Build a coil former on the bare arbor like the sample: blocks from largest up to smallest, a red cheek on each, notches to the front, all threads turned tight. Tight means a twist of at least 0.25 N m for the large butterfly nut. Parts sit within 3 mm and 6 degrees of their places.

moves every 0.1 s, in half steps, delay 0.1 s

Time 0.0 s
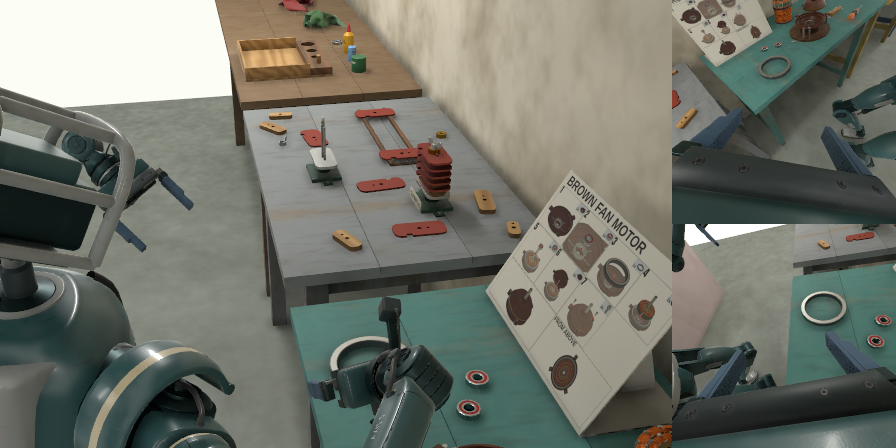C529 R505679459468560573592500540110e495643349 L423675561573558464438533429110e333690549

hold
R500496500 L500496500
R500486500e500486500 L500486500e500486500
R500472500e500470500 L500472500e500470500
R500458500e500458500 L500458500e500458500
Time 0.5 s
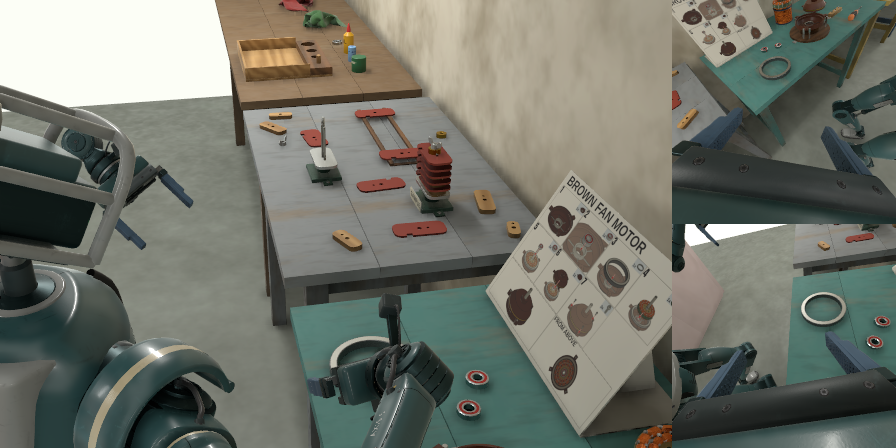C529 R505676459468560573592500540110e495640349 L423672561573558464438533429110e333687549

R500450500e500456500 L500450500e503454503
R500448500e500458500 L500448500e503454503
R500454500e500458500 L500454500e501456502
R500458500e500458500 L500458500e500458500
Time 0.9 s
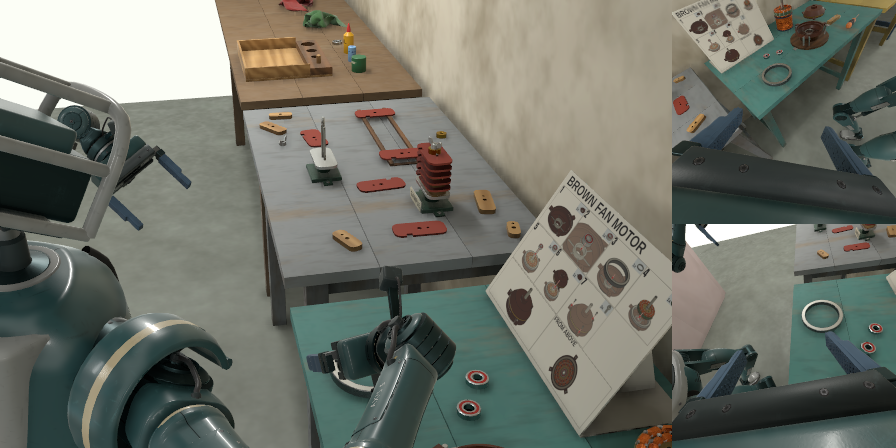C529 R505666459468560573592500540110e495631349 L423662561573558464438533429110e334678549

R500458500e500458500 L500458500e500458500
R500458500e500458500 L500458500e500458500
R500460500e500458500 L500460500e500458500
R500462500e500458500 L500462500e499460498
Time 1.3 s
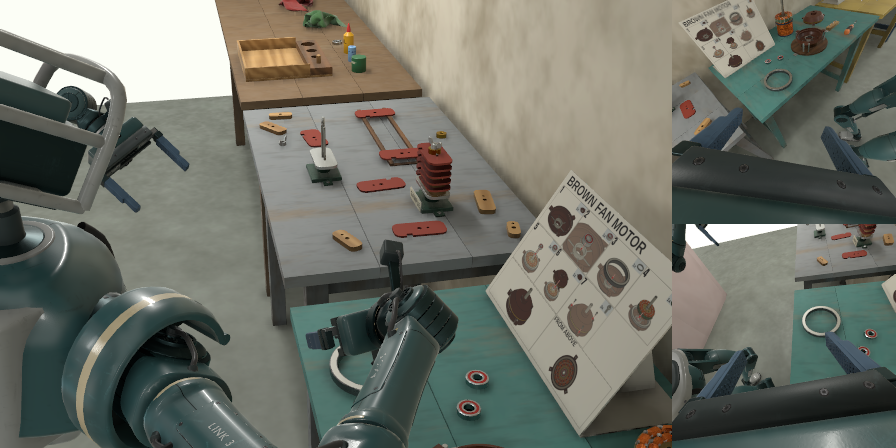C529 R505656459468560573592500540110e495623349 L423652561573558464438533429110e334669549

R500458500e500458500 L500458500e500458500
R500458500e500458500 L500458500e500458500
R500460500e500458500 L500458500e500458500
R500466500e500458500 L500466500e497462497
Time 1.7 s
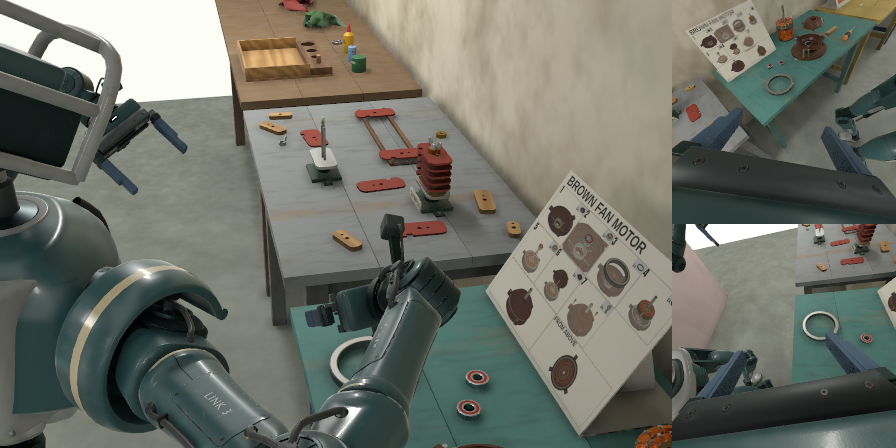C529 R505648459468560573592500540110e495614349 L423644561573558464438533429110e334660549

R500476500e500464500 L500476500e496470495
R500490500
hold
hold
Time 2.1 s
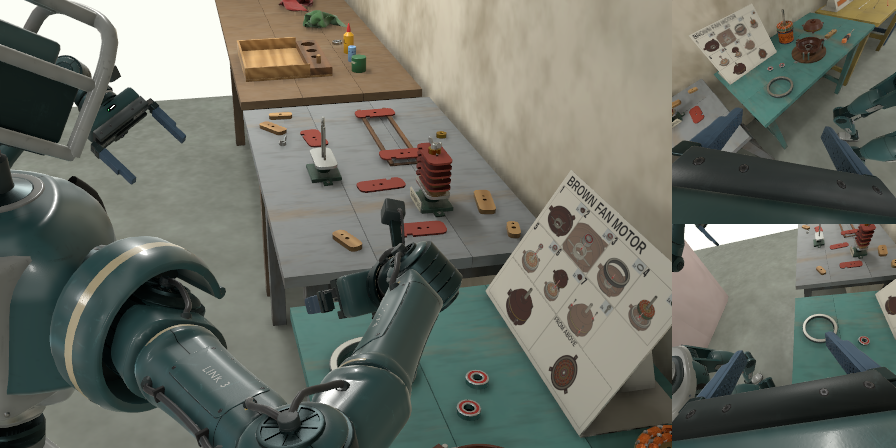C529 R505645459468560573591500540110e495609349 L423642561573558464438533429110e333656548

hold
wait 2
L502500501
L506504505504498499500
L512510511508496498500
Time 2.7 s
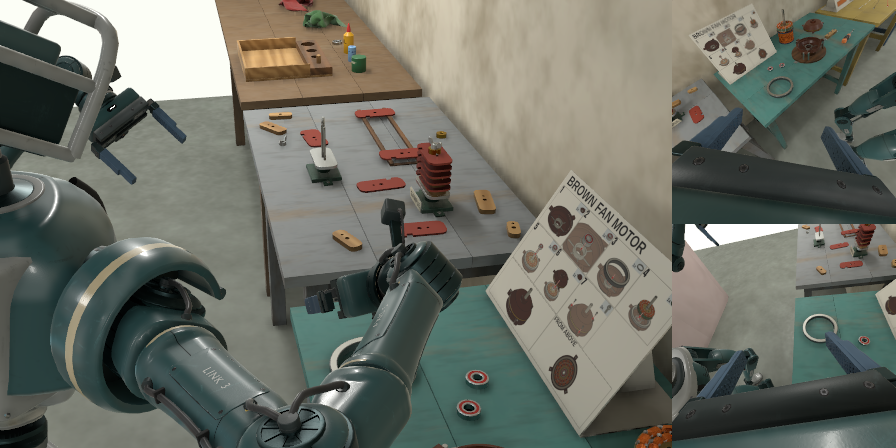C529 R505645459468560573592500540110e495609349 L423642561573558464438533429110e333657549

L518514518511494497500
L524518524515492495500e499502498
L528522531521490494500e497502497
L530526537527490492500e499506496
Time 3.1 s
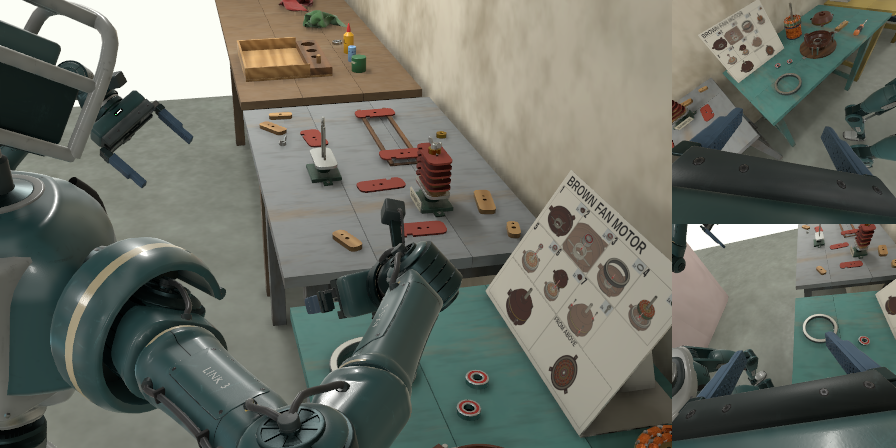C529 R505645459468560573592500540110e495609349 L428645566577559475444544430110e333657548

L535528540531490491500e501510496
L537530545537490491500e501510496
L537528547543490491500e500512494
L538526549549490489500e502512493
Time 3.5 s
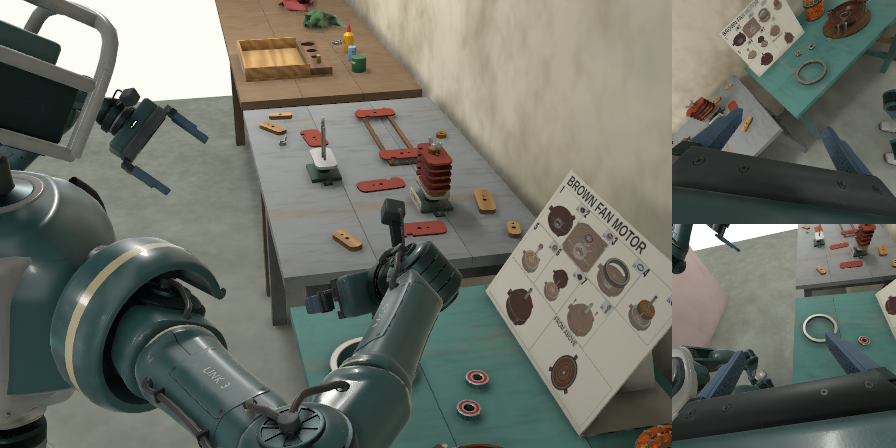C529 R505645459468560573592500540110e495609349 L435651574581558493451561438110e334659547

L538524549555492489500e502514493
L537520547562494490500e502514493
L537508545568498490500e500512494
L534492542574500490500e500510494
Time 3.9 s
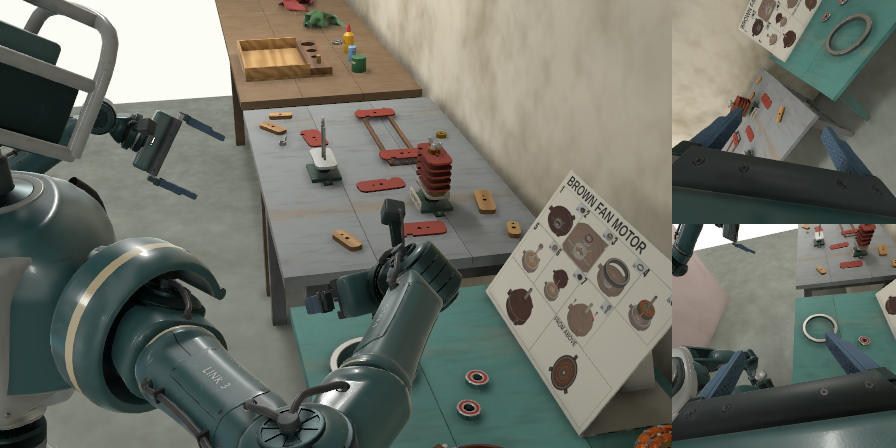C529 R505645459468560573592500540110e495609349 L443655584585549519458585467110e335662546

L528474536583502491500e500510494
L523452528593504490500e498506494
L517428522602504492500e495500497
L512406513609504494500e494494502
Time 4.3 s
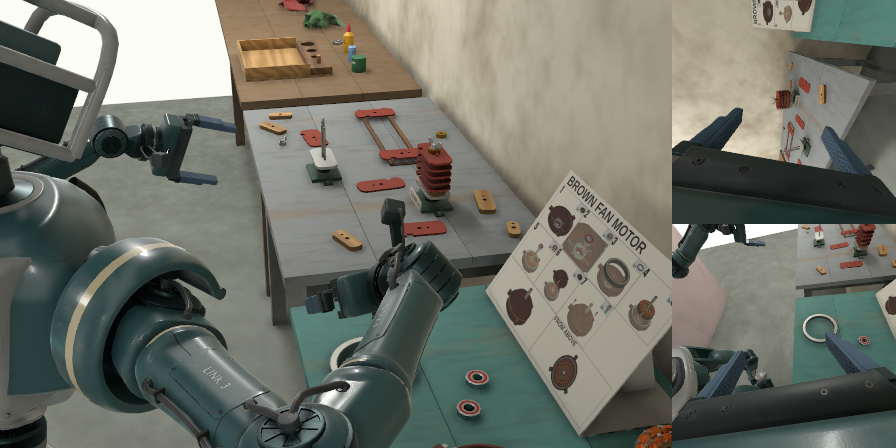C529 R505645459468560573592500540110e495609349 L449648591588524541464590525110e334663545

L507394496616504498500e495492504
L505390475621504499500e495490504
L504396451623506500500
L504406430625506504500
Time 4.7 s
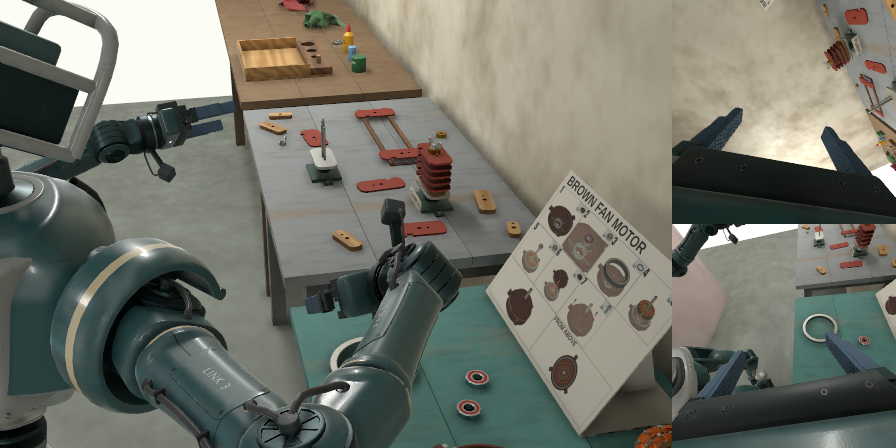C529 R505645459468560573592500540110e495609349 L450626588590485542467540585110e333661546

L506426410625506504500
L508446395626508503500
L505472388625510506500
L504496384626510508500e492486502
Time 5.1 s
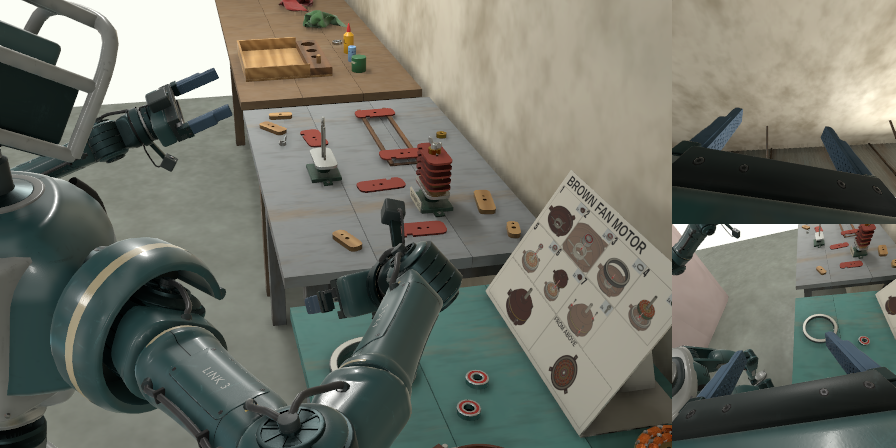C529 R505645459468560573592500540110e495609349 L451613569592463511472455585110e331658547

L502522384621512507500
L500546391617514508500
L496566403614516511500e495488504
L490580419612518512500
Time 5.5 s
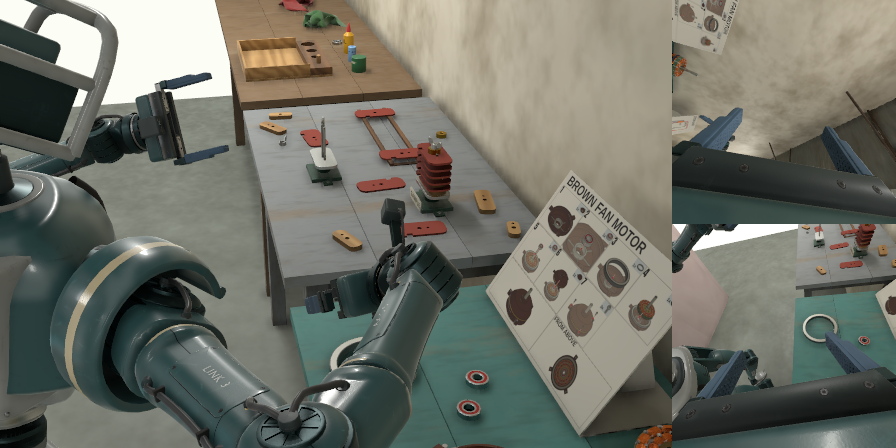C529 R505645459468560573591500540110e495609349 L452619545594476474481404521110e330656547

L487592437606520512500e495490504
L482598455600522513500e497490503
L477600472593522516500e496490501
L473598487587522517500e496490501
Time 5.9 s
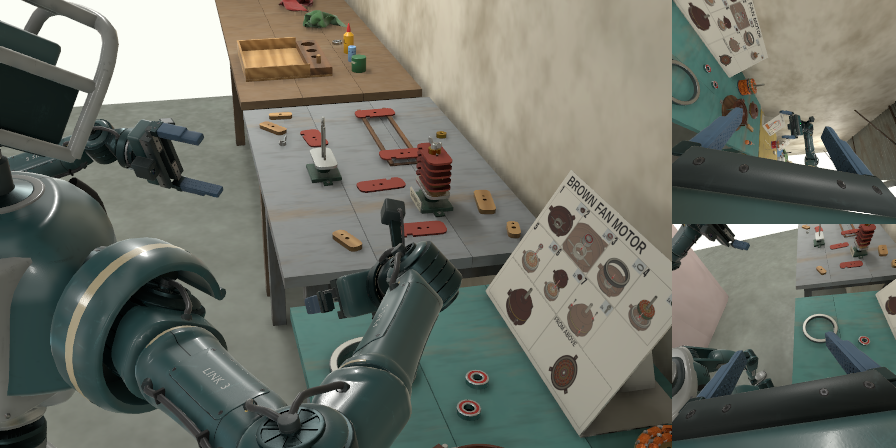C529 R505645459468560573591500540110e495609349 L449638533589513456488414450110e329654547

L471594501581522517500e497490503
L469586514573520520500e497492503
L467576523567518519500e496492501
L466564527558518520500e496494501
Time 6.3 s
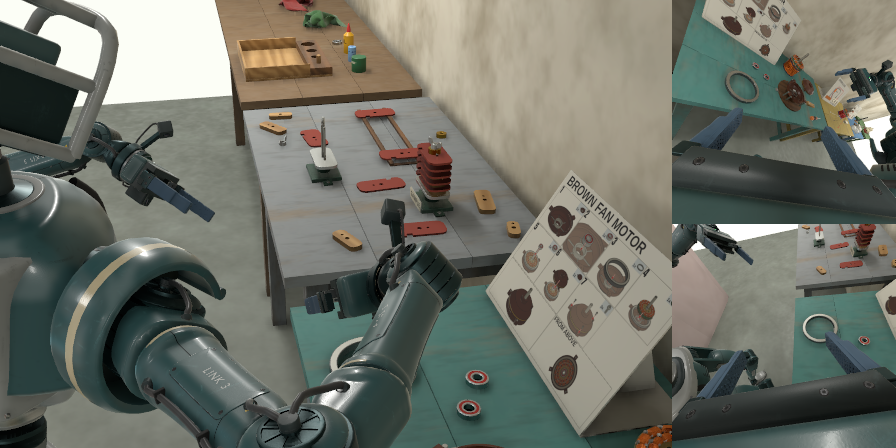C529 R505645459468560573591500540110e495609349 L442657534578549461486453413110e328652548

L468556531551516518500e498494501
L470548532545514518500e499492502
L473540529538512516500e498494501
L477528526531510513500e498496501
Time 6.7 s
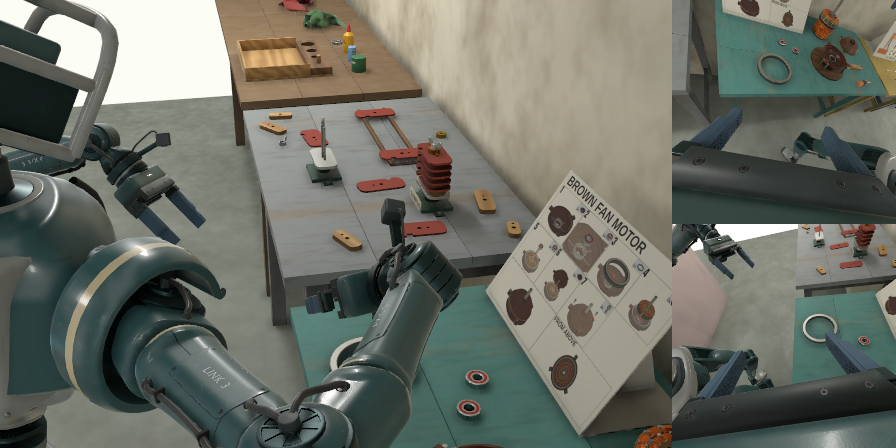C529 R505645459468560573592500540110e495609349 L436669541567570475480485403110e327651548

L480522523524506511500e498498501
L484516517517504509500
L491510511512504505500
L497504505505502503500
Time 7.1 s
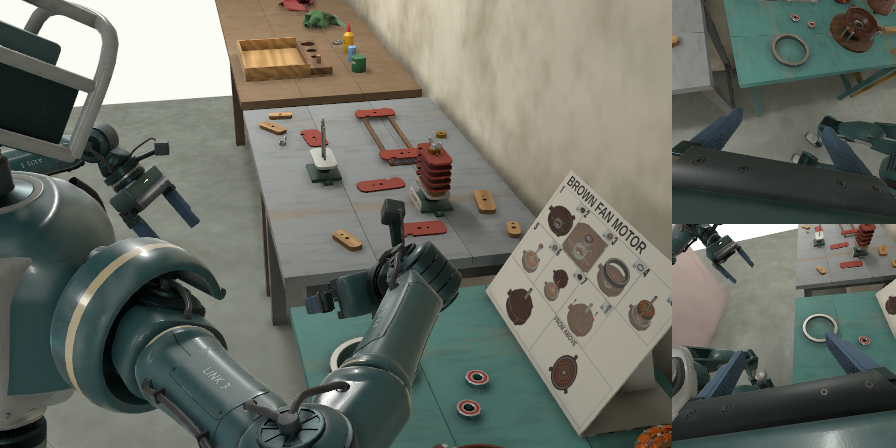C529 R505645459468560573591500540110e495609349 L432673545560578484476499403110e327650548

hold
hold
hold
hold
R499502502498498499500
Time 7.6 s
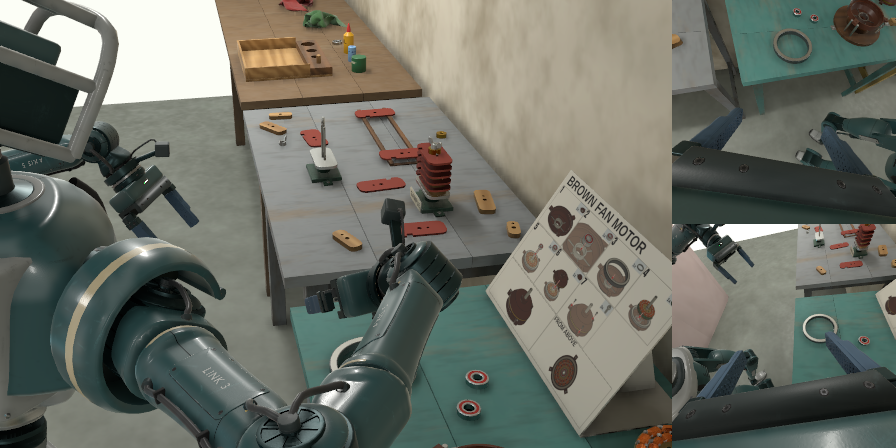C529 R505645459468560573592500540110e495609349 L432673545560579485475500403110e327650548

R498506507493496498500
R500512515489494497500
R503518522484492495500
R507522529479492492500
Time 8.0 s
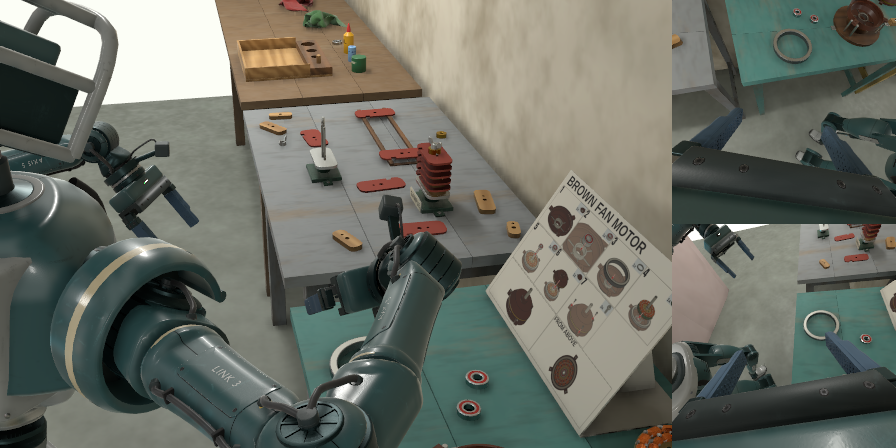C529 R505647462466566567590501544110e501611353 L432673545560579485475500403110e327650548

R513524536478496490500
R524522543480504489500
R531516547484510490500
R536512550489518491500
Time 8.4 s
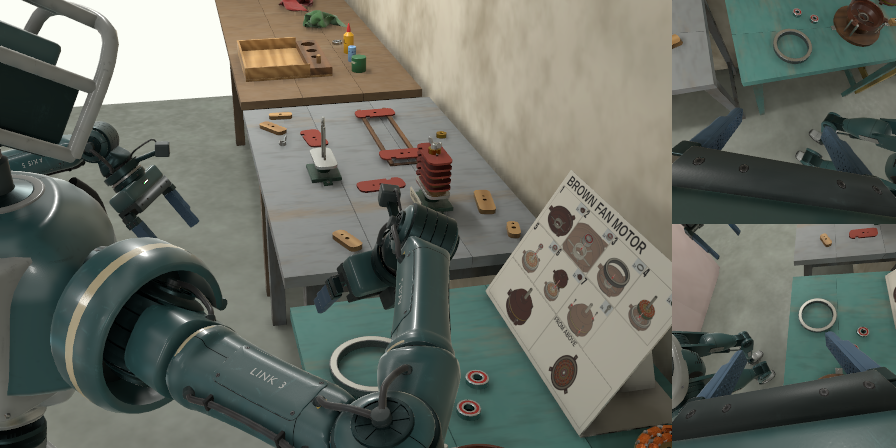C529 R511652471473578557591501542110e514621365 L432673545560579485475500403110e327650548

R540508548494524494500e538564555 Le500498500
R542504542499528496500e526566551
R538506530500528500500e515560535
R530502522501524502500e509546531
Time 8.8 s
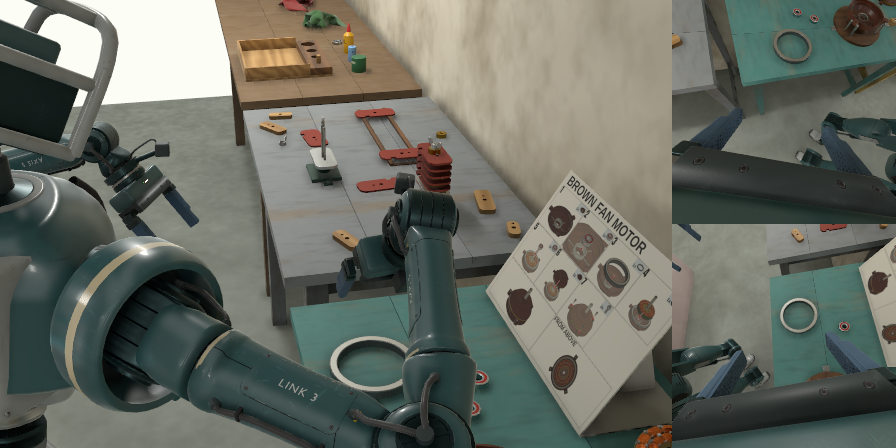C529 R518653479485579559597499525110e520634376 L432673545560579485475500403110e327650548

R519500513501514502500e505528517
R508500506500506500500e502510506
R502500501e501504502
hold
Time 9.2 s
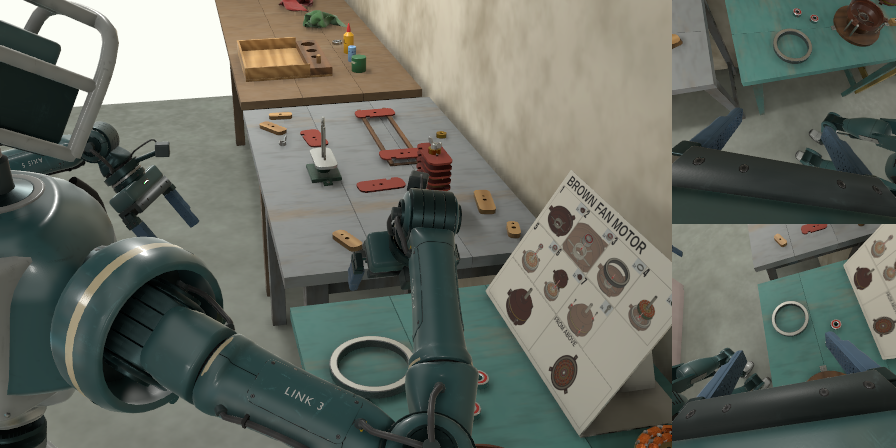C529 R521653481489579560598500519110e521638378 L432673545560579485475500403110e327650548

hold
B501501500
B504503501
L498500501 B509507503
B515512505
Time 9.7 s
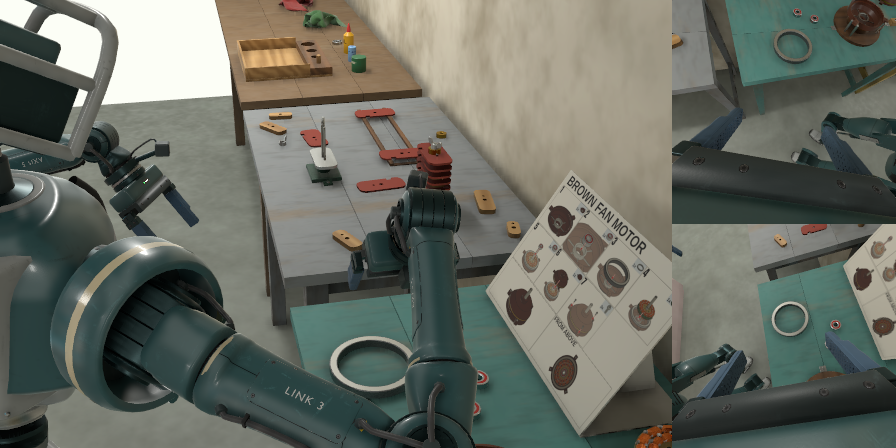C529 R520653483488579560598500519110e521638381 L431673547560579485476500403110e326650550

B521517506
B526521508
B530525509
B534528511
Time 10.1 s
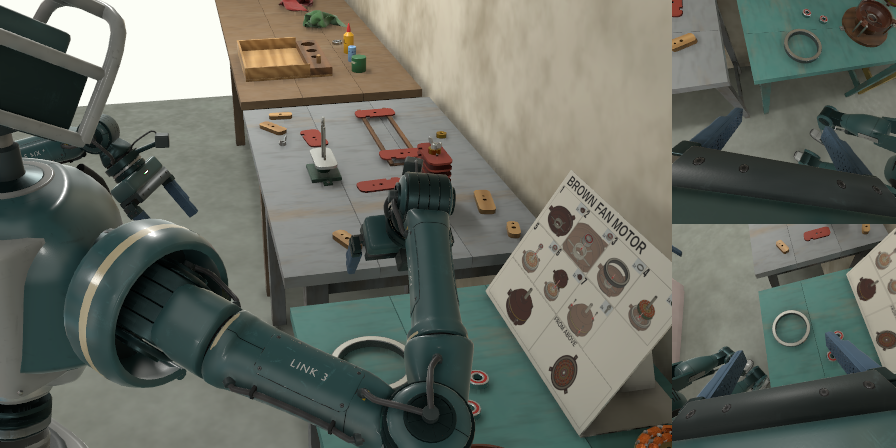C529 R520653496487579560598500521110e523638397 L429673559560579486478500403110e324650561

B538531512
B542534513
B544536513
B546538514
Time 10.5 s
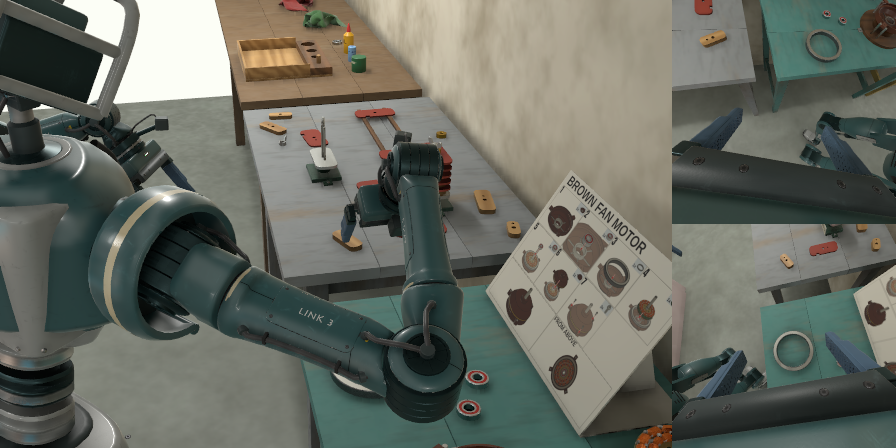C529 R517653521485579559597500524110e524638423 L425673581561579488481500402110e319650580

B548539515
B549540515
B549540515
B548539515
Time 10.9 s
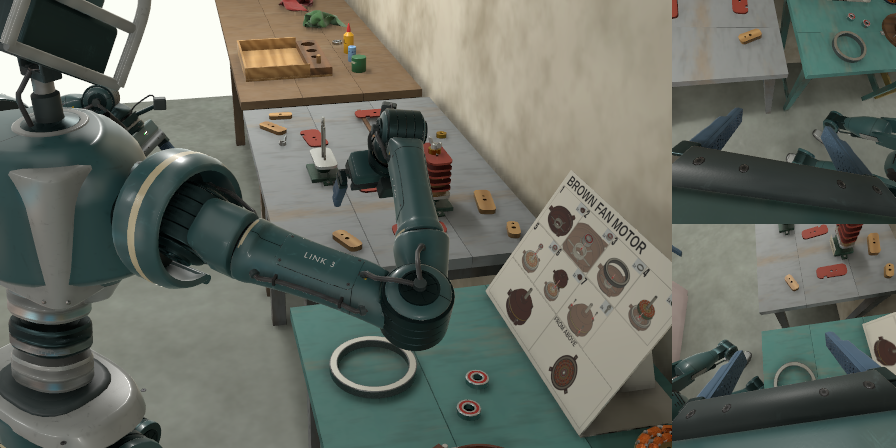C529 R514653553482579559596500529110e524638455 L419673608561579491485500401110e313650603

B547538515
B545537514
B542535513
B539533512
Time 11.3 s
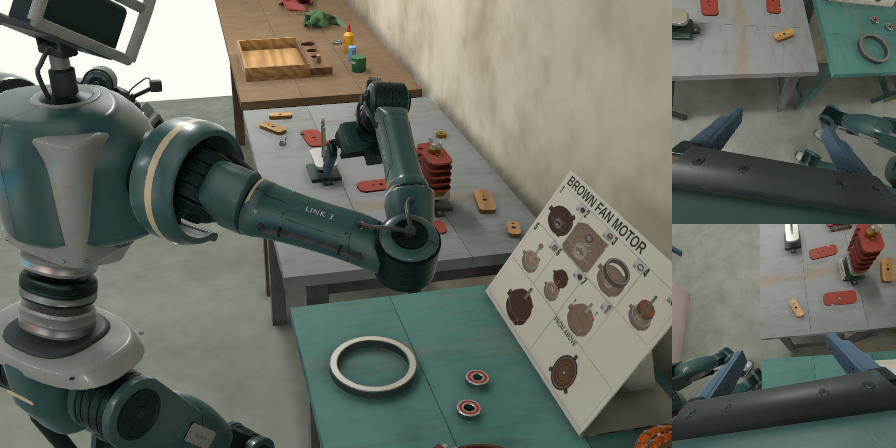C529 R508653582480579558595500533110e523638484 L411673634561579493489500401110e306650624

B536530511
B533526510
B528522508
B523518507
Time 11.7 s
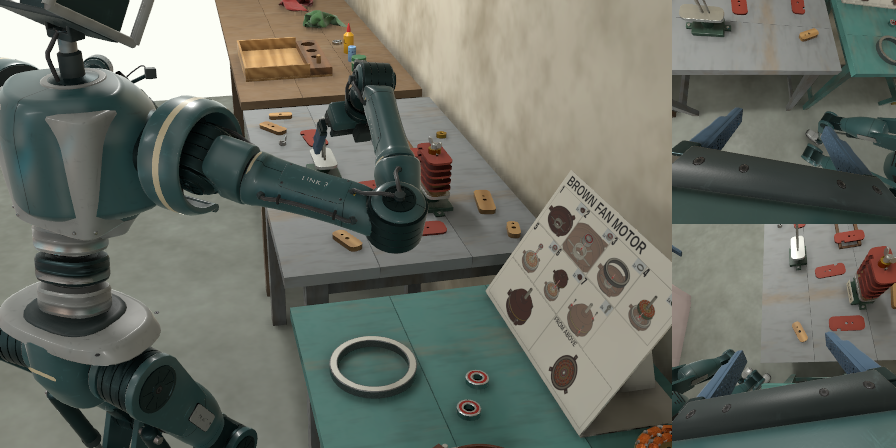C529 R504653605478579557593500536110e522638506 L405673653562579495493499400110e301650639

B517515505
B512510504
B507505502
B504502501
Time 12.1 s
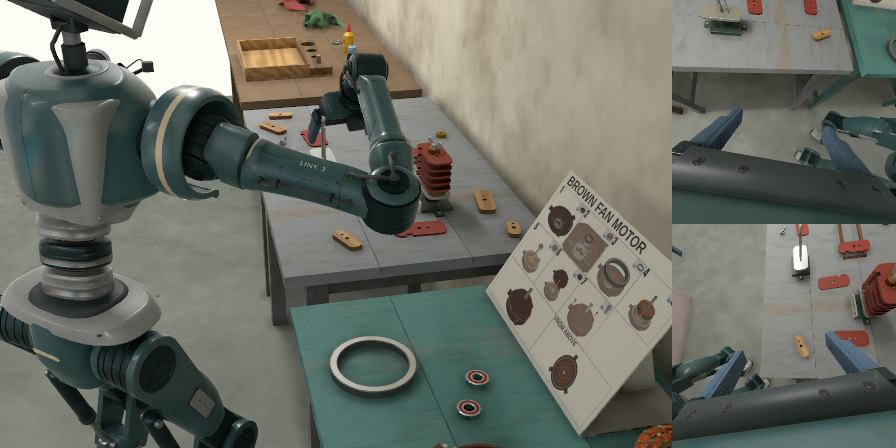C529 R501653615478579557593500537110e521638515 L402673662562579496494499400110e298650645

B507503502
B516506504
B526510506
B534514508
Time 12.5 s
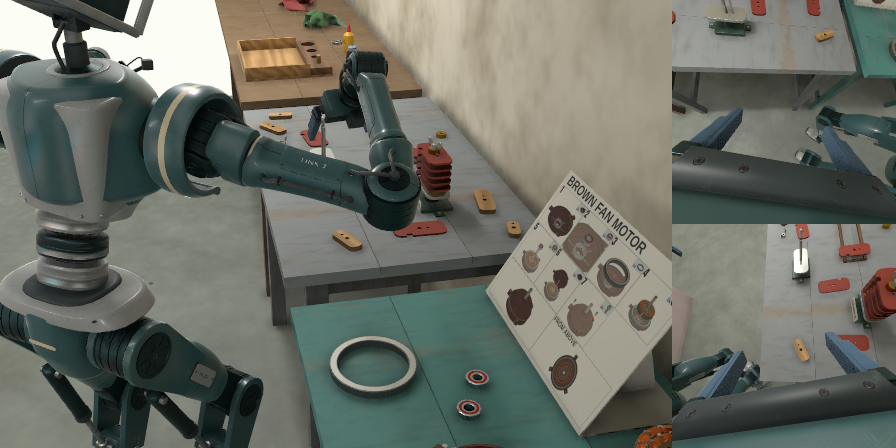C529 R501653622477579557593500538110e522638522 L401673668562579497495500400110e298650650

B541517510
B548519511
B554521513
B559523514
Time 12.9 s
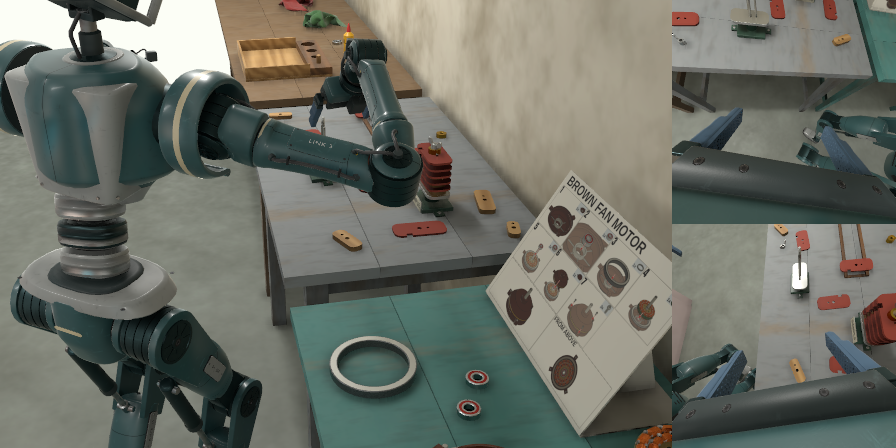C529 R501653642475579556592500540110e525638547 L400673686562579498498500400110e297650668

B563525515
B565526515
B567527516
B567527516
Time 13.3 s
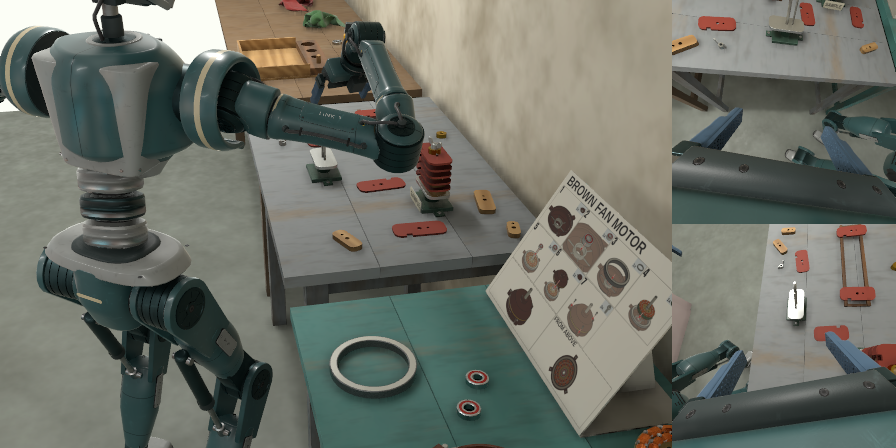C529 R500653676473579555590500544110e529638582 L398673715562579501502500400110e295650692

B566527516
B564526515
B561524514
B557522513
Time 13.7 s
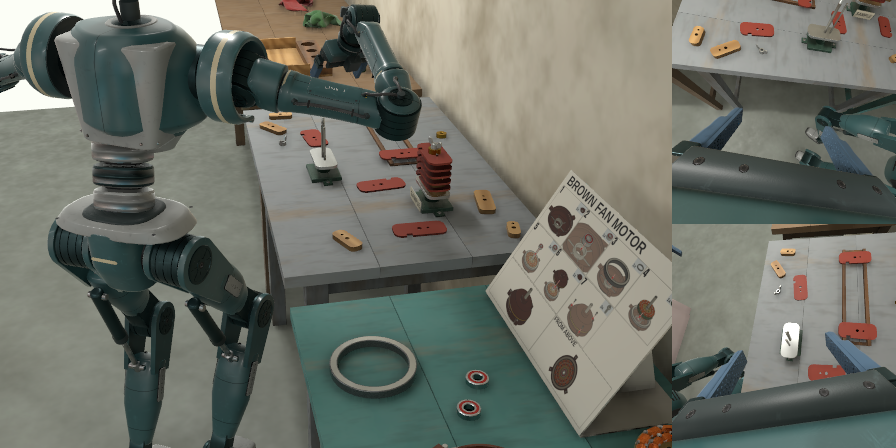C529 R498653710470579554588500548110e530638617 L393673744562579504507500400110e292650717

B551520512
B545518511
B538516510
B531513508
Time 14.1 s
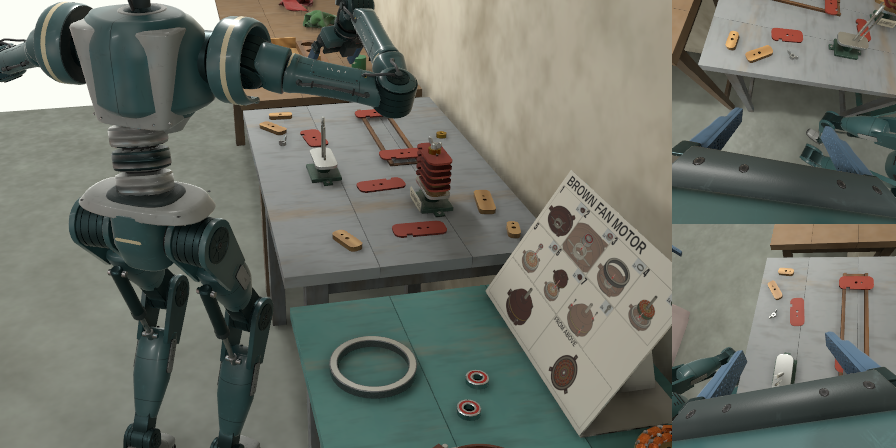C529 R495653736469579552586500551110e530638643 L389673767561579506510500401110e289650735

B523509505
B514505503
hold
hold
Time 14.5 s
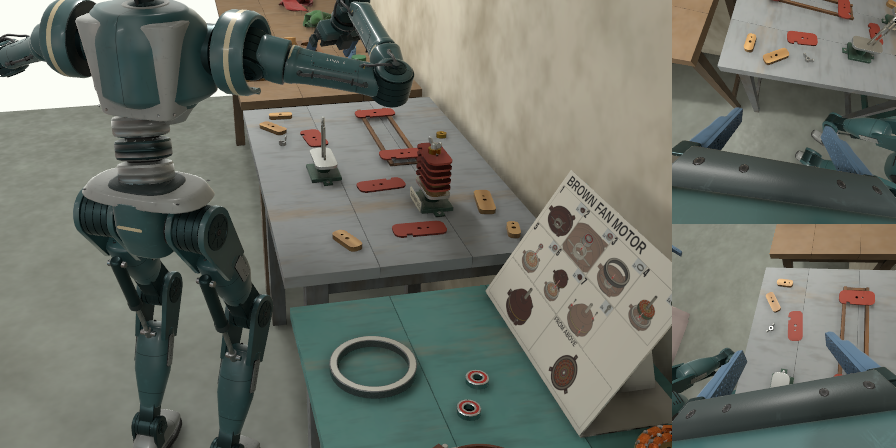C529 R493653747468579552585500553110e530638651 L387673776561579507511499401110e288650741

R504498499500502500460 L494498500500498500500 B500500500
R526500509500514500460 L468496512500490500500
R551502518500528500460 L437492527500480500500
R565502520498536501461 L412488533500470500500
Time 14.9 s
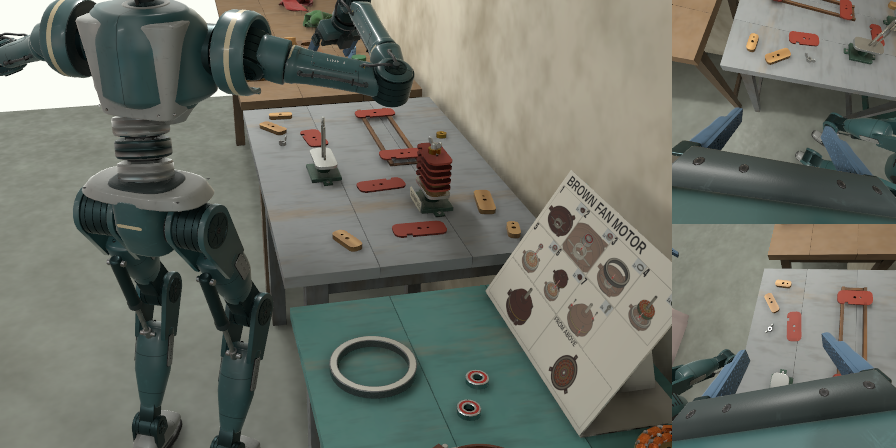C529 R497653748471579554588500547092e530637650 L383673777561579510516499401110e283645736

R569500521498538499500 L400488537500466500500
R570500523499540498500 L399492539501464502500
R570500523499540498500 L402496540501462502500
R568500519500538500500 L401502539500466500500
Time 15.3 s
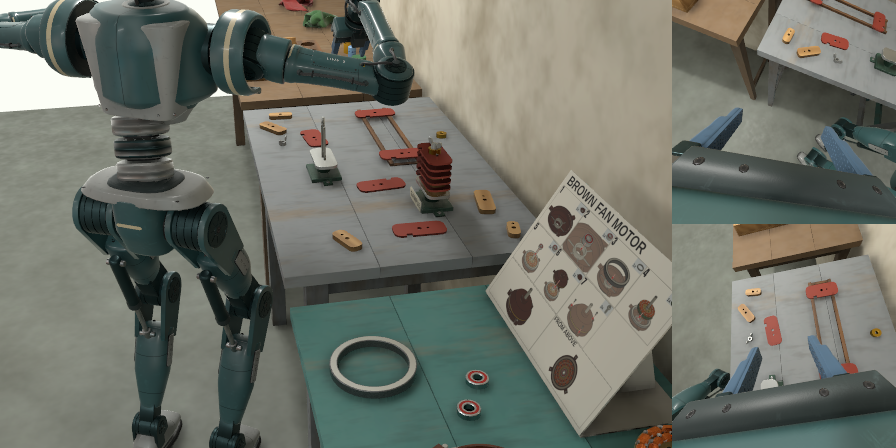C529 R513653753490580559599500517057e530638652 L360670786556579527543500410110e273620723

R567500515498538501500 L402508536500472500500e497412455
R569502513498538499500 L416512532500476500500e498452467
R567500509499538498500 L438514523501482502500e500474481
R566500505500538500500 L466512512501490502500
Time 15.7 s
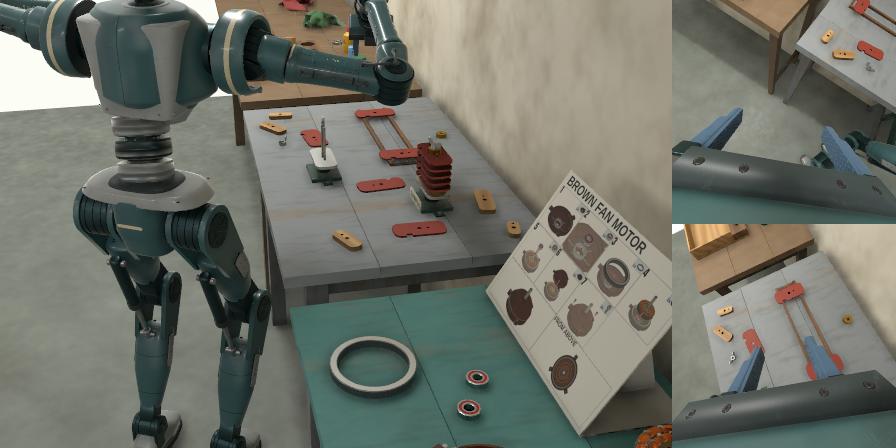C529 R525653756504580559600500493057e530639654 L344672792551579535557500418110e273607715

R565500501500538500500 L489506503
R566500497498538501500 L498500501
R564502491498540501500
R563500487498538501500
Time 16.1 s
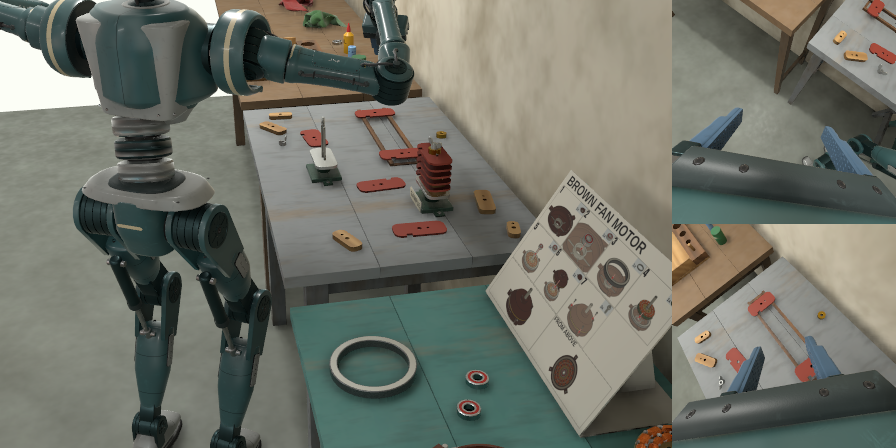C529 R539653756519581556594501466057e531639656 L341673793549579537560500420110e273606715

R562500485499538498500
R563500481499538498500
R560502478498538501500
R560500471498538501500
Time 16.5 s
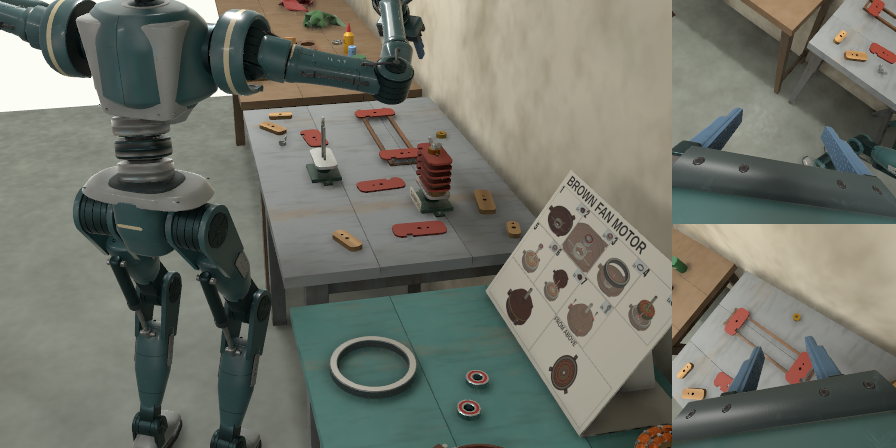C529 R552653752534581548581500442057e531639657 L341673793549579537560500420110e273606715

R560500469498538501500
R560500463500538500500
R557500462500538500500
R558500457498540501500
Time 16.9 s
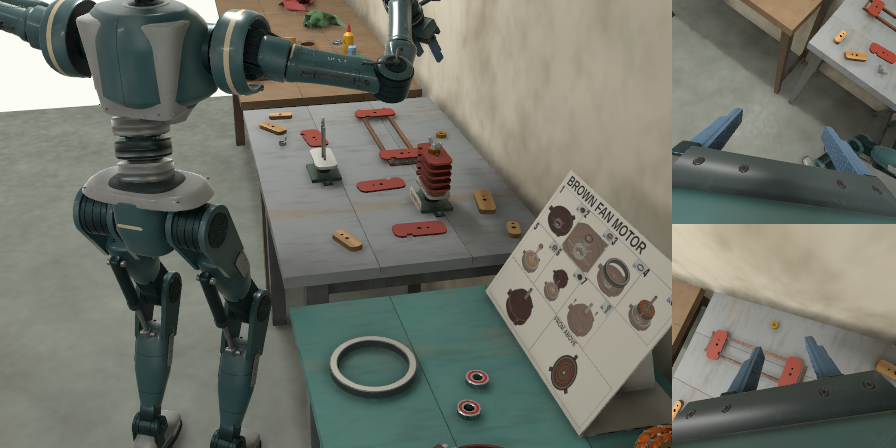C529 R566653744546582535559501420057e531638657 L341673793549579537560500420110e273606715

R556500458498538501500
R554502456498538501500
R554504456500538500500
R549506456500538500500
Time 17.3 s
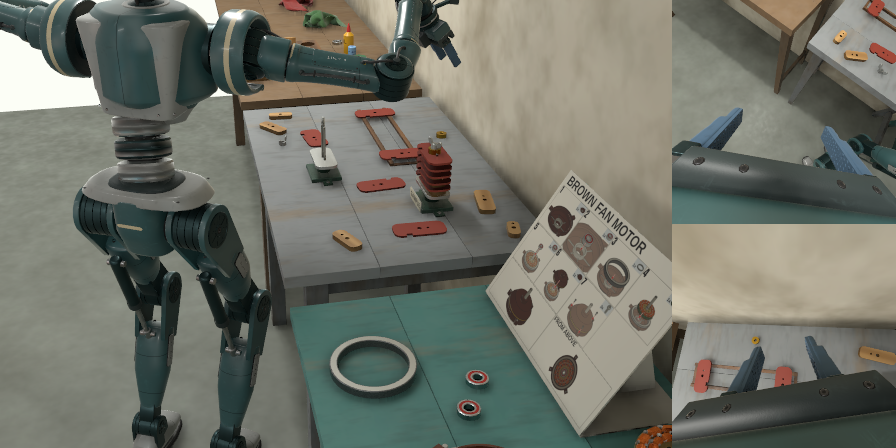C529 R577654736552582522538500407057e531637657 L341673793549579537560500420110e273606715

R545510455498538501500
R540512454498538501500
R537516455500538500500
R532518455500538500500
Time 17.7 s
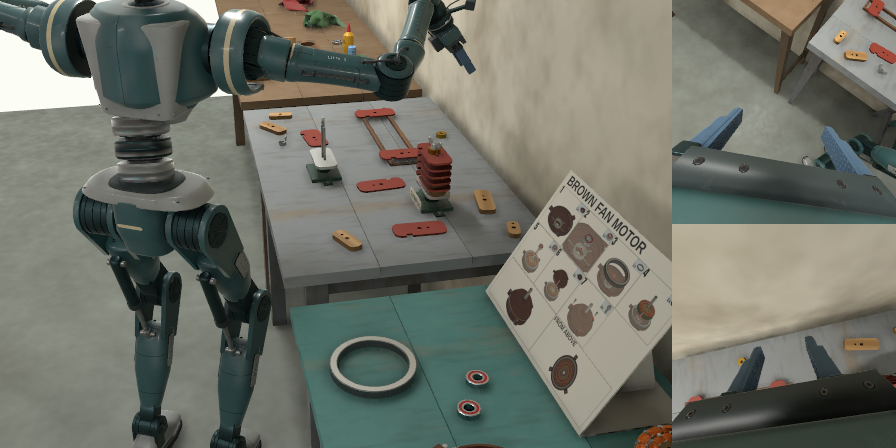C529 R587656726556583505508500400057e531637657 L341673793549579537560500420110e273606715

R528522454498538501500
R524524455498538501500
R522528456501538502500
R517532453501540502500
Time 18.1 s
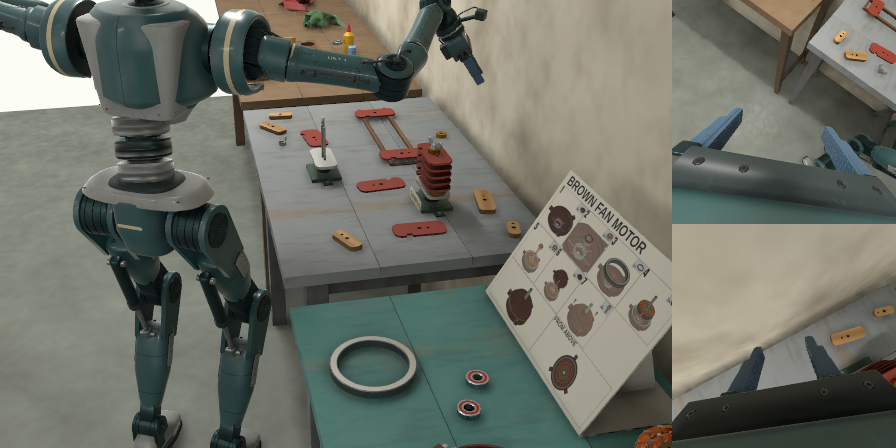C529 R592661716555583489480500402057e531638658 L341673793549579537560500420110e273606715

R513534452500538500500
R509536453500538500500
R506538452500538500500
R502544453501538502500
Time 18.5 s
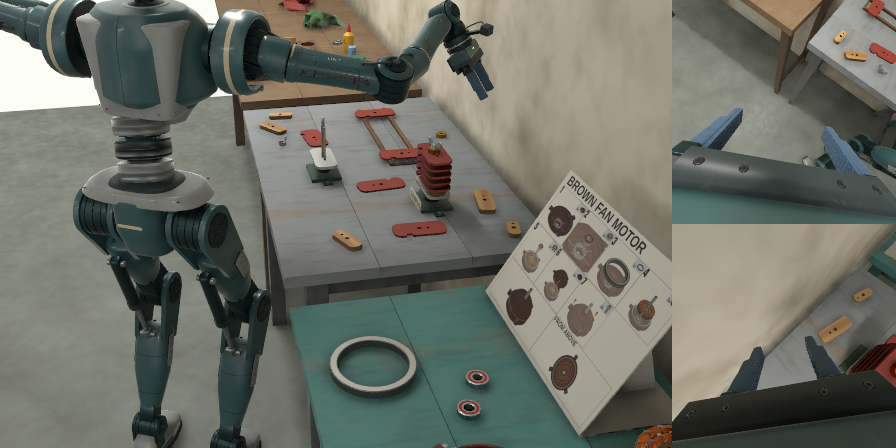C529 R594668708550583476457501410057e530640657 L341673793549579537560500420110e273606715

R498546452501538502500e501496489
R494548452501538502500e501498489
R494548452500538500500
R494550452500538500500
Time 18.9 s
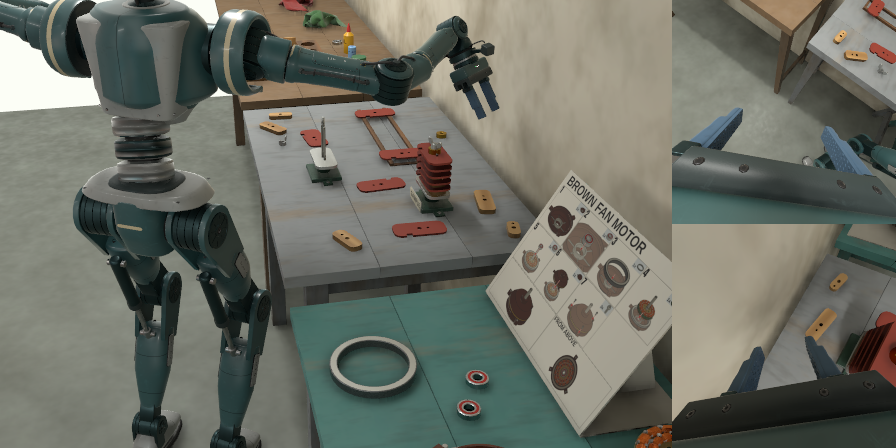C529 R594679696540584463431501428057e530640655 L341673793549579537560500420110e273606715

R492548454501538502500
R493546456501538502500
R492546459500538500500
R492544461500538500500
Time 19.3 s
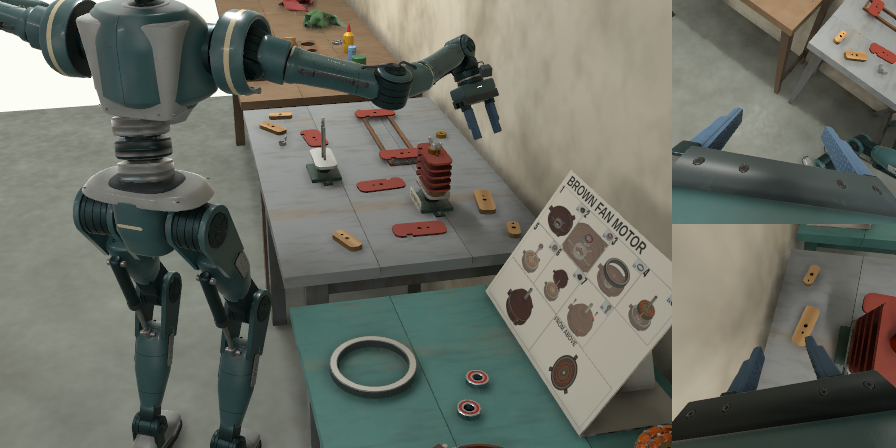C529 R593688688529584455416500446057e530643654 L341673793549579537560500420110e273606715

R491542465501538502500
R493540469501538502500
R493540471500538500500
R493548469500536500500
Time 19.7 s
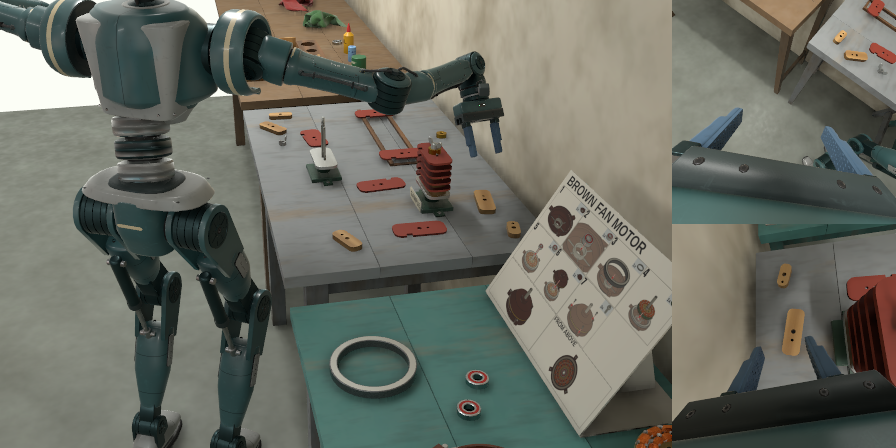C529 R591698680513585448403500475057e529646657 L341673793549579537560500420110e273606715

R493556464500534500500
R493560471500530500500
R496556480502526499500
R497534490502516499500
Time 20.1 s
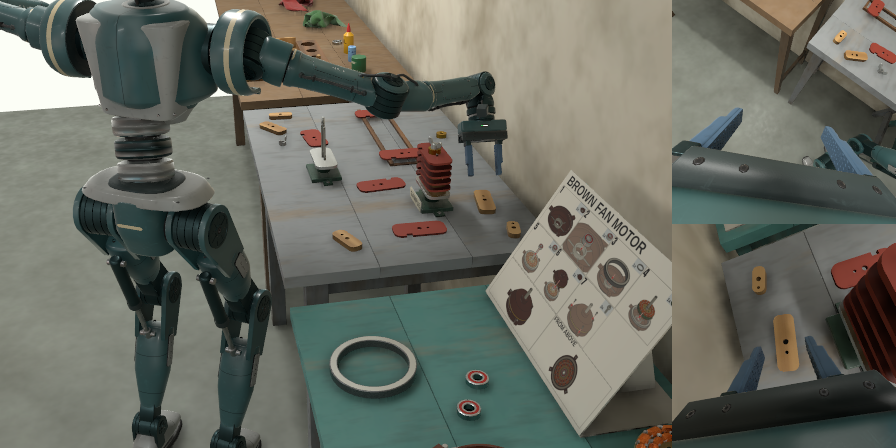C529 R590708674502585447400500495057e527650662 L341673793549579537560500420110e273606715

hold
hold
R500500500
hold
hold
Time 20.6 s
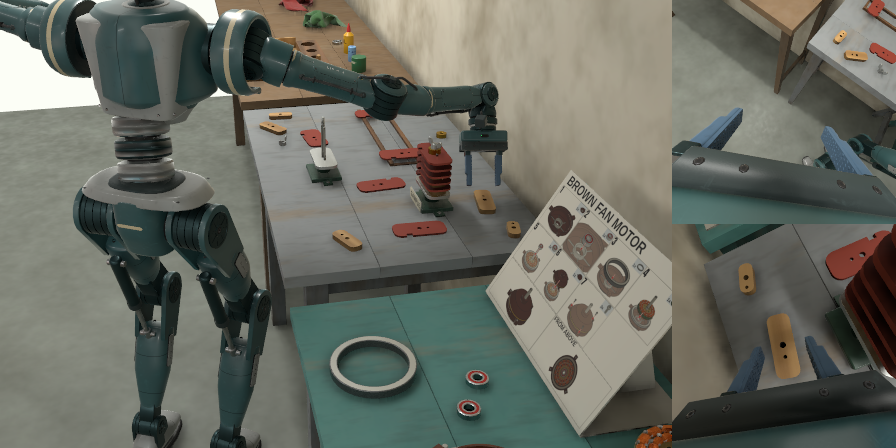C529 R590711674500585447400500500057e527651663 L341673793549579537560500420110e273606715

hold
R504512499
R505524496498498501500
R506530498
R506524498
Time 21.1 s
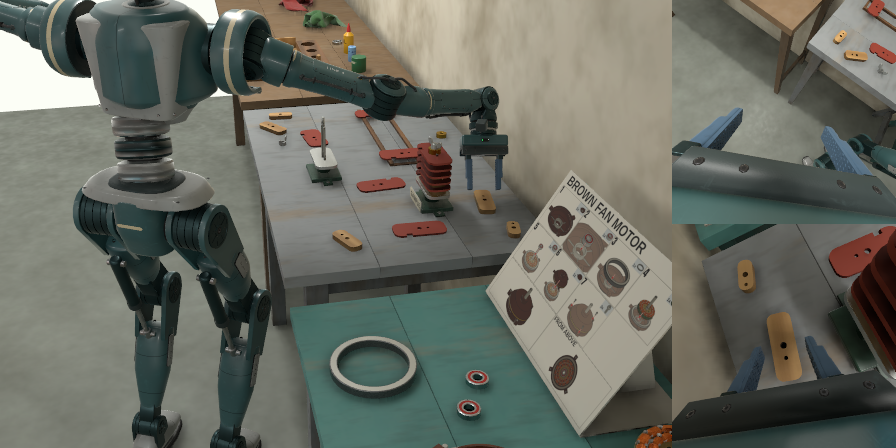C529 R590715673500585447400500499057e527652666 L341673793549579537560500420110e273606715

R502514499
hold
hold
hold
hold
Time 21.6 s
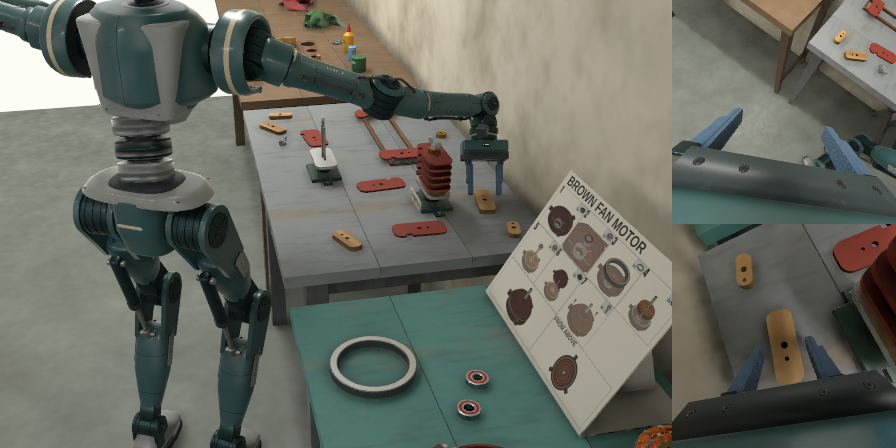C529 R591717673500585447400500499057e526652668 L341673793549579537560500420110e273606715

R502508499
R501518498
R500522500
R500518500
hold
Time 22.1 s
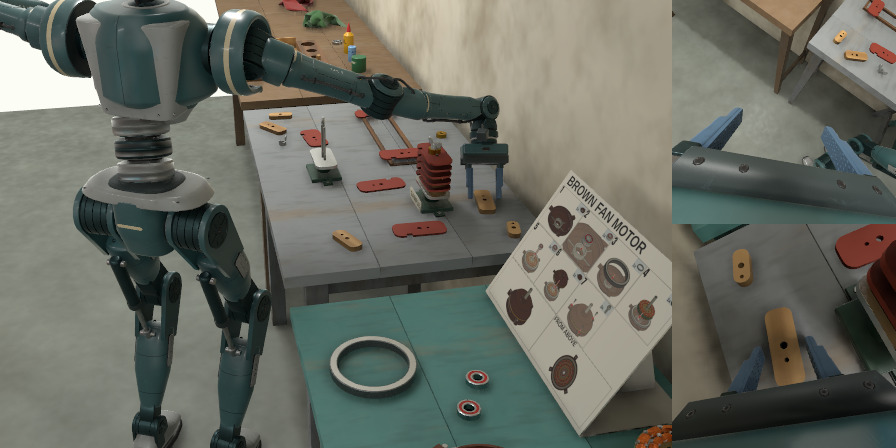C529 R591720673500585447400500499057e525653671 L341673793549579537560500420110e273606715

R500504500
hold
R500500500500500500460
R500500500500500500460
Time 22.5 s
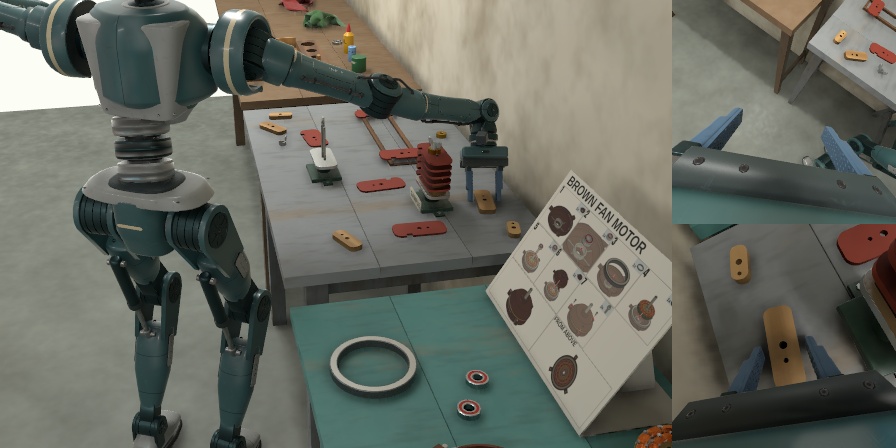C529 R591721673500585447400500499056e525653672 L341673793549579537560500420110e273606715

R500500500500500500460
R500500500500500500460
R500500500500500500460
hold
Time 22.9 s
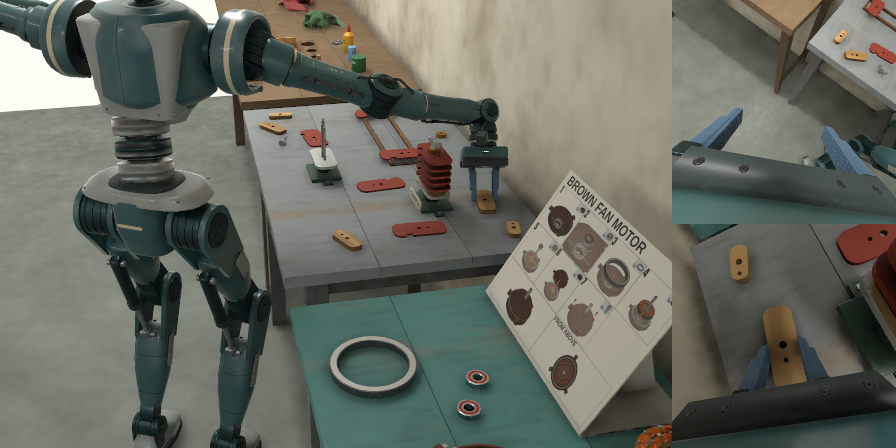C529 R591721673500585447400500499039e525653672 L341673793549579537560500420110e273606715

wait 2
R497478505500498500500
R493456512500496500500
R489450520500482500500
R482460531500470500500
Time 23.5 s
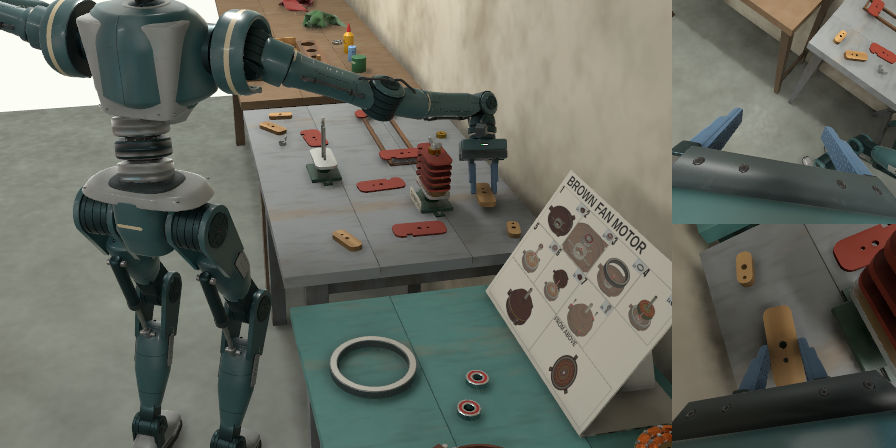C529 R590714675504585447400500493039e527652663 L341673793549579537560500420110e273606715

R476470539500462500500
R473474542501462502500
R472476544501462502500
R474476546501460502500
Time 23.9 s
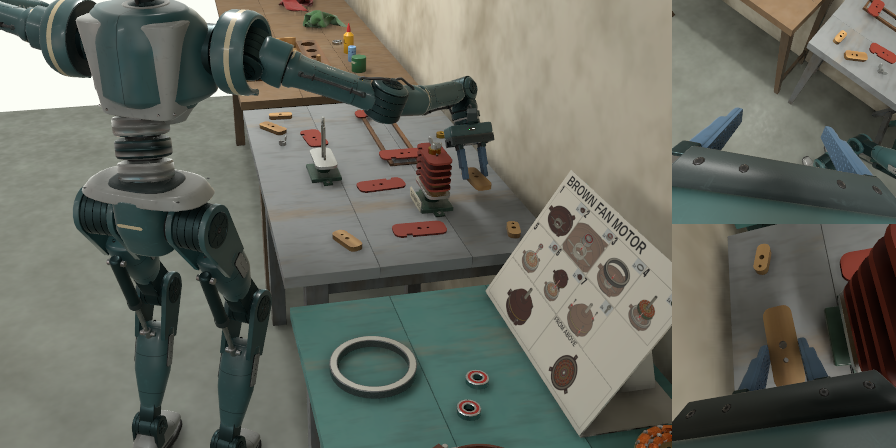C529 R583708685520585451407500463039e528649654 L341673793549579537560500420110e273607715

R474476546500460500500
R474474546500462500500
R472474546500462500500
R472476546501462502500
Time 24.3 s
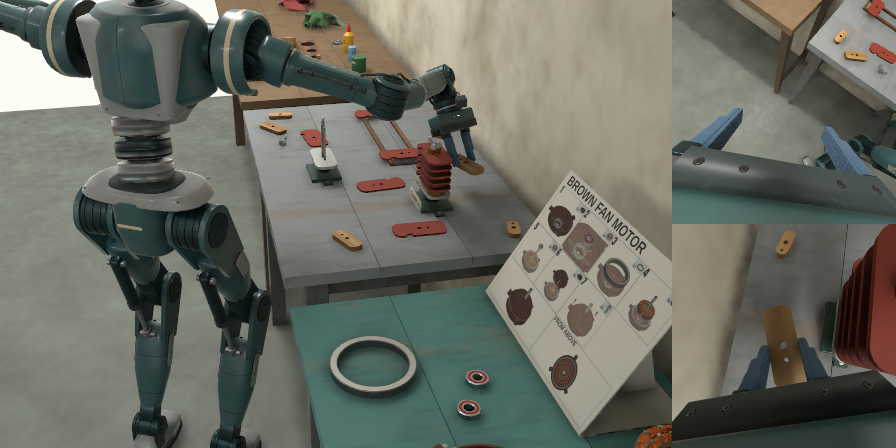C529 R578703693532585457419500441039e528646650 L341673793549579537560500420110e273607715

R472476546501460502500
R473476548500460500500
R473476548500462500500
R473476548500462500500
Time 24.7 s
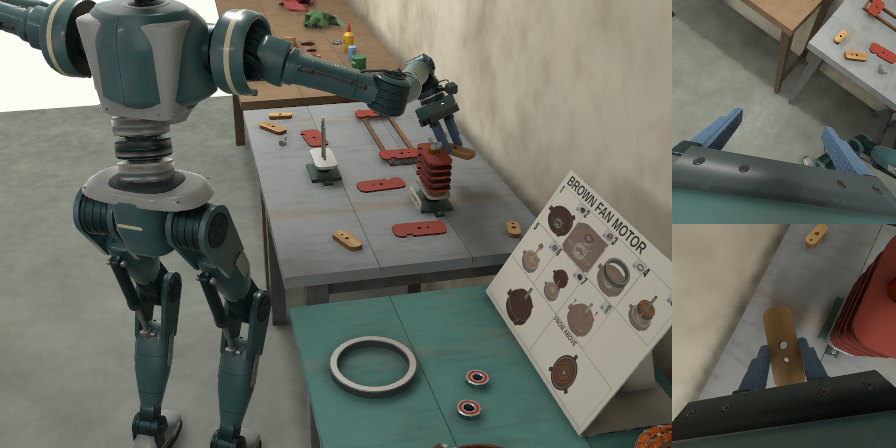C529 R573698703542585468439500421039e529644649 L341673793549579537560500420110e273607715

R472474546500462500500
R470474547500460500500
R471474549500460500500
R471476549500462500500
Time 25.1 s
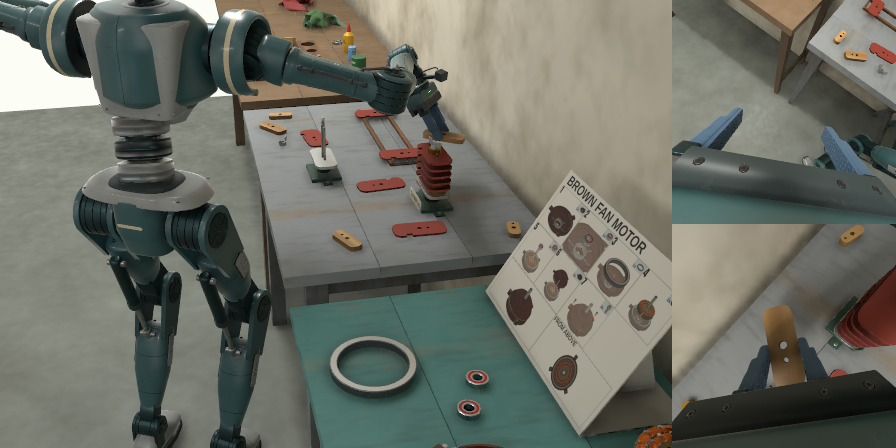C529 R566693713550584481464500407039e529643649 L341673793549579537560500420110e273606715

R469476549500462500500
R469476549502460501500
R469476549501460502500
R469474549500462500500
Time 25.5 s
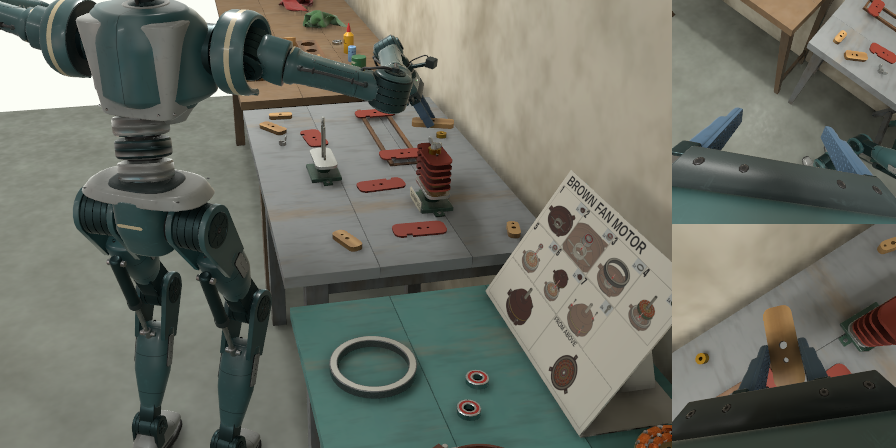C529 R560687723553585496492500400039e529642651 L341673793549579537560500420110e273606715

R467476550500462500500
R466476548502460499500
R466476546500460500500
R466478546500462500500
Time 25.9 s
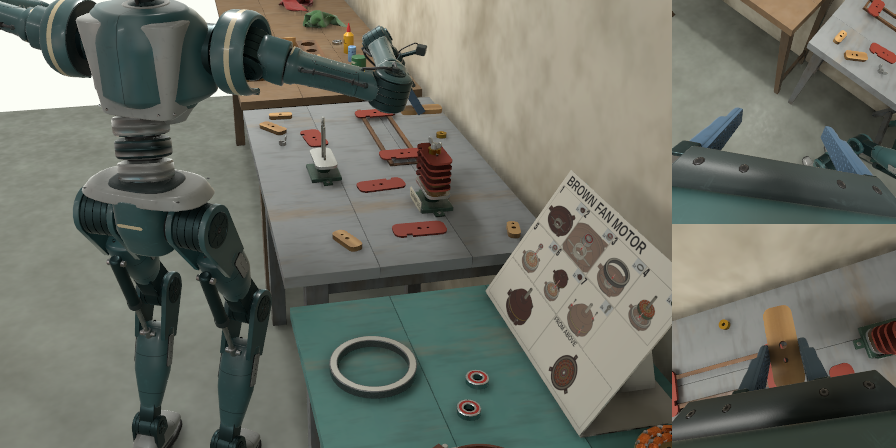C529 R553682733552585511520500402039e529643653 L341673793549579537560500420110e273606715

R464480547500462500500
R462480547502460499500
R461480545502460499500
R460482541500462500500
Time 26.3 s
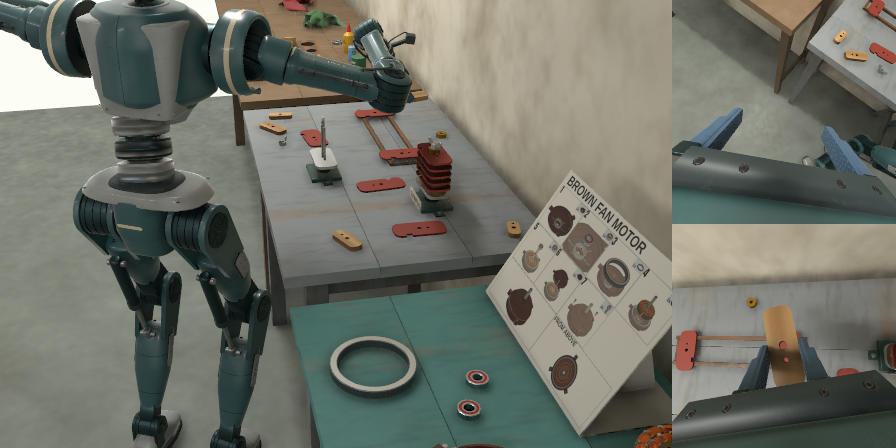C529 R545678743548584525547500412039e529644656 L341673793549579537560500420110e273606715

R457484543501462502500
R454486541501460502500
R456488541500460500500
R455490539500460500500
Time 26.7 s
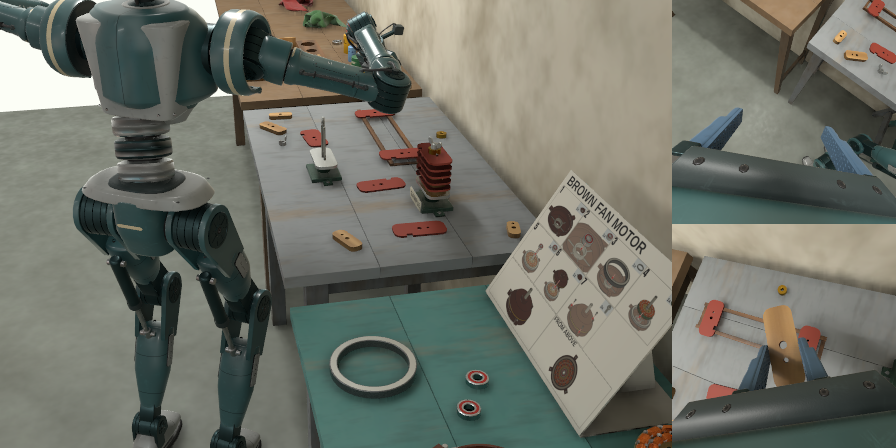C529 R536675752538585537570500429039e529646659 L341673793549579537560500420110e273606715

R451490538502462499500
R450490536502462499500
R448492535500460500500
R448494535501460502500
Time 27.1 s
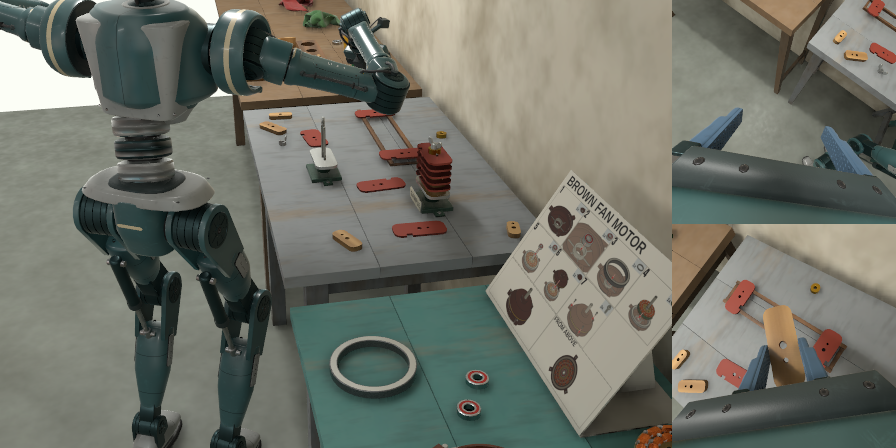C529 R525673759527584547587499451039e528647663 L341673793549579537560500420110e273606715

R447496533501462502500
R445498531500462500500
R444498530500460500500
R444498530500460500500
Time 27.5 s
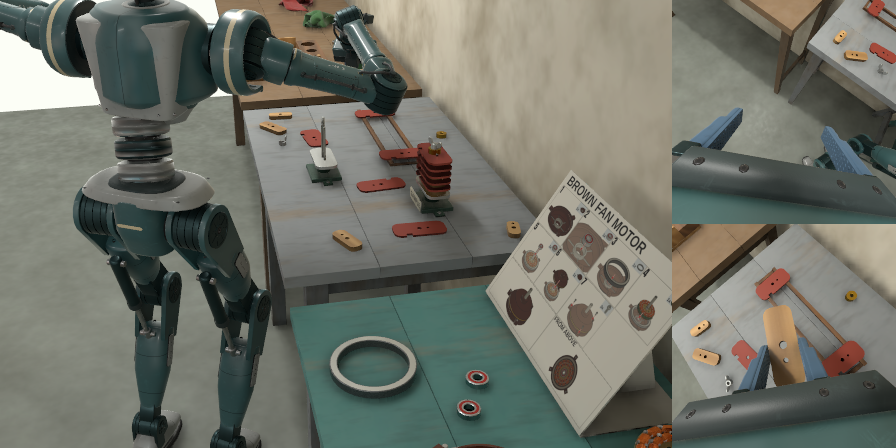C529 R514673766512585552598500478039e527650669 L341673793549579537560500420110e273606715

R442498530502462501500
R442500528502462501500
R441500526500462500500
R442500528500460500500
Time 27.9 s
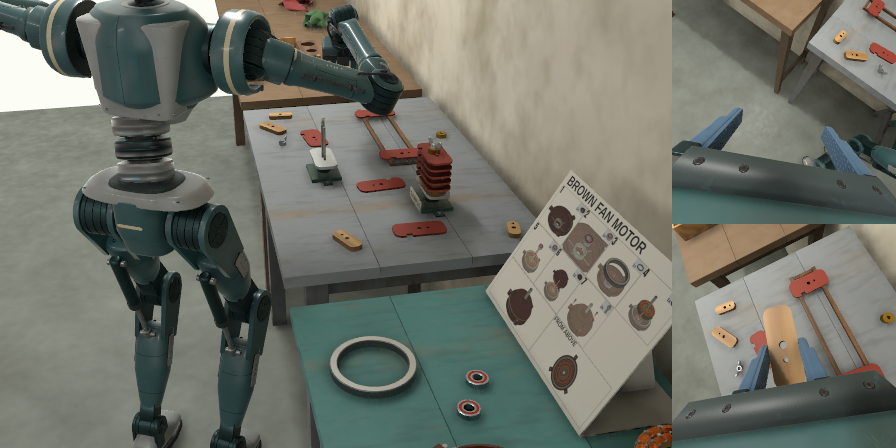C529 R502672772497584554600500506039e525652675 L341673793549579537560500420110e273606715

R442500528500460500500
R443500526501460502500
R443498526500462500500
R443500526500462500500
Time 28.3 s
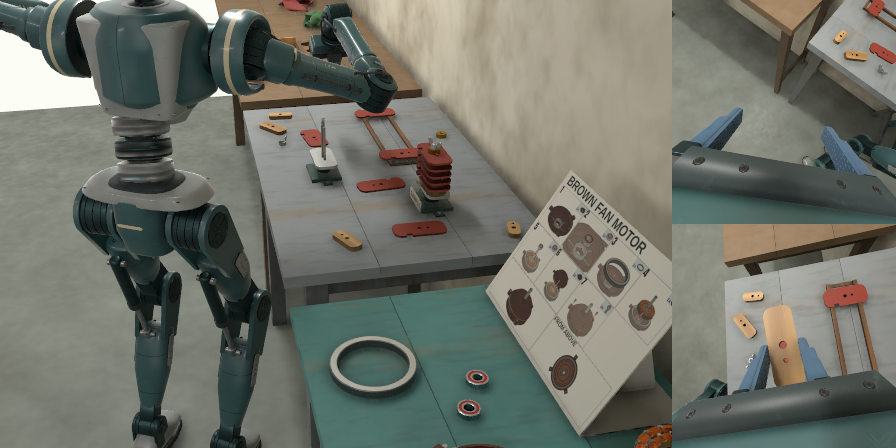C529 R490672777482584550594500534039e522654683 L341673793549579537560500420110e273606715

R443500526502462499500
R442500524501462502500
R442498524501462502500
R443498526500460500500
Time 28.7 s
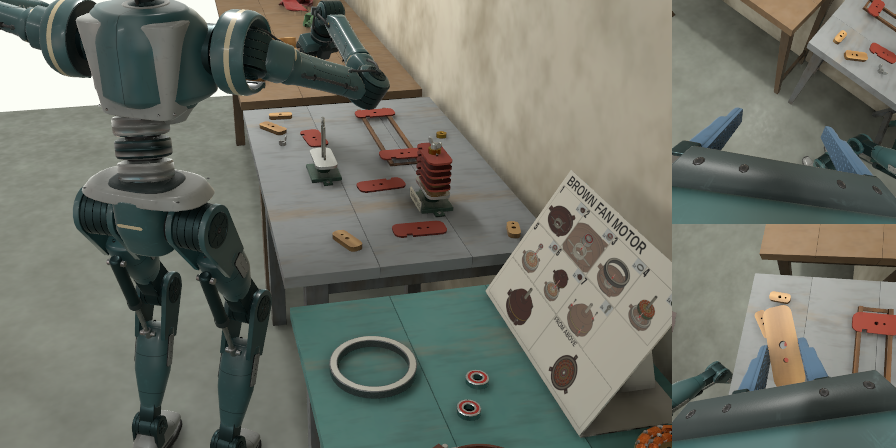C529 R478672783468584543581500559039e518654693 L341673793549579537560500420110e273606715

R443500526502460499500
R444500523502462499500
R444500521500462500500
R448500522500464500500
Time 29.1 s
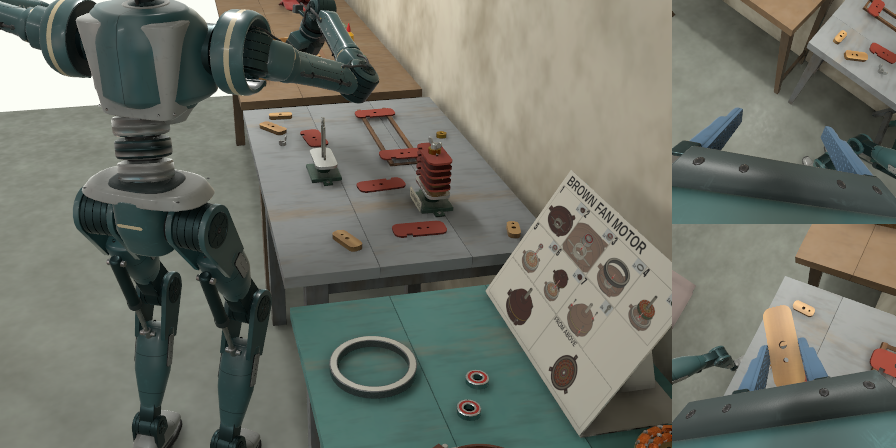C529 R466672787457584533561500579039e511654703 L341673793549579537560500420110e273606715

R467500514501476502500
hold
hold
hold
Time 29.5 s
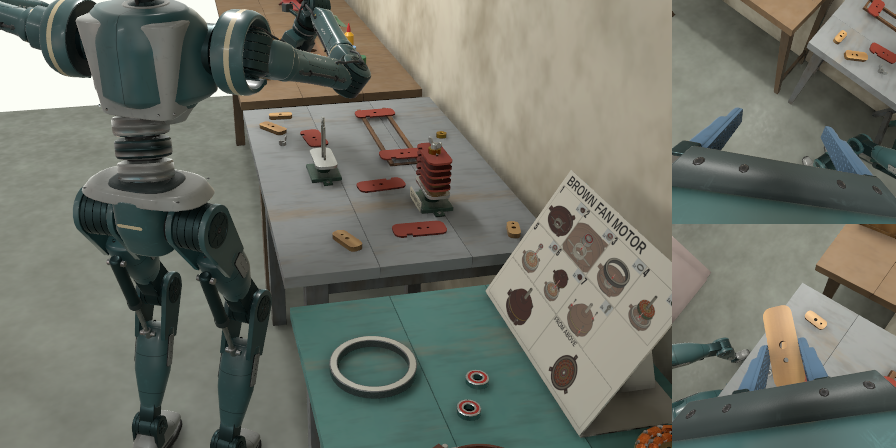C529 R462672789454584528552500585039e509653707 L341673793549579537560500420110e273606715

R478500509500486500500
R456500520500470500500
R452498521499466498500
R465500515500474500500
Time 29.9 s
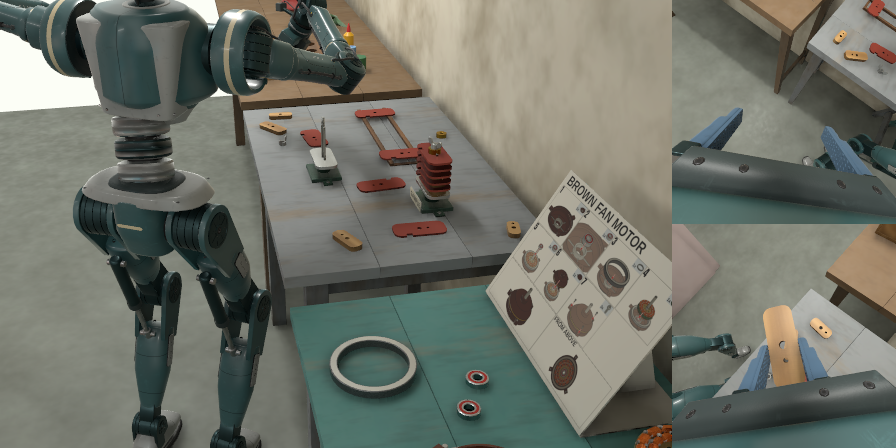C529 R455672792450584520537500593039e503651713 L341673793549579537560500420110e273606715

R481500506502486499500
hold
R498498501500500500500
hold
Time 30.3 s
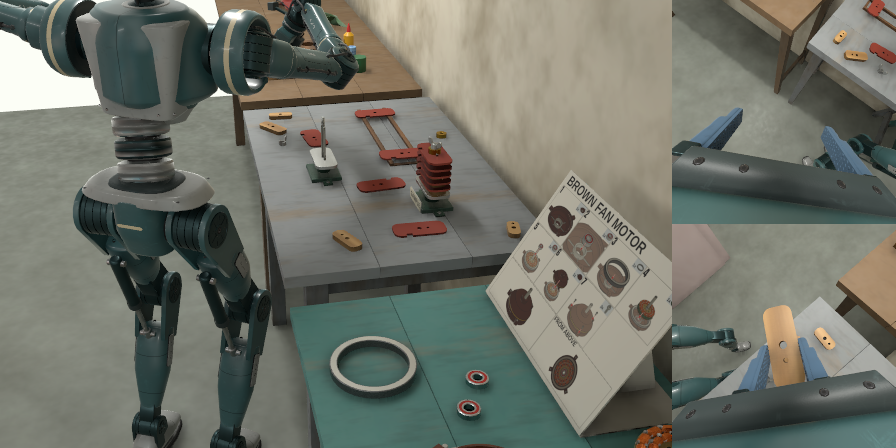C529 R452672793449584517531500595039e501651715 L341673793549579537560500420110e273606715

hold
hold
B499499495
B498498487
R502500499 B496497477
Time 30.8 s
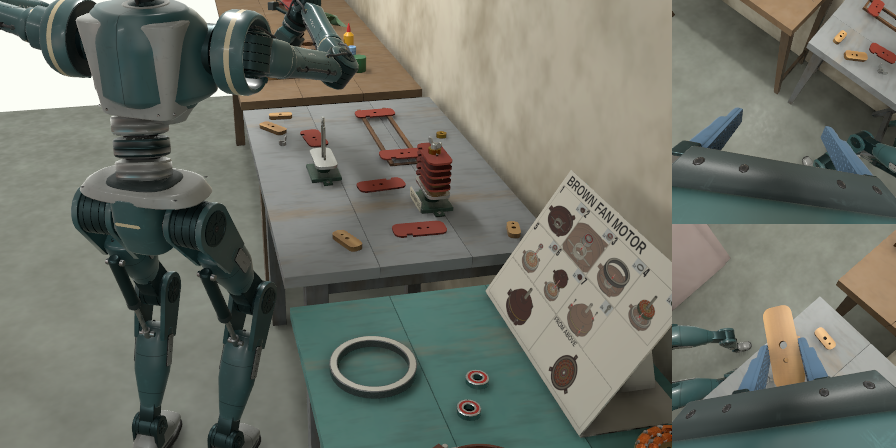C529 R453672792449584518532500595039e502650713 L342673793550579536559500419110e274607716

B495496467
B493495458
B492494450
B490493442
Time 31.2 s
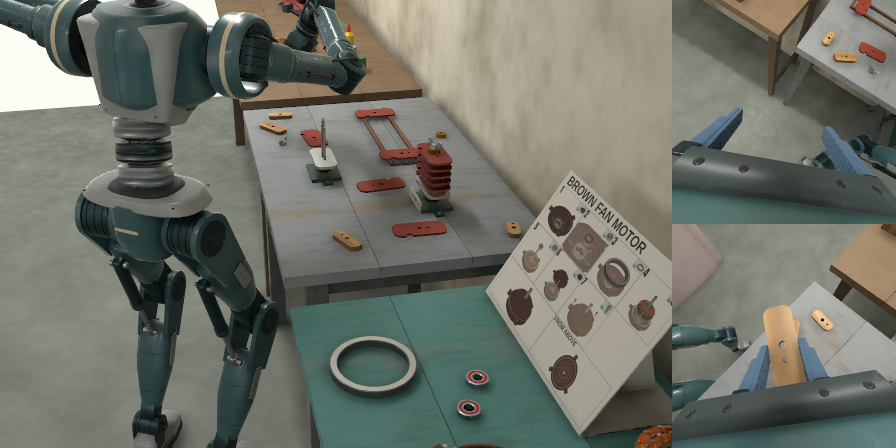C529 R467672783451584523542500591039e508650698 L357673795553579531550500414110e281607727

B489492435
B488492429
B488491425
B487491421
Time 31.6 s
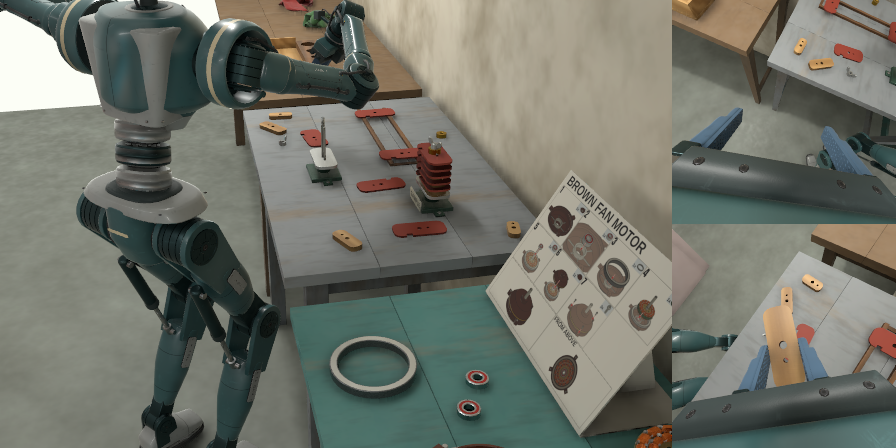C529 R490672762456584532559500581039e514650669 L384673795558579520533500405110e298607743

B486490418
B486490416
B486490415
B486490415
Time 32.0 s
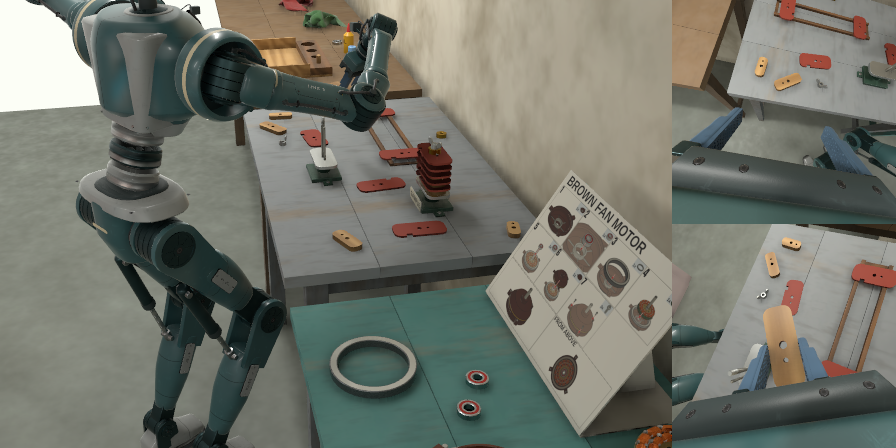C529 R512672729465584541576500565039e513650633 L417673787561579506509500400110e321607758

B486490418
B487491421
B488491425
B489492430
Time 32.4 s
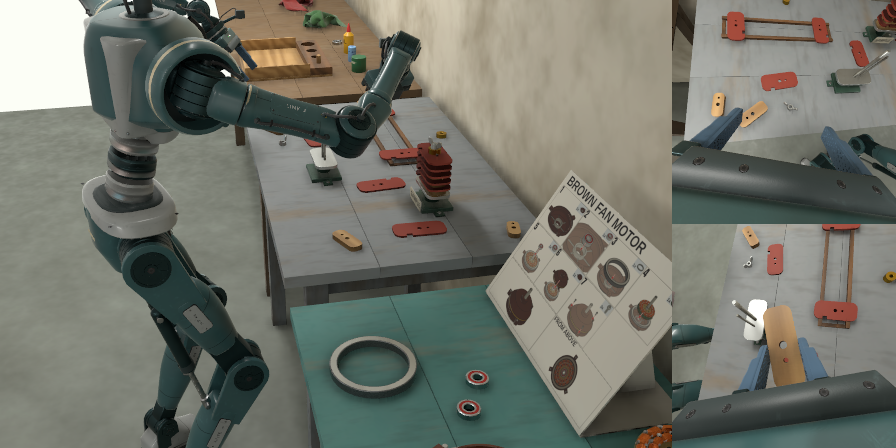C529 R526672693476584549589500545039e504650600 L447673772561579491485500401110e346607766

B489492436
B490493443
B492494451
B494495459
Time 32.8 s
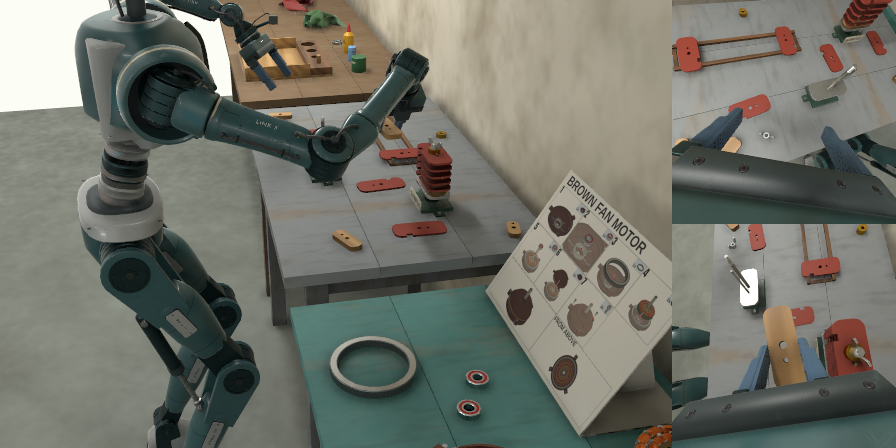C529 R530672664485584552596500528039e493650578 L467673756558579480468500405110e365607768

B495496468
B496497478
B498499488
hold
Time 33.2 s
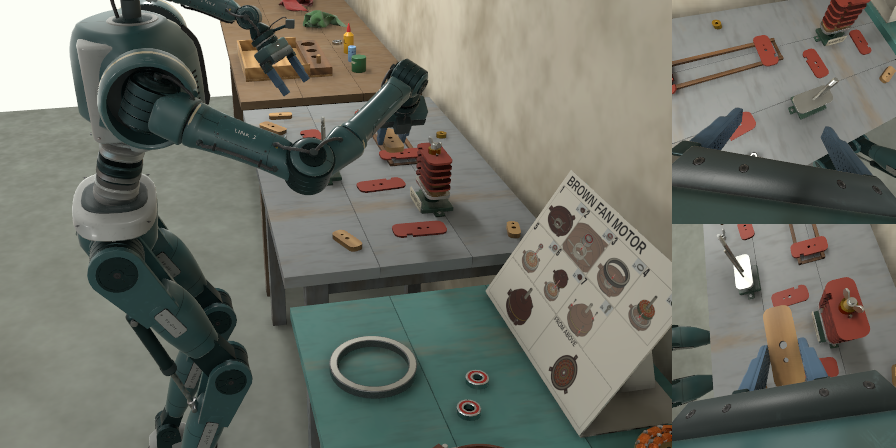C529 R530672650490584553598500519039e487650570 L475673747556579476460500408110e374607768

hold
hold
hold
R480502523
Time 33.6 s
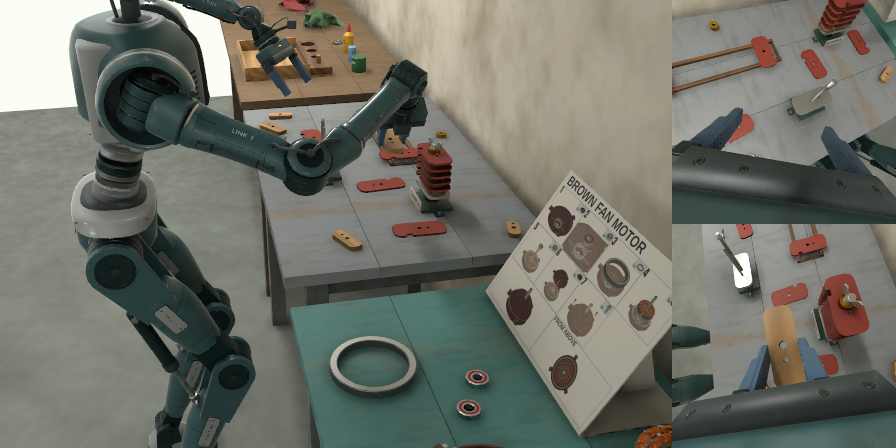C529 R530672651490584553598500520039e487650570 L475673747556579475460500408110e374606768

R460504548 L500498500
R441506568
R433506577
R427508583
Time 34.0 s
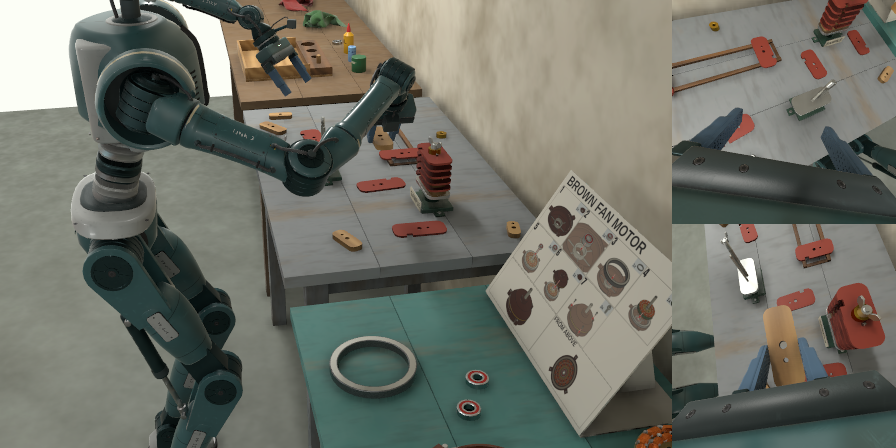C529 R521673661490584553598500519039e487653575 L475673747556579475460500408110e373606768

R428508585
R428506585
R427506583
R429506582e491512561
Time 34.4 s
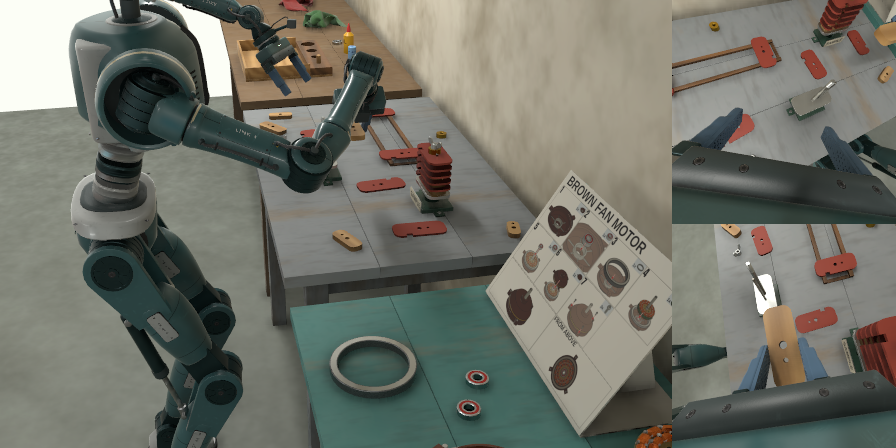C529 R506675679490584553598500519039e486655585 L475673747556579475460500408110e374606768

R429506582
R429508584500500500500
R429508582
R432506579
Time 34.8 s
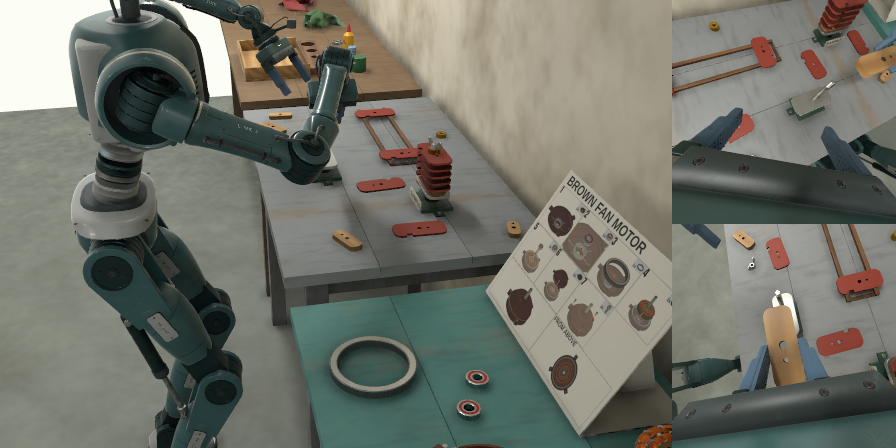C529 R491677696490584553598500519039e484656599 L475673747556579475460500408110e374606768

R438504571
R454504554
R469502535
R486502517
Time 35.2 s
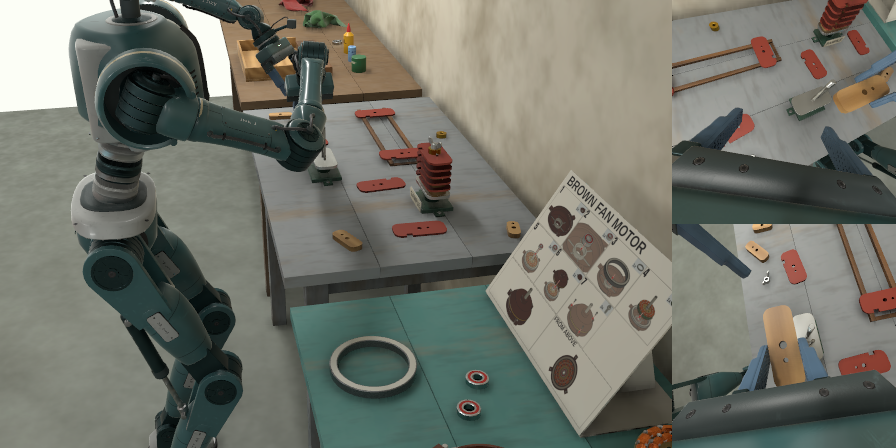C529 R480678709490584553598500519039e481656610 L475673747556579475460500408110e374606768

R495500506
hold
hold
hold
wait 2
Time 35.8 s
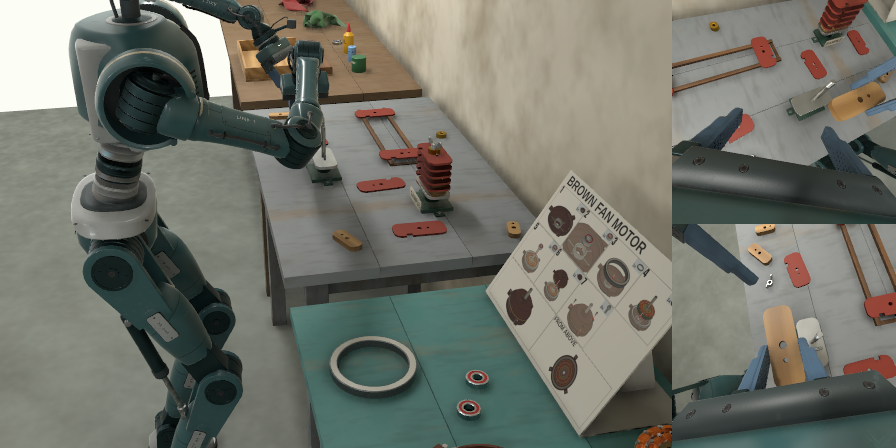C529 R478678711490584553598500519039e480656610 L475673747556579475460500409110e374606768

R523500506
R543500512
R555498517 L500500500
R553500515
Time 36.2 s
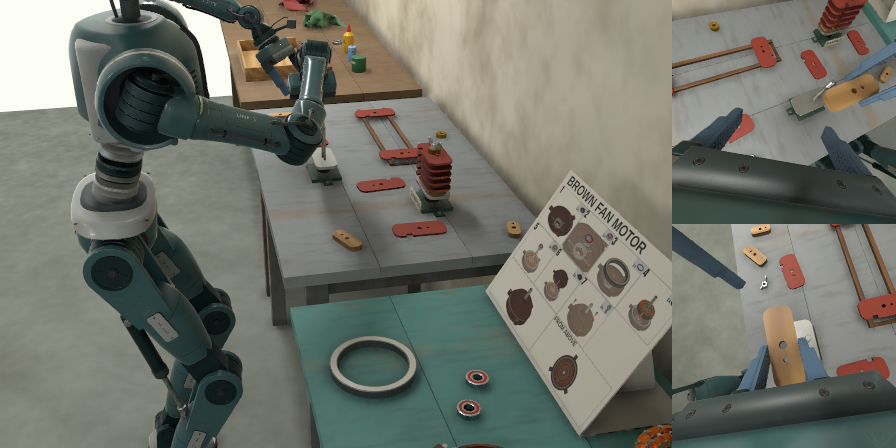C529 R487678713489584553598500520039e481653612 L475673747556579475460500408110e374606768

R543504512
R528508508
R516506504
hold
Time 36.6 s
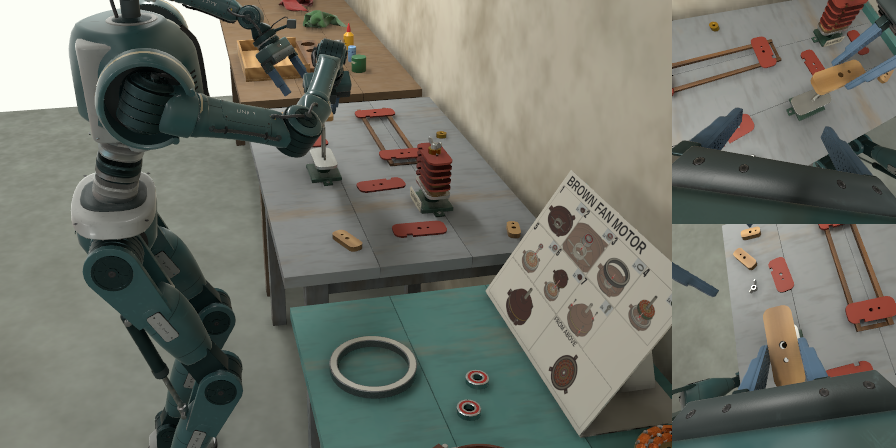C529 R492679715490584553598500520039e480651615 L475673747556579475460500408110e373606768

hold
hold
R500500500498500501500
hold
R498500501
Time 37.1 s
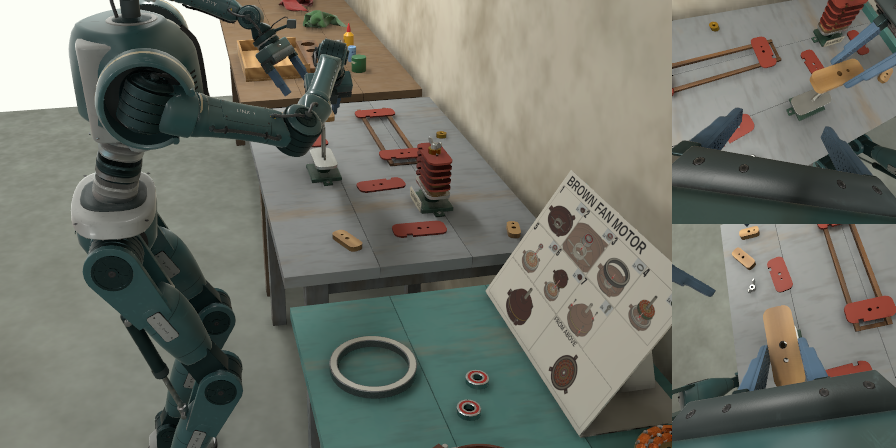C529 R492679715489585552598500519039e480651615 L475673747556579475460500408110e373606768

hold
hold
hold
R498504501
R494508502502500499500
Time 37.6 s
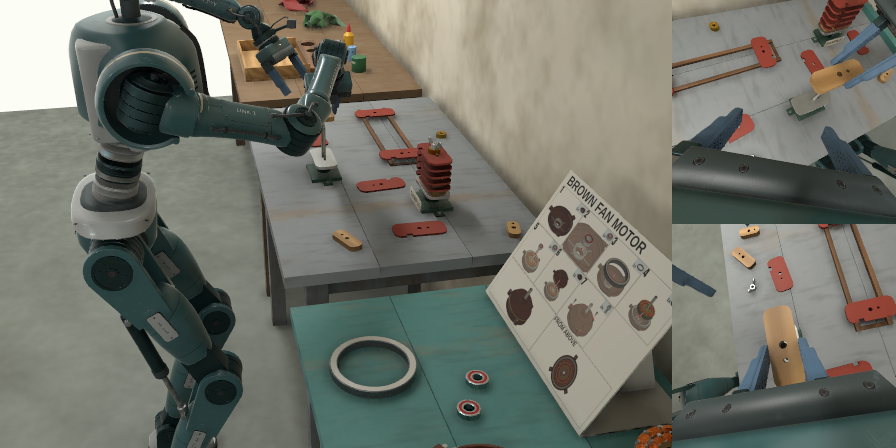C529 R492679715489585552598500519039e480651615 L475673747556579475460500409110e373606768

R494512502e494514502
R498514501
R500514500
R500512500
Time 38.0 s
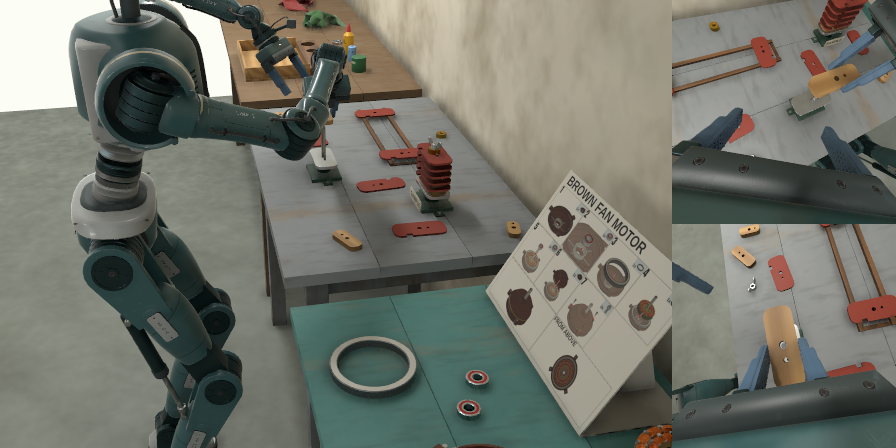C529 R491682715490584553598500520039e479653615 L475673747556579475460500409110e374606768

R500510500
hold
hold
hold
R500526500
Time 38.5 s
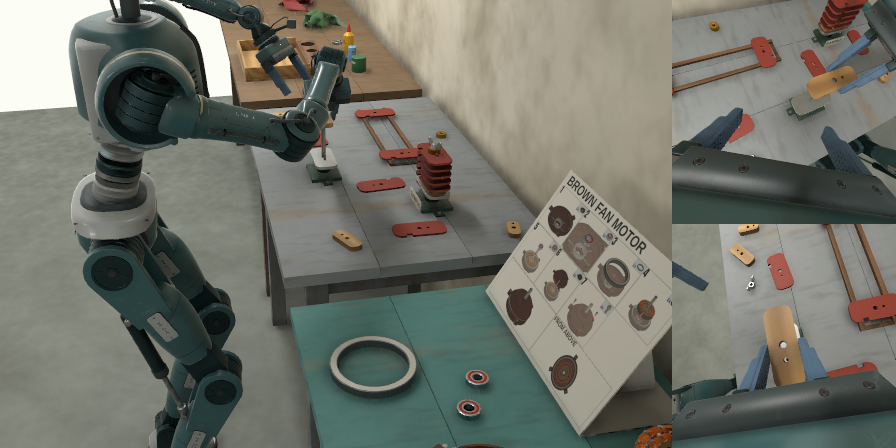C529 R491683715490584553598500519039e479654615 L475673747556579475460500409110e374606768

R500552500
R500570500
R500570500
R500572500
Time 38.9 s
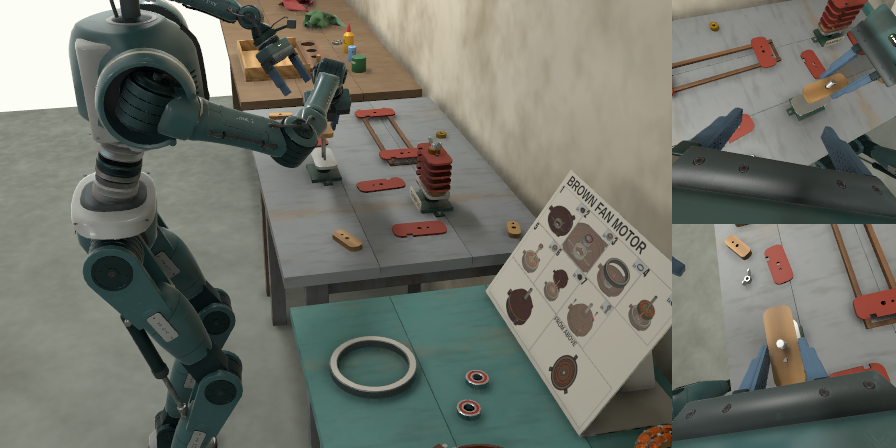C529 R491694715490584553598500520039e477659614 L475673747556579475460500409110e374606768

R500570500
R500560500
R500548500
R500526500
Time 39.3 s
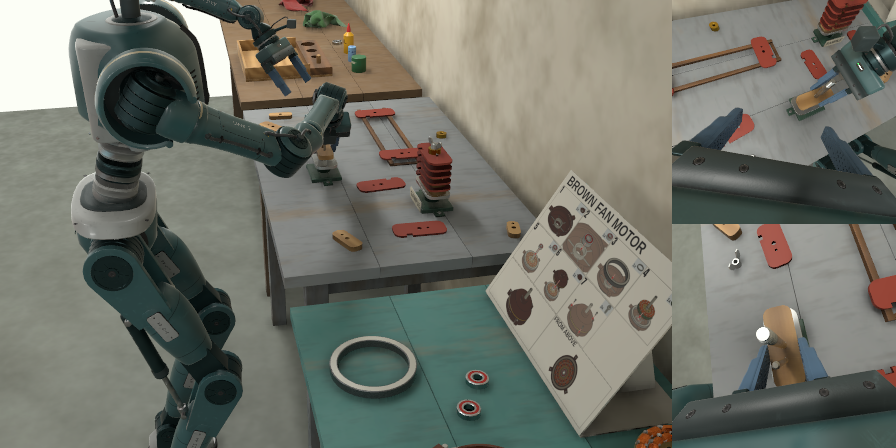C529 R492707715490584553598500520039e474663614 L475673747556579475460500408110e374606768

R500508500
hold
hold
R500508500498500501517
hold
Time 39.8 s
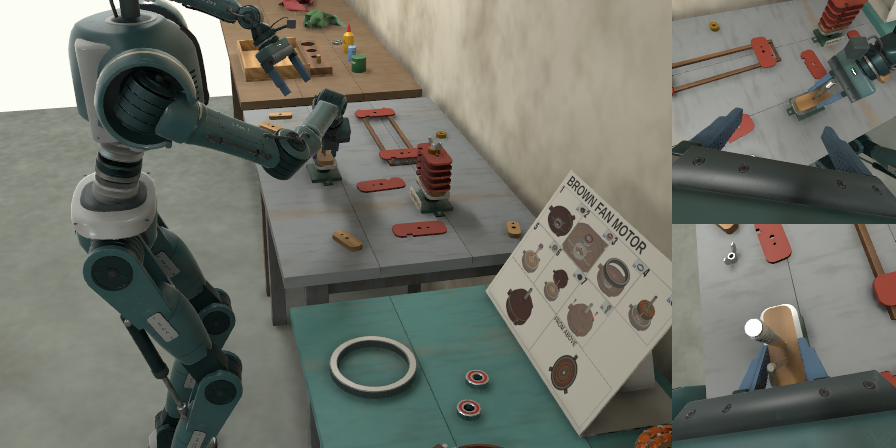C529 R492709715490584553598499520039e474663614 L475673747556579475460500408110e374606768

hold
R496506499
hold
hold
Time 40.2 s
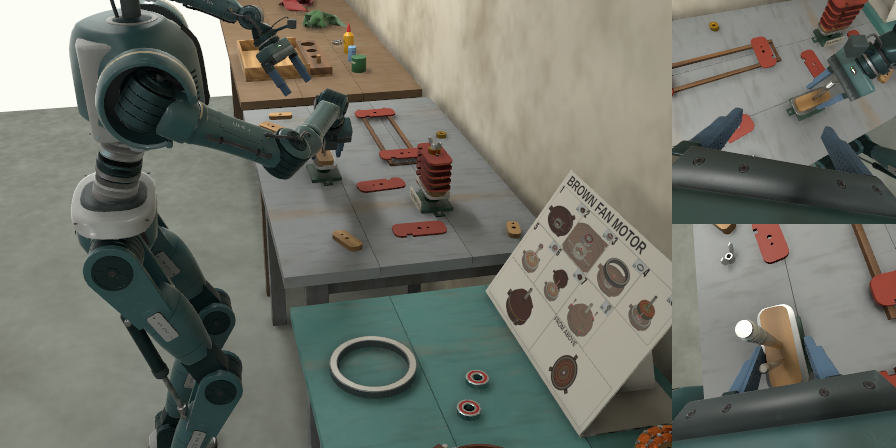C529 R492709715490584553598499519055e474663614 L475673747556579475460500409110e374606768

hold
hold
R499490475 L517500474500496500466
R503474449 L537502443499494502500
R514460435e522510435 L549504422499492502500
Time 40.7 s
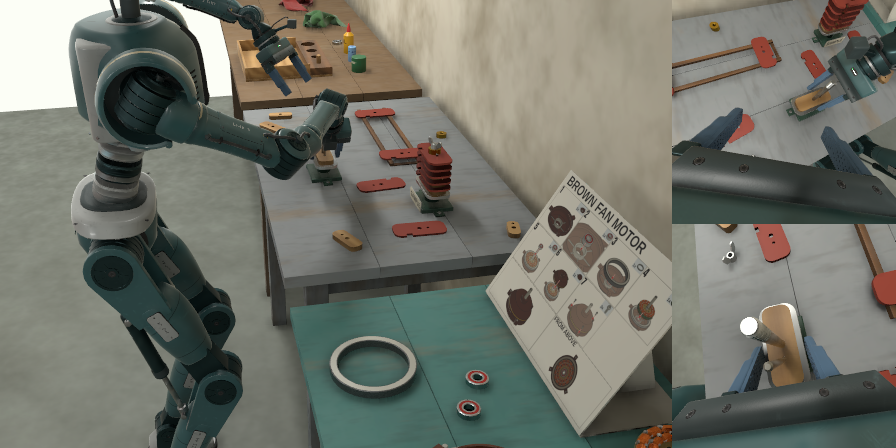C529 R492707712490584553598499520056e476664609 L478673744557579476461500408103e377611770

R514458435 L553504421500488500500
R512460429501504502500 L555508420500486500500e581676498
R510460417502508501500 L560510417502486499500
R509464405502510501500 L562514410502486499500
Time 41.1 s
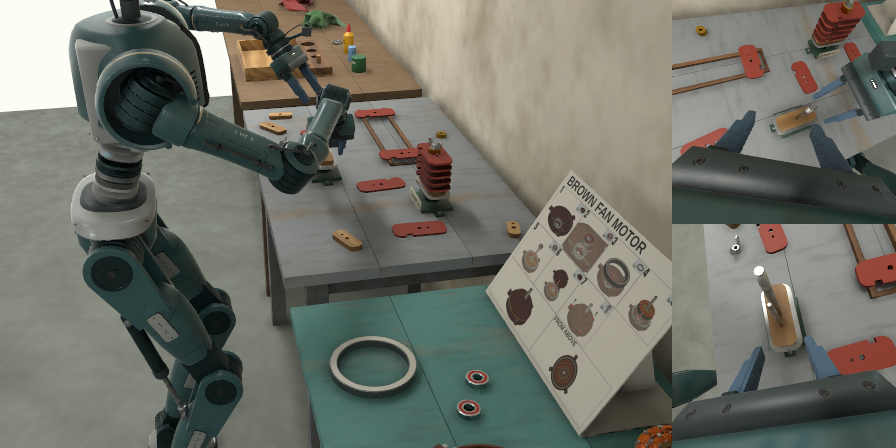C529 R494699698491584553598500518056e480665594 L489674727558579480469499405076e394644770

R508466397502512501500 L560518409500486500500
R506466396502514501500 L559522411500488500500e611572445
R506466396502516501500 L559526411501488502500e604554443
R505466394502516501500 L557530414501488502500
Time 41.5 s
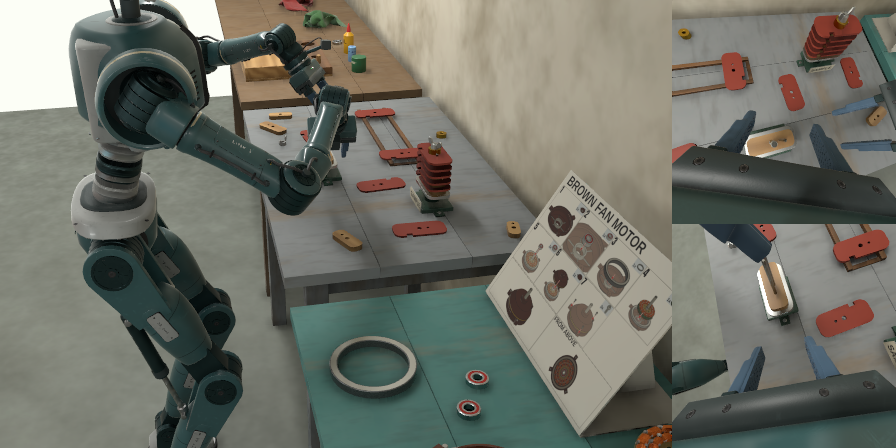C529 R496692676496583556600499508056e480666573 L502678709559580486478500403076e417661759

R507466393502516501500 L557532414500488500500
R507468393502514501500 L555534414502488499500
R506468396502514501500 L555534414502488499500
R508466395502516499500 L555534414500488500500
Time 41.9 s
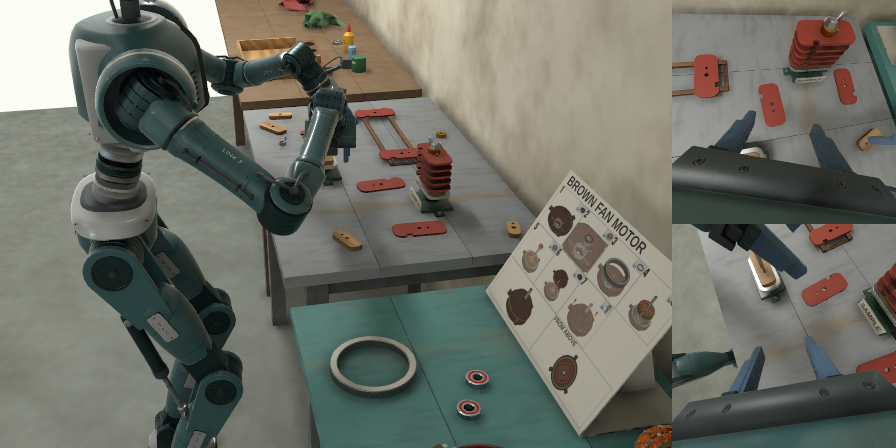C529 R497685654502581558600500497056e474663552 L514685691559580492487500401076e434669743

R507466393504516499500 L556536416500488500500
R507466393504516501500 L556536416500488500500
R506468396502514501500 L555536414500488500500e558492422
R506468402502514499500 L555536412498488501500e563466433
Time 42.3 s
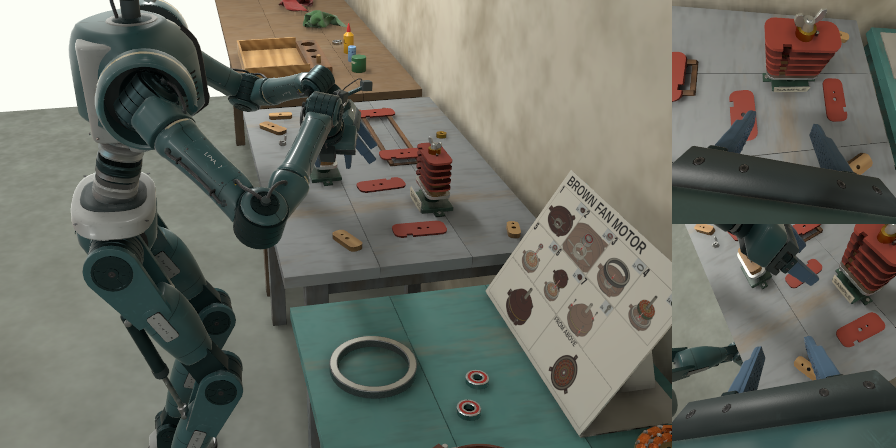C529 R499678632509580560599500485056e464656532 L526692673559580498496500400076e447671725

R506472408502514499500 L556536416498488501500e566452434
R505478427502510499500 L554538417500488500500e561448427
R504486453502506499500 L555540419500486500500e555446414
R501492477 L551546422499486502500e546448402
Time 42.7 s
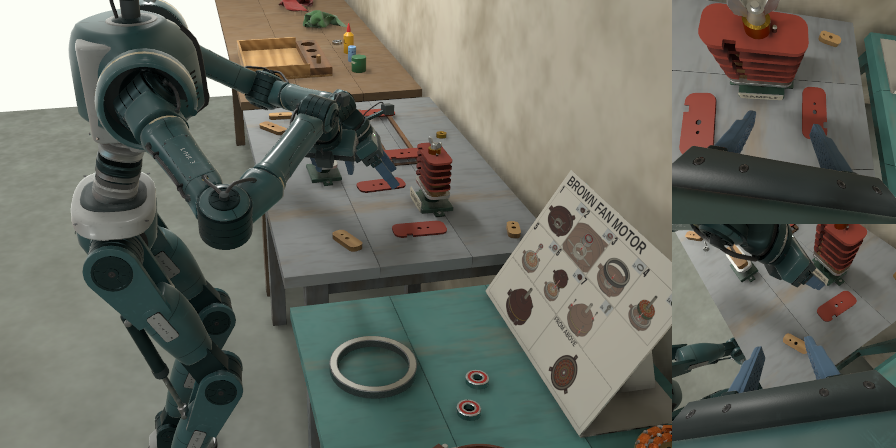C529 R500672615515579560597499477056e454648519 L539701653559580505506501400076e460660709

L549554427499486502500e532454392
L538554445498488501500e517468405
L525550465498492501500e503482428
L512534486498496501500e498494461
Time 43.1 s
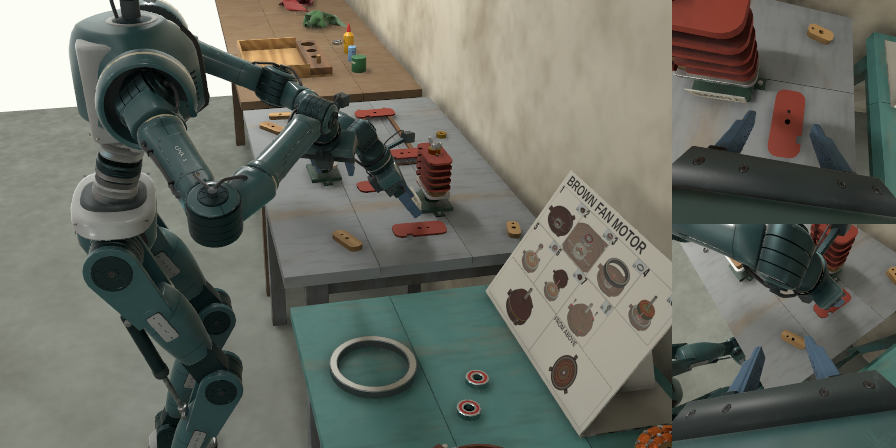C529 R500672613515579560597500476056e453647519 L547710641558581509515501401076e464653689

hold
L500504500
hold
hold
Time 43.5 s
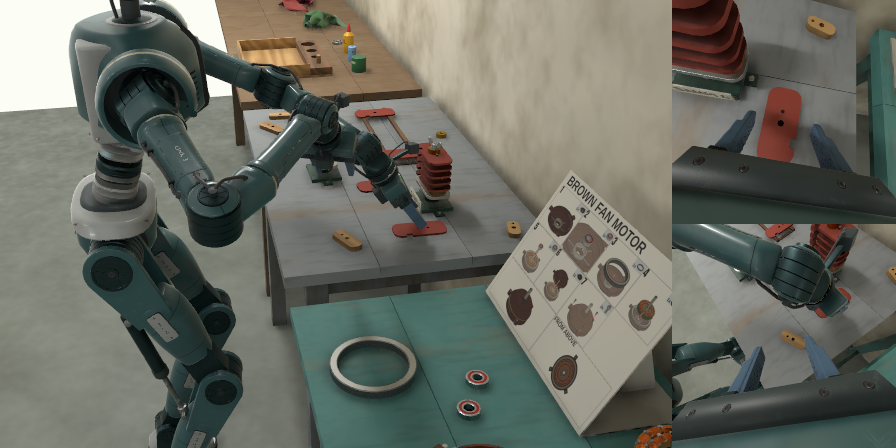C529 R500672613515579560597500476056e453647519 L548713640558581509515500401076e464653687

hold
L505512503
L509524503500498500500
L509528503
L507522504
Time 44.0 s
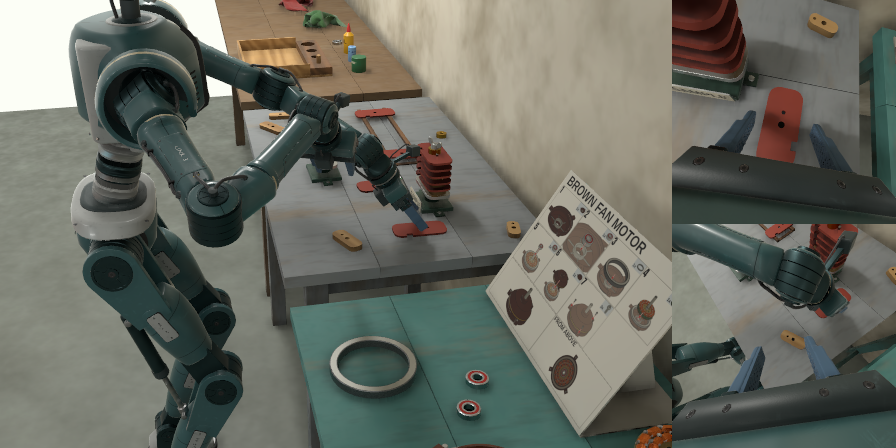C529 R500672613515579560597500476056e453647519 L549716641558581510516500401076e463654684

L505512503
L502504501
hold
hold
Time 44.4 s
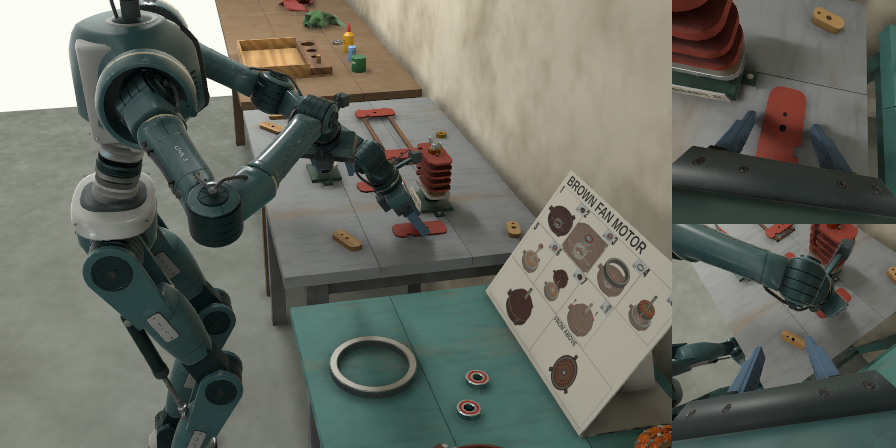C529 R500672613515579560597500476056e453647519 L550719641558581510516500401076e463655682

hold
L500508500499498498500
L500514500
L499512498
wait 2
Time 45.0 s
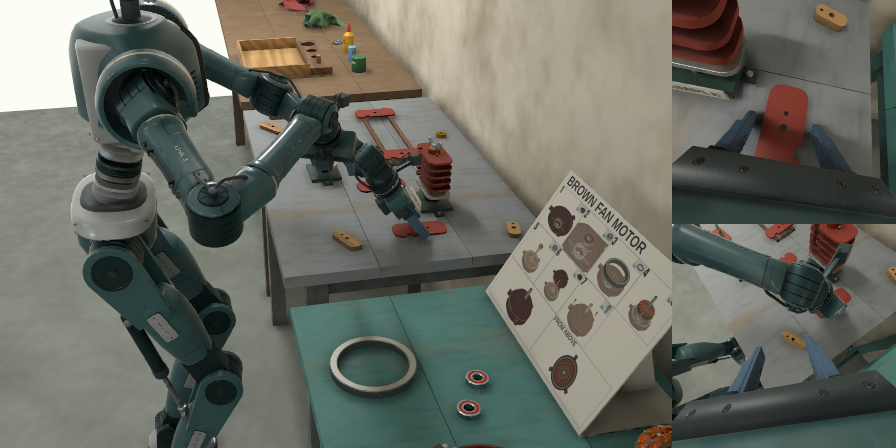C529 R500672613515579560597500476056e453647519 L550721641558581510517500401076e462655681

hold
L500502500498500501460
L500502500498500501460
L500502500500500500460
hold
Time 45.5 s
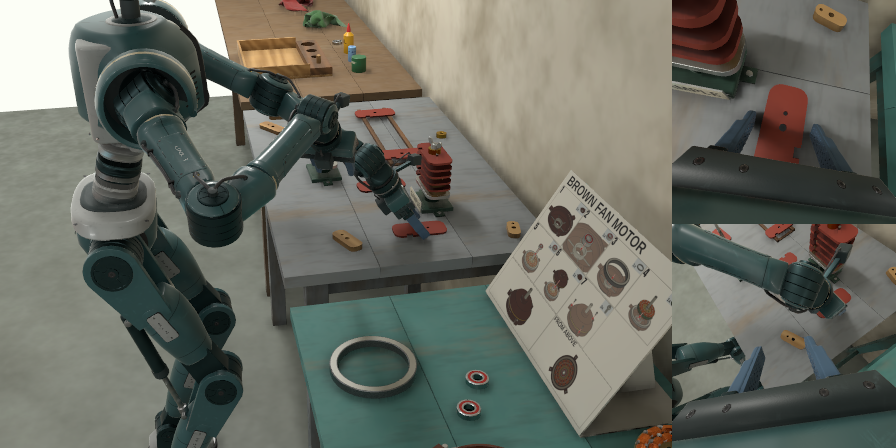C529 R500672613515579560597500476056e453647519 L550720641558581510517500401076e462655681

hold
L502502499498500501460
L502502499498500501460
L500502500500500500490
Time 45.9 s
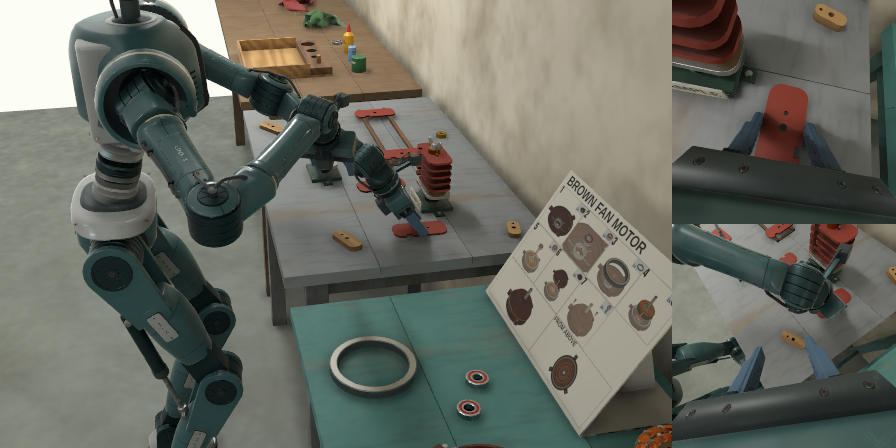C529 R500672613515579560597500476056e453647519 L550720641558581510517500401057e462655681

L500502500500500500490
L500502500500500500490
hold
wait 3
L497480503
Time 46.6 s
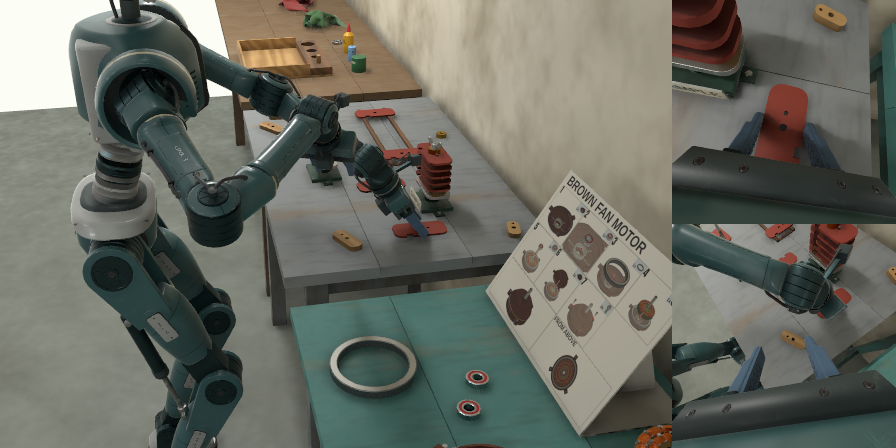C529 R500672613515579560597500476056e453647519 L550721641558581510517500401057e462655681

L492456507498502501500
L477444513500512500500
L458448521500522500500
L444450528500530500500
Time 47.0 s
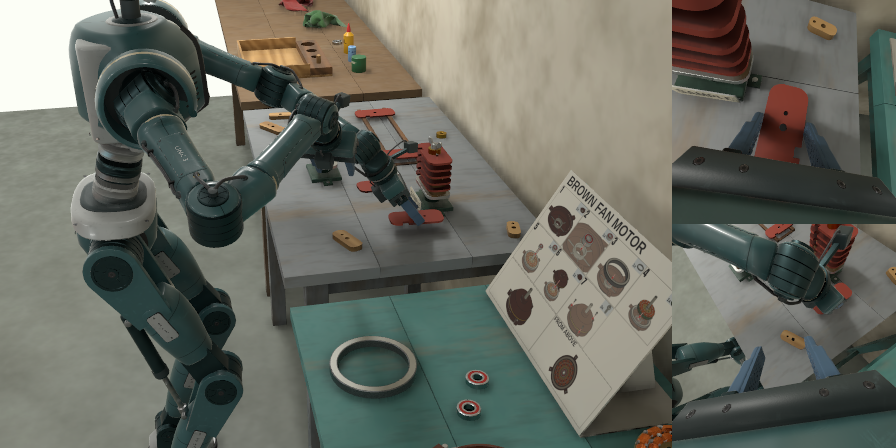C529 R500672613515579560597500476056e453647519 L543710644559580504507500400057e465653696

L432446531500534500500
L424442533501538502500
L421442537501538502500
L421442537500538500500
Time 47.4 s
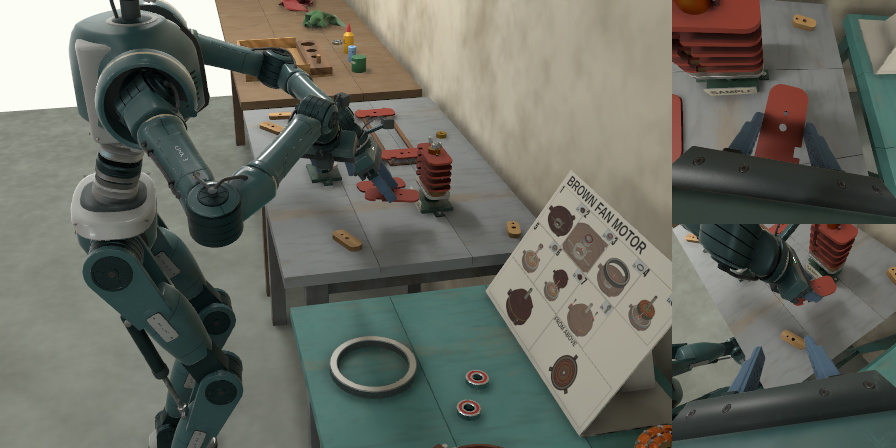C529 R500672613515579560597500476056e453647519 L530699650559580490484500401057e462649721

L421444537500538500500
L424444538500538500500
L425448542501538502500
L428452545501538502500
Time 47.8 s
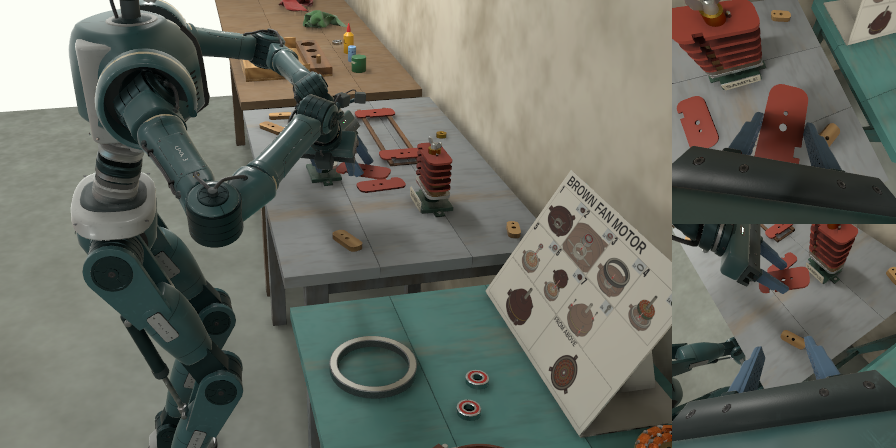C529 R500672613515579560597500476056e453647519 L513688658554580475458500409057e453643740

L432458552500538500500e439460581
L436464557498538501500
L438470565498538501500
L442476570500540500500
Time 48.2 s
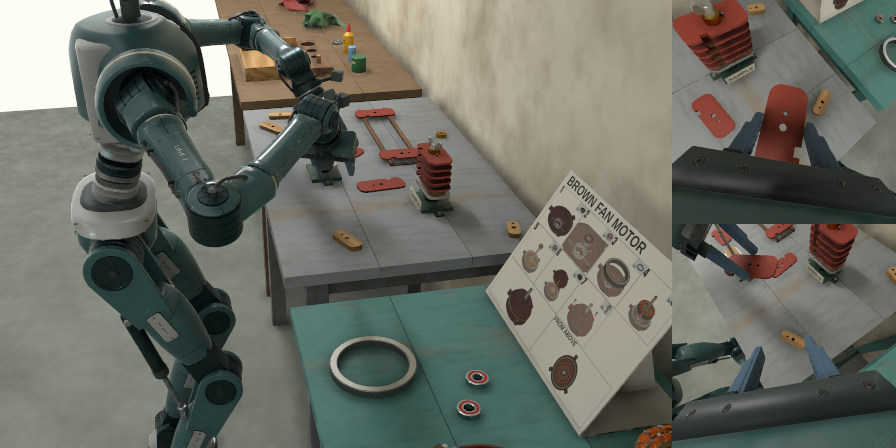C529 R500672613515579560597500476056e453647519 L499680670545580461435500424057e439635756

L446480577500540500500
L452486582500538500500
L456494589500538500500
L457498593498538501500
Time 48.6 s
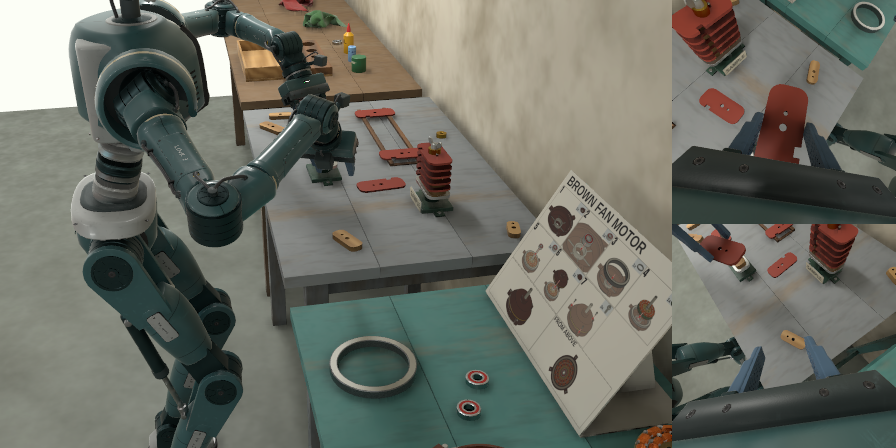C529 R500672613515579560597500476056e453647519 L489677686533581451417500444057e419631768

L458500596498538501500
L458500594500538500500
L461500591500536500500
L466500579500530500500
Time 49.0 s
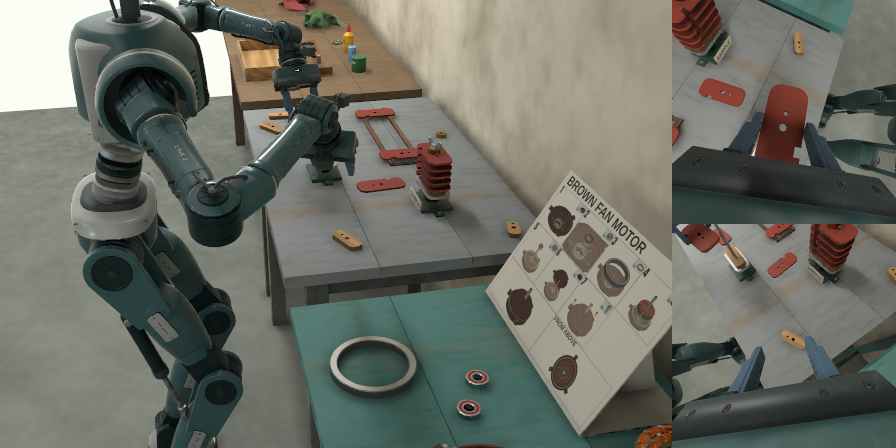C529 R500672613515579560597500476056e453647519 L480677706519580443405500468057e403630772

L474500560500524500500
L484502536500516500500
L495500516
L499500504
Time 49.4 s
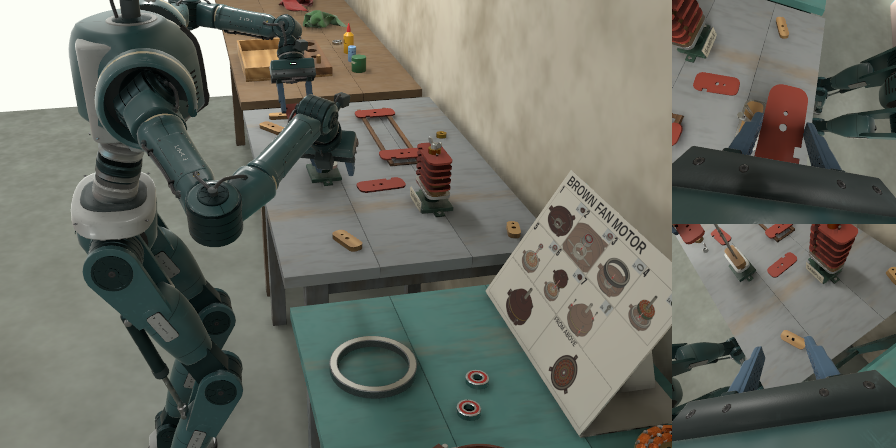C529 R500672613515579560597500476056e453647519 L476677714512580441402500480057e399629772

hold
hold
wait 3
L526498503
L551498503502498499500e548502494
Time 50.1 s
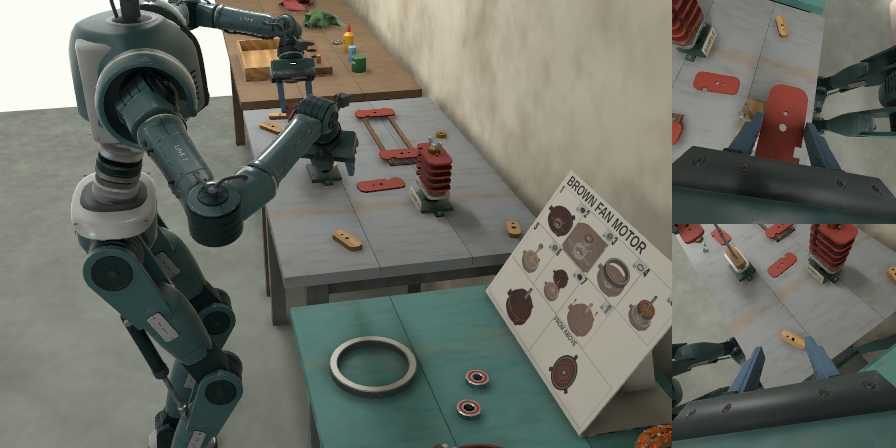C529 R500672613515579560597500476056e453647519 L477677715512580441402500480057e401629772

L566498503e560504490
L564498504502498499500e557502489
L551502503
L537506503500498500500
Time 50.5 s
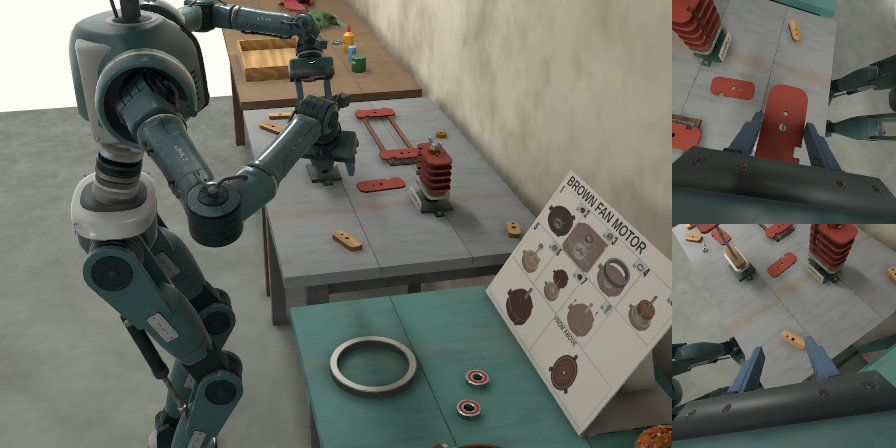C529 R500672613515579560597500476056e453647519 L491677715513581442402500479057e412630770

L517506501
L506502500
hold
hold
hold
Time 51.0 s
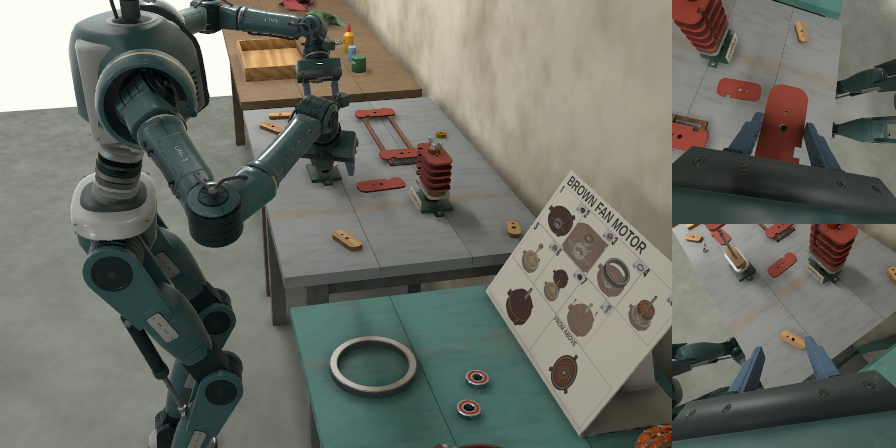C529 R500672613515579560597500476056e453647519 L493678716513581442402500478057e414631769

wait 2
L498504499502500499500
L495508497
L495514497
L498518499
L500518500
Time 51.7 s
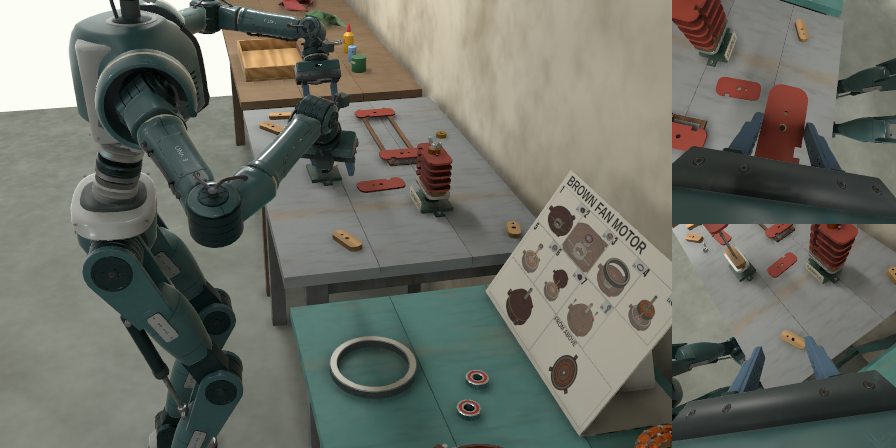C529 R500672613515579560597500476056e453647519 L492680715513581443402500478057e414631769

L500516500
hold
hold
hold
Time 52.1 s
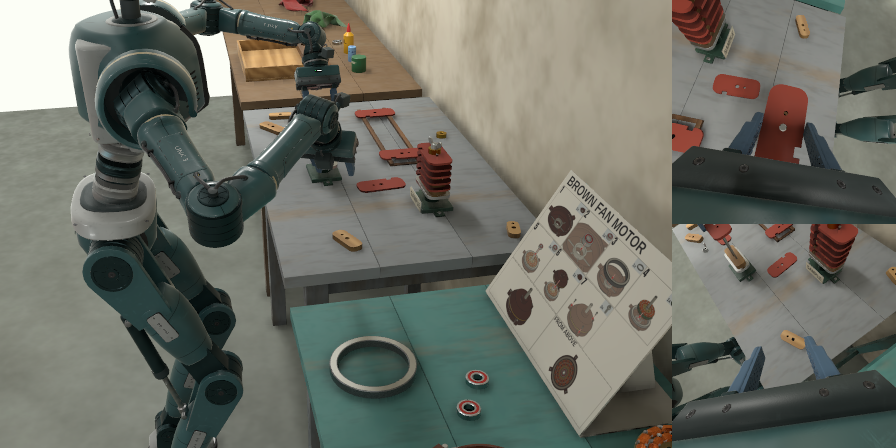C529 R500672613515579560597500476056e453647519 L492682715513581443402500478057e414632769

L500522500
L500546500
L498562501
L498564501
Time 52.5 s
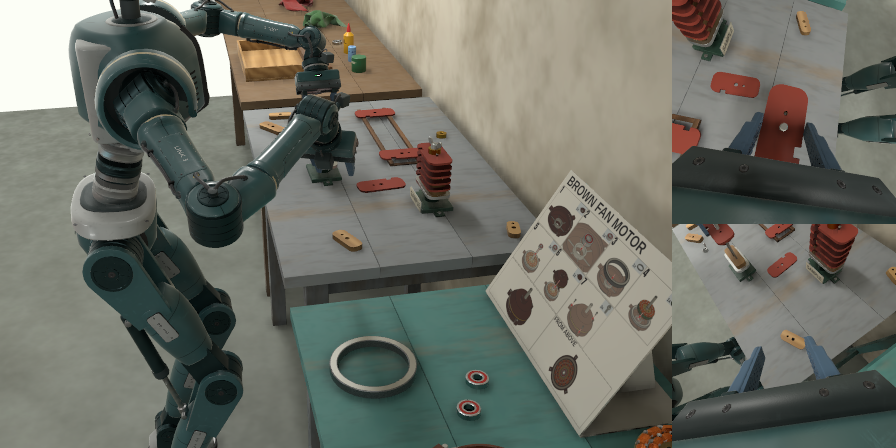C529 R500672613515579560597500476056e453647519 L492688715513581443402501478057e414634769

L498564499
L498562499
L498554501
L496544501
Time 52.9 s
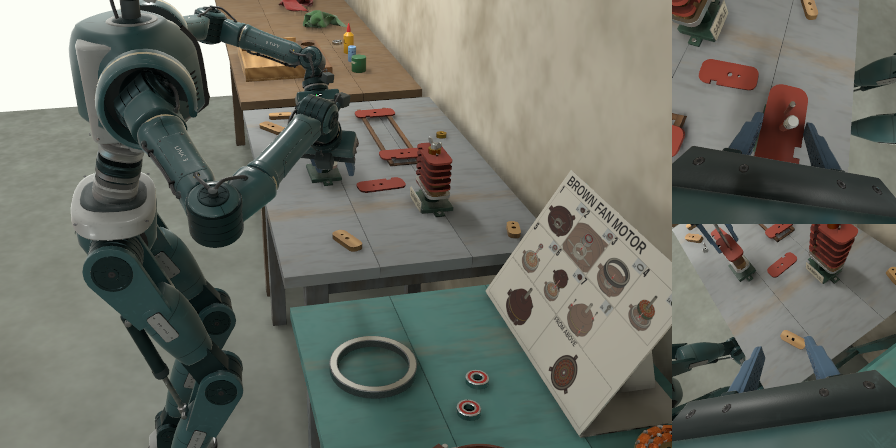C529 R500672613515579560597500476056e453647519 L492701715513581443402501478057e416639768

L498524499
L498508499
hold
hold
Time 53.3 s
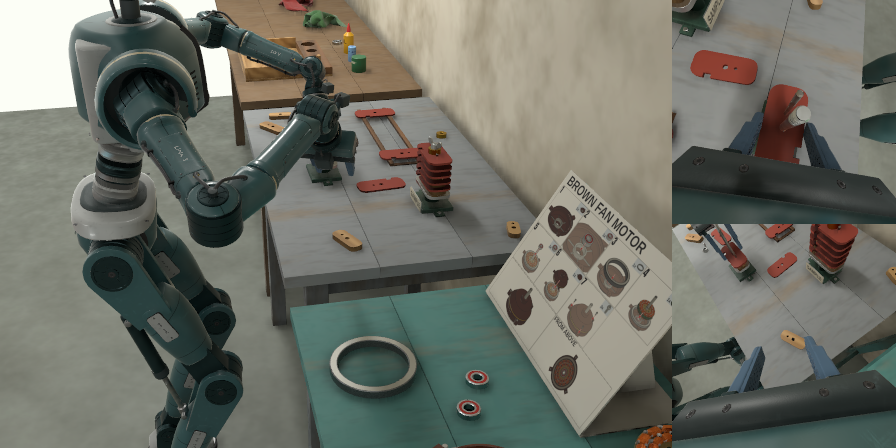C529 R500672613515579560597500476056e453647519 L492705715513581443402501478057e416640767

L498506499501500502517
hold
hold
hold
hold
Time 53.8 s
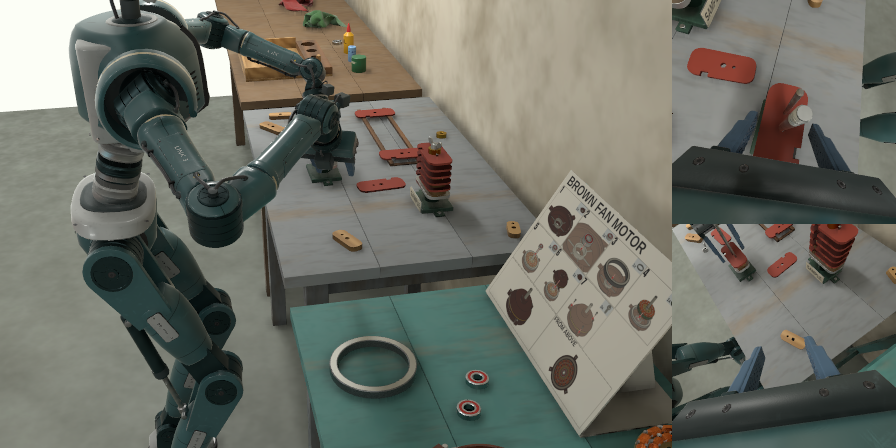C529 R500672613515579560597500476056e453647519 L492706715513581443402500478074e416640767

hold
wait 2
L495482525
L490462549500500500481
L492454563
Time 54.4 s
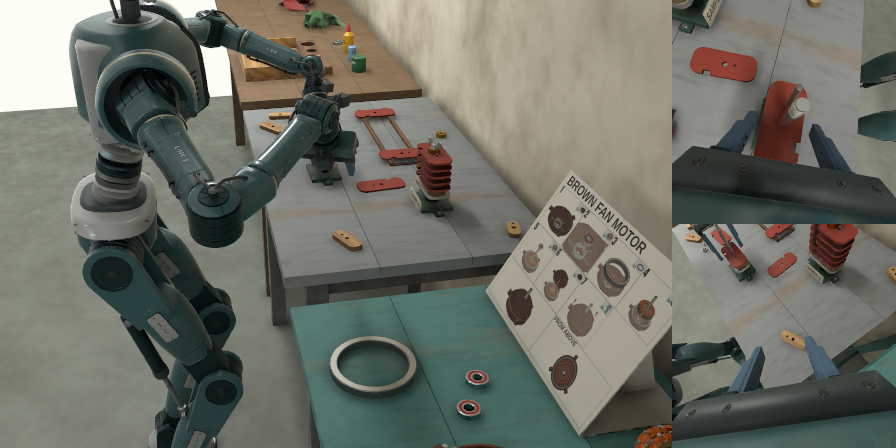C529 R500672613515579560597500476056e453647519 L491702720513581443402500478074e413638768

L496458564500498500500
L504472553500484500500
L508486539500470500500
L510494534500464500500
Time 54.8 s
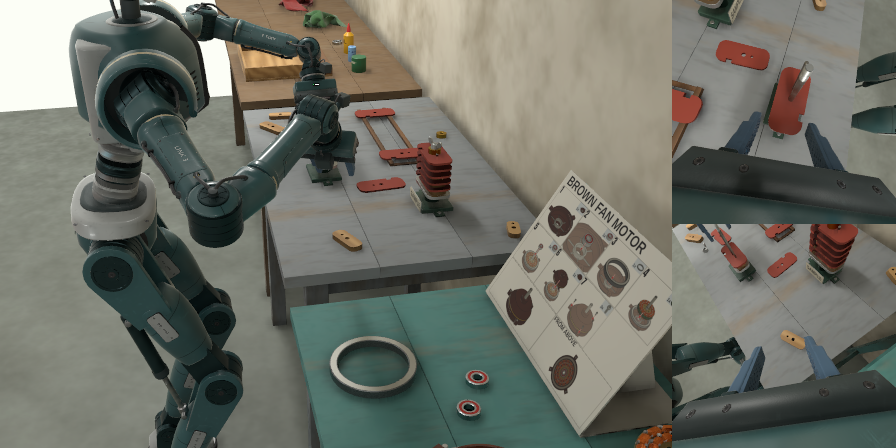C529 R500672613515579560597500476056e453647519 L491696731519581445405500468055e408635770

L514496533500462500500
L516500533500462500500
L517502535500462500500
L517500537500462500500e489486503
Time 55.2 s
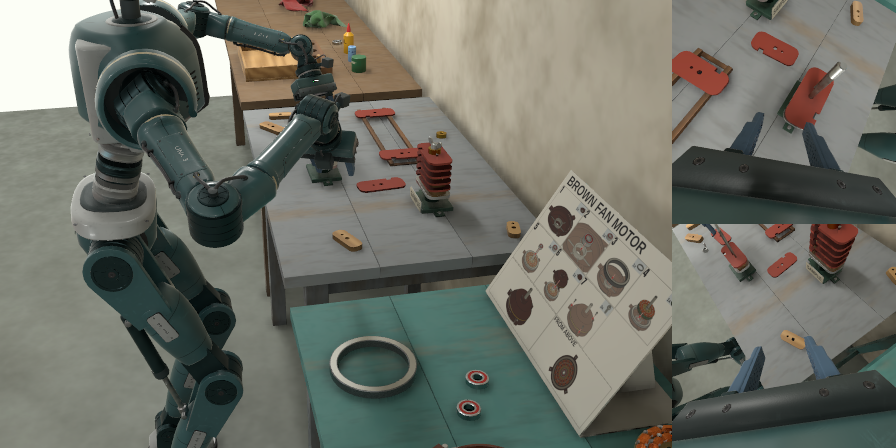C529 R500672613515579560597500476056e453647519 L494695738533581452418500443055e403634771

L517500537500462500500
L515500537500462500500
L512502538500462500500
L510500539500462500500
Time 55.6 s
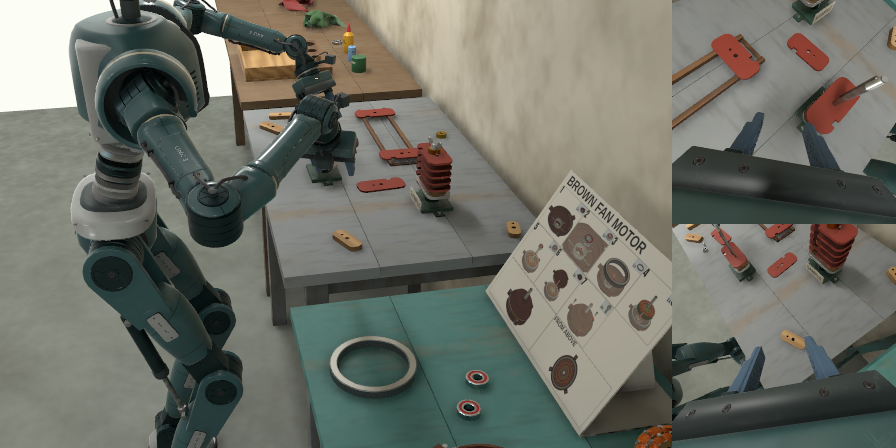C529 R500672613515579560597500476056e453647519 L497696746545581462436500423055e400632772

L508500539500462500500
L504500541500462500500
L500500542500462500500
L499500538500462500500
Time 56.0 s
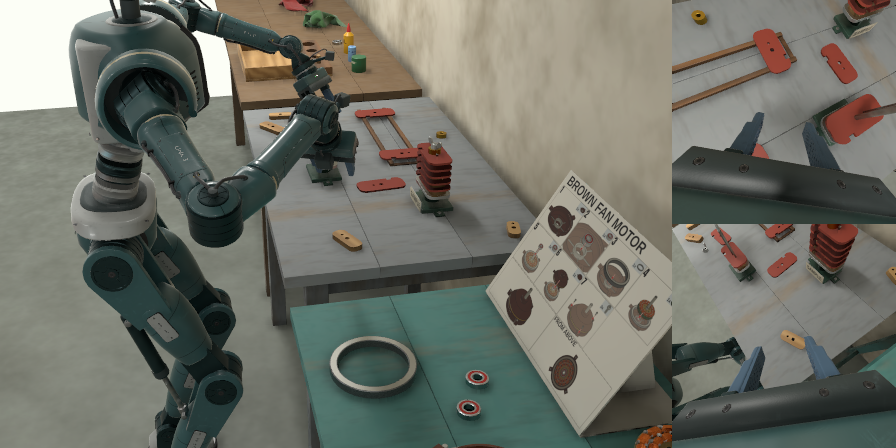C529 R500672613515579560597500476056e453647519 L498696754554581476460499408055e397631772

L498498536500462500500
L495500533500462500500
L494500535500462500500
L492500534501462502500
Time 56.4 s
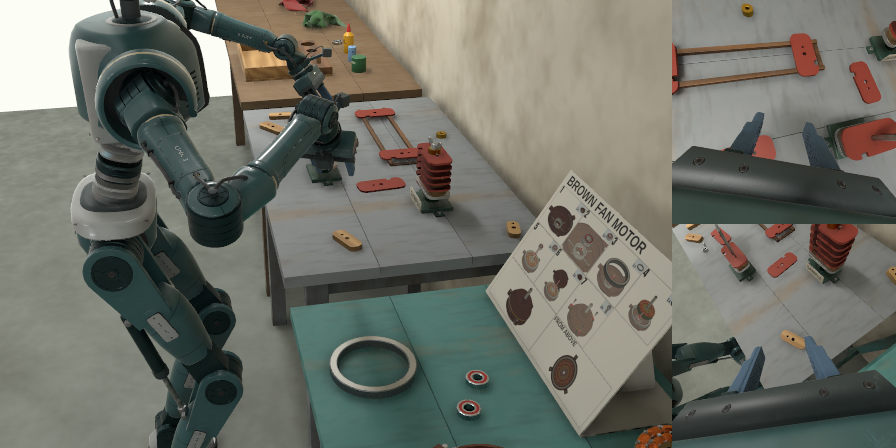C529 R500672613515579560597500476056e453647519 L497696762558581491486499401055e394630772

L492500534501462502500
L490500535500462500500
L488502535500462500500
L486500536500462500500
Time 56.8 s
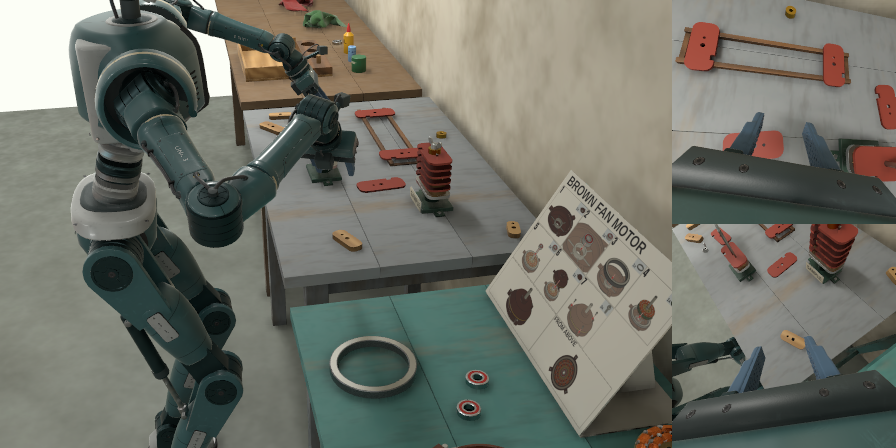C529 R500672613515579560597500476056e453647519 L495696769558581507514499401055e392629772

L485500534500462500500
L483500534500462500500
L481502535500460500500
L479502536501460502500
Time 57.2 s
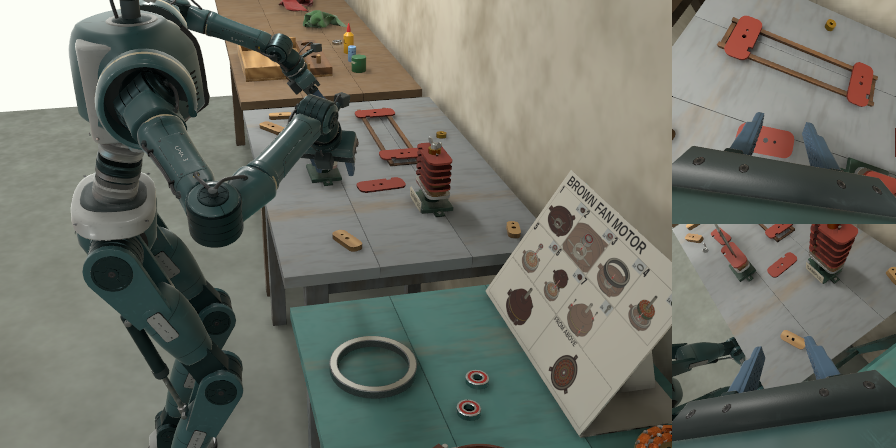C529 R500672613515579560597500476056e453647519 L491696777554581523540499409055e391629772

L481502533501462502500
L480502531500462500500
L480502529500462500500
L478504525500462500500
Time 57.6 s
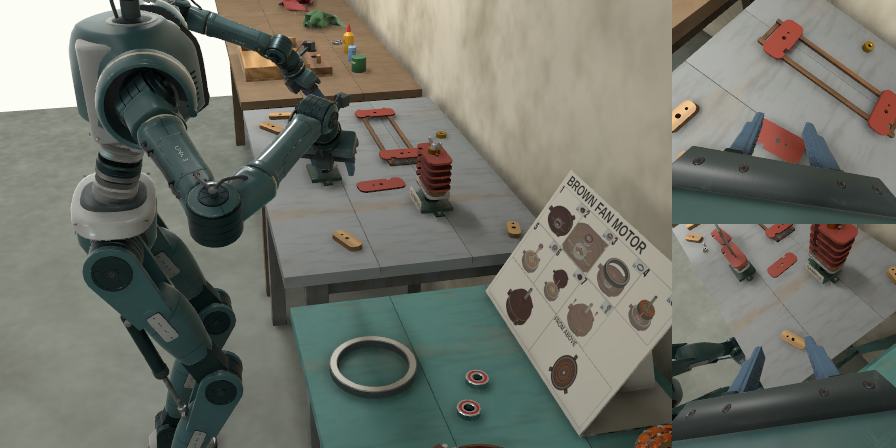C529 R500672613515579560597500476056e453647519 L487696783545581537564499423055e391630772

L478504525500462500500
L476506524502462501500
L476506524501462502500
L475506522500462500500
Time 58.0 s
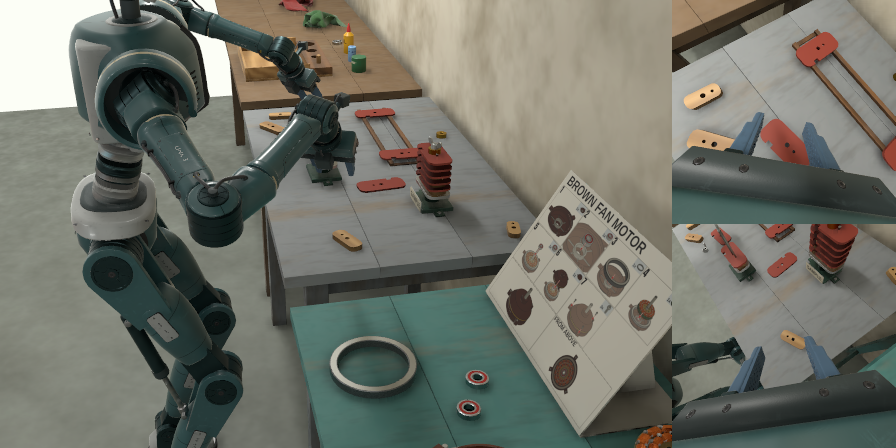C529 R500672613515579560597500476056e453647519 L482697788533581548583500444055e393631772

L471508521500462500500
L468510520501462502500
L468510520501462502500e513498500
L467512516500464500500
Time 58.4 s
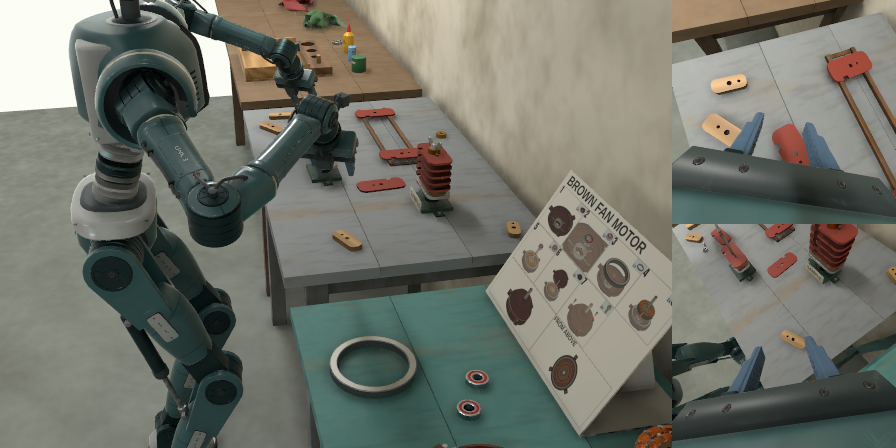C529 R500672613515579560597500476056e453647519 L476699793518581555595500469055e395631772

L466512512500464500500
L463516509500462500500
L467514508500462500500
L466516506501462502500
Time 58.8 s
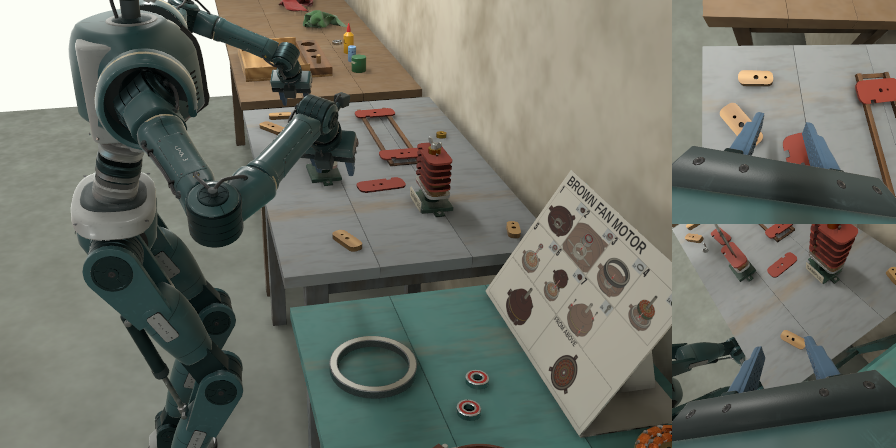C529 R500672613515579560597500476056e453647519 L469702795504581558600499495055e397632772

L465516502501462502500
L466518500500462500500
L469516501500462500500
L471518502501462502500
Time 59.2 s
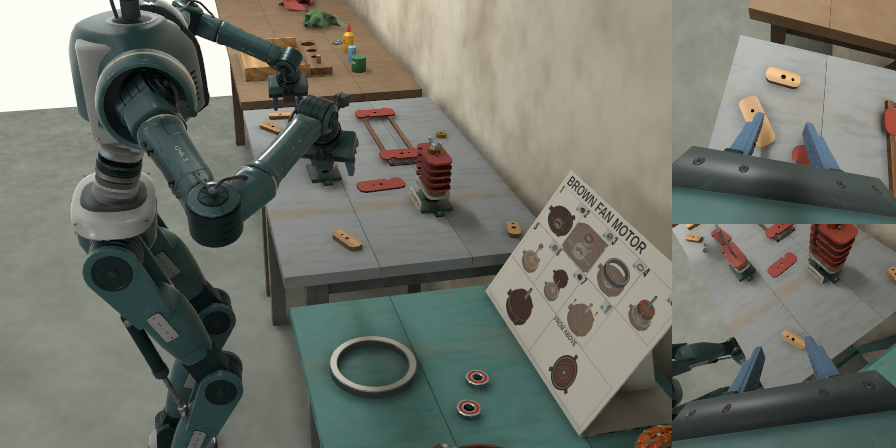C529 R500672613515579560597500476056e453647519 L462705795487581557597499523055e399634772

L473518502501462502500
L475518499500462500500
L475518499500462500500
L476524497500462500500
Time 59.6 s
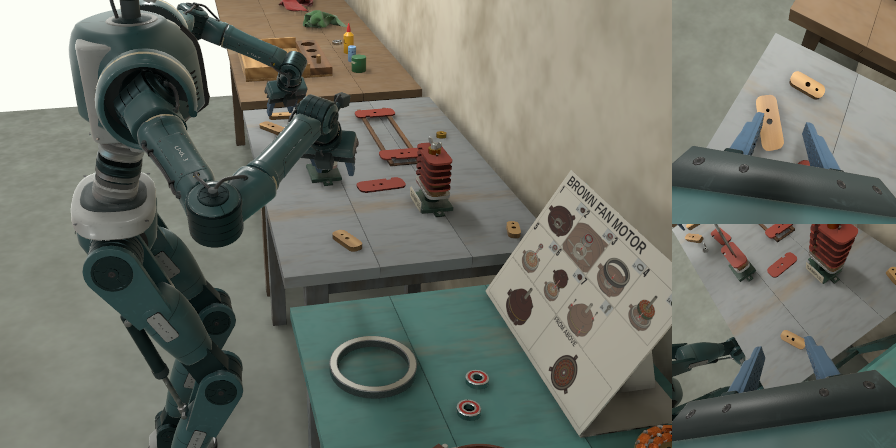C529 R500672613515579560597500476056e453647519 L456709795472581551587500549055e403636771

L477530499500462500500
L480534498500464500500
L487532498501466502500
L495520497500478500500
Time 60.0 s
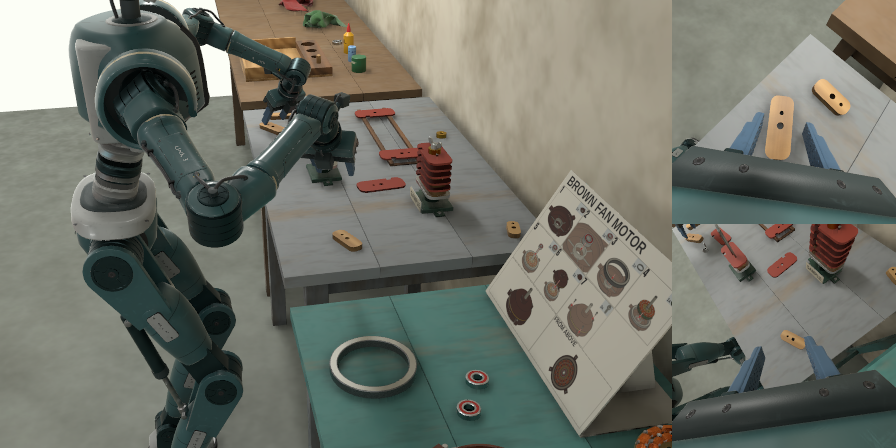C529 R500672613515579560597500476056e453647519 L452716795459581542571500570055e407640770

L498508499500492500500
hold
hold
hold
hold
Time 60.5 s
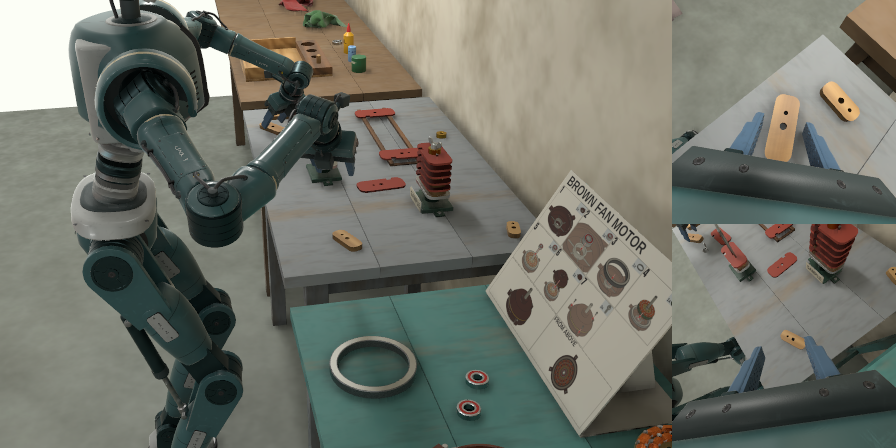C529 R500672613515579560597500476056e453647519 L452717795458581540569500572055e408640769

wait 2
L499506502
L497512505
L499516504
L501516502
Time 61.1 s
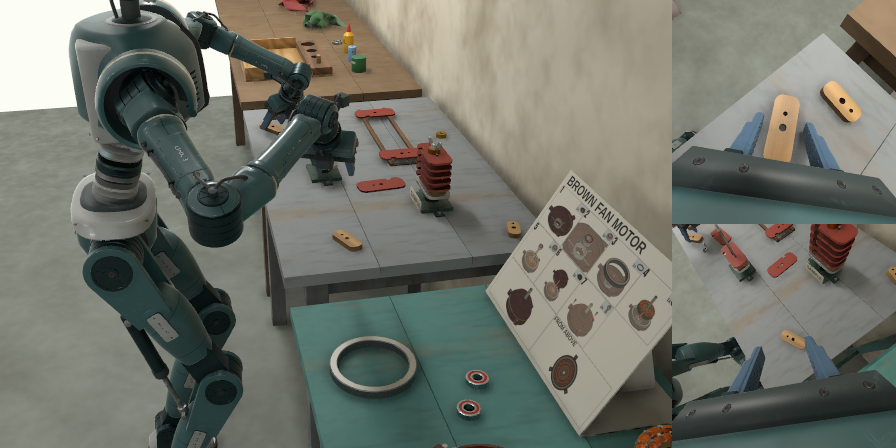C529 R500672613515579560597500476056e453647519 L452719795458581540569500572055e408641769

L500510500
hold
hold
L500500500500500500460
L500500500500500500460
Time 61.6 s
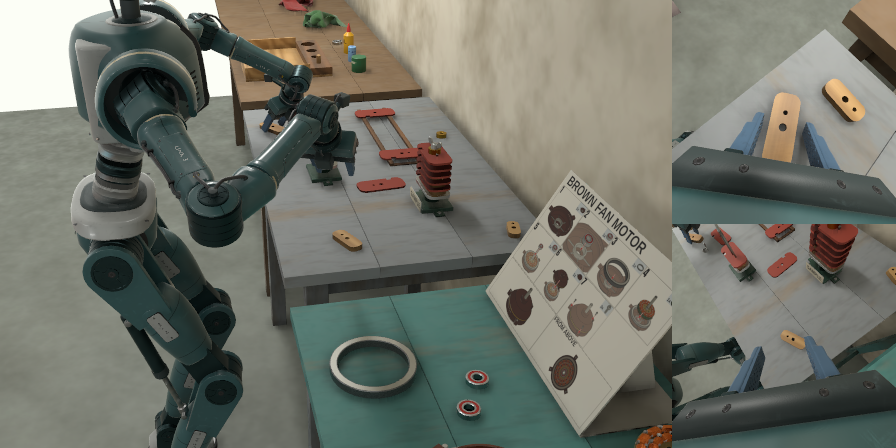C529 R500672613515579560597500476056e453647519 L452720795458581540569500572052e409642769

L500500500500500500460
L500500500500500500460
L500500500500500500490
L500500500500500500490
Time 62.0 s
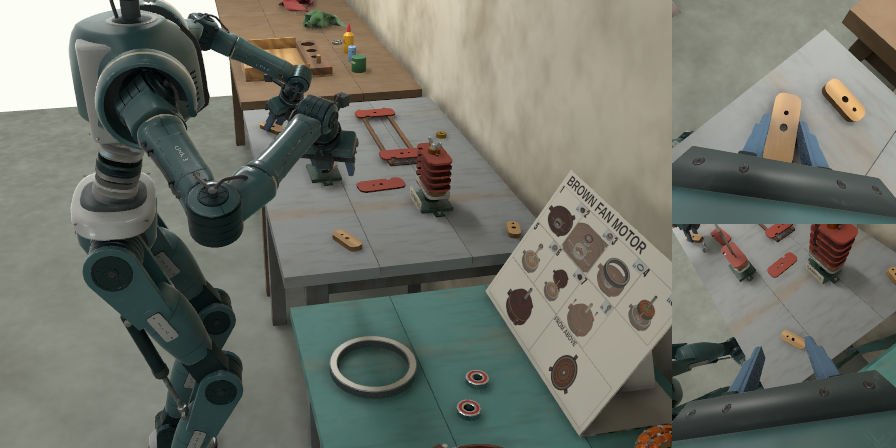C529 R500672613515579560597500476056e453647519 L452720795458581540569500572036e409642769

L500500500500500500490
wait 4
L503478495
L507456489500504500500e494476506
L514450483500516500500
L520460477500530500500
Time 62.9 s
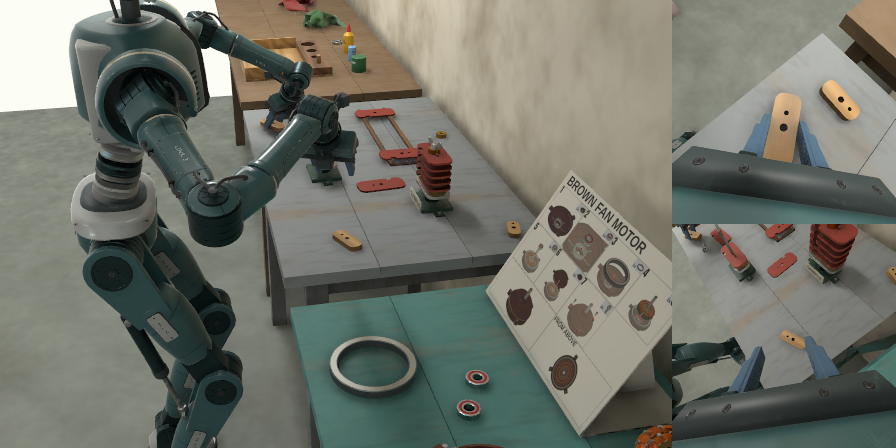C529 R500672613515579560597500476056e453646519 L453713793460581542572500569036e407638770

L527468471501538502500
L529470466500538500500
L530472462500538500500
L531470463500538500500
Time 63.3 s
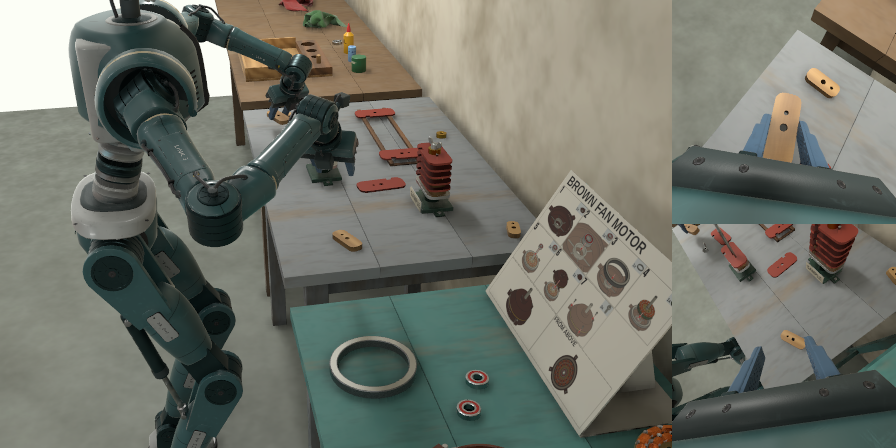C529 R500672613515579560597500476056e453647519 L458708787471581551587500550036e405636771

L533470463500538500500
L531472463500538500500
L530472462500538500500
L532472461500538500500
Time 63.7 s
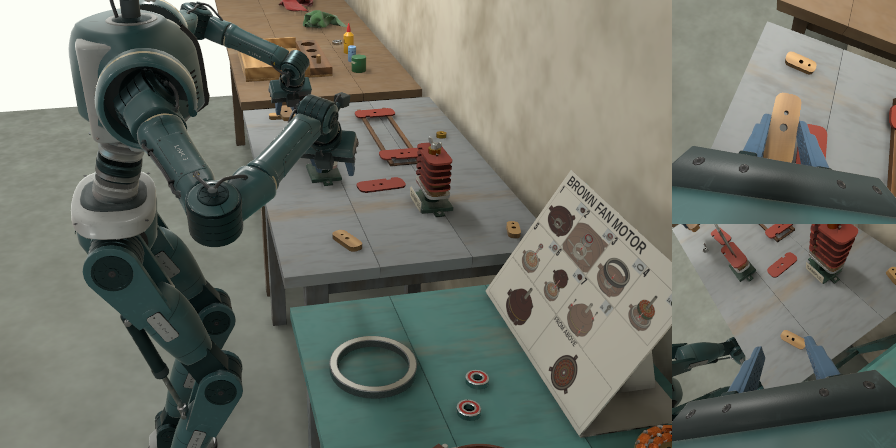C529 R500672613515579560597500476056e453647519 L465701780486581557597500524036e405634771

L532472461500538500500
L531474459500538500500
L531472459500538500500
L531472459500538500500
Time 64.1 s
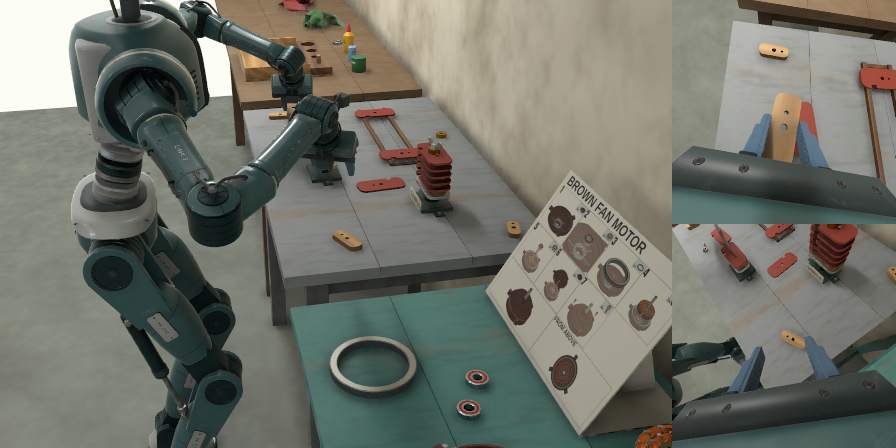C529 R500672613515579560597500476056e453647519 L472695770504581559600500493036e405633771

L531472459500538500500
L531472459498538501500
L533472458498538501500
L531472459500538500500
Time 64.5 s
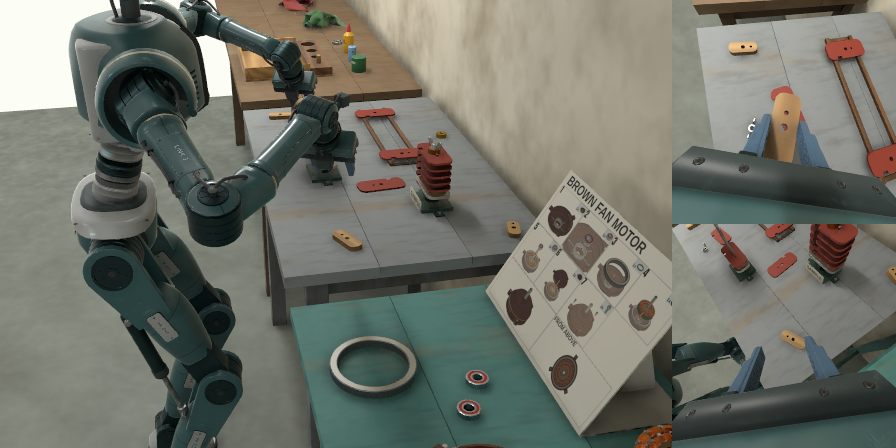C529 R500672613515579560597500476056e453647519 L478689763518581556595500469036e406632771

L531472457500538500500
L531472457499538498500
L530474455499538498500e504488501
L528474456500538500500e506486500
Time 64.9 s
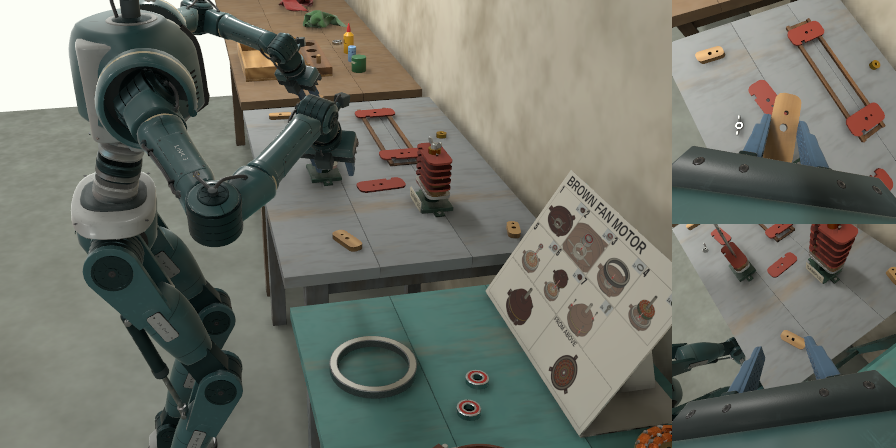C529 R500672613515579560597500476056e453647519 L485684754533581549583500444036e407631771

L526474454500538500500
L525476453500538500500
L523478451500538500500
L523480451500538500500
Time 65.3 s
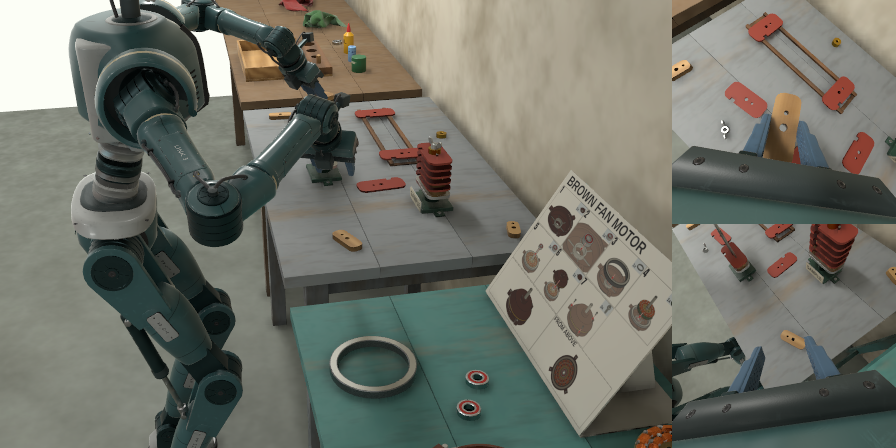C529 R500672613515579560597500476056e453646519 L491678743546580537562501421036e408629771

L520482450498538501500
L518484449498540499500
L516484449499540498500
L515486447500538500500
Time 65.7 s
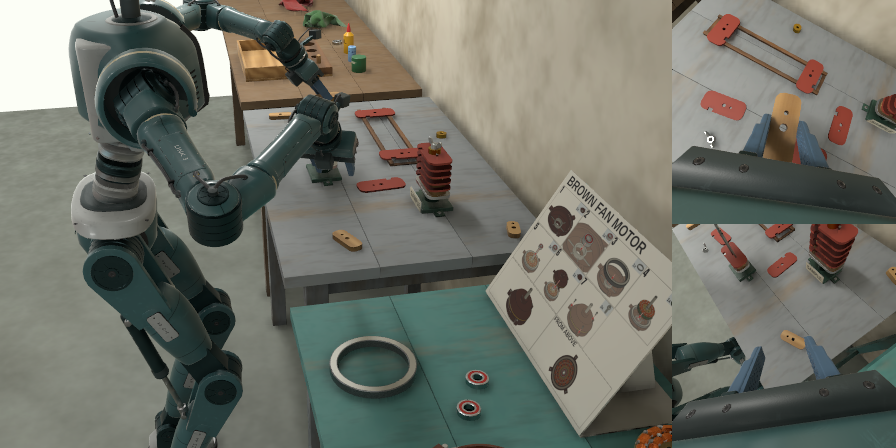C529 R500672613515579560597500476056e453646519 L495674732555580522537500407036e409629771

L515488445500538500500
L513488446500538500500
L508490445500538500500
L507492441498538501500e514490498
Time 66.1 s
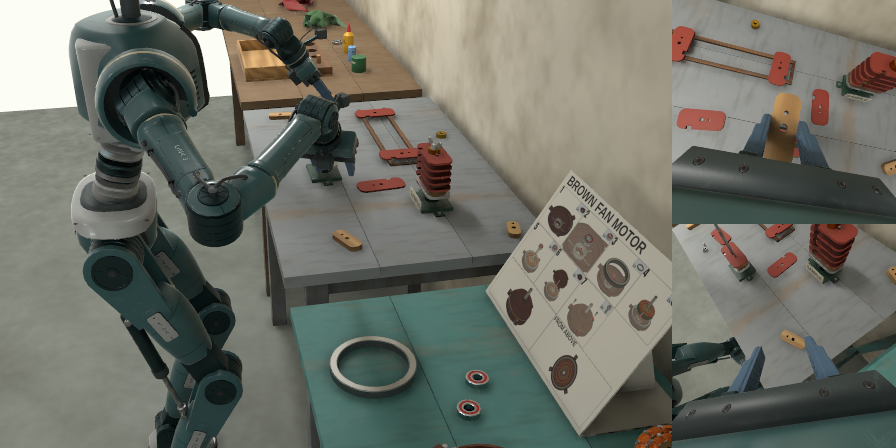C529 R500672613515579560597500476056e453646519 L497672722559581509514501401036e412629770

L505494442498538499500e513492496
L505494442499538498500
L503496441500538500500
L500496439500538500500
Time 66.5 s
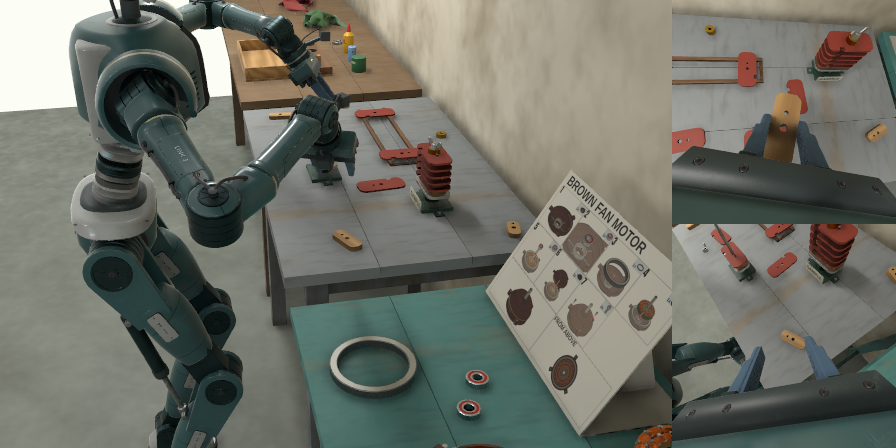C529 R500672613515579560597500476056e453647519 L498671708559580490482501402036e416628769

L498498440500538500500
L498500440498538501500
L498500440498538501500
L498500440500538500500
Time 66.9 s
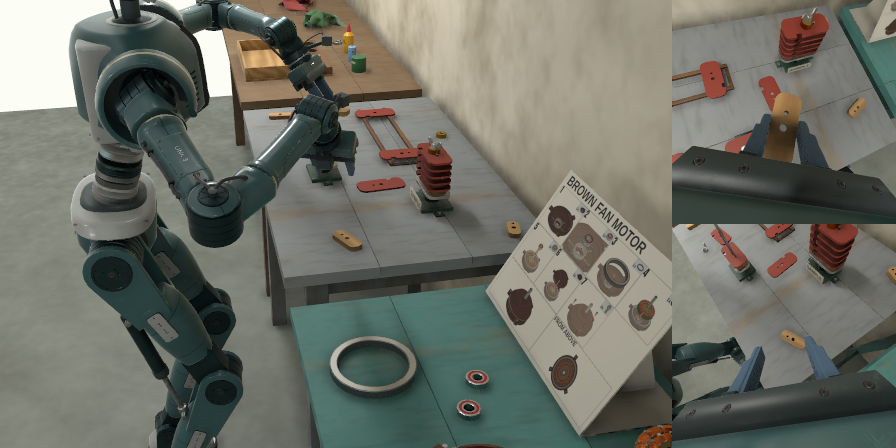C529 R500672613515579560597500476056e453647519 L498671697554581476459500409036e421629767

L496500439499538498500
L496500440500538500500
L496500440498538501500e535494483
L496500440498540501500e536498481
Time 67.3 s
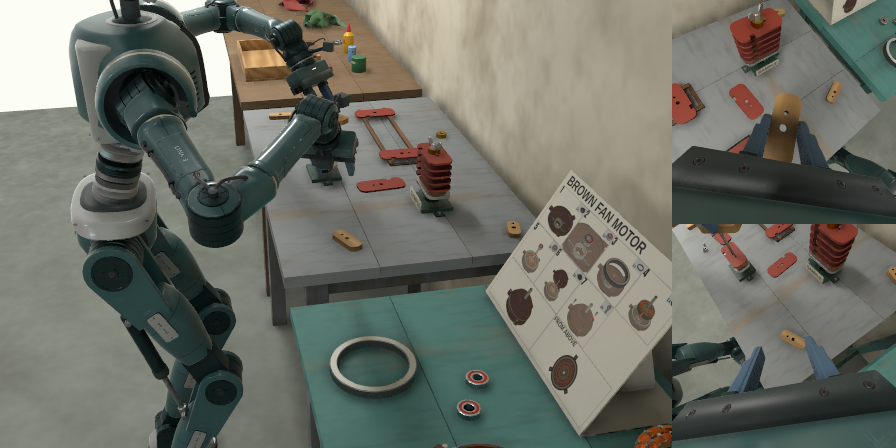C529 R500672613515579560597500476056e453647519 L498671684546581462436501423036e428629764

L496498440499538498500e537504478
L495500441500538500500e541506475
L495500441500538500500e542504473
L495500443500538500500e541506471
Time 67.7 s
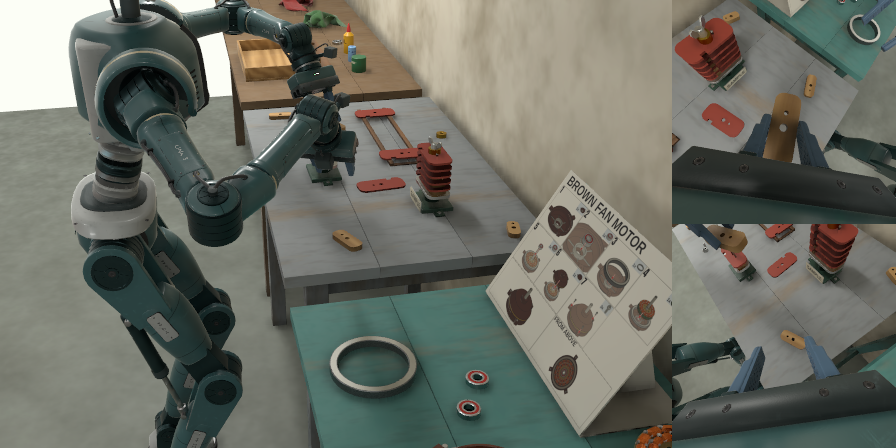C529 R500672613515579560597500476056e453647519 L497671672533581451417500444036e436630759

L495498443498538499500e541502469
L493500444498538501500e540508467
L495500449500534500500e540508465
L496500459500526500500
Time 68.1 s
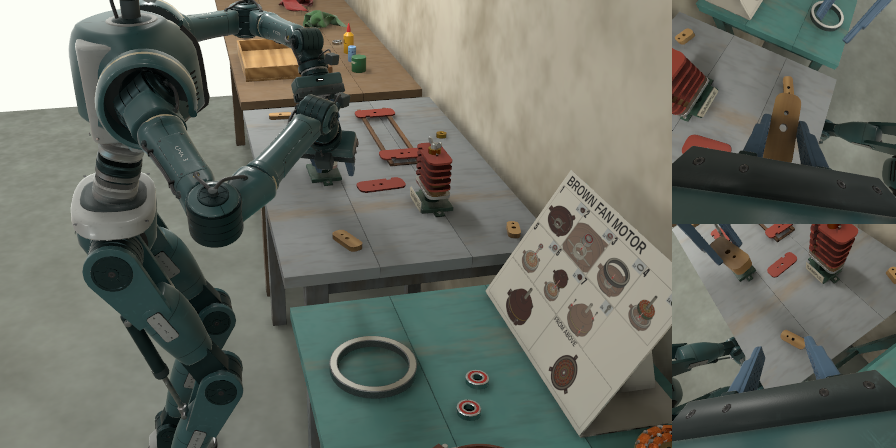C529 R500672613515579560597500476056e453647519 L496671660518580443405500469036e445631752

L497500478500516500500
L500498492
hold
hold
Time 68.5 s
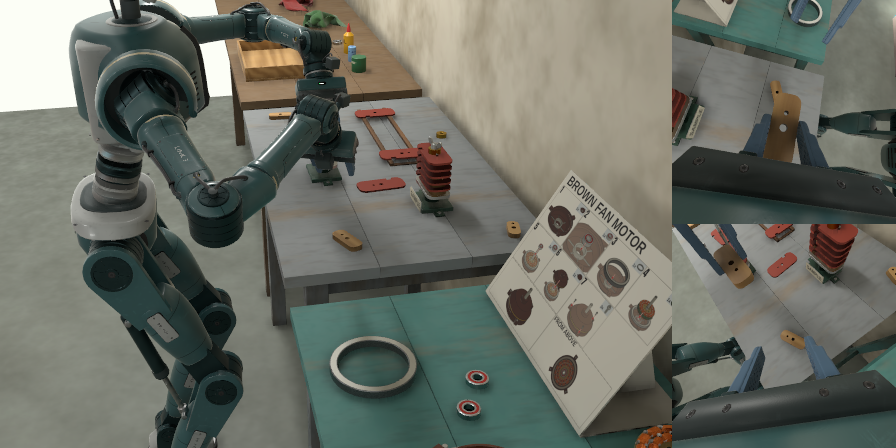C529 R500672613515579560597500476056e453647519 L496671656513580442402500479036e447631750

hold
B500503500
B501507500
B502512500
B503517500
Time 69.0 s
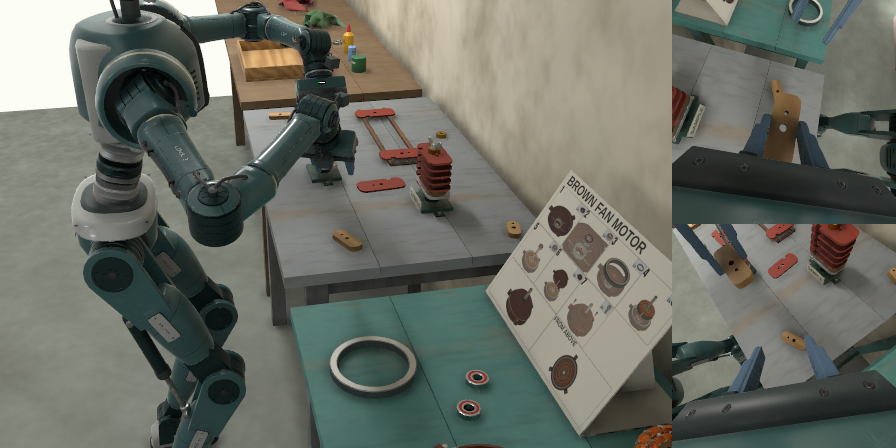C529 R500672616515579560597500476056e453647521 L495671658513580442402500479036e447631752

B503522500
B504526499
B504529499
B505532499
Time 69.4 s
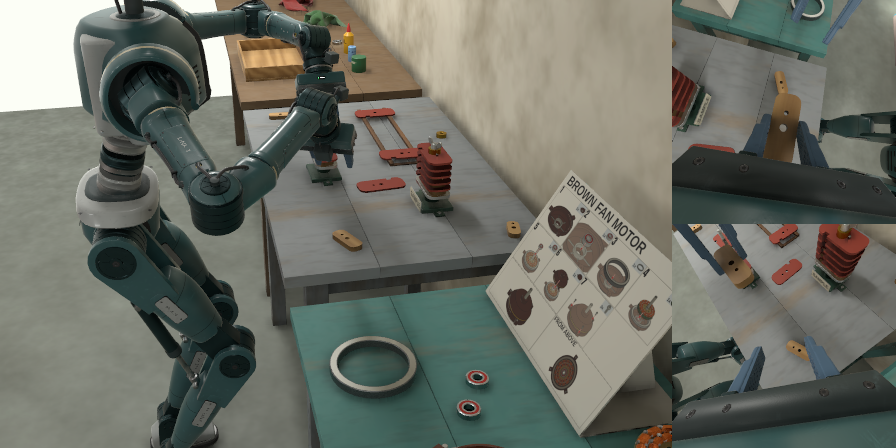C529 R499672626515579560597500476056e452647532 L495671669513580442402500479036e447631763

B505535500
B506537500
B506538499
B506539499
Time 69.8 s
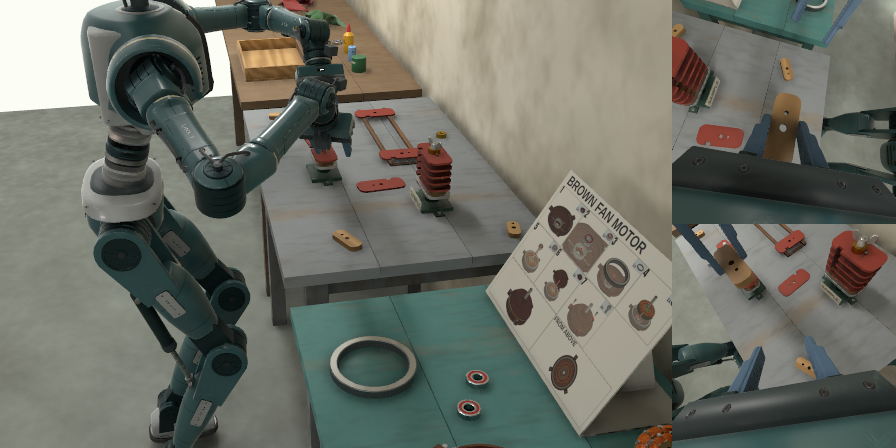C529 R498672642515579560597500476056e451647547 L494671684513580442402500479036e446631778

B506538499
B505538500
B505536499
B505534499
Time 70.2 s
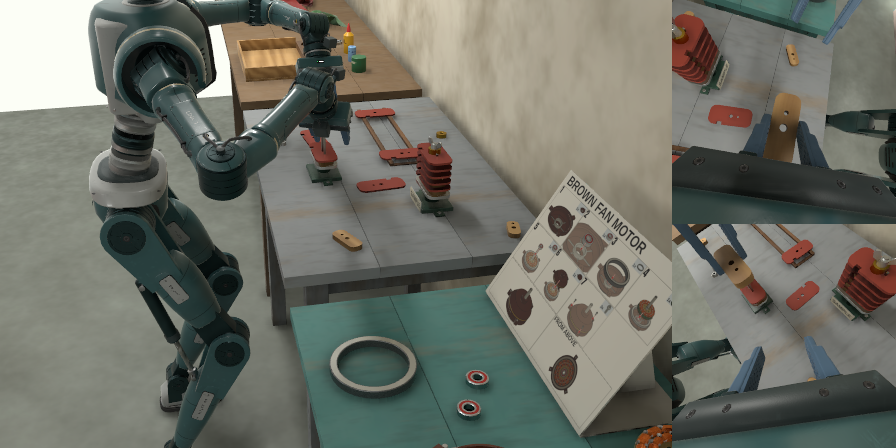C529 R497672659515579560597500476056e450647563 L493671702513580442402500479036e446631794

B505531499
B504528500
B504524500
B503520500
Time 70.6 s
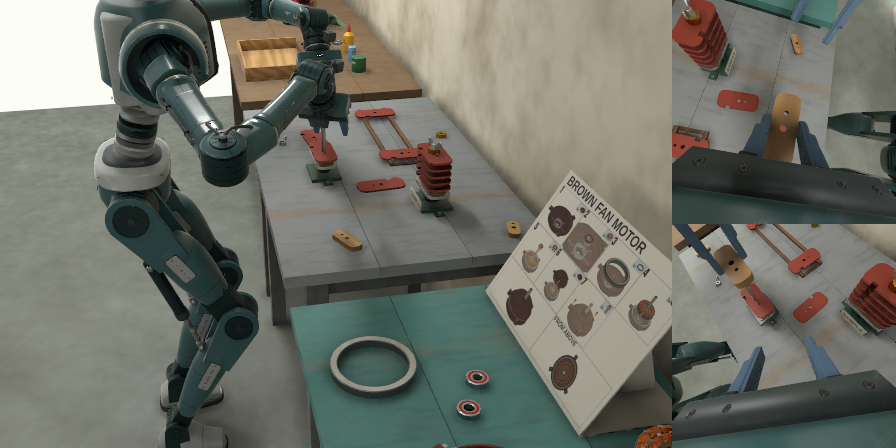C529 R497672670515579560597500476056e449647575 L493671712513580442402500479036e445631806

B502516500
B501511500
hold
hold
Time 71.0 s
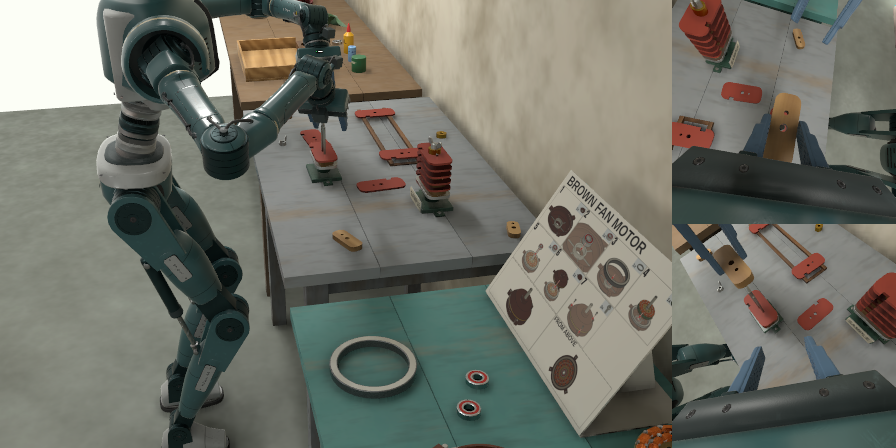C529 R497672675515579560597500476056e449647580 L493671717513580442402500479036e445631811

hold
hold
hold
L498516499
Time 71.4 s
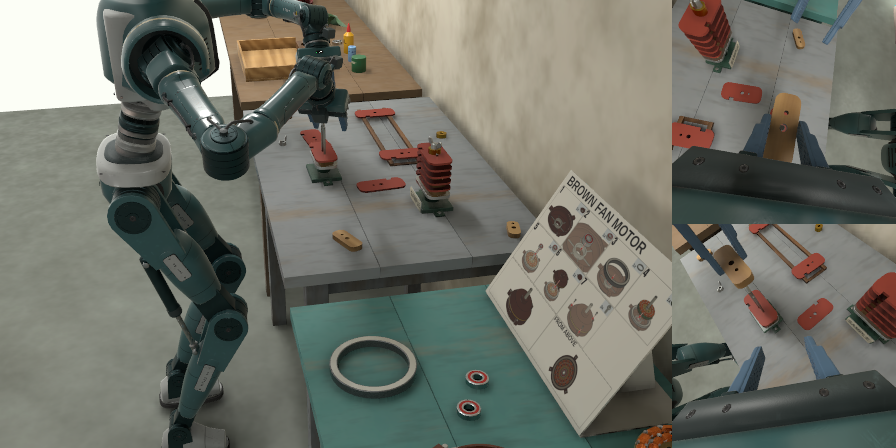C529 R497672674515579560597500476056e449647580 L493671716513580442402500479036e445631811

L496530495
L494534495
L497526497
L498516499
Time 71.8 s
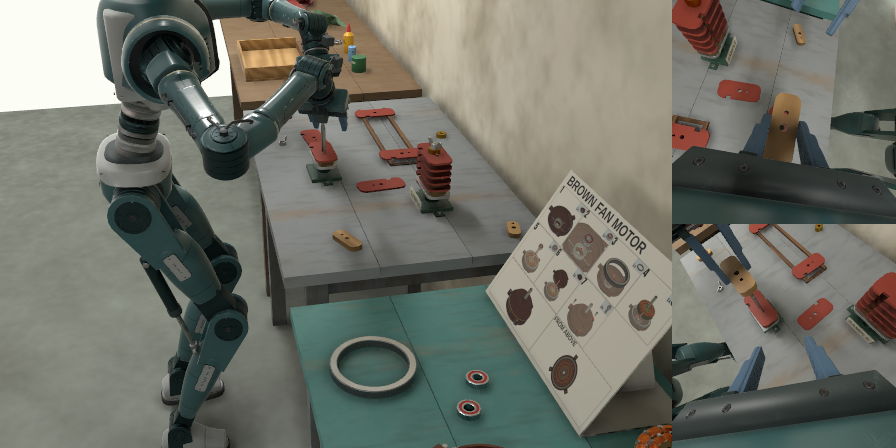C529 R497672674515579560597500476056e449647580 L492677716512580442402500479036e445634811

hold
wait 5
L502504499
L503508497500498500500
L503514495
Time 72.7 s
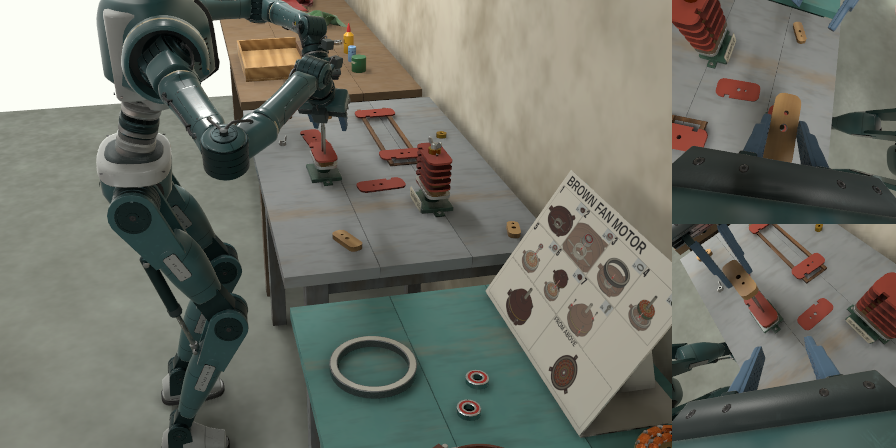C529 R497672674515579560597500476056e449647580 L492678716513580442402500479036e445635810

L501516498
L500518500
L500516500
L500510500
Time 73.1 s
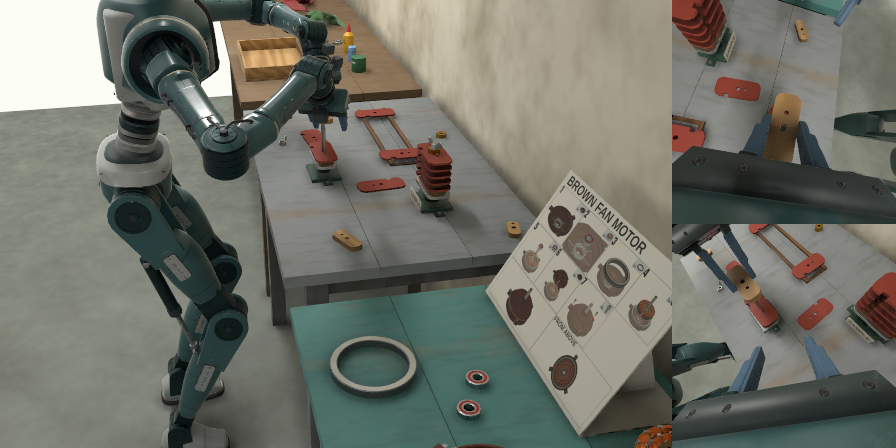C529 R497672674515579560597500476056e449647580 L493681715513580442402500478036e445637810

hold
hold
L500530500
L500560500
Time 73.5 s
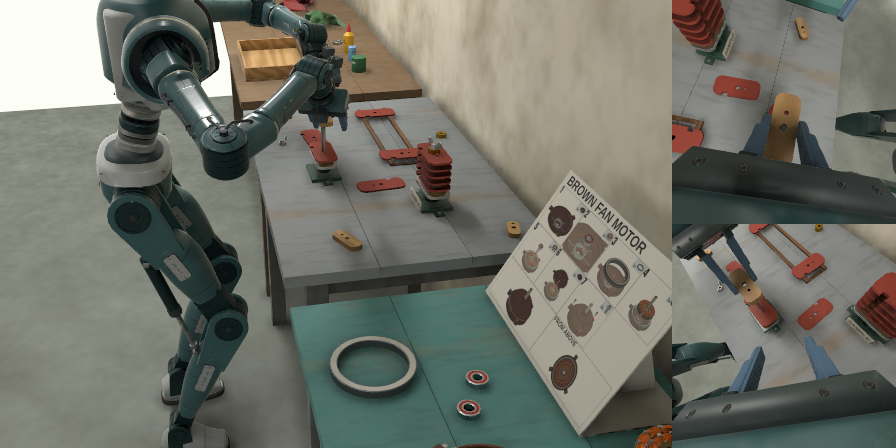C529 R497672674515579560597500476056e449647580 L493682715513580442402500478036e445638810

L500578500
L502580499499500498500
L502572499
L500558500
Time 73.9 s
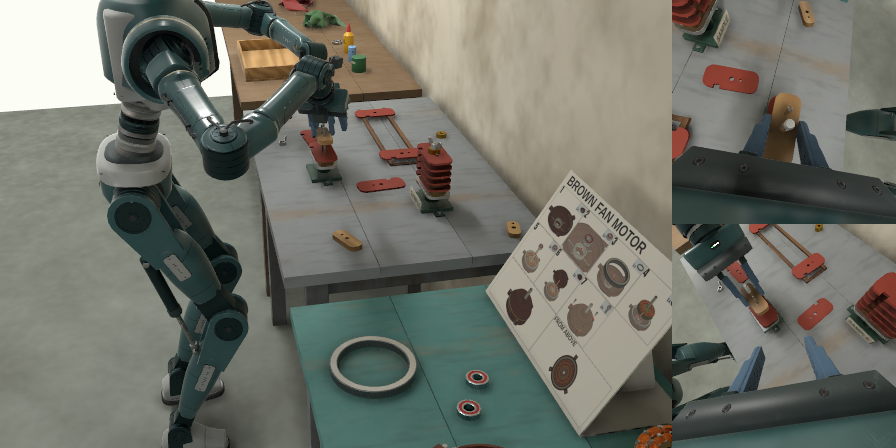C529 R497672674515579560597500476056e449647580 L493698715513580442402501479036e444646808

L500534500
hold
hold
hold
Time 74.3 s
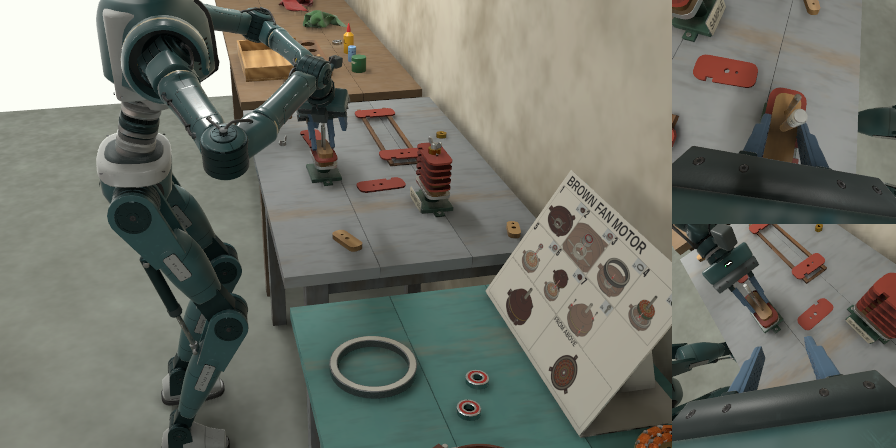C529 R497672674515579560597500476056e449647580 L493704715514580442402501479036e443648808

L500506500501500502517
hold
hold
hold
hold
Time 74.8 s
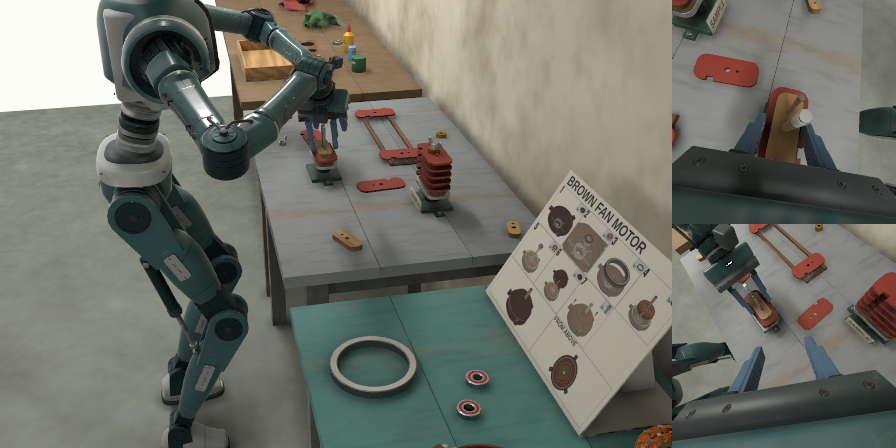C529 R497672674515579560597500476056e449647580 L493704715513580442402501478053e444648808

hold
hold
L494484523
L489464547500500500523e474470537
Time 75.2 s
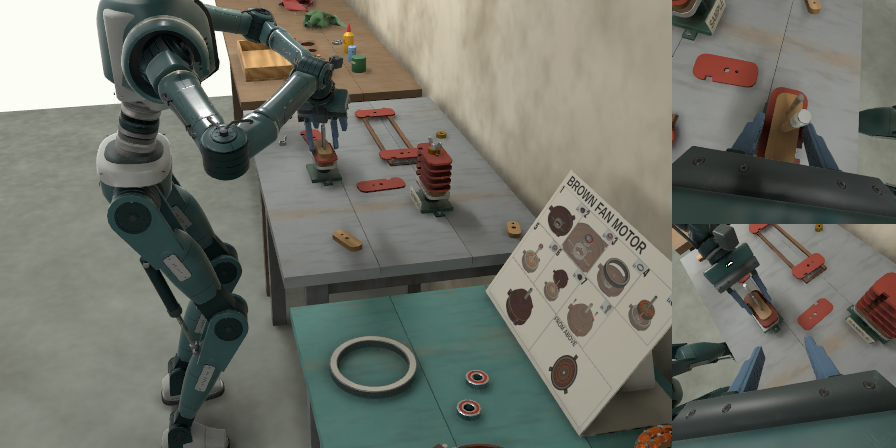C529 R497672674515579560597500476056e449647580 L492703717513580442402500479053e443647809

L492452563
L496460568500498500500
L511476572498484501500
L523492575498470501500
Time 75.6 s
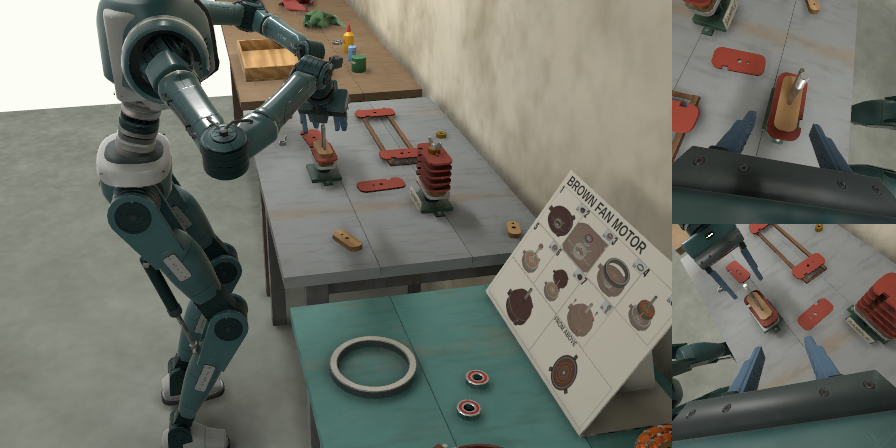C529 R497672674515579560597500476056e449647580 L492695731516580442403501474076e434641818

L532504578498464501500
L537510581498464499500
L540514582498462499500
L539514580498462499500
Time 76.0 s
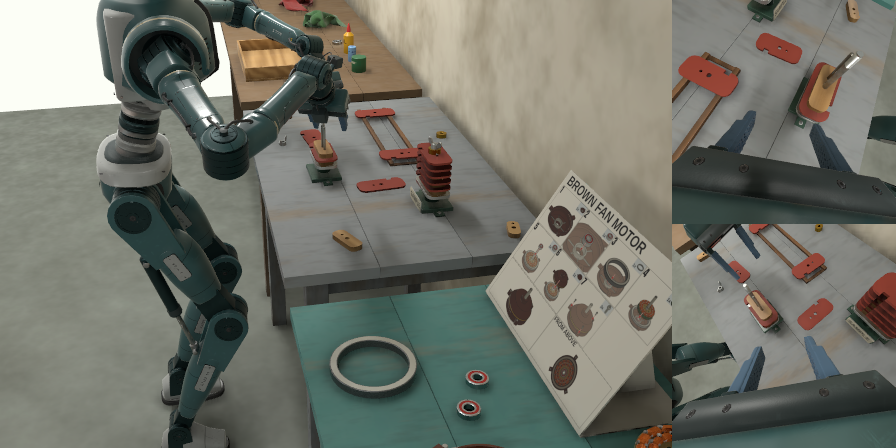C529 R497672674515579560597500476056e449647580 L499697747531579447414500450076e425641824

L539514580498462499500
L540514582498464499500
L540512582499464498500
L538512583499462498500e482492510
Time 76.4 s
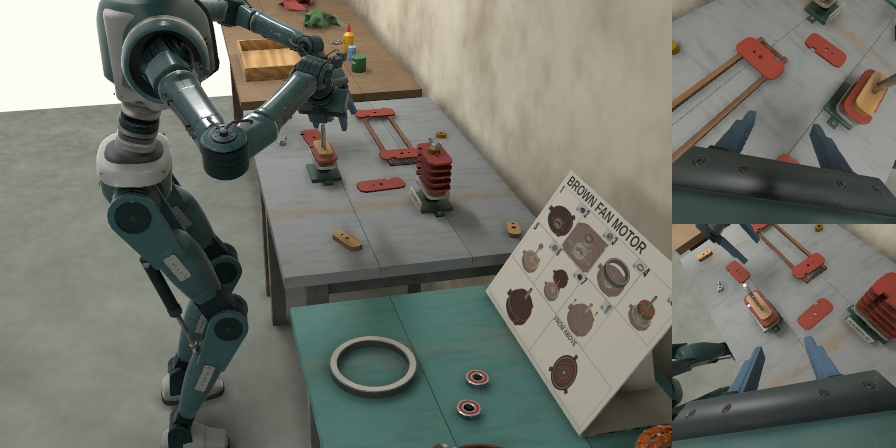C529 R497672674515579560597500476056e449647580 L508700766547577457433500426076e420641826

L538512583499462496500
L538512585499462496500
L538512583499462498500
L536512583499462498500
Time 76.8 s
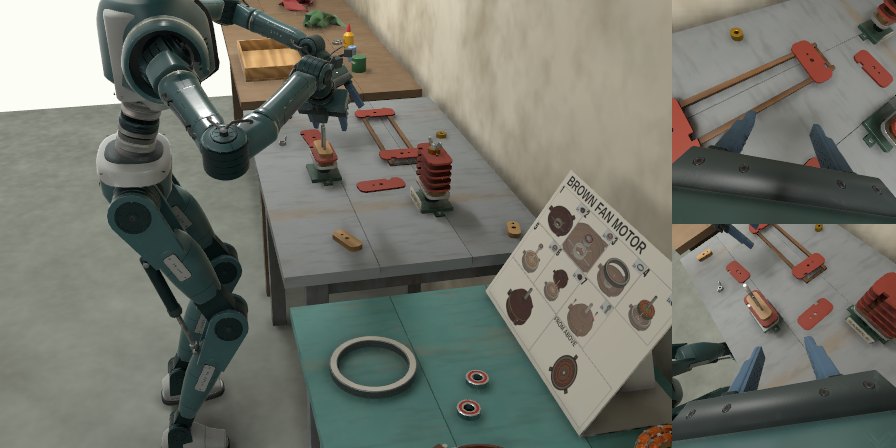C529 R497672674515579560597500476056e449647580 L515702782557576469452500412076e417640827

L536512583499464496500
L536514583499464496500
L535514579499462496500
L531514574499462498500
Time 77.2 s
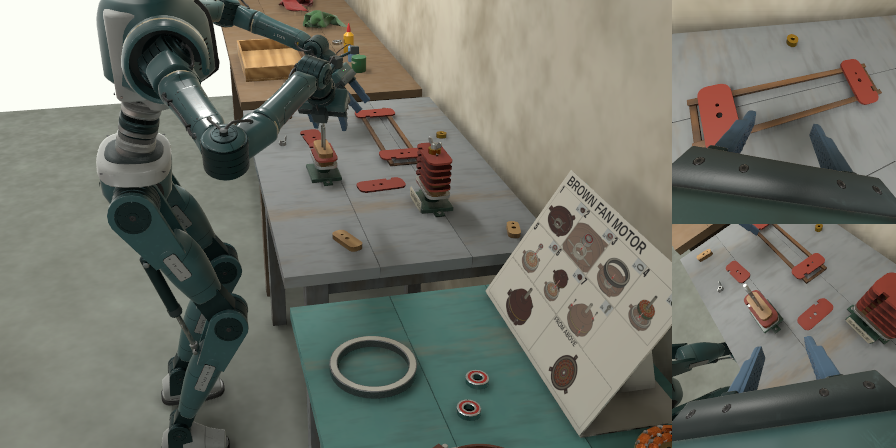C529 R497672674515579560597500476056e449647580 L522704799565574485477500403076e418642827

L527514567501462498500
L526516563501462498500
L523522562501464498500e515514489
L522526560501466498500e523512487
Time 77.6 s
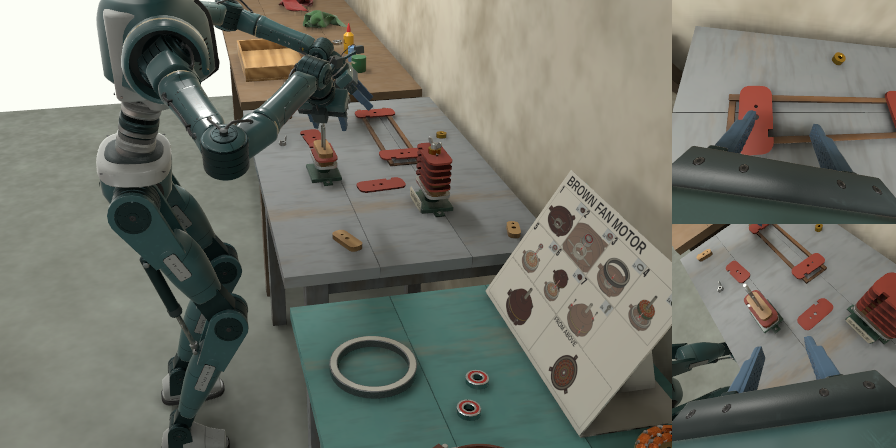C529 R497672674515579560597500476056e449647580 L528708813568573503504500400076e421645825

L520534550501472496500e523518485
L514538538501478498500e514528483
L506528521500486500500e511518488
L502510508500494500500
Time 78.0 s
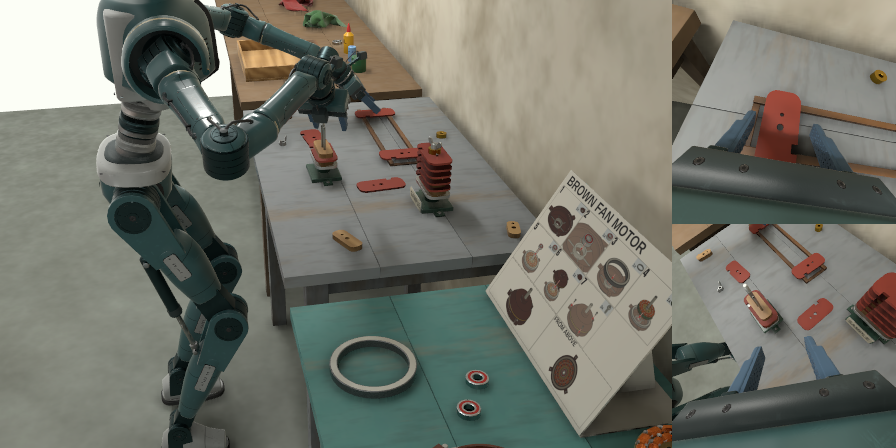C529 R497672674515579560597500476056e449647580 L531715821568572514520500402076e424649822

hold
hold
hold
L502512499
L503520497
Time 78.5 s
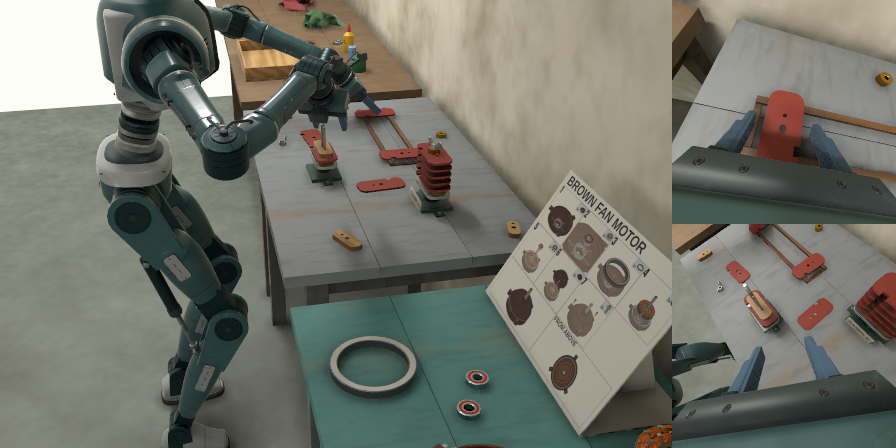C529 R497672674515579560597500476056e449647580 L531715821568572514521500402076e424649822

L503518497
hold
hold
hold
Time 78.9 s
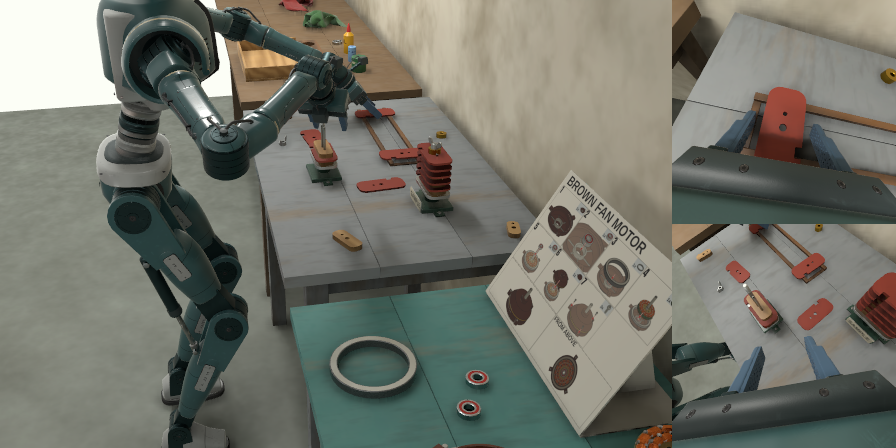C529 R497672674515579560597500476056e449647580 L531718821568572514521500402076e425650821

L500500500500500500460
L500500500500500500460
L500500500500500500460
L500500500500500500460
L500500500500500500460
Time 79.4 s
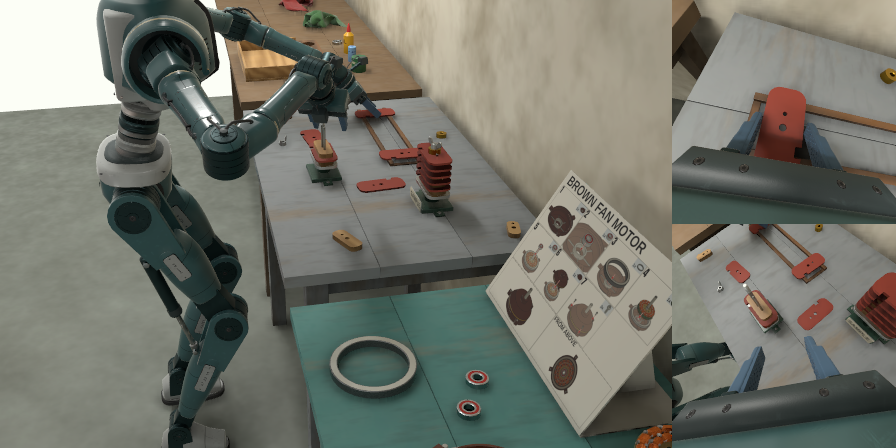C529 R497672674515579560597500476056e449647580 L531718821568572514521500402057e425650821

L500500500500500500490
L500500500500500500490
L500500500500500500490
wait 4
L498476494
L495454485500502500500
L488444462500516500500
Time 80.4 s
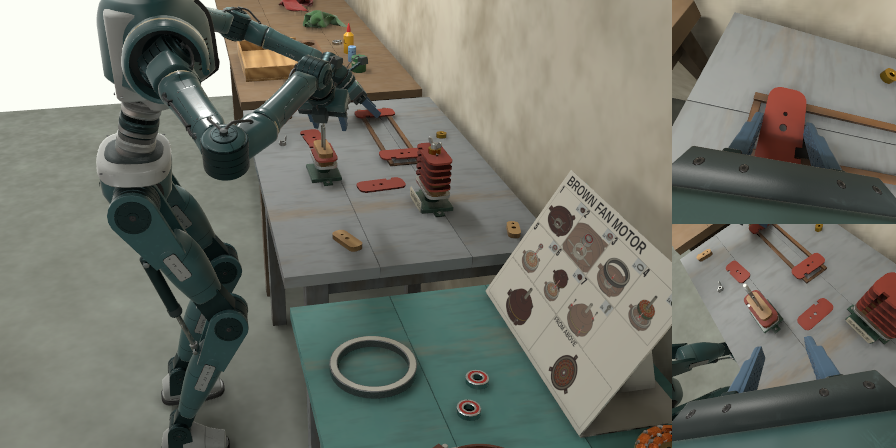C529 R497672674515579560597500476056e449647580 L531713820568572514520500402057e424648822

L478452436500530500500
L473456418500536500500
L471460413500538500500
L471460411500540500500
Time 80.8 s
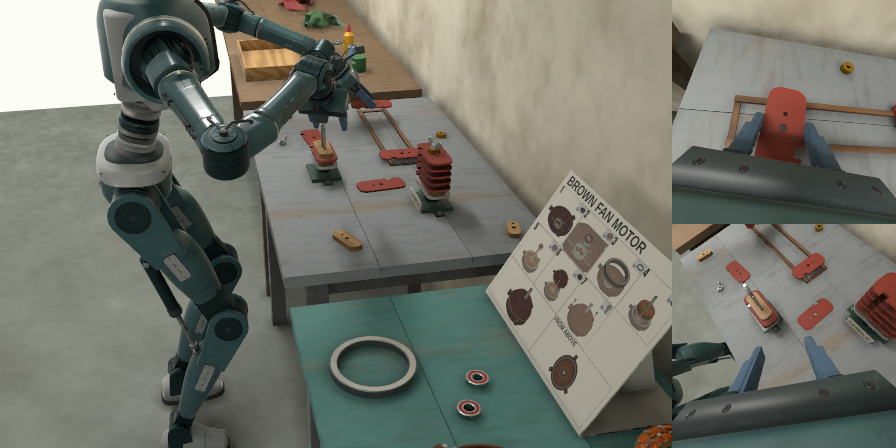C529 R497672674515579560597500476056e449647580 L526704804569572498497501400057e419644826

L471460411498540499500e489472512
L470462409498538501500e494476508
L468462409500538500500e497480505
L468460409500538500500
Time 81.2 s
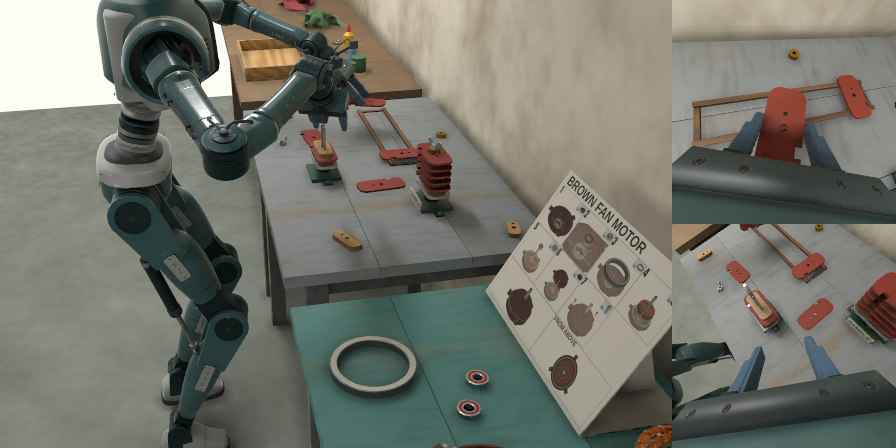C529 R497672674515579560597500476056e449647580 L521697788567572481473500404057e417639828

L469460411498538501500
L467460412498540501500
L467460412500540500500
L467462414499538498500
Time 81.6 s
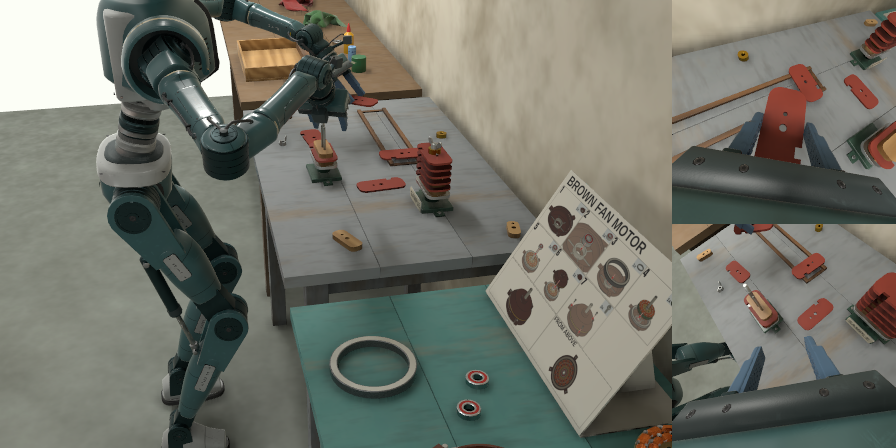C529 R497672674515579560597500476056e449647580 L514688769559572463447500415057e419636828

L468466416500538500500
L469470419498538501500
L470472423498538501500
L468472422500536500500
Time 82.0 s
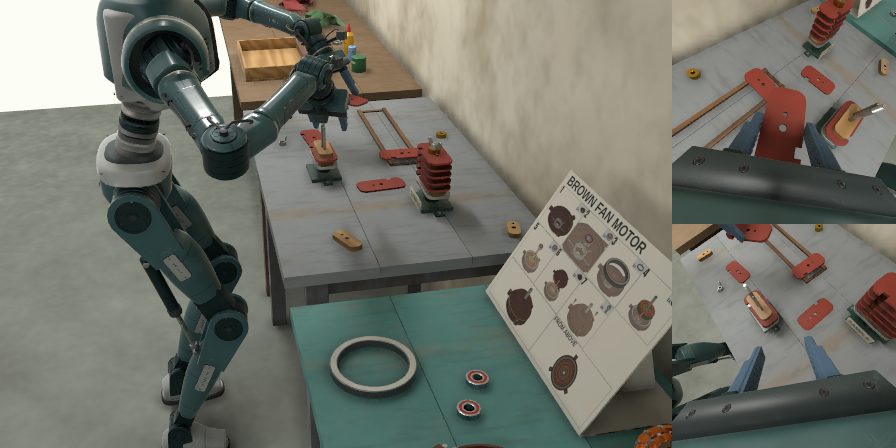C529 R497672674515579560597500476056e449647580 L507682752547572449426500433057e423636826

L466474416500536500500
L461480407500536500500e543496476
L460486403498536501500e548500471
L462492409498536501500e547504469
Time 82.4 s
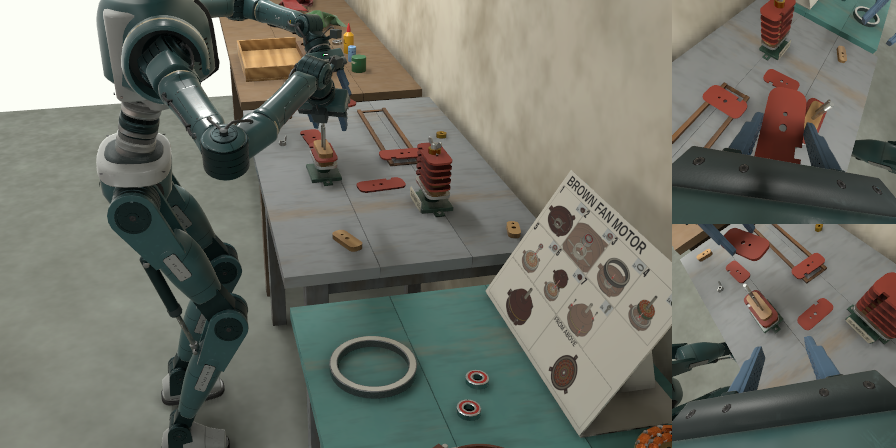C529 R497672674515579560597500476056e449647580 L499676731530572437410500457057e432635821

L466500423498536501500
L473508439500530500500
L479514452499522498500
L487512472
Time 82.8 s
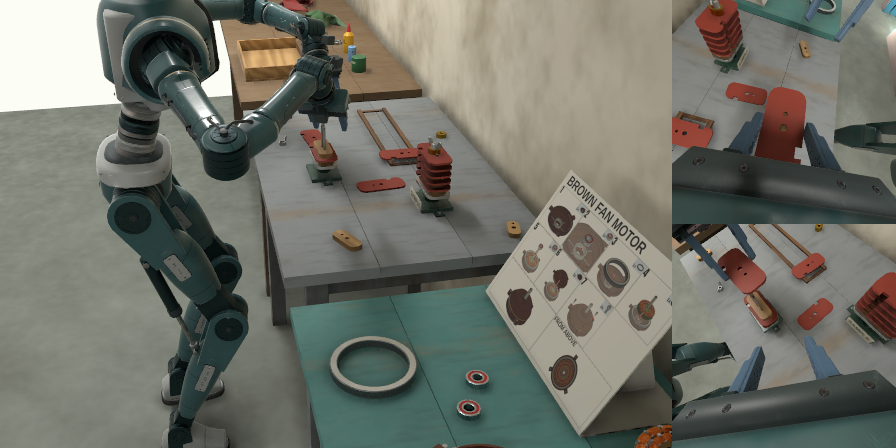C529 R497672674515579560597500476056e449647580 L493677718517572432403500476057e440638815

L497504490500504500500
hold
hold
hold
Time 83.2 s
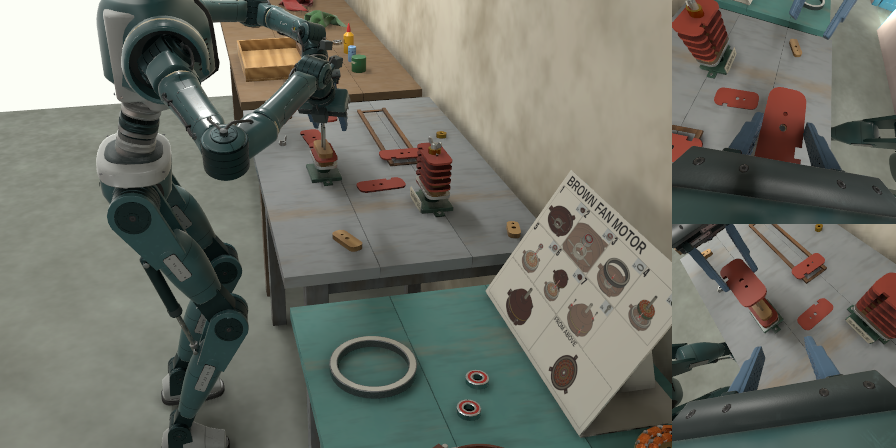C529 R497672674515579560597500476056e449647580 L492678716514572432402500480057e441638814

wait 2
L500502500498498501500
L499506498
L499510498
L499512498
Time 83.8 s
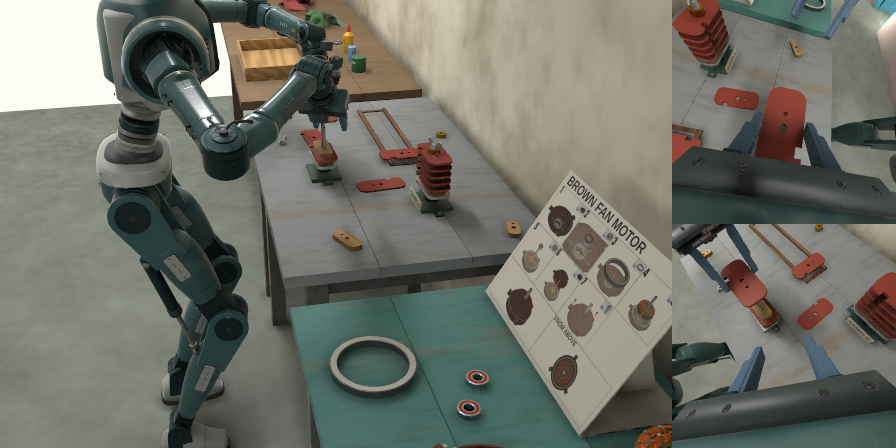C529 R497672674515579560597500476056e449647580 L492679716515571431402500479057e440639814

L499514498
L500512500
L500508500
hold
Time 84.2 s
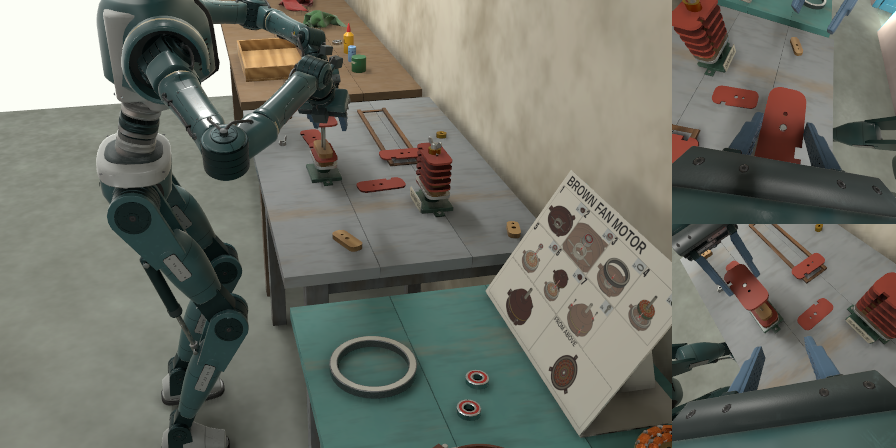C529 R497672674515579560597500476056e449647580 L492682715515571431402500479057e440640814

hold
hold
L500526500
L500552500
L498570501
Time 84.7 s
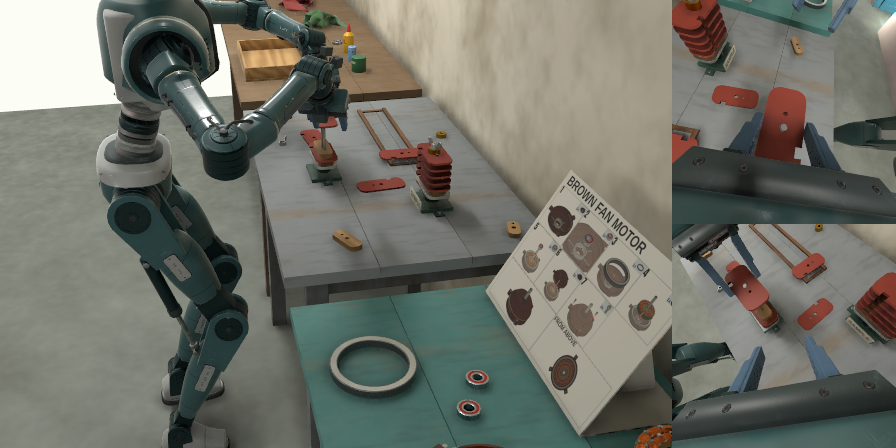C529 R497672674515579560597500476056e449647580 L492685715515571431402500479057e440643813

L501568502
L501562502
L500550500
L500530500
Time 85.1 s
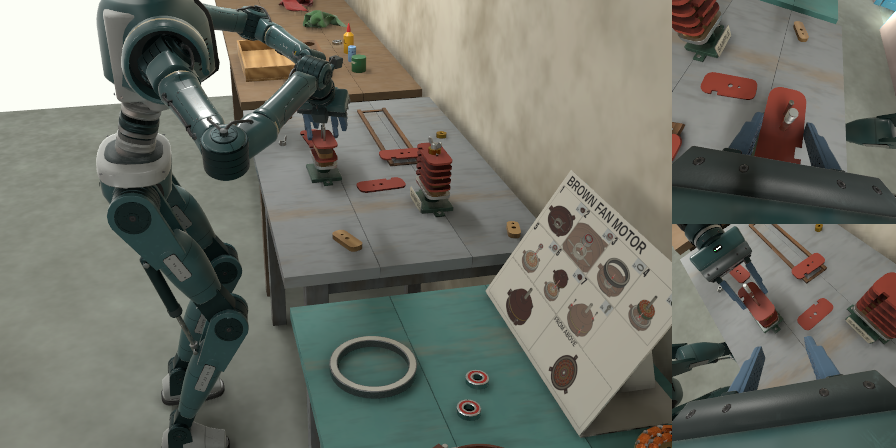C529 R497672674515579560597500476056e449647580 L492699715515571431402500479057e439649812

hold
hold
hold
L499504502500500500517
hold
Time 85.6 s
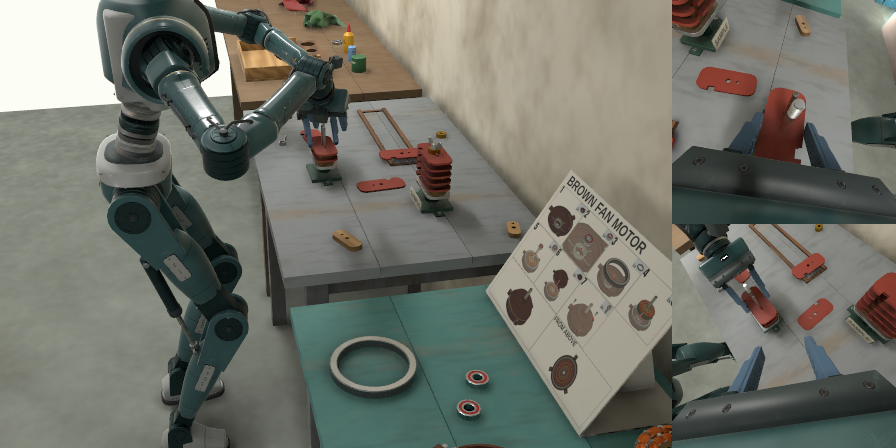C529 R497672674515579560597500476056e449647580 L492701715515571431402500479058e439650811

hold
hold
hold
hold
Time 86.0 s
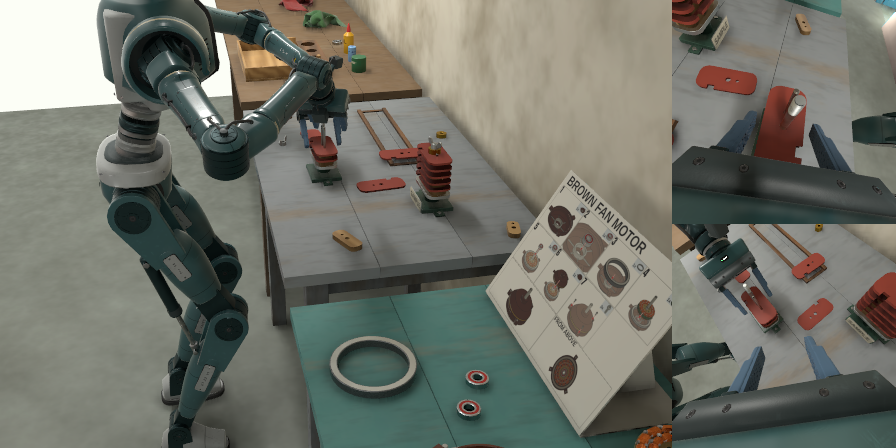C529 R497672674515579560597500476056e449647580 L492701716515571431402500479074e439650812

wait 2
R505510488500516500496 L496480522
R509520476500532500500 L491462545e474470533
R510524470498538501500 L487452560
R510524470498538501500 L486452563502498501500
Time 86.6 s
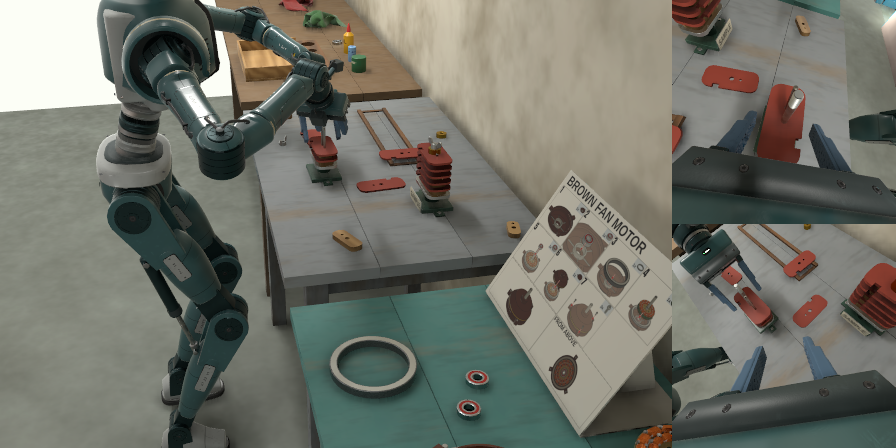C529 R498675671524579557592500462052e445645577 L491696722515571431402500479074e434645817

R511526467500540500500 L484450572505488503500
R511526467500540500500 L480446579507476502500
R509524468498540501500 L476444585507468502500
R509524468498538501500 L477444589507466504500
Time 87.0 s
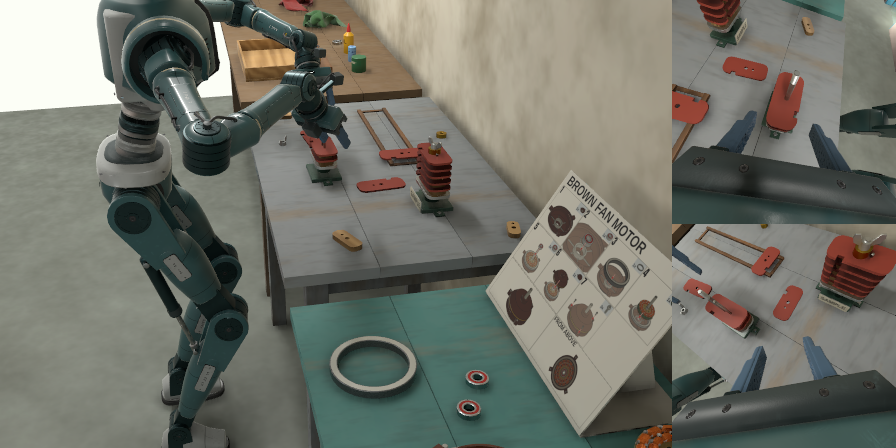C529 R500680664539579548578500437052e440642574 L487685737522574436405501467074e420637827

R509526468500538500500 L477446589510468505500
R509526468500540500500 L477450582510470505500
R509526468498540501500 L481462567506476505500
R509526468498540501500 L487472548503482503500
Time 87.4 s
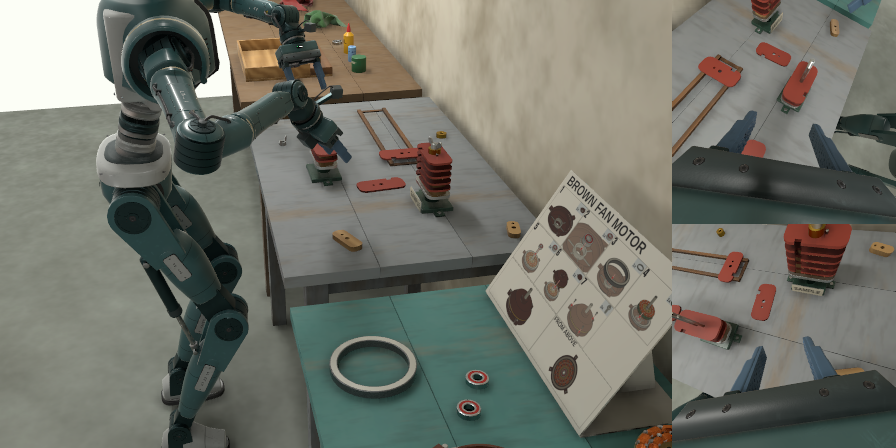C529 R502685658550579535557500418052e438642573 L482674755534578447415501447074e405630832

R508526466500540500500 L493486525
R507524467500540500500
R507524467499538502500
R507526467499538502500
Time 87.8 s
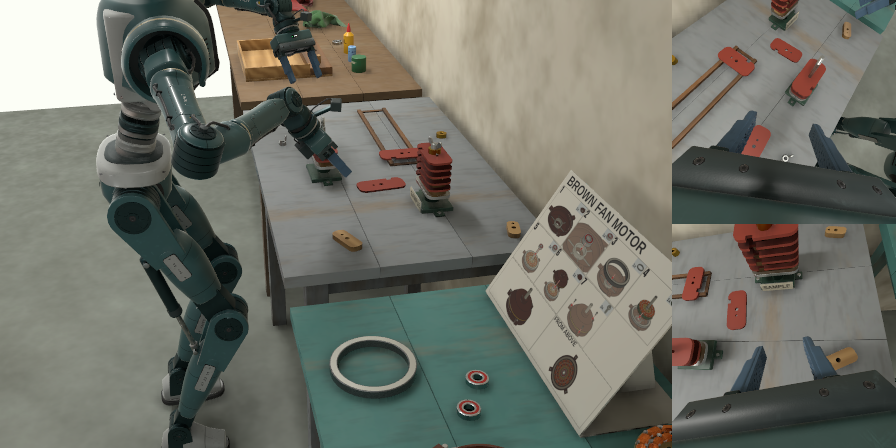C529 R504691650558580517529500404052e438645574 L480672759536579450419500442074e402629833

R507526467500540500500
R503524470500540500500
R503522470498540501500
R504522472498538501500
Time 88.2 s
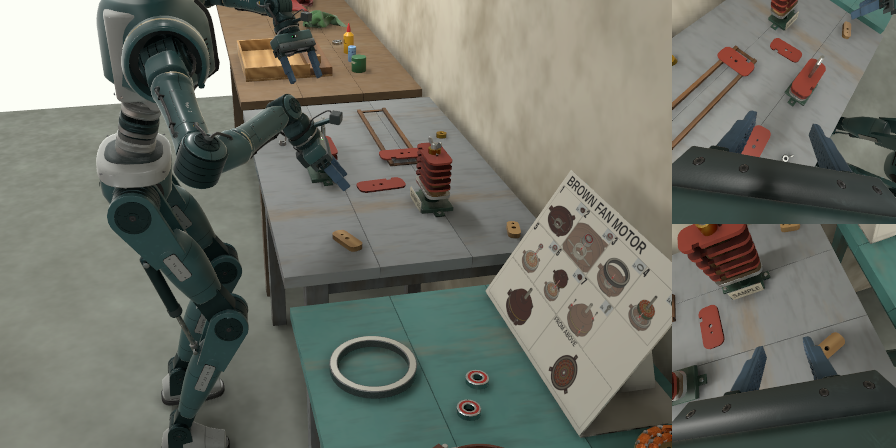C529 R505695644560580502504500400052e439652576 L480672759536579450419500442074e402629833

R504524474500538500500
R503522474501538502500
R503520474501540502500
R503518474500540500500
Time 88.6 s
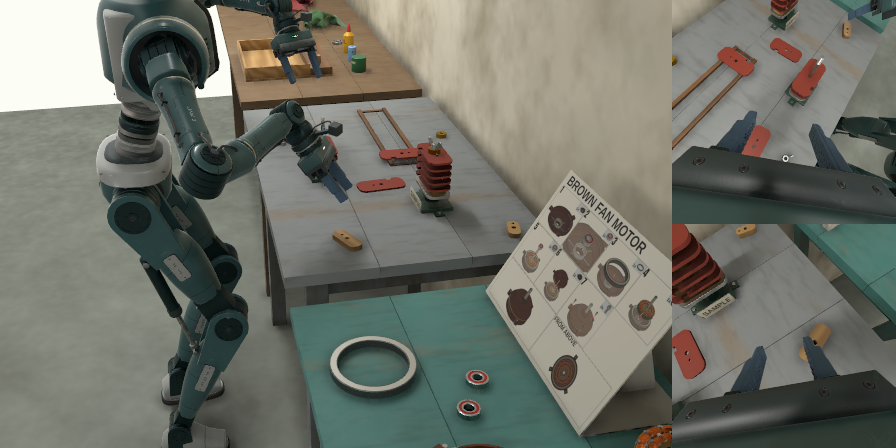C529 R506701638557580484472500404052e440659580 L480672759536579450419500442074e402629833

R501520477498540501500
R499520477498538501500e513524523
R500518479500538500500e520510519
R500520479500540500500e526498511
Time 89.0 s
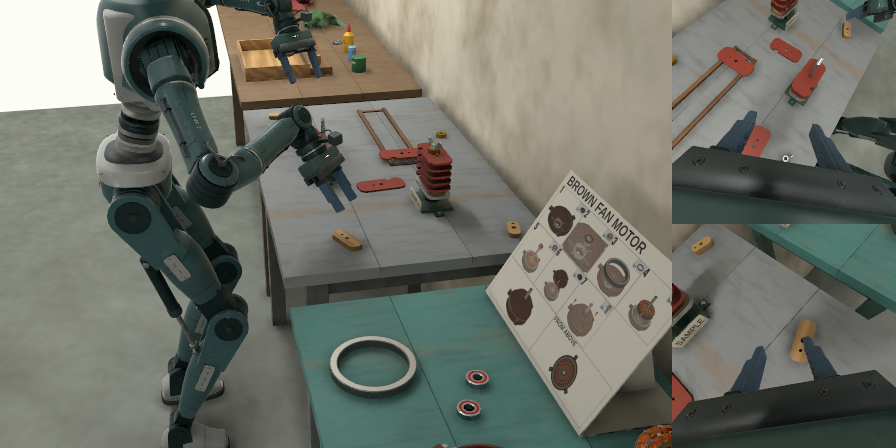C529 R506704634551580470450500414052e443664584 L480672759536579450419500442074e402629833

R500534473500540500500e524496509
R502546466500538500500e519494507
R499550469501538502500e517498509
R498542480501536502500e519504515
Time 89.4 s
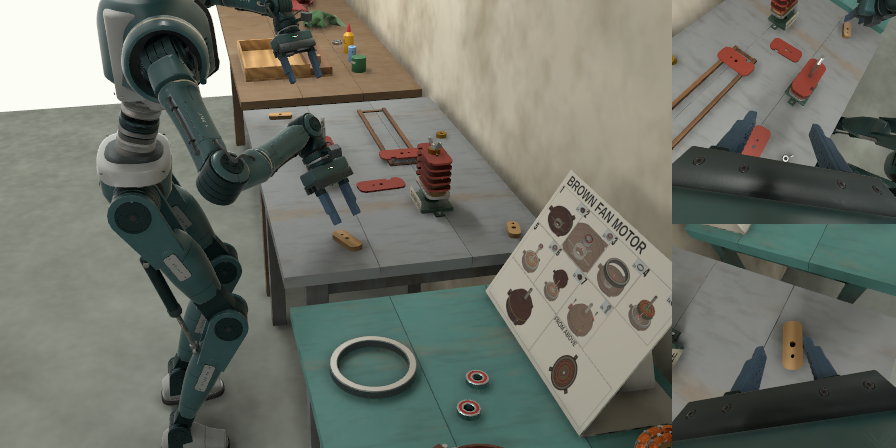C529 R507712627541580457427500431052e447663586 L480672759536579450419500442074e402629833

R497524490500522500500
R499508496500508500500
hold
hold
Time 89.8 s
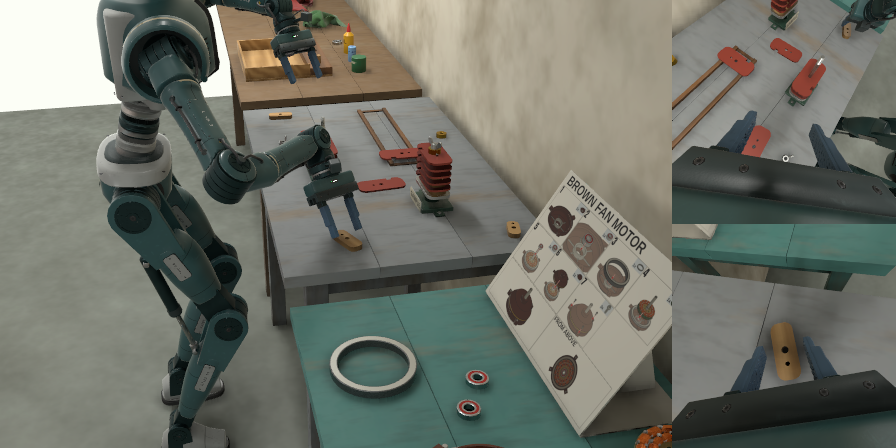C529 R506716625534581452418500442052e449664588 L480672759536579450419500442074e402629833

hold
R504508499
R506518494e504494499
R505524494e506492498
R501520498e506494498
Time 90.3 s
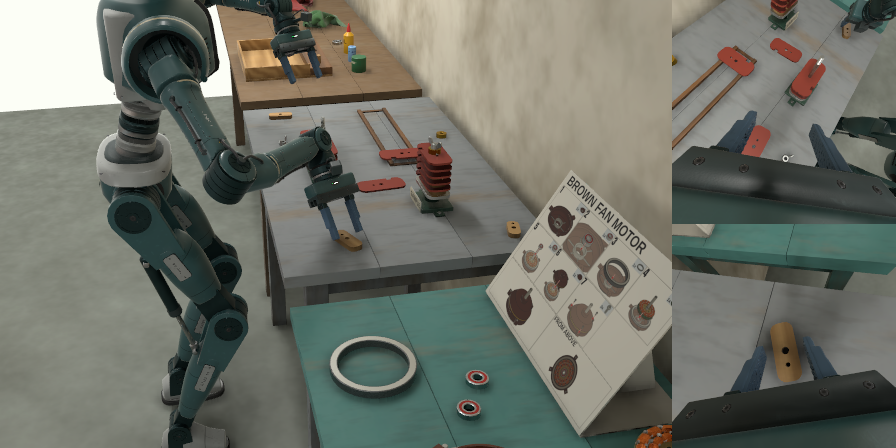C529 R507719625534581452419500442052e449663588 L480672759536579450419500442074e402629833

hold
R500504500
hold
R500500500500500500460
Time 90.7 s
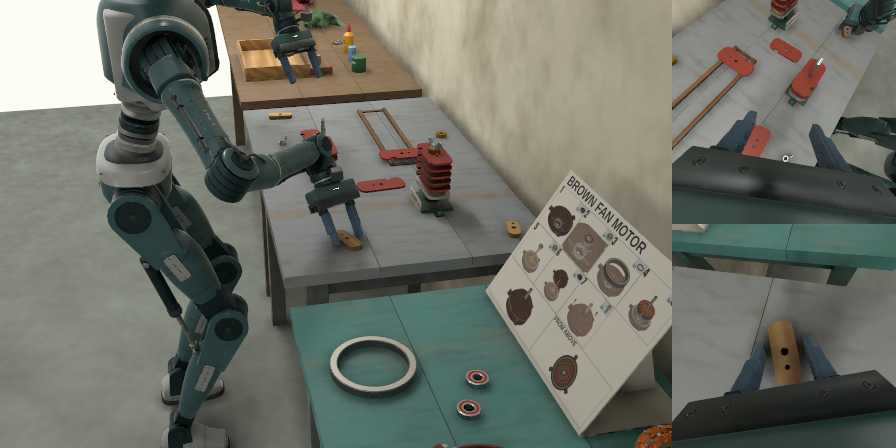C529 R507721625534581452419500442052e450663588 L480672759536579450419500442074e402629833

R500500500500500500460
R500500500500500500460
R500500500500500500460
hold
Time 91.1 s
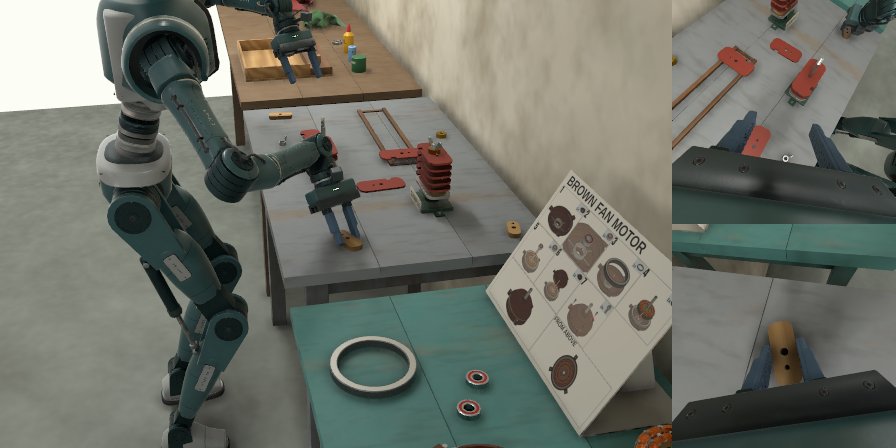C529 R507721625534581452419500442033e450663588 L480672759536579450419500442074e402629833

hold
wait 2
R499478504
R499456511502498499500e511478495
R500452521500484500500e514468490
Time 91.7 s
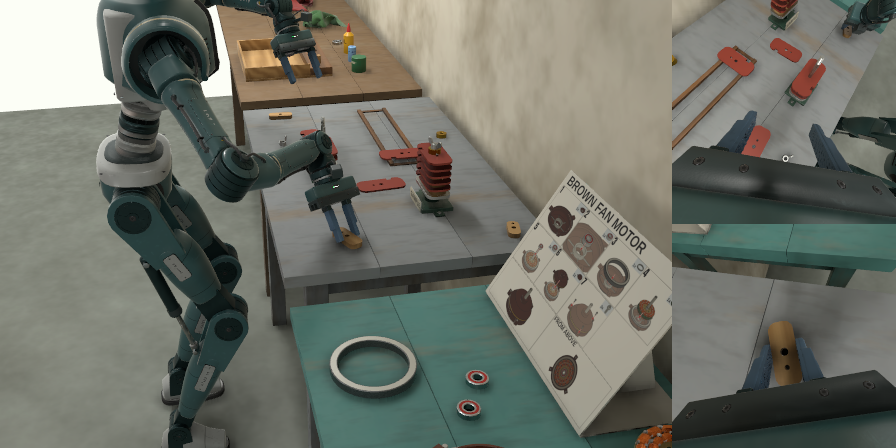C529 R507715626535581453420501441033e451661587 L480672759536579450419500442074e402629833

R501464529500470500500e509472489
R498472536500464500500
R500474540500464500500
R499474544500462500500
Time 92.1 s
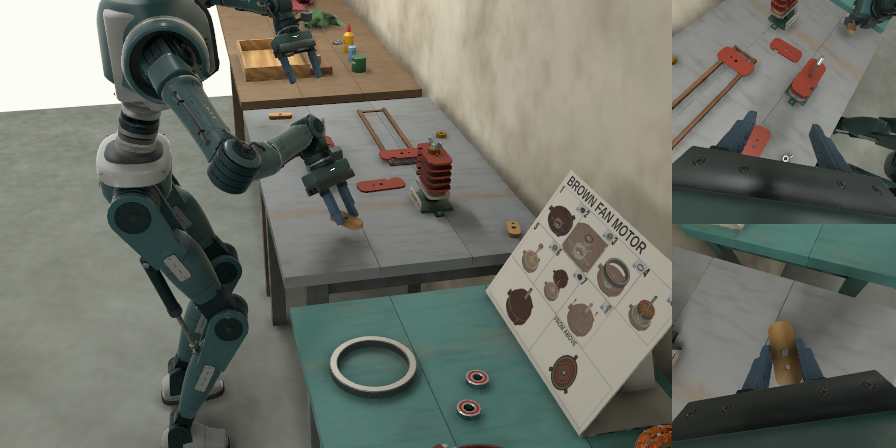C529 R507710633545581462435500424033e452657586 L480672759536579450419500442074e402629833

R499476546500462500500
R497476545500462500500
R497476545500462500500
R497474545500462500500
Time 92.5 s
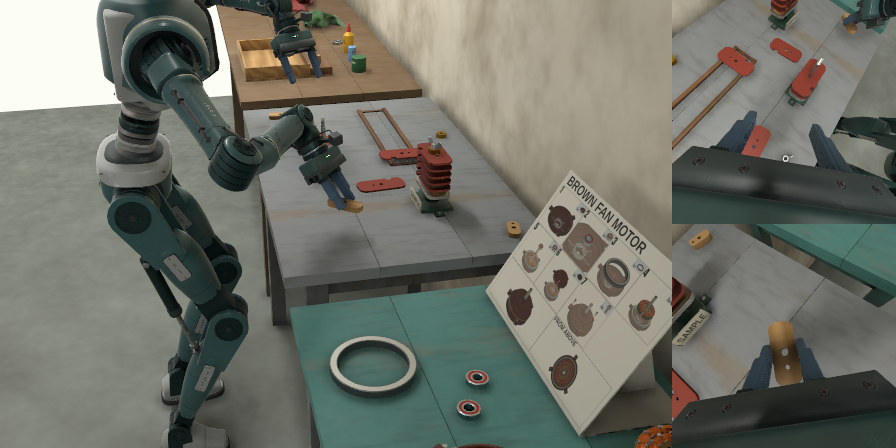C529 R506705642553581475458500409033e452655585 L480672759536579450419500442074e402629833

R497476545500462500500
R497476545500462500500
R497476545502462499500
R496476547502462499500
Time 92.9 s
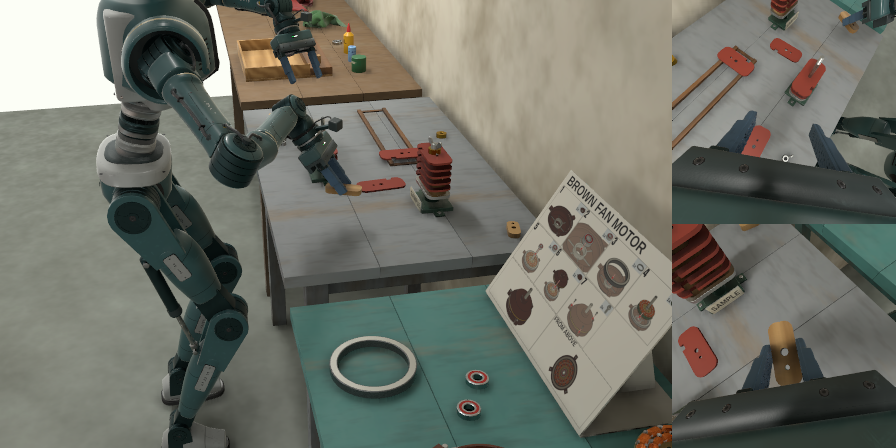C529 R505699653559581493488500401033e453653585 L480672759536579450419500442074e402629833

R495476545500464500500
R493476546500462500500
R495474545500462500500
R495474545500462500500
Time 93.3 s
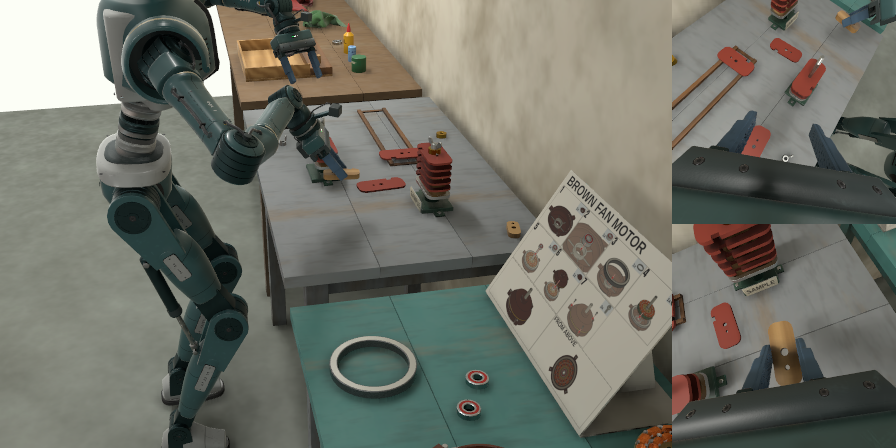C529 R504694661559581507512499401033e454651585 L480672759536579450419500442074e402629833

R495474545502462499500
R493476546502462499500
R493476546500464500500
R493476546500464500500
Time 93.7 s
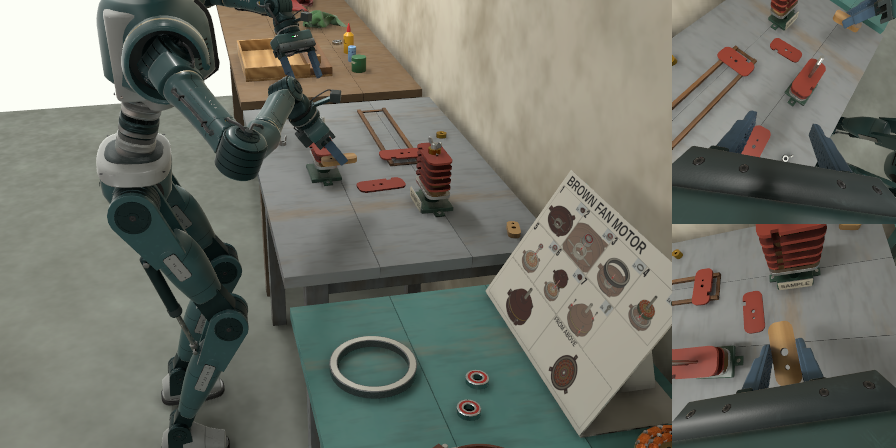C529 R503689671555581522538499408033e456650586 L480672759536579450419500442074e402629833

R493476544500462500500
R491478540501462502500
R491480540502462499500
R491482540502462499500
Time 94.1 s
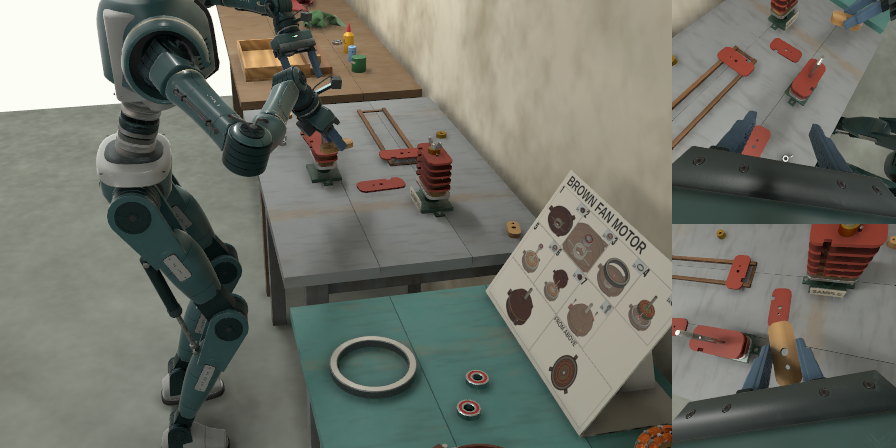C529 R501684681546580538565499424033e459648587 L480672759536579450419500442074e402629833

R491482538500462500500
R493482538500462500500
R492482536500462500500
R492484534500464500500
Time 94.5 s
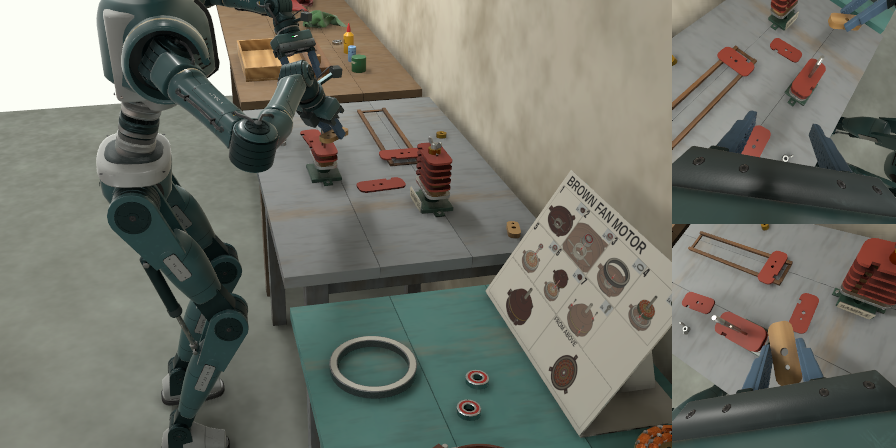C529 R499680689533581549583499444033e462647589 L480672759536579450419500442074e402629833

R490484536502464499500
R487482548502462499500
R487480560500462500500e540496542
R486482565500462500500
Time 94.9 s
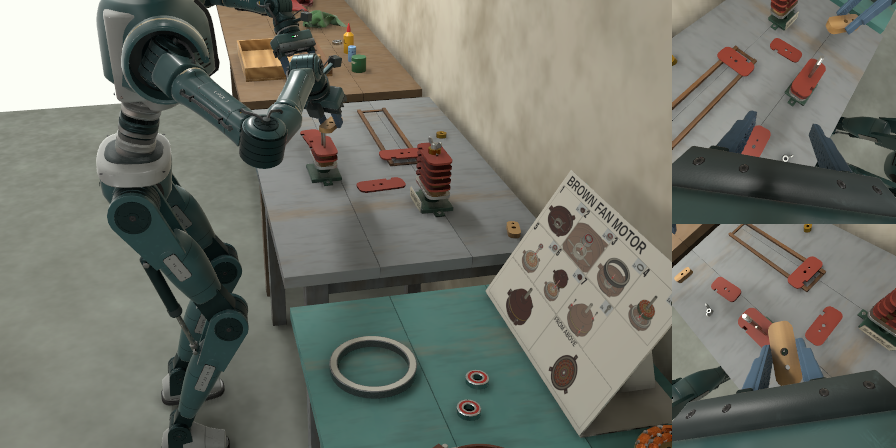C529 R497677698521581555594499465033e468647595 L480672759536579450419500442074e402629833

R487488560500462500500
R487494552501462502500
R489498545500464500500
R489500539502464499500
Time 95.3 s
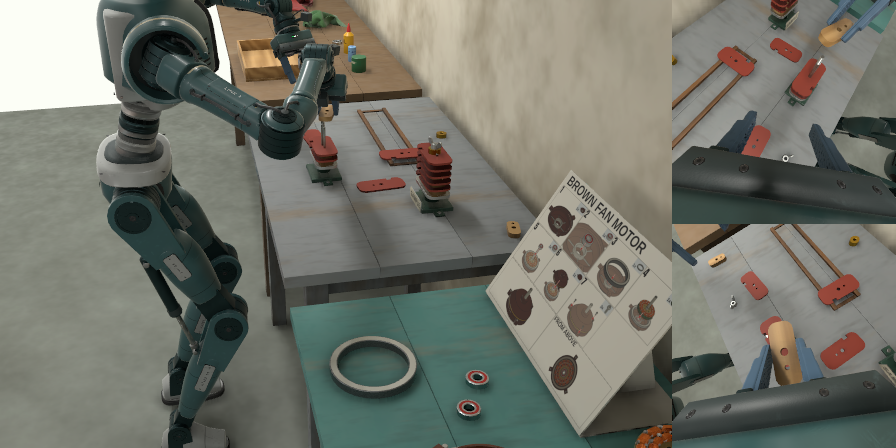C529 R494676709505581559600500492033e475647605 L480672759536579450419500442074e402629833

R488502535502464499500
R489508533500466500500
R490514530500470500500
R495510518500482500500
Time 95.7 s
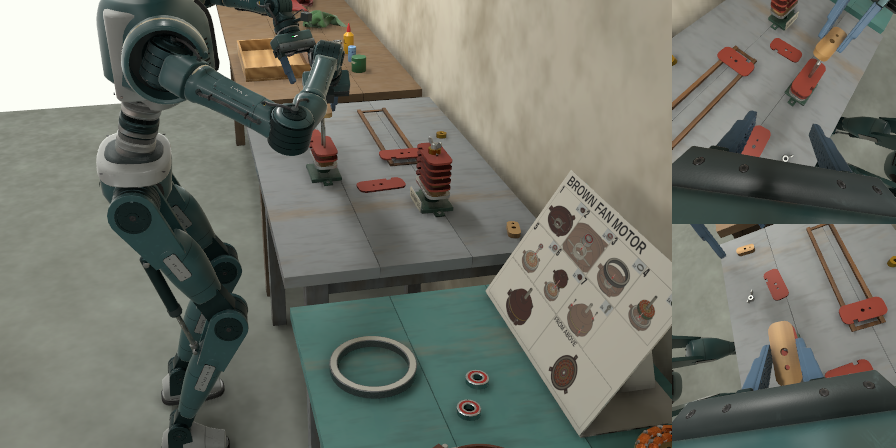C529 R492677716490581558599500517033e478649613 L480672759536579450419500442074e402629833

R498504507
hold
hold
hold
hold
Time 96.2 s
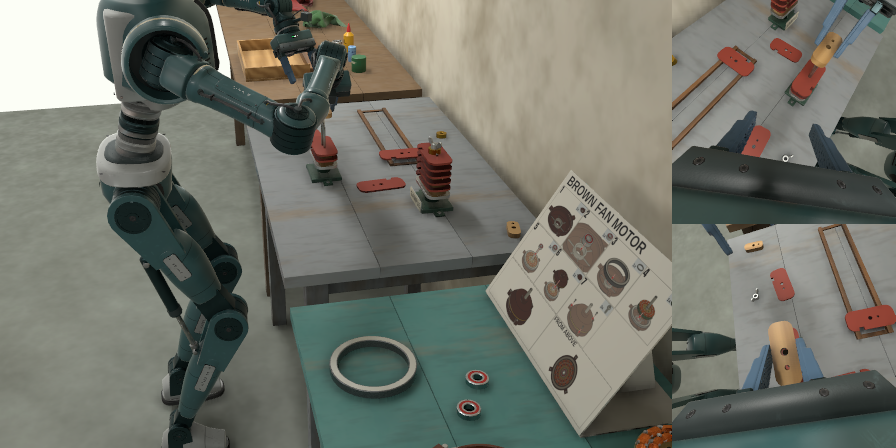C529 R491678717489581558598499519033e479649614 L480672759536579450419500442074e402629833

hold
R498504501
R498510501
R498516501
R500518500
R500518500
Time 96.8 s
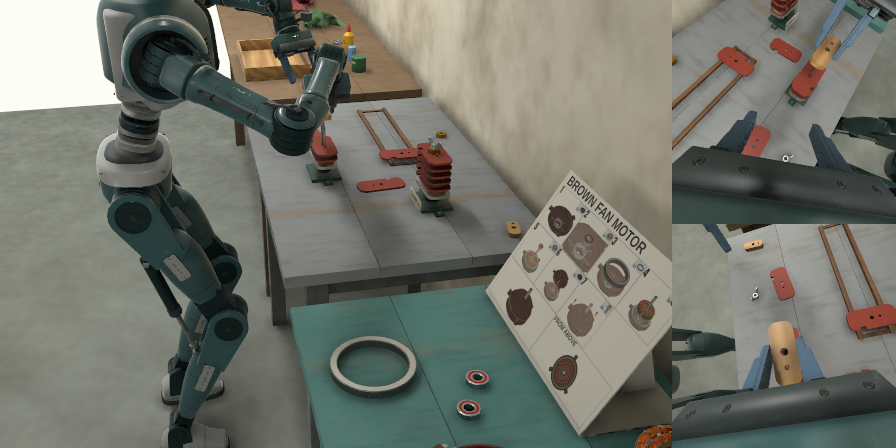C529 R491680717489580558598499519033e478651614 L480672759536579450419500442074e402629833

R500516500
hold
hold
R500500500
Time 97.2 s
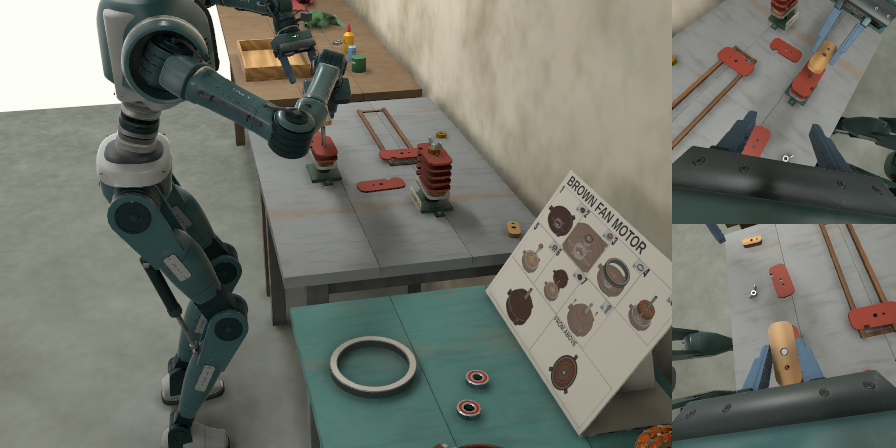C529 R491683717489581558598499519033e478652613 L480672759536579450419500442074e402629833

hold
R500504500
R500524500
R500548500
R500564500
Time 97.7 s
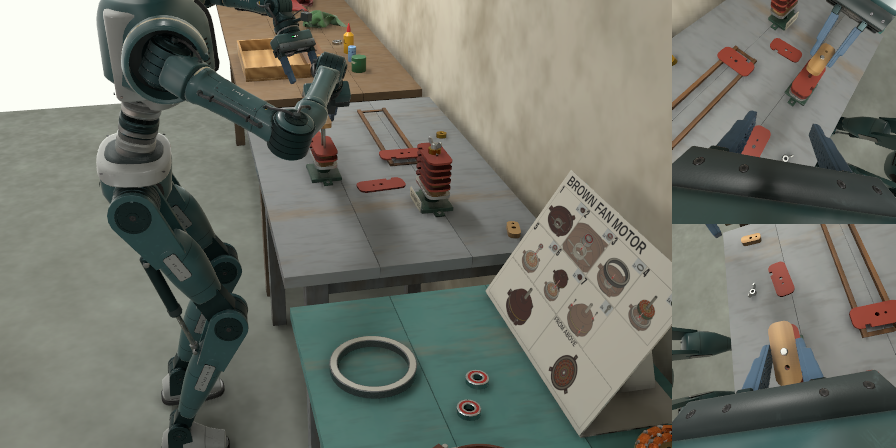C529 R491688717489581558598500519033e477654613 L480672759536579450419500442074e402629833

R500566500
R499558498
R499546498
R502526499
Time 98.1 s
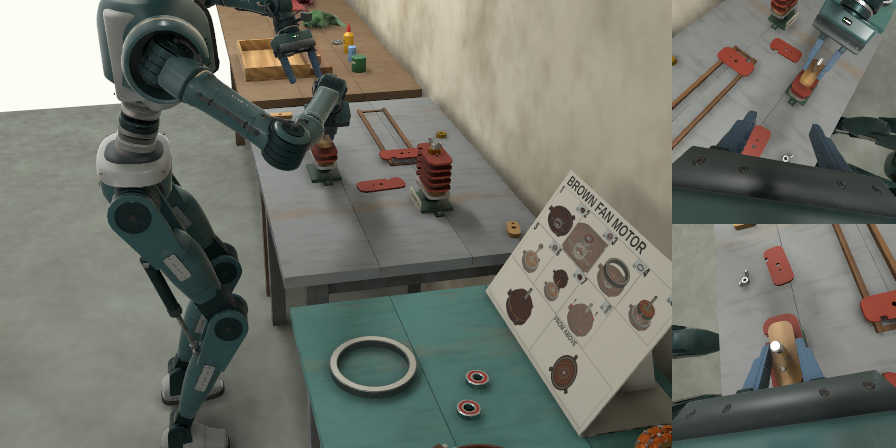C529 R491699717489580559598500519033e474659613 L480672759536579450419500442074e402629833

hold
hold
hold
R499506498500500500517
hold
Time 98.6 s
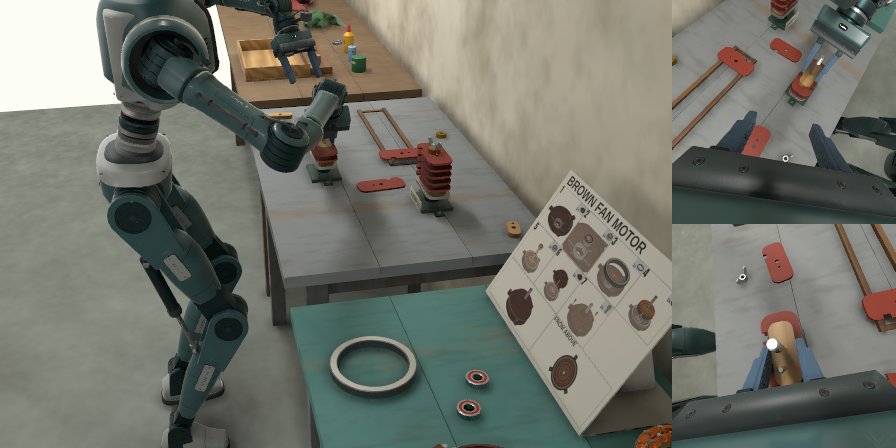C529 R491700717489580559598499519035e474659613 L480672759536579450419500442074e402629833

hold
hold
R496504499
hold
hold
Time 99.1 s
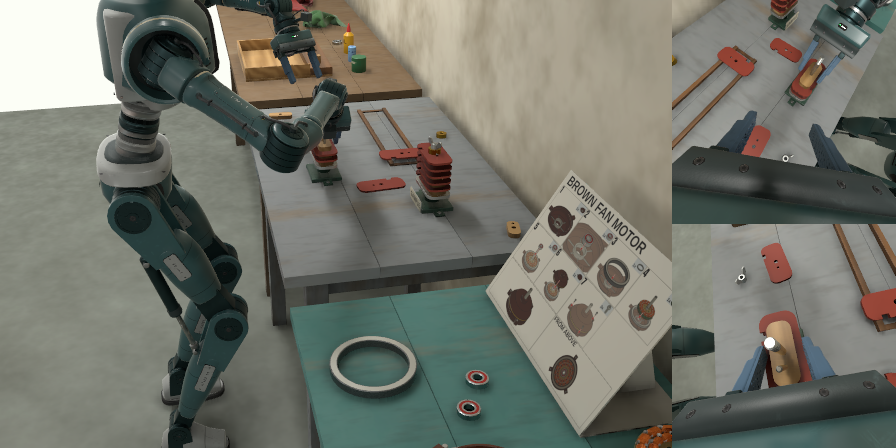C529 R492700717489580559598499519050e474659613 L480672759536579450419500442074e402629833

hold
R501488475 L527514492500488500503
R507470448 L554528486502476501500
R515456433 L575540477502468501500e574514482
R514454431 L583544477502464501500e580514476
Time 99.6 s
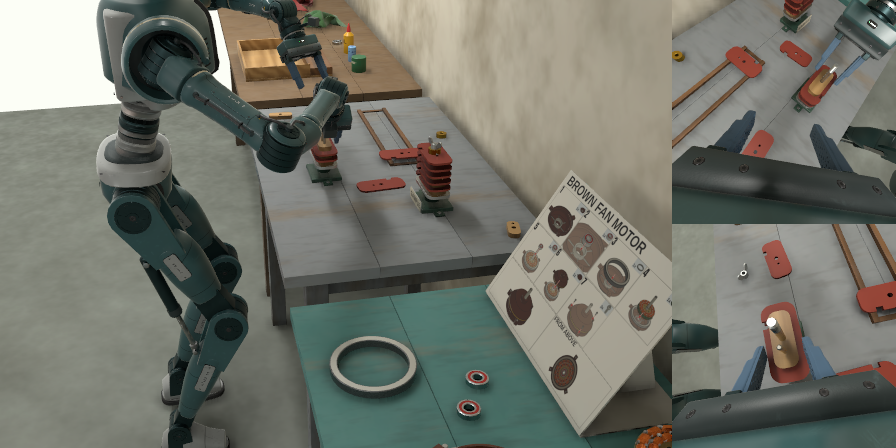C529 R493695708489580559598499519050e472656606 L490677757542579456428500431077e411631831

R510452430501508502500 L587546478500460500500
R511450428501520502500 L587548478500460500500
R510448424501530502500 L587548476502460499500
R510446422502536499500 L585548476502462499500
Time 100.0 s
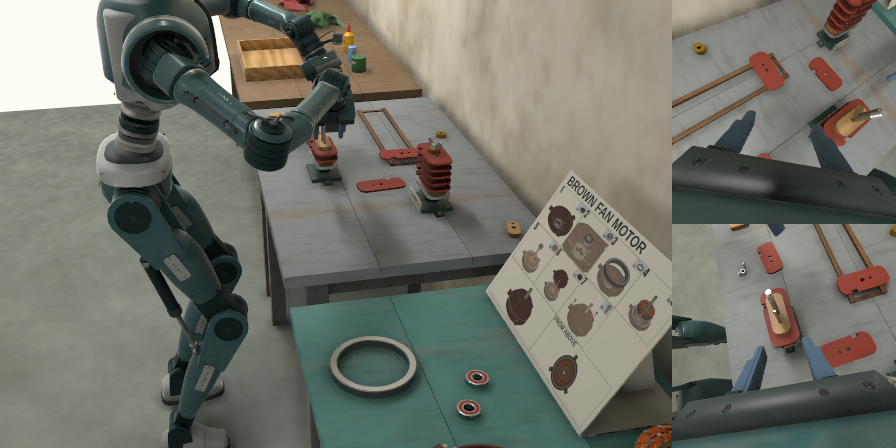C529 R495683691498580560600500503050e465648593 L511688751553580471452500412077e428636823

R508446422502538499500 L585548476500462500500
R506450425502536501500 L583548479501460502500
R505458436502530501500 L582546479502460501500
R506468450502522499500 L578544481502460499500e561528427
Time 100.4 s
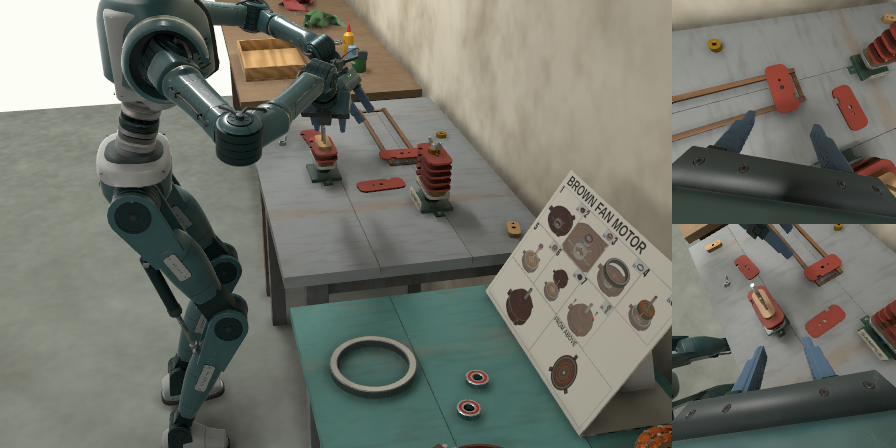C529 R497674678512579560598500481050e453639580 L526696747557581485475500403077e443644810

R503482474500512500500 L568544483500462500500e552524430
L563544487500462500500
L559548488501464502500
L554550486501466502500
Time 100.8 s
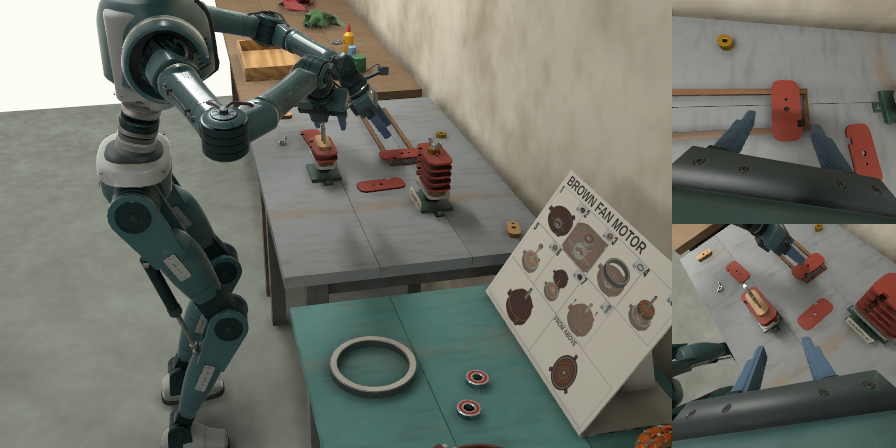C529 R497672674515579560597500476050e450637578 L541707744559581502504500400077e453649794

L541554490502472499500
L527550494502480499500
L513534500500490500500
L504512501500496500500
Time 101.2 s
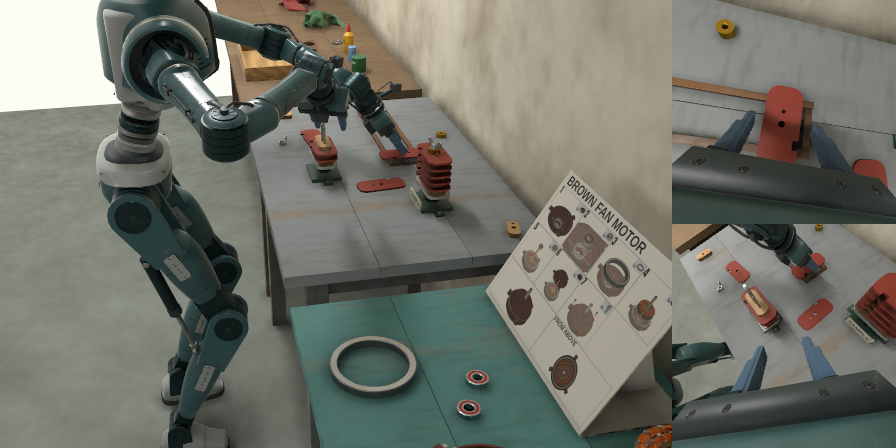C529 R497672674515579560597500476050e450637578 L546715742558581510516500401077e457654782

hold
hold
hold
L503506503500498500500
L507514504500496500500
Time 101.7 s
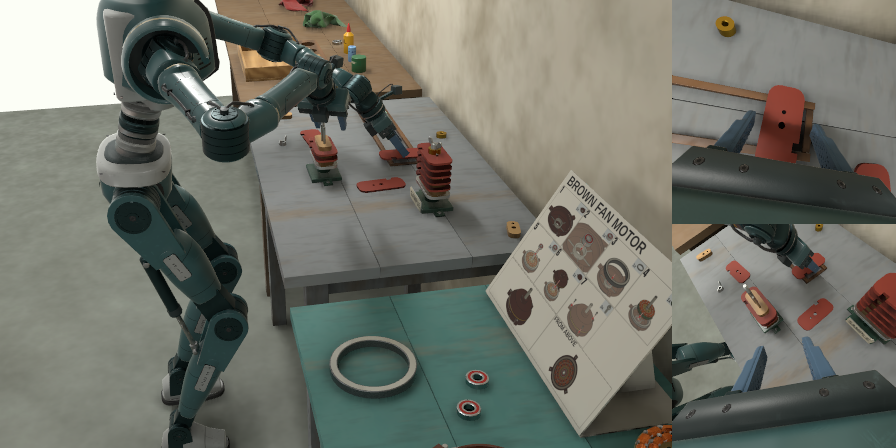C529 R497672674515579560597500476050e450637578 L546715742558581510517500401077e457654782

L507518504
L502516501
L501510502
hold
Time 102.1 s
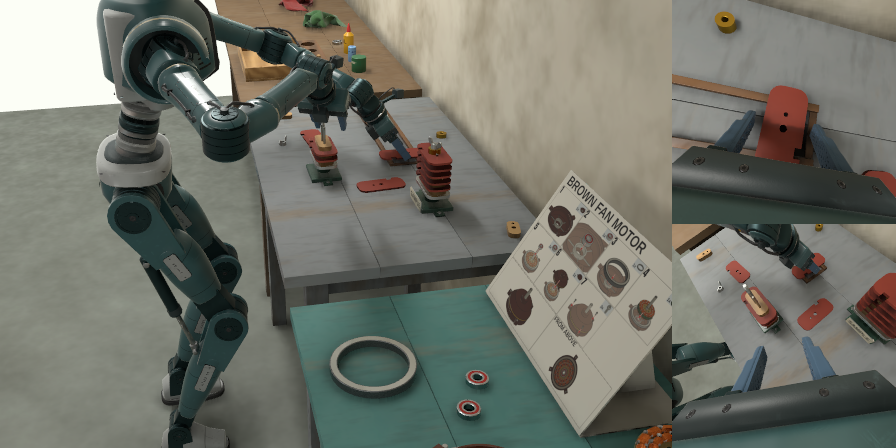C529 R497672674515579560597500476050e450637578 L547718743558581511518500402077e457656780

hold
L500498500500500500460
L500498500500500500460
L500500500500500500460
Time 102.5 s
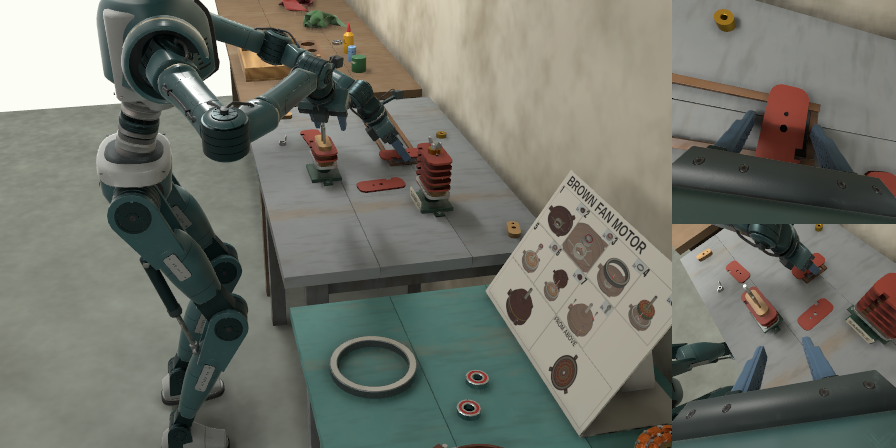C529 R497672674515579560597500476050e450637578 L547718743558581511518500402070e457656780

L500500500500500500460
L500500500500500500460
L500500500500500500490
L500500500500500500490
L500500500500500500490
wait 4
L496476499
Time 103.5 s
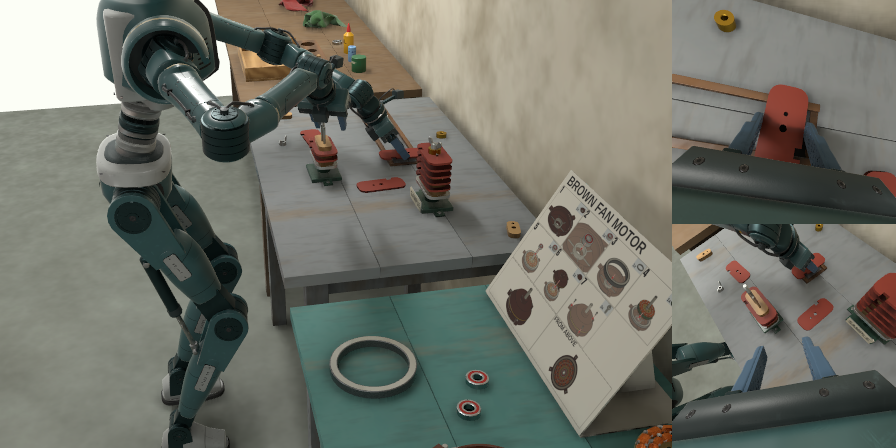C529 R497672674515579560597500476050e450637578 L547718743558581511518500402057e457656780

L491454497500502500500
L480444489500516500500
L469452482500532500500
L464454479500538500500
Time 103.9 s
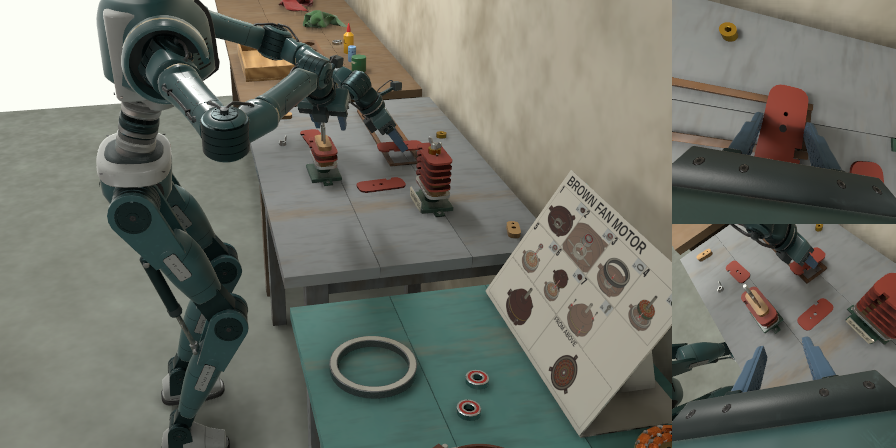C529 R497672674515579560597500476050e450637578 L544710741558581507511500401057e456651787

L459458475500540500500
L456460474500540500500
L455460476500540500500e484472543
L455460476498540501500
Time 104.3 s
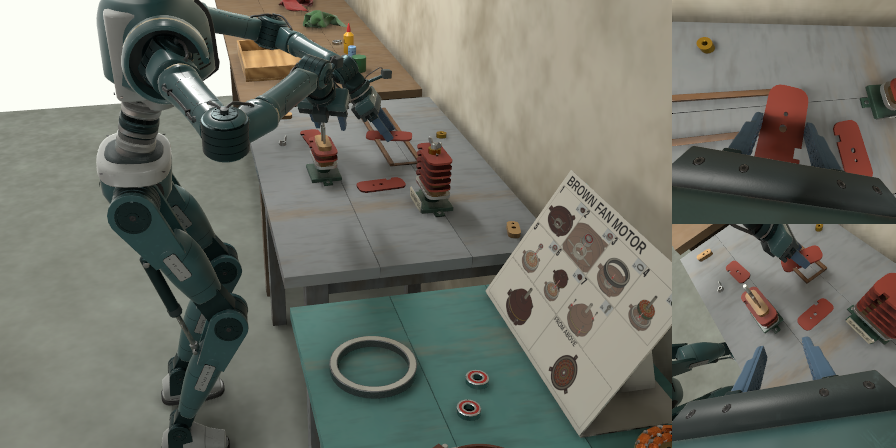C529 R497672674515579560597500476050e450637578 L534700736558581488479501402057e452647797

L455458476498540501500
L455460476500540500500
L455460476500538500500
L455464476500538500500
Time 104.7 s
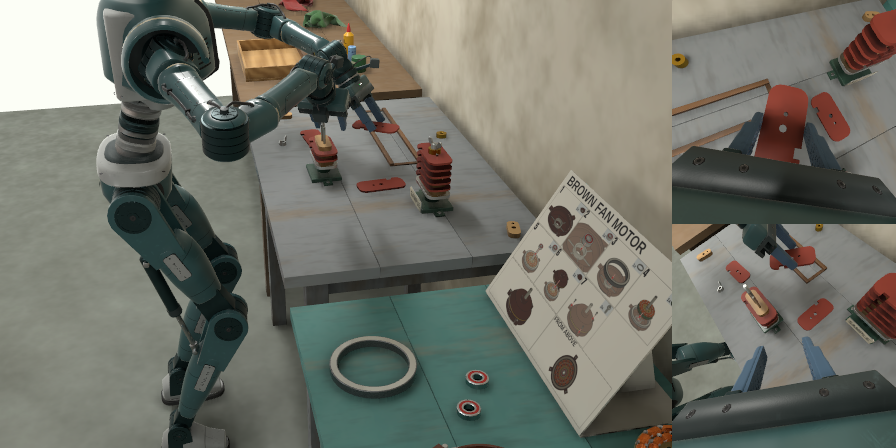C529 R497672674515579560597500476050e450637578 L525692731552581472452501412057e449642804

L458464477500540500500
L460468479500540500500
L460470479500540500500
L463472482500538500500
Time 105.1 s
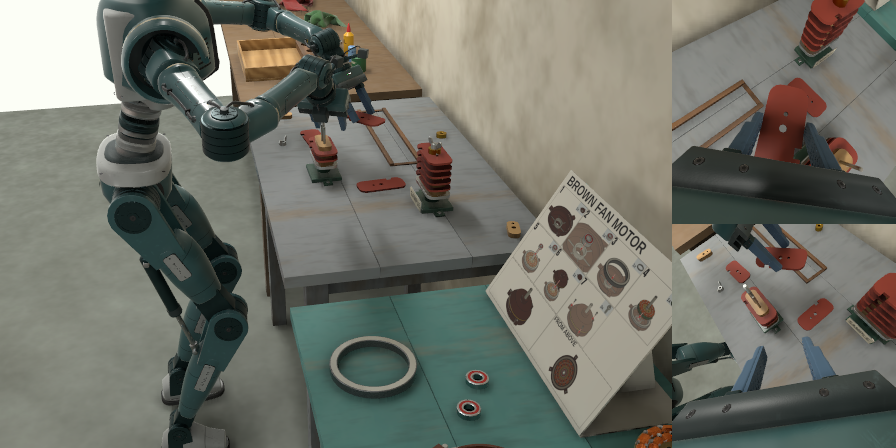C529 R497672674515579560597500476050e450637578 L517685726544581460432501427057e447638808

L461474481500538500500
L447470476501538502500
L432464470500538500500
L430472469500538500500
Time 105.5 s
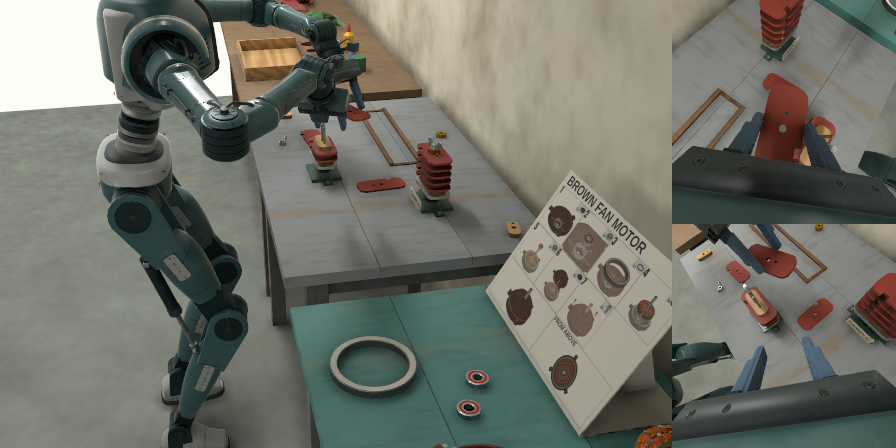C529 R497672674515579560597500476050e450637578 L507679722531581450414501448057e445636810

L435488472500540500500e499494502
L447504478498536501500
L461512483498532501500
L478512490501520502500
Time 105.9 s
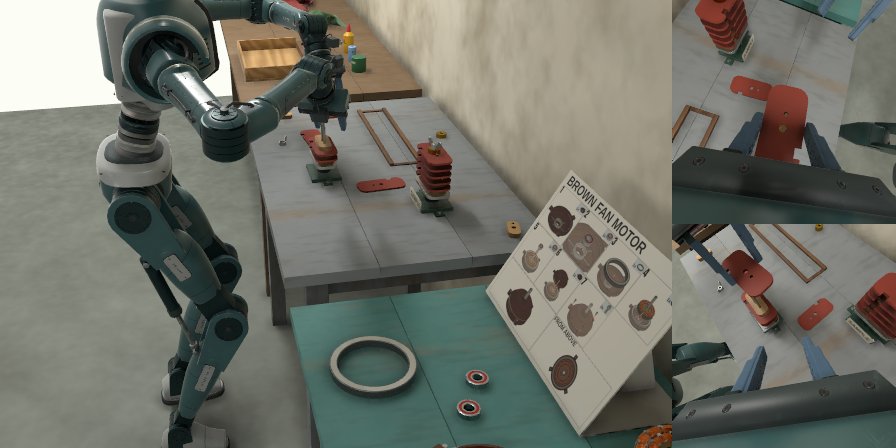C529 R497672674515579560597500476050e450637578 L495677716517581443404502473057e445636810

hold
L500502500500500500500
hold
hold
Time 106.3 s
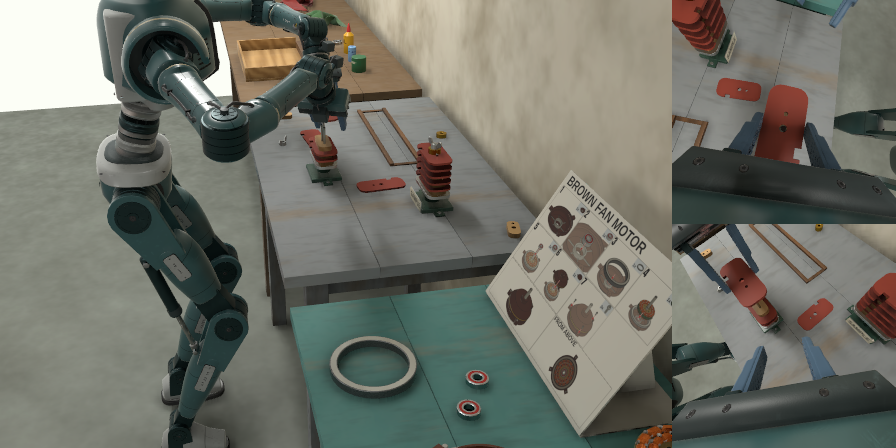C529 R497672674515579560597500476050e450637578 L493679715513581443402501479057e445637810

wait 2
L498502501
L498506499
L498510499
L499512498
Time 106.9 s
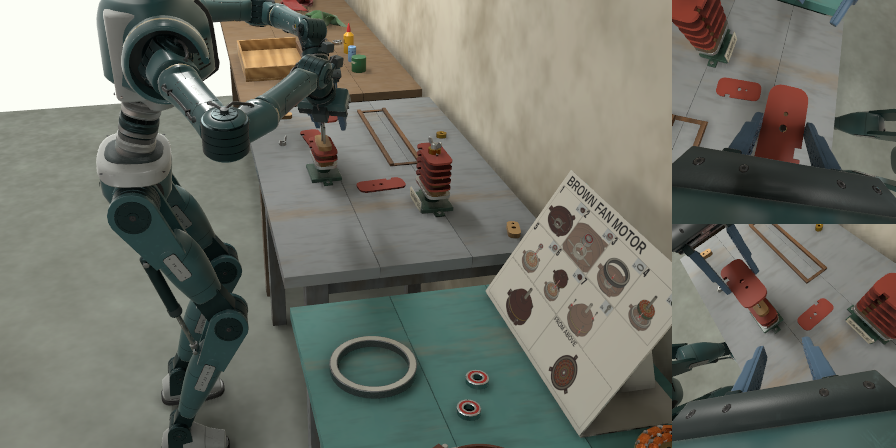C529 R497672674515579560597500476050e450637578 L492680715513581443402501479057e445637810

L499514498
L500512500
L500508500
hold
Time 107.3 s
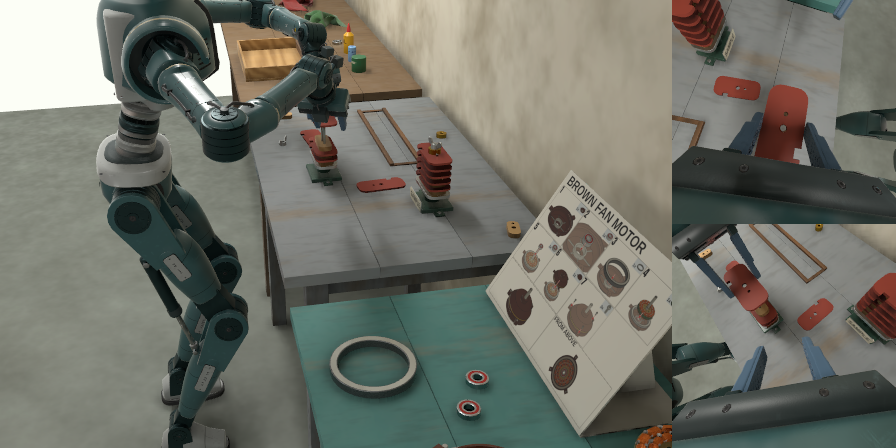C529 R497672674515579560597500476050e450637578 L492682715513581442402501479057e445638810

hold
hold
L500520500
L500542500
L500556500
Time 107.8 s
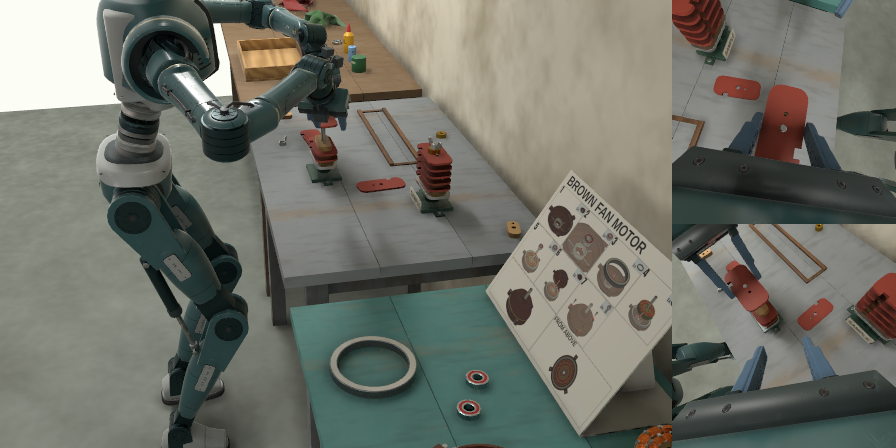C529 R497672674515579560597500476050e450637578 L492686715513581443402501479057e445641809

L500556500
L501548502
L501536502
L500520500502498499500
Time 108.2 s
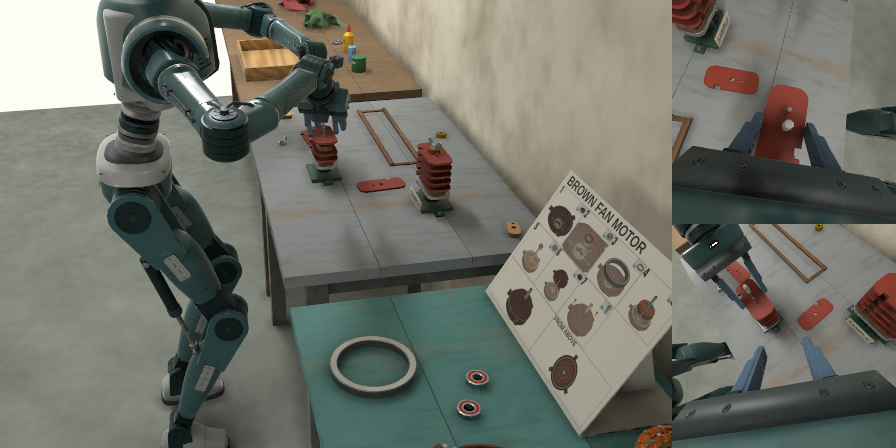C529 R497672674515579560597500476050e450637578 L493696715513581442402501479057e444645809

L500508500
hold
hold
L501502502500500500517
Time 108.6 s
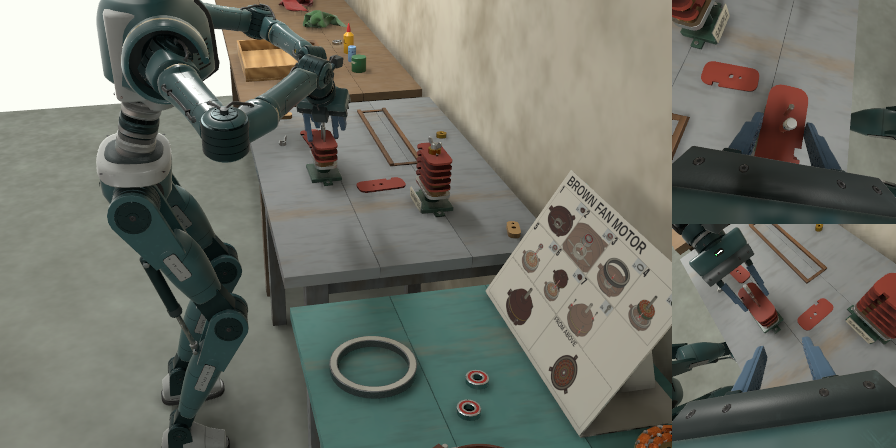C529 R497672674515579560597500476050e450637578 L493697715514581443402501478057e444646808

hold
hold
hold
hold
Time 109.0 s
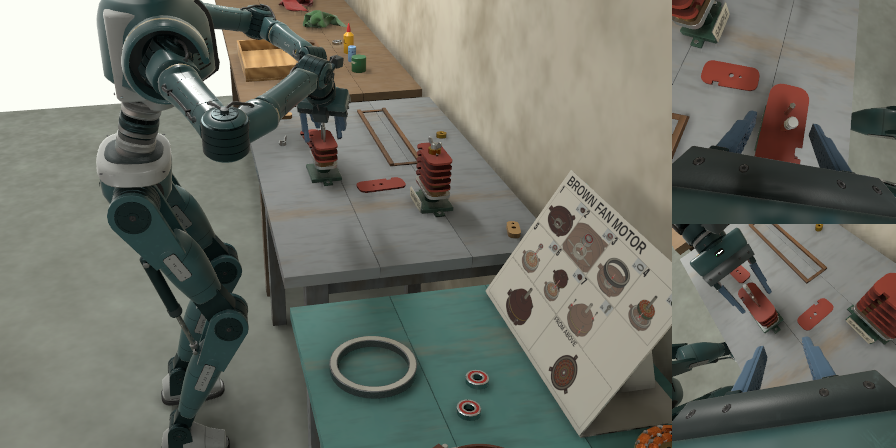C529 R497672674515579560597500476050e450637578 L493697715514581443402501478074e444646808

hold
L494480523
L489462547500500500475
L486456565
L482464570501496502500e452470548
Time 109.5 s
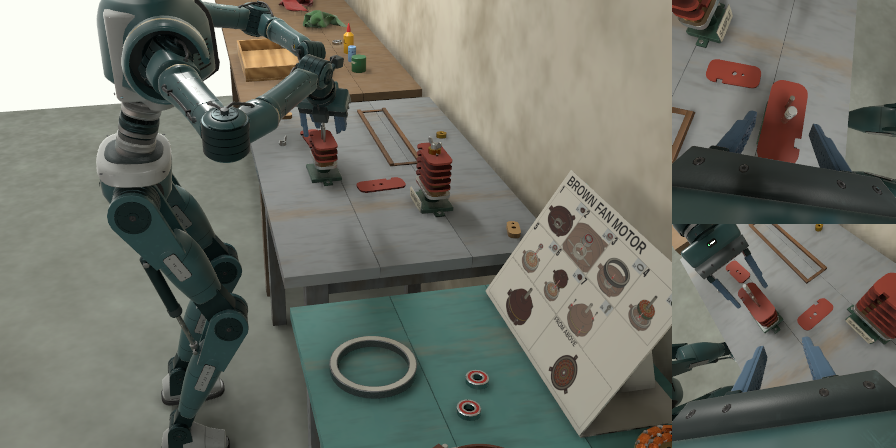C529 R497672674515579560597500476050e450637578 L491691723514581443402502478063e438642815

L479480575501484502500e439472552
L477498582501470502500
L472514586501464502500
L470520588502462501500
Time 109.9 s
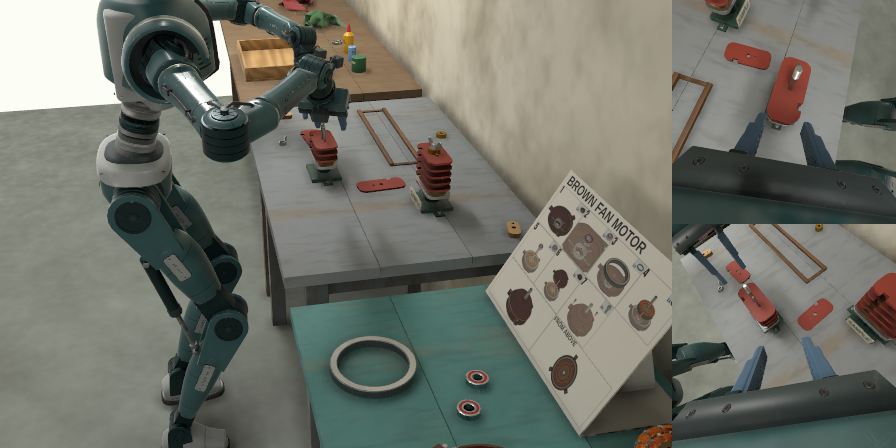C529 R497672674515579560597500476050e450637578 L486689738522581446407501464049e423638825

L470522588502462501500
L471522590502462501500
L471522590501462502500
L471520590501462502500
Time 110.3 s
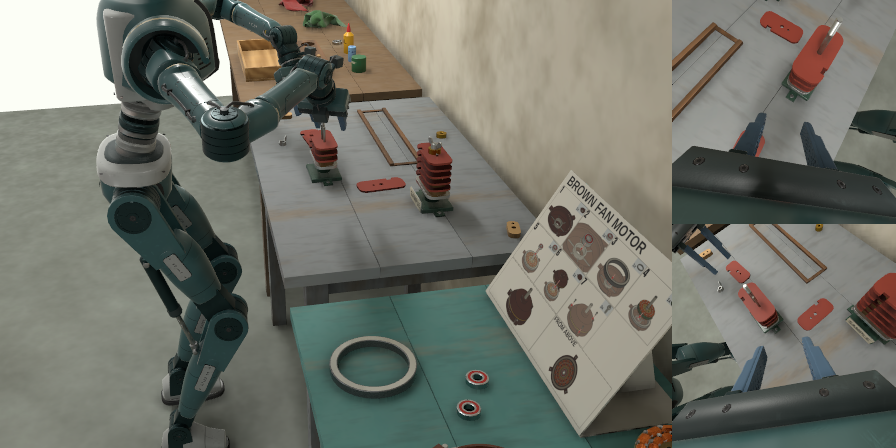C529 R497672674515579560597500476050e450637578 L480694757535582455420501440049e404635832

L470520588502462501500
L469520589502462501500
L469522591501462502500
L469522591501462502500
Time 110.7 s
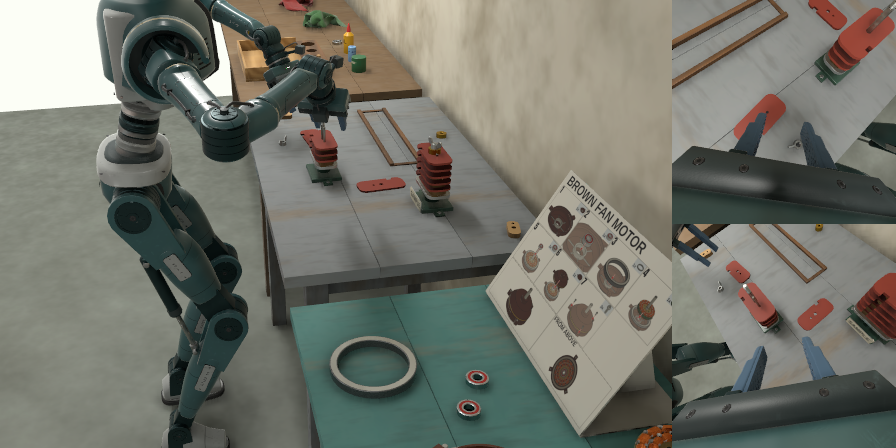C529 R497672674515579560597500476050e450637578 L474698776545583467440501420049e387630834

L469522591501462502500
L467522592501462504500
L469522589501462504500
L471522584502462501500
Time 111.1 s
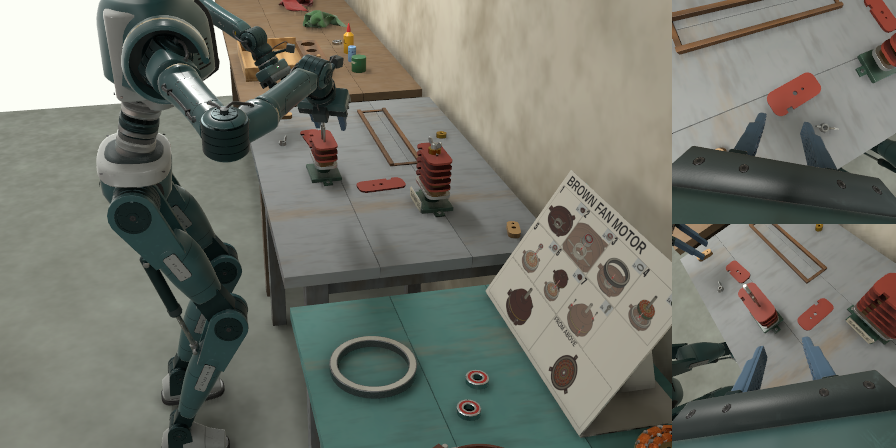C529 R497672674515579560597500476050e450637578 L467702795551584480464500407049e376624833

L473522575502462501500
L475524568501462502500
L476528566501464502500e480498496
Re499494498 L477532563501466502500
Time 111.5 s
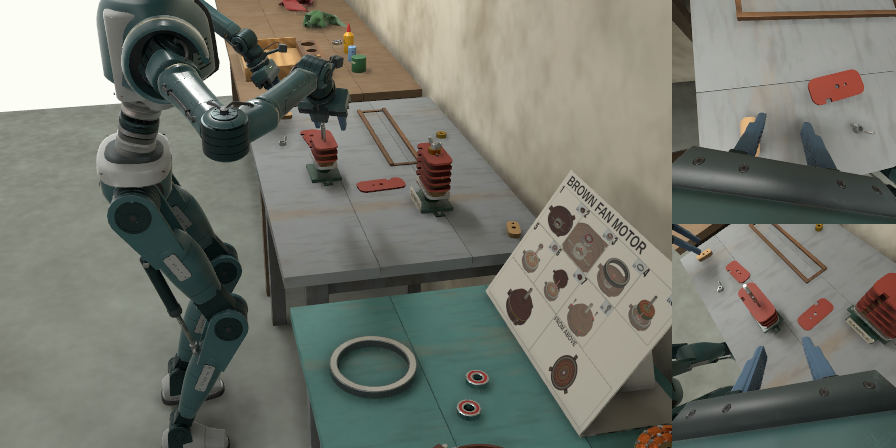C529 R497672674515579560597500476050e450638578 L461707810554584495491500400049e370622831

L480538552501472502500
L486542538500478500500
L491530519500488500500
L498510507
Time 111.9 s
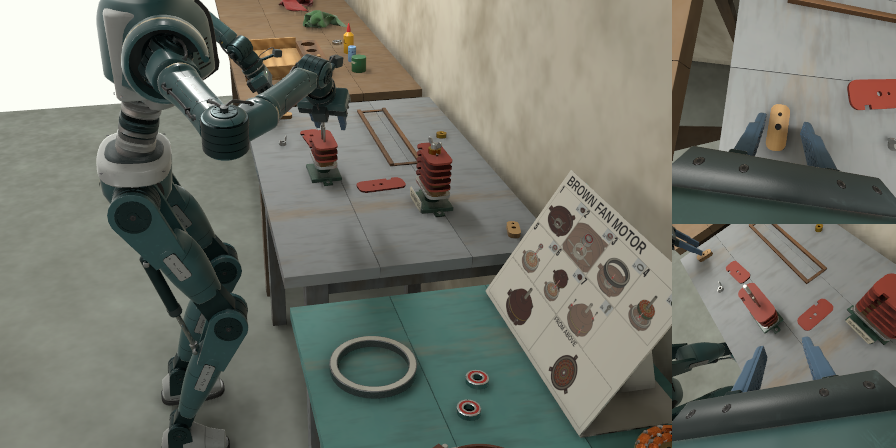C529 R497672674515579560597500476050e450636577 L458715820553585505510500400049e371623832

hold
hold
hold
L504510499501498502500
L505518496501496502500
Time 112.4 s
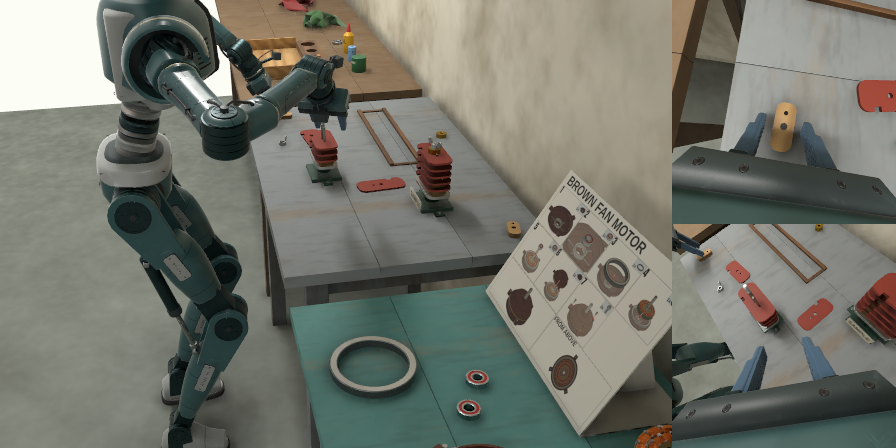C529 R497672674515579560597500476050e450636577 L458716820553585506511500401049e372623832

L504524499
L500522500500498500500
L498514501
hold
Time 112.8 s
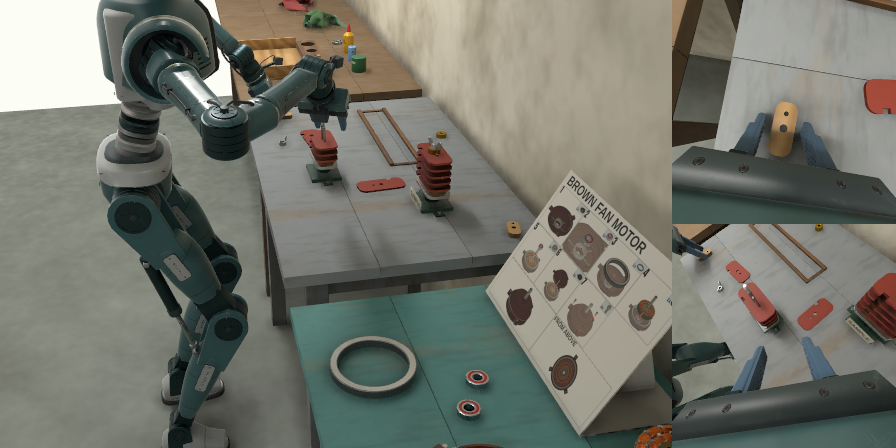C529 R497672674515579560597500476050e450636577 L458721820552585507512500401049e375625832

hold
L499500498500500500460
L499500498500500500460
L500500500500500500460
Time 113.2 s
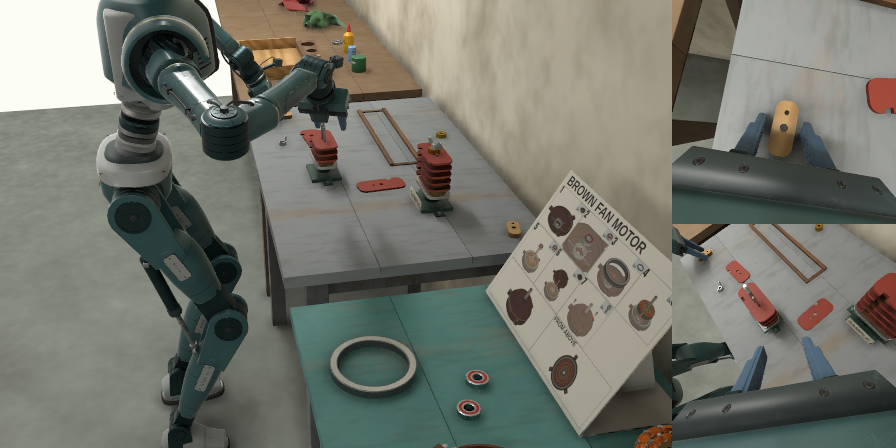C529 R497672674515579560597500476050e450636577 L458721820552585507512500401039e375625832

L500500500500500500461
hold
hold
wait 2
L505476494500502500500
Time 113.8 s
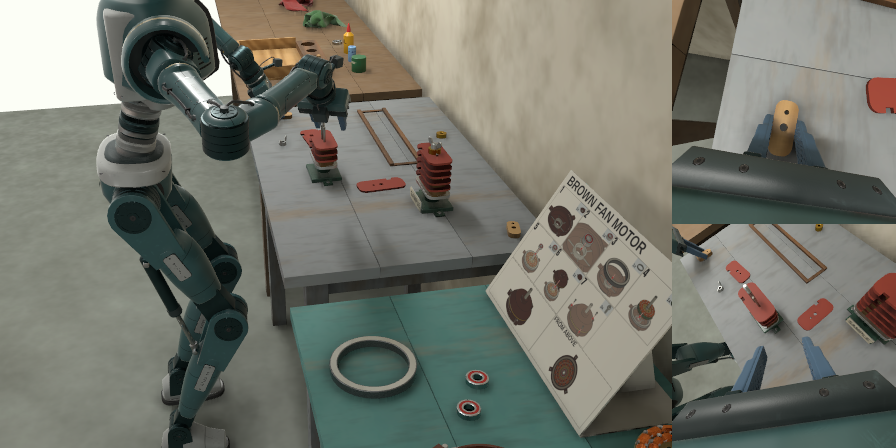C529 R497672674515579560597500476050e450636577 L458721820552585507512500401030e375625832

L507452483500504500500
L516442457500516500500
L527446429500530500500
L533450410500538500500
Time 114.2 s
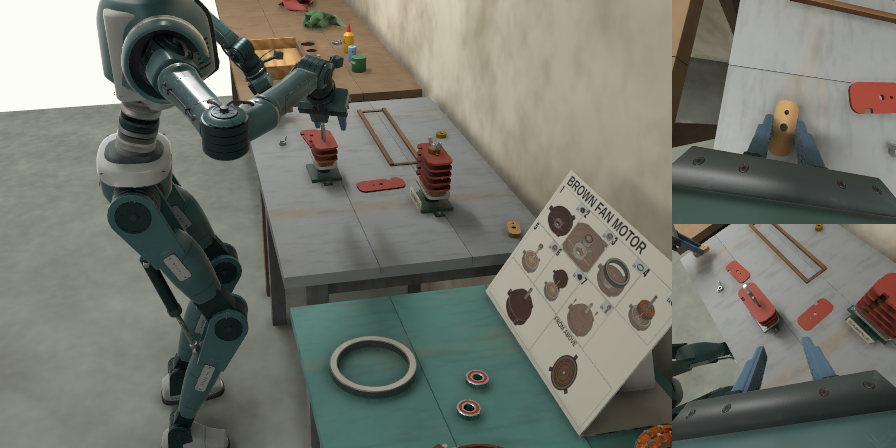C529 R497672674515579560597500476050e450636577 L460711814553585503505500400030e373623832

L534452404498540501500
L533454402498540501500
L535454402499540498500
L535454402499540498500
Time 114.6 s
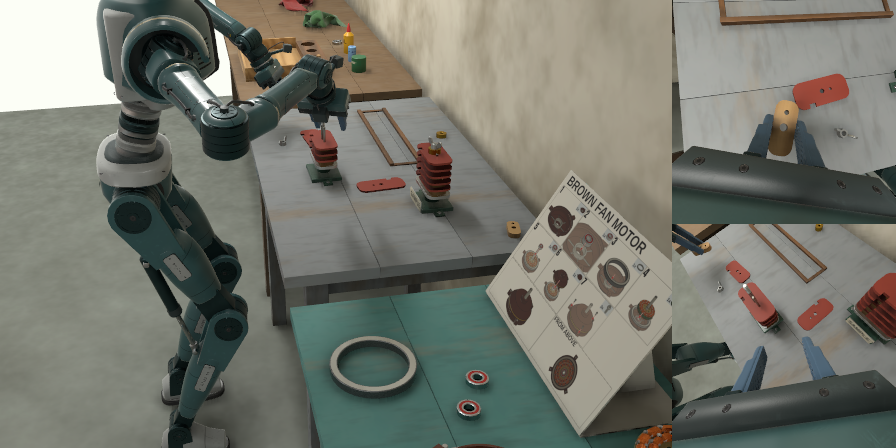C529 R497672674515579560597500476050e450636577 L467701794551585488476500403030e380627833

L533454402500540500500
L531452403498540501500e574514503
L532454405498540501500e581508498
L534454406500538500500e588510494
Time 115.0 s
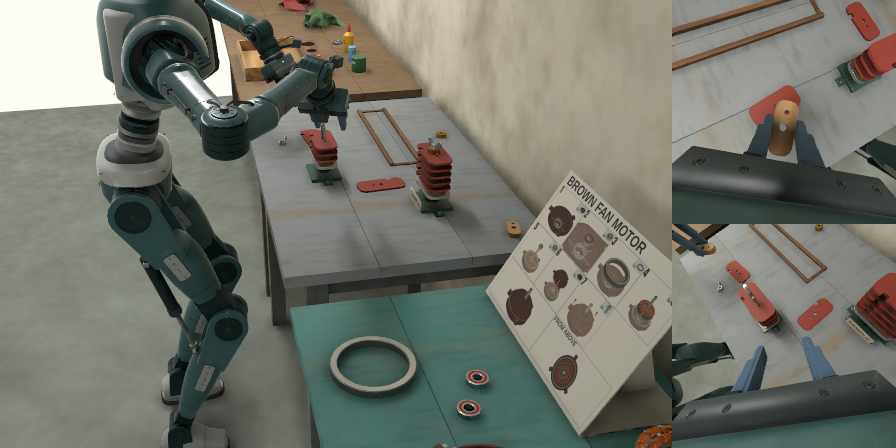C529 R497672674515579560597500476050e450637577 L474692773545585473449500414030e394630834

L530458405500538500500
L529458410500538500500
L528462414498540501500
L529466416498538499500
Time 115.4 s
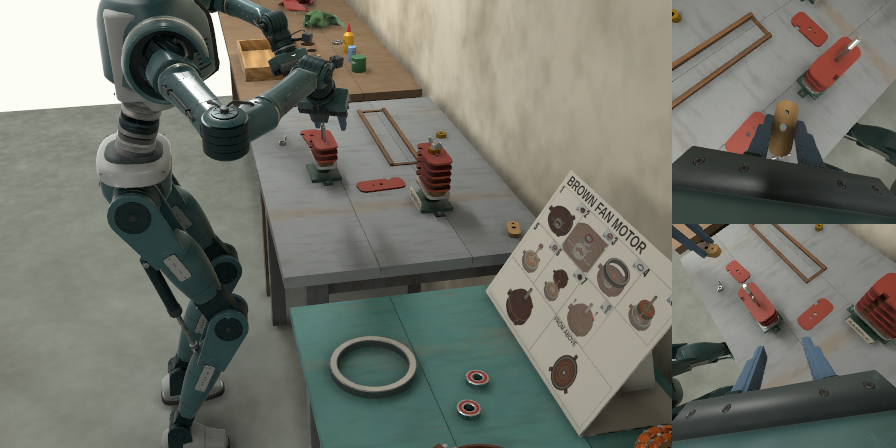C529 R497672674515579560597500476050e450637577 L481683754536585462427500432030e414632830

L528472414499536498500
L530476405499534498500e596498452
L532480398500534500500e601496440
L531490403500536500500e591500437
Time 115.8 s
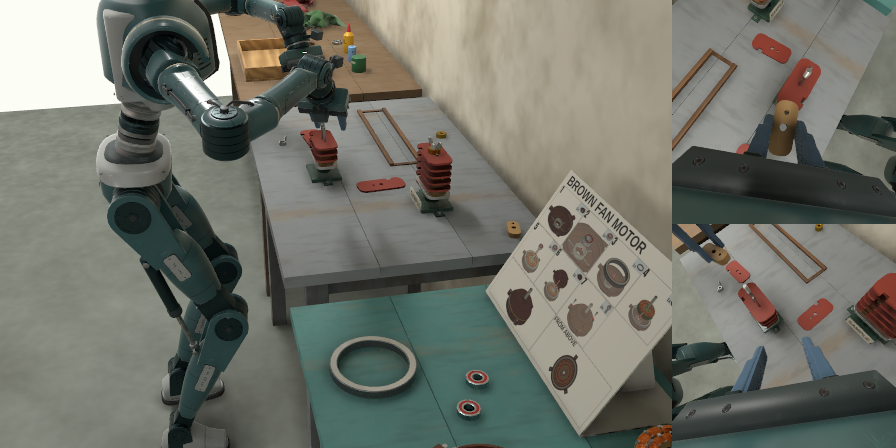C529 R497672674515579560597500476050e450637577 L487677735525585454412500453030e434632820

L528498412498536499500
L522508428498530499500
L517514447499522498500
L508512470500512500500
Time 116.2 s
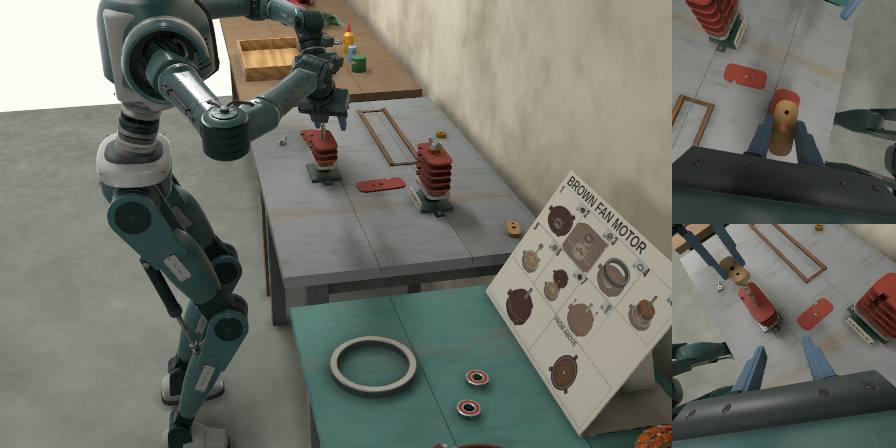C529 R497672674515579560597500476050e450637577 L492677718513585449403500475030e447634809

hold
hold
hold
hold
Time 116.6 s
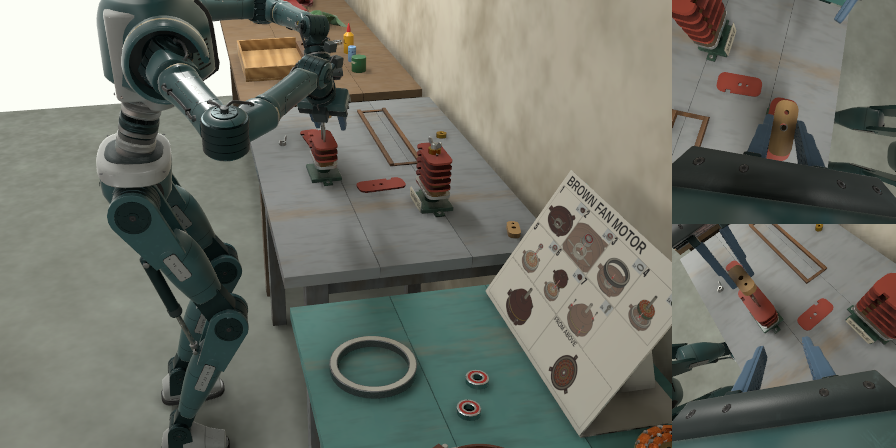C529 R497672674515579560597500476050e450637577 L493678715511585448402500479030e448635808

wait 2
L498504501
L496508499501502498500
L496510499
L498512499500500500500
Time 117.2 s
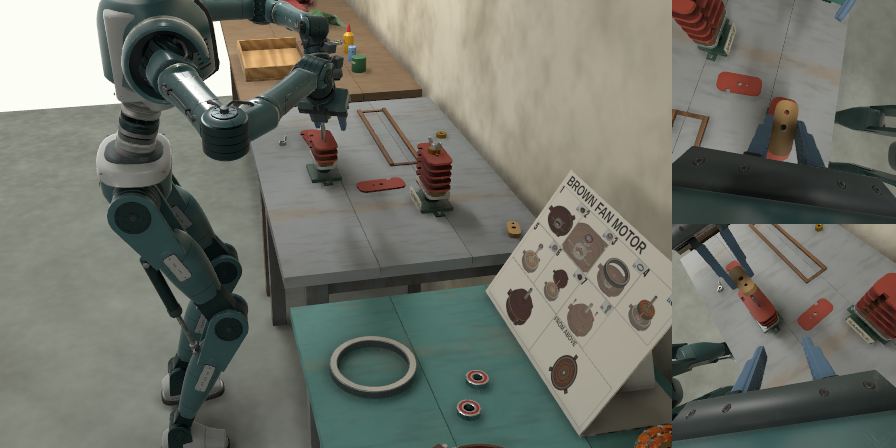C529 R497672674515579560597500476050e450637577 L493679715512585449402501479030e447635808

L500512500
L502512499
L500508500
hold
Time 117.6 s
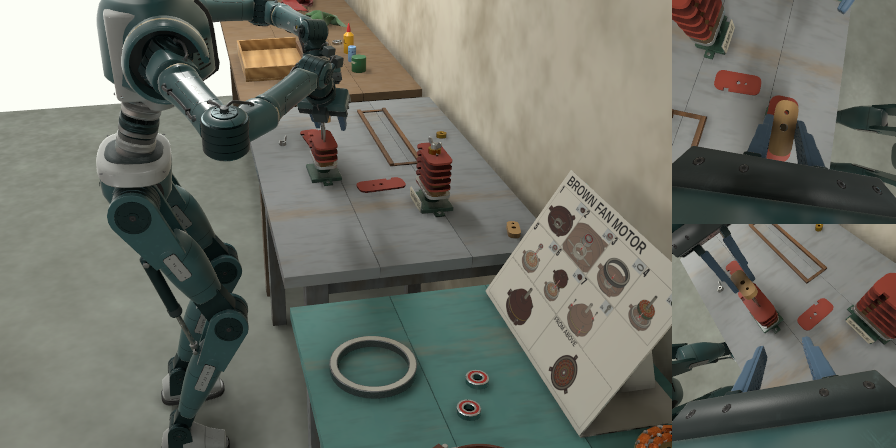C529 R497672674515579560597500476050e450637577 L492682715512585449402501479030e447636808

hold
hold
L500530500
L500560500
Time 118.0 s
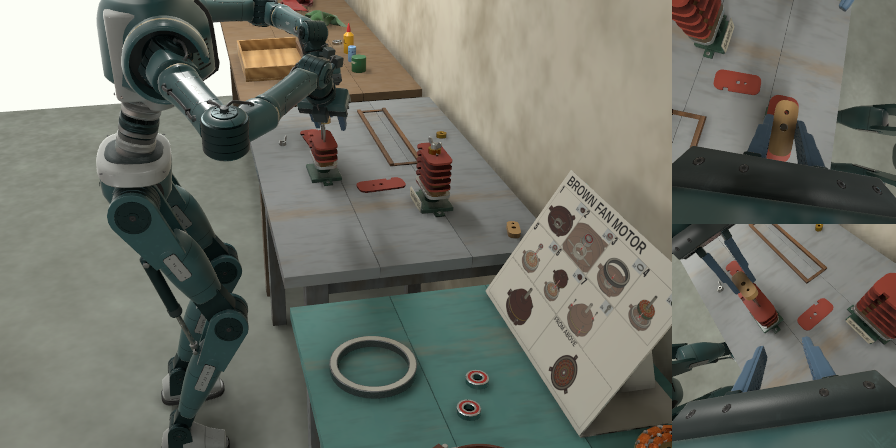C529 R497672674515579560597500476050e450637577 L492684715512585449402501479030e447637808

L500570500
L501558502
L501534502
hold
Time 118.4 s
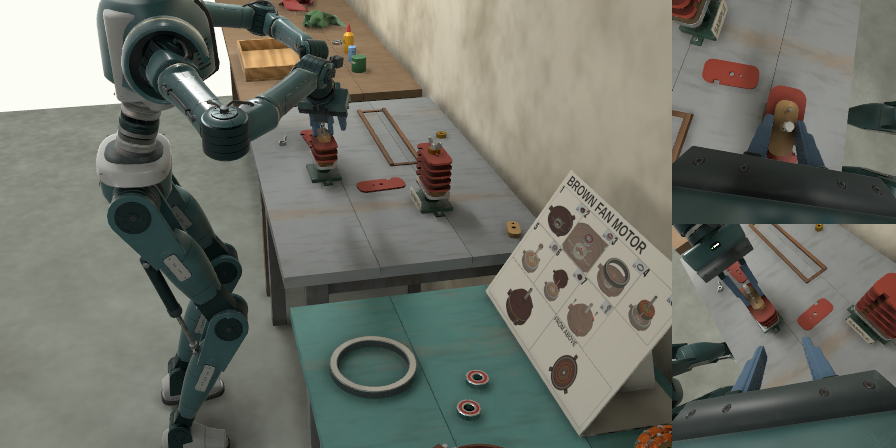C529 R497672674515579560597500476050e450637577 L492696715512585449402501479030e446643807

L500504500
hold
L500504500500500500517
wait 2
L500502500
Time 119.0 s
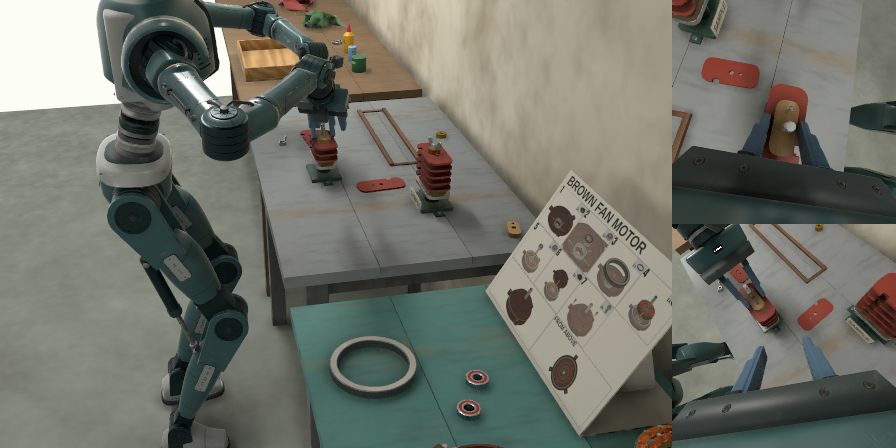C529 R497672674515579560597500476050e450637577 L493696715512585449402501479047e446643807

hold
hold
R495496533500496500526 L496484522
R491492567500490500500 L491464547
R487494596500486500500 L490452562
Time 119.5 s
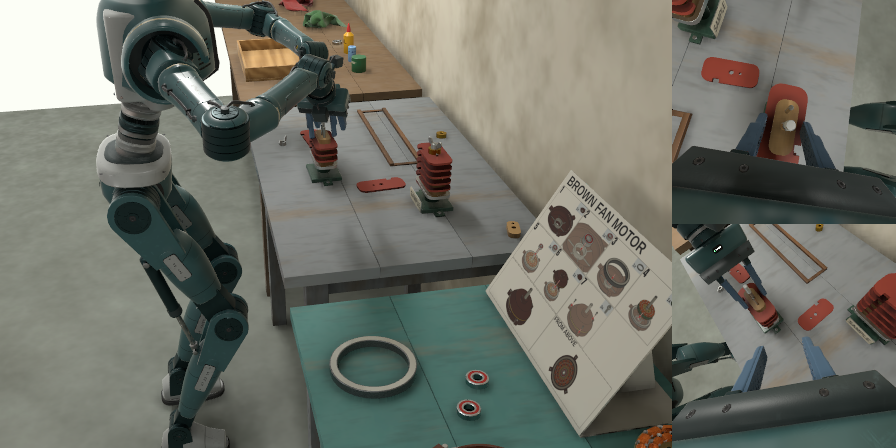C529 R496672679514579560598500478057e456639581 L492694718512585449402501479047e444641810

R488498606498486501500 L487456567500498500500
R487508608498486501500 L485462580498486501500
R486516607500486500500 L482470593496474501500e419472562
R485524607500484500500 L481476602496466499500
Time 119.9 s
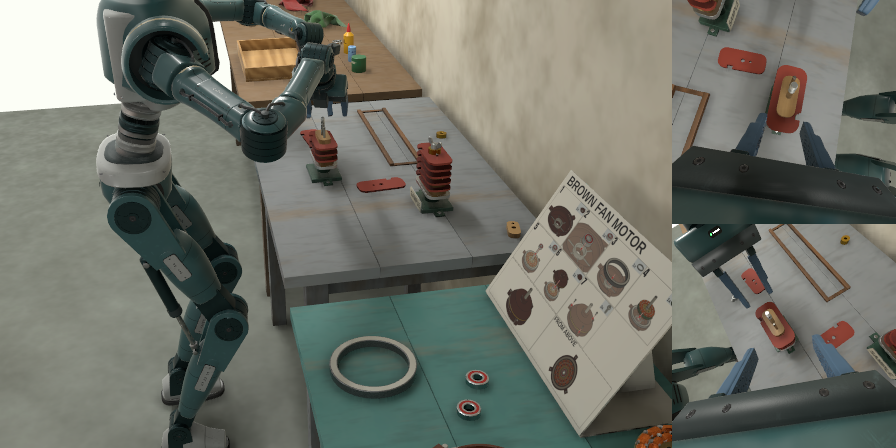C529 R493673703506579560599500489076e471646599 L488684737517584449405500469047e431636822

R486532605500484500500 L479480603498464499500
R487542600500486500500 L480482604498464499500
R486548598499486498500 L480482604498464499500
R485552596499486498500e524520587 L480482606496464499500
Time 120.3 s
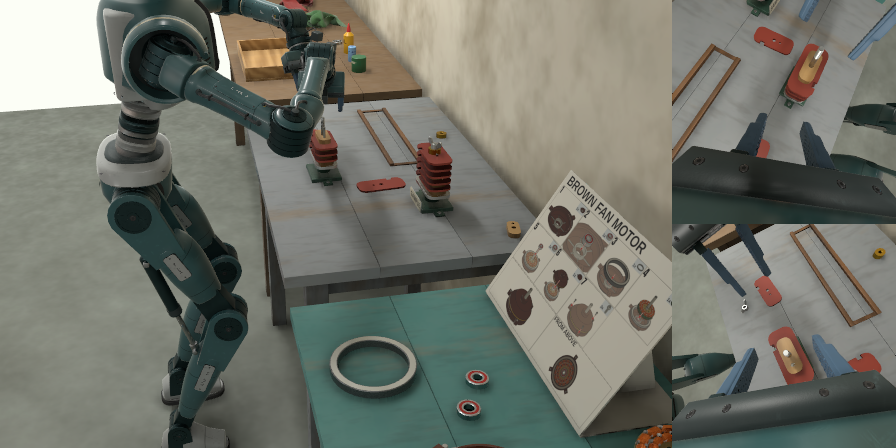C529 R491680722500580560600500499076e480652619 L484681756529583452414501449047e409632831

R487552594500486500500e517522589 L480482606496466499500
R489552593500486500500e508526589 L478482607498466499500
R489554593500486500500e503524593 L478482607499464498500
R489554595500486500500 L478482607497464497500
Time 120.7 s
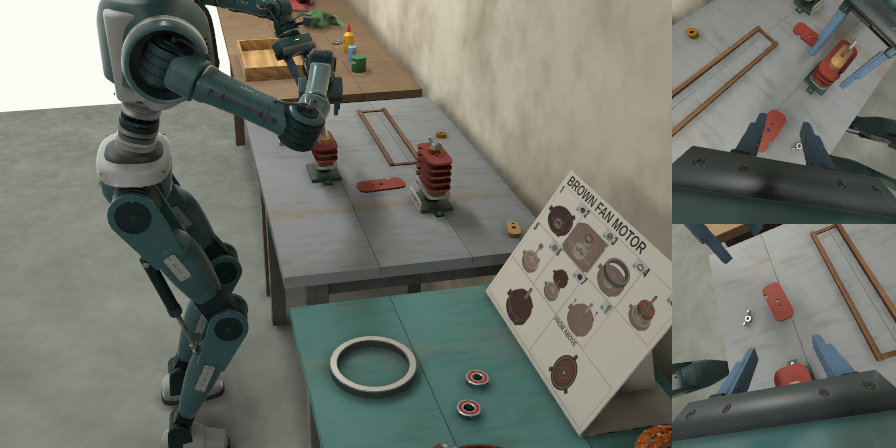C529 R488691742494580559599500510076e482657638 L480677778542581459430500428047e388627834

R489554593500486500500 L480482606497464497500
R489556593499484498500 L481484602499466498500
R488560590499484498500 L482484593499470498500
R489564587500484500500 L486488569499476498500
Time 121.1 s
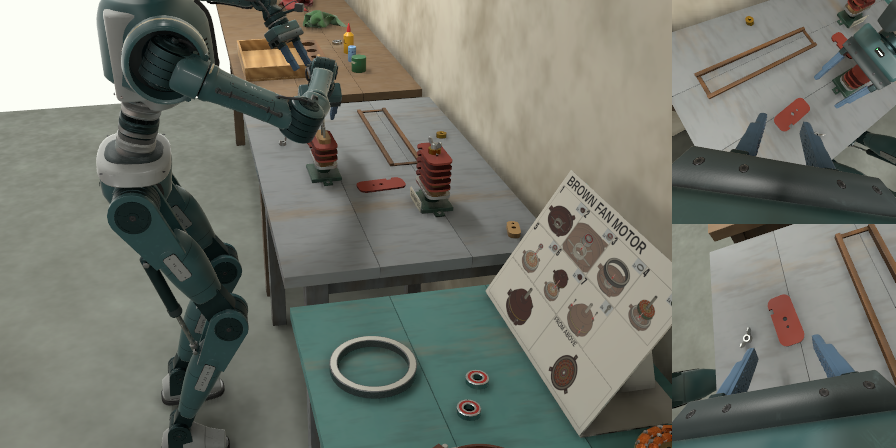C529 R485702762487581557598500521076e479660659 L475673800552580470450500413047e372623832

R490568578500486500500 L491492547499484498500
R494564556502488499500 L496496522
R497554532 L498500507500498500500
R502534512502498499500
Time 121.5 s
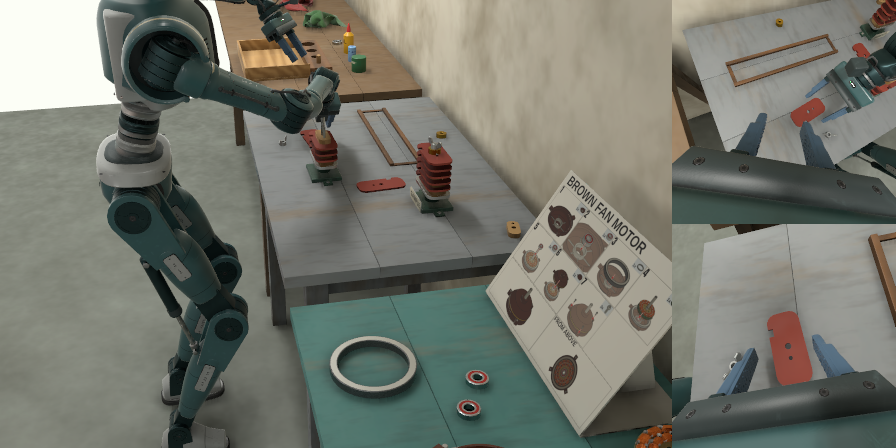C529 R483715776481581556595500531076e472663675 L473671808556579475459500409047e369622831

hold
L500500500
hold
hold
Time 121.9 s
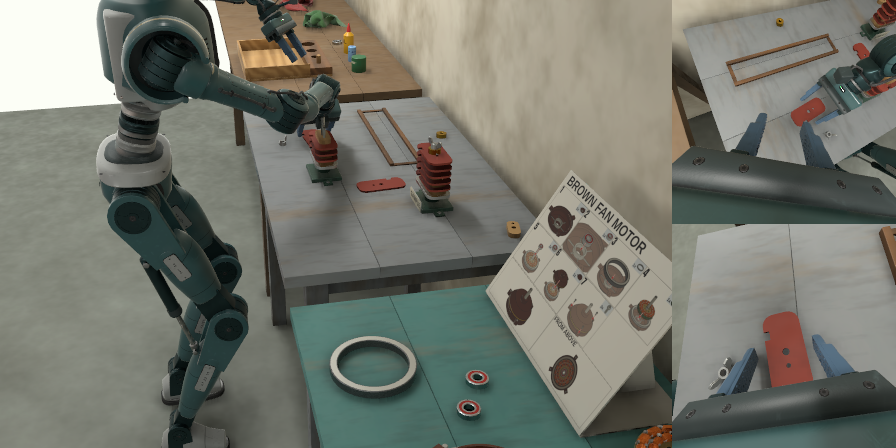C529 R483718777481581556595500532076e471663675 L473671808556579475459500409047e369622831

R501514502
R501526502498498499500
hold
R500508500500500500500
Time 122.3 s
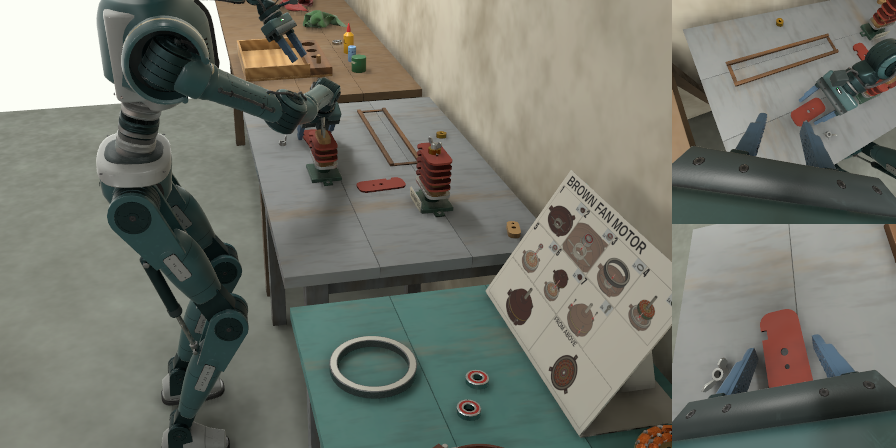C529 R483721777481581555595500532076e470664677 L473671808556579475459500409047e369622831

hold
hold
hold
R500504500498500501460
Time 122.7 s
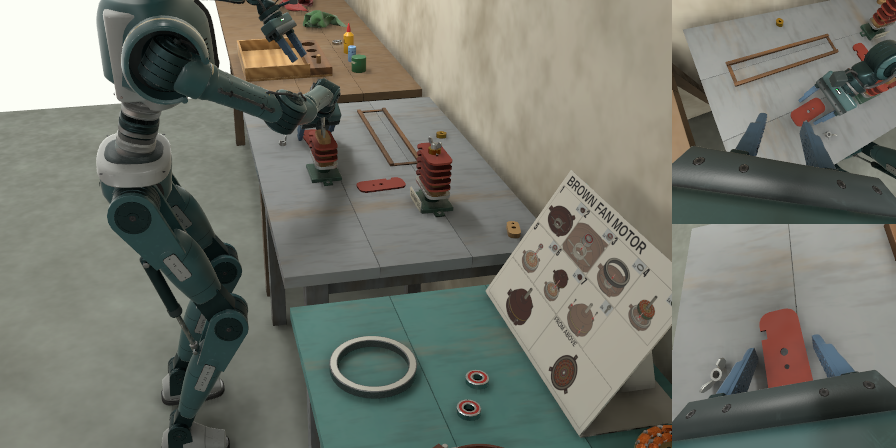C529 R483721778482581556595499532074e470664676 L473671808556579475459500409047e369622831

R500504500498500501460
R498504499498500501460
R496504499501500502460
R496504499501500502490
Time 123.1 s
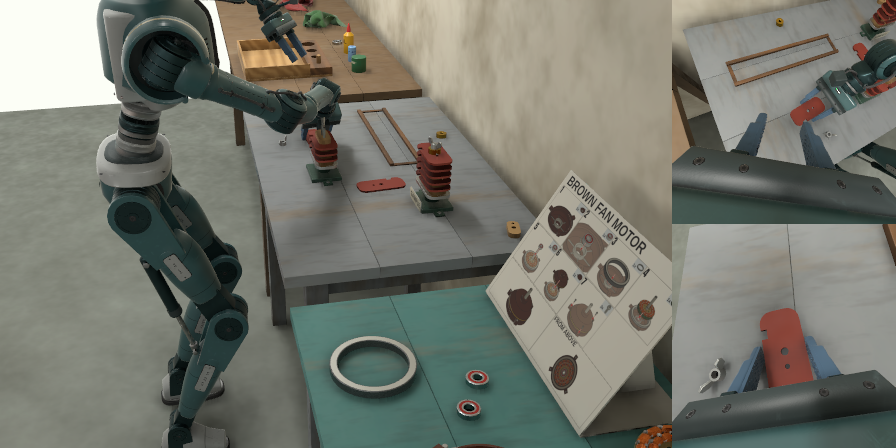C529 R483721778482581556595499532057e470664677 L473671808556579475459500409047e369622831

R498504499499500502490
R498504499498498501490
hold
hold
hold
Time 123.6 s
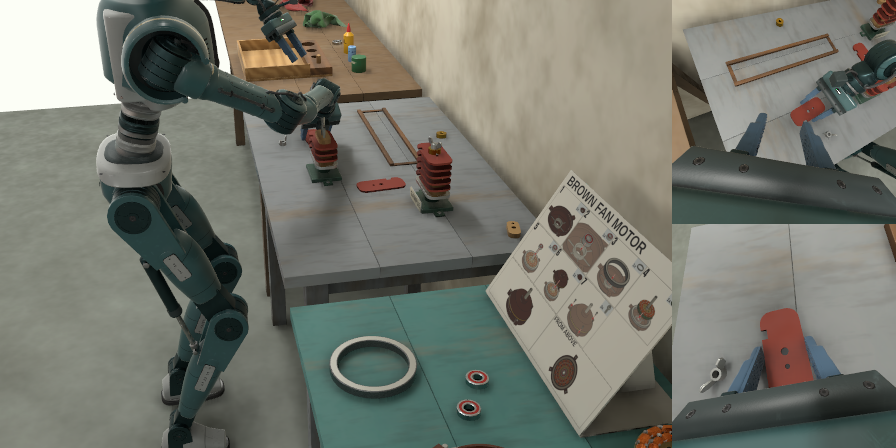C529 R483721778482581556595499532057e470664677 L473671808556579475459500409047e369622831

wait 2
R499480496
R500456492
R504434480500502500500
R508428464502504501500
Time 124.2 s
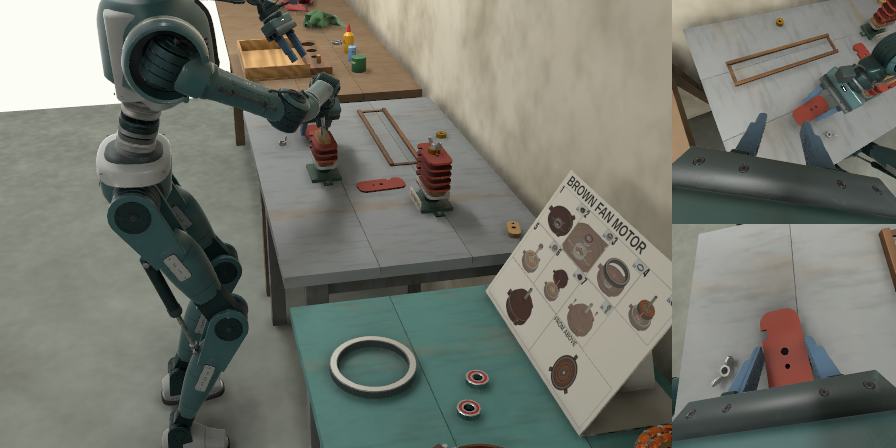C529 R483714775482581555595500532057e474662673 L473671808556579475459500409047e369622831

R510422449502504501500
R508418443501504502500
R509416439500504500500
R508418437500504500500 L500500500
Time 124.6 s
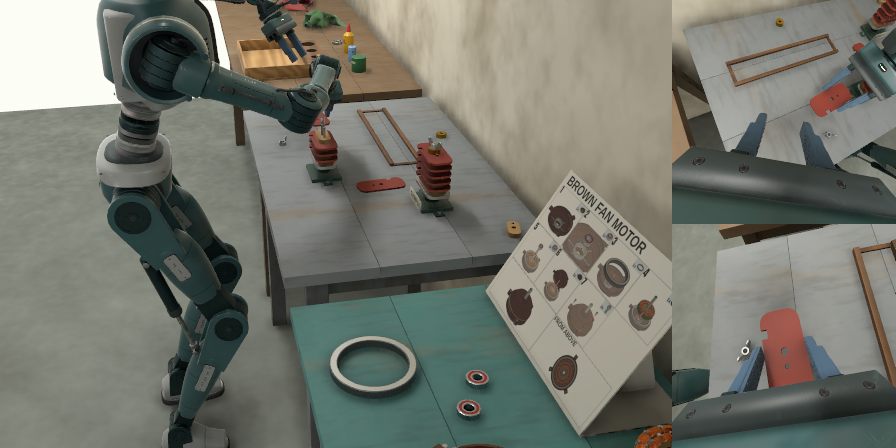C529 R485697764484581557596499528057e481656659 L473671808556579475459500409047e369622831

R509420434500504500500
R510424430501504502500
R512432423501504502500
R512442415501504502500
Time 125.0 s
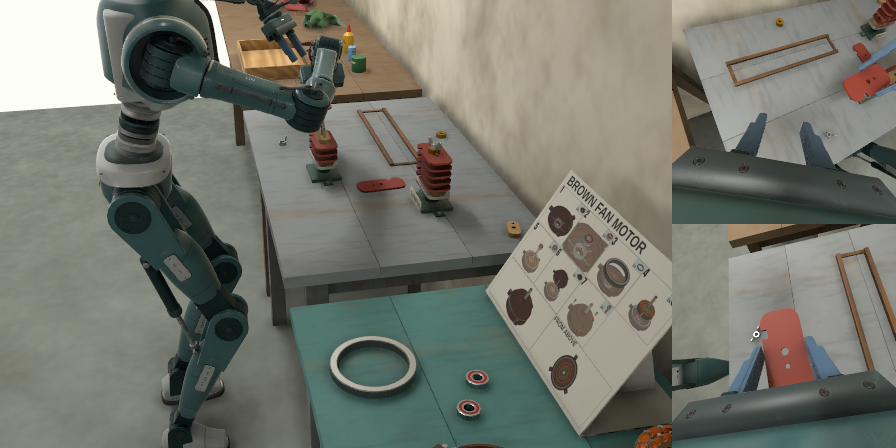C529 R487681749485580558597499525057e485650644 L473671808556579475459500409047e369622831

R512458409500504500500
R514474402500504500500
R513494400500504500500
R515506404501504502500
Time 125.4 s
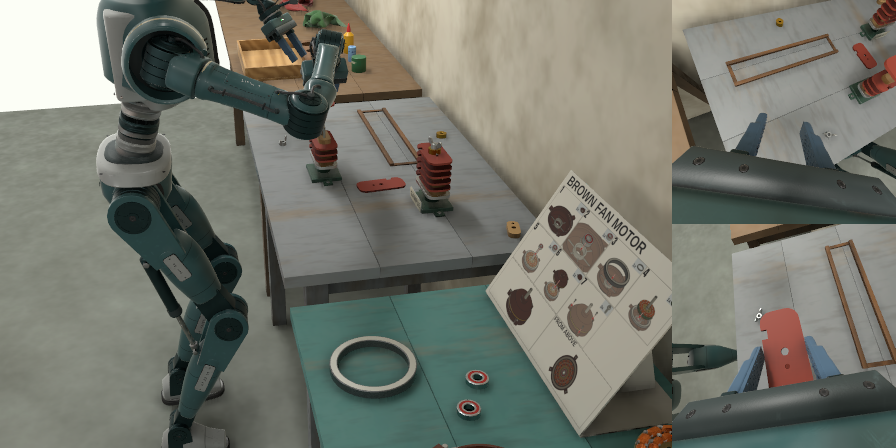C529 R490675729488580558598499522057e483648625 L473671808556579475459500409047e369622831

R512514421501504502500
R508518443
R504514472
R501506491
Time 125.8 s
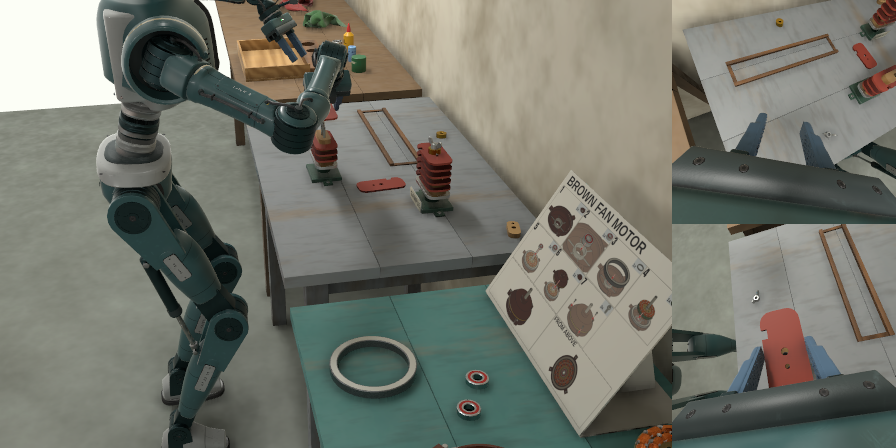C529 R491678717488580559598500520057e479650613 L473671808556579475459500409047e369622831

hold
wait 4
R500504500500502500500
R498508501
R498512499
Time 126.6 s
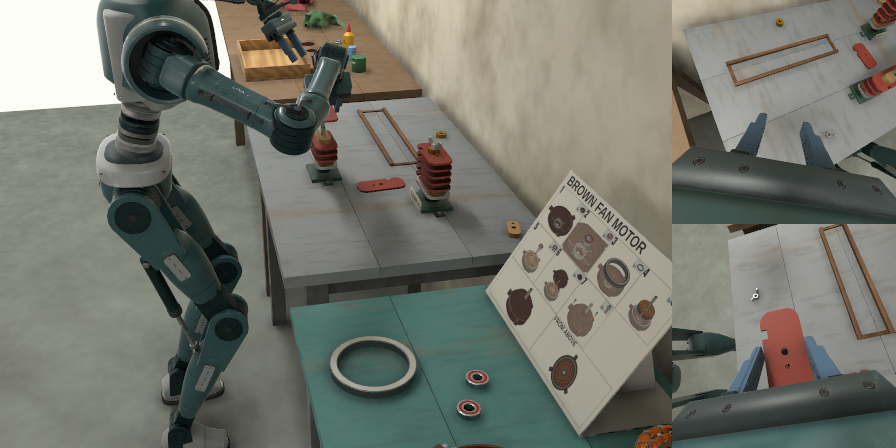C529 R491679717489580559598500519057e478650613 L473671808556579475459500409047e369622831

R498514499
R500514500
R500514500
hold
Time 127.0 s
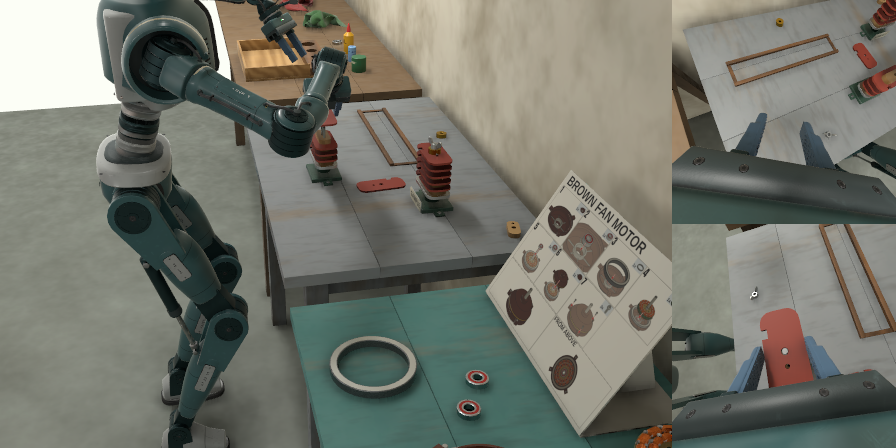C529 R491682717489580559598500519057e478651613 L473671808556579475459500409047e369622831

hold
hold
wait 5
R501524498
R501548498
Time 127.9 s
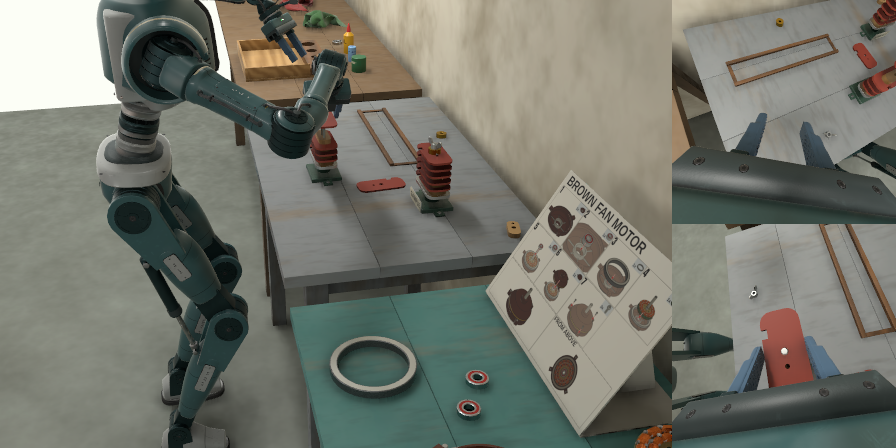C529 R491683717489580559598500519057e478652613 L473671808556579475459500409047e369622831

R501556498
R501548498
R501530498
hold
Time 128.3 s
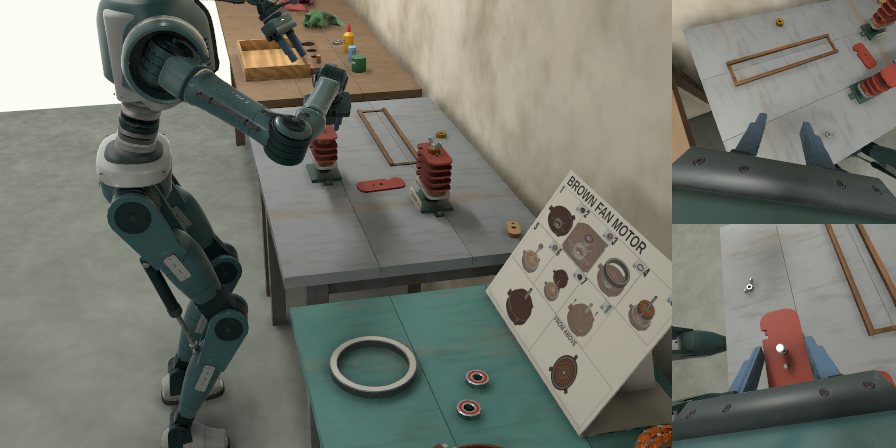C529 R491693717488580559598500519057e476656613 L473671808556579475459500409047e369622831

hold
R501502498499502498517
hold
R501502498500500500500
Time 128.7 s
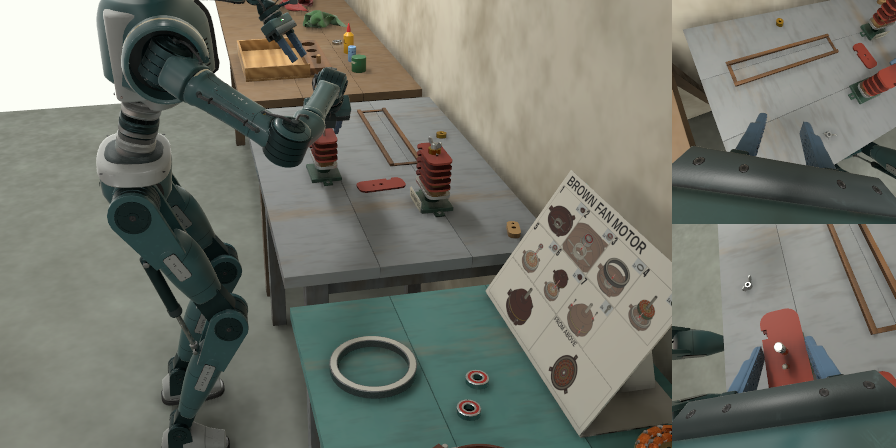C529 R491693717490580559598499519063e475656612 L473671808556579475459500409047e369622831

hold
hold
hold
R503482476
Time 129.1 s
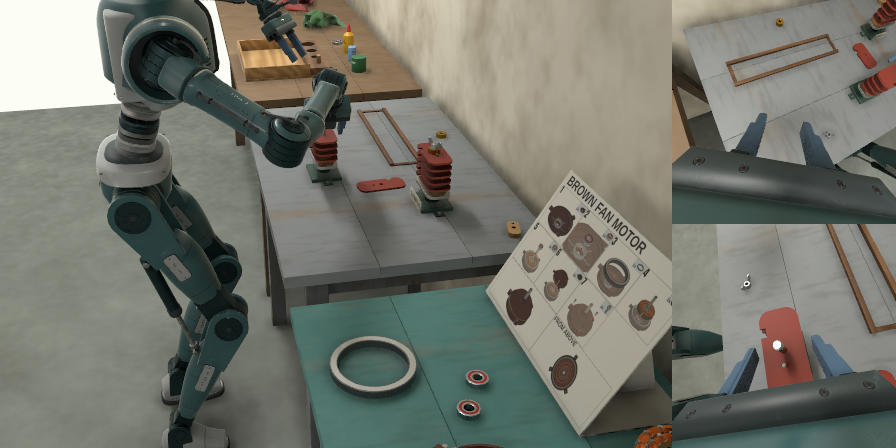C529 R491693716489580559598499519074e475656612 L473671808556579475459500409047e369622831

R508466451
R514458435
R513458433500502500500
R512458429500508500500
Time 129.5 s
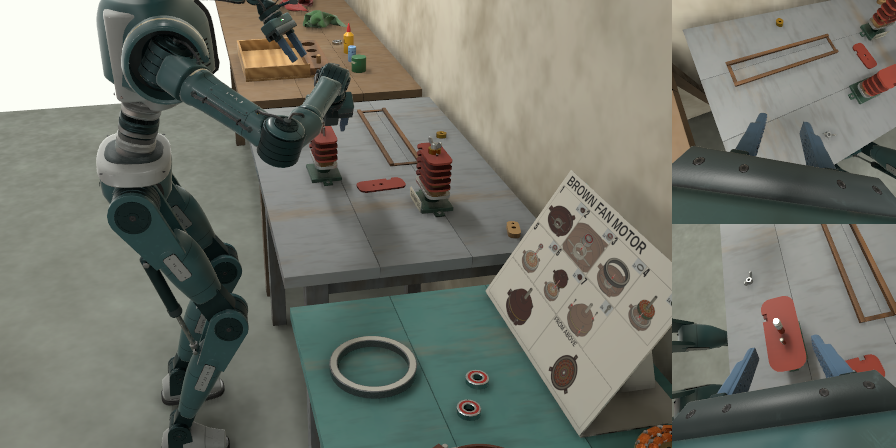C529 R494686705490580559598499518074e472651603 L473671808556579475459500409047e369622831

R509460428500518500500
R509466426501528502500
R508468424501534502500
R508468424502536499500
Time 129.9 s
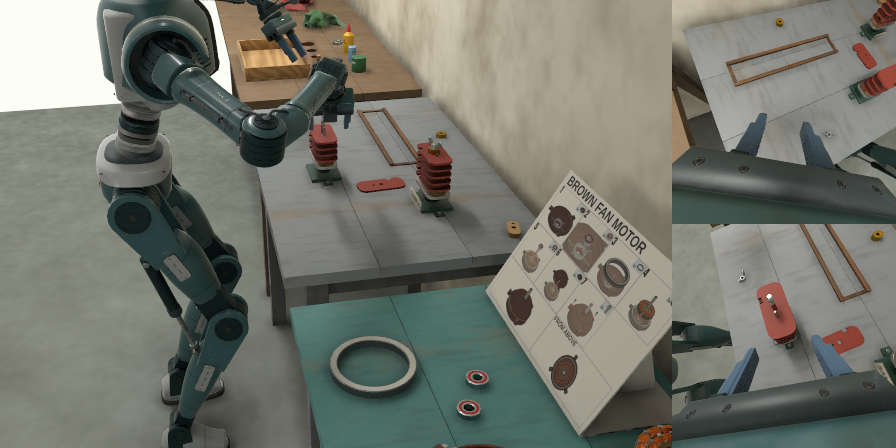C529 R496677687502580560600500497074e463645589 L474671808556579475459500409047e369622831

R508468424502536499500
R507474435502530501500
R506480450501524502500
R502488472500514500500
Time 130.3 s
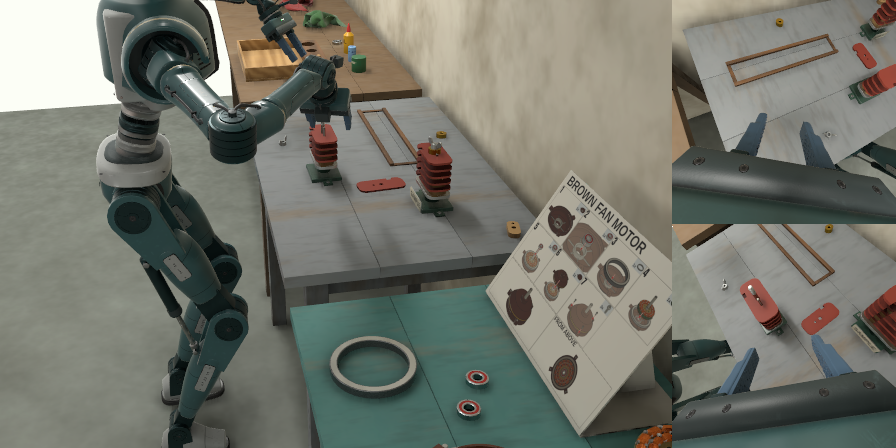C529 R497672675514579560598500478074e451638578 L473671808556579475459500409047e369622831

hold
hold
hold
hold
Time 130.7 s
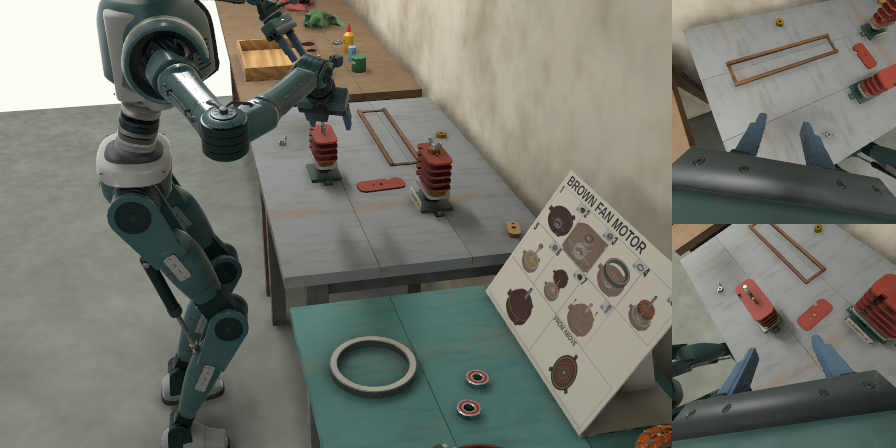C529 R497672674515579560597500476074e450637577 L473671808556579475459500409047e369622831

hold
B500498494
B500496483
B500493471
B499491459
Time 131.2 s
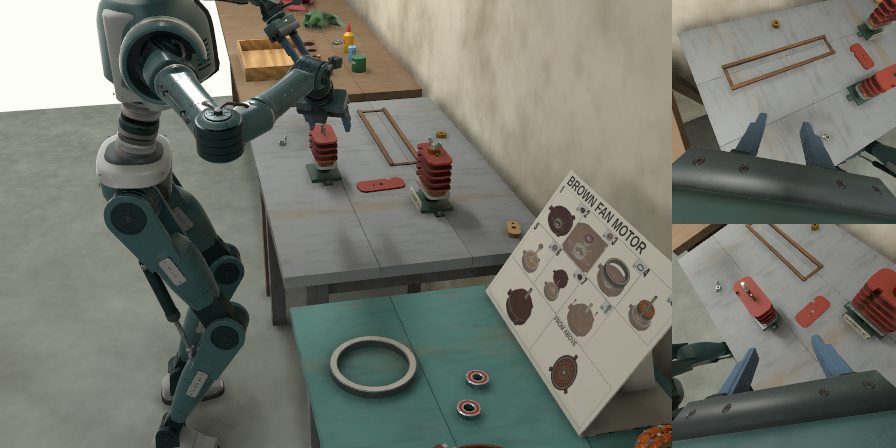C529 R496672668518579559596500471074e445637573 L478671803555579472455500411047e375622830

B499488449
B499486440
B499484432
B499483426
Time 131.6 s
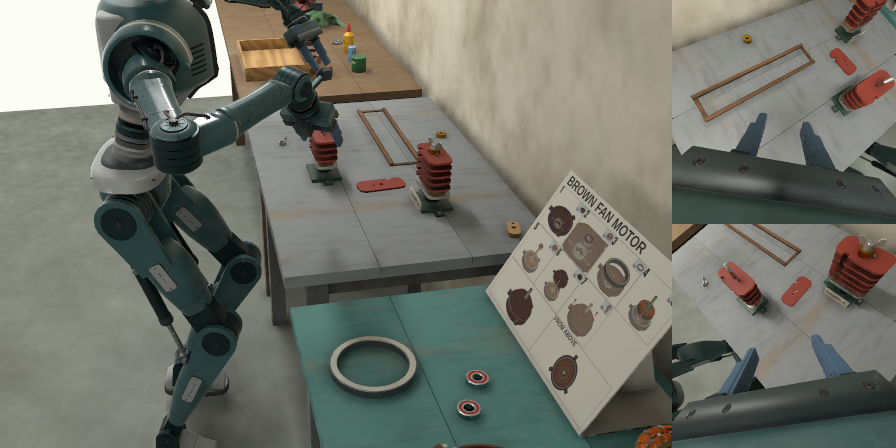C529 R490672645528579555590500456074e424637560 L495671781549579464441500419047e398622825

B498482422
B498481420
R500500500 B498481420
B499482421
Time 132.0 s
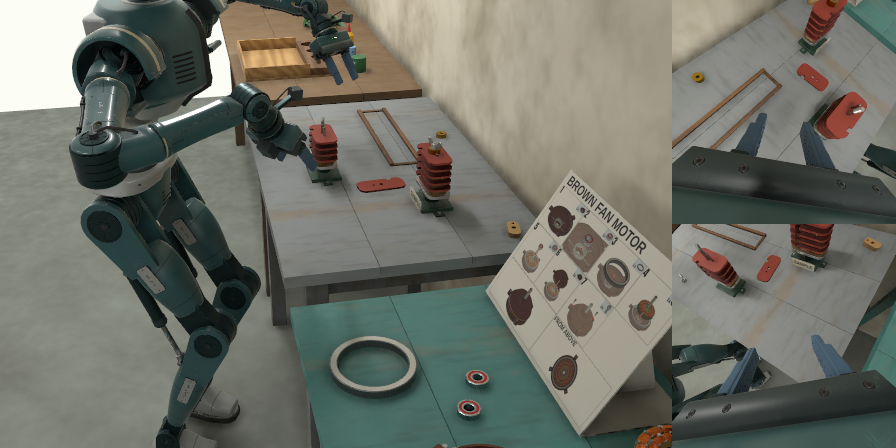C529 R476672615540579547577500436074e392637548 L512671746540579453424500435047e427622812

B499483425
B499484430
B498485438
B499487446
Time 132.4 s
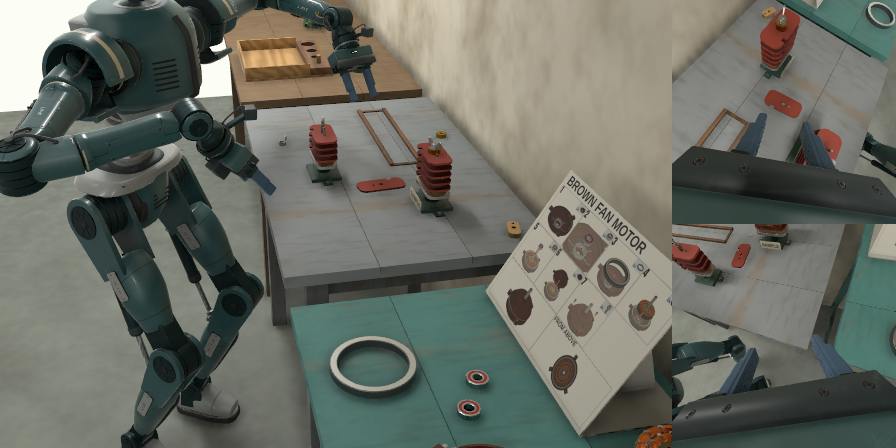C529 R458672592548579538562500422074e361637544 L520671713529579446412500452047e450622794

B499490456
B500493467
B500496480
B500498491
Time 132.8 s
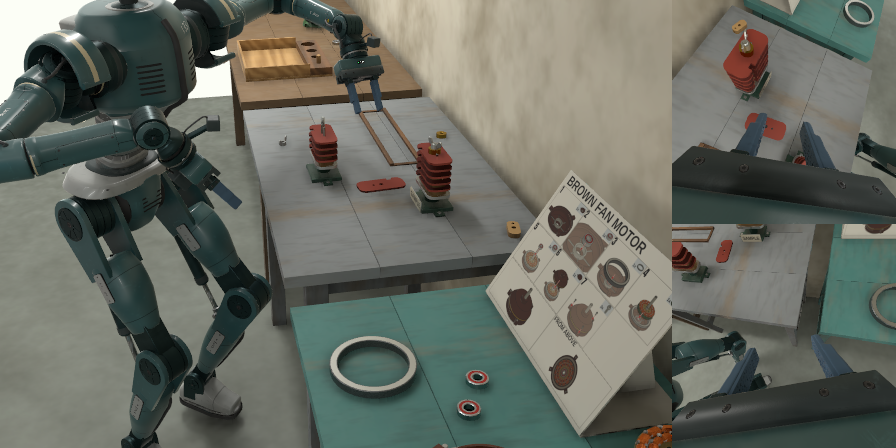C529 R447672582552579533554500416074e346637544 L521671696524579444408500461047e460622784

B502500492
B505501484
B509502471
B512503458
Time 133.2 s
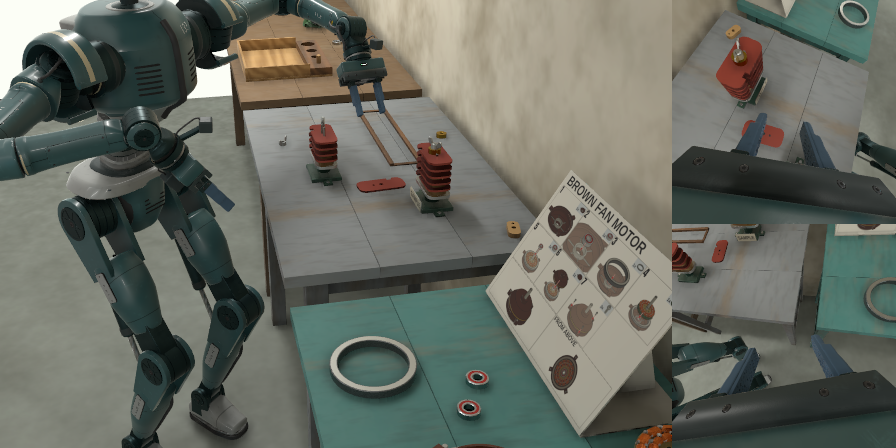C529 R443672578554579530549500413074e342637545 L524671687520579442406500467047e467622780

B515504447
B518504438
B521504431
B523504425
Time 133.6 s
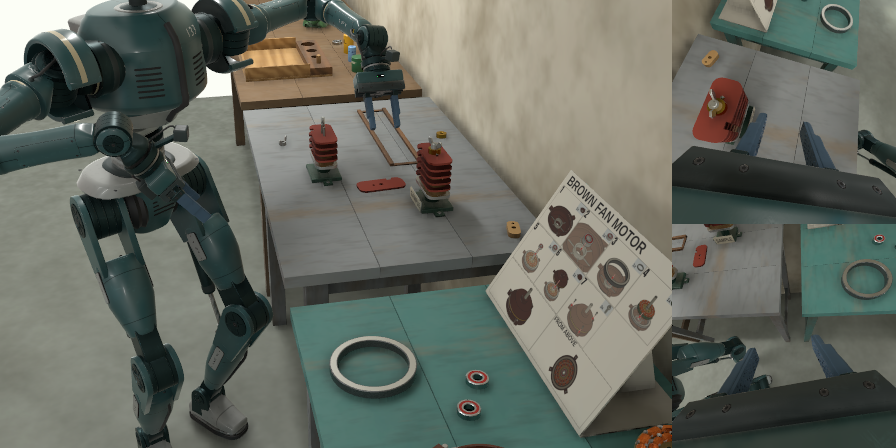C529 R434672567558579521534499406074e327637551 L531671662511579440402500483047e491622761

B523504421
B523505420
B523505421
B523505423
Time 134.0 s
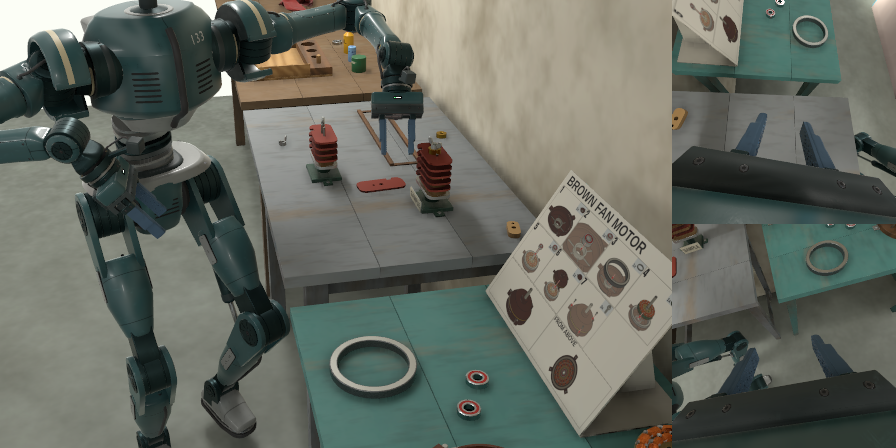C529 R415672553561579505509500400074e310637564 L533671620495579439400500509047e518622730

B522504428
B519504435
B517503443
B514503453
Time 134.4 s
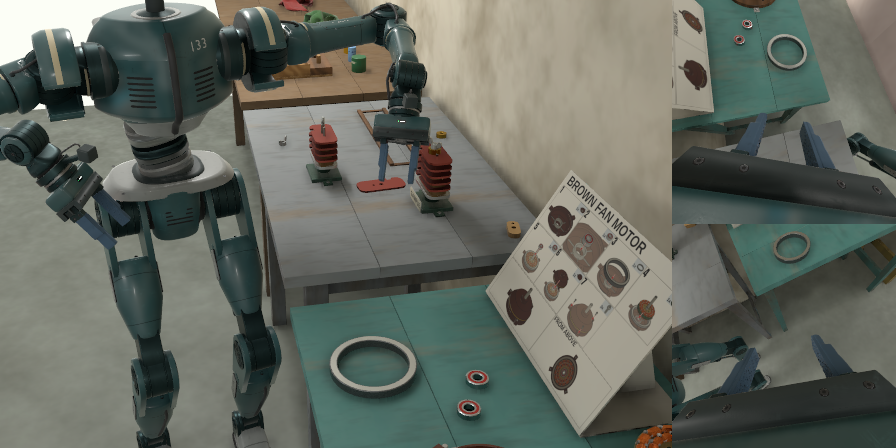C529 R401672547561579495492500400074e298637577 L529671593485579441403500525047e534622700

B510502464
B506502476
B503501489
hold
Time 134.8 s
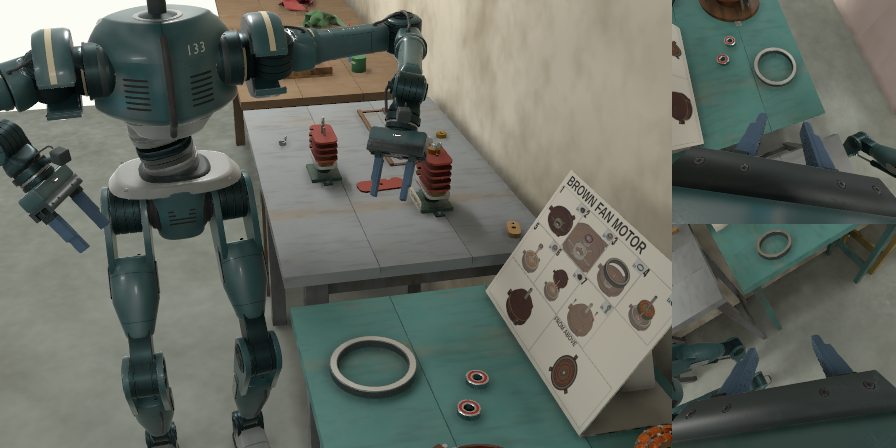C529 R394672545561579490485500401074e294637582 L525671581480579442405500532047e538622687

hold
hold
hold
hold
L515506508502484499500
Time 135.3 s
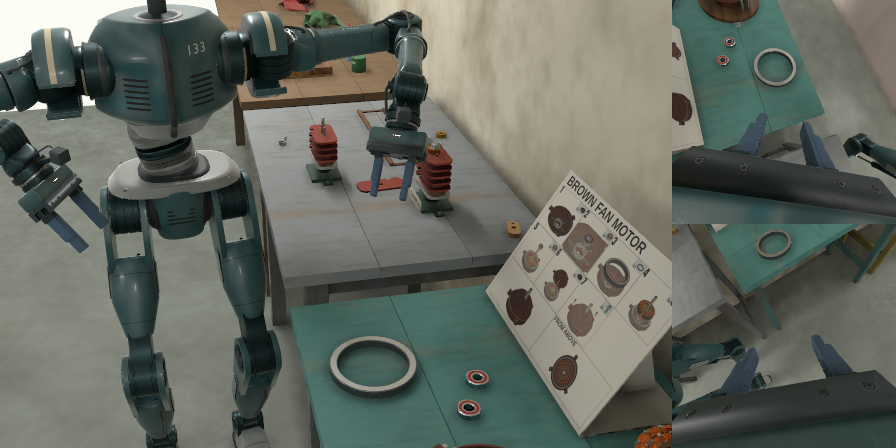C529 R395672545561579490485500401074e294637582 L525671581480579442405500532047e538622687

L530512516502468499500
L538516522502462499500
L540516521502462499500
L540516521502460499500
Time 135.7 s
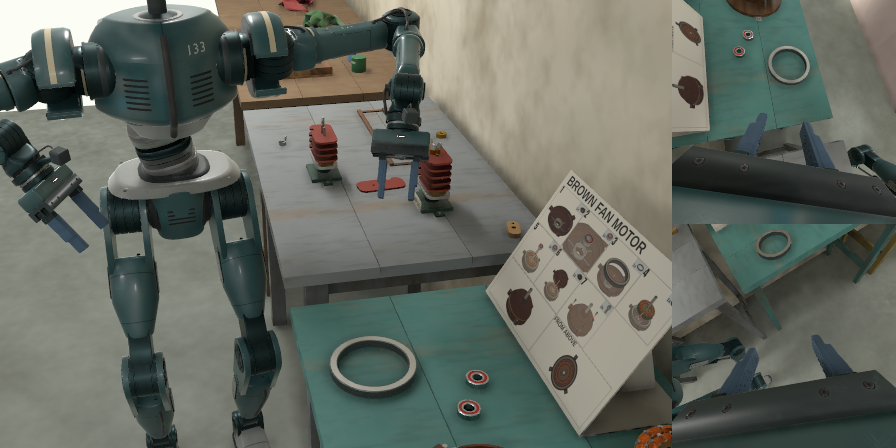C529 R395672545561579490485500401074e294637582 L531674584493580440401500511047e536620692

L540516521502460499500
L538516522502462499500
L538516522504462499500
L539516524504460501500
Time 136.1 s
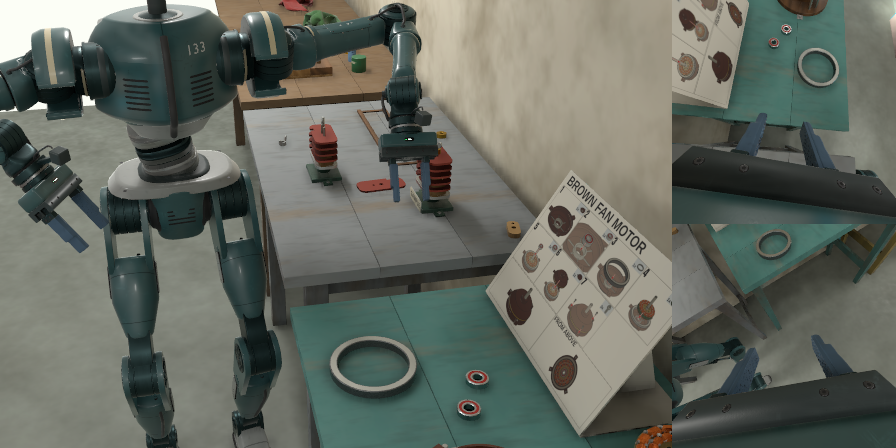C529 R395672545561579490485500401074e294637582 L541678589512581442402500480047e535618694

L539516524502460501500
L537516524502460501500
L537516524502462499500
L537516524502462499500
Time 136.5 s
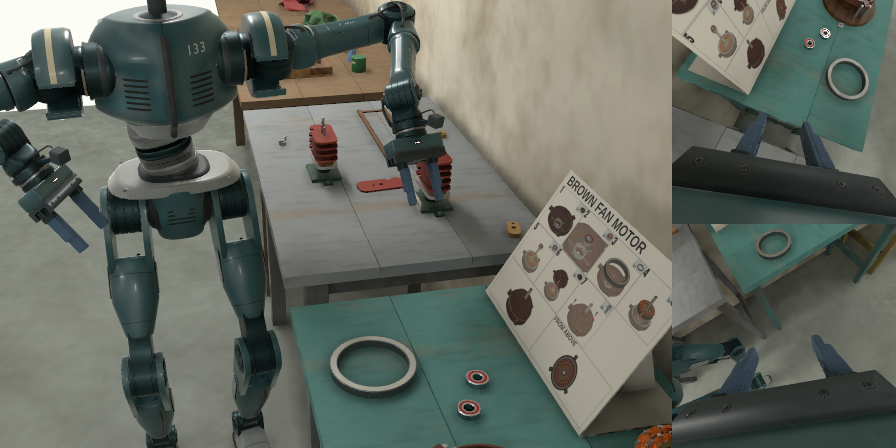C529 R395672545561579490485500401074e294637582 L548681594525582448410500456047e535618695

L537516524502460501500
L537516524502460501500
L537516526502462501500
L537516526502462501500e505512494
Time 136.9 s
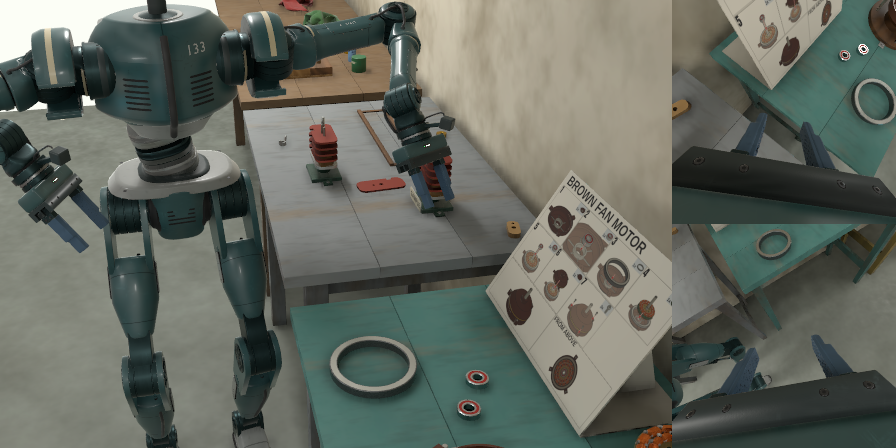C529 R395672545561579490485500401074e294637582 L556684600539583460428500430047e535618694

L535516525502460501500
L535516525502460501500
L535516527502462501500
L533516527501462502500
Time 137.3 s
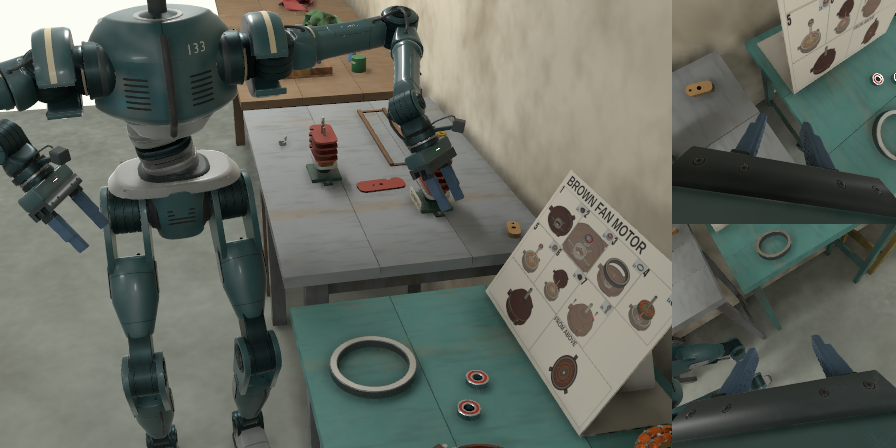C529 R395672545561579490485500401074e294637582 L563687604546584472448500415047e536620691

L533516526501462502500
L533516526502462501500
L533516527502460501500
L533516527501460502500
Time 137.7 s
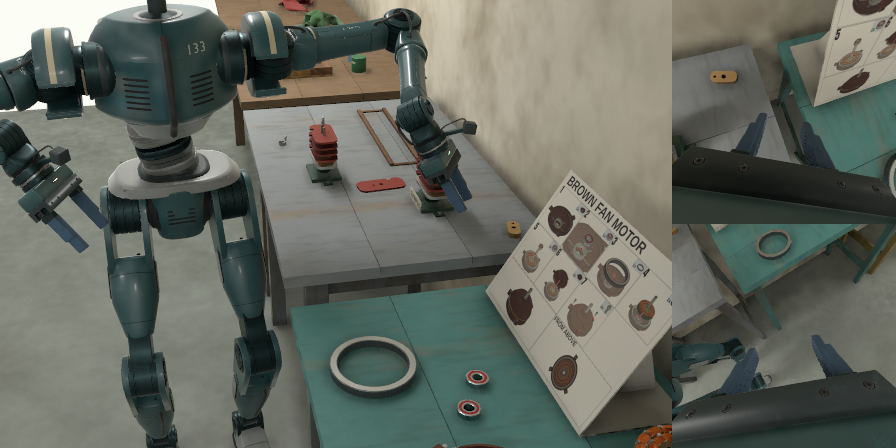C529 R395672545561579490485500401074e294637582 L570691610551585486474500404047e538621688

L533516527501462502500
L533516526501462502500
L531516526501462502500
L531516526501460502500
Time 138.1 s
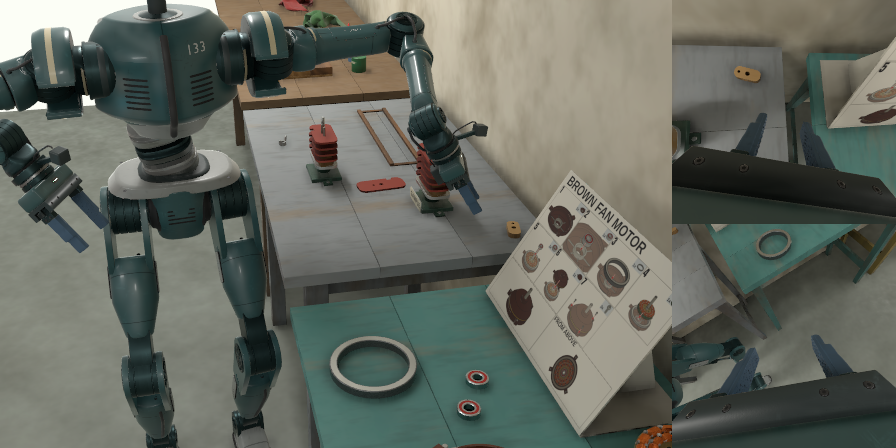C529 R395672545561579490485500401074e294637582 L577695616551586503505500400047e539623685

L531516526501460502500
L531516526501462502500
L531516526501462502500
L528514525498462501500
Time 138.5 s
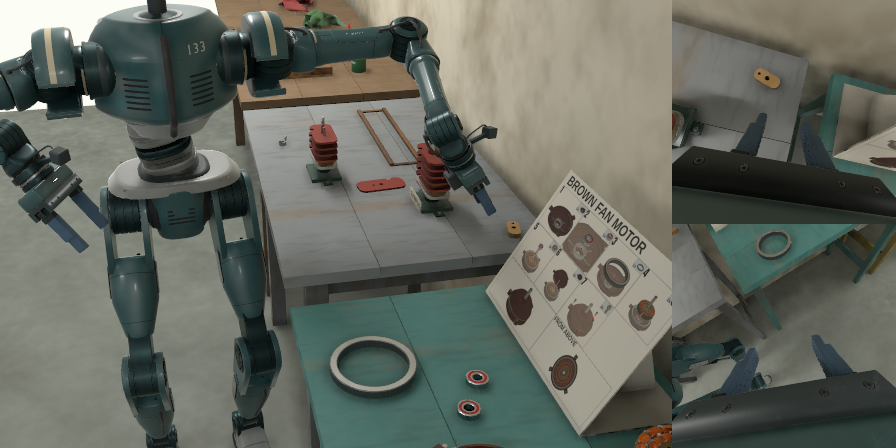C529 R395672545561579490485500401074e294637582 L583698621548587515530500405047e541624680

L528514523498462501500
L526514523501462502500
L526516523501462502500
L523516522498460501500
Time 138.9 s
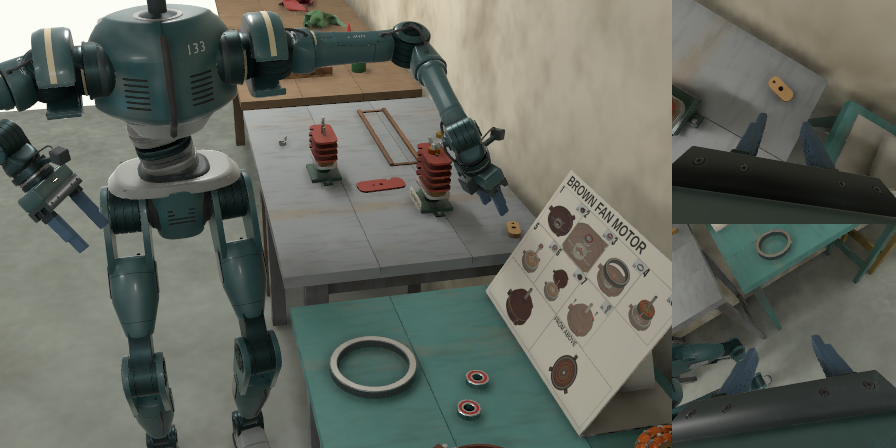C529 R395672545561579490485500401074e294637582 L589701626540587527555500417047e542626676

L523516520498460501500
L520514519499462502500
L520514517499462502500
L518514518498462501500
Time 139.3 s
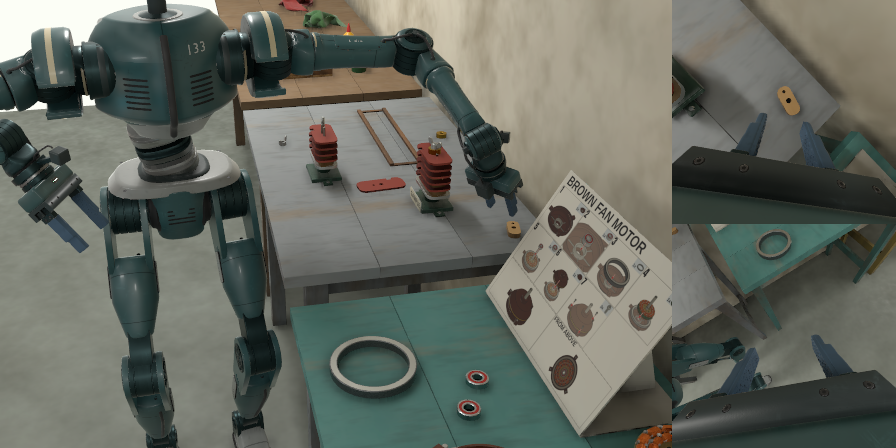C529 R395672545561579490485500401074e294637582 L594704631530588536576501435047e543629671

L517514516498462501500
L515514514498462501500
L515516514498462501500
L522524518498462501500
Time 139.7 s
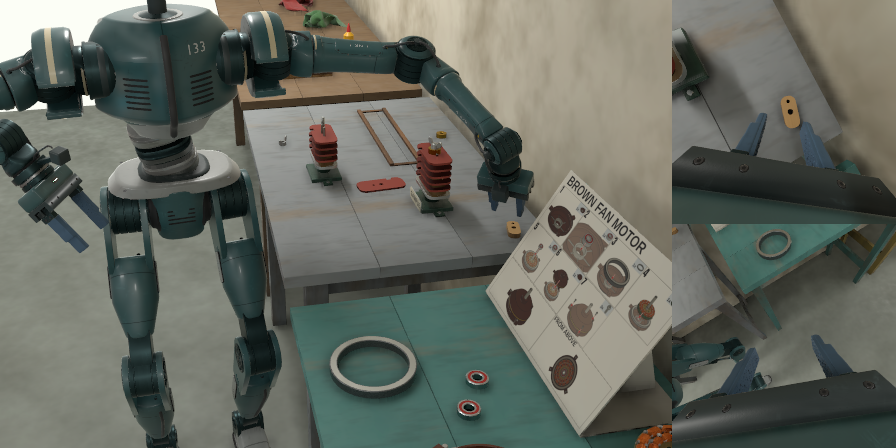C529 R395672545561579490485500401074e294637582 L597707634518589542591500459047e543632665

L528534523498462501500
L525540520498462499500
L517538514499464498500
L508524506499478498500
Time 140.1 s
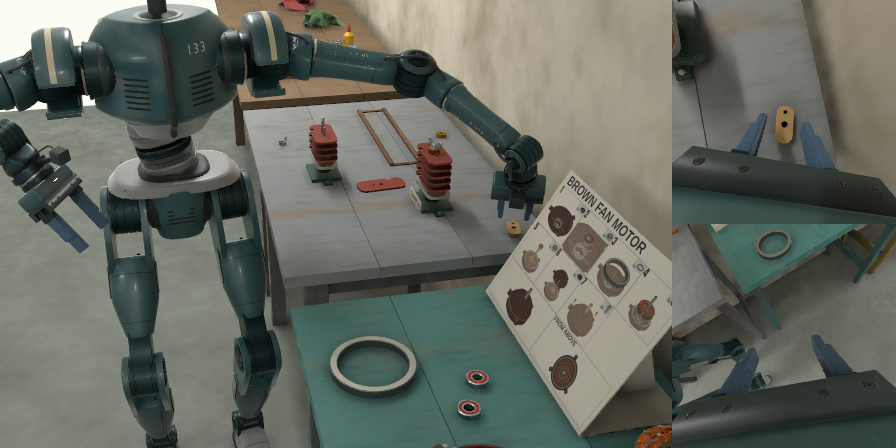C529 R395672545561579490485500401074e294637582 L602714638506590544599500486047e542639654

hold
L501500502500500500500
hold
hold
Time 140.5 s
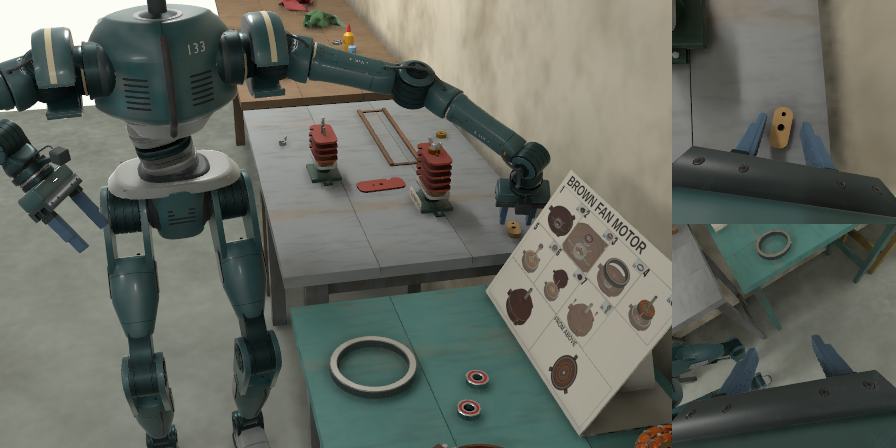C529 R395672545561579490485500401074e294637582 L602716638503590544600500493047e542640652

L498508501
L498516501
L498522499500498500500
L499520498
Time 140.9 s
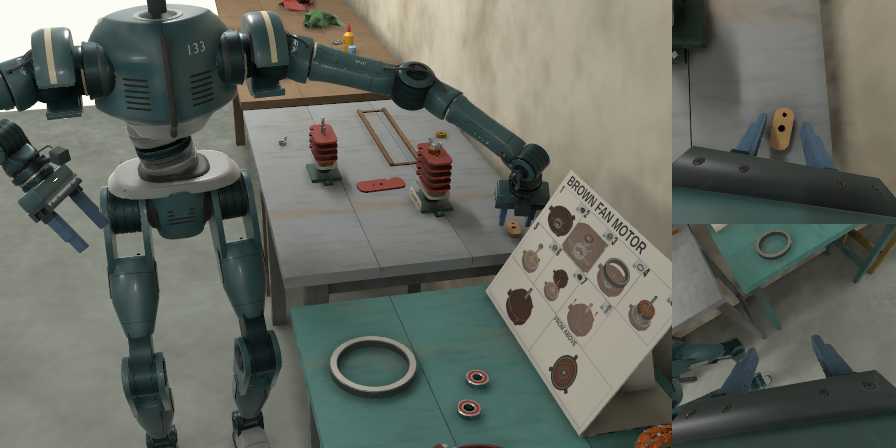C529 R395672545561579490485500401074e294637582 L602719638503590544600500493047e541642651

L499512498
hold
hold
L501500502499500498460
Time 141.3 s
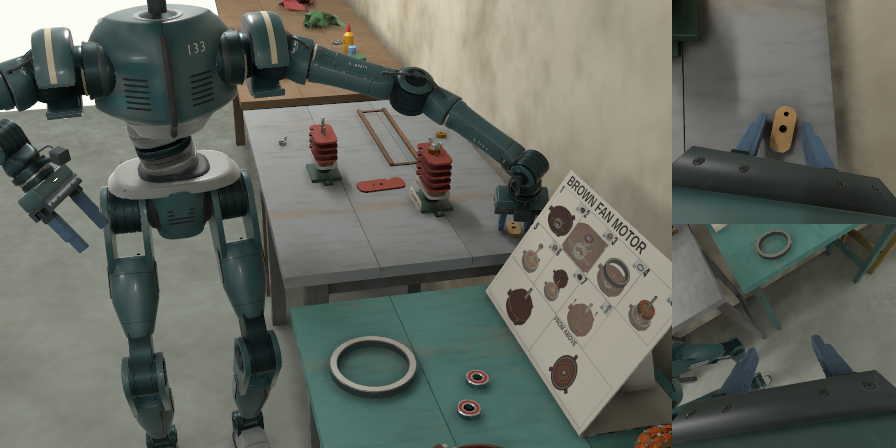C529 R395672545561579490485500401074e294637582 L602721638503590544600500493047e541643650

L501500502500500500460
L500500500500500500460
L499500498500500500465
hold
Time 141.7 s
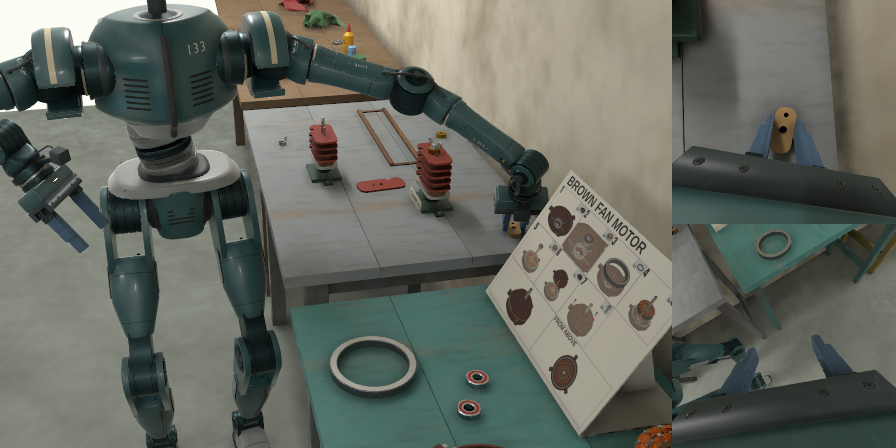C529 R395672545561579490485500401074e294637582 L602721638503590544600500493027e541643650

hold
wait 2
L495476497500502500500
L490456495500506500500
L484454490500518500500
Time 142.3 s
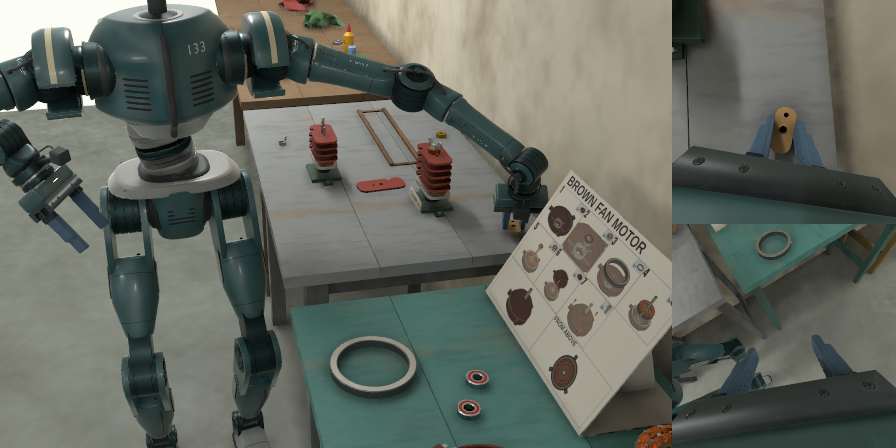C529 R395672545561579490485500401074e294637582 L601716638504590544600500491027e542639654

L481468485500530500500
L477476480500538500500
L473480479501538502500
L470482478501538502500
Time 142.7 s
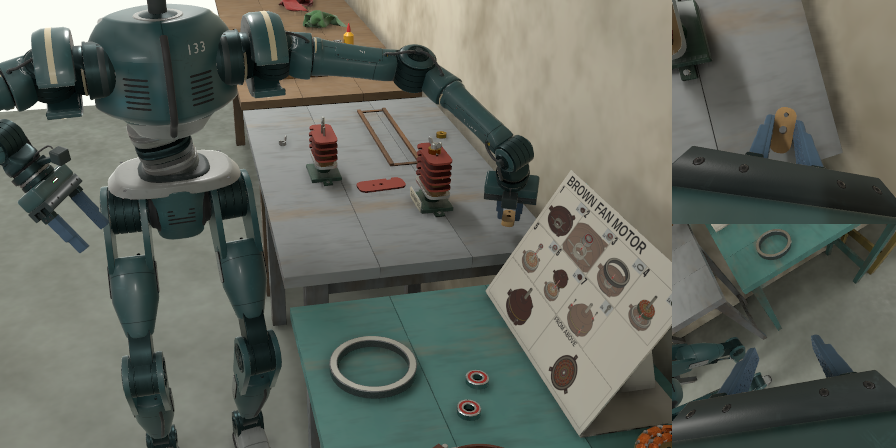C529 R395672545561579490485500401074e294637582 L596710634515590542594499467027e543633664

L470482478499538502500
L470482478498540501500
L470482478500540500500
L470482476500538500500
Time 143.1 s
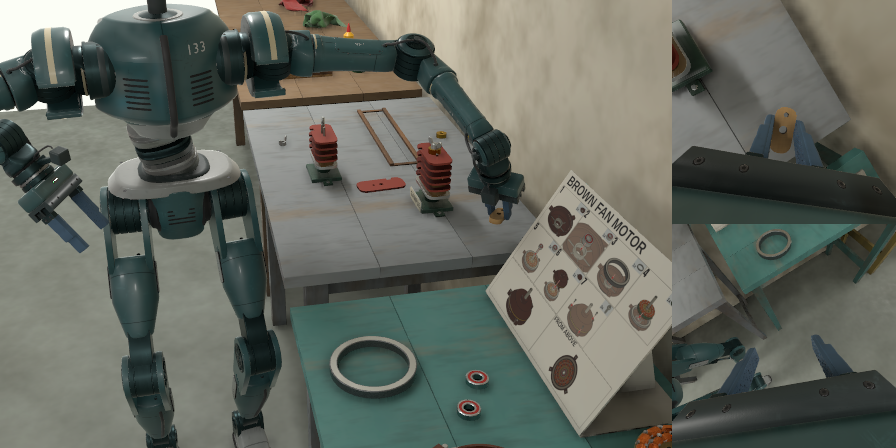C529 R395672545561579490485500401074e294637582 L590707629526590536581499442027e543629671

L469482474501538502500
L468482476501538502500
L468482476500540500500
L470482476500540500500
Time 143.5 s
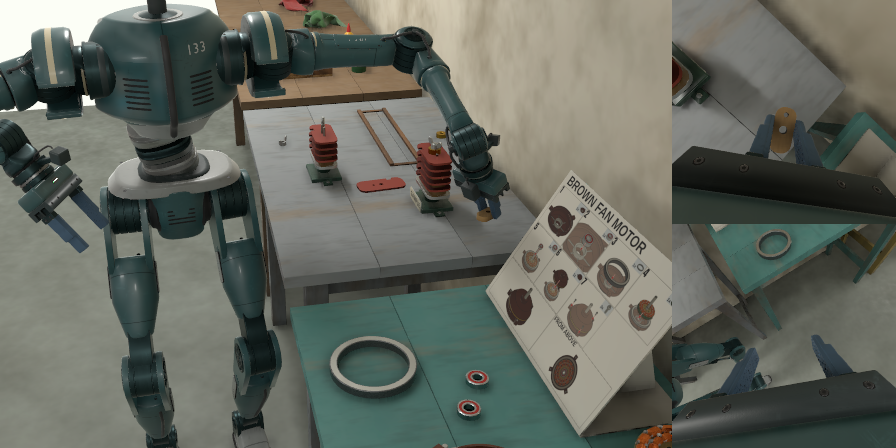C529 R395672545561579490485500401074e294637582 L583702623536590526559500419027e542627675

L470482476500538500500
L467482474500538500500
L467480474500538500500
L468480476501538502500
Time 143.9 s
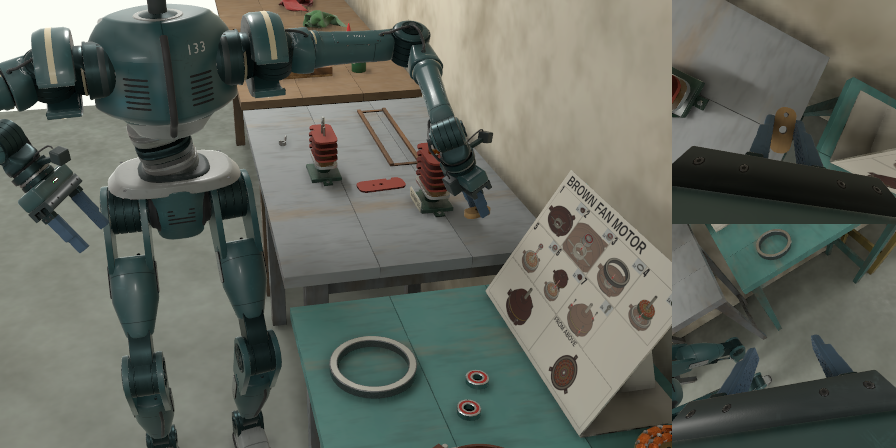C529 R395672545561579490485500401074e294637582 L576698618542590515534500406027e541625679

L468482476501540502500
L467482474500540500500e497498518
L467482474498538501500e496500516
L467482474500538500500e496498516
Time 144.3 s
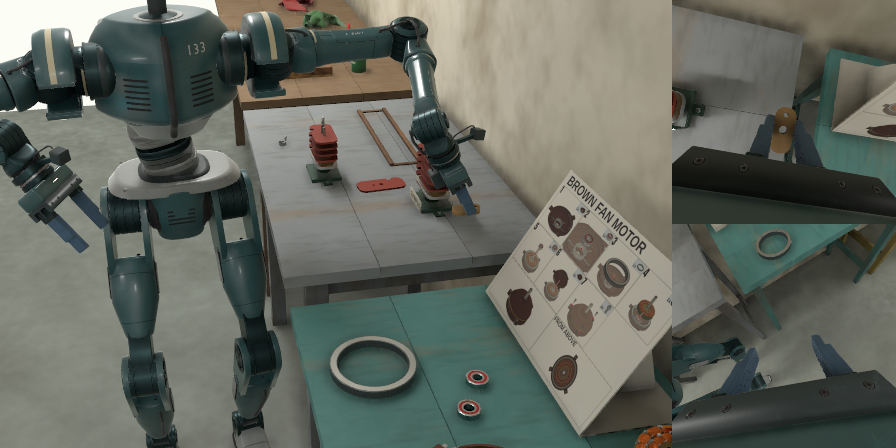C529 R395672545561579490485500401074e294637582 L570695614544590504509500400027e540624683

L467482474500538500500e498494513
L465482475500540500500e497496511
L465482475501540502500
L465482475501538502500
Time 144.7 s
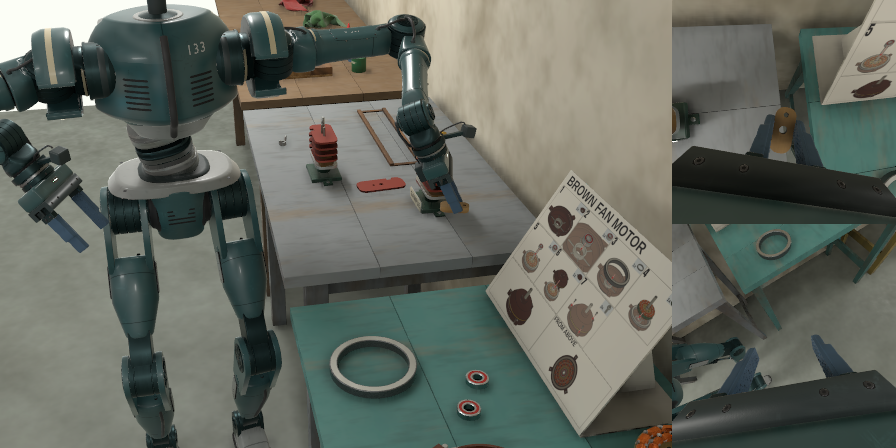C529 R395672545561579490485500401074e294637582 L563691608544590492481501402027e539623685

L465482473498538501500
L465482473498538501500
L463480476500540500500
L463480476500540500500
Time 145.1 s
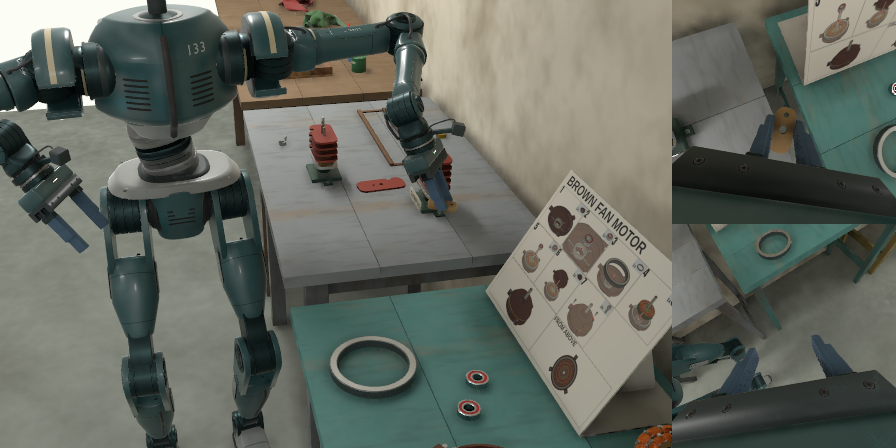C529 R395672545561579490485500401074e294637582 L555687603540590480454500411027e539622687

L463482476500540500500
L463482476501538502500
L463482476501538502500
L463482476500538500500
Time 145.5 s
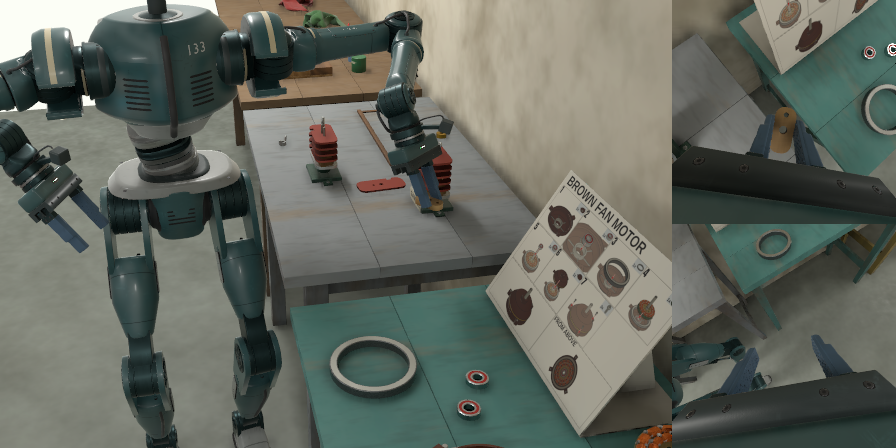C529 R395672545561579490485500401074e294637582 L547683598532590470431500427027e538622688

L463482476498540501500
L461484474498540501500
L461486476500540500500
L461486476500538500500
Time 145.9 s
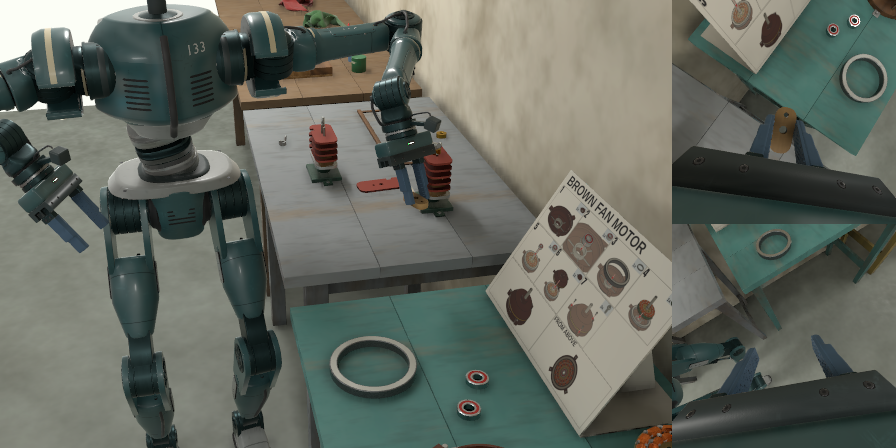C529 R395672545561579490485500401074e294637582 L539679592521590461412501453027e538622687

L461486476501538502500
L459486477501540502500
L459488477500540500500
L459488477498538501500
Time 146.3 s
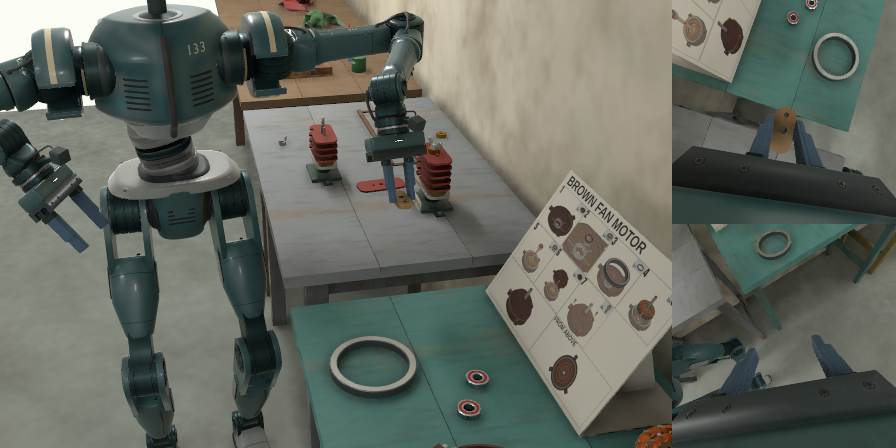C529 R395672545561579490485500401074e294637582 L530677587509590457402501480027e539622684

L459488477498538501500
L462490478500538500500
L460492479500540500500
L460492479501540502500
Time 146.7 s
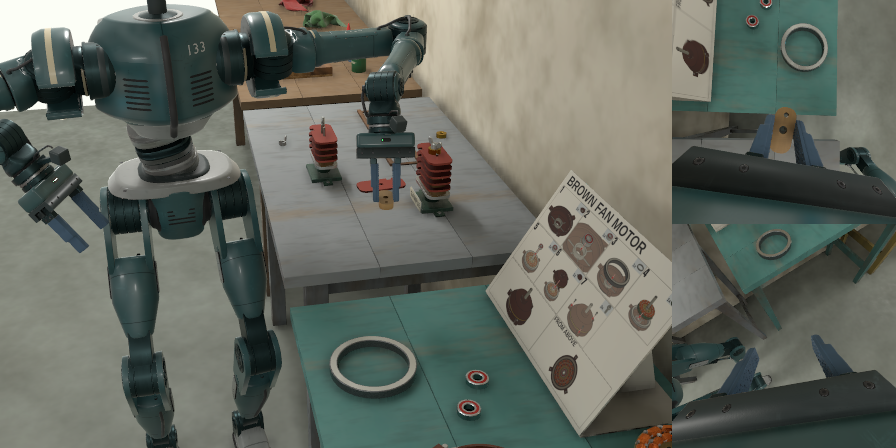C529 R395672545561579490485500401074e294637582 L523675583498590456400501505027e541623680

L460492479501538502500
L460492479500538500500
L460494479500538500500
L458494479500540500500
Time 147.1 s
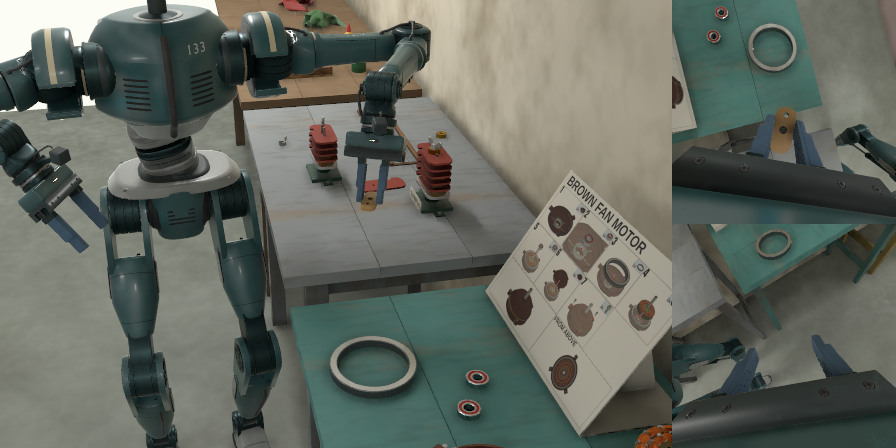C529 R395672545561579490485500401074e294637582 L514673578486590458405500532027e542625673

L458496479500540500500
L458496479498538501500
L460498479500538500500e506504458
L461498481500538500500e502504453
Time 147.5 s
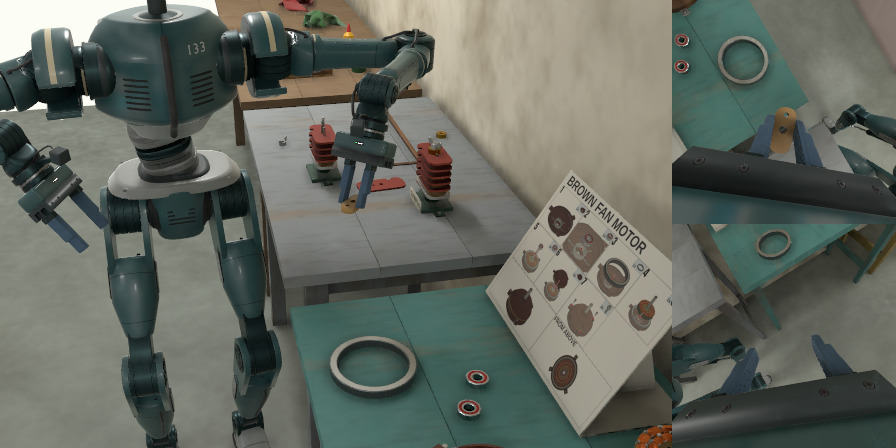C529 R395672545561579490485500401074e294637582 L506672574475590464418500558027e544627665

L461498481500540500500e502504453
L461500483501538502500
L463498482501534502500
L476500491500520500500
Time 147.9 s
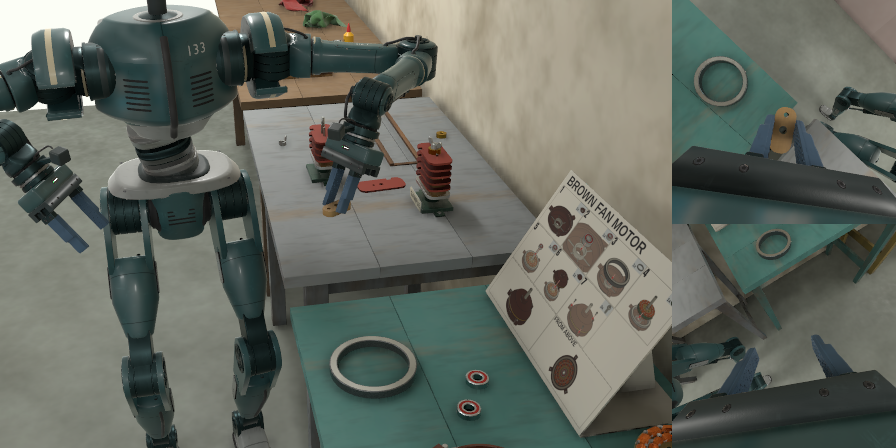C529 R395672545561579490485500401074e294637582 L498672570466590472437500578027e544628655

hold
L500500500
hold
B500500501
B497500507
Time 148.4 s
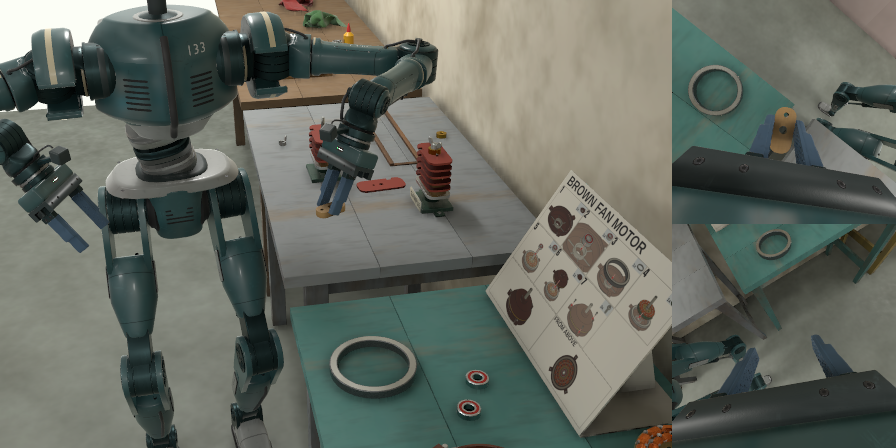C529 R395672545561579490485500401074e294637582 L497672570465590473439500579027e544629654

B492500519
B486500534
B482499548
B478499559
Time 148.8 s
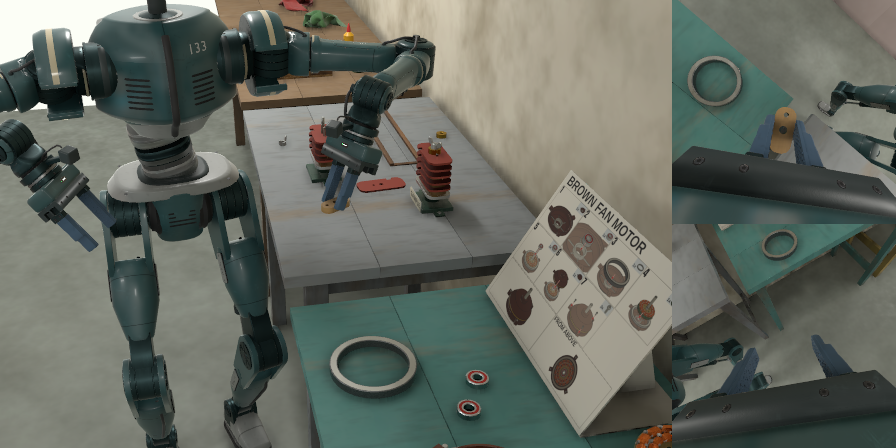C529 R401672548561579495492500400074e299637577 L501672580467590471434500575027e542629670

B474498568
B471498573
B470498576
L498500501500502500500 B471499577
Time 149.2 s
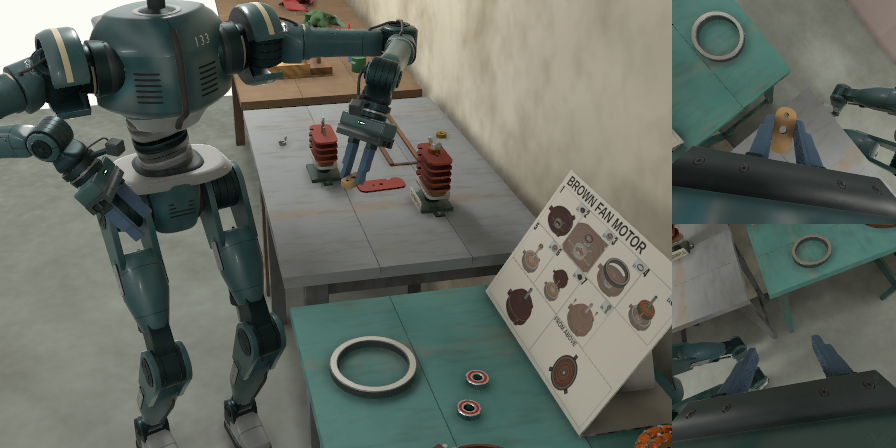C529 R418672559561579507512500401074e313637567 L510672610473590465420500560027e531629709

B472498574
B474498569
B477499560
B481500550
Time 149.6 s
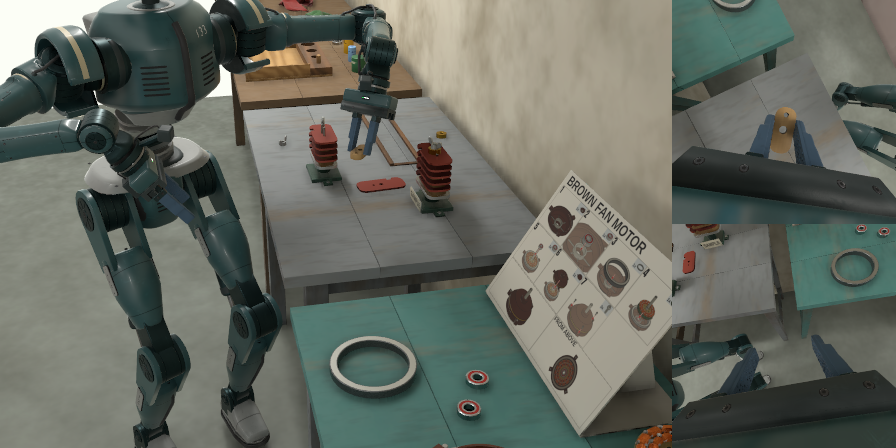C529 R434672574558579520532500405074e329637560 L513672643481590460410500543027e514629743

B486500537
B491499523
B496500510
B498503510
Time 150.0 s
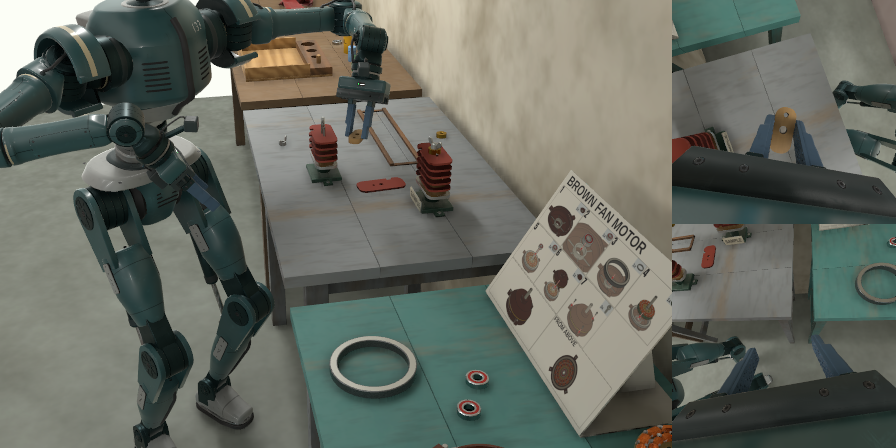C529 R440672582556579525541500409074e335637558 L512672659485590458406500534027e505629755

B497507520
B493512536
B490516550
B487520561
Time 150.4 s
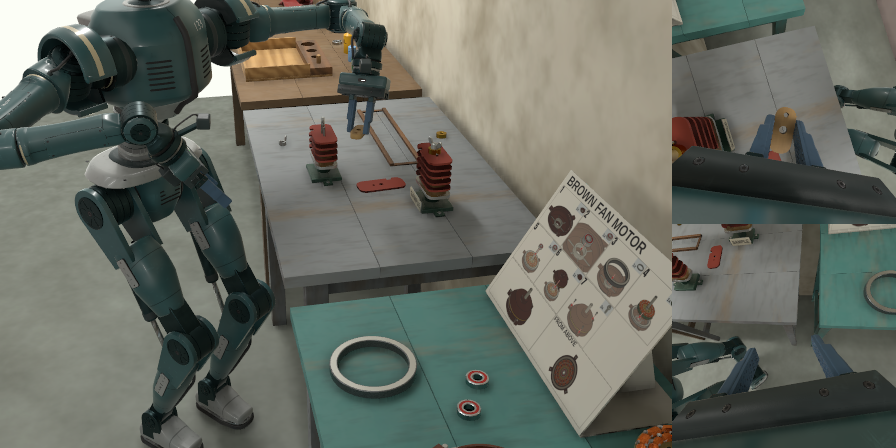C529 R450672592554579530550500413074e348637559 L514672675489590458403500525027e499629770

L501500502 B486522569
B485523574
B484524577
B484524576
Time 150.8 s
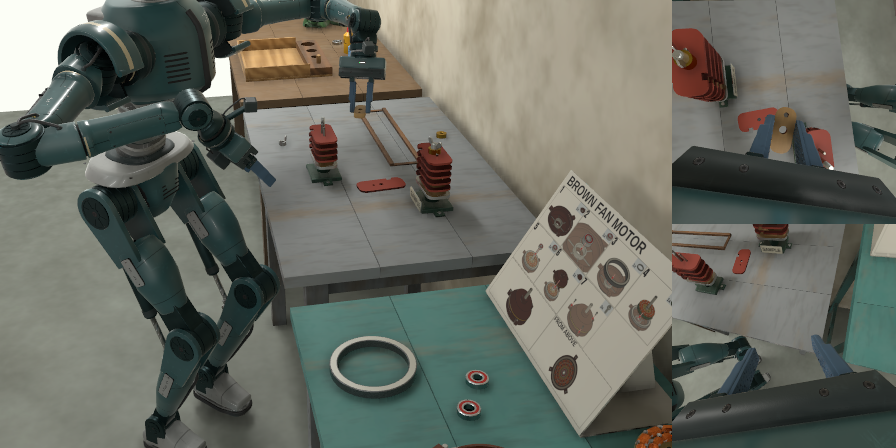C529 R466672614547579540565500424074e375637564 L515672707497590456400500507027e479629802

B485523573
B487520566
B489518556
B491514544
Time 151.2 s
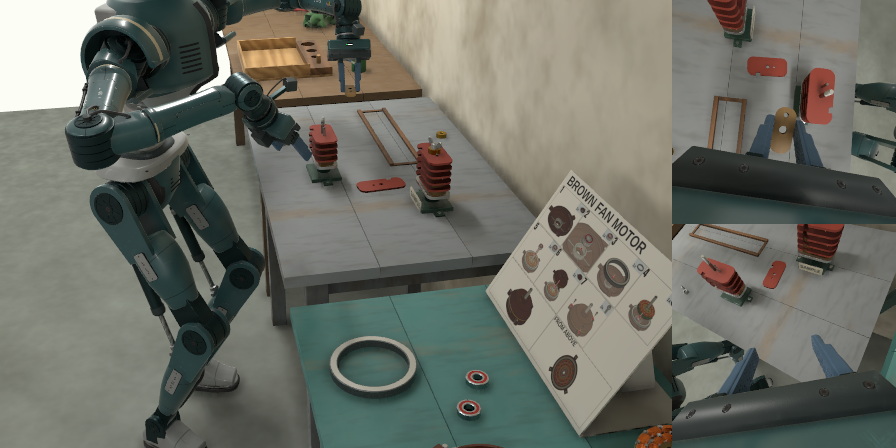C529 R480672642538579548579500438074e400637573 L508672743506590456401500487027e455629827

B494510531
B497505516
hold
hold
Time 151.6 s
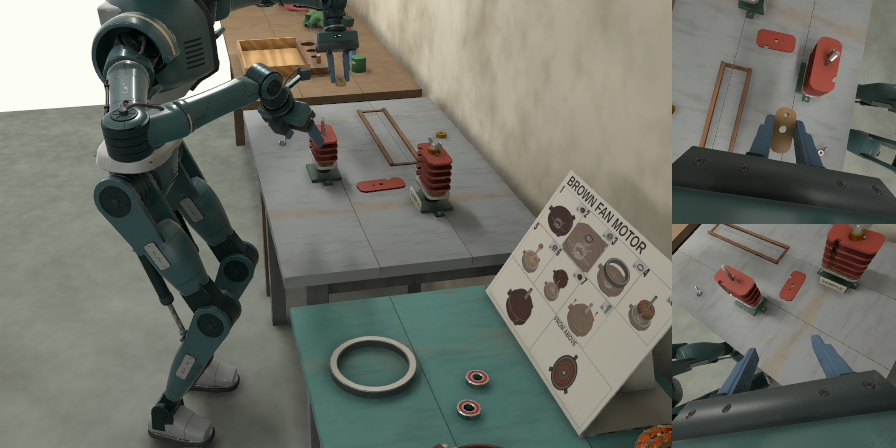C529 R483672653534579551583500445074e407637577 L503672756509590457402500479027e447629834

hold
hold
L499500496
L494502473
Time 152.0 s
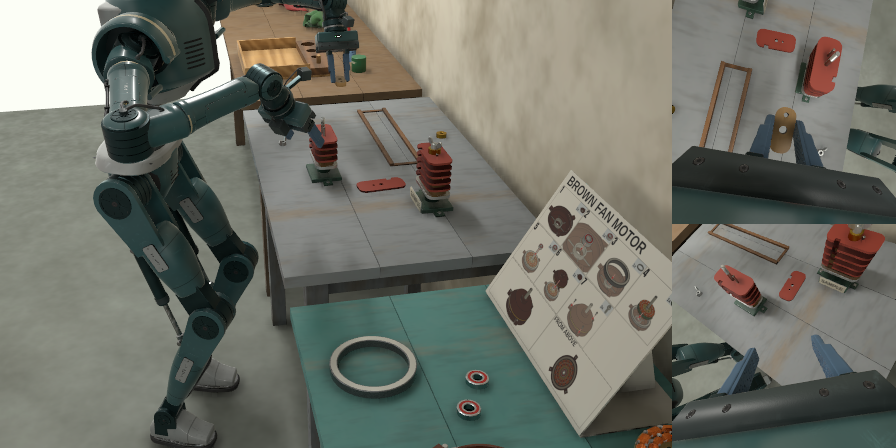C529 R483672653534579551583500445074e406637577 L503672756509590457402500479027e447629833

L486506446
L481508422
L477508411
L475510405
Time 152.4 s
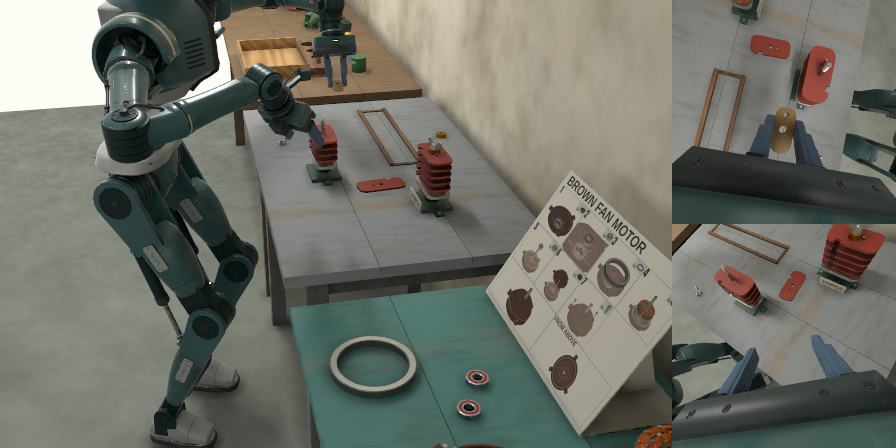C529 R483672653534579551583500445074e406637577 L500673741509590457402500479027e456631828

L475510405
L476512407e557508447
L477512411e554506444
L482514428
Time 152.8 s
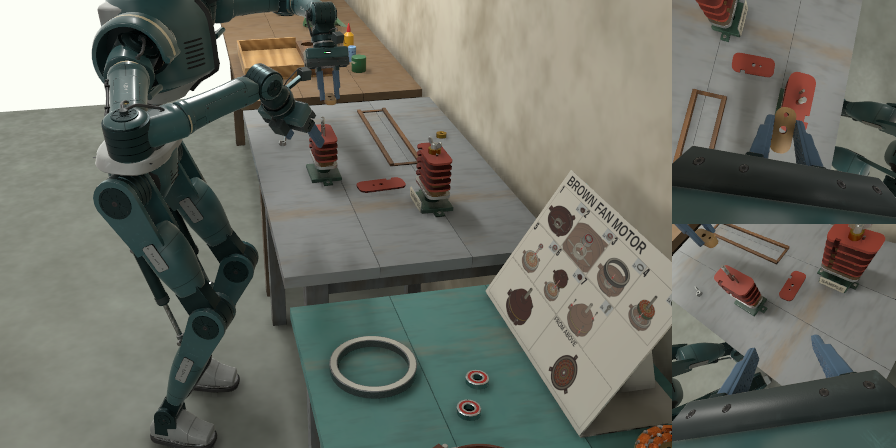C529 R483672653534579551583500445074e406637577 L495676724509590457402500479027e468633816

L487516450
L492512473
hold
hold
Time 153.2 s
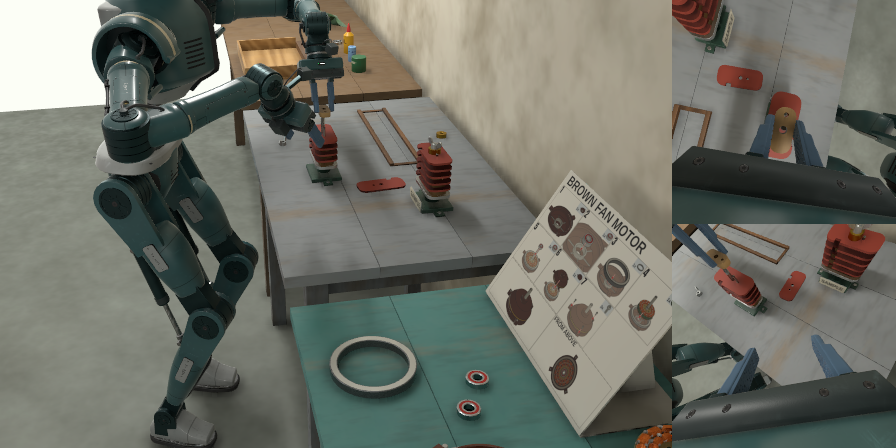C529 R483672653534579551583500445074e406637577 L493678714509590457402500479027e472634811

hold
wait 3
L498504501
L498508499498500501500
L498512499
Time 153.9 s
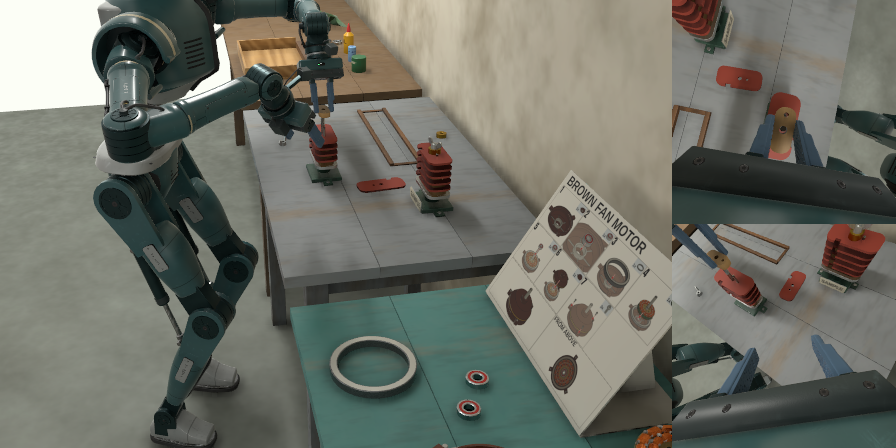C529 R483672653534579551583500445074e406637577 L493679714509590457402500479027e472635811

L500512500
L500512500
L500512500
L500508500
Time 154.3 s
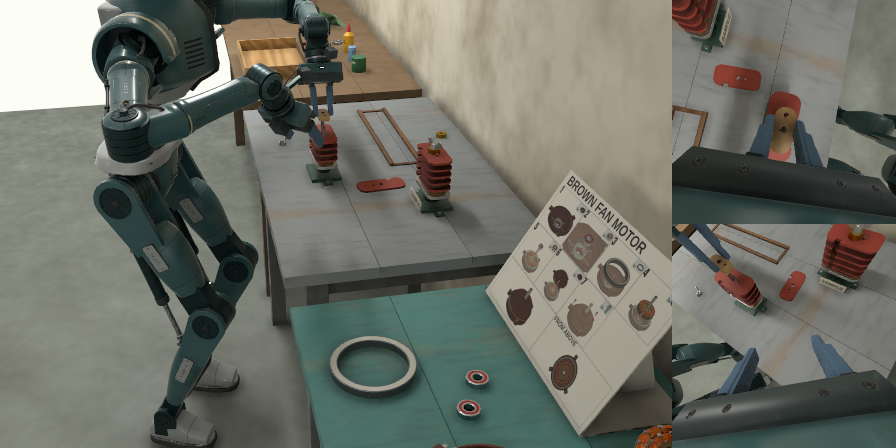C529 R483672653534579551583500445074e406637577 L493681714509589456402500479027e472636811

L500504500
hold
hold
L500522500
L500544500
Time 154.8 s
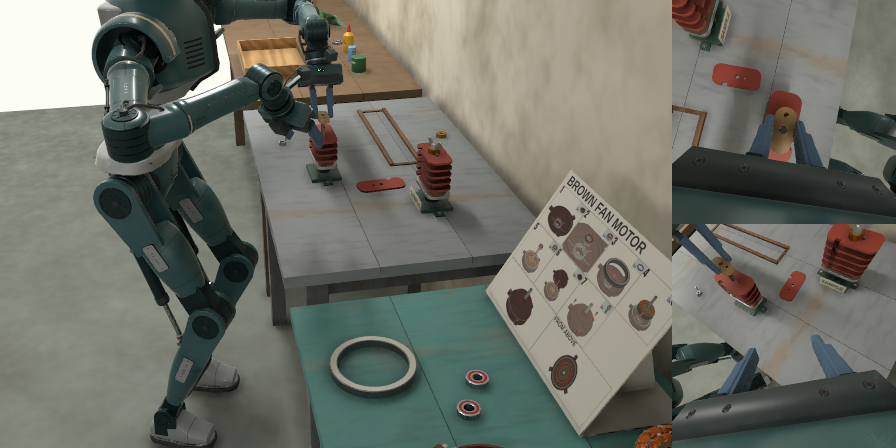C529 R483672653534579551583500445074e406637577 L493682714509589456402500479027e471637811

L500550500
L500540500
L500522500
hold
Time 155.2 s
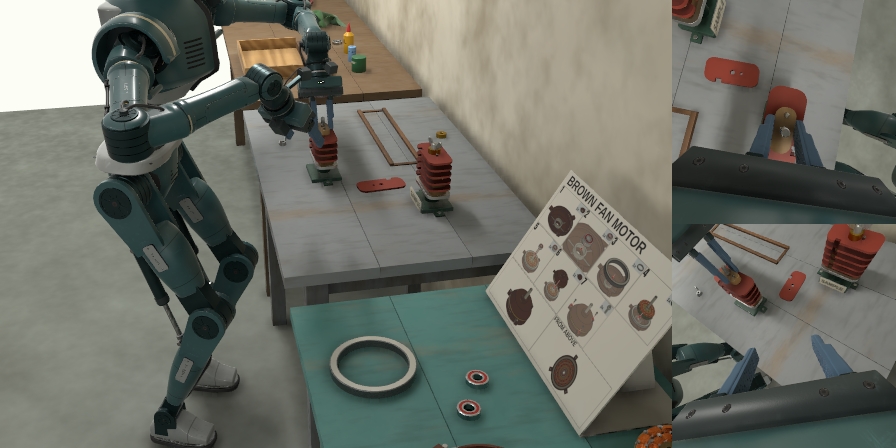C529 R483672653534579551583500445074e406637577 L493691714509589456402500479027e471641811

hold
L501504502501500502517
hold
hold
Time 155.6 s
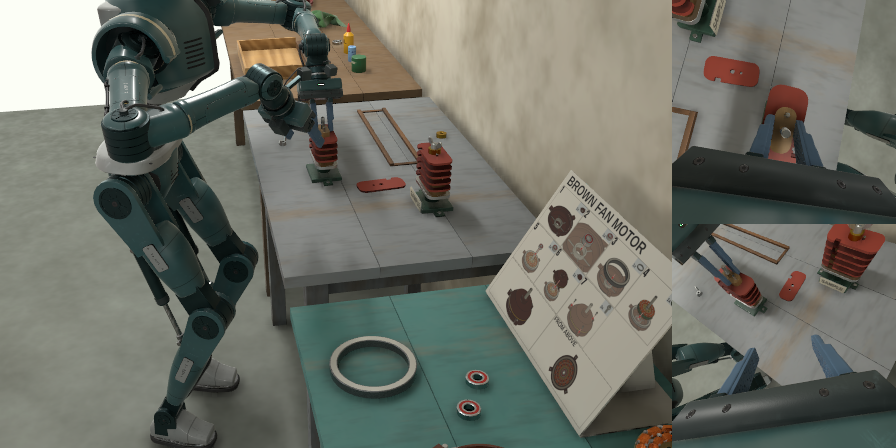C529 R483672653534579551583500445074e406637577 L493692714509590456402500479035e471641811

hold
hold
hold
R520516519497508503503 L498482521
R541532538495516504500 L495464545
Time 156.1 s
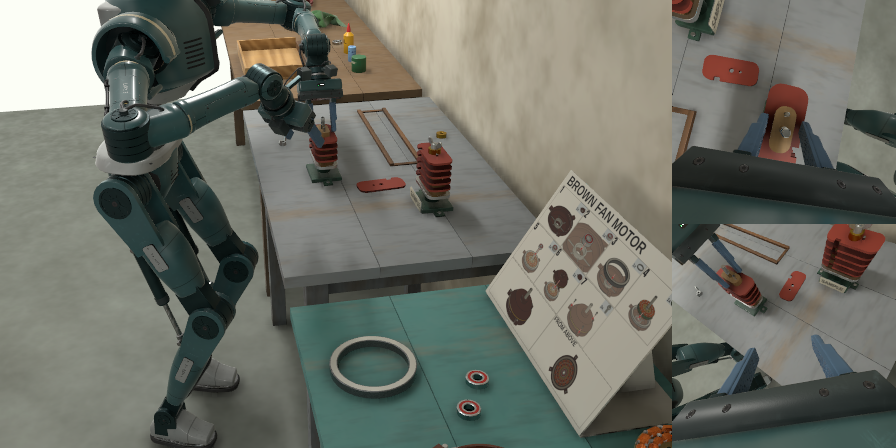C529 R483672653535579551583500444074e409638578 L492692715509590456402499479044e470640812

R557546556494520506500 L493454561
R562554560492524507500 L495454566499500498500
R566558566490528507500 L511458576495490497500
R568556565490528509500 L526462586489480497500
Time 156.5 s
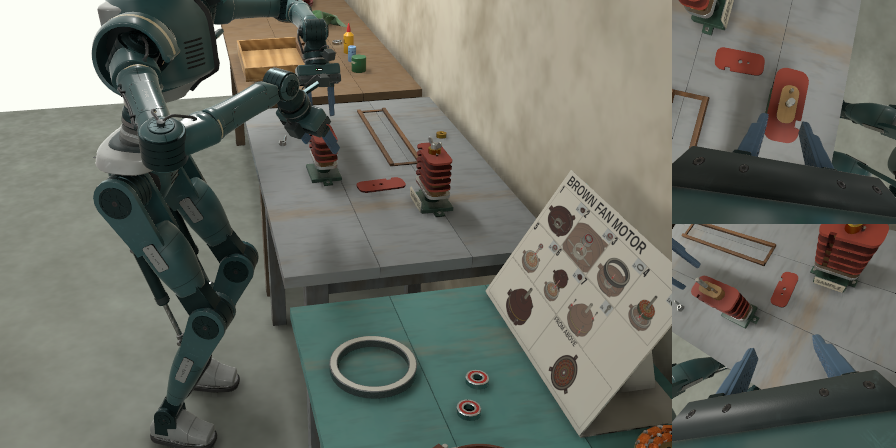C529 R495682664538583541573500432077e428648588 L491682728510589456402500479044e460634824

R568556567492528509500 L536470591484474496500
R566556566492528509500 L541472594484472495500
R566558566492528509500 L543472593486472494500
R566558566492528509500 L541474588486474494500
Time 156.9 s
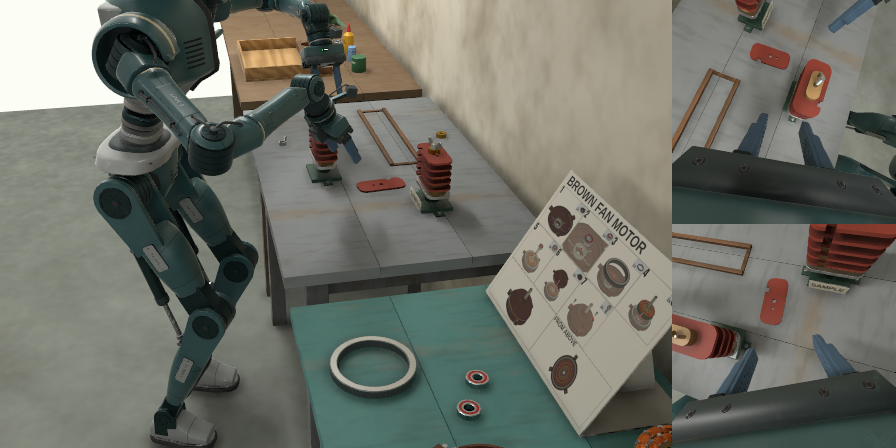C529 R511695680539588527556500417077e445656605 L500675749524583449409500458044e441630836

R563560564493530511500 L534480571488478495500
R562562560493532512500 L524486551493484496500
R557564556495530512500 L512492526
R551566549497526509500
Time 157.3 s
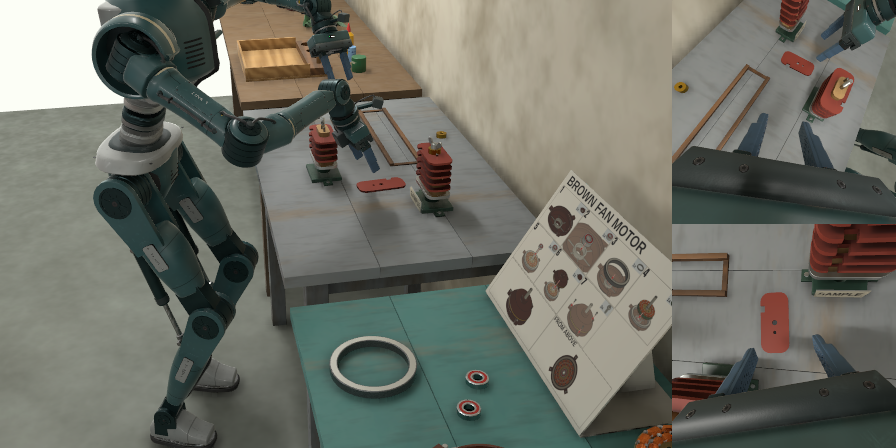C529 R523706692536592516539500408077e457660627 L505671760532579447415500448044e432627840

R536564535496520507500
R521554521497514505500
R509532510 L500500500
R502512501500502500500
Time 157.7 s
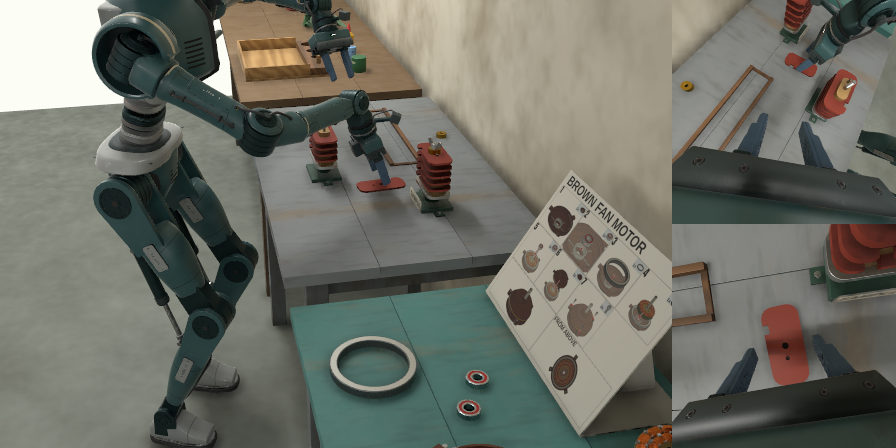C529 R529718699533594509527500404077e459662639 L505671761532579447415500448044e432627840

hold
hold
R500500500
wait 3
R504514499
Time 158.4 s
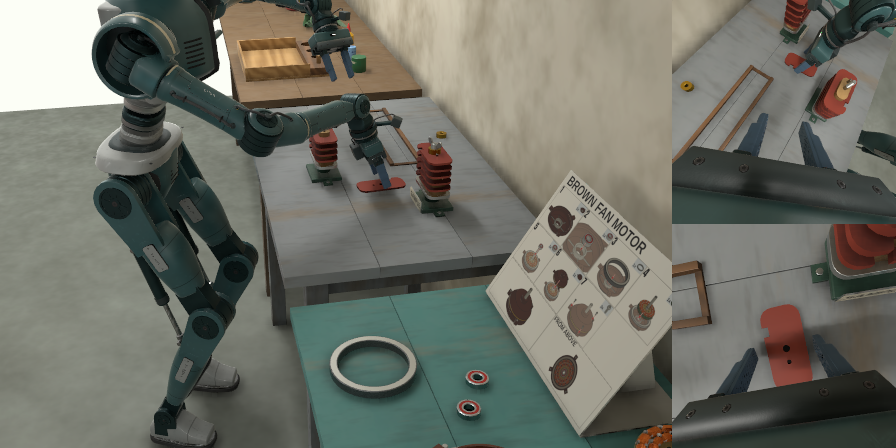C529 R529718699533594509527500404077e459662639 L505671761532579447414500448044e432627840

R506524498501500502500
R504520499
hold
R500504500
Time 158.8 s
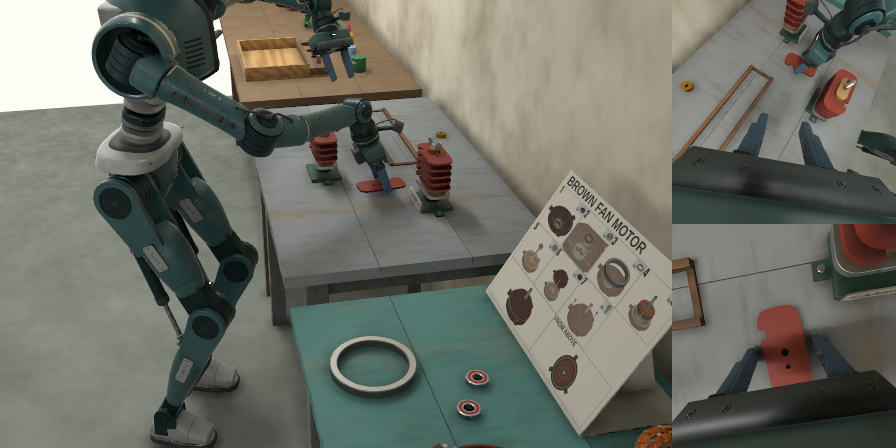C529 R530721698533594509527500404077e459662641 L505671761532579447414500448044e432627840

R500504500500500500460
R500504500500500500460
R499502502502500499460
R497502505502500499460
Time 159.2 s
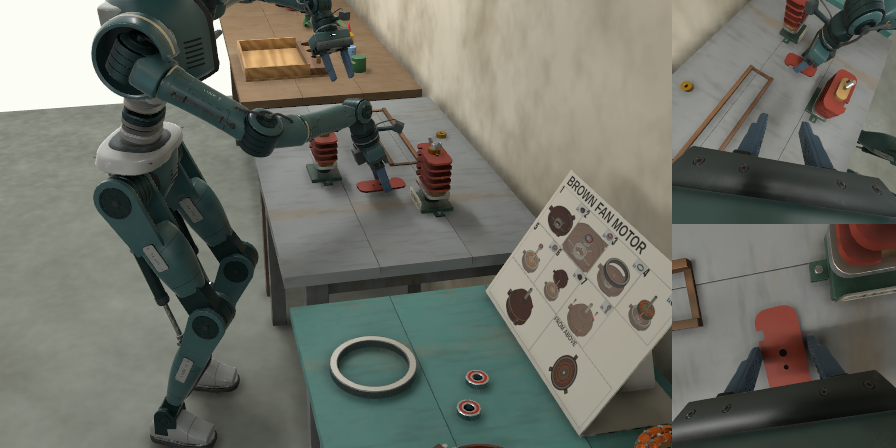C529 R530721698533594509527500404057e459663640 L505671761532579447414500448044e432627840

R499504502501500502490
R500504500501500502490
R500504500500500500490
hold
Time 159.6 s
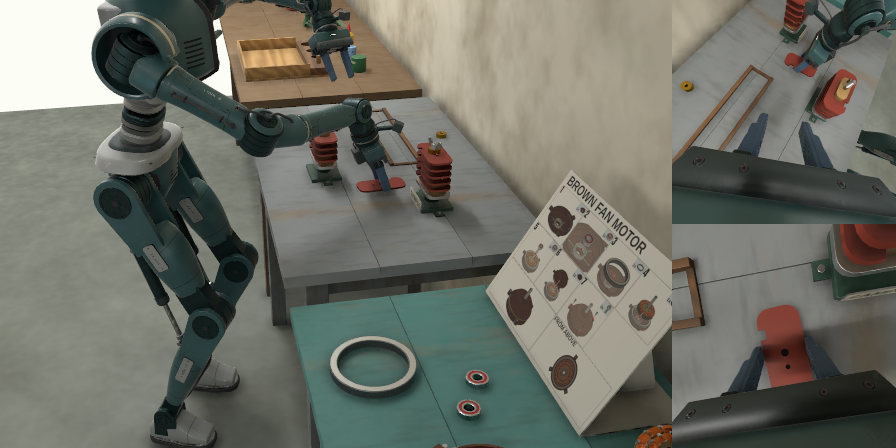C529 R530722698533594509527499404057e459662641 L505671761532579447414500448044e432627840

hold
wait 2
R500478500
R498454501502498501500
R495436504502486499500
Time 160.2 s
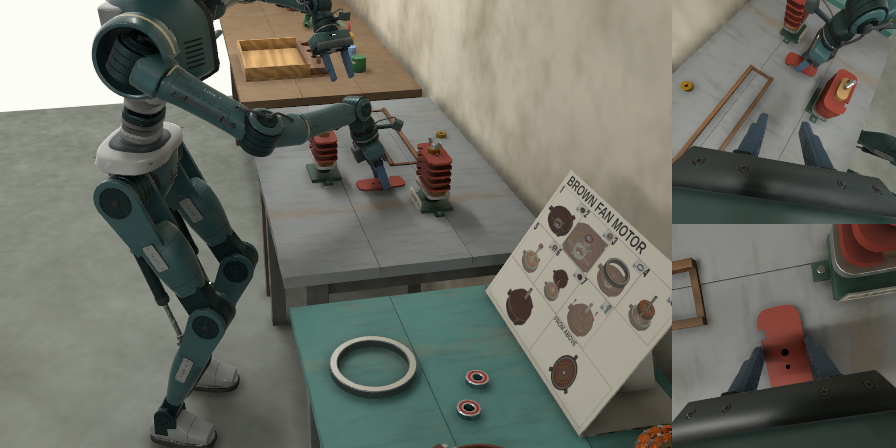C529 R530716699532594510528500404057e460661639 L505671761532579447414500448044e432627840

R488438510500470500500
R485438511500462500500
R483438512500462500500
R483438512500462500500
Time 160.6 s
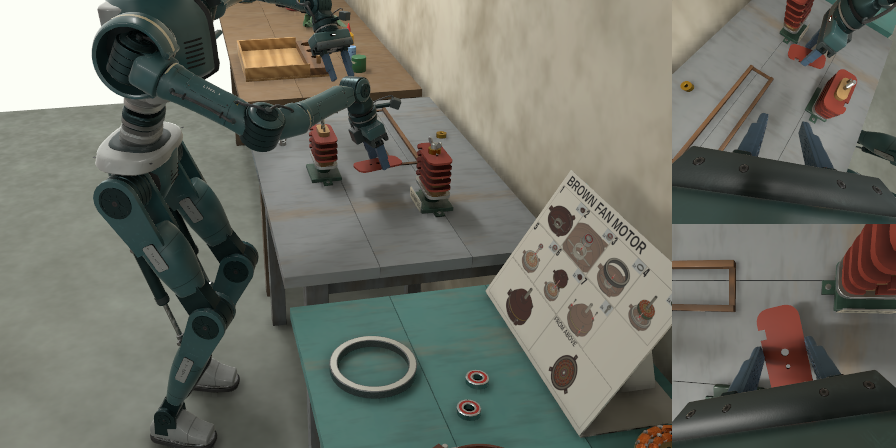C529 R527704700530594517549500413057e461656634 L505671761532579447414500448044e432627840

R481438512500462500500
R483440512502462499500
R480444510502460499500
R479448513501460502500
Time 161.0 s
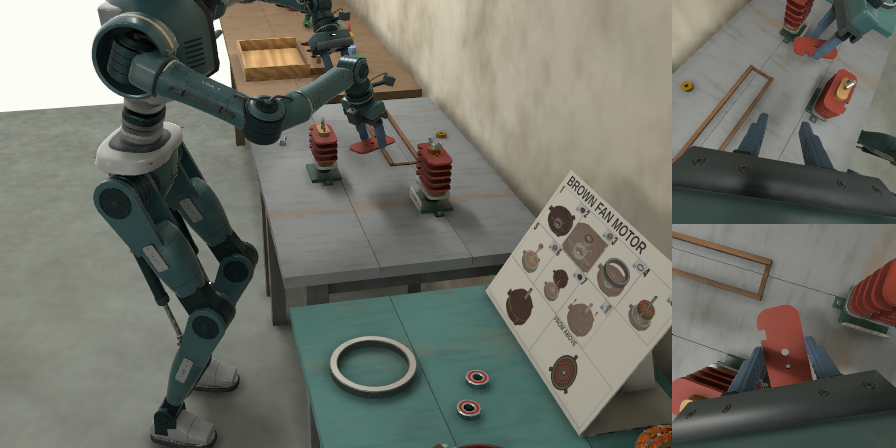C529 R522690703523594526574500433057e462650631 L505671761532579447414500448044e432627840

R475452514500462500500
R474456516500462500500
R471462515500462500500
R466464519502462501500
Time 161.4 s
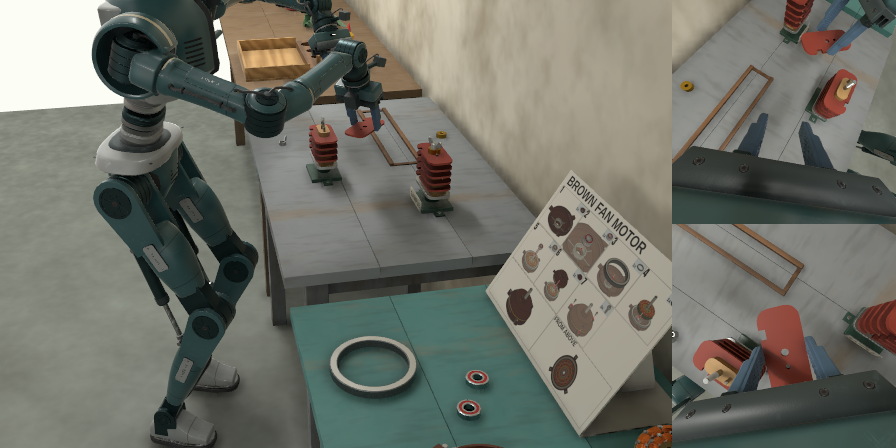C529 R517682706516594530588500453057e464646631 L505671761532579447414500448044e432627840

R456468522502462499500
R451474523500462500500
R447482525500460500500
R446490527501460502500
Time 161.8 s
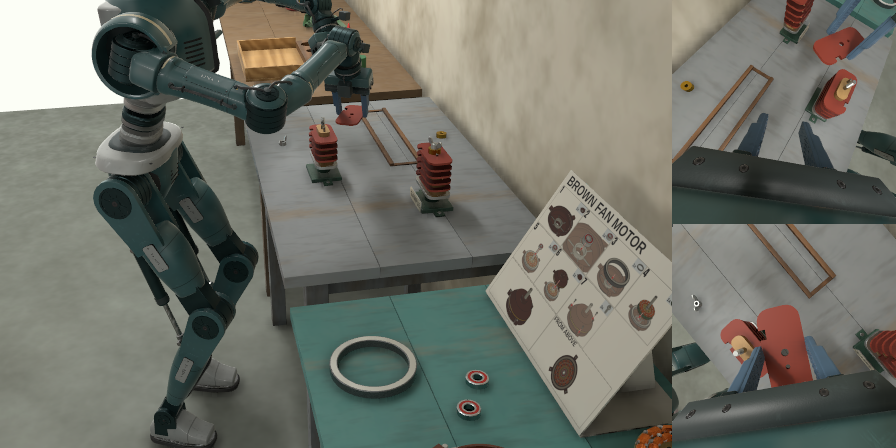C529 R507677711507594534598500480057e464645630 L505671761532579447414500448044e432627840

R446496527500462500500
R449502526500462500500
R455504522500462500500
R458508519501468502500
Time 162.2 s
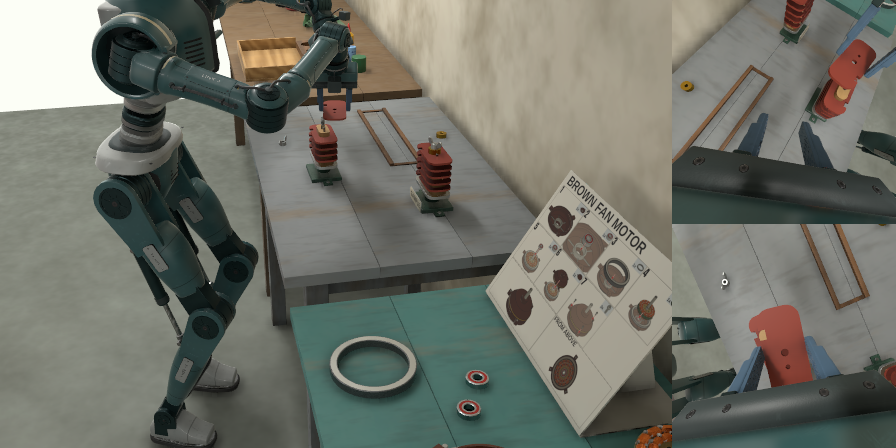C529 R497677716498594535600500507057e464645632 L505671761532579447414500448044e432627840

R462512518501476502500
R476510511500486500500
hold
hold
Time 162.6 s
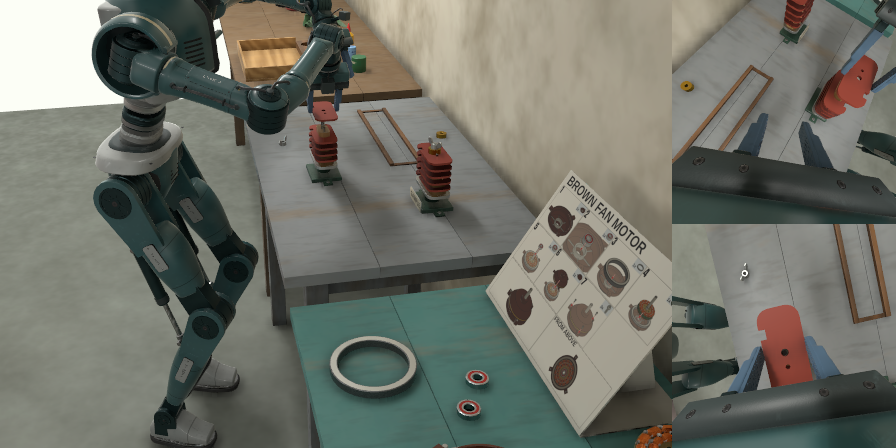C529 R492679718493594534598500519057e464646633 L505671761532579447414500448044e432627840

R500500500
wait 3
R499506496
R498510492502500499500
R498516492
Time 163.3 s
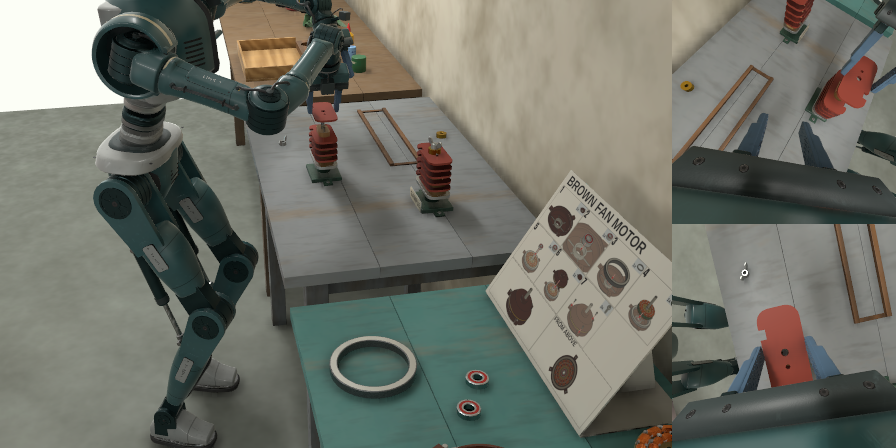C529 R491680717493593535598500519057e464647633 L505671761532579447414500448044e432627840

R499516496
R500516500
R500514500
R500510500
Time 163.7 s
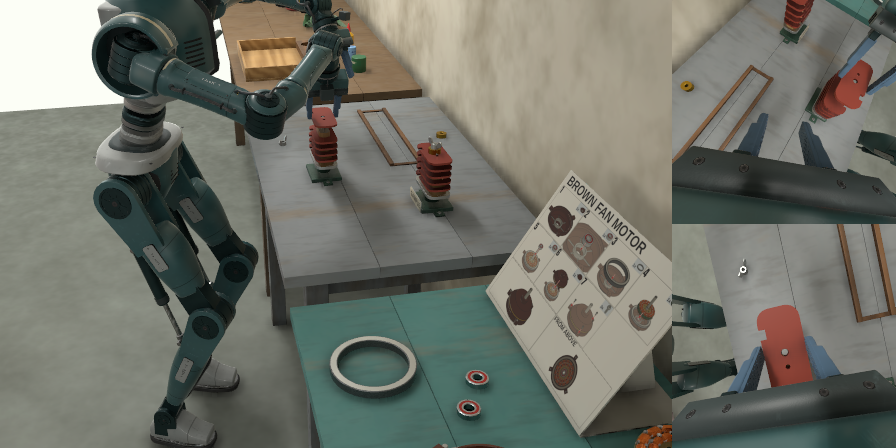C529 R491683717493593535598500519057e463649632 L505671761532579447414500448044e432627840

hold
hold
hold
R500516500
R500530500
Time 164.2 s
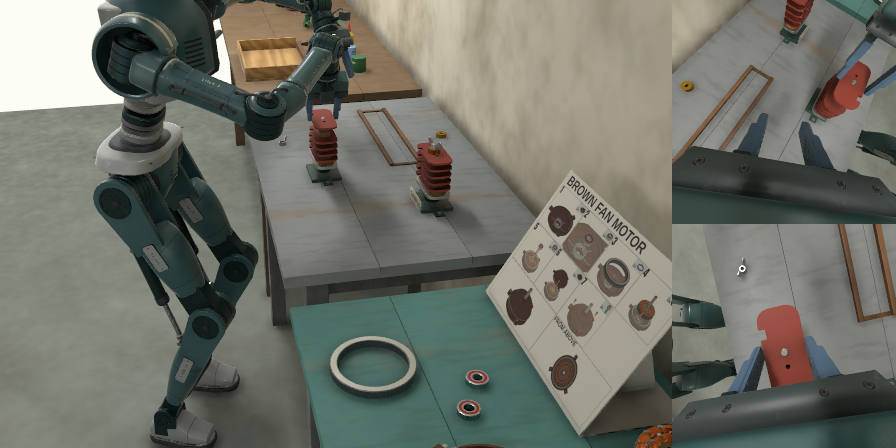C529 R491684717493593535598500519057e463650632 L505671761532579447414500448044e432627840

R500534500
R500524500
R500514500
hold
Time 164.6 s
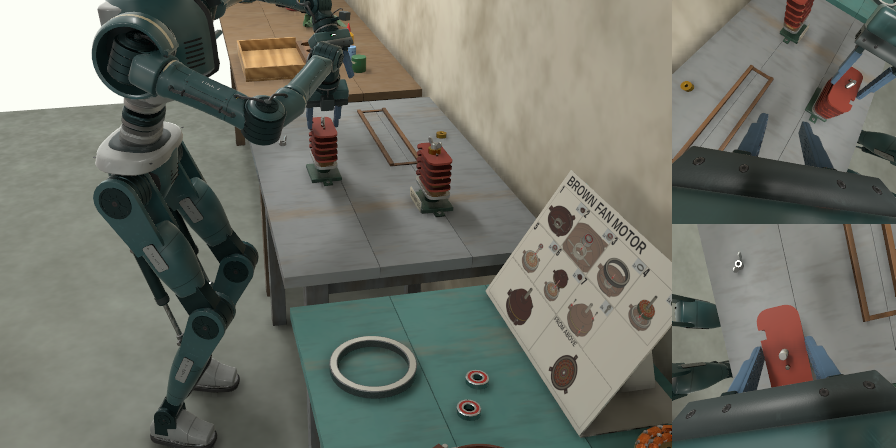C529 R491689717494593535598500519057e462652632 L505671761532579447414500448044e432627840

hold
R499506498500500500517
hold
R500504500
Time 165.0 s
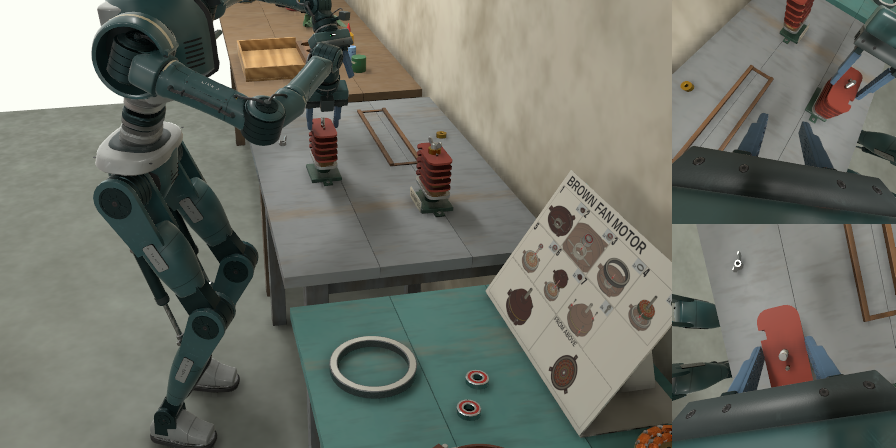C529 R491690717494594535598500519065e462652631 L505672761532579447414500448044e432627840

hold
hold
hold
R505484475 L526514504500490500504
R510468451 L554528513498480499500
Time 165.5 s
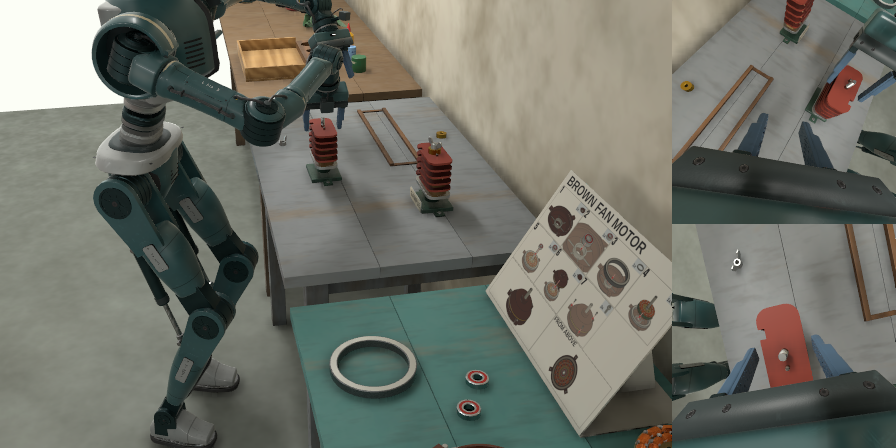C529 R491690717493593535598500519074e462652630 L506672761532579448415500448044e433628840

R514458435 L579542518498470499500
R511460432 L592546522497466497500e543516483
R504464432502508501500 L597548523497464497500e551516476
R497470430507516502500 L599548524499462496500
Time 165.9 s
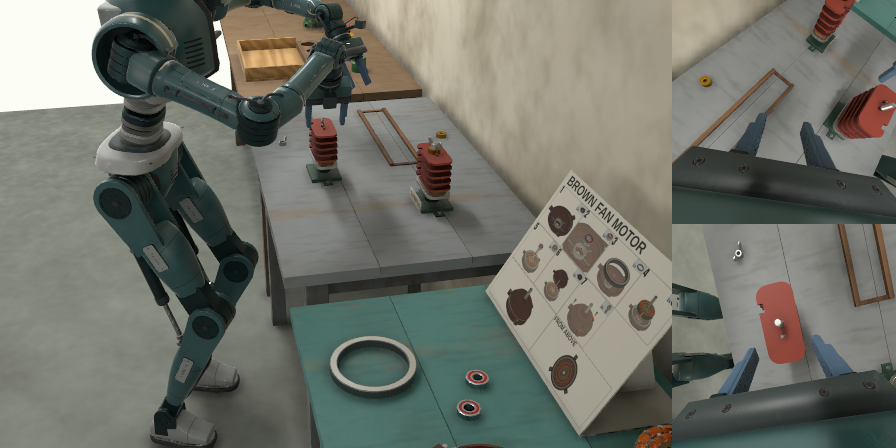C529 R493682703494593535598499519074e459648619 L523680765544577454428499431048e442631836

R491478430509526501500 L597550525499462496500
R485484429511532503500 L597550525499462496500
R483486430513534500500 L597548525499462496500
R482486428513534500500 L597548525499462496500
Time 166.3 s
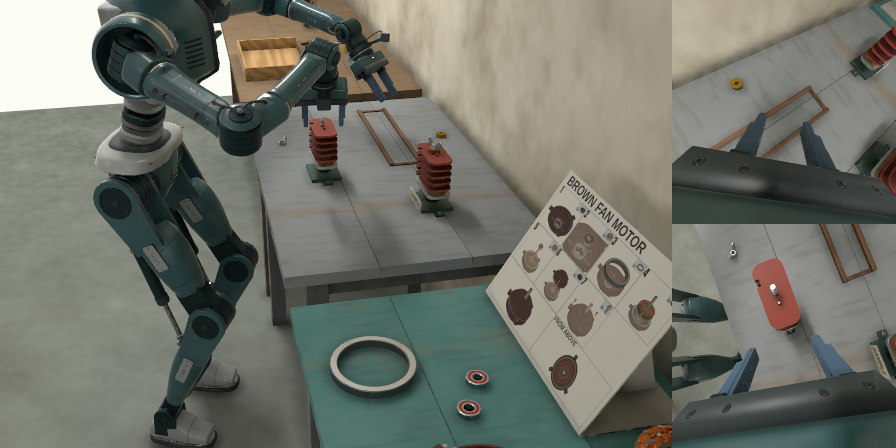C529 R491677689501590543600500499074e448649604 L543691770556576466449499414048e453637829

R482486428513534500500 L594548526499462496500
R483486432512534498500 L589548525501462496500
R484488434514534498500 L580544524500462494500e550528445
R486490433513534496500 L573544522501464496500
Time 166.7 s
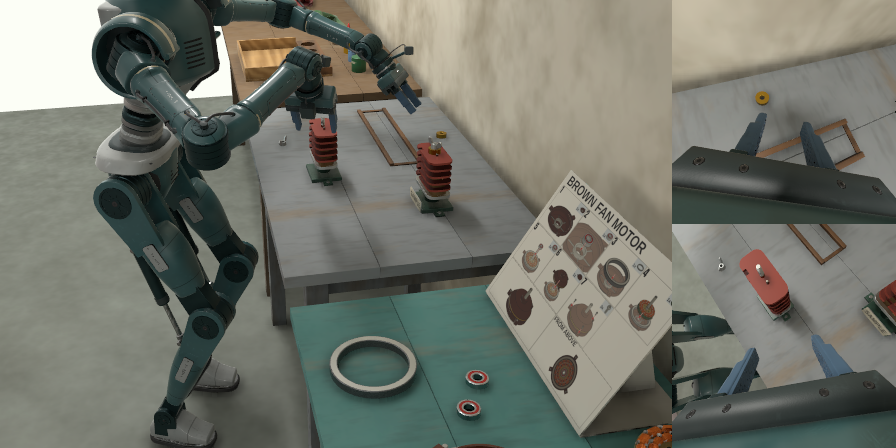C529 R488674674514586549597500474074e432648590 L562700775564574482473500404048e464643818

R484492427511534497500 L567546519501466496500
R482492422511534495500 L560552517501470496500
R484494427509530495500 L546552515501476496500
R487496443507522496500 L530548510499482498500
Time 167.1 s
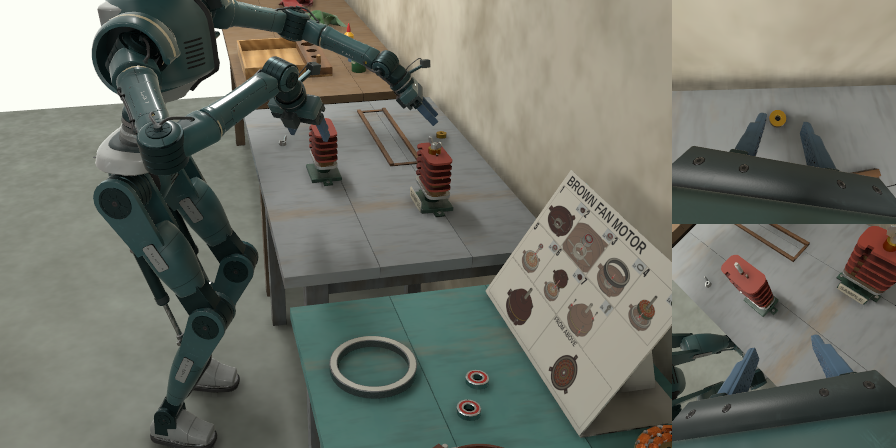C529 R484673659529581551587500451074e412643580 L575711779569573497495500400048e471650805

R493498469506512498500 L514530506499490498500
R497500489502504499500
L501500502502498499500
hold
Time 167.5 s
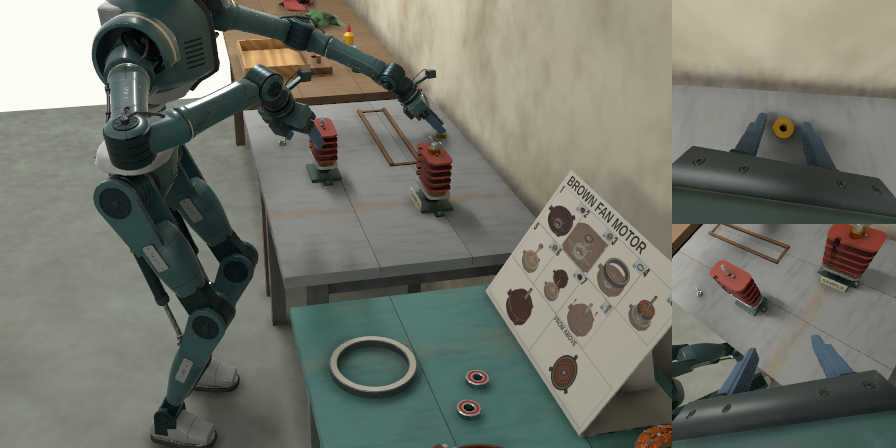C529 R483672653534579551583500444074e406641578 L578716780569572501502500400048e473652802

hold
hold
L504508499
L509516495
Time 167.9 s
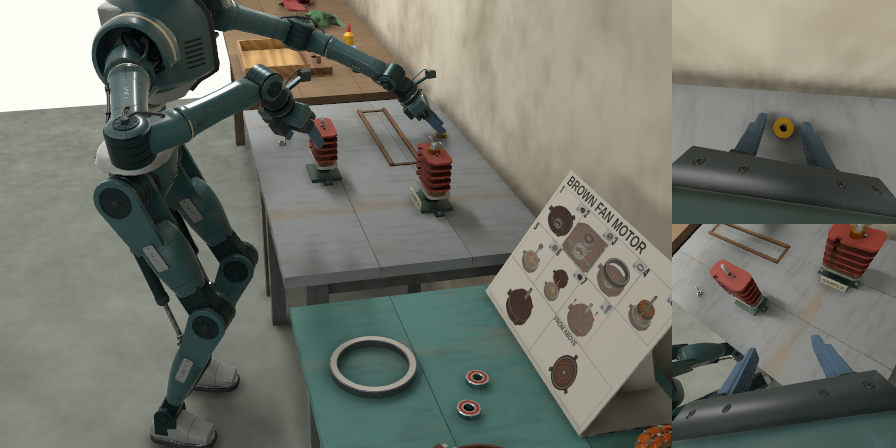C529 R483672653534579551583500444074e406641578 L578716780569572502502500400048e473652801

L507522496
L501520498
L498512501
L500504500
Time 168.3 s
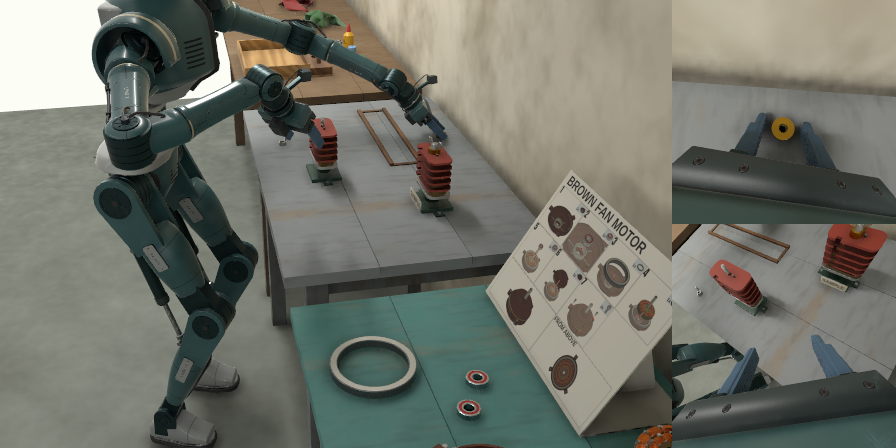C529 R483672653534579551583500444074e406641578 L579720779569572502502500400048e474654798

hold
hold
L502502499500500500460
L502502499500500500460
L500502500500500500460
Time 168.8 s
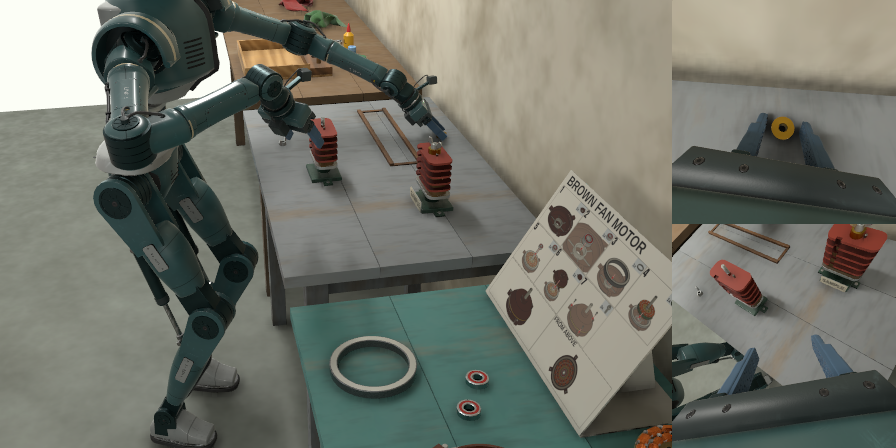C529 R483672653534579551583500444074e406641578 L579720779569572501502500400037e474654798

L501502504500500500463
hold
hold
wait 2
L495478497
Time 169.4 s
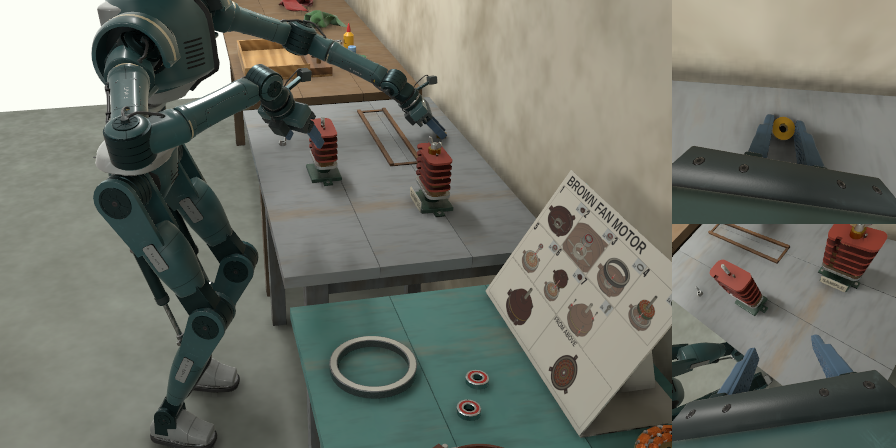C529 R483672653534579551583500444074e406641578 L579720779569572501502500400029e474654798

L487454491500502500500
L467440473500512500500
L442444455500522500500
L426446443498528501500
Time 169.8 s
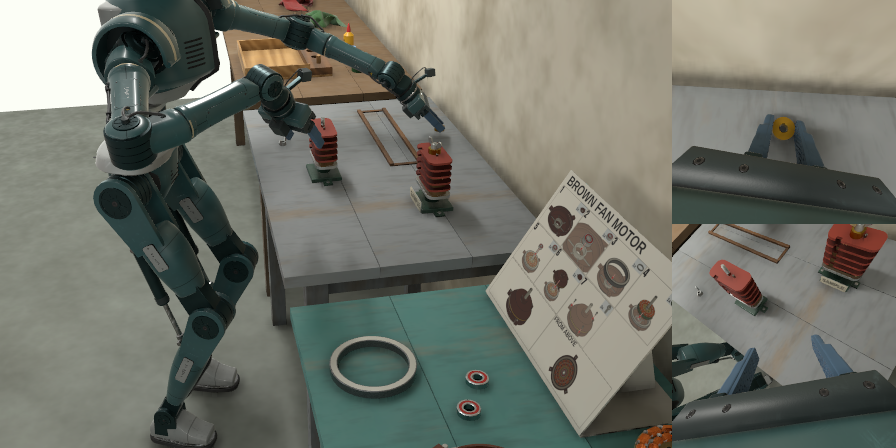C529 R483672653534579551583500444074e406641578 L574711775569572498496500400029e470650808

L419446441498530501500e467470558
L418448437498530501500e468466552
L416450438500530500500
L416450436500530500500
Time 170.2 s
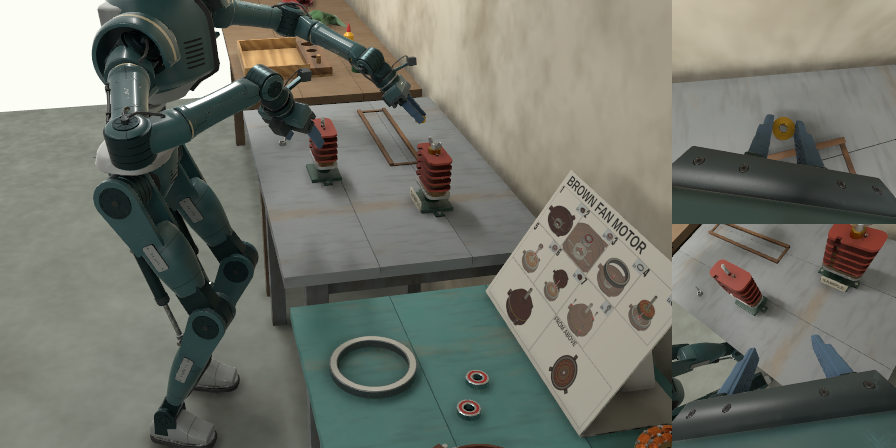C529 R483672653534579551583500444074e406641578 L558700763568572483476500403029e463644819

L416450436498530501500
L416450438498530501500
L416450438500532500500
L416448436500532500500
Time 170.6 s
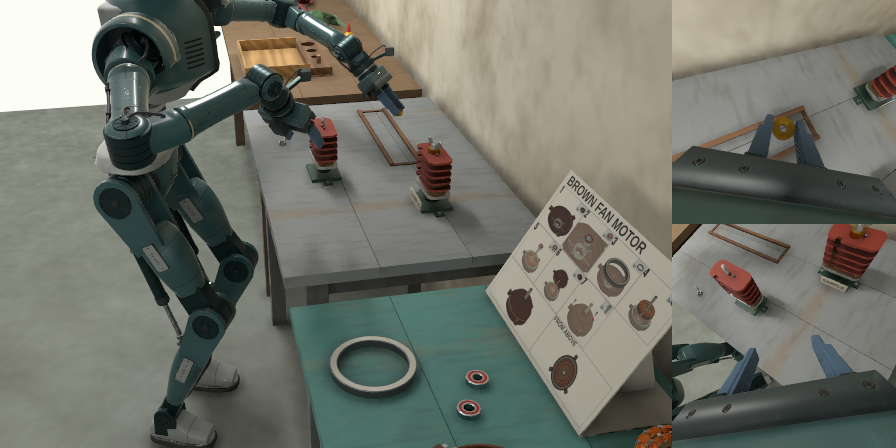C529 R483672653534579551583500444074e406641578 L540690750563572469456500410029e458640825

L416450436498532501500
L414454436498534501500e494478508
L411460435500536500500
L409464434500532500500
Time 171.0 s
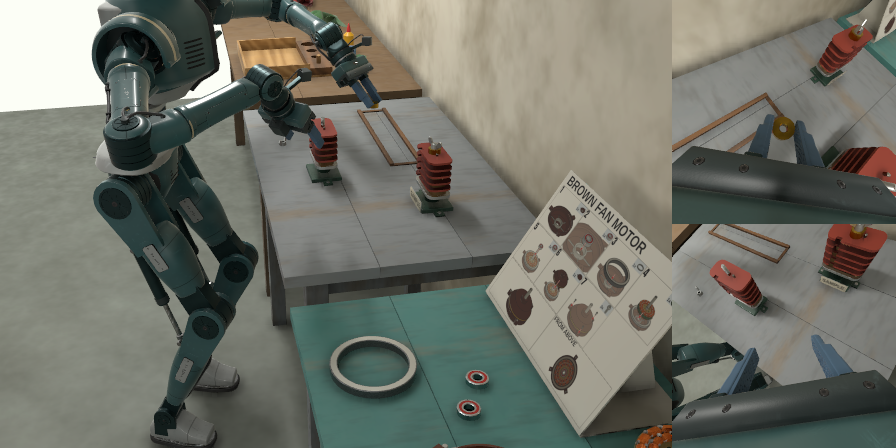C529 R483672653534579551583500444074e407641578 L520679735553571454434500425029e456636827

L409472434499526502500
L409482434498526501500
L409494436500528500500
L423506446500526500500
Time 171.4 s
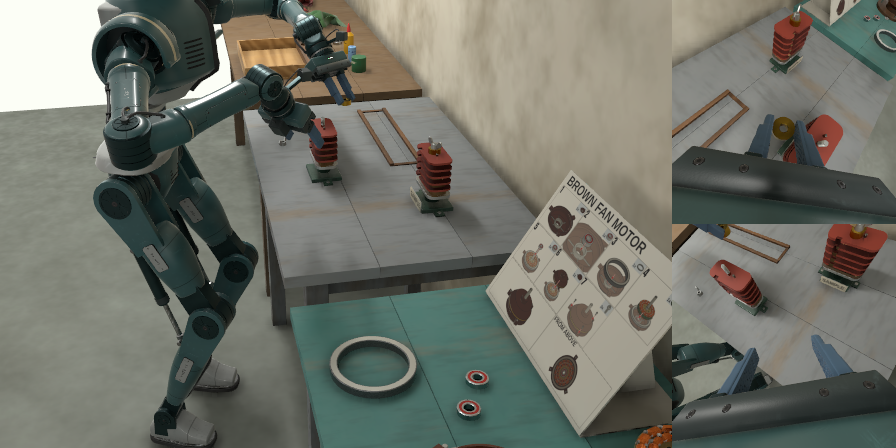C529 R483672653534579551583500444074e407641578 L503675723544571445422500437029e459637825

L444514461501520502500e515504489
L471510480498512501500
L489502493
L498500501500500500500
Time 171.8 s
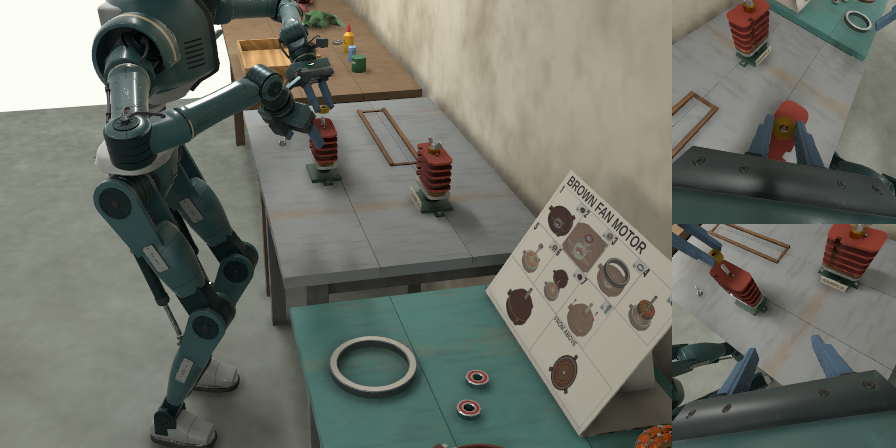C529 R483672653534579551583500444074e407641578 L493677716537571440415500447029e461637823

hold
hold
hold
hold
L500506494
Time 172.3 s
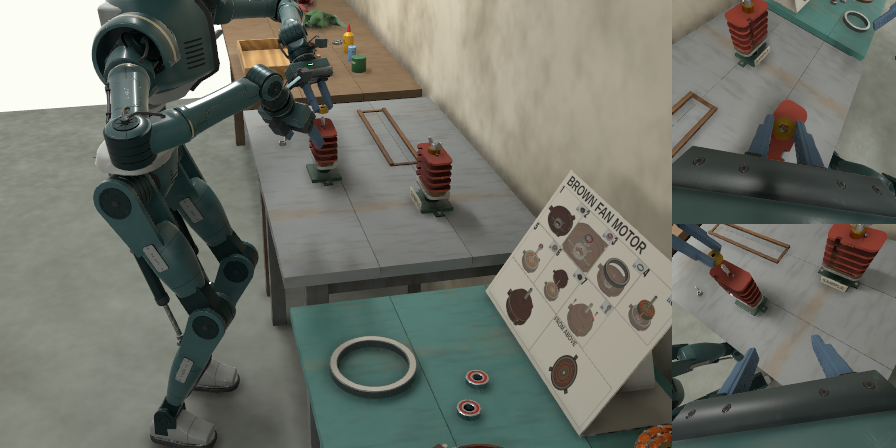C529 R483672653534579551583500444074e407641578 L493677716537572441415500447029e461637823

L501512489
L500516492
L499516498
L500516500
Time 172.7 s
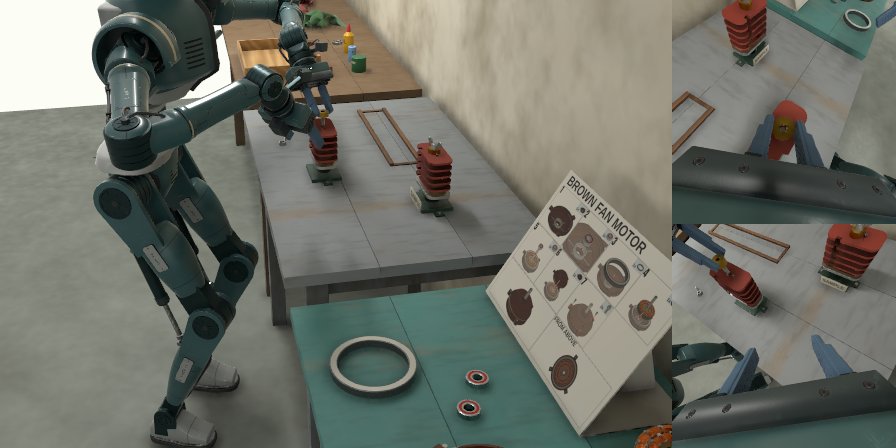C529 R483672653534579551583500444074e407641578 L493680715537572441415500447029e462639822

L500514500
L500510500
hold
hold
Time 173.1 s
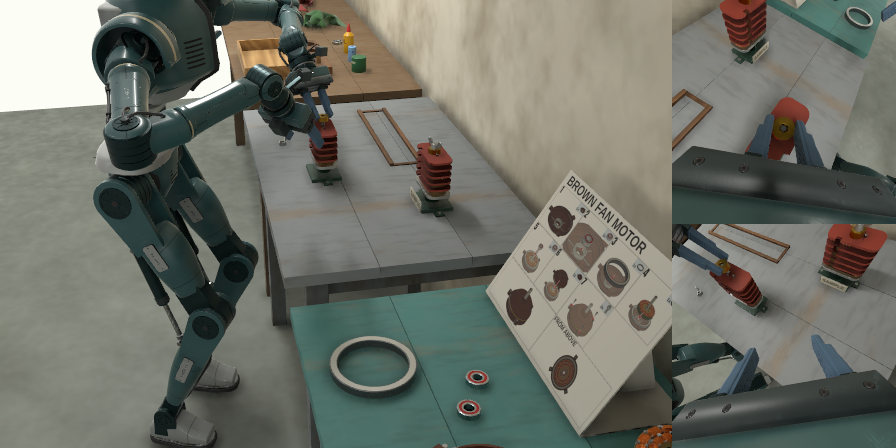C529 R483672653534579551583500444074e407641578 L493682715537572441415500447029e462640821

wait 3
L501498498
hold
hold
L500500500
hold
L500504500
L500520500
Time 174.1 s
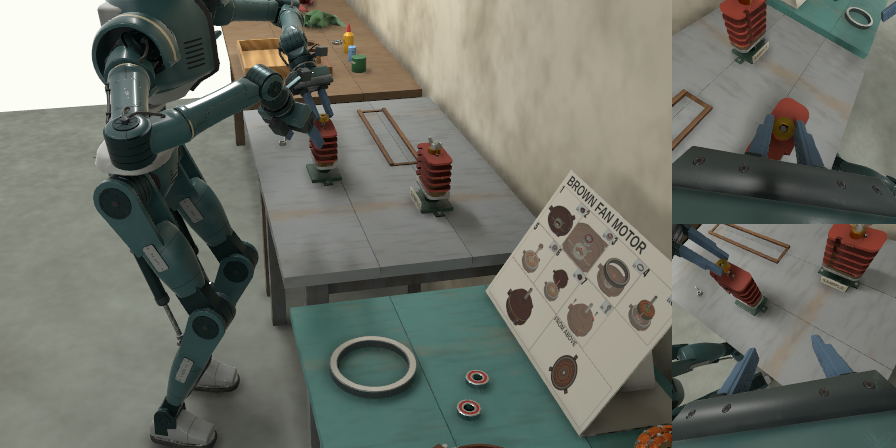C529 R483672653534579551583500444074e407641578 L493682715537572441415500447029e462640821

L499536498
L499530498
hold
hold
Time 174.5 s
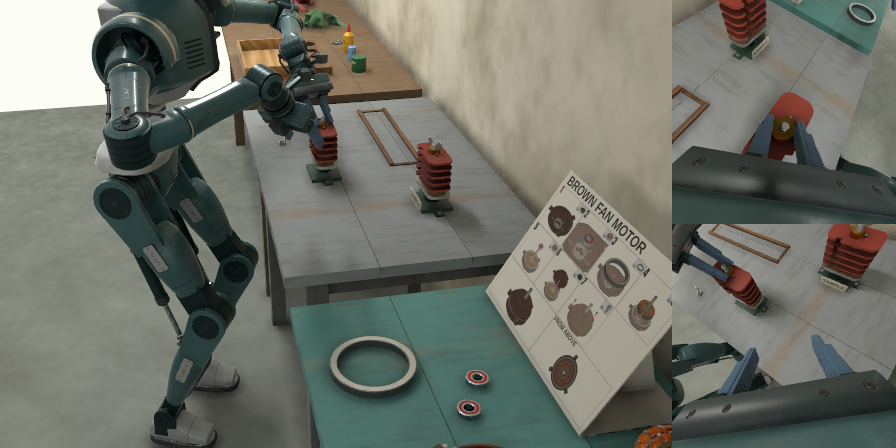C529 R483672653534579551583500444074e407641578 L493687715537571440415500447029e461643821

R502500499 L500504500501500502517
hold
hold
hold
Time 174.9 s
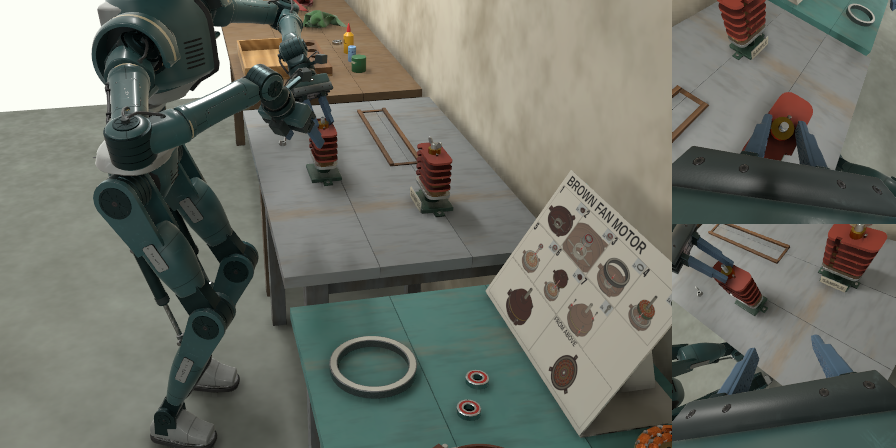C529 R483672653534579551583500444074e407641578 L493687714537571440415499447043e461643821

L502504501
hold
hold
R494512535500500500464 L492486521
R489524572500498500500 L479466542
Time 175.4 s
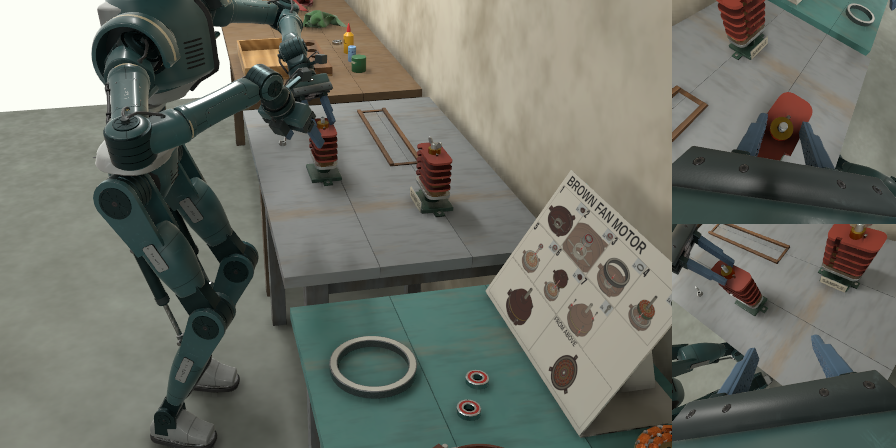C529 R483673655534579551583500444069e408642578 L492686716537572441415499447046e460642822

R482530599500494500500 L476454558
R480530604502492499500 L482454564
R479532609502492499500 L506462575505502503500
R479534609500492500500 L531472587507502504500
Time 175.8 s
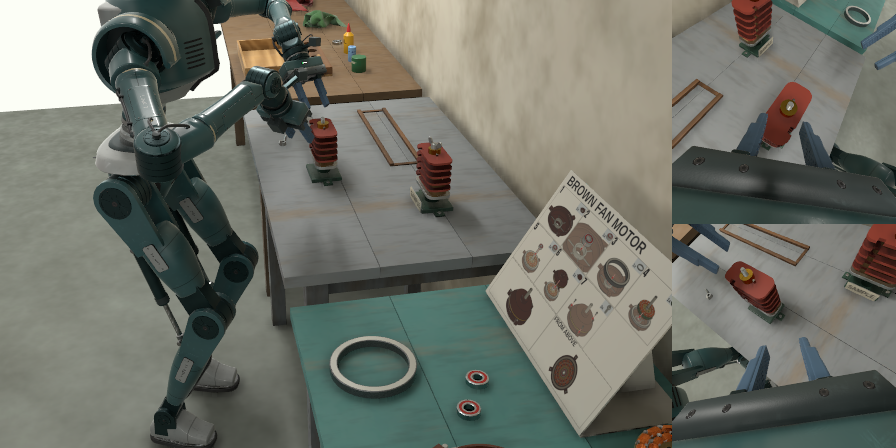C529 R479679677532578554586500449038e421653586 L489677729536572441415500447046e448633833

R481534610500492500500 L546480595507502504500
R481534608502492499500 L551484597507500504500
R481532608502492499500 L553484592507500504500
R481532608500492500500 L550488587507502504500
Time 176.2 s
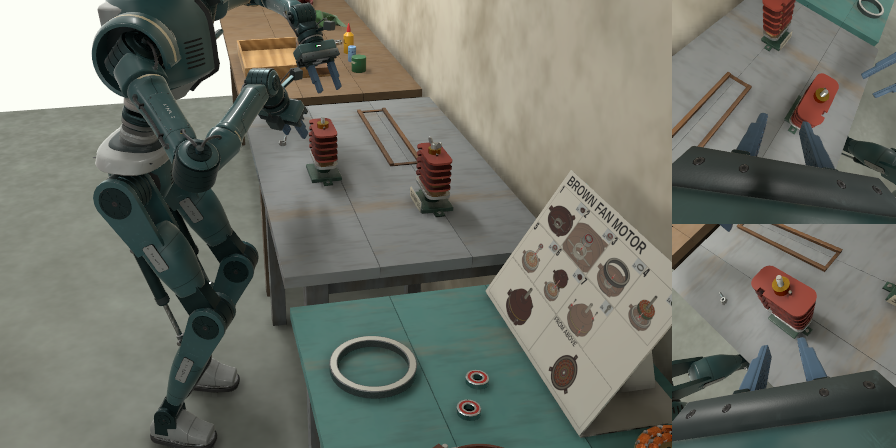C529 R474686699529578556589501454038e434664601 L499673749534577445415500447046e436628839

R481532608500492500500 L541490571505502503500
R478534607502494499500 L528492550
R478534607502494499500 L514494525502500501500
R479532609502492499500
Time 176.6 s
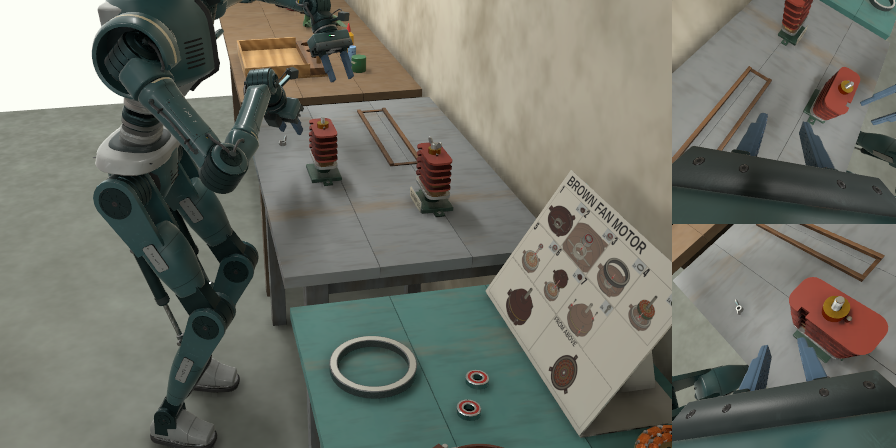C529 R470694725526578558591501459038e443674620 L505671760532579447414500448046e432627840

R481532608500492500500
R481532608500492500500 L500502500
R480534606502492499500
R480538604502492499500
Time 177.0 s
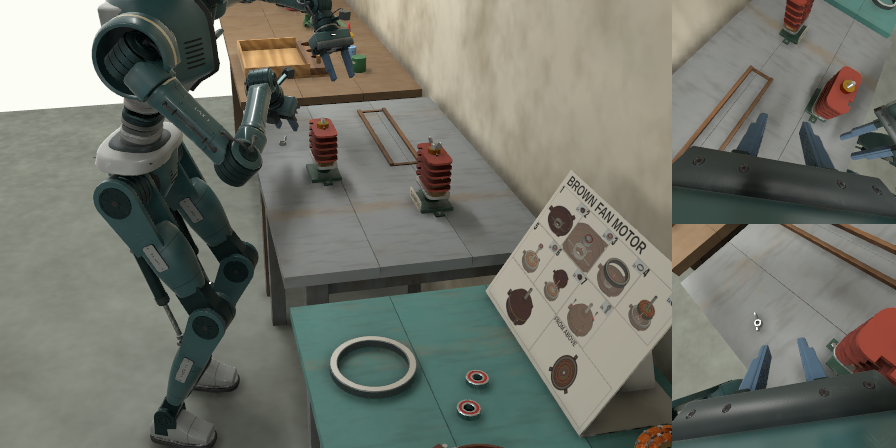C529 R466700745523577559593501464038e447679641 L505671760532579447414500448046e433627840

R480544600502492499500
R482550593502492499500
R488552571502494499500
R492550542502496499500
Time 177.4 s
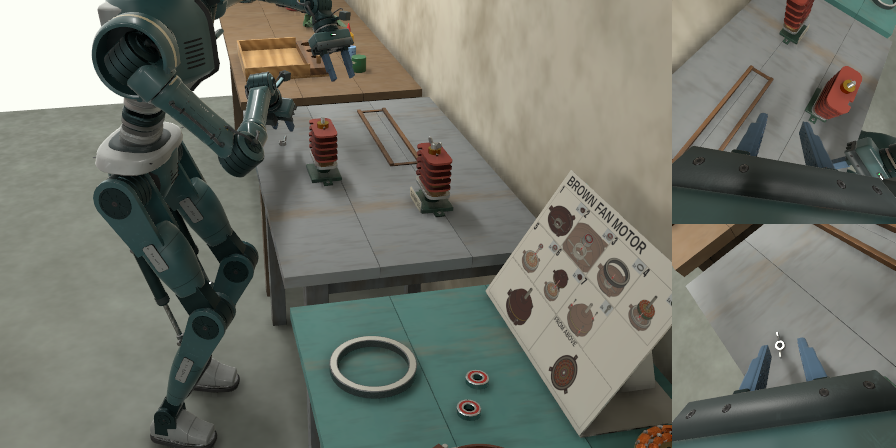C529 R462710764520577561595500469038e445682657 L505671760532579447415500448046e433627840

R497532518
R499512504500498500500
hold
hold
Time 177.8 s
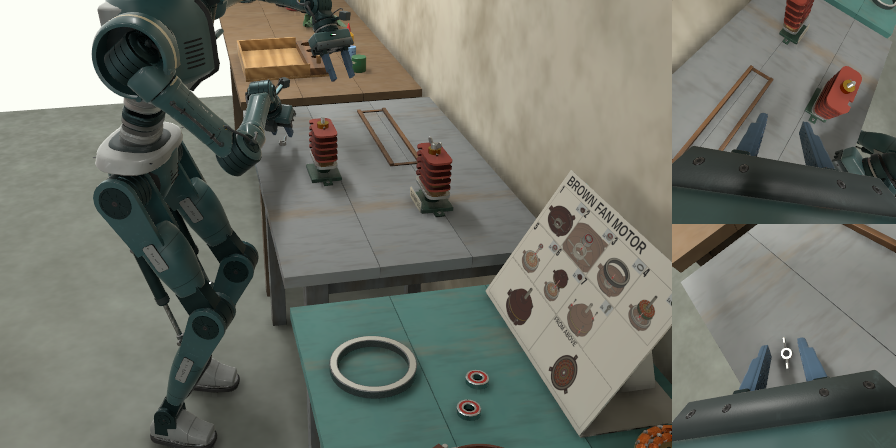C529 R462714767519577561595500470038e444682659 L505671760532579447414500448046e433627840

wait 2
R501510502500508500500
R501518504499512498500
R499524502500510500500
R498522501
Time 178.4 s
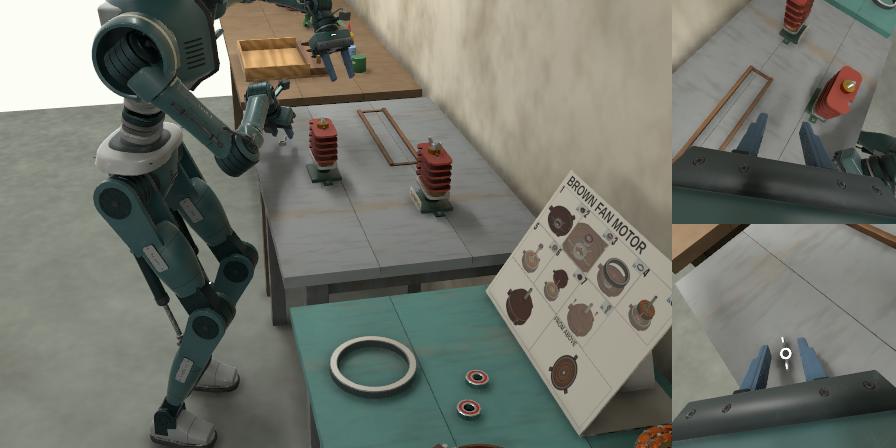C529 R462717767523577560594500465038e442684660 L505671760532579447415500448046e433627840

R500522500
R500520500
R500514500
hold
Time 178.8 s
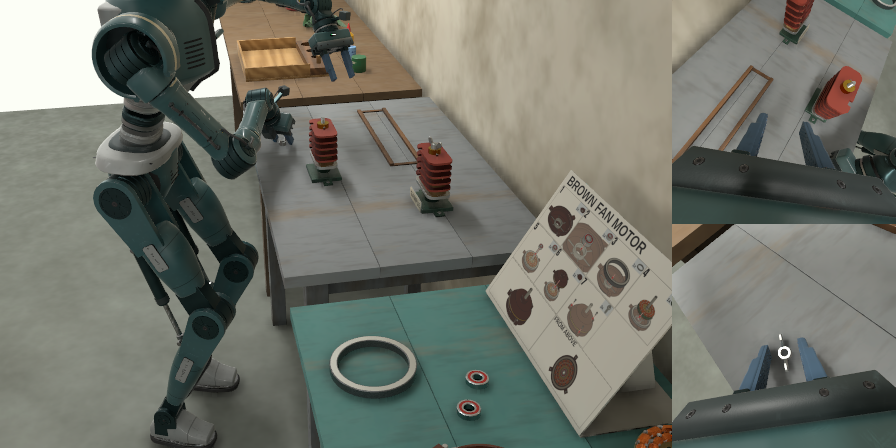C529 R462721767523577560593500464038e441685660 L505671760532579447415500448046e433627840

hold
R500502500500500500462
hold
hold
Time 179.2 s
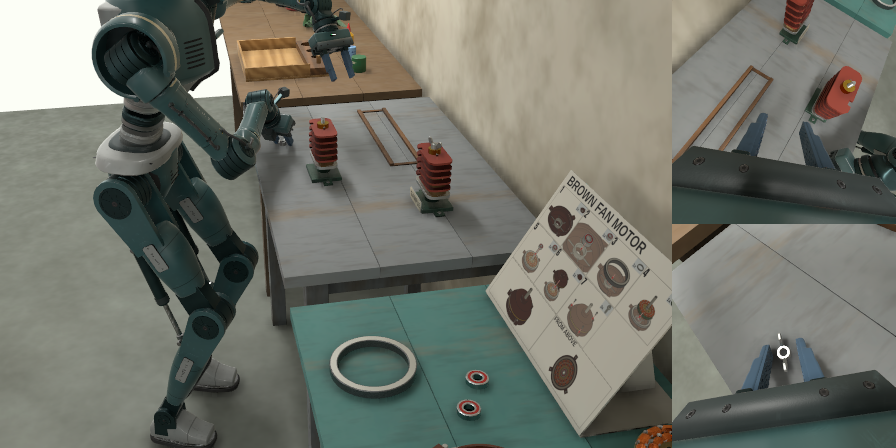C529 R462721767523577560593500464025e441685659 L505671760532579447415500448046e433627840

hold
hold
hold
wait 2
R501478498
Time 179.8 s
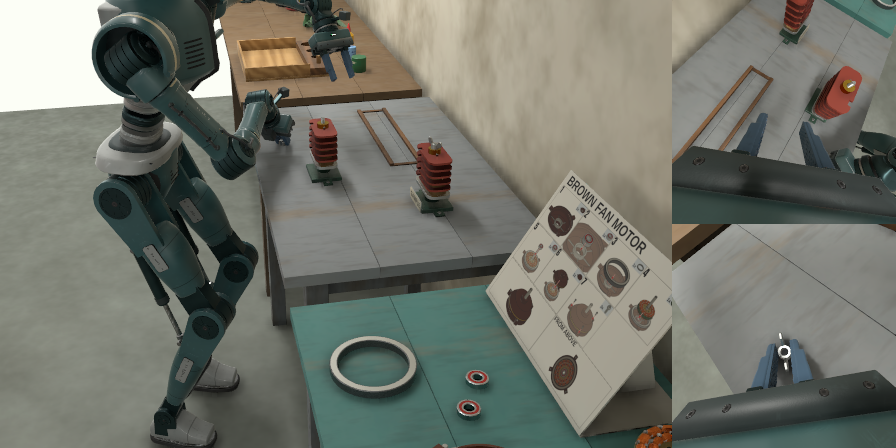C529 R462721767523576560593500464018e441685660 L505671760532579447415500448046e433627840

R506450492500498500500
R516426476500490500500
R524418461500484500500
R530412449500480500500
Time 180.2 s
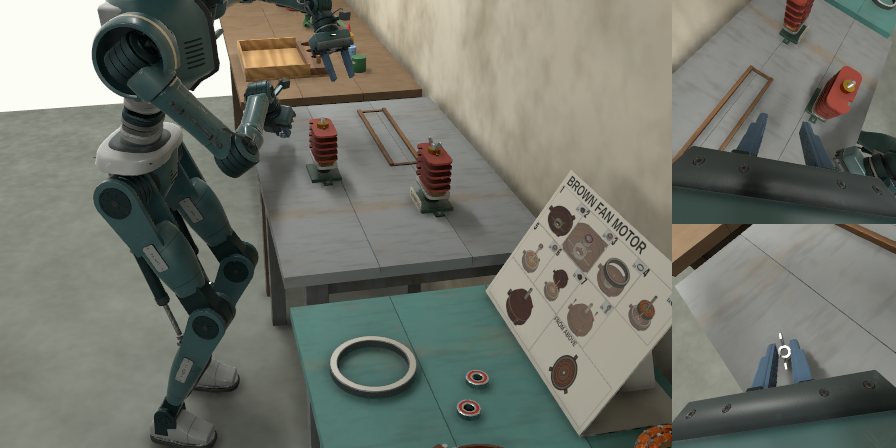C529 R465708762519577561595500470018e447680655 L505671760532579447414500448046e433627840

R533408444500478500500
R536410441500476500500
R538412438502476499500
R540418431502474499500
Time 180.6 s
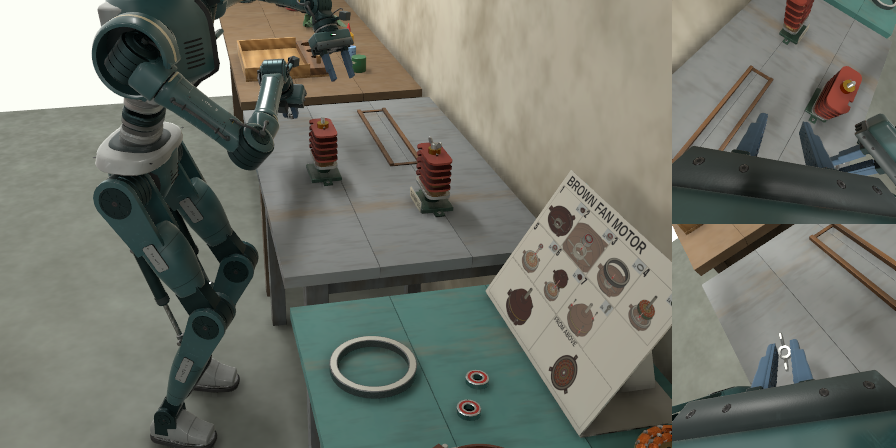C529 R471692752511577563599500484018e455670644 L505671760532579447415500448046e433627840

R542426426500474500500
R548442418500474500500
R553458413500476500500
R556478408501478502500
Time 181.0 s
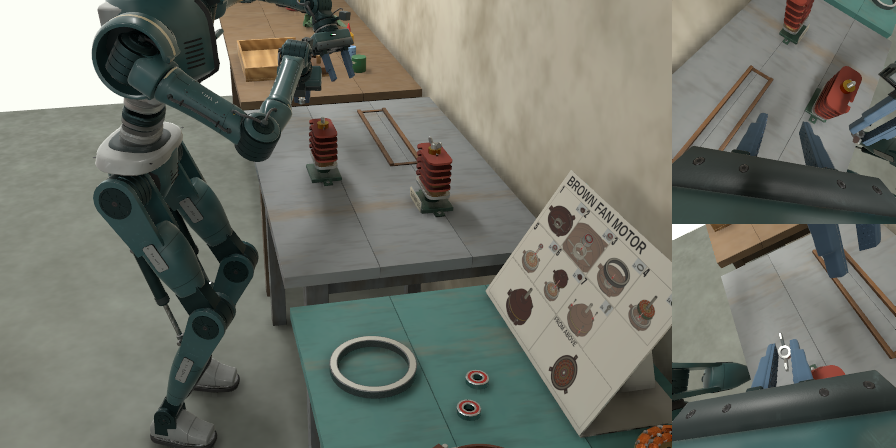C529 R481677733498576564600500504018e458661632 L505671760532579447415500448046e433627840

R554492408500478500500
R545508421500480500500
R533514442500484500500
R518512469
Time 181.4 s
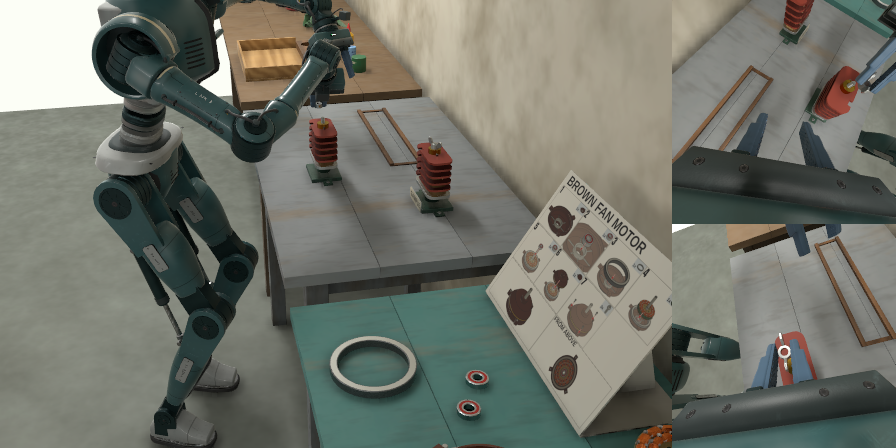C529 R491677717488576564598500518018e456658624 L505671760532579447415500448046e433627840

hold
hold
hold
hold
hold
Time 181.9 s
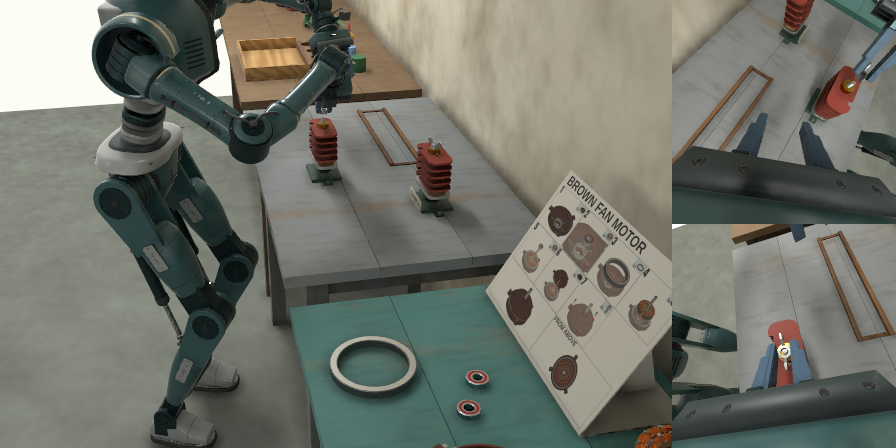C529 R492678716488576563598500519018e456658623 L505671760532579447415500448046e433627840

hold
R506500498
R510500497500498500500
R510500497
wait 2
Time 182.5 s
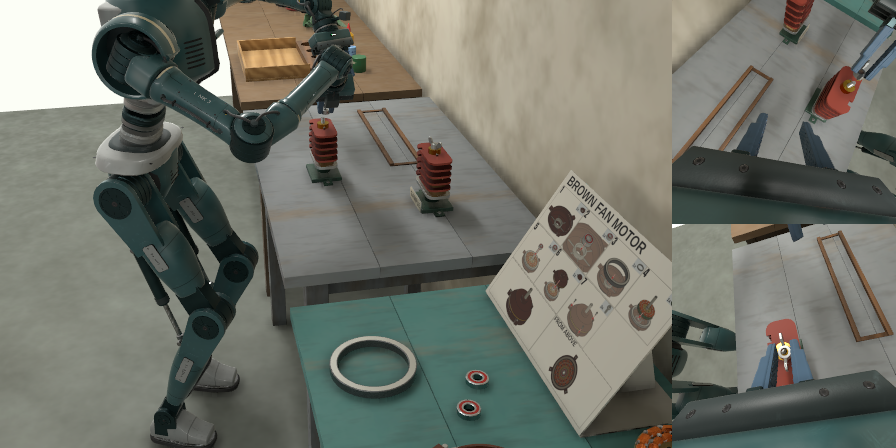C529 R493678715487576563598500520018e456658624 L505671760532579447415500448046e433627840

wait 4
R495504504
R492508507
R494514506
R497518503
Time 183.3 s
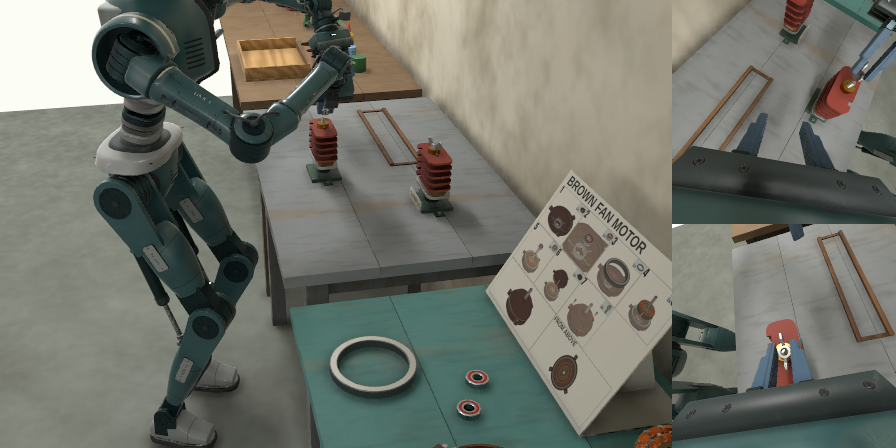C529 R492679716487576563598500520018e456659624 L505671760532579447415500448046e433627840

R498520501
R500518500
R499516498
hold
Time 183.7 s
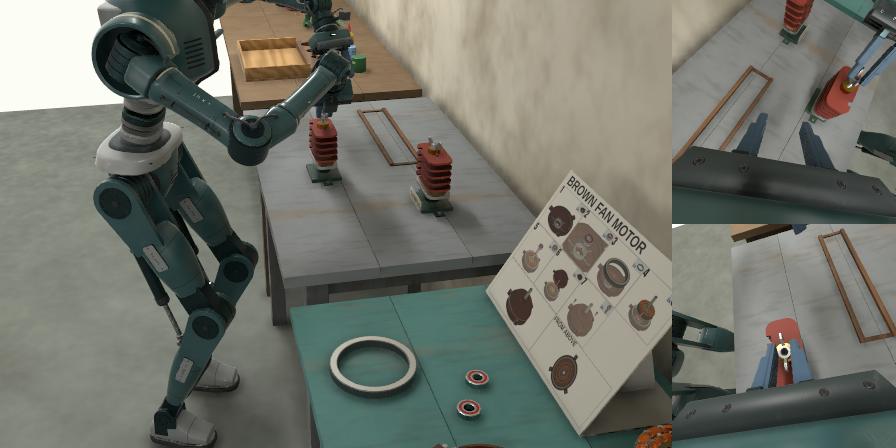C529 R492681717487576564598500520018e455660624 L505671760532579447415500448046e433627840

hold
R498506501
R495500504
R495500504496500499500
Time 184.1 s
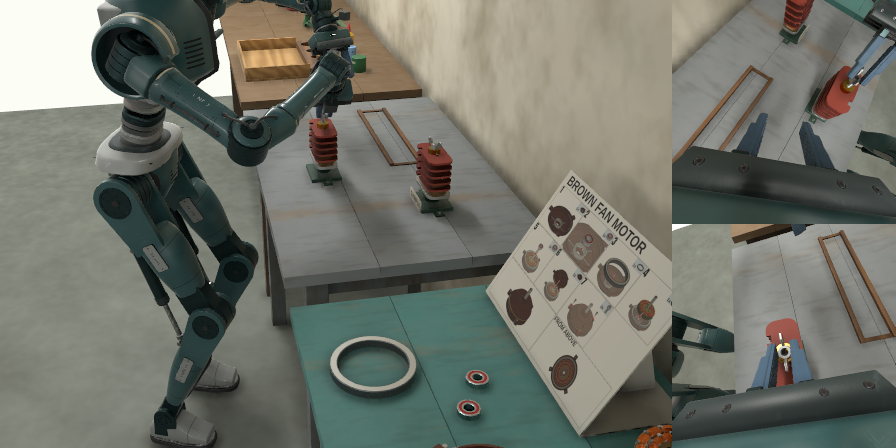C529 R492681717487576564598500520018e455660624 L505671760532579447415500448046e433627840

R497502503
R498510501
R500518500
hold
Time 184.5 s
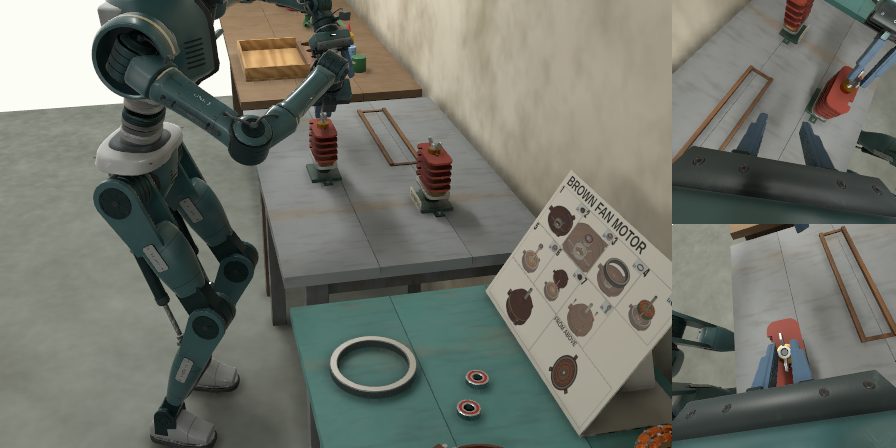C529 R491682717487577563598500520018e455661624 L505671760532579447415500448046e433627840

R501506498
hold
hold
R501504498500516500500
R501502498500532500500
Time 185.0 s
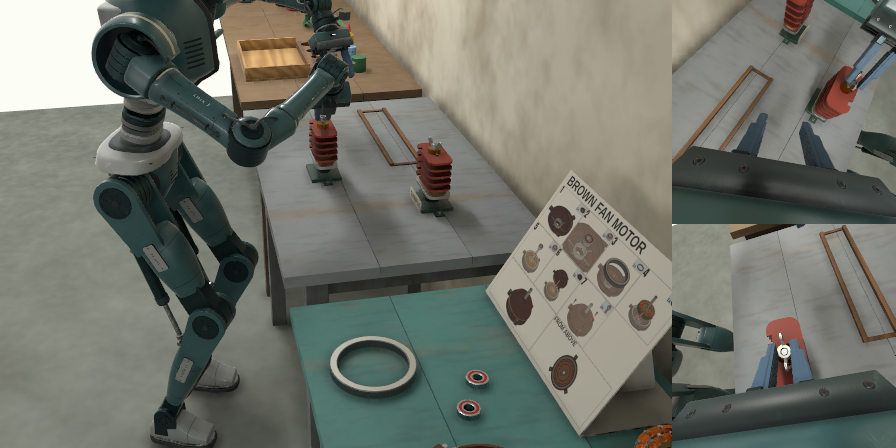C529 R491683717490576564599500516018e454661623 L505671760532579447415500448046e433627840

R501502498500538500500
R501502498498538501500
R501504498498540501500
R501504498498540501500
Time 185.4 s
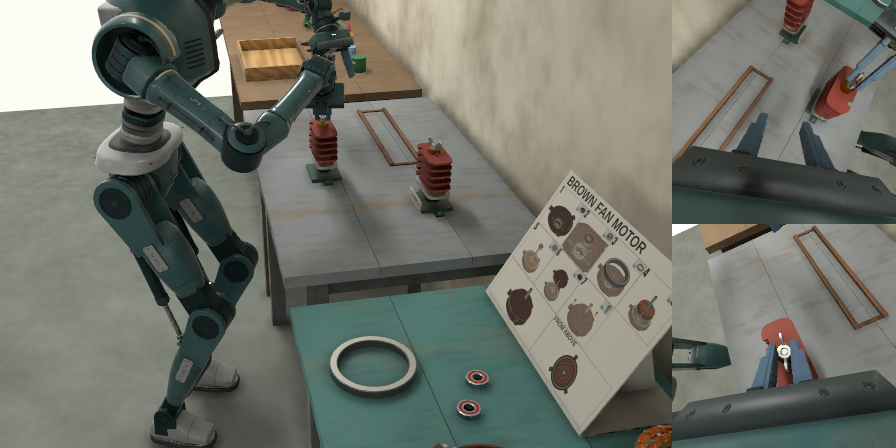C529 R491683717508576564599499488018e451663619 L505671760532579447415500448046e433627840

R501504496501538502500
R499504496497536503540
R499504496483524507540
R500502500472510511540
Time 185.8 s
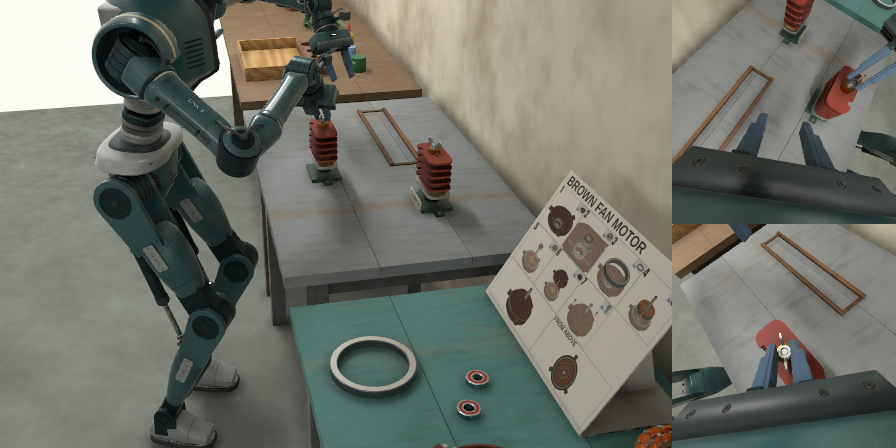C529 R491683717522577559594500466026e451663619 L505671760532579447414500448046e433627840

R501498502464500513532
R498500501463498515500
R498498499465500515500
R498498499465500515500
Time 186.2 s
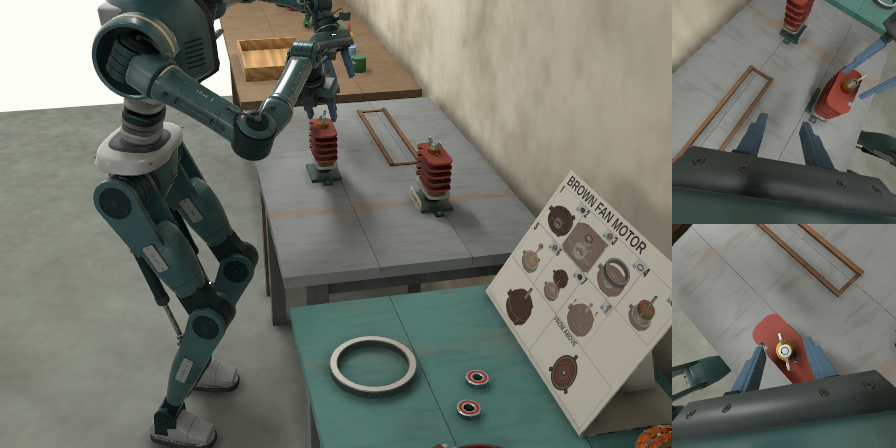C529 R491684717514591538594500465061e460654629 L505671760532579447415500448046e433627840

R498496499464500513500
R498498499464500513500
R498496499464500513500
R499496498467500514500
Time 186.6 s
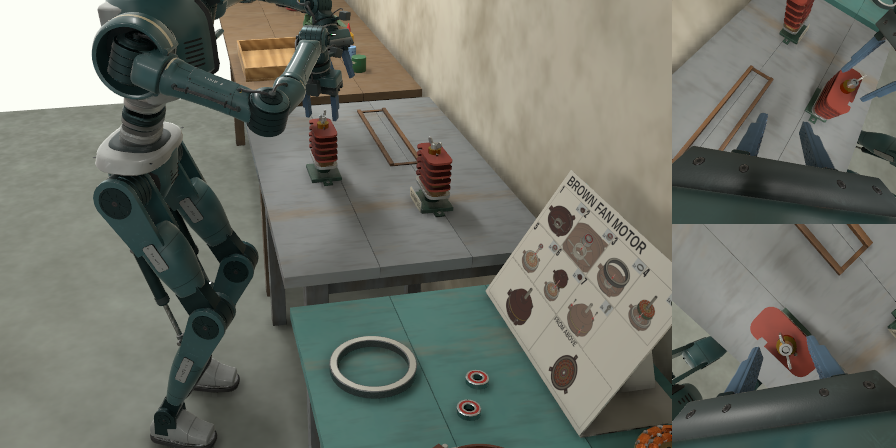C529 R491683716505599513593500464062e466646641 L505671760532579447415500448046e433627840

R499496498478500509500
hold
hold
hold
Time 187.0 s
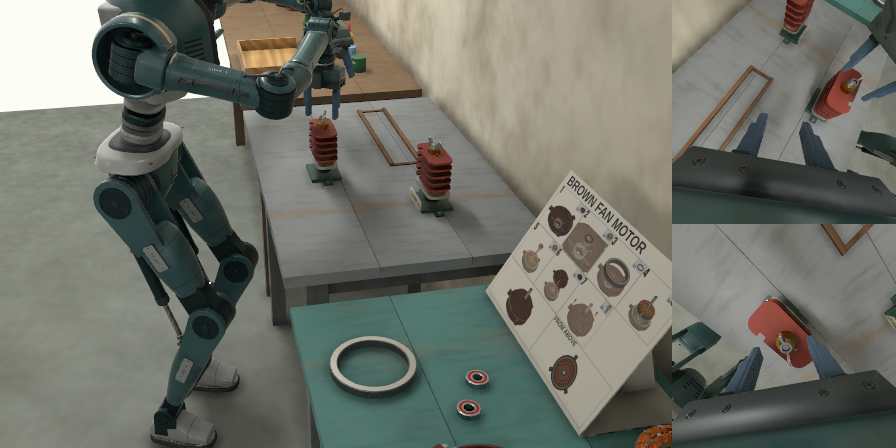C529 R491682716500600500593500464062e467643646 L505671760532579447414500448046e433627840

hold
hold
hold
R517498507500496500500e506476506
R536496514500492500500e509460516
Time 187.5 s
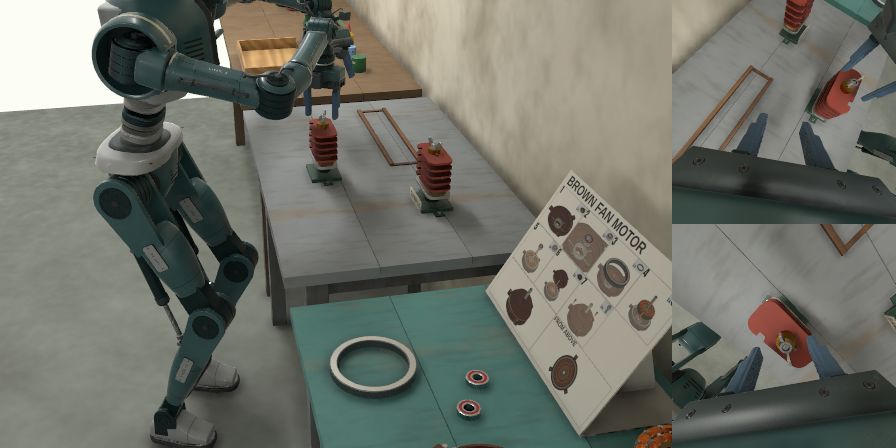C529 R493682717500600500594500466062e468642647 L505671760532579447415500448046e433627840

R546494515500490500500e508466525
R547498511500490500500e503482524
R545500497500490500500
R542500481500492500500
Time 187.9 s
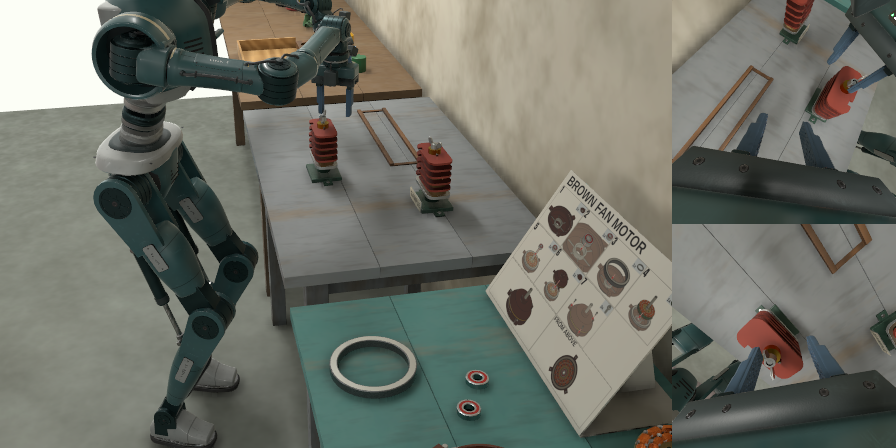C529 R501682718499600500596501473063e469637651 L505671760532579447415500448046e433627840

R531500463501492498500
R513500454501490498500
R489502457499490498500
R469502466498490501500
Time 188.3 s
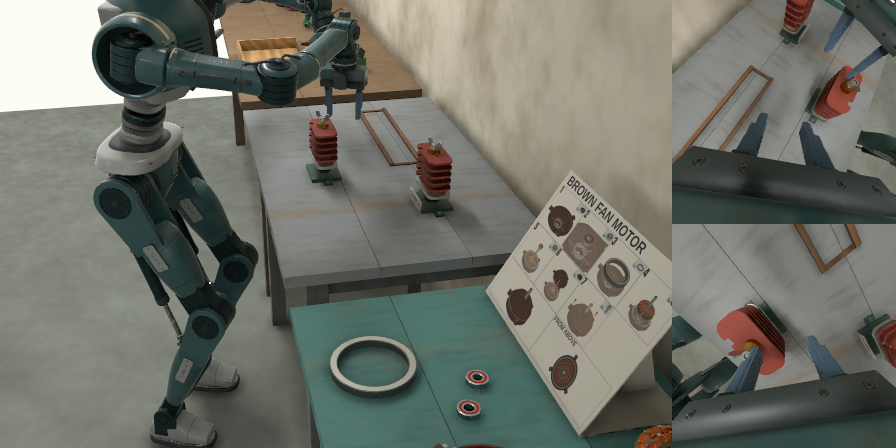C529 R504682711500600500598500479062e469636645 L505671760532579447414500448046e433627840

R457502488500490500500
R453500510500490500500
R462500533499490502500
R475500547499490502500
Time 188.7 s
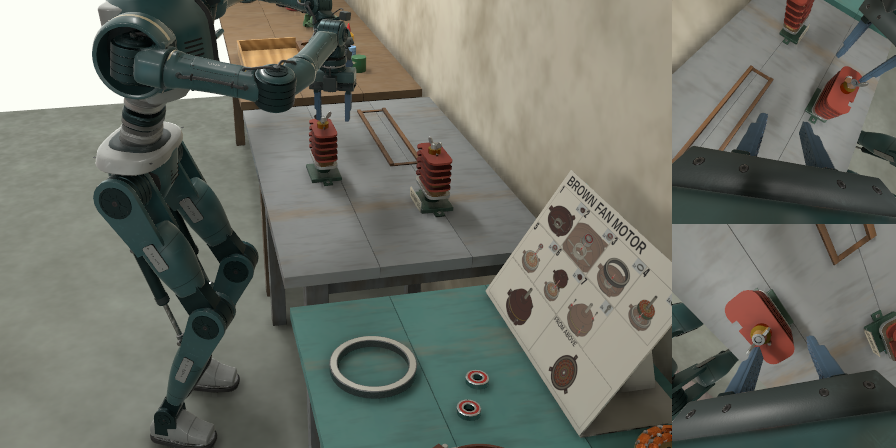C529 R496682711501600500599499485062e468638642 L506671760532579447414500448046e433627840

R499500552500490500500
R521500548502490499500
R538500530502490499500
R548500506500490500500
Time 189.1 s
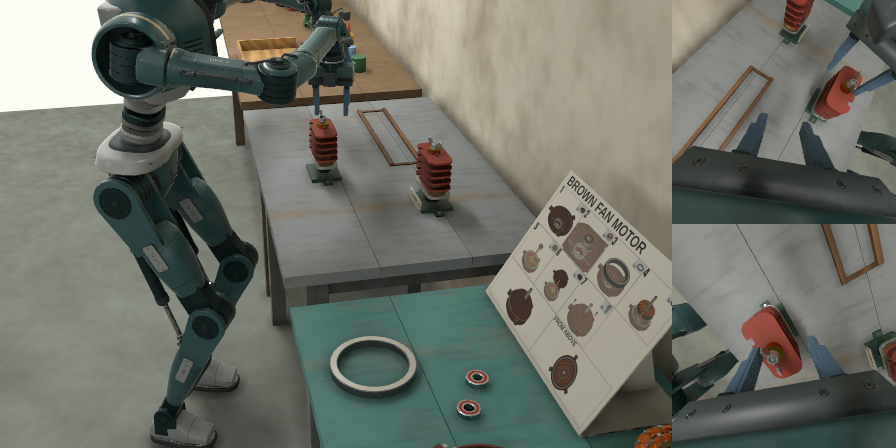C529 R499682720500600500600500493062e469636652 L505671760532579447415500448046e433627840

R543500483500492500500
R531500465500492500500
R509500455500490500500
R489500455500490500500
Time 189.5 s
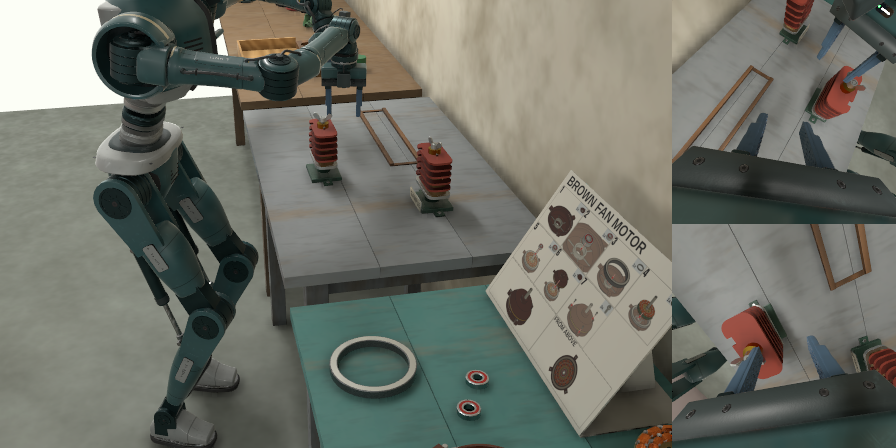C529 R505682714500600500600500500062e469635649 L505671760532579447415500448046e433627840

R469500468499490498500
R456502486500490500500
R453502510498490501500
R456502528499490502500
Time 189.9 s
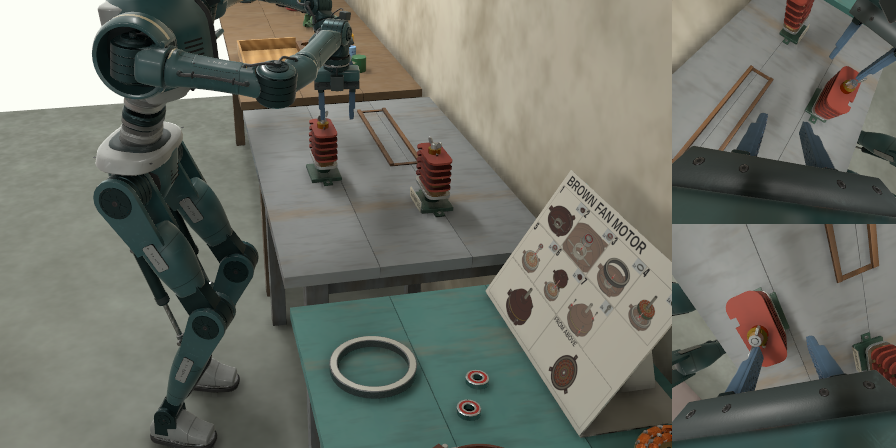C529 R497682713501600500600499506062e469636643 L506671760532579447414500448046e433627840

R474500544499488502500
R495500554501488502500
R521500548500490500500
R537500531500492500500
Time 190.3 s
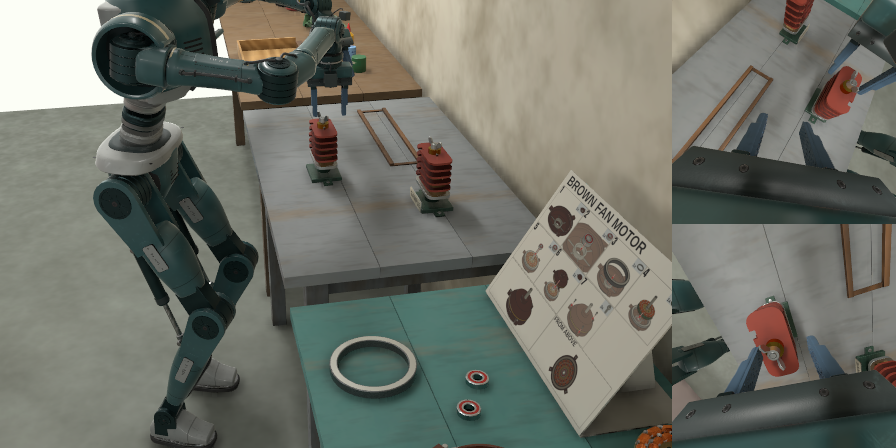C529 R498682722500600500599500514062e469636652 L505671760532579447415500448046e433627840

R545500505500492500500
R543500485502490499500
R532500467501490498500
R512502457499492498500
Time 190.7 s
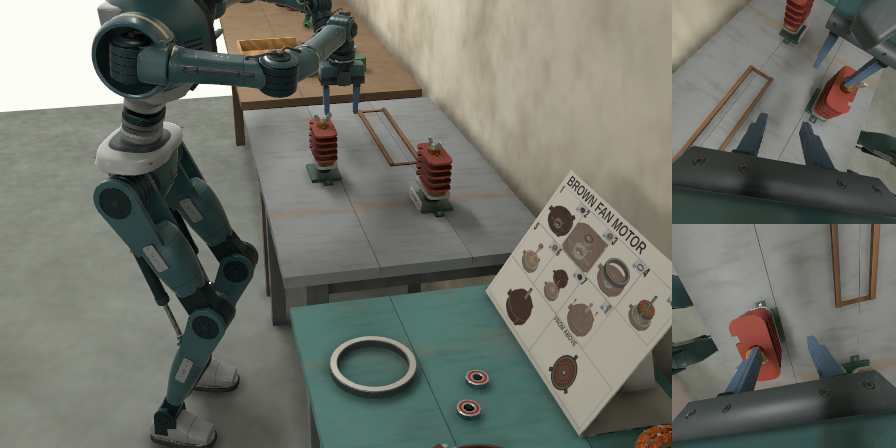C529 R505682720500600500598500520062e469634653 L505671761532579447415500448046e433627840

R489502455500492500500
R468502464500490500500
R456500486500490500500
R450500507498490501500e498512492
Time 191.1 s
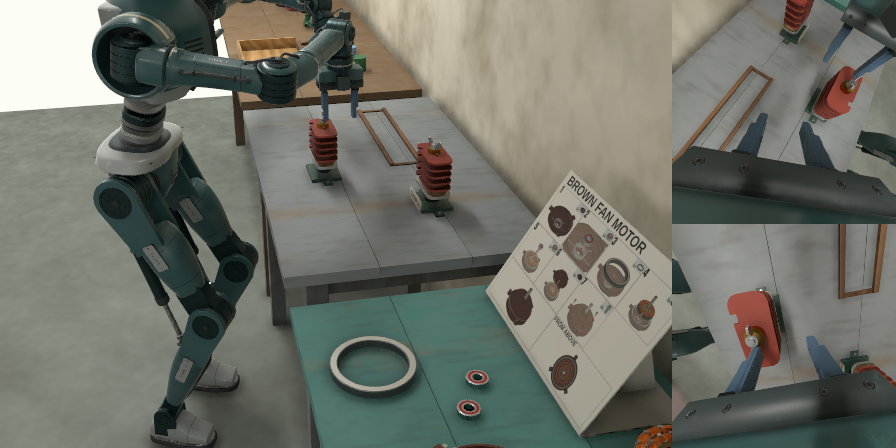C529 R500682713501600501597499526061e469635645 L506671760532579447414500448046e433627840

R457500530499488502500
R475500547499490502500
R497502553501490502500
R518502547501490502500
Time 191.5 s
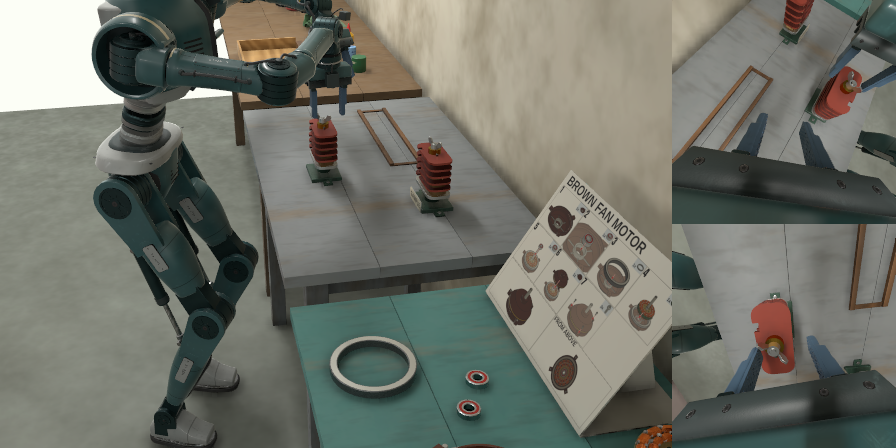C529 R495683721500600500594500533062e469636651 L505671760532579447415500448046e433627840

R535500527500490500500
R544500507502492499500
R543500485502492499500
R532500467502492499500
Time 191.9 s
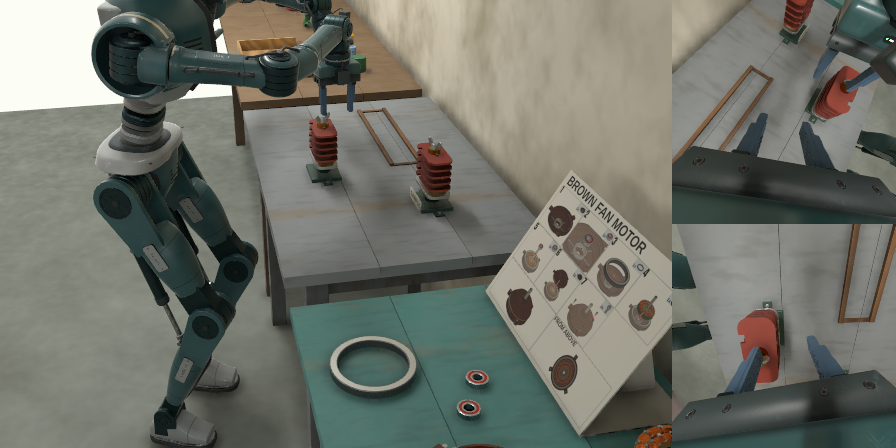C529 R503683722499600500592500540062e469634656 L505671761532579447415500448046e433627840

R510500457499490498500
R489500455499490498500
R469500466500490500500
R455500484500490500500
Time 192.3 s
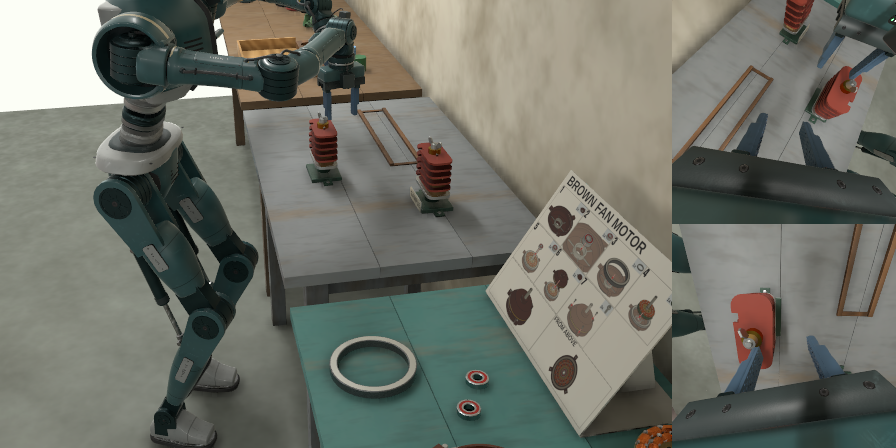C529 R502683716501600501589499545061e469635648 L506671760532579447414500448046e433627840

R451502504498490501500
R453502525499490502500
R471500542499490502500
R487500548499490502500
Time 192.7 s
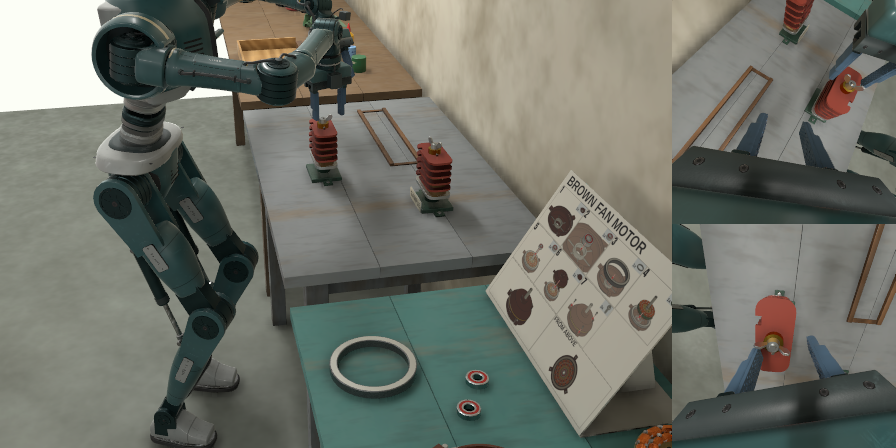C529 R494683719501600500586499551062e469635649 L505671760532579447415500448046e433627840

R503500537501490502500
R509500522500490500500
R509500510
hold
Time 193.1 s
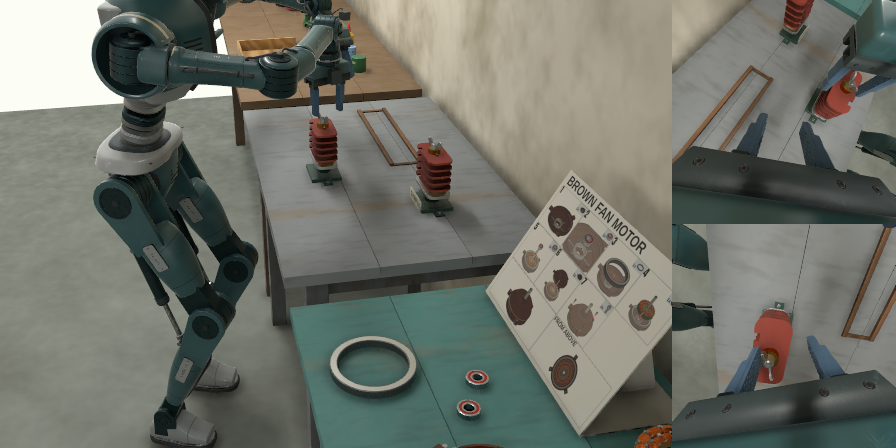C529 R495683725500600499582500557062e469635655 L505671760532579447415500448046e433627840

hold
hold
R491500492
R482500482502500499500
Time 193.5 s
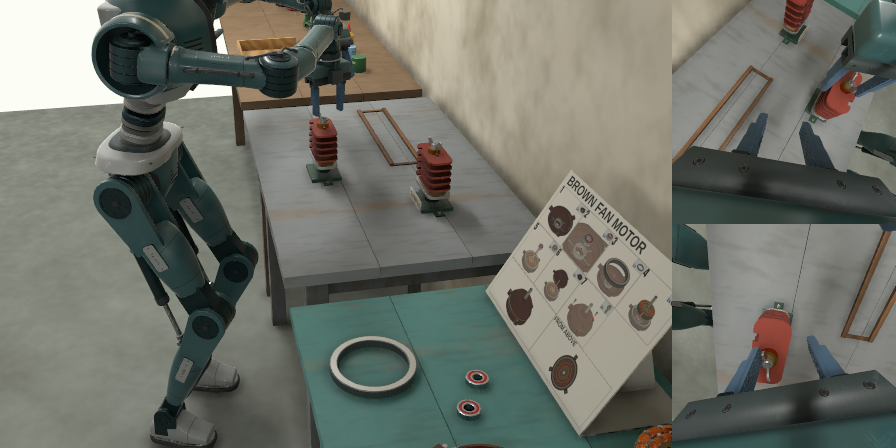C529 R494683724500600499582500557062e469635654 L505671760532579447415500448046e433627840

R478502469
R485504463500500500478
R492510467
R499514475
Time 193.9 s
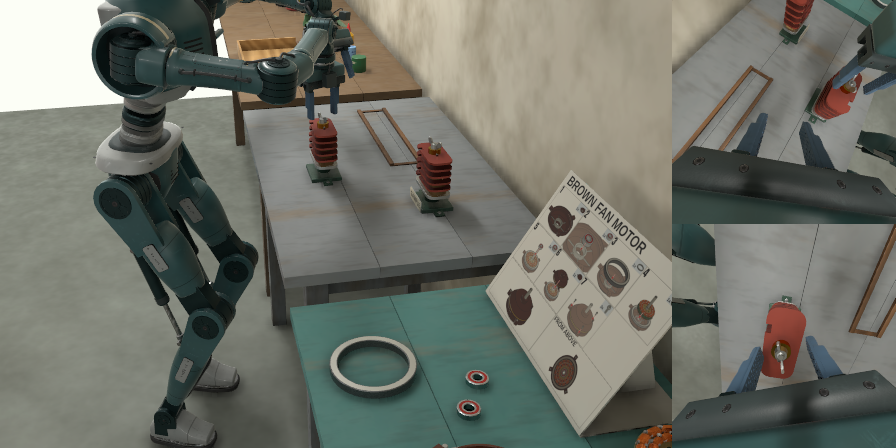C529 R491684718501600500582499557050e469636646 L505671760532579447414500448046e433627840

R500510485
R500504494
R500502500
R500502500500500500460
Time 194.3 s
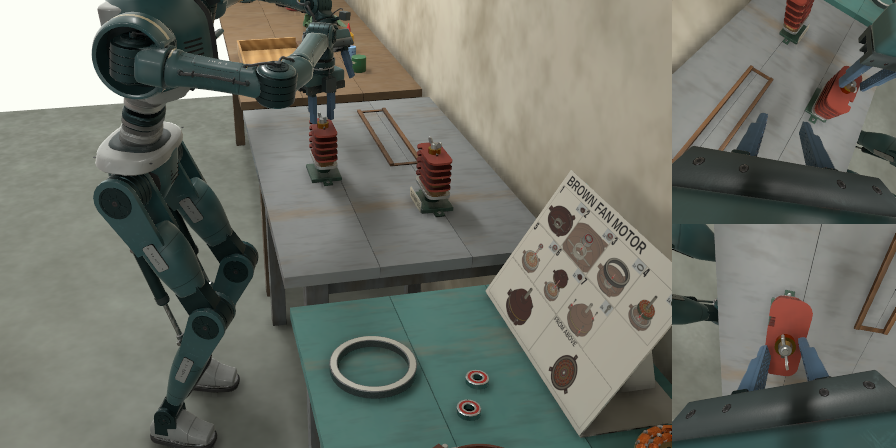C529 R491685716500600500582500557040e469637644 L505671760532579447415500448046e433627840

R500500500
hold
hold
hold
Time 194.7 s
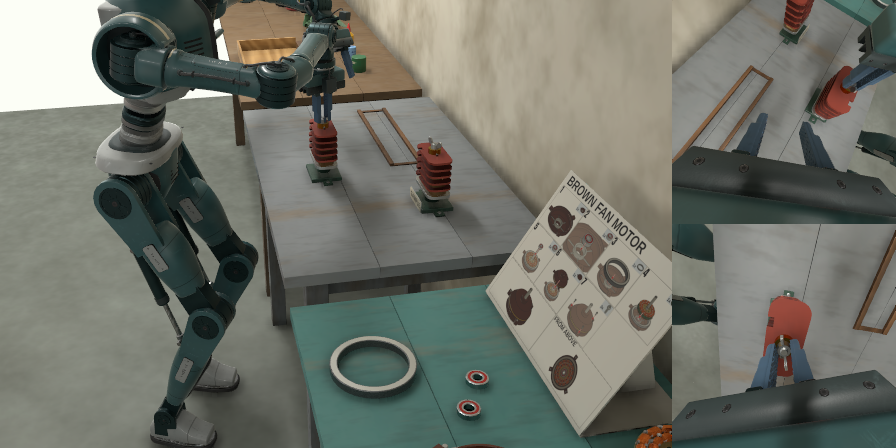C529 R491685716501600500582499557017e469637644 L505671760532579447415500448046e433627840

hold
R498500499501506502500
R498500499501538502500e498512501
R498500499500572500500
R498500499498588501500
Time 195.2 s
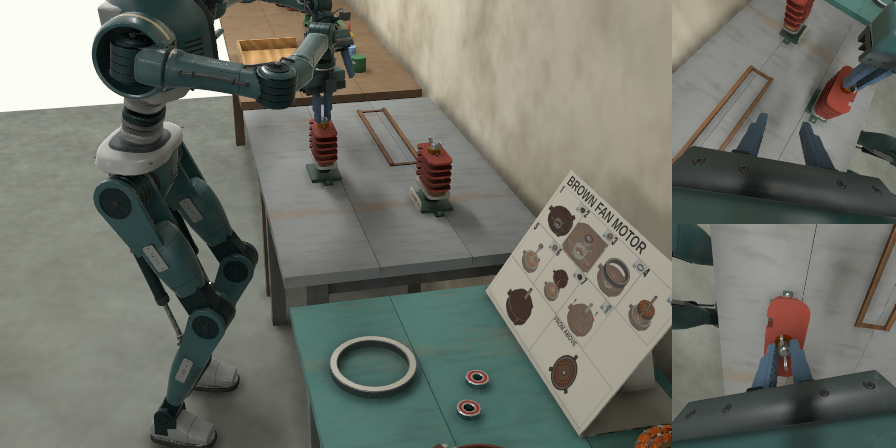C529 R491685716500600501591499542017e468638644 L506671760532579447415500448046e433627840

R498500499499592502500
R498500499499594502500
R498500499499592502500
R496500499499572502500
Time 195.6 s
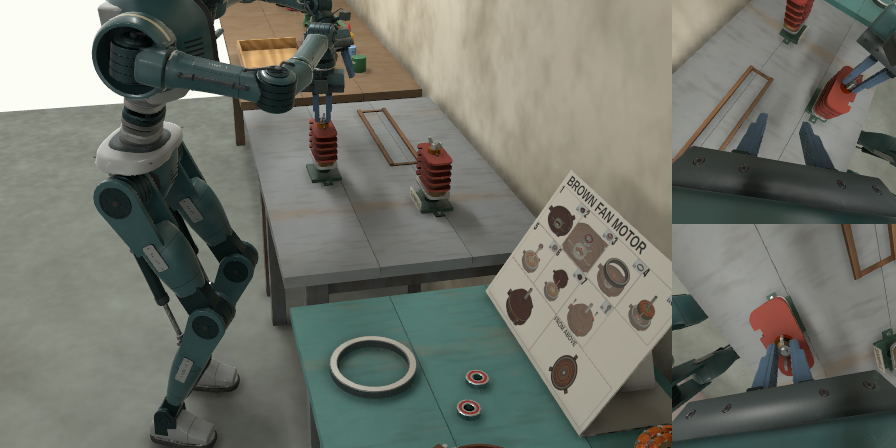C529 R492685716501600500598499479017e468640645 L506671760532579447415500448046e433627840

R496502499501548502500
R496502499501524502500
hold
hold
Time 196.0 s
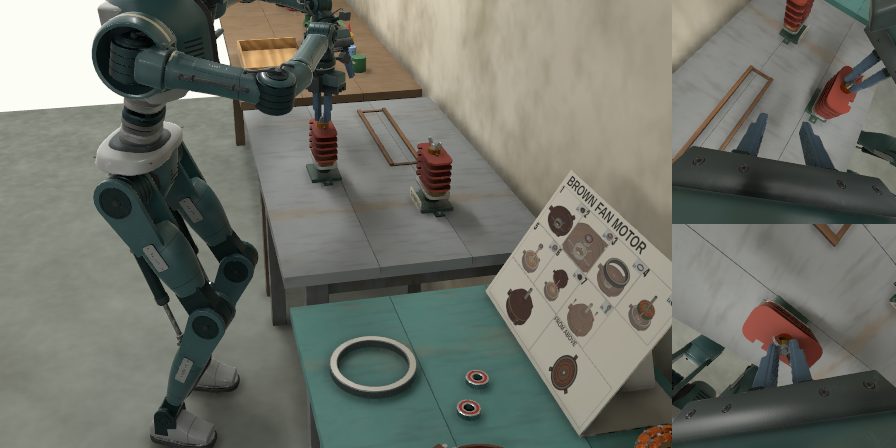C529 R491685716501600501587500451016e468641645 L505671760532579447415500448046e433627840

R496502501499530502500
R496502501499558502500e497516505
R496504501501560502500
R496504501500544500500
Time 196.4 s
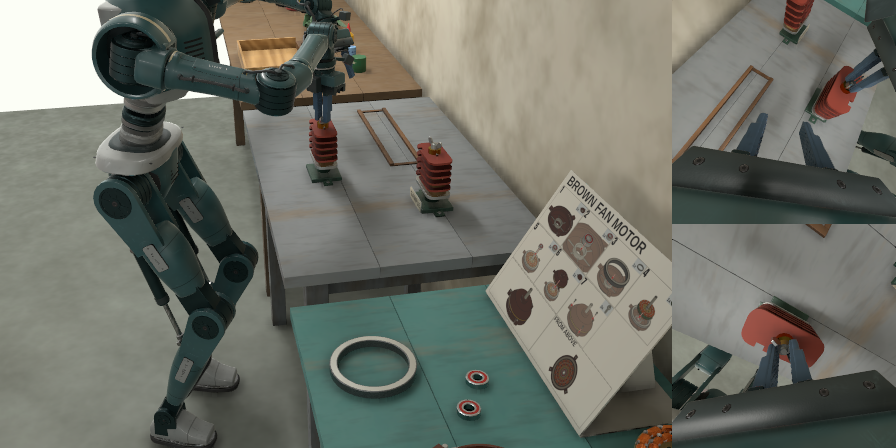C529 R491685716501600500570500429016e468642645 L505671760532579447415500448046e433627840

R496504501501526502500
hold
hold
R496504501500506500500
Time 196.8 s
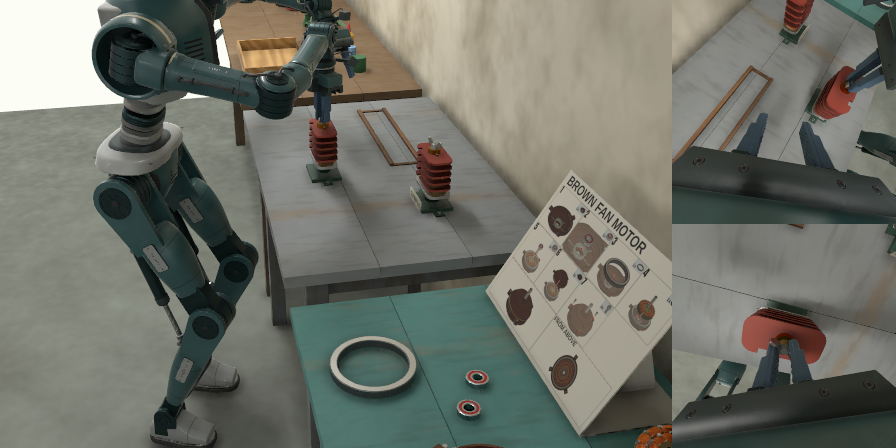C529 R491685716501600500562500422016e468643645 L505671760532579447415500448046e433627840

R496504501500512500500
R496504501499522502500
R496504501499530502500e500496500
R496504501501522502500
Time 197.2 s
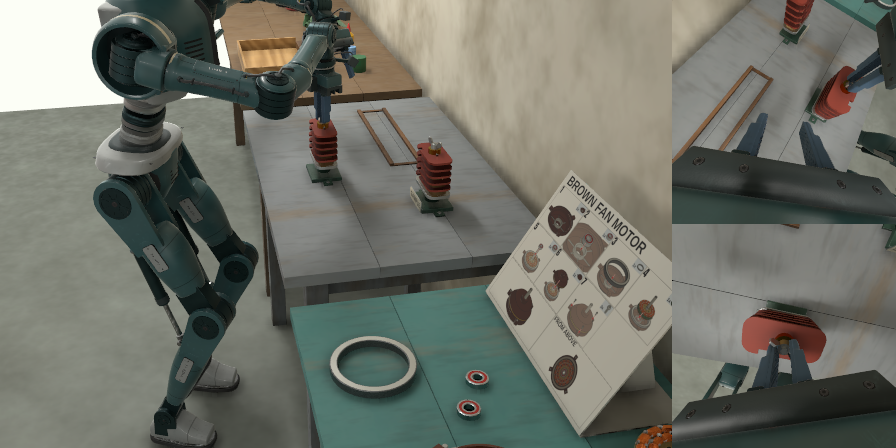C529 R491685716501600500555500417016e468642645 L505671760532579447415500448046e433627840

R496504501501512502500
hold
hold
R496504501501502502539
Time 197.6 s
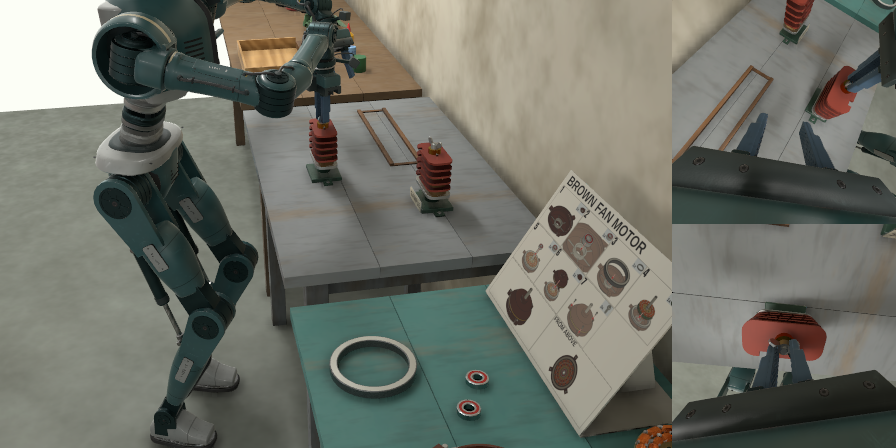C529 R491685716501600500551500414016e468642645 L505671760532579447415500448046e433627840

R496500501501500502500
R498476501e504480501
R500448500e510450497
R500440500e509442495
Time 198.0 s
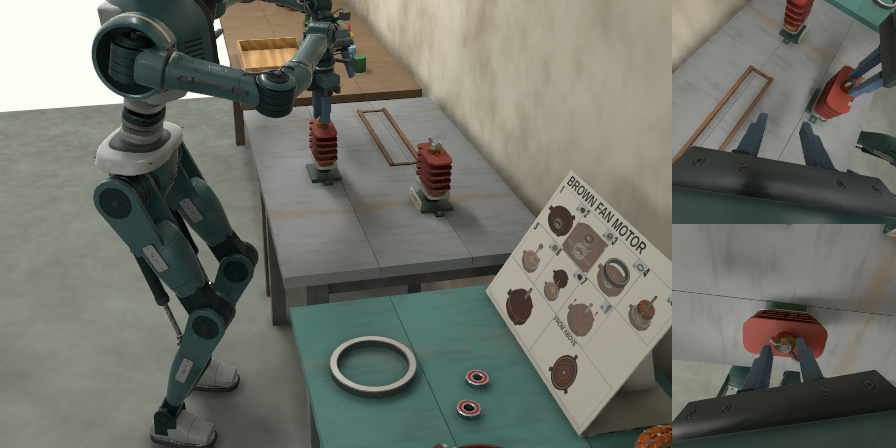C529 R491682716500600500551500414042e468637645 L505671760532579447415500448046e433627840

R500448494500500500500e505446490
R496468468503496495500e497460457
R493488437505492490500
R491498423510488484500
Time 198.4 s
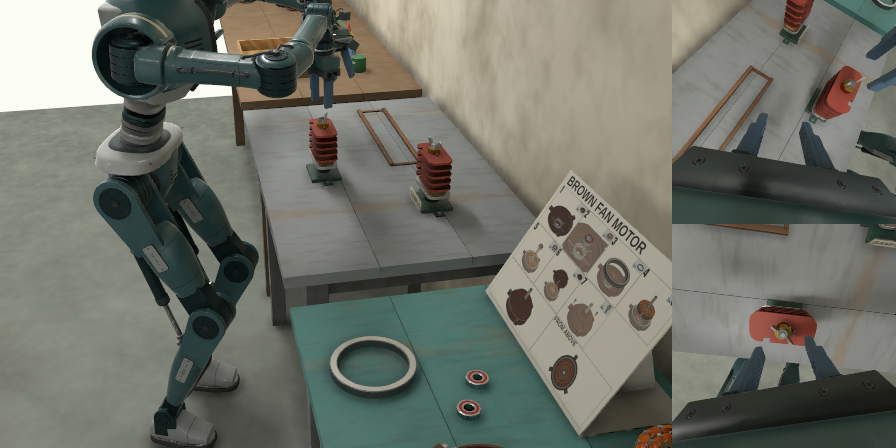C529 R490673709504600502553500415055e468629636 L505671760532579447414500448046e433627840

R493500423514482479500
R491500417518478476500
R488498407520478475500
R487498402520480477500e410538370
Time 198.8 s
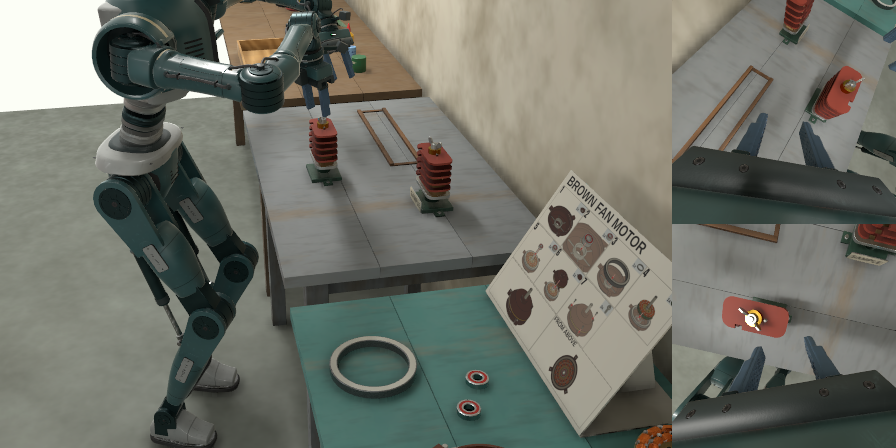C529 R489673694517598514563500423055e458633612 L505671760532579447414500448046e433627840

R488498399522480477500e392534378
R487500397523480478500
R487500397521480479500
R486500398521480481500
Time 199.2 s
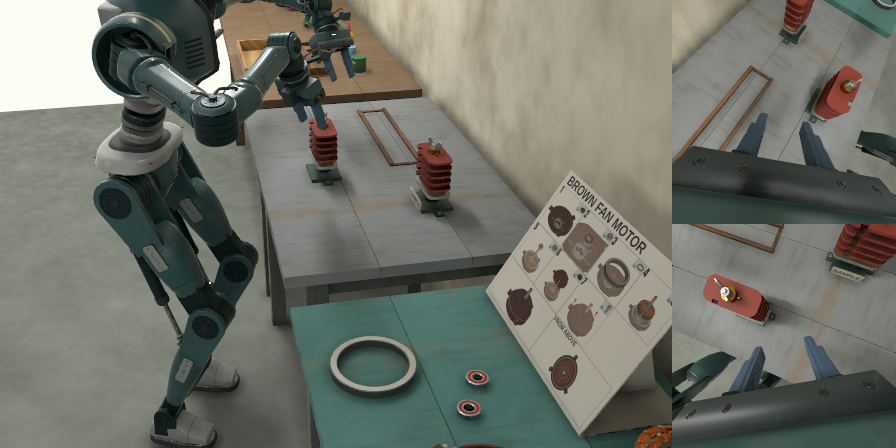C529 R486672673529590533574500433055e432638587 L505671760532579447414500448046e433627840

R485500402522480483500
R488500420519484486500
R493500442514488490500
R497500470506494494500
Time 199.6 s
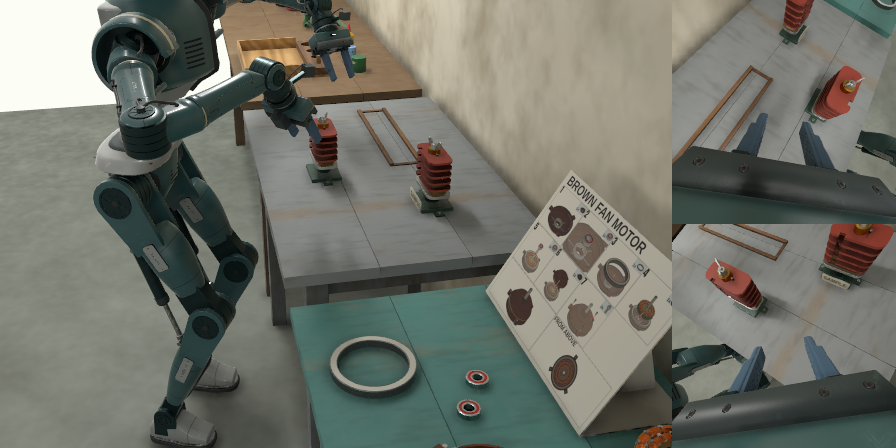C529 R483672655534580549582500443055e408635577 L505671760532579447414500448046e433627840

R498500488
hold
hold
hold
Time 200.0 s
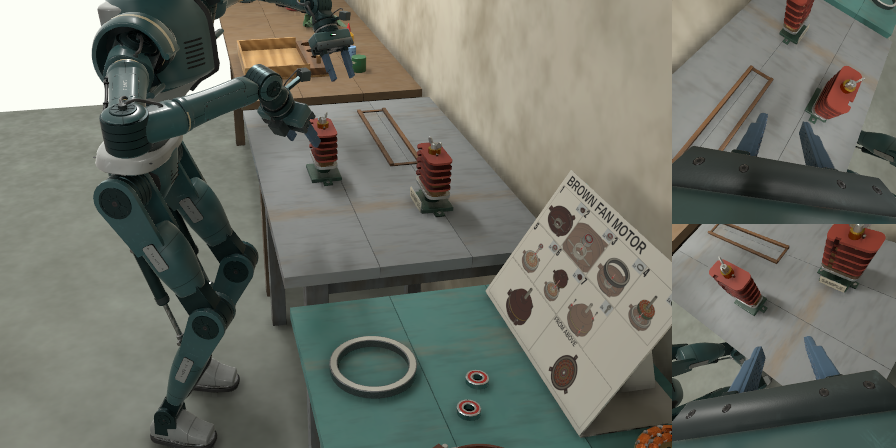C529 R483672652534579551583500444055e406635577 L505671760532579447415500448046e433627840

hold
hold
hold
hold
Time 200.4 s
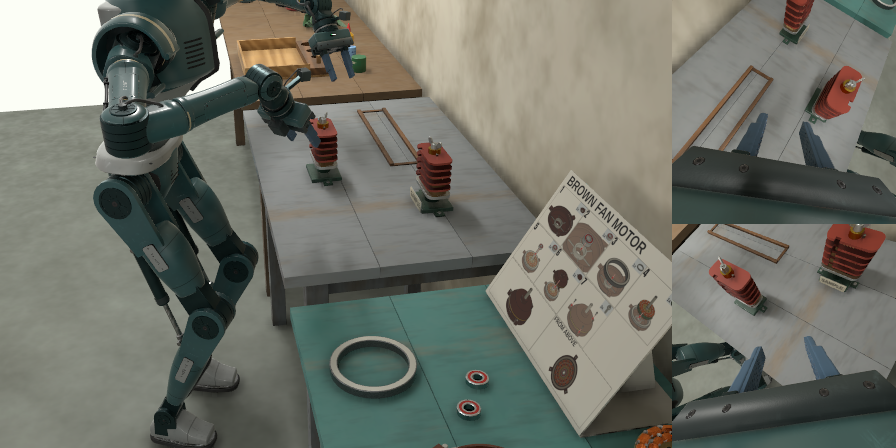C529 R483672653534579551583500444055e406635577 L505671760532579447415500448046e433627840

hold
hold
hold
hold
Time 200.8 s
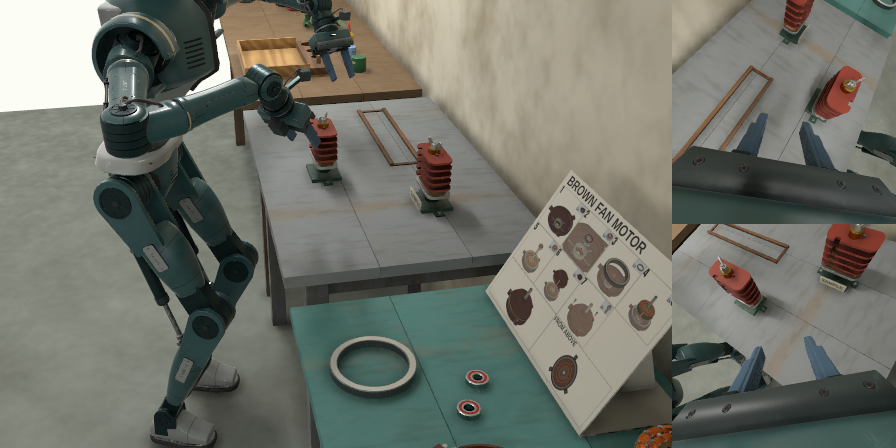C529 R483672652534579551583500444055e406635577 L505671760532579447415500448046e433627840

done
